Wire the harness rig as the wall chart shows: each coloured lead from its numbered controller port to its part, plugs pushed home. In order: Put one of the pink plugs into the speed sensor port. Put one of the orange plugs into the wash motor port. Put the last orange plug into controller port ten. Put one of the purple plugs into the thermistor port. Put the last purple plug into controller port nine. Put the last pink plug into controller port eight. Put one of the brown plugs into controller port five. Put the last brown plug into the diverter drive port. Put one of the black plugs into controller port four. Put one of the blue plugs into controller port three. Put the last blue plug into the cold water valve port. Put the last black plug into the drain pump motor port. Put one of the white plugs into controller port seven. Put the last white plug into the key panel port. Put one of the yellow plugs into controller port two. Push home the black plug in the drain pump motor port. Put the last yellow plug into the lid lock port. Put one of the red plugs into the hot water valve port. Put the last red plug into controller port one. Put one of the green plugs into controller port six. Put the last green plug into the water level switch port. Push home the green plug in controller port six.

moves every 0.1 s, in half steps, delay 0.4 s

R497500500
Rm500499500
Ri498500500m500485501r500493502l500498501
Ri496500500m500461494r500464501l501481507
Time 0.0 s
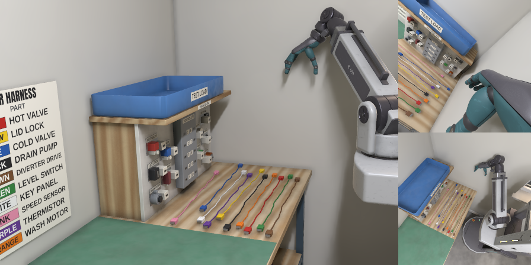C514 R601552688500600501407500537093t515490622i521603619m504605623r487605619l472601598e631517661

Ri495500500m501442477r501441485l504457503
Rm502447465r503437465l509439482
Rm502468470r505459461l509450468
Ri499500500r503483471
Rm501497493r501497490l503492483
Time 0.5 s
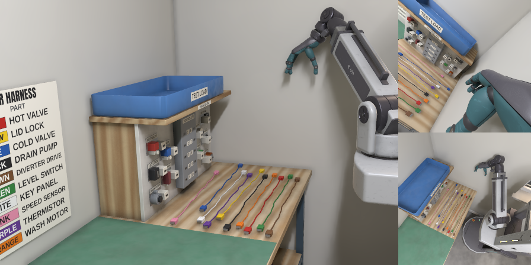C514 R601552688500600501407500537081t515490622i518603619m504568618r487573621l473583605e631517661

Rr500499497l502498494
Rr500499497
R496500502r500499496l501499498 B499500500
R492500504l500500499 B497500500
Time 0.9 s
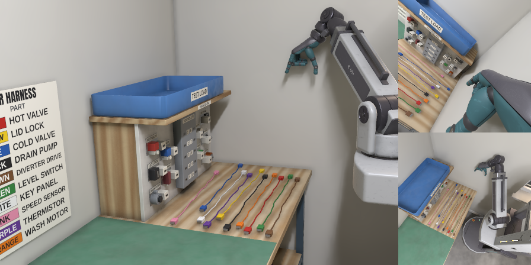C514 R601552688500600501407500537065t515490622i516603619m506537588r491532582l481533574e631517661

R489500504 B496499500
R487500502 B495499500
R483500504 B493499500
R482500503 B492499500
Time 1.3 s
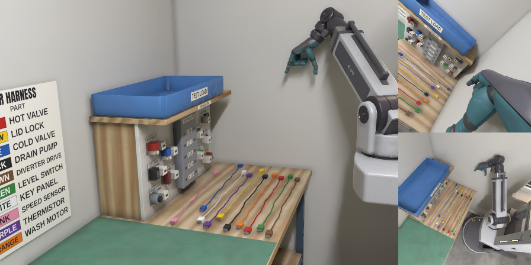C514 R601552688500600501407500537065t515490622i516603619m506537587r491531579l482532571e632517661

R481500505 B491499500
R476500506 B490499500
R476500506 B489498500
R475500508 B488498500
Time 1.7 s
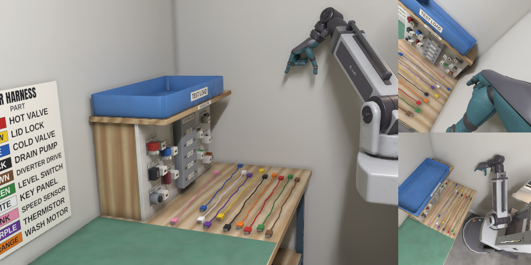C514 R601552688500600501407500537065t515490622i516603619m506537587r491531579l482532571e632517661

R472500508 B487498500
R471500507 B486498500
R469500508 B485498500
R468500507 B485498500
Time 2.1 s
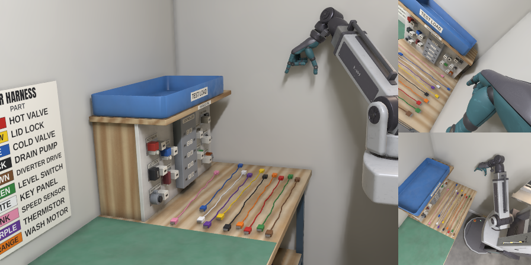C514 R601552688500600501407500537065t515490622i516603619m506537587r491531579l482532571e633516661

R468500507 B485498500
R465502510 B484498500
R465502510 B483498500
R468500507 B483498500
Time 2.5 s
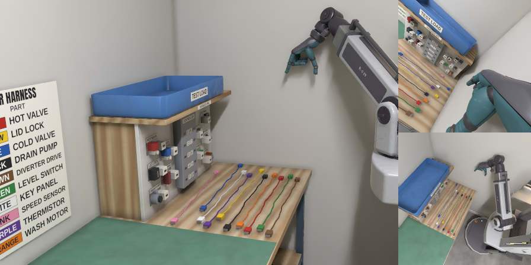C514 R601552688500600501407500537065t515490622i516603619m506537587r491531579l482532571e634516661

R465500507 B483498500
R465500510 B484498500
R465500510 B484498500
R467500509 B484498500
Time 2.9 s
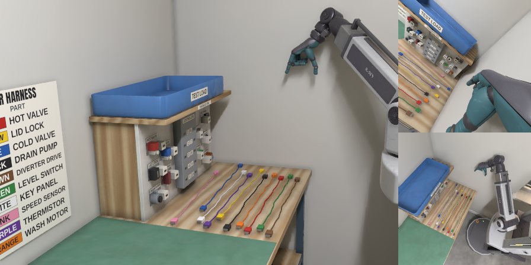C514 R601552688500600501407500537065t515490622i516603619m506537587r491531579l482532571e635516661

R468500507 B484498500
R468500507 B485498500
R469500508 B485498500
R469502508 B486498500
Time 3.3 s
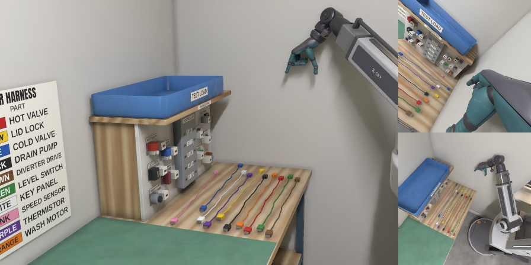C514 R601552688500600501407500537065t515490622i516603619m506537587r491531579l482532571e636515661

R472500508 B487498500
R474500507 B487498500
R476500506 B488498500
R478502505 B490499500
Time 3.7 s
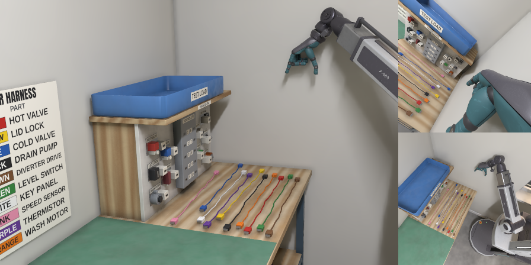C514 R601552688500600501407500537065t515490622i516603619m506537587r491531579l482532571e637515661

R479502506 B491499500
R481500505 B492499500
R483500504 B493499500
R486500504 B494499500
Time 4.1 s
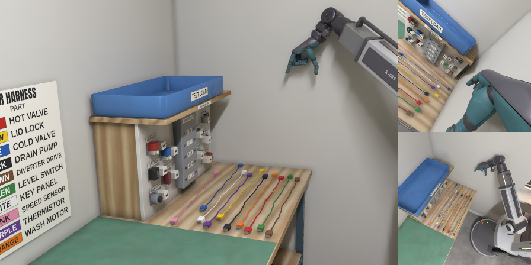C514 R601552688500600501407500537065t515490622i516603619m506537587r491531579l482532571e638515662

R489500504 B495499500
R493500502 B497500500
R494502500 B498500500
R494502500
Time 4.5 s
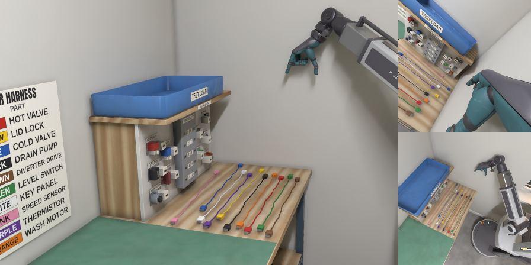C514 R601552688500600501407500537065t515490622i516603619m506537587r491531579l482532571e638515662

hold
hold
hold
R484516497504500498500t500503500i500498501
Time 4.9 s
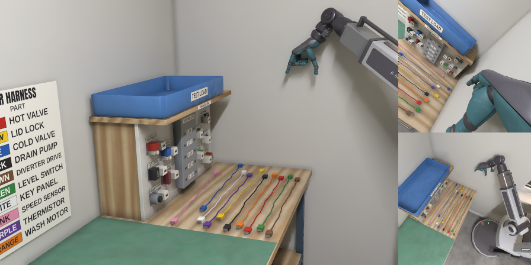C514 R601552687500600501407500537065t515490622i516603619m506537587r491531579l482532571e639515661

R465536494508500496500t500506500i500495502
R441564489515498494500t500509500i499492502
R422588487521498491500t500510500i499490503
R411598485523498491500t500511500i499490502
R406602484525498492500t500512500i500492502
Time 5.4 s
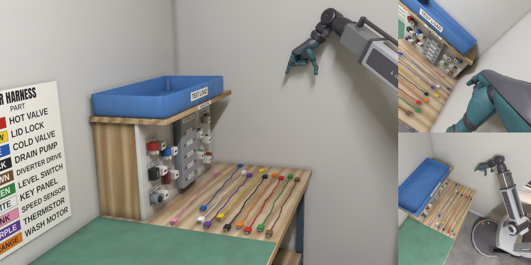C514 R599554687501600503407500537063t515491622i516602619m506537587r491531579l482532571e636518660

R408604482526498493500t500511500i500492501
R408606482526498493500t500509500i500491501
R409606484526498491500t500506500i500489501
R409606484526498491500t500505500i500489500
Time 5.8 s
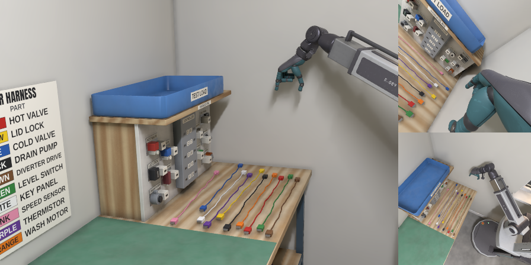C514 R583573685507598518407500536045t515503622i515591622m506537587r491531579l482532571e619535651

R409604484525498492500t500504500i500489500
R406606484525498492500t500505500
R406606484526498493500t500506500i500495500
R409606484526496493500t500507500
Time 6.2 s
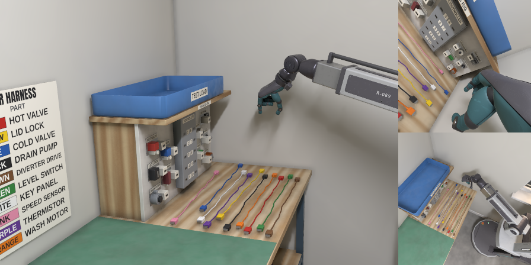C514 R563596682514592536406500535029t515514622i515580623m506537587r491531579l482532571e600556641

R411606485525496492500t500497500i500498500r500500499
R411604491523498491500t501503499i501493499m500499499r500499497l501500499
R419594503522498492500t500501500i500499500m499500500r500500499l501500500
R429584513519498495500t500502500
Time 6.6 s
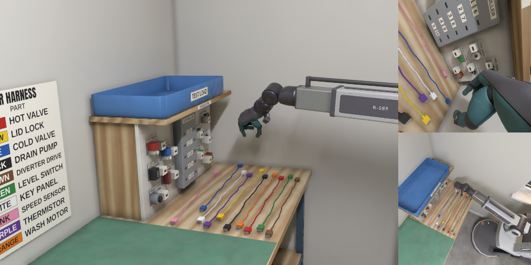C514 R543618679518583553406500533019t515520622i515570623m506537587r491531579l482532571e581578633

R440572525517498496500t500506499i500497500m500500499r500500499l500499500
R453558534512498495500t500503500i500502500m501500500r500500499l500500501
R466542531508498496500
R478526520506498500500m500500501
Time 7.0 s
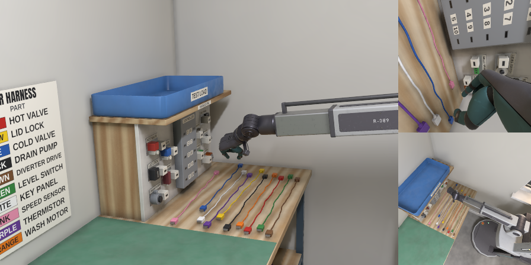C514 R525639678523571567405500532014t515522622i515567623m506536586r491531578l482532570e562600629

R489514509
hold
hold
hold
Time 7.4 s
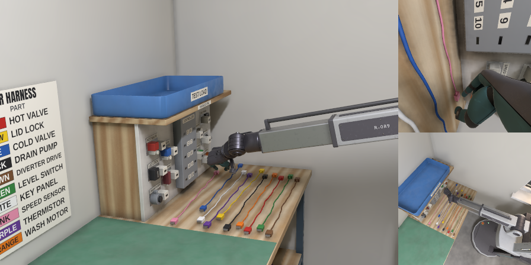C514 R516650685524565572405501531012t515525622i515569623m507536586r491531578l482532570e553610632

hold
R498500509
R496502515
R492506525
R490510531498502499500
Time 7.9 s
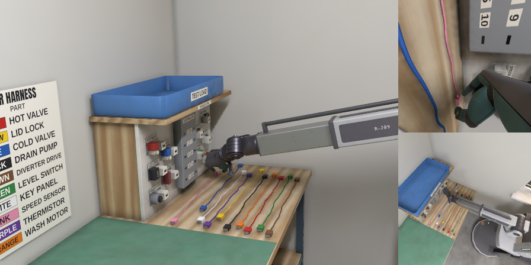C514 R515651685524564573405500531013t515525622i515569623m506536587r491532578l482532570e553611632

R492512528
R496514520
R500514513
R501512508
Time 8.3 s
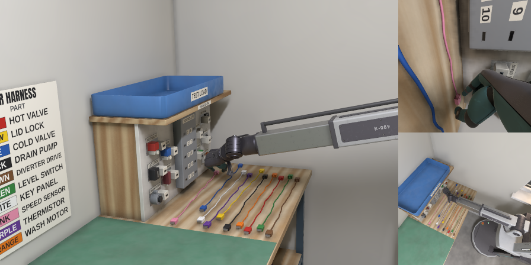C514 R514652689524564573405500531013t515525622i515569623m506536587r491532578l482532570e551612637

R500508506
R500506503
hold
hold
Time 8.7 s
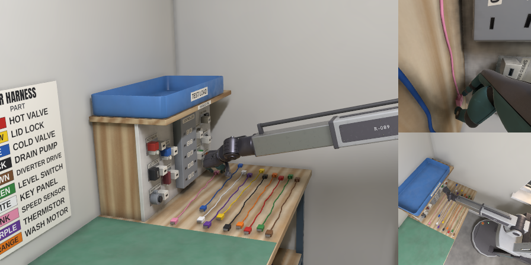C514 R513655693525564572405501532013t515525622i515569623m506536587r491532578l482532570e550614640

Rt500502500i500496500
Rt500506500i500493499
Rt500509500
Rt500511500
Rt500505500i500497500
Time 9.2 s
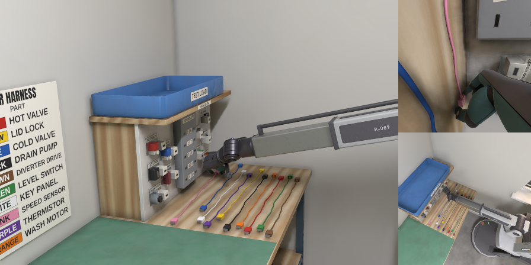C514 R513656693525564572405501532013t515525622i515569623m506536587r491532578l482532570e550615640

Rt501503499i500499500
Rt502510496i502489498m500499497r500499496l501500498
Rt503517492i503482495m500498496l502499496
Rt502510496i502490498m500498496r500499496
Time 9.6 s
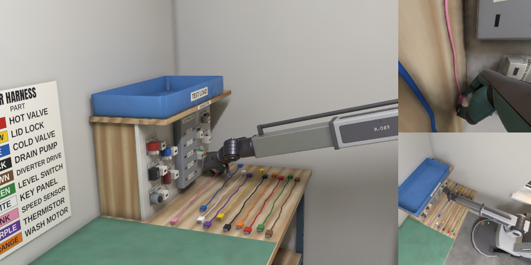C514 R513656693525564572405501532002t514533623i515564622m506536587r491532578l482532570e550615640

Rt501507497i501493498m500498496r500499496l502499496
Rm500498496r500499496l501499496
Rm500499496r500499496l501499496
Rm501499496r500499496l501499496
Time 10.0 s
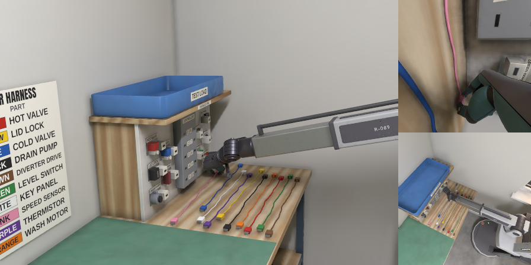C514 R513656693525564572405501532000t515534622i516563622m506535584r491531576l483531567e550615640

Rm501499496r500499496l501500497
Rm500499496r500499496l501500497
R502498501t502508497i501492498m500499496r500499496
R502492501t502509497i501490498m500499496r500499496
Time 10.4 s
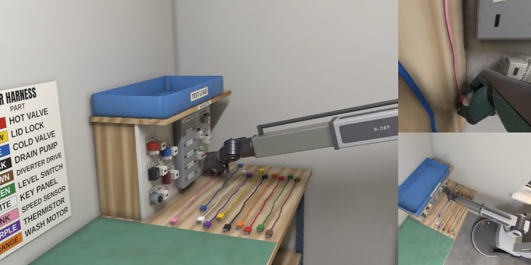C514 R513656693525564572405501532000t515534621i516563622m507533578r492529571l484530561e550615640

R503482500500496500500m500500496r500500496l500501499
R521460491500480500500
R540440481498460499500t501510497m500500497r500500497l500501499
R540442474496448499500t501513496i502487497m500500498r500500497
R529454472497442500500t501516494i502484495
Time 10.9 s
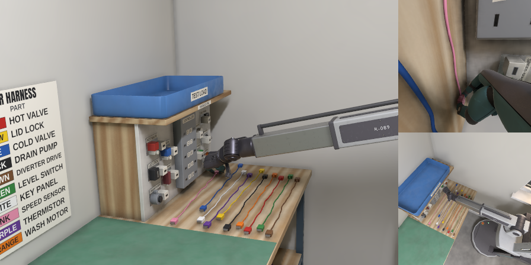C514 R514655693524564573405501531000t515534621i516563622m507532574r492528567l484530558e551613640

R516464472497442500500t502518493i503481494
R509472474497442500500t502522490i504477492
R505472473497442500500t503524489i504475491
R503470471497440500500
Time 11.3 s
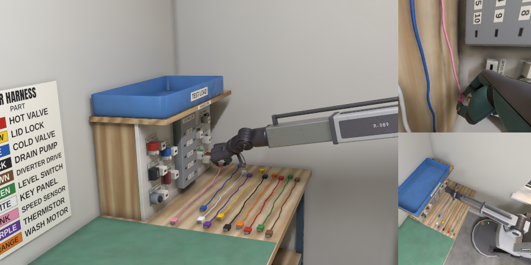C514 R520644689502565576400502501000t515534621i516563622m507532570r492528565l483531557e570602641

R503470471497438500500
R502470473496436502500t506523490i498474490
R499470473496436502500
R497472476496438502500t511522490
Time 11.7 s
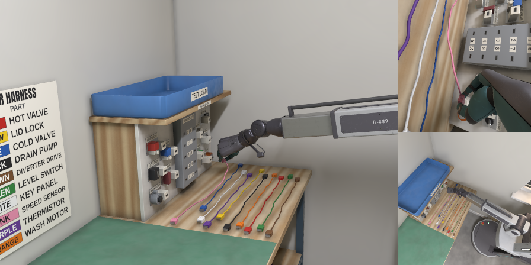C514 R521637682472566570409503460000t514535621i520562622m507532570r492528564l483531556e581596648

R479482490497444500500
R457492508497454500500
R456500515497470500500
R467502514498484499500t503524489i503475491
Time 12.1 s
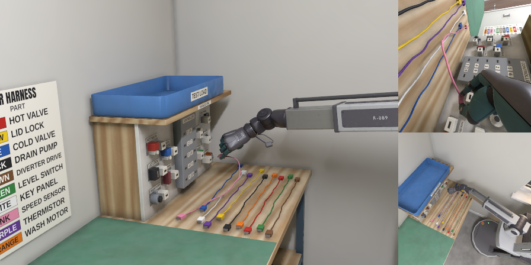C514 R521631675444567549436503423000t511535621i518562622m507532570r492528564l483531556e584591659

R484500507498492499500t502522490i503477492
R493500502t501514495i501485496m500500499r500500498
Rt501509497i499490497
hold
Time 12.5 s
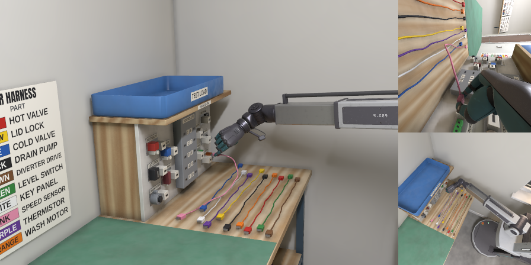C514 R513630675433567530461502408000t518534621i517562622m507532570r492528564l483531556e574591671

hold
Ri501490498
hold
hold
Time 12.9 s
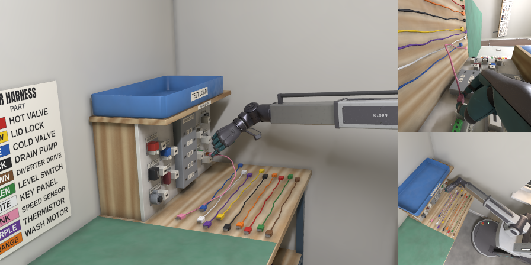C514 R512630676432568528463502407000t517534622i516563622m507532569r492528564l483531556e573591672

Rt500513497i502487497
R499502502
R496502502502498501500
R492502501504496501500t500515495m500500501
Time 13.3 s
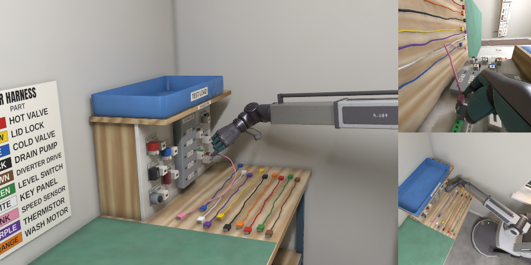C514 R512630676432568528463502407000t518533622i516562622m507532569r492528564l483531556e573591672

R490504499504496501500
R490506502504496501500
R490506502504494501500
R489504501506494502500
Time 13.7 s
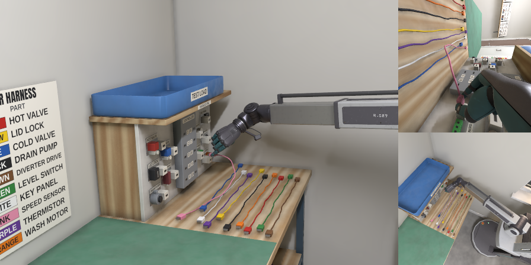C514 R511630676432567528464502407000t517533623i516561622m507532569r492528564l483531556e572591672

R489504501504496501500
R490502502503498500500
R490502502503498500500
R490500502
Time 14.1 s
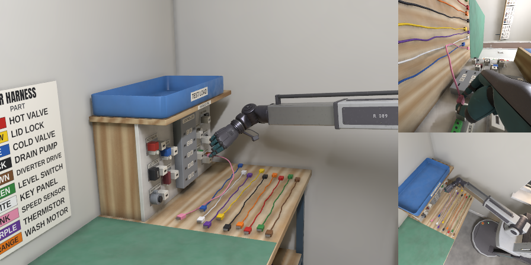C514 R509631676430566528467505406000t516533623i516561622m507532570r492528564l483531556e569592673

R492500504
R493500505
R492500504
Rt501518493i502486496
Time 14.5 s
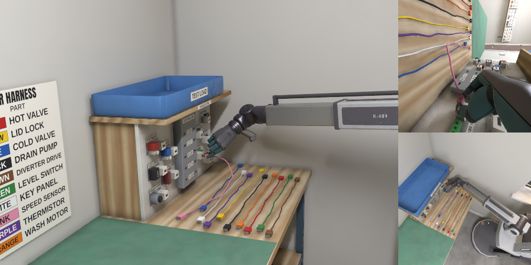C514 R507632676429565528469508405000t516533623i516561622m507532570r492528564l483531556e567592673

Rt501521492i503483495
R495502503t501523490i503480493
Rt501524489i503476492
Rt501527487i503473490
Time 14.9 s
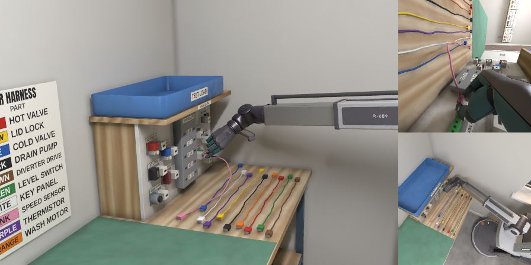C514 R505631677429565528469508405000t516533623i516561622m507532570r492528564l483531556e566592674

Rt502527487i505472489
Ri504471489
hold
hold
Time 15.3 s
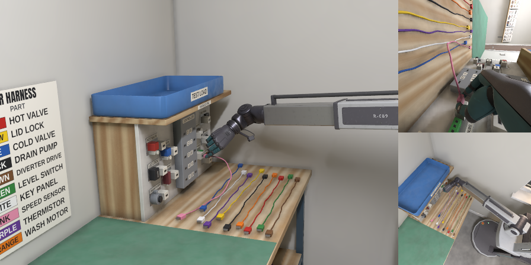C514 R505631677429565528469508405000t517535622i516562622m507532570r492528564l483531556e566592674

hold
hold
R493502502t502530484i505466485
R492502504499502502500t503535481i506462482
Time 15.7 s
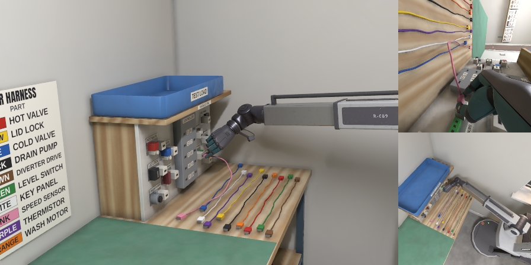C514 R505631677429565528469508405000t517535622i517562622m507532570r492528564l483531556e566592674

R490502505t503535480i506461481
R486502507t503536479i507460480
R485502508t503536480i507462482
R485504508t503535481
R485504508t502534481
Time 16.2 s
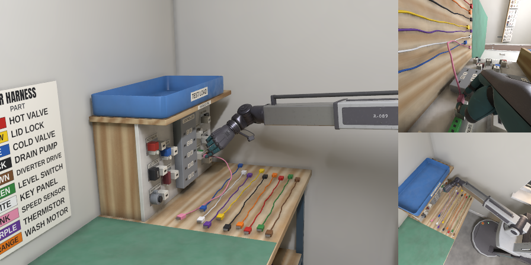C514 R505631677429565528468507405000t517535622i516562622m507532570r492528564l483531556e566593674

R484504510i507463483
R488504508t502533482
R488504508t501532483i506464484
hold
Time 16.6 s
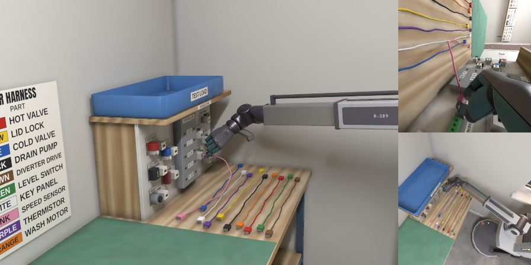C514 R504631678429565528468507405000t517535622i516563622m507532570r492528564l483531556e565593675

Rt504534481
Rt503534481
hold
Rt502531483i505466486
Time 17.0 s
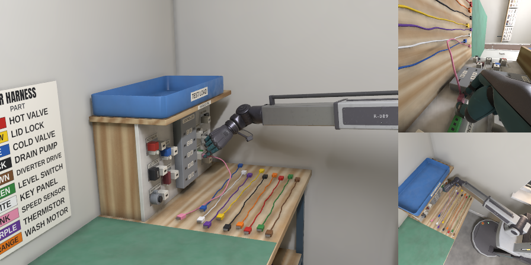C514 R504631678429565528469507405000t518536621i517563623m507532570r492528564l483531556e564593675

R490504505t501527487i504471489
R495504503t500523489i503475491
R499502502t500521491i503477493
R501502498t500519492i501479493
R503504497t500517493i498480494
R503502497t500517493i500481494
Rt501512496i501488497m500500499
Rt501510497i501490498
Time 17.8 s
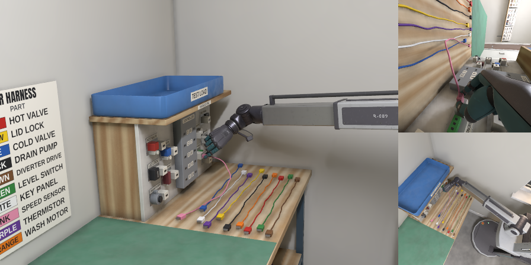C514 R504631678429565529468507405000t517536622i518564623m507532570r492528564l483531556e565593675

Rt501508497i501492498
Ri501493499m500500501r499501499l500500502
Rt501506498i500495499r500501500
Rt500502500i500498500r500501500l500500501
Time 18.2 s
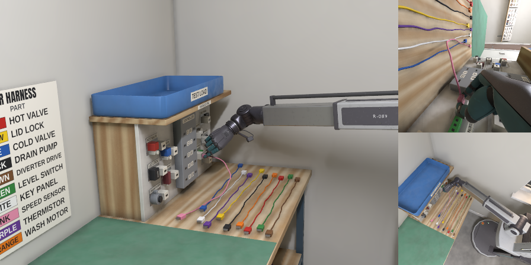C514 R504632677429565529468507405000t516534622i515564622m507532569r492528564l483531556e566593674

Rt500500501i501500500m500500499r500499500l500500499
Rt500499500i500501500m500500499r500499499
Ri500501500
Rt500499499i499501500
Rt500498499i499503500l501500500
Rt500492499i500506500m500500504r500500503l500500502
Rt500493500m500501507r499501506l500500508
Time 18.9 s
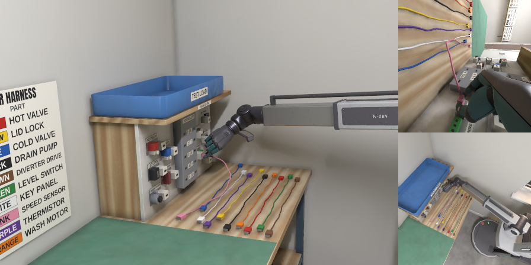C514 R504632677429565529468507405002t516532622i515565623m507532570r492528564l482531556e566593674

Rt500495500i500503500m499503512l500501511
Ri499500500r499502509l500501507
Ri500499500m500501505
Ri500499500m500501503r500502505l500501502
R502500501m500501503r500501503l500501506
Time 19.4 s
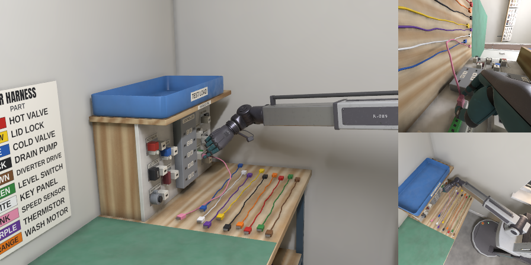C514 R504632677429565529468507405012t515525622i515571623m507533576r492529570l482531562e566593674

R503498500
R516488493m500501504
R534474487498502499500
R559450477497514497500
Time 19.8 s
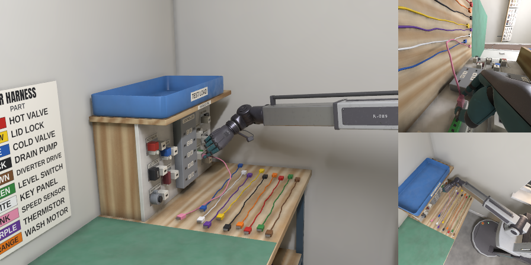C514 R504632677429565529468507405012t515525622i515570623m507535583r492531576l482532567e566593674

R579432465494528498500
R593430464491540498500
R598446468490548497500
R591482482490554497500
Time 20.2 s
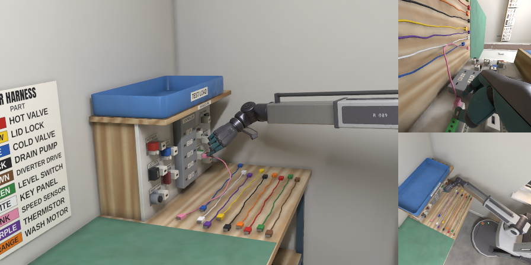C514 R512626674431565531464506407013t515525622i515569623m507536586r491531578l482532570e573587669

R580518495488558498500
R571536502487560497500
R571540505488560495500
R569540506488558495500
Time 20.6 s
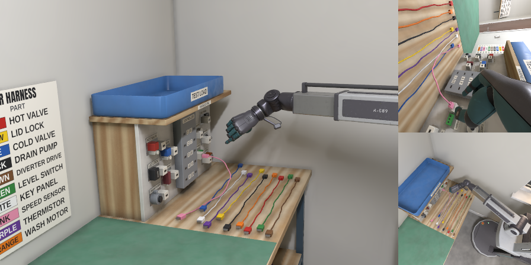C514 R533615668446569548434501425013t515525622i515569623m507536587r491531578l482532570e596578651

R569540505488560495500
R566540509488560495500
R562540513488560495500
R558546518488560495500
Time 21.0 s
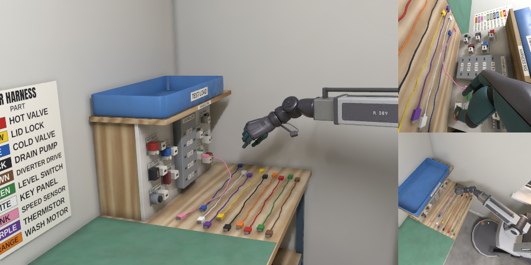C514 R550623669471575559408496460013t515525622i515569623m507536587r491531578l482532570e609583638

R553552518490560494500
R544564516490552494500
R534570513493542496500
R522560508495528496500
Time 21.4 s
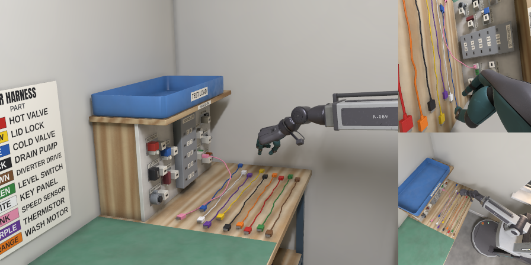C514 R566632672499582558400496504013t515525622i515569623m507536587r491531578l482532570e614588629

R513540503498516496500
R504520501500508497500
hold
hold
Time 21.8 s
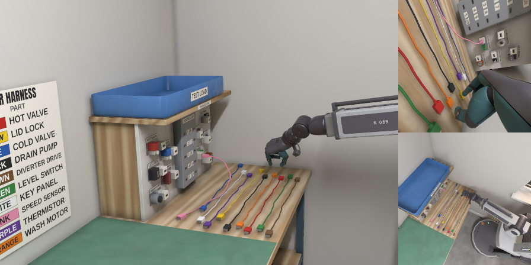C514 R575645674518585550406499535013t515525622i515569623m507536587r491531578l482532570e613596628

hold
R499502502
hold
hold
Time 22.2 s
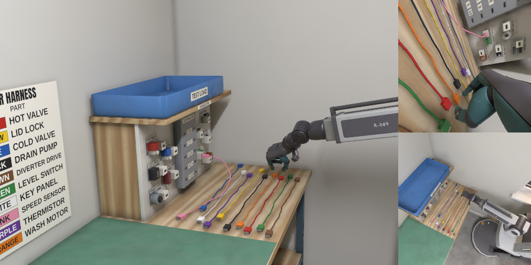C514 R575648674520585549408500538013t515525622i515569623m507536587r491531578l482532570e612598627

hold
R496504502504500498500t499503500i500494499
R492508501510500495500t500504500i501493499
R487512500518498491500t500504500
R483518499526498488500t500504500i500499500
R480522496530498486500t500504500i500501500
R480522499529498488500t500504500
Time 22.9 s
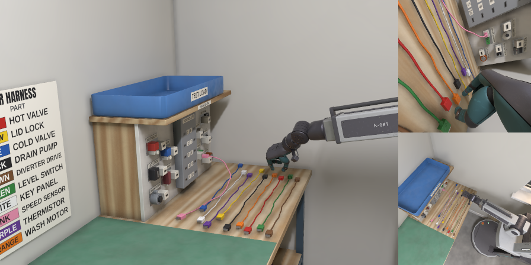C514 R575648674521583551408500538010t515526622i515566623m507536587r491531578l482532570e611599626

R487520502519498493500t500503500i500499500
R495518503508498496500i500501500
R500514503504500498500
R500508503i500499500
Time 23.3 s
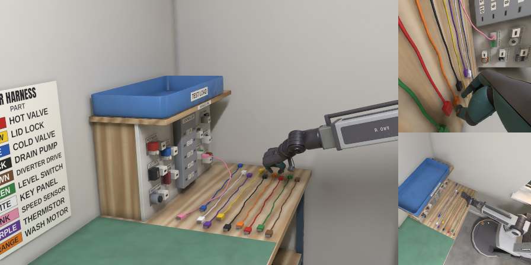C514 R571652674527570566407501537004t515531622i516564622m507536587r491531578l482532570e605608620

R500504503i500501500
hold
Ri500499500
Ri500501500
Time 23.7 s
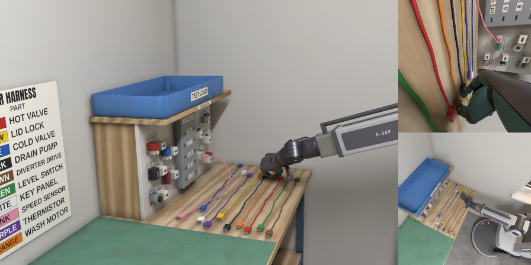C514 R570655674528564571407501537002t515533622i516564622m507536587r491531578l482532570e604612619

hold
Rt500494500i499504500
Rt500492500i499505500
hold
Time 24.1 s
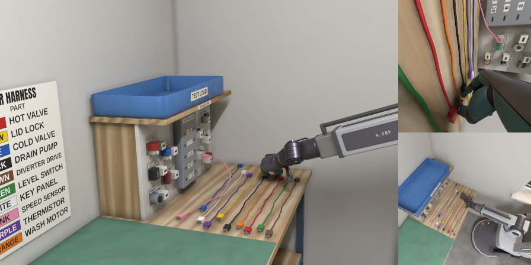C514 R571655674528564571407501537002t515533622i516564622m507536587r491531578l482532570e604612619

hold
hold
hold
R500500503
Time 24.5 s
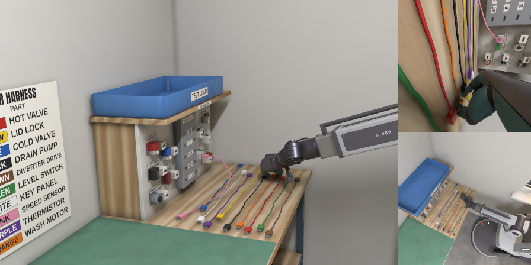C514 R571655674528564571407501537009t515528622i515568622m507536587r491531578l482532570e604612619

R502500504
R502500507
R502500513
R504500517
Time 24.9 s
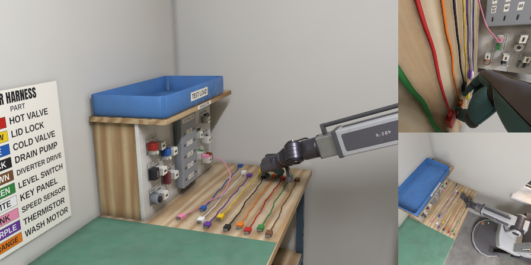C514 R571655674528564571407501537012t515526622i515569622m507536587r491531578l482532570e604612619

R504502517
R504504514
R502504510
R502502507
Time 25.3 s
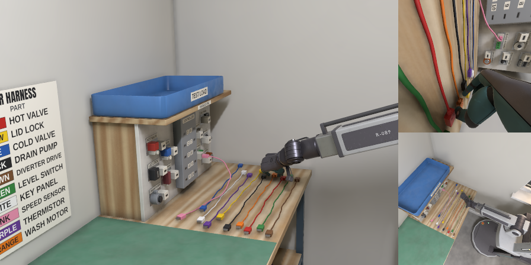C514 R572655677529564571407501537012t515526622i515569622m507536587r491531578l482532570e604612621

hold
hold
hold
R500504500
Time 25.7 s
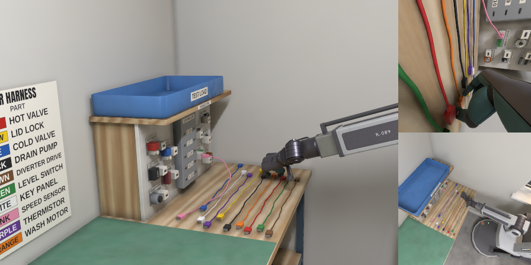C514 R572655679528564571407501536012t515526622i515569622m507536587r491531578l482532570e605612623

R500506500
R499508502
R499498502i500501501
Rt501499501
hold
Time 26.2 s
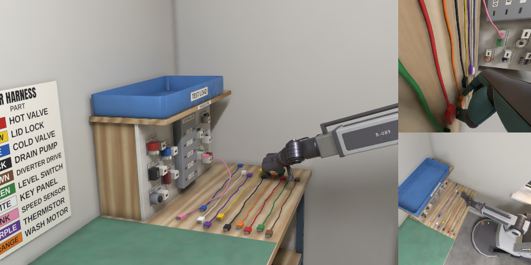C514 R573656679529564571407501536012t514526622i515569622m507536587r491531578l482532570e605612623

hold
hold
hold
R499502502
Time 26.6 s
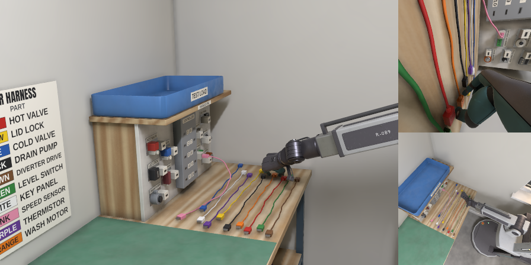C514 R573656679529564571407501537013t515525622i515570623m507536587r491531578l482532570e605612623

R499504502
R499504502
R499504502
Rt501500499
R499504502
R499506502
R499500502
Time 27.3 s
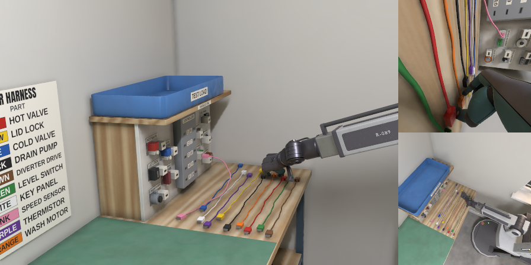C514 R572656679529564571407501536013t514525622i515570623m507536587r491531578l482532570e605613623

Rt503501500
hold
hold
hold
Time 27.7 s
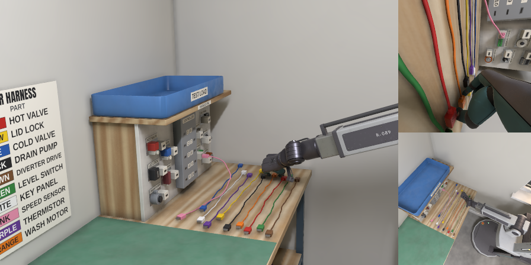C514 R572656679528564571407501536013t514525621i515570623m507536587r491531578l482532570e605613623

hold
Ri501496500
Rt501504500i501492499
Rt501508500
Rt500511500
Rt500510500i500497499
Rt501499500i500497500
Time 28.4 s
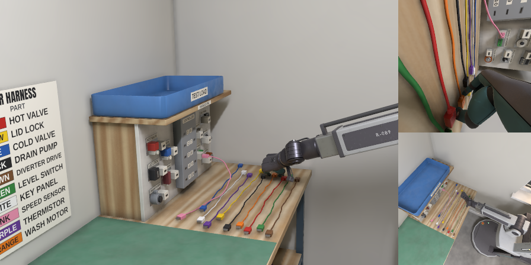C514 R572656679529564571407501537011t514525622i516567623m507536587r491531578l482532570e605613623

Rt502505497i501496499m500500499r500500499l500500499
Rt503511495i502488497m500498496r500499496l501499496
Rt502508497i501494499l502499496
Rm500498496r500499496l502500496
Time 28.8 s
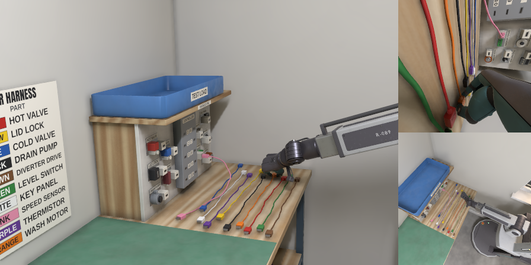C514 R572656679529564571407501537002t514533622i516564622m507536587r491531578l482532570e605613623

Ri501494499m500498496r500499496l502500496
Rt501509498i501490498m500498496r500499496l501499496
Rm500499496r500499496l501499496
Rt501510498m500499496r500499496l500499496
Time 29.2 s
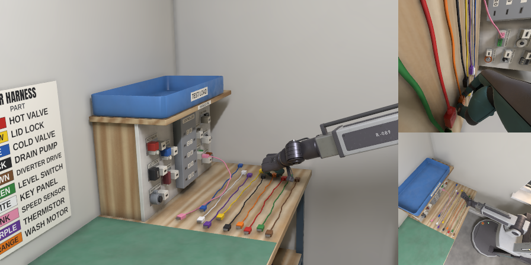C514 R572656679528564571407501536001t515533621i516563622m507534583r492530575l483531566e605613623

Rm500499496r500499496
Rm500499496r500499496l500500497
Rm500499496r500499496
hold
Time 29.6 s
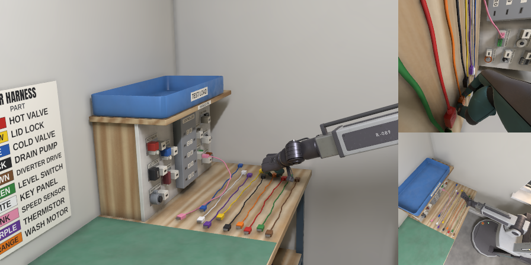C514 R572656679528564571407501536000t514533622i516562622m507533578r492529571l484530561e605613623

R500502503m500500497r500500497l500501499
hold
Rt502512496i501490498m500501498
R499502502t503514495i502488497m500501498r500501498
Rt503516494i502486496r500501498
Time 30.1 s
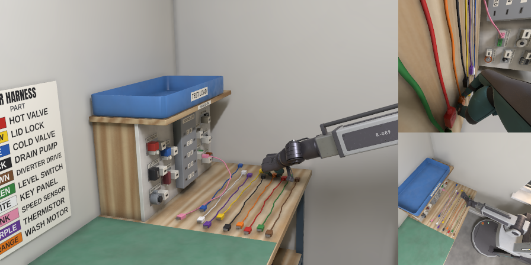C514 R572656679529564571407501537000t514533622i516562622m507531573r492528566l483530557e605613623

R499500502t504524490i504478493l501500501
R499494502t505533483i506467486
R499480502499492502500t504527488i504474490r500500498l501500500
R500458500497476500500t504522491i502477492m500500499
R496448502498462499500t505517494i501482495
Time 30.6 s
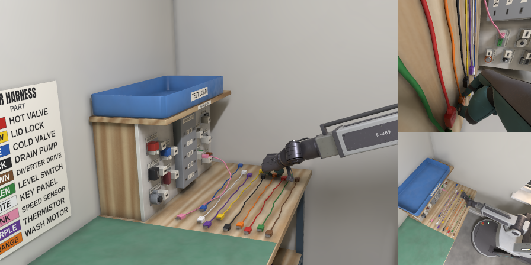C514 R572656679529564571407501537000t514533622i516562622m507533570r492529564l483531557e605613623

R482458506498456499500t506521491i501479493
R471470510498456499500t507525489i503475491
R466480513500460500500t506528487i505473490
R464490514499466502500t506531484i506470488
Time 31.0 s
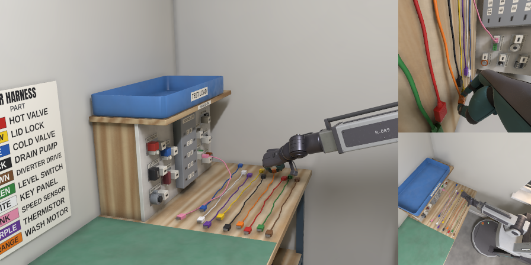C514 R572648679517565574402502521000t513534622i518562622m507533570r492529564l483531556e611606625

R463494513499470502500t505533482i506468486
R463496513499470502500t505533483
R450496516497460500500t505532483
R438492521498448499500
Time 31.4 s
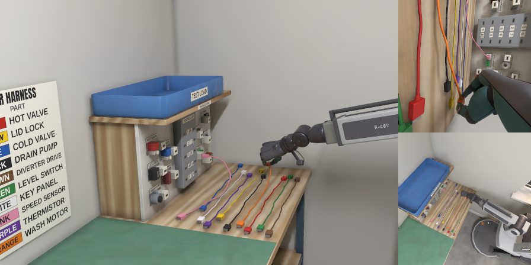C514 R565644681496565576400503492000t515533622i516561622m507533570r492529564l483531556e613602633

R430488524499442502500t505531484i505470487
R427488525499440502500
R427490525497442500500t506530485i505470488
R427490528497442500500t506532483i506467485
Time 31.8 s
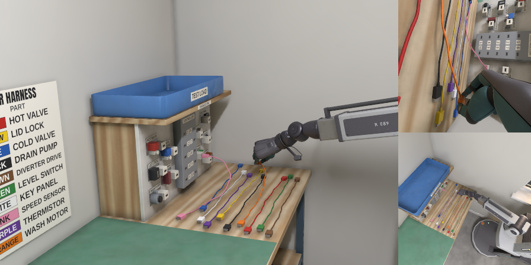C514 R554642684475566571407504464000t514534622i516561622m507533570r492529564l483531556e609600645

R426492529497442500500t506533482i506466484
R425492531497444500500i507465484
R429498532497454500500
R437504528497466500500
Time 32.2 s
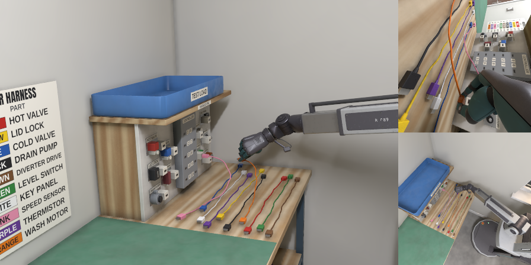C514 R537640689448567554430504428000t514534622i516562622m507533570r492529564l483531556e598599666

R455504519498480499500
R473502511500490500500
R486500504499494502500t506532483i506468486
Rt505524489i504476492
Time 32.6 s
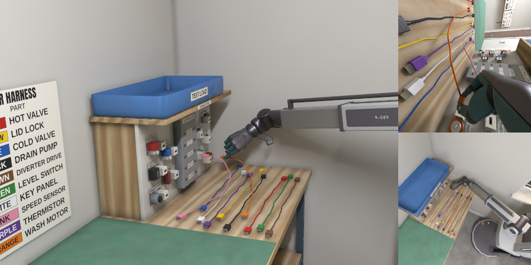C514 R522639694434568532458503409000t514534622i516561622m507533570r492529564l483531556e582599686

R499500502500500500500t503516494i502485496
hold
R500500500t503515495i500486496
Ri502487497
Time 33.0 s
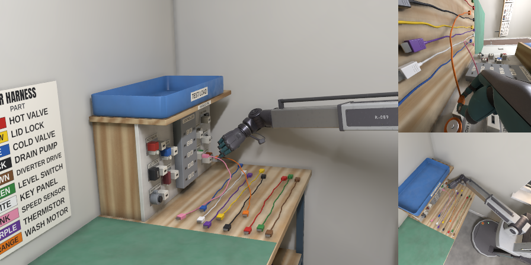C514 R518640696432568528463502407000t515534621i517562622m507533570r492529564l483531556e577599690

Ri502488497
hold
hold
hold
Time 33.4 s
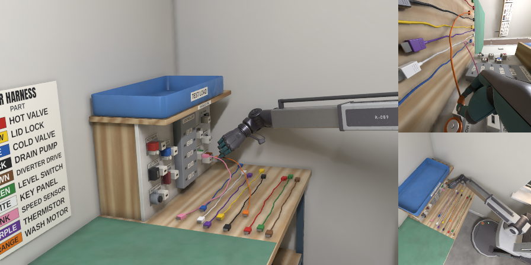C514 R518640696432568529463502407000t515532622i516561622m507533570r492529564l483531556e577599690

hold
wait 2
R498500499
R498502499
R497504500502502501500
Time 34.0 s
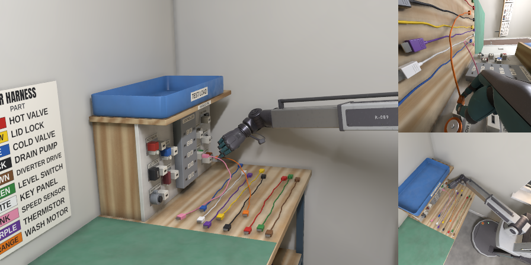C514 R518640696432568529463502407000t515532622i516561622m507533570r492529564l483531556e577599690

R494508500
R493510502502502501500
R493510502502502501500
R494508500500502503500
R493508502500502503500t502517494i502487497
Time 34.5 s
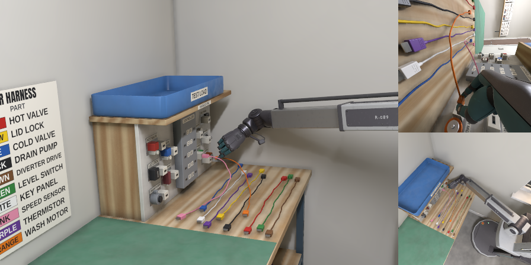C514 R518640696432567530462503407000t515532622i516561622m507533570r492529564l483531556e577600689

R492506504502502501500
R492502504
R493500502
R495500503
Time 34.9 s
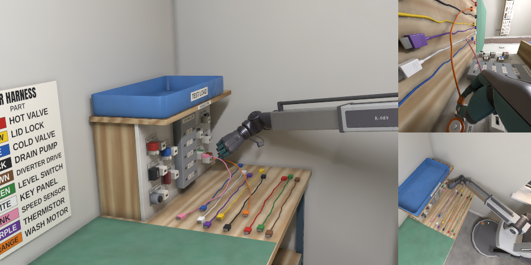C514 R516642696431566531461502408000t515532622i516561622m507533570r492529564l483531556e576603689

R495500503
R493500502
R493500502t502519493i501486496
Rt502522491i502482495l500500501
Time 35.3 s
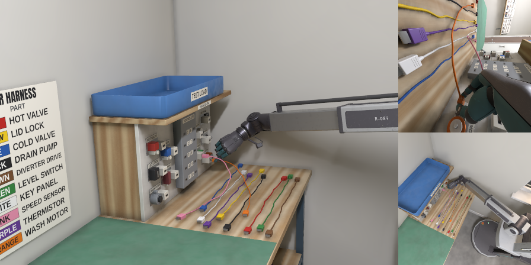C514 R515643697431565532460503408000t515532622i517561622m507533570r492529564l483531556e575603689

Rt502525489i503479493
R496502502t503529486i505474490
Rt503532484i505471488
Rt504534481i506467485
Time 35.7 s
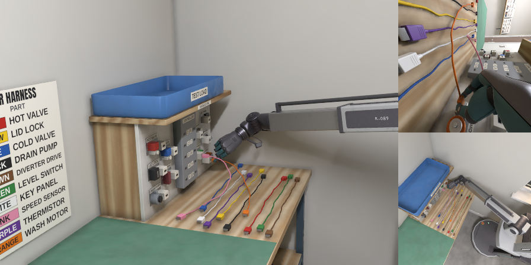C514 R514642697431565532460503408000t516533622i516561622m507533570r492529564l483531556e575603690

Rt504534481i507466484
hold
R496500502t505537479i507462482
R492502504t505538477i508461480
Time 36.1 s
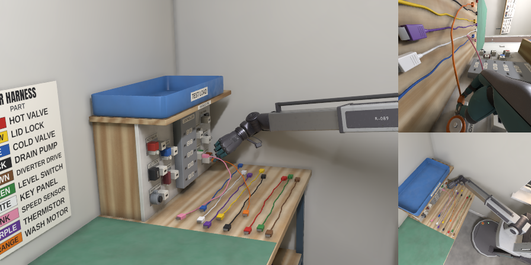C514 R514643697431565532460503408000t516534622i516561622m507533570r492529564l483531556e575603690

R490502505
R489502507t504536480i508462482
R486502507t503534481i507463483
R485502508t503533482i507464484
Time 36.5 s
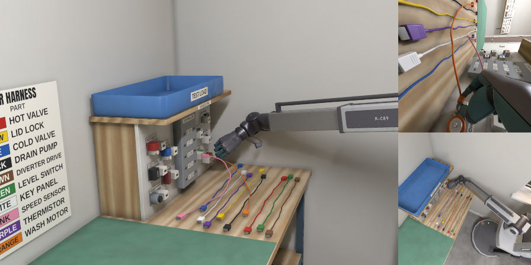C514 R514642697431565532460503408000t516535621i516562622m507533570r492529564l483531556e574603690

R485504508t502532483i506465485
R484506510t502531484i506466486
Rt502530484i506467486
R486502507i505468486
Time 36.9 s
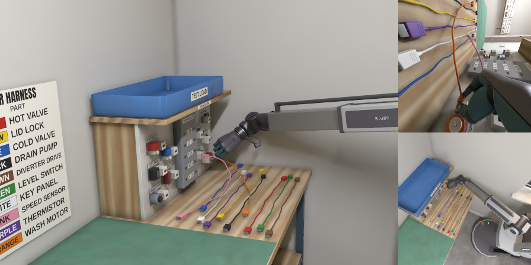C514 R513642698431566531461503408000t516535621i516562622m507533570r492529564l483531556e573603691

R486502507502500501500t501529485i505468487
hold
R488504505t504533482i506465484
Ri506464484
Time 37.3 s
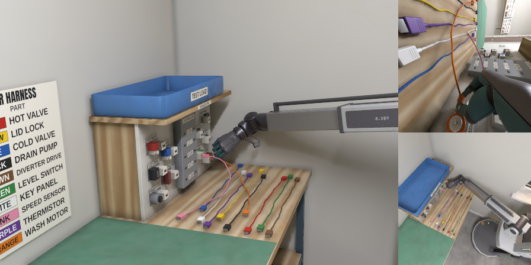C514 R512643698431566531461503408000t516535621i516562622m507533570r492529564l483531556e572603692

hold
Rt503532483i506466485
R492502504t502527487i505471489
R496502502t501523490i504476492
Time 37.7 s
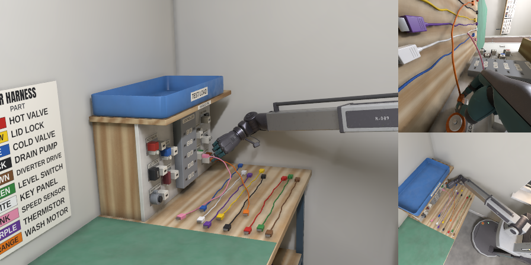C514 R512643698431565531461503408000t517535621i517562622m507533570r492529564l483531556e572603692

R497502500t501520491i504479493
R501502498t501519492i503480494
R504502498t500517493i500482494
R504502498t501517494i500483495
Rt502515495i501485496
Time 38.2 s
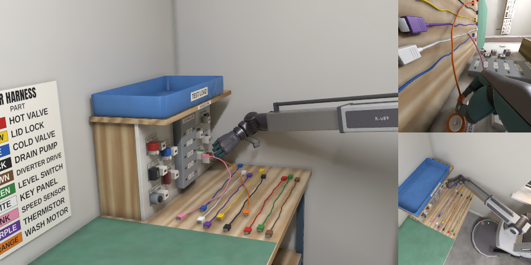C514 R512643698431565532461503408000t516535621i517563622m507533570r492529564l483531556e573603691

hold
Rt503515494
R501500498
Rt503513495i502487497
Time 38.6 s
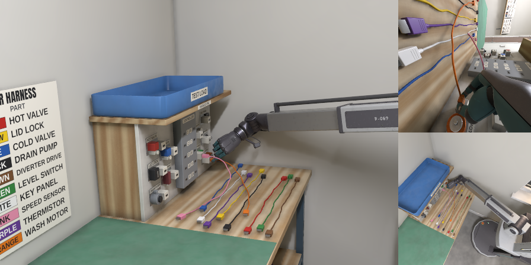C514 R513643698431565532461503408000t515534622i516563622m507533570r492529564l483531556e574603691

Rt501505498i501494499r500500499
Rt500499500i500501500r500500499
Rr499500500
Ri500501500r499500500
Rt500499500i500501500r500500499
Rt500498500i499502500r501500500
Rt500493500i499506501m500500503r500500503l500500502
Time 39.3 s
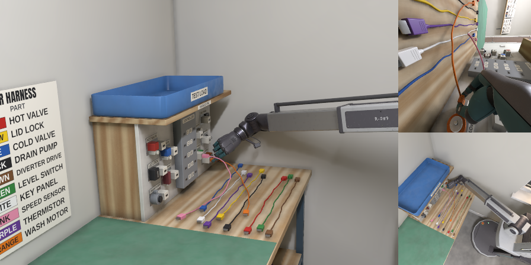C514 R513643698431565532461503408001t514532622i515565623m507533570r492529564l483531556e574603691

Rm500501508l500500505
Rt501495500i500503500m500500509r499501509l499501507
Rm500502510r499501506l500500506
Rl500501509
R500500500m499503505r500502506l500501508
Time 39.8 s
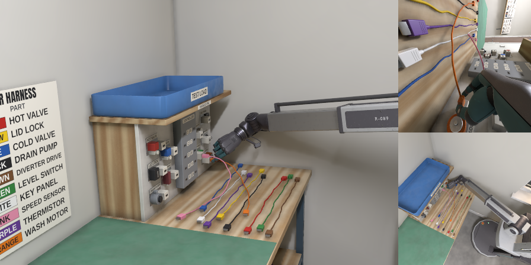C514 R513643698431565532461503408009t514527622i515570623m507533573r492529566l483531558e574603691

Rm499501503r500502504l500500505
Rm500501503r500501503l500501502
R511494496m500501503l500501502
R525484489
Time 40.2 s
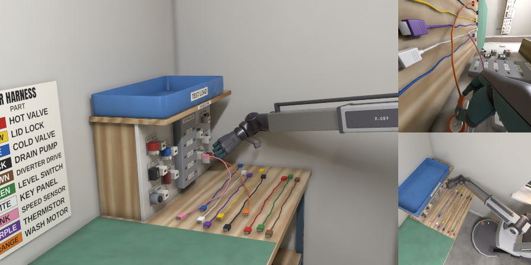C514 R513643698431565532461503408012t515525622i515570623m507535582r492530574l482531567e574603691

R548476475497502497500m500501502
R572472458493504496500
R563470438479512490500
R534468419463522482500
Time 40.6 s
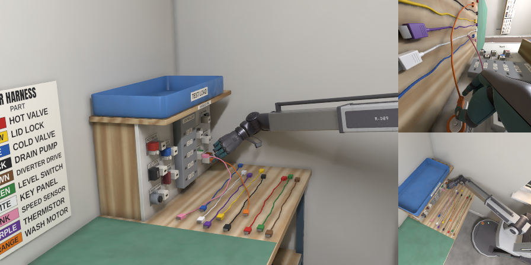C514 R516641697431565532461503408013t515525622i515570623m506536586r492531578l482532570e576602689

R514468412457528477500
R510470414455528475500
R508472416454528477500
R508472416456528478500
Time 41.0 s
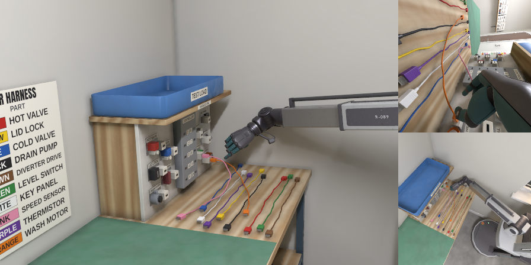C514 R528635684439575527452492413013t515525622i515570623m506536587r492531578l482532570e587595678

R508472416456528478500
R508472416456530478500
R508472416454530477500
R510474420454528477500
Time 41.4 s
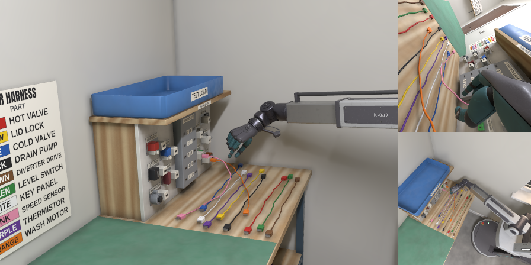C514 R531629664458590511431476431013t515525622i515570623m506536587r492531578l482532570e588588664

R509474418456528478500
R510474420456528478500
R510474417454528480500
R510476420454528480500
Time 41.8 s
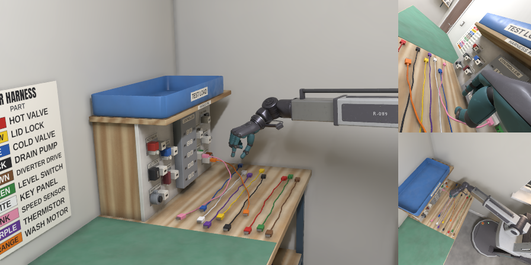C514 R534623644474596487414471458013t515525622i515570623m506536587r492531578l482532570e589583651

R510476420454528477500
R511478418454528477500
R511484418456530478500
R511494418456528478500
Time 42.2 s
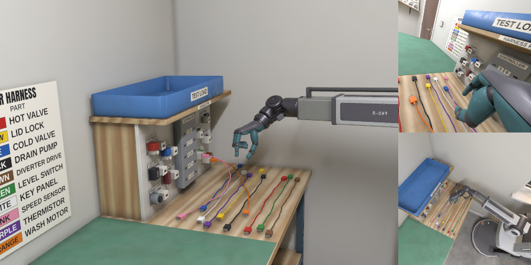C514 R537618625483590460404476488013t515525622i515570623m506536587r492531578l482532570e592580638

R509532434467522483500
R503574456481512489500
R499598473490506497500
R498604487
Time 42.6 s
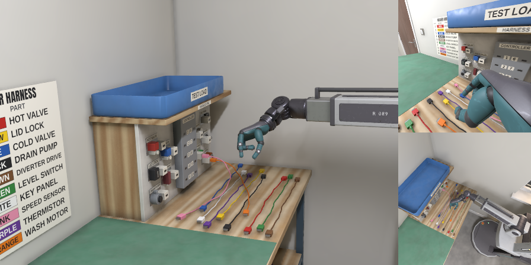C514 R540614606485575435401493515013t515525622i515570623m506536587r492531578l482532570e596580625

R498600493
R496594492501500498500
R498572493
R498548496
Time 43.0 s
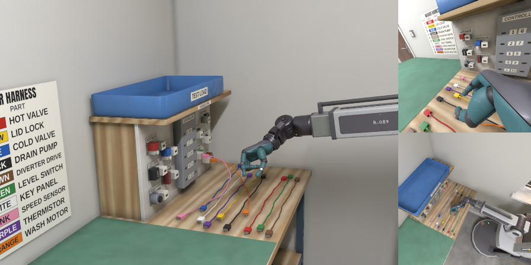C514 R540633598484569429402499521013t515525622i515570623m506536587r492531578l482532570e597597619

R498522499
R500508500
hold
hold
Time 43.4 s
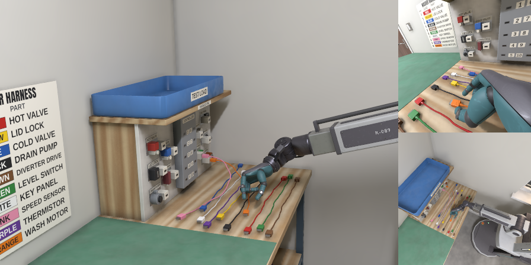C514 R539649597484569429402500521013t515525622i515570623m506536587r492531578l482532570e596610618

hold
hold
R495502503t500501500i500502500
R490508502t500504500i500499500
R485514503501502498500t500505500i500495500
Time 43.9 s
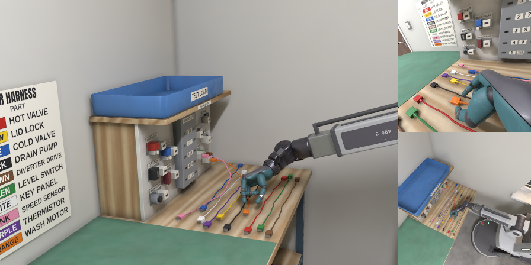C514 R539650596484569430402500521013t515525622i515570623m506536587r492531578l482532570e596611618

R485518503500504497500i501491499
R489516501500504497500t500504500i500496500
R493514499t500504500i500498500
R497510500
R500506500i500498500
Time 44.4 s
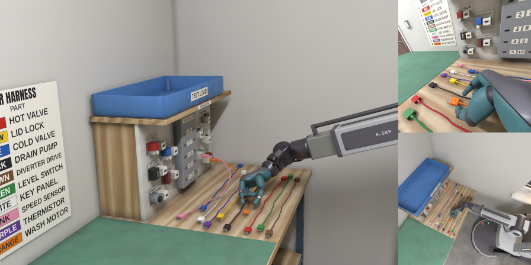C514 R537652597484570430403500522008t515529622i515568623m506537587r492531578l482532570e594613618

Rt500502499
Rt500507498i501493499m500499498r500500498l501500498
Rt500499500i500499500m499500500r499500500l501500500
Rt500504499i501494499m500499499r500500499l501500500
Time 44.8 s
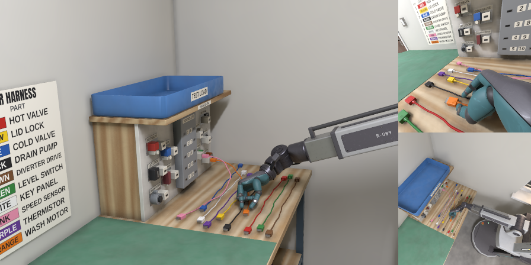C514 R536655596484570430403501524002t515533622i515564622m506537587r492531578l482532570e593614617

Rt500496501i500503500m500500501r500500501l500500501
Rt500493501i499506501l500500501
Rt500489501i499511501
Rt500490501i499510501
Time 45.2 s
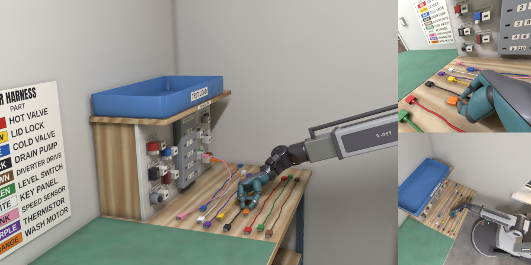C514 R536655596484570430403501524000t515536621i516560622m506536586r491531577l482532569e593614617

hold
hold
hold
hold
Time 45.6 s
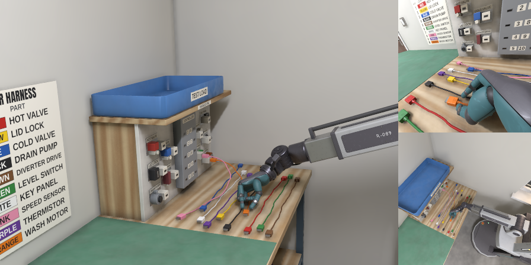C514 R536655596484570430403501524008t515529622i515566623m506536587r492531578l482532570e593614617

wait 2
R498502499
hold
R499500502502500501500
R499500502
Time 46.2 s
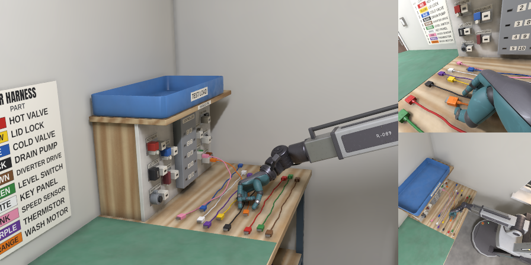C514 R536655596484570430403501524014t515524622i515571623m506536587r491531578l482532570e593614617

R498500499
R498500496
R498500493
R496502489
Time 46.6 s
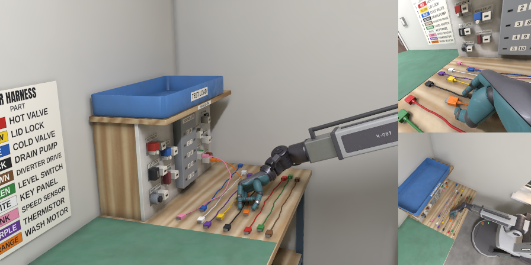C514 R536655596483570431403500524014t515524622i515571623m506536587r491531578l482532570e593614617

R495502488
R495502488
R496502489
R498502493
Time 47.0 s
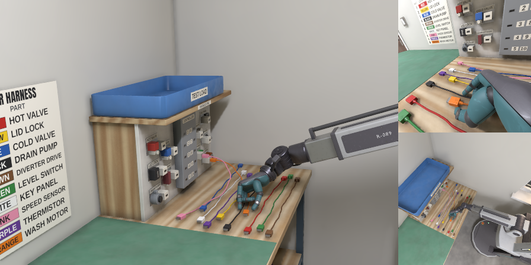C514 R535655594484570431403500524014t515524622i515571623m506536587r492531578l482532570e593615615

R498502496
hold
hold
hold
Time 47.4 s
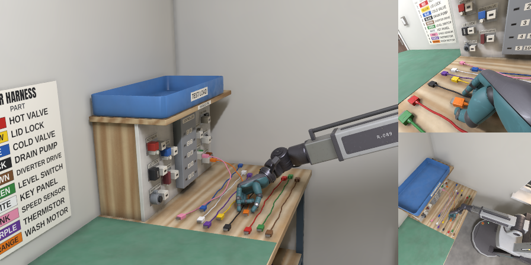C514 R535656591483570431403500524014t515524622i515571623m506536587r492531578l482532570e592615613

R499502502
R499504502
R499506502
R500508500
R499500502
hold
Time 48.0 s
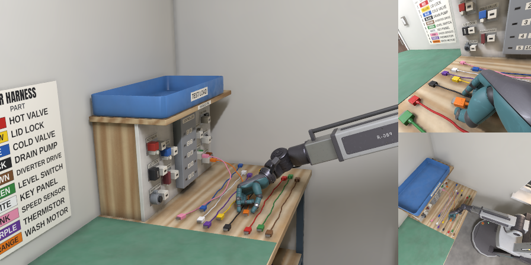C514 R535656591483570431403500524014t515524622i515571623m506536587r491531578l482532570e592615613

hold
hold
Ri499501500
Rl501501501
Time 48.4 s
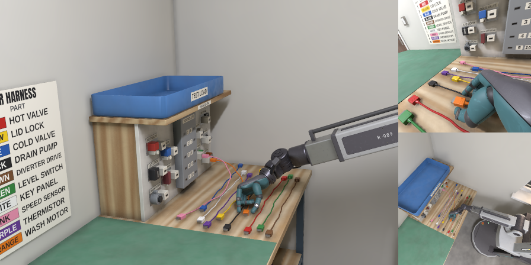C514 R535656591483570431403500524014t516524622i515571623m506536587r492531578l482532570e592615613

R500500500501500498500
R500502500507500498500
R500502500511500496500
R500504500510500495500i500501499
R500504500508500496500
hold
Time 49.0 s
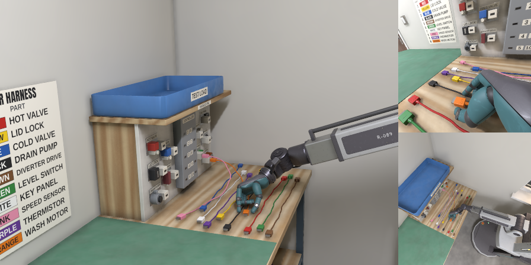C514 R535656591484572433403500524015t516524622i515571623m506536587r492531579l482533571e592614612

hold
Ri499499500
Rt499500499
Rt499504500i499501501
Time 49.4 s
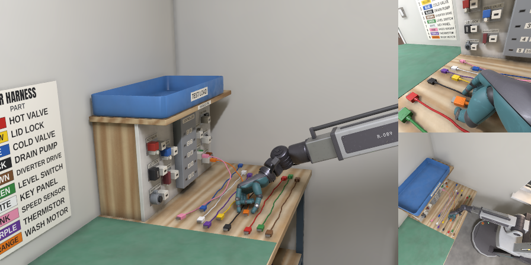C514 R535656591485576437403501524015t516524622i516572622m506536587r492531579l482533571e592613610

Rt499508500i499498501
Rt500511500i500495500
Rt500510500i500492499
Rt500505500i501489499
Rt499503500i499498500
Rt500502498i500496499r500500499
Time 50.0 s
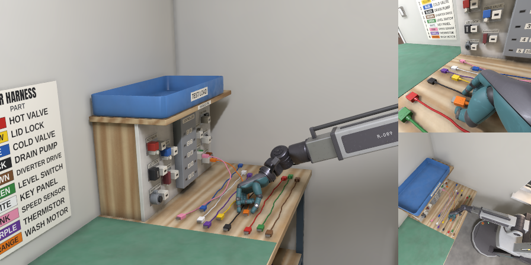C514 R535656591485576437403501524010t515529622i515571623m506536587r492531579l482533571e592612610

Rt500512495i501487497m500499497r500499496l501499497
Rt502520491i503477494m500498496l501499496
Rt502521491i503475494m500498496r500499496
Rm500498496r500499496l502499496
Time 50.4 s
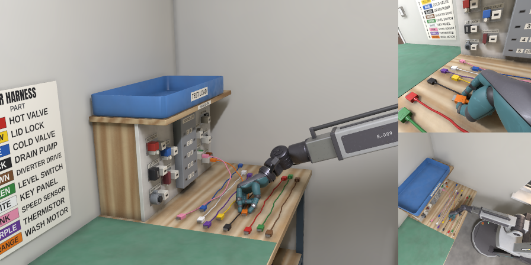C514 R535656591485576437403501524001t516536622i516567623m506536587r492531579l482533571e592613610

Rm500498496r500499496l501499496
Rt503521490i504477493m500498496r500499496
Rt503522490m500499496r500499496l501499496
Rm501499496r500499496l501500496
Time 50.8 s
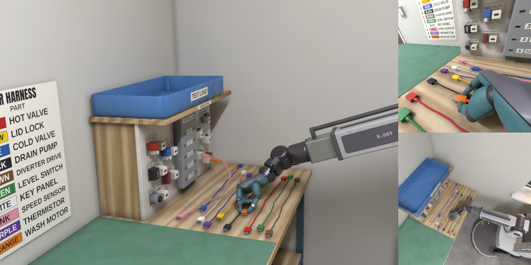C514 R535656591485576437403501524000t515538621i515566623m506534583r492531575l483532567e592613610

R500504500i503476493m501499496r500499496
Rm500499496r500499496l501500497
R500500500t504531483i505465486m500499496r500499496l500500498
R500496503t506537477i509458481r500500496
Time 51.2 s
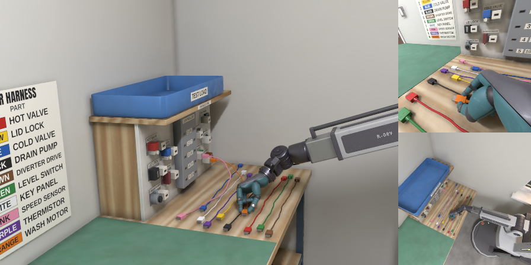C514 R535656591485576437403501524000t515537621i516565623m506533579r492529571l483530562e592613610

R500474500498506499500t506538476i509458480m500500497l500501499
R500440500498518499500t505532483i506465486m500500497r500500497l500501499
R500418506501532498500t503524488i505473491m500500497r500500496l500501498
R496412517501546498500t503521491i504477494m500500497
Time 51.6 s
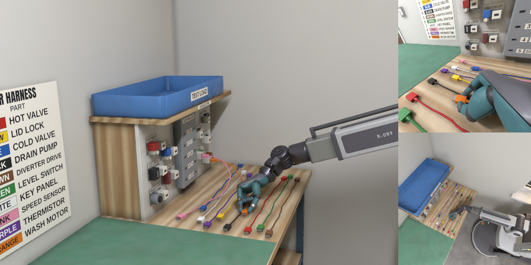C514 R535656591485576437403501524000t515538621i516565623m507532574r492528567l483530558e592612610

R488426539501554498500t503525488i505473491m500501498l501500500
R477454564501556498500t504528485i506468489
R470474585501558498500t504532482i506466487r500501499
R467482592501560498500t505535480i507463485
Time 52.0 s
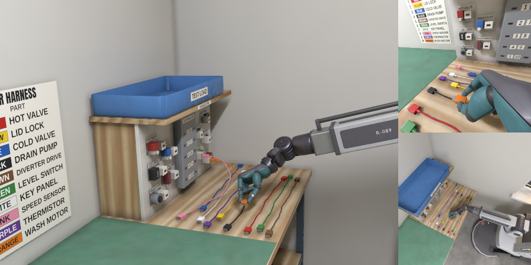C514 R535642592475577441409502541000t515538621i515565623m507532571r492528564l483531556e597598604

R465484594503562500500t506538477i508460482
R465486591504560498500l500500501
R465486591504560498500t506537477
R464484592504562498500t506536478i508461483
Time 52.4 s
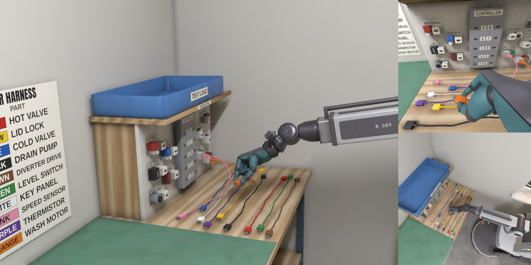C514 R529632607454577456433502574000t515537622i516565623m507532569r492529563l483531555e596591602

R464484592503562500500t506535479i507462484
R461484593503562500500
R461498587503558497500t506534480i507464485l501500501
R458520577503552497500
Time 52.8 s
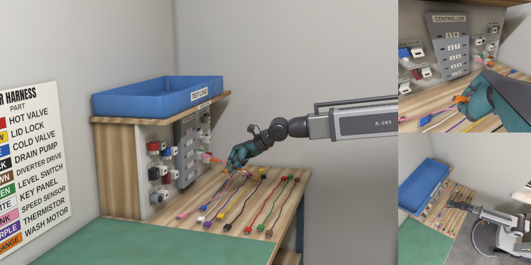C514 R521628627440578481472502596000t515538622i515565623m507532569r493529563l483531556e584589604

R457540560504542498500t505533481i506465486
R462556539501530498500
R469560521501520498500
R473558514501512498500
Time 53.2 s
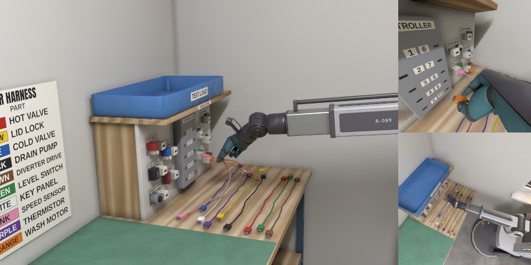C514 R513626647438578508514501599000t515538622i515565623m507532569r493529563l483531556e565588609

R478548510501508498500t504526487i505472491
R486534507500506500500t502518492i502481495l501500500
R492518504500504500500t502516493i502484496
Rl500500501
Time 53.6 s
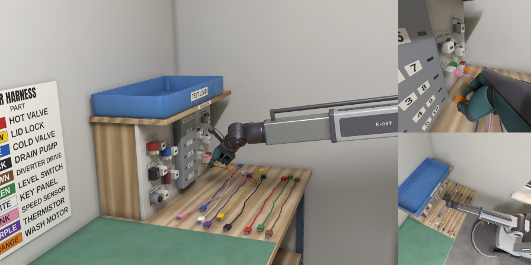C514 R505638654441578521533500594000t515538622i516565623m507532569r493529563l483531556e551599610

R500502503t502517493i503482496
Rt502519492i503479495
hold
Rt503520491
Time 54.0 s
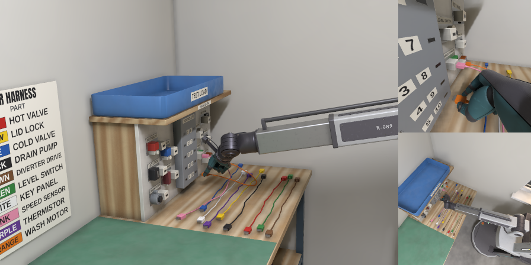C514 R502644655442578523537500593000t515537622i515566623m507532570r493529563l483531556e548603611

Rt503521491i503482495
hold
hold
R499500502
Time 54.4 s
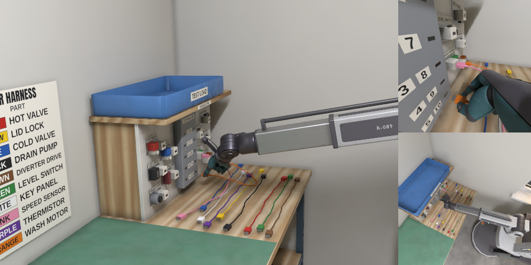C514 R503644656442578523537500593000t515536622i515564622m507532570r493529563l483531556e548603611

R496498502
R496496502500502503500
R495496503i503480494
R492494504502500504500
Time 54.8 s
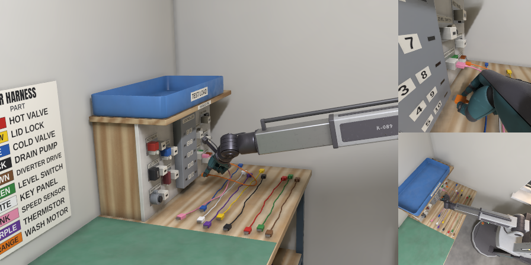C514 R503644656442578523537500593000t516537622i516565623m507532570r493529563l483531556e548603611

R490494505500500506500
R492494504
R492496504500502503500
R492498504
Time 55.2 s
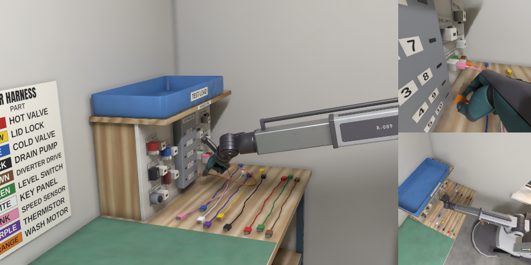C514 R501643656441577524538500593000t516537622i516565623m507532570r493529563l483531556e547603611

R493500505
R493498505
R493498505
R495500503
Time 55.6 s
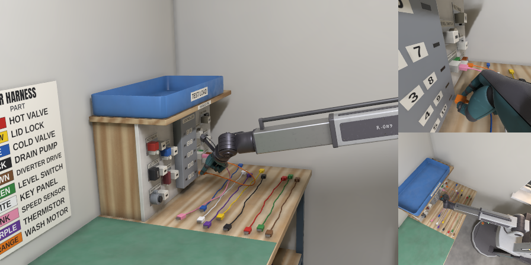C514 R499642656439576525538501592000t516537622i515565622m507532570r493529563l483531556e546603611

R495502503t504524489i504476493r499500500
R493502505t505528486i505471491
Rt506531483i506467488
Rt507534480i507463485
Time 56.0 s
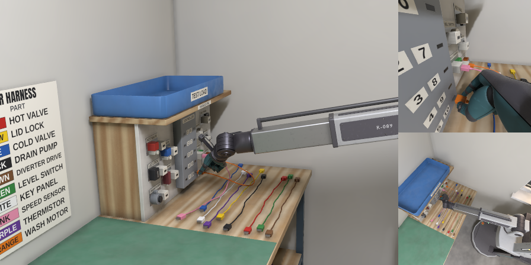C514 R498642657439576525539501592000t515537622i515565622m507532570r493529563l483531556e544603612

Rt508537476i508460482r500500499
Rt508539475i508458481
Rt508538475
Rt508537476i508459481
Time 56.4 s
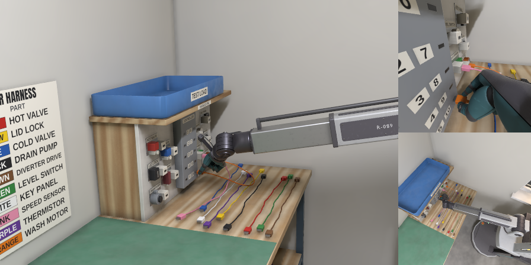C514 R498642657439576525539501592000t514538622i515565623m507532570r492529564l483531556e544603612

Rt508536478i507461483
R493502502t508535479
R490502502t508534479i507462484
R489502501t508533480i507463485
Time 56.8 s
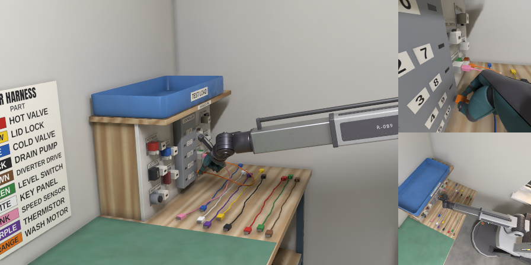C514 R498642657439576525539501592000t514538621i516565623m507532570r492529564l483531556e544603612

R486502501i507464485
R486502501500500500500t508533481
R483504501t508532481i507464486
R483504501t509534479i508460483
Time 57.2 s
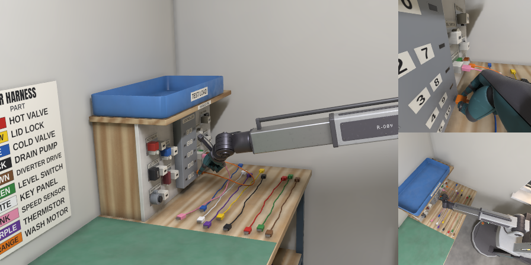C514 R497642657439576525539501592000t514538621i515565623m507532570r492529564l483531556e543603612

R482506500t509536477i509457480
R485506503i509456480
R487504502
R487504502
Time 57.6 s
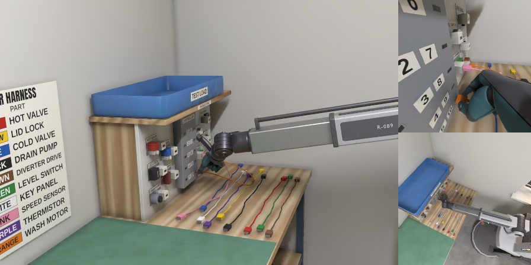C514 R496642657440576525539501592000t514539621i515567623m507533570r492529564l483531556e542603611

hold
hold
R492504501t509532480i508459483
R496504502t508527486i506466488
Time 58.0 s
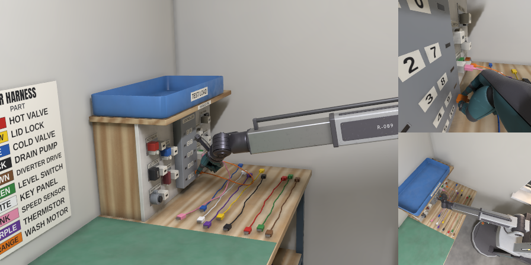C514 R495642657440576525539501592000t514540620i515567623m507533570r492529564l483531556e541603612

R499502502t507523489i505470491
R500502500t506520491i504474493
R502502501t505518492i503476494
Rt505518492i503479494
R500502500t505518492i503481495
Rt504517493i503482496
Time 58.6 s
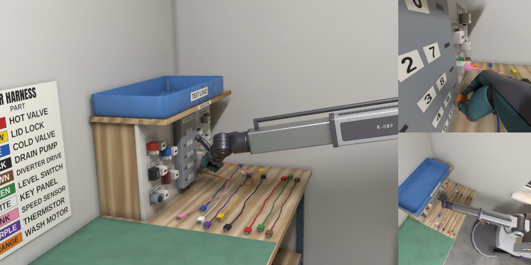C514 R496642657440576525539501592000t515539621i516566623m507533570r492529564l483531556e542603612

Rt503516494i502482496
Rt503515494i502482496
Rt502512495i501487497
Rt501505498i501496499
Rt500501500i500501500r500499500
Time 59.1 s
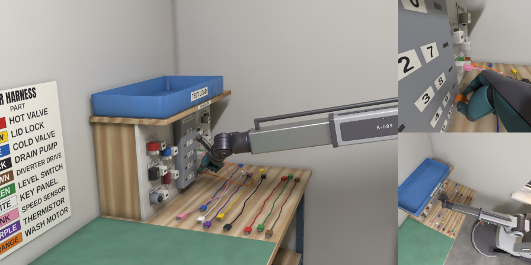C514 R496642657439576525539501592000t516538621i516566623m507532570r492529564l483531556e542603612

R500500500t500500499i500501500r500500499
Rt500499500i500501500r500501500
Ri500501500r500501500
Rt500497500i500503500m500500501r500500501l500500501
Rt500491500i500506500m500500503r500500504l500500502
Rt500491500i500505500m500502511r499501507l500499506
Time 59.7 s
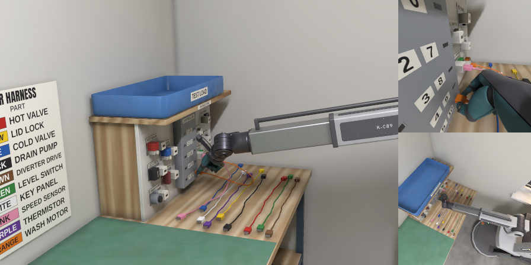C514 R496642657439576525539501592000t516536622i515568623m507533570r492529564l483531556e542603611

Rt499493500i499502500m500501507r499501506l500500510
Rt499496500i499498499m500500508r499502508l500501507
Rm499502507r500501507l500501503
Ri500497500m499502507l500501502
Rm499503505l500501505
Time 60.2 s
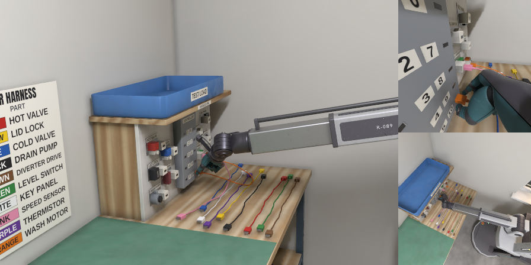C514 R496642657439576525539501592010t516528622i516573623m507533576r492530569l482531560e542603611

R503498500m500501503
R514488496m500501502r500501501
R530474489501498498500
R556450480503490490500l500500501
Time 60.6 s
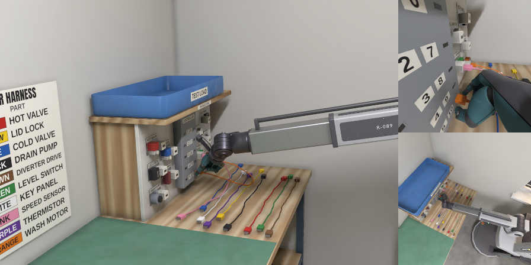C514 R496642657439576525539501592012t515526622i515571623m506535584r492531577l482532566e542603611

R579432472507480480500
R587428474510470472500
R585438483514464465500
R569468505517460462500
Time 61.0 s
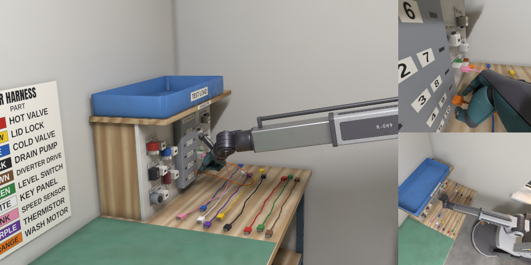C514 R501638655440576525537499593013t515526622i515570623m506536587r492532578l482532570e550597609

R549498526515458460500
R536512535515458460500
R534516537517458462500
R534518537518458460500
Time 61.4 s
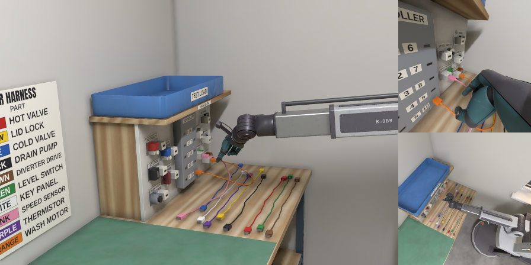C514 R520624650454587520513484598013t515526622i515570623m506536587r492532578l482532570e569585607

R534518537516458459500
R534518537515458460500
R536520535515458460500
R536520535515458460500
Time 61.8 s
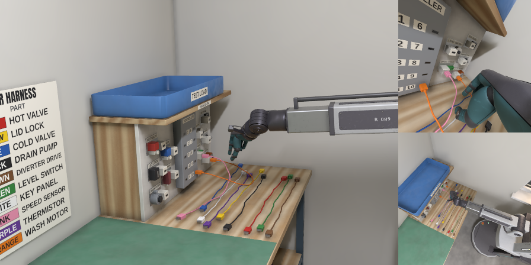C514 R529627657475595520475474593013t515526622i515570623m506536587r492532578l482532570e576586615

R536520535517458462500
R534526534518458460500
R531534531515460460500
R524552528514464465500
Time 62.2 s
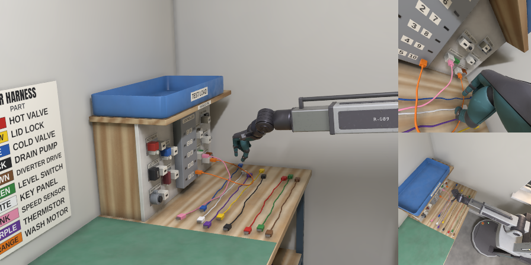C514 R538631665498596528440477577013t515526622i515570623m506536587r492532578l482532570e582587623

R515564523512470471500
R508556515508478481500
R504536508505488488500
R502516504
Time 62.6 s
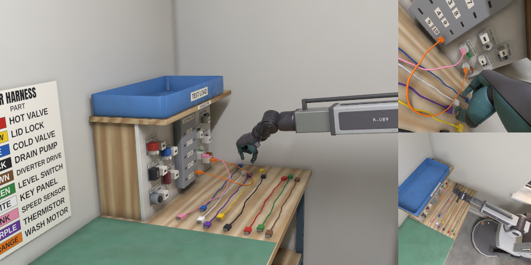C514 R546638673515590541415490552013t515526622i515570623m506536587r492532578l482532570e586593629

hold
hold
hold
hold
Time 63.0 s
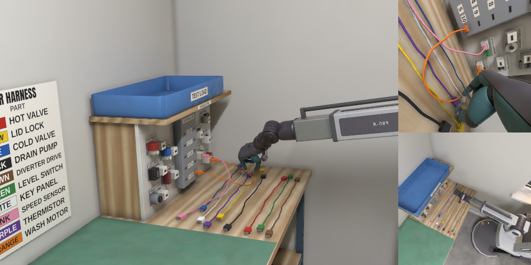C514 R548648676521585549408500539013t515526622i515570623m506536587r492532578l482532570e586599631

R498500506504498498500
R498498512510498495500
R499496523521498491500
R498496530529496488500
R499500533530496486500
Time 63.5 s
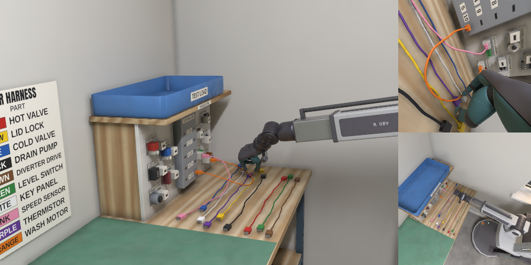C514 R548648676521584550408500539013t515526622i515570623m506536587r492532578l482532570e586600631

R500506534530496486500
R502520528521498491500
R504532517
R500530500
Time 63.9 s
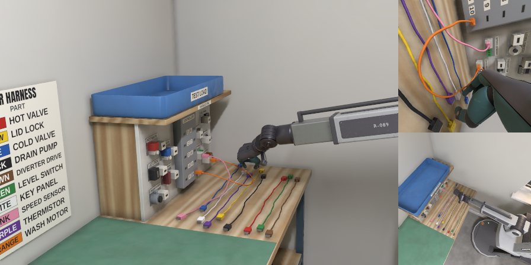C514 R548647683526572565407500537013t515526622i515570623m506536587r492532578l482532570e583603631

R493522486
R491516479
R491514479
R493514484
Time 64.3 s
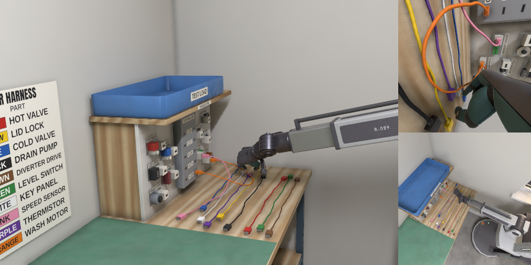C514 R548652686528564571407501536013t515526622i515570623m506536587r492532578l482532570e582610631

R495514490
R498510496
R500506500
R500504503
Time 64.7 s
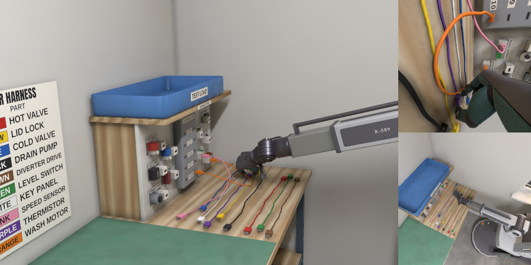C514 R547655682528564571407501536013t515526622i515570623m506536587r492532578l482532570e581613628

Ri500499500
hold
Rt502499501
Rt502500501i501495500
Rt502504500i501492499
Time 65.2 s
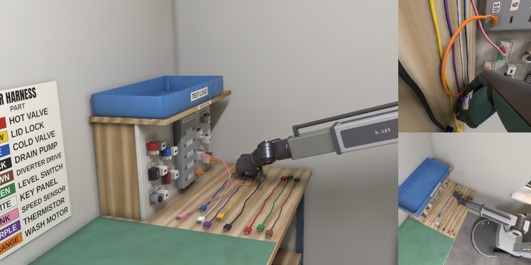C514 R546656681528564571407501536012t514526622i515570623m506536587r492532578l482532570e581614627

Rt502508500
Rt502511500
hold
Rt502505500i501494499
Rt502505498i500498500
Rt503514494i502488497m500499496r500499496l501500497
Rt504522490i503480494m500498496l501499496
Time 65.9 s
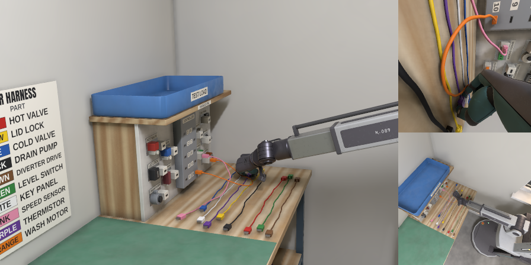C514 R546656681528564571407501536003t513532622i515564622m506536587r492532578l482532570e581614627

Rt504523490i504478493m500498496r500499496l502499496
Rt504521491m500498496r500499496l502499496
Rm500498496r500499496l501500496
R499504502m500499496r500499496l501499496
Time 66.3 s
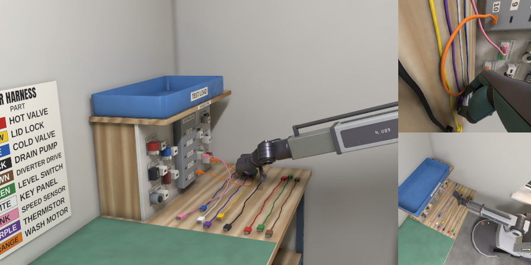C514 R546656681528564571407501536000t514535622i515564622m506536585r492531577l482532569e581614627

Rm500499496r500499496l501499496
Rm501499496r500499496l501500496
Rm501499496r500499496l500500497
Rm500499496r500499496
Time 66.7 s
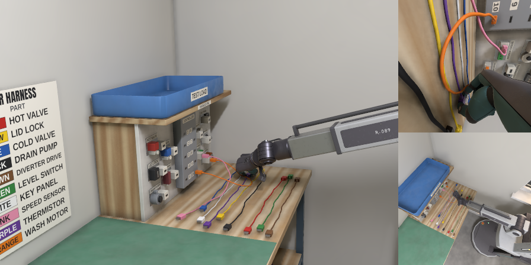C514 R546656682528564571407500536000t514536621i516564622m506533579r492530571l484531562e581614627

Rt504523489i503475492m500499496r500499496l500500498
R499498502t504525488i504473491m500500496r500500496
R499486502t505526488
R499472502t504523490i504476492m500501498r500500497
R500462500t503516494i503483496m500500498l500501500
R500468500t502513496i502487497
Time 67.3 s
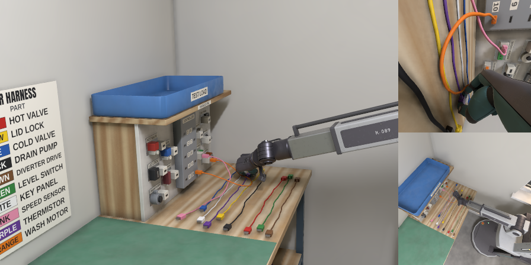C514 R546656681528564571407500536000t514536621i515564622m507532573r492528566l483530558e581614627

R499478502m500500499
R499490502t503515495i502487497
Ri502487497
hold
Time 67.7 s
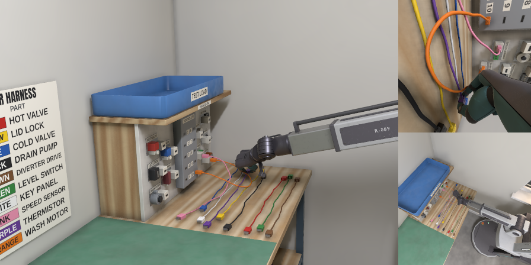C514 R546650681528565571407501536000t514535622i516564622m507532570r492528564l483531556e581608627

hold
R499494502t503519493i502485496r499501499
R504490498500498500500i502484496
R530492483500488500500
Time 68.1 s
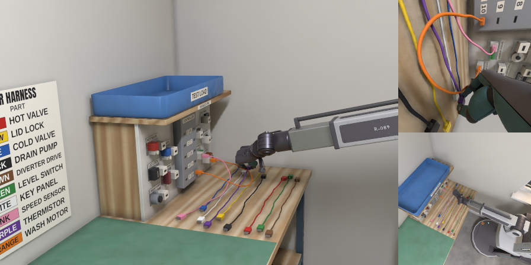C514 R546648681528565571407501536000t514534622i516562622m507532569r492528564l483531556e581607627

R554498467500476500500
R570506457498468499500r500500499
R573510457498464499500t503521492i503482495
R549496473498466499500t504524490i504479493
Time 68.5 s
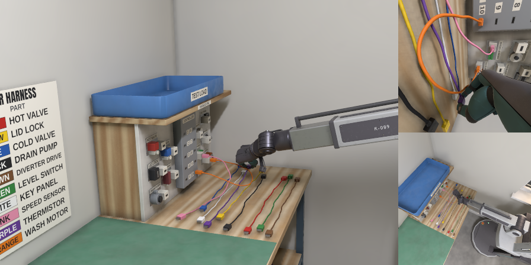C514 R549646680525564572405501532000t514534622i516562622m507532570r492529564l483531556e585605626

R521480494498470499500t504527488i504476492
R505472504497472500500t504529486i504473490
R503470505497472500500t506533483i504467486
R501462508497470500500t508536480i505463483
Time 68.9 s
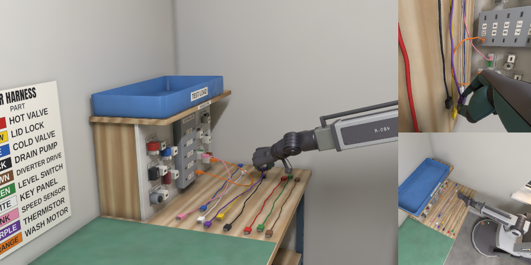C514 R562647671507564576400502507000t514534622i517562622m507532570r492529564l483531556e607605621

R497454510498470499500
R493450512500470500500i507464484
R493450512499468502500t509535481i507465485
R486442514497458500500t508533482i506467486
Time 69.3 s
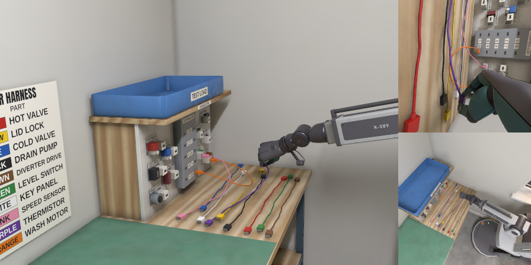C514 R563640672491565575401502486000t512535622i516562622m507532570r492529564l483531556e614598627

R473434519497448500500t508532483i506468487
R448444534499444502500t507531484i506469487
R420464548499446502500i505469488
R404476558499446502500t506530485
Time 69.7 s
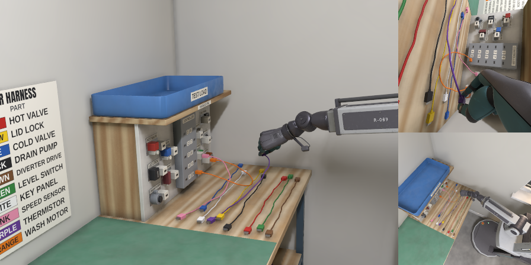C514 R560628674472566570408502461000t513536622i516563622m507532570r492529564l483531556e617589636

R402482561498448499500t506533483i506466486
R403486559498454499500t506533482i506465485
R408490553497458500500t506533483i505467486
R423498542499466502500t506531484i505468487
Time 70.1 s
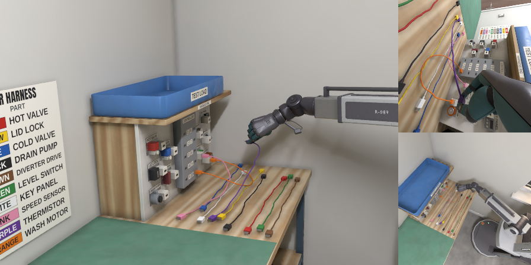C514 R545619682447566553430502428000t514536622i516563622m507532570r492529564l483531556e606581660

R440502531500476500500
R459502521500484500500
R474502512499490502500t505527487i504472490
R488502505t505525489i504476492
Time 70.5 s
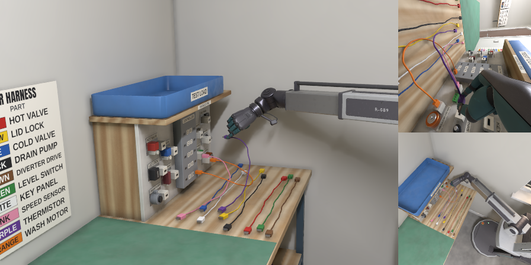C514 R525616693434567534456502410000t514536622i516563622m507532570r492529564l483531556e585580684

Rt504516494i502484496
Rt504514495i498485496
Rt506512496i492484495
Rt508514495i498485496
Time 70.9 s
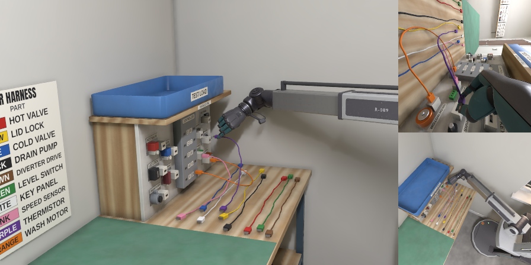C514 R518617696431567528464501407000t514536622i520563623m507532570r492529564l483531556e578580691

Rt506516494i501487497
hold
Rt501517494
hold
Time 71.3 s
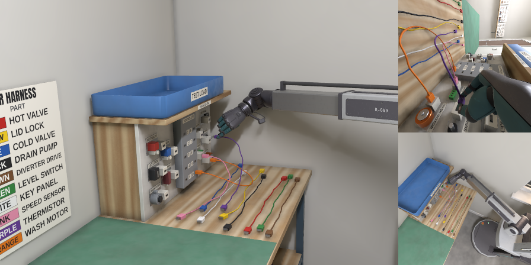C514 R518617696431567528464501407000t516534623i516562622m507532570r492529564l483531556e578580691

Rt499517494
R497502500501500498500
R497506500
R494508500503500500500
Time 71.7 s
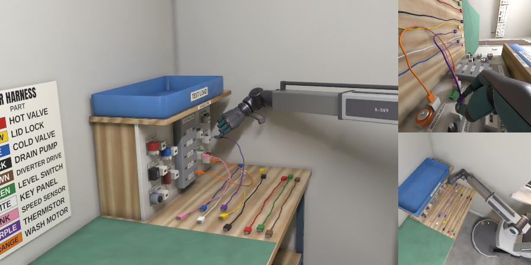C514 R518617696431567528464501407000t517534623i516562622m507532570r492529564l483531556e578580691

R494510500504500498500
R494510500504502498500
R496510502504502498500
R495510503
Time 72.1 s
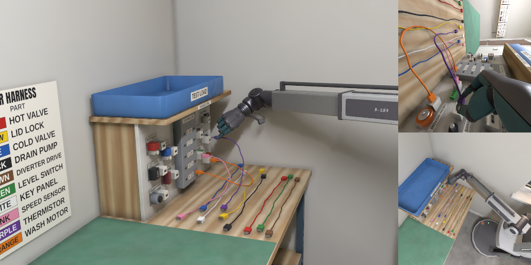C514 R518618696431567529464503407000t515534623i516562622m507532570r492529564l483531556e577581690

R493508502503500500500
R492504504503502500500
R492502504
R492500504
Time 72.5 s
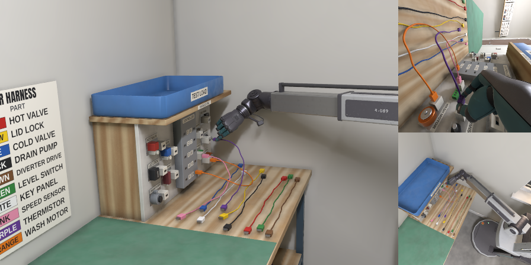C514 R517620696432567531463506407000t515534623i516562622m507532570r492529564l483531556e576582689

R492500504
R492500504t500517494
R493500502t500518493i502486496
R493500502t501521491i503483495
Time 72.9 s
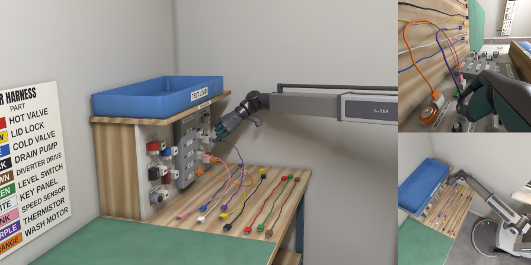C514 R515621697433566532462507408000t515534623i516562622m507532570r492529564l483531556e574583689

Rt501524490i503479494
Rt502529487i505472490
Rt503533483i506466486
Rt504537479i507463483
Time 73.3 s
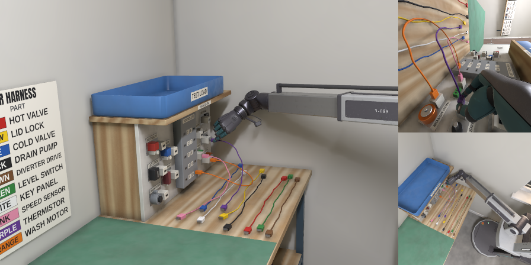C514 R514621697433566532462507408000t515535622i516563622m507532570r492529564l483531556e574583690

Rt503535480i507464484
Rt503535481i506465485
Rt503533482i506466485
R493502502
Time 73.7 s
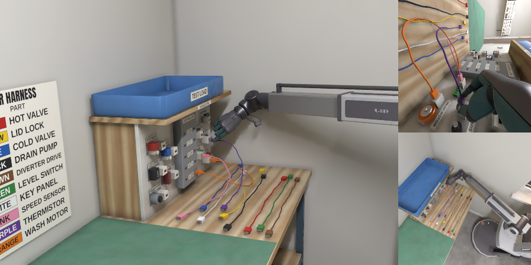C514 R514621697433566532462507408000t515535622i516562622m507532570r492529564l483531556e574582690

R489502504t502532484i505468487
R488502505t502531484
R486502507t502532484
R485502508
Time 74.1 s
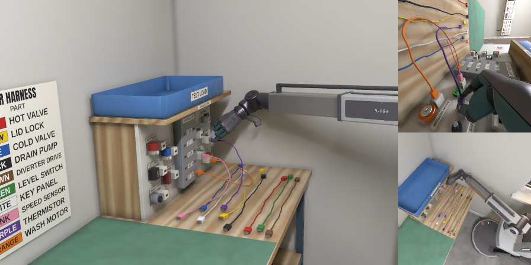C514 R514621697433566532462507408000t515535622i517562622m507532570r492529564l483531556e574583690

R485502508
R484504510
R483506511
R484506507t504532483
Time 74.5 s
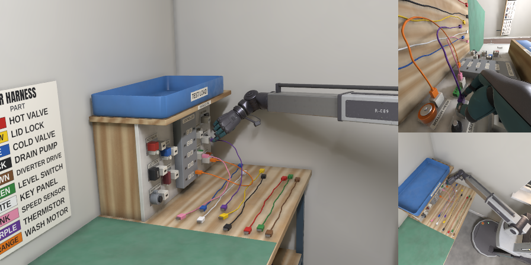C514 R514620698433567532462507408000t515536622i516563622m507532570r492529564l483531556e573582691

R486502507
Rt504533482i506466486
hold
R488504505t503534482i506465485
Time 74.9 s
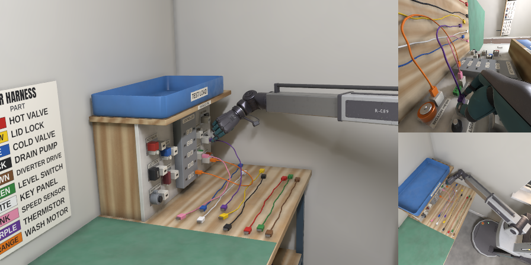C514 R513621698433567532463507407000t516536622i516563622m507532570r492529564l483531556e572583691

hold
Rt502531484i506467487
R492504504t501527487i504471490
R496504502t501524489i504475492
R497504500500500500500t500522490i503477493
R501504498t500521491i501479493
R501502498t500520492i501481494
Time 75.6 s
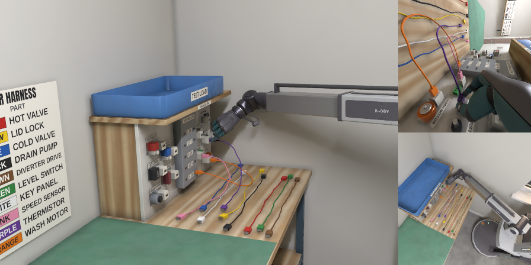C514 R512621699433567532463507407000t517536622i516563622m507532570r492529564l483531556e572583691

R501502498i503482495
Rt501514495i502487497
R501500498t501512496i501490498
Rt502514495i502488497
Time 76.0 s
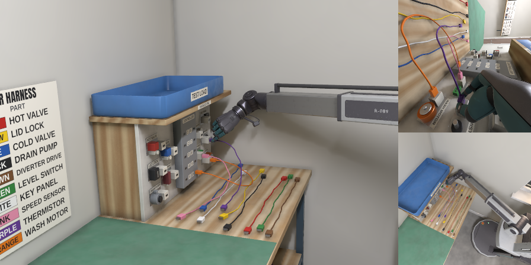C514 R513621698433566532462507408000t515535622i516563622m507532570r492529564l483531556e572583691

Rt502516495i502486497
Rt502513496i502489498
Rt500504499i500496500
Rt500499500i500501500r500500501
Rr500500501
Rt500499499i500501500r500500499
Ri500501500r500500499
Rt500497499i499503500m500500501r499500500
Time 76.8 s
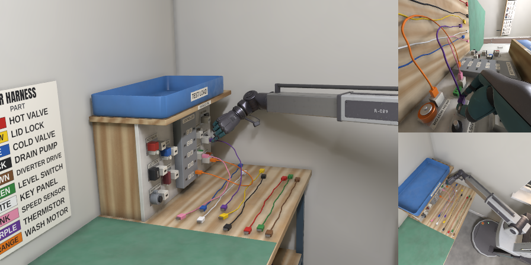C514 R513621698433567532462507408001t514533623i515565623m507532570r492529565l483531556e573583691

Rt501492499i500507500m500500503r500500503l500500502
Rt501493500i500506500m499502511r500501507l500500508
Ri500503500m500501507r500501505l500500510
Rt500499500i500499500m500500508r500500506l500500506
Rm500501506r499501507l500501506
Ri500499500r499502506l500501506
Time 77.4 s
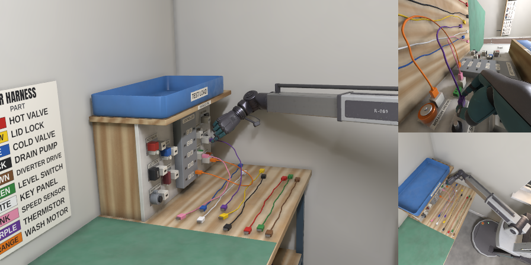C514 R513621698433567532463507408010t515526622i515570623m507533573r492529567l483531559e573583690

hold
R503498500m499502504
R512492495
R527482486
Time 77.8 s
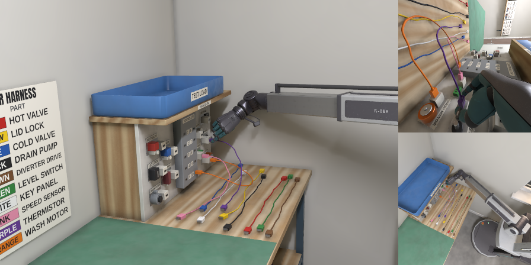C514 R513621698433567532463507408011t515525622i515569623m507534583r492530576l482532568e573583690

R555478468494504498500m500501501
R572480451487510494500
R548490436473518488500
R514500428462526483500
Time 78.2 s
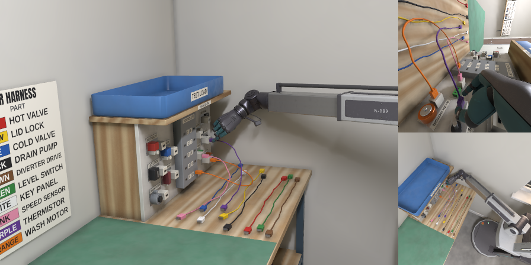C514 R516619697433566532463507408012t515525622i515569623m506536586r491532578l482532570e576581689

R495506425456530481500
R491508427454532480500
R491508427454532480500
R492508428454530480500
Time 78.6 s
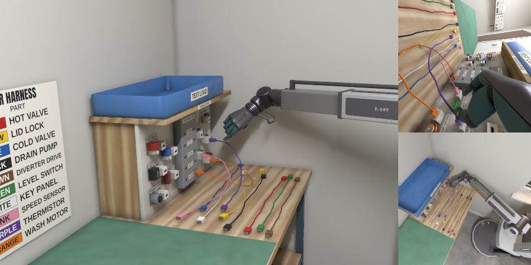C514 R527617683442577527450493414013t515525622i515569623m506536587r491532578l482532570e585578677

R494508430454530480500
R493508431454532480500
R493508431454532480500
R492510428456530481500
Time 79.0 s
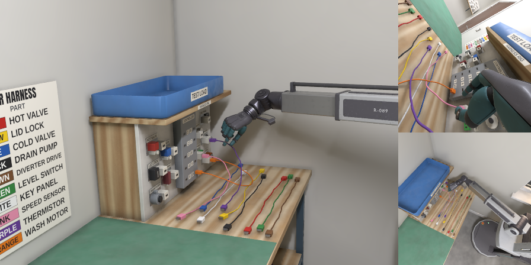C514 R526619666460591510429476434013t515525622i515569623m506536587r491532578l482532570e582579666

R494510430456532481500
R494510430454532480500
R496510431453532481500
R496512431455532483500
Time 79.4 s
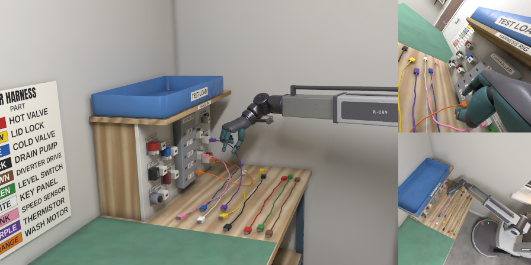C514 R525621650474595486412470463013t515525622i515569623m506536587r491532578l482532570e581582655

R497512429456532481500
R496512431454532480500
R496520431454532480500
R496532431457530482500
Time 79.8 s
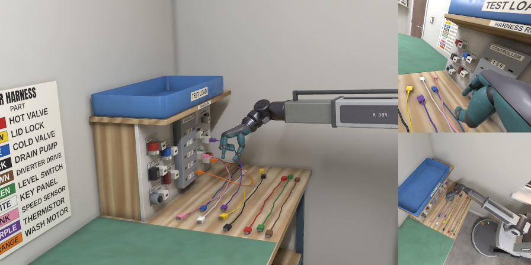C514 R524624633480589459403476496013t515525622i515569623m506536587r491532578l482532570e581586644

R495556444469522487500
R495580459484512491500
R493588474493504496500
R494582485
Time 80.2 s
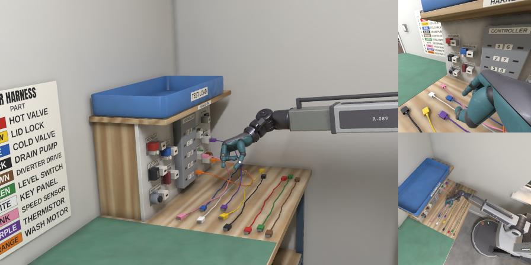C514 R523628616479574436403494524013t515525622i515569623m506536587r491532578l482532570e583592632

R496562492
R500540494
R500516497
R500504500
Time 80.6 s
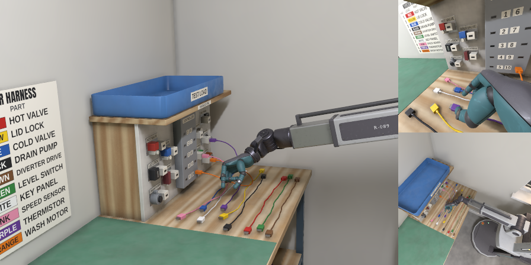C514 R522645609479569431404500530013t515525622i515569623m506536587r491532578l482532570e582608627

hold
hold
hold
R496502499500502500500
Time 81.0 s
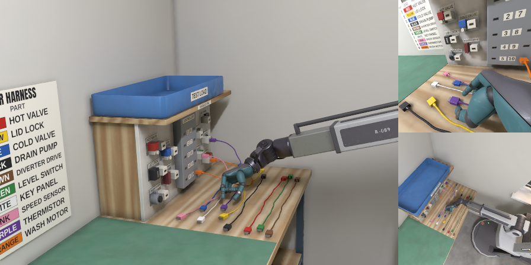C514 R522651608479569431404500530013t515525622i515569623m506536587r491532578l482532570e581612626

R492506494501504498500
R486512486501506498500
R481514482501506498500
R483514486500506497500
R491514489
R495514493
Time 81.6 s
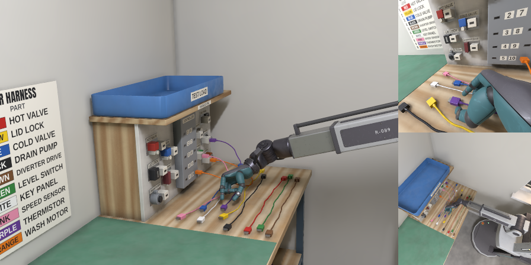C514 R520652607477570432405500532013t515525622i515569623m506536587r491532578l482532570e580613624

R498512496
R498510499
R498506499
hold
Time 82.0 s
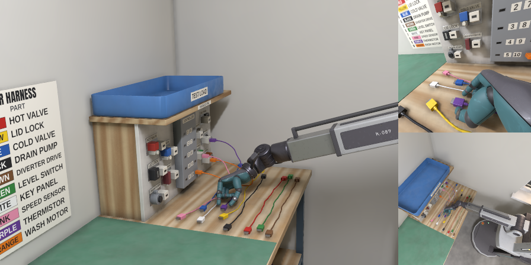C514 R518655604476570433406501534013t515525622i515569623m506536587r491532578l482532570e578615621

hold
hold
Rt500502500i500495499
Rt500506500i501492499
Rt500509500i501490498
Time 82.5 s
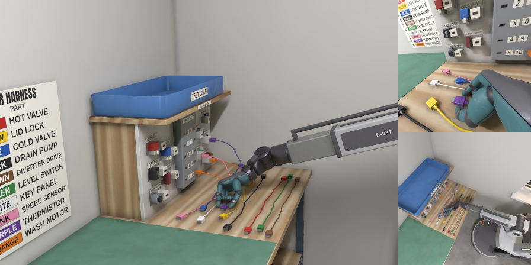C514 R517656603476570433406501534012t515526622i515569623m506536587r491532578l482532570e578616620

Rt500510500i501493499
Rt499502499i499502500
Rt500508496i501495499m500499497r500499497l501500498
Rt500515493i502486496m500498496r500499496l501499496
Rt500507497i501492498m500498496l502499496
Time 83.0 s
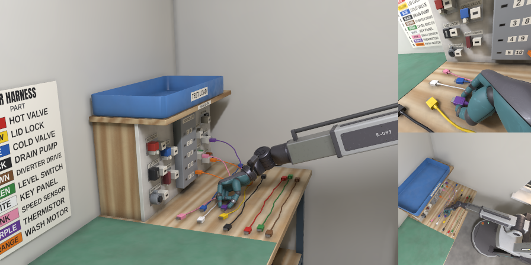C514 R517656603476570433406501534003t516531622i516562622m506536587r491532578l482532570e578616620

Rt500504499i501493499m500498496r500499496l502499496
Rm501498496r500499496l502500496
Rt501505499m501499496r500499496l501499496
Rt501509498i501490498m500499496r500499496l501499496
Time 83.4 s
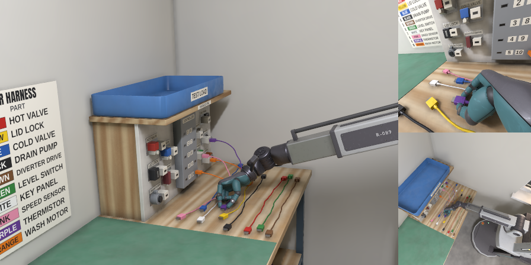C514 R517656603476570433406501534000t515533620i516563622m506535583r491531575l483531566e578616620

Rt501511498m500499496r500499496l500500497
Rm500499496r500499496
Rm500499496r500499496l500500498
Rt501512497m500499496r500499496l500501498
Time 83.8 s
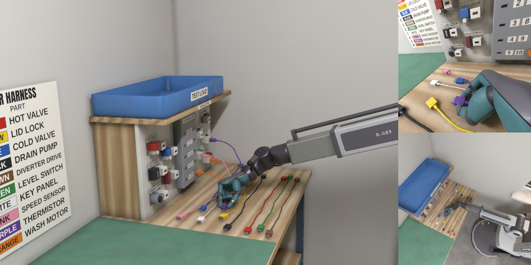C514 R517656603476570433406501534001t516532621i516561622m507533579r492530571l484530562e578616620

R499498502t501516494i502486496m500500496r500500496
R499490502t501517494i502485496r500500496
R502462501500514500500t501516494m500500497
R503432500500530500500m500500498r500500497
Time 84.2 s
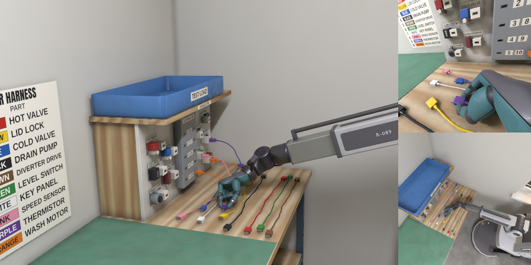C514 R517656603476570433406501534000t516532622i516561622m507532574r492528568l483530558e578616620

R502422513501544498500t502518493i503483495
R500432537503556497500t503522491i504480494
R498448558501560498500t503526489i504477492
R493462573501560498500t504529487i504473490
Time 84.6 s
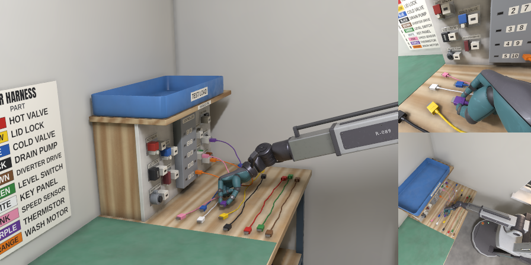C514 R517648603469570436410501544000t515532622i516561622m507532570r492528565l483531557e581609616

R493470580501562498500t505532484i502470487
R491472582504562498500t506533483i504469486
R490472583504562498500t506532484i505471488
R489472582503564497500t506531485i504472488l501500500
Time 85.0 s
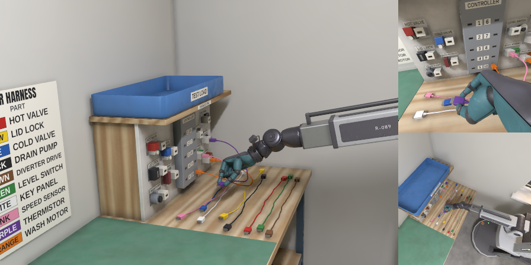C514 R517636615447571455437502577000t514533622i518560622m507532570r492529564l483531557e586598610

R490472583503564497500t506530486i504473489
R489470585504564498500t506529486
R480482580504562498500i504472489
R469500574504558498500t507532484i505469487
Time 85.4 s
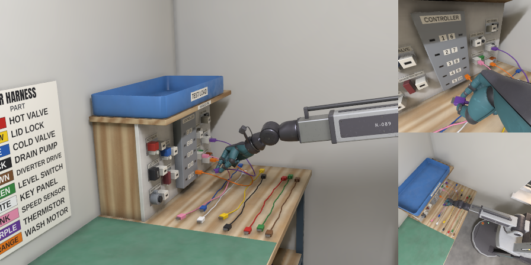C514 R514630633433572483477502597000t514533622i517561622m507532570r492529564l483531557e580592608

R461520559504546498500t507532483i505469486
R456536536501530498500t506531484i506469487
R465536520501518498500t504530485i506470488
R478526510501510498500t503526488i505475491
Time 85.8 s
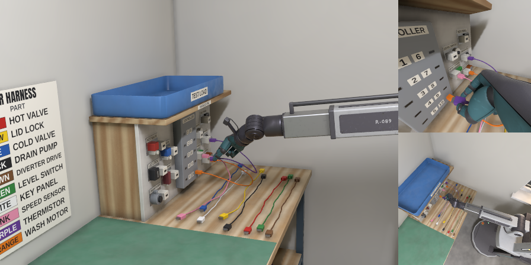C514 R510625651433573514521501598000t515534622i516561622m507532570r492528564l483531556e565589609

R489514504500506500500t501517493i503483495
R495504503t500514495i502486496
hold
Ri502485496
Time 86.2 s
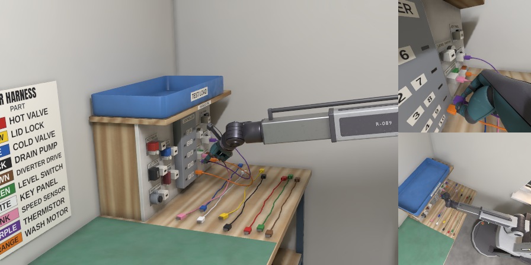C514 R503632657436573525536500593000t518534622i516561622m507532570r492528564l483531556e552595611

Rt501515494
hold
hold
hold
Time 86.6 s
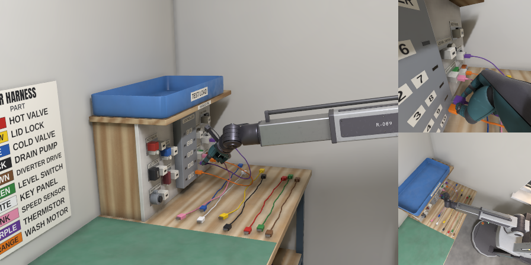C514 R502633657437573526537500593000t517533622i516562622m507532570r492528564l483531556e550596611

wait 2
R499498502500498500500
R496496502503494500500
R493494502503492500500
R492494501503492500500
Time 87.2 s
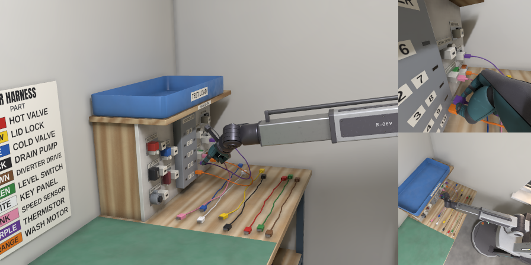C514 R502633657437573526537500593000t517533622i516562622m507532570r492528564l483531556e550596611

R492496504t500515495
R492498504
R492500504
R492500504500498500500
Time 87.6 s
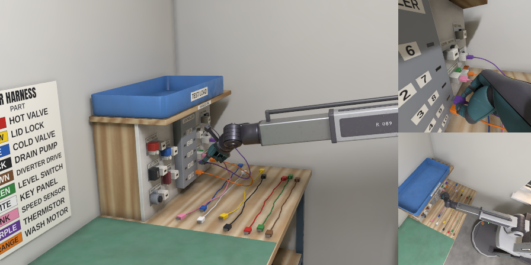C514 R501631657436573524533498594000t517533622i516562622m507532570r492528564l483531556e551595611

R493500505
R496500505
R495500503
Rt502519492i503481494
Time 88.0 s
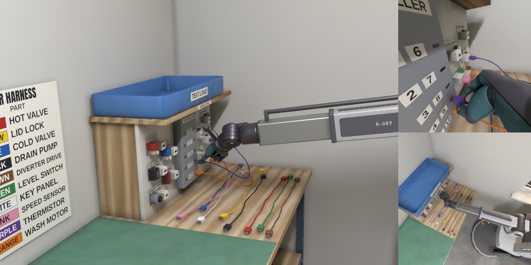C514 R499631657435573524532497595000t516533622i516562622m507532570r492528564l483531556e550595612

Rt503522491i504478493
Rt504525489i505474491
Rt504527487i505471489
R496502502t505530485i505468486
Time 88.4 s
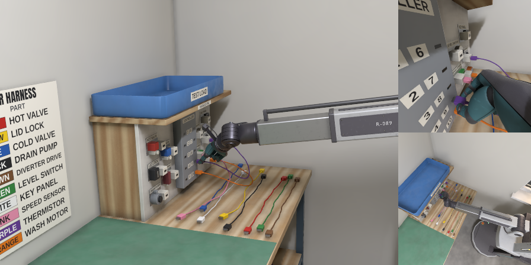C514 R499631658435572523531497595000t515533622i516562622m507532570r492528564l483531556e549595612

Rt506532484i507467486
Rt506531484
hold
R496502502499502502500
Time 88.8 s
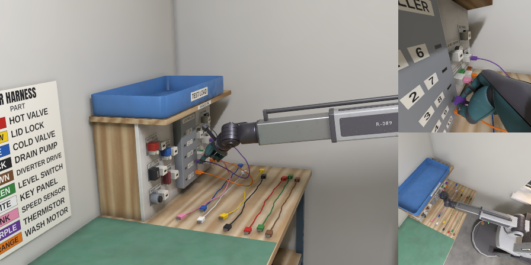C514 R499631658435572523531497595000t514534622i516562622m507532570r492528564l483531556e549595612

R493502499499506502500
R488502498499506502500
R486504498i506468486
R484504500
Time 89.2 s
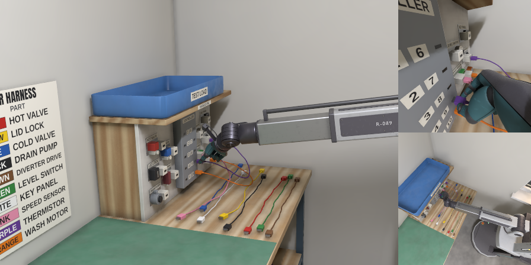C514 R499631658435572524532498595000t514534622i516562622m507532570r492528564l483531556e549595612

R484504500500500500500
R482504500t507533481i508460480
R482506500t508535480i509458479
R482506500i509457478
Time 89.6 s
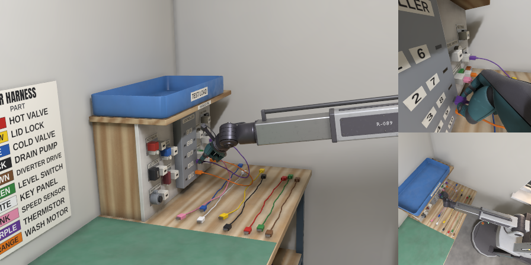C514 R498631657435572525535498594000t514536621i516563622m507532570r492528564l483531556e547595611

R483506501i509458479
R482506503t507536478
hold
hold
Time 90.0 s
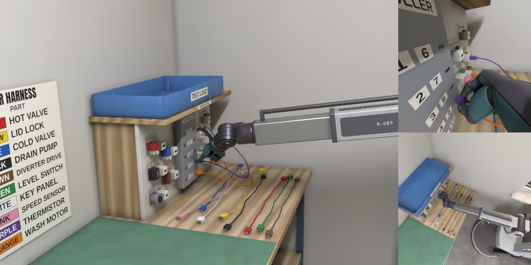C514 R497631657436572526536498593000t514537621i515564622m507532570r492528564l483531556e545595611

hold
hold
hold
hold
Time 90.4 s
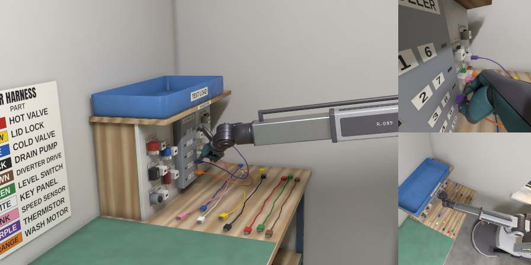C514 R496631658436572526536498593000t514537620i515564623m507532570r492528564l483531556e545596611

hold
R494504500t506529485i507463485
R497504500t505524488i505469488
R499502502t504521491i505472491
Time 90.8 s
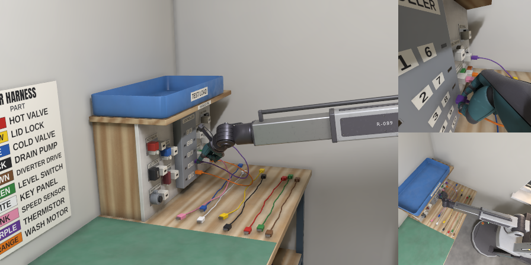C514 R496631658436572526536498593000t514537620i515564623m507532570r492528564l483531556e545596611

R502502501t504518492i504475492
R504502501t503517493i503478493
Rt502516493i503480494
R503500500t501516494i502481495
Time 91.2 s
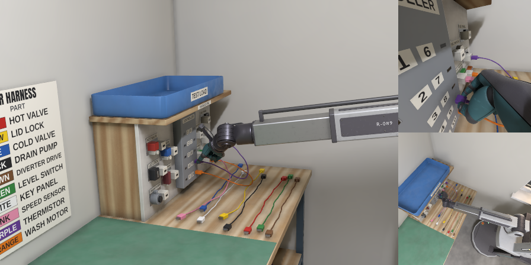C514 R496631657436572526535498594000t515537621i516564623m507532570r492528564l483531556e545596611

Rt501515494i502482495
Ri503483495
Ri502484496
R502500501t500514495
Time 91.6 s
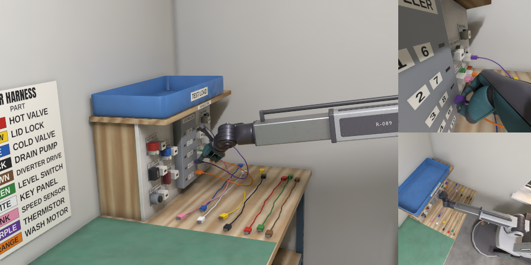C514 R497631658435572525535498594000t516535621i516564622m507532570r492528564l483531556e546596611

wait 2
R500500500t501515494
Rt501513495i502487497
R503500500t500506498i501495499r500500499
Rt500499500i500501500r500500501
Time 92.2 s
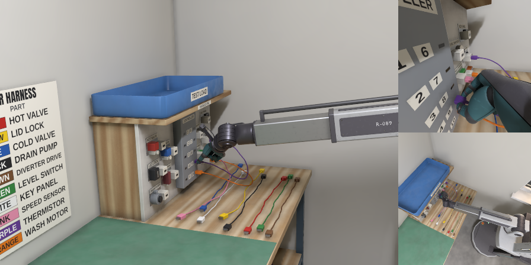C514 R497631658435572525535498594000t515534622i516563622m507532570r492528564l483531556e546596612

R503502500r499500500
Rt500499500r500500499
Rt500499500i499500500r500500499
Rt500498500i500502500
Rt500494500i500506500m500500503r500500502l500500502
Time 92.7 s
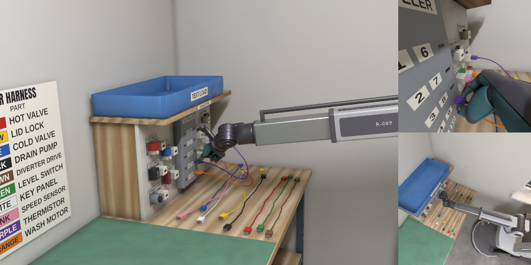C514 R497631658435572525535498594000t515533622i516564623m507532570r492528565l483531556e546596611

Rt500494500i500507500m500501507r500500503l499500505
Ri500504500m500501506r499502509l499500510
Ri499500500m500503510l500500506
Rt500499500m500502507r499501505l500500506
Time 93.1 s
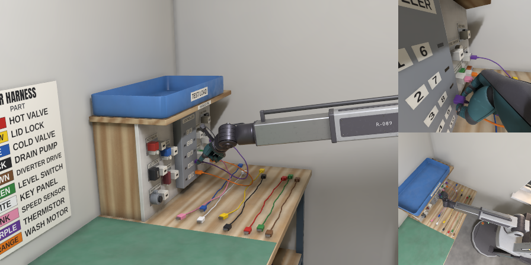C514 R497631657435572525535498594004t515531622i516567623m507532570r492528565l483531556e547596611

R502498501m499502506r500501503l500500505
R510492498m499501503r500501503
R522482492m500501503r500501503
R543464484498488499500m500501503r500501502l500501502
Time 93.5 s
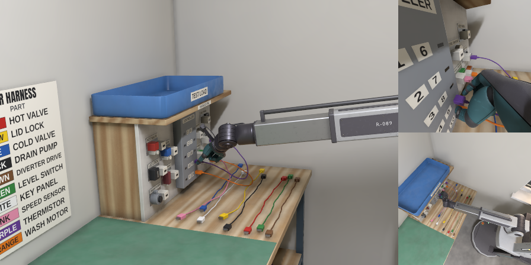C514 R497631657435572525535498594011t515526622i515570623m507534581r491530574l482531564e547596611

R560446475498472499500m500501503
R544460451499458502500l500501502
R511490425497448503500l500501502
R481516408499444502500
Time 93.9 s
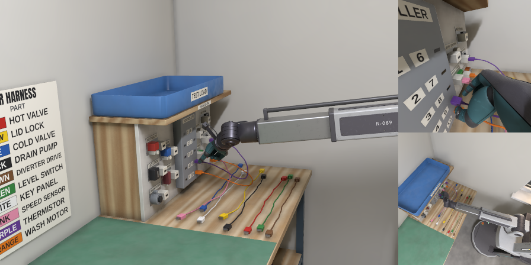C514 R502627655435572523532499595012t515526622i515570623m507536585r491531577l482531569e553592610

R463532398499444502500
R456540394497446503500
R452542392497444503500
R452542392497444500500
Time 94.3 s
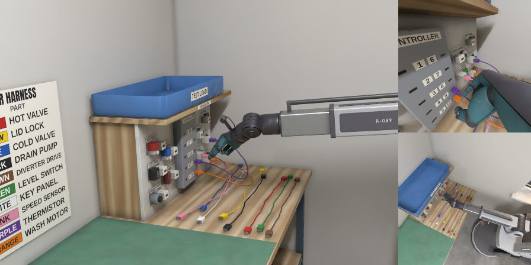C514 R506623639431572498496499600012t515526622i515570623m506536586r492532578l482532570e569588606

R452542392496446502500
R453546400496448502500
R455548410497450503500
R464556431497456503500
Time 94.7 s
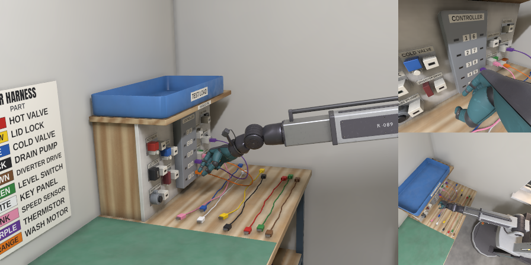C514 R497632614437571470457500590012t515526622i515570623m506536586r492532578l482532571e567596600

R474562457497466500500
R483552480497478500500
R489536491499486502500
R494520498
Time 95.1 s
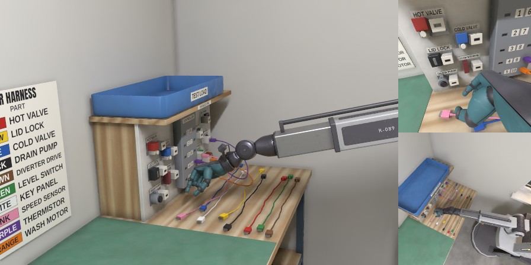C514 R488643594450570449428500570012t515526622i515570623m506536586r492532578l482532571e559606597

R497508500
hold
hold
hold
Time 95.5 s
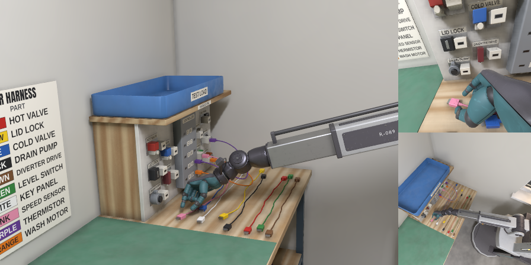C514 R486651590456570443421500561012t515526622i515570623m506536586r492532578l482532571e556613599

R494502498500500497500
R488506493502500494500
R481512489505500494500
R478516486505500494500
R485516487
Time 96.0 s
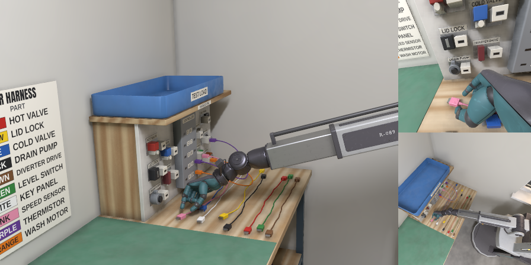C514 R486652590457570443421500561012t515526622i515570623m506536586r492532578l482532571e555613599

R492514491501500498500
R497510497
R497506500
R499506502
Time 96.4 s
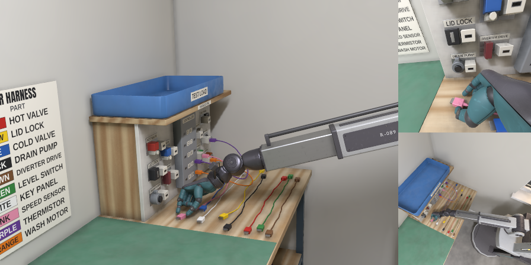C514 R482655587460573445421502561012t515526622i515570623m506536586r492532578l482532571e550614596

Rt500503499i501499500l501500500
Rt500508498i501494499m500499497r500499497l501500498
Rt500512496i501490498m500498496r500499496l502499496
Rt501514496i502486497m500498496r500499496
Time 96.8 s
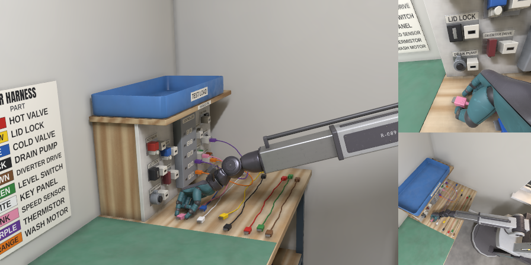C514 R481656587459574446421501561012t516526622i515569623m506536586r492532578l482532571e549615595

Rt502519493i503480494m500498496r500499496l502499496
R500502500t503521491i504476492m500498496r500499496l502499496
Ri503476492m500499496r500499496
Rt502520491i501476491m500499496r500499496l501499496
Rt502518493i497479493m501499496r500499496
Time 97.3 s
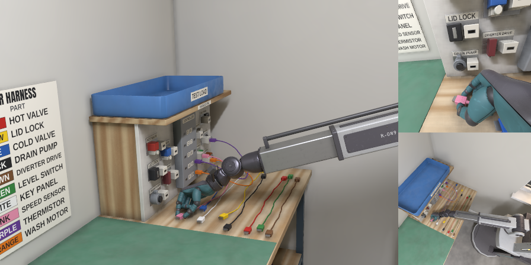C514 R481656587459574446421501561000t516534619i517564622m506534583r492531575l483531567e549615595

Rt503521491i501476491m501499496r500499496l500500497
Rm500499496r500499496
Rt503524489i504473490m500499496r500499496l500501498
Rr500500496
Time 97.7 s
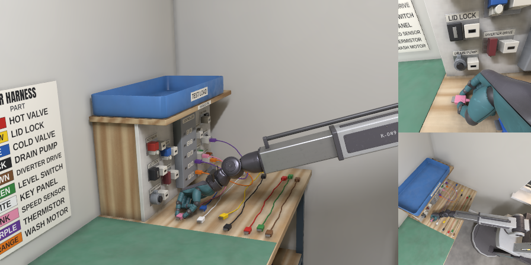C514 R481656586460574446421502561000t515535619i517563622m506533578r492529571l484530562e549615595

Rt505528486i499469487m500500497l501501499
R500494503t506533482i506463483m500501498r500500497l501501499
R500484503500502500500t507534480i508462482
R502452501500514500500t506533482i507464484m500501499r499500497l500500499
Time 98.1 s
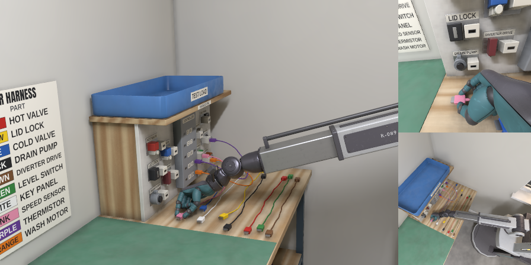C514 R481656586460574446421502561000t515536620i520563622m507532573r492528567l483530559e549615595

R505422507501530498500t504526488i505472490m500500498l500500499
R521416534501542498500t502518493i503481494r500500497l500500499
R534422565501548498500t503521491i504476492m500500499r500500498
R543434589501550498500t503525488i505471489l501500501
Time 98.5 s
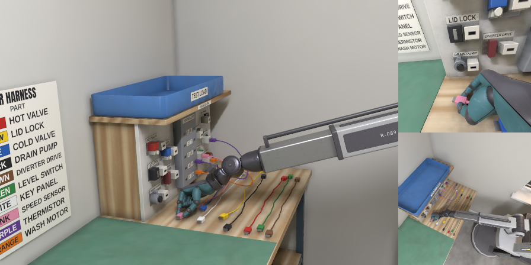C514 R481653586459574447422502562000t516535620i516563622m507532570r492528565l483531557e550611593

R548446601501550498500t504530485i506468487
R552452606501550498500t505533482i507464484
R550452608501548498500t506536479i508461481
R549452607503548497500
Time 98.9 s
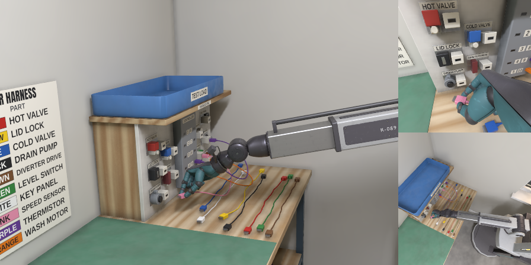C514 R486636596445574462445502583000t516535621i516563622m507532569r492528563l483531555e557596591

R549452607503550497500i508461481
R549452607501550498500
R546456604501548498500
R533468601503548497500
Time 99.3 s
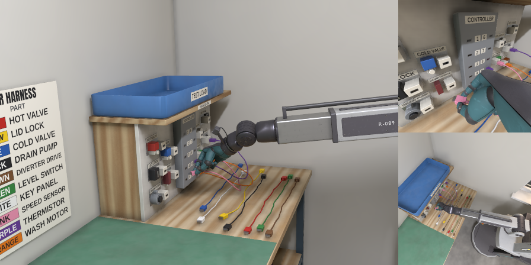C514 R497625619436575484477502597000t516536621i516563622m507532569r492528563l483531556e563586597

R515488591503544497500
R487514565501534498500
R469534537501522498500
R469534518501514498500
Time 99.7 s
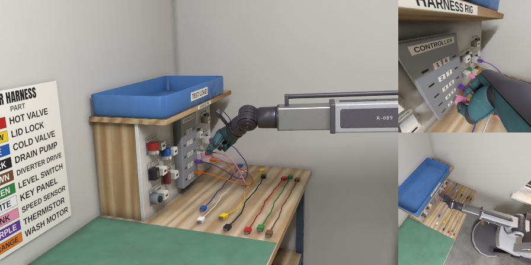C514 R507615643435576508513502599000t516536621i516563622m507532569r492528563l483531556e562578606

R478522510t504529484i506467486
R490510505t502522490i504476492l500500499
R499504502500502500500t502516494i503483495
Ri503482495l501500500
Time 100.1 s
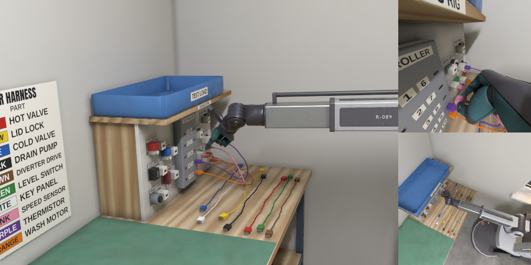C514 R504618655439576522534501594000t516536621i516563622m507532569r492528563l483531556e551583610

Rl501500501
R500500503
hold
hold
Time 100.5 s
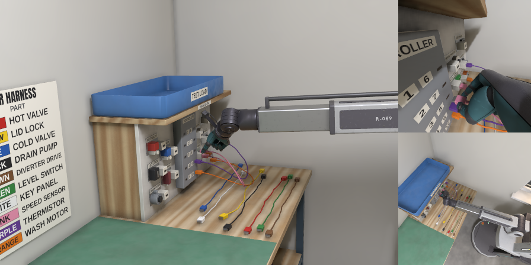C514 R502620656439576524537500593000t516535621i516563622m507532569r492528563l483531555e549584610

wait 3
R497500503
hold
R493498505
R490498505
R490498505502498501500
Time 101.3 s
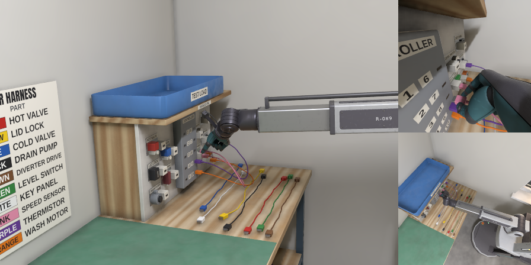C514 R502620656439576524537500593000t516535621i516563622m507532569r492528563l483531555e549584611

R490500505
R492500506
R493500505
R493500505
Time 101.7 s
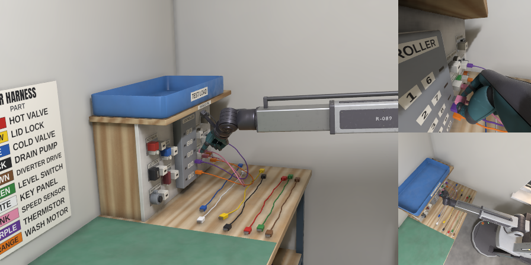C514 R500620656439576524537500593000t516535621i516563622m507532569r492528563l483531555e547584611

R493500505
R495500503
R495500503t503519491i503480494m500500501r500501500l501500502
Rt504523489i504476492
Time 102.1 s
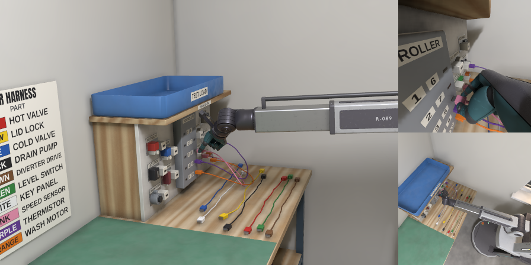C514 R499620657439576524536500593000t516535621i516563622m507532569r492528563l483531555e546584612

Rt504527487i504471490
Rt505529484i504467486
Rt505531482i502462482
Rt507535479i505459480
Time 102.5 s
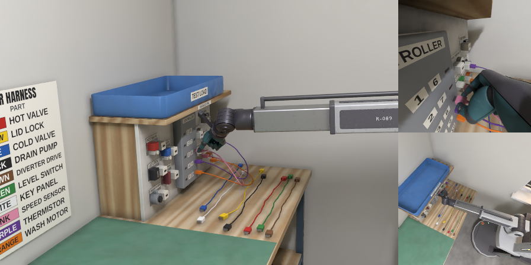C514 R498620658439576524536500593000t515535621i516564622m507532570r492529563l483531556e545584612

hold
Ri507460480
Rt509535478
R496502502499502502500
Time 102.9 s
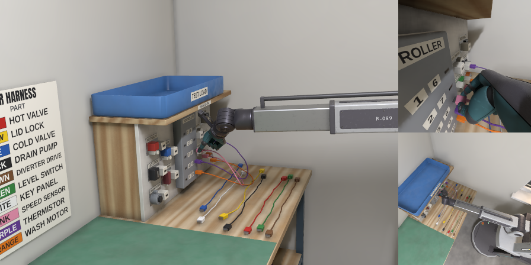C514 R498620658439576524536500593000t514537620i517564623m507532570r493529564l483531556e545584612

R497502500496506502500
R496502499492510504500
R493502499493508502500
R490500502
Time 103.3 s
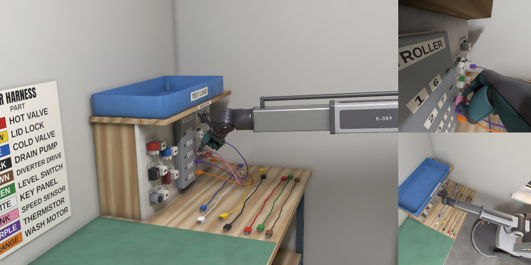C514 R498620658439575524536500593000t514536620i516563622m507532570r493529564l483531556e545584612

R487498502t506534479
R486500501
R483500501
R482500500
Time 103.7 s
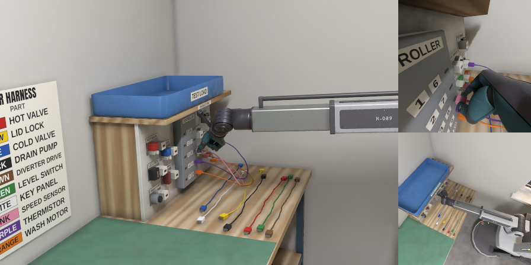C514 R498620657438575525541504591000t515537620i516564622m507532570r493529564l483531556e544584612

R480502499
R480502499
R482502500
R485502503
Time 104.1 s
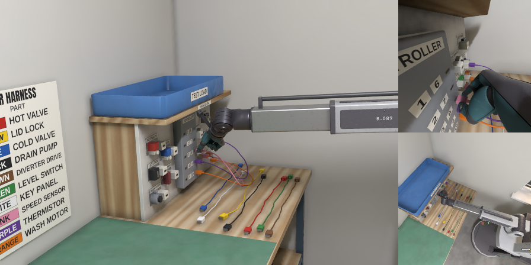C514 R497620657438574525541503591000t513538620i515565623m507532570r493529564l483531556e543584612

Rt508531481
hold
hold
hold
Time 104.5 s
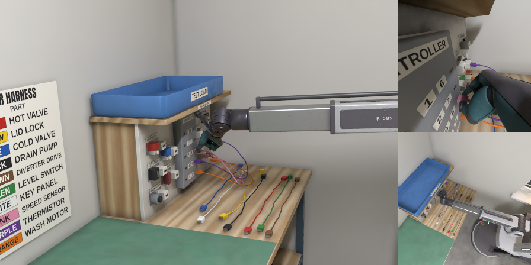C514 R495620658438575525541503591000t513539619i515566623m507532570r493529564l483531556e541584612

R486502501
R485502503
R483502501
R482502503
hold
R490502502
R496504502
R500504500
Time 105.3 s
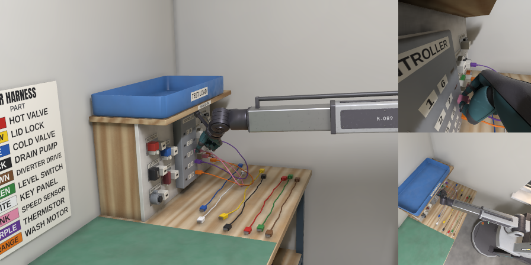C514 R495620658438574525541503591000t511540619i515566623m507532570r493529564l483531556e541584612

R503504500
R504504501
R504504501
R504502501
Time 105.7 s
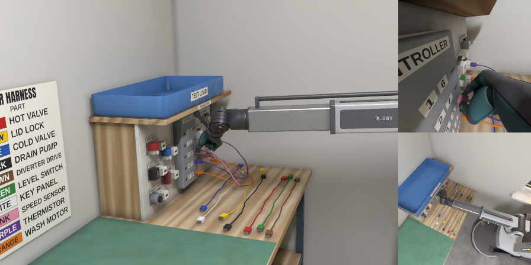C514 R495620658439575525541503591000t513539619i516566623m507532570r493529564l483531556e541584612

hold
hold
R502500501500500500500t505532480i507458480
hold
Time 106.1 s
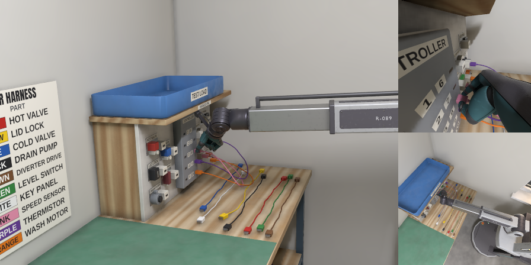C514 R496620658439575524541504591000t514538619i516565623m507532570r493529564l483531556e542583612

R502500501
hold
Rt504521490i504473491
R504502501t501504499i501495499r500500499l500500501
Rt500499500i500501500r500500499l499500500
R506502500i501501500r499500500l501500500
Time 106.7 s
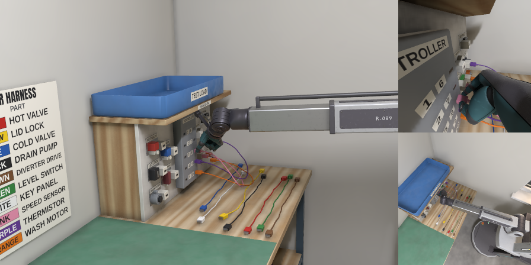C514 R496620658439575524541504591000t513539619i516565623m507532570r493529564l483531556e542583612

R504502501498502499500t500500499i500501500r499500500l501500500
Rt500500499r500500501l501500500
Rt499497499i500504500r501500500
hold
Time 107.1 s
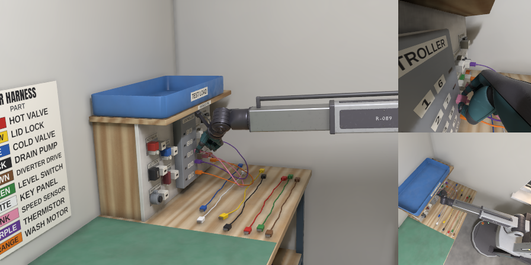C514 R496620657439575524541504591000t513536620i516567623m507532570r492529564l482531556e542584612

Rt500497500i500503500r500500499
Rt501495501m500501506r499500503l500501504
R503496500t501494502i499500500m500502509l500500505
R514488496t502494502i499499500m499502509r499501509l499500510
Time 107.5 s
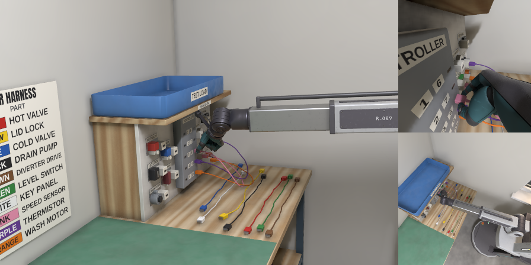C514 R496621658439576524542504591003t513534619i516570623m507532570r493529564l483531556e542583612

R530482489t501496502i499498500m499501504l500500505
R551476480m500501503l500501508
R571476471m500501503r500501503l500501506
R584490469r500501503l500501506
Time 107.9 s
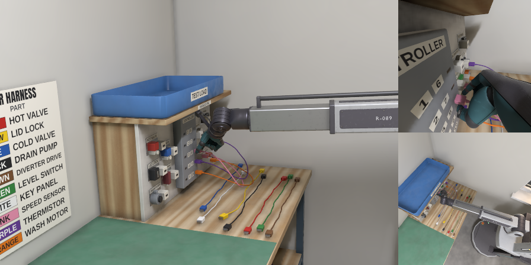C514 R498620657440576525542504591010t514528621i516571623m507534578r492529569l483531561e543583612

R580504470m500501503r499501503l500501502
R576508472m500501503l500501502
R566508475m500501503
R545504483m500501503
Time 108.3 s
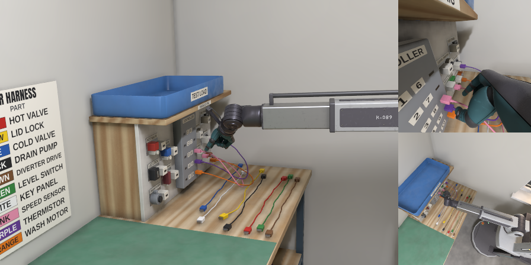C514 R511617652439575525542504591012t514526622i515569623m507535582r492531576l482531569e557580607

R526502491
Rm500500502
R502502501
hold
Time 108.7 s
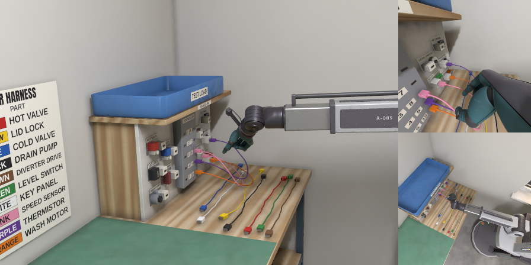C514 R525618646439575524541504591012t514526622i515569623m507536585r491531578l482532570e571581601

hold
hold
hold
B498504500
B494513500
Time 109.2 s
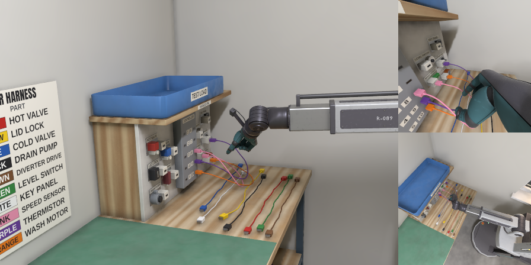C514 R527618646439576524542504591012t514526622i515569623m507536587r491531578l482532570e573581601

B489524500
B485533500
B482538500
B480542500
B479543500
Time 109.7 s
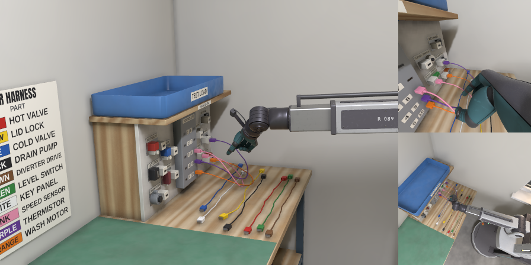C514 R527618640439576524542505591012t514526622i515569623m507536587r491531578l482532570e573581595

B480540500
B484533500
B488525500
B492516500
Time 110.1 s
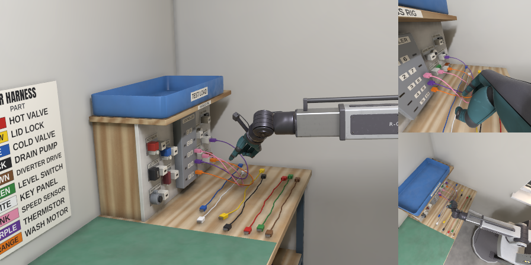C514 R528618620439576524542504591012t514526622i515569623m507536587r491531578l482532570e574581575

hold
hold
hold
hold
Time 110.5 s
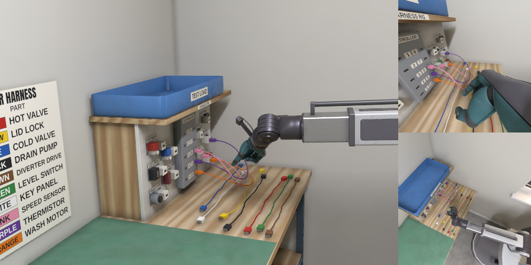C514 R529618607439576525542504591012t514526622i515569623m507536587r491531578l482532570e575581563

hold
hold
hold
R504504495500492500500
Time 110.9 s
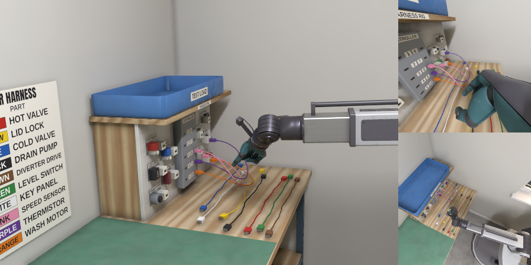C514 R529618607439576524542504591012t514526622i515569623m507536587r491531578l482532570e575581562

R510508485499482502500
R519516471500468503500
R524522460500456503500
R523526454499448504500
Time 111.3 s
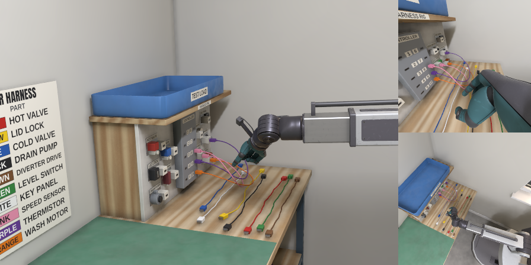C514 R530619607439576523539504592012t514526622i515569623m507536587r491531578l482532570e576581562

R517526455499446504500
R510526457499444504500
R505526460499444504500
R500526463499444504500
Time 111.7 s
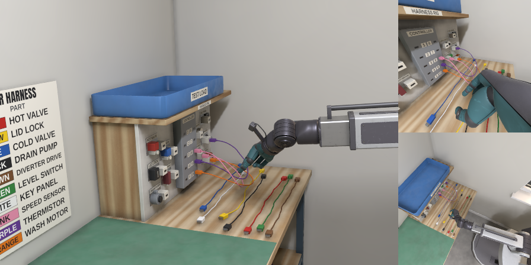C514 R534623597433574503510505599012t514526622i515569623m507536587r491531578l482532570e591585561

R497526463499442504500
R503524463499442504500
R511524462499444504500
R519524456499444504500
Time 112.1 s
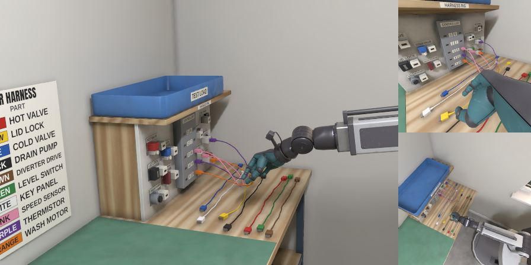C514 R535629587436573476469504595012t514526622i515569623m507536587r491531578l482532570e602591565

R527526449499442504500
R535530446498442506500
R542538441498444506500
R536550444497452503500
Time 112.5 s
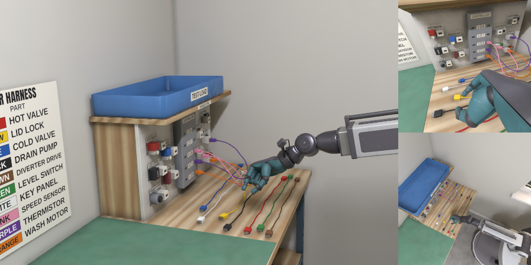C514 R538635577449572452433503575012t514526622i515569623m507536587r491531578l482532570e606596572

R530558452499462502500
R525550464499474502500
R523532475499484502500
R513514488498492499500
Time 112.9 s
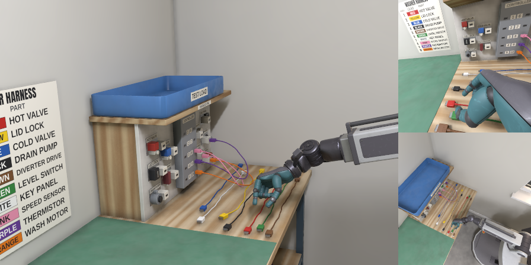C514 R547643564469570436410500544012t514526622i515569623m507536587r491531578l482532570e610604575

R504504498498496499500
hold
hold
hold
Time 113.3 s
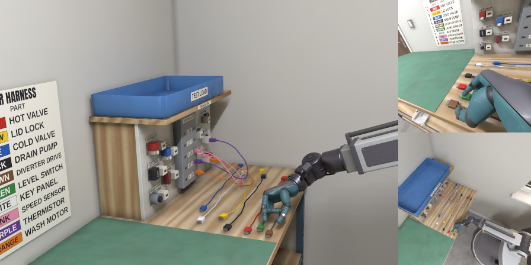C514 R552650557477570432405500531012t514526622i515569623m507536587r491531578l482532570e611610575

R495506493500502500500
R492510488501506498500
R489514483500508497500
R487520478500510497500
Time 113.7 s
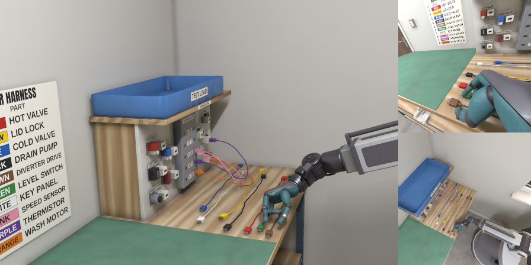C514 R552650558478570432405500531012t514526622i515569623m507536587r491531578l482532570e611610575

R489520483
R495518488
R497512495
R498506499
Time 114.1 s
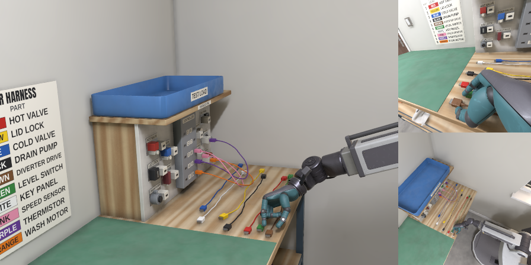C514 R550654554475570433407501536012t514526622i515569623m507536587r491531578l482532570e610612570

R499504502
R499502502
hold
hold
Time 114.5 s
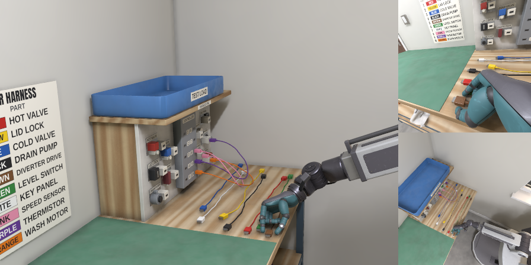C514 R549656552475570433407501537012t515526622i515569623m507536587r491531578l482532570e610614568

Rt500503500i500498500
Rt500507500i500495500
Rt500510500i501492499
Rt500507500i501493499
Rt500505498i501495499m500500499r500500499l501500500
Rt500511495i501489497m500499496r501499496l501500497
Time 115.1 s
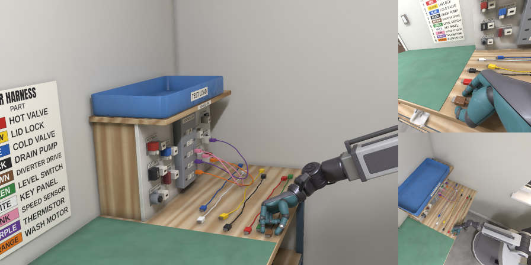C514 R549656552475570433407501537011t515527622i515568623m507536587r491531578l482532570e610614568

Rt500512495i501488497m500498496l502499496
Rt500507497i501492498m500498496r500499496
Rm500498496r500499496l502500496
Rm500498496r500499496l502500496
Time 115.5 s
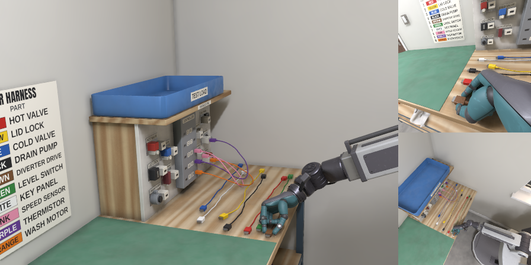C514 R549656552475570433407501537002t516533622i516563622m507536586r491531578l482532570e610614568

Rt501507498i501493499m500499496r500499496
Rm500499496r500499496l501499496
Rm500499496r500499496l500499496
Rt501509498i502490498m500499496r500499496
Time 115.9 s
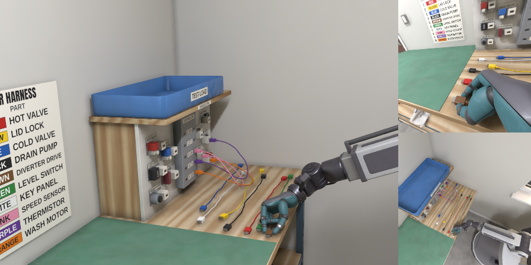C514 R549656552475570433407501537000t515533621i516562622m507533581r492530573l483531564e610614568

Rt501510497m500499496r500499496l500500498
R493498505t502515495i502487496m500499496r500500496l500501498
R482492509t502516494i502486496m500500497
R473474514500510500500t502517495i502485496m500500497r500500497
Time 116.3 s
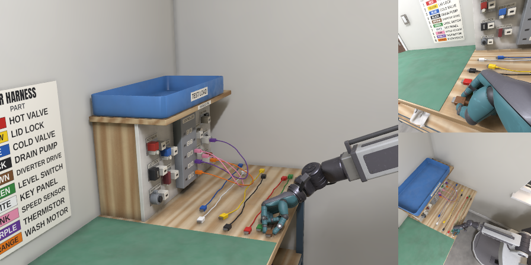C514 R549656552475570433407501537000t516532621i516562622m507532576r492529569l483530559e610614568

R465452517501528498500m500501498r500500497
R461448530501544498500
R462460554501552498500t502518493i503480494m500501499
R467474577501554498500t502522490i503477492
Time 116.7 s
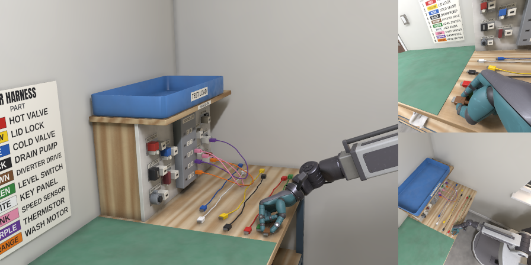C514 R545654553473570434408501539000t516534621i516562622m507532572r492529565l483531557e607612569

R471486590500554500500t503526488i504474490
R471492596503552500500t504528486i505471489
R466498597503550500500t504531484i506468487
R456498602501550498500t504532483i506467486
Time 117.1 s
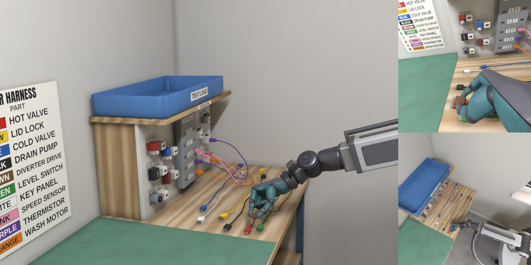C514 R537645565453571448427502569000t516534622i516562622m507533570r492528564l483531557e605604565

R448498605501550498500
R444496607504550498500
R441496607504550498500
R437496609503552500500
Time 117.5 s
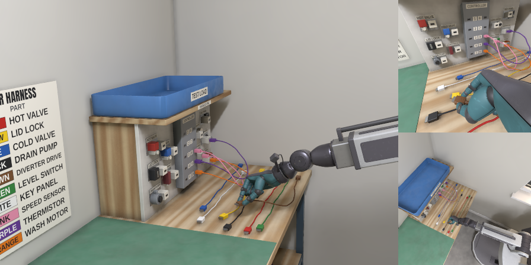C514 R529643586438571468457502590000t516534622i516562622m507533570r492528564l483531557e597604569

R437496609503552500500
R438498602503548497500t505530484i506467486
R437498593503546497500
R437500578503542500500i506468487
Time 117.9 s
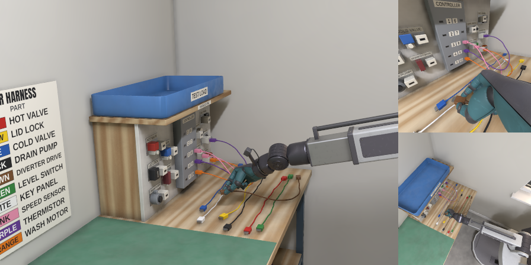C514 R516642610431572493492502600000t516535622i516562622m507533570r492528564l483531557e578603577

R441504552503532500500
R450504531501524498500
R465504520501516498500t502527487i505472489
R481502510t501518492i503480494m500499499l501500500
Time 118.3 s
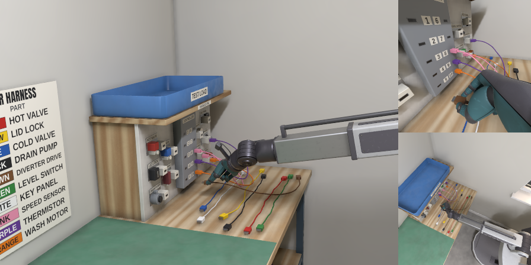C514 R502642630433573516525501597000t517535622i516562622m507533570r492528564l483531557e554604586

R493500502500502500500t500513495i502485496
R499500502500502500500t501514495
hold
Rt502516494
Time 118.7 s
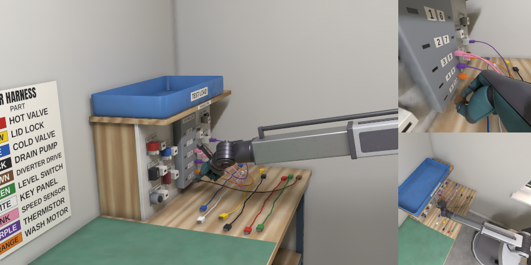C514 R494642635436573525536500593000t517534622i516562622m507533570r492528564l483531557e542605588

hold
hold
hold
R497500500502500501500
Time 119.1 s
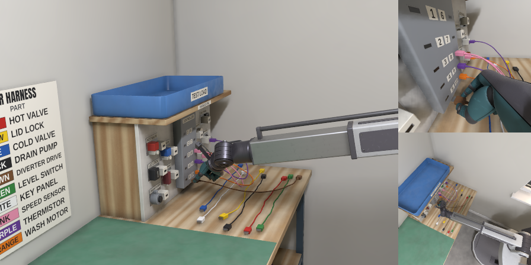C514 R494642635436573525537500593000t516533622i516562622m507532569r492528564l483531556e541605587

R493500502502498504500
R492500504502498504500
R490500505502500504500
R492500504
R492500504
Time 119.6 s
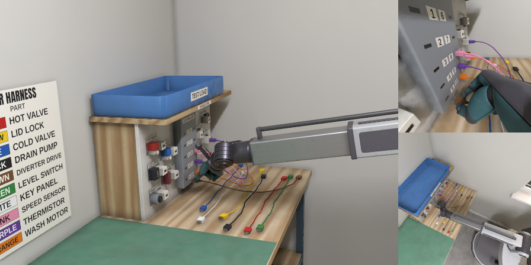C514 R493642635436572526537500593000t516533622i516562622m507532569r492528564l483531556e541605587

R493500505
R493500505
R495500503
R495500503
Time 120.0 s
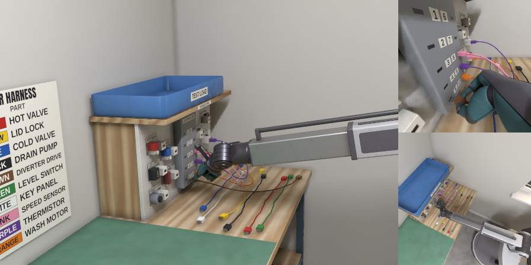C514 R491642636434571526536500593000t516533622i516562622m507532569r492528564l483531556e540606588

R495500503t502518493i503482495
R495500503t503522491i504479493l500500501
Rt503525489i504475491
Rt504528487i505472489
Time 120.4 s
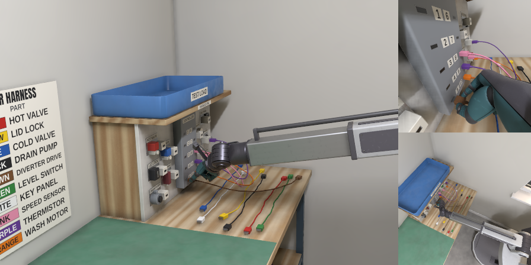C514 R490642636434571526536500593000t516533622i516562622m507532569r492528564l483531556e539606588

Rt505530485i504468487
Rt505532484i503466485m500501501
Rt506532483i506467486
hold
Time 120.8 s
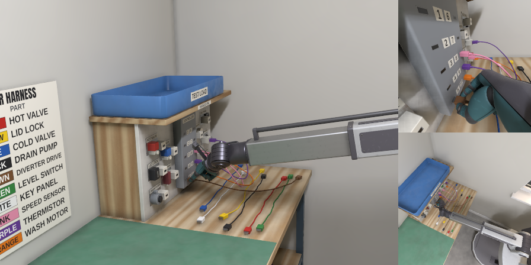C514 R490642636434571526537500593000t516534622i519562623m507532569r492528564l483531556e539606588

R496502502499500502500
R496502502496504502500
R494502500495506503500
R492502501496504502500
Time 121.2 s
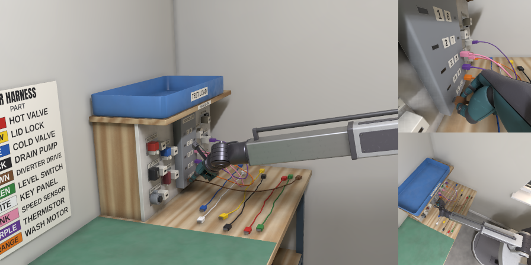C514 R490642636434571526536500593000t515534622i516562622m507533570r492528564l483531556e539606588

R489502501t507531484i506468486
R487502500
R486502501
R483502501t507532482i507465484
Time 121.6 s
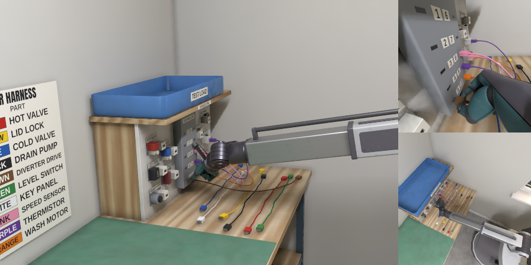C514 R490642636434570526539503592000t515535621i516562622m507533570r492528564l483531556e538605588

R482504500t508536478i509460480
R482504500t509537478i509458479
R480506502i509457478
R480506502t507536478
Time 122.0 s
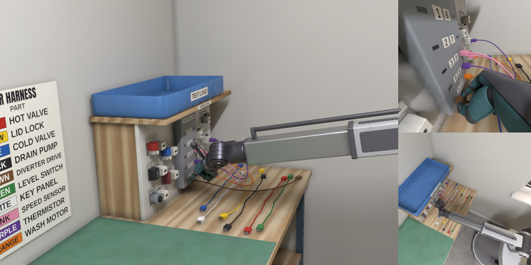C514 R489642636434570526540503592000t515535621i516563622m507533570r492528564l483531556e536605588

R485504503
hold
hold
hold
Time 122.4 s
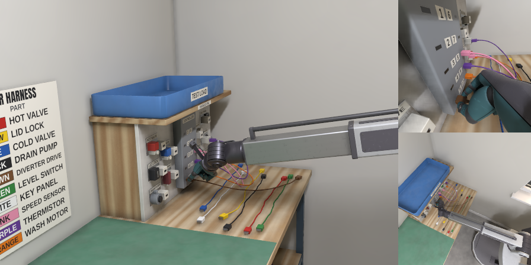C514 R487642636434571527540503592000t515537620i515564622m507533570r492528564l483531556e535605588

R492504501t506528485i507462484
R494504500t505524489i506467488m500500499
R497502500t504520491i505471490
R500502500t503518492i504474492
R501502498t503517493i504477493
R501502498t503516494i504479494
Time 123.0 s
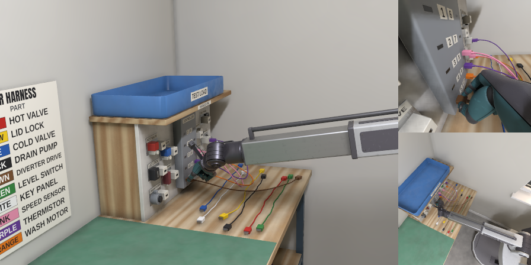C514 R487642636434570526540503592000t514537620i515564623m507533570r492528564l483531556e535605588

Rt502516494i503480494
Rt501515494i502481494
Rt501514494i502481495
Ri503482495
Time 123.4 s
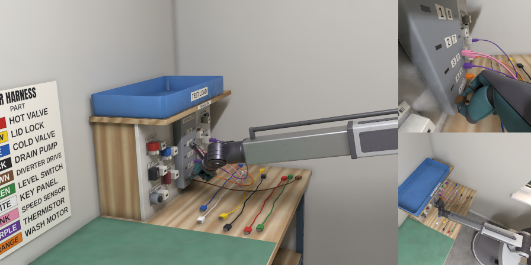C514 R488642636434570526539503592000t515536621i516564622m507533570r492528564l483531556e536605588

Rt501510496i502486497
Rt500504499i500495499r500500499
R501500498t499500500i499501500r500500501
Ri499501500r499500500
Rt500499500i500501500r500500499
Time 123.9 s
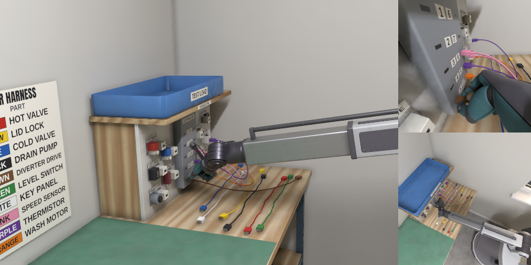C514 R488642636434570526539503592000t516535621i516564623m507533570r492528564l483531556e536605589

Ri500501500r500500499
Rt500497500i500502500
Rt500497500i500503500
Ri500503500
Rt500498500m500500502r500500501l500500501
Rt500495500m500500506r500500505l500500506
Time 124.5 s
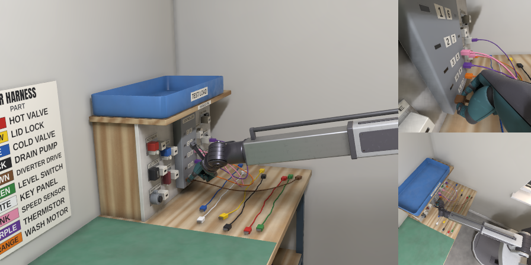C514 R488642636434570526539503592002t515533621i516567623m507533570r492528564l483531557e536605588

Rm500500509r499502509l500499507
Ri499500500m500501507r499501506l500500506
Rt500498500i499499500m500501505r499501504l500500506
R502498501m500501503r500501503l500500505
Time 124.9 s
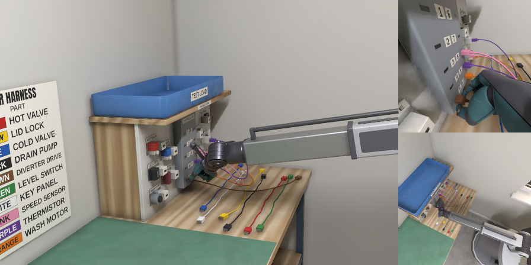C514 R488642636434570526539503592006t515530621i516570623m507533572r492528566l483531558e536605588

R511492496m500501503r500501503
R522484492m499501503r500501503l500501502
R538478485m499501503r500501503l500501502
R554478480m500501503l500501502
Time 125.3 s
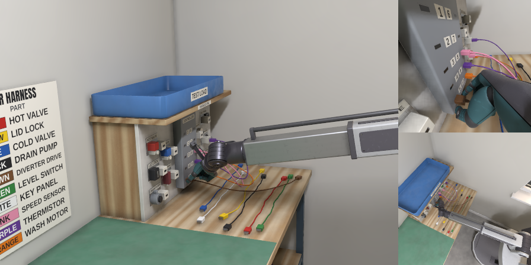C514 R488642636434570526539503592010t515526621i515570623m507533580r492530574l482530566e536605588

R566480475m500501503l500502503
R573484472m500501503
R577486471m500501503
R576488472m500501502l500500501
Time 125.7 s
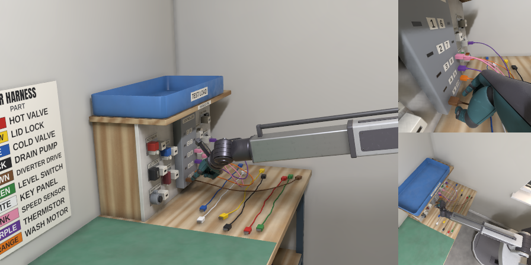C514 R496638633434570526539503592011t515526621i515569623m506535583r492531578l482531568e545601585

R573488472
R567488476
R550490482
R530494489
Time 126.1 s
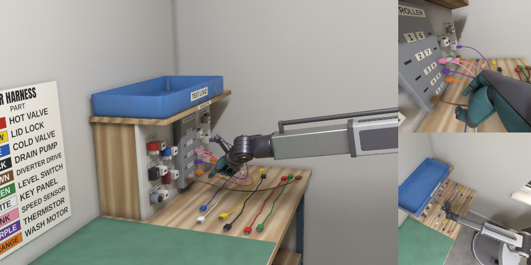C514 R513635626434570526539503592011t515526621i515569623m506536587r492531578l482533570e561598579

R514498496
hold
hold
hold
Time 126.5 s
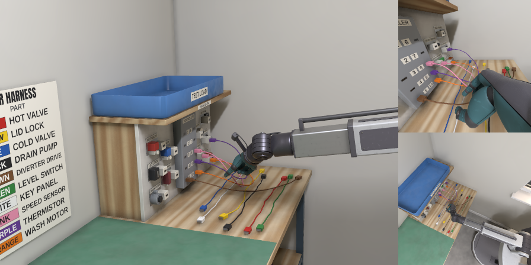C514 R524632622434570526539503592012t515526621i515569623m506536587r492531578l482532571e573596574

hold
B501496500
B506485500
B512471500
B515462500
B515461500
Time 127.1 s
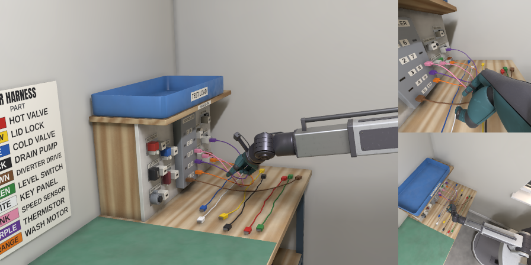C514 R525632622434570526539503592012t515526621i515569623m506536587r492531578l482532571e573596575

B512468500
B507483500
hold
hold
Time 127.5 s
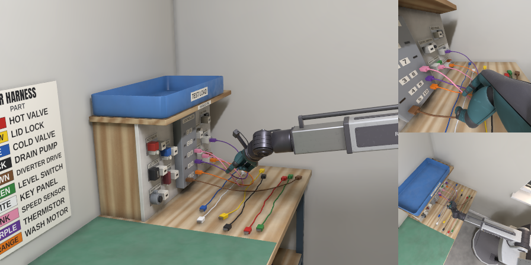C514 R525633636434570526539503592012t515526621i515569623m506536587r492531578l482532571e573596591

hold
hold
hold
hold
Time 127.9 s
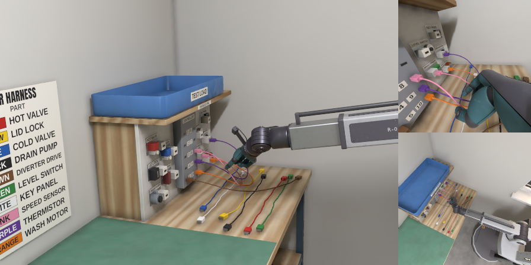C514 R525632642434570526539503592012t515526621i515569623m506536587r492531578l482532571e573596595

hold
R512500505502494494500
R526500509504488485500
R547500516506480474500
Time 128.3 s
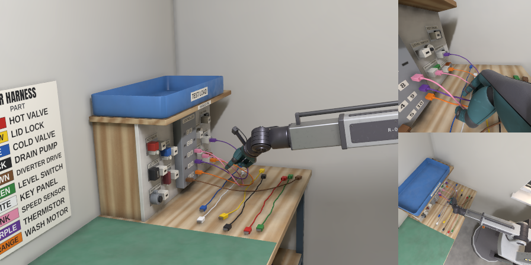C514 R525632643434570526539503592012t515526621i515569623m506536587r492531578l482532571e573596595

R563500522507472464500
R575500526509466458500
R576500525510464457500
R579500525512464455500
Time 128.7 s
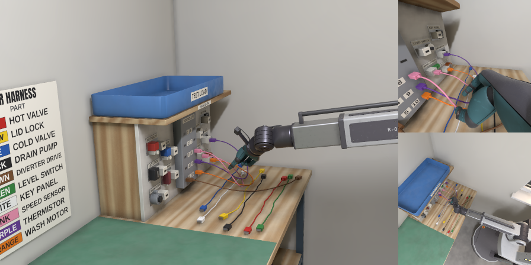C514 R531633644440577523531496595012t515526621i515569623m506536587r492531578l482532571e578595597

R579502525512466455500
R576502525512466455500
R576502525512464455500
R577504523510464454500
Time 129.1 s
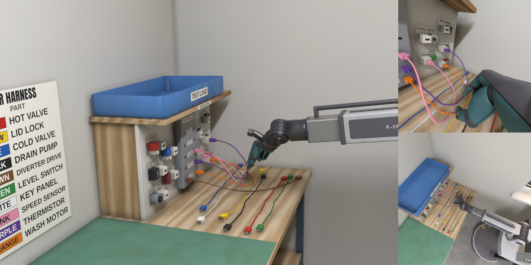C514 R549633649463591517502483598012t515526621i515569623m506536587r492531578l482532571e593591603

R577504523510464454500
R574504523512464455500
R572506527513464453500
R565514529513466453500
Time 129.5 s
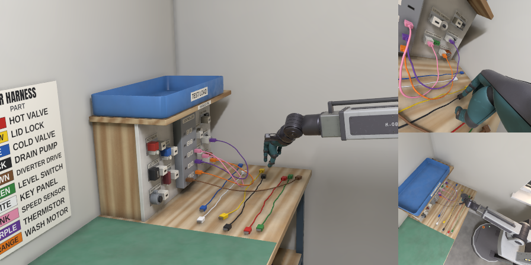C514 R567634654490598519469479593012t515526621i515569623m506536587r492531578l482532571e605588607

R558524528510466457500
R546544520509470461500
R534560513509476468500
R520554504505484478500
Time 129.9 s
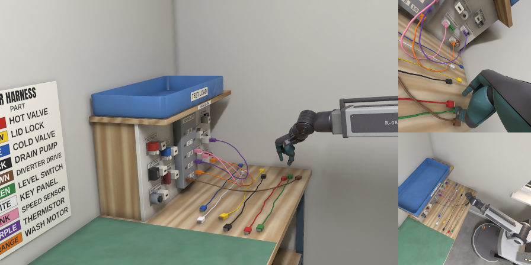C514 R584636660518594530440487579012t515526621i515569623m506536587r492531578l482532571e615588611

R513536500502492488500
R506516500501496496500
hold
R499500502
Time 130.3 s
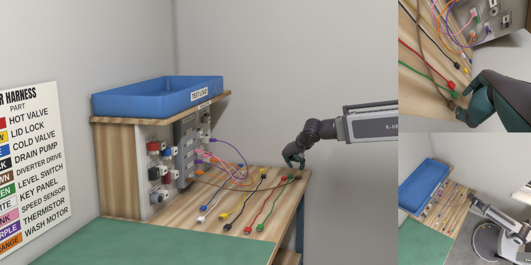C514 R592646664533586540424499565012t515526621i515569623m506536587r492531578l482532571e618597613

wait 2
R497502503503500497500t500501501i500499500
R499506504506500492500t501503500i501495500m500500499r500500499
R498512506513500488500t500500501i500499500m499500500
R497518510519498484500
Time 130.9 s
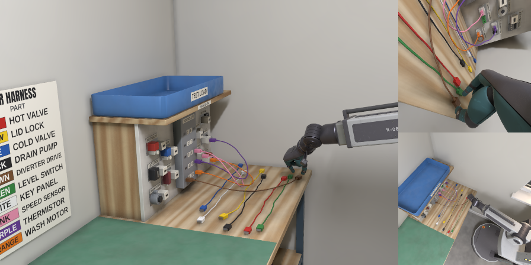C514 R593648664534585541423500564012t515526621i515569623m506536587r492531578l482532571e619598613

R497520513521496481500t500499500
R498520512522498480500
R499522510519498484500m501500500
R499522510512498489500
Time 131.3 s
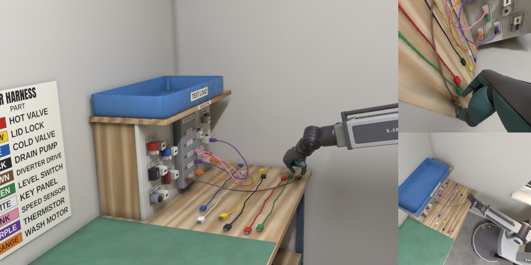C514 R593649665539579547423500564009t515527622i515567623m506536586r492531578l482532571e616603611

R502518510
R504520508501500498500
R504522508i500502500
R504522508
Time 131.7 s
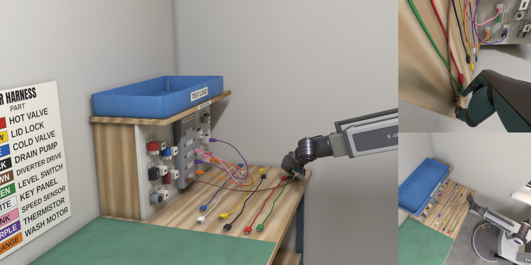C514 R593653668547566558422501562010t515527622i515568623m506536587r492531578l482532571e612610609

R505522510i500502500
hold
Ri500503500
hold
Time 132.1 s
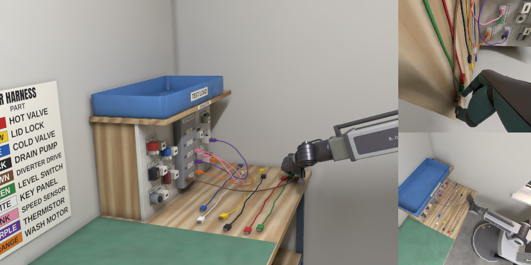C514 R593654668547563561421499562010t515527622i515567623m507536587r492531578l482532571e612612609

hold
R502516507493502496500i500504500
R500512503491502495500
R494512495491502495500
R486514486491502495500
R483522483i501503500
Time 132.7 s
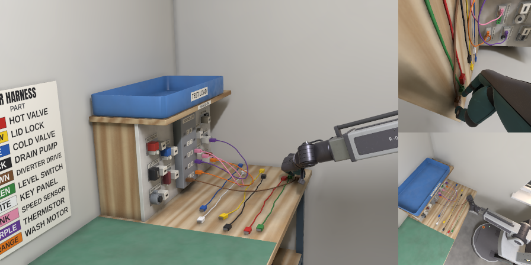C514 R593654668547564561421499562010t515527622i515567623m507536587r492531578l482532571e612612609

R489532488i501501500
R497536500i501500500
R505536512
R513518516i501499500
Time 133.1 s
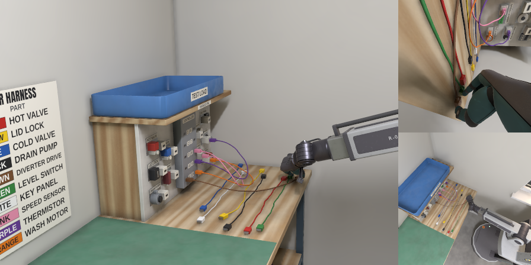C514 R592654666549564559422501563012t515527622i514571623m507536587r492531578l482532571e610611608

R517518520t502504499i501497499
R519520524t502508498i501492499m500499497r500499497l501500498
R518520523t502513497i502486498m500498496r500499496l502499496
R516520519t502513496i502485497m500498496r500499496
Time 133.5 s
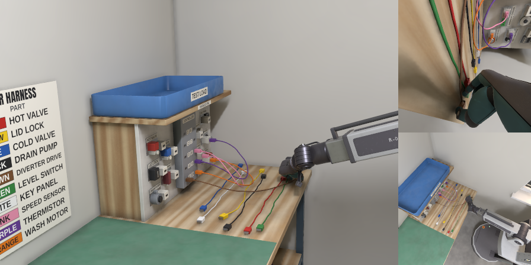C514 R591656665548564560421502562011t514526622i515569623m507536587r492531578l482532571e610613608

R516522516i502486497m500498496r500499496l502499496
Rt501502500i501492499m500498496r500499496l501499496
Rt500493502i500501500m500498496r500499496l501499496
Rm500499497r500499496l500500498
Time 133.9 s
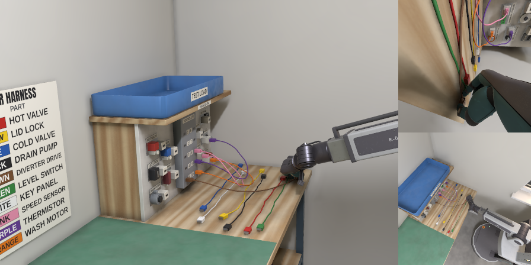C514 R593656668548564560421501561000t515536620i515567623m507535583r492531575l483531567e612613610

Rm500501500r499500499l500501502
Rt501495501m500502503r499501502l500501504
Rm500502504r499501503l500501505
R508520509m500502504r500501503l500501504
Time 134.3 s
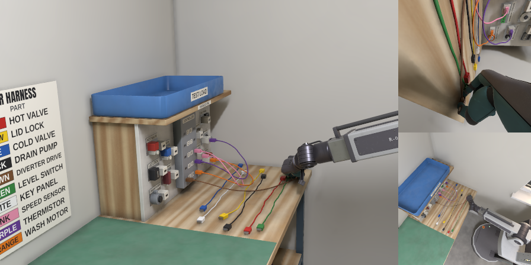C514 R594656669548564560421501561002t514533620i515567623m507533579r492529571l483530563e612613611

R508518509l500501503
R507514511m500501502r500500501l500501503
R510512513
R511512515
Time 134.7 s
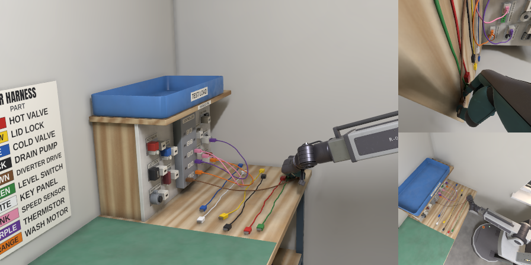C514 R594656669548564560421501562007t514529621i515567623m507535583r491530575l482531566e612613611

R509514511
hold
hold
R505510507t501503501i501498500
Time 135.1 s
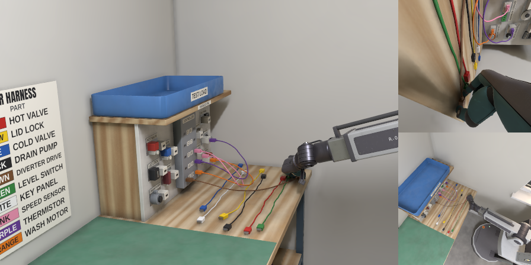C514 R595656670548565559421502562008t514528621i515567623m507536584r491531576l482532568e613612612

R505506507t501508499i501492499
Rt502515496i502484497m500499498r500499497l501500498
Rt503521492i504477494m500498496r500499496l501499496
Rt503520492i504476493m500498496r500499496l502499496
Rm500498496r500499496l502500496
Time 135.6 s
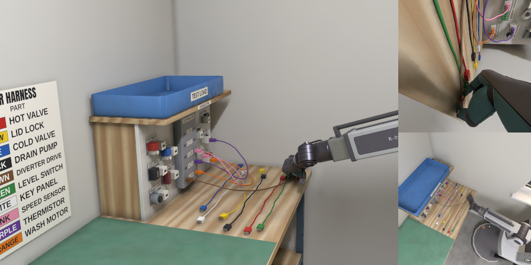C514 R595656670549565559422503562006t514530622i515567623m507536584r491531576l482532568e613612612

Ri504476493m500499496r500499496l502500496
Rm500499496r500499496l501500496
R502504501t503523490i505471490m500499496r500499496l500499496
R502500501t505534480i508460481m500499496r500499496l500500497
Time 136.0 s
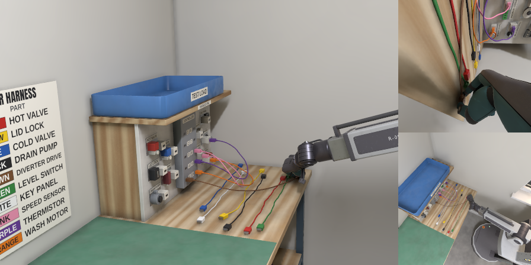C514 R595656671549565559422503562000t515536621i515564623m507534580r492530573l483531564e613612612

R500488503498498499500t505536479i508459480m500499496r500499496
R495458506498486499500t506538478i508458479m500500496r500500496l500501498
R486428507497472500500t505531484i506465485m500500496r500500496
R467412501499460502500t505524489i504473490l500500498
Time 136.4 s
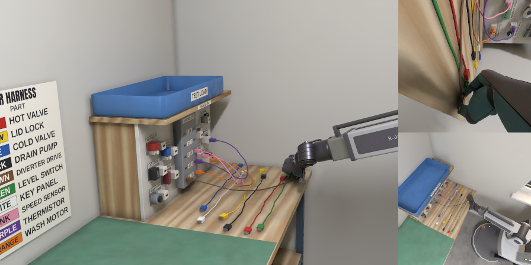C514 R595656671549565558422503562000t515535621i516563622m507532576r492528569l483530559e613612612

R445412493500450500500t507527487i505470488m500500497r500500497
R424430472500448500500t507529486i504469487l501500500
R409454450499450502500t508531484i505466486m500500499r500501498
R405466433497450500500t508534481i506464484
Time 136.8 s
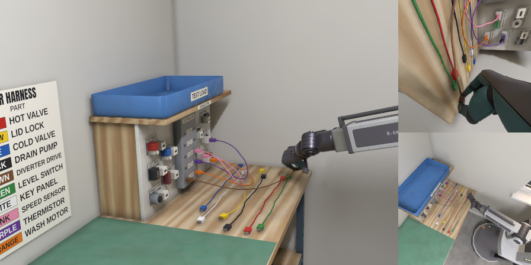C514 R592642672538565566412504546000t513535621i517563622m507532571r492528565l483531556e617600613

R412472428497452500500
R415474423499454502500t508533483i507467486
R418472423499454502500t508531484i506469487
R417474425497452500500t507530485i505470488
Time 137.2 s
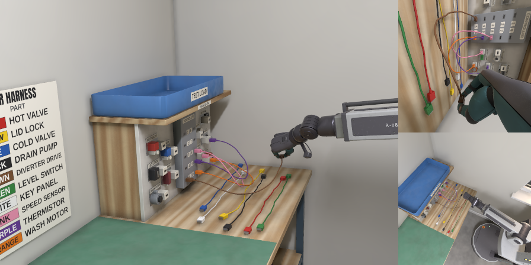C514 R573630662511565575401505511000t513535621i516562622m507532569r492528564l484531556e615590610

R413474427497452500500i505471488
R409474431496452502500t505529486i505471489
R405472433496452502500
R402472436497452500500t505532483i504469487
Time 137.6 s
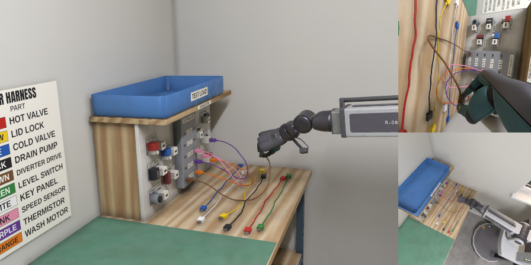C514 R554624645486566574403506477000t515534622i516562622m507532569r492529564l484531556e609585604

R402474436497452500500
R401474437497452500500t506531484
R400474439496452502500
R400482447494454500500
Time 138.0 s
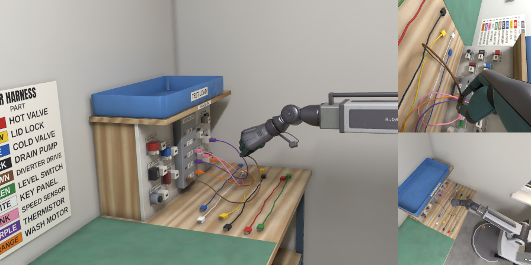C514 R533617630462566565417506445000t515535622i517562622m507532569r492529564l484531556e596579604

R403496457497458500500
R416518476497466500500
R430536496497474500500
R444548510497482500500
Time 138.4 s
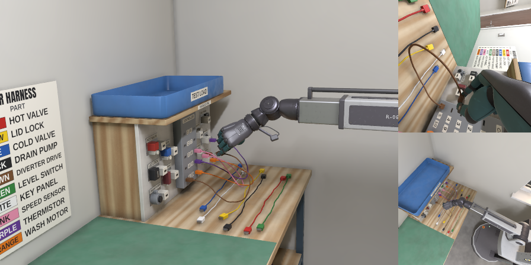C514 R511612616443567547440506420000t515535622i517562622m507532569r492529564l484531556e577575606

R455552517497486500500
R460550516500488500500
R465544517500490500500t505525489i503476492l500500501
R474534512t504517494i501485496
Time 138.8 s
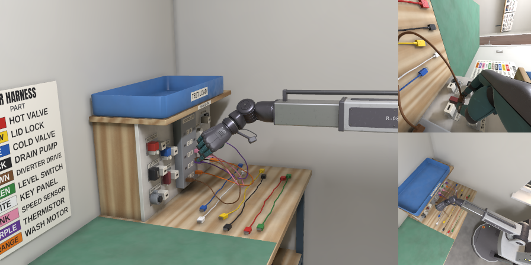C514 R495618614435568535457505410000t516535622i517562622m507532569r492529564l484531556e560580613

R484520507500496500500t504516494i501486496
R493508505i502487497
Rt502517493
Rt502519492i503483495
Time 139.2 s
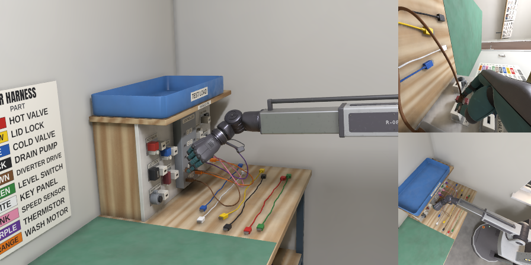C514 R488628617433568530464505407000t516534622i516562622m507532569r492529564l483531556e552588618

R500500500t501520492i503481495
Ri503480494
hold
Rt502520491
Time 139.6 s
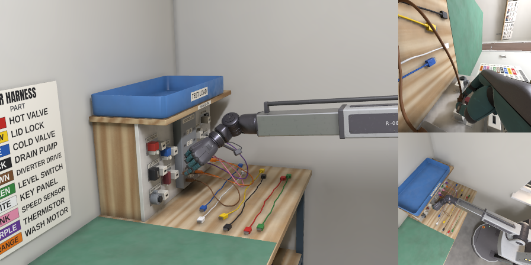C514 R487629617432568529465505407000t518534622i516563622m507532569r492529564l483531556e551589619

hold
hold
hold
R500500503
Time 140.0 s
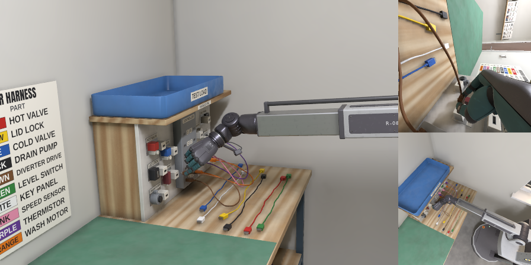C514 R487629617433568529465505407000t517534622i516563622m507532569r492529564l483531556e551589619

hold
hold
hold
R499500502t501520492
R497502503499498502500
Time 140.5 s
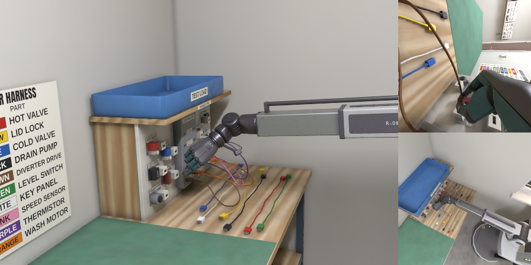C514 R487629617433568529465505407000t517535621i516563622m507532569r492529564l483531556e551589619

R497504503502496504500
R495508503503496505500
R495510503505496504500
R495510503505496504500
R495508503503494505500
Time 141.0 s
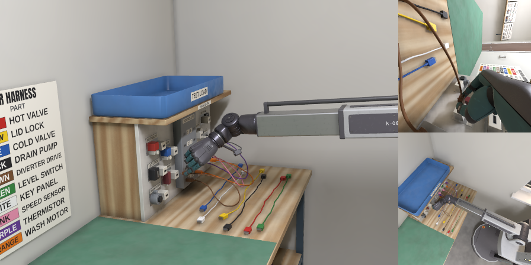C514 R486629618431567528466505406000t516535622i516563622m507532569r492529564l483531556e551590620

R493506505503496505500
R492504506503498503500
R492502504
R493500502
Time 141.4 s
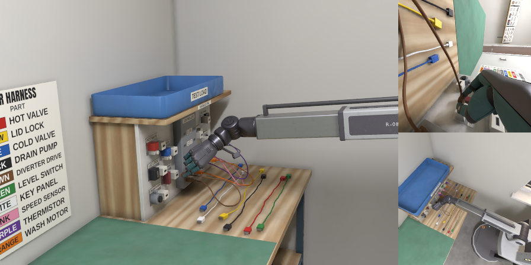C514 R485631618428563528469507405000t516535622i516563622m507532569r492529564l483531556e550593621

R493498502
R493498505
R493500505t501522490i504478493
Rt502526488i505473491
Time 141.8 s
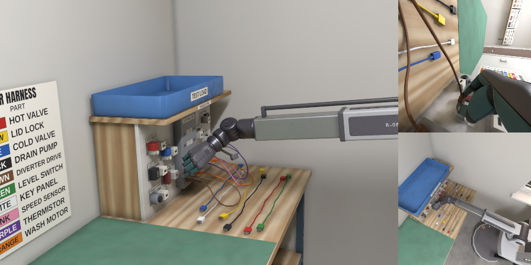C514 R483632619427562528470508405000t516535622i516563622m507532569r492529564l483531556e549594621

R495502503t502530485i505469488
Rt503533482i506465485
Rt504536479i507463483
Rt505539476i508460480
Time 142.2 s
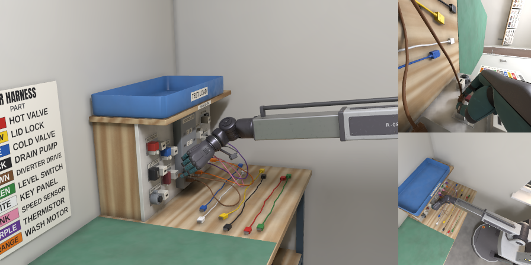C514 R483632619427562528470508405000t516535621i516563622m507532569r492529564l483531556e548593621

Rt505538476i508460480
Rt504537477
Rt504536479i508461482
R493500505t503534480i507463483
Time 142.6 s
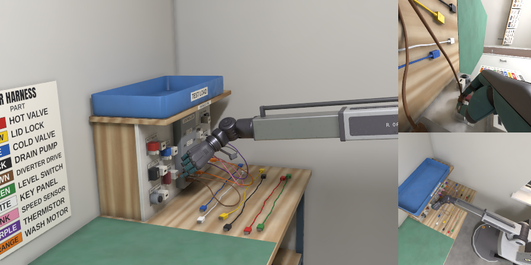C514 R482632619427562528470508405000t516536621i516563622m507532569r492529564l483531556e548594621

R492500506499502502500t504534481i507464484
R491502508t503533482i506465485
R488504508499502502500t503532482i506466485
R487502510i506466486
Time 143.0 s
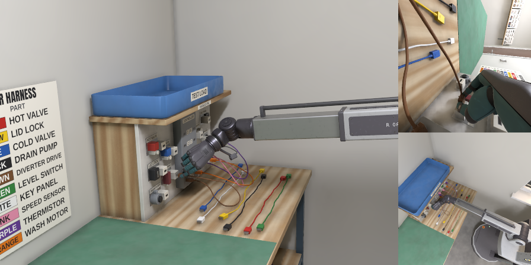C514 R482632619427562528470508405000t516536621i516563622m507532569r492529564l483531556e548593622

R485502511t502531483
R485504511t502532482i506464484
R484504513t503533481i507462483
R487504512
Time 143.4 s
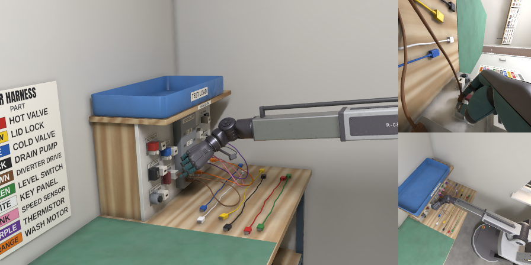C514 R482632619427562528469507405000t516536621i516563622m507532569r492529564l483531556e547594622

R488502511500502500500t503534480i507461482
hold
hold
R491504508t501532482i506463484
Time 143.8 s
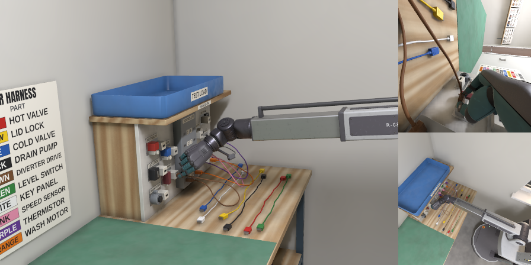C514 R481632620427562528470507405000t517537621i516564622m507532569r492529564l483531556e546594623

R495504506t500527487i505468488
R497504503t500523489i504472490
R502502501t500521491i504475492
R502502501t500519491i503477493
R503502500t500518492i500479493
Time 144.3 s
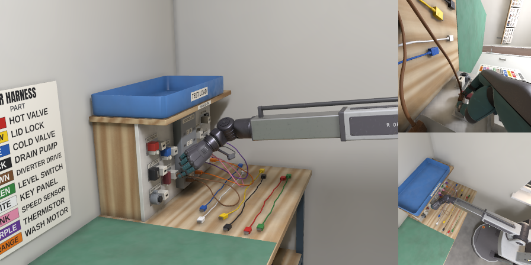C514 R481632620427562528469507405000t516537621i516564623m507532569r492529564l483531556e546594622

Rt500518493i495481494
Rt503517494i502481495
Ri503482495
Rt504517493i503483495
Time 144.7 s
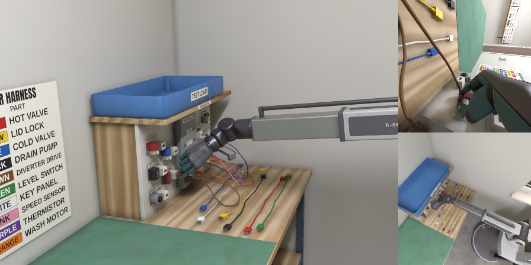C514 R481632620427562528469506405000t515536621i520563623m507532569r492529564l483531556e547594622

R500500503i501484496
Rt503517493
Rt502512496i500489498r500500499
Rt501504499i501497500r500500499
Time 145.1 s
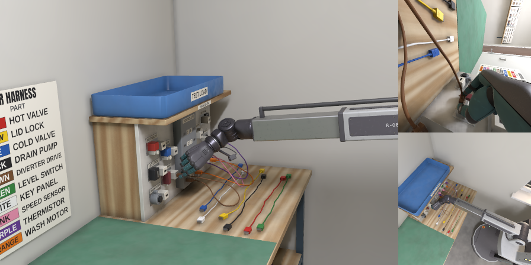C514 R481632619427562528469507405000t514534622i517563622m507532569r492529564l483531556e547594622

Rt501500500i501500500r499500500l499500500
Rt500499500i501501500r499500500l500500499
Rt500499500r500500499l501500500
Rt500499500i500501500r501500500l501500500
Rt501496500i500503500m500500501r500500501l500500501
Rt501493500i499506500m500501507r500500503l500500502
Ri499506500m500501506r499501509l500500509
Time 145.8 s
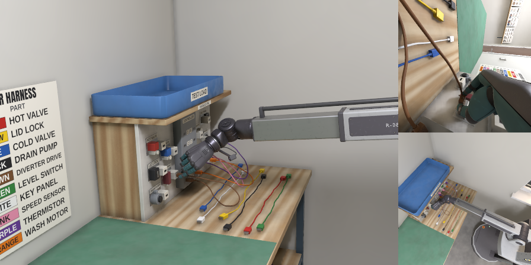C514 R481632619427562529469507405001t513533622i517565623m507532569r492529564l483531555e547594622

Ri499502500m500502511l500500511
Ri499500500m500501506l499501510
Rr500501503
R506498500t501500500m499501503r500501503l500501505
R518488494r500501503
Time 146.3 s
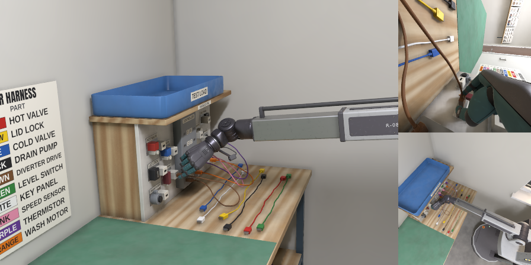C514 R481632619427562529469507405011t514526622i516571623m507533575r492529570l483531560e547594622

R537472487498502499500m500501503r500501503
R560448475496514499500m500501503l500501502
R583430470494526498500m500501503
R598428480493538496500m500501503
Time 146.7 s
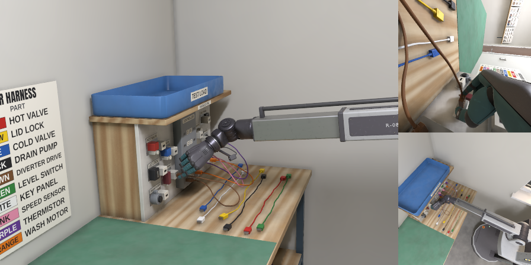C514 R482632619427562529469507405012t515526622i515570623m506534581r492530576l482532568e549593621

R603440505490548497500
R600472545487552497500
R593500579485556496500m500501501
R589514593487556494500
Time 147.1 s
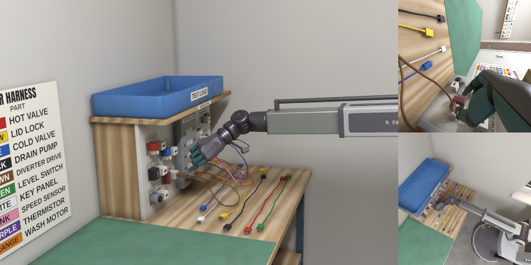C514 R497620614432564536456504410012t515526622i515570623m506535585r492531578l482532570e568581610

R589518599488556495500
R588518600488558495500
R588518600488558493500
R588518600488558493500
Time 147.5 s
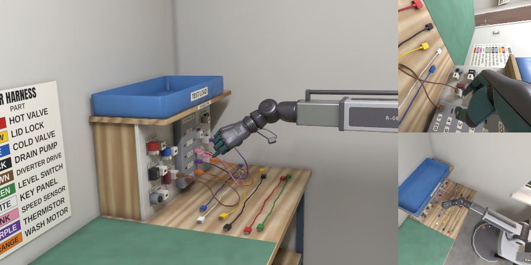C514 R520615625452570553425497434012t515526622i515570623m507536586r492531578l482532570e588578609

R588520600488556495500
R585526598488556495500
R576538590490554494500
R553564571492544494500
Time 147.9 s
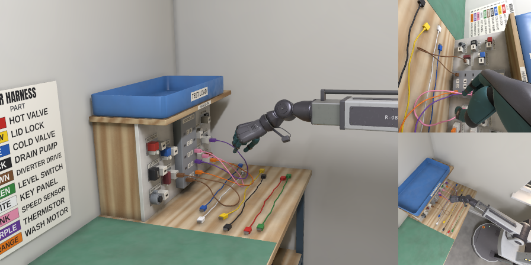C514 R541619647478577560404495471013t515526622i515570623m506537587r492531578l482532570e600579615

R531584547494534495500
R514592530495526496500
R503588518497520497500
R499568510497514497500
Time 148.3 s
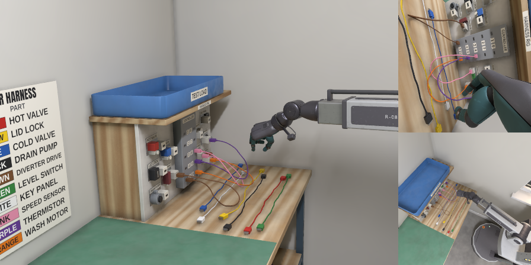C514 R559626666503583556401497510013t515526622i515570623m506537587r492531578l482532570e605584623

R500542506498508499500
R500520503
hold
hold
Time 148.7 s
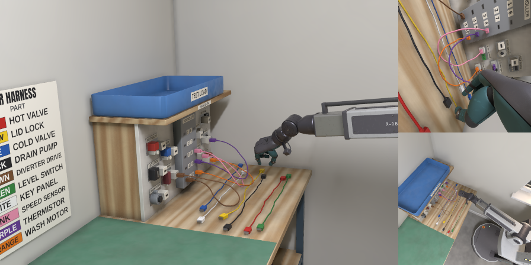C514 R562644671514585551404499528013t515526622i515570623m506537587r492531578l482532570e602597626

hold
R499500502
hold
hold
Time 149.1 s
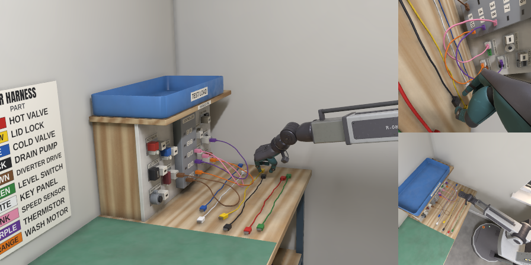C514 R562648672515585551405499530013t515526622i515570623m506537587r492531578l482532570e601599626

R497504500505500497500t500502500i500498500
R496508499510500495500t500505500i500495500
R491514498518500491500
R487518497527500489500t500504500i501494499
R485522496533500489500t500504500i501495499
R485524496530500489500t500502499i500497499r500500499
R490522499519500493500t501506498i501495499m500499497r500499497l501499498
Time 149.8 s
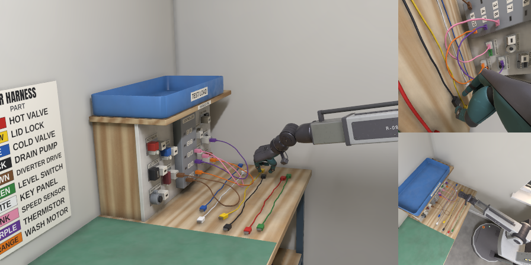C514 R562649672518582555405500530008t515528622i515567623m506537587r492531578l482532570e599602623

R497520503508500496500t500501500i499505501m499500500r500500499l501500500
R500514503i499505501l500500501
R500506503t499499501i499504501m500500501
Ri500499500
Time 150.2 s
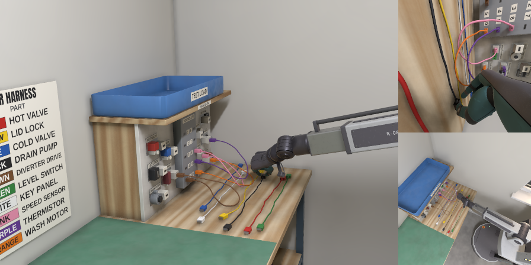C514 R559653671523566571405501530001t515533621i516561622m506537587r492531578l482532570e595611617

R499502502
Rt500501500i500501500
Rt501507498i501494499m500500499r500500499l501500499
Rt500497500i500501500m500500501r499500500l501500500
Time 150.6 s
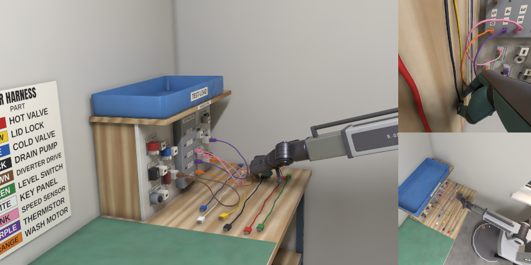C514 R559656672524565572405502530002t515534622i515565623m506536587r492531578l482532570e594613617

Rt500492500i500504500
R499500502502500501500t499487501i499510501m500500501
hold
R502500501
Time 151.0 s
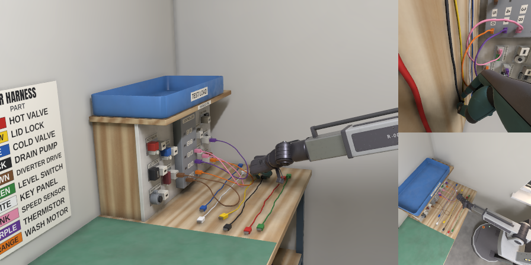C514 R559656672524565572405502530000t516537621i516561622m506536586r492531578l482532570e594613617

hold
R500500503501498498500
R502502507
R504502511
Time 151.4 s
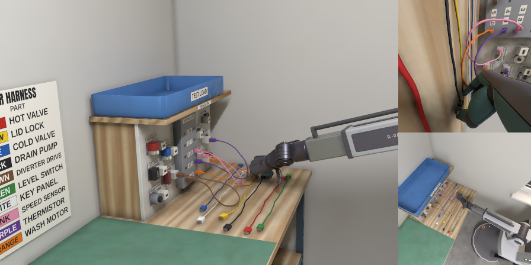C514 R559656672524564573405501530014t514525622i515570623m506536587r491531578l482532570e595613617

R504500514
R503500515
R503502515
R502504513
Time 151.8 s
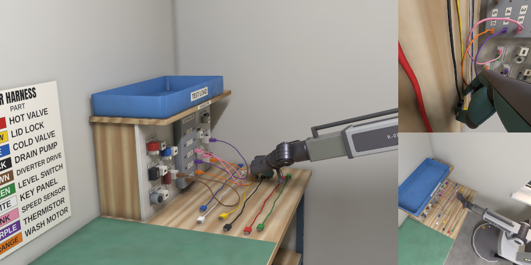C514 R560656673523564573404501529015t514524622i515571623m506536587r491531578l482532570e595613617

R501504508
R500504506
hold
hold
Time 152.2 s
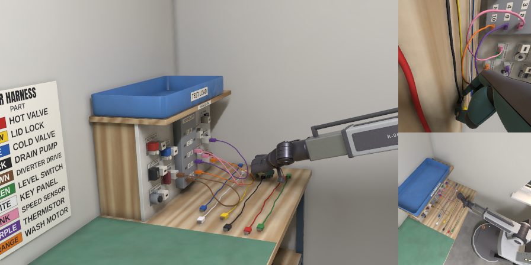C514 R560656676523564573404501529015t514524622i515571623m506536587r491531578l482532570e596614620

R500506503t501502500i501495499
R500508503t501505500i501492499
Rt500509500i501491499
Rt500511500
Rt500502500i501496500
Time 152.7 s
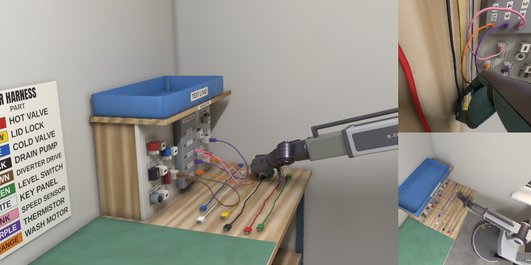C514 R560656676523564574404501529014t515524622i515571623m506536587r491531578l482532570e596614620

Rt501508497i502487498m500499497r501499497l501500498
Rt502515494i503478495m500498496r501499496l502499496
Rt503520492i505472493m500498496
Rm500498496r500499496l502500496
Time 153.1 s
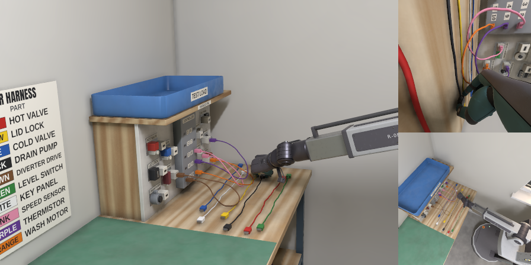C514 R560656676523564574404500529004t515534622i515570623m506536587r491531578l482532570e596614620

Rt503521489i506467489m500498496r500499496l502499496
Rt503523488i506464487m500498496r500499496
Rt503524487m500499496r500499496l501499496
Rm500499496r500499496l501500497
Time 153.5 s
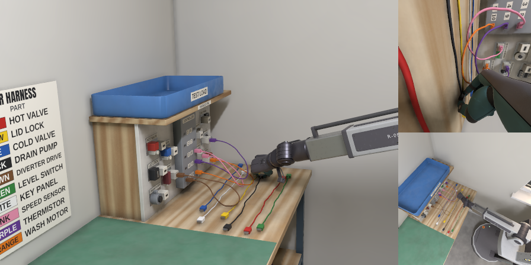C514 R560656677522563574404500529000t516539620i516568623m506534583r492530574l483531566e596614620

Ri507465487m500499496r500499496l500500497
Rm501499496r500499496l500500498
Rm501499496r500499496l500500498
hold
Rm500500497r500500497l501501499
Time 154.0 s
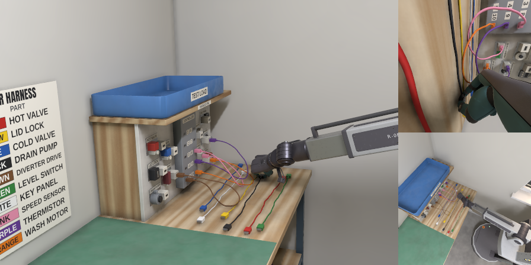C514 R560656676523564574404501529000t515539620i515566623m507532576r492528568l483530560e596614620

R502504501t505530482i508458481m500500497l500501499
R502498501t505532481i509456480
R508488494500492500500t505532480i509456479m500501498r499501498
R525476477498476499500r499501498
R532470465497466500500l501500500
R523466467499466502500
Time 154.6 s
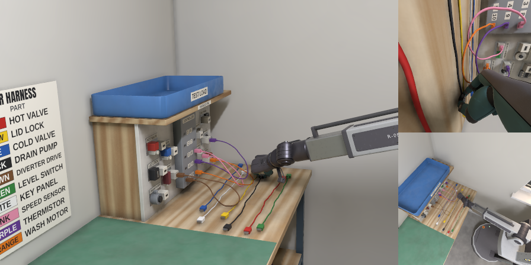C514 R561656676523564574404501529000t516539620i515566623m507532572r492528565l483531557e596614620

R510468472500468500500
R508468472498470499500
R500454469498468499500
R483426462497460500500
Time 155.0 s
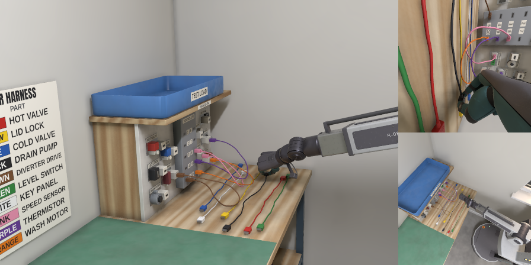C514 R565650670507564576400501508000t516538620i515565623m507533570r492529564l483531556e609608617

R465406455497454500500
R458398451499450502500
R446408452499450502500
R428422452497450500500
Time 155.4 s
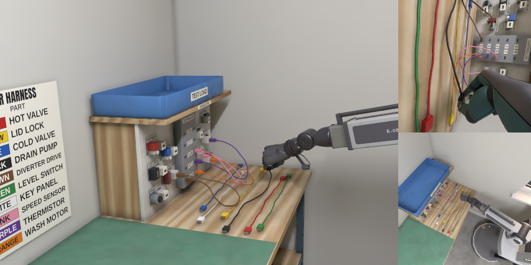C514 R565639663489565576401502484000t516538620i515565623m507533570r492529564l483531556e616598617

R410444455497454500500
R396464456497458500500
R389476458499462502500
R389482458499464502500
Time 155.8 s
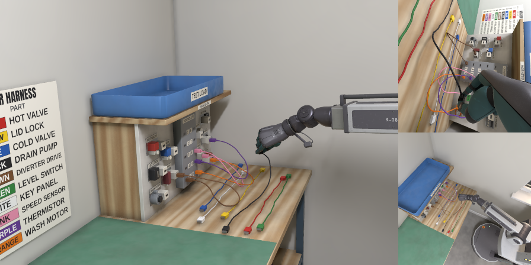C514 R553619652464565566413503450000t516538620i515565623m507533570r492529564l483531556e613582619

R390482460497464500500
R392484461497464500500t505533479m500500499
R395496466497466500500
R406516478499468502500
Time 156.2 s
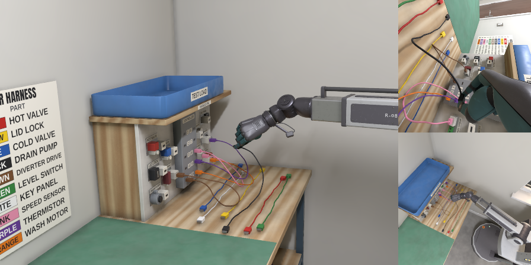C514 R529613642447566553431503428000t516538620i515565623m507533570r492529564l483531556e594577623

R425536489499474502500
R448550503497482500500
R464554509497488500500
R473554511500490500500
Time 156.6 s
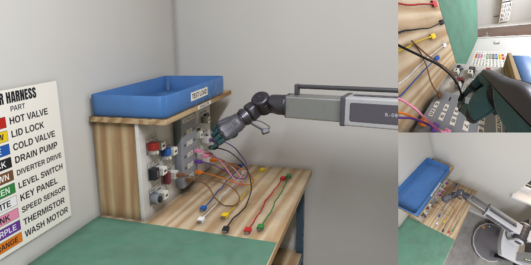C514 R507613634436567538451503413000t516538620i515565623m507533570r492529564l483531556e572576628

R478546510500492500500
R485534508500494500500
R490518505
hold
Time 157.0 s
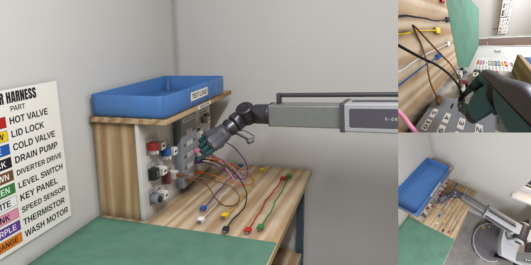C514 R497624635432567531460502408000t516538620i515565623m507533570r492529564l483531556e562586634

hold
hold
hold
hold
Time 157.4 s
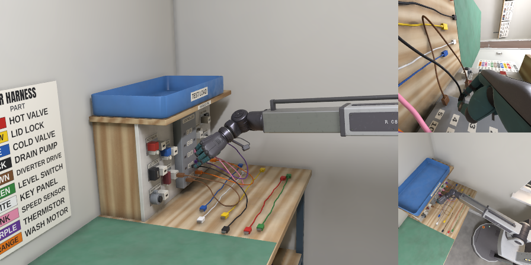C514 R495629636431567529463502407000t516538620i515565623m507533570r492529564l483531556e559590636

hold
R499502502500498500500
R497504503499498502500
R495506503499498502500
R493506502499498502500
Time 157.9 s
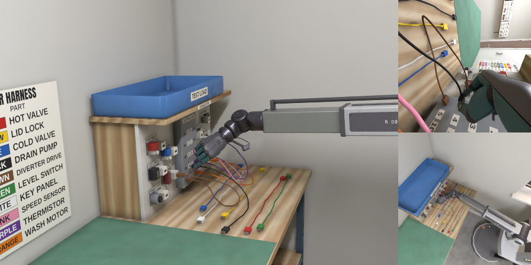C514 R495629636431567529463502407000t516538620i515565623m507533570r492529564l483531556e559590636

R492508504497496503500
R492508504499496504500
R492508504499498504500
R492504504499498502500
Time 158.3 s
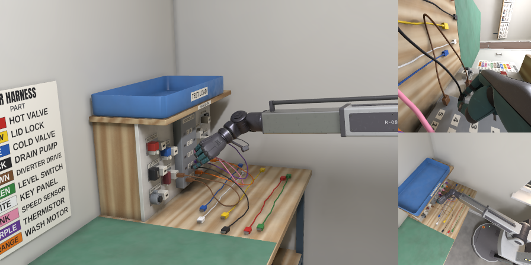C514 R494630636430566527464501407000t516538620i515565623m507533570r492529564l483531556e558592637

R492502504
R492502504
R492500504
R493500505
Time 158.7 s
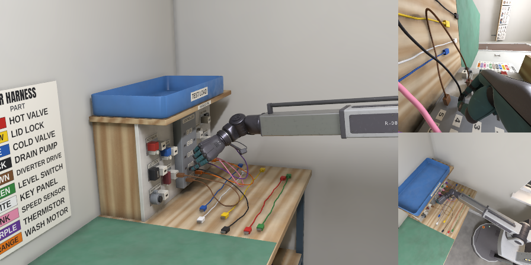C514 R492632637428565525467499406000t516538620i515565623m507533570r492529564l483531556e557594639

R495500503
R495500503
R493500505
hold
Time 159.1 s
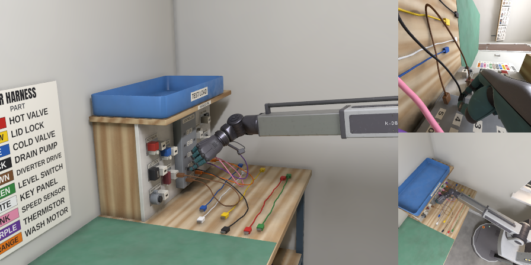C514 R491632638428565525467499406000t516538620i515565623m507533570r492529564l483531556e555594639

hold
hold
R493502505
R490502505
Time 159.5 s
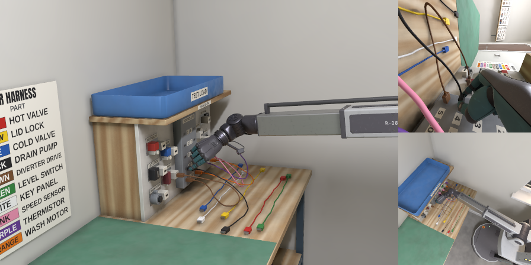C514 R490632638428565524467499406000t516539620i515565623m507533570r492529564l483531556e554594640

R488502508
R488502508
R487502510
R485504511
R485504511
R484506513
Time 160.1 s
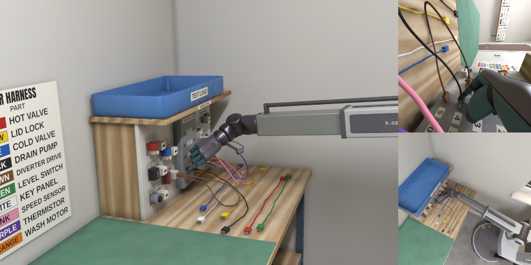C514 R490631638428565524467499406000t517539620i515566623m507533570r492529564l483531556e554594640

hold
R489504509
R488504508
hold
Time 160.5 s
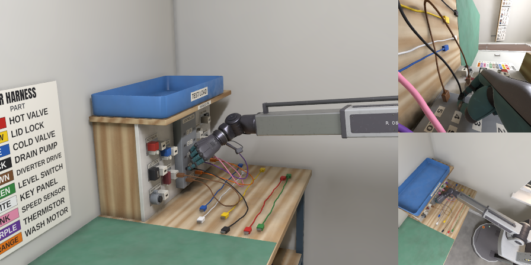C514 R489631639428565524467499405000t518539619i516566623m507533570r492529564l483531556e552594641

hold
R492504506t500525486i506462485r500500498
R496504505t499521489i505467488
R497504503t498518492i504471491
R502504501t498515493i503474492
R503502500t498514494i501476493
R503502500500500500500t499513494i499479494
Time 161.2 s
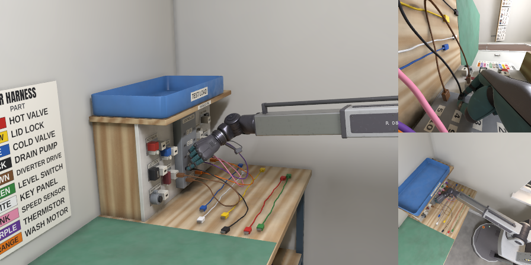C514 R489631639428565524468499405000t518539619i516566623m507533570r492529564l483531556e553595641

R502502501t501513495i503481495
Rt501513495
Rt502512496i503482496
Ri502483496
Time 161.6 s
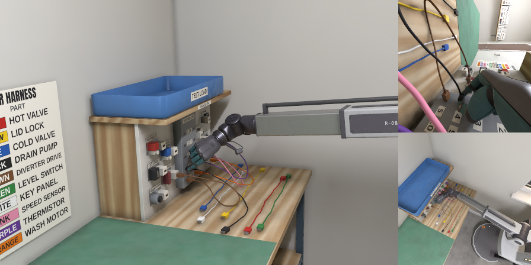C514 R489632638428565525467499406000t515537620i515565623m507533570r492529564l483531556e554595640

Rt501509496i501487497r500500499l500500501
Rt500504499i500496500l500500501
Rt500500499i501501500r499500500l501500500
Ri501501500r499500500l501500500
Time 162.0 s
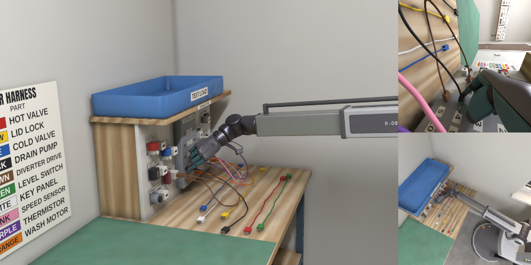C514 R489632638428565524467499406000t515537620i516565623m507533570r492529564l483531556e554595640

Rt500499500i501501500r500500499
Rt500499500r500500499
Rt500497500i500503500
Rt500497500i500503500
hold
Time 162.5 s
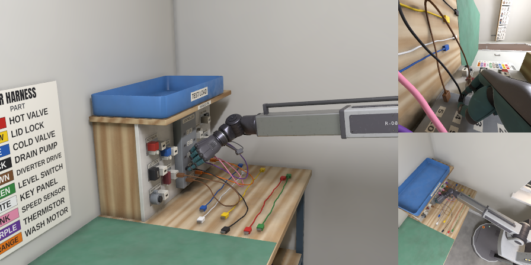C514 R489632638428565524467499406000t514535620i516568623m507533570r492529564l483531556e554595640

Rt500495501m500500503r500500503l500501504
Rt500494501i499500500m499502509r500501507l500500505
Rt501494501i499499500r500501505l500501510
R503498500t501496501m499501507r499502509l500500505
R517488496m500501504l500501508
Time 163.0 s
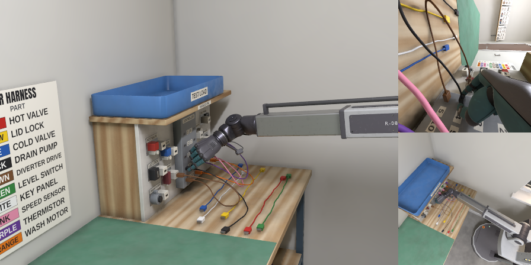C514 R489632638428565524467499406004t514532620i516570623m507533570r492529564l483531556e554595640

R533474489500502500500m500501503r499501506l500501506
R556452477498512499500m500501503r500501503l500501502
R578432469494524498500m500501503r500501502l500501502
R591424482493538496500m500501503l500501502
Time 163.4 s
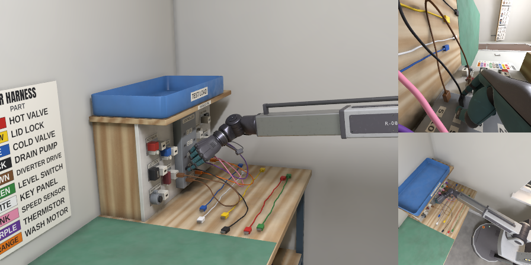C514 R490632638428565524467499406011t515526621i515570623m506534579r492530573l482531564e555594640

R590428511491548495500m500501503
R572452558490552494500m500501504
R553476602490554494500l500500501
R542490624490556494500l500500501
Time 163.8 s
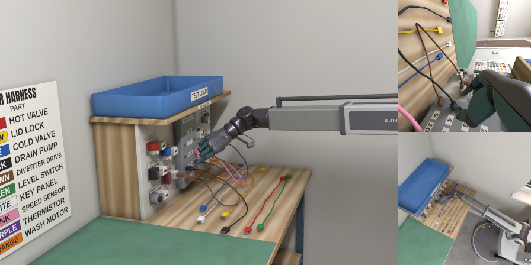C514 R504620634432566532455497411012t515526622i515570623m507535582r491531578l482532568e573582629

R541494629490558494500
R541494629490556494500
R539492630491556492500
R539494630491558492500
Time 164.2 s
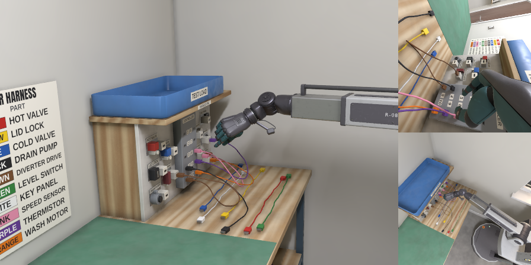C514 R520611649451572550424493436012t515526622i515570623m507536586r491532579l482532570e585575631

R538496632491558492500
R538500629491556492500
R536514622492554494500
R528550594494544495500
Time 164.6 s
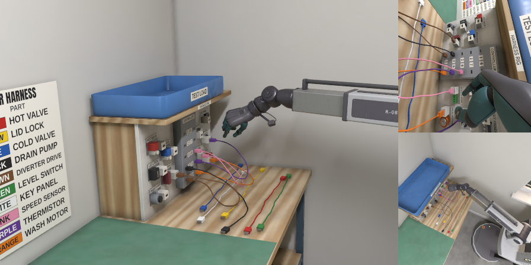C514 R530609677478578558404493473013t515526622i515570623m507536587r491532579l482532570e586571644

R515586560497532495500
R507606532498524496500
R503610515500516497500
R502608510498512499500
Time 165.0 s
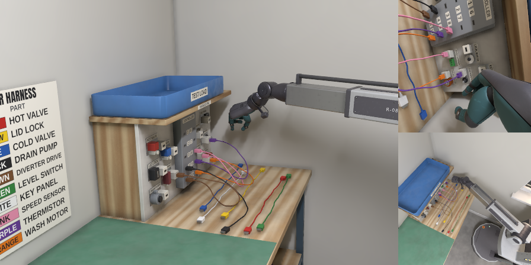C514 R540611703504583555401496513013t515526622i515570623m507536587r491532579l482532570e583572659

R501600508497512497500
R499576507498510499500
R499546504
R500522500501502498500
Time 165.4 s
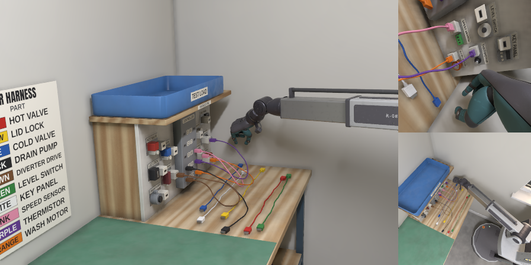C514 R542634709514584552404499529013t515526622i515570623m507536587r491532579l482532570e580591661

hold
R500502500498500499500
hold
hold
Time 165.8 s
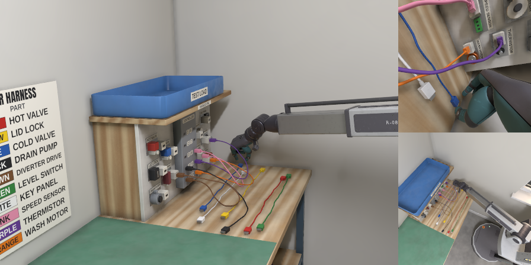C514 R542648711518585550406499534013t515526622i515570623m507536587r491532579l482532570e578601662

hold
R498500506504500498500
R495500512511498496500
R495502522519496493500
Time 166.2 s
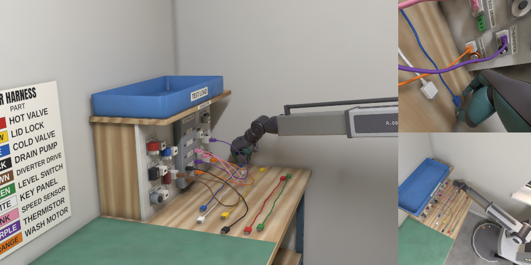C514 R542648711519585550406500535013t515526622i515570623m507536587r491532579l482532570e578601662

R494504529525496489500
R495514525521498491500
R496522517515498494500
R499526507
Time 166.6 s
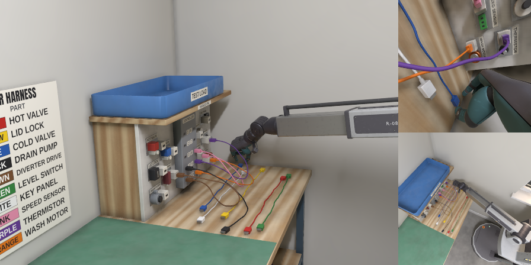C514 R541648714520580557406500533013t515526622i515570623m507536587r491532579l482532570e577602662

R500526500
R500520497
R498516496
R498512496
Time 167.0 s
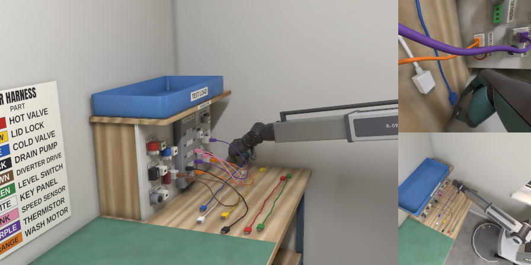C514 R541652718523572565405501532013t515526622i515570623m507536587r491532579l482532570e575609662

hold
R498504499
hold
hold
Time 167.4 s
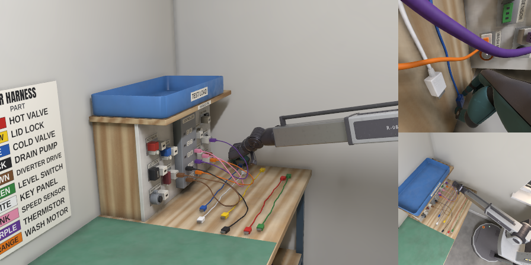C514 R540656717523572565405501532013t514526622i515570623m507536587r491532579l482532570e575612661

Rt502501501i500497500
Rt502505500i501494499
R500502500500500500500t501508500i501491499
Rt502512500i502490499
Rt502507498i501495499m500499499r500499498
Rt503514495i502487497m500498496r500499496l501499497
Rt504520490i503480493
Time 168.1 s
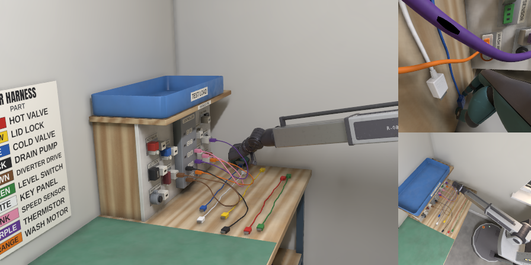C514 R540656717523572566405501532010t513527622i515566623m507536587r491532579l482532570e574612661

Ri503480494m500498496r500499496l502499496
Rt504522491i504477492m500498496r500499496l502500496
Rm500498496r500499496l502500496
Rm500499496r500499496l501499496
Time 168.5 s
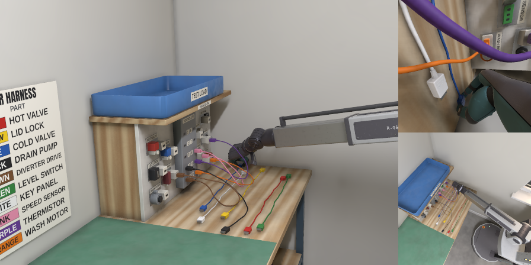C514 R540656717523572566405501532001t514532622i516562622m507535585r491531577l482532569e575612661

Rm500499496r500499496l500499496
Rm500499496r500499496l500499496
Ri504476492m500499496r500499496
R499496502t503522491m500499496r500499496l501500498
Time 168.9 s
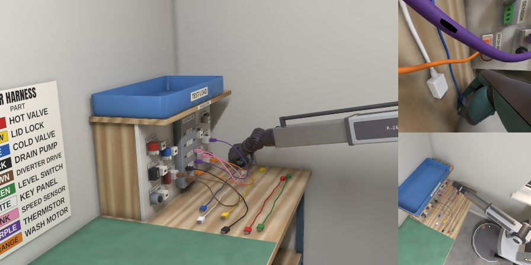C514 R540656717523572566405501532000t514533621i516561622m507533579r492530572l484531562e575612661

R504490498m500500496r500500496l500501498
R528482482500494500500t504524491r500500496
R557476464500490500500t506517494i499485495m500500497r500500496l500501499
R578476451500486500500t507512497i497492498m500500497r500500496
R588478446500484500500t508514496i499490497m500501498
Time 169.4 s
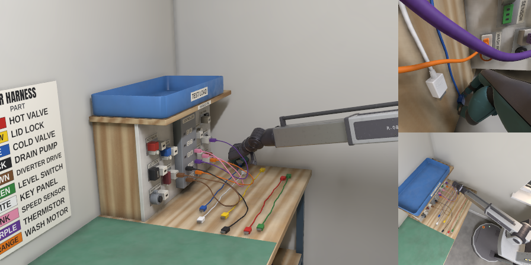C514 R540655717523572566405501532000t513533621i519560622m507532574r492528568l484530558e575611661

R592480444500484500500t506517494i501486496
R590482443498484499500t504520492i503484495
R589482441498482499500t502522492i503481494
R584478437500480500500t502523490i504478492
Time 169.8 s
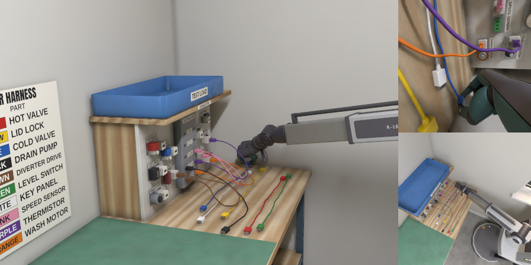C514 R553650708517572568403500524000t514532622i516560622m507532570r492529564l483531556e593606652

R562470427500474500500t502524490i504476492
R530464418498466499500
R490458416497462500500
R461456420497460500500
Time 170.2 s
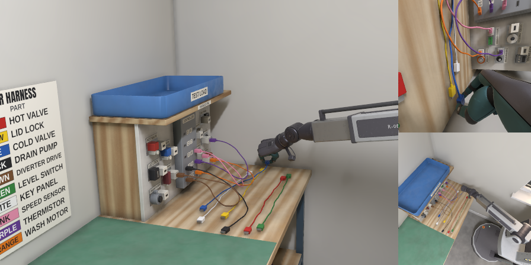C514 R573646695508571570401500511000t516533622i516561622m507533570r492529564l483531556e616602640

R446456421498458499500
R442456423500458500500i504479492
R441456424499458502500
R438456424497458500500
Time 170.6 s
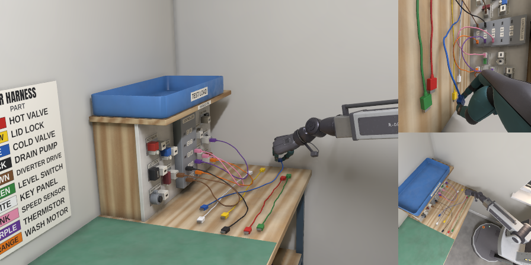C514 R576638677490572569401500486000t515532622i516559622m507533570r492529564l483531556e624594630

R430462431497460500500
R421466436497460500500
R411474444497460500500
R407480453498462499500
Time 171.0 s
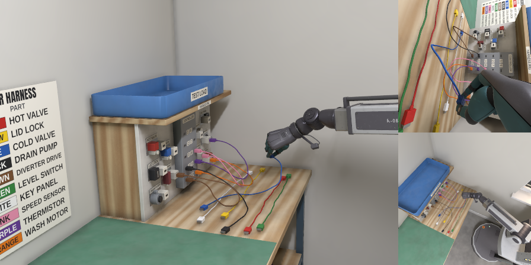C514 R564628660470572563410501457000t514532622i516559622m507533570r492529564l483531556e619586625

R403482457498464499500
R400482457497464500500
R400484457498464499500
R401484459497464497500
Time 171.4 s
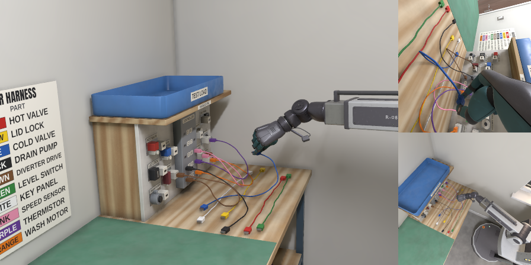C514 R546621646455572552426502433000t514532622i516559622m507533570r492529564l483531556e605581625

R403486466497468497500
R406490475497472500500
R414496490499480502500
R422500505500488500500
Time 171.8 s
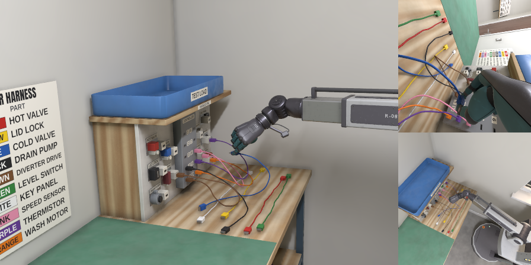C514 R525618636444574538446503416000t514532622i516559622m507533570r492529564l483531556e584577628

R432504516
R441508521499498502500
R459506518
R474502512t503522491i502483494
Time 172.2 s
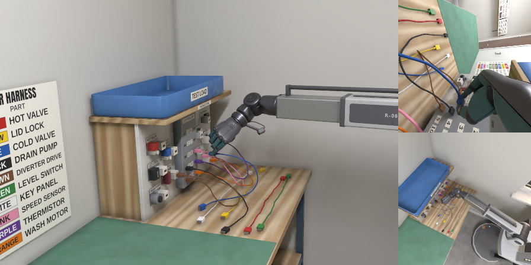C514 R506616631439575527462502408000t514532622i516559622m507533570r492529564l483531556e564576632

R488500505t503520493i502486496
Rt502513496i501493498
Rt502514495
hold
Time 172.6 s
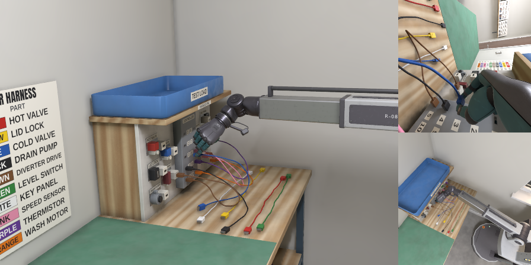C514 R494617635439575525464502407000t514532622i516559622m507533570r492529564l483531556e554578637

Rt502512496i502490498
hold
hold
hold
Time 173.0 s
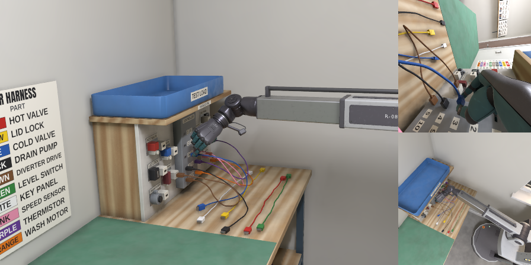C514 R494618635438575525463502407000t514532622i516562622m507533570r492529564l483531556e554578637

hold
hold
R499502502
R499504502
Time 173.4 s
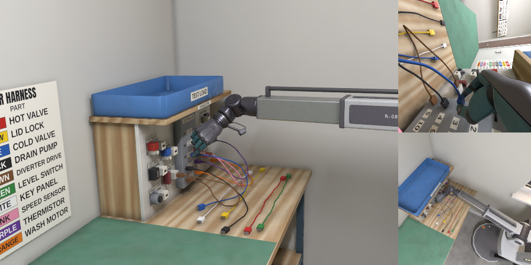C514 R494617635438575526463502407000t514532622i517561622m507533570r492529564l483531556e554578637

R496506502502500501500
R495508503
R493508505500500503500
R493508505
R495508503500502503500
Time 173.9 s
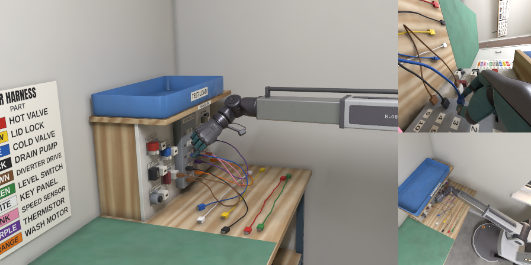C514 R493618635438574526463502407000t514532622i517561622m507533570r492529564l483531556e553578637

R493508502
R492504504502500501500
R492502504
R493500505
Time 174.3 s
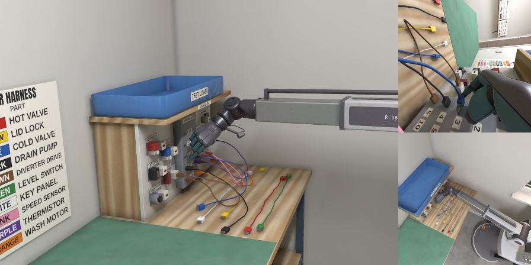C514 R492620636437573526463501407000t514532622i517561622m507533570r492529564l483531556e553581637

R493500505
R495500503
R495500503
R495500503t502515495i501488497
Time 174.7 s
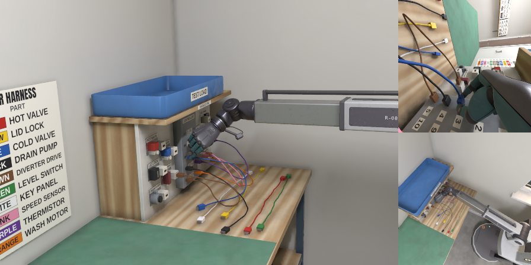C514 R490621637437572527463502407000t514532622i517561622m507533570r492529564l483531556e551581637

Rt502517494i501485496
Rt503519493i502483495
Rt503522491i503481494
Rt503524490i504479493
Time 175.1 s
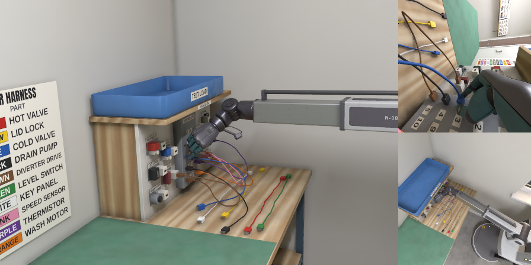C514 R489620637437572527463502407000t515532622i517561622m507533570r492529564l483531556e550581638

Rt503525489i503477492
hold
Rt503524490
hold
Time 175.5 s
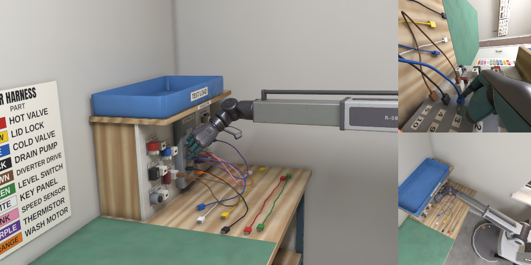C514 R489620637437572527463502407000t515533622i518561622m507533570r492529564l483531556e550581638

Rt505524490i496477491
hold
Rt507524489
Ri504479493
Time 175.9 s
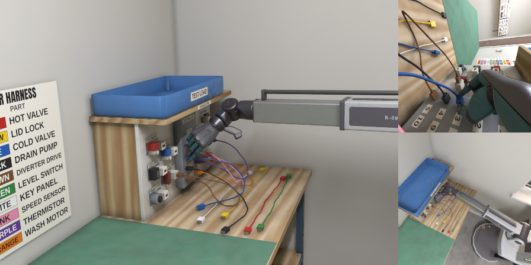C514 R489620637436572527463502407000t514533622i525559622m507533570r492529564l483531556e550581638

hold
hold
Rt503524489
Rt503523490
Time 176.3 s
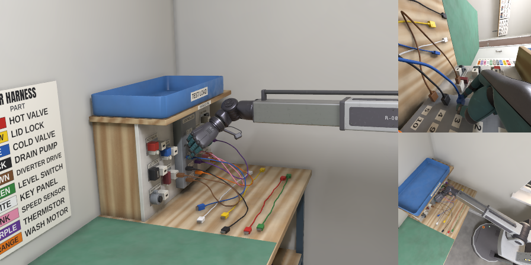C514 R489620637436572527463502407000t516533622i516560622m507533570r492529564l483531556e550581638

Rt503524489i501477491
Rt504527487i502474489
R495502503t505529486i503471488
R492502506t506534481i506465484
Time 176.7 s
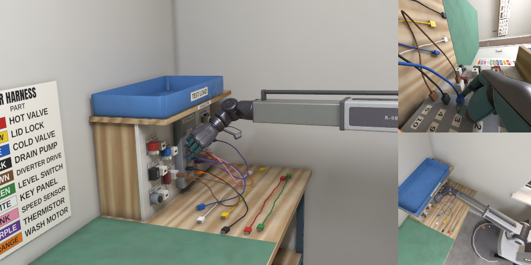C514 R489620637436572527463502407000t516533622i519561622m507533570r492529564l483531556e550581638

R491502508t505538478i508461481
R488502511t505538477i509460479
R487502512
R487504512t503535479i508460480
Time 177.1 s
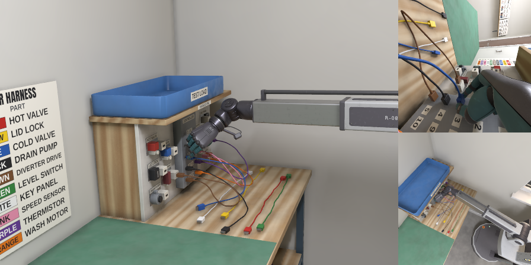C514 R489620637437573527463502407000t517534621i516561622m507533570r492529564l483531556e550581638

R486504514t502534480
R486504514
R484504513
R484506513t502535479i508457478
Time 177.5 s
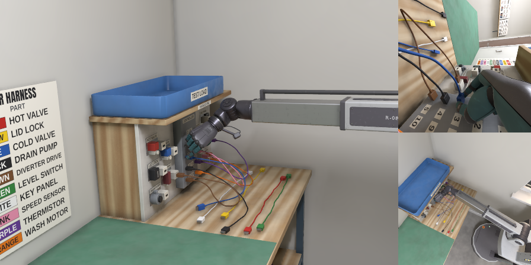C514 R488620637437573526463502407000t519536620i516563622m507533570r492529564l483531556e549581639

hold
hold
hold
hold
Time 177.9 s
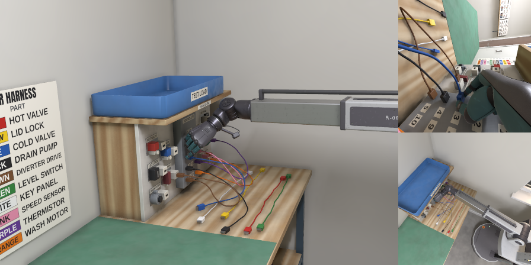C514 R487620638437573526463502407000t520537620i516564622m507533570r492529564l483531556e548581640

R488506514
R487506515
R487506515
R489504509
R493504505
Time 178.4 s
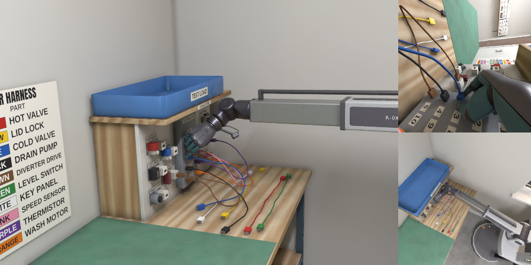C514 R487620638437573526464502407000t520537620i516564623m507533570r492529564l483531556e547581640

R497504500
R501502498
R503502497
R503502497
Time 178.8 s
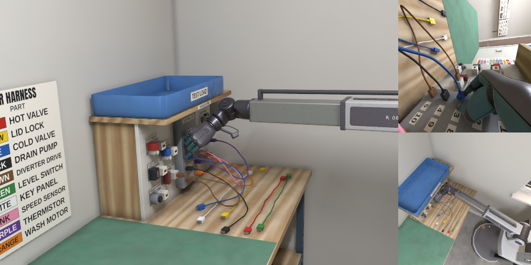C514 R487620639436573526464502407000t520538620i516565623m507533570r492529564l483531556e547581640

R503500497t502529485i507463484
R503500497t503528485i507463485
Rt503532482i508460482
Rt504536478i509457479
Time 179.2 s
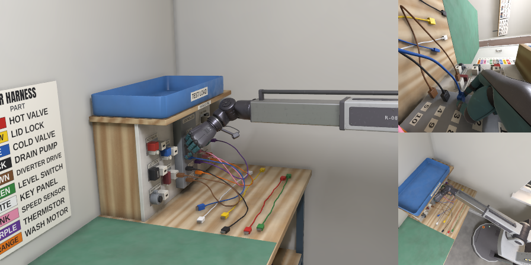C514 R487620638436572527463502407000t518538620i516565623m507533570r492529564l483531556e549581639

Rt504537477i508458479
R500500500t504536478i508459480
hold
hold
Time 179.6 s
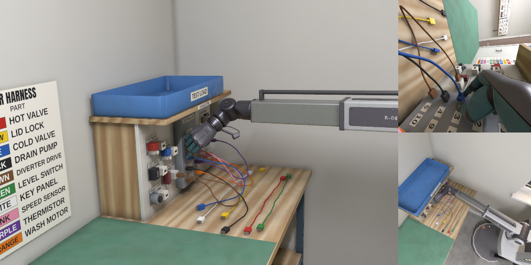C514 R487620638436572527463502407000t518537621i516564622m507533570r492529564l483531556e549581639

hold
R500500500
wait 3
Rt505534480i508461482
Rt502518492i503480494r500500499
R503500500t499500500i500501500r500500501l500501500
Rt500499500r499500500l500500499
R501500498t500499500r500500499l500499500
Ri500499500r500500499l500499500
Rt501500499i500501500l500500501
Rt500495499i499505500m500500502r500500501l500500502
Rt499491500i500507500m500500506r500500505l500500505
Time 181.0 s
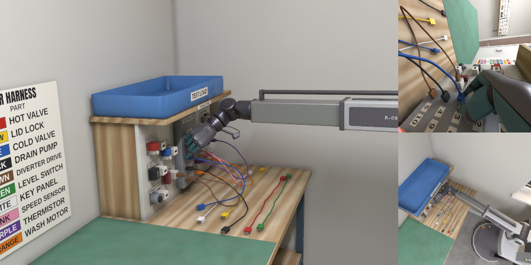C514 R487620638437572527463502407000t518534621i515566623m507533570r492528565l483531556e549581639

Rt498491501i500505500m500500509r500501509l500501510
Rt498495501i500501500m500501507l500500506
R502500501t498499501i500498500m500501504l500501508
Rm500501503r499501503l500501506
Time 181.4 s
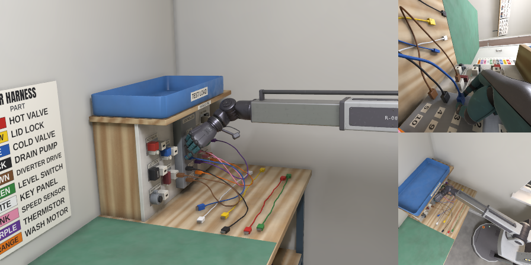C514 R487621638437572527463502407004t518532620i515568623m507533571r492528565l482531557e549581639

R510494498m500501503r499501503l500501502
R521482491m500501503r499501503l500501502
R534468487490508497500m500501503r500501502l500501502
R545454483475522495500m500501503l500501504
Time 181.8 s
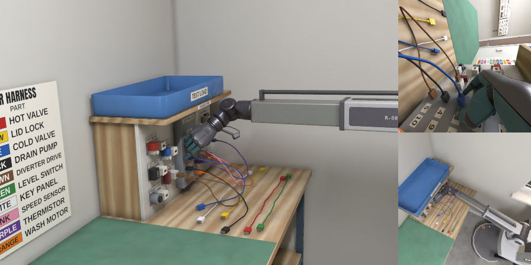C514 R488621638437572527463502407012t515525622i515570623m507533579r492529573l482531566e549581639

R546452479464532493500m499501503l500500502
R538462477457536492500m499501503
R520480473455538491500m499501503l500500501
R503498469455538491500m500501502
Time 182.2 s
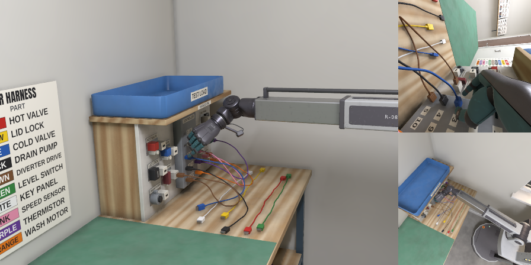C514 R493616636439575526458497409012t515525622i515570623m507534582r491531577l482532569e556576636

R491510464457536492500
R488516461457538492500
R488516461455538491500
R490516463455538491500
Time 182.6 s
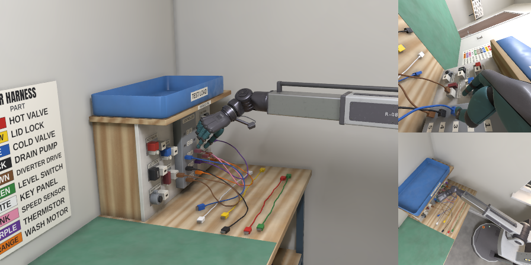C514 R501609629450585516435474429012t515525622i515570623m506536586r491531578l482532570e564574630

R490516463457538492500
R490516463457538492500
R490518463455538491500
R490518463455538491500
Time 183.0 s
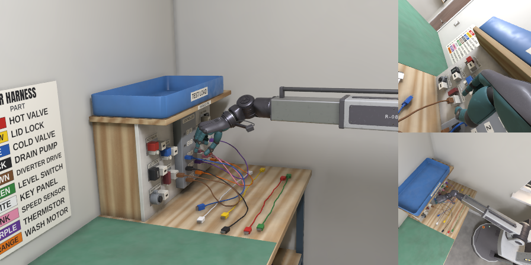C514 R498613620458591499416460462013t515525622i515570623m506536587r491531578l482532570e564579622

R490516463457538492500
R491516461457538492500
R491518461457538490500
R491520461457540490500
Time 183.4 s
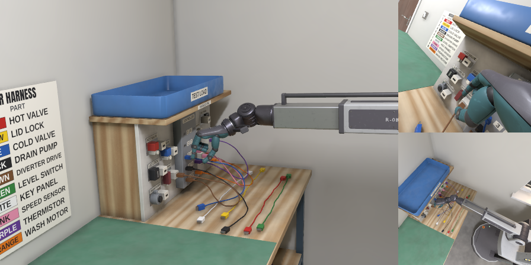C514 R496617611460590480408460502013t515525622i515570623m506536587r491531578l482532570e564583613

R493540468458538491500
R495572478460536492500
R498598487465530494500
R500606497473524495500
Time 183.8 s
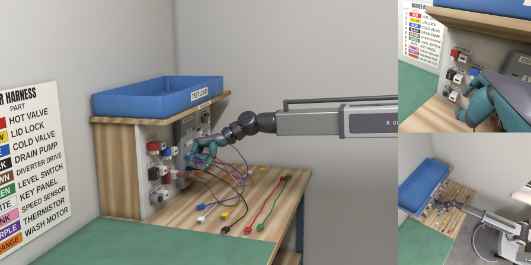C514 R494620602458583463412473540013t515525622i515570623m506536587r491531578l482532570e564587602

R509596511480518496500
R523574525487512497500
R536546535493508496500
R540520539
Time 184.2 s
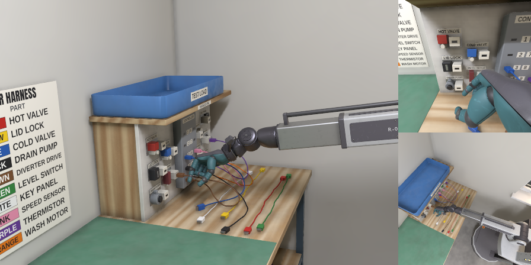C514 R493637596451573452424492565013t515525622i515570623m506536587r491531578l482532570e564604597

R534506534
R522502524
R511500512
R505500507
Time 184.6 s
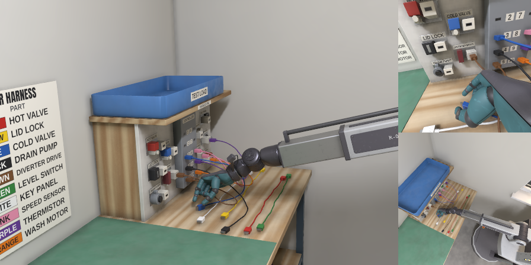C514 R498650602448569449430500572013t515525622i515570623m506536587r491531578l482532570e569613601

hold
hold
hold
R494500498499504502500t500502500i500501500
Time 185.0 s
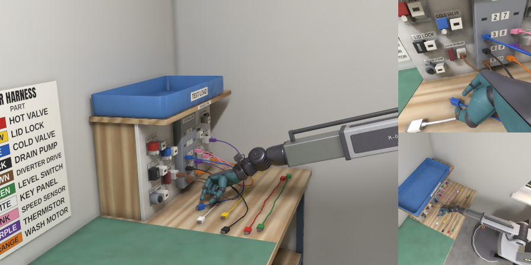C514 R503651606448569450430500571013t515525622i515570623m506536587r491531578l482532570e572613604

R490502494499510502500t500503500i500498500
R485506490498518499500
R480510486497522500500
R483514489499516502500i500501500
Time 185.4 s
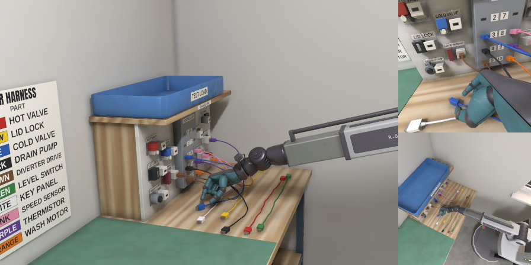C514 R502651606448569450431500572012t515526622i515570623m506536587r491531578l482532570e572613603

R490516494t500506499i500497500m500500499r500500498l501500499
R493516496500502500500t500501500i500501500m500501500r499500500l501500501
R496514499m500500501r499500500
R497510500t500497500i500499500m500500501r500500501l500500501
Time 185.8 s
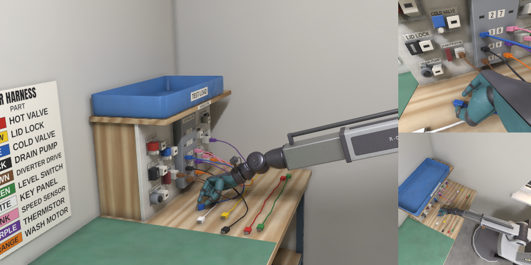C514 R499653603441568456441501581009t515528622i515568623m506536587r491531578l482532570e570615597

R499506502t500498500i500499500
hold
Rr500500499l501501501
hold
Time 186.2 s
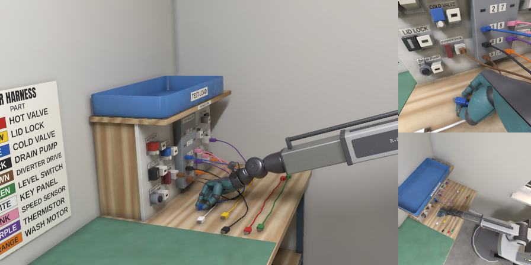C514 R497656603441568457442501581008t515530622i515568623m506536587r491531579l482532570e568617596

hold
Rt499503500i500496499
Rt500504500i501494499
Ri500496499
Rt500504500i500501500
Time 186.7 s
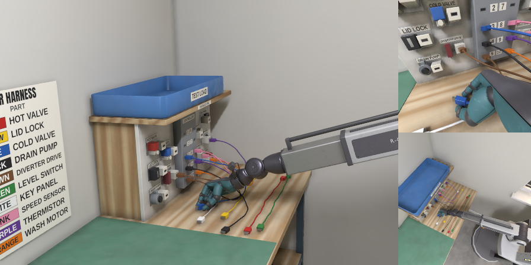C514 R497656603441568457442501581008t515529622i515567623m506536587r491531579l483532570e568617596

Rt499504500
Ri499503501
Rt499504500i499507501
Rt499504500
hold
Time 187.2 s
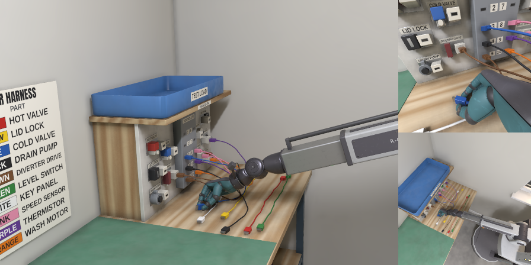C514 R497656603441568457442501581002t516533622i516563622m506536587r491532579l482532570e568617596

Rt499504500
Rt499504500
Rt499504500
Rt499504500
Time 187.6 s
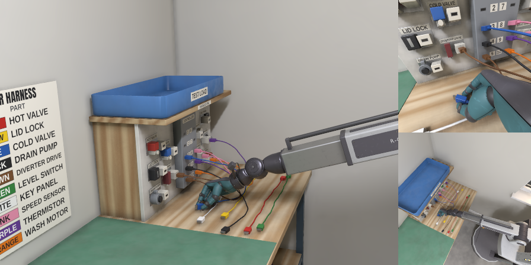C514 R497656603441568457441501581001t516537622i515570623m506536587r491532579l482532570e568617596

Rt499505500
Rt499505499
Rt499506499
Rt499506499
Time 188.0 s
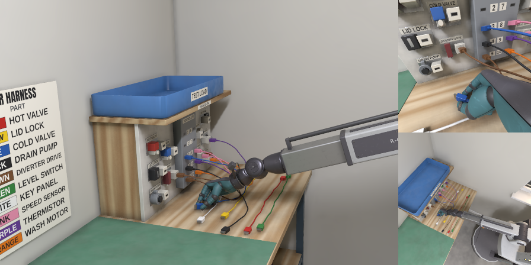C514 R498656603441568457441501581000t516539623i515570623m506537587r491532579l482532570e568617596

hold
Rt498506499m500499499
Rt499503498i501495500
Rt500511494i502486498m500498497r500499497l500500499
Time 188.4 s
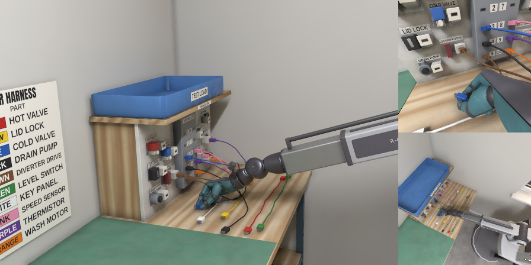C514 R497656603441568457441501581000t516541623i515570623m506537588r491532579l482532570e568617596

Rt501519490i503478495m500498496r500499496l501499496
Rt502524487i504476493m500498496
Rt501520490i503481495m500498496r500499496l501499496
Ri503481495m501498496r500499496l501499496
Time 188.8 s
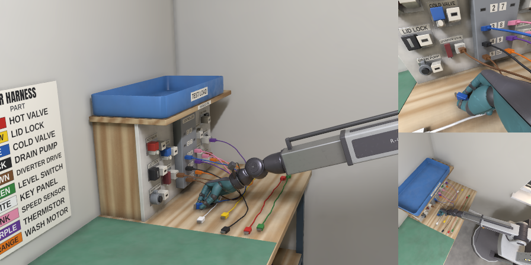C514 R497656603441568457441501581000t517542623i515567623m506537588r491531578l482532570e568617596

Rt501520490m501498496r500499496
Rt501521490i503480495m501498496r500499496l501500496
Ri503479494m500498496r500499496l501500496
Rt501522489m500498496r500499496
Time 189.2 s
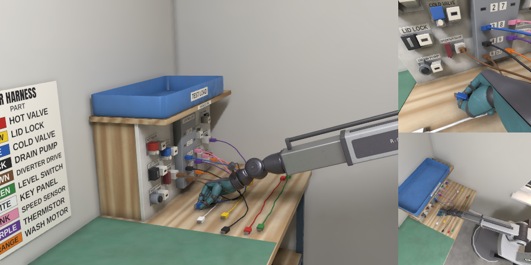C514 R497656603441568457441501581000t517543622i516565623m506537585r492530574l483531565e568617596

Rt501523488i503478493m500498496r500499496l500500497
Rt501524488m500498496r500499496l500500497
Rt501525488i504476493m500498496r500500496
R500496500t504535478i507464485m500498496l500500499
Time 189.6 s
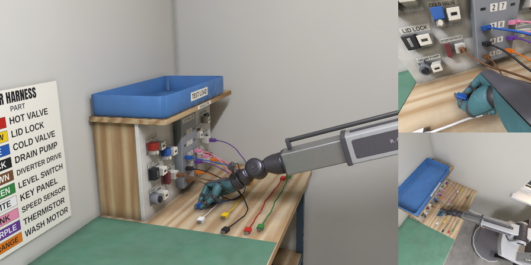C514 R497656603441568457442501581000t517543622i516564623m506536584r492529570l484531560e568618596

R500490500t505539473i508459481m501498496r500500497
R501466498500504500500t505540472i508459480m501499496r500500497
R504438495500510500500m501499496
R508418491498514499500m500499496
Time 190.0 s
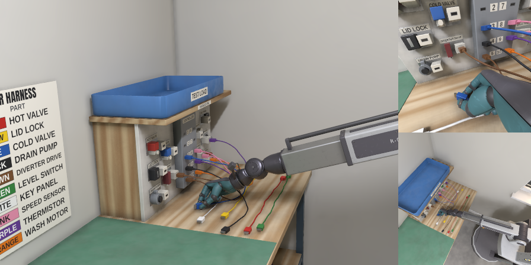C514 R497656603441568457442501581000t517543622i516564623m506535582r492528566l483531557e568617596

R510406488497518500500
R511410493487522500500
R509422502472524500500m501499496
R505444510459524499500
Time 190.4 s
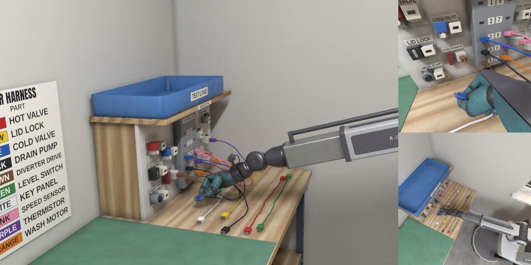C514 R498644601438568460447501585000t517544622i515564622m506535581r492528565l483531557e570607592

R504466514452524498500m501499496
R503478515449522499500
R503480518447522497500
R503480518447522497500m500499496
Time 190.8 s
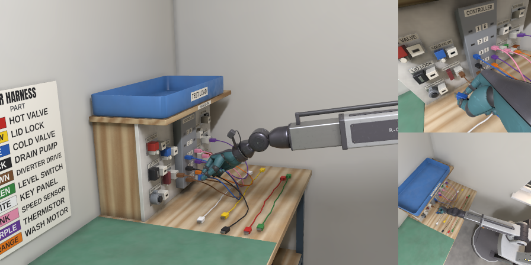C514 R500626601432561460462518591000t517544622i515564622m507535579r492528565l483531557e571591590

R504480517448522500500
R504480517448522500500
R504480517449520499500m500499496
R504480517449520499500
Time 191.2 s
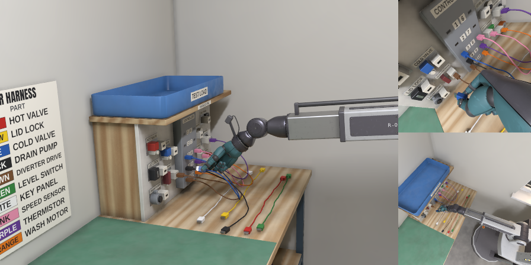C514 R501621604424544451478554582000t517544622i515564622m507535577r492528565l483531557e571586596

R504480514449522499500
R504480514449522499500m500499497
R504480514449520499500
R501480514449520499500
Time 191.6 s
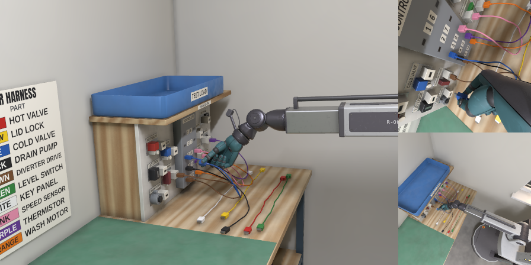C514 R502616607416524451490582557000t517544622i515564622m507534573r492528565l483531557e572583604

R497480516449522499500
R476488522460518501500
R453498528476510501500
R440504528487504500500
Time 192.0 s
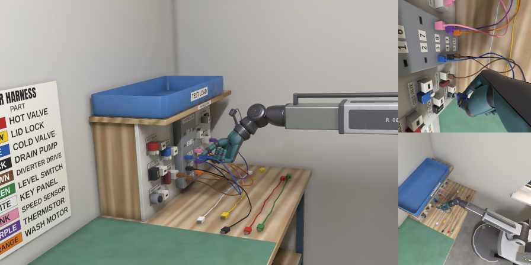C514 R502611610409507460498598522000t517544622i515564622m507534572r492528565l483531557e573581610

R443508525
R456506518
R473504514
R486502507
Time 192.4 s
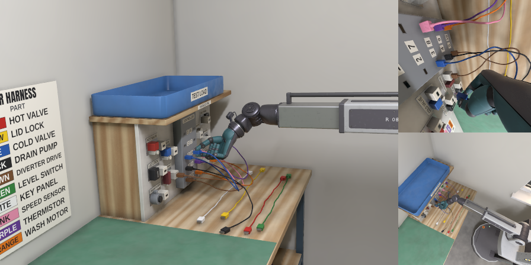C514 R493610615405500468499600501000t517544622i515564622m507533572r492528565l483531557e565582617

R495500503
hold
hold
hold
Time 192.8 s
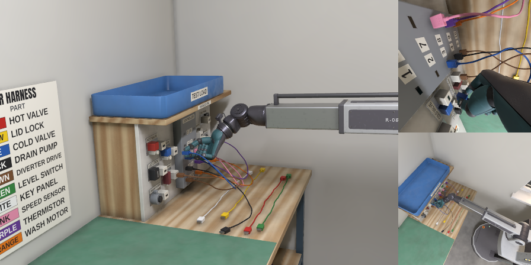C514 R486611618405499468499600500000t517544622i515564622m507533572r492528565l483531557e558583620

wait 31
R497500503503496503500
R495498503506490505500
R492496504508482506500
R489496504511478509500
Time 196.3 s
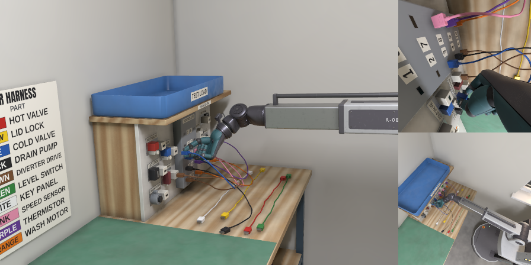C514 R486611618405499468499600500000t517544622i515564622m507534571r492528565l483531557e558583620

R489498504508484506500
R492498504505490504500
R492498504
R492500504
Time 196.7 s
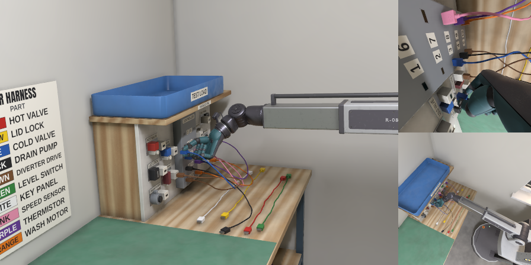C514 R485610618410497457494600506000t517544622i515564622m507534571r492528565l483531557e556583624

R493500505
R493500505
hold
R495500503
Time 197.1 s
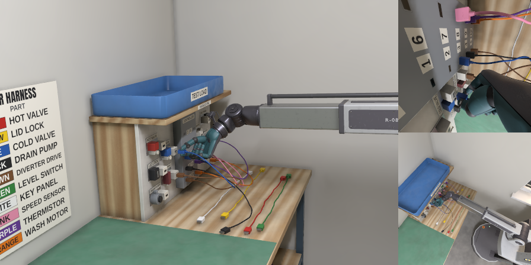C514 R483610619412497453492599508000t517544622i515564622m507534571r492528565l483531557e553584626

hold
hold
hold
hold
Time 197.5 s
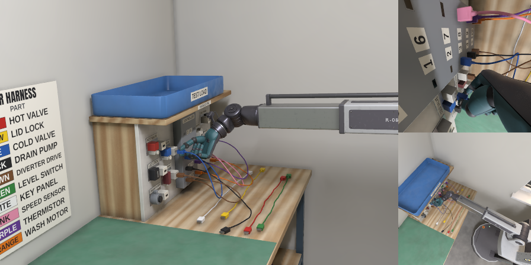C514 R482610619412497453492599508000t516544622i515564622m507534571r492528565l483531557e553584626

R495498503
R490496505
R488496505
R488494505
R488494505
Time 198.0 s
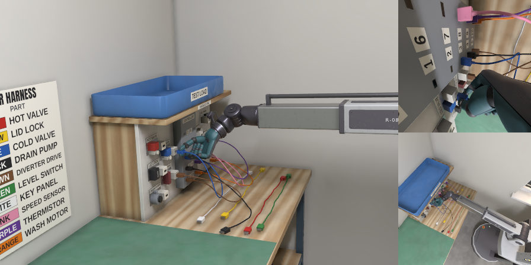C514 R482610619412497453492599508000t516544622i515564622m507534571r492528565l483531557e553584626

R485494506
R484494507t506537474
R485494506
R488494505
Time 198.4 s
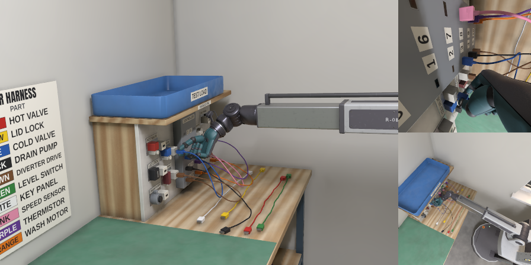C514 R482609619412497452493599508000t516546621i515566623m506534571r492528565l483531557e552583626

hold
R488496505
hold
hold
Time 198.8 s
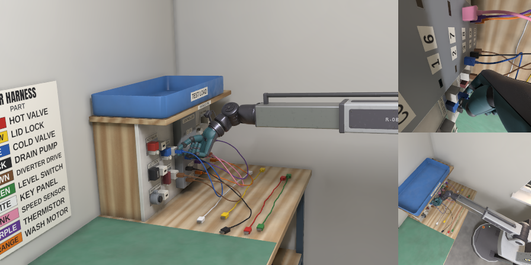C514 R480609620412498452493599508000t516547621i515567623m506534571r492528565l483531557e550583627

R490496502t505531480i507462485m501499498
R494498500t504526485i506467489
R498498499t503523487i505471491
R501500498t502521489i504474493
R503500500t502519490i504477494
R504500498t501518491i504479495
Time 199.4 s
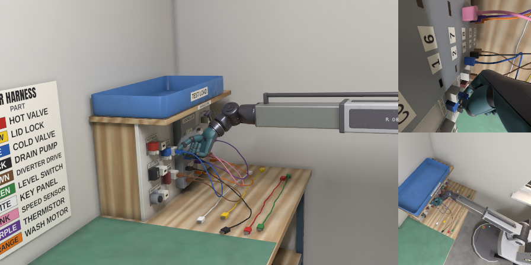C514 R481609620412497453493599508000t516546621i515567623m507534571r492528565l483531557e551583627

Rt500518491i503481495
R503498500t499517492
Ri502482496
Ri502482496
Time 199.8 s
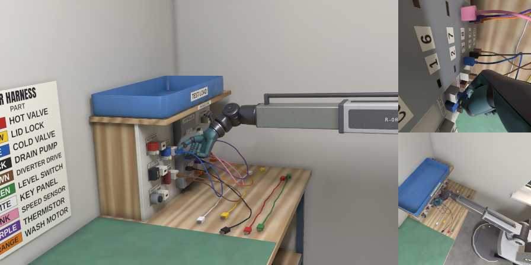C514 R481609619412497453492599508000t517545622i516566623m507534571r492528565l483531557e552583626

Rt499513494i502487497m500499499
Rt500504498i500496499r500500499
Rt500500499i500501500m501500500r500500499
Rt500499500m500500499r499500500
Ri500501500m500500499r499500500
Rt500499500m499500500r500500499
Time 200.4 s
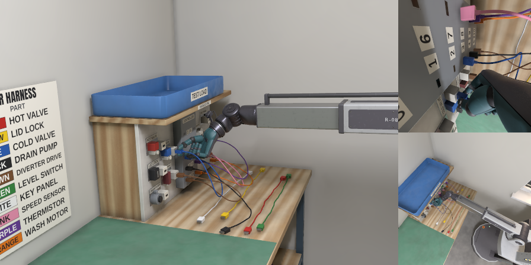C514 R481609619412497453492599508000t517545622i516567623m507533571r492528565l483531557e552583626

Rt500497500i500502500r500500499
Rt499491500i500507500m500500504r500500503l500500503
Rt498486500i499509500m500501506r500501506l500500505
Rt498485500i499506500m500502510l500501510
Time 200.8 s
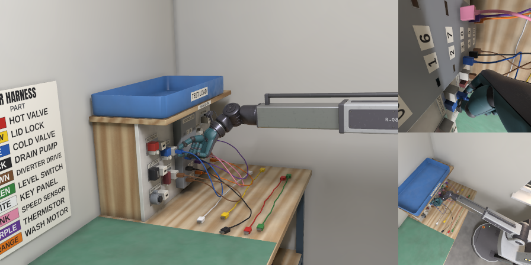C514 R481609619412497453492599508000t518543622i516569623m507533571r492528565l483531557e552583626

Ri499501500m500502506r499503506l500500506
Ri500498500r499502505
Ri500497500m500501503r499502504l500500505
Ri500497500r500501503
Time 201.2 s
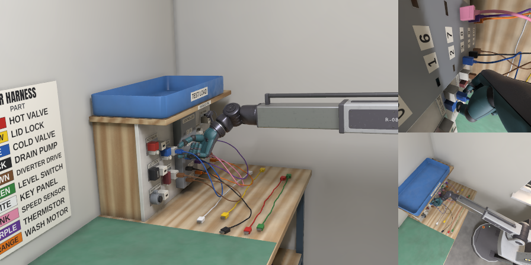C514 R481609619412497453492599508010t516531622i515577623m507534577r492529570l483531561e552583626

R504500501i500497500m500501503
R518500507i500497500m500501503r500500502l500501502
R535498514i500497500l500501502
R553486511504498501500i500497500
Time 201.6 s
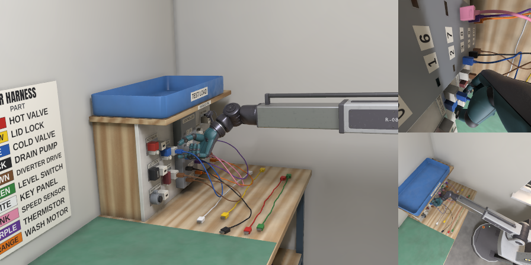C514 R481609619412497453492599508015t515526622i515575623m507536582r491531576l482531567e552583626

R565470500510494501500m500500502l500501502
R573442478520490504500
R576424457530484507500i500499500r500500499
R571442437539478509500
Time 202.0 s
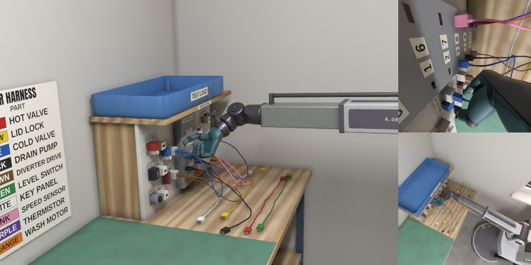C514 R489608621412497452492599509013t515526622i515571623m507537585r491532579l482532569e559582627

R561480428546474510500
R545526425551474511500
R532560428553472511500
R525574427553472511500
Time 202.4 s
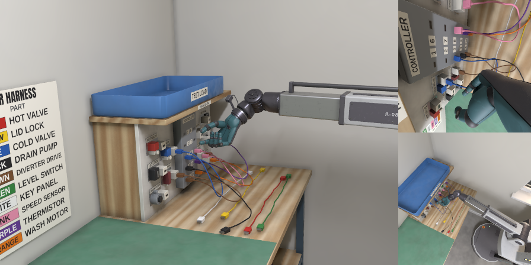C514 R505596612418505443485595529013t515526622i515570623m507536586r491532579l482532570e574570618

R525576427552472513500
R525576427551474511500
R525576427552474510500
R525576427552474510500
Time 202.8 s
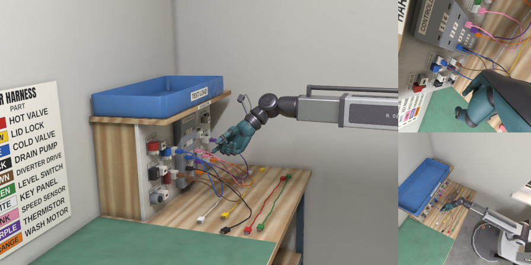C514 R514606595430524433469574559013t515526622i515569623m507536586r491532579l482532570e583577601

R526576425552474510500
R524578428552474510500
R518580432551474511500
R505578447542476509500
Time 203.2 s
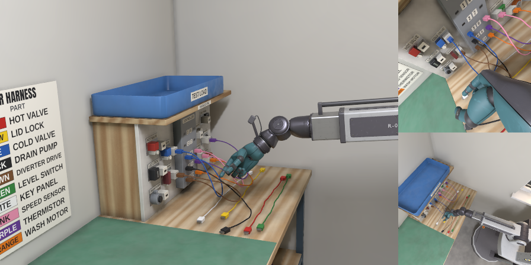C514 R520624579441545433449544574013t515526622i515569623m507536586r491532579l482532570e590590584

R493574465535482506500
R489556483523488504500
R492534491513492503500
R497516497
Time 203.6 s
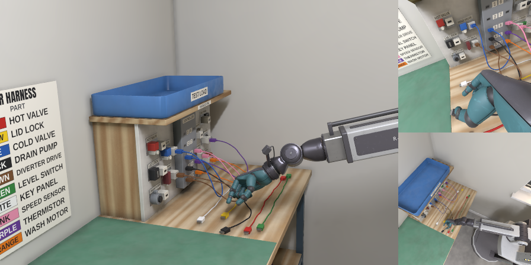C514 R523642564448564443433511573013t515526622i515569623m507536586r491532579l482532570e594604570

hold
R499498502500500500500
hold
hold
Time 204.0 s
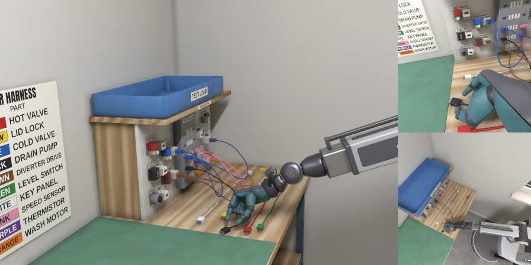C514 R522651561450569448428500569013t515526622i515569623m507536587r491532579l482532570e592611567

hold
R493498499503500497500
R485496496506500492500
R475492487510500488500
R467490483514500483500
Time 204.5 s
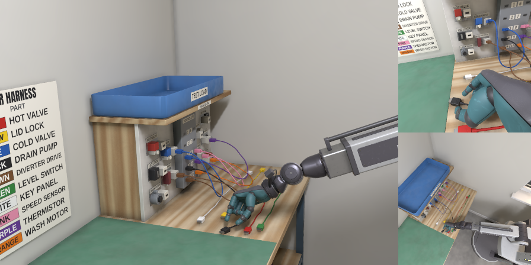C514 R522651561450569448428500569013t515526622i515569623m507536587r491532579l482532570e592611567

R472502487512500486500
R481518492508500491500
R491524498
R500522503
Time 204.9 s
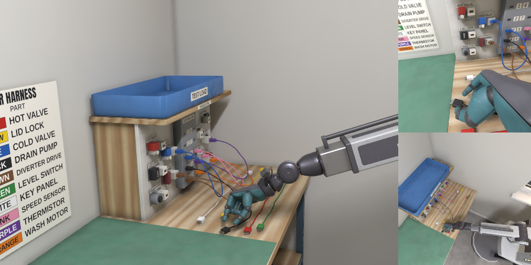C514 R518650559455576452428501569013t515526622i515569623m507536587r491532579l482532570e585606563

R505518504
R503514505
R500510506
R502506504
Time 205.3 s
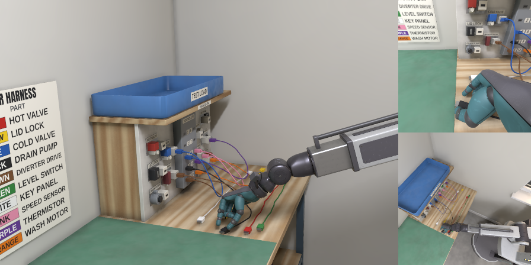C514 R515653557460580457428501569013t515526622i515569623m507536587r491532579l482532570e581609561

Rt499500500
R500504503
Rt498500500
hold
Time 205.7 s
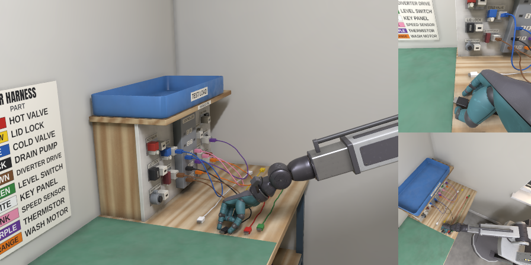C514 R515656558459580456428501569013t516525622i515569623m507536587r491532579l482532570e582611561

Rt498501500i499497499
Rt498505500i500493499
Rt499508500i501490499
Rt499511500i501491499
Rt498506500i500498500
R497502503t498508497i500496499m500499499r500499498l500500499
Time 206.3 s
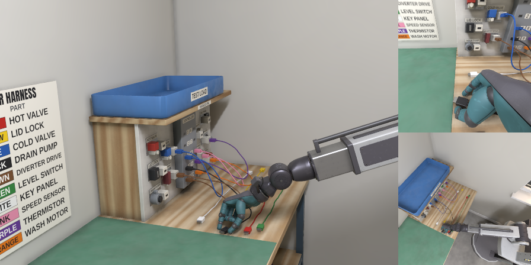C514 R515656558459580456428501569011t516526622i515568623m507536587r491532579l482532570e582611561

Rt499516493i502487497m500498496r500499496l501499497
Rt500521490i503480494l502499496
Rm500498496r500499496l502499496
Rt501522491i504477492m500498496r500499496l502500496
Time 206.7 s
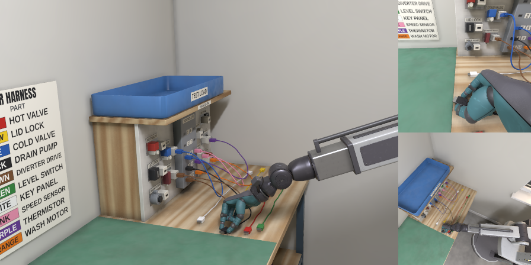C514 R516656558460580456428501569003t517531623i516562622m507536586r491532579l482532570e582610561

Rt501522492m500498496r500499496l501499496
Rm500499496r500499496l501499496
Ri504478493m500499496r500499496l501499496
Rm500499496r500499496
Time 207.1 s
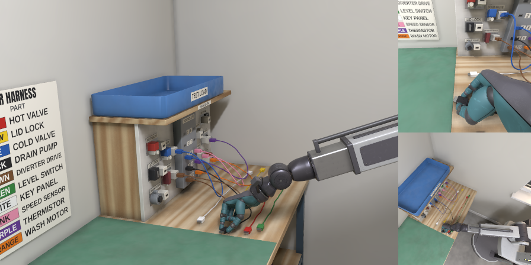C514 R515656558460580456428501569000t517533621i516561622m507534582r491530574l483531565e582611561

Ri503477492m500499496r500499496l500500498
Ri499479492m500499496r500499496
Rt502523490i497477491m500500496r500500496l500501499
R499496502t503524490r500500496l500501499
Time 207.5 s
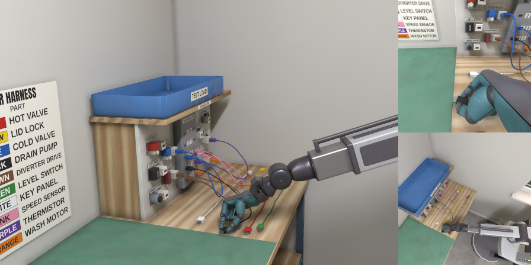C514 R515656558460580456428501569000t517533622i520561622m507532577r492529570l484530560e582611561

R499486502500504500500
R499460504502520501500t505520492i499479493m500501498r500500496l500501499
R495440509500536503500t506513496i497486496
R477450530499550504500t506512496i497487496
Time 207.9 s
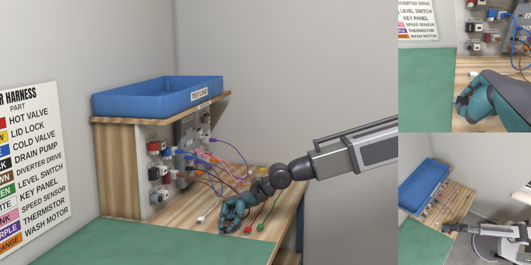C514 R515656558460580456428501569000t515533622i520561622m507532572r492529567l483530558e582610561

R454470555500558506500t505516494m500500499
R439486569500560506500t502519493i502486496
R437494575500562506500t501522492i503484495
R436498576500564506500t500524491i503481494
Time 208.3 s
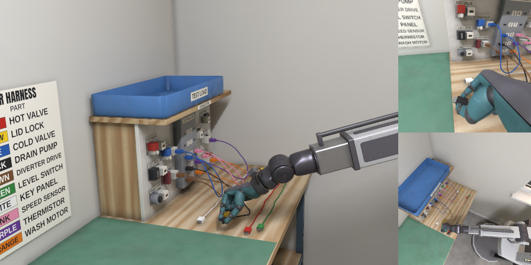C514 R513646561449580467447501585000t519532623i516560622m507533570r492529564l483531556e581603555

R433498577500562506500t500525489i504477492
R431498575500560506500t500523490
R431498570502558504500
R432500555502546504500
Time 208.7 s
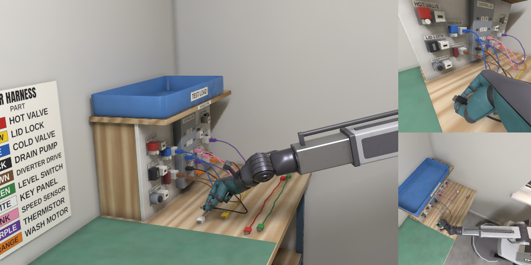C514 R500643577437577493489500599000t520534622i516562622m507533570r492529564l483531556e562603554

R438504539502530501500
R452504525502518501500
R470502514502510501500t498516494i503483495
R488500508t497510496i502489497r500500498
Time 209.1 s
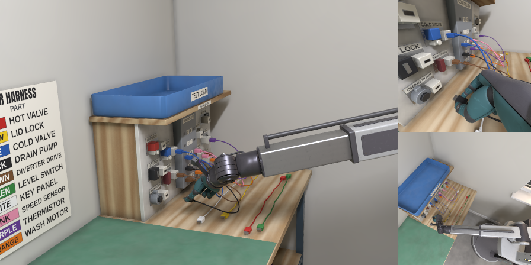C514 R485643592436575519529500596000t520534622i516561622m507533570r492529564l483531556e536604555

hold
R500500503
hold
hold
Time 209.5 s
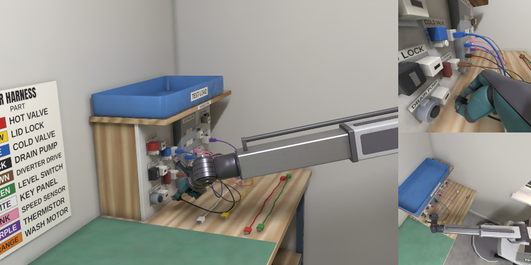C514 R477644596438574525537500593000t519533622i516562622m507533570r492529564l483531556e526605556

hold
R504500501 B501500500
R510500498 B504500500
R513500498 B507500500
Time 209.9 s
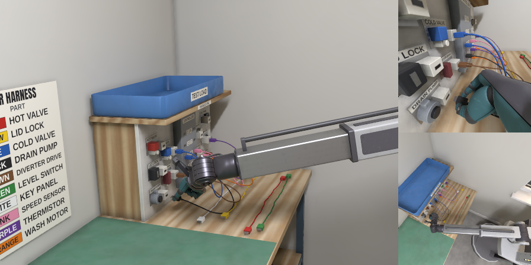C514 R477644596438574525537499593000t517532622i516562622m507533570r492528564l483531556e526605556

R513500498 B508500500
R513500498 B507500500
R510500498 B505500500
hold
hold
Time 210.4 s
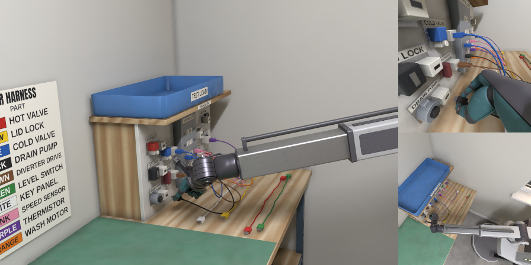C514 R478644596438574525537500593000t517532622i516562622m507533570r492528564l483531556e526605556

hold
hold
R497498503498500499500t501512496i501489497
R493496505498502496500
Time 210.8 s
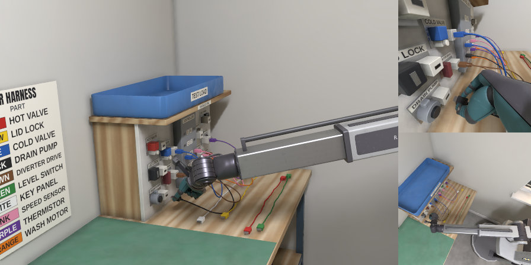C514 R477644596438574525537499593000t517532622i516562622m507533570r492528564l483531556e526605556

R490494505497502495500
R490494505495502493500
R490494505497502495500
R489496507497500495500
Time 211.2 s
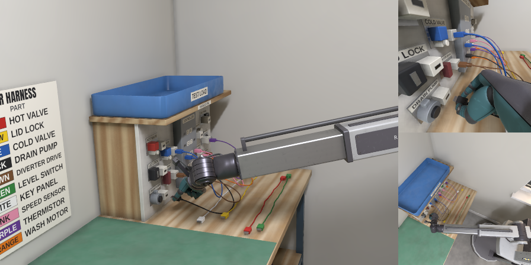C514 R477643596438575525537500593000t517533622i516562622m507533570r492528564l483531556e525605557

R492498506
R493500505
R493500505
R493500505
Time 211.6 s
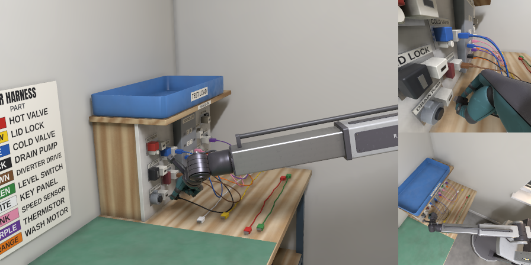C514 R475642596442578524539500592000t517533622i516562622m507533570r492528564l483531556e521602558

R496498505
R496496505
R495496503t502513496i502488497
R495496503t503515495i502486496
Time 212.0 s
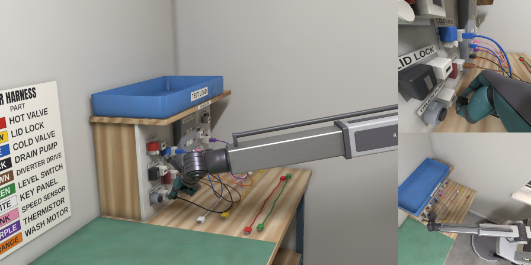C514 R473642597443579523538500592000t517533622i516562622m507533570r492528564l483531556e519602559

Rt504517494i503483495
R496500505t503519493i503480494
R496500505t504521492i504478493
Rt504523490i504476492
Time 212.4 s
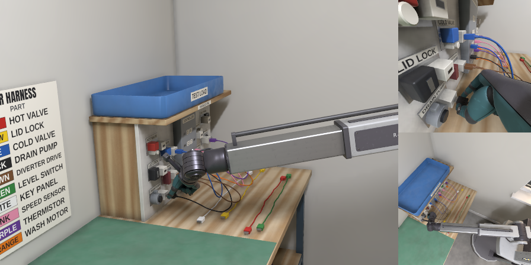C514 R473642597443579523538500592000t516533622i516562622m507533570r492528564l483531556e518601559

hold
Ri502475491
hold
hold
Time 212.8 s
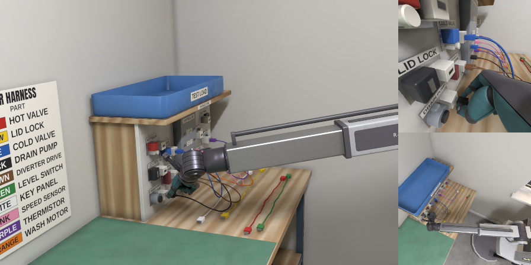C514 R473641598443579523538500592000t516533622i517562622m507533570r492528564l483531556e518601559

hold
Rt506523490i502477492
R496500502499502502500t507531485i505467486
R493500502496502502500t507534482i506465484
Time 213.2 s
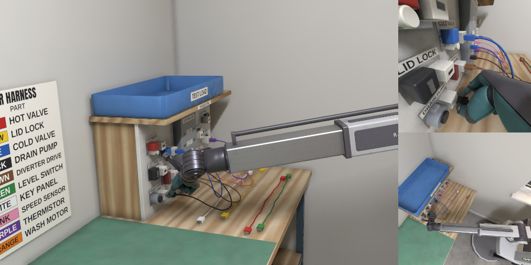C514 R473641598443579523538500592000t516534622i518562622m507533570r492528564l483531556e518601559

R490500502
R487502502t507533482i507466485
R486504501t507532483i506467486
R485504503499500502500
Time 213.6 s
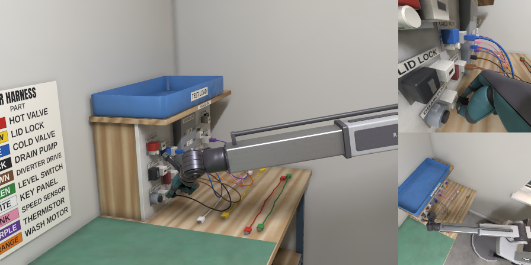C514 R472641597443579523539501592000t517534622i516561622m507533570r492528564l483531556e518601559

R483504501t507531484i506468486
R480504502t508530485i506469487
Rt504530484i506468486
R483506504t506533481i508463483
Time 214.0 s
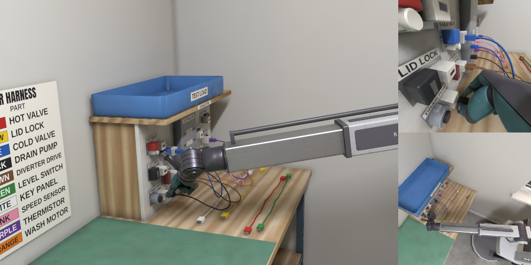C514 R472641597443579523539502592000t516534622i516562622m507533570r492528564l483531556e517601559

R483506504t507536479i508459480
Rt509535479i509457479
Rt509535479
hold
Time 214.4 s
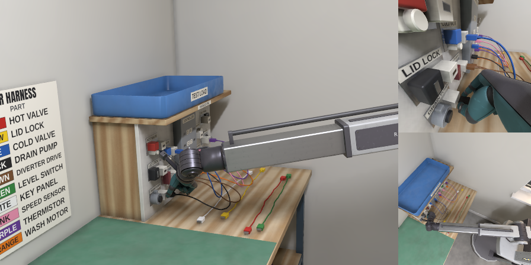C514 R471641597443579523540502592000t513537621i515564622m507533570r492528564l483531556e516601559

hold
hold
hold
hold
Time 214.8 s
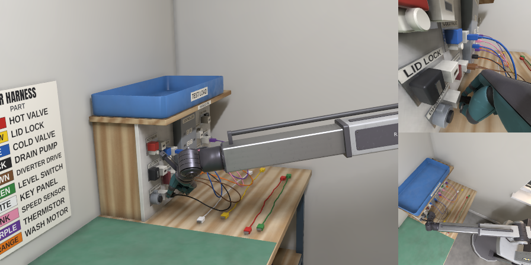C514 R470641597443579523540503592000t511539619i515565623m507533570r492528564l483531556e515601559

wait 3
R490506502
hold
R486506504
R486506504
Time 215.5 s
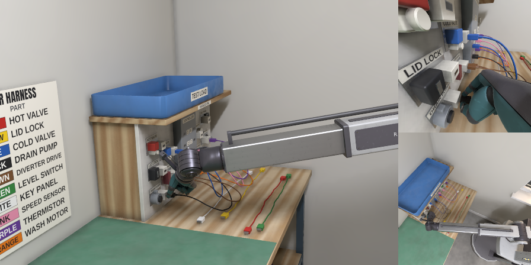C514 R470641597443579523540503592000t510539619i515566623m507533570r492528564l483531556e515601559

R486508504t512532481
R483508504t511533480
R483506504
hold
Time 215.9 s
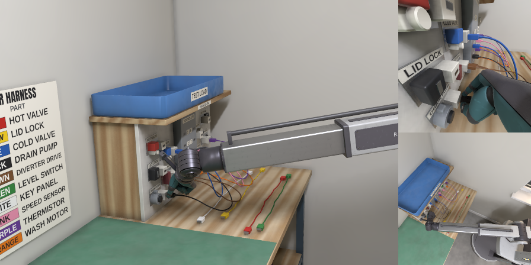C514 R470641598443579523540503592000t509540619i515566623m507533570r492528564l483531556e515601559

hold
R487506500
R487504497
R485504496
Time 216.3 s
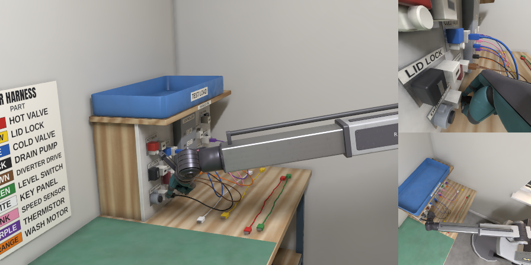C514 R470641598443579523540503592000t508540619i515566623m507533570r492528564l483531556e514601560

R484504497
R484504497t512530482i509454478
R481504497
R482504500
R483504501
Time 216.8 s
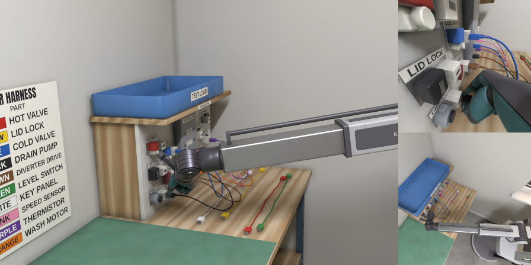C514 R469641597443579523540503592000t508542618i515568623m507533570r492528564l483531556e514601559

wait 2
R486504498
R485504496
R484504494
R484504494
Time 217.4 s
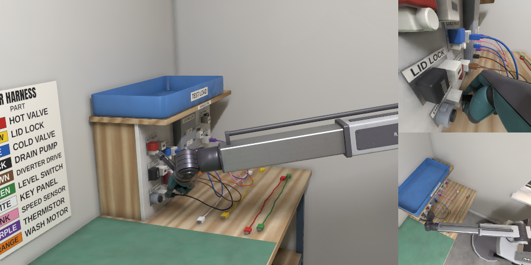C514 R469641597443579523541503591000t508543617i515569623m507533570r492528564l483531556e513601559

R484504494
hold
hold
R486504498
hold
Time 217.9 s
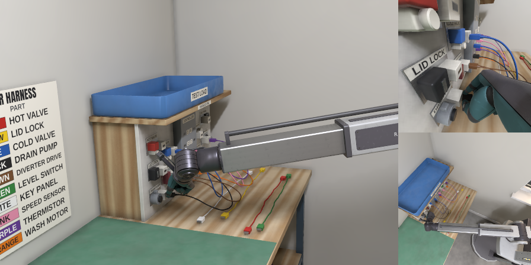C514 R469641597443579523541502591000t508545617i515571623m507533570r492528564l483531556e513601558

hold
R489504501t511522487i509454482
R493504502t510519490i507458485
R500502503t510517492i507461487
R504502501t509516493i506464489
R507502498t508516492i505467490
R507502495i504471491
Rt505519491i504473492
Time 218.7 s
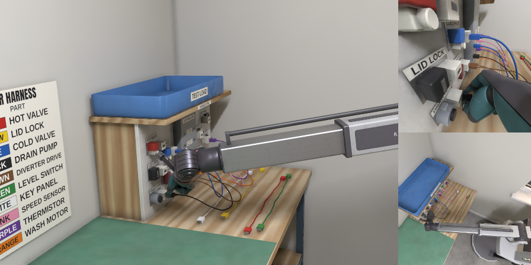C514 R469641597443579523540502592000t509543618i515569623m507533570r492528564l483531556e514601559

Ri504474493
Rt503519491i504475493
Rt503521490
Rt504526486i505472491m500500501l501500502
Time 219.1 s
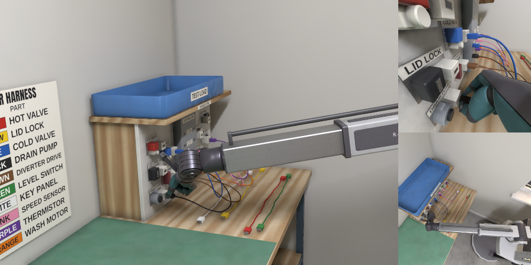C514 R470642597442578523539503592000t513539620i515567623m507532570r492528564l483531556e516601559

R505498497t506536476i507460483r500501499
R507498495t507537475i508458481
R512500495
R516500493500500500500t506536476l500500501
R521502494503498503500t507534477i507457480m500500499
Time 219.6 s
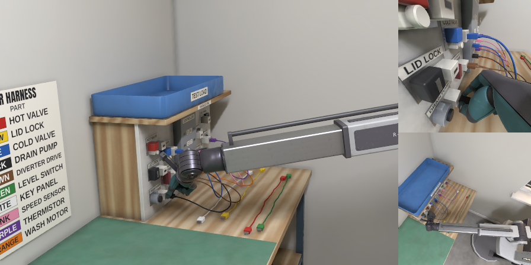C514 R470642597442578523539503592000t513538620i515566623m507532570r492528564l483531556e516601559

R523506498505498504500t511531480i506460483r500500498
R521508500506498505500t514523488i503471489l501500499
R520508501506498505500t519514495i501484495m500499499r500499497l501500498
R514506502t519508500i500486495r500499498l501500499
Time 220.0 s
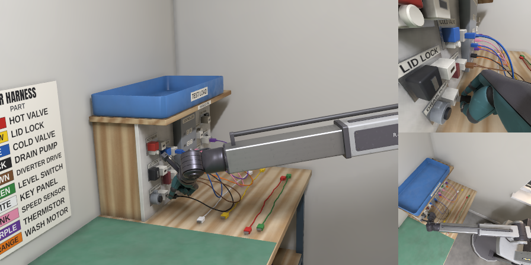C514 R473642595442578523539502592000t505542618i517565623m507532570r492529564l483531557e520602557

R509502502500498503500t518507501i499489496
Rt514510499i500487496r499500500l500500502
R502500501502500501500t508517495i502485496m500501501
Rt504524491i503481494
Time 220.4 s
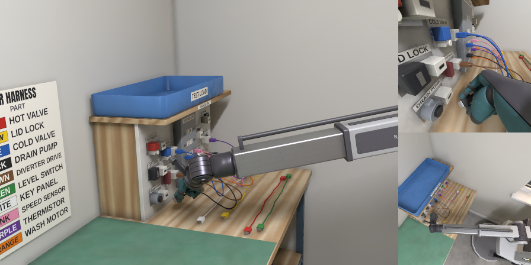C514 R477644595439575525537500593000t499541617i519559622m507532569r492529563l483531555e525605556

Rt503525490i503479493
Rt503521492i501480494l501500501
Rt506516495i500483495
Rt509513497i500486496
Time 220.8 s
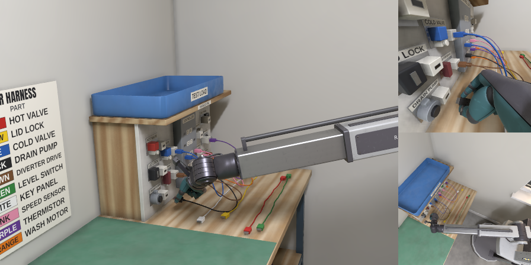C514 R478644595438574525537499593000t508535622i517562622m507532569r492528563l483531556e526605556

Rt512511497i502490497
Rt513510498i500494498
Rt513508499i500496499m500500502r500501500l501500503
Rm500500504r500501502l501500505
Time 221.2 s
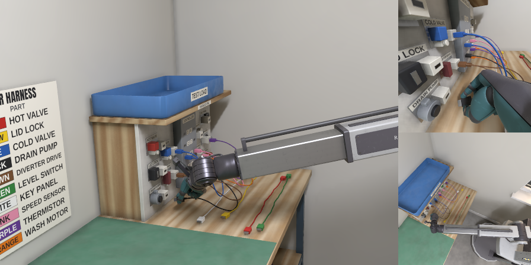C514 R478644595438574525537499593000t499536620i517558622m507533570r492528563l483531556e526605556

Rt506514496i501488497m500500505r500501503
Rt503520493i503481495m500500503r500500501l501500503
R503500503t502519493m500500499r500500498l501500500
R511498499t504518493i503484495m500500497r500500496l501500499
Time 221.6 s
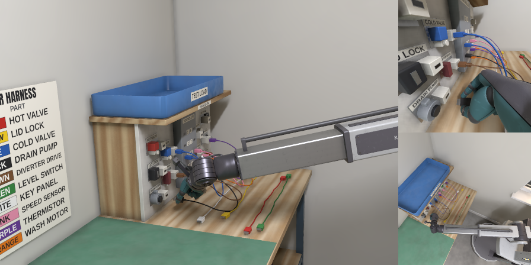C514 R478644595438574525537499593000t507534622i516563622m507533571r492529564l483531557e526605556

R524494494t507515495i500489497l501500498
R544490482498498499500t510511497i499494498m500500498
R564488473495494496500t511509499i499496499l500500501
R572488464487480494500t510508499i499496499m500500502r499500501l500500503
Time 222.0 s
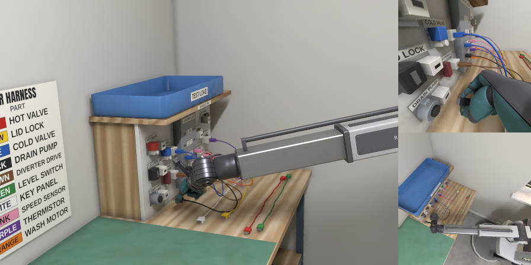C514 R478644595438574525537499593000t503535621i518559622m507533574r492529567l483531559e527605556

R567492457478464489500t508510498m500500504r499500502l500500504
R564496455472456487500t505514496i501491498
R559498455470452485500t503518494i502488497m500500501r500500499l501500501
R554498454470450485500t502521492i503484496m500500498r500500497l501500499
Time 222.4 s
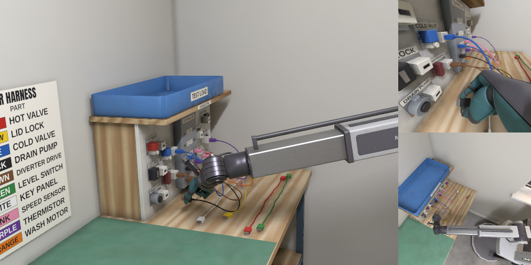C514 R489642590438576521533501594000t507533622i517560622m507533571r492529565l483531557e541601553

R554498454469450487500t502523491i503483495m500500497r500500496l501500498
R554500454469452487500t503521492i502483495m500500497
R551502454470452485500t506518494i500487496m500500497r500500497l501500499
R535516459478462489500t509513496i499490497
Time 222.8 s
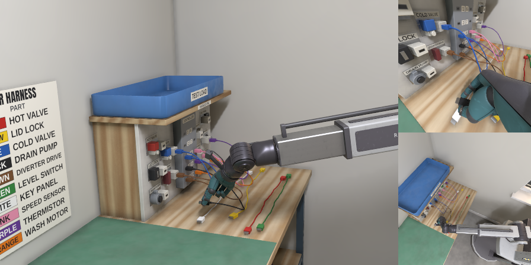C514 R503642578445582486502518598000t508533623i517561622m507533575r492529567l483531560e560593558

R516532466484474494500t512510498i499494498
R501538474491486495500t513509499i500495499m500500501
R493534484t512508499i500496499m500500503r499501500l501500503
R491530489i500495499m500500505r499501502l501501504
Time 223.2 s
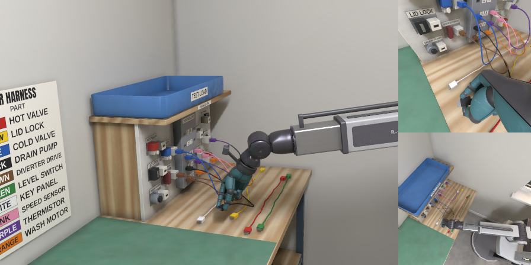C514 R515642567464580453472539588000t500536620i518558622m507533571r492529565l483531557e570591564

R492528494m500501505r499501503l501501505
R494520495t505512497i501492498
R495514496t503514496i501490498m500500501r500500499l501500502
Rt503515495i502488497m500500498r500500497l501500499
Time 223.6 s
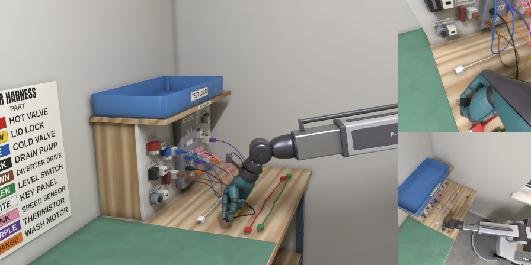C514 R516650561470579446466544583000t508533623i517561622m507533572r492529565l483530558e568597563

Rt502516494i501486496m500499496r500500496l501500498
Ri502486496r500500496l500500498
Rt504515495m500500497r500499496l500500498
Rt504518494i502484496m500500498
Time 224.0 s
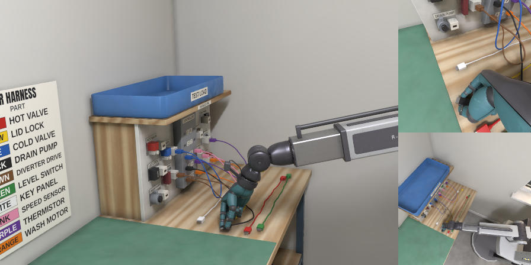C514 R514654559470579446466544583000t509534623i516562622m507533576r492530568l483531561e567600562

Rt503514496i501488497r500500499
Rt501504499i500497499m500500501r500500501l500500501
R499500502499500502500t502499500i500501500r500501501
Rt503499500i500502500
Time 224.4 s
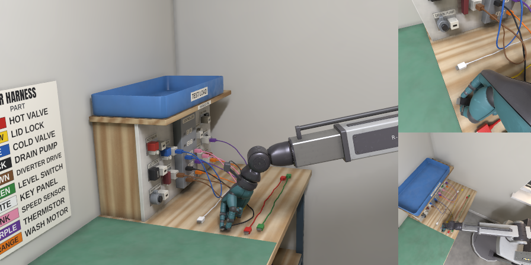C514 R514654559470579446466544583000t506535622i517561622m507533572r492529565l482531558e567600562

Rt503499500i500502500
Rt502499500i500502500
R500498503499498502500t501497500i500504500
R505496507502492510500t504492500i499509500m500501505r500500504l501500504
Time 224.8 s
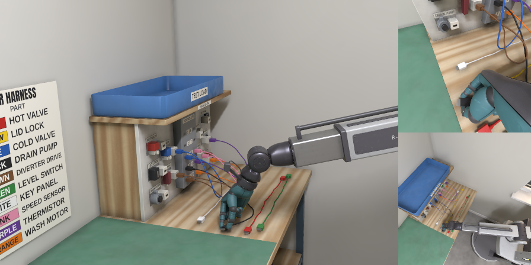C514 R514654559470578446466544583000t504533622i517562622m507533572r492530565l482531558e567600563

R511494509506484518500t506493500i499508500m500502508r499500507l500500504
R517492511506478524500t507495500i499505500m499502509r499501506l500501508
R517492514507476526500t505499500i499501500m499502506r499502505
R517492514508476528500t503500500i499499500r500500505l500501505
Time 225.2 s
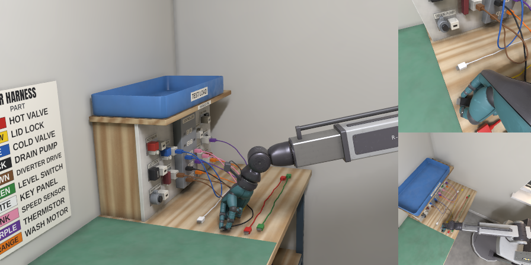C514 R514654559469578445464544582003t506531622i517565623m507533572r492530565l482531558e569600563

R518492513509476526500t502500500i499498500m500501503r500500505
R518492513509476526500m500501503l500501502
R517494511508474528500l500501504
R515494513508476528500m500501502r500501501
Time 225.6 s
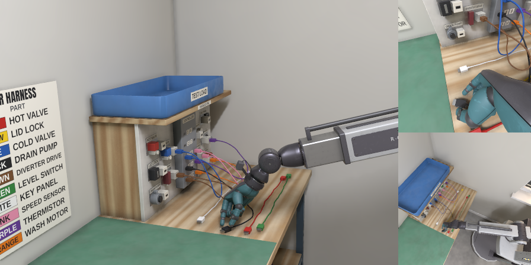C514 R518652561465575444444531577013t513525622i515572623m506535582r491531573l482532565e579603567

R515494513508478525500m500500502
R512494510506484518500
R506496505504490511500
R502498504500494506500
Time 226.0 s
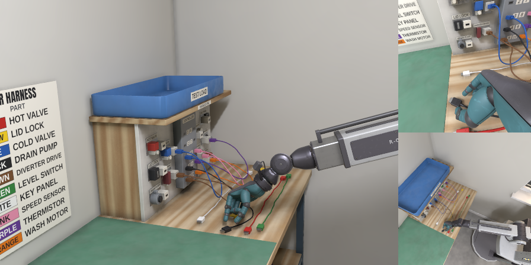C514 R521650564461572442426512566013t515525622i515570623m506536585r491531578l482532569e589607573

hold
hold
hold
hold
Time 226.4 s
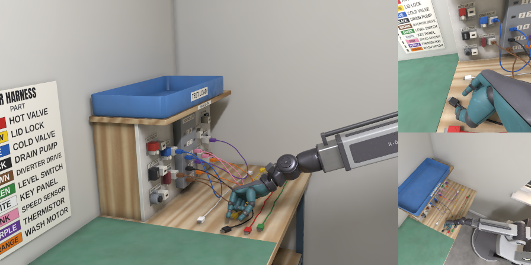C514 R524649565459570441419500558013t515525622i515570623m506536586r492532579l482533570e592609576

R497504497500506500500
R494508495501514498500
R489512491500522497500
R488514487500530497500
R486518483501532498500
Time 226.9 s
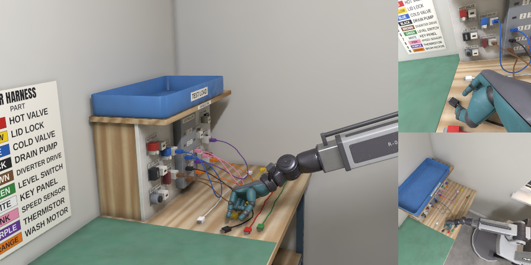C514 R523649565458569441419500558013t515525622i515570623m506536586r492532579l482533570e592610575

R483518483503528500500
R486516488500518500500
R491514495500508500500
R494512500
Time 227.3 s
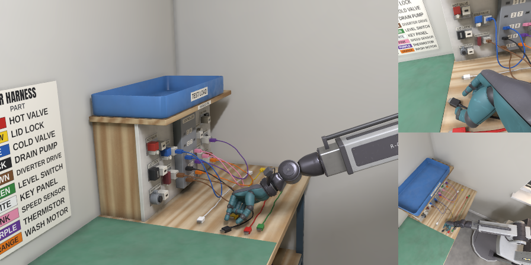C514 R521652563449570449430501572013t515525622i515570623m506536586r492532579l482533570e591612565

R497508500
hold
R499502502
hold
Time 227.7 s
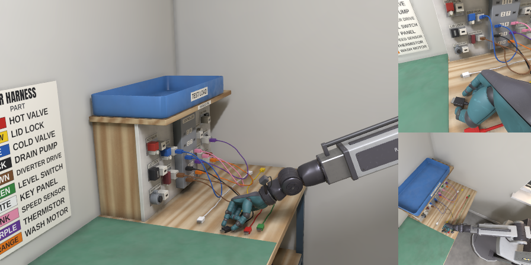C514 R518655560444570456438501579013t515525622i515570623m506536586r492532579l482533570e589614561

hold
Rt500503500i501494499
Rt500506500i501493499
Rt500510500i501493499
Rt499510500i501494499
Rt499504500i501495499
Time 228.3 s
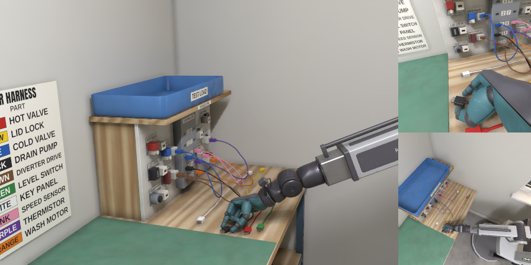C514 R518656560444570456438501579012t515526622i515569623m506536586r492532579l482533570e589615561

Rt499503498i500501500r500499499
Rt500511495i501492498m500499497r500499496l501499497
Rt501518492i502485496m500498496l501499496
Rt500509497i501491498m500498496r500499496l502499496
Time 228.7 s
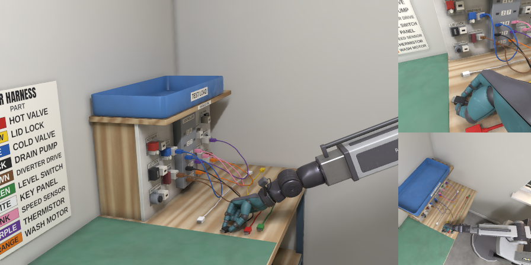C514 R518656560444570456438501579002t516532623i516563622m506536586r492532579l482533570e589615561

Rt500505498i501493499m500498496r500499496l502499496
Rm500498496r500499496l501500496
Rm500499496r500499496l501499496
Rt500508498i501492498m501499496r500499496l501499496
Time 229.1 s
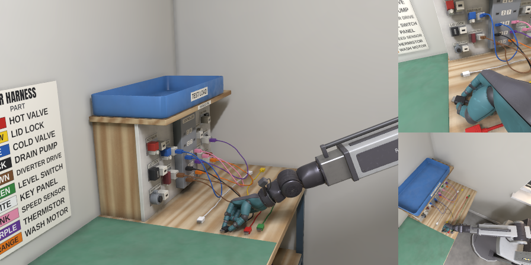C514 R518656560444570456438501579000t516534621i516563622m506535583r492531575l483532567e589615561

Rt500511497i501492498m501499496r500499496l501500496
Rm500499496r500499496l500500497
R499498502t501515495i502488497m500499496r500499496
R499492502t501515495i502486497m500499496r500499496l500500498
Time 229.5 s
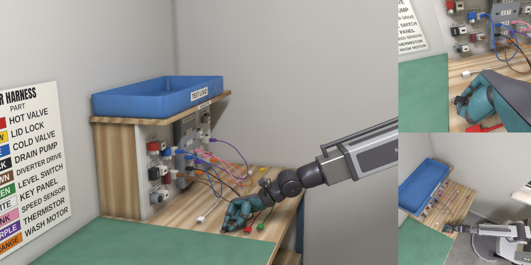C514 R518656560444570456438501579000t516533621i516563622m506533578r492529571l484531562e589615561

R491482508500510500500r500500496
R476470522500526500500m500500497
R462464536500542500500
R453466544500552500500t502518492i502482495m500501498r500501497
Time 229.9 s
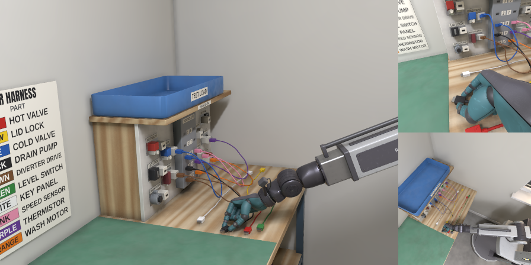C514 R518655560444570456439501579000t516535621i516564623m507532574r492528567l483531558e589614561

R452468548501558498500t502522491i503479494
R455472554501560498500t503525489i504476492
R456476555501558498500t503528487i505473490
R458480556503558497500t504531484i503470488
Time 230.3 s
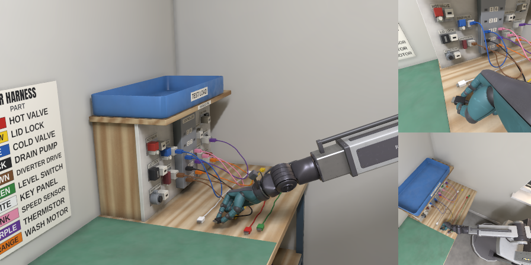C514 R511648567435570472462501593000t516534622i516563622m507532571r492528565l483531557e580609556

R456482555503558497500t507531483i501468486
R451484555503554497500
R443490552501544496500
R438498542500526497500
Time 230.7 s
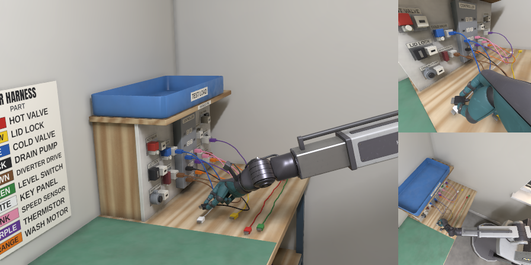C514 R501643579430571502505501600000t513535621i517563622m507532570r492529564l483531556e562604551

R438504534501512498500
R441506529t504528486i505471489
R454506521t502520491i503480494m500500499l500501500
R470504514t502516494i502484496
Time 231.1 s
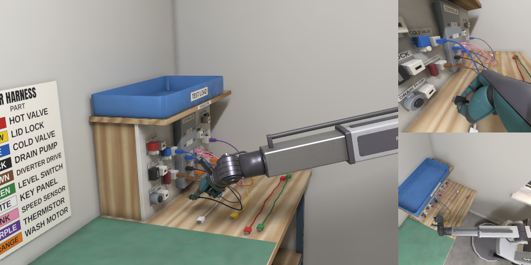C514 R489641590436573524535500594000t516536621i516563622m507532570r492529564l483531556e539603552

R484502510t502514494i502486496
Rl501500501
R499500502
hold
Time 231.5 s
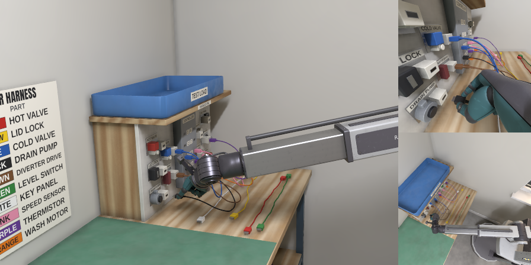C514 R479642595437573526537499593000t516536621i515564622m507532570r492529564l483531556e528604555

hold
hold
R500500503
R497500503499502502500
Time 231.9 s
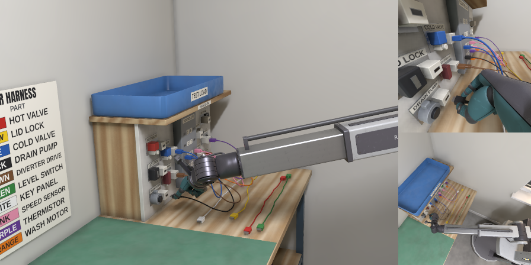C514 R478642595436573526537499593000t516534622i516563622m507532569r492529564l483531556e527605556

R495500503
R492502504502504501500
R490502505503504503500
R490502505
R492500506
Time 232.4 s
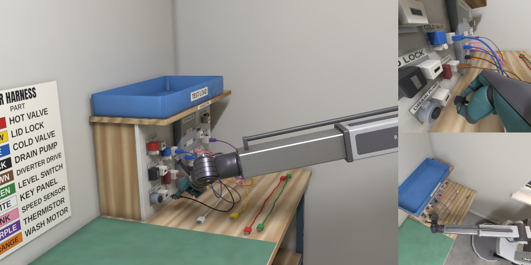C514 R478642595436572526537500593000t516534622i516563622m507532569r492529564l483531556e527605556

R492500506
R493500505t501516494
R493500505
R493498505
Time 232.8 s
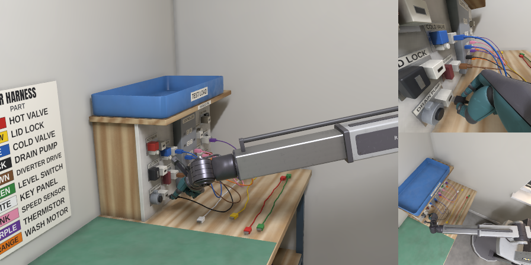C514 R476642596436571528539499592000t516534622i516563622m507532569r492529564l483531556e524606556

R493500505t501517494i502485496
Rt503520492i503481495m500500501
Rt504524490i504478493
R496500505t505526488i505474491
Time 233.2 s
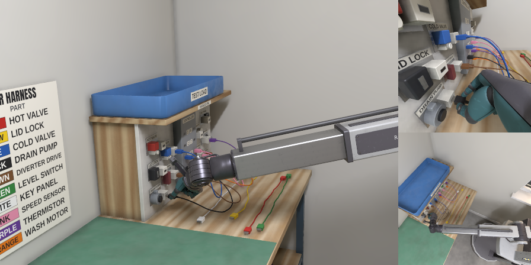C514 R474642596436571528539499592000t515534621i516563622m507532569r492529564l483531556e523606556

Rt505529486i504471489
Rt506531484i506467487
Ri506467487
hold
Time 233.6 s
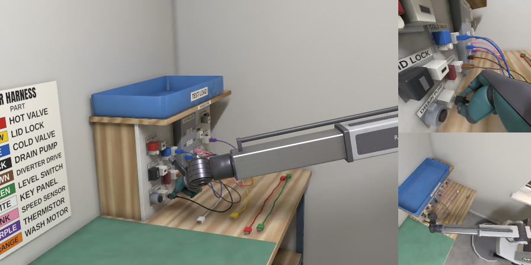C514 R474642597436571528539499592000t514535621i516563622m507532570r492529564l483531556e523606556

Rt507533481i507465485
R493502502499502502500t507534481
R489502501497504500500
R489502501i507464484
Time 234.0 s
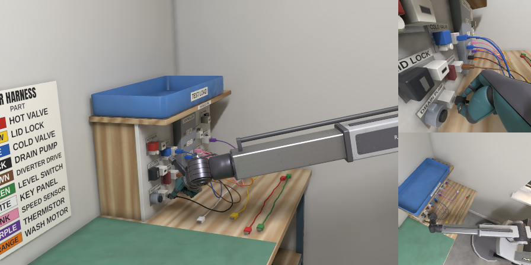C514 R474642597436571528539499592000t514535621i516563622m507532570r492529564l483531556e523606556

R486502501
R483504501
R483504501i507462483
R483504501t509534480i508460481
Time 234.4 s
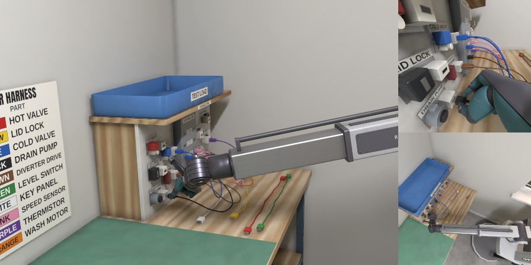C514 R474642597436572529541500591000t513536621i516563622m507532570r492529564l483531556e521605556

R483504501i509459480
R483504501t510534480
R486504504
hold
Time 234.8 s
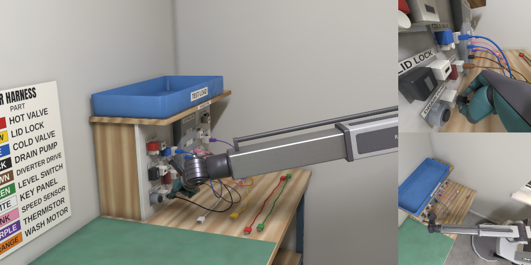C514 R472642597437572529541500591000t512538620i515564623m507532570r492529564l483531556e520605556

hold
R493504502t509531482i508462483m500500499
R496504502t508525487i506468488
R499504502t508522490i505473491
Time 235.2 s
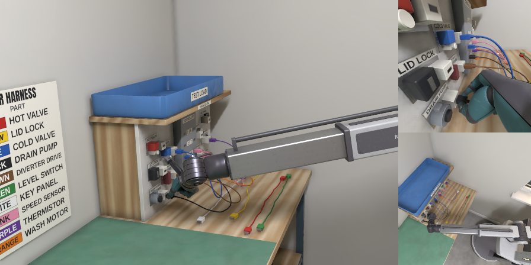C514 R471642597437572529541500591000t513538620i515565623m507532570r492529564l483531556e519605556

R502502501t507519492i504476492
R502502501t506517494i504479494
R502502501t505516494i503481495
R502500501t505515494i503482495
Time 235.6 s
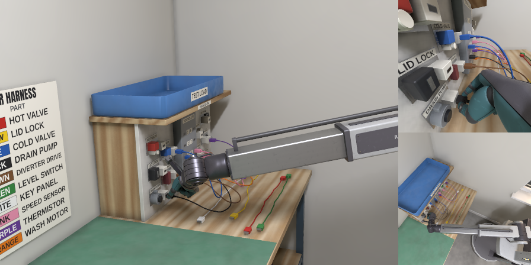C514 R472642597436572529541500591000t514537621i515564623m507532570r492529564l483531556e520605556

R502500501t503514494i501483495
Rt504513495i502483496
hold
Ri502484496
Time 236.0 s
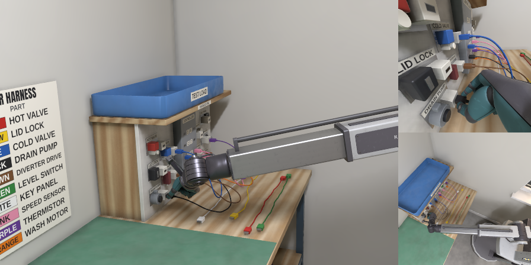C514 R472642597436572528541500591000t516536621i516564623m507532569r492529564l483531556e520605556

Rt502509497i501490498
Rt500503499i500499500r500500499
Rt500500499i500501500r500500501l501500500
Ri500502500r499500500l499500500
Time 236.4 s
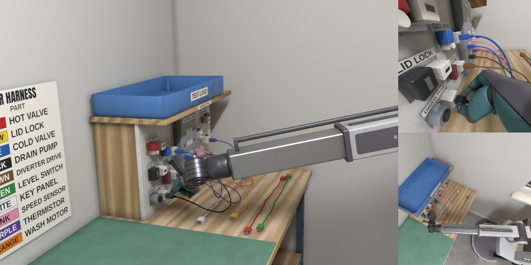C514 R472642597436572528541500591000t516535622i516563622m507532569r492529564l483531556e520605556

Rt500499500r500500499l499500500
Ri500501500r500500499l500500501
Rt500496500i500504500m500500501r500500501
Rt500493500i499506500m500500503r500501504l500501504
Ri499505500m499502511r499501506l500500505
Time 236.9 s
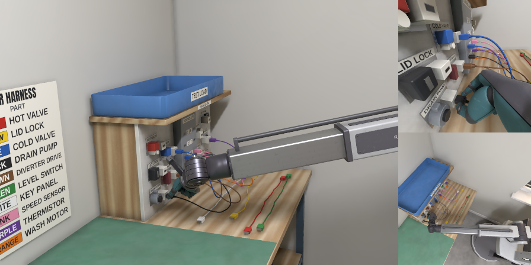C514 R472642597436572528541500591001t516533621i516566623m507532569r492529564l482531556e520605556

Rt499495501i499501500m500501508l500500507
Rm499503511r500499507l500500509
Ri500498500m500502507r500500506l500500506
R506496500m499502507r500501506l500501504
R518486494m500501503l500501502
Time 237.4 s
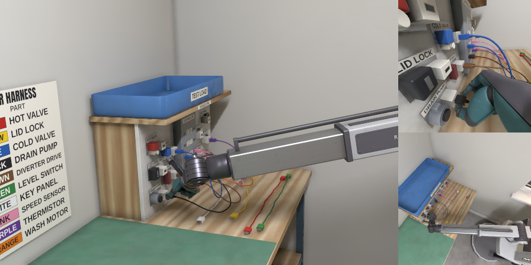C514 R472642597436572528541500591010t516527621i515572623m507533576r492530568l482532560e520605556

R538480485m500501503l500501502
R573482472r500501501l500501504
R603486461l500500503
R620492457
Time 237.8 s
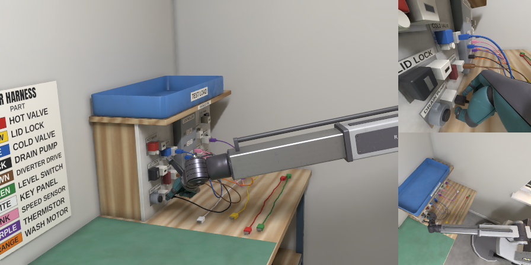C514 R473642596436572528541500591012t515525622i515570623m506535585r492530576l482532567e522604556

R624496455
R627498452
R626496465501498496500
R619488501503490487500
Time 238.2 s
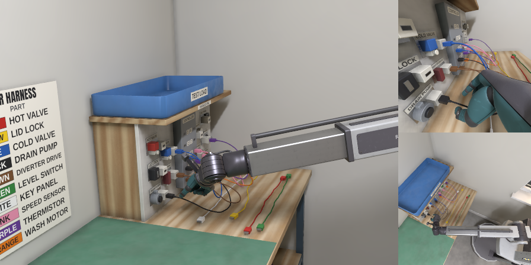C514 R491638589436571528541500591013t515525622i515570623m506536587r492531578l482532570e543601549

R603480542507482477500
R574474586507474467500
R548470617509468461500
R538466626511466459500
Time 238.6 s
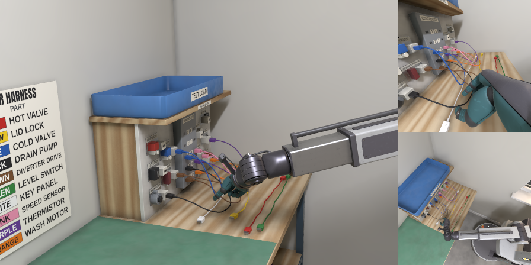C514 R519637581437572528539499592013t515525622i515570623m506536587r492532578l482532570e570599544

R536466627514464459500
R536466627514464459500
R536468627512466461500
R536466627512466461500
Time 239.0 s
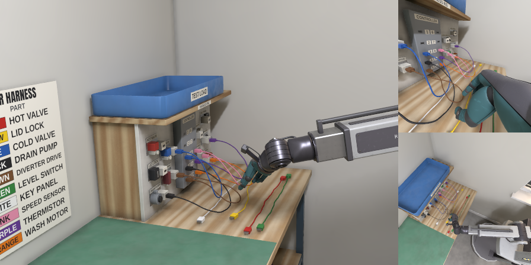C514 R534631600452585521516486598013t515526622i515570623m506536587r492532578l482532570e583590564

R536468627512466461500
R538470626512466461500
R538468626514464462500
R536468625515464460500
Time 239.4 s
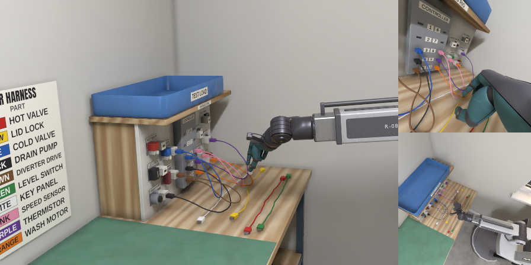C514 R543624627475595519484477596013t515526622i515570623m506536587r492532578l482532570e589582588

R536468625514466459500
R536470625512466461500
R535472623512466461500
R536478622512466461500
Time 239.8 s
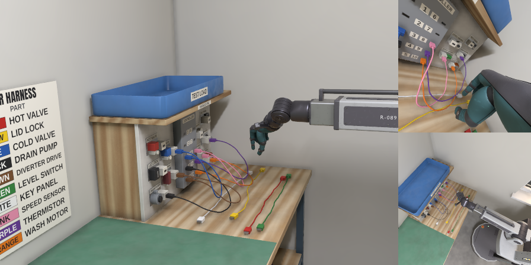C514 R553617655498597524452478585013t515526622i515570623m506536587r492532578l482532570e593574612

R530496614512468463500
R511544583511476475500
R493586552507486485500
R481604526
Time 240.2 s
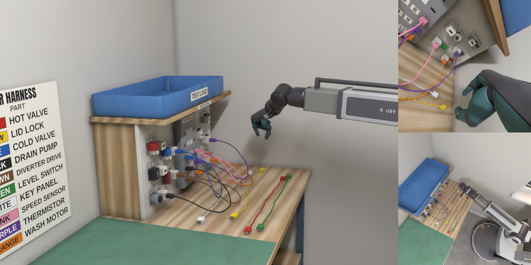C514 R562611682520592535427490568013t515526622i515570623m506536587r492532578l482532570e594568636

R474610512
R474612507500500500500
R473604501
R467578483
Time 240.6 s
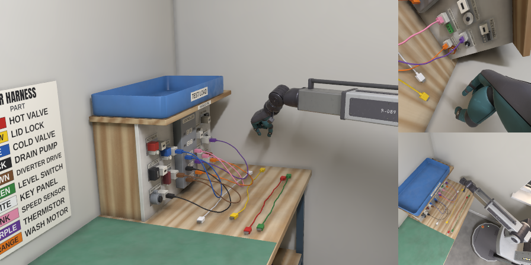C514 R564622699529585544417500555013t515526622i515570623m506536587r492532578l482532570e592580647

R463548463
R463520453
R464502449
R466496450
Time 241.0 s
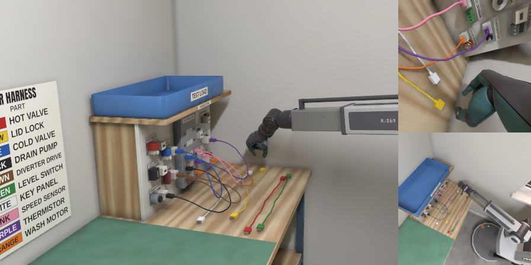C514 R558645700530585544417500556013t515526622i515570623m506536587r492532578l482532570e586598648

R471496457
R477498468
R486498480
hold
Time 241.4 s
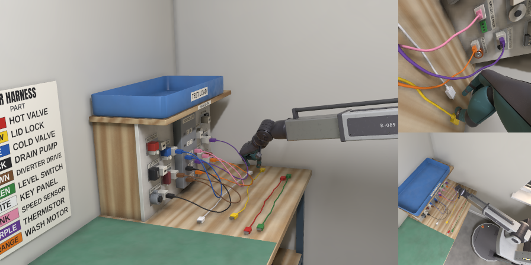C514 R550649690529585544417500555013t515526622i515570623m506536587r492532578l482532570e580600639

hold
hold
hold
hold
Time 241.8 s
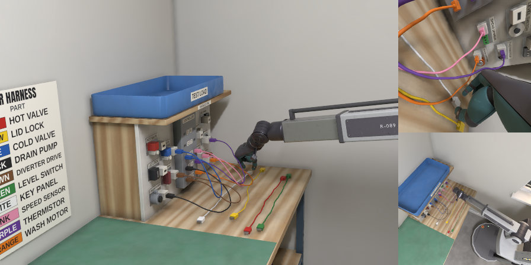C514 R546648683529585544417500555013t515526622i515570623m506536587r492532578l482532570e577600634

R499504502504500498500
R497506503508498494500
R498512506515496489500
R498516509520496486500
R498520509524496484500
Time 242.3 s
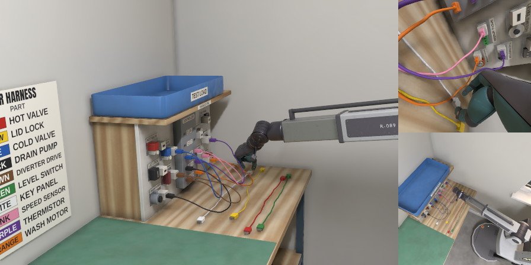C514 R546648684529584545417500555013t515526622i515570623m506536587r492532578l482532570e577600634

R498520509524496484500
R499522510519496487500
R499522510515498492500
R501518508510498495500
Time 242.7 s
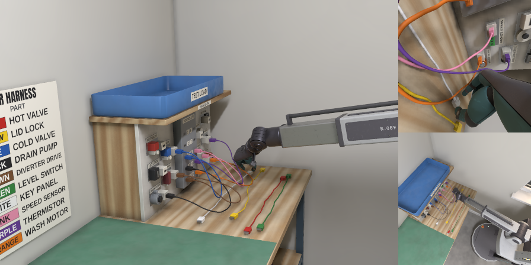C514 R546651686536574557415500553013t515526622i515570623m506536587r492532578l482532570e574606631

R503514505
R502508504
R500506503
hold
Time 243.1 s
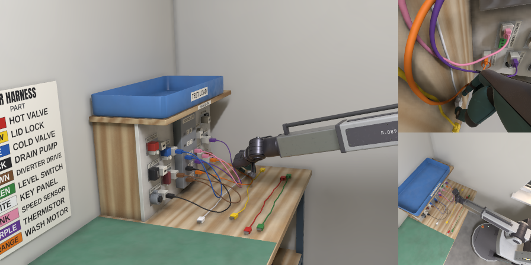C514 R546655688540564566414501551013t515526622i515570623m506536587r492532578l482532570e572614630

Ri499499500
Rt502500500
hold
hold
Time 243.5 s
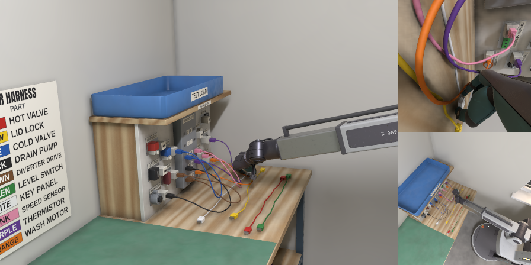C514 R546656688540564566414501551012t514526622i515570623m506536587r492532578l482532570e572615630

Rt502504500i501495500
Rt501508500i501493499
Rt501511500
R500502503t501506500
Rt502501499i500502500
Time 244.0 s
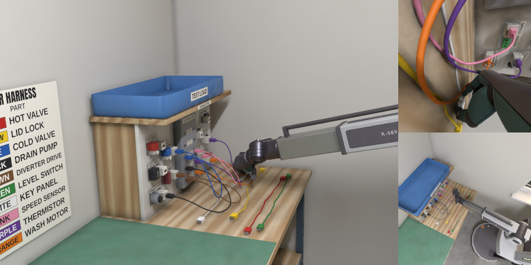C514 R546656688540564566414501551012t514526622i515568623m506536587r492532578l482532570e572615630

Rt503508496i501495499m500500498r500499499l501500499
Rt503517493i502486497m500498496r500499496l501499497
Rt504522491i503480494m500498496l502499496
Rm500498496r500499496l502499496
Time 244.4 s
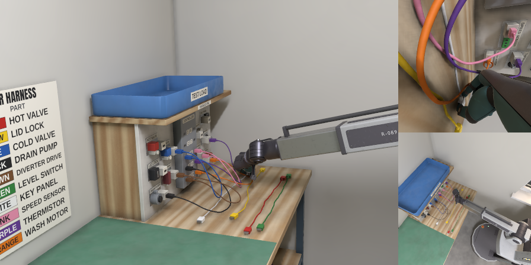C514 R547656688540564566414501551003t513532622i516564622m506536587r492532578l482532570e572615630

Ri503480494m500498496r500499496l502500496
Rm500498496r500499496l501499496
Rm500499496r500499496l501499496
Rm500499496r500499496l501499496
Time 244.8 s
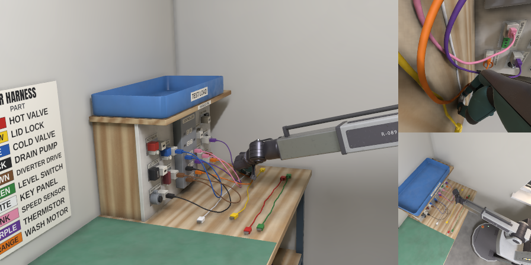C514 R547656688540564566414500551000t514535621i516563622m506534582r492530574l483531566e572615630

Rt503520492m500499496r500499496
Rm500499496r500499496l500500498
R500498500t505530485i506469488m500499496r500499496l500501499
R500492500t507536479i508462482m500500496r500500496l500501499
R515482494498496499500t506534481i507464484l500501499
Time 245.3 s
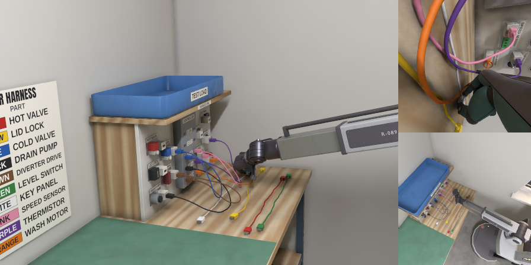C514 R547656688540564566414500551000t514535621i516563622m507532577r492529569l484530560e572615630

R547474482500486500500t505527487i505472490m500500497r500500496l500501498
R575470469500476500500t503519492i503481494m500500496l500500498
R591470464500470500500t503518493i503482495r499500497
R592470460499466502500t504523490i504477492m500500498
R590468455497462500500t504527487i505472490l501500501
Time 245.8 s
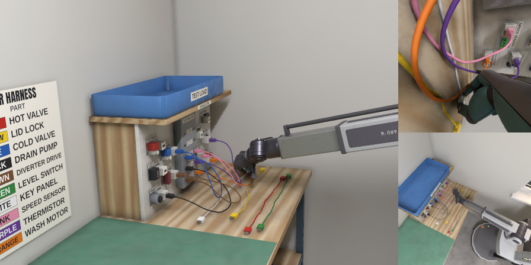C514 R549653687538564567413501549000t514536621i516563622m507532573r492529566l483531558e579612628

R565466458498462499500t505530485i505468488
R523464467500466500500t506534482i507465485
R493466474500468500500t507537479i508461482
R487468476500470500500t507538477i507460480m500500501
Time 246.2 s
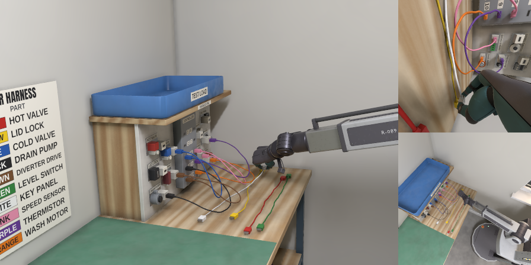C514 R568647679521564574404501527000t514535621i516563622m507532569r492528563l483531556e608604621

R476460469499464502500i508461481
R455444460497454500500t507536479i507462483
R445434451498444499500t507535479i507464483
R447430442499440502500t508535480i507465484
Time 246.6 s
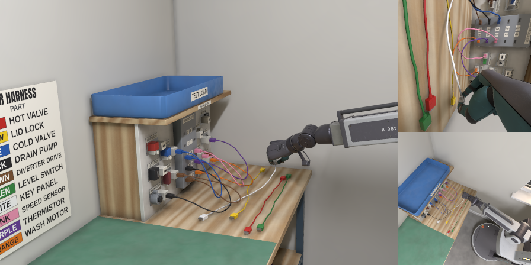C514 R572639671502564577400501501000t514536621i516563622m507532569r492528564l483531556e618598618

R443434444497442503500t507533482i506466485
R431442458499444502500
R418450473497446500500t508535479i507463483
R411456485497450500500t509538477i508461481
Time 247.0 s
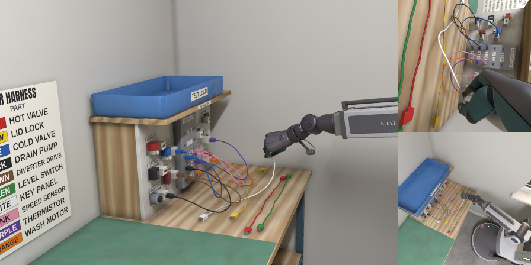C514 R563627661476564573406502467000t513536621i516563622m507532570r492528564l483531556e619587620

R406460494497452500500i508460481
R403460497497454497500i507461481
R401462500497456497500t508537478
R402468504497460500500t508536479i508462483
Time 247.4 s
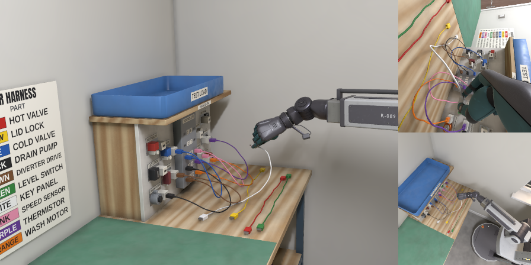C514 R547614652450565557426502433000t513536621i516563622m507532570r492528564l483531556e608577628

R409478509497470500500
R418490517498480499500t508535479i507463483
R428498520500490500500t507534480i507464484
R437504522t507533482i507466486
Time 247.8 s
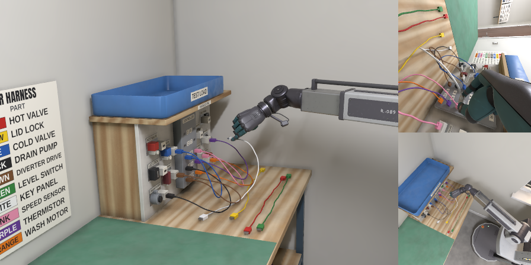C514 R526606650436567538452503413000t514536621i516563622m507532570r492528564l483531556e586570643

R450506518t507532482i506467486
R466506516t506529485i505470489
R482502509t506526488i505474491m500500499
R493500502t505518493i502482495l501500500
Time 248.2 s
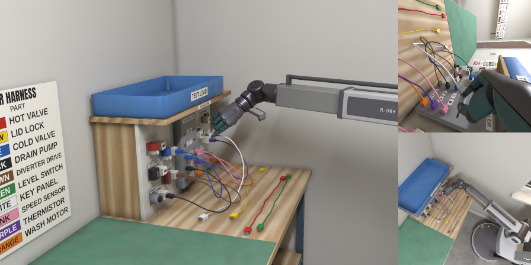C514 R509604653432567529463502407000t514536621i516563622m507532570r492528564l483531556e569569651

Rt504515494i502486496
Rl500500501
Ri502485496
Rt503518493i503481495
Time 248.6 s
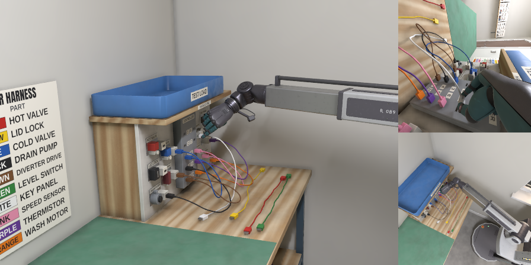C514 R503605656432567529463502407000t514536621i515563622m507532570r492528564l483531556e564570653

hold
Rt502518493
Rt502519492
R499502502500498500500
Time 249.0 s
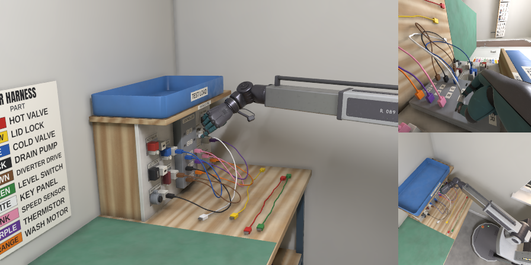C514 R503605656432567529463502407000t515536621i515564622m507532569r492528564l482531556e565570653

hold
R499506504500498500500
R498508506500496500500
R496510505499494502500
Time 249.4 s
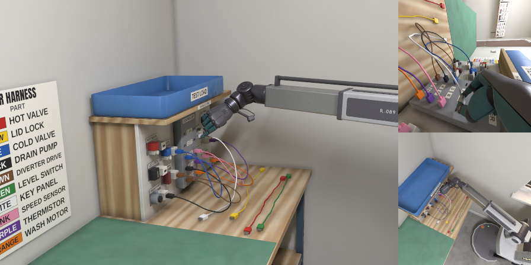C514 R503605656432567529463502407000t515535622i516564622m507532569r492528564l482531556e564570653

R496510505500494503500
R498510506502494501500
R498510506500496500500
R498510506500496500500
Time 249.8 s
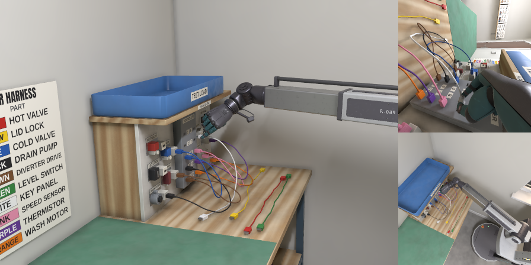C514 R502607657431567527466502406000t515535622i516564622m507532569r492528564l482531556e564572655

R495508506500496500500
R493504505500496500500
R493502505
R495500503
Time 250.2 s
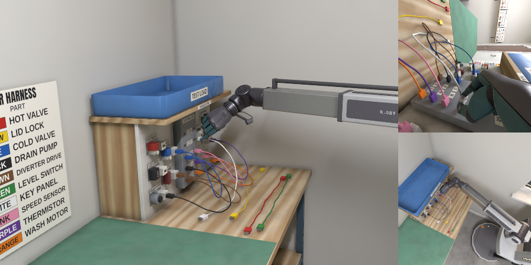C514 R501609657429566524469502405000t515535622i516564622m507532569r492528564l482531556e563574657

R493500502
R493500502
R492500504t502520492i504480494m500500501
Rt502524489i504475492
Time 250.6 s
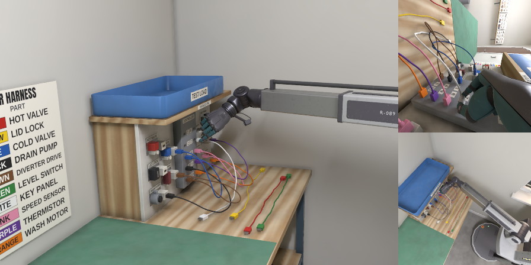C514 R500610658429566523472502404000t515535622i516564622m507532569r492528564l482531556e561574659

R495502503t503528486i505471489
Rt504531483i505467486
Rt505535481i507463484
Rt505538477i508460480
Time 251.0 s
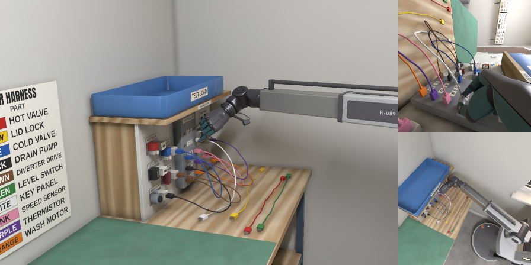C514 R499610659429566523472502404000t515535622i517563623m507532570r492528564l482531556e560574659

hold
hold
R492500504t506538477
R490502505
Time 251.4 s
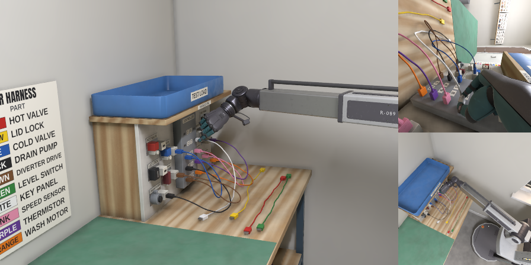C514 R499610659429566523472502404000t515536621i516563622m507532570r492528564l482531556e560574659

R488502508
R487502510
R487502510
R485504511
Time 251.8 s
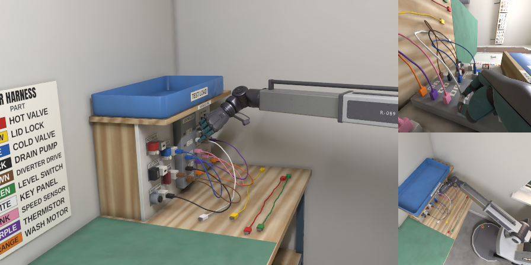C514 R499610659429566523472502404000t515536621i516563622m507532570r492528564l482531556e560574659

R484506513
R484506513
R487504510t504536478
R488504508
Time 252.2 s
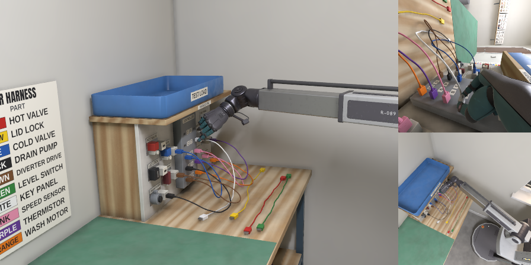C514 R498610659429566522472502404000t516537621i516564623m507532570r492528564l482531556e559574660

Rt503534479i508457479
R488504508
hold
hold
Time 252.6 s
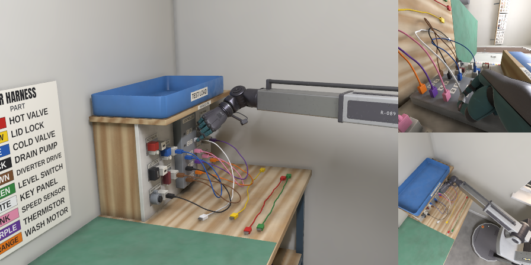C514 R497610660429566522472502404000t516538620i516565623m507532570r492528564l482531556e558574661

R492504506
R496504502t500527486i506463485m500500499
R499504502t499523489i505468488
R501502498t499519491i505472491
R503502500t499517493i504475493
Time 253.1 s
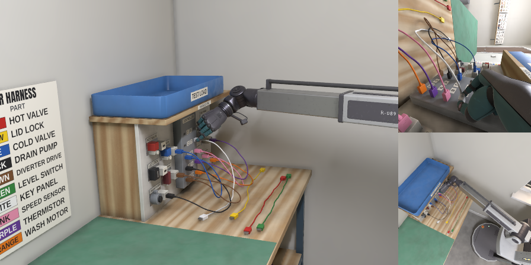C514 R497610660429566522472502404000t516538620i516565623m507532570r492528564l482531556e558574661

R503502500t499516493i504477493
Rt499515494i503480494
Ri502482495
Rt500516494
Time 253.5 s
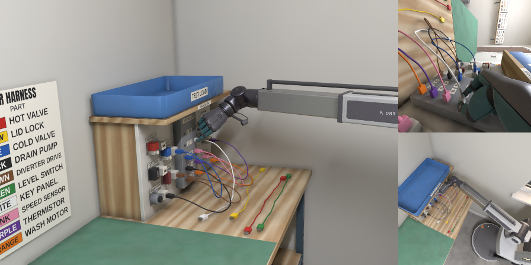C514 R498610660429566523471502404000t514537621i515564623m507532569r492528564l482531556e559574660

Ri503484496
Rt500512496i502488497
Rt500504499i500496499r500500499
Rt500499500i499500500r500500499l500500499
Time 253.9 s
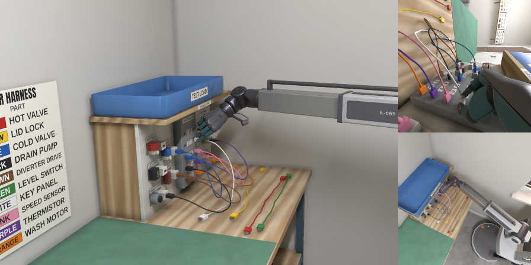C514 R498610659429566523471502404000t513535622i516563622m507532569r492528564l482531556e559575660

Ri500501500r499500500l499500500
R500500500t500499500r499500500l500500501
Rt500499500i500501500r500500501l500500501
Rt500497500i499502500r501500500
Rt501492499i500506500m500500504r500500503l501500502
Rt501493500m500501506r500499505l501499506
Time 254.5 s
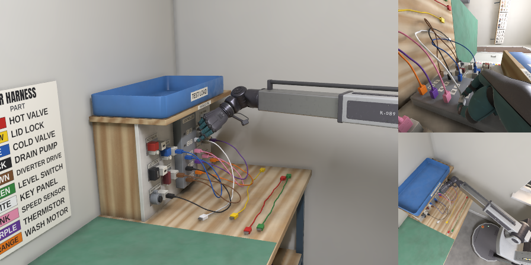C514 R498610659429566523471502404000t513533622i515565623m507532569r491528563l482531556e559575660

Ri500503500m500502512r500502509l501501510
Rt501498501m500502511r500501506l500501506
Ri500499500m500501504r500501504l500501504
Rt501500500m499501505r500501503l500501502
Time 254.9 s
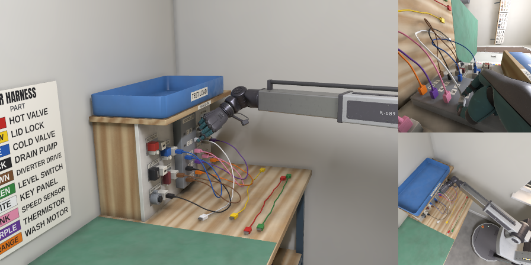C514 R498610659429566523471502404007t514529621i515569623m507532571r492528565l482530557e559575660

Rm499501503r500501503l500501503
R504498498r500501503
R518490494m500501503r499501503l500501505
R539480488500502500500m500501502
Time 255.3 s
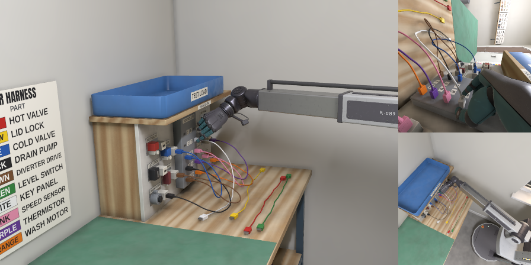C514 R498610659429566523471502404012t515525622i515570623m507534581r492529573l482531565e559575660

R572480474493506499500m500501502l500501502
R602486460485512496500m500501501l500500501
R618490453481514495500l500500501
R623494450480516493500
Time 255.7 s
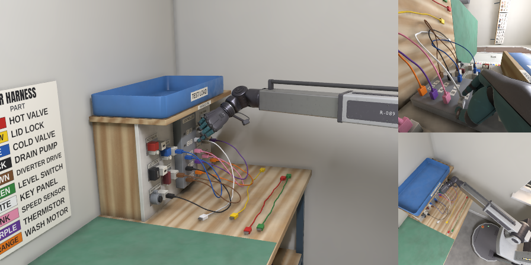C514 R501609658429566523471502404012t515526622i515570623m506535585r491531577l482532569e563573658

R625496448478516492500
R620498447475518492500
R591500441468524491500
R557502436461530488500
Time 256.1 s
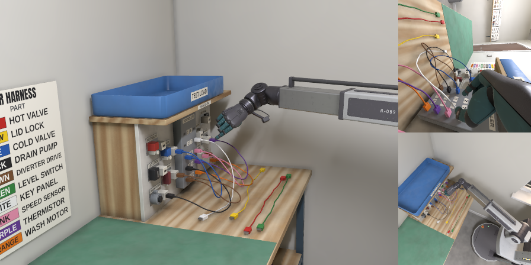C514 R524606650432570522462493408012t515526622i515570623m506536587r491531578l482532570e588571647

R513504435455534485500
R479506438453536484500
R462506442455536485500
R464506443453536487500
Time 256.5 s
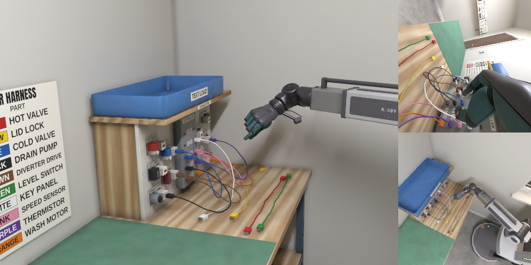C514 R547606637440578517447477418012t515526622i515570623m506536587r491531578l482532570e608572634

R465506442453536487500
R465508442453536487500
R465508442453538487500
R465508442456538487500
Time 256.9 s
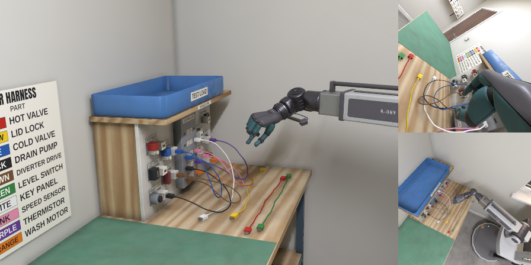C514 R543607623452588503425460448012t515526622i515570623m506536587r491531578l482532570e605574622

R465508442456536487500
R467508443453536487500
R467508443453538487500
R467510443453538487500
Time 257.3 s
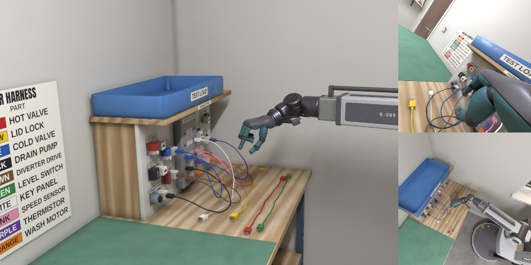C514 R536609609459590484411457486012t515526622i515570623m506536587r491531578l482532570e601577610

R463520445453538487500
R459536452458536488500
R455564470467528490500
R452588491475520492500
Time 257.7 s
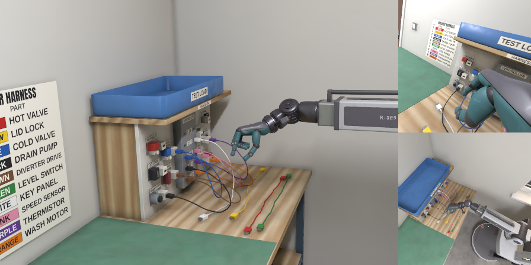C514 R529610595461585464408468525013t515526622i515570623m506536587r491531578l482532570e596579597

R452600504481516495500
R454600508485514496500
R458598509487512497500
R461592509488510495500
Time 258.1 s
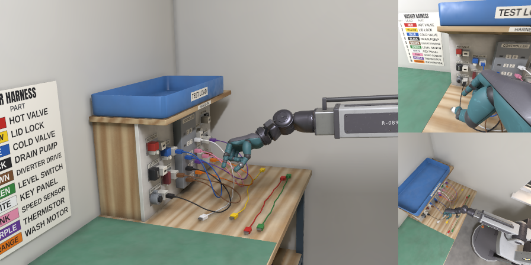C514 R520621586457576451416487552013t515526622i515570623m506536587r491531578l482532570e588589591

R469570508491508495500
R482544506494506498500
R492520504
hold
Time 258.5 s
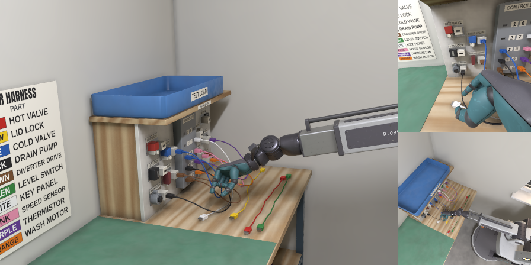C514 R509643587455571446421497561013t515526622i515570623m506536587r491531578l482532570e578607592

hold
hold
hold
R494496498
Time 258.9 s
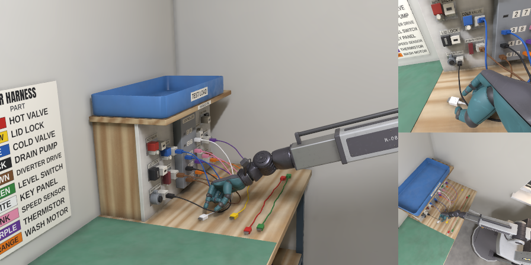C514 R506651588454569445423500564013t515526622i515570623m506536587r491531578l482532570e575612592

R485492493
R474488484497500500500
R467488477
R471502481497502500500
R480518486
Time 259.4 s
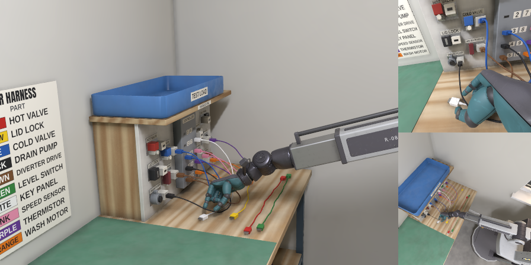C514 R504650587454570445423500564013t515526622i515570623m506536587r491531578l482532570e574611592

R491526492
R500526500
R506522508
R508518512
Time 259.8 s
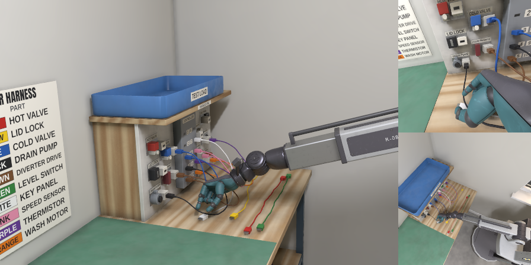C514 R498650582453568444424501565013t515526622i515570623m506536587r491531578l482532570e568612588

R506514508i499497499
R505510504i499496499
Ri499494499
Ri500493499
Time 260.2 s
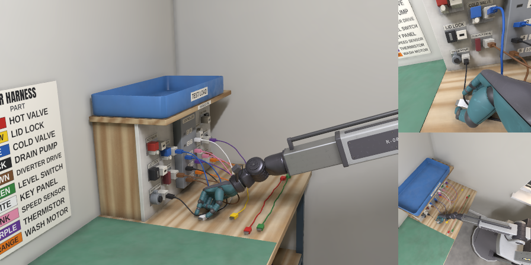C514 R499655583453568444424501565014t515526622i516572623m506536587r491531578l482532570e569616589

Ri500492499
Ri500491499
Ri500491499
Ri500491499
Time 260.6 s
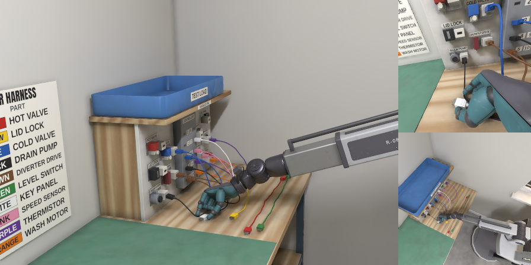C514 R500656584453568444424501565014t515526622i515574623m506536587r491531578l482532570e569617589

Ri500490499
Rt500502500i500499500
R501506498t500506500i500502500
Rt500509500
Rt500506500i500499500
Rt500503498i500492499m500500499r500500498l501500500
Rt500510496i501483498m500498496r501499496l501500497
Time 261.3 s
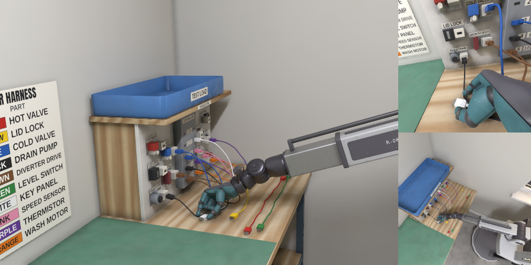C514 R500656584453568444424501565013t515526622i515572623m506536587r491531578l482532570e569617589

Rt501518492i502474495m500498496l502499496
Rt502518493i503473494m500498496r500499496
Rt501515494m500498496r500499496l501499496
R501504498t501514494i503475493m500498496r500499496l501499496
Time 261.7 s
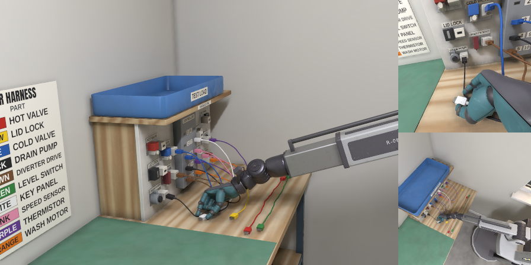C514 R500656584453568444424501565009t516531622i516574623m506536587r491531578l482532570e569617589

Rt502520490i505468489m500499496r500499496
Rt502521489i505466488m501499496r500499496l501500496
Rt502521489m501499496r500499496
Rt502521489i506466488m500499496r500499496l501500497
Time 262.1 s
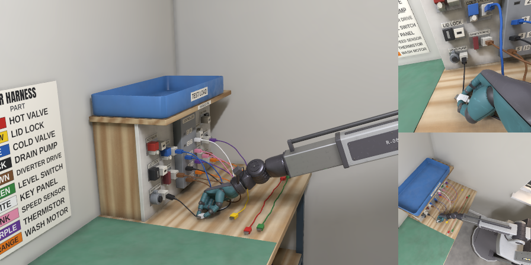C514 R500656584453568444424500565000t517539619i516569623m506534581r492530574l483531565e569617590

Rm500499496r500499496l500500497
Rt502522489i505465488m500499496r500500496
hold
Ri505465488m500500497r500500497
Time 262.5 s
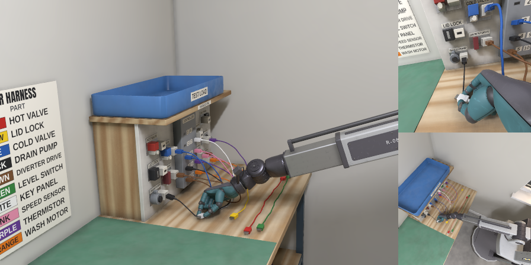C514 R499656584453568444424500565000t517540619i515568623m507532577r492529569l484531560e569617589

Rt503524488i504465487r500500497
hold
Rt503525487i505464486m500501498
hold
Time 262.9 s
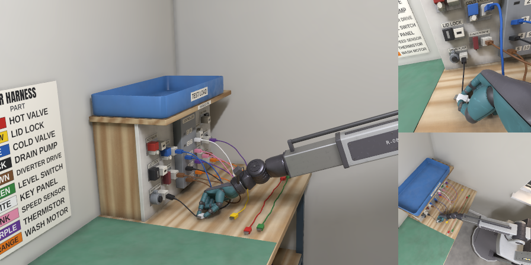C514 R500656584453568444424501565000t516540619i518567623m507531572r492528566l483531557e569617589

hold
hold
hold
hold
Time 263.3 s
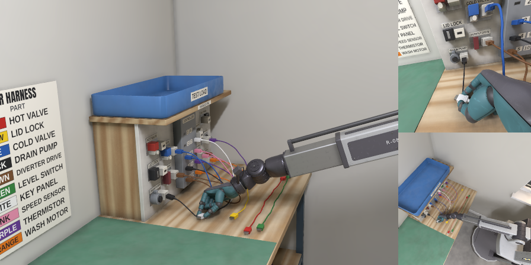C514 R499656584453568444424500565000t516539620i516567623m507532570r492528565l483531557e569617589

hold
hold
hold
hold
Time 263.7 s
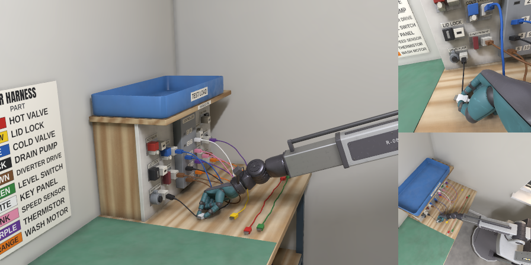C514 R500656584453568444424501565000t516539620i517567623m507532570r492528565l483531557e569617589

hold
hold
hold
hold
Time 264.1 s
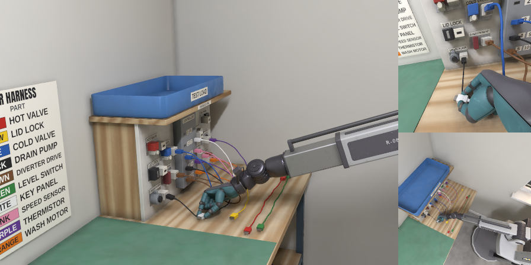C514 R500656584453568444424501565000t515539620i517567623m507532570r492528565l483531557e569617589

hold
hold
hold
hold
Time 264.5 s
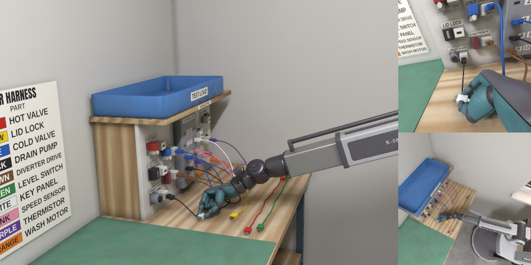C514 R499656584453568444424501565000t515539620i517567623m507532570r492528565l483531557e569617589

hold
hold
hold
hold
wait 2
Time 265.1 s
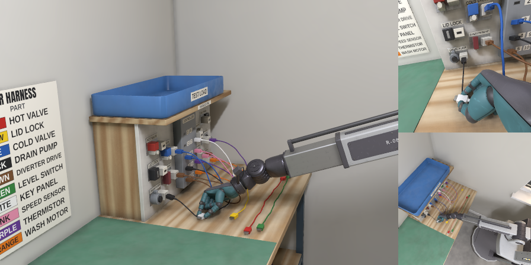C514 R499656584453568444424501565000t515539620i517566623m507532570r492528565l483531557e569617589

hold
hold
hold
hold
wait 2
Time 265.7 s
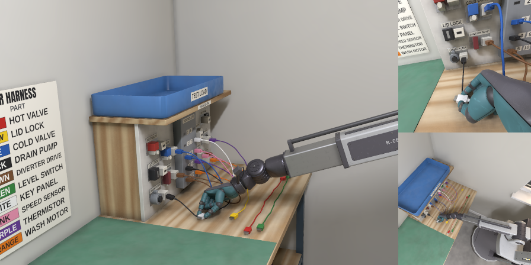C514 R499656584453568444424501565000t515539620i517566623m507532570r492528565l483531557e569617589

R500498497t505530483i505460483r500501498
R497492497t505533480i506457480
R493482496t506534479i507457479
R491474498t505528485i505464486l500501500
R493478499t504520491i504472491m500499499r499500497l500501498
R494484500t503515494i503479494r499500498l500500499
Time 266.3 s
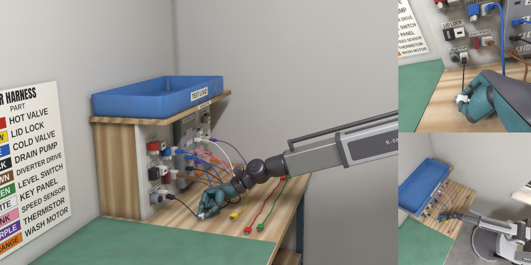C514 R499655584453568444424501565000t514539620i517566623m507532570r492529564l483531557e569617589

R497492500t503516494i503478494l501500500
Rm500501501l501500501
hold
hold
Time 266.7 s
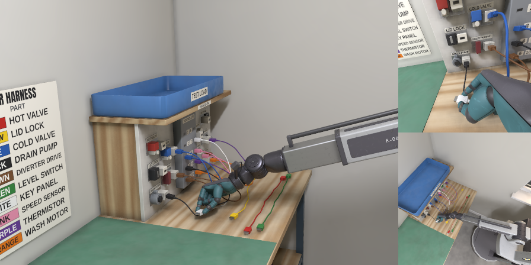C514 R498651583453568444424501565000t514537621i515565623m507532569r492529563l483531555e568613589

hold
hold
hold
hold
hold
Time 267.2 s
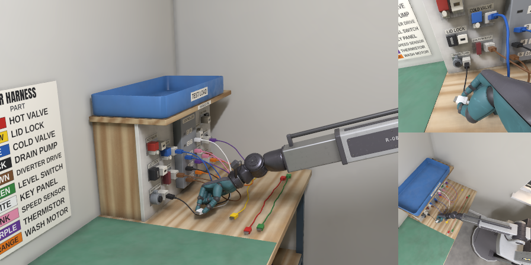C514 R498651583453568444424501565000t514535622i515564622m507533570r492529563l483531555e568612589

hold
R506498500500498500500
R515496497500496500500
R528492495500492500500
R538490493500490500500
R543490489500490500500
R542490491500490500500
R532492493500490500500
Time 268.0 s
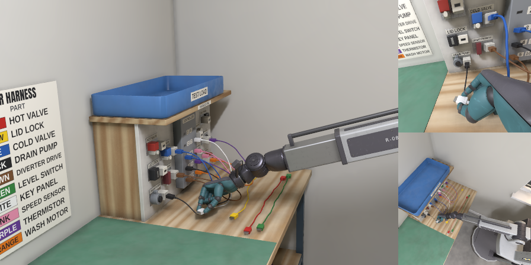C514 R500650582454568443422501563000t514535622i515564622m507533570r492529563l483531555e571612589

R518494497t503520492
R508498499
R502500501498498499500
Rt503519492
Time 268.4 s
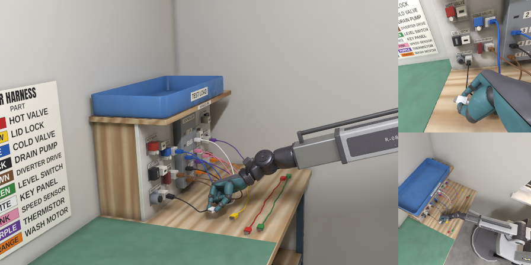C514 R509648580459569440418500557000t514535622i515564622m507533570r492529563l483531555e578610589

hold
hold
R516500500500498500500
R534500497500492500500
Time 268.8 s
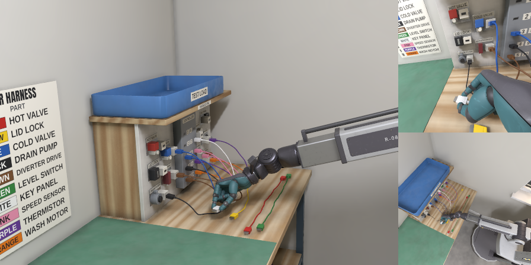C514 R511647579460569439417501555000t514536622i515564622m507533570r492529563l483531555e579609590

R559500492499486502500
R580498489499482502500
R594496491500480500500t503521491i504477493l501500502
R598494496500478500500t504525488i505473490
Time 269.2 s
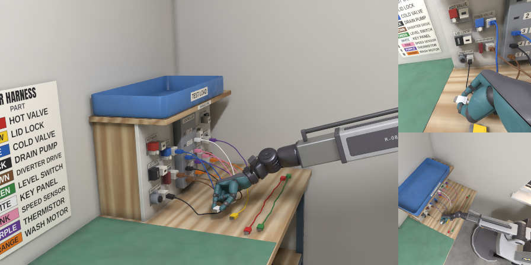C514 R514648579461569439416501554000t514536622i515564622m507533570r492529563l483531555e582609590

R590488521500482500500t505529485i506469488
R581480547498490499500t505532482i506465485
R562470573t506536479i507462483r500500499
R546466588498502499500t507539476i508458479
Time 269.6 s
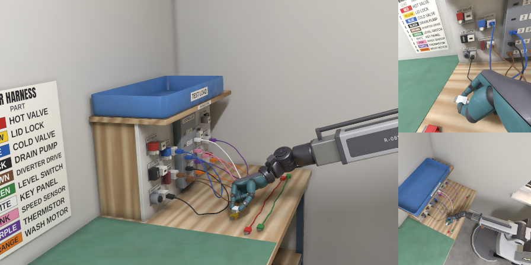C514 R532647577469568434410500543000t514536622i516564623m507533570r492529563l483531556e598608592

R539464596500506500500i508458479
R539464596501506498500t508537477
R537464596501508498500t509537477
R534462596498514499500
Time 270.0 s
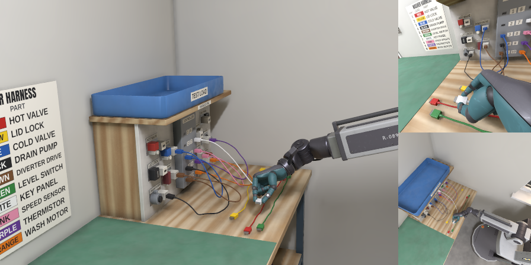C514 R548642588473568432407501538000t513537621i516564623m507533570r492529564l483531556e610603603

R520458598498524499500
R504454598501536498500
R488450595501548498500
R480448595500556500500
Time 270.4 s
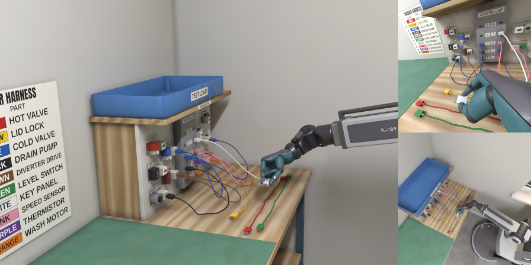C514 R557634608469568434410501543000t512537621i516564623m507533570r492529564l483531556e618596617

R478450588500558500500
R482450584501560498500
R485448579501562498500
R487448575502560501500
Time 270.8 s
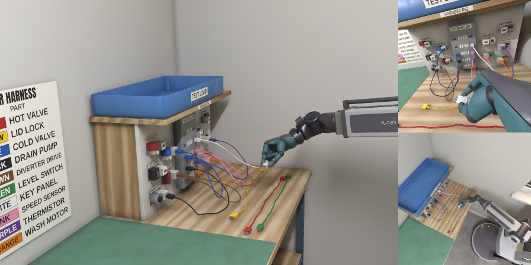C514 R557624629452568445426501567000t513537621i516564623m507533570r492529564l483531556e621588622

R485448574502560501500
R480450577502558501500
R467458582503554503500
R458468585503550505500t510537477
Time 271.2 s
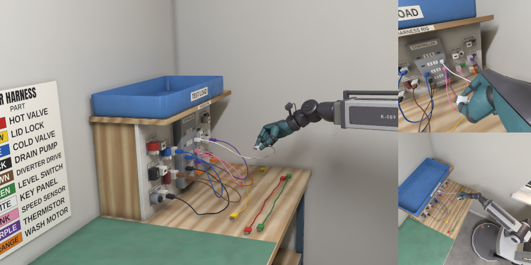C514 R553613648433569471462502592000t513537621i516564623m507533570r492529564l483531556e617579620

R449474585505546507500
R443478586506544508500
R439482579505538507500
R436488569505532507500
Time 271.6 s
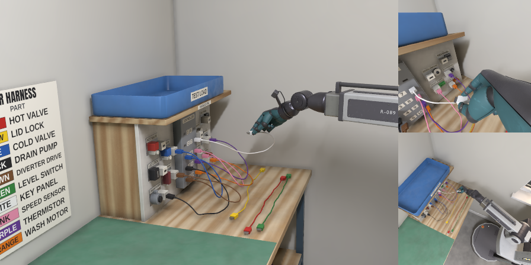C514 R548603665426568499501501600000t513537621i516564623m507533570r492529564l483531556e604572623

R435494558503522505500
R436500545502514504500
R438504534
R445506525
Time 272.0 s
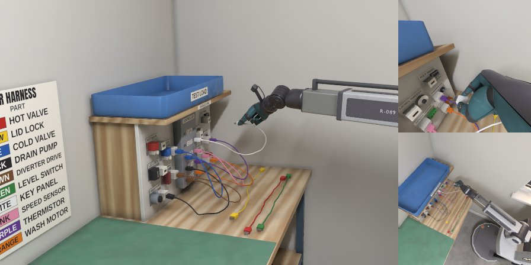C514 R536598683426564522529500596000t515537621i516564622m507533570r492529564l483531556e585571631

R459506518t506535480i508461482l501500500
R473504511t505527486i506468488m500499499
Rt504520492i504477493r500500498l500500499
R496498502t503518493i503479494
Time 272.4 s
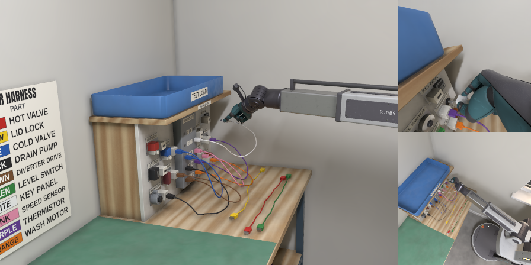C514 R523599692427562529537500593000t516537621i516564622m507533570r492529564l483531556e570572637

Rt502517493r500500499l500500501
Ri503480494l501500501
hold
hold
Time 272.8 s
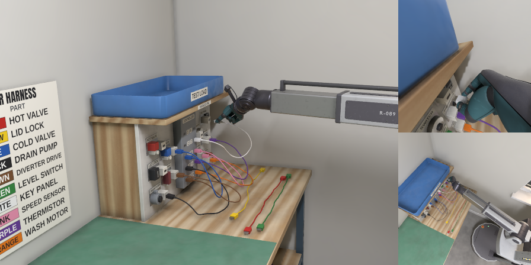C514 R518599694427562530537500593000t517536622i516564623m507532569r492529563l483531555e567573639

hold
Rt501519492i502479494m500501501l501500501
hold
hold
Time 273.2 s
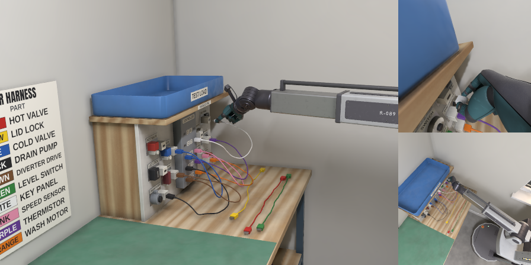C514 R518599694427562530537500593000t517536622i516564623m507532569r492529563l483531556e567573639

R497500503501498498500
R495500503503496497500
R492498506502494494500
R491496508502494494500
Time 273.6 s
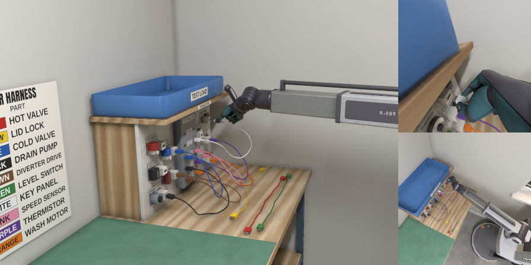C514 R518599694427562530537500593000t516536622i515564622m507533570r493529563l483531556e567573639

R491498508502494494500
R491498508
R492498506501498498500
R492500504501498498500
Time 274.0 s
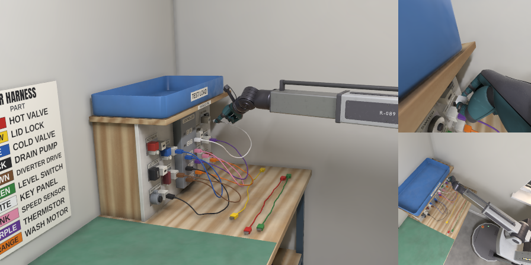C514 R516599695428563528534497594000t516536622i515564622m507533570r493529563l483531556e566572640

R492500504
R492500504t500519492
R495498503
R495498503t501520491i504477493
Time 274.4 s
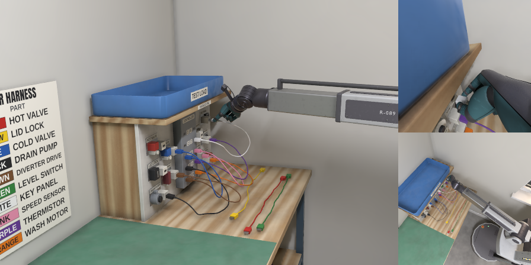C514 R515599696429565527532495595000t516536622i515564622m507533570r493529563l483531556e564572642

R493498502t503524489i505472491
Rt505528486i506468488
Rt507531483i507464485
Rt507535481i507462483
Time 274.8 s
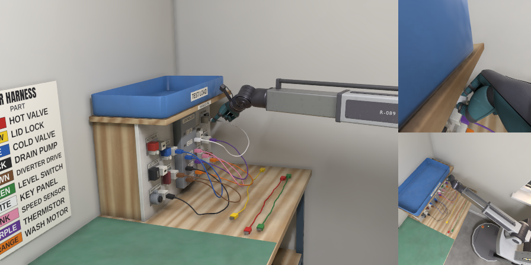C514 R514598697429565527531495595000t514536622i515564622m507533570r493529563l483531556e563571642

Rt508538477i508459480
hold
Rt508537478i508460481
Rt508536479i508461482
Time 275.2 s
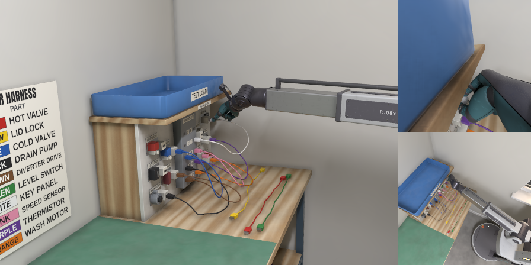C514 R513598697429565527531495595000t513536621i516563622m507533570r493529563l483531556e563571642

Rt507535480i507462482
Rt507534481i507463484
R496500499499502502500t507533482i507464484
R494500498492510504500
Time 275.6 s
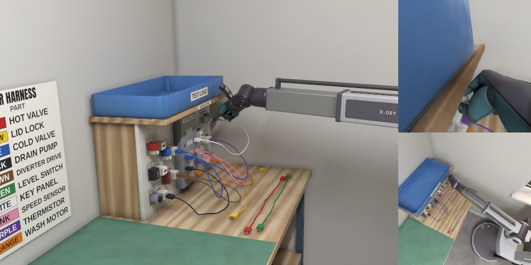C514 R513598697429565527531495595000t513537621i516564622m507533570r493529563l483531556e563571642

R494502498488514505500
R491502498492510504500
R488502498t507535480i507462483
R486502498t508536479i508460482
R483502499
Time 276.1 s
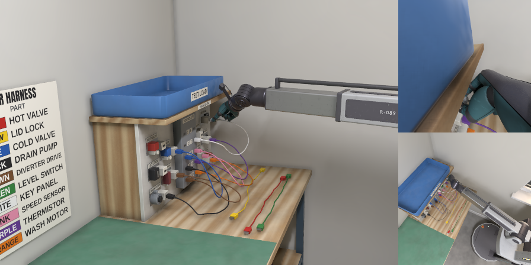C514 R513598697429565528536499593000t513536621i516564622m507533570r493529563l483531556e561570642

R483502499
R480504499
R477504499
R477506499
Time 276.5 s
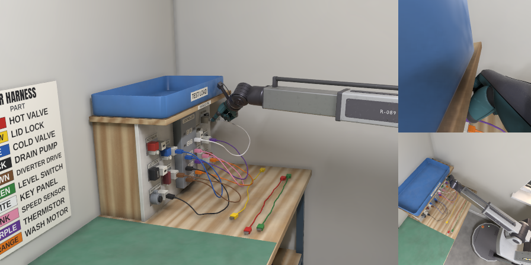C514 R513598697430565529539502592000t511538621i515565623m507533570r493529563l483531556e559570642

R479506500t511535479i509456479
R479506500t511535478i509455478
Ri509454478
R480506502
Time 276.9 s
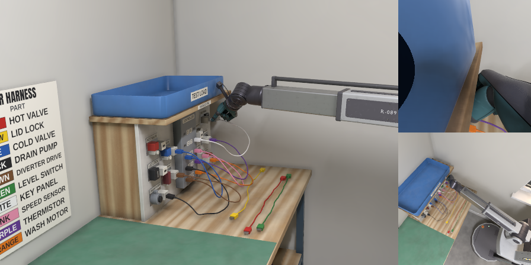C514 R512597697430565529540502592000t510539620i515566623m507533570r493529563l483531556e558570642

Rt512534479
hold
hold
R483506499
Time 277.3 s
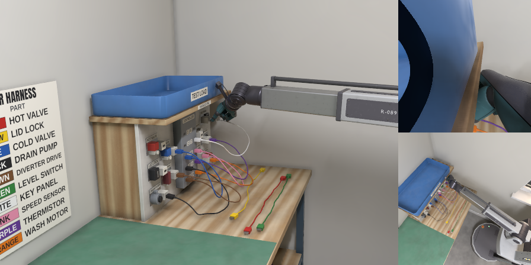C514 R511598696430565529540502592000t508541619i515568623m507533570r493529563l483531556e558570642

R483504499
R483506499
R484508500
R486508504
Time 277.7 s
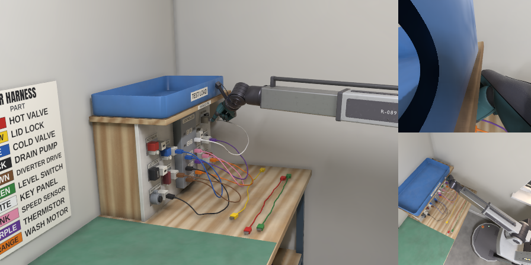C514 R511598696430565529540502592000t508542619i515568623m507533570r493529563l483531556e558570641

R486506507
R488504508
R488502508
R488502505
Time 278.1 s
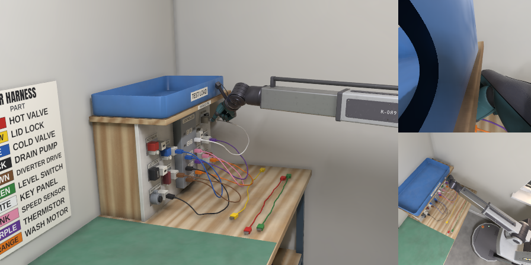C514 R511598696430565530540502592000t508543618i515569623m507533570r493529563l483531556e558570641

R487502502
R487502500
R487504497
hold
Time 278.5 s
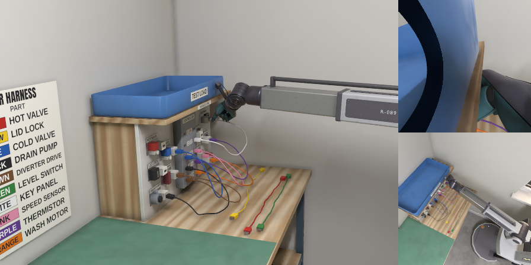C514 R511597697430565529539502592000t507543618i515569623m507533570r493529563l483531556e558569642

R487506500
hold
Rt513530481
hold
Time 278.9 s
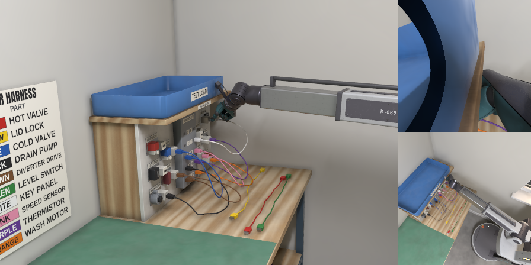C514 R511597696430565529540502592000t507544618i515570623m507533570r493529563l483531556e558569642

hold
R492504501t512526485i508455481
R496504502t512523488i507459485
R502502501t511521490i506462487
R506502500t510520491i505464488
R507502498t509520490i505467489
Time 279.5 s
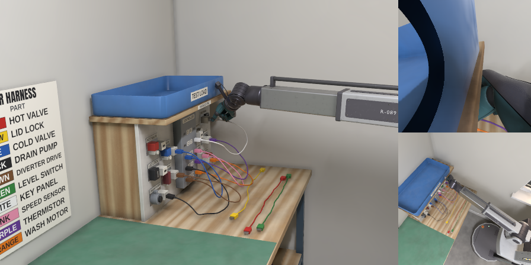C514 R511598696430565529540502592000t508544618i515570623m507533570r493529563l483531556e558569642

R505500497t507521490i504470490
R504500498t505518492i502473492
Rt505521490i503472491
Rt505515494i502481495
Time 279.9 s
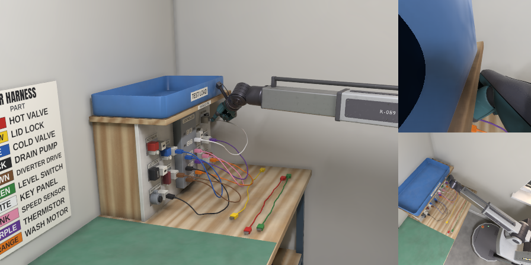C514 R512598696429565529539502592000t511540620i517567623m507533570r493529563l483531556e560570642

R500500500t504509497i500487498m500499499
Rt506508497i498486496
Ri500485497
Rt505511496i502484496
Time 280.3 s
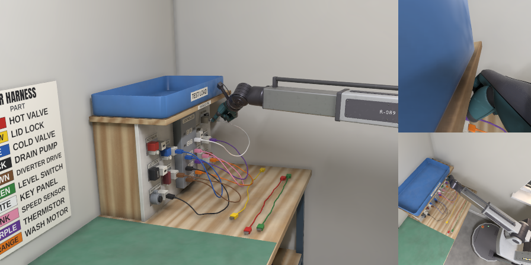C514 R513598696429565529539502592000t511539621i519566623m507533570r493529563l483531556e560570641

R502500501t504517494i502480495m500500501
R504500498t504518493
R508500496
R512502495t504520492
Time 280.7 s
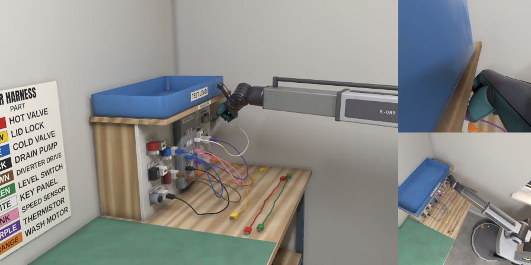C514 R513598696429565529539502592000t513536622i516565623m507532569r493529563l483531556e560570641

R517504496503498503500i503483495
R518506494505498504500
R512506495505498504500
R508504496
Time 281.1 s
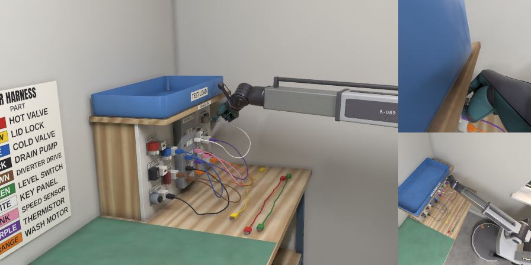C514 R514598695429565529539502592000t512535622i516563622m507532570r493529563l483531556e562570640

hold
R502502501
hold
hold
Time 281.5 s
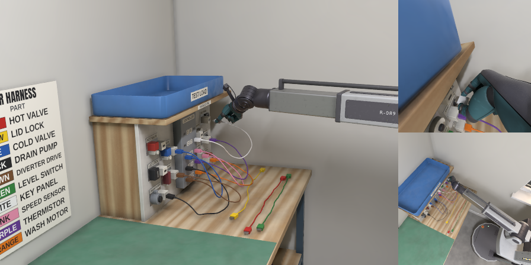C514 R517599694427562529537500593000t512536622i517564623m507532570r493529563l483531556e566572639

hold
R511496496
R525494489
R545492475500496500500
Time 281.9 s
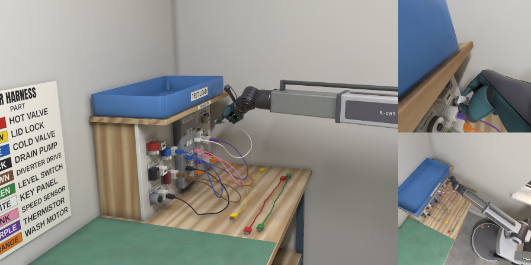C514 R518599694427562529537500593000t512536622i517564623m507532570r493529563l483531556e567573639

R559490458500488500500
R550496435500470497500
R531506414497454495500t506520492i502479494
R518512400497444495500t507524489i503475492
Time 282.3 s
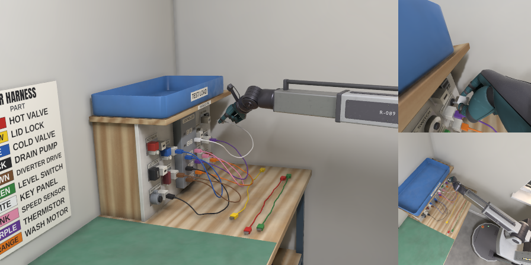C514 R523598691427562529536500593000t512536622i517564623m507532570r493529563l483531556e572572636

R513514398498440493500t507527487i504472490
R510514398498440493500t507530485i504468488
R508512400497438495500t507533482i504465485
R508512397497436495500t508536479i507462483
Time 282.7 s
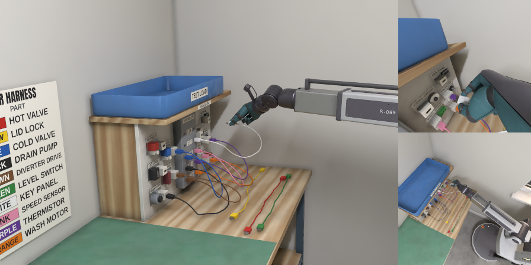C514 R531599672424564505507500600000t512536622i517564623m507532570r493529563l483531556e590571627

R508512397497438495500
R507512396497438495500t510535480
R505514397497438495500i506462483
R505514397497438495500
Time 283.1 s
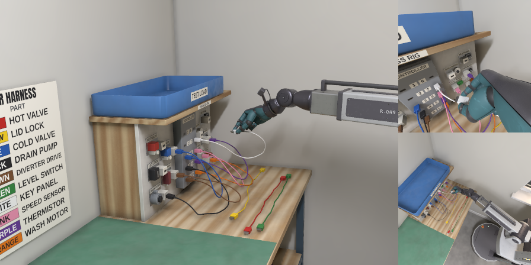C514 R534602649432568473464501593000t511537621i517564623m507532570r493529563l483531556e600572622

R505514397498438493500
R505514395496438492500
R503516398495440493500t513534480
R501528415497450495500
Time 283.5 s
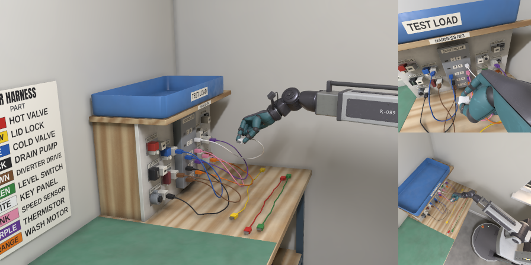C514 R537605625454571446427505569000t509538621i517564623m507532570r493529563l483531556e602573620

R500540438498464496500t513534481i506463484
R500544463497478497500
R497544482
R496540492498496499500t512531484i505467487m500500499
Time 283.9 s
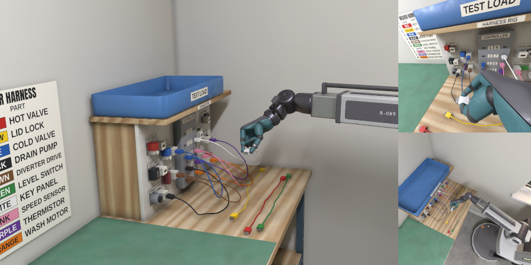C514 R539610603483572432406509534000t509538621i516564623m507532570r493529563l483531556e596575616

R498538496t511523490i503475492
R498536496t510515494i501484496l500500499
R498536496l501500500
R497536497t504517493
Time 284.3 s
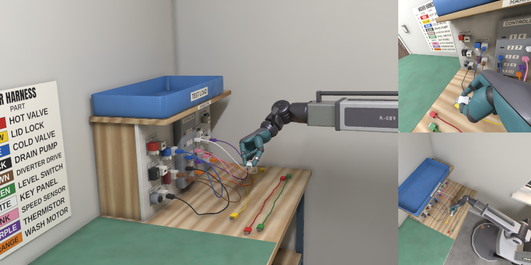C514 R539619597491571430403511524000t510537621i517564623m507532570r493529563l483531556e593582615

R498536499t501519493i503483496l501500501
R498534499t500519492i503482495
R498534496t500519492
R498534496l500500501
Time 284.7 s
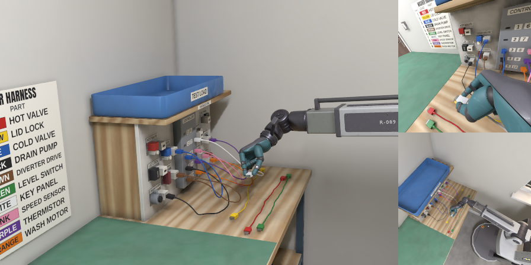C514 R539627596491571430403511523000t518535622i515564622m507532569r493529563l483531555e592589614

R498536496t501519492
R497536497
R497536497
R498534496
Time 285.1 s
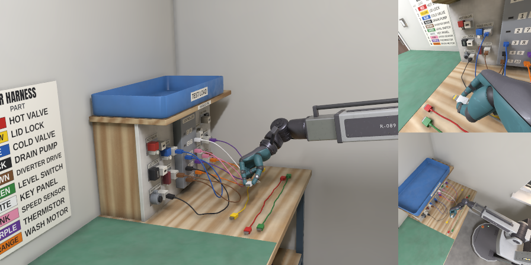C514 R539635595491571430403511523000t515536622i516564623m507532569r493529563l483531556e592595613

R498534496
R500536497
R498534499
R498534496
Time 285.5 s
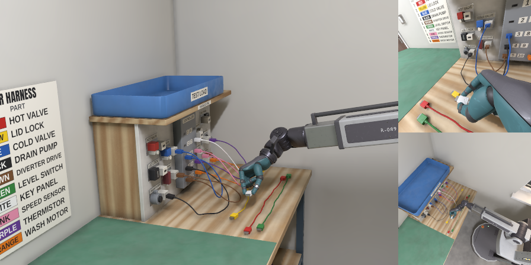C514 R538643594491571430403511523000t513536622i516565623m507532569r493529563l483531556e592602613

R498532496
R498524499
R499514502
R499506502
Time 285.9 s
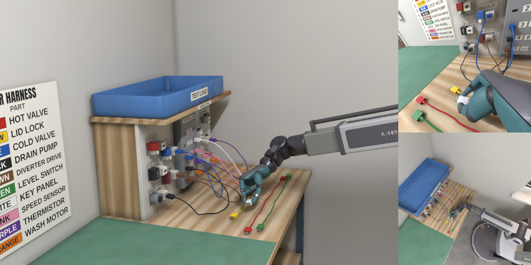C514 R538650593491571430403511523000t513536622i516565623m507532569r493529563l483531556e591608612

hold
Rt502518493i503480495
hold
Rt502514495i502485497
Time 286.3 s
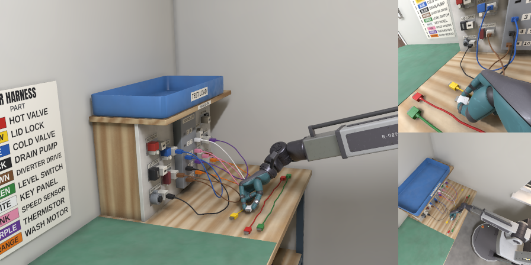C514 R538654592491571430403511523000t513536622i516565623m507532569r493529563l483531556e591611612

Rt502505498i500496499
Rt502501500i499502500
Rt502500500i499503500
hold
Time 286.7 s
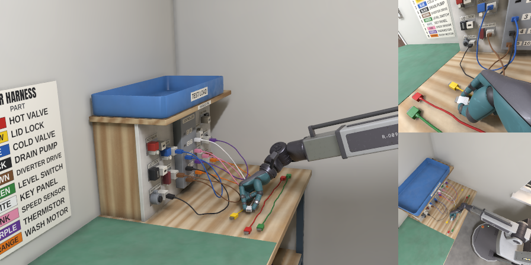C514 R538654592491571430403511523000t511535622i517563622m507532569r493529563l483531556e591611612

Rt501500499i500501500
Rt501498499i500503500
Rt502493499i500506500m500500504r500500503l500499504
Rt502491500i499506500m500501506r499501507l500500509
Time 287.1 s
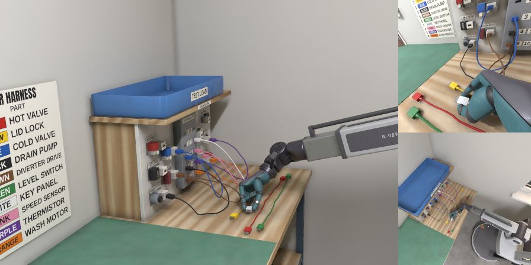C514 R538654592491571430403511523001t512534622i516566623m507532569r493529563l483531556e591611612

Rt501494500i499504500m499502512r499501505l500500507
Ri500501500m499502511r499502509l500502509
R500500500t501499500i500499500m499501504
Ri500498500m500501503r500502507
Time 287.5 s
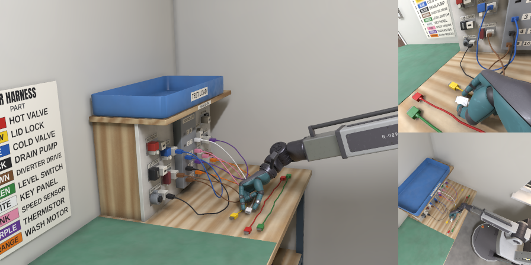C514 R538654592491571430403511523008t514528621i516571623m507532573r492529566l482530559e591611612

Ri500497500m500501503r500501503
R500498503502502501500m500503504l500501502
R507492511502502504500m500501503r500500501l500501503
R514486520501502508500m500501503l500500502
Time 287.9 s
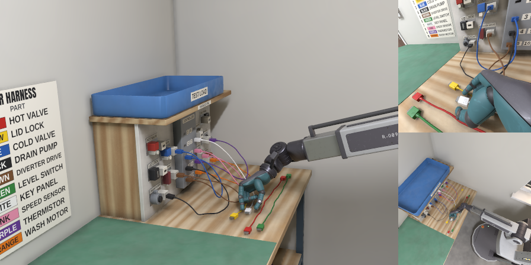C514 R538654592491571430403511523012t515525622i515572623m506534581r492531576l482532567e591611611

R519482527500504513500
R519482527500504513500m500501501l500500501
R516486521499504510500
R510492513498502506500
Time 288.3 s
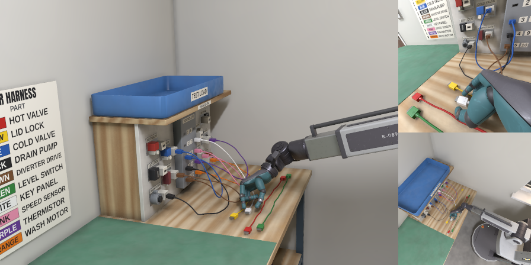C514 R540652594488571431403507525012t515525622i516570623m507536585r492531578l482532570e594610612

R504496508
hold
R500500500500500500500
hold
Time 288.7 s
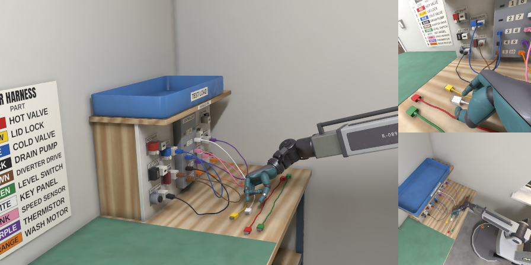C514 R543649599481570431404500527013t515525622i516569623m507536586r492531578l482532570e600610615

hold
hold
hold
R493504499500502500500
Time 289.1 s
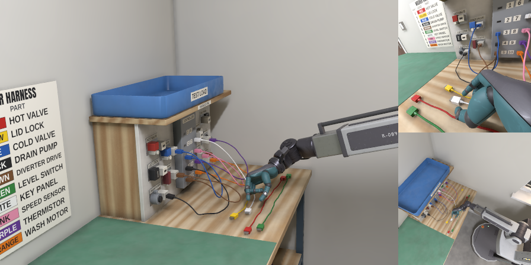C514 R543649599481569431404500527013t515525622i516569623m507537586r492531578l482532570e600610615

R488510495
R482516490497506500500
R478520486497508500500
R480522486498506499500
R486520488498504499500
R494516492
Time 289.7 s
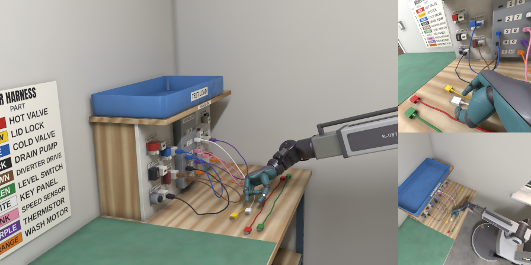C514 R541651598479569431404500529013t515525622i516569623m507537586r492531578l482532570e599612614

R497514495
R497510497
hold
R500502500
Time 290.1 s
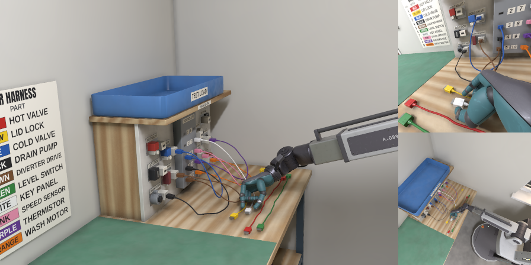C514 R538655595477568431405501532013t515525622i516569623m507537586r492531578l482532570e597615611

Ri499501500
R500502500500500500500
hold
Rt500501500i499499500
R497504500t500504501i500496500
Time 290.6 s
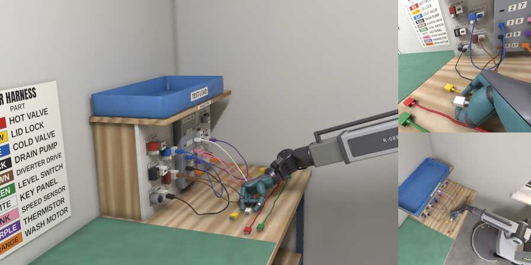C514 R537656594477568431405501533013t515525622i516569623m507537587r492531578l482532570e597616610

R497506500t500508500i501492499
R499506502t500510500i501490498
R500506500t500505500i500494499
Rt499504500i499502500
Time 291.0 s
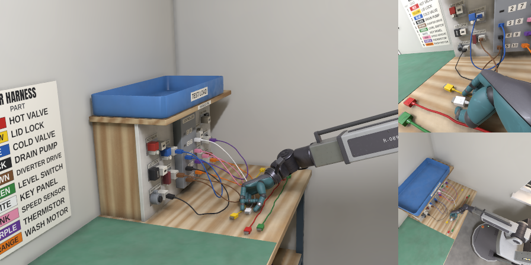C514 R537656594476568431405500533012t515526622i515569623m507537587r492531578l482532570e597616610

Rt500503499i499500500
Rt501511495i501490498m500498497r500499496l501500498
Rt501519492i502481495m500498496l502499496
Rt502520491i503478494m500498496r500499496
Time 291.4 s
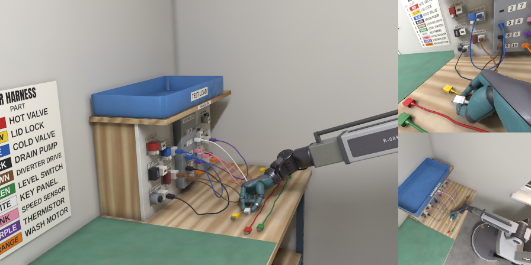C514 R537656594476568431406500533003t516533622i516566623m507537587r492531578l482532570e597617610

Rt503525487i504471490m500498496r500499496l502499496
Rt504527486i505469489m500498496r500499496l501499496
Ri504469488m500499496r500499496l501499496
Rm500499496r500499496l501499496
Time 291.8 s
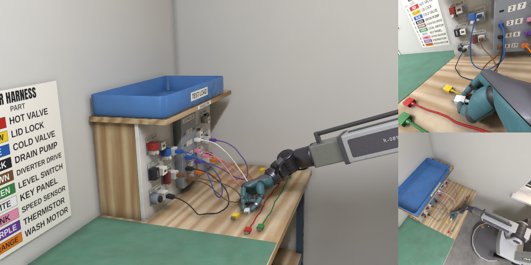C514 R537656594476568431406500533000t516537621i516565623m507535583r492530575l483531567e597617610

Rt504527486i504468488m500499496r500499496l501500496
Rm500499496r500499496
Rt504528485m500499496r500499496l500500498
Rm500499496r500499496l500500498
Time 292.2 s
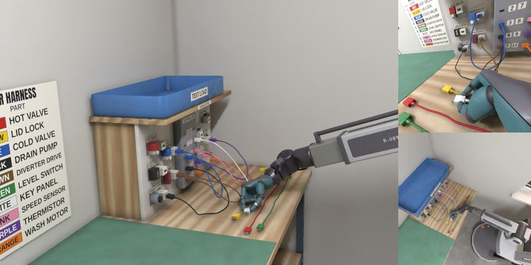C514 R537657594476568431405500533000t516537621i517565623m507533578r492529571l484530561e597617610

hold
R500500500t505534479i506461482m500500497r500500497l500501499
R500496500t505536478i506459481
R505480507500504500500t506536478i507459480m500501498
R516452519500510500500t505531483i506465485m500501498r500501497l500500499
R528432529500516500500t504524489i504473491m500500498r500500497l500500498
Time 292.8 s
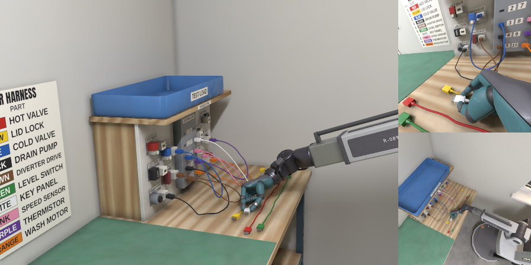C514 R537656594476568431405500533000t515538621i517565623m507532572r492528566l483530557e597617610

R536424541500522500500t503519492i503478494
R533424554498528499500t504523489i504474491r499500498l501500500
R523428566498536499500t505527486i506470489l501500501
R511436577500542500500t506532483i506467487m500500501r499501500l501500502
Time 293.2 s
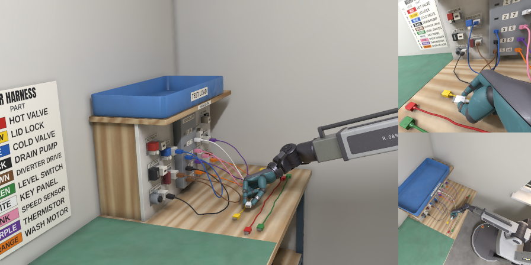C514 R541647598471568433408500539000t514537621i516564623m507533570r492529564l483531556e602609610

R502444588500546500500t506535480i505463484
R495446593500550500500t507538477i508460481
R495448593500552500500
R501450589500552500500
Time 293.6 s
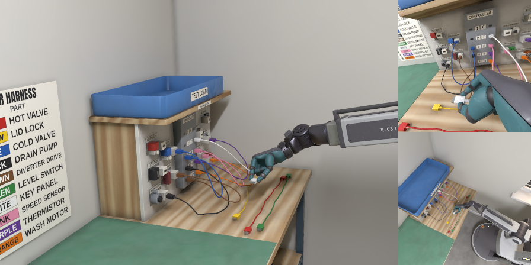C514 R546631612455568442421501562000t514537621i515564622m507532569r492528563l483531555e611595611

R504448585501550498500
R508448580501550498500
R512450576503552500500
R509452576502552501500
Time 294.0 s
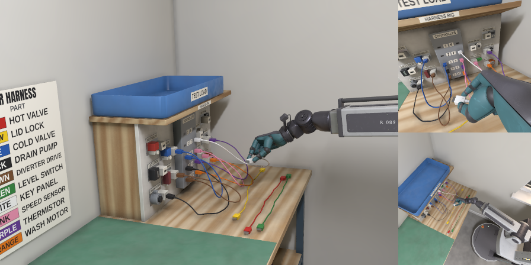C514 R545619632437568462449501586000t514537621i516564623m507532570r492529564l483531556e613586614

R498456580502548501500
R486464585503546503500
R473474587503544505500
R464480590502540507500
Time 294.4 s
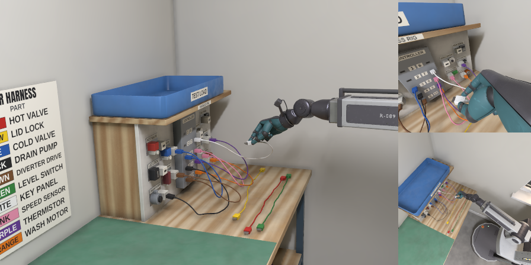C514 R548608650428568488484501599000t514537621i516564623m507532570r492529564l483531556e611577614

R457484592502538507500
R454488589503536505500
R450492578503530505500
R445496566503524505500
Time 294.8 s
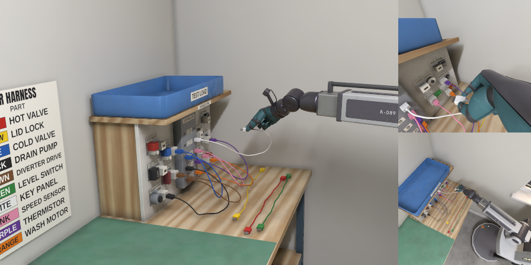C514 R543601669425565511515500599000t514537621i516564623m507532570r492529564l483531556e599572621

R441502552503516503500
R438506539502510501500
R441508529
R451508521t507535478i507462482
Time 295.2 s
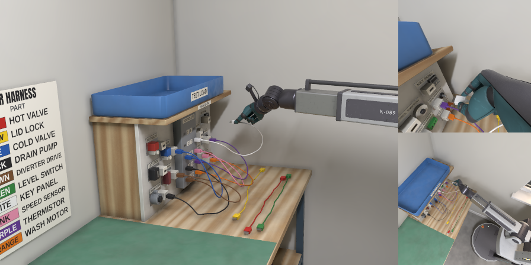C514 R533598687426561528536500593000t514537621i516564623m507532570r492529564l483531556e582572631

R464506514t507532482i506465486
R479504509t506525487i504474491m500500499r500500498l500500499
Rt504518492i502482495
R497500500i501481495l501500500
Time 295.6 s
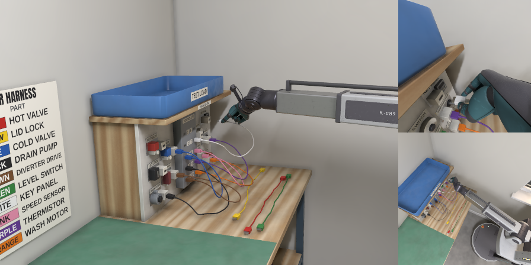C514 R521599694427561532540500592000t514537621i516564623m507532570r492529564l483531556e569573637

Ri499480494l501500501
hold
hold
hold
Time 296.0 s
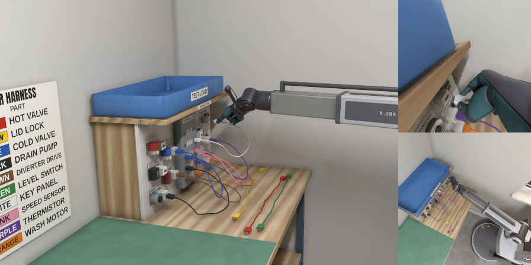C514 R518600695427561532540500592000t515537621i516565623m507532569r492529563l483531555e566574638

hold
hold
hold
hold
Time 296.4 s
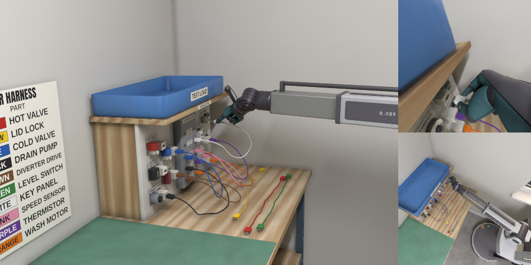C514 R518600695427561532540500592000t515537621i515565623m507532569r492529563l483531555e566574638

hold
hold
hold
R497498500501502498500
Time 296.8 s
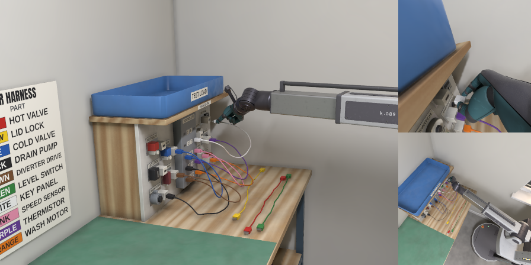C514 R518600695427561532540500592000t515537621i515565623m507532569r492529563l483531555e566574638

R494496500503504500500
R492496501504504501500
R490496502506506500500
R489498504
R489500504
R492500504
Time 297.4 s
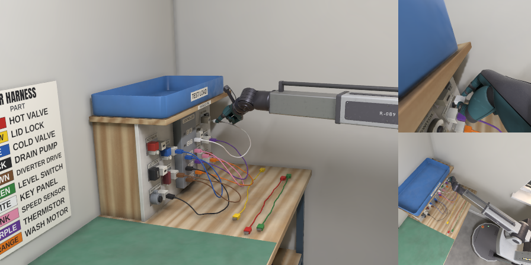C514 R517599694428560535542498591000t515537621i515565623m507532569r492529563l483531555e565574637

R492500504
R493498502
R493498502
R495496503t502518493m500500501l501500502
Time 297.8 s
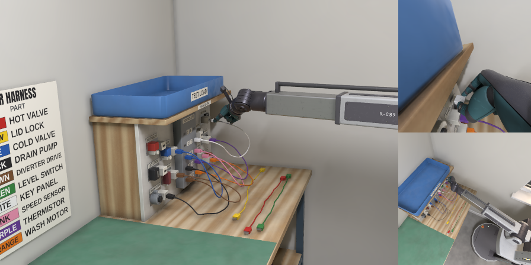C514 R515599695429560537544496590000t515537621i515565623m507532569r492529563l483531555e562574637

R495496503t503521490i504476492
R495498503t504525487i505471490
Rt505529485i506468488r500500499
R494500500t506532482i507464485
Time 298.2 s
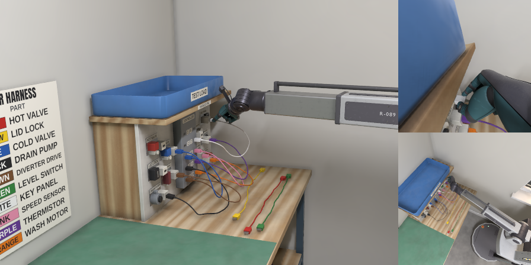C514 R514598696429560537544497590000t515537621i515565623m507532569r492529563l483531556e561573638

Rt507535479i508460482
R496500502t507537477i508458480
hold
hold
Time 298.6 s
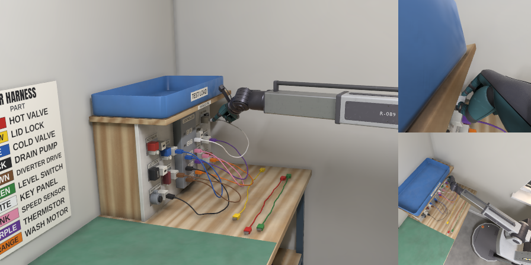C514 R514598696429560537544497590000t514538621i515565623m507532570r492529564l483531556e560573638

hold
hold
hold
hold
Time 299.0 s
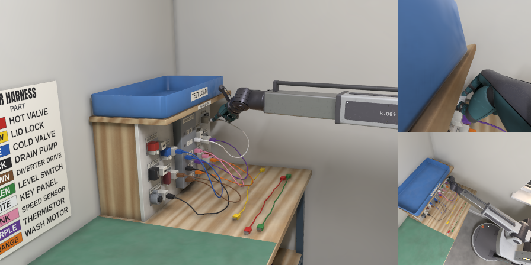C514 R514598696429560537544497590000t513538621i516565623m507532570r492529564l483531556e560573638

hold
hold
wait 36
R492502501
R489502501
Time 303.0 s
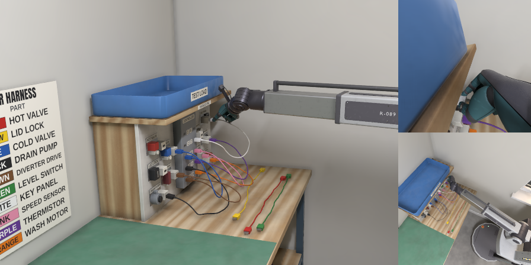C514 R514598696429560537544497590000t513538620i516565623m507532570r492529564l483531556e560573638

R487502500502500501500
R484502500
R482504500
R479504500
R479504500
R477506502
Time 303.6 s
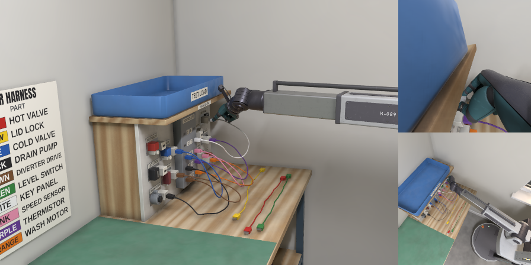C514 R513597696429559538545496589000t512539620i515566623m507532570r492529564l483531556e559573638

R477506502500498500500
R479506503
Rt511532480
hold
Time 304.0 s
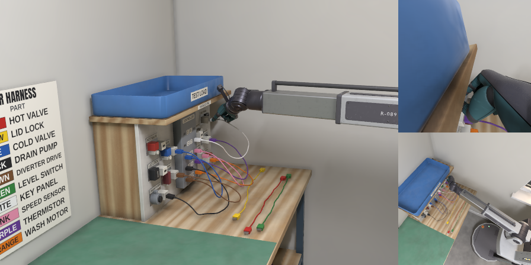C514 R512597696429559538545496589000t510541619i515567623m507532570r492529564l483531556e558573638

hold
R480506502
R482506500
hold
R483508501
R483508504
R485508508
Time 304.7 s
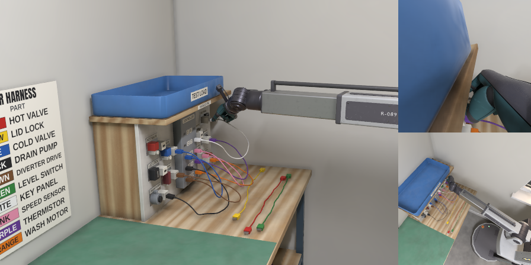C514 R512597695430560538545496589000t510543618i515569623m507532570r492529564l483531556e557573637

R487506510
R487502510
R484502507
R483502504
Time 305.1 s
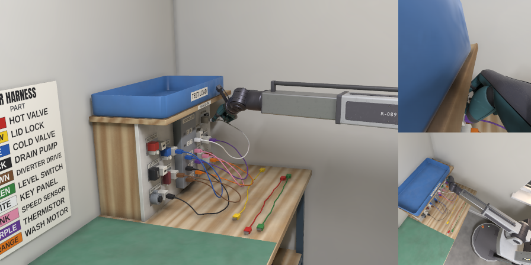C514 R512598695429560538545496589000t509543618i515569623m507532570r492529564l483531556e558573638

R483502501
R482504500
R483506501
R485508503
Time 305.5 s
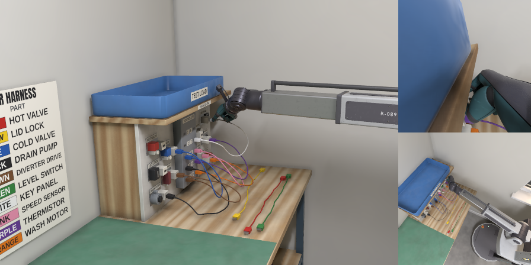C514 R512597696429560538545496589000t509543618i515569623m507532570r492529564l483531556e558573638

hold
R483506504
hold
hold
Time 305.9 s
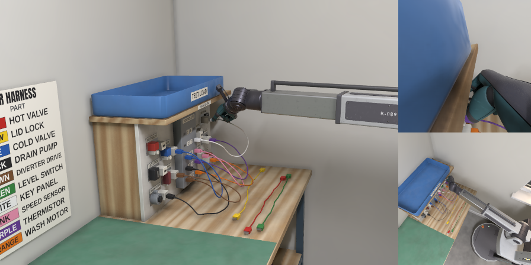C514 R512597695429560538545496589000t509543618i515569623m507532570r492529564l483531556e557573638

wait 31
R486506501499498502500
R486508498495498503500
R484508497493496502500
R481506497495496503500
hold
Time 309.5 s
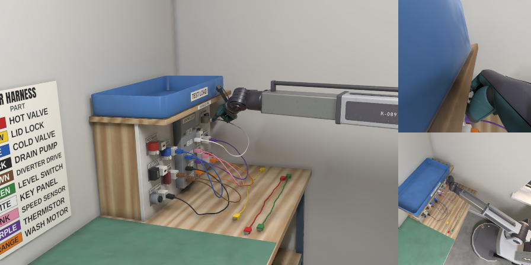C514 R512598695429560538545497589000t509543618i515569623m507532570r492529564l483531556e558573638

R480506499
R477506499
hold
R480506499
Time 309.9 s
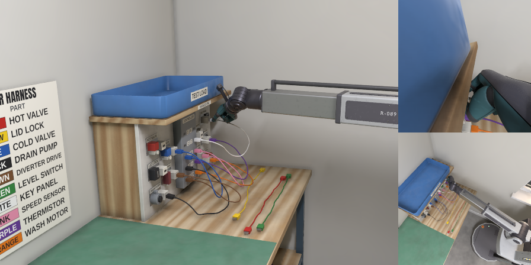C514 R512598695428560536545501589000t510544618i515571623m507532570r492529564l483531556e558572638

hold
hold
hold
hold
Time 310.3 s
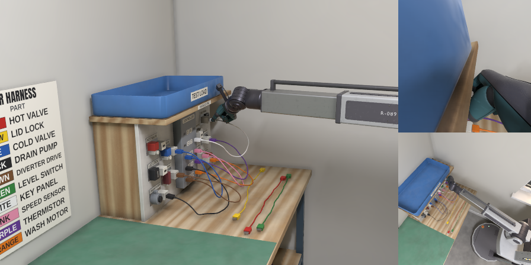C514 R511598695428560536545501589000t510545618i515571623m507532570r492529564l483531556e557572638

hold
R490506497t509526484i507454482
R494504498t508521489i506461487
R497504500t507517492i505465490
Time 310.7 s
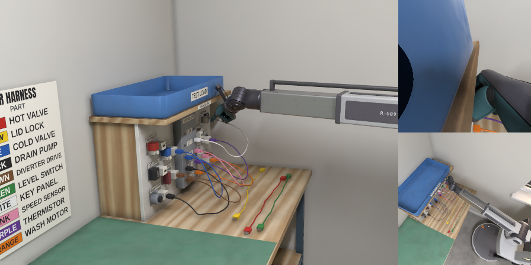C514 R511598695428559536545501589000t511545618i515571623m507532570r492529564l483531556e557572638

R500502500t507514494i504469492
Rt506514494i504472493
R498504499t506514494i504475494
R498502499t505513494i502476494
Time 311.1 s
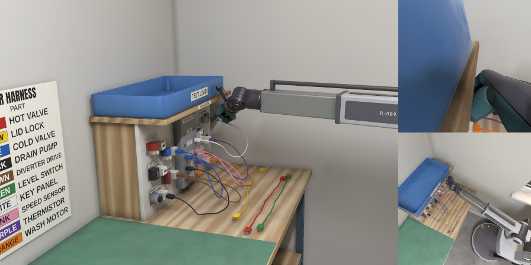C514 R511598696428559536545501589000t511543619i515570623m507532570r492529564l483531556e558572639

R498502499498500499500t505512495i503478495
hold
R497502497t504512495i502479495
Rt504511495r499500499l500500501
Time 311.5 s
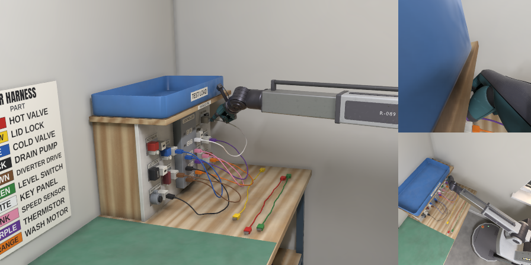C514 R511598696428559535544501590000t512540620i516568623m507532570r492529564l483531556e559572639

Rt504505498i501485497m500500503r499500503l500500502
Rt502494501i499494499m500502511r499501506l500500509
Rt502487502i498501500m500502510r499502513l500501512
Rt502486502l500501509
Ri499501500m500501503
Rt500495500i500499500m500501503r500501502l500501502
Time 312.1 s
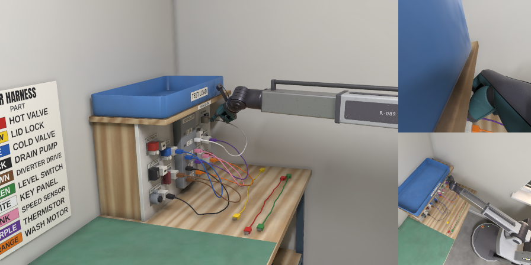C514 R512598696428560535544501590000t513539620i517568623m507532571r492529565l483531557e558572639

Rt500499500r500501501l500501502
Ri500497500m499501503l500501502
Rm499501503l500501502
Rm500501503l500500502
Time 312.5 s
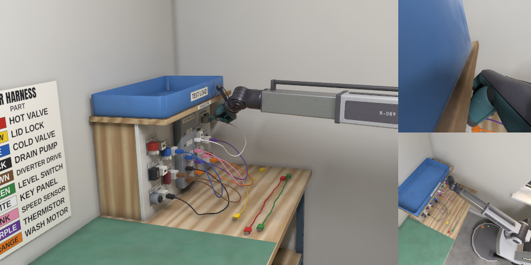C514 R511598695428560535544501590012t515526622i515572623m507534581r491530577l482531567e558572639

Ri500496499m500501503
R504500498
R516492493
R534482484500498500500i501495499
R570480470502494494500
R602486460505490488500i501498500
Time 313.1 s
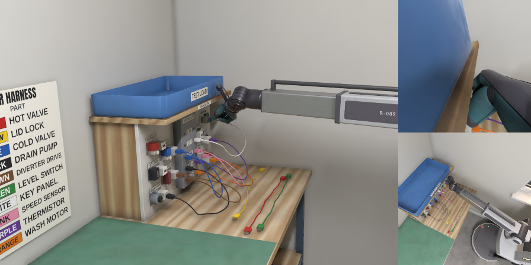C514 R511598695428560535544501590013t515525622i515571623m506536586r491532578l482532570e559572639

R618490456504488485500i500502501
R625492454504486483500
R627494452505486481500
R621500456507484480500
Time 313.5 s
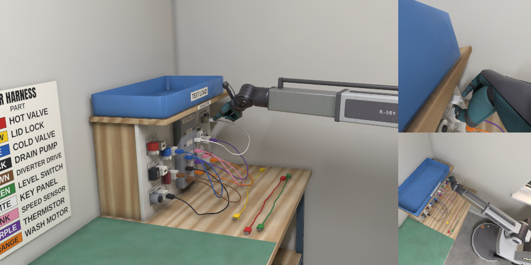C514 R523595690429562533541499591011t515525622i516567622m506536587r491532578l482532570e573569633

R602514466509476471500
R578528482511470462500
R540542502515466458500
R508552515515462455500
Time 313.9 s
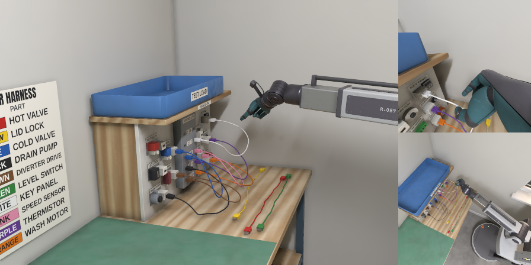C514 R550594680434569529531490594012t515525622i515569623m506536587r491532578l482532570e600567622

R493556520515462455500
R493554520515464455500
R495556519515462455500
R495556519516462456500
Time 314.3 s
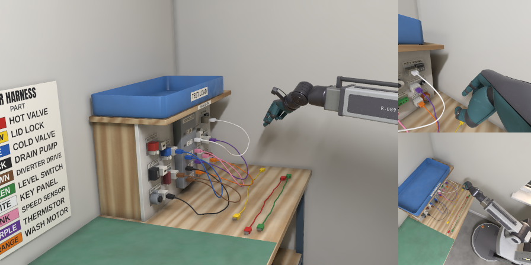C514 R565601677449583523504475597012t515525622i515569623m506536587r491532578l482532570e611571623

R493556518516462456500
R493556518515462455500
R493558518516464453500
R493558518516464456500
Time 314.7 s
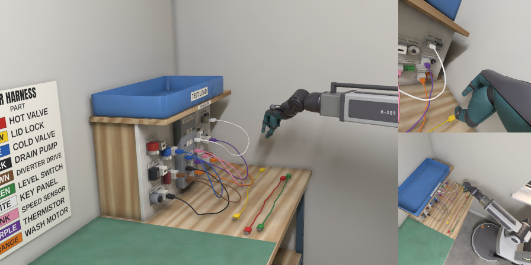C514 R564614681474594523467469589012t515525622i515569623m506536587r491532578l482532570e608578630

R493562518516462456500
R493566518513464456500
R490572521512468461500
R489572522511472468500
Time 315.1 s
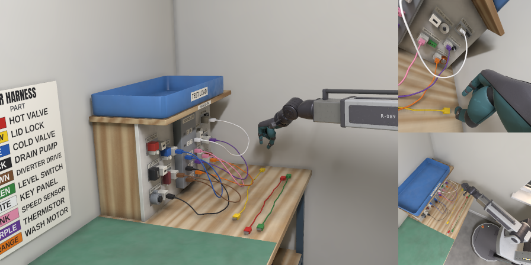C514 R564627685500595531435477572012t515525622i515569623m506536587r491532578l482532570e602585636

R491558516508480478500
R494536510503490487500
R496516505502496494500
hold
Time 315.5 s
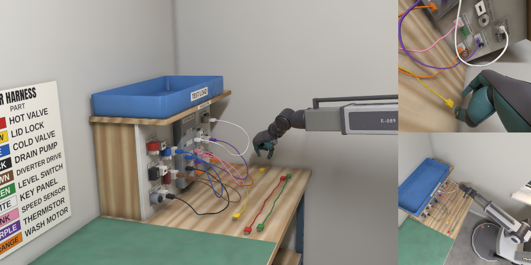C514 R563642690519588543414494551012t515525622i515569623m506536587r491532578l482532570e596596641

hold
hold
hold
R500504503504500498500
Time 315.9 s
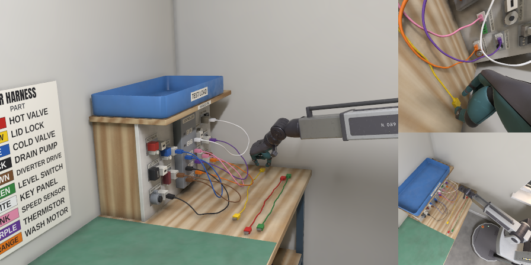C514 R562648692524585548410500544012t515525622i515569623m506536587r491532578l482532570e595600642

R499508504511498493500
R496514507520498488500
R497520510527496486500
R497524513530496486500
R497526513527496486500
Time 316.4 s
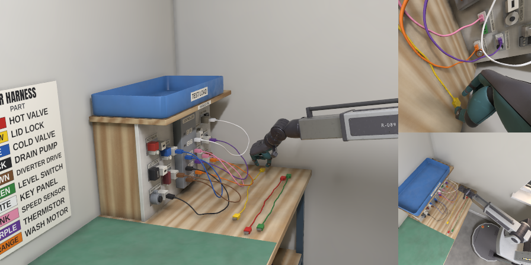C514 R562649692524583550410500544012t515525622i515569623m506536587r491532578l482532570e594601641

R499522510518498491500
R502518507
R500512506
R502508504
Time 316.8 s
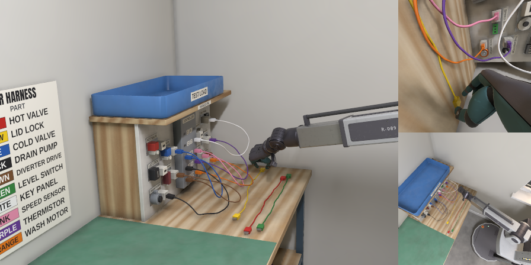C514 R562653695531569566409501542012t515525622i515569623m506536587r491532578l482532570e591611637

hold
hold
R499502502i499501500
hold
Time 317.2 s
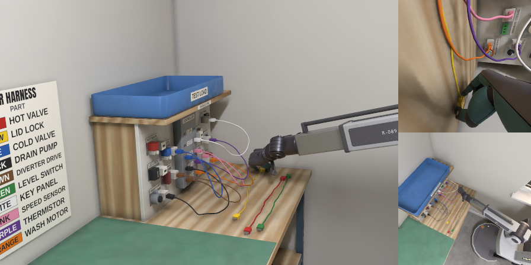C514 R562656697532565569409501541012t515526622i515569623m506536587r491532578l482532570e591614638

Rt501502500i500498500
Rt501505500i501493499
Rt501509500i501493499
Rt501511500
Rt501505500i500495499
Rt502503499i500502500
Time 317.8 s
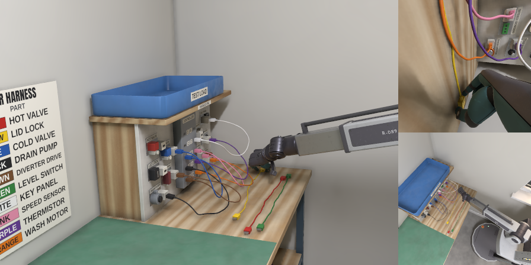C514 R562656697532565569409501541010t514527622i515567623m506536587r491532578l482532570e591614638

Rt503510496i501492499m500499497r500499497l501500499
Rt503515494i502488497m500498496r500499496l501499496
Rt503511496i502489498m500498496l502499496
Rt502506498i501493499m500498496r500499496l502499496
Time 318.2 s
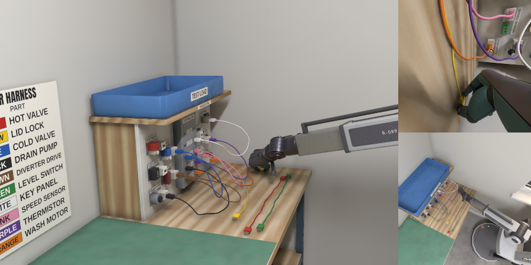C514 R562656697532565569409501541003t513532623i516564622m506536587r491532578l482532570e591614638

Rt502507497i501492498m500498496r500499496l502500496
Rt502509496i502489497m500499496r500499496l501499496
Rt501506498i501493499m501499496r500499496l501499496
Rt501508497i501492498m501499496r500499496l500499497
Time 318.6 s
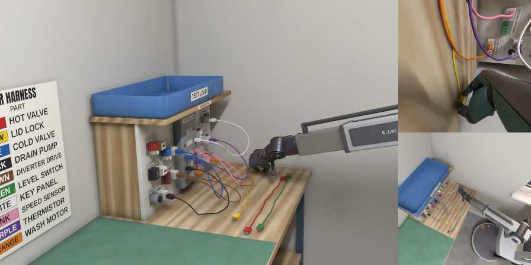C514 R562656697532565569409501541000t514534621i516564622m506534582r491531575l483531566e591614638

Rt501510497i501490498m500499496r500499496
R499500502m500499496r500499496l500500498
R499494502t502513496i502487497m500499496r500499496l500501499
R504486498500498500500t502513495i502486496m500500496r500500496l500501499
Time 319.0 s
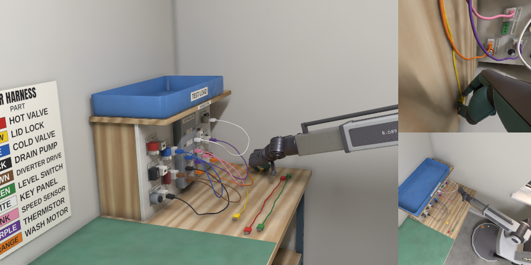C514 R562656697532565569409501541000t514534621i516564622m507533577r491529571l484530560e591614638

R523470482500486500500t502516495i503484496r500500496l500501499
R541456464500474500500m500501498
R555448447500466500500t502518494i503482495m500501498r500500497
R554446439500460500500t503521492i503477493
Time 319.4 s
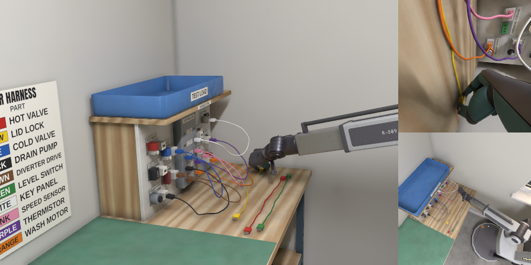C514 R562655697531565569409501541000t514534621i516563622m507532573r492528567l483530558e592613637

R534442429500456500500t504524489i504474491m500500499r500501497
R502442423500454500500t505527486i504470488
R476444423499454502500t506531484i507468487
R460450427497456500500t506534481i507465484r500500498
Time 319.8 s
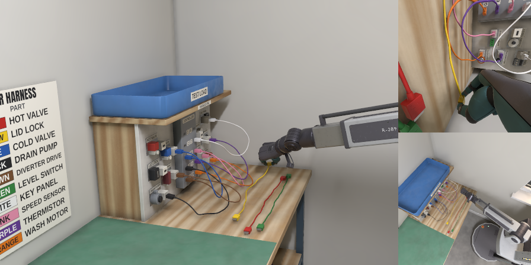C514 R572644686514564575402501517000t513535622i517563622m507533570r492528565l483531557e611603629

R450450432497458500500
R445450432499458502500
R444452430499458502500
R447452429499458502500
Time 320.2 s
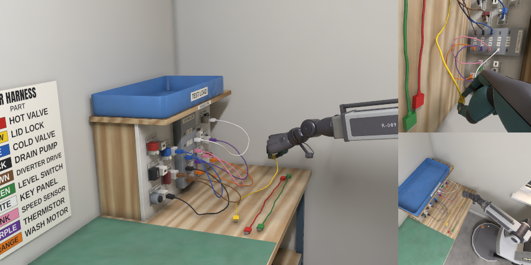C514 R569632669489564576401501485000t513535622i516562622m507533570r492529564l483531557e619593621

R447454426499456502500
R446458428498456499500t509534481i506467485
R434464439498458499500t510533482i506467486
R422470453497460500500
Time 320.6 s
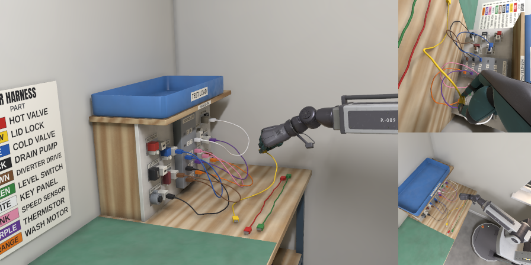C514 R557621654467564569410501456000t511535622i516562622m507533570r492529564l483531556e616584617

R413474463496462499500
R406472468497462497500t509532483i506468486
R404472471498462499500t508530485i505470488
R404474474498462499500t507529485i505471488
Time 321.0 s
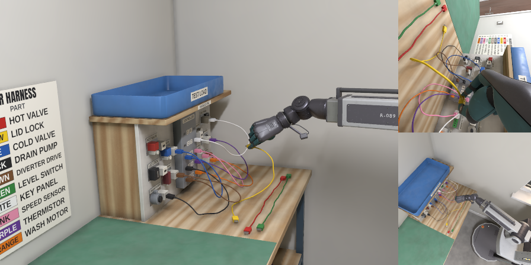C514 R543613640449565556428502431000t512535621i516562622m507533570r492529564l483531556e607577618

R408478482496468499500t507530484i506469487
R410486489497474500500t507532483i506467486
R415492502498480499500t507534482i506466485
R424498512500488500500t507534481i507465484
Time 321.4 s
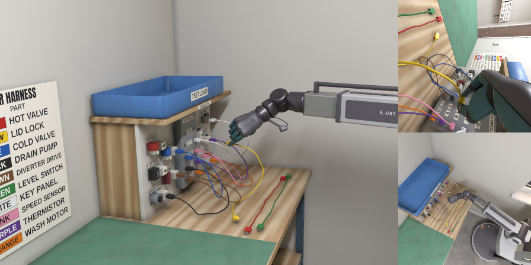C514 R522607633437566540449503414000t514535622i516562622m507533570r492529564l483531556e587572624

R435504518
R446506520
R460506516
R474504512t506527487i505472490l501500500
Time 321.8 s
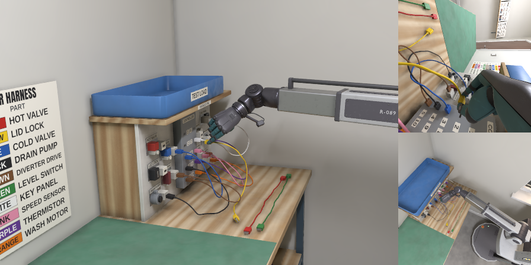C514 R504605632432568529463503407000t514535622i516562622m507533570r492529564l483531556e567570631

R489502507t505519492i503481494m500499499r500500498l500500499
Rt504515494i502485496m500500499
R500500500
Rl501500501
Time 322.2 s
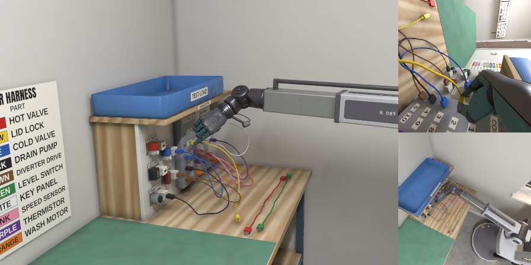C514 R495606635432567529463502407000t514535622i516562622m507533570r492529564l483531556e558571635

hold
hold
hold
R499502502500498500500t501515495
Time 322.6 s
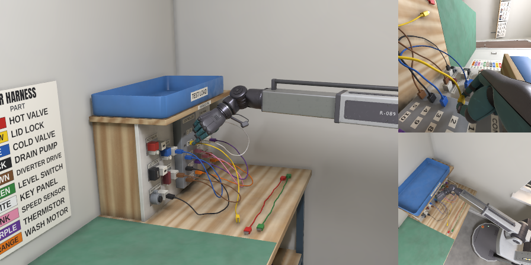C514 R494606635432567529463502407000t516535622i516563622m507532569r492529563l483531556e558571635

R497506503
R496508505499498502500
R493508505499498502500
R493508505500498500500
R493508505500498500500
R493508505
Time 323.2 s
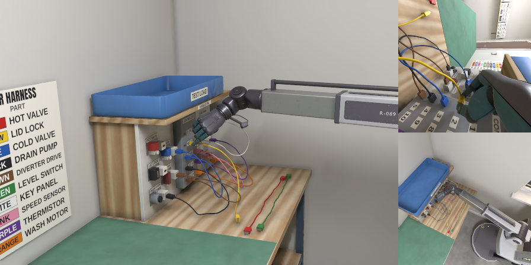C514 R494607635431567528464502407000t515534622i516563622m507532569r492529563l483531556e558572636

R493504505500498500500
R493502505
R493500505
R493500502
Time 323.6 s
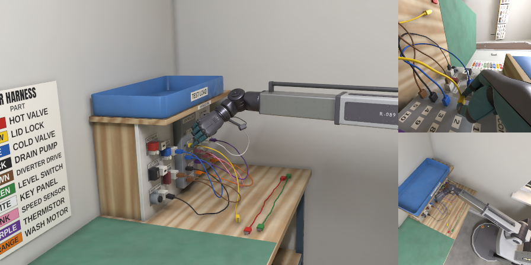C514 R492609636431567527465502406000t515534622i516563622m507532569r492529563l483531556e556574637

R493500502
R493500505
Rt501519492i503480494m500500501
R495500503t501523490i504476492l501500502
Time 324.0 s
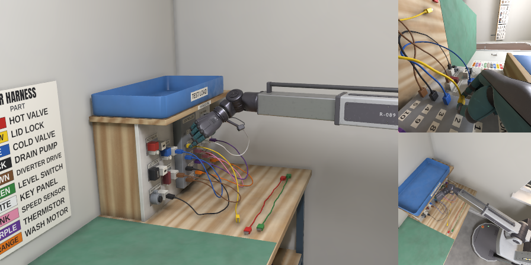C514 R491610637430567526466502406000t515534622i516563622m507532569r492529563l483531556e554574638

Rt502526488i505472490
Rt503529485i506468487
Rt504532483i507465485l500500501
Rt504533482i507464484
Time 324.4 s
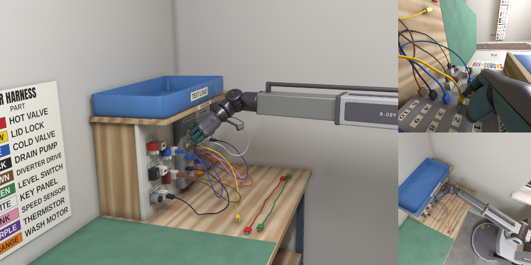C514 R491609637430567526466502406000t515535622i516563622m507532570r492529563l483531556e554574638

Ri507464483
hold
R495502503t504534481i507463482
R492502506t504535480i507463482
R491502508t504537479i507461481
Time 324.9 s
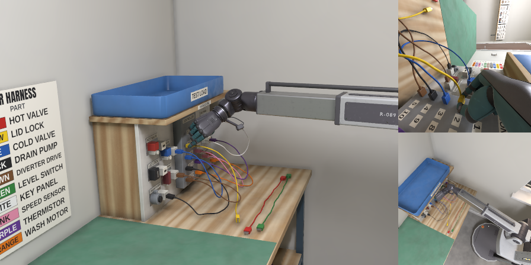C514 R490609637430567526466502406000t515535622i516562622m507532570r492529563l483531556e554574638

R489502509t504537478i507461480
R487504510
R485504511
R484504513
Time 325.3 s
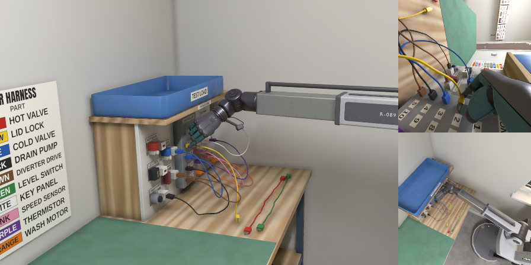C514 R490609637430567526466502406000t515535622i516562622m507532570r492529563l483531556e553574638

R484504513
R484506513t506537477i507461481
hold
R489504509
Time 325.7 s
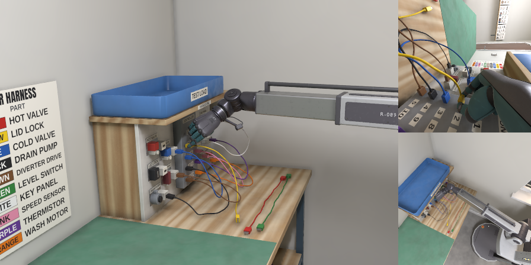C514 R490609638430567526467502406000t515536621i517563622m507532570r492529563l483531556e552574639

Rt504535479
hold
hold
R492502506
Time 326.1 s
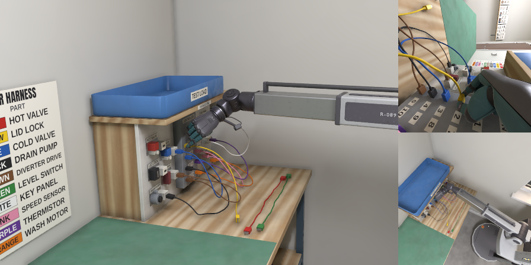C514 R488610638430567526467502406000t517538621i516565623m507532570r492529563l483531556e551574640

R496502505t502528485i506465486m500500499
R499502502t501524488i505471489
R500502500t500520491i504474492
R502502501t500518492i504477493
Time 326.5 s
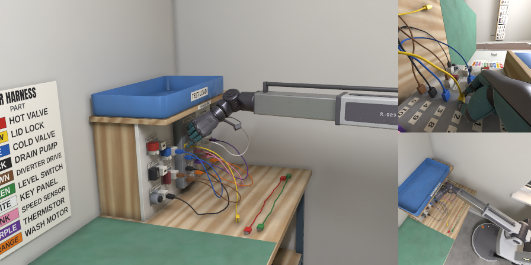C514 R488610638430567526467502406000t517538621i516565623m507532570r492529563l483531556e551574640

R502500501t500517493i503480494
Rt500513495i502483496
Rt501514494i503482495
R502500501t500509497i502488498
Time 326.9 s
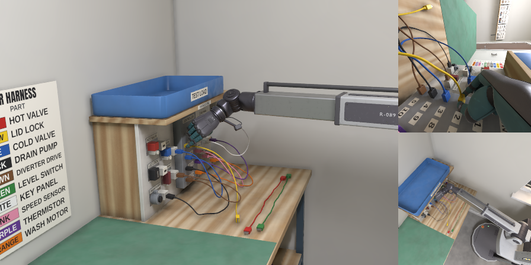C514 R489610638430567526466502406000t516537621i516565623m507532569r492529563l483531556e552574639

Rt499504499i501493499
Rt499503499i500495499m500500501r499500500
Rt500502500i500498500r499500500
Rt500501499i501500500m500500499r501500500
Rt501500499i501501500m500500499r501500500
hold
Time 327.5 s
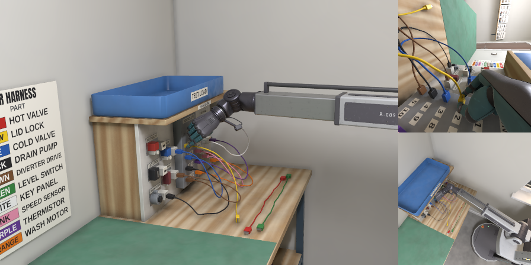C514 R489610638430567526466502406000t514535622i516566623m507532570r493529564l483531556e552574639

Rt501499500i500501500
Rt500497500i500503500
Rt500492501i499505500m500500504r499500503l500500503
Rm500501506r499499505l500500505
Ri499502500m499502512r499501509l500501510
Rt500497500i500499500m499501507l500500506
R500500500i500498500m500501504r499501505
R503498500m500501505r499501503l500500504
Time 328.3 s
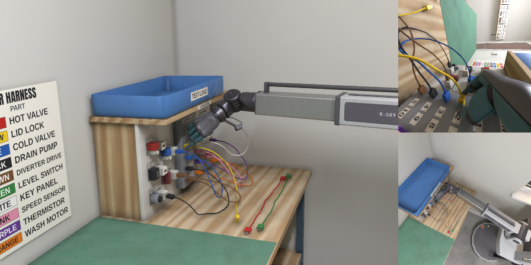C514 R489610638430567526466502406008t515529622i516571623m507532572r492529567l483531559e553574639

R515488494m500501505r500501503
R532480487498504499500m500501505
R543480474489516488500m500501503r500501502l500501502
R548484459478530476500m500501502l500501502
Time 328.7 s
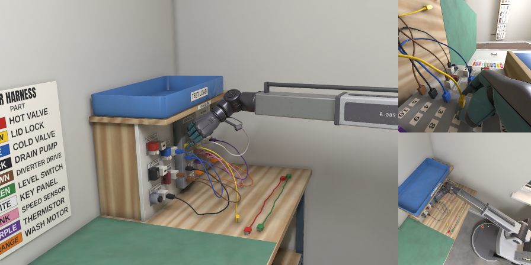C514 R489610638430567526466502406011t515526622i515570623m507534580r491529574l482531565e553574639

R543490455473540470500m500502502
R536494457475542468500l500501502
R527496462475544471500
R518496466474546472500
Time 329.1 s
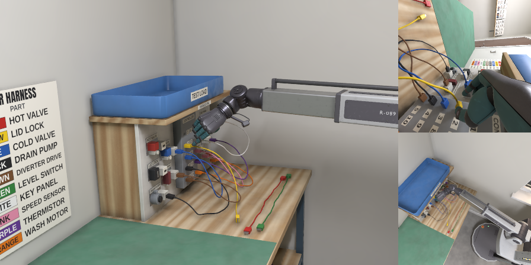C514 R498606632440575528455498411012t515526622i515570623m507535585r492531578l482531569e560569632

R514496468475550474500
R512496471475552477500
R510496472477552481500
R508498472479552482500
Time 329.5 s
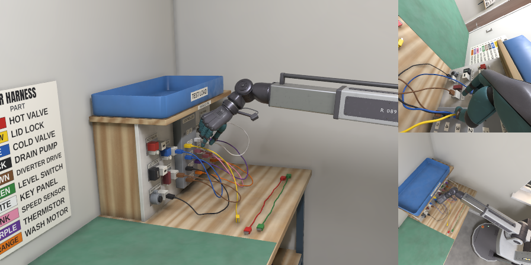C514 R506605623468591527427495432012t515526622i515570623m507537587r491531578l482532570e562563620

R506498474480554483500
R506498474482556487500
R505498475484558491500
R504498477484558494500
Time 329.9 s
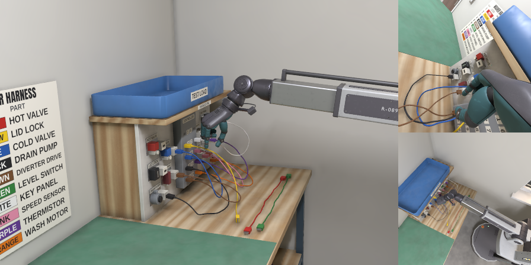C514 R509605617492598518406498466013t515526622i515570623m507537587r491531578l482532570e561559611

R502498479486558498500
R501498477486558501500
R500498479486558504500
R498498477489560507500
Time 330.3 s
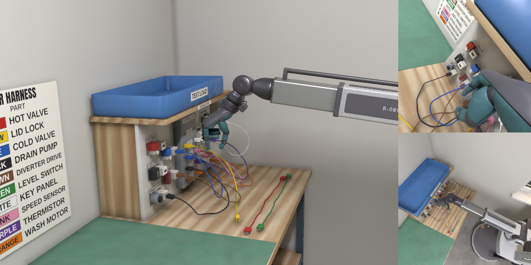C514 R511605611504600506400504509013t515526622i515570623m507537587r491531578l482532570e560558601

R497498479491558511500
R497498479491558514500
R495500481491558516500
R493500481492556519500
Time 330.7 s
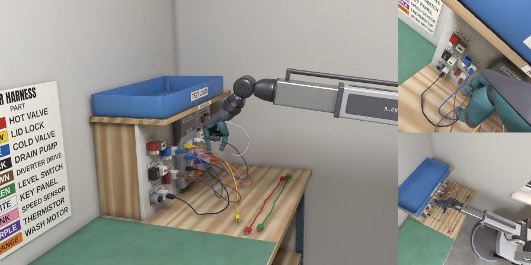C514 R511604605500600494414503551013t515526622i515570623m507537587r491531578l482532570e560558591

R491500479491554524500
R490500481494554526500
R489500483494552529500
R487500481494550532500
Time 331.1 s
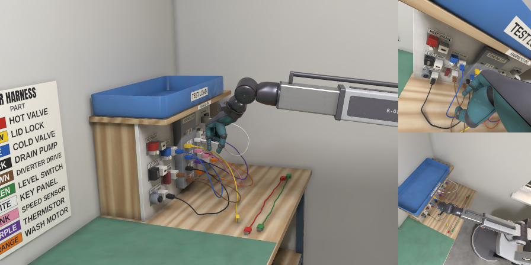C514 R509604600484598490443499582013t515526622i515570623m507537587r491531578l482532570e560559580

R484502481494550535500
R480502483496548539500
R473502485496544541500
R466504487495542543500
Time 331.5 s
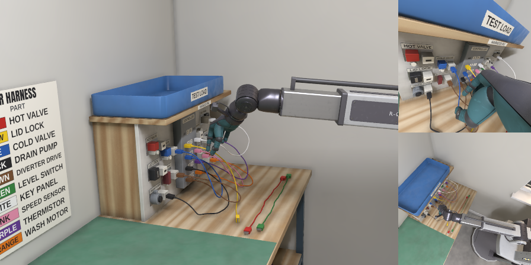C514 R506603595460591496480495598013t515526622i515570623m507537587r491531578l482532570e560563569

R458510491497540544500
R450522494498538543500
R451554503498528527500
R455586509499516507500
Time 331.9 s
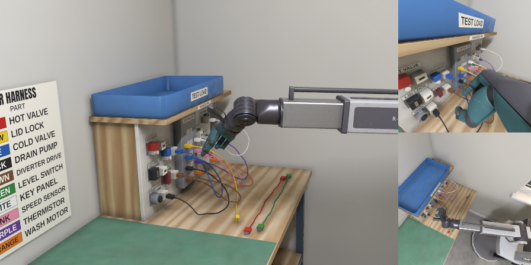C514 R499603592435575511515498599013t515526622i515570623m507537587r491531578l482532570e556570559

R463600513500508494500
R470600514499504489500
R473598514499502486500
R474592512499500486500
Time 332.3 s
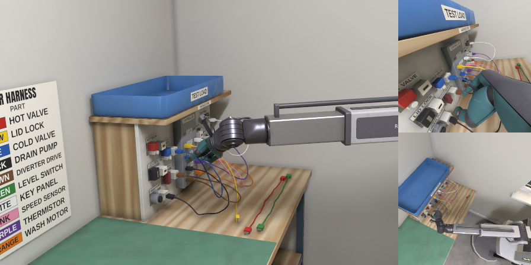C514 R488614592425561525535504594013t515526622i515570623m507537587r491531578l482532570e544585553

R479572509499500489500
R488546508
R496520505500500497500
R500506503
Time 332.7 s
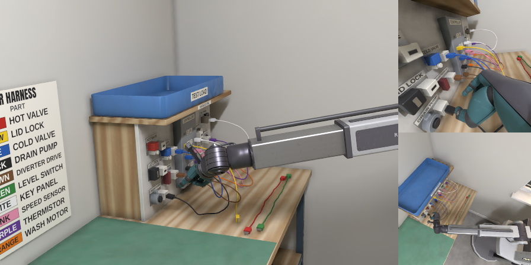C514 R482636595431568527537501593013t515526622i515570623m507537587r491531578l482532570e533601555

hold
hold
hold
R493500502
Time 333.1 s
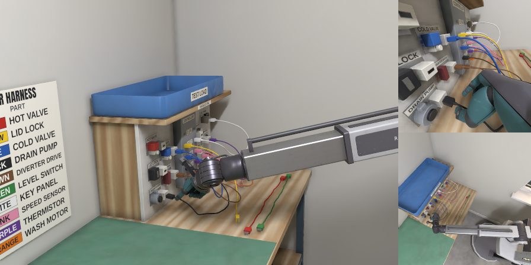C514 R480642596433570527537500593013t515526622i515570623m507537587r491531578l482532570e531606556

R487502502
R481506505
R475506505
R476504506
R481502507
R486500507
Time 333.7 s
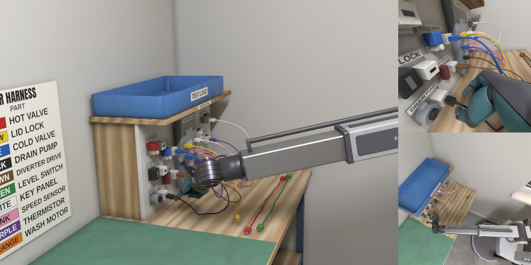C514 R478643596434570527537500593013t515526622i515570623m507537587r491531578l482532570e528607556

R492500506
hold
hold
hold
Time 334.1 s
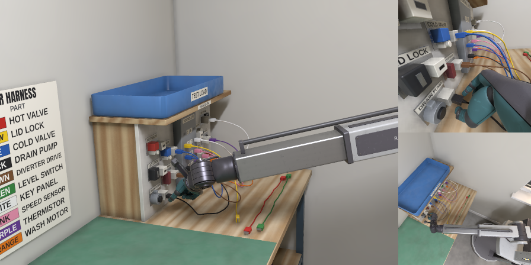C514 R474644596434570527537500593013t515526622i515570623m507537587r491531578l482532570e524608557

Rt500503500i500496499
Rt500506500i500492499
Rt500509500i501490498
Rt500510500i501493499
Rt500503500i499505500
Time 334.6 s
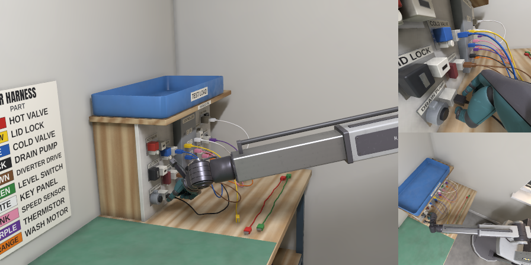C514 R473644597433570527537500593012t515526622i515569623m507537587r491531578l482532570e523608557

Rt501505498i501498500m500499499r500500498
Rt502513494i502488497m500498496r500499496l501499497
Rt502520491i503480495l502499496
Rm500498496r500499496
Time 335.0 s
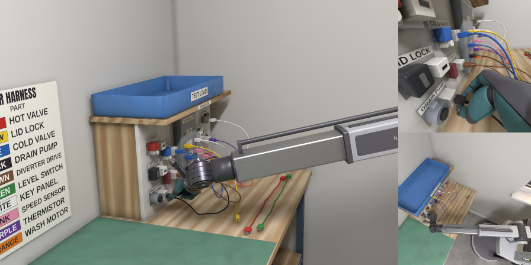C514 R473644597433570527537500593003t515532623i516564622m507537587r491531578l482532570e523608557

Rt502519492i503481494m500498496r500499496l502500496
Ri503480494m500498496r500499496l501499496
Rm500499496r500499496l501499496
Rm500499496r500499496l501499496
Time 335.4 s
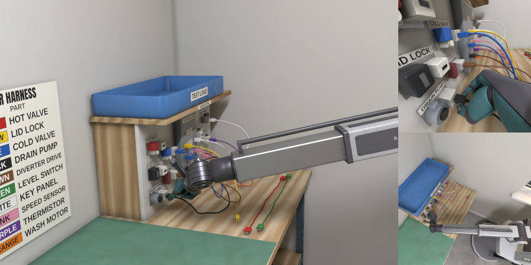C514 R473644597433570527537500593000t515535621i516563622m507535583r492530575l483531566e523608557

Rm500499496r500499496
Rm500499496r500499496l500500498
R499498502t505529485i506470488m500499496r500499496
R497498503t506535480i508463483m500499496r500500496l500501499
R496496505t506536479i508461482m500500497l500501499
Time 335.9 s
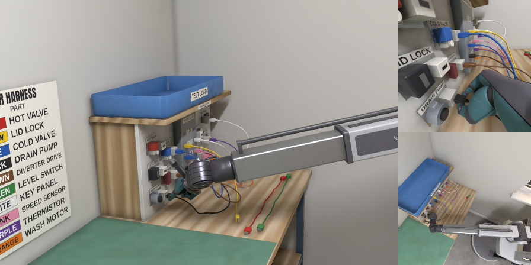C514 R473644597433570527537500593000t515535621i516563622m507532577r492529570l484530560e523608557

R493496505i508461481m500500497r500500497l500501499
R492496504r500500497l500501499
R489498504m500501498r500500497
R487500502499498502500
R486500501
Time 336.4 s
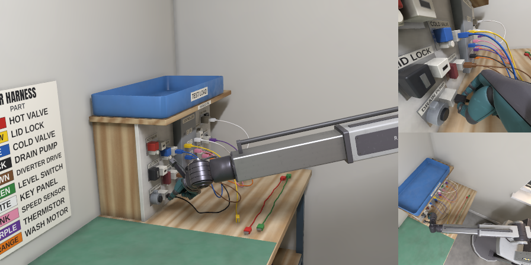C514 R473643597434570527537500593000t514536620i516563622m507532572r492528567l483531558e523607557

R486500501
R485500503t510533480i508459480
R485502503500498500500
R486502501
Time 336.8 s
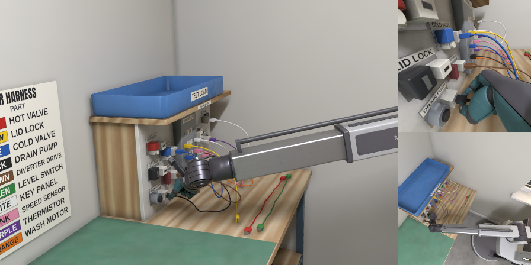C514 R472643597433570526537500593000t512537620i515564622m507533570r492528564l483531556e522607557

hold
Rt511532482i508459481
hold
Ri509458480
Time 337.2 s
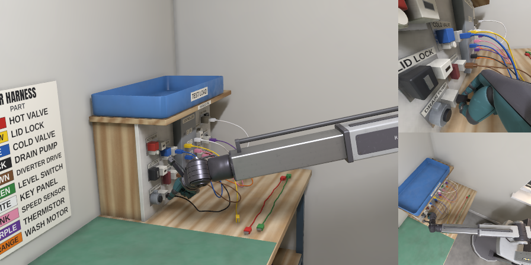C514 R472643597434570526537500593000t512538620i515564622m507533570r492528564l483531556e521607557

R486500504
R483500504
R482502506t508534480i508459481
R481502507
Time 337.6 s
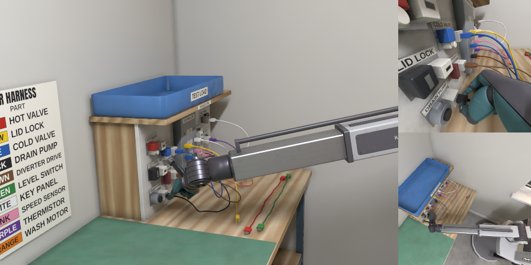C514 R471643597434570526537500593000t512538620i515565623m507533570r492528564l483531556e521607557

hold
R488502505
R493502505
R499502504
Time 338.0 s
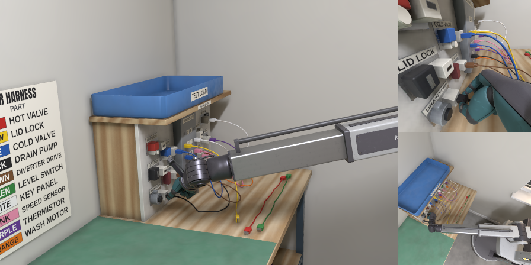C514 R471643597434570526537500593000t511538619i515565623m507533570r492528564l483531556e520607557

R505502504
R506502505
R507500504
R507500504
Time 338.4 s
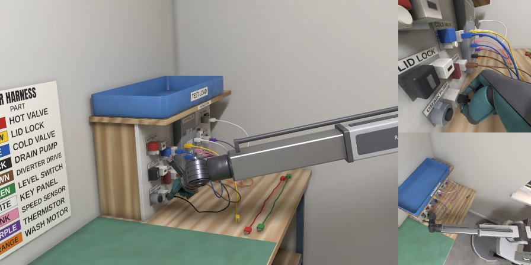C514 R471643597434570526537500593000t510538619i515565623m507533570r492528564l483531556e521607557

hold
Rt507535478
hold
hold
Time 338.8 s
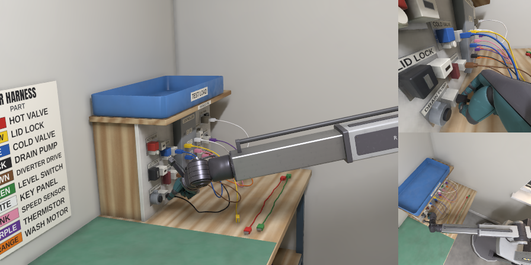C514 R472643597433570526536500593000t512537620i516564623m507533570r492528564l483531556e523607557

R502498501
hold
hold
hold
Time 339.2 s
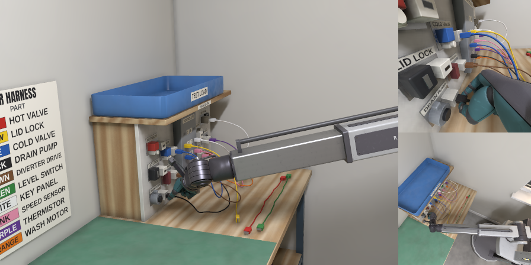C514 R472643597433570526536500593000t512537620i516564623m507533570r492528564l483531556e523607557

R502500501
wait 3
Rt505526487i504470489
R504500501t501508497i501491498r500500499
R507500504t500499500i499500500r500500499
Ri499501500r499500500
Rt499500499r499500500
Rt499501499i500501500r501500500
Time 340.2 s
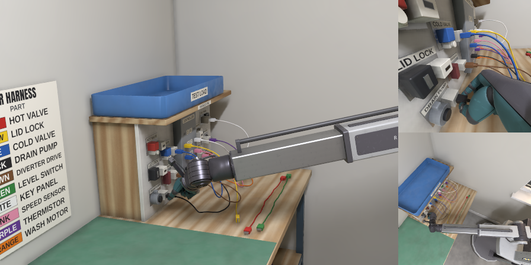C514 R472643597433570526536500593000t512537620i517565623m507533570r492528564l483531556e522607557

Rt499499499i500503500r501500500
Rt501493500i500506500m500500503r500500503l500499504
Rt502491501i499505500m500501510r499499505l500500508
Rt503492502i499502500m500501507r499502508l500500506
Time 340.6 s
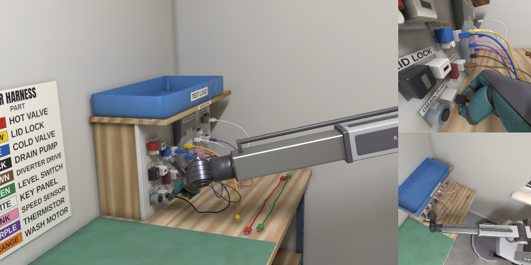C514 R472643597433570526536500593001t512534620i516566623m507533570r492528565l483531557e523607557

Rt502497502m499502510r500501506l500501508
Ri500498500m499502505r500501504l500501505
Rt501501500m500503505r500501503l500501504
Ri500499500m500501503r499501503l500501502
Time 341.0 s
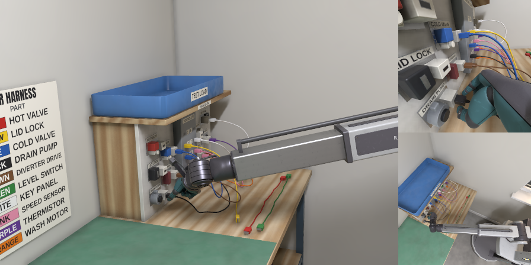C514 R472643597433570526536500593011t513526621i516571623m507533578r492528570l482531562e523607558

R504498501m500501503l500501502
R514490496m500500503r500501502l500501502
R530482489
R563480478500494500500r500501501l500500502
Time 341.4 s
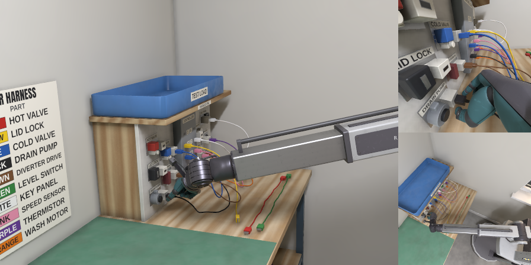C514 R472643597433570526536500593012t515526622i515569623m506536583r492530576l482532567e523607557

R592482468500488500500
R610488462500484500500
R619496459500480500500l500500501
R620498457498480499500
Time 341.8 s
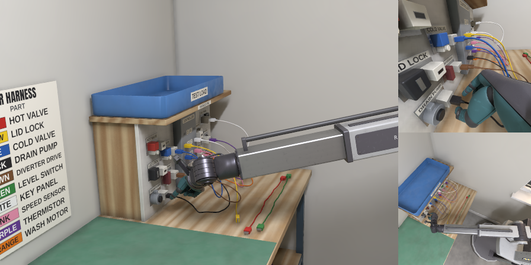C514 R480640594433570525535500594012t515526622i515570623m506536586r492531578l482533569e532604555

R620498457498478499500
R616498462500470500500
R600498474500462500500
R559500498498452499500
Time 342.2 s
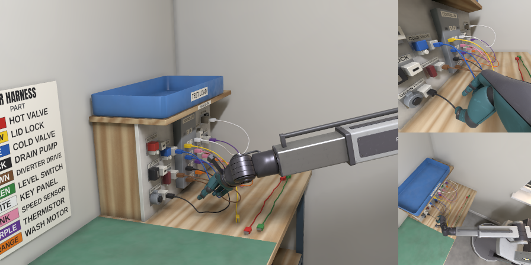C514 R505639585430570515521500598012t515526622i515570623m506536586r491532578l482532570e562602550

R521502515497444497500
R501502524498442499500
R494500526499444502500
R496498523499456502500
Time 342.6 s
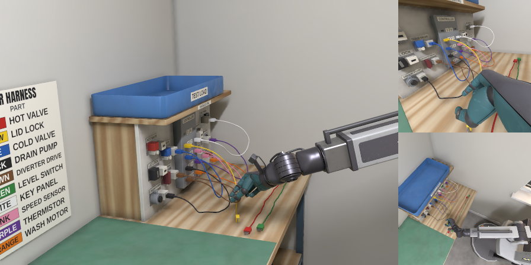C514 R526638578429570495493500600012t515526622i515570623m506536586r491532578l482532570e590601554

R502496520499466502500
R503498515499470502500
R503500515500470500500
R504500517500464500500
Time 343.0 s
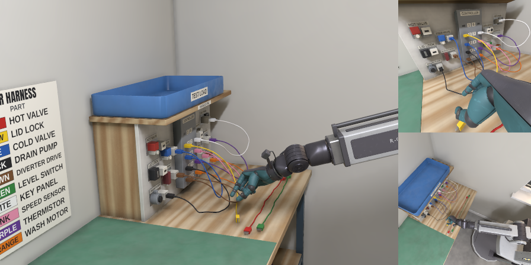C514 R526639581436570468456500590012t515526622i515570623m506536586r491532578l482532570e597600570

R504498517499458502500
R503498518499450502500
R502498520499444502500
R499500520499442502500
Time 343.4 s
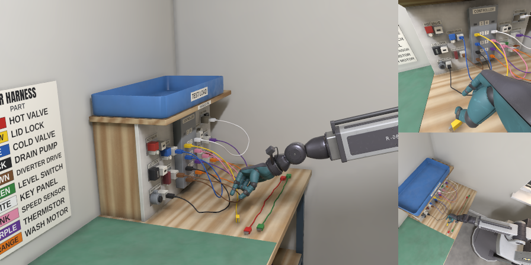C514 R528639584446570454436500577012t515526622i515570623m506536586r491532578l482532570e598600581

R499508517499442502500
R498526509499444502500
R495548493498450499500
R494554485498462499500
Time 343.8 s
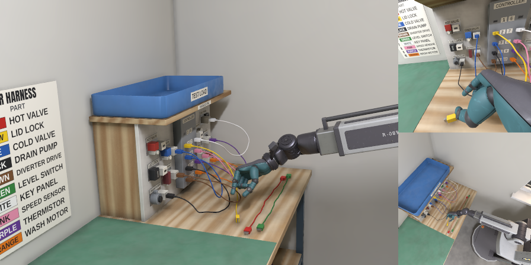C514 R529639587467570437411500547012t515526622i515570623m506536586r491532578l482532570e594601598

R496542486500476500500
R498524493500488500500
hold
hold
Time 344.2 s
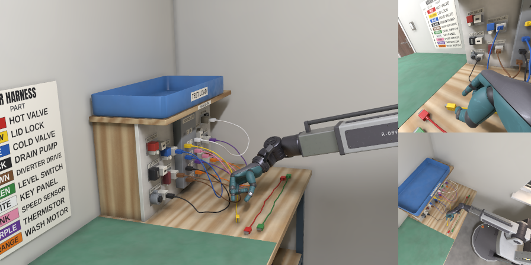C514 R529647586491569429401500512012t515526622i515570623m506536586r491532578l482532570e583609610

hold
hold
hold
R497502495t500503500i500497500
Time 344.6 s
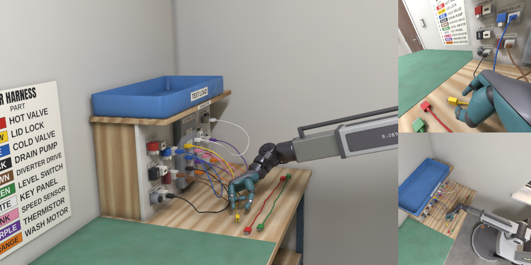C514 R529650585494570428400500507012t515526622i515570623m506536586r491532578l482532570e581611610

R493504486498500499500t500504499i500493499r500500499l501500500
R491508477497500497500t500501500i500497500
R489512470497502497500t500501500i500498500
R491514477t501506499i501494499m500500499r500499498l500500499
R494516485t500500501i500501500m500500501r500499500l500500501
R496516492
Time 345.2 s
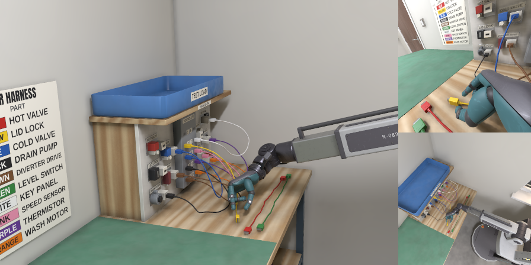C514 R528651583495569428400500507007t515528621i515565623m506536586r491532578l482532570e580612608

R498516496m500500501
R498512499t500499500
R500506500r500500499
hold
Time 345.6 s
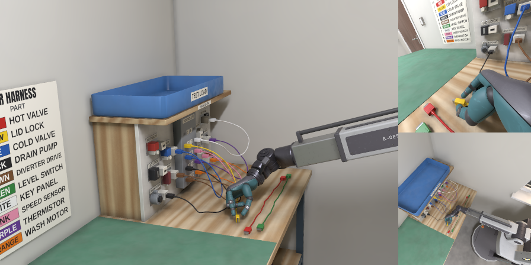C514 R527654578495568427400501508004t515531622i516563622m506536586r491531578l482532570e579615605

hold
hold
Rt500504500i500499500
Rt500505500i500498500
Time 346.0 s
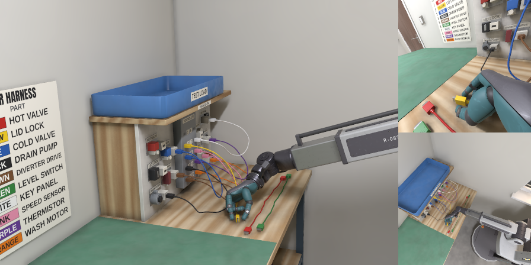C514 R527656577495568427400501508007t515529622i515566623m506536587r491531579l482532570e579617604

Rt500505500
Rt500505500i500497500
Rt500504500i501496499
Rt500504500i501495499
Rt500504500
Rt500500499i499506501
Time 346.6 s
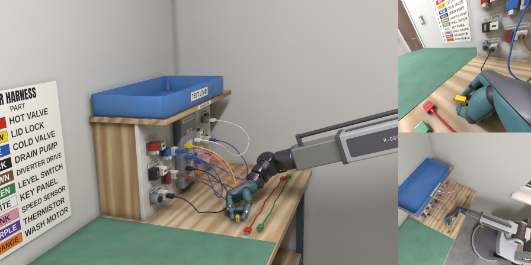C514 R527656577495568427400501508002t515533622i515565623m506536587r491531578l482532570e579617604

Rt501509496i500497499m500500498r500500498l501500499
Rt502517493i502487497m500498496r500499496l501499497
Rt502521491i503480494m500498496l502499496
Rm500498496r500499496l502499496
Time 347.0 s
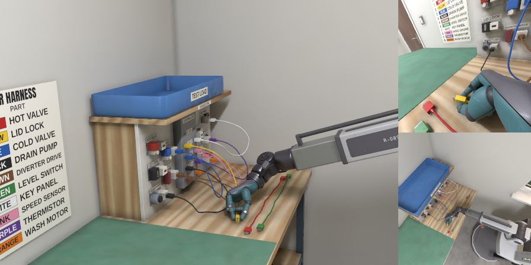C514 R527656577495568427400501508000t515537622i516561622m506536587r491531578l482532570e579617604

Rt502520491i503480494m500498496r500499496l502500496
Rm500498496r500499496l501499496
Rm500498496r500499496l501499496
Rt502521490i503479493m500498496r500499496l501499496
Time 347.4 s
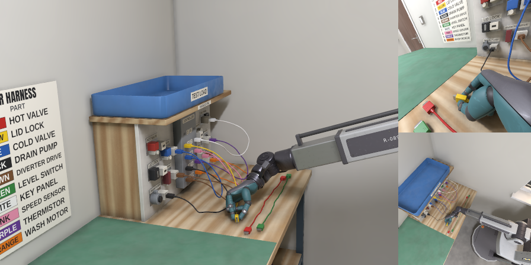C514 R527656577495568427400501508000t516540621i516562622m506535585r492530575l483531567e579617604

Ri504478493m500499496r500499496
Rm501499496r500499496
Rm501499496r500499496l500501499
R499498502t504531483i504468486m501499496r500500496
R499490502t506537477i505461480m500499496l500501499
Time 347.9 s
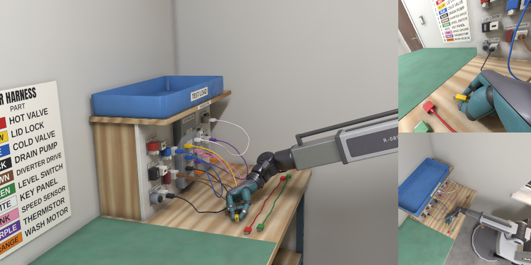C514 R527656577495568427400501508000t516541621i516562622m506534581r492529570l484530560e579617604

R502470494500504500500t506538476i505460479m500499496r500500497l500501499
R507440485500512500500t507538475i507460479m500499496r500500497
R505420481500524500500m500499496
R496418486498540499500
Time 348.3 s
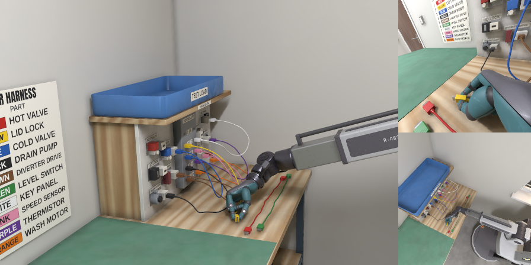C514 R527655577495568427400501508000t515541621i517561622m507534577r492528567l483530558e579616604

R484428497498552499500m500499496r500501498
R475442508500560500500
R470452514501562498500
R469456515501560498500
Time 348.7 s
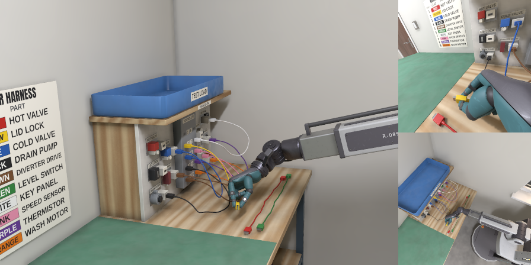C514 R527640574482569429404502526000t513541621i516561622m507533574r492528565l483531557e586602596

R466458516496560499500
R466462516486558498500
R467474517473550498500
R470490517459538496500
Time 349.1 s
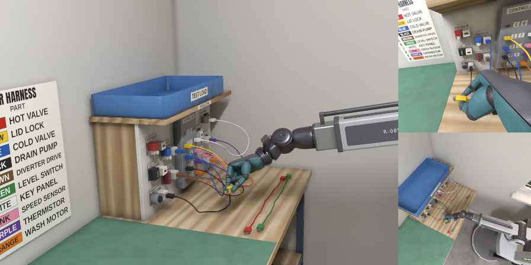C514 R520628577454569444424502565000t513541621i516561622m507532571r492529565l483531557e590592582

R473498519450530494500
R475500521447528495500
R476500519447526495500
R476500516446526496500
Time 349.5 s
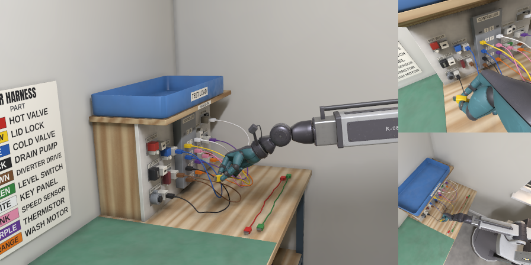C514 R513621580436560451452520586000t513541621i516561622m507532571r492529565l483531557e585587576

R476500516446526496500
R476502516447526495500
R477500515447526495500
R479500516447526495500
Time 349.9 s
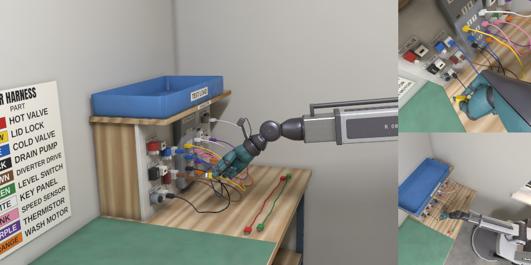C514 R507621583427540444471556578000t513541621i516561622m507532571r492529565l483531557e578586582

R479500516447526495500
R476500513446526496500
R476500513446526496500t509539475m500500498
R474500515446526496500
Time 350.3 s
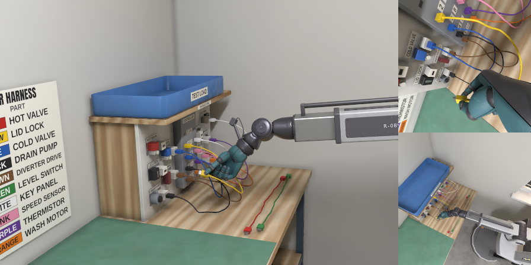C514 R502620586417520448487584553000t513541621i516561622m507532571r492529565l483531557e573587588

R463502519456522497500
R444504526469514497500
R434508528483508499500
R436508527493502499500
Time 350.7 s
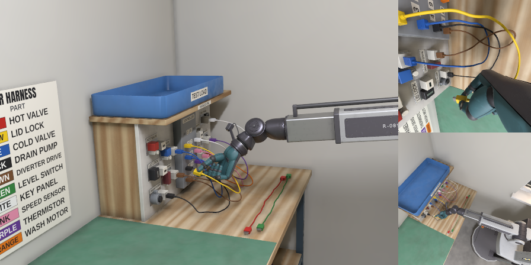C514 R496619589408503461497599516000t513542621i516561622m507533570r492529565l483531557e568589594

R448506521
R466504516
R484504510
R493502505
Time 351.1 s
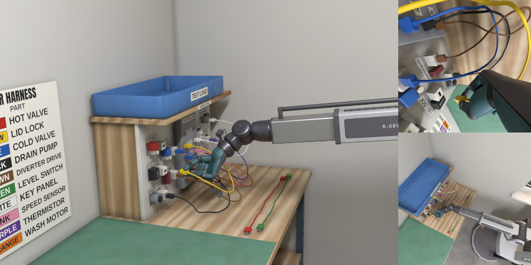C514 R483621595406499467499600500000t512542621i516561622m507533570r492529565l483531557e555591600

hold
hold
hold
hold
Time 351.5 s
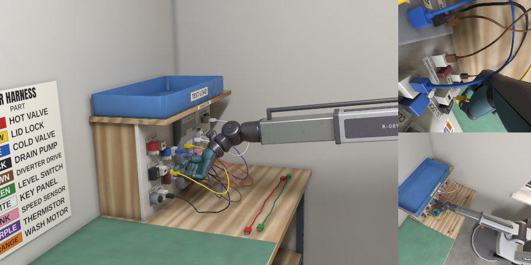C514 R478622597406499467499600500000t512542621i516561622m507533570r492529565l483531557e550592602

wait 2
R500498503498500499500
R499498504494498498500
R498498506488492495500
R494498508484486491500
R492498509481484489500
R492498509479484488500
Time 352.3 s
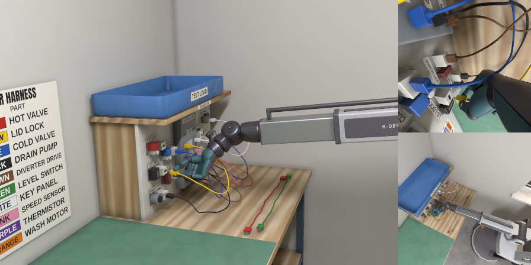C514 R478621597406499467500600499000t512542621i516561622m507533570r492529565l483531557e550592603

R492498509482486490500
R492500506
R493500505
R493500505
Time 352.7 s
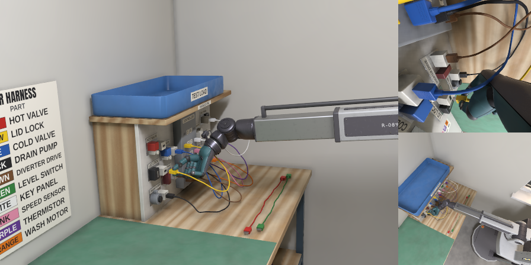C514 R477621598409501458507599487000t512542621i516561622m507533570r492529565l483531557e544591612

R493500505
R493500505
hold
R495498503
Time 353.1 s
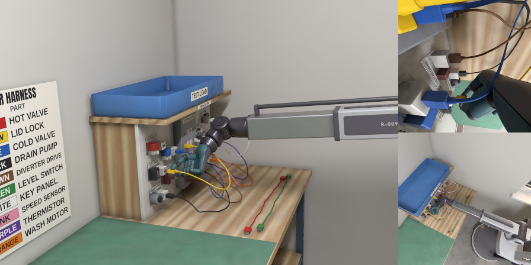C514 R475621599411501454511598481000t512542621i516561622m507533570r492529565l483531557e541591615

hold
hold
hold
hold
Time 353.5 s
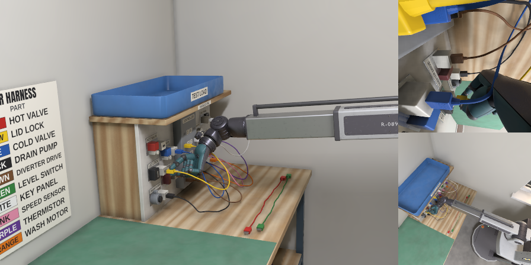C514 R474621599411501454511598481000t512542621i516562622m507533570r492529565l483531557e540591615

R492498504
R490496505
R489496504
R488494505
R485494506
R485494506i509457478
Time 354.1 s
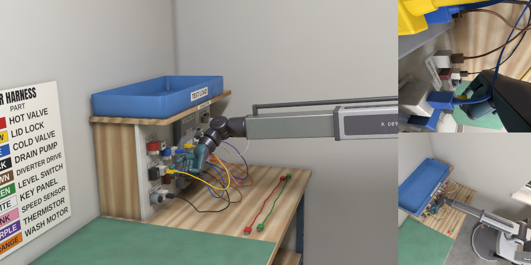C514 R474621599411501454511598481000t512543621i516562622m507533570r492529565l483531557e540591615

R483494504
R481494505
R481494505
hold
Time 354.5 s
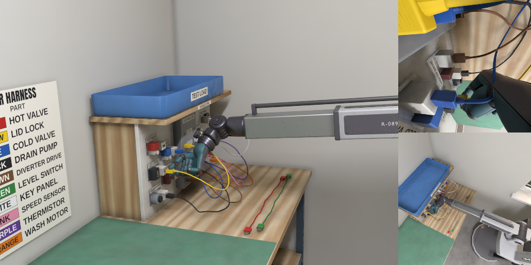C514 R473620600412502453512598481000t511545620i515564622m507533570r492529565l483531557e539590616

R485496503
R487496502
hold
hold
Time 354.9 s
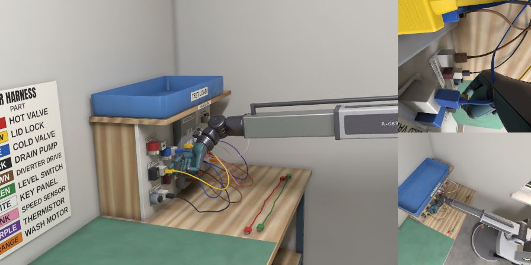C514 R472620600411502454512598481000t511546620i515565623m507533570r492529565l483531557e538590616

hold
hold
hold
hold
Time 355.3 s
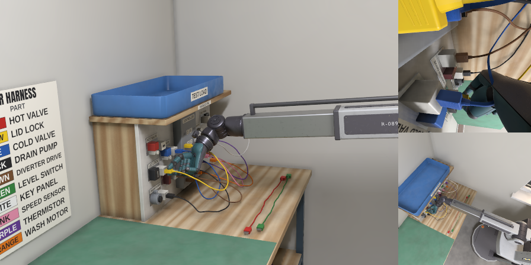C514 R472620600411501454511598481000t510546620i515565623m507533570r492529565l483531557e538590616

hold
hold
R486494504
R483494504
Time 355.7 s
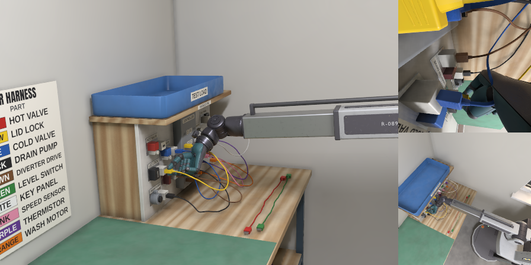C514 R472620600411502454512598481000t510546620i515565623m507533570r492529565l483531557e538590616

R483496504
R483496504
hold
R489496504
R494498500
R497498500
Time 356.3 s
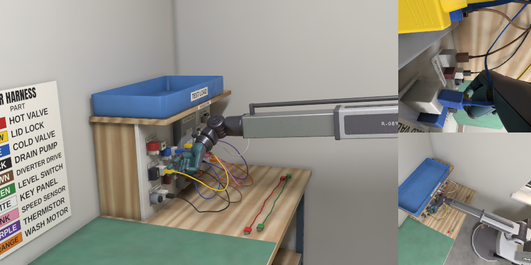C514 R472620600412502453512598481000t510547619i515566623m506533570r492529565l483531557e537590616

R502500501
R503500500
R504500501
hold
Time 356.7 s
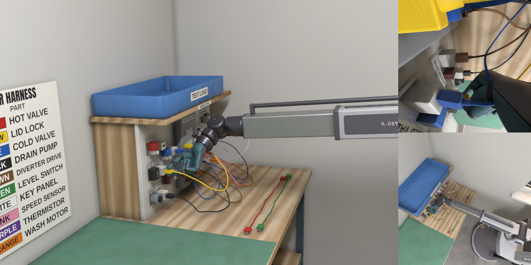C514 R472620600411501454511598481000t511546620i516566623m506533570r492529565l483531557e538590616

hold
Rt504520490i503476493m500500499
Rt500501500i500501500m499500500r500501500l500501500
Rt500499500m500500499r500500499l500500499
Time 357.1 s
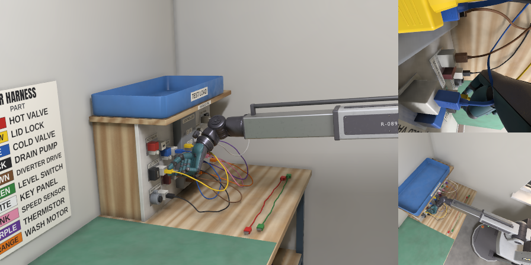C514 R472620600411501454511598481000t511546620i516565623m507533570r492529565l483531557e539590616

R503498500m500500499r500499500l500499500
Ri500501500m501500500r500499500l500499500
Rt500500499l500500501
Rt501496499i500504500m500500501r500501501
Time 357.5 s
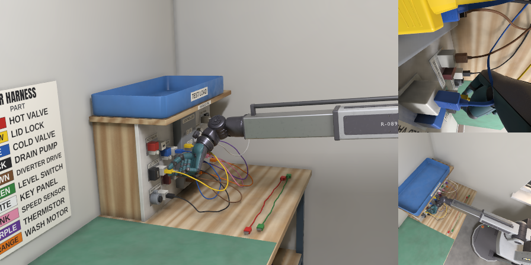C514 R472620600411501454511598481000t511543621i516567623m506533571r492529565l483532556e539590616

Rt502486500i499509500m500502504r500500503l500500502
Rt503483501m500501510r499502506l500500508
Rt502487502i499504500m500500510r499501508l500501511
Ri500499500m500500508r499502508l500501510
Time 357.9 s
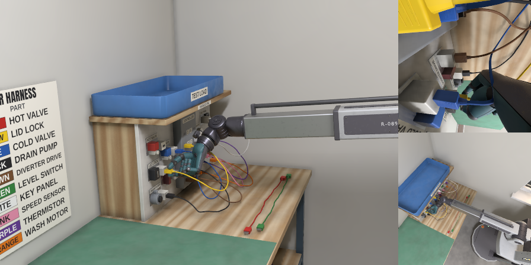C514 R473620600411501454511598482000t511542620i516568623m507533571r492528565l483531557e539590616

Rt501498501i500497500m499502507r500501506
Ri500497500r500501503l500500504
Ri500497500r500501502l500501502
Ri500497500m500501502l500501502
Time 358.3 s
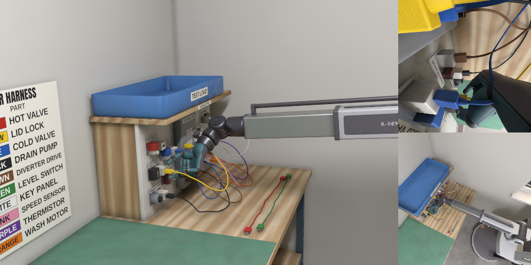C514 R473620600411501454511598482013t514526622i515575623m507534581r492530574l482531566e539590616

Ri500497500
hold
R502500501
R509500505l500500501
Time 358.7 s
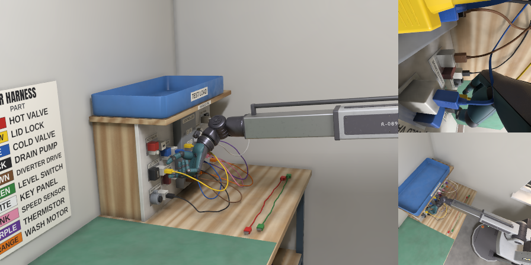C514 R473620600411501454511598482013t515526622i515572623m506536586r492532578l482532569e539590616

R525500511
R547498513
R565496510504498501500
R583494491507494504500
R603490464512490507500
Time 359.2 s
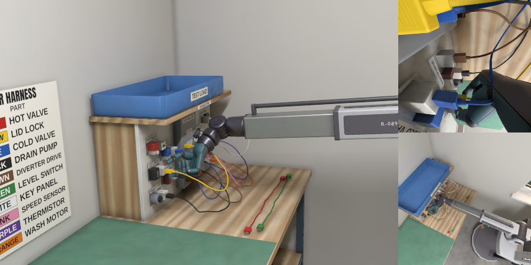C514 R474620600411501454511598482013t515526622i515570623m506536587r492532578l482532570e541590616

R616488449518486510500
R621488443518486510500
R620488442518484513500
R620488442521482512500
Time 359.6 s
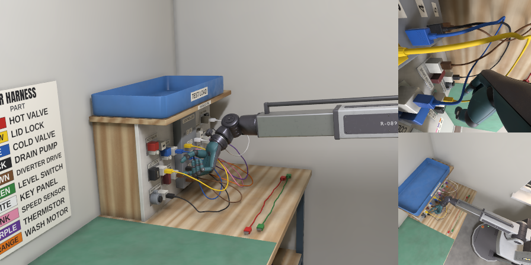C514 R490620599413501451510599486013t515526622i515570623m506536587r492532578l482532570e559589613

R601492449527478515500
R568500460534472521500
R539508473542468525500
R517510483543468526500
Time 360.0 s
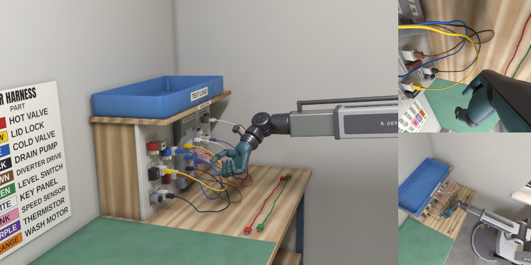C514 R517617587418502442501600501013t515526622i515570623m506536587r492532578l482532570e586586601

R509510486542468525500
R507510488543468526500
R507510488543468526500
R506510487543468526500
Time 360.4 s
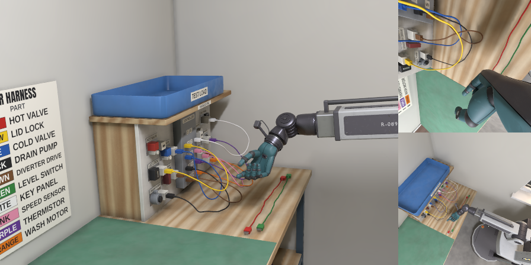C514 R531618578431508428483595527013t515526622i515570623m506536587r492532578l482532570e596587594

R506510487542468525500
R507510485543468523500
R504510485543468526500
R502510486543468526500
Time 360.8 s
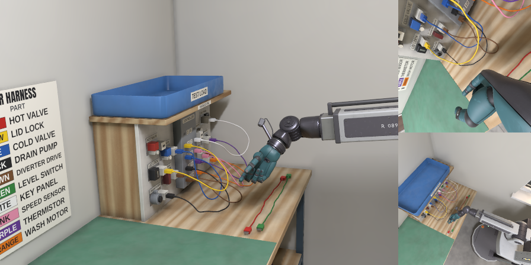C514 R533620574447522418456576548013t515526622i515570623m506536587r492532578l482532570e598588592

R500512487543468526500
R500516487543468526500
R501536483540470524500
R504566477534474521500
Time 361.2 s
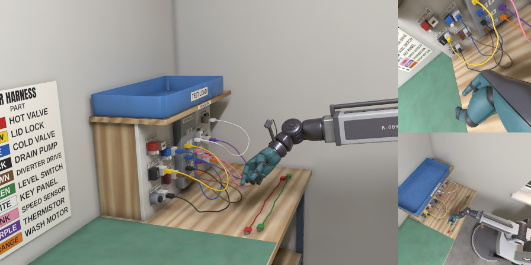C514 R535623571462541417431547555013t515526622i515570623m506536587r492532578l482532570e599590588

R504586477530478517500
R503588481522484514500
R502574486516488509500
R501550493512492505500
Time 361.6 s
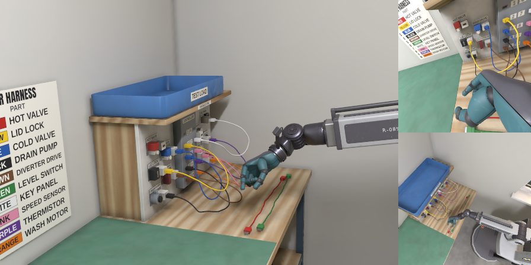C514 R536631567471560426413516547013t515526622i515570623m506536587r492532578l482532570e599596585

R500528497506496502500
hold
hold
hold
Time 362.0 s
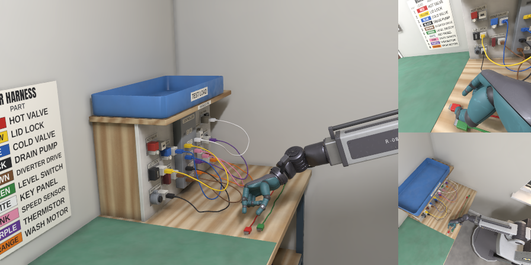C514 R536648563474569433407501537012t515526622i515570623m506536587r492532578l482532570e599609582

hold
hold
R497504503t500504500i500497500
R496510502497500500500t500506500i500495500
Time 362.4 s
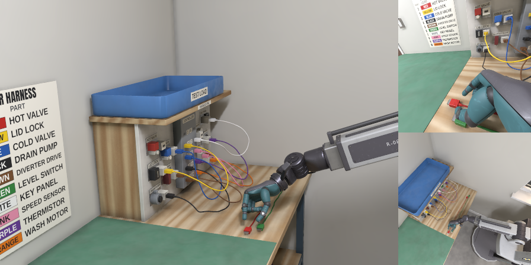C514 R536650563474570433407500536012t515526622i515570623m506536587r492532578l482532570e599610582

R493516502496502499500
R492518501496502499500t500505500i500495500
R494518500t500502499i500498500
R497514500t501507498i501493499m500499498r500499498l501500499
R497508500t500501500i500498500m500500501r500499500l500500501
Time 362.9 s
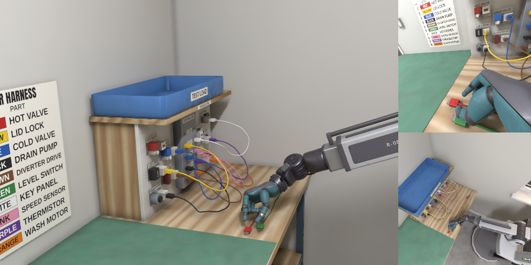C514 R536652563474569432407501537006t515530622i515566623m506536587r492532578l482532570e598612582

R498506499t500504499i500495499m500500499r500499499l501500500
Rt500498501i500501500m500501501l500501501
hold
Rt500498501m500500501
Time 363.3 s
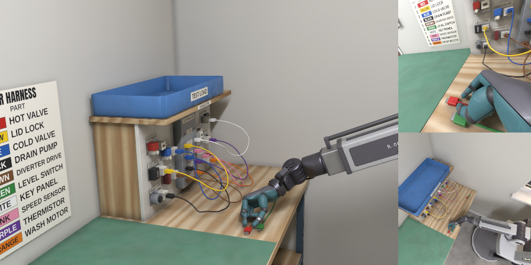C514 R535655563473568432407501537000t516536621i516560622m506536586r492531578l482532570e597615582

hold
hold
Rt500494500i499506501
Rt500491500i499509501
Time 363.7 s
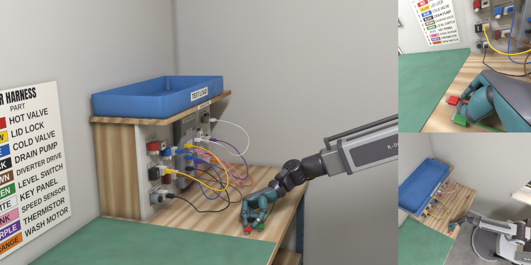C514 R535656562473568432407501537000t515534622i516561622m506537587r492531578l482533570e597615582

hold
hold
hold
hold
hold
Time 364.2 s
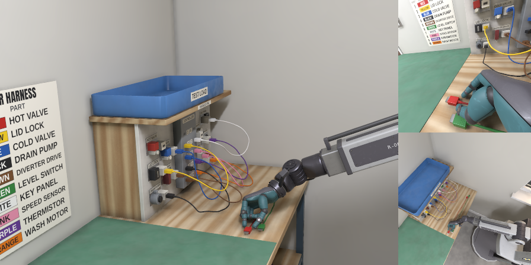C514 R535656562473568432407501537009t515528622i515567623m506536587r492531578l482533570e597615582

hold
R499500502
hold
R497498500
R497498497
R495500493
R493502489
R493502486
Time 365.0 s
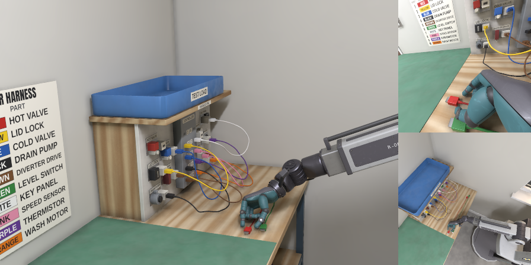C514 R535656562474568432407501537013t515525622i515570623m506536587r492531578l482533570e597615582

R493502489
R495502490
R497502495
R498502499
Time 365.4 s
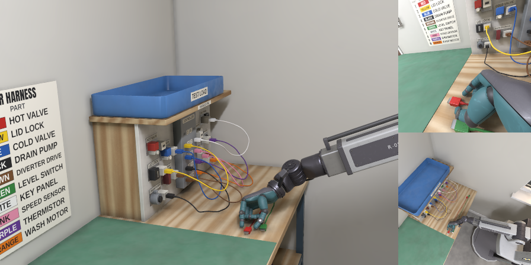C514 R534656560474568432407501537013t515525622i515570623m506536587r492531578l482533570e596615580

hold
hold
R499500502
hold
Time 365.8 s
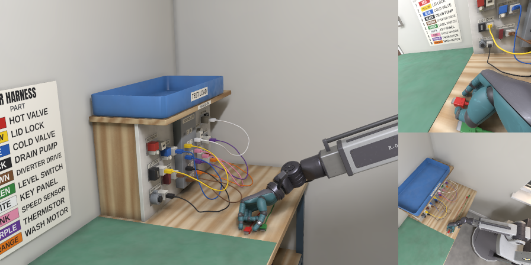C514 R533656558473568432407501537013t515525622i515570623m506536587r492531578l482533570e596615579

R499502502
R499504502
R499504502
R499500502t499500500
hold
Rl501500501
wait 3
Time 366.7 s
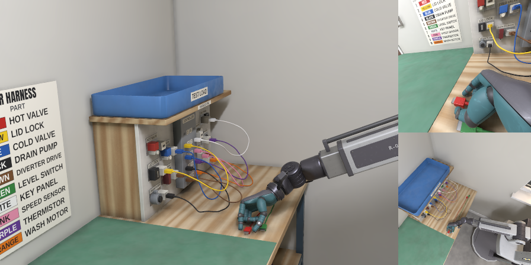C514 R533656558474568432407501537013t515525622i515570623m506536587r492531578l482532571e595616579

Rt500503500i500498500
Rt499506500i500495500
Rt500510500i501492499
Rt499510500i501490499
Rt500504499i501496500m500500499r500500499l500500499
Rt500509496i501490498m500499496r500499497l501499497
Rt501516493i502483496m500498496r500499496l501499496
Rt501514494i502487496m500498496r500499496l502499496
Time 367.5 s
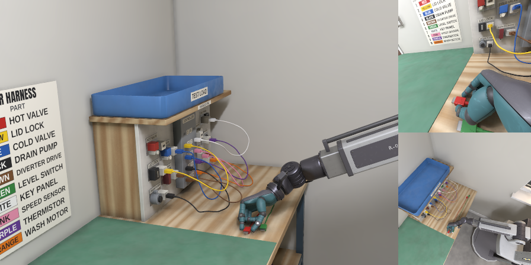C514 R533656558474568432407501537003t516532622i516563622m506536587r492531578l482532571e595615579

Rt501512496i502490498m500498496r500499496l502499496
Rt501508497i501495499m500498496r500499496l502500496
Rm500499496r500499496l501499496
Rm501499496r500499496l501499496
Rm501499496r500499496l500499496
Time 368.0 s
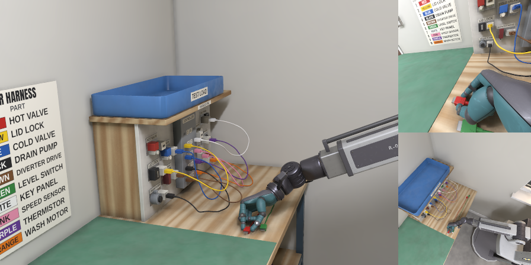C514 R533656558474568432407501537000t516532622i516561622m506534583r492530575l483531566e595616579

Rm500499496r500499496
Rm500499496r500499496
R499498502t501512496i501491498m500499496r500500496l500501499
R497490503500502500500t501513495i501489497m500500497
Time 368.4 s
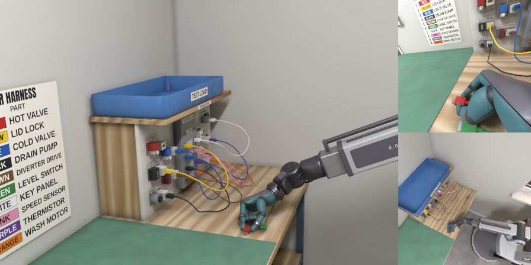C514 R533656558473568432407501537000t516532621i516562622m507532577r492528569l484530560e595616579

R495472503500508500500t502516495i502486496m500500497r500500497l500501499
R490442502499524502500t501517495i502485496m500501498r500500497
R484420507499538502500t502516495m500501498
R469416518502546501500t502519493i503481494r500501498
R454422527500548503500t503522491i504477493
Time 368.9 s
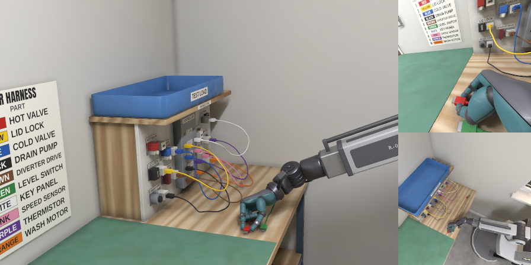C514 R532655558472568432408501539000t516533621i516562622m507532572r492528566l483530558e596613578

R456434528499542504500t503525489i504474491
R467448527500536503500t504528487i505471489r499500498
R472458526500532503500t505532484i504469487
R472458526499532502500t506533483
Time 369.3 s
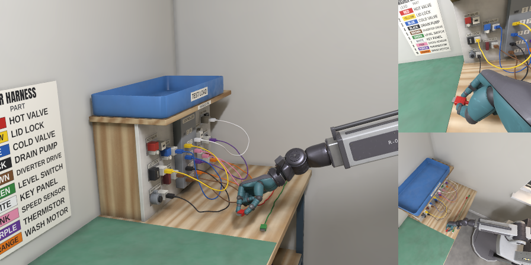C514 R527638561454568443422500563000t516533622i516562622m507533570r492528565l483531557e596599569

R460446535499540502500t507531484i505471487
R444428547500552503500t506530485i505472489
R434418554502558504500t506529486i505473489
R428414557502562504500t505531485i506470488
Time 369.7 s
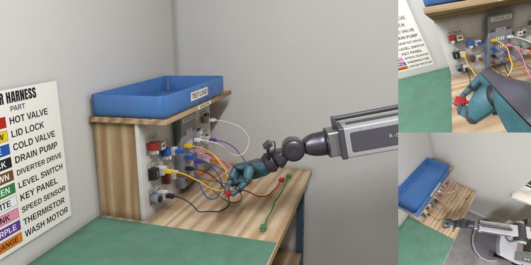C514 R519626567439566456441499581000t514533622i516560622m507533570r492528564l483531557e592591565

R425414555500562503500t505530485
R421416554500562503500i506469487
R421436551500558503500
R420458548500552503500
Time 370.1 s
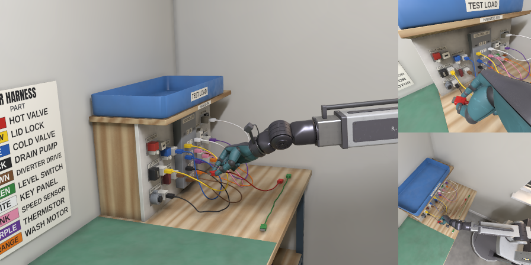C514 R507610577426565481475499597000t516534622i516561622m507533570r492528564l483531556e575579559

R430492540502540501500
R444526529502528501500
R462534517502516501500t503529486i505471489
R478524510500510500500t502521491i504480493l501500500
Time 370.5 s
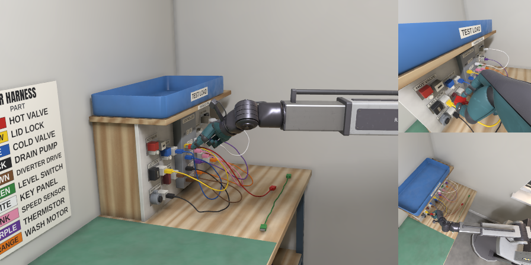C514 R490594589424563514518500598000t517534622i516561622m507533570r492528564l483531556e547567554

R489512507t501514495i502487496m500500499
R496504505
Rt502515495i500484496
hold
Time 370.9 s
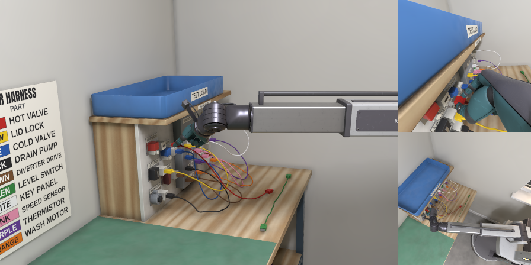C514 R479598594427562528535499594000t517534622i516561622m507533570r492528564l483531556e533571554

hold
hold
Rt501517493i502486496
hold
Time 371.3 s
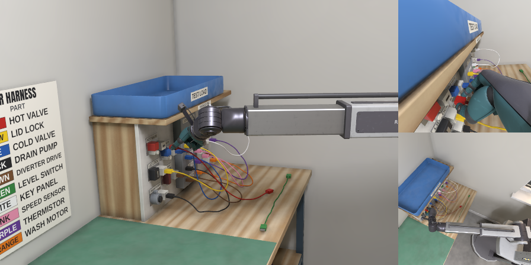C514 R478599595428563529537500593000t516534622i516562622m507533570r492528564l483531556e532572554

hold
hold
hold
hold
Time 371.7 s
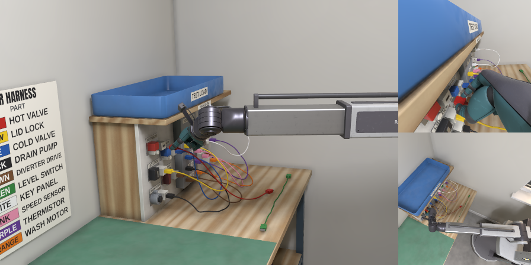C514 R478599595428563529537500593000t516532622i516561622m507533570r492528564l483531556e532572554

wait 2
R499498504
R495498506499500502500
R494500508496500502500
R492500509
R491498508497498500500
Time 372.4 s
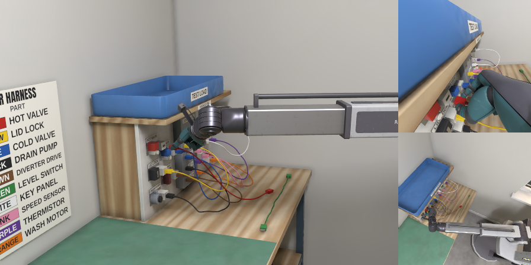C514 R478599595428563529537500593000t516532622i516561622m507533570r492528564l483531556e532572554

R491498508
R492500506498500499500
R492500506
R495498506
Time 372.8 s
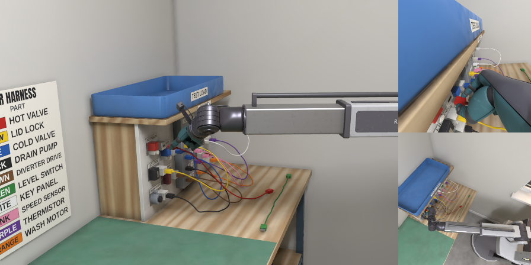C514 R476599596427563527536502593000t516532622i516561622m507533570r492528564l483531556e530571556

R495498506
R493498505
R493496505t503520492i502484495
Rt504523491i503480494l501500501
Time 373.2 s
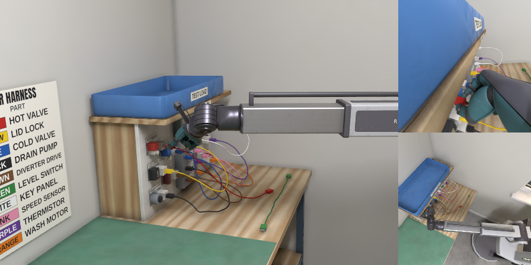C514 R475599597427563527536502593000t516532622i516561622m507533570r492528564l483531556e529571557

R496498505t505526489i504476492
R496500505t506528487i505472489
Rt507532484i506470487
Rt505534482i505466484
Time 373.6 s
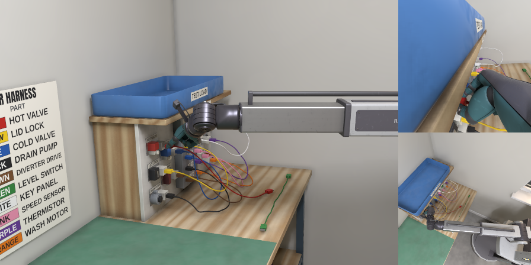C514 R474598597427563527536502593000t514533622i516562622m507533570r492528564l483531556e528570557

Rt505534483
hold
hold
R496500505492502504500
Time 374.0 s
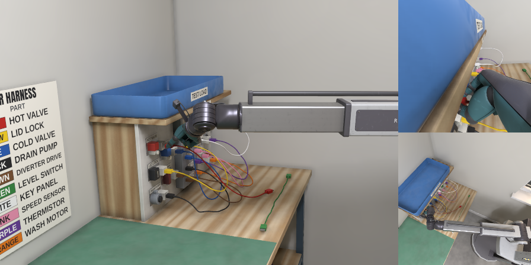C514 R474598597427563527536502593000t514534622i516561622m507533570r492528564l483531556e528570557

R496500505488504505500t507535482i507465484
R493502502492502504500t507535481
R489502501
R487502502t508533483
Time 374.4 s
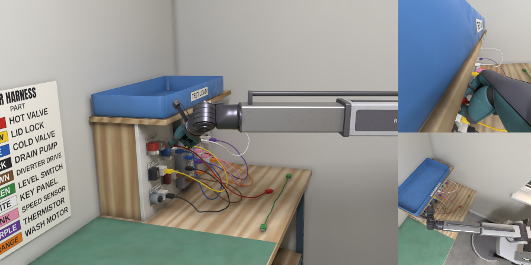C514 R474598597427563526537505593000t513534622i516561622m507533570r492528564l483531556e528569558

R486502501t508532484i507465484
R483504499
R480506499
R479506500t509531484i507462483
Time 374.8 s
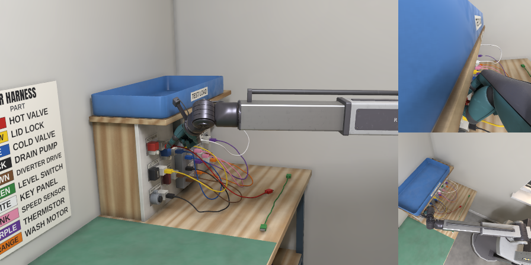C514 R474598597426563525538508592000t511536621i516562622m507533570r492528564l483531556e527569558

R482504500t510534480i509456477
R483504501t511535479i510455476
R489504501i509456477
hold
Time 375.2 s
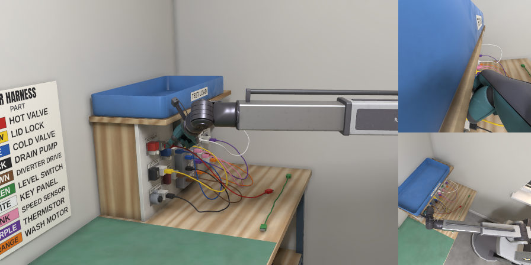C514 R472598597426563525538508592000t511537621i516564622m507533570r492528564l483531556e525569558

hold
hold
R486504501
R485504503
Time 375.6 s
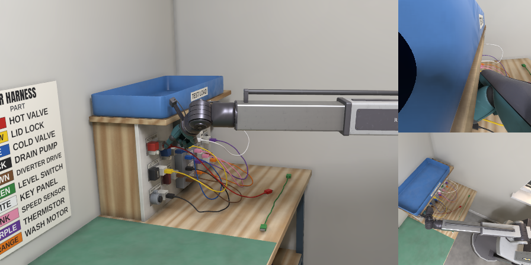C514 R471598597426563525538508592000t512538621i515564623m507533570r492528564l483531556e524569558

R485506503
R483506504499498502500
Rt509536478
R489504504
R495504503
R497504503
R500504503
R502502504
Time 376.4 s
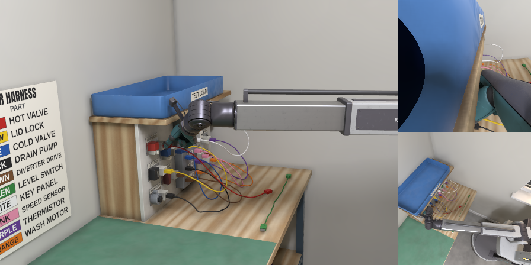C514 R471598597426563525538509592000t511538620i515565623m507533570r492528564l483531556e524569558

R503502503
hold
hold
hold
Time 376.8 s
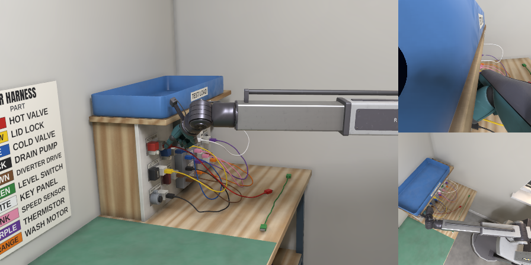C514 R472598597426563525538509592000t512537621i516564622m507533570r492528564l483531556e525569558

hold
Rt507531483i507463485l500500501
Rt502513495i502485496r500500499
Rt500499500i500501500r501500500l501500500
Rr501500500l501500500
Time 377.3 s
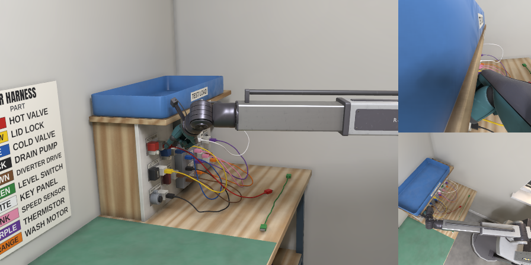C514 R472598597426563524538509592000t512537621i516564623m507533570r492528564l483531556e526569558

Ri500501500r499500500
Rt500500499r499500500
Rt500498499i500502500
Rt501492500i500506500m500500503r500500503l500500502
Rt502489500i499508500m500499507r500501506l500500505
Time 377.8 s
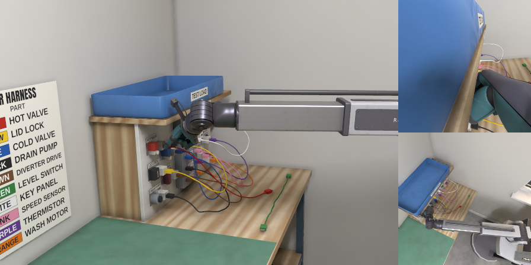C514 R472598597426563524538509592000t512534621i516566623m507533570r492528564l483531556e526569558

Rt502492501i499505500m500502508l500501510
Rt502497501i500501500m500501508r499502509l500500507
Ri500498500m499503509l500500506
R503498503i500497500r499502506l500500505
R514492499i500497500m499503507r500501503
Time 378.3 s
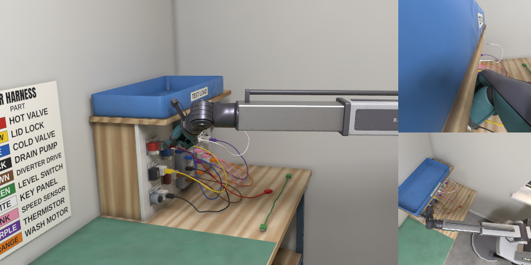C514 R472598597426563524538509592013t514525621i515573623m507532575r492529569l483531561e526569558

R531480492500500497500m500501503
R554456483501494490500m500501502l500501502
R574434474504486480500
R592432478506480468500
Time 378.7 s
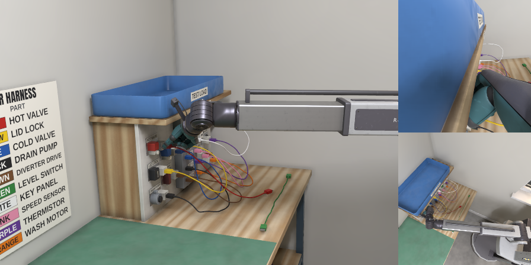C514 R473597597426563524538509592013t515525622i515571623m506535584r491531577l482531568e527568558

R600446487508474460500l500501502
R596494513509470452500
R589544541508470450500
R582574558508470450500
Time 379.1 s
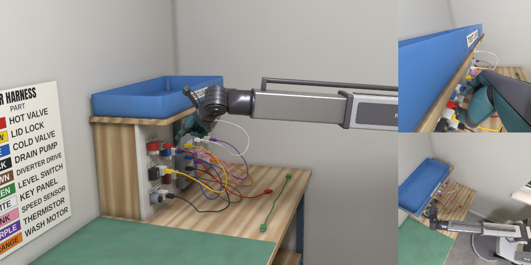C514 R489586592434572520530501595013t515525622i515570623m506536586r491531578l482531569e541556555

R582582561509470452500
R582582561509470452500
R580582560510470451500
R579584561510472451500
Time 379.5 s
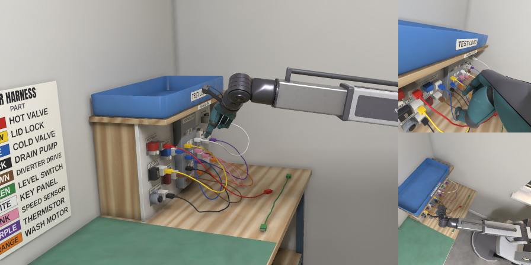C514 R510593598460591513506488599013t515525622i515570623m506536586r491531578l482532570e556556563

R579584559509472452500
R579584559507470451500
R579584559509470452500
R573584553509472455500
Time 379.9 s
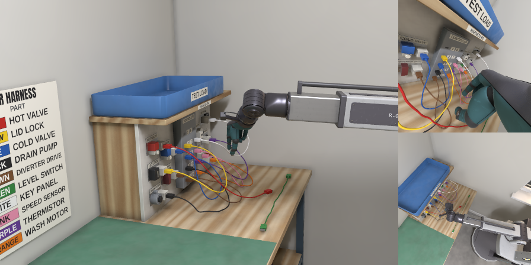C514 R529611611491598515478483596013t515525622i515570623m506536586r491531578l482532570e568569574

R564584546508474457500
R545582533507478461500
R529578522506482468500
R514558512505488478500
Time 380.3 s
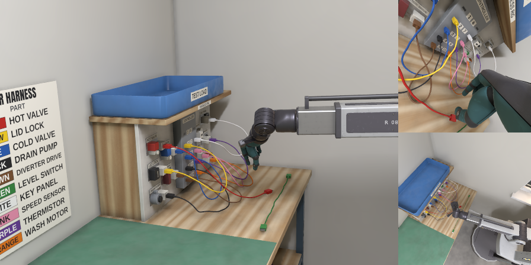C514 R547630624522595523452490587013t515525622i515570623m506536586r491531578l482532570e577584584

R505536507503492487500
R502516504
R500506503
R499500502500500500500
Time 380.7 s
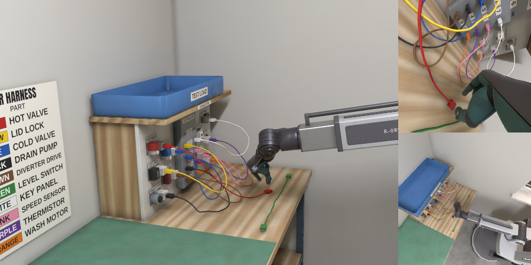C514 R555646629540586532439499579013t515525622i515570623m506536586r491531578l482532570e578597587

hold
hold
hold
R499502502503500497500
R500504503506498492500
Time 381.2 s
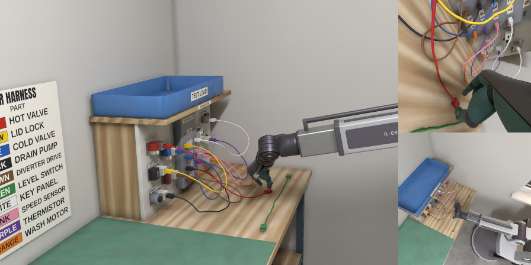C514 R555648630542584534438500578013t515525622i515570623m506536586r491531578l482532570e578599587

R499510504511498483500
R499512507517498477500
R499514507519498474500
R500516506520498473500
R499516507522498474500
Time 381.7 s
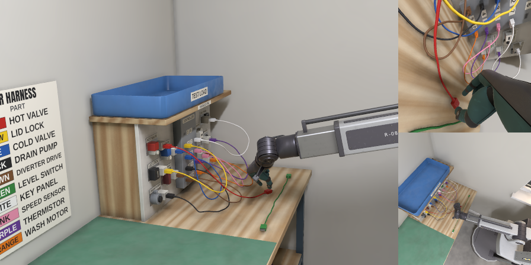C514 R555649630547580538437500578013t515525622i515570623m506536586r491531578l482532570e576602585

R501516508522498474500
R502518507518498476500
R504520508514498480500
R504520508509498489500
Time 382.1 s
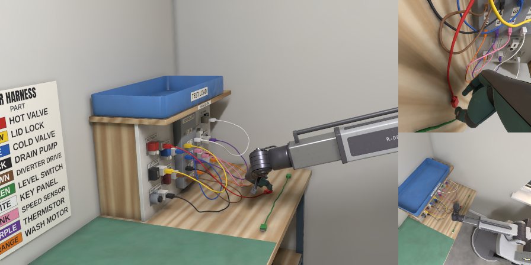C514 R556651632560563550436500577013t515525622i515570623m506536586r491531578l482532570e569611582

R505516507
R503510505
R502506504498500499500
hold
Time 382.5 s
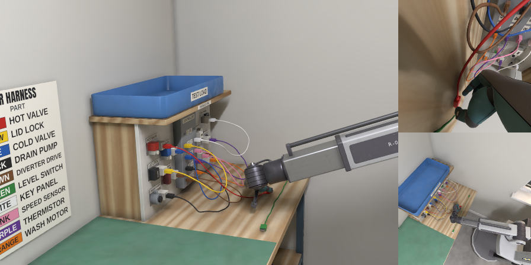C514 R557655634567548557435501576013t515525622i515570623m506536586r491531578l482532570e566620581

R502502501500500500500
hold
hold
hold
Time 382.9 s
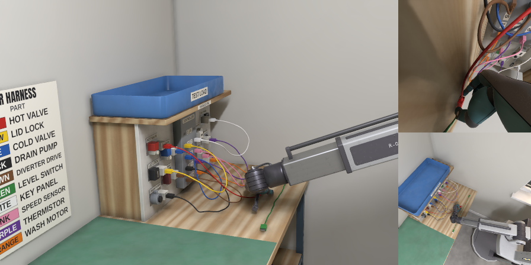C514 R557656634567547557435501576013t515525622i515570623m506536586r491531578l482532570e566621581

R499502502
hold
R499504502t501502500i500501500
Rt501507499i500496500m500500499r500500498l501500499
R499500502t502511497i501492499m500498496r500499496l501499496
Rt502511497i502490498l502499496
Ri501491498m500498496r500499496l502499496
Rt501506499m500498496r500499496l502500496
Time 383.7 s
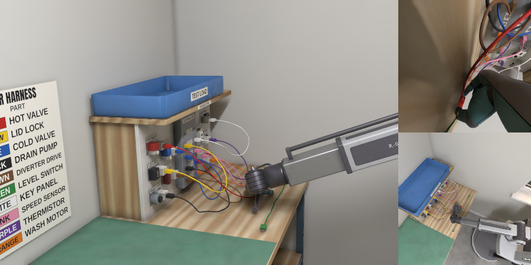C514 R557657634567547557435501576012t514526622i515570623m506536586r491531578l482532570e566622581

Rm500499496r500499496l501499496
Rm500499496r500499496l501499496
Rt501503499i501497500m501499496r500499496l500499496
Rt501505498i501495499m501499496r500499496l500500498
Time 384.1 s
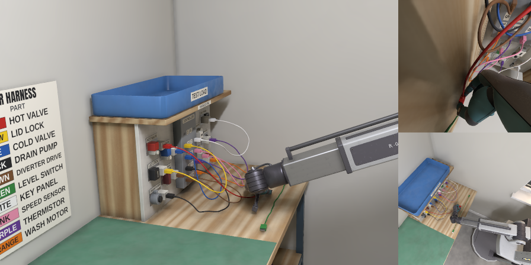C514 R557657634567547557435501576001t515533620i516564622m506534582r492530574l484531565e566621581

Rt501508497i501491498m500499496r500499496l500501498
Rm500499496r500499496
Rt501509497i501490498m500499496r500500496l500501499
Rl500501499
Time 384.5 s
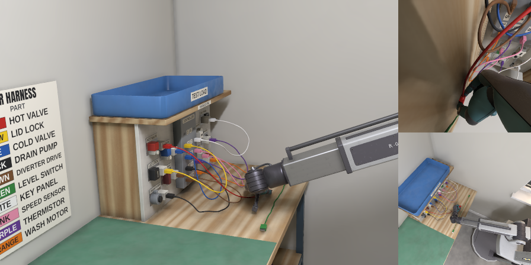C514 R557657634567547557435501576000t515534620i516564622m507533577r492529570l484530560e566621581

Rm500500497r500500497
Rr500500497
hold
Rt502511497i502489498m500501499l501500500
R500496503t502512496i502488497r500501498
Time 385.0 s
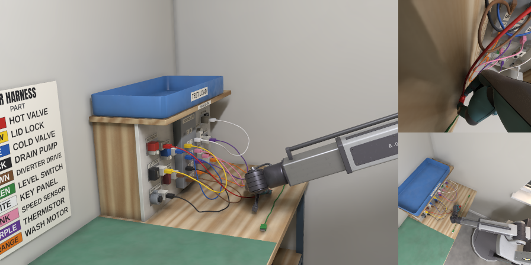C514 R557657634567547557435501576000t515534620i516563622m507532571r492528565l483531557e566621581

R500488503i502487497
R502462501500488500500t501514495i502484496
R503430497503472500500
R501408493504458501500t502517494i503482495
R496402492506448502500t503521492i504478493
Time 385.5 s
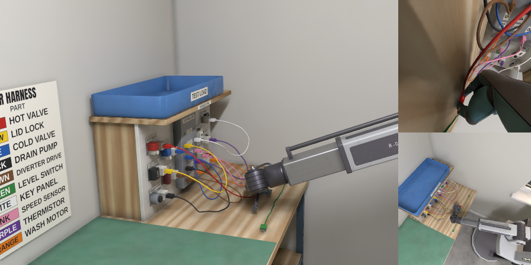C514 R557655634567547557435501576000t516534621i516563622m507533570r492529564l483531556e567620581

R485408490507442501500t503525489i504475491
R471416488507440501500t504527487i504472489
R457422490507440501500t504530485i502469487
R450426492506440502500t508531484i499468486
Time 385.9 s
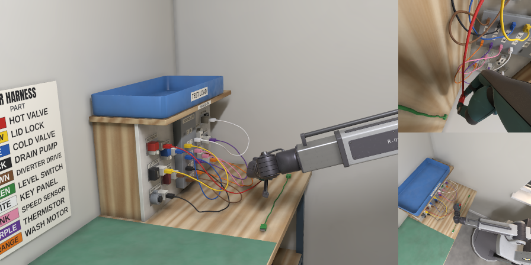C514 R556637633547546575416499554000t515535621i517563622m507533570r492529564l483531556e581605577

R441428495504440501500t511531483
R436428498504440501500t512532483
R448438500506450502500
R465452502505460504500
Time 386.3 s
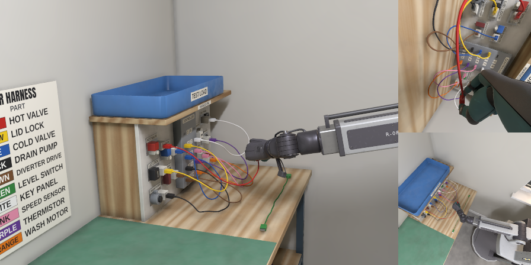C514 R547619630510542590401497512000t510535621i518562622m507533570r492529564l483531556e594592578

R475462502503466503500
R476462503502468501500
R480464502502470501500
R486462498503470503500
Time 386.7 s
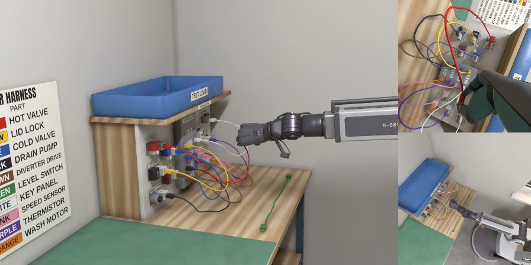C514 R535606630476538589403498476000t516535621i517563622m507533570r492529564l483531556e597583585

R490462497503470503500
R493462496502468501500t504531483i506467486
R496452489503458500500
R501434480504446501500
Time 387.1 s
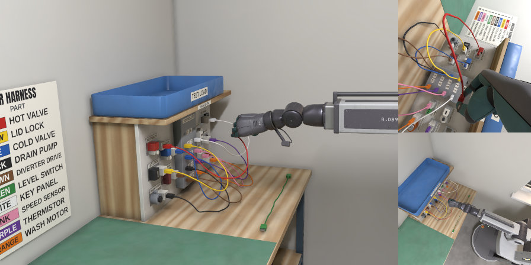C514 R531598629457536583411498455000t518535621i516563622m507533570r492529564l483531556e600577592

R493436481506442502500
R475452489505446504500
R458482504503460503500
R449510514502476501500t502531483
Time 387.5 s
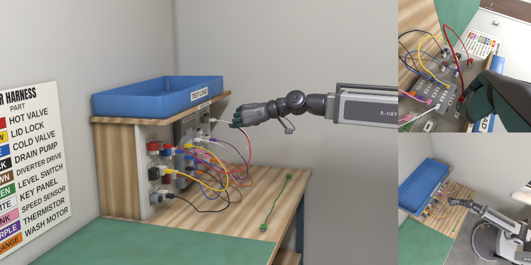C514 R530587625434534567428500430000t518535621i516562622m507533570r492529564l483531556e604568601

R445526519499486502500
R445530522499490502500t501526487i505473490
R447530523500492500500t500519491i503481494r500500498
R445530525501494498500t499514494i502486496m500499499
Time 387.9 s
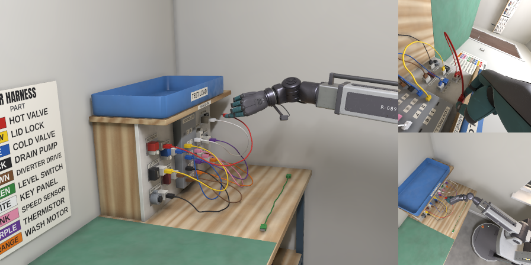C514 R522582624417531547452502413000t518535621i516562622m507533570r492529564l483531556e597565613

R444530523500494500500
R444530523500494500500t501517493i503481495
R447530523500494500500
R449526523502494501500
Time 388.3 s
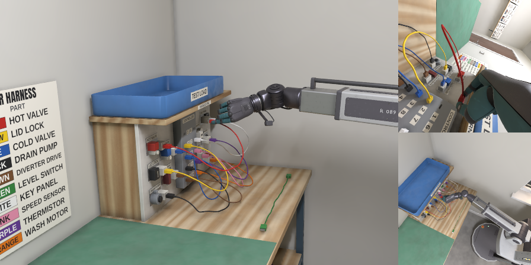C514 R510588629414531541457502410000t517535621i516564622m507533570r492529564l483531556e585570621

R462520517502494501500
R475514511t501515494i502486496m500501500
R489508507
hold
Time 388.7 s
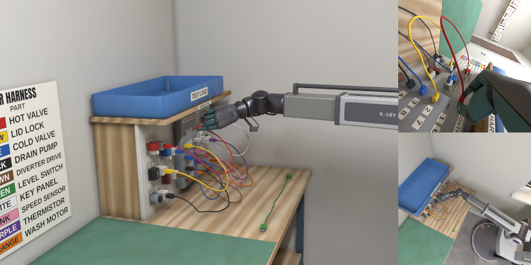C514 R498594634412531537462502408000t516535621i516563622m507532569r492529564l483531556e573576628

hold
hold
hold
R499500502
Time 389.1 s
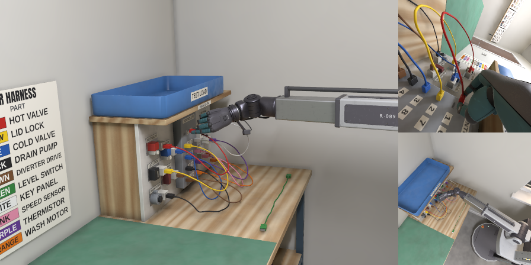C514 R495597635412530536463502407000t515535621i516564622m507533570r492529564l483531556e569577630

R497502503
R497504503500498497500
R495506503
R493508505
R493510505
R496510505498498499500
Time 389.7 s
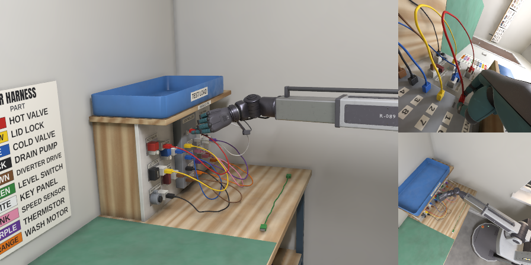C514 R494597635412531536463503407000t515535621i516564622m507533570r492529564l483531556e569577630

R496510505
R493508505501498498500
R490506505
R492504504
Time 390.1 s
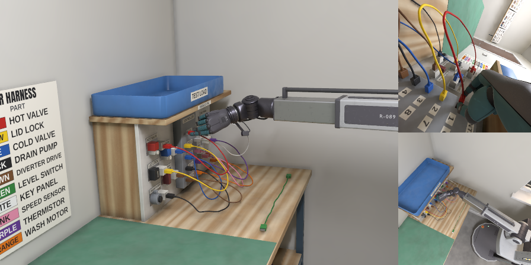C514 R493599636412532535464503407000t515535621i516564622m507533570r492529564l483531556e567579632

R492502504
R492500504
R493498505
R495496503t502516494i503483496
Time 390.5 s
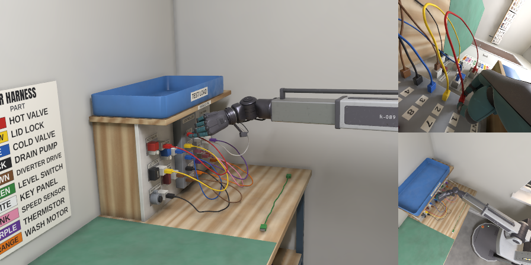C514 R492600637412532534465503406000t515535621i516564622m507533570r492529564l483531556e566580633

R495496503t502519492i503479494
R493496505t502522490i504475492
R493494505t503525488i505472490
Rt503528486i506469488
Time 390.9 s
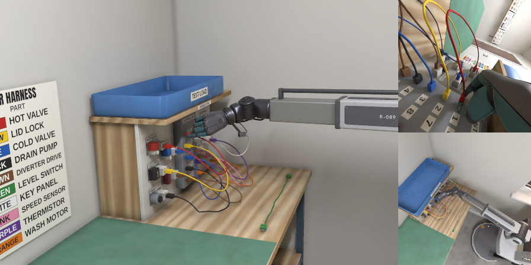C514 R491600637412532534465503406000t516535621i516564622m507533570r492529564l483531556e565579633

R493498505t503530484i506466486
R493498505
hold
hold
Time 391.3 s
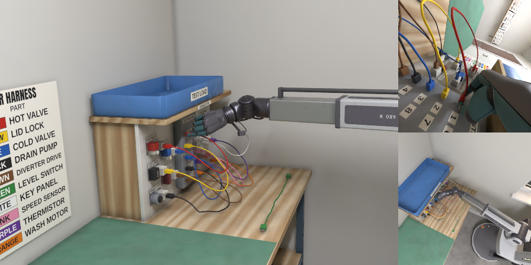C514 R490599637412533534465503406000t516536621i515563622m507533570r492529564l483531556e564579633

R492500506
R489500509t504535479i506461481
R488500511t504536478i507459480
R488500511
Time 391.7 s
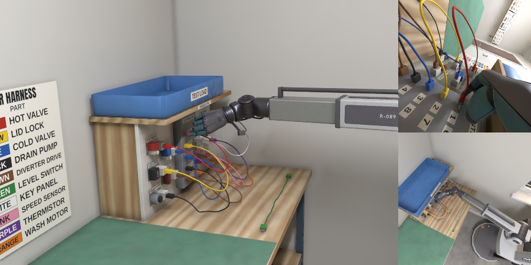C514 R490599637412533534465503406000t516536621i517563623m507533570r492529564l483531556e564578633

R487502512
R484502513
R483502514t504534479
R483502514
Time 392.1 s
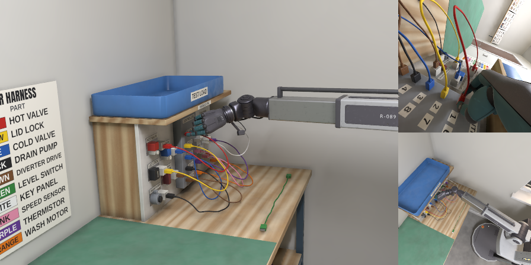C514 R490599637412533534466503406000t516537620i516564623m507533570r492529564l483531556e563578634

hold
R488500511
hold
hold
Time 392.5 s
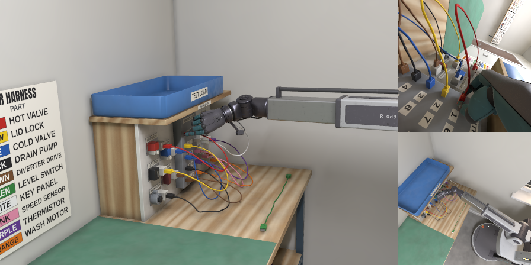C514 R488599638412533533466503406000t517538619i516565623m507533570r492529564l483531556e562579635

hold
hold
hold
hold
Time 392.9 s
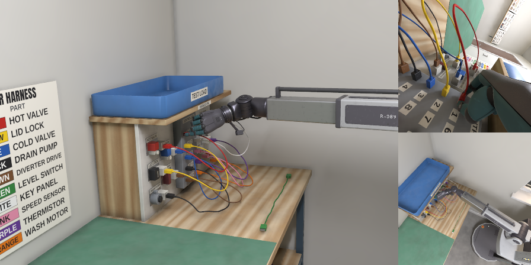C514 R488599638411533533466503406000t517538619i516565623m507533570r492529564l483531556e562579635

R492502506
R496502505t503527486i507464485
R497502503t502523489i505469489
R502500501t502520491i505473491
R503500500t501518493i504476493
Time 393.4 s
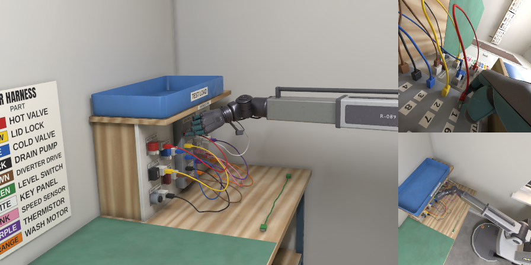C514 R489599638412533533466503406000t517538619i516565623m507533570r492529564l483531556e562579635

R503500500t501516493i503479494
Rt501513495i503484496
Rt501510496i502487497
Rt501511496i502485497
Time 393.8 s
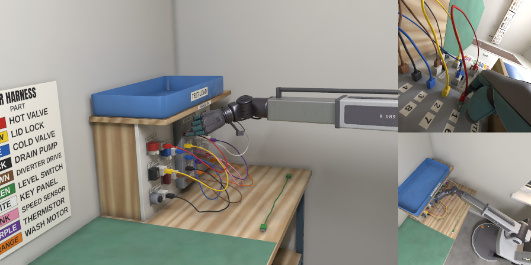C514 R489599638412532534465503406000t516537620i515565623m507533570r492529564l483531556e563579634

Rt501513495i502484496
Rt501511496i502487497
Rt501504499i501496500r500500499
R504500501t500499500i500501500r500500499l500500499
Rr499500500l500500499
Rt500499500i500501500r499500500l500500501
Rt500499500r500500501l500500501
Rt500497500i500503500r501500500
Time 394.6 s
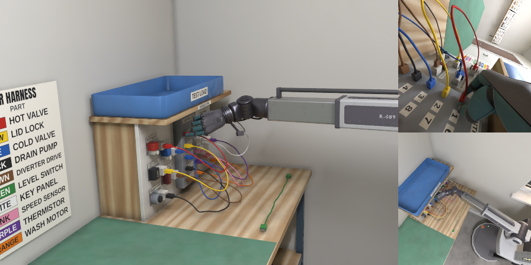C514 R489599638412532534465503406000t516536621i515566623m507533570r493529564l483531556e563579634

Ri500504500
Rt500497500i500503500r500500499
Rt500495500m500501507r499500503l500501504
Rt500495501m500501506l500500506
Rt500495501i500499500m499502512r499501509l499500507
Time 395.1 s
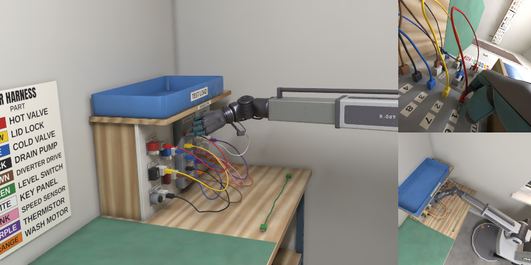C514 R490599638412532534465503406003t516533621i515569623m507533570r493529565l483531556e564579634

Rm499501505r499501506l500500510
Rm499500507l500501508
R502500501m500501505r500501503l500501504
R511496496m500501505r500501503l500501502
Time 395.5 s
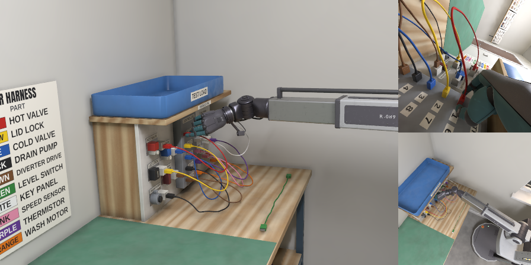C514 R490599638412532534465503406009t516528621i515571623m507533575r492529568l483531560e564579634

R526492491t499499500r500501503l500501502
R544490482m500501502l500501502
R558492478m500501502
R569494474l500500501
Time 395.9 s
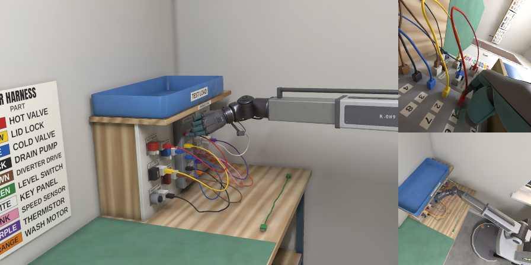C514 R490599638412532534465503406011t516526622i516570623m506534583r491530575l482532567e565579634

R574496471m500501501l500500501
R574498471
R567498476l500500501
R550500482
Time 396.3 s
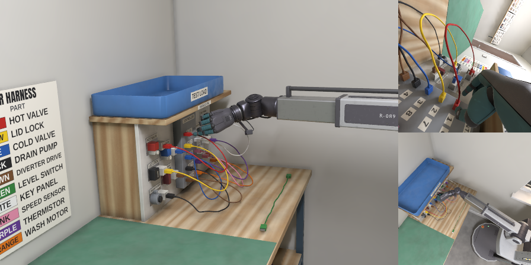C514 R501598633412532534465503406012t515525622i515570623m506536586r491531578l482533569e577577628

R530500489
R514500496
hold
hold
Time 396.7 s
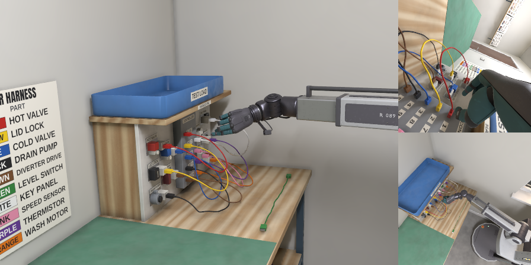C514 R516597627412532534465503406013t515525622i515570623m506536587r491531578l482532570e591577622

hold
hold
B499496500
B495486500
R502500504 B490474500
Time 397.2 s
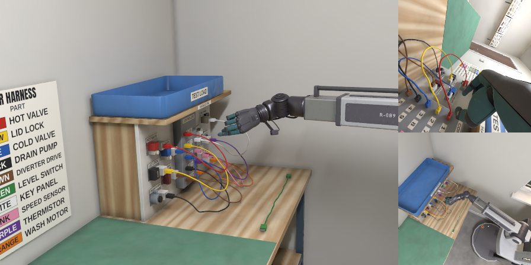C514 R519597626412532534465503406013t515525622i515570623m506536587r491531578l482532570e592577621

B487468500
B487469500
B491477500
hold
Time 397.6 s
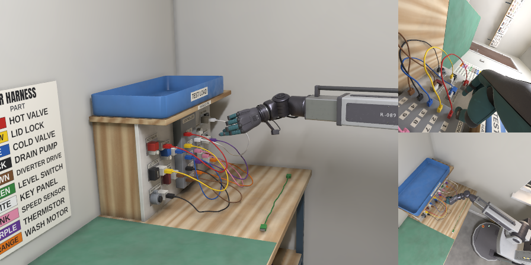C514 R523597631412532534465504406013t515525622i515570623m506536587r491531578l482532570e597577626

hold
hold
hold
R502500501
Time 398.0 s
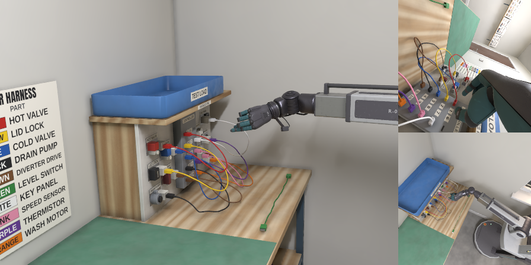C514 R531597639412532534465503406013t515525622i515570623m506536587r491531578l482532570e604577634

R501504493493504496500
R503508481484508491500
R508514462473512485500
R514518449461518481500
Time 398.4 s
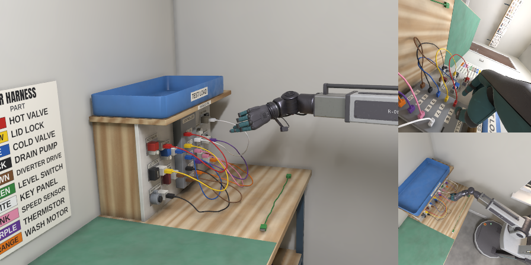C514 R530597638412532534465503406013t515525622i515570623m506536587r491531578l482532570e604577633

R515522442454522477500
R515524439451522474500
R515524439451522474500
R515524442453522476500
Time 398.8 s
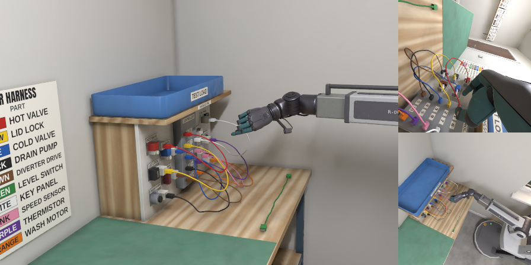C514 R532600631419548534456489411013t515525622i515570623m506536587r491531578l482532570e605577626

R513524441451522474500
R515524442451524474500
R515524442451524474500
R515526442450522476500
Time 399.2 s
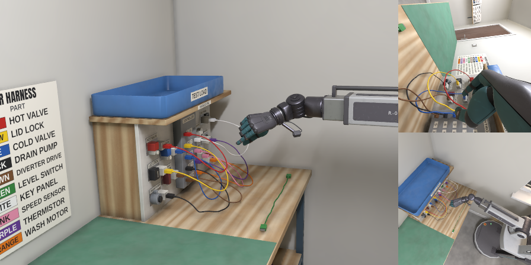C514 R537607616436572525438469428013t515525622i515570623m506536587r491531578l482532570e607577615

R515526445451522477500
R514528443451522474500
R512528445451522474500
R512528445451522474500
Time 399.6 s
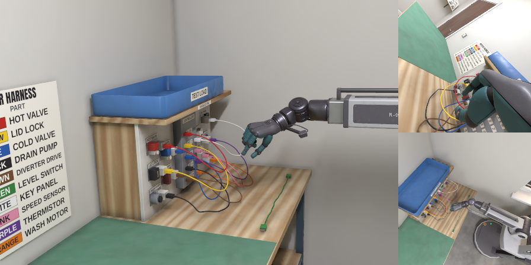C514 R540613603453588504420460455013t515525622i515570623m506536587r491531578l482532570e608578607

R512528445451522474500
R511530447453522476500
R507536448453524476500
R506546450453524476500
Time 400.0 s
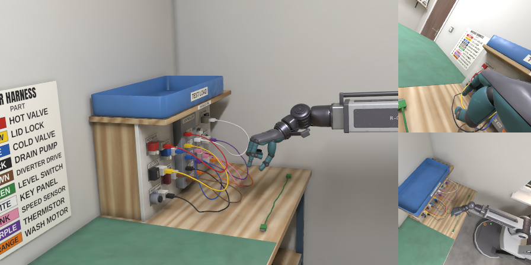C514 R544619589469592477408465484013t515525622i515570623m506536587r491531578l482532570e608582600

R508566460458520478500
R510586469463516482500
R505590478470512485500
R502584486479510488500
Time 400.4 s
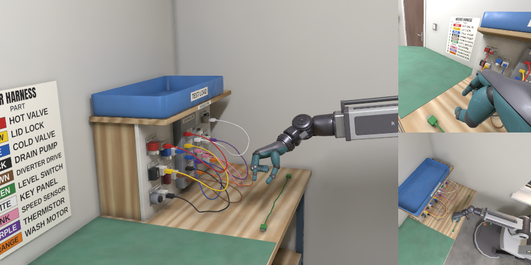C514 R546627576479583449402482511013t515525622i515570623m506536587r491531578l482532570e608589594

R501562493486508491500
R501538496493504496500
R500518500497502497500
R499506502
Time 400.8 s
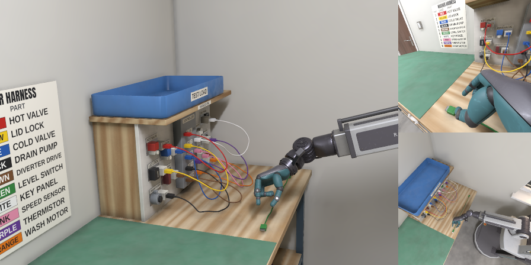C514 R548646569482572433403497524013t515525622i515570623m506536587r491531578l482532570e608606593

R499500502500500500500
hold
hold
R497502497
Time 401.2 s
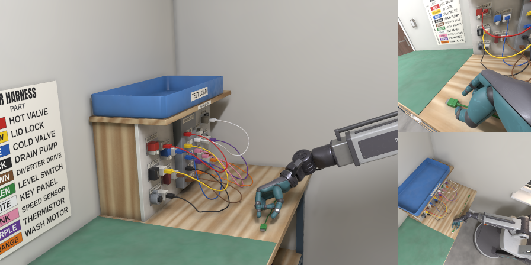C514 R548651568482569430403500526013t515525622i515570623m506536587r491531578l482532570e608611592

R495504490500502500500
R491510482498504499500
R490514478497504500500
R490514481497504500500
R493514486
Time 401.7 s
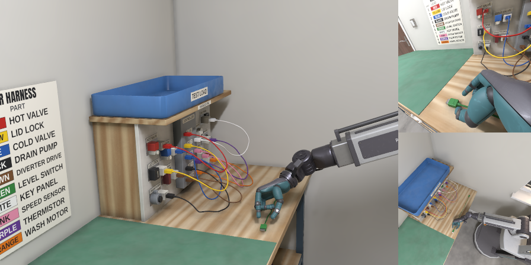C514 R548651567481569431404500526013t515525622i515570623m506536587r491531578l482532570e608611591

R495514490
R497512495
R500508497
R500504500
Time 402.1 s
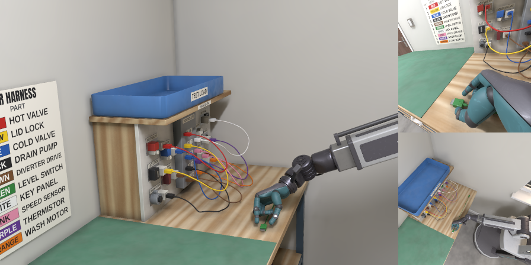C514 R546654563479568430404501529013t515525622i515570623m506536587r491531578l482532570e606614587

R499502502
hold
hold
Rt500503500i500496500
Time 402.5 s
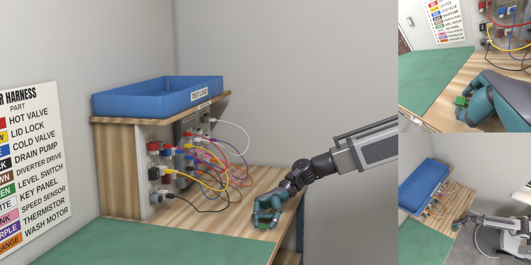C514 R545656562479568430404501529013t515525622i515570623m506536587r491531578l482532570e606616586

Rt499507500i500493499
Rt500510500i501490499
Rt500502500i500499500
Rt500507497i501493499m500499498r500500498l501500499
Rt500513494i502486496m500498496r500499496l501499496
Rt500511495i501488497m500498496l502499496
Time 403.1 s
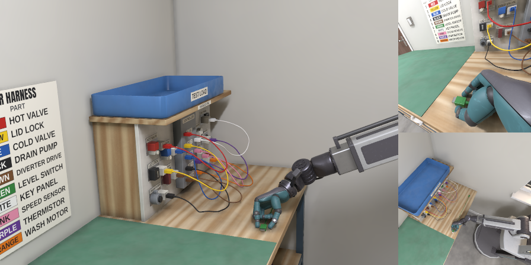C514 R545656561479568430404501529005t516530622i516564622m506536587r491531578l482532570e606616586

Rt501512496i502487497m500498496r500499496l502499496
Rt501508497i501492498m500498496r500499496l502500496
Rt501506499i501494499m500498496r500499496l501500496
Rt501506498m500499496r500499496l501499496
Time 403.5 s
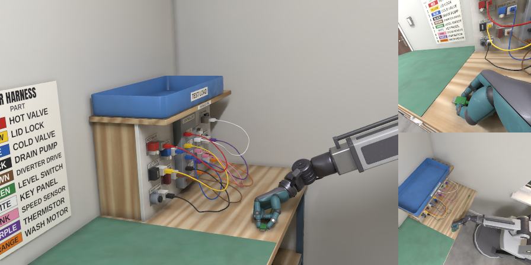C514 R545656561479568430404501529001t516533621i516562622m506535584r491530575l482532567e606616586

Rm500499496r500499496l500499496
Rt501511497i501491498m500499496r500499496l500499496
Rm500499496r500499496
Rm500499496r500500496l500501498
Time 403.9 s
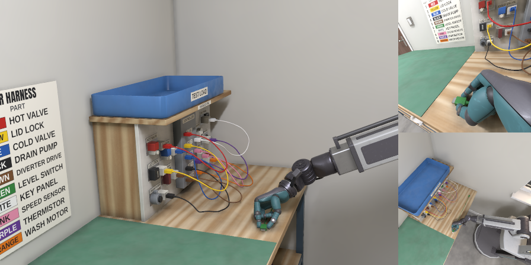C514 R545656561479568430404501529000t516532621i516561622m507533579r492529571l484531562e606616586

R499496502t501515496i502487497r500500496
R499490502t501516495i502486496m500500497
R497468503r500500497
R495436503t502516494m500501498
R488412511500506500500
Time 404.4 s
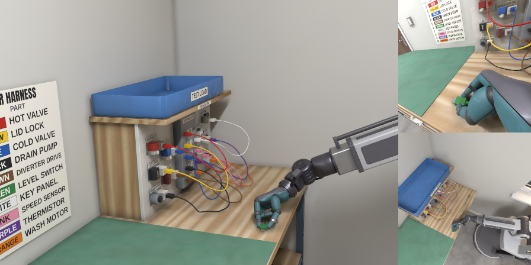C514 R545656561479568430404501529000t516532621i516561622m507531574r492528567l483531557e606615586

R482400527500514500500t503517494i503483495m500501498
R475402555499528502500t502517494
R468416585499544502500t502520492i503479493
R466426602497556503500t503523490i504476491
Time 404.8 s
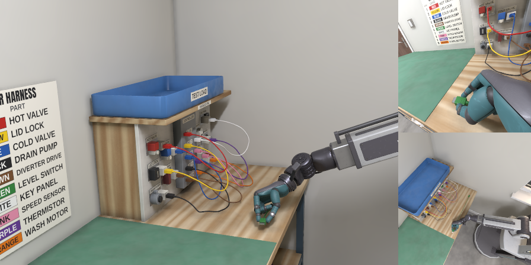C514 R544646562479569430404501530000t516533622i516561622m507532571r492528565l483531556e606605586

R468430606497562503500t503526488i505473490
R475432607500562503500t504529486i506470488
R485432602500562503500t504532484i506468486
R498432598500562503500
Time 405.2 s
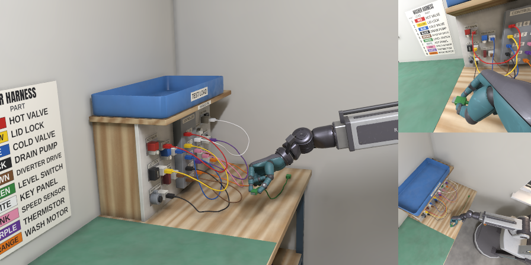C514 R538626576462568438415500553000t516533622i516561622m507533570r492528565l483531556e607590590

R509432594502562504500
R518430594502564504500
R523430590500564503500
R523432590500564503500
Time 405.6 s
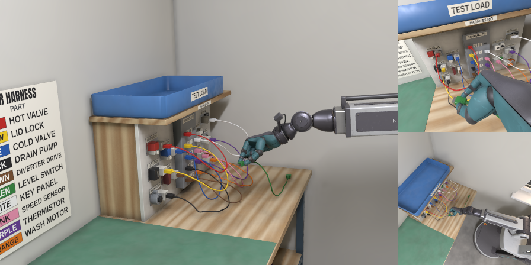C514 R533611599437567460447500585000t516533622i516561622m507533570r492528565l483531556e606578591

R519432592500562503500
R505440590500560503500
R482454587500554503500
R461480574502540501500
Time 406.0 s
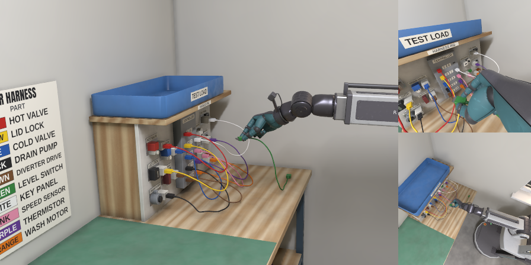C514 R538595620424565493490500599000t516534622i516561622m507533570r492528565l483531556e604566591

R446508554503522500500
R439526538501510498500
R439530529
R443532525
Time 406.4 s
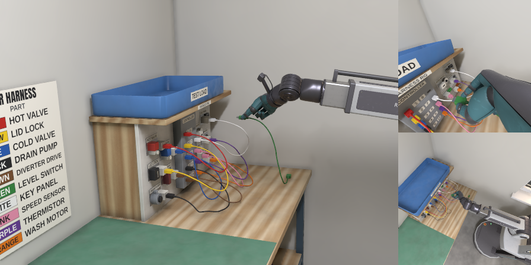C514 R537582640426563523530501595000t516534622i516561622m507533570r492528565l483531556e590558596

R445530525
R445530525
R443530525
R444530523
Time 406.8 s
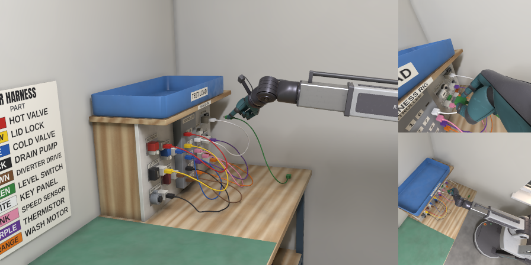C514 R524588648428563529537500593000t516534622i516561622m507533570r492528565l483531556e575563601

R447530523
R455524519
R469516515
R482510509t504528486i505471488
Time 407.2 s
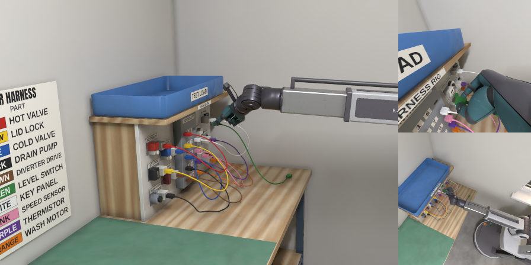C514 R512594653428563529537500593000t516534622i516561622m507533570r492528565l483531556e563568606

Rt502520492i503479493r500500498l501500500
Rt502514495i502485496
hold
hold
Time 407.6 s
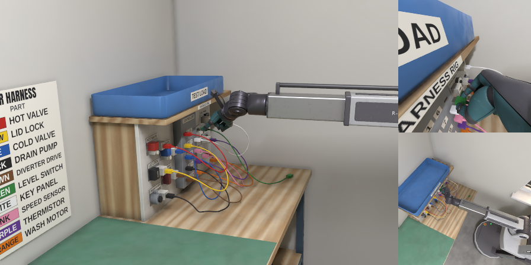C514 R503599657428563529537500593000t516534622i516561622m507533570r492528565l483531556e555572609

Rt501516494i502486496l500500501
R500500503
hold
hold
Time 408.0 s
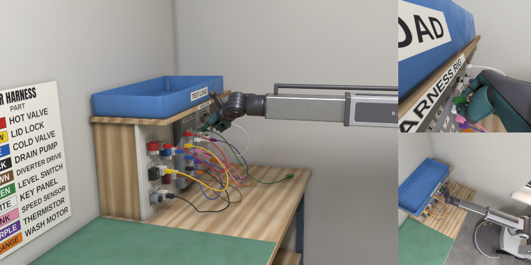C514 R503599657428563529537500593000t517532622i516561622m507533570r492528564l483531556e555572609

R499500502499500502500
R496500502
R495498503497500500500
R492498504496500502500
R490498505495500503500
R490500505
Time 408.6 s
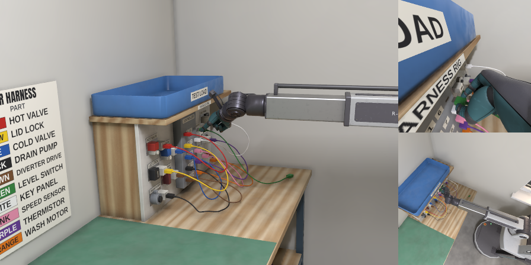C514 R503599657427563528537500593000t517532622i516560622m507533570r492528564l483531556e555572609

R490500505
R492500504
R492500504
R493498505
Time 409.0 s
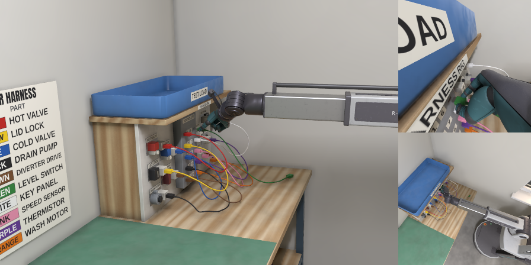C514 R501599657427563527537504593000t517532622i516560622m507533570r492528564l483531556e553571610

R493498505
R495498503t502518493i502485496r500501499
R495498503t503522491i503481494
R495498503t504525489i504478492
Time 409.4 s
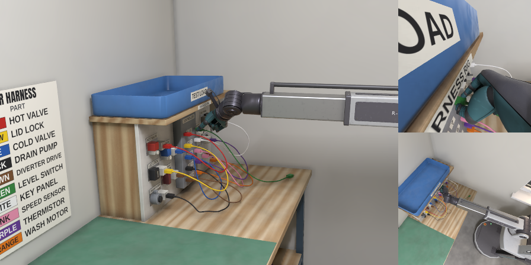C514 R499599658427563526537504593000t516532622i516560622m507533570r492528564l483531556e552571611

R495498503t505528487i505475490
R495500503t505530485i505471488
Rt506532484i506468486
Rt505532484i507466485
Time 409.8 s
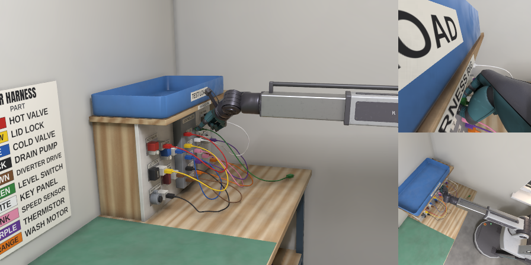C514 R498598658427563527537504593000t515532622i516560622m507533570r492529564l483531556e551570611

hold
hold
Rt505533483i507466484
hold
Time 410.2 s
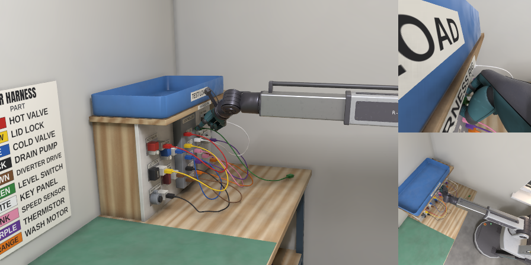C514 R498598658427563526537504593000t515534621i516561622m507533570r492529564l483531556e551570611

hold
R492502501
R487502500t506536481i507463482
R486502498t507537480i508462481
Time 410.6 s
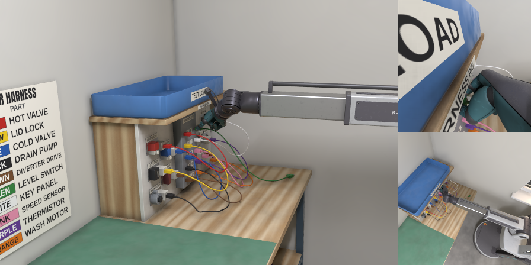C514 R498598658427563527537504593000t514534621i516561622m507533570r492529564l483531556e551570611

R483504499499500502500t508537479i508460480
R482506500i508460480
R482506500500500500500t507535481i508460481
R480504499t508534481i508461481
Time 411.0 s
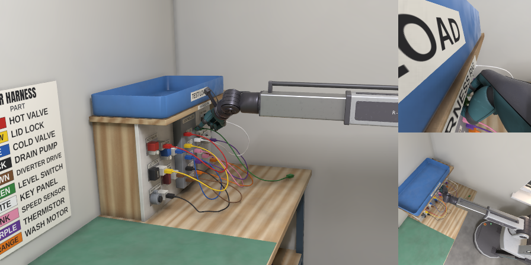C514 R498598658427563527537504593000t513535621i516561622m507533570r492529564l483531556e550570611

R480506499
R479506500t508533482
R480506502
Rt510534481i509457479
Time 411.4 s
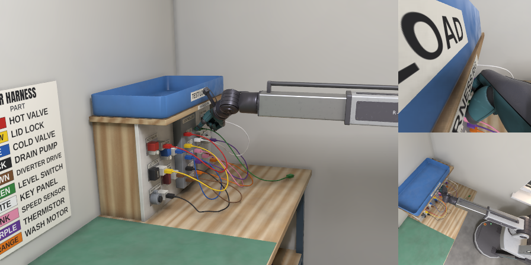C514 R497598658427563527538504592000t512536621i516563622m507533570r492529564l483531556e548570611

Rt510535480i509456478
hold
Rt510535479i509455477
hold
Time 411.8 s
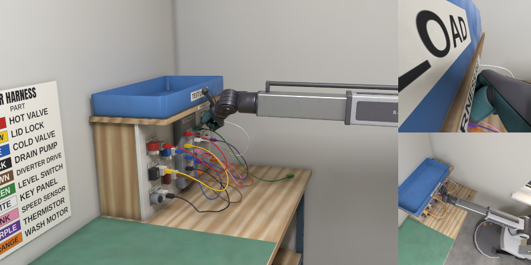C514 R496598658427563527538504592000t510538620i515564622m507533570r492529564l483531556e548570611

R486506501497498500500
R489506501493498502500
R489506501490498505500
R487506502490498505500
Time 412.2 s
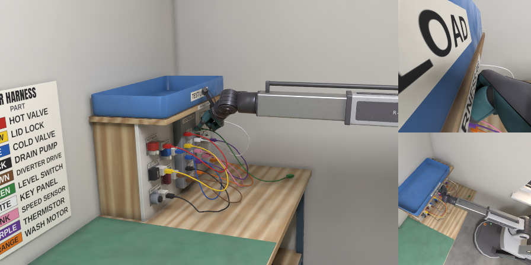C514 R496598658427563527538504592000t509539619i515566623m507533570r492529564l483531556e548570611

R486506501
R483506501496498502500
R482506503
R482506503
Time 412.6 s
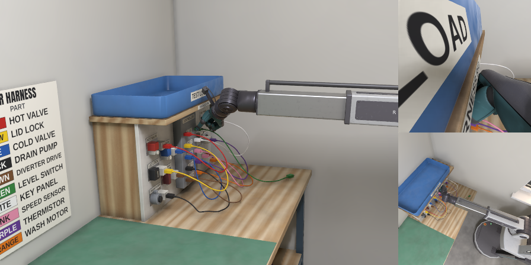C514 R496598658426562524538510592000t509540619i516566623m507533570r492529564l483531556e548569613

R482506503
R482506503
hold
hold
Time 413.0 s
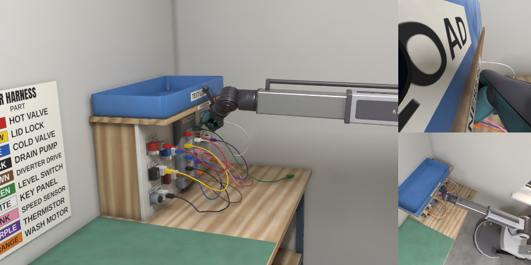C514 R496598658425562523538512592000t508540619i516566623m507533570r492529564l483531556e548568613

R486506501499498502500
R488506498496498505500
R488506498496496507500
R486506498495496506500
R484506500496498505500
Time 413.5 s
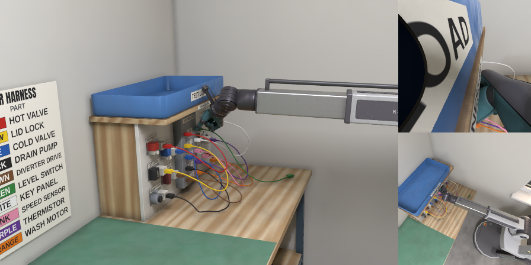C514 R495598658425562523538513592000t507541618i516566623m507533570r492529564l483531556e548568613

R482506500
hold
R479506500
hold
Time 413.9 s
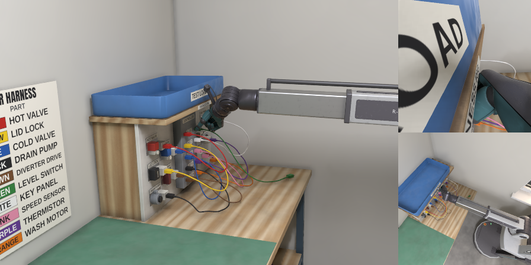C514 R495598658423560521537517591000t507541618i516567623m507533570r492529564l483531556e549568614

hold
hold
R486506501503498500500t513526486i508456480
R490506499507498498500t512523489i507459484
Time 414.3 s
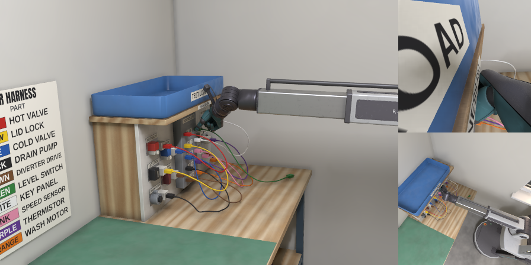C514 R495598658423560521537517591000t506542618i516567623m507533570r492529564l483531556e548568614

R494504500508496496500t511521491i506462486
R497504500507496498500t511519491i506464487
R498502499507498498500t510519492i505466488
R498502499508500496500t509519492i505468489
Ri505469489
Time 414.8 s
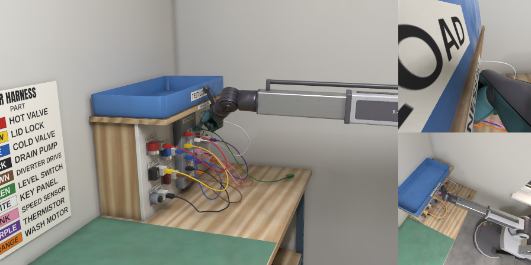C514 R495598658424561523537512592000t508541619i516566623m507533570r492529564l483531556e549569613

Rt508519492i504470490
Ri504471490
Ri505472491
hold
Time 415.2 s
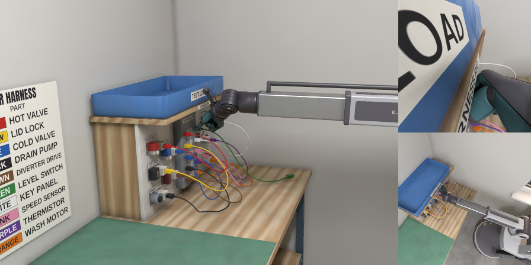C514 R496598658425561525537507593000t510538620i516565623m507533570r492529564l483531556e549570612

Rt506519492
hold
Rt504514495i503481495
Rt501504499i501494499
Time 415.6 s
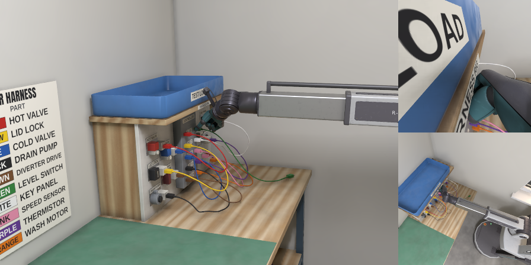C514 R496598658425561525537507593000t510537620i515565623m507533570r492529564l483531556e549570612

Rt501500500i500501500r500499500
Rt501499500r500500501
Ri500501500r500501500
Rt500499500r500500499
Rt500497499i500503500r500500499
Rt501491500i499505500m500500503r500500503l500500502
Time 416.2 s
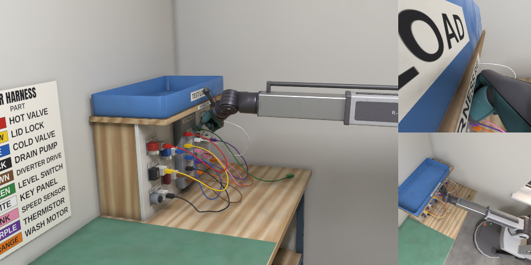C514 R496598658425561525537507593000t510536621i515567623m507533570r492529564l483531556e549570612

Rt503491501m500501510r499501507l500499506
Rt504493501i500502500m500501507r499501506l499500506
Rt503497501i500499500m500502510l499501509
Ri500497500m500502507r500501503l500501505
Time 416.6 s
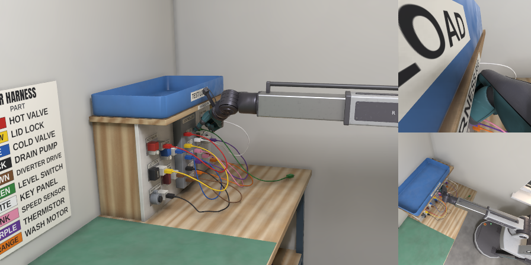C514 R495598658425561525537507593004t510532620i515569623m507533570r493529565l483531557e549570612

R502500501502500501500m500502507r500501503
R506498500503500503500r500501503l500501502
R511498496504500501500t501500500m499501503r499501503l500501502
R518500494507500501500r499501503l500501502
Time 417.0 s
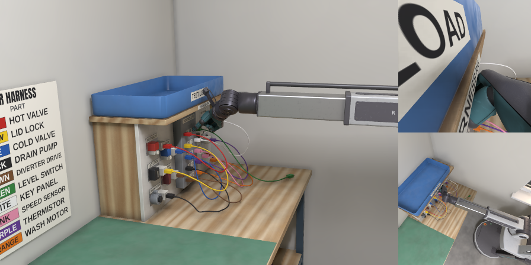C514 R495598658425561525537507593012t514526622i515571623m507534582r492530572l482531565e549570612

R522502495510500503500l500501502
R524502497510500503500r500500502
R520502498507498504500l500500502
R514502499504500501500
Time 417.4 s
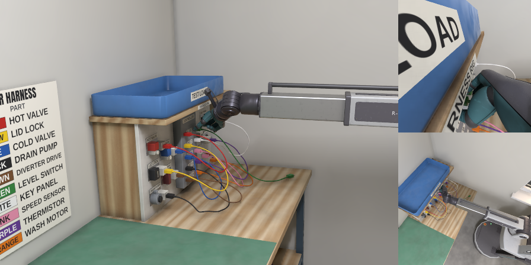C514 R498598657424559528537504593012t515525622i515569623m506536586r491531576l482532567e552572610

R510502501503500500500l501500502
R504502501502500501500
hold
Rl500500501
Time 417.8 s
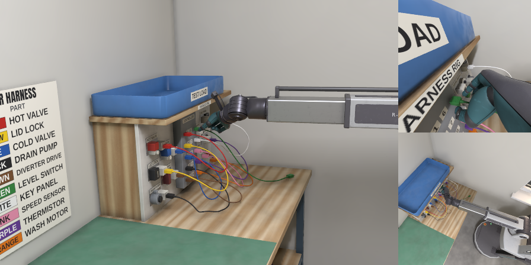C514 R502598656423556531536499593012t515526622i515569623m506536586r491531578l482532569e557575608

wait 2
R496502502498500499500
R492504504
R486504507500502497500
R482504509498502496500
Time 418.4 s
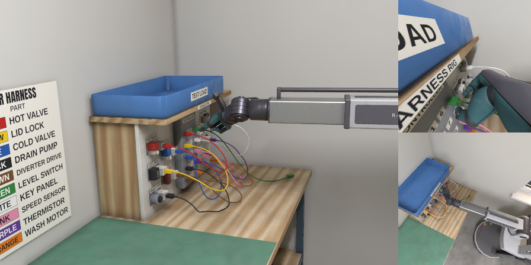C514 R503598656422555531536499593012t515526622i515569623m506536586r491532579l482532570e558575607

R484502507
R486500507
R492500506
R496500505
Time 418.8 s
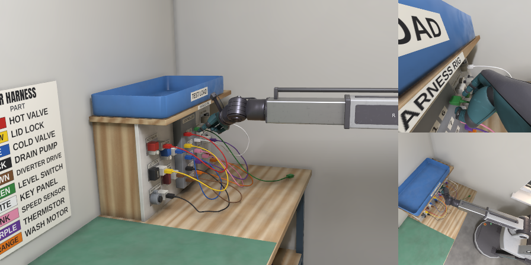C514 R500599657424557531537499593012t515526622i515569623m506536586r491532579l482532570e554575608

R497500503
hold
hold
hold
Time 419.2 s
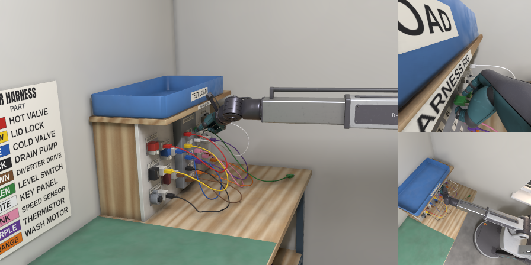C514 R498599658424557531537499593012t515526622i515569623m506536586r491532579l482532570e552575609

Rt500503500i500497500
Rt500506500i501494499
Rt500509500i501491499
Rt500503500i500498500
Rt500504498i500496499m500500499r500499498l501500499
Rt501513495i502486497m501499496r500499496l501499497
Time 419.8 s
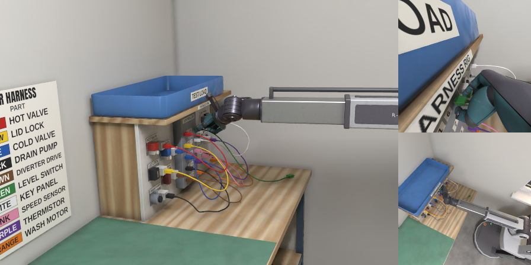C514 R498599658424557531537499593010t515527622i515568623m506536586r491532579l482532570e552575609

Rt503522491i504477493m501498496l502499496
Rm501498496r500499496l502499496
Rt503521492i504477493m500498496r500499496l502499496
Rt502521492i503477492m500498496r500499496l501499496
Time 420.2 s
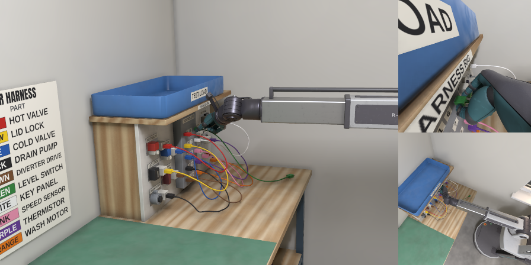C514 R498599658424557531537499593003t515532621i516563622m506536586r491531578l482532570e552575609

Rt502522492m500499496r500499496l501499496
Rt502523491i501477491m500499496r500499496l501499496
Rm500499496r500499496
Rm500499496r500499496l500500498
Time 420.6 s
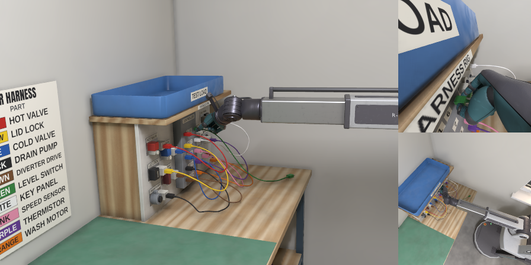C514 R498599658424557531537499593000t516533621i519561622m507533581r491530574l484531564e552575609

Rm500499496r500499496
R499500502t504533483i506466485m500500497r500500496l500501499
R497500500497504500500t506539478i509460479m500500497r500500496
R493500499496506502500t506539477i508459478l500501499
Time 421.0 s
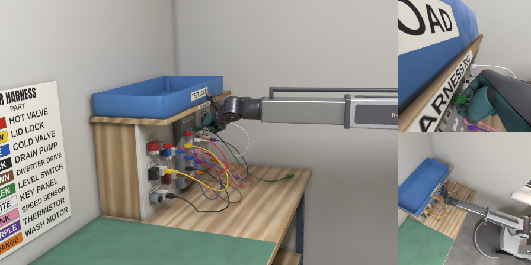C514 R498599658424557531537499593000t515533621i516561622m507532575r492528569l484530559e552575609

R492500501496506502500i508458478m500501498r500500497
R490500499497506500500m500501498r500500497
R487500500
R486502501
R485502503
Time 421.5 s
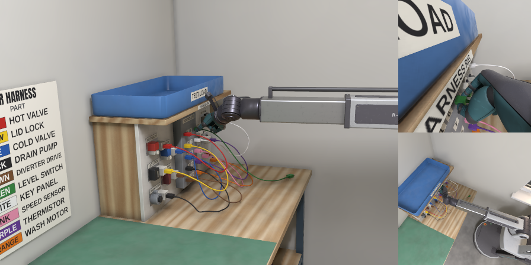C514 R497599658424557532540501592000t514535621i516562622m507532572r492528566l483531557e550574609

R485502503
R485502503t508535479i509457478r500501498
hold
hold
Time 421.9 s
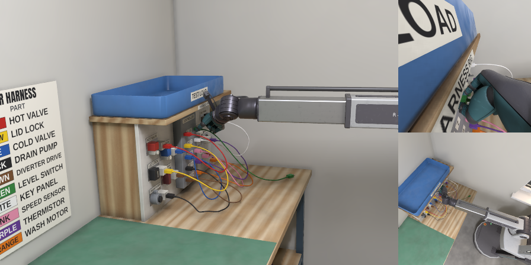C514 R496599658425557534542502591000t513537620i516564622m507533570r492528565l483531557e548574608

hold
R490504502t507533482i508459481
R494504500t506527487i506465486
R497504500t505523490i505469489
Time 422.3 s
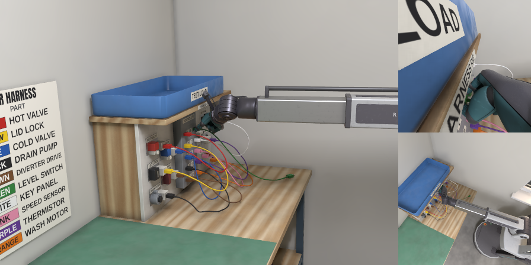C514 R496599658425558534542502591000t513537620i515564622m507533570r492529564l483531557e547574608

R499502502t505520491i505472490
R499502502t504519492i504475492
R500502500t503518493i503477493
Rt503517494i501478493
Rt501516494i492480494
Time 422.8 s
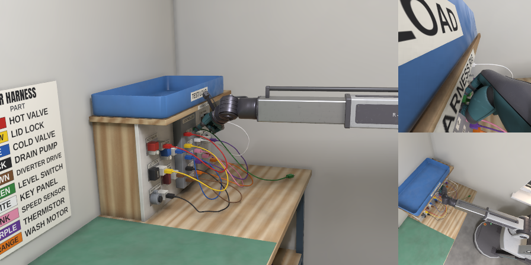C514 R496599658425557533542502591000t514536621i516563622m507533570r492529564l483531557e548574608

hold
Rt503515494i500480494
hold
R500500500i503482495
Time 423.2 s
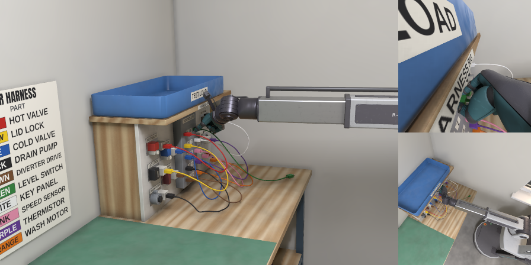C514 R496599658425557533542502591000t514535621i519563623m507533570r492529564l483531557e549574608

hold
hold
hold
R499500502
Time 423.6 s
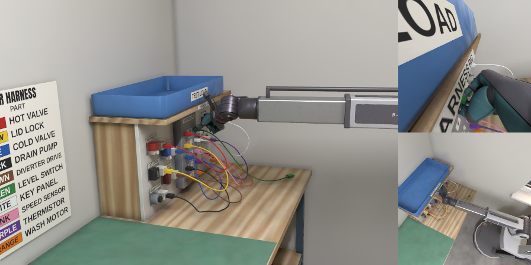C514 R496599658425557533542502591000t513534622i516562622m507533570r492529564l483531557e549574609

hold
R500500500
hold
Rt504515494i502483495
R500502500t502508498i501492498r500500499
Rt499500500i500501500r501500500l501500500
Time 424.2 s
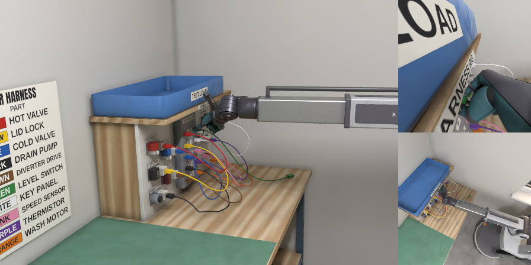C514 R496599658425557533542502591000t513534622i516562622m507533570r492529564l483531557e549574609

R501504498t500499500r499500500l499500500
Rr499500500l499500500
Rt500499500i499500500r499500500l500500501
Rt500498500i500501500l501500500
Rt500495500i499504500m500500502r500500501l501500502
Rt501493500i499506500m500500506r500501505l500500502
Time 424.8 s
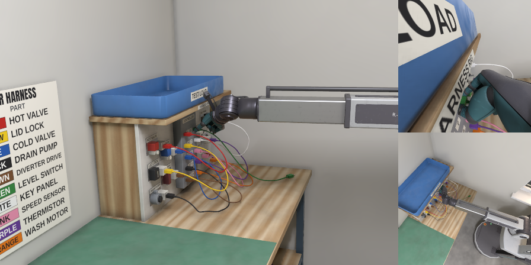C514 R497599657425557533542502591001t513533622i516565623m507533570r492529565l483531556e549574608

Rt502495500i499506500m500500509r500501506l500501507
Ri500502500m500501507l500501510
Rm500501504r499502508l500501510
Ri500499500m500501503r499501507
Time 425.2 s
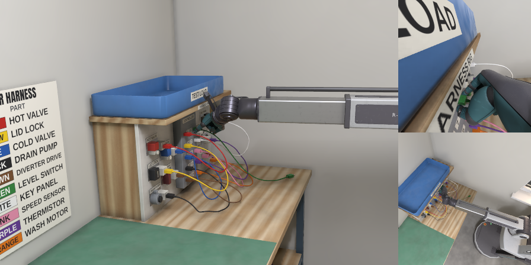C514 R497600657425557533542502591007t513528622i515568623m507533572r492529566l483531558e549574608

Rm500501503
Rl500501502
R510494498m499501503l500501502
R525486492m499501503
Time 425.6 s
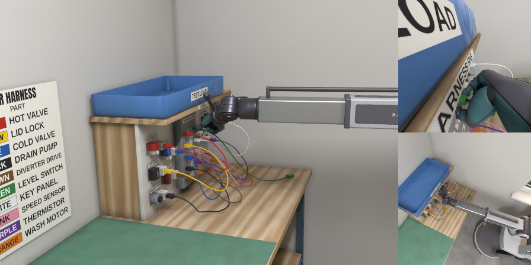C514 R497600657425557533542502591011t515526622i515570623m507534579r491531576l482531568e549574608

R551476480501496496500
R581470469502492486500m500501503
R605470463501488474500m500501503
R616472462500484469500
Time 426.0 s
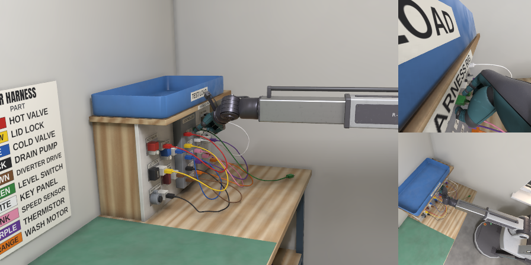C514 R499598656425557533542502591012t515526622i515570623m506535583r491531578l482532570e551573607

R613492478501480462500
R607522501503476453500
R594548522503474447500
R582562533501474446500
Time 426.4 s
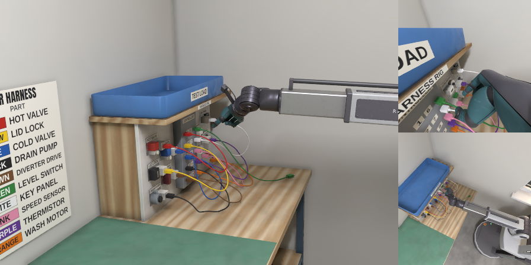C514 R521592648433569528533495594012t515526622i515570623m506536586r491531578l482532570e572565601

R576568540503474447500
R575570542503474447500
R576570540502474444500
R576570538504472446500
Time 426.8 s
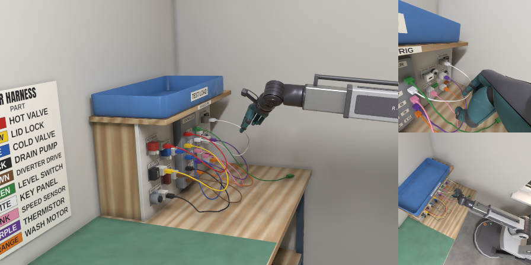C514 R543601651458589519511484598012t515526622i515570623m506536587r491531578l482532570e588566606

R576570538503472447500
R574570539503474447500
R571574537503474447500
R568578534503474447500
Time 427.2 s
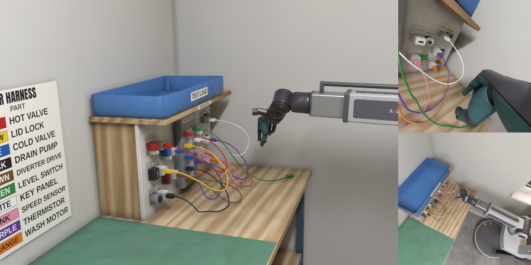C514 R561617660493598517483482597012t515526622i515570623m506536587r491531578l482532570e596574614

R553578527503478453500
R533578520503482463500
R517564511502488473500
R508542506501492483500
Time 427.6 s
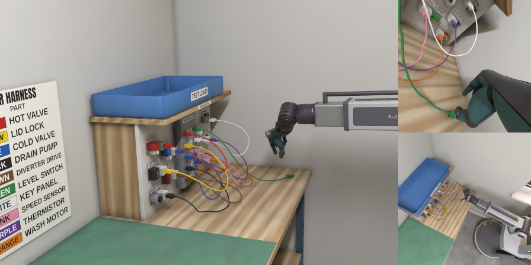C514 R578634667528594521459491591012t515526622i515570623m506536587r491531578l482532570e601586621

R503522503501496493500
hold
R499500502500500500500
hold
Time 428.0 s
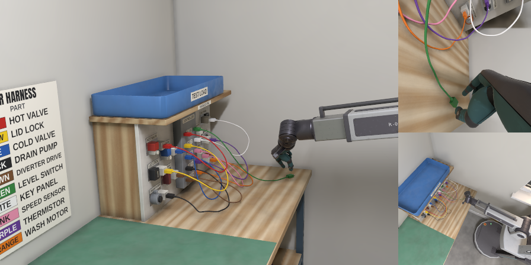C514 R584647671545585527449500586012t515526622i515570623m506536587r491531578l482532570e600598623

hold
hold
R499504502501500496500
R499508504505498491500
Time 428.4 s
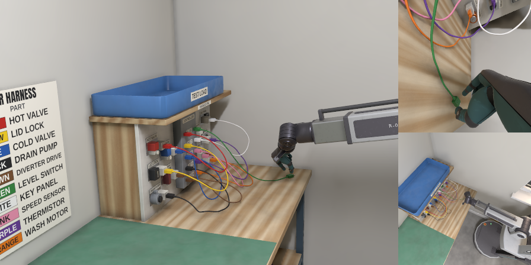C514 R584648671545585527448500586012t515526622i515570623m506536587r491531578l482532570e600599623

R499512507510496485500
R499516510512494479500
R500520513515494476500
R501520514515494476500
R502520513512494479500
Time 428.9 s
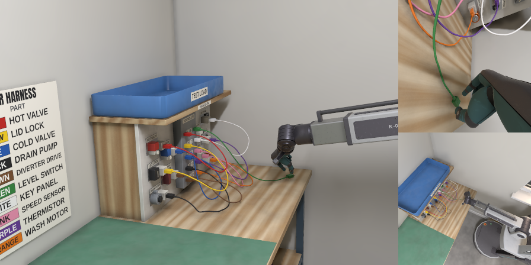C514 R584649672550581531447500585012t515526622i515570623m506536587r491531578l482532570e598602623

R504522511507496485500
R505520510504498493500
R505514507
R503508503
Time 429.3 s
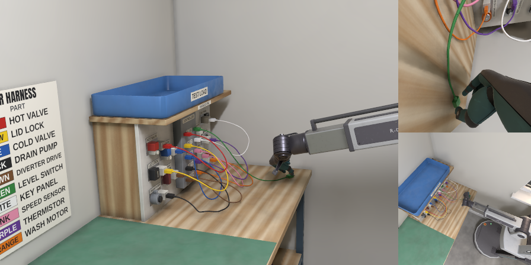C514 R585653675562567541444501583012t515526622i515570623m506536587r491531578l482532570e594610622

R502506501
hold
hold
Rt501503500i500496500
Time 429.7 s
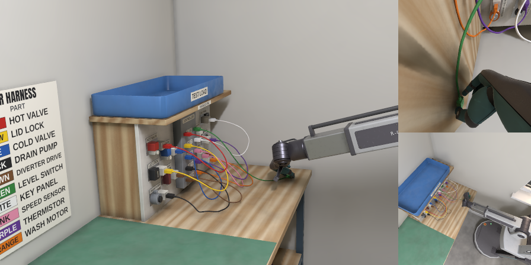C514 R586656676563564543443501582012t515526622i515570623m506536587r491531578l482532570e594614622

Rt501507500i501493499
Rt501510500i501490499
Rt501503499i500497499
Rt502509497i501490498m500499497r500500497l501500499
Rt503516493i503482495m500498496r501499496l501499496
Rt503519492i503479494m500498496l502499496
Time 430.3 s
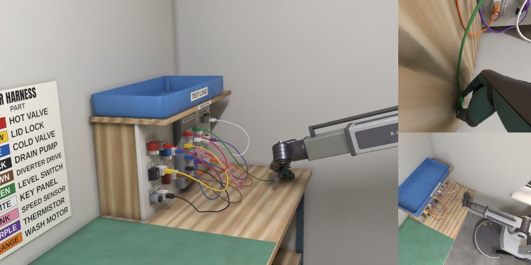C514 R586656676563564543443501582005t514530622i515565622m506536587r491531578l482532570e594614622

Rt503519492i504479493m500498496r500499496l502499496
Rt503519493i504478493m501498496r500499496l502500496
Rm501499496r500499496l501499496
Rm500499496r500499496l501499496
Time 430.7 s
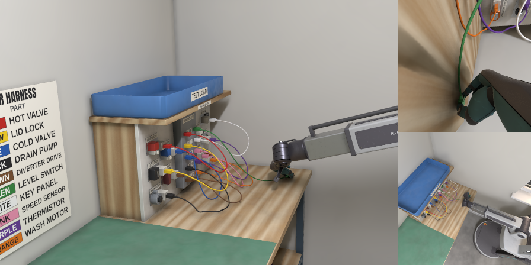C514 R586656676563564543443501582000t515533621i516562622m506534583r492530575l482531567e594614622

Rm500499496r500499496l500499496
Rm500499496r500499496
R497502500t504529486i504467486m500499496r500499496
R497496500t506535480i506460480m500500497r500500496l500501499
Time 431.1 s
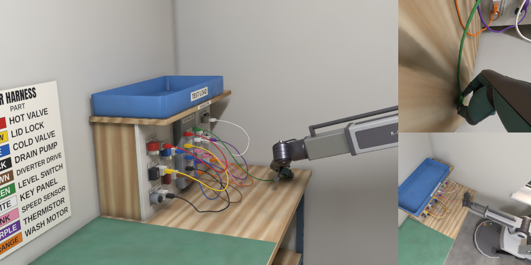C514 R586656676563564543443501582000t515534621i518562622m507533579r492529571l484530562e594614622

R493474499500492500500t507538479i507458478m500500497l500501499
R484442494500478500500t506533484i505466484m500500497r500500496l500501498
R475418489500464500500t506525489i504474490m500500496r500500496l500500497
R468408486500454500500t506519493i503481494r500500496
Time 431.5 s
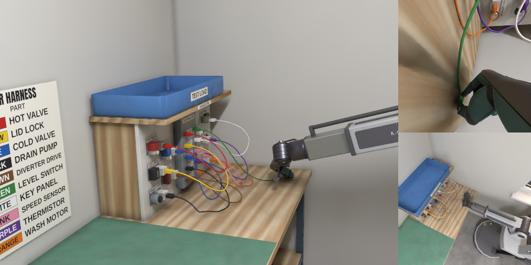C514 R586656676563564543443501582000t513534621i517561622m507532574r492528567l483530558e594613622

R465414483500448500500t506521492i503479493l501500500
R465426483499442502500t505524490i503477492m500501499
R467436483499440502500t505526489i503475491l501500502
R467444483500440500500t505528487i502472489
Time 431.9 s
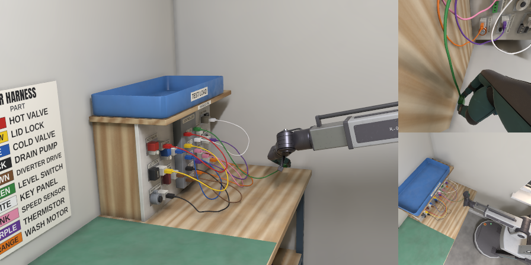C514 R581639674551564557425501566000t514533622i516561622m507532570r492528564l483531555e600599618

R467448483499440502500t509529486i497470486
R467448483499438502500t511528487i501471488r500501499
R469446487499438502500i504473489
R468446489499440502500t508528487i504475490
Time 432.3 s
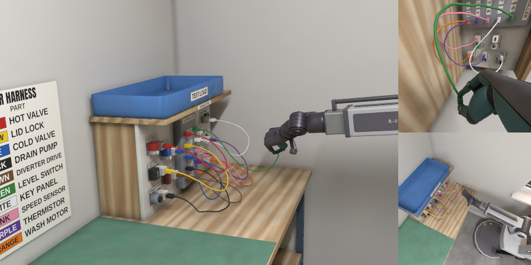C514 R572625670522564573404502528000t511534621i520560622m507532569r492528563l483531555e610587616

R461450491499440502500t505526488i504477491
R450458494499438502500t503525489i503478492
R436470501497438503500t503529486i505474490
R423482511496438502500t504535481i506466484m500500501
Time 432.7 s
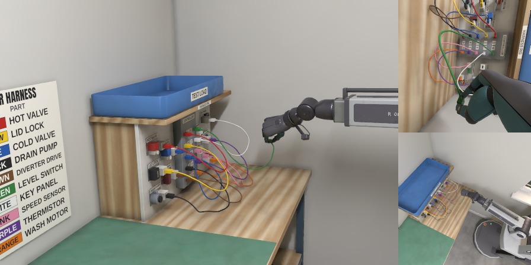C514 R564613666489564576401503483000t517532622i517560622m507532569r492529564l483531556e618577622

R413490516497438500500t507537479i500462480
R411492516497438500500i505462481
R409492518496440499500t509537479
R408494519497444497500t508536480i507464483m500500499
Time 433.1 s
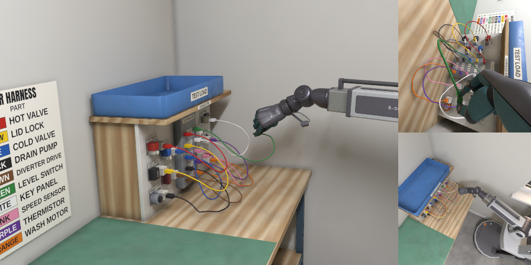C514 R551606666457565563419503442000t513534621i519561622m507532570r492529564l483531556e613571637

R413498523498456499500t507535481i507465484
R420504527497472500500t506533482i507466485
R428508526497486500500t505532483i506468486
R435508524t505530485i506470488
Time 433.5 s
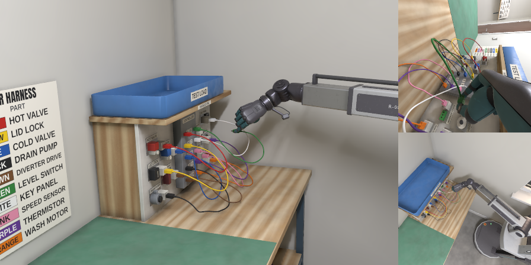C514 R530604668436567538451503413000t516534622i516561622m507532570r492529564l483531556e593569658

R450508518t504528486i505472489
R467506514t503525489i504475491
R482502509t502523490i504478492
Rt501514495i501486496
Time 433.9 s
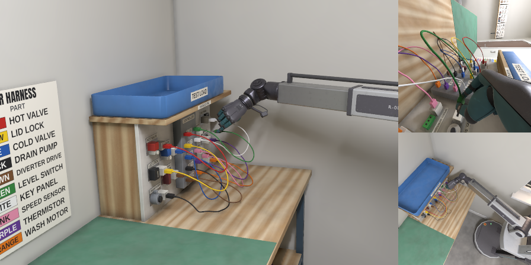C514 R514605673432567528463502407000t517534622i516561622m507532570r492529564l483531556e576570670

R499500502t502512496i499487496
Rt503515495i499484495
Rt503519492i502481494
R500500500t503521492i503481494
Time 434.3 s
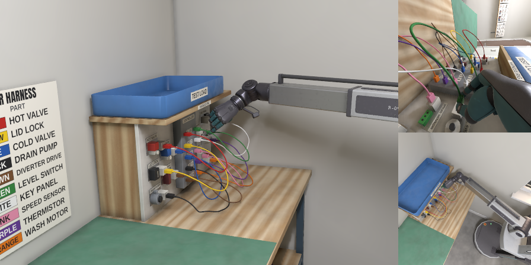C514 R509606675432567528463502407000t516534622i519562622m507532570r492529564l483531556e571571672

hold
hold
hold
hold
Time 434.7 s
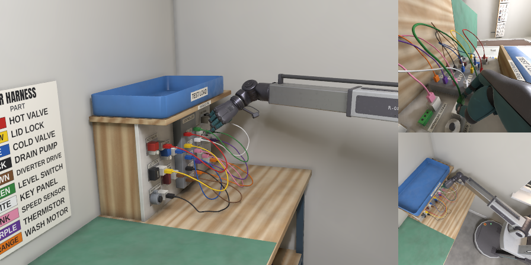C514 R509606675432567529463502407000t516533622i516561622m507532570r492529564l483531556e571571672

hold
hold
Rt501520492i503480494
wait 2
R499502502
R499504502503500500500t502519492i503484495
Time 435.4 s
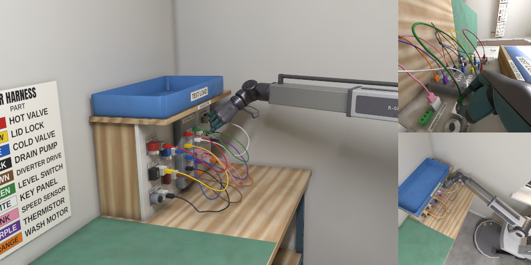C514 R509606675432567529463502407000t517533622i516562622m507532570r492529564l483531556e571571672

R496506502504500501500
R494508500504500501500t501518493i502485496
R496510502504498501500t501518493i502482494
R496510502504498501500t502519493i503480494
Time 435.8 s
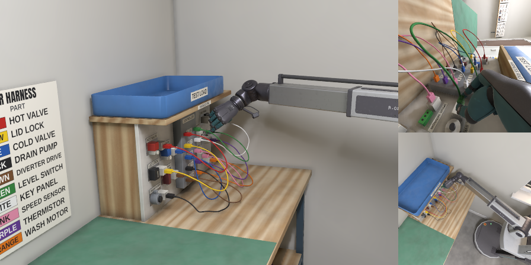C514 R509607675432567529463503407000t516532622i516561622m507532570r492529564l483531556e571571672

R495510503506500502500
R493508502t502520492
R493504502503500500500t502520492
R492502504t502519493i501482495
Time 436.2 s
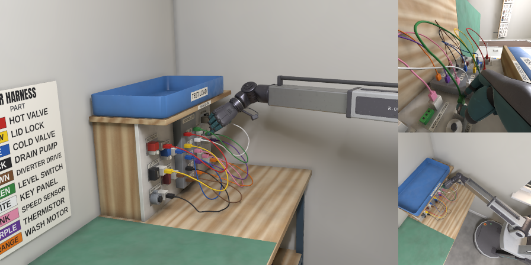C514 R508609675431565531464506407000t515533622i516562622m507532570r492529564l483531556e570573671

R492500504
R493500502t504518493i502484495
R493500502
R492500504t503522491i503481494
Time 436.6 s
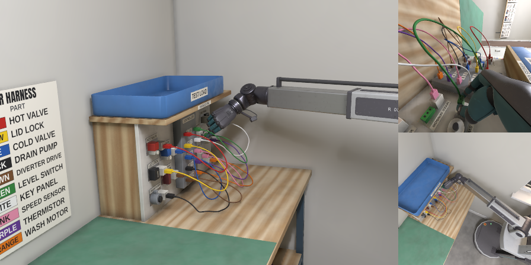C514 R507610676431564532464508407000t514533622i517561622m507532570r492529564l483531556e569574671

Rt503525489i503479492
R495500503t503527488i504476491
Rt503529486i505473489
Rt504535481i507465484
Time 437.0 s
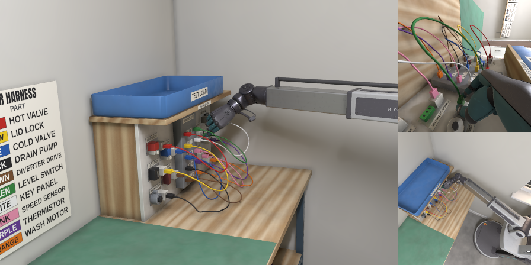C514 R506610676431564532464508407000t516532622i517560622m507532570r492529564l483531556e568574671

Rt505540476i508460479
hold
Rt505539477
Rt505537479i508461480
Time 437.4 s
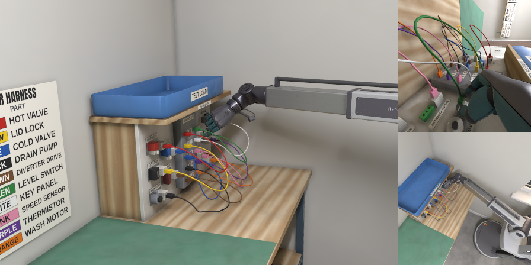C514 R506610676431564532464508407000t516533622i516561622m507532570r492529564l483531556e568574671

R493502502499500502500t504535480i507462481
R490502505496500502500t504534481i507464483
R489502509t504533482i507465484
R487502510t503532483i506466485
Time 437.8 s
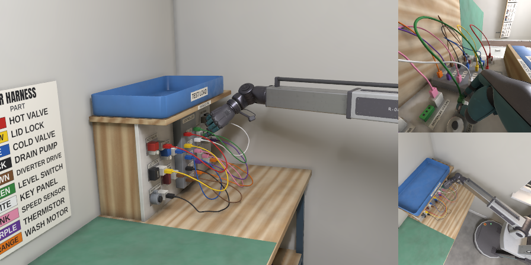C514 R506610676431564532464508407000t516534622i516561622m507532570r492529564l483531556e568574671

R487504510
R487504510t502530484i506466485
R485504511t502529485i506467486
R484504513t501529486
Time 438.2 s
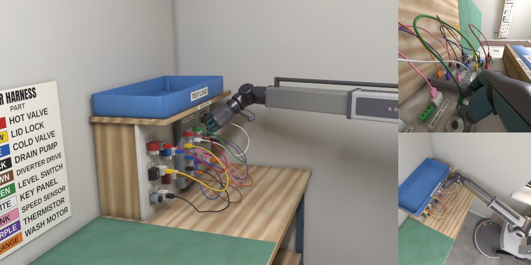C514 R505609677430564531464506407000t516535621i516562622m507532570r492529564l483531556e567574673

R484506513t501530485i506465485
R488504508t501531484i507465484
R488504508t503531483
hold
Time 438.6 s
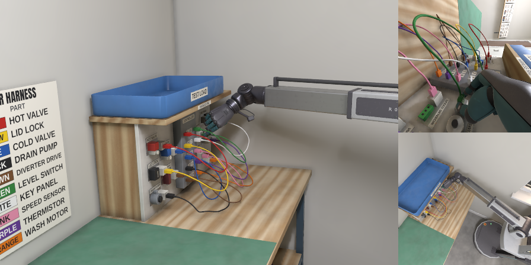C514 R504609677430565531464506407000t517535621i516562622m507532570r492529564l483531556e566574674

Rt503533482i507463483
Rt503536479i508460480
R489504509
R491504508t502530485i506466485
R495504506t501525488i505470488
R497504503t500522491i504474491
R502504501t500520492i503477492
R503502500t500518493i503479493
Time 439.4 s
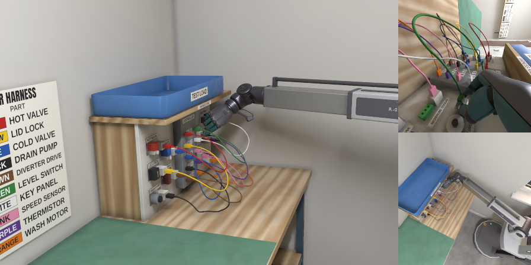C514 R504610678430565531464506407000t518535621i516562622m507532570r492529564l483531556e566574674

R503502500t501517493i503480494
Rt501515494i503483495
Rt502514495i503484496
Rt502515494i503483495
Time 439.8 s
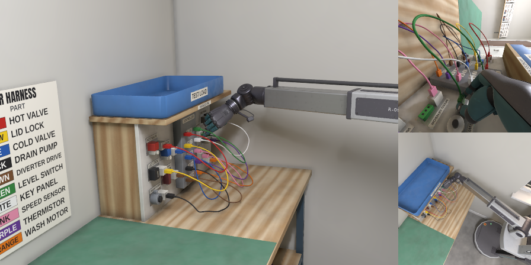C514 R504610677430564531464506407000t516534622i516562622m507532570r492529564l483531556e567574673

Rt502516494i503482495
Rt502514495i502484496l500500501
Rt501506498i501493498r500500499
Rt500499500i501500500r500500501l501500500
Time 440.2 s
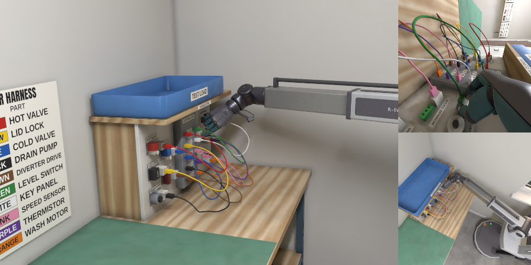C514 R504610677430564531464506407000t516534622i516563622m507532570r492529564l483531556e567574673

Ri500501500r500500501l501500500
Rt500499500r500500499
Ri500501500r500500499
Rt500498500i500501500
Rt501494500i500505501m500500503r500500502l500500502
Rt500494500i499505500r499501507l499500508
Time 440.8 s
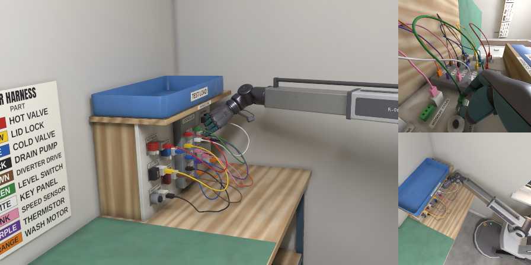C514 R504610677430564531464506407002t515532622i516565623m507532570r493529564l484531556e567574673

Rt500495500m500502510r499500506
Ri499501500m500501507l499501510
Rm499503511r500500505
Ri500499500
Rm499502507
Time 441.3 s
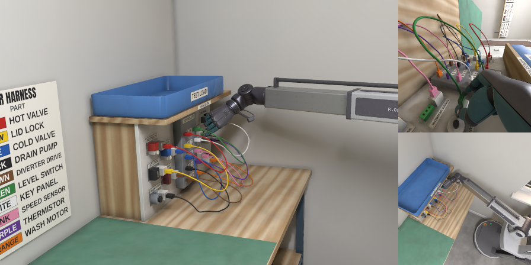C514 R505610677430564531464506407010t516527622i515570623m507533573r492529570l483530561e567574673

R503500500m500501503r499501503l500501502
R512492495m500501503l500501502
R527480489l500501502
R551458480500500503500r500501502l501501502
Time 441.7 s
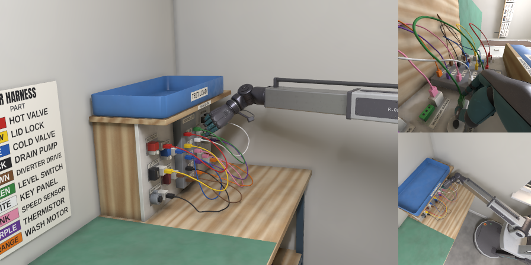C514 R504610677430564531464506407012t515526622i515570623m506535584r492529575l482531567e567574673

R574436471500500506500r500501501
R575424451502500513500
R555426429506500524500
R504454417509498533500l500500501
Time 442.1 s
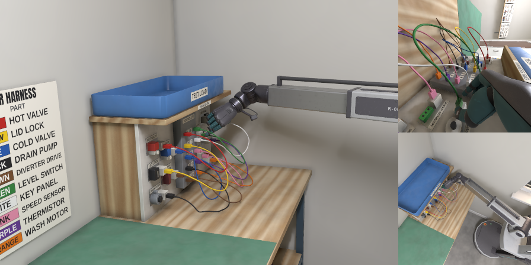C514 R511605675429564531464506407012t515526622i515570623m506536587r491530577l481532569e573570670

R452490418509498539500
R428524449507500532500
R431544486504500519500
R447542507502500510500
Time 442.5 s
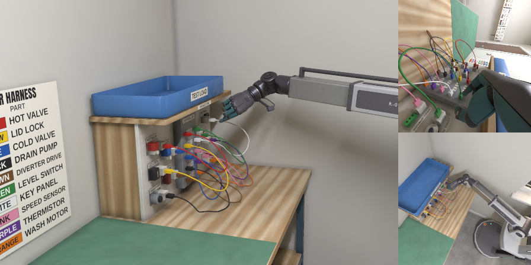C514 R521590660420550534463504407012t515526622i515569623m506536587r491531578l482533570e589564655

R466530513500500506500
R482516509
R493506502
hold
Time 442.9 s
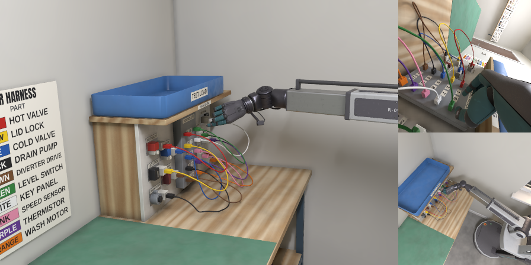C514 R507597655413535535463501407012t515526622i515569623m506536587r491531578l482532571e581576649

hold
hold
R496500502
R492502504
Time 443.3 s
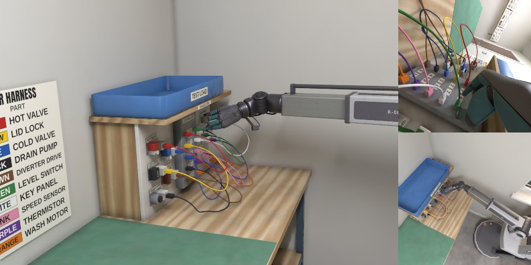C514 R505599656413534535463501407012t515526622i515569623m506536587r491531578l482532571e579578650

R483506504
R476508506
R478508508
R481506507
R484502507
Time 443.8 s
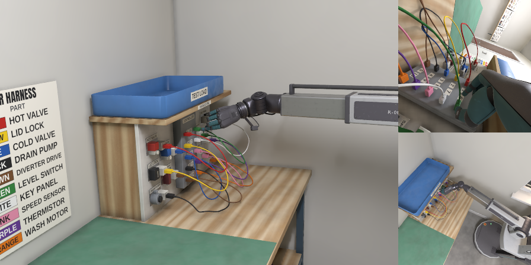C514 R503599656413534535463501407012t515526622i515569623m506536587r491531578l482532571e577579651

R486500507
R490500505
R495500503
hold
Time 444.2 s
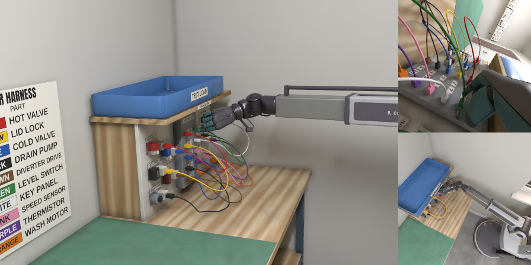C514 R499600657413534535463501407012t515526622i515569623m506536587r491531578l482532571e572580652

R499500502
hold
hold
Rt499501500i500496499
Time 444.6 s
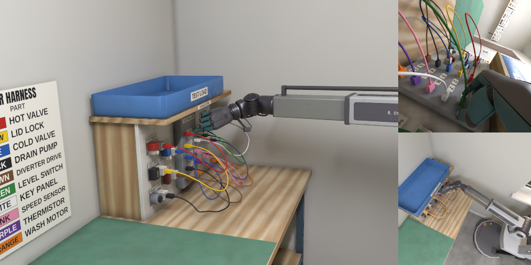C514 R497600658413534535463501407012t515526622i515569623m506536587r491531578l482532571e571580653

Rt500505500i501493499
Rt500508500
Rt500511500i501493499
Rt500504500
Rt500500499i500502500
Rt501508496i501498499m500499498r500500498l501500499
Rt502517493i502489497m500498496r500499496l501499496
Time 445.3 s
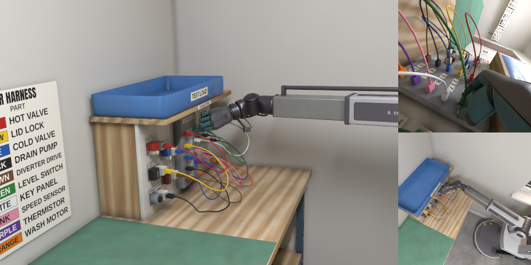C514 R497600658413534535463501407004t515530622i516563622m506536587r491531578l482532571e571580653

Rt502523491i502482495l502499496
Rt502521492i502483495m500498496r500499496l502499496
Rt502520492m501498496r500499496l502500496
Ri503483495m501498496r500499496l501499496
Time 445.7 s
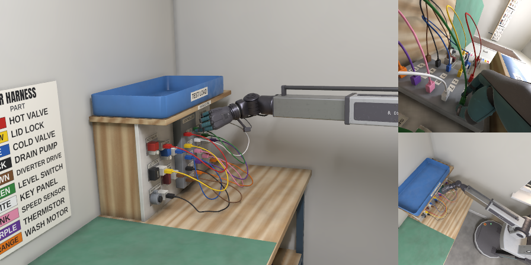C514 R497600658413534535463501407003t515532621i516563622m506536586r491531578l482532570e571580653

Rm500499496r500499496l501499496
Rm500499496r500499496l501499496
Rm500499496r500499496l501500496
Rt503524489i503478492m500499496r500499496
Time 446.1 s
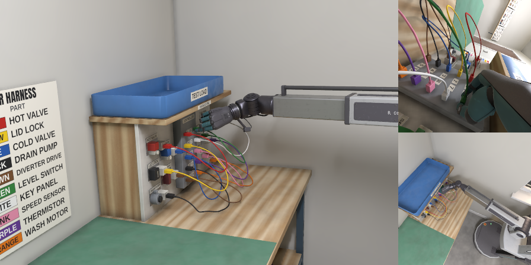C514 R497600658413534535463501407000t515534621i516562622m507534581r492530573l483531564e571580653

R499500502t505535480i506466484m500499496r500499496
R497500503t506536479i507465483m500500496r500500496l500501499
R493500505t506537478i508463482
R492500506m500500497r500500497l500500499
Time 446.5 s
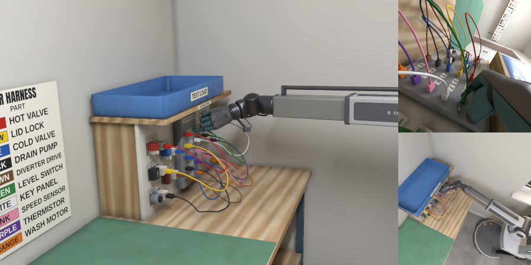C514 R497600658413534535463501407000t515534621i516562622m507532576r492529568l484530559e571580653

R491500508t505536479m500500497r500500497
R489500509
R488500508
R487502510
hold
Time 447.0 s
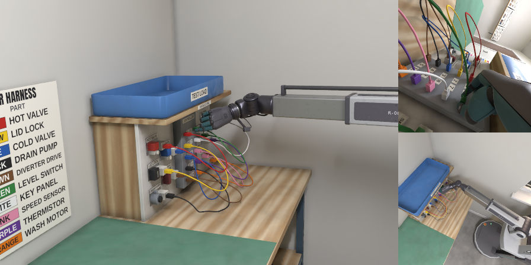C514 R497600658413534535463501407000t516535620i516562622m507532572r492528566l483531557e570580654

Rt504534481i508461481r500501498
hold
hold
R492502506t503528486i506468487
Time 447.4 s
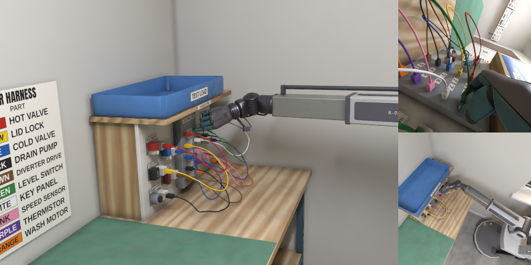C514 R497600659413534535463501407000t516536620i516563622m507532570r492528565l483531556e570580654

R496502505t502523490i505474490
R497502503t501519492i504477492
R500500503t500517494i503480494
R502500501500500500500t501516494i503483495
R503500503t501515495i503485496
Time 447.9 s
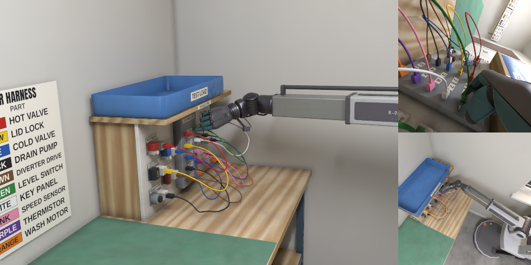C514 R497600659413534535463501407000t516536620i516563622m507532570r492529564l483531556e570580654

Rt501514495
R502500501i502486496
Rt501513495
Rt501512495
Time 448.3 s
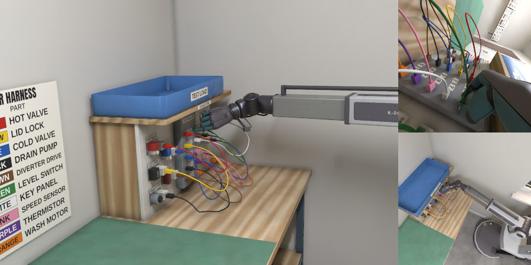C514 R497600659413534535463501407000t515534621i516563622m507532570r492529564l483531556e571580654

Rt501509497i501490498
Rt500503499i500496499r500500499
Rt501500500i501500500r500500499
Rt500499500i500501500r499500500
Rr499500500
Rt500499500i500501500r500500499
Rt500497500i500503500r500500499
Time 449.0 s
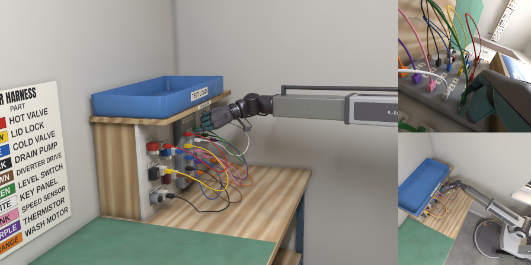C514 R497600659413534535463501407000t514534622i516564622m507532570r492529564l483531556e571580654

hold
R500500500t500497500m500500502r500500501l500500502
Rt500495500i499502500m500501507r499501505l500499505
Ri499502500m500500509r499501506l499501507
Rm500502510l500501510
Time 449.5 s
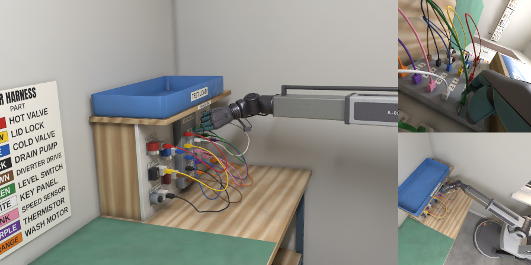C514 R498600659413534535463501407004t515530622i516567623m507532570r492529564l483531556e571580654

R503500500m500502506r500500506
R514496496m500501504r500500505l500501505
R526492491m499501503r500501504l500502504
R543490484m499501503l500501502
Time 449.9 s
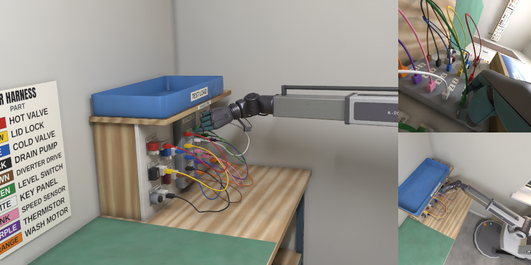C514 R498600659413534535463501407010t514526622i515570623m507532578r491530571l482531563e571580654

R558492478m499503504r500501502l500501502
R567494473m500501503l500500502
R573496472m500501503
R576498472
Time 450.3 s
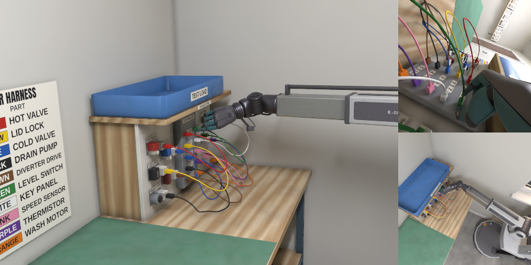C514 R503599656413534535463501407011t514526622i515570623m506534583r492531577l482532568e577578651

R577500471m500501501
R575500469
R575500469
R573500472
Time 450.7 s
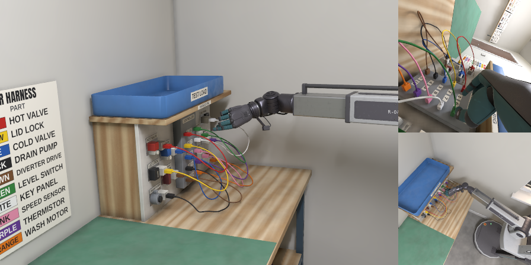C514 R519598650413534535463501407012t514526622i515570623m506536587r492531578l482532570e593578644

R567500476
R550500482
R530500489
R511500496
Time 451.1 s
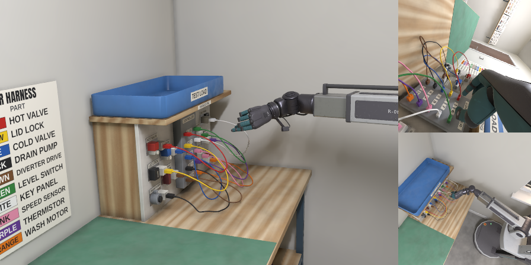C514 R536598643413534535463501407013t514526622i515570623m506536587r492531578l482532570e609578637

hold
R499500502
hold
hold
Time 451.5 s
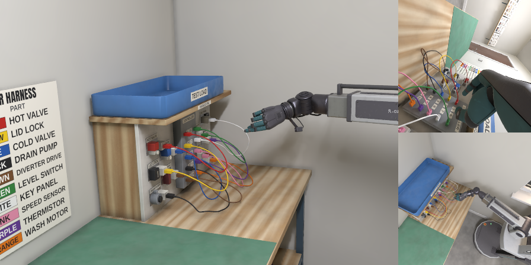C514 R544598640413534535463501407013t514526622i515570623m506536587r492531578l482532570e617577634

hold
hold
hold
hold
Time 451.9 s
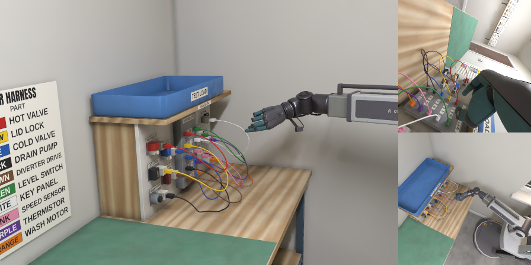C514 R544598640413534535463501407013t514526622i515570623m506536587r492531578l482532570e616577634

hold
hold
hold
hold
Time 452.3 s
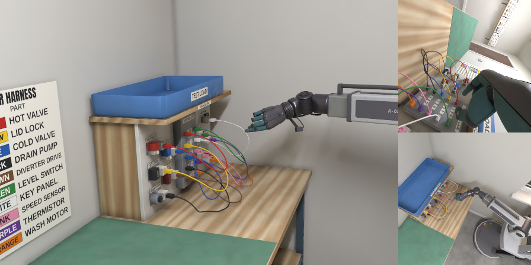C514 R544598640413534535463501407013t514526622i515570623m506536587r492531578l482532570e616577634

done
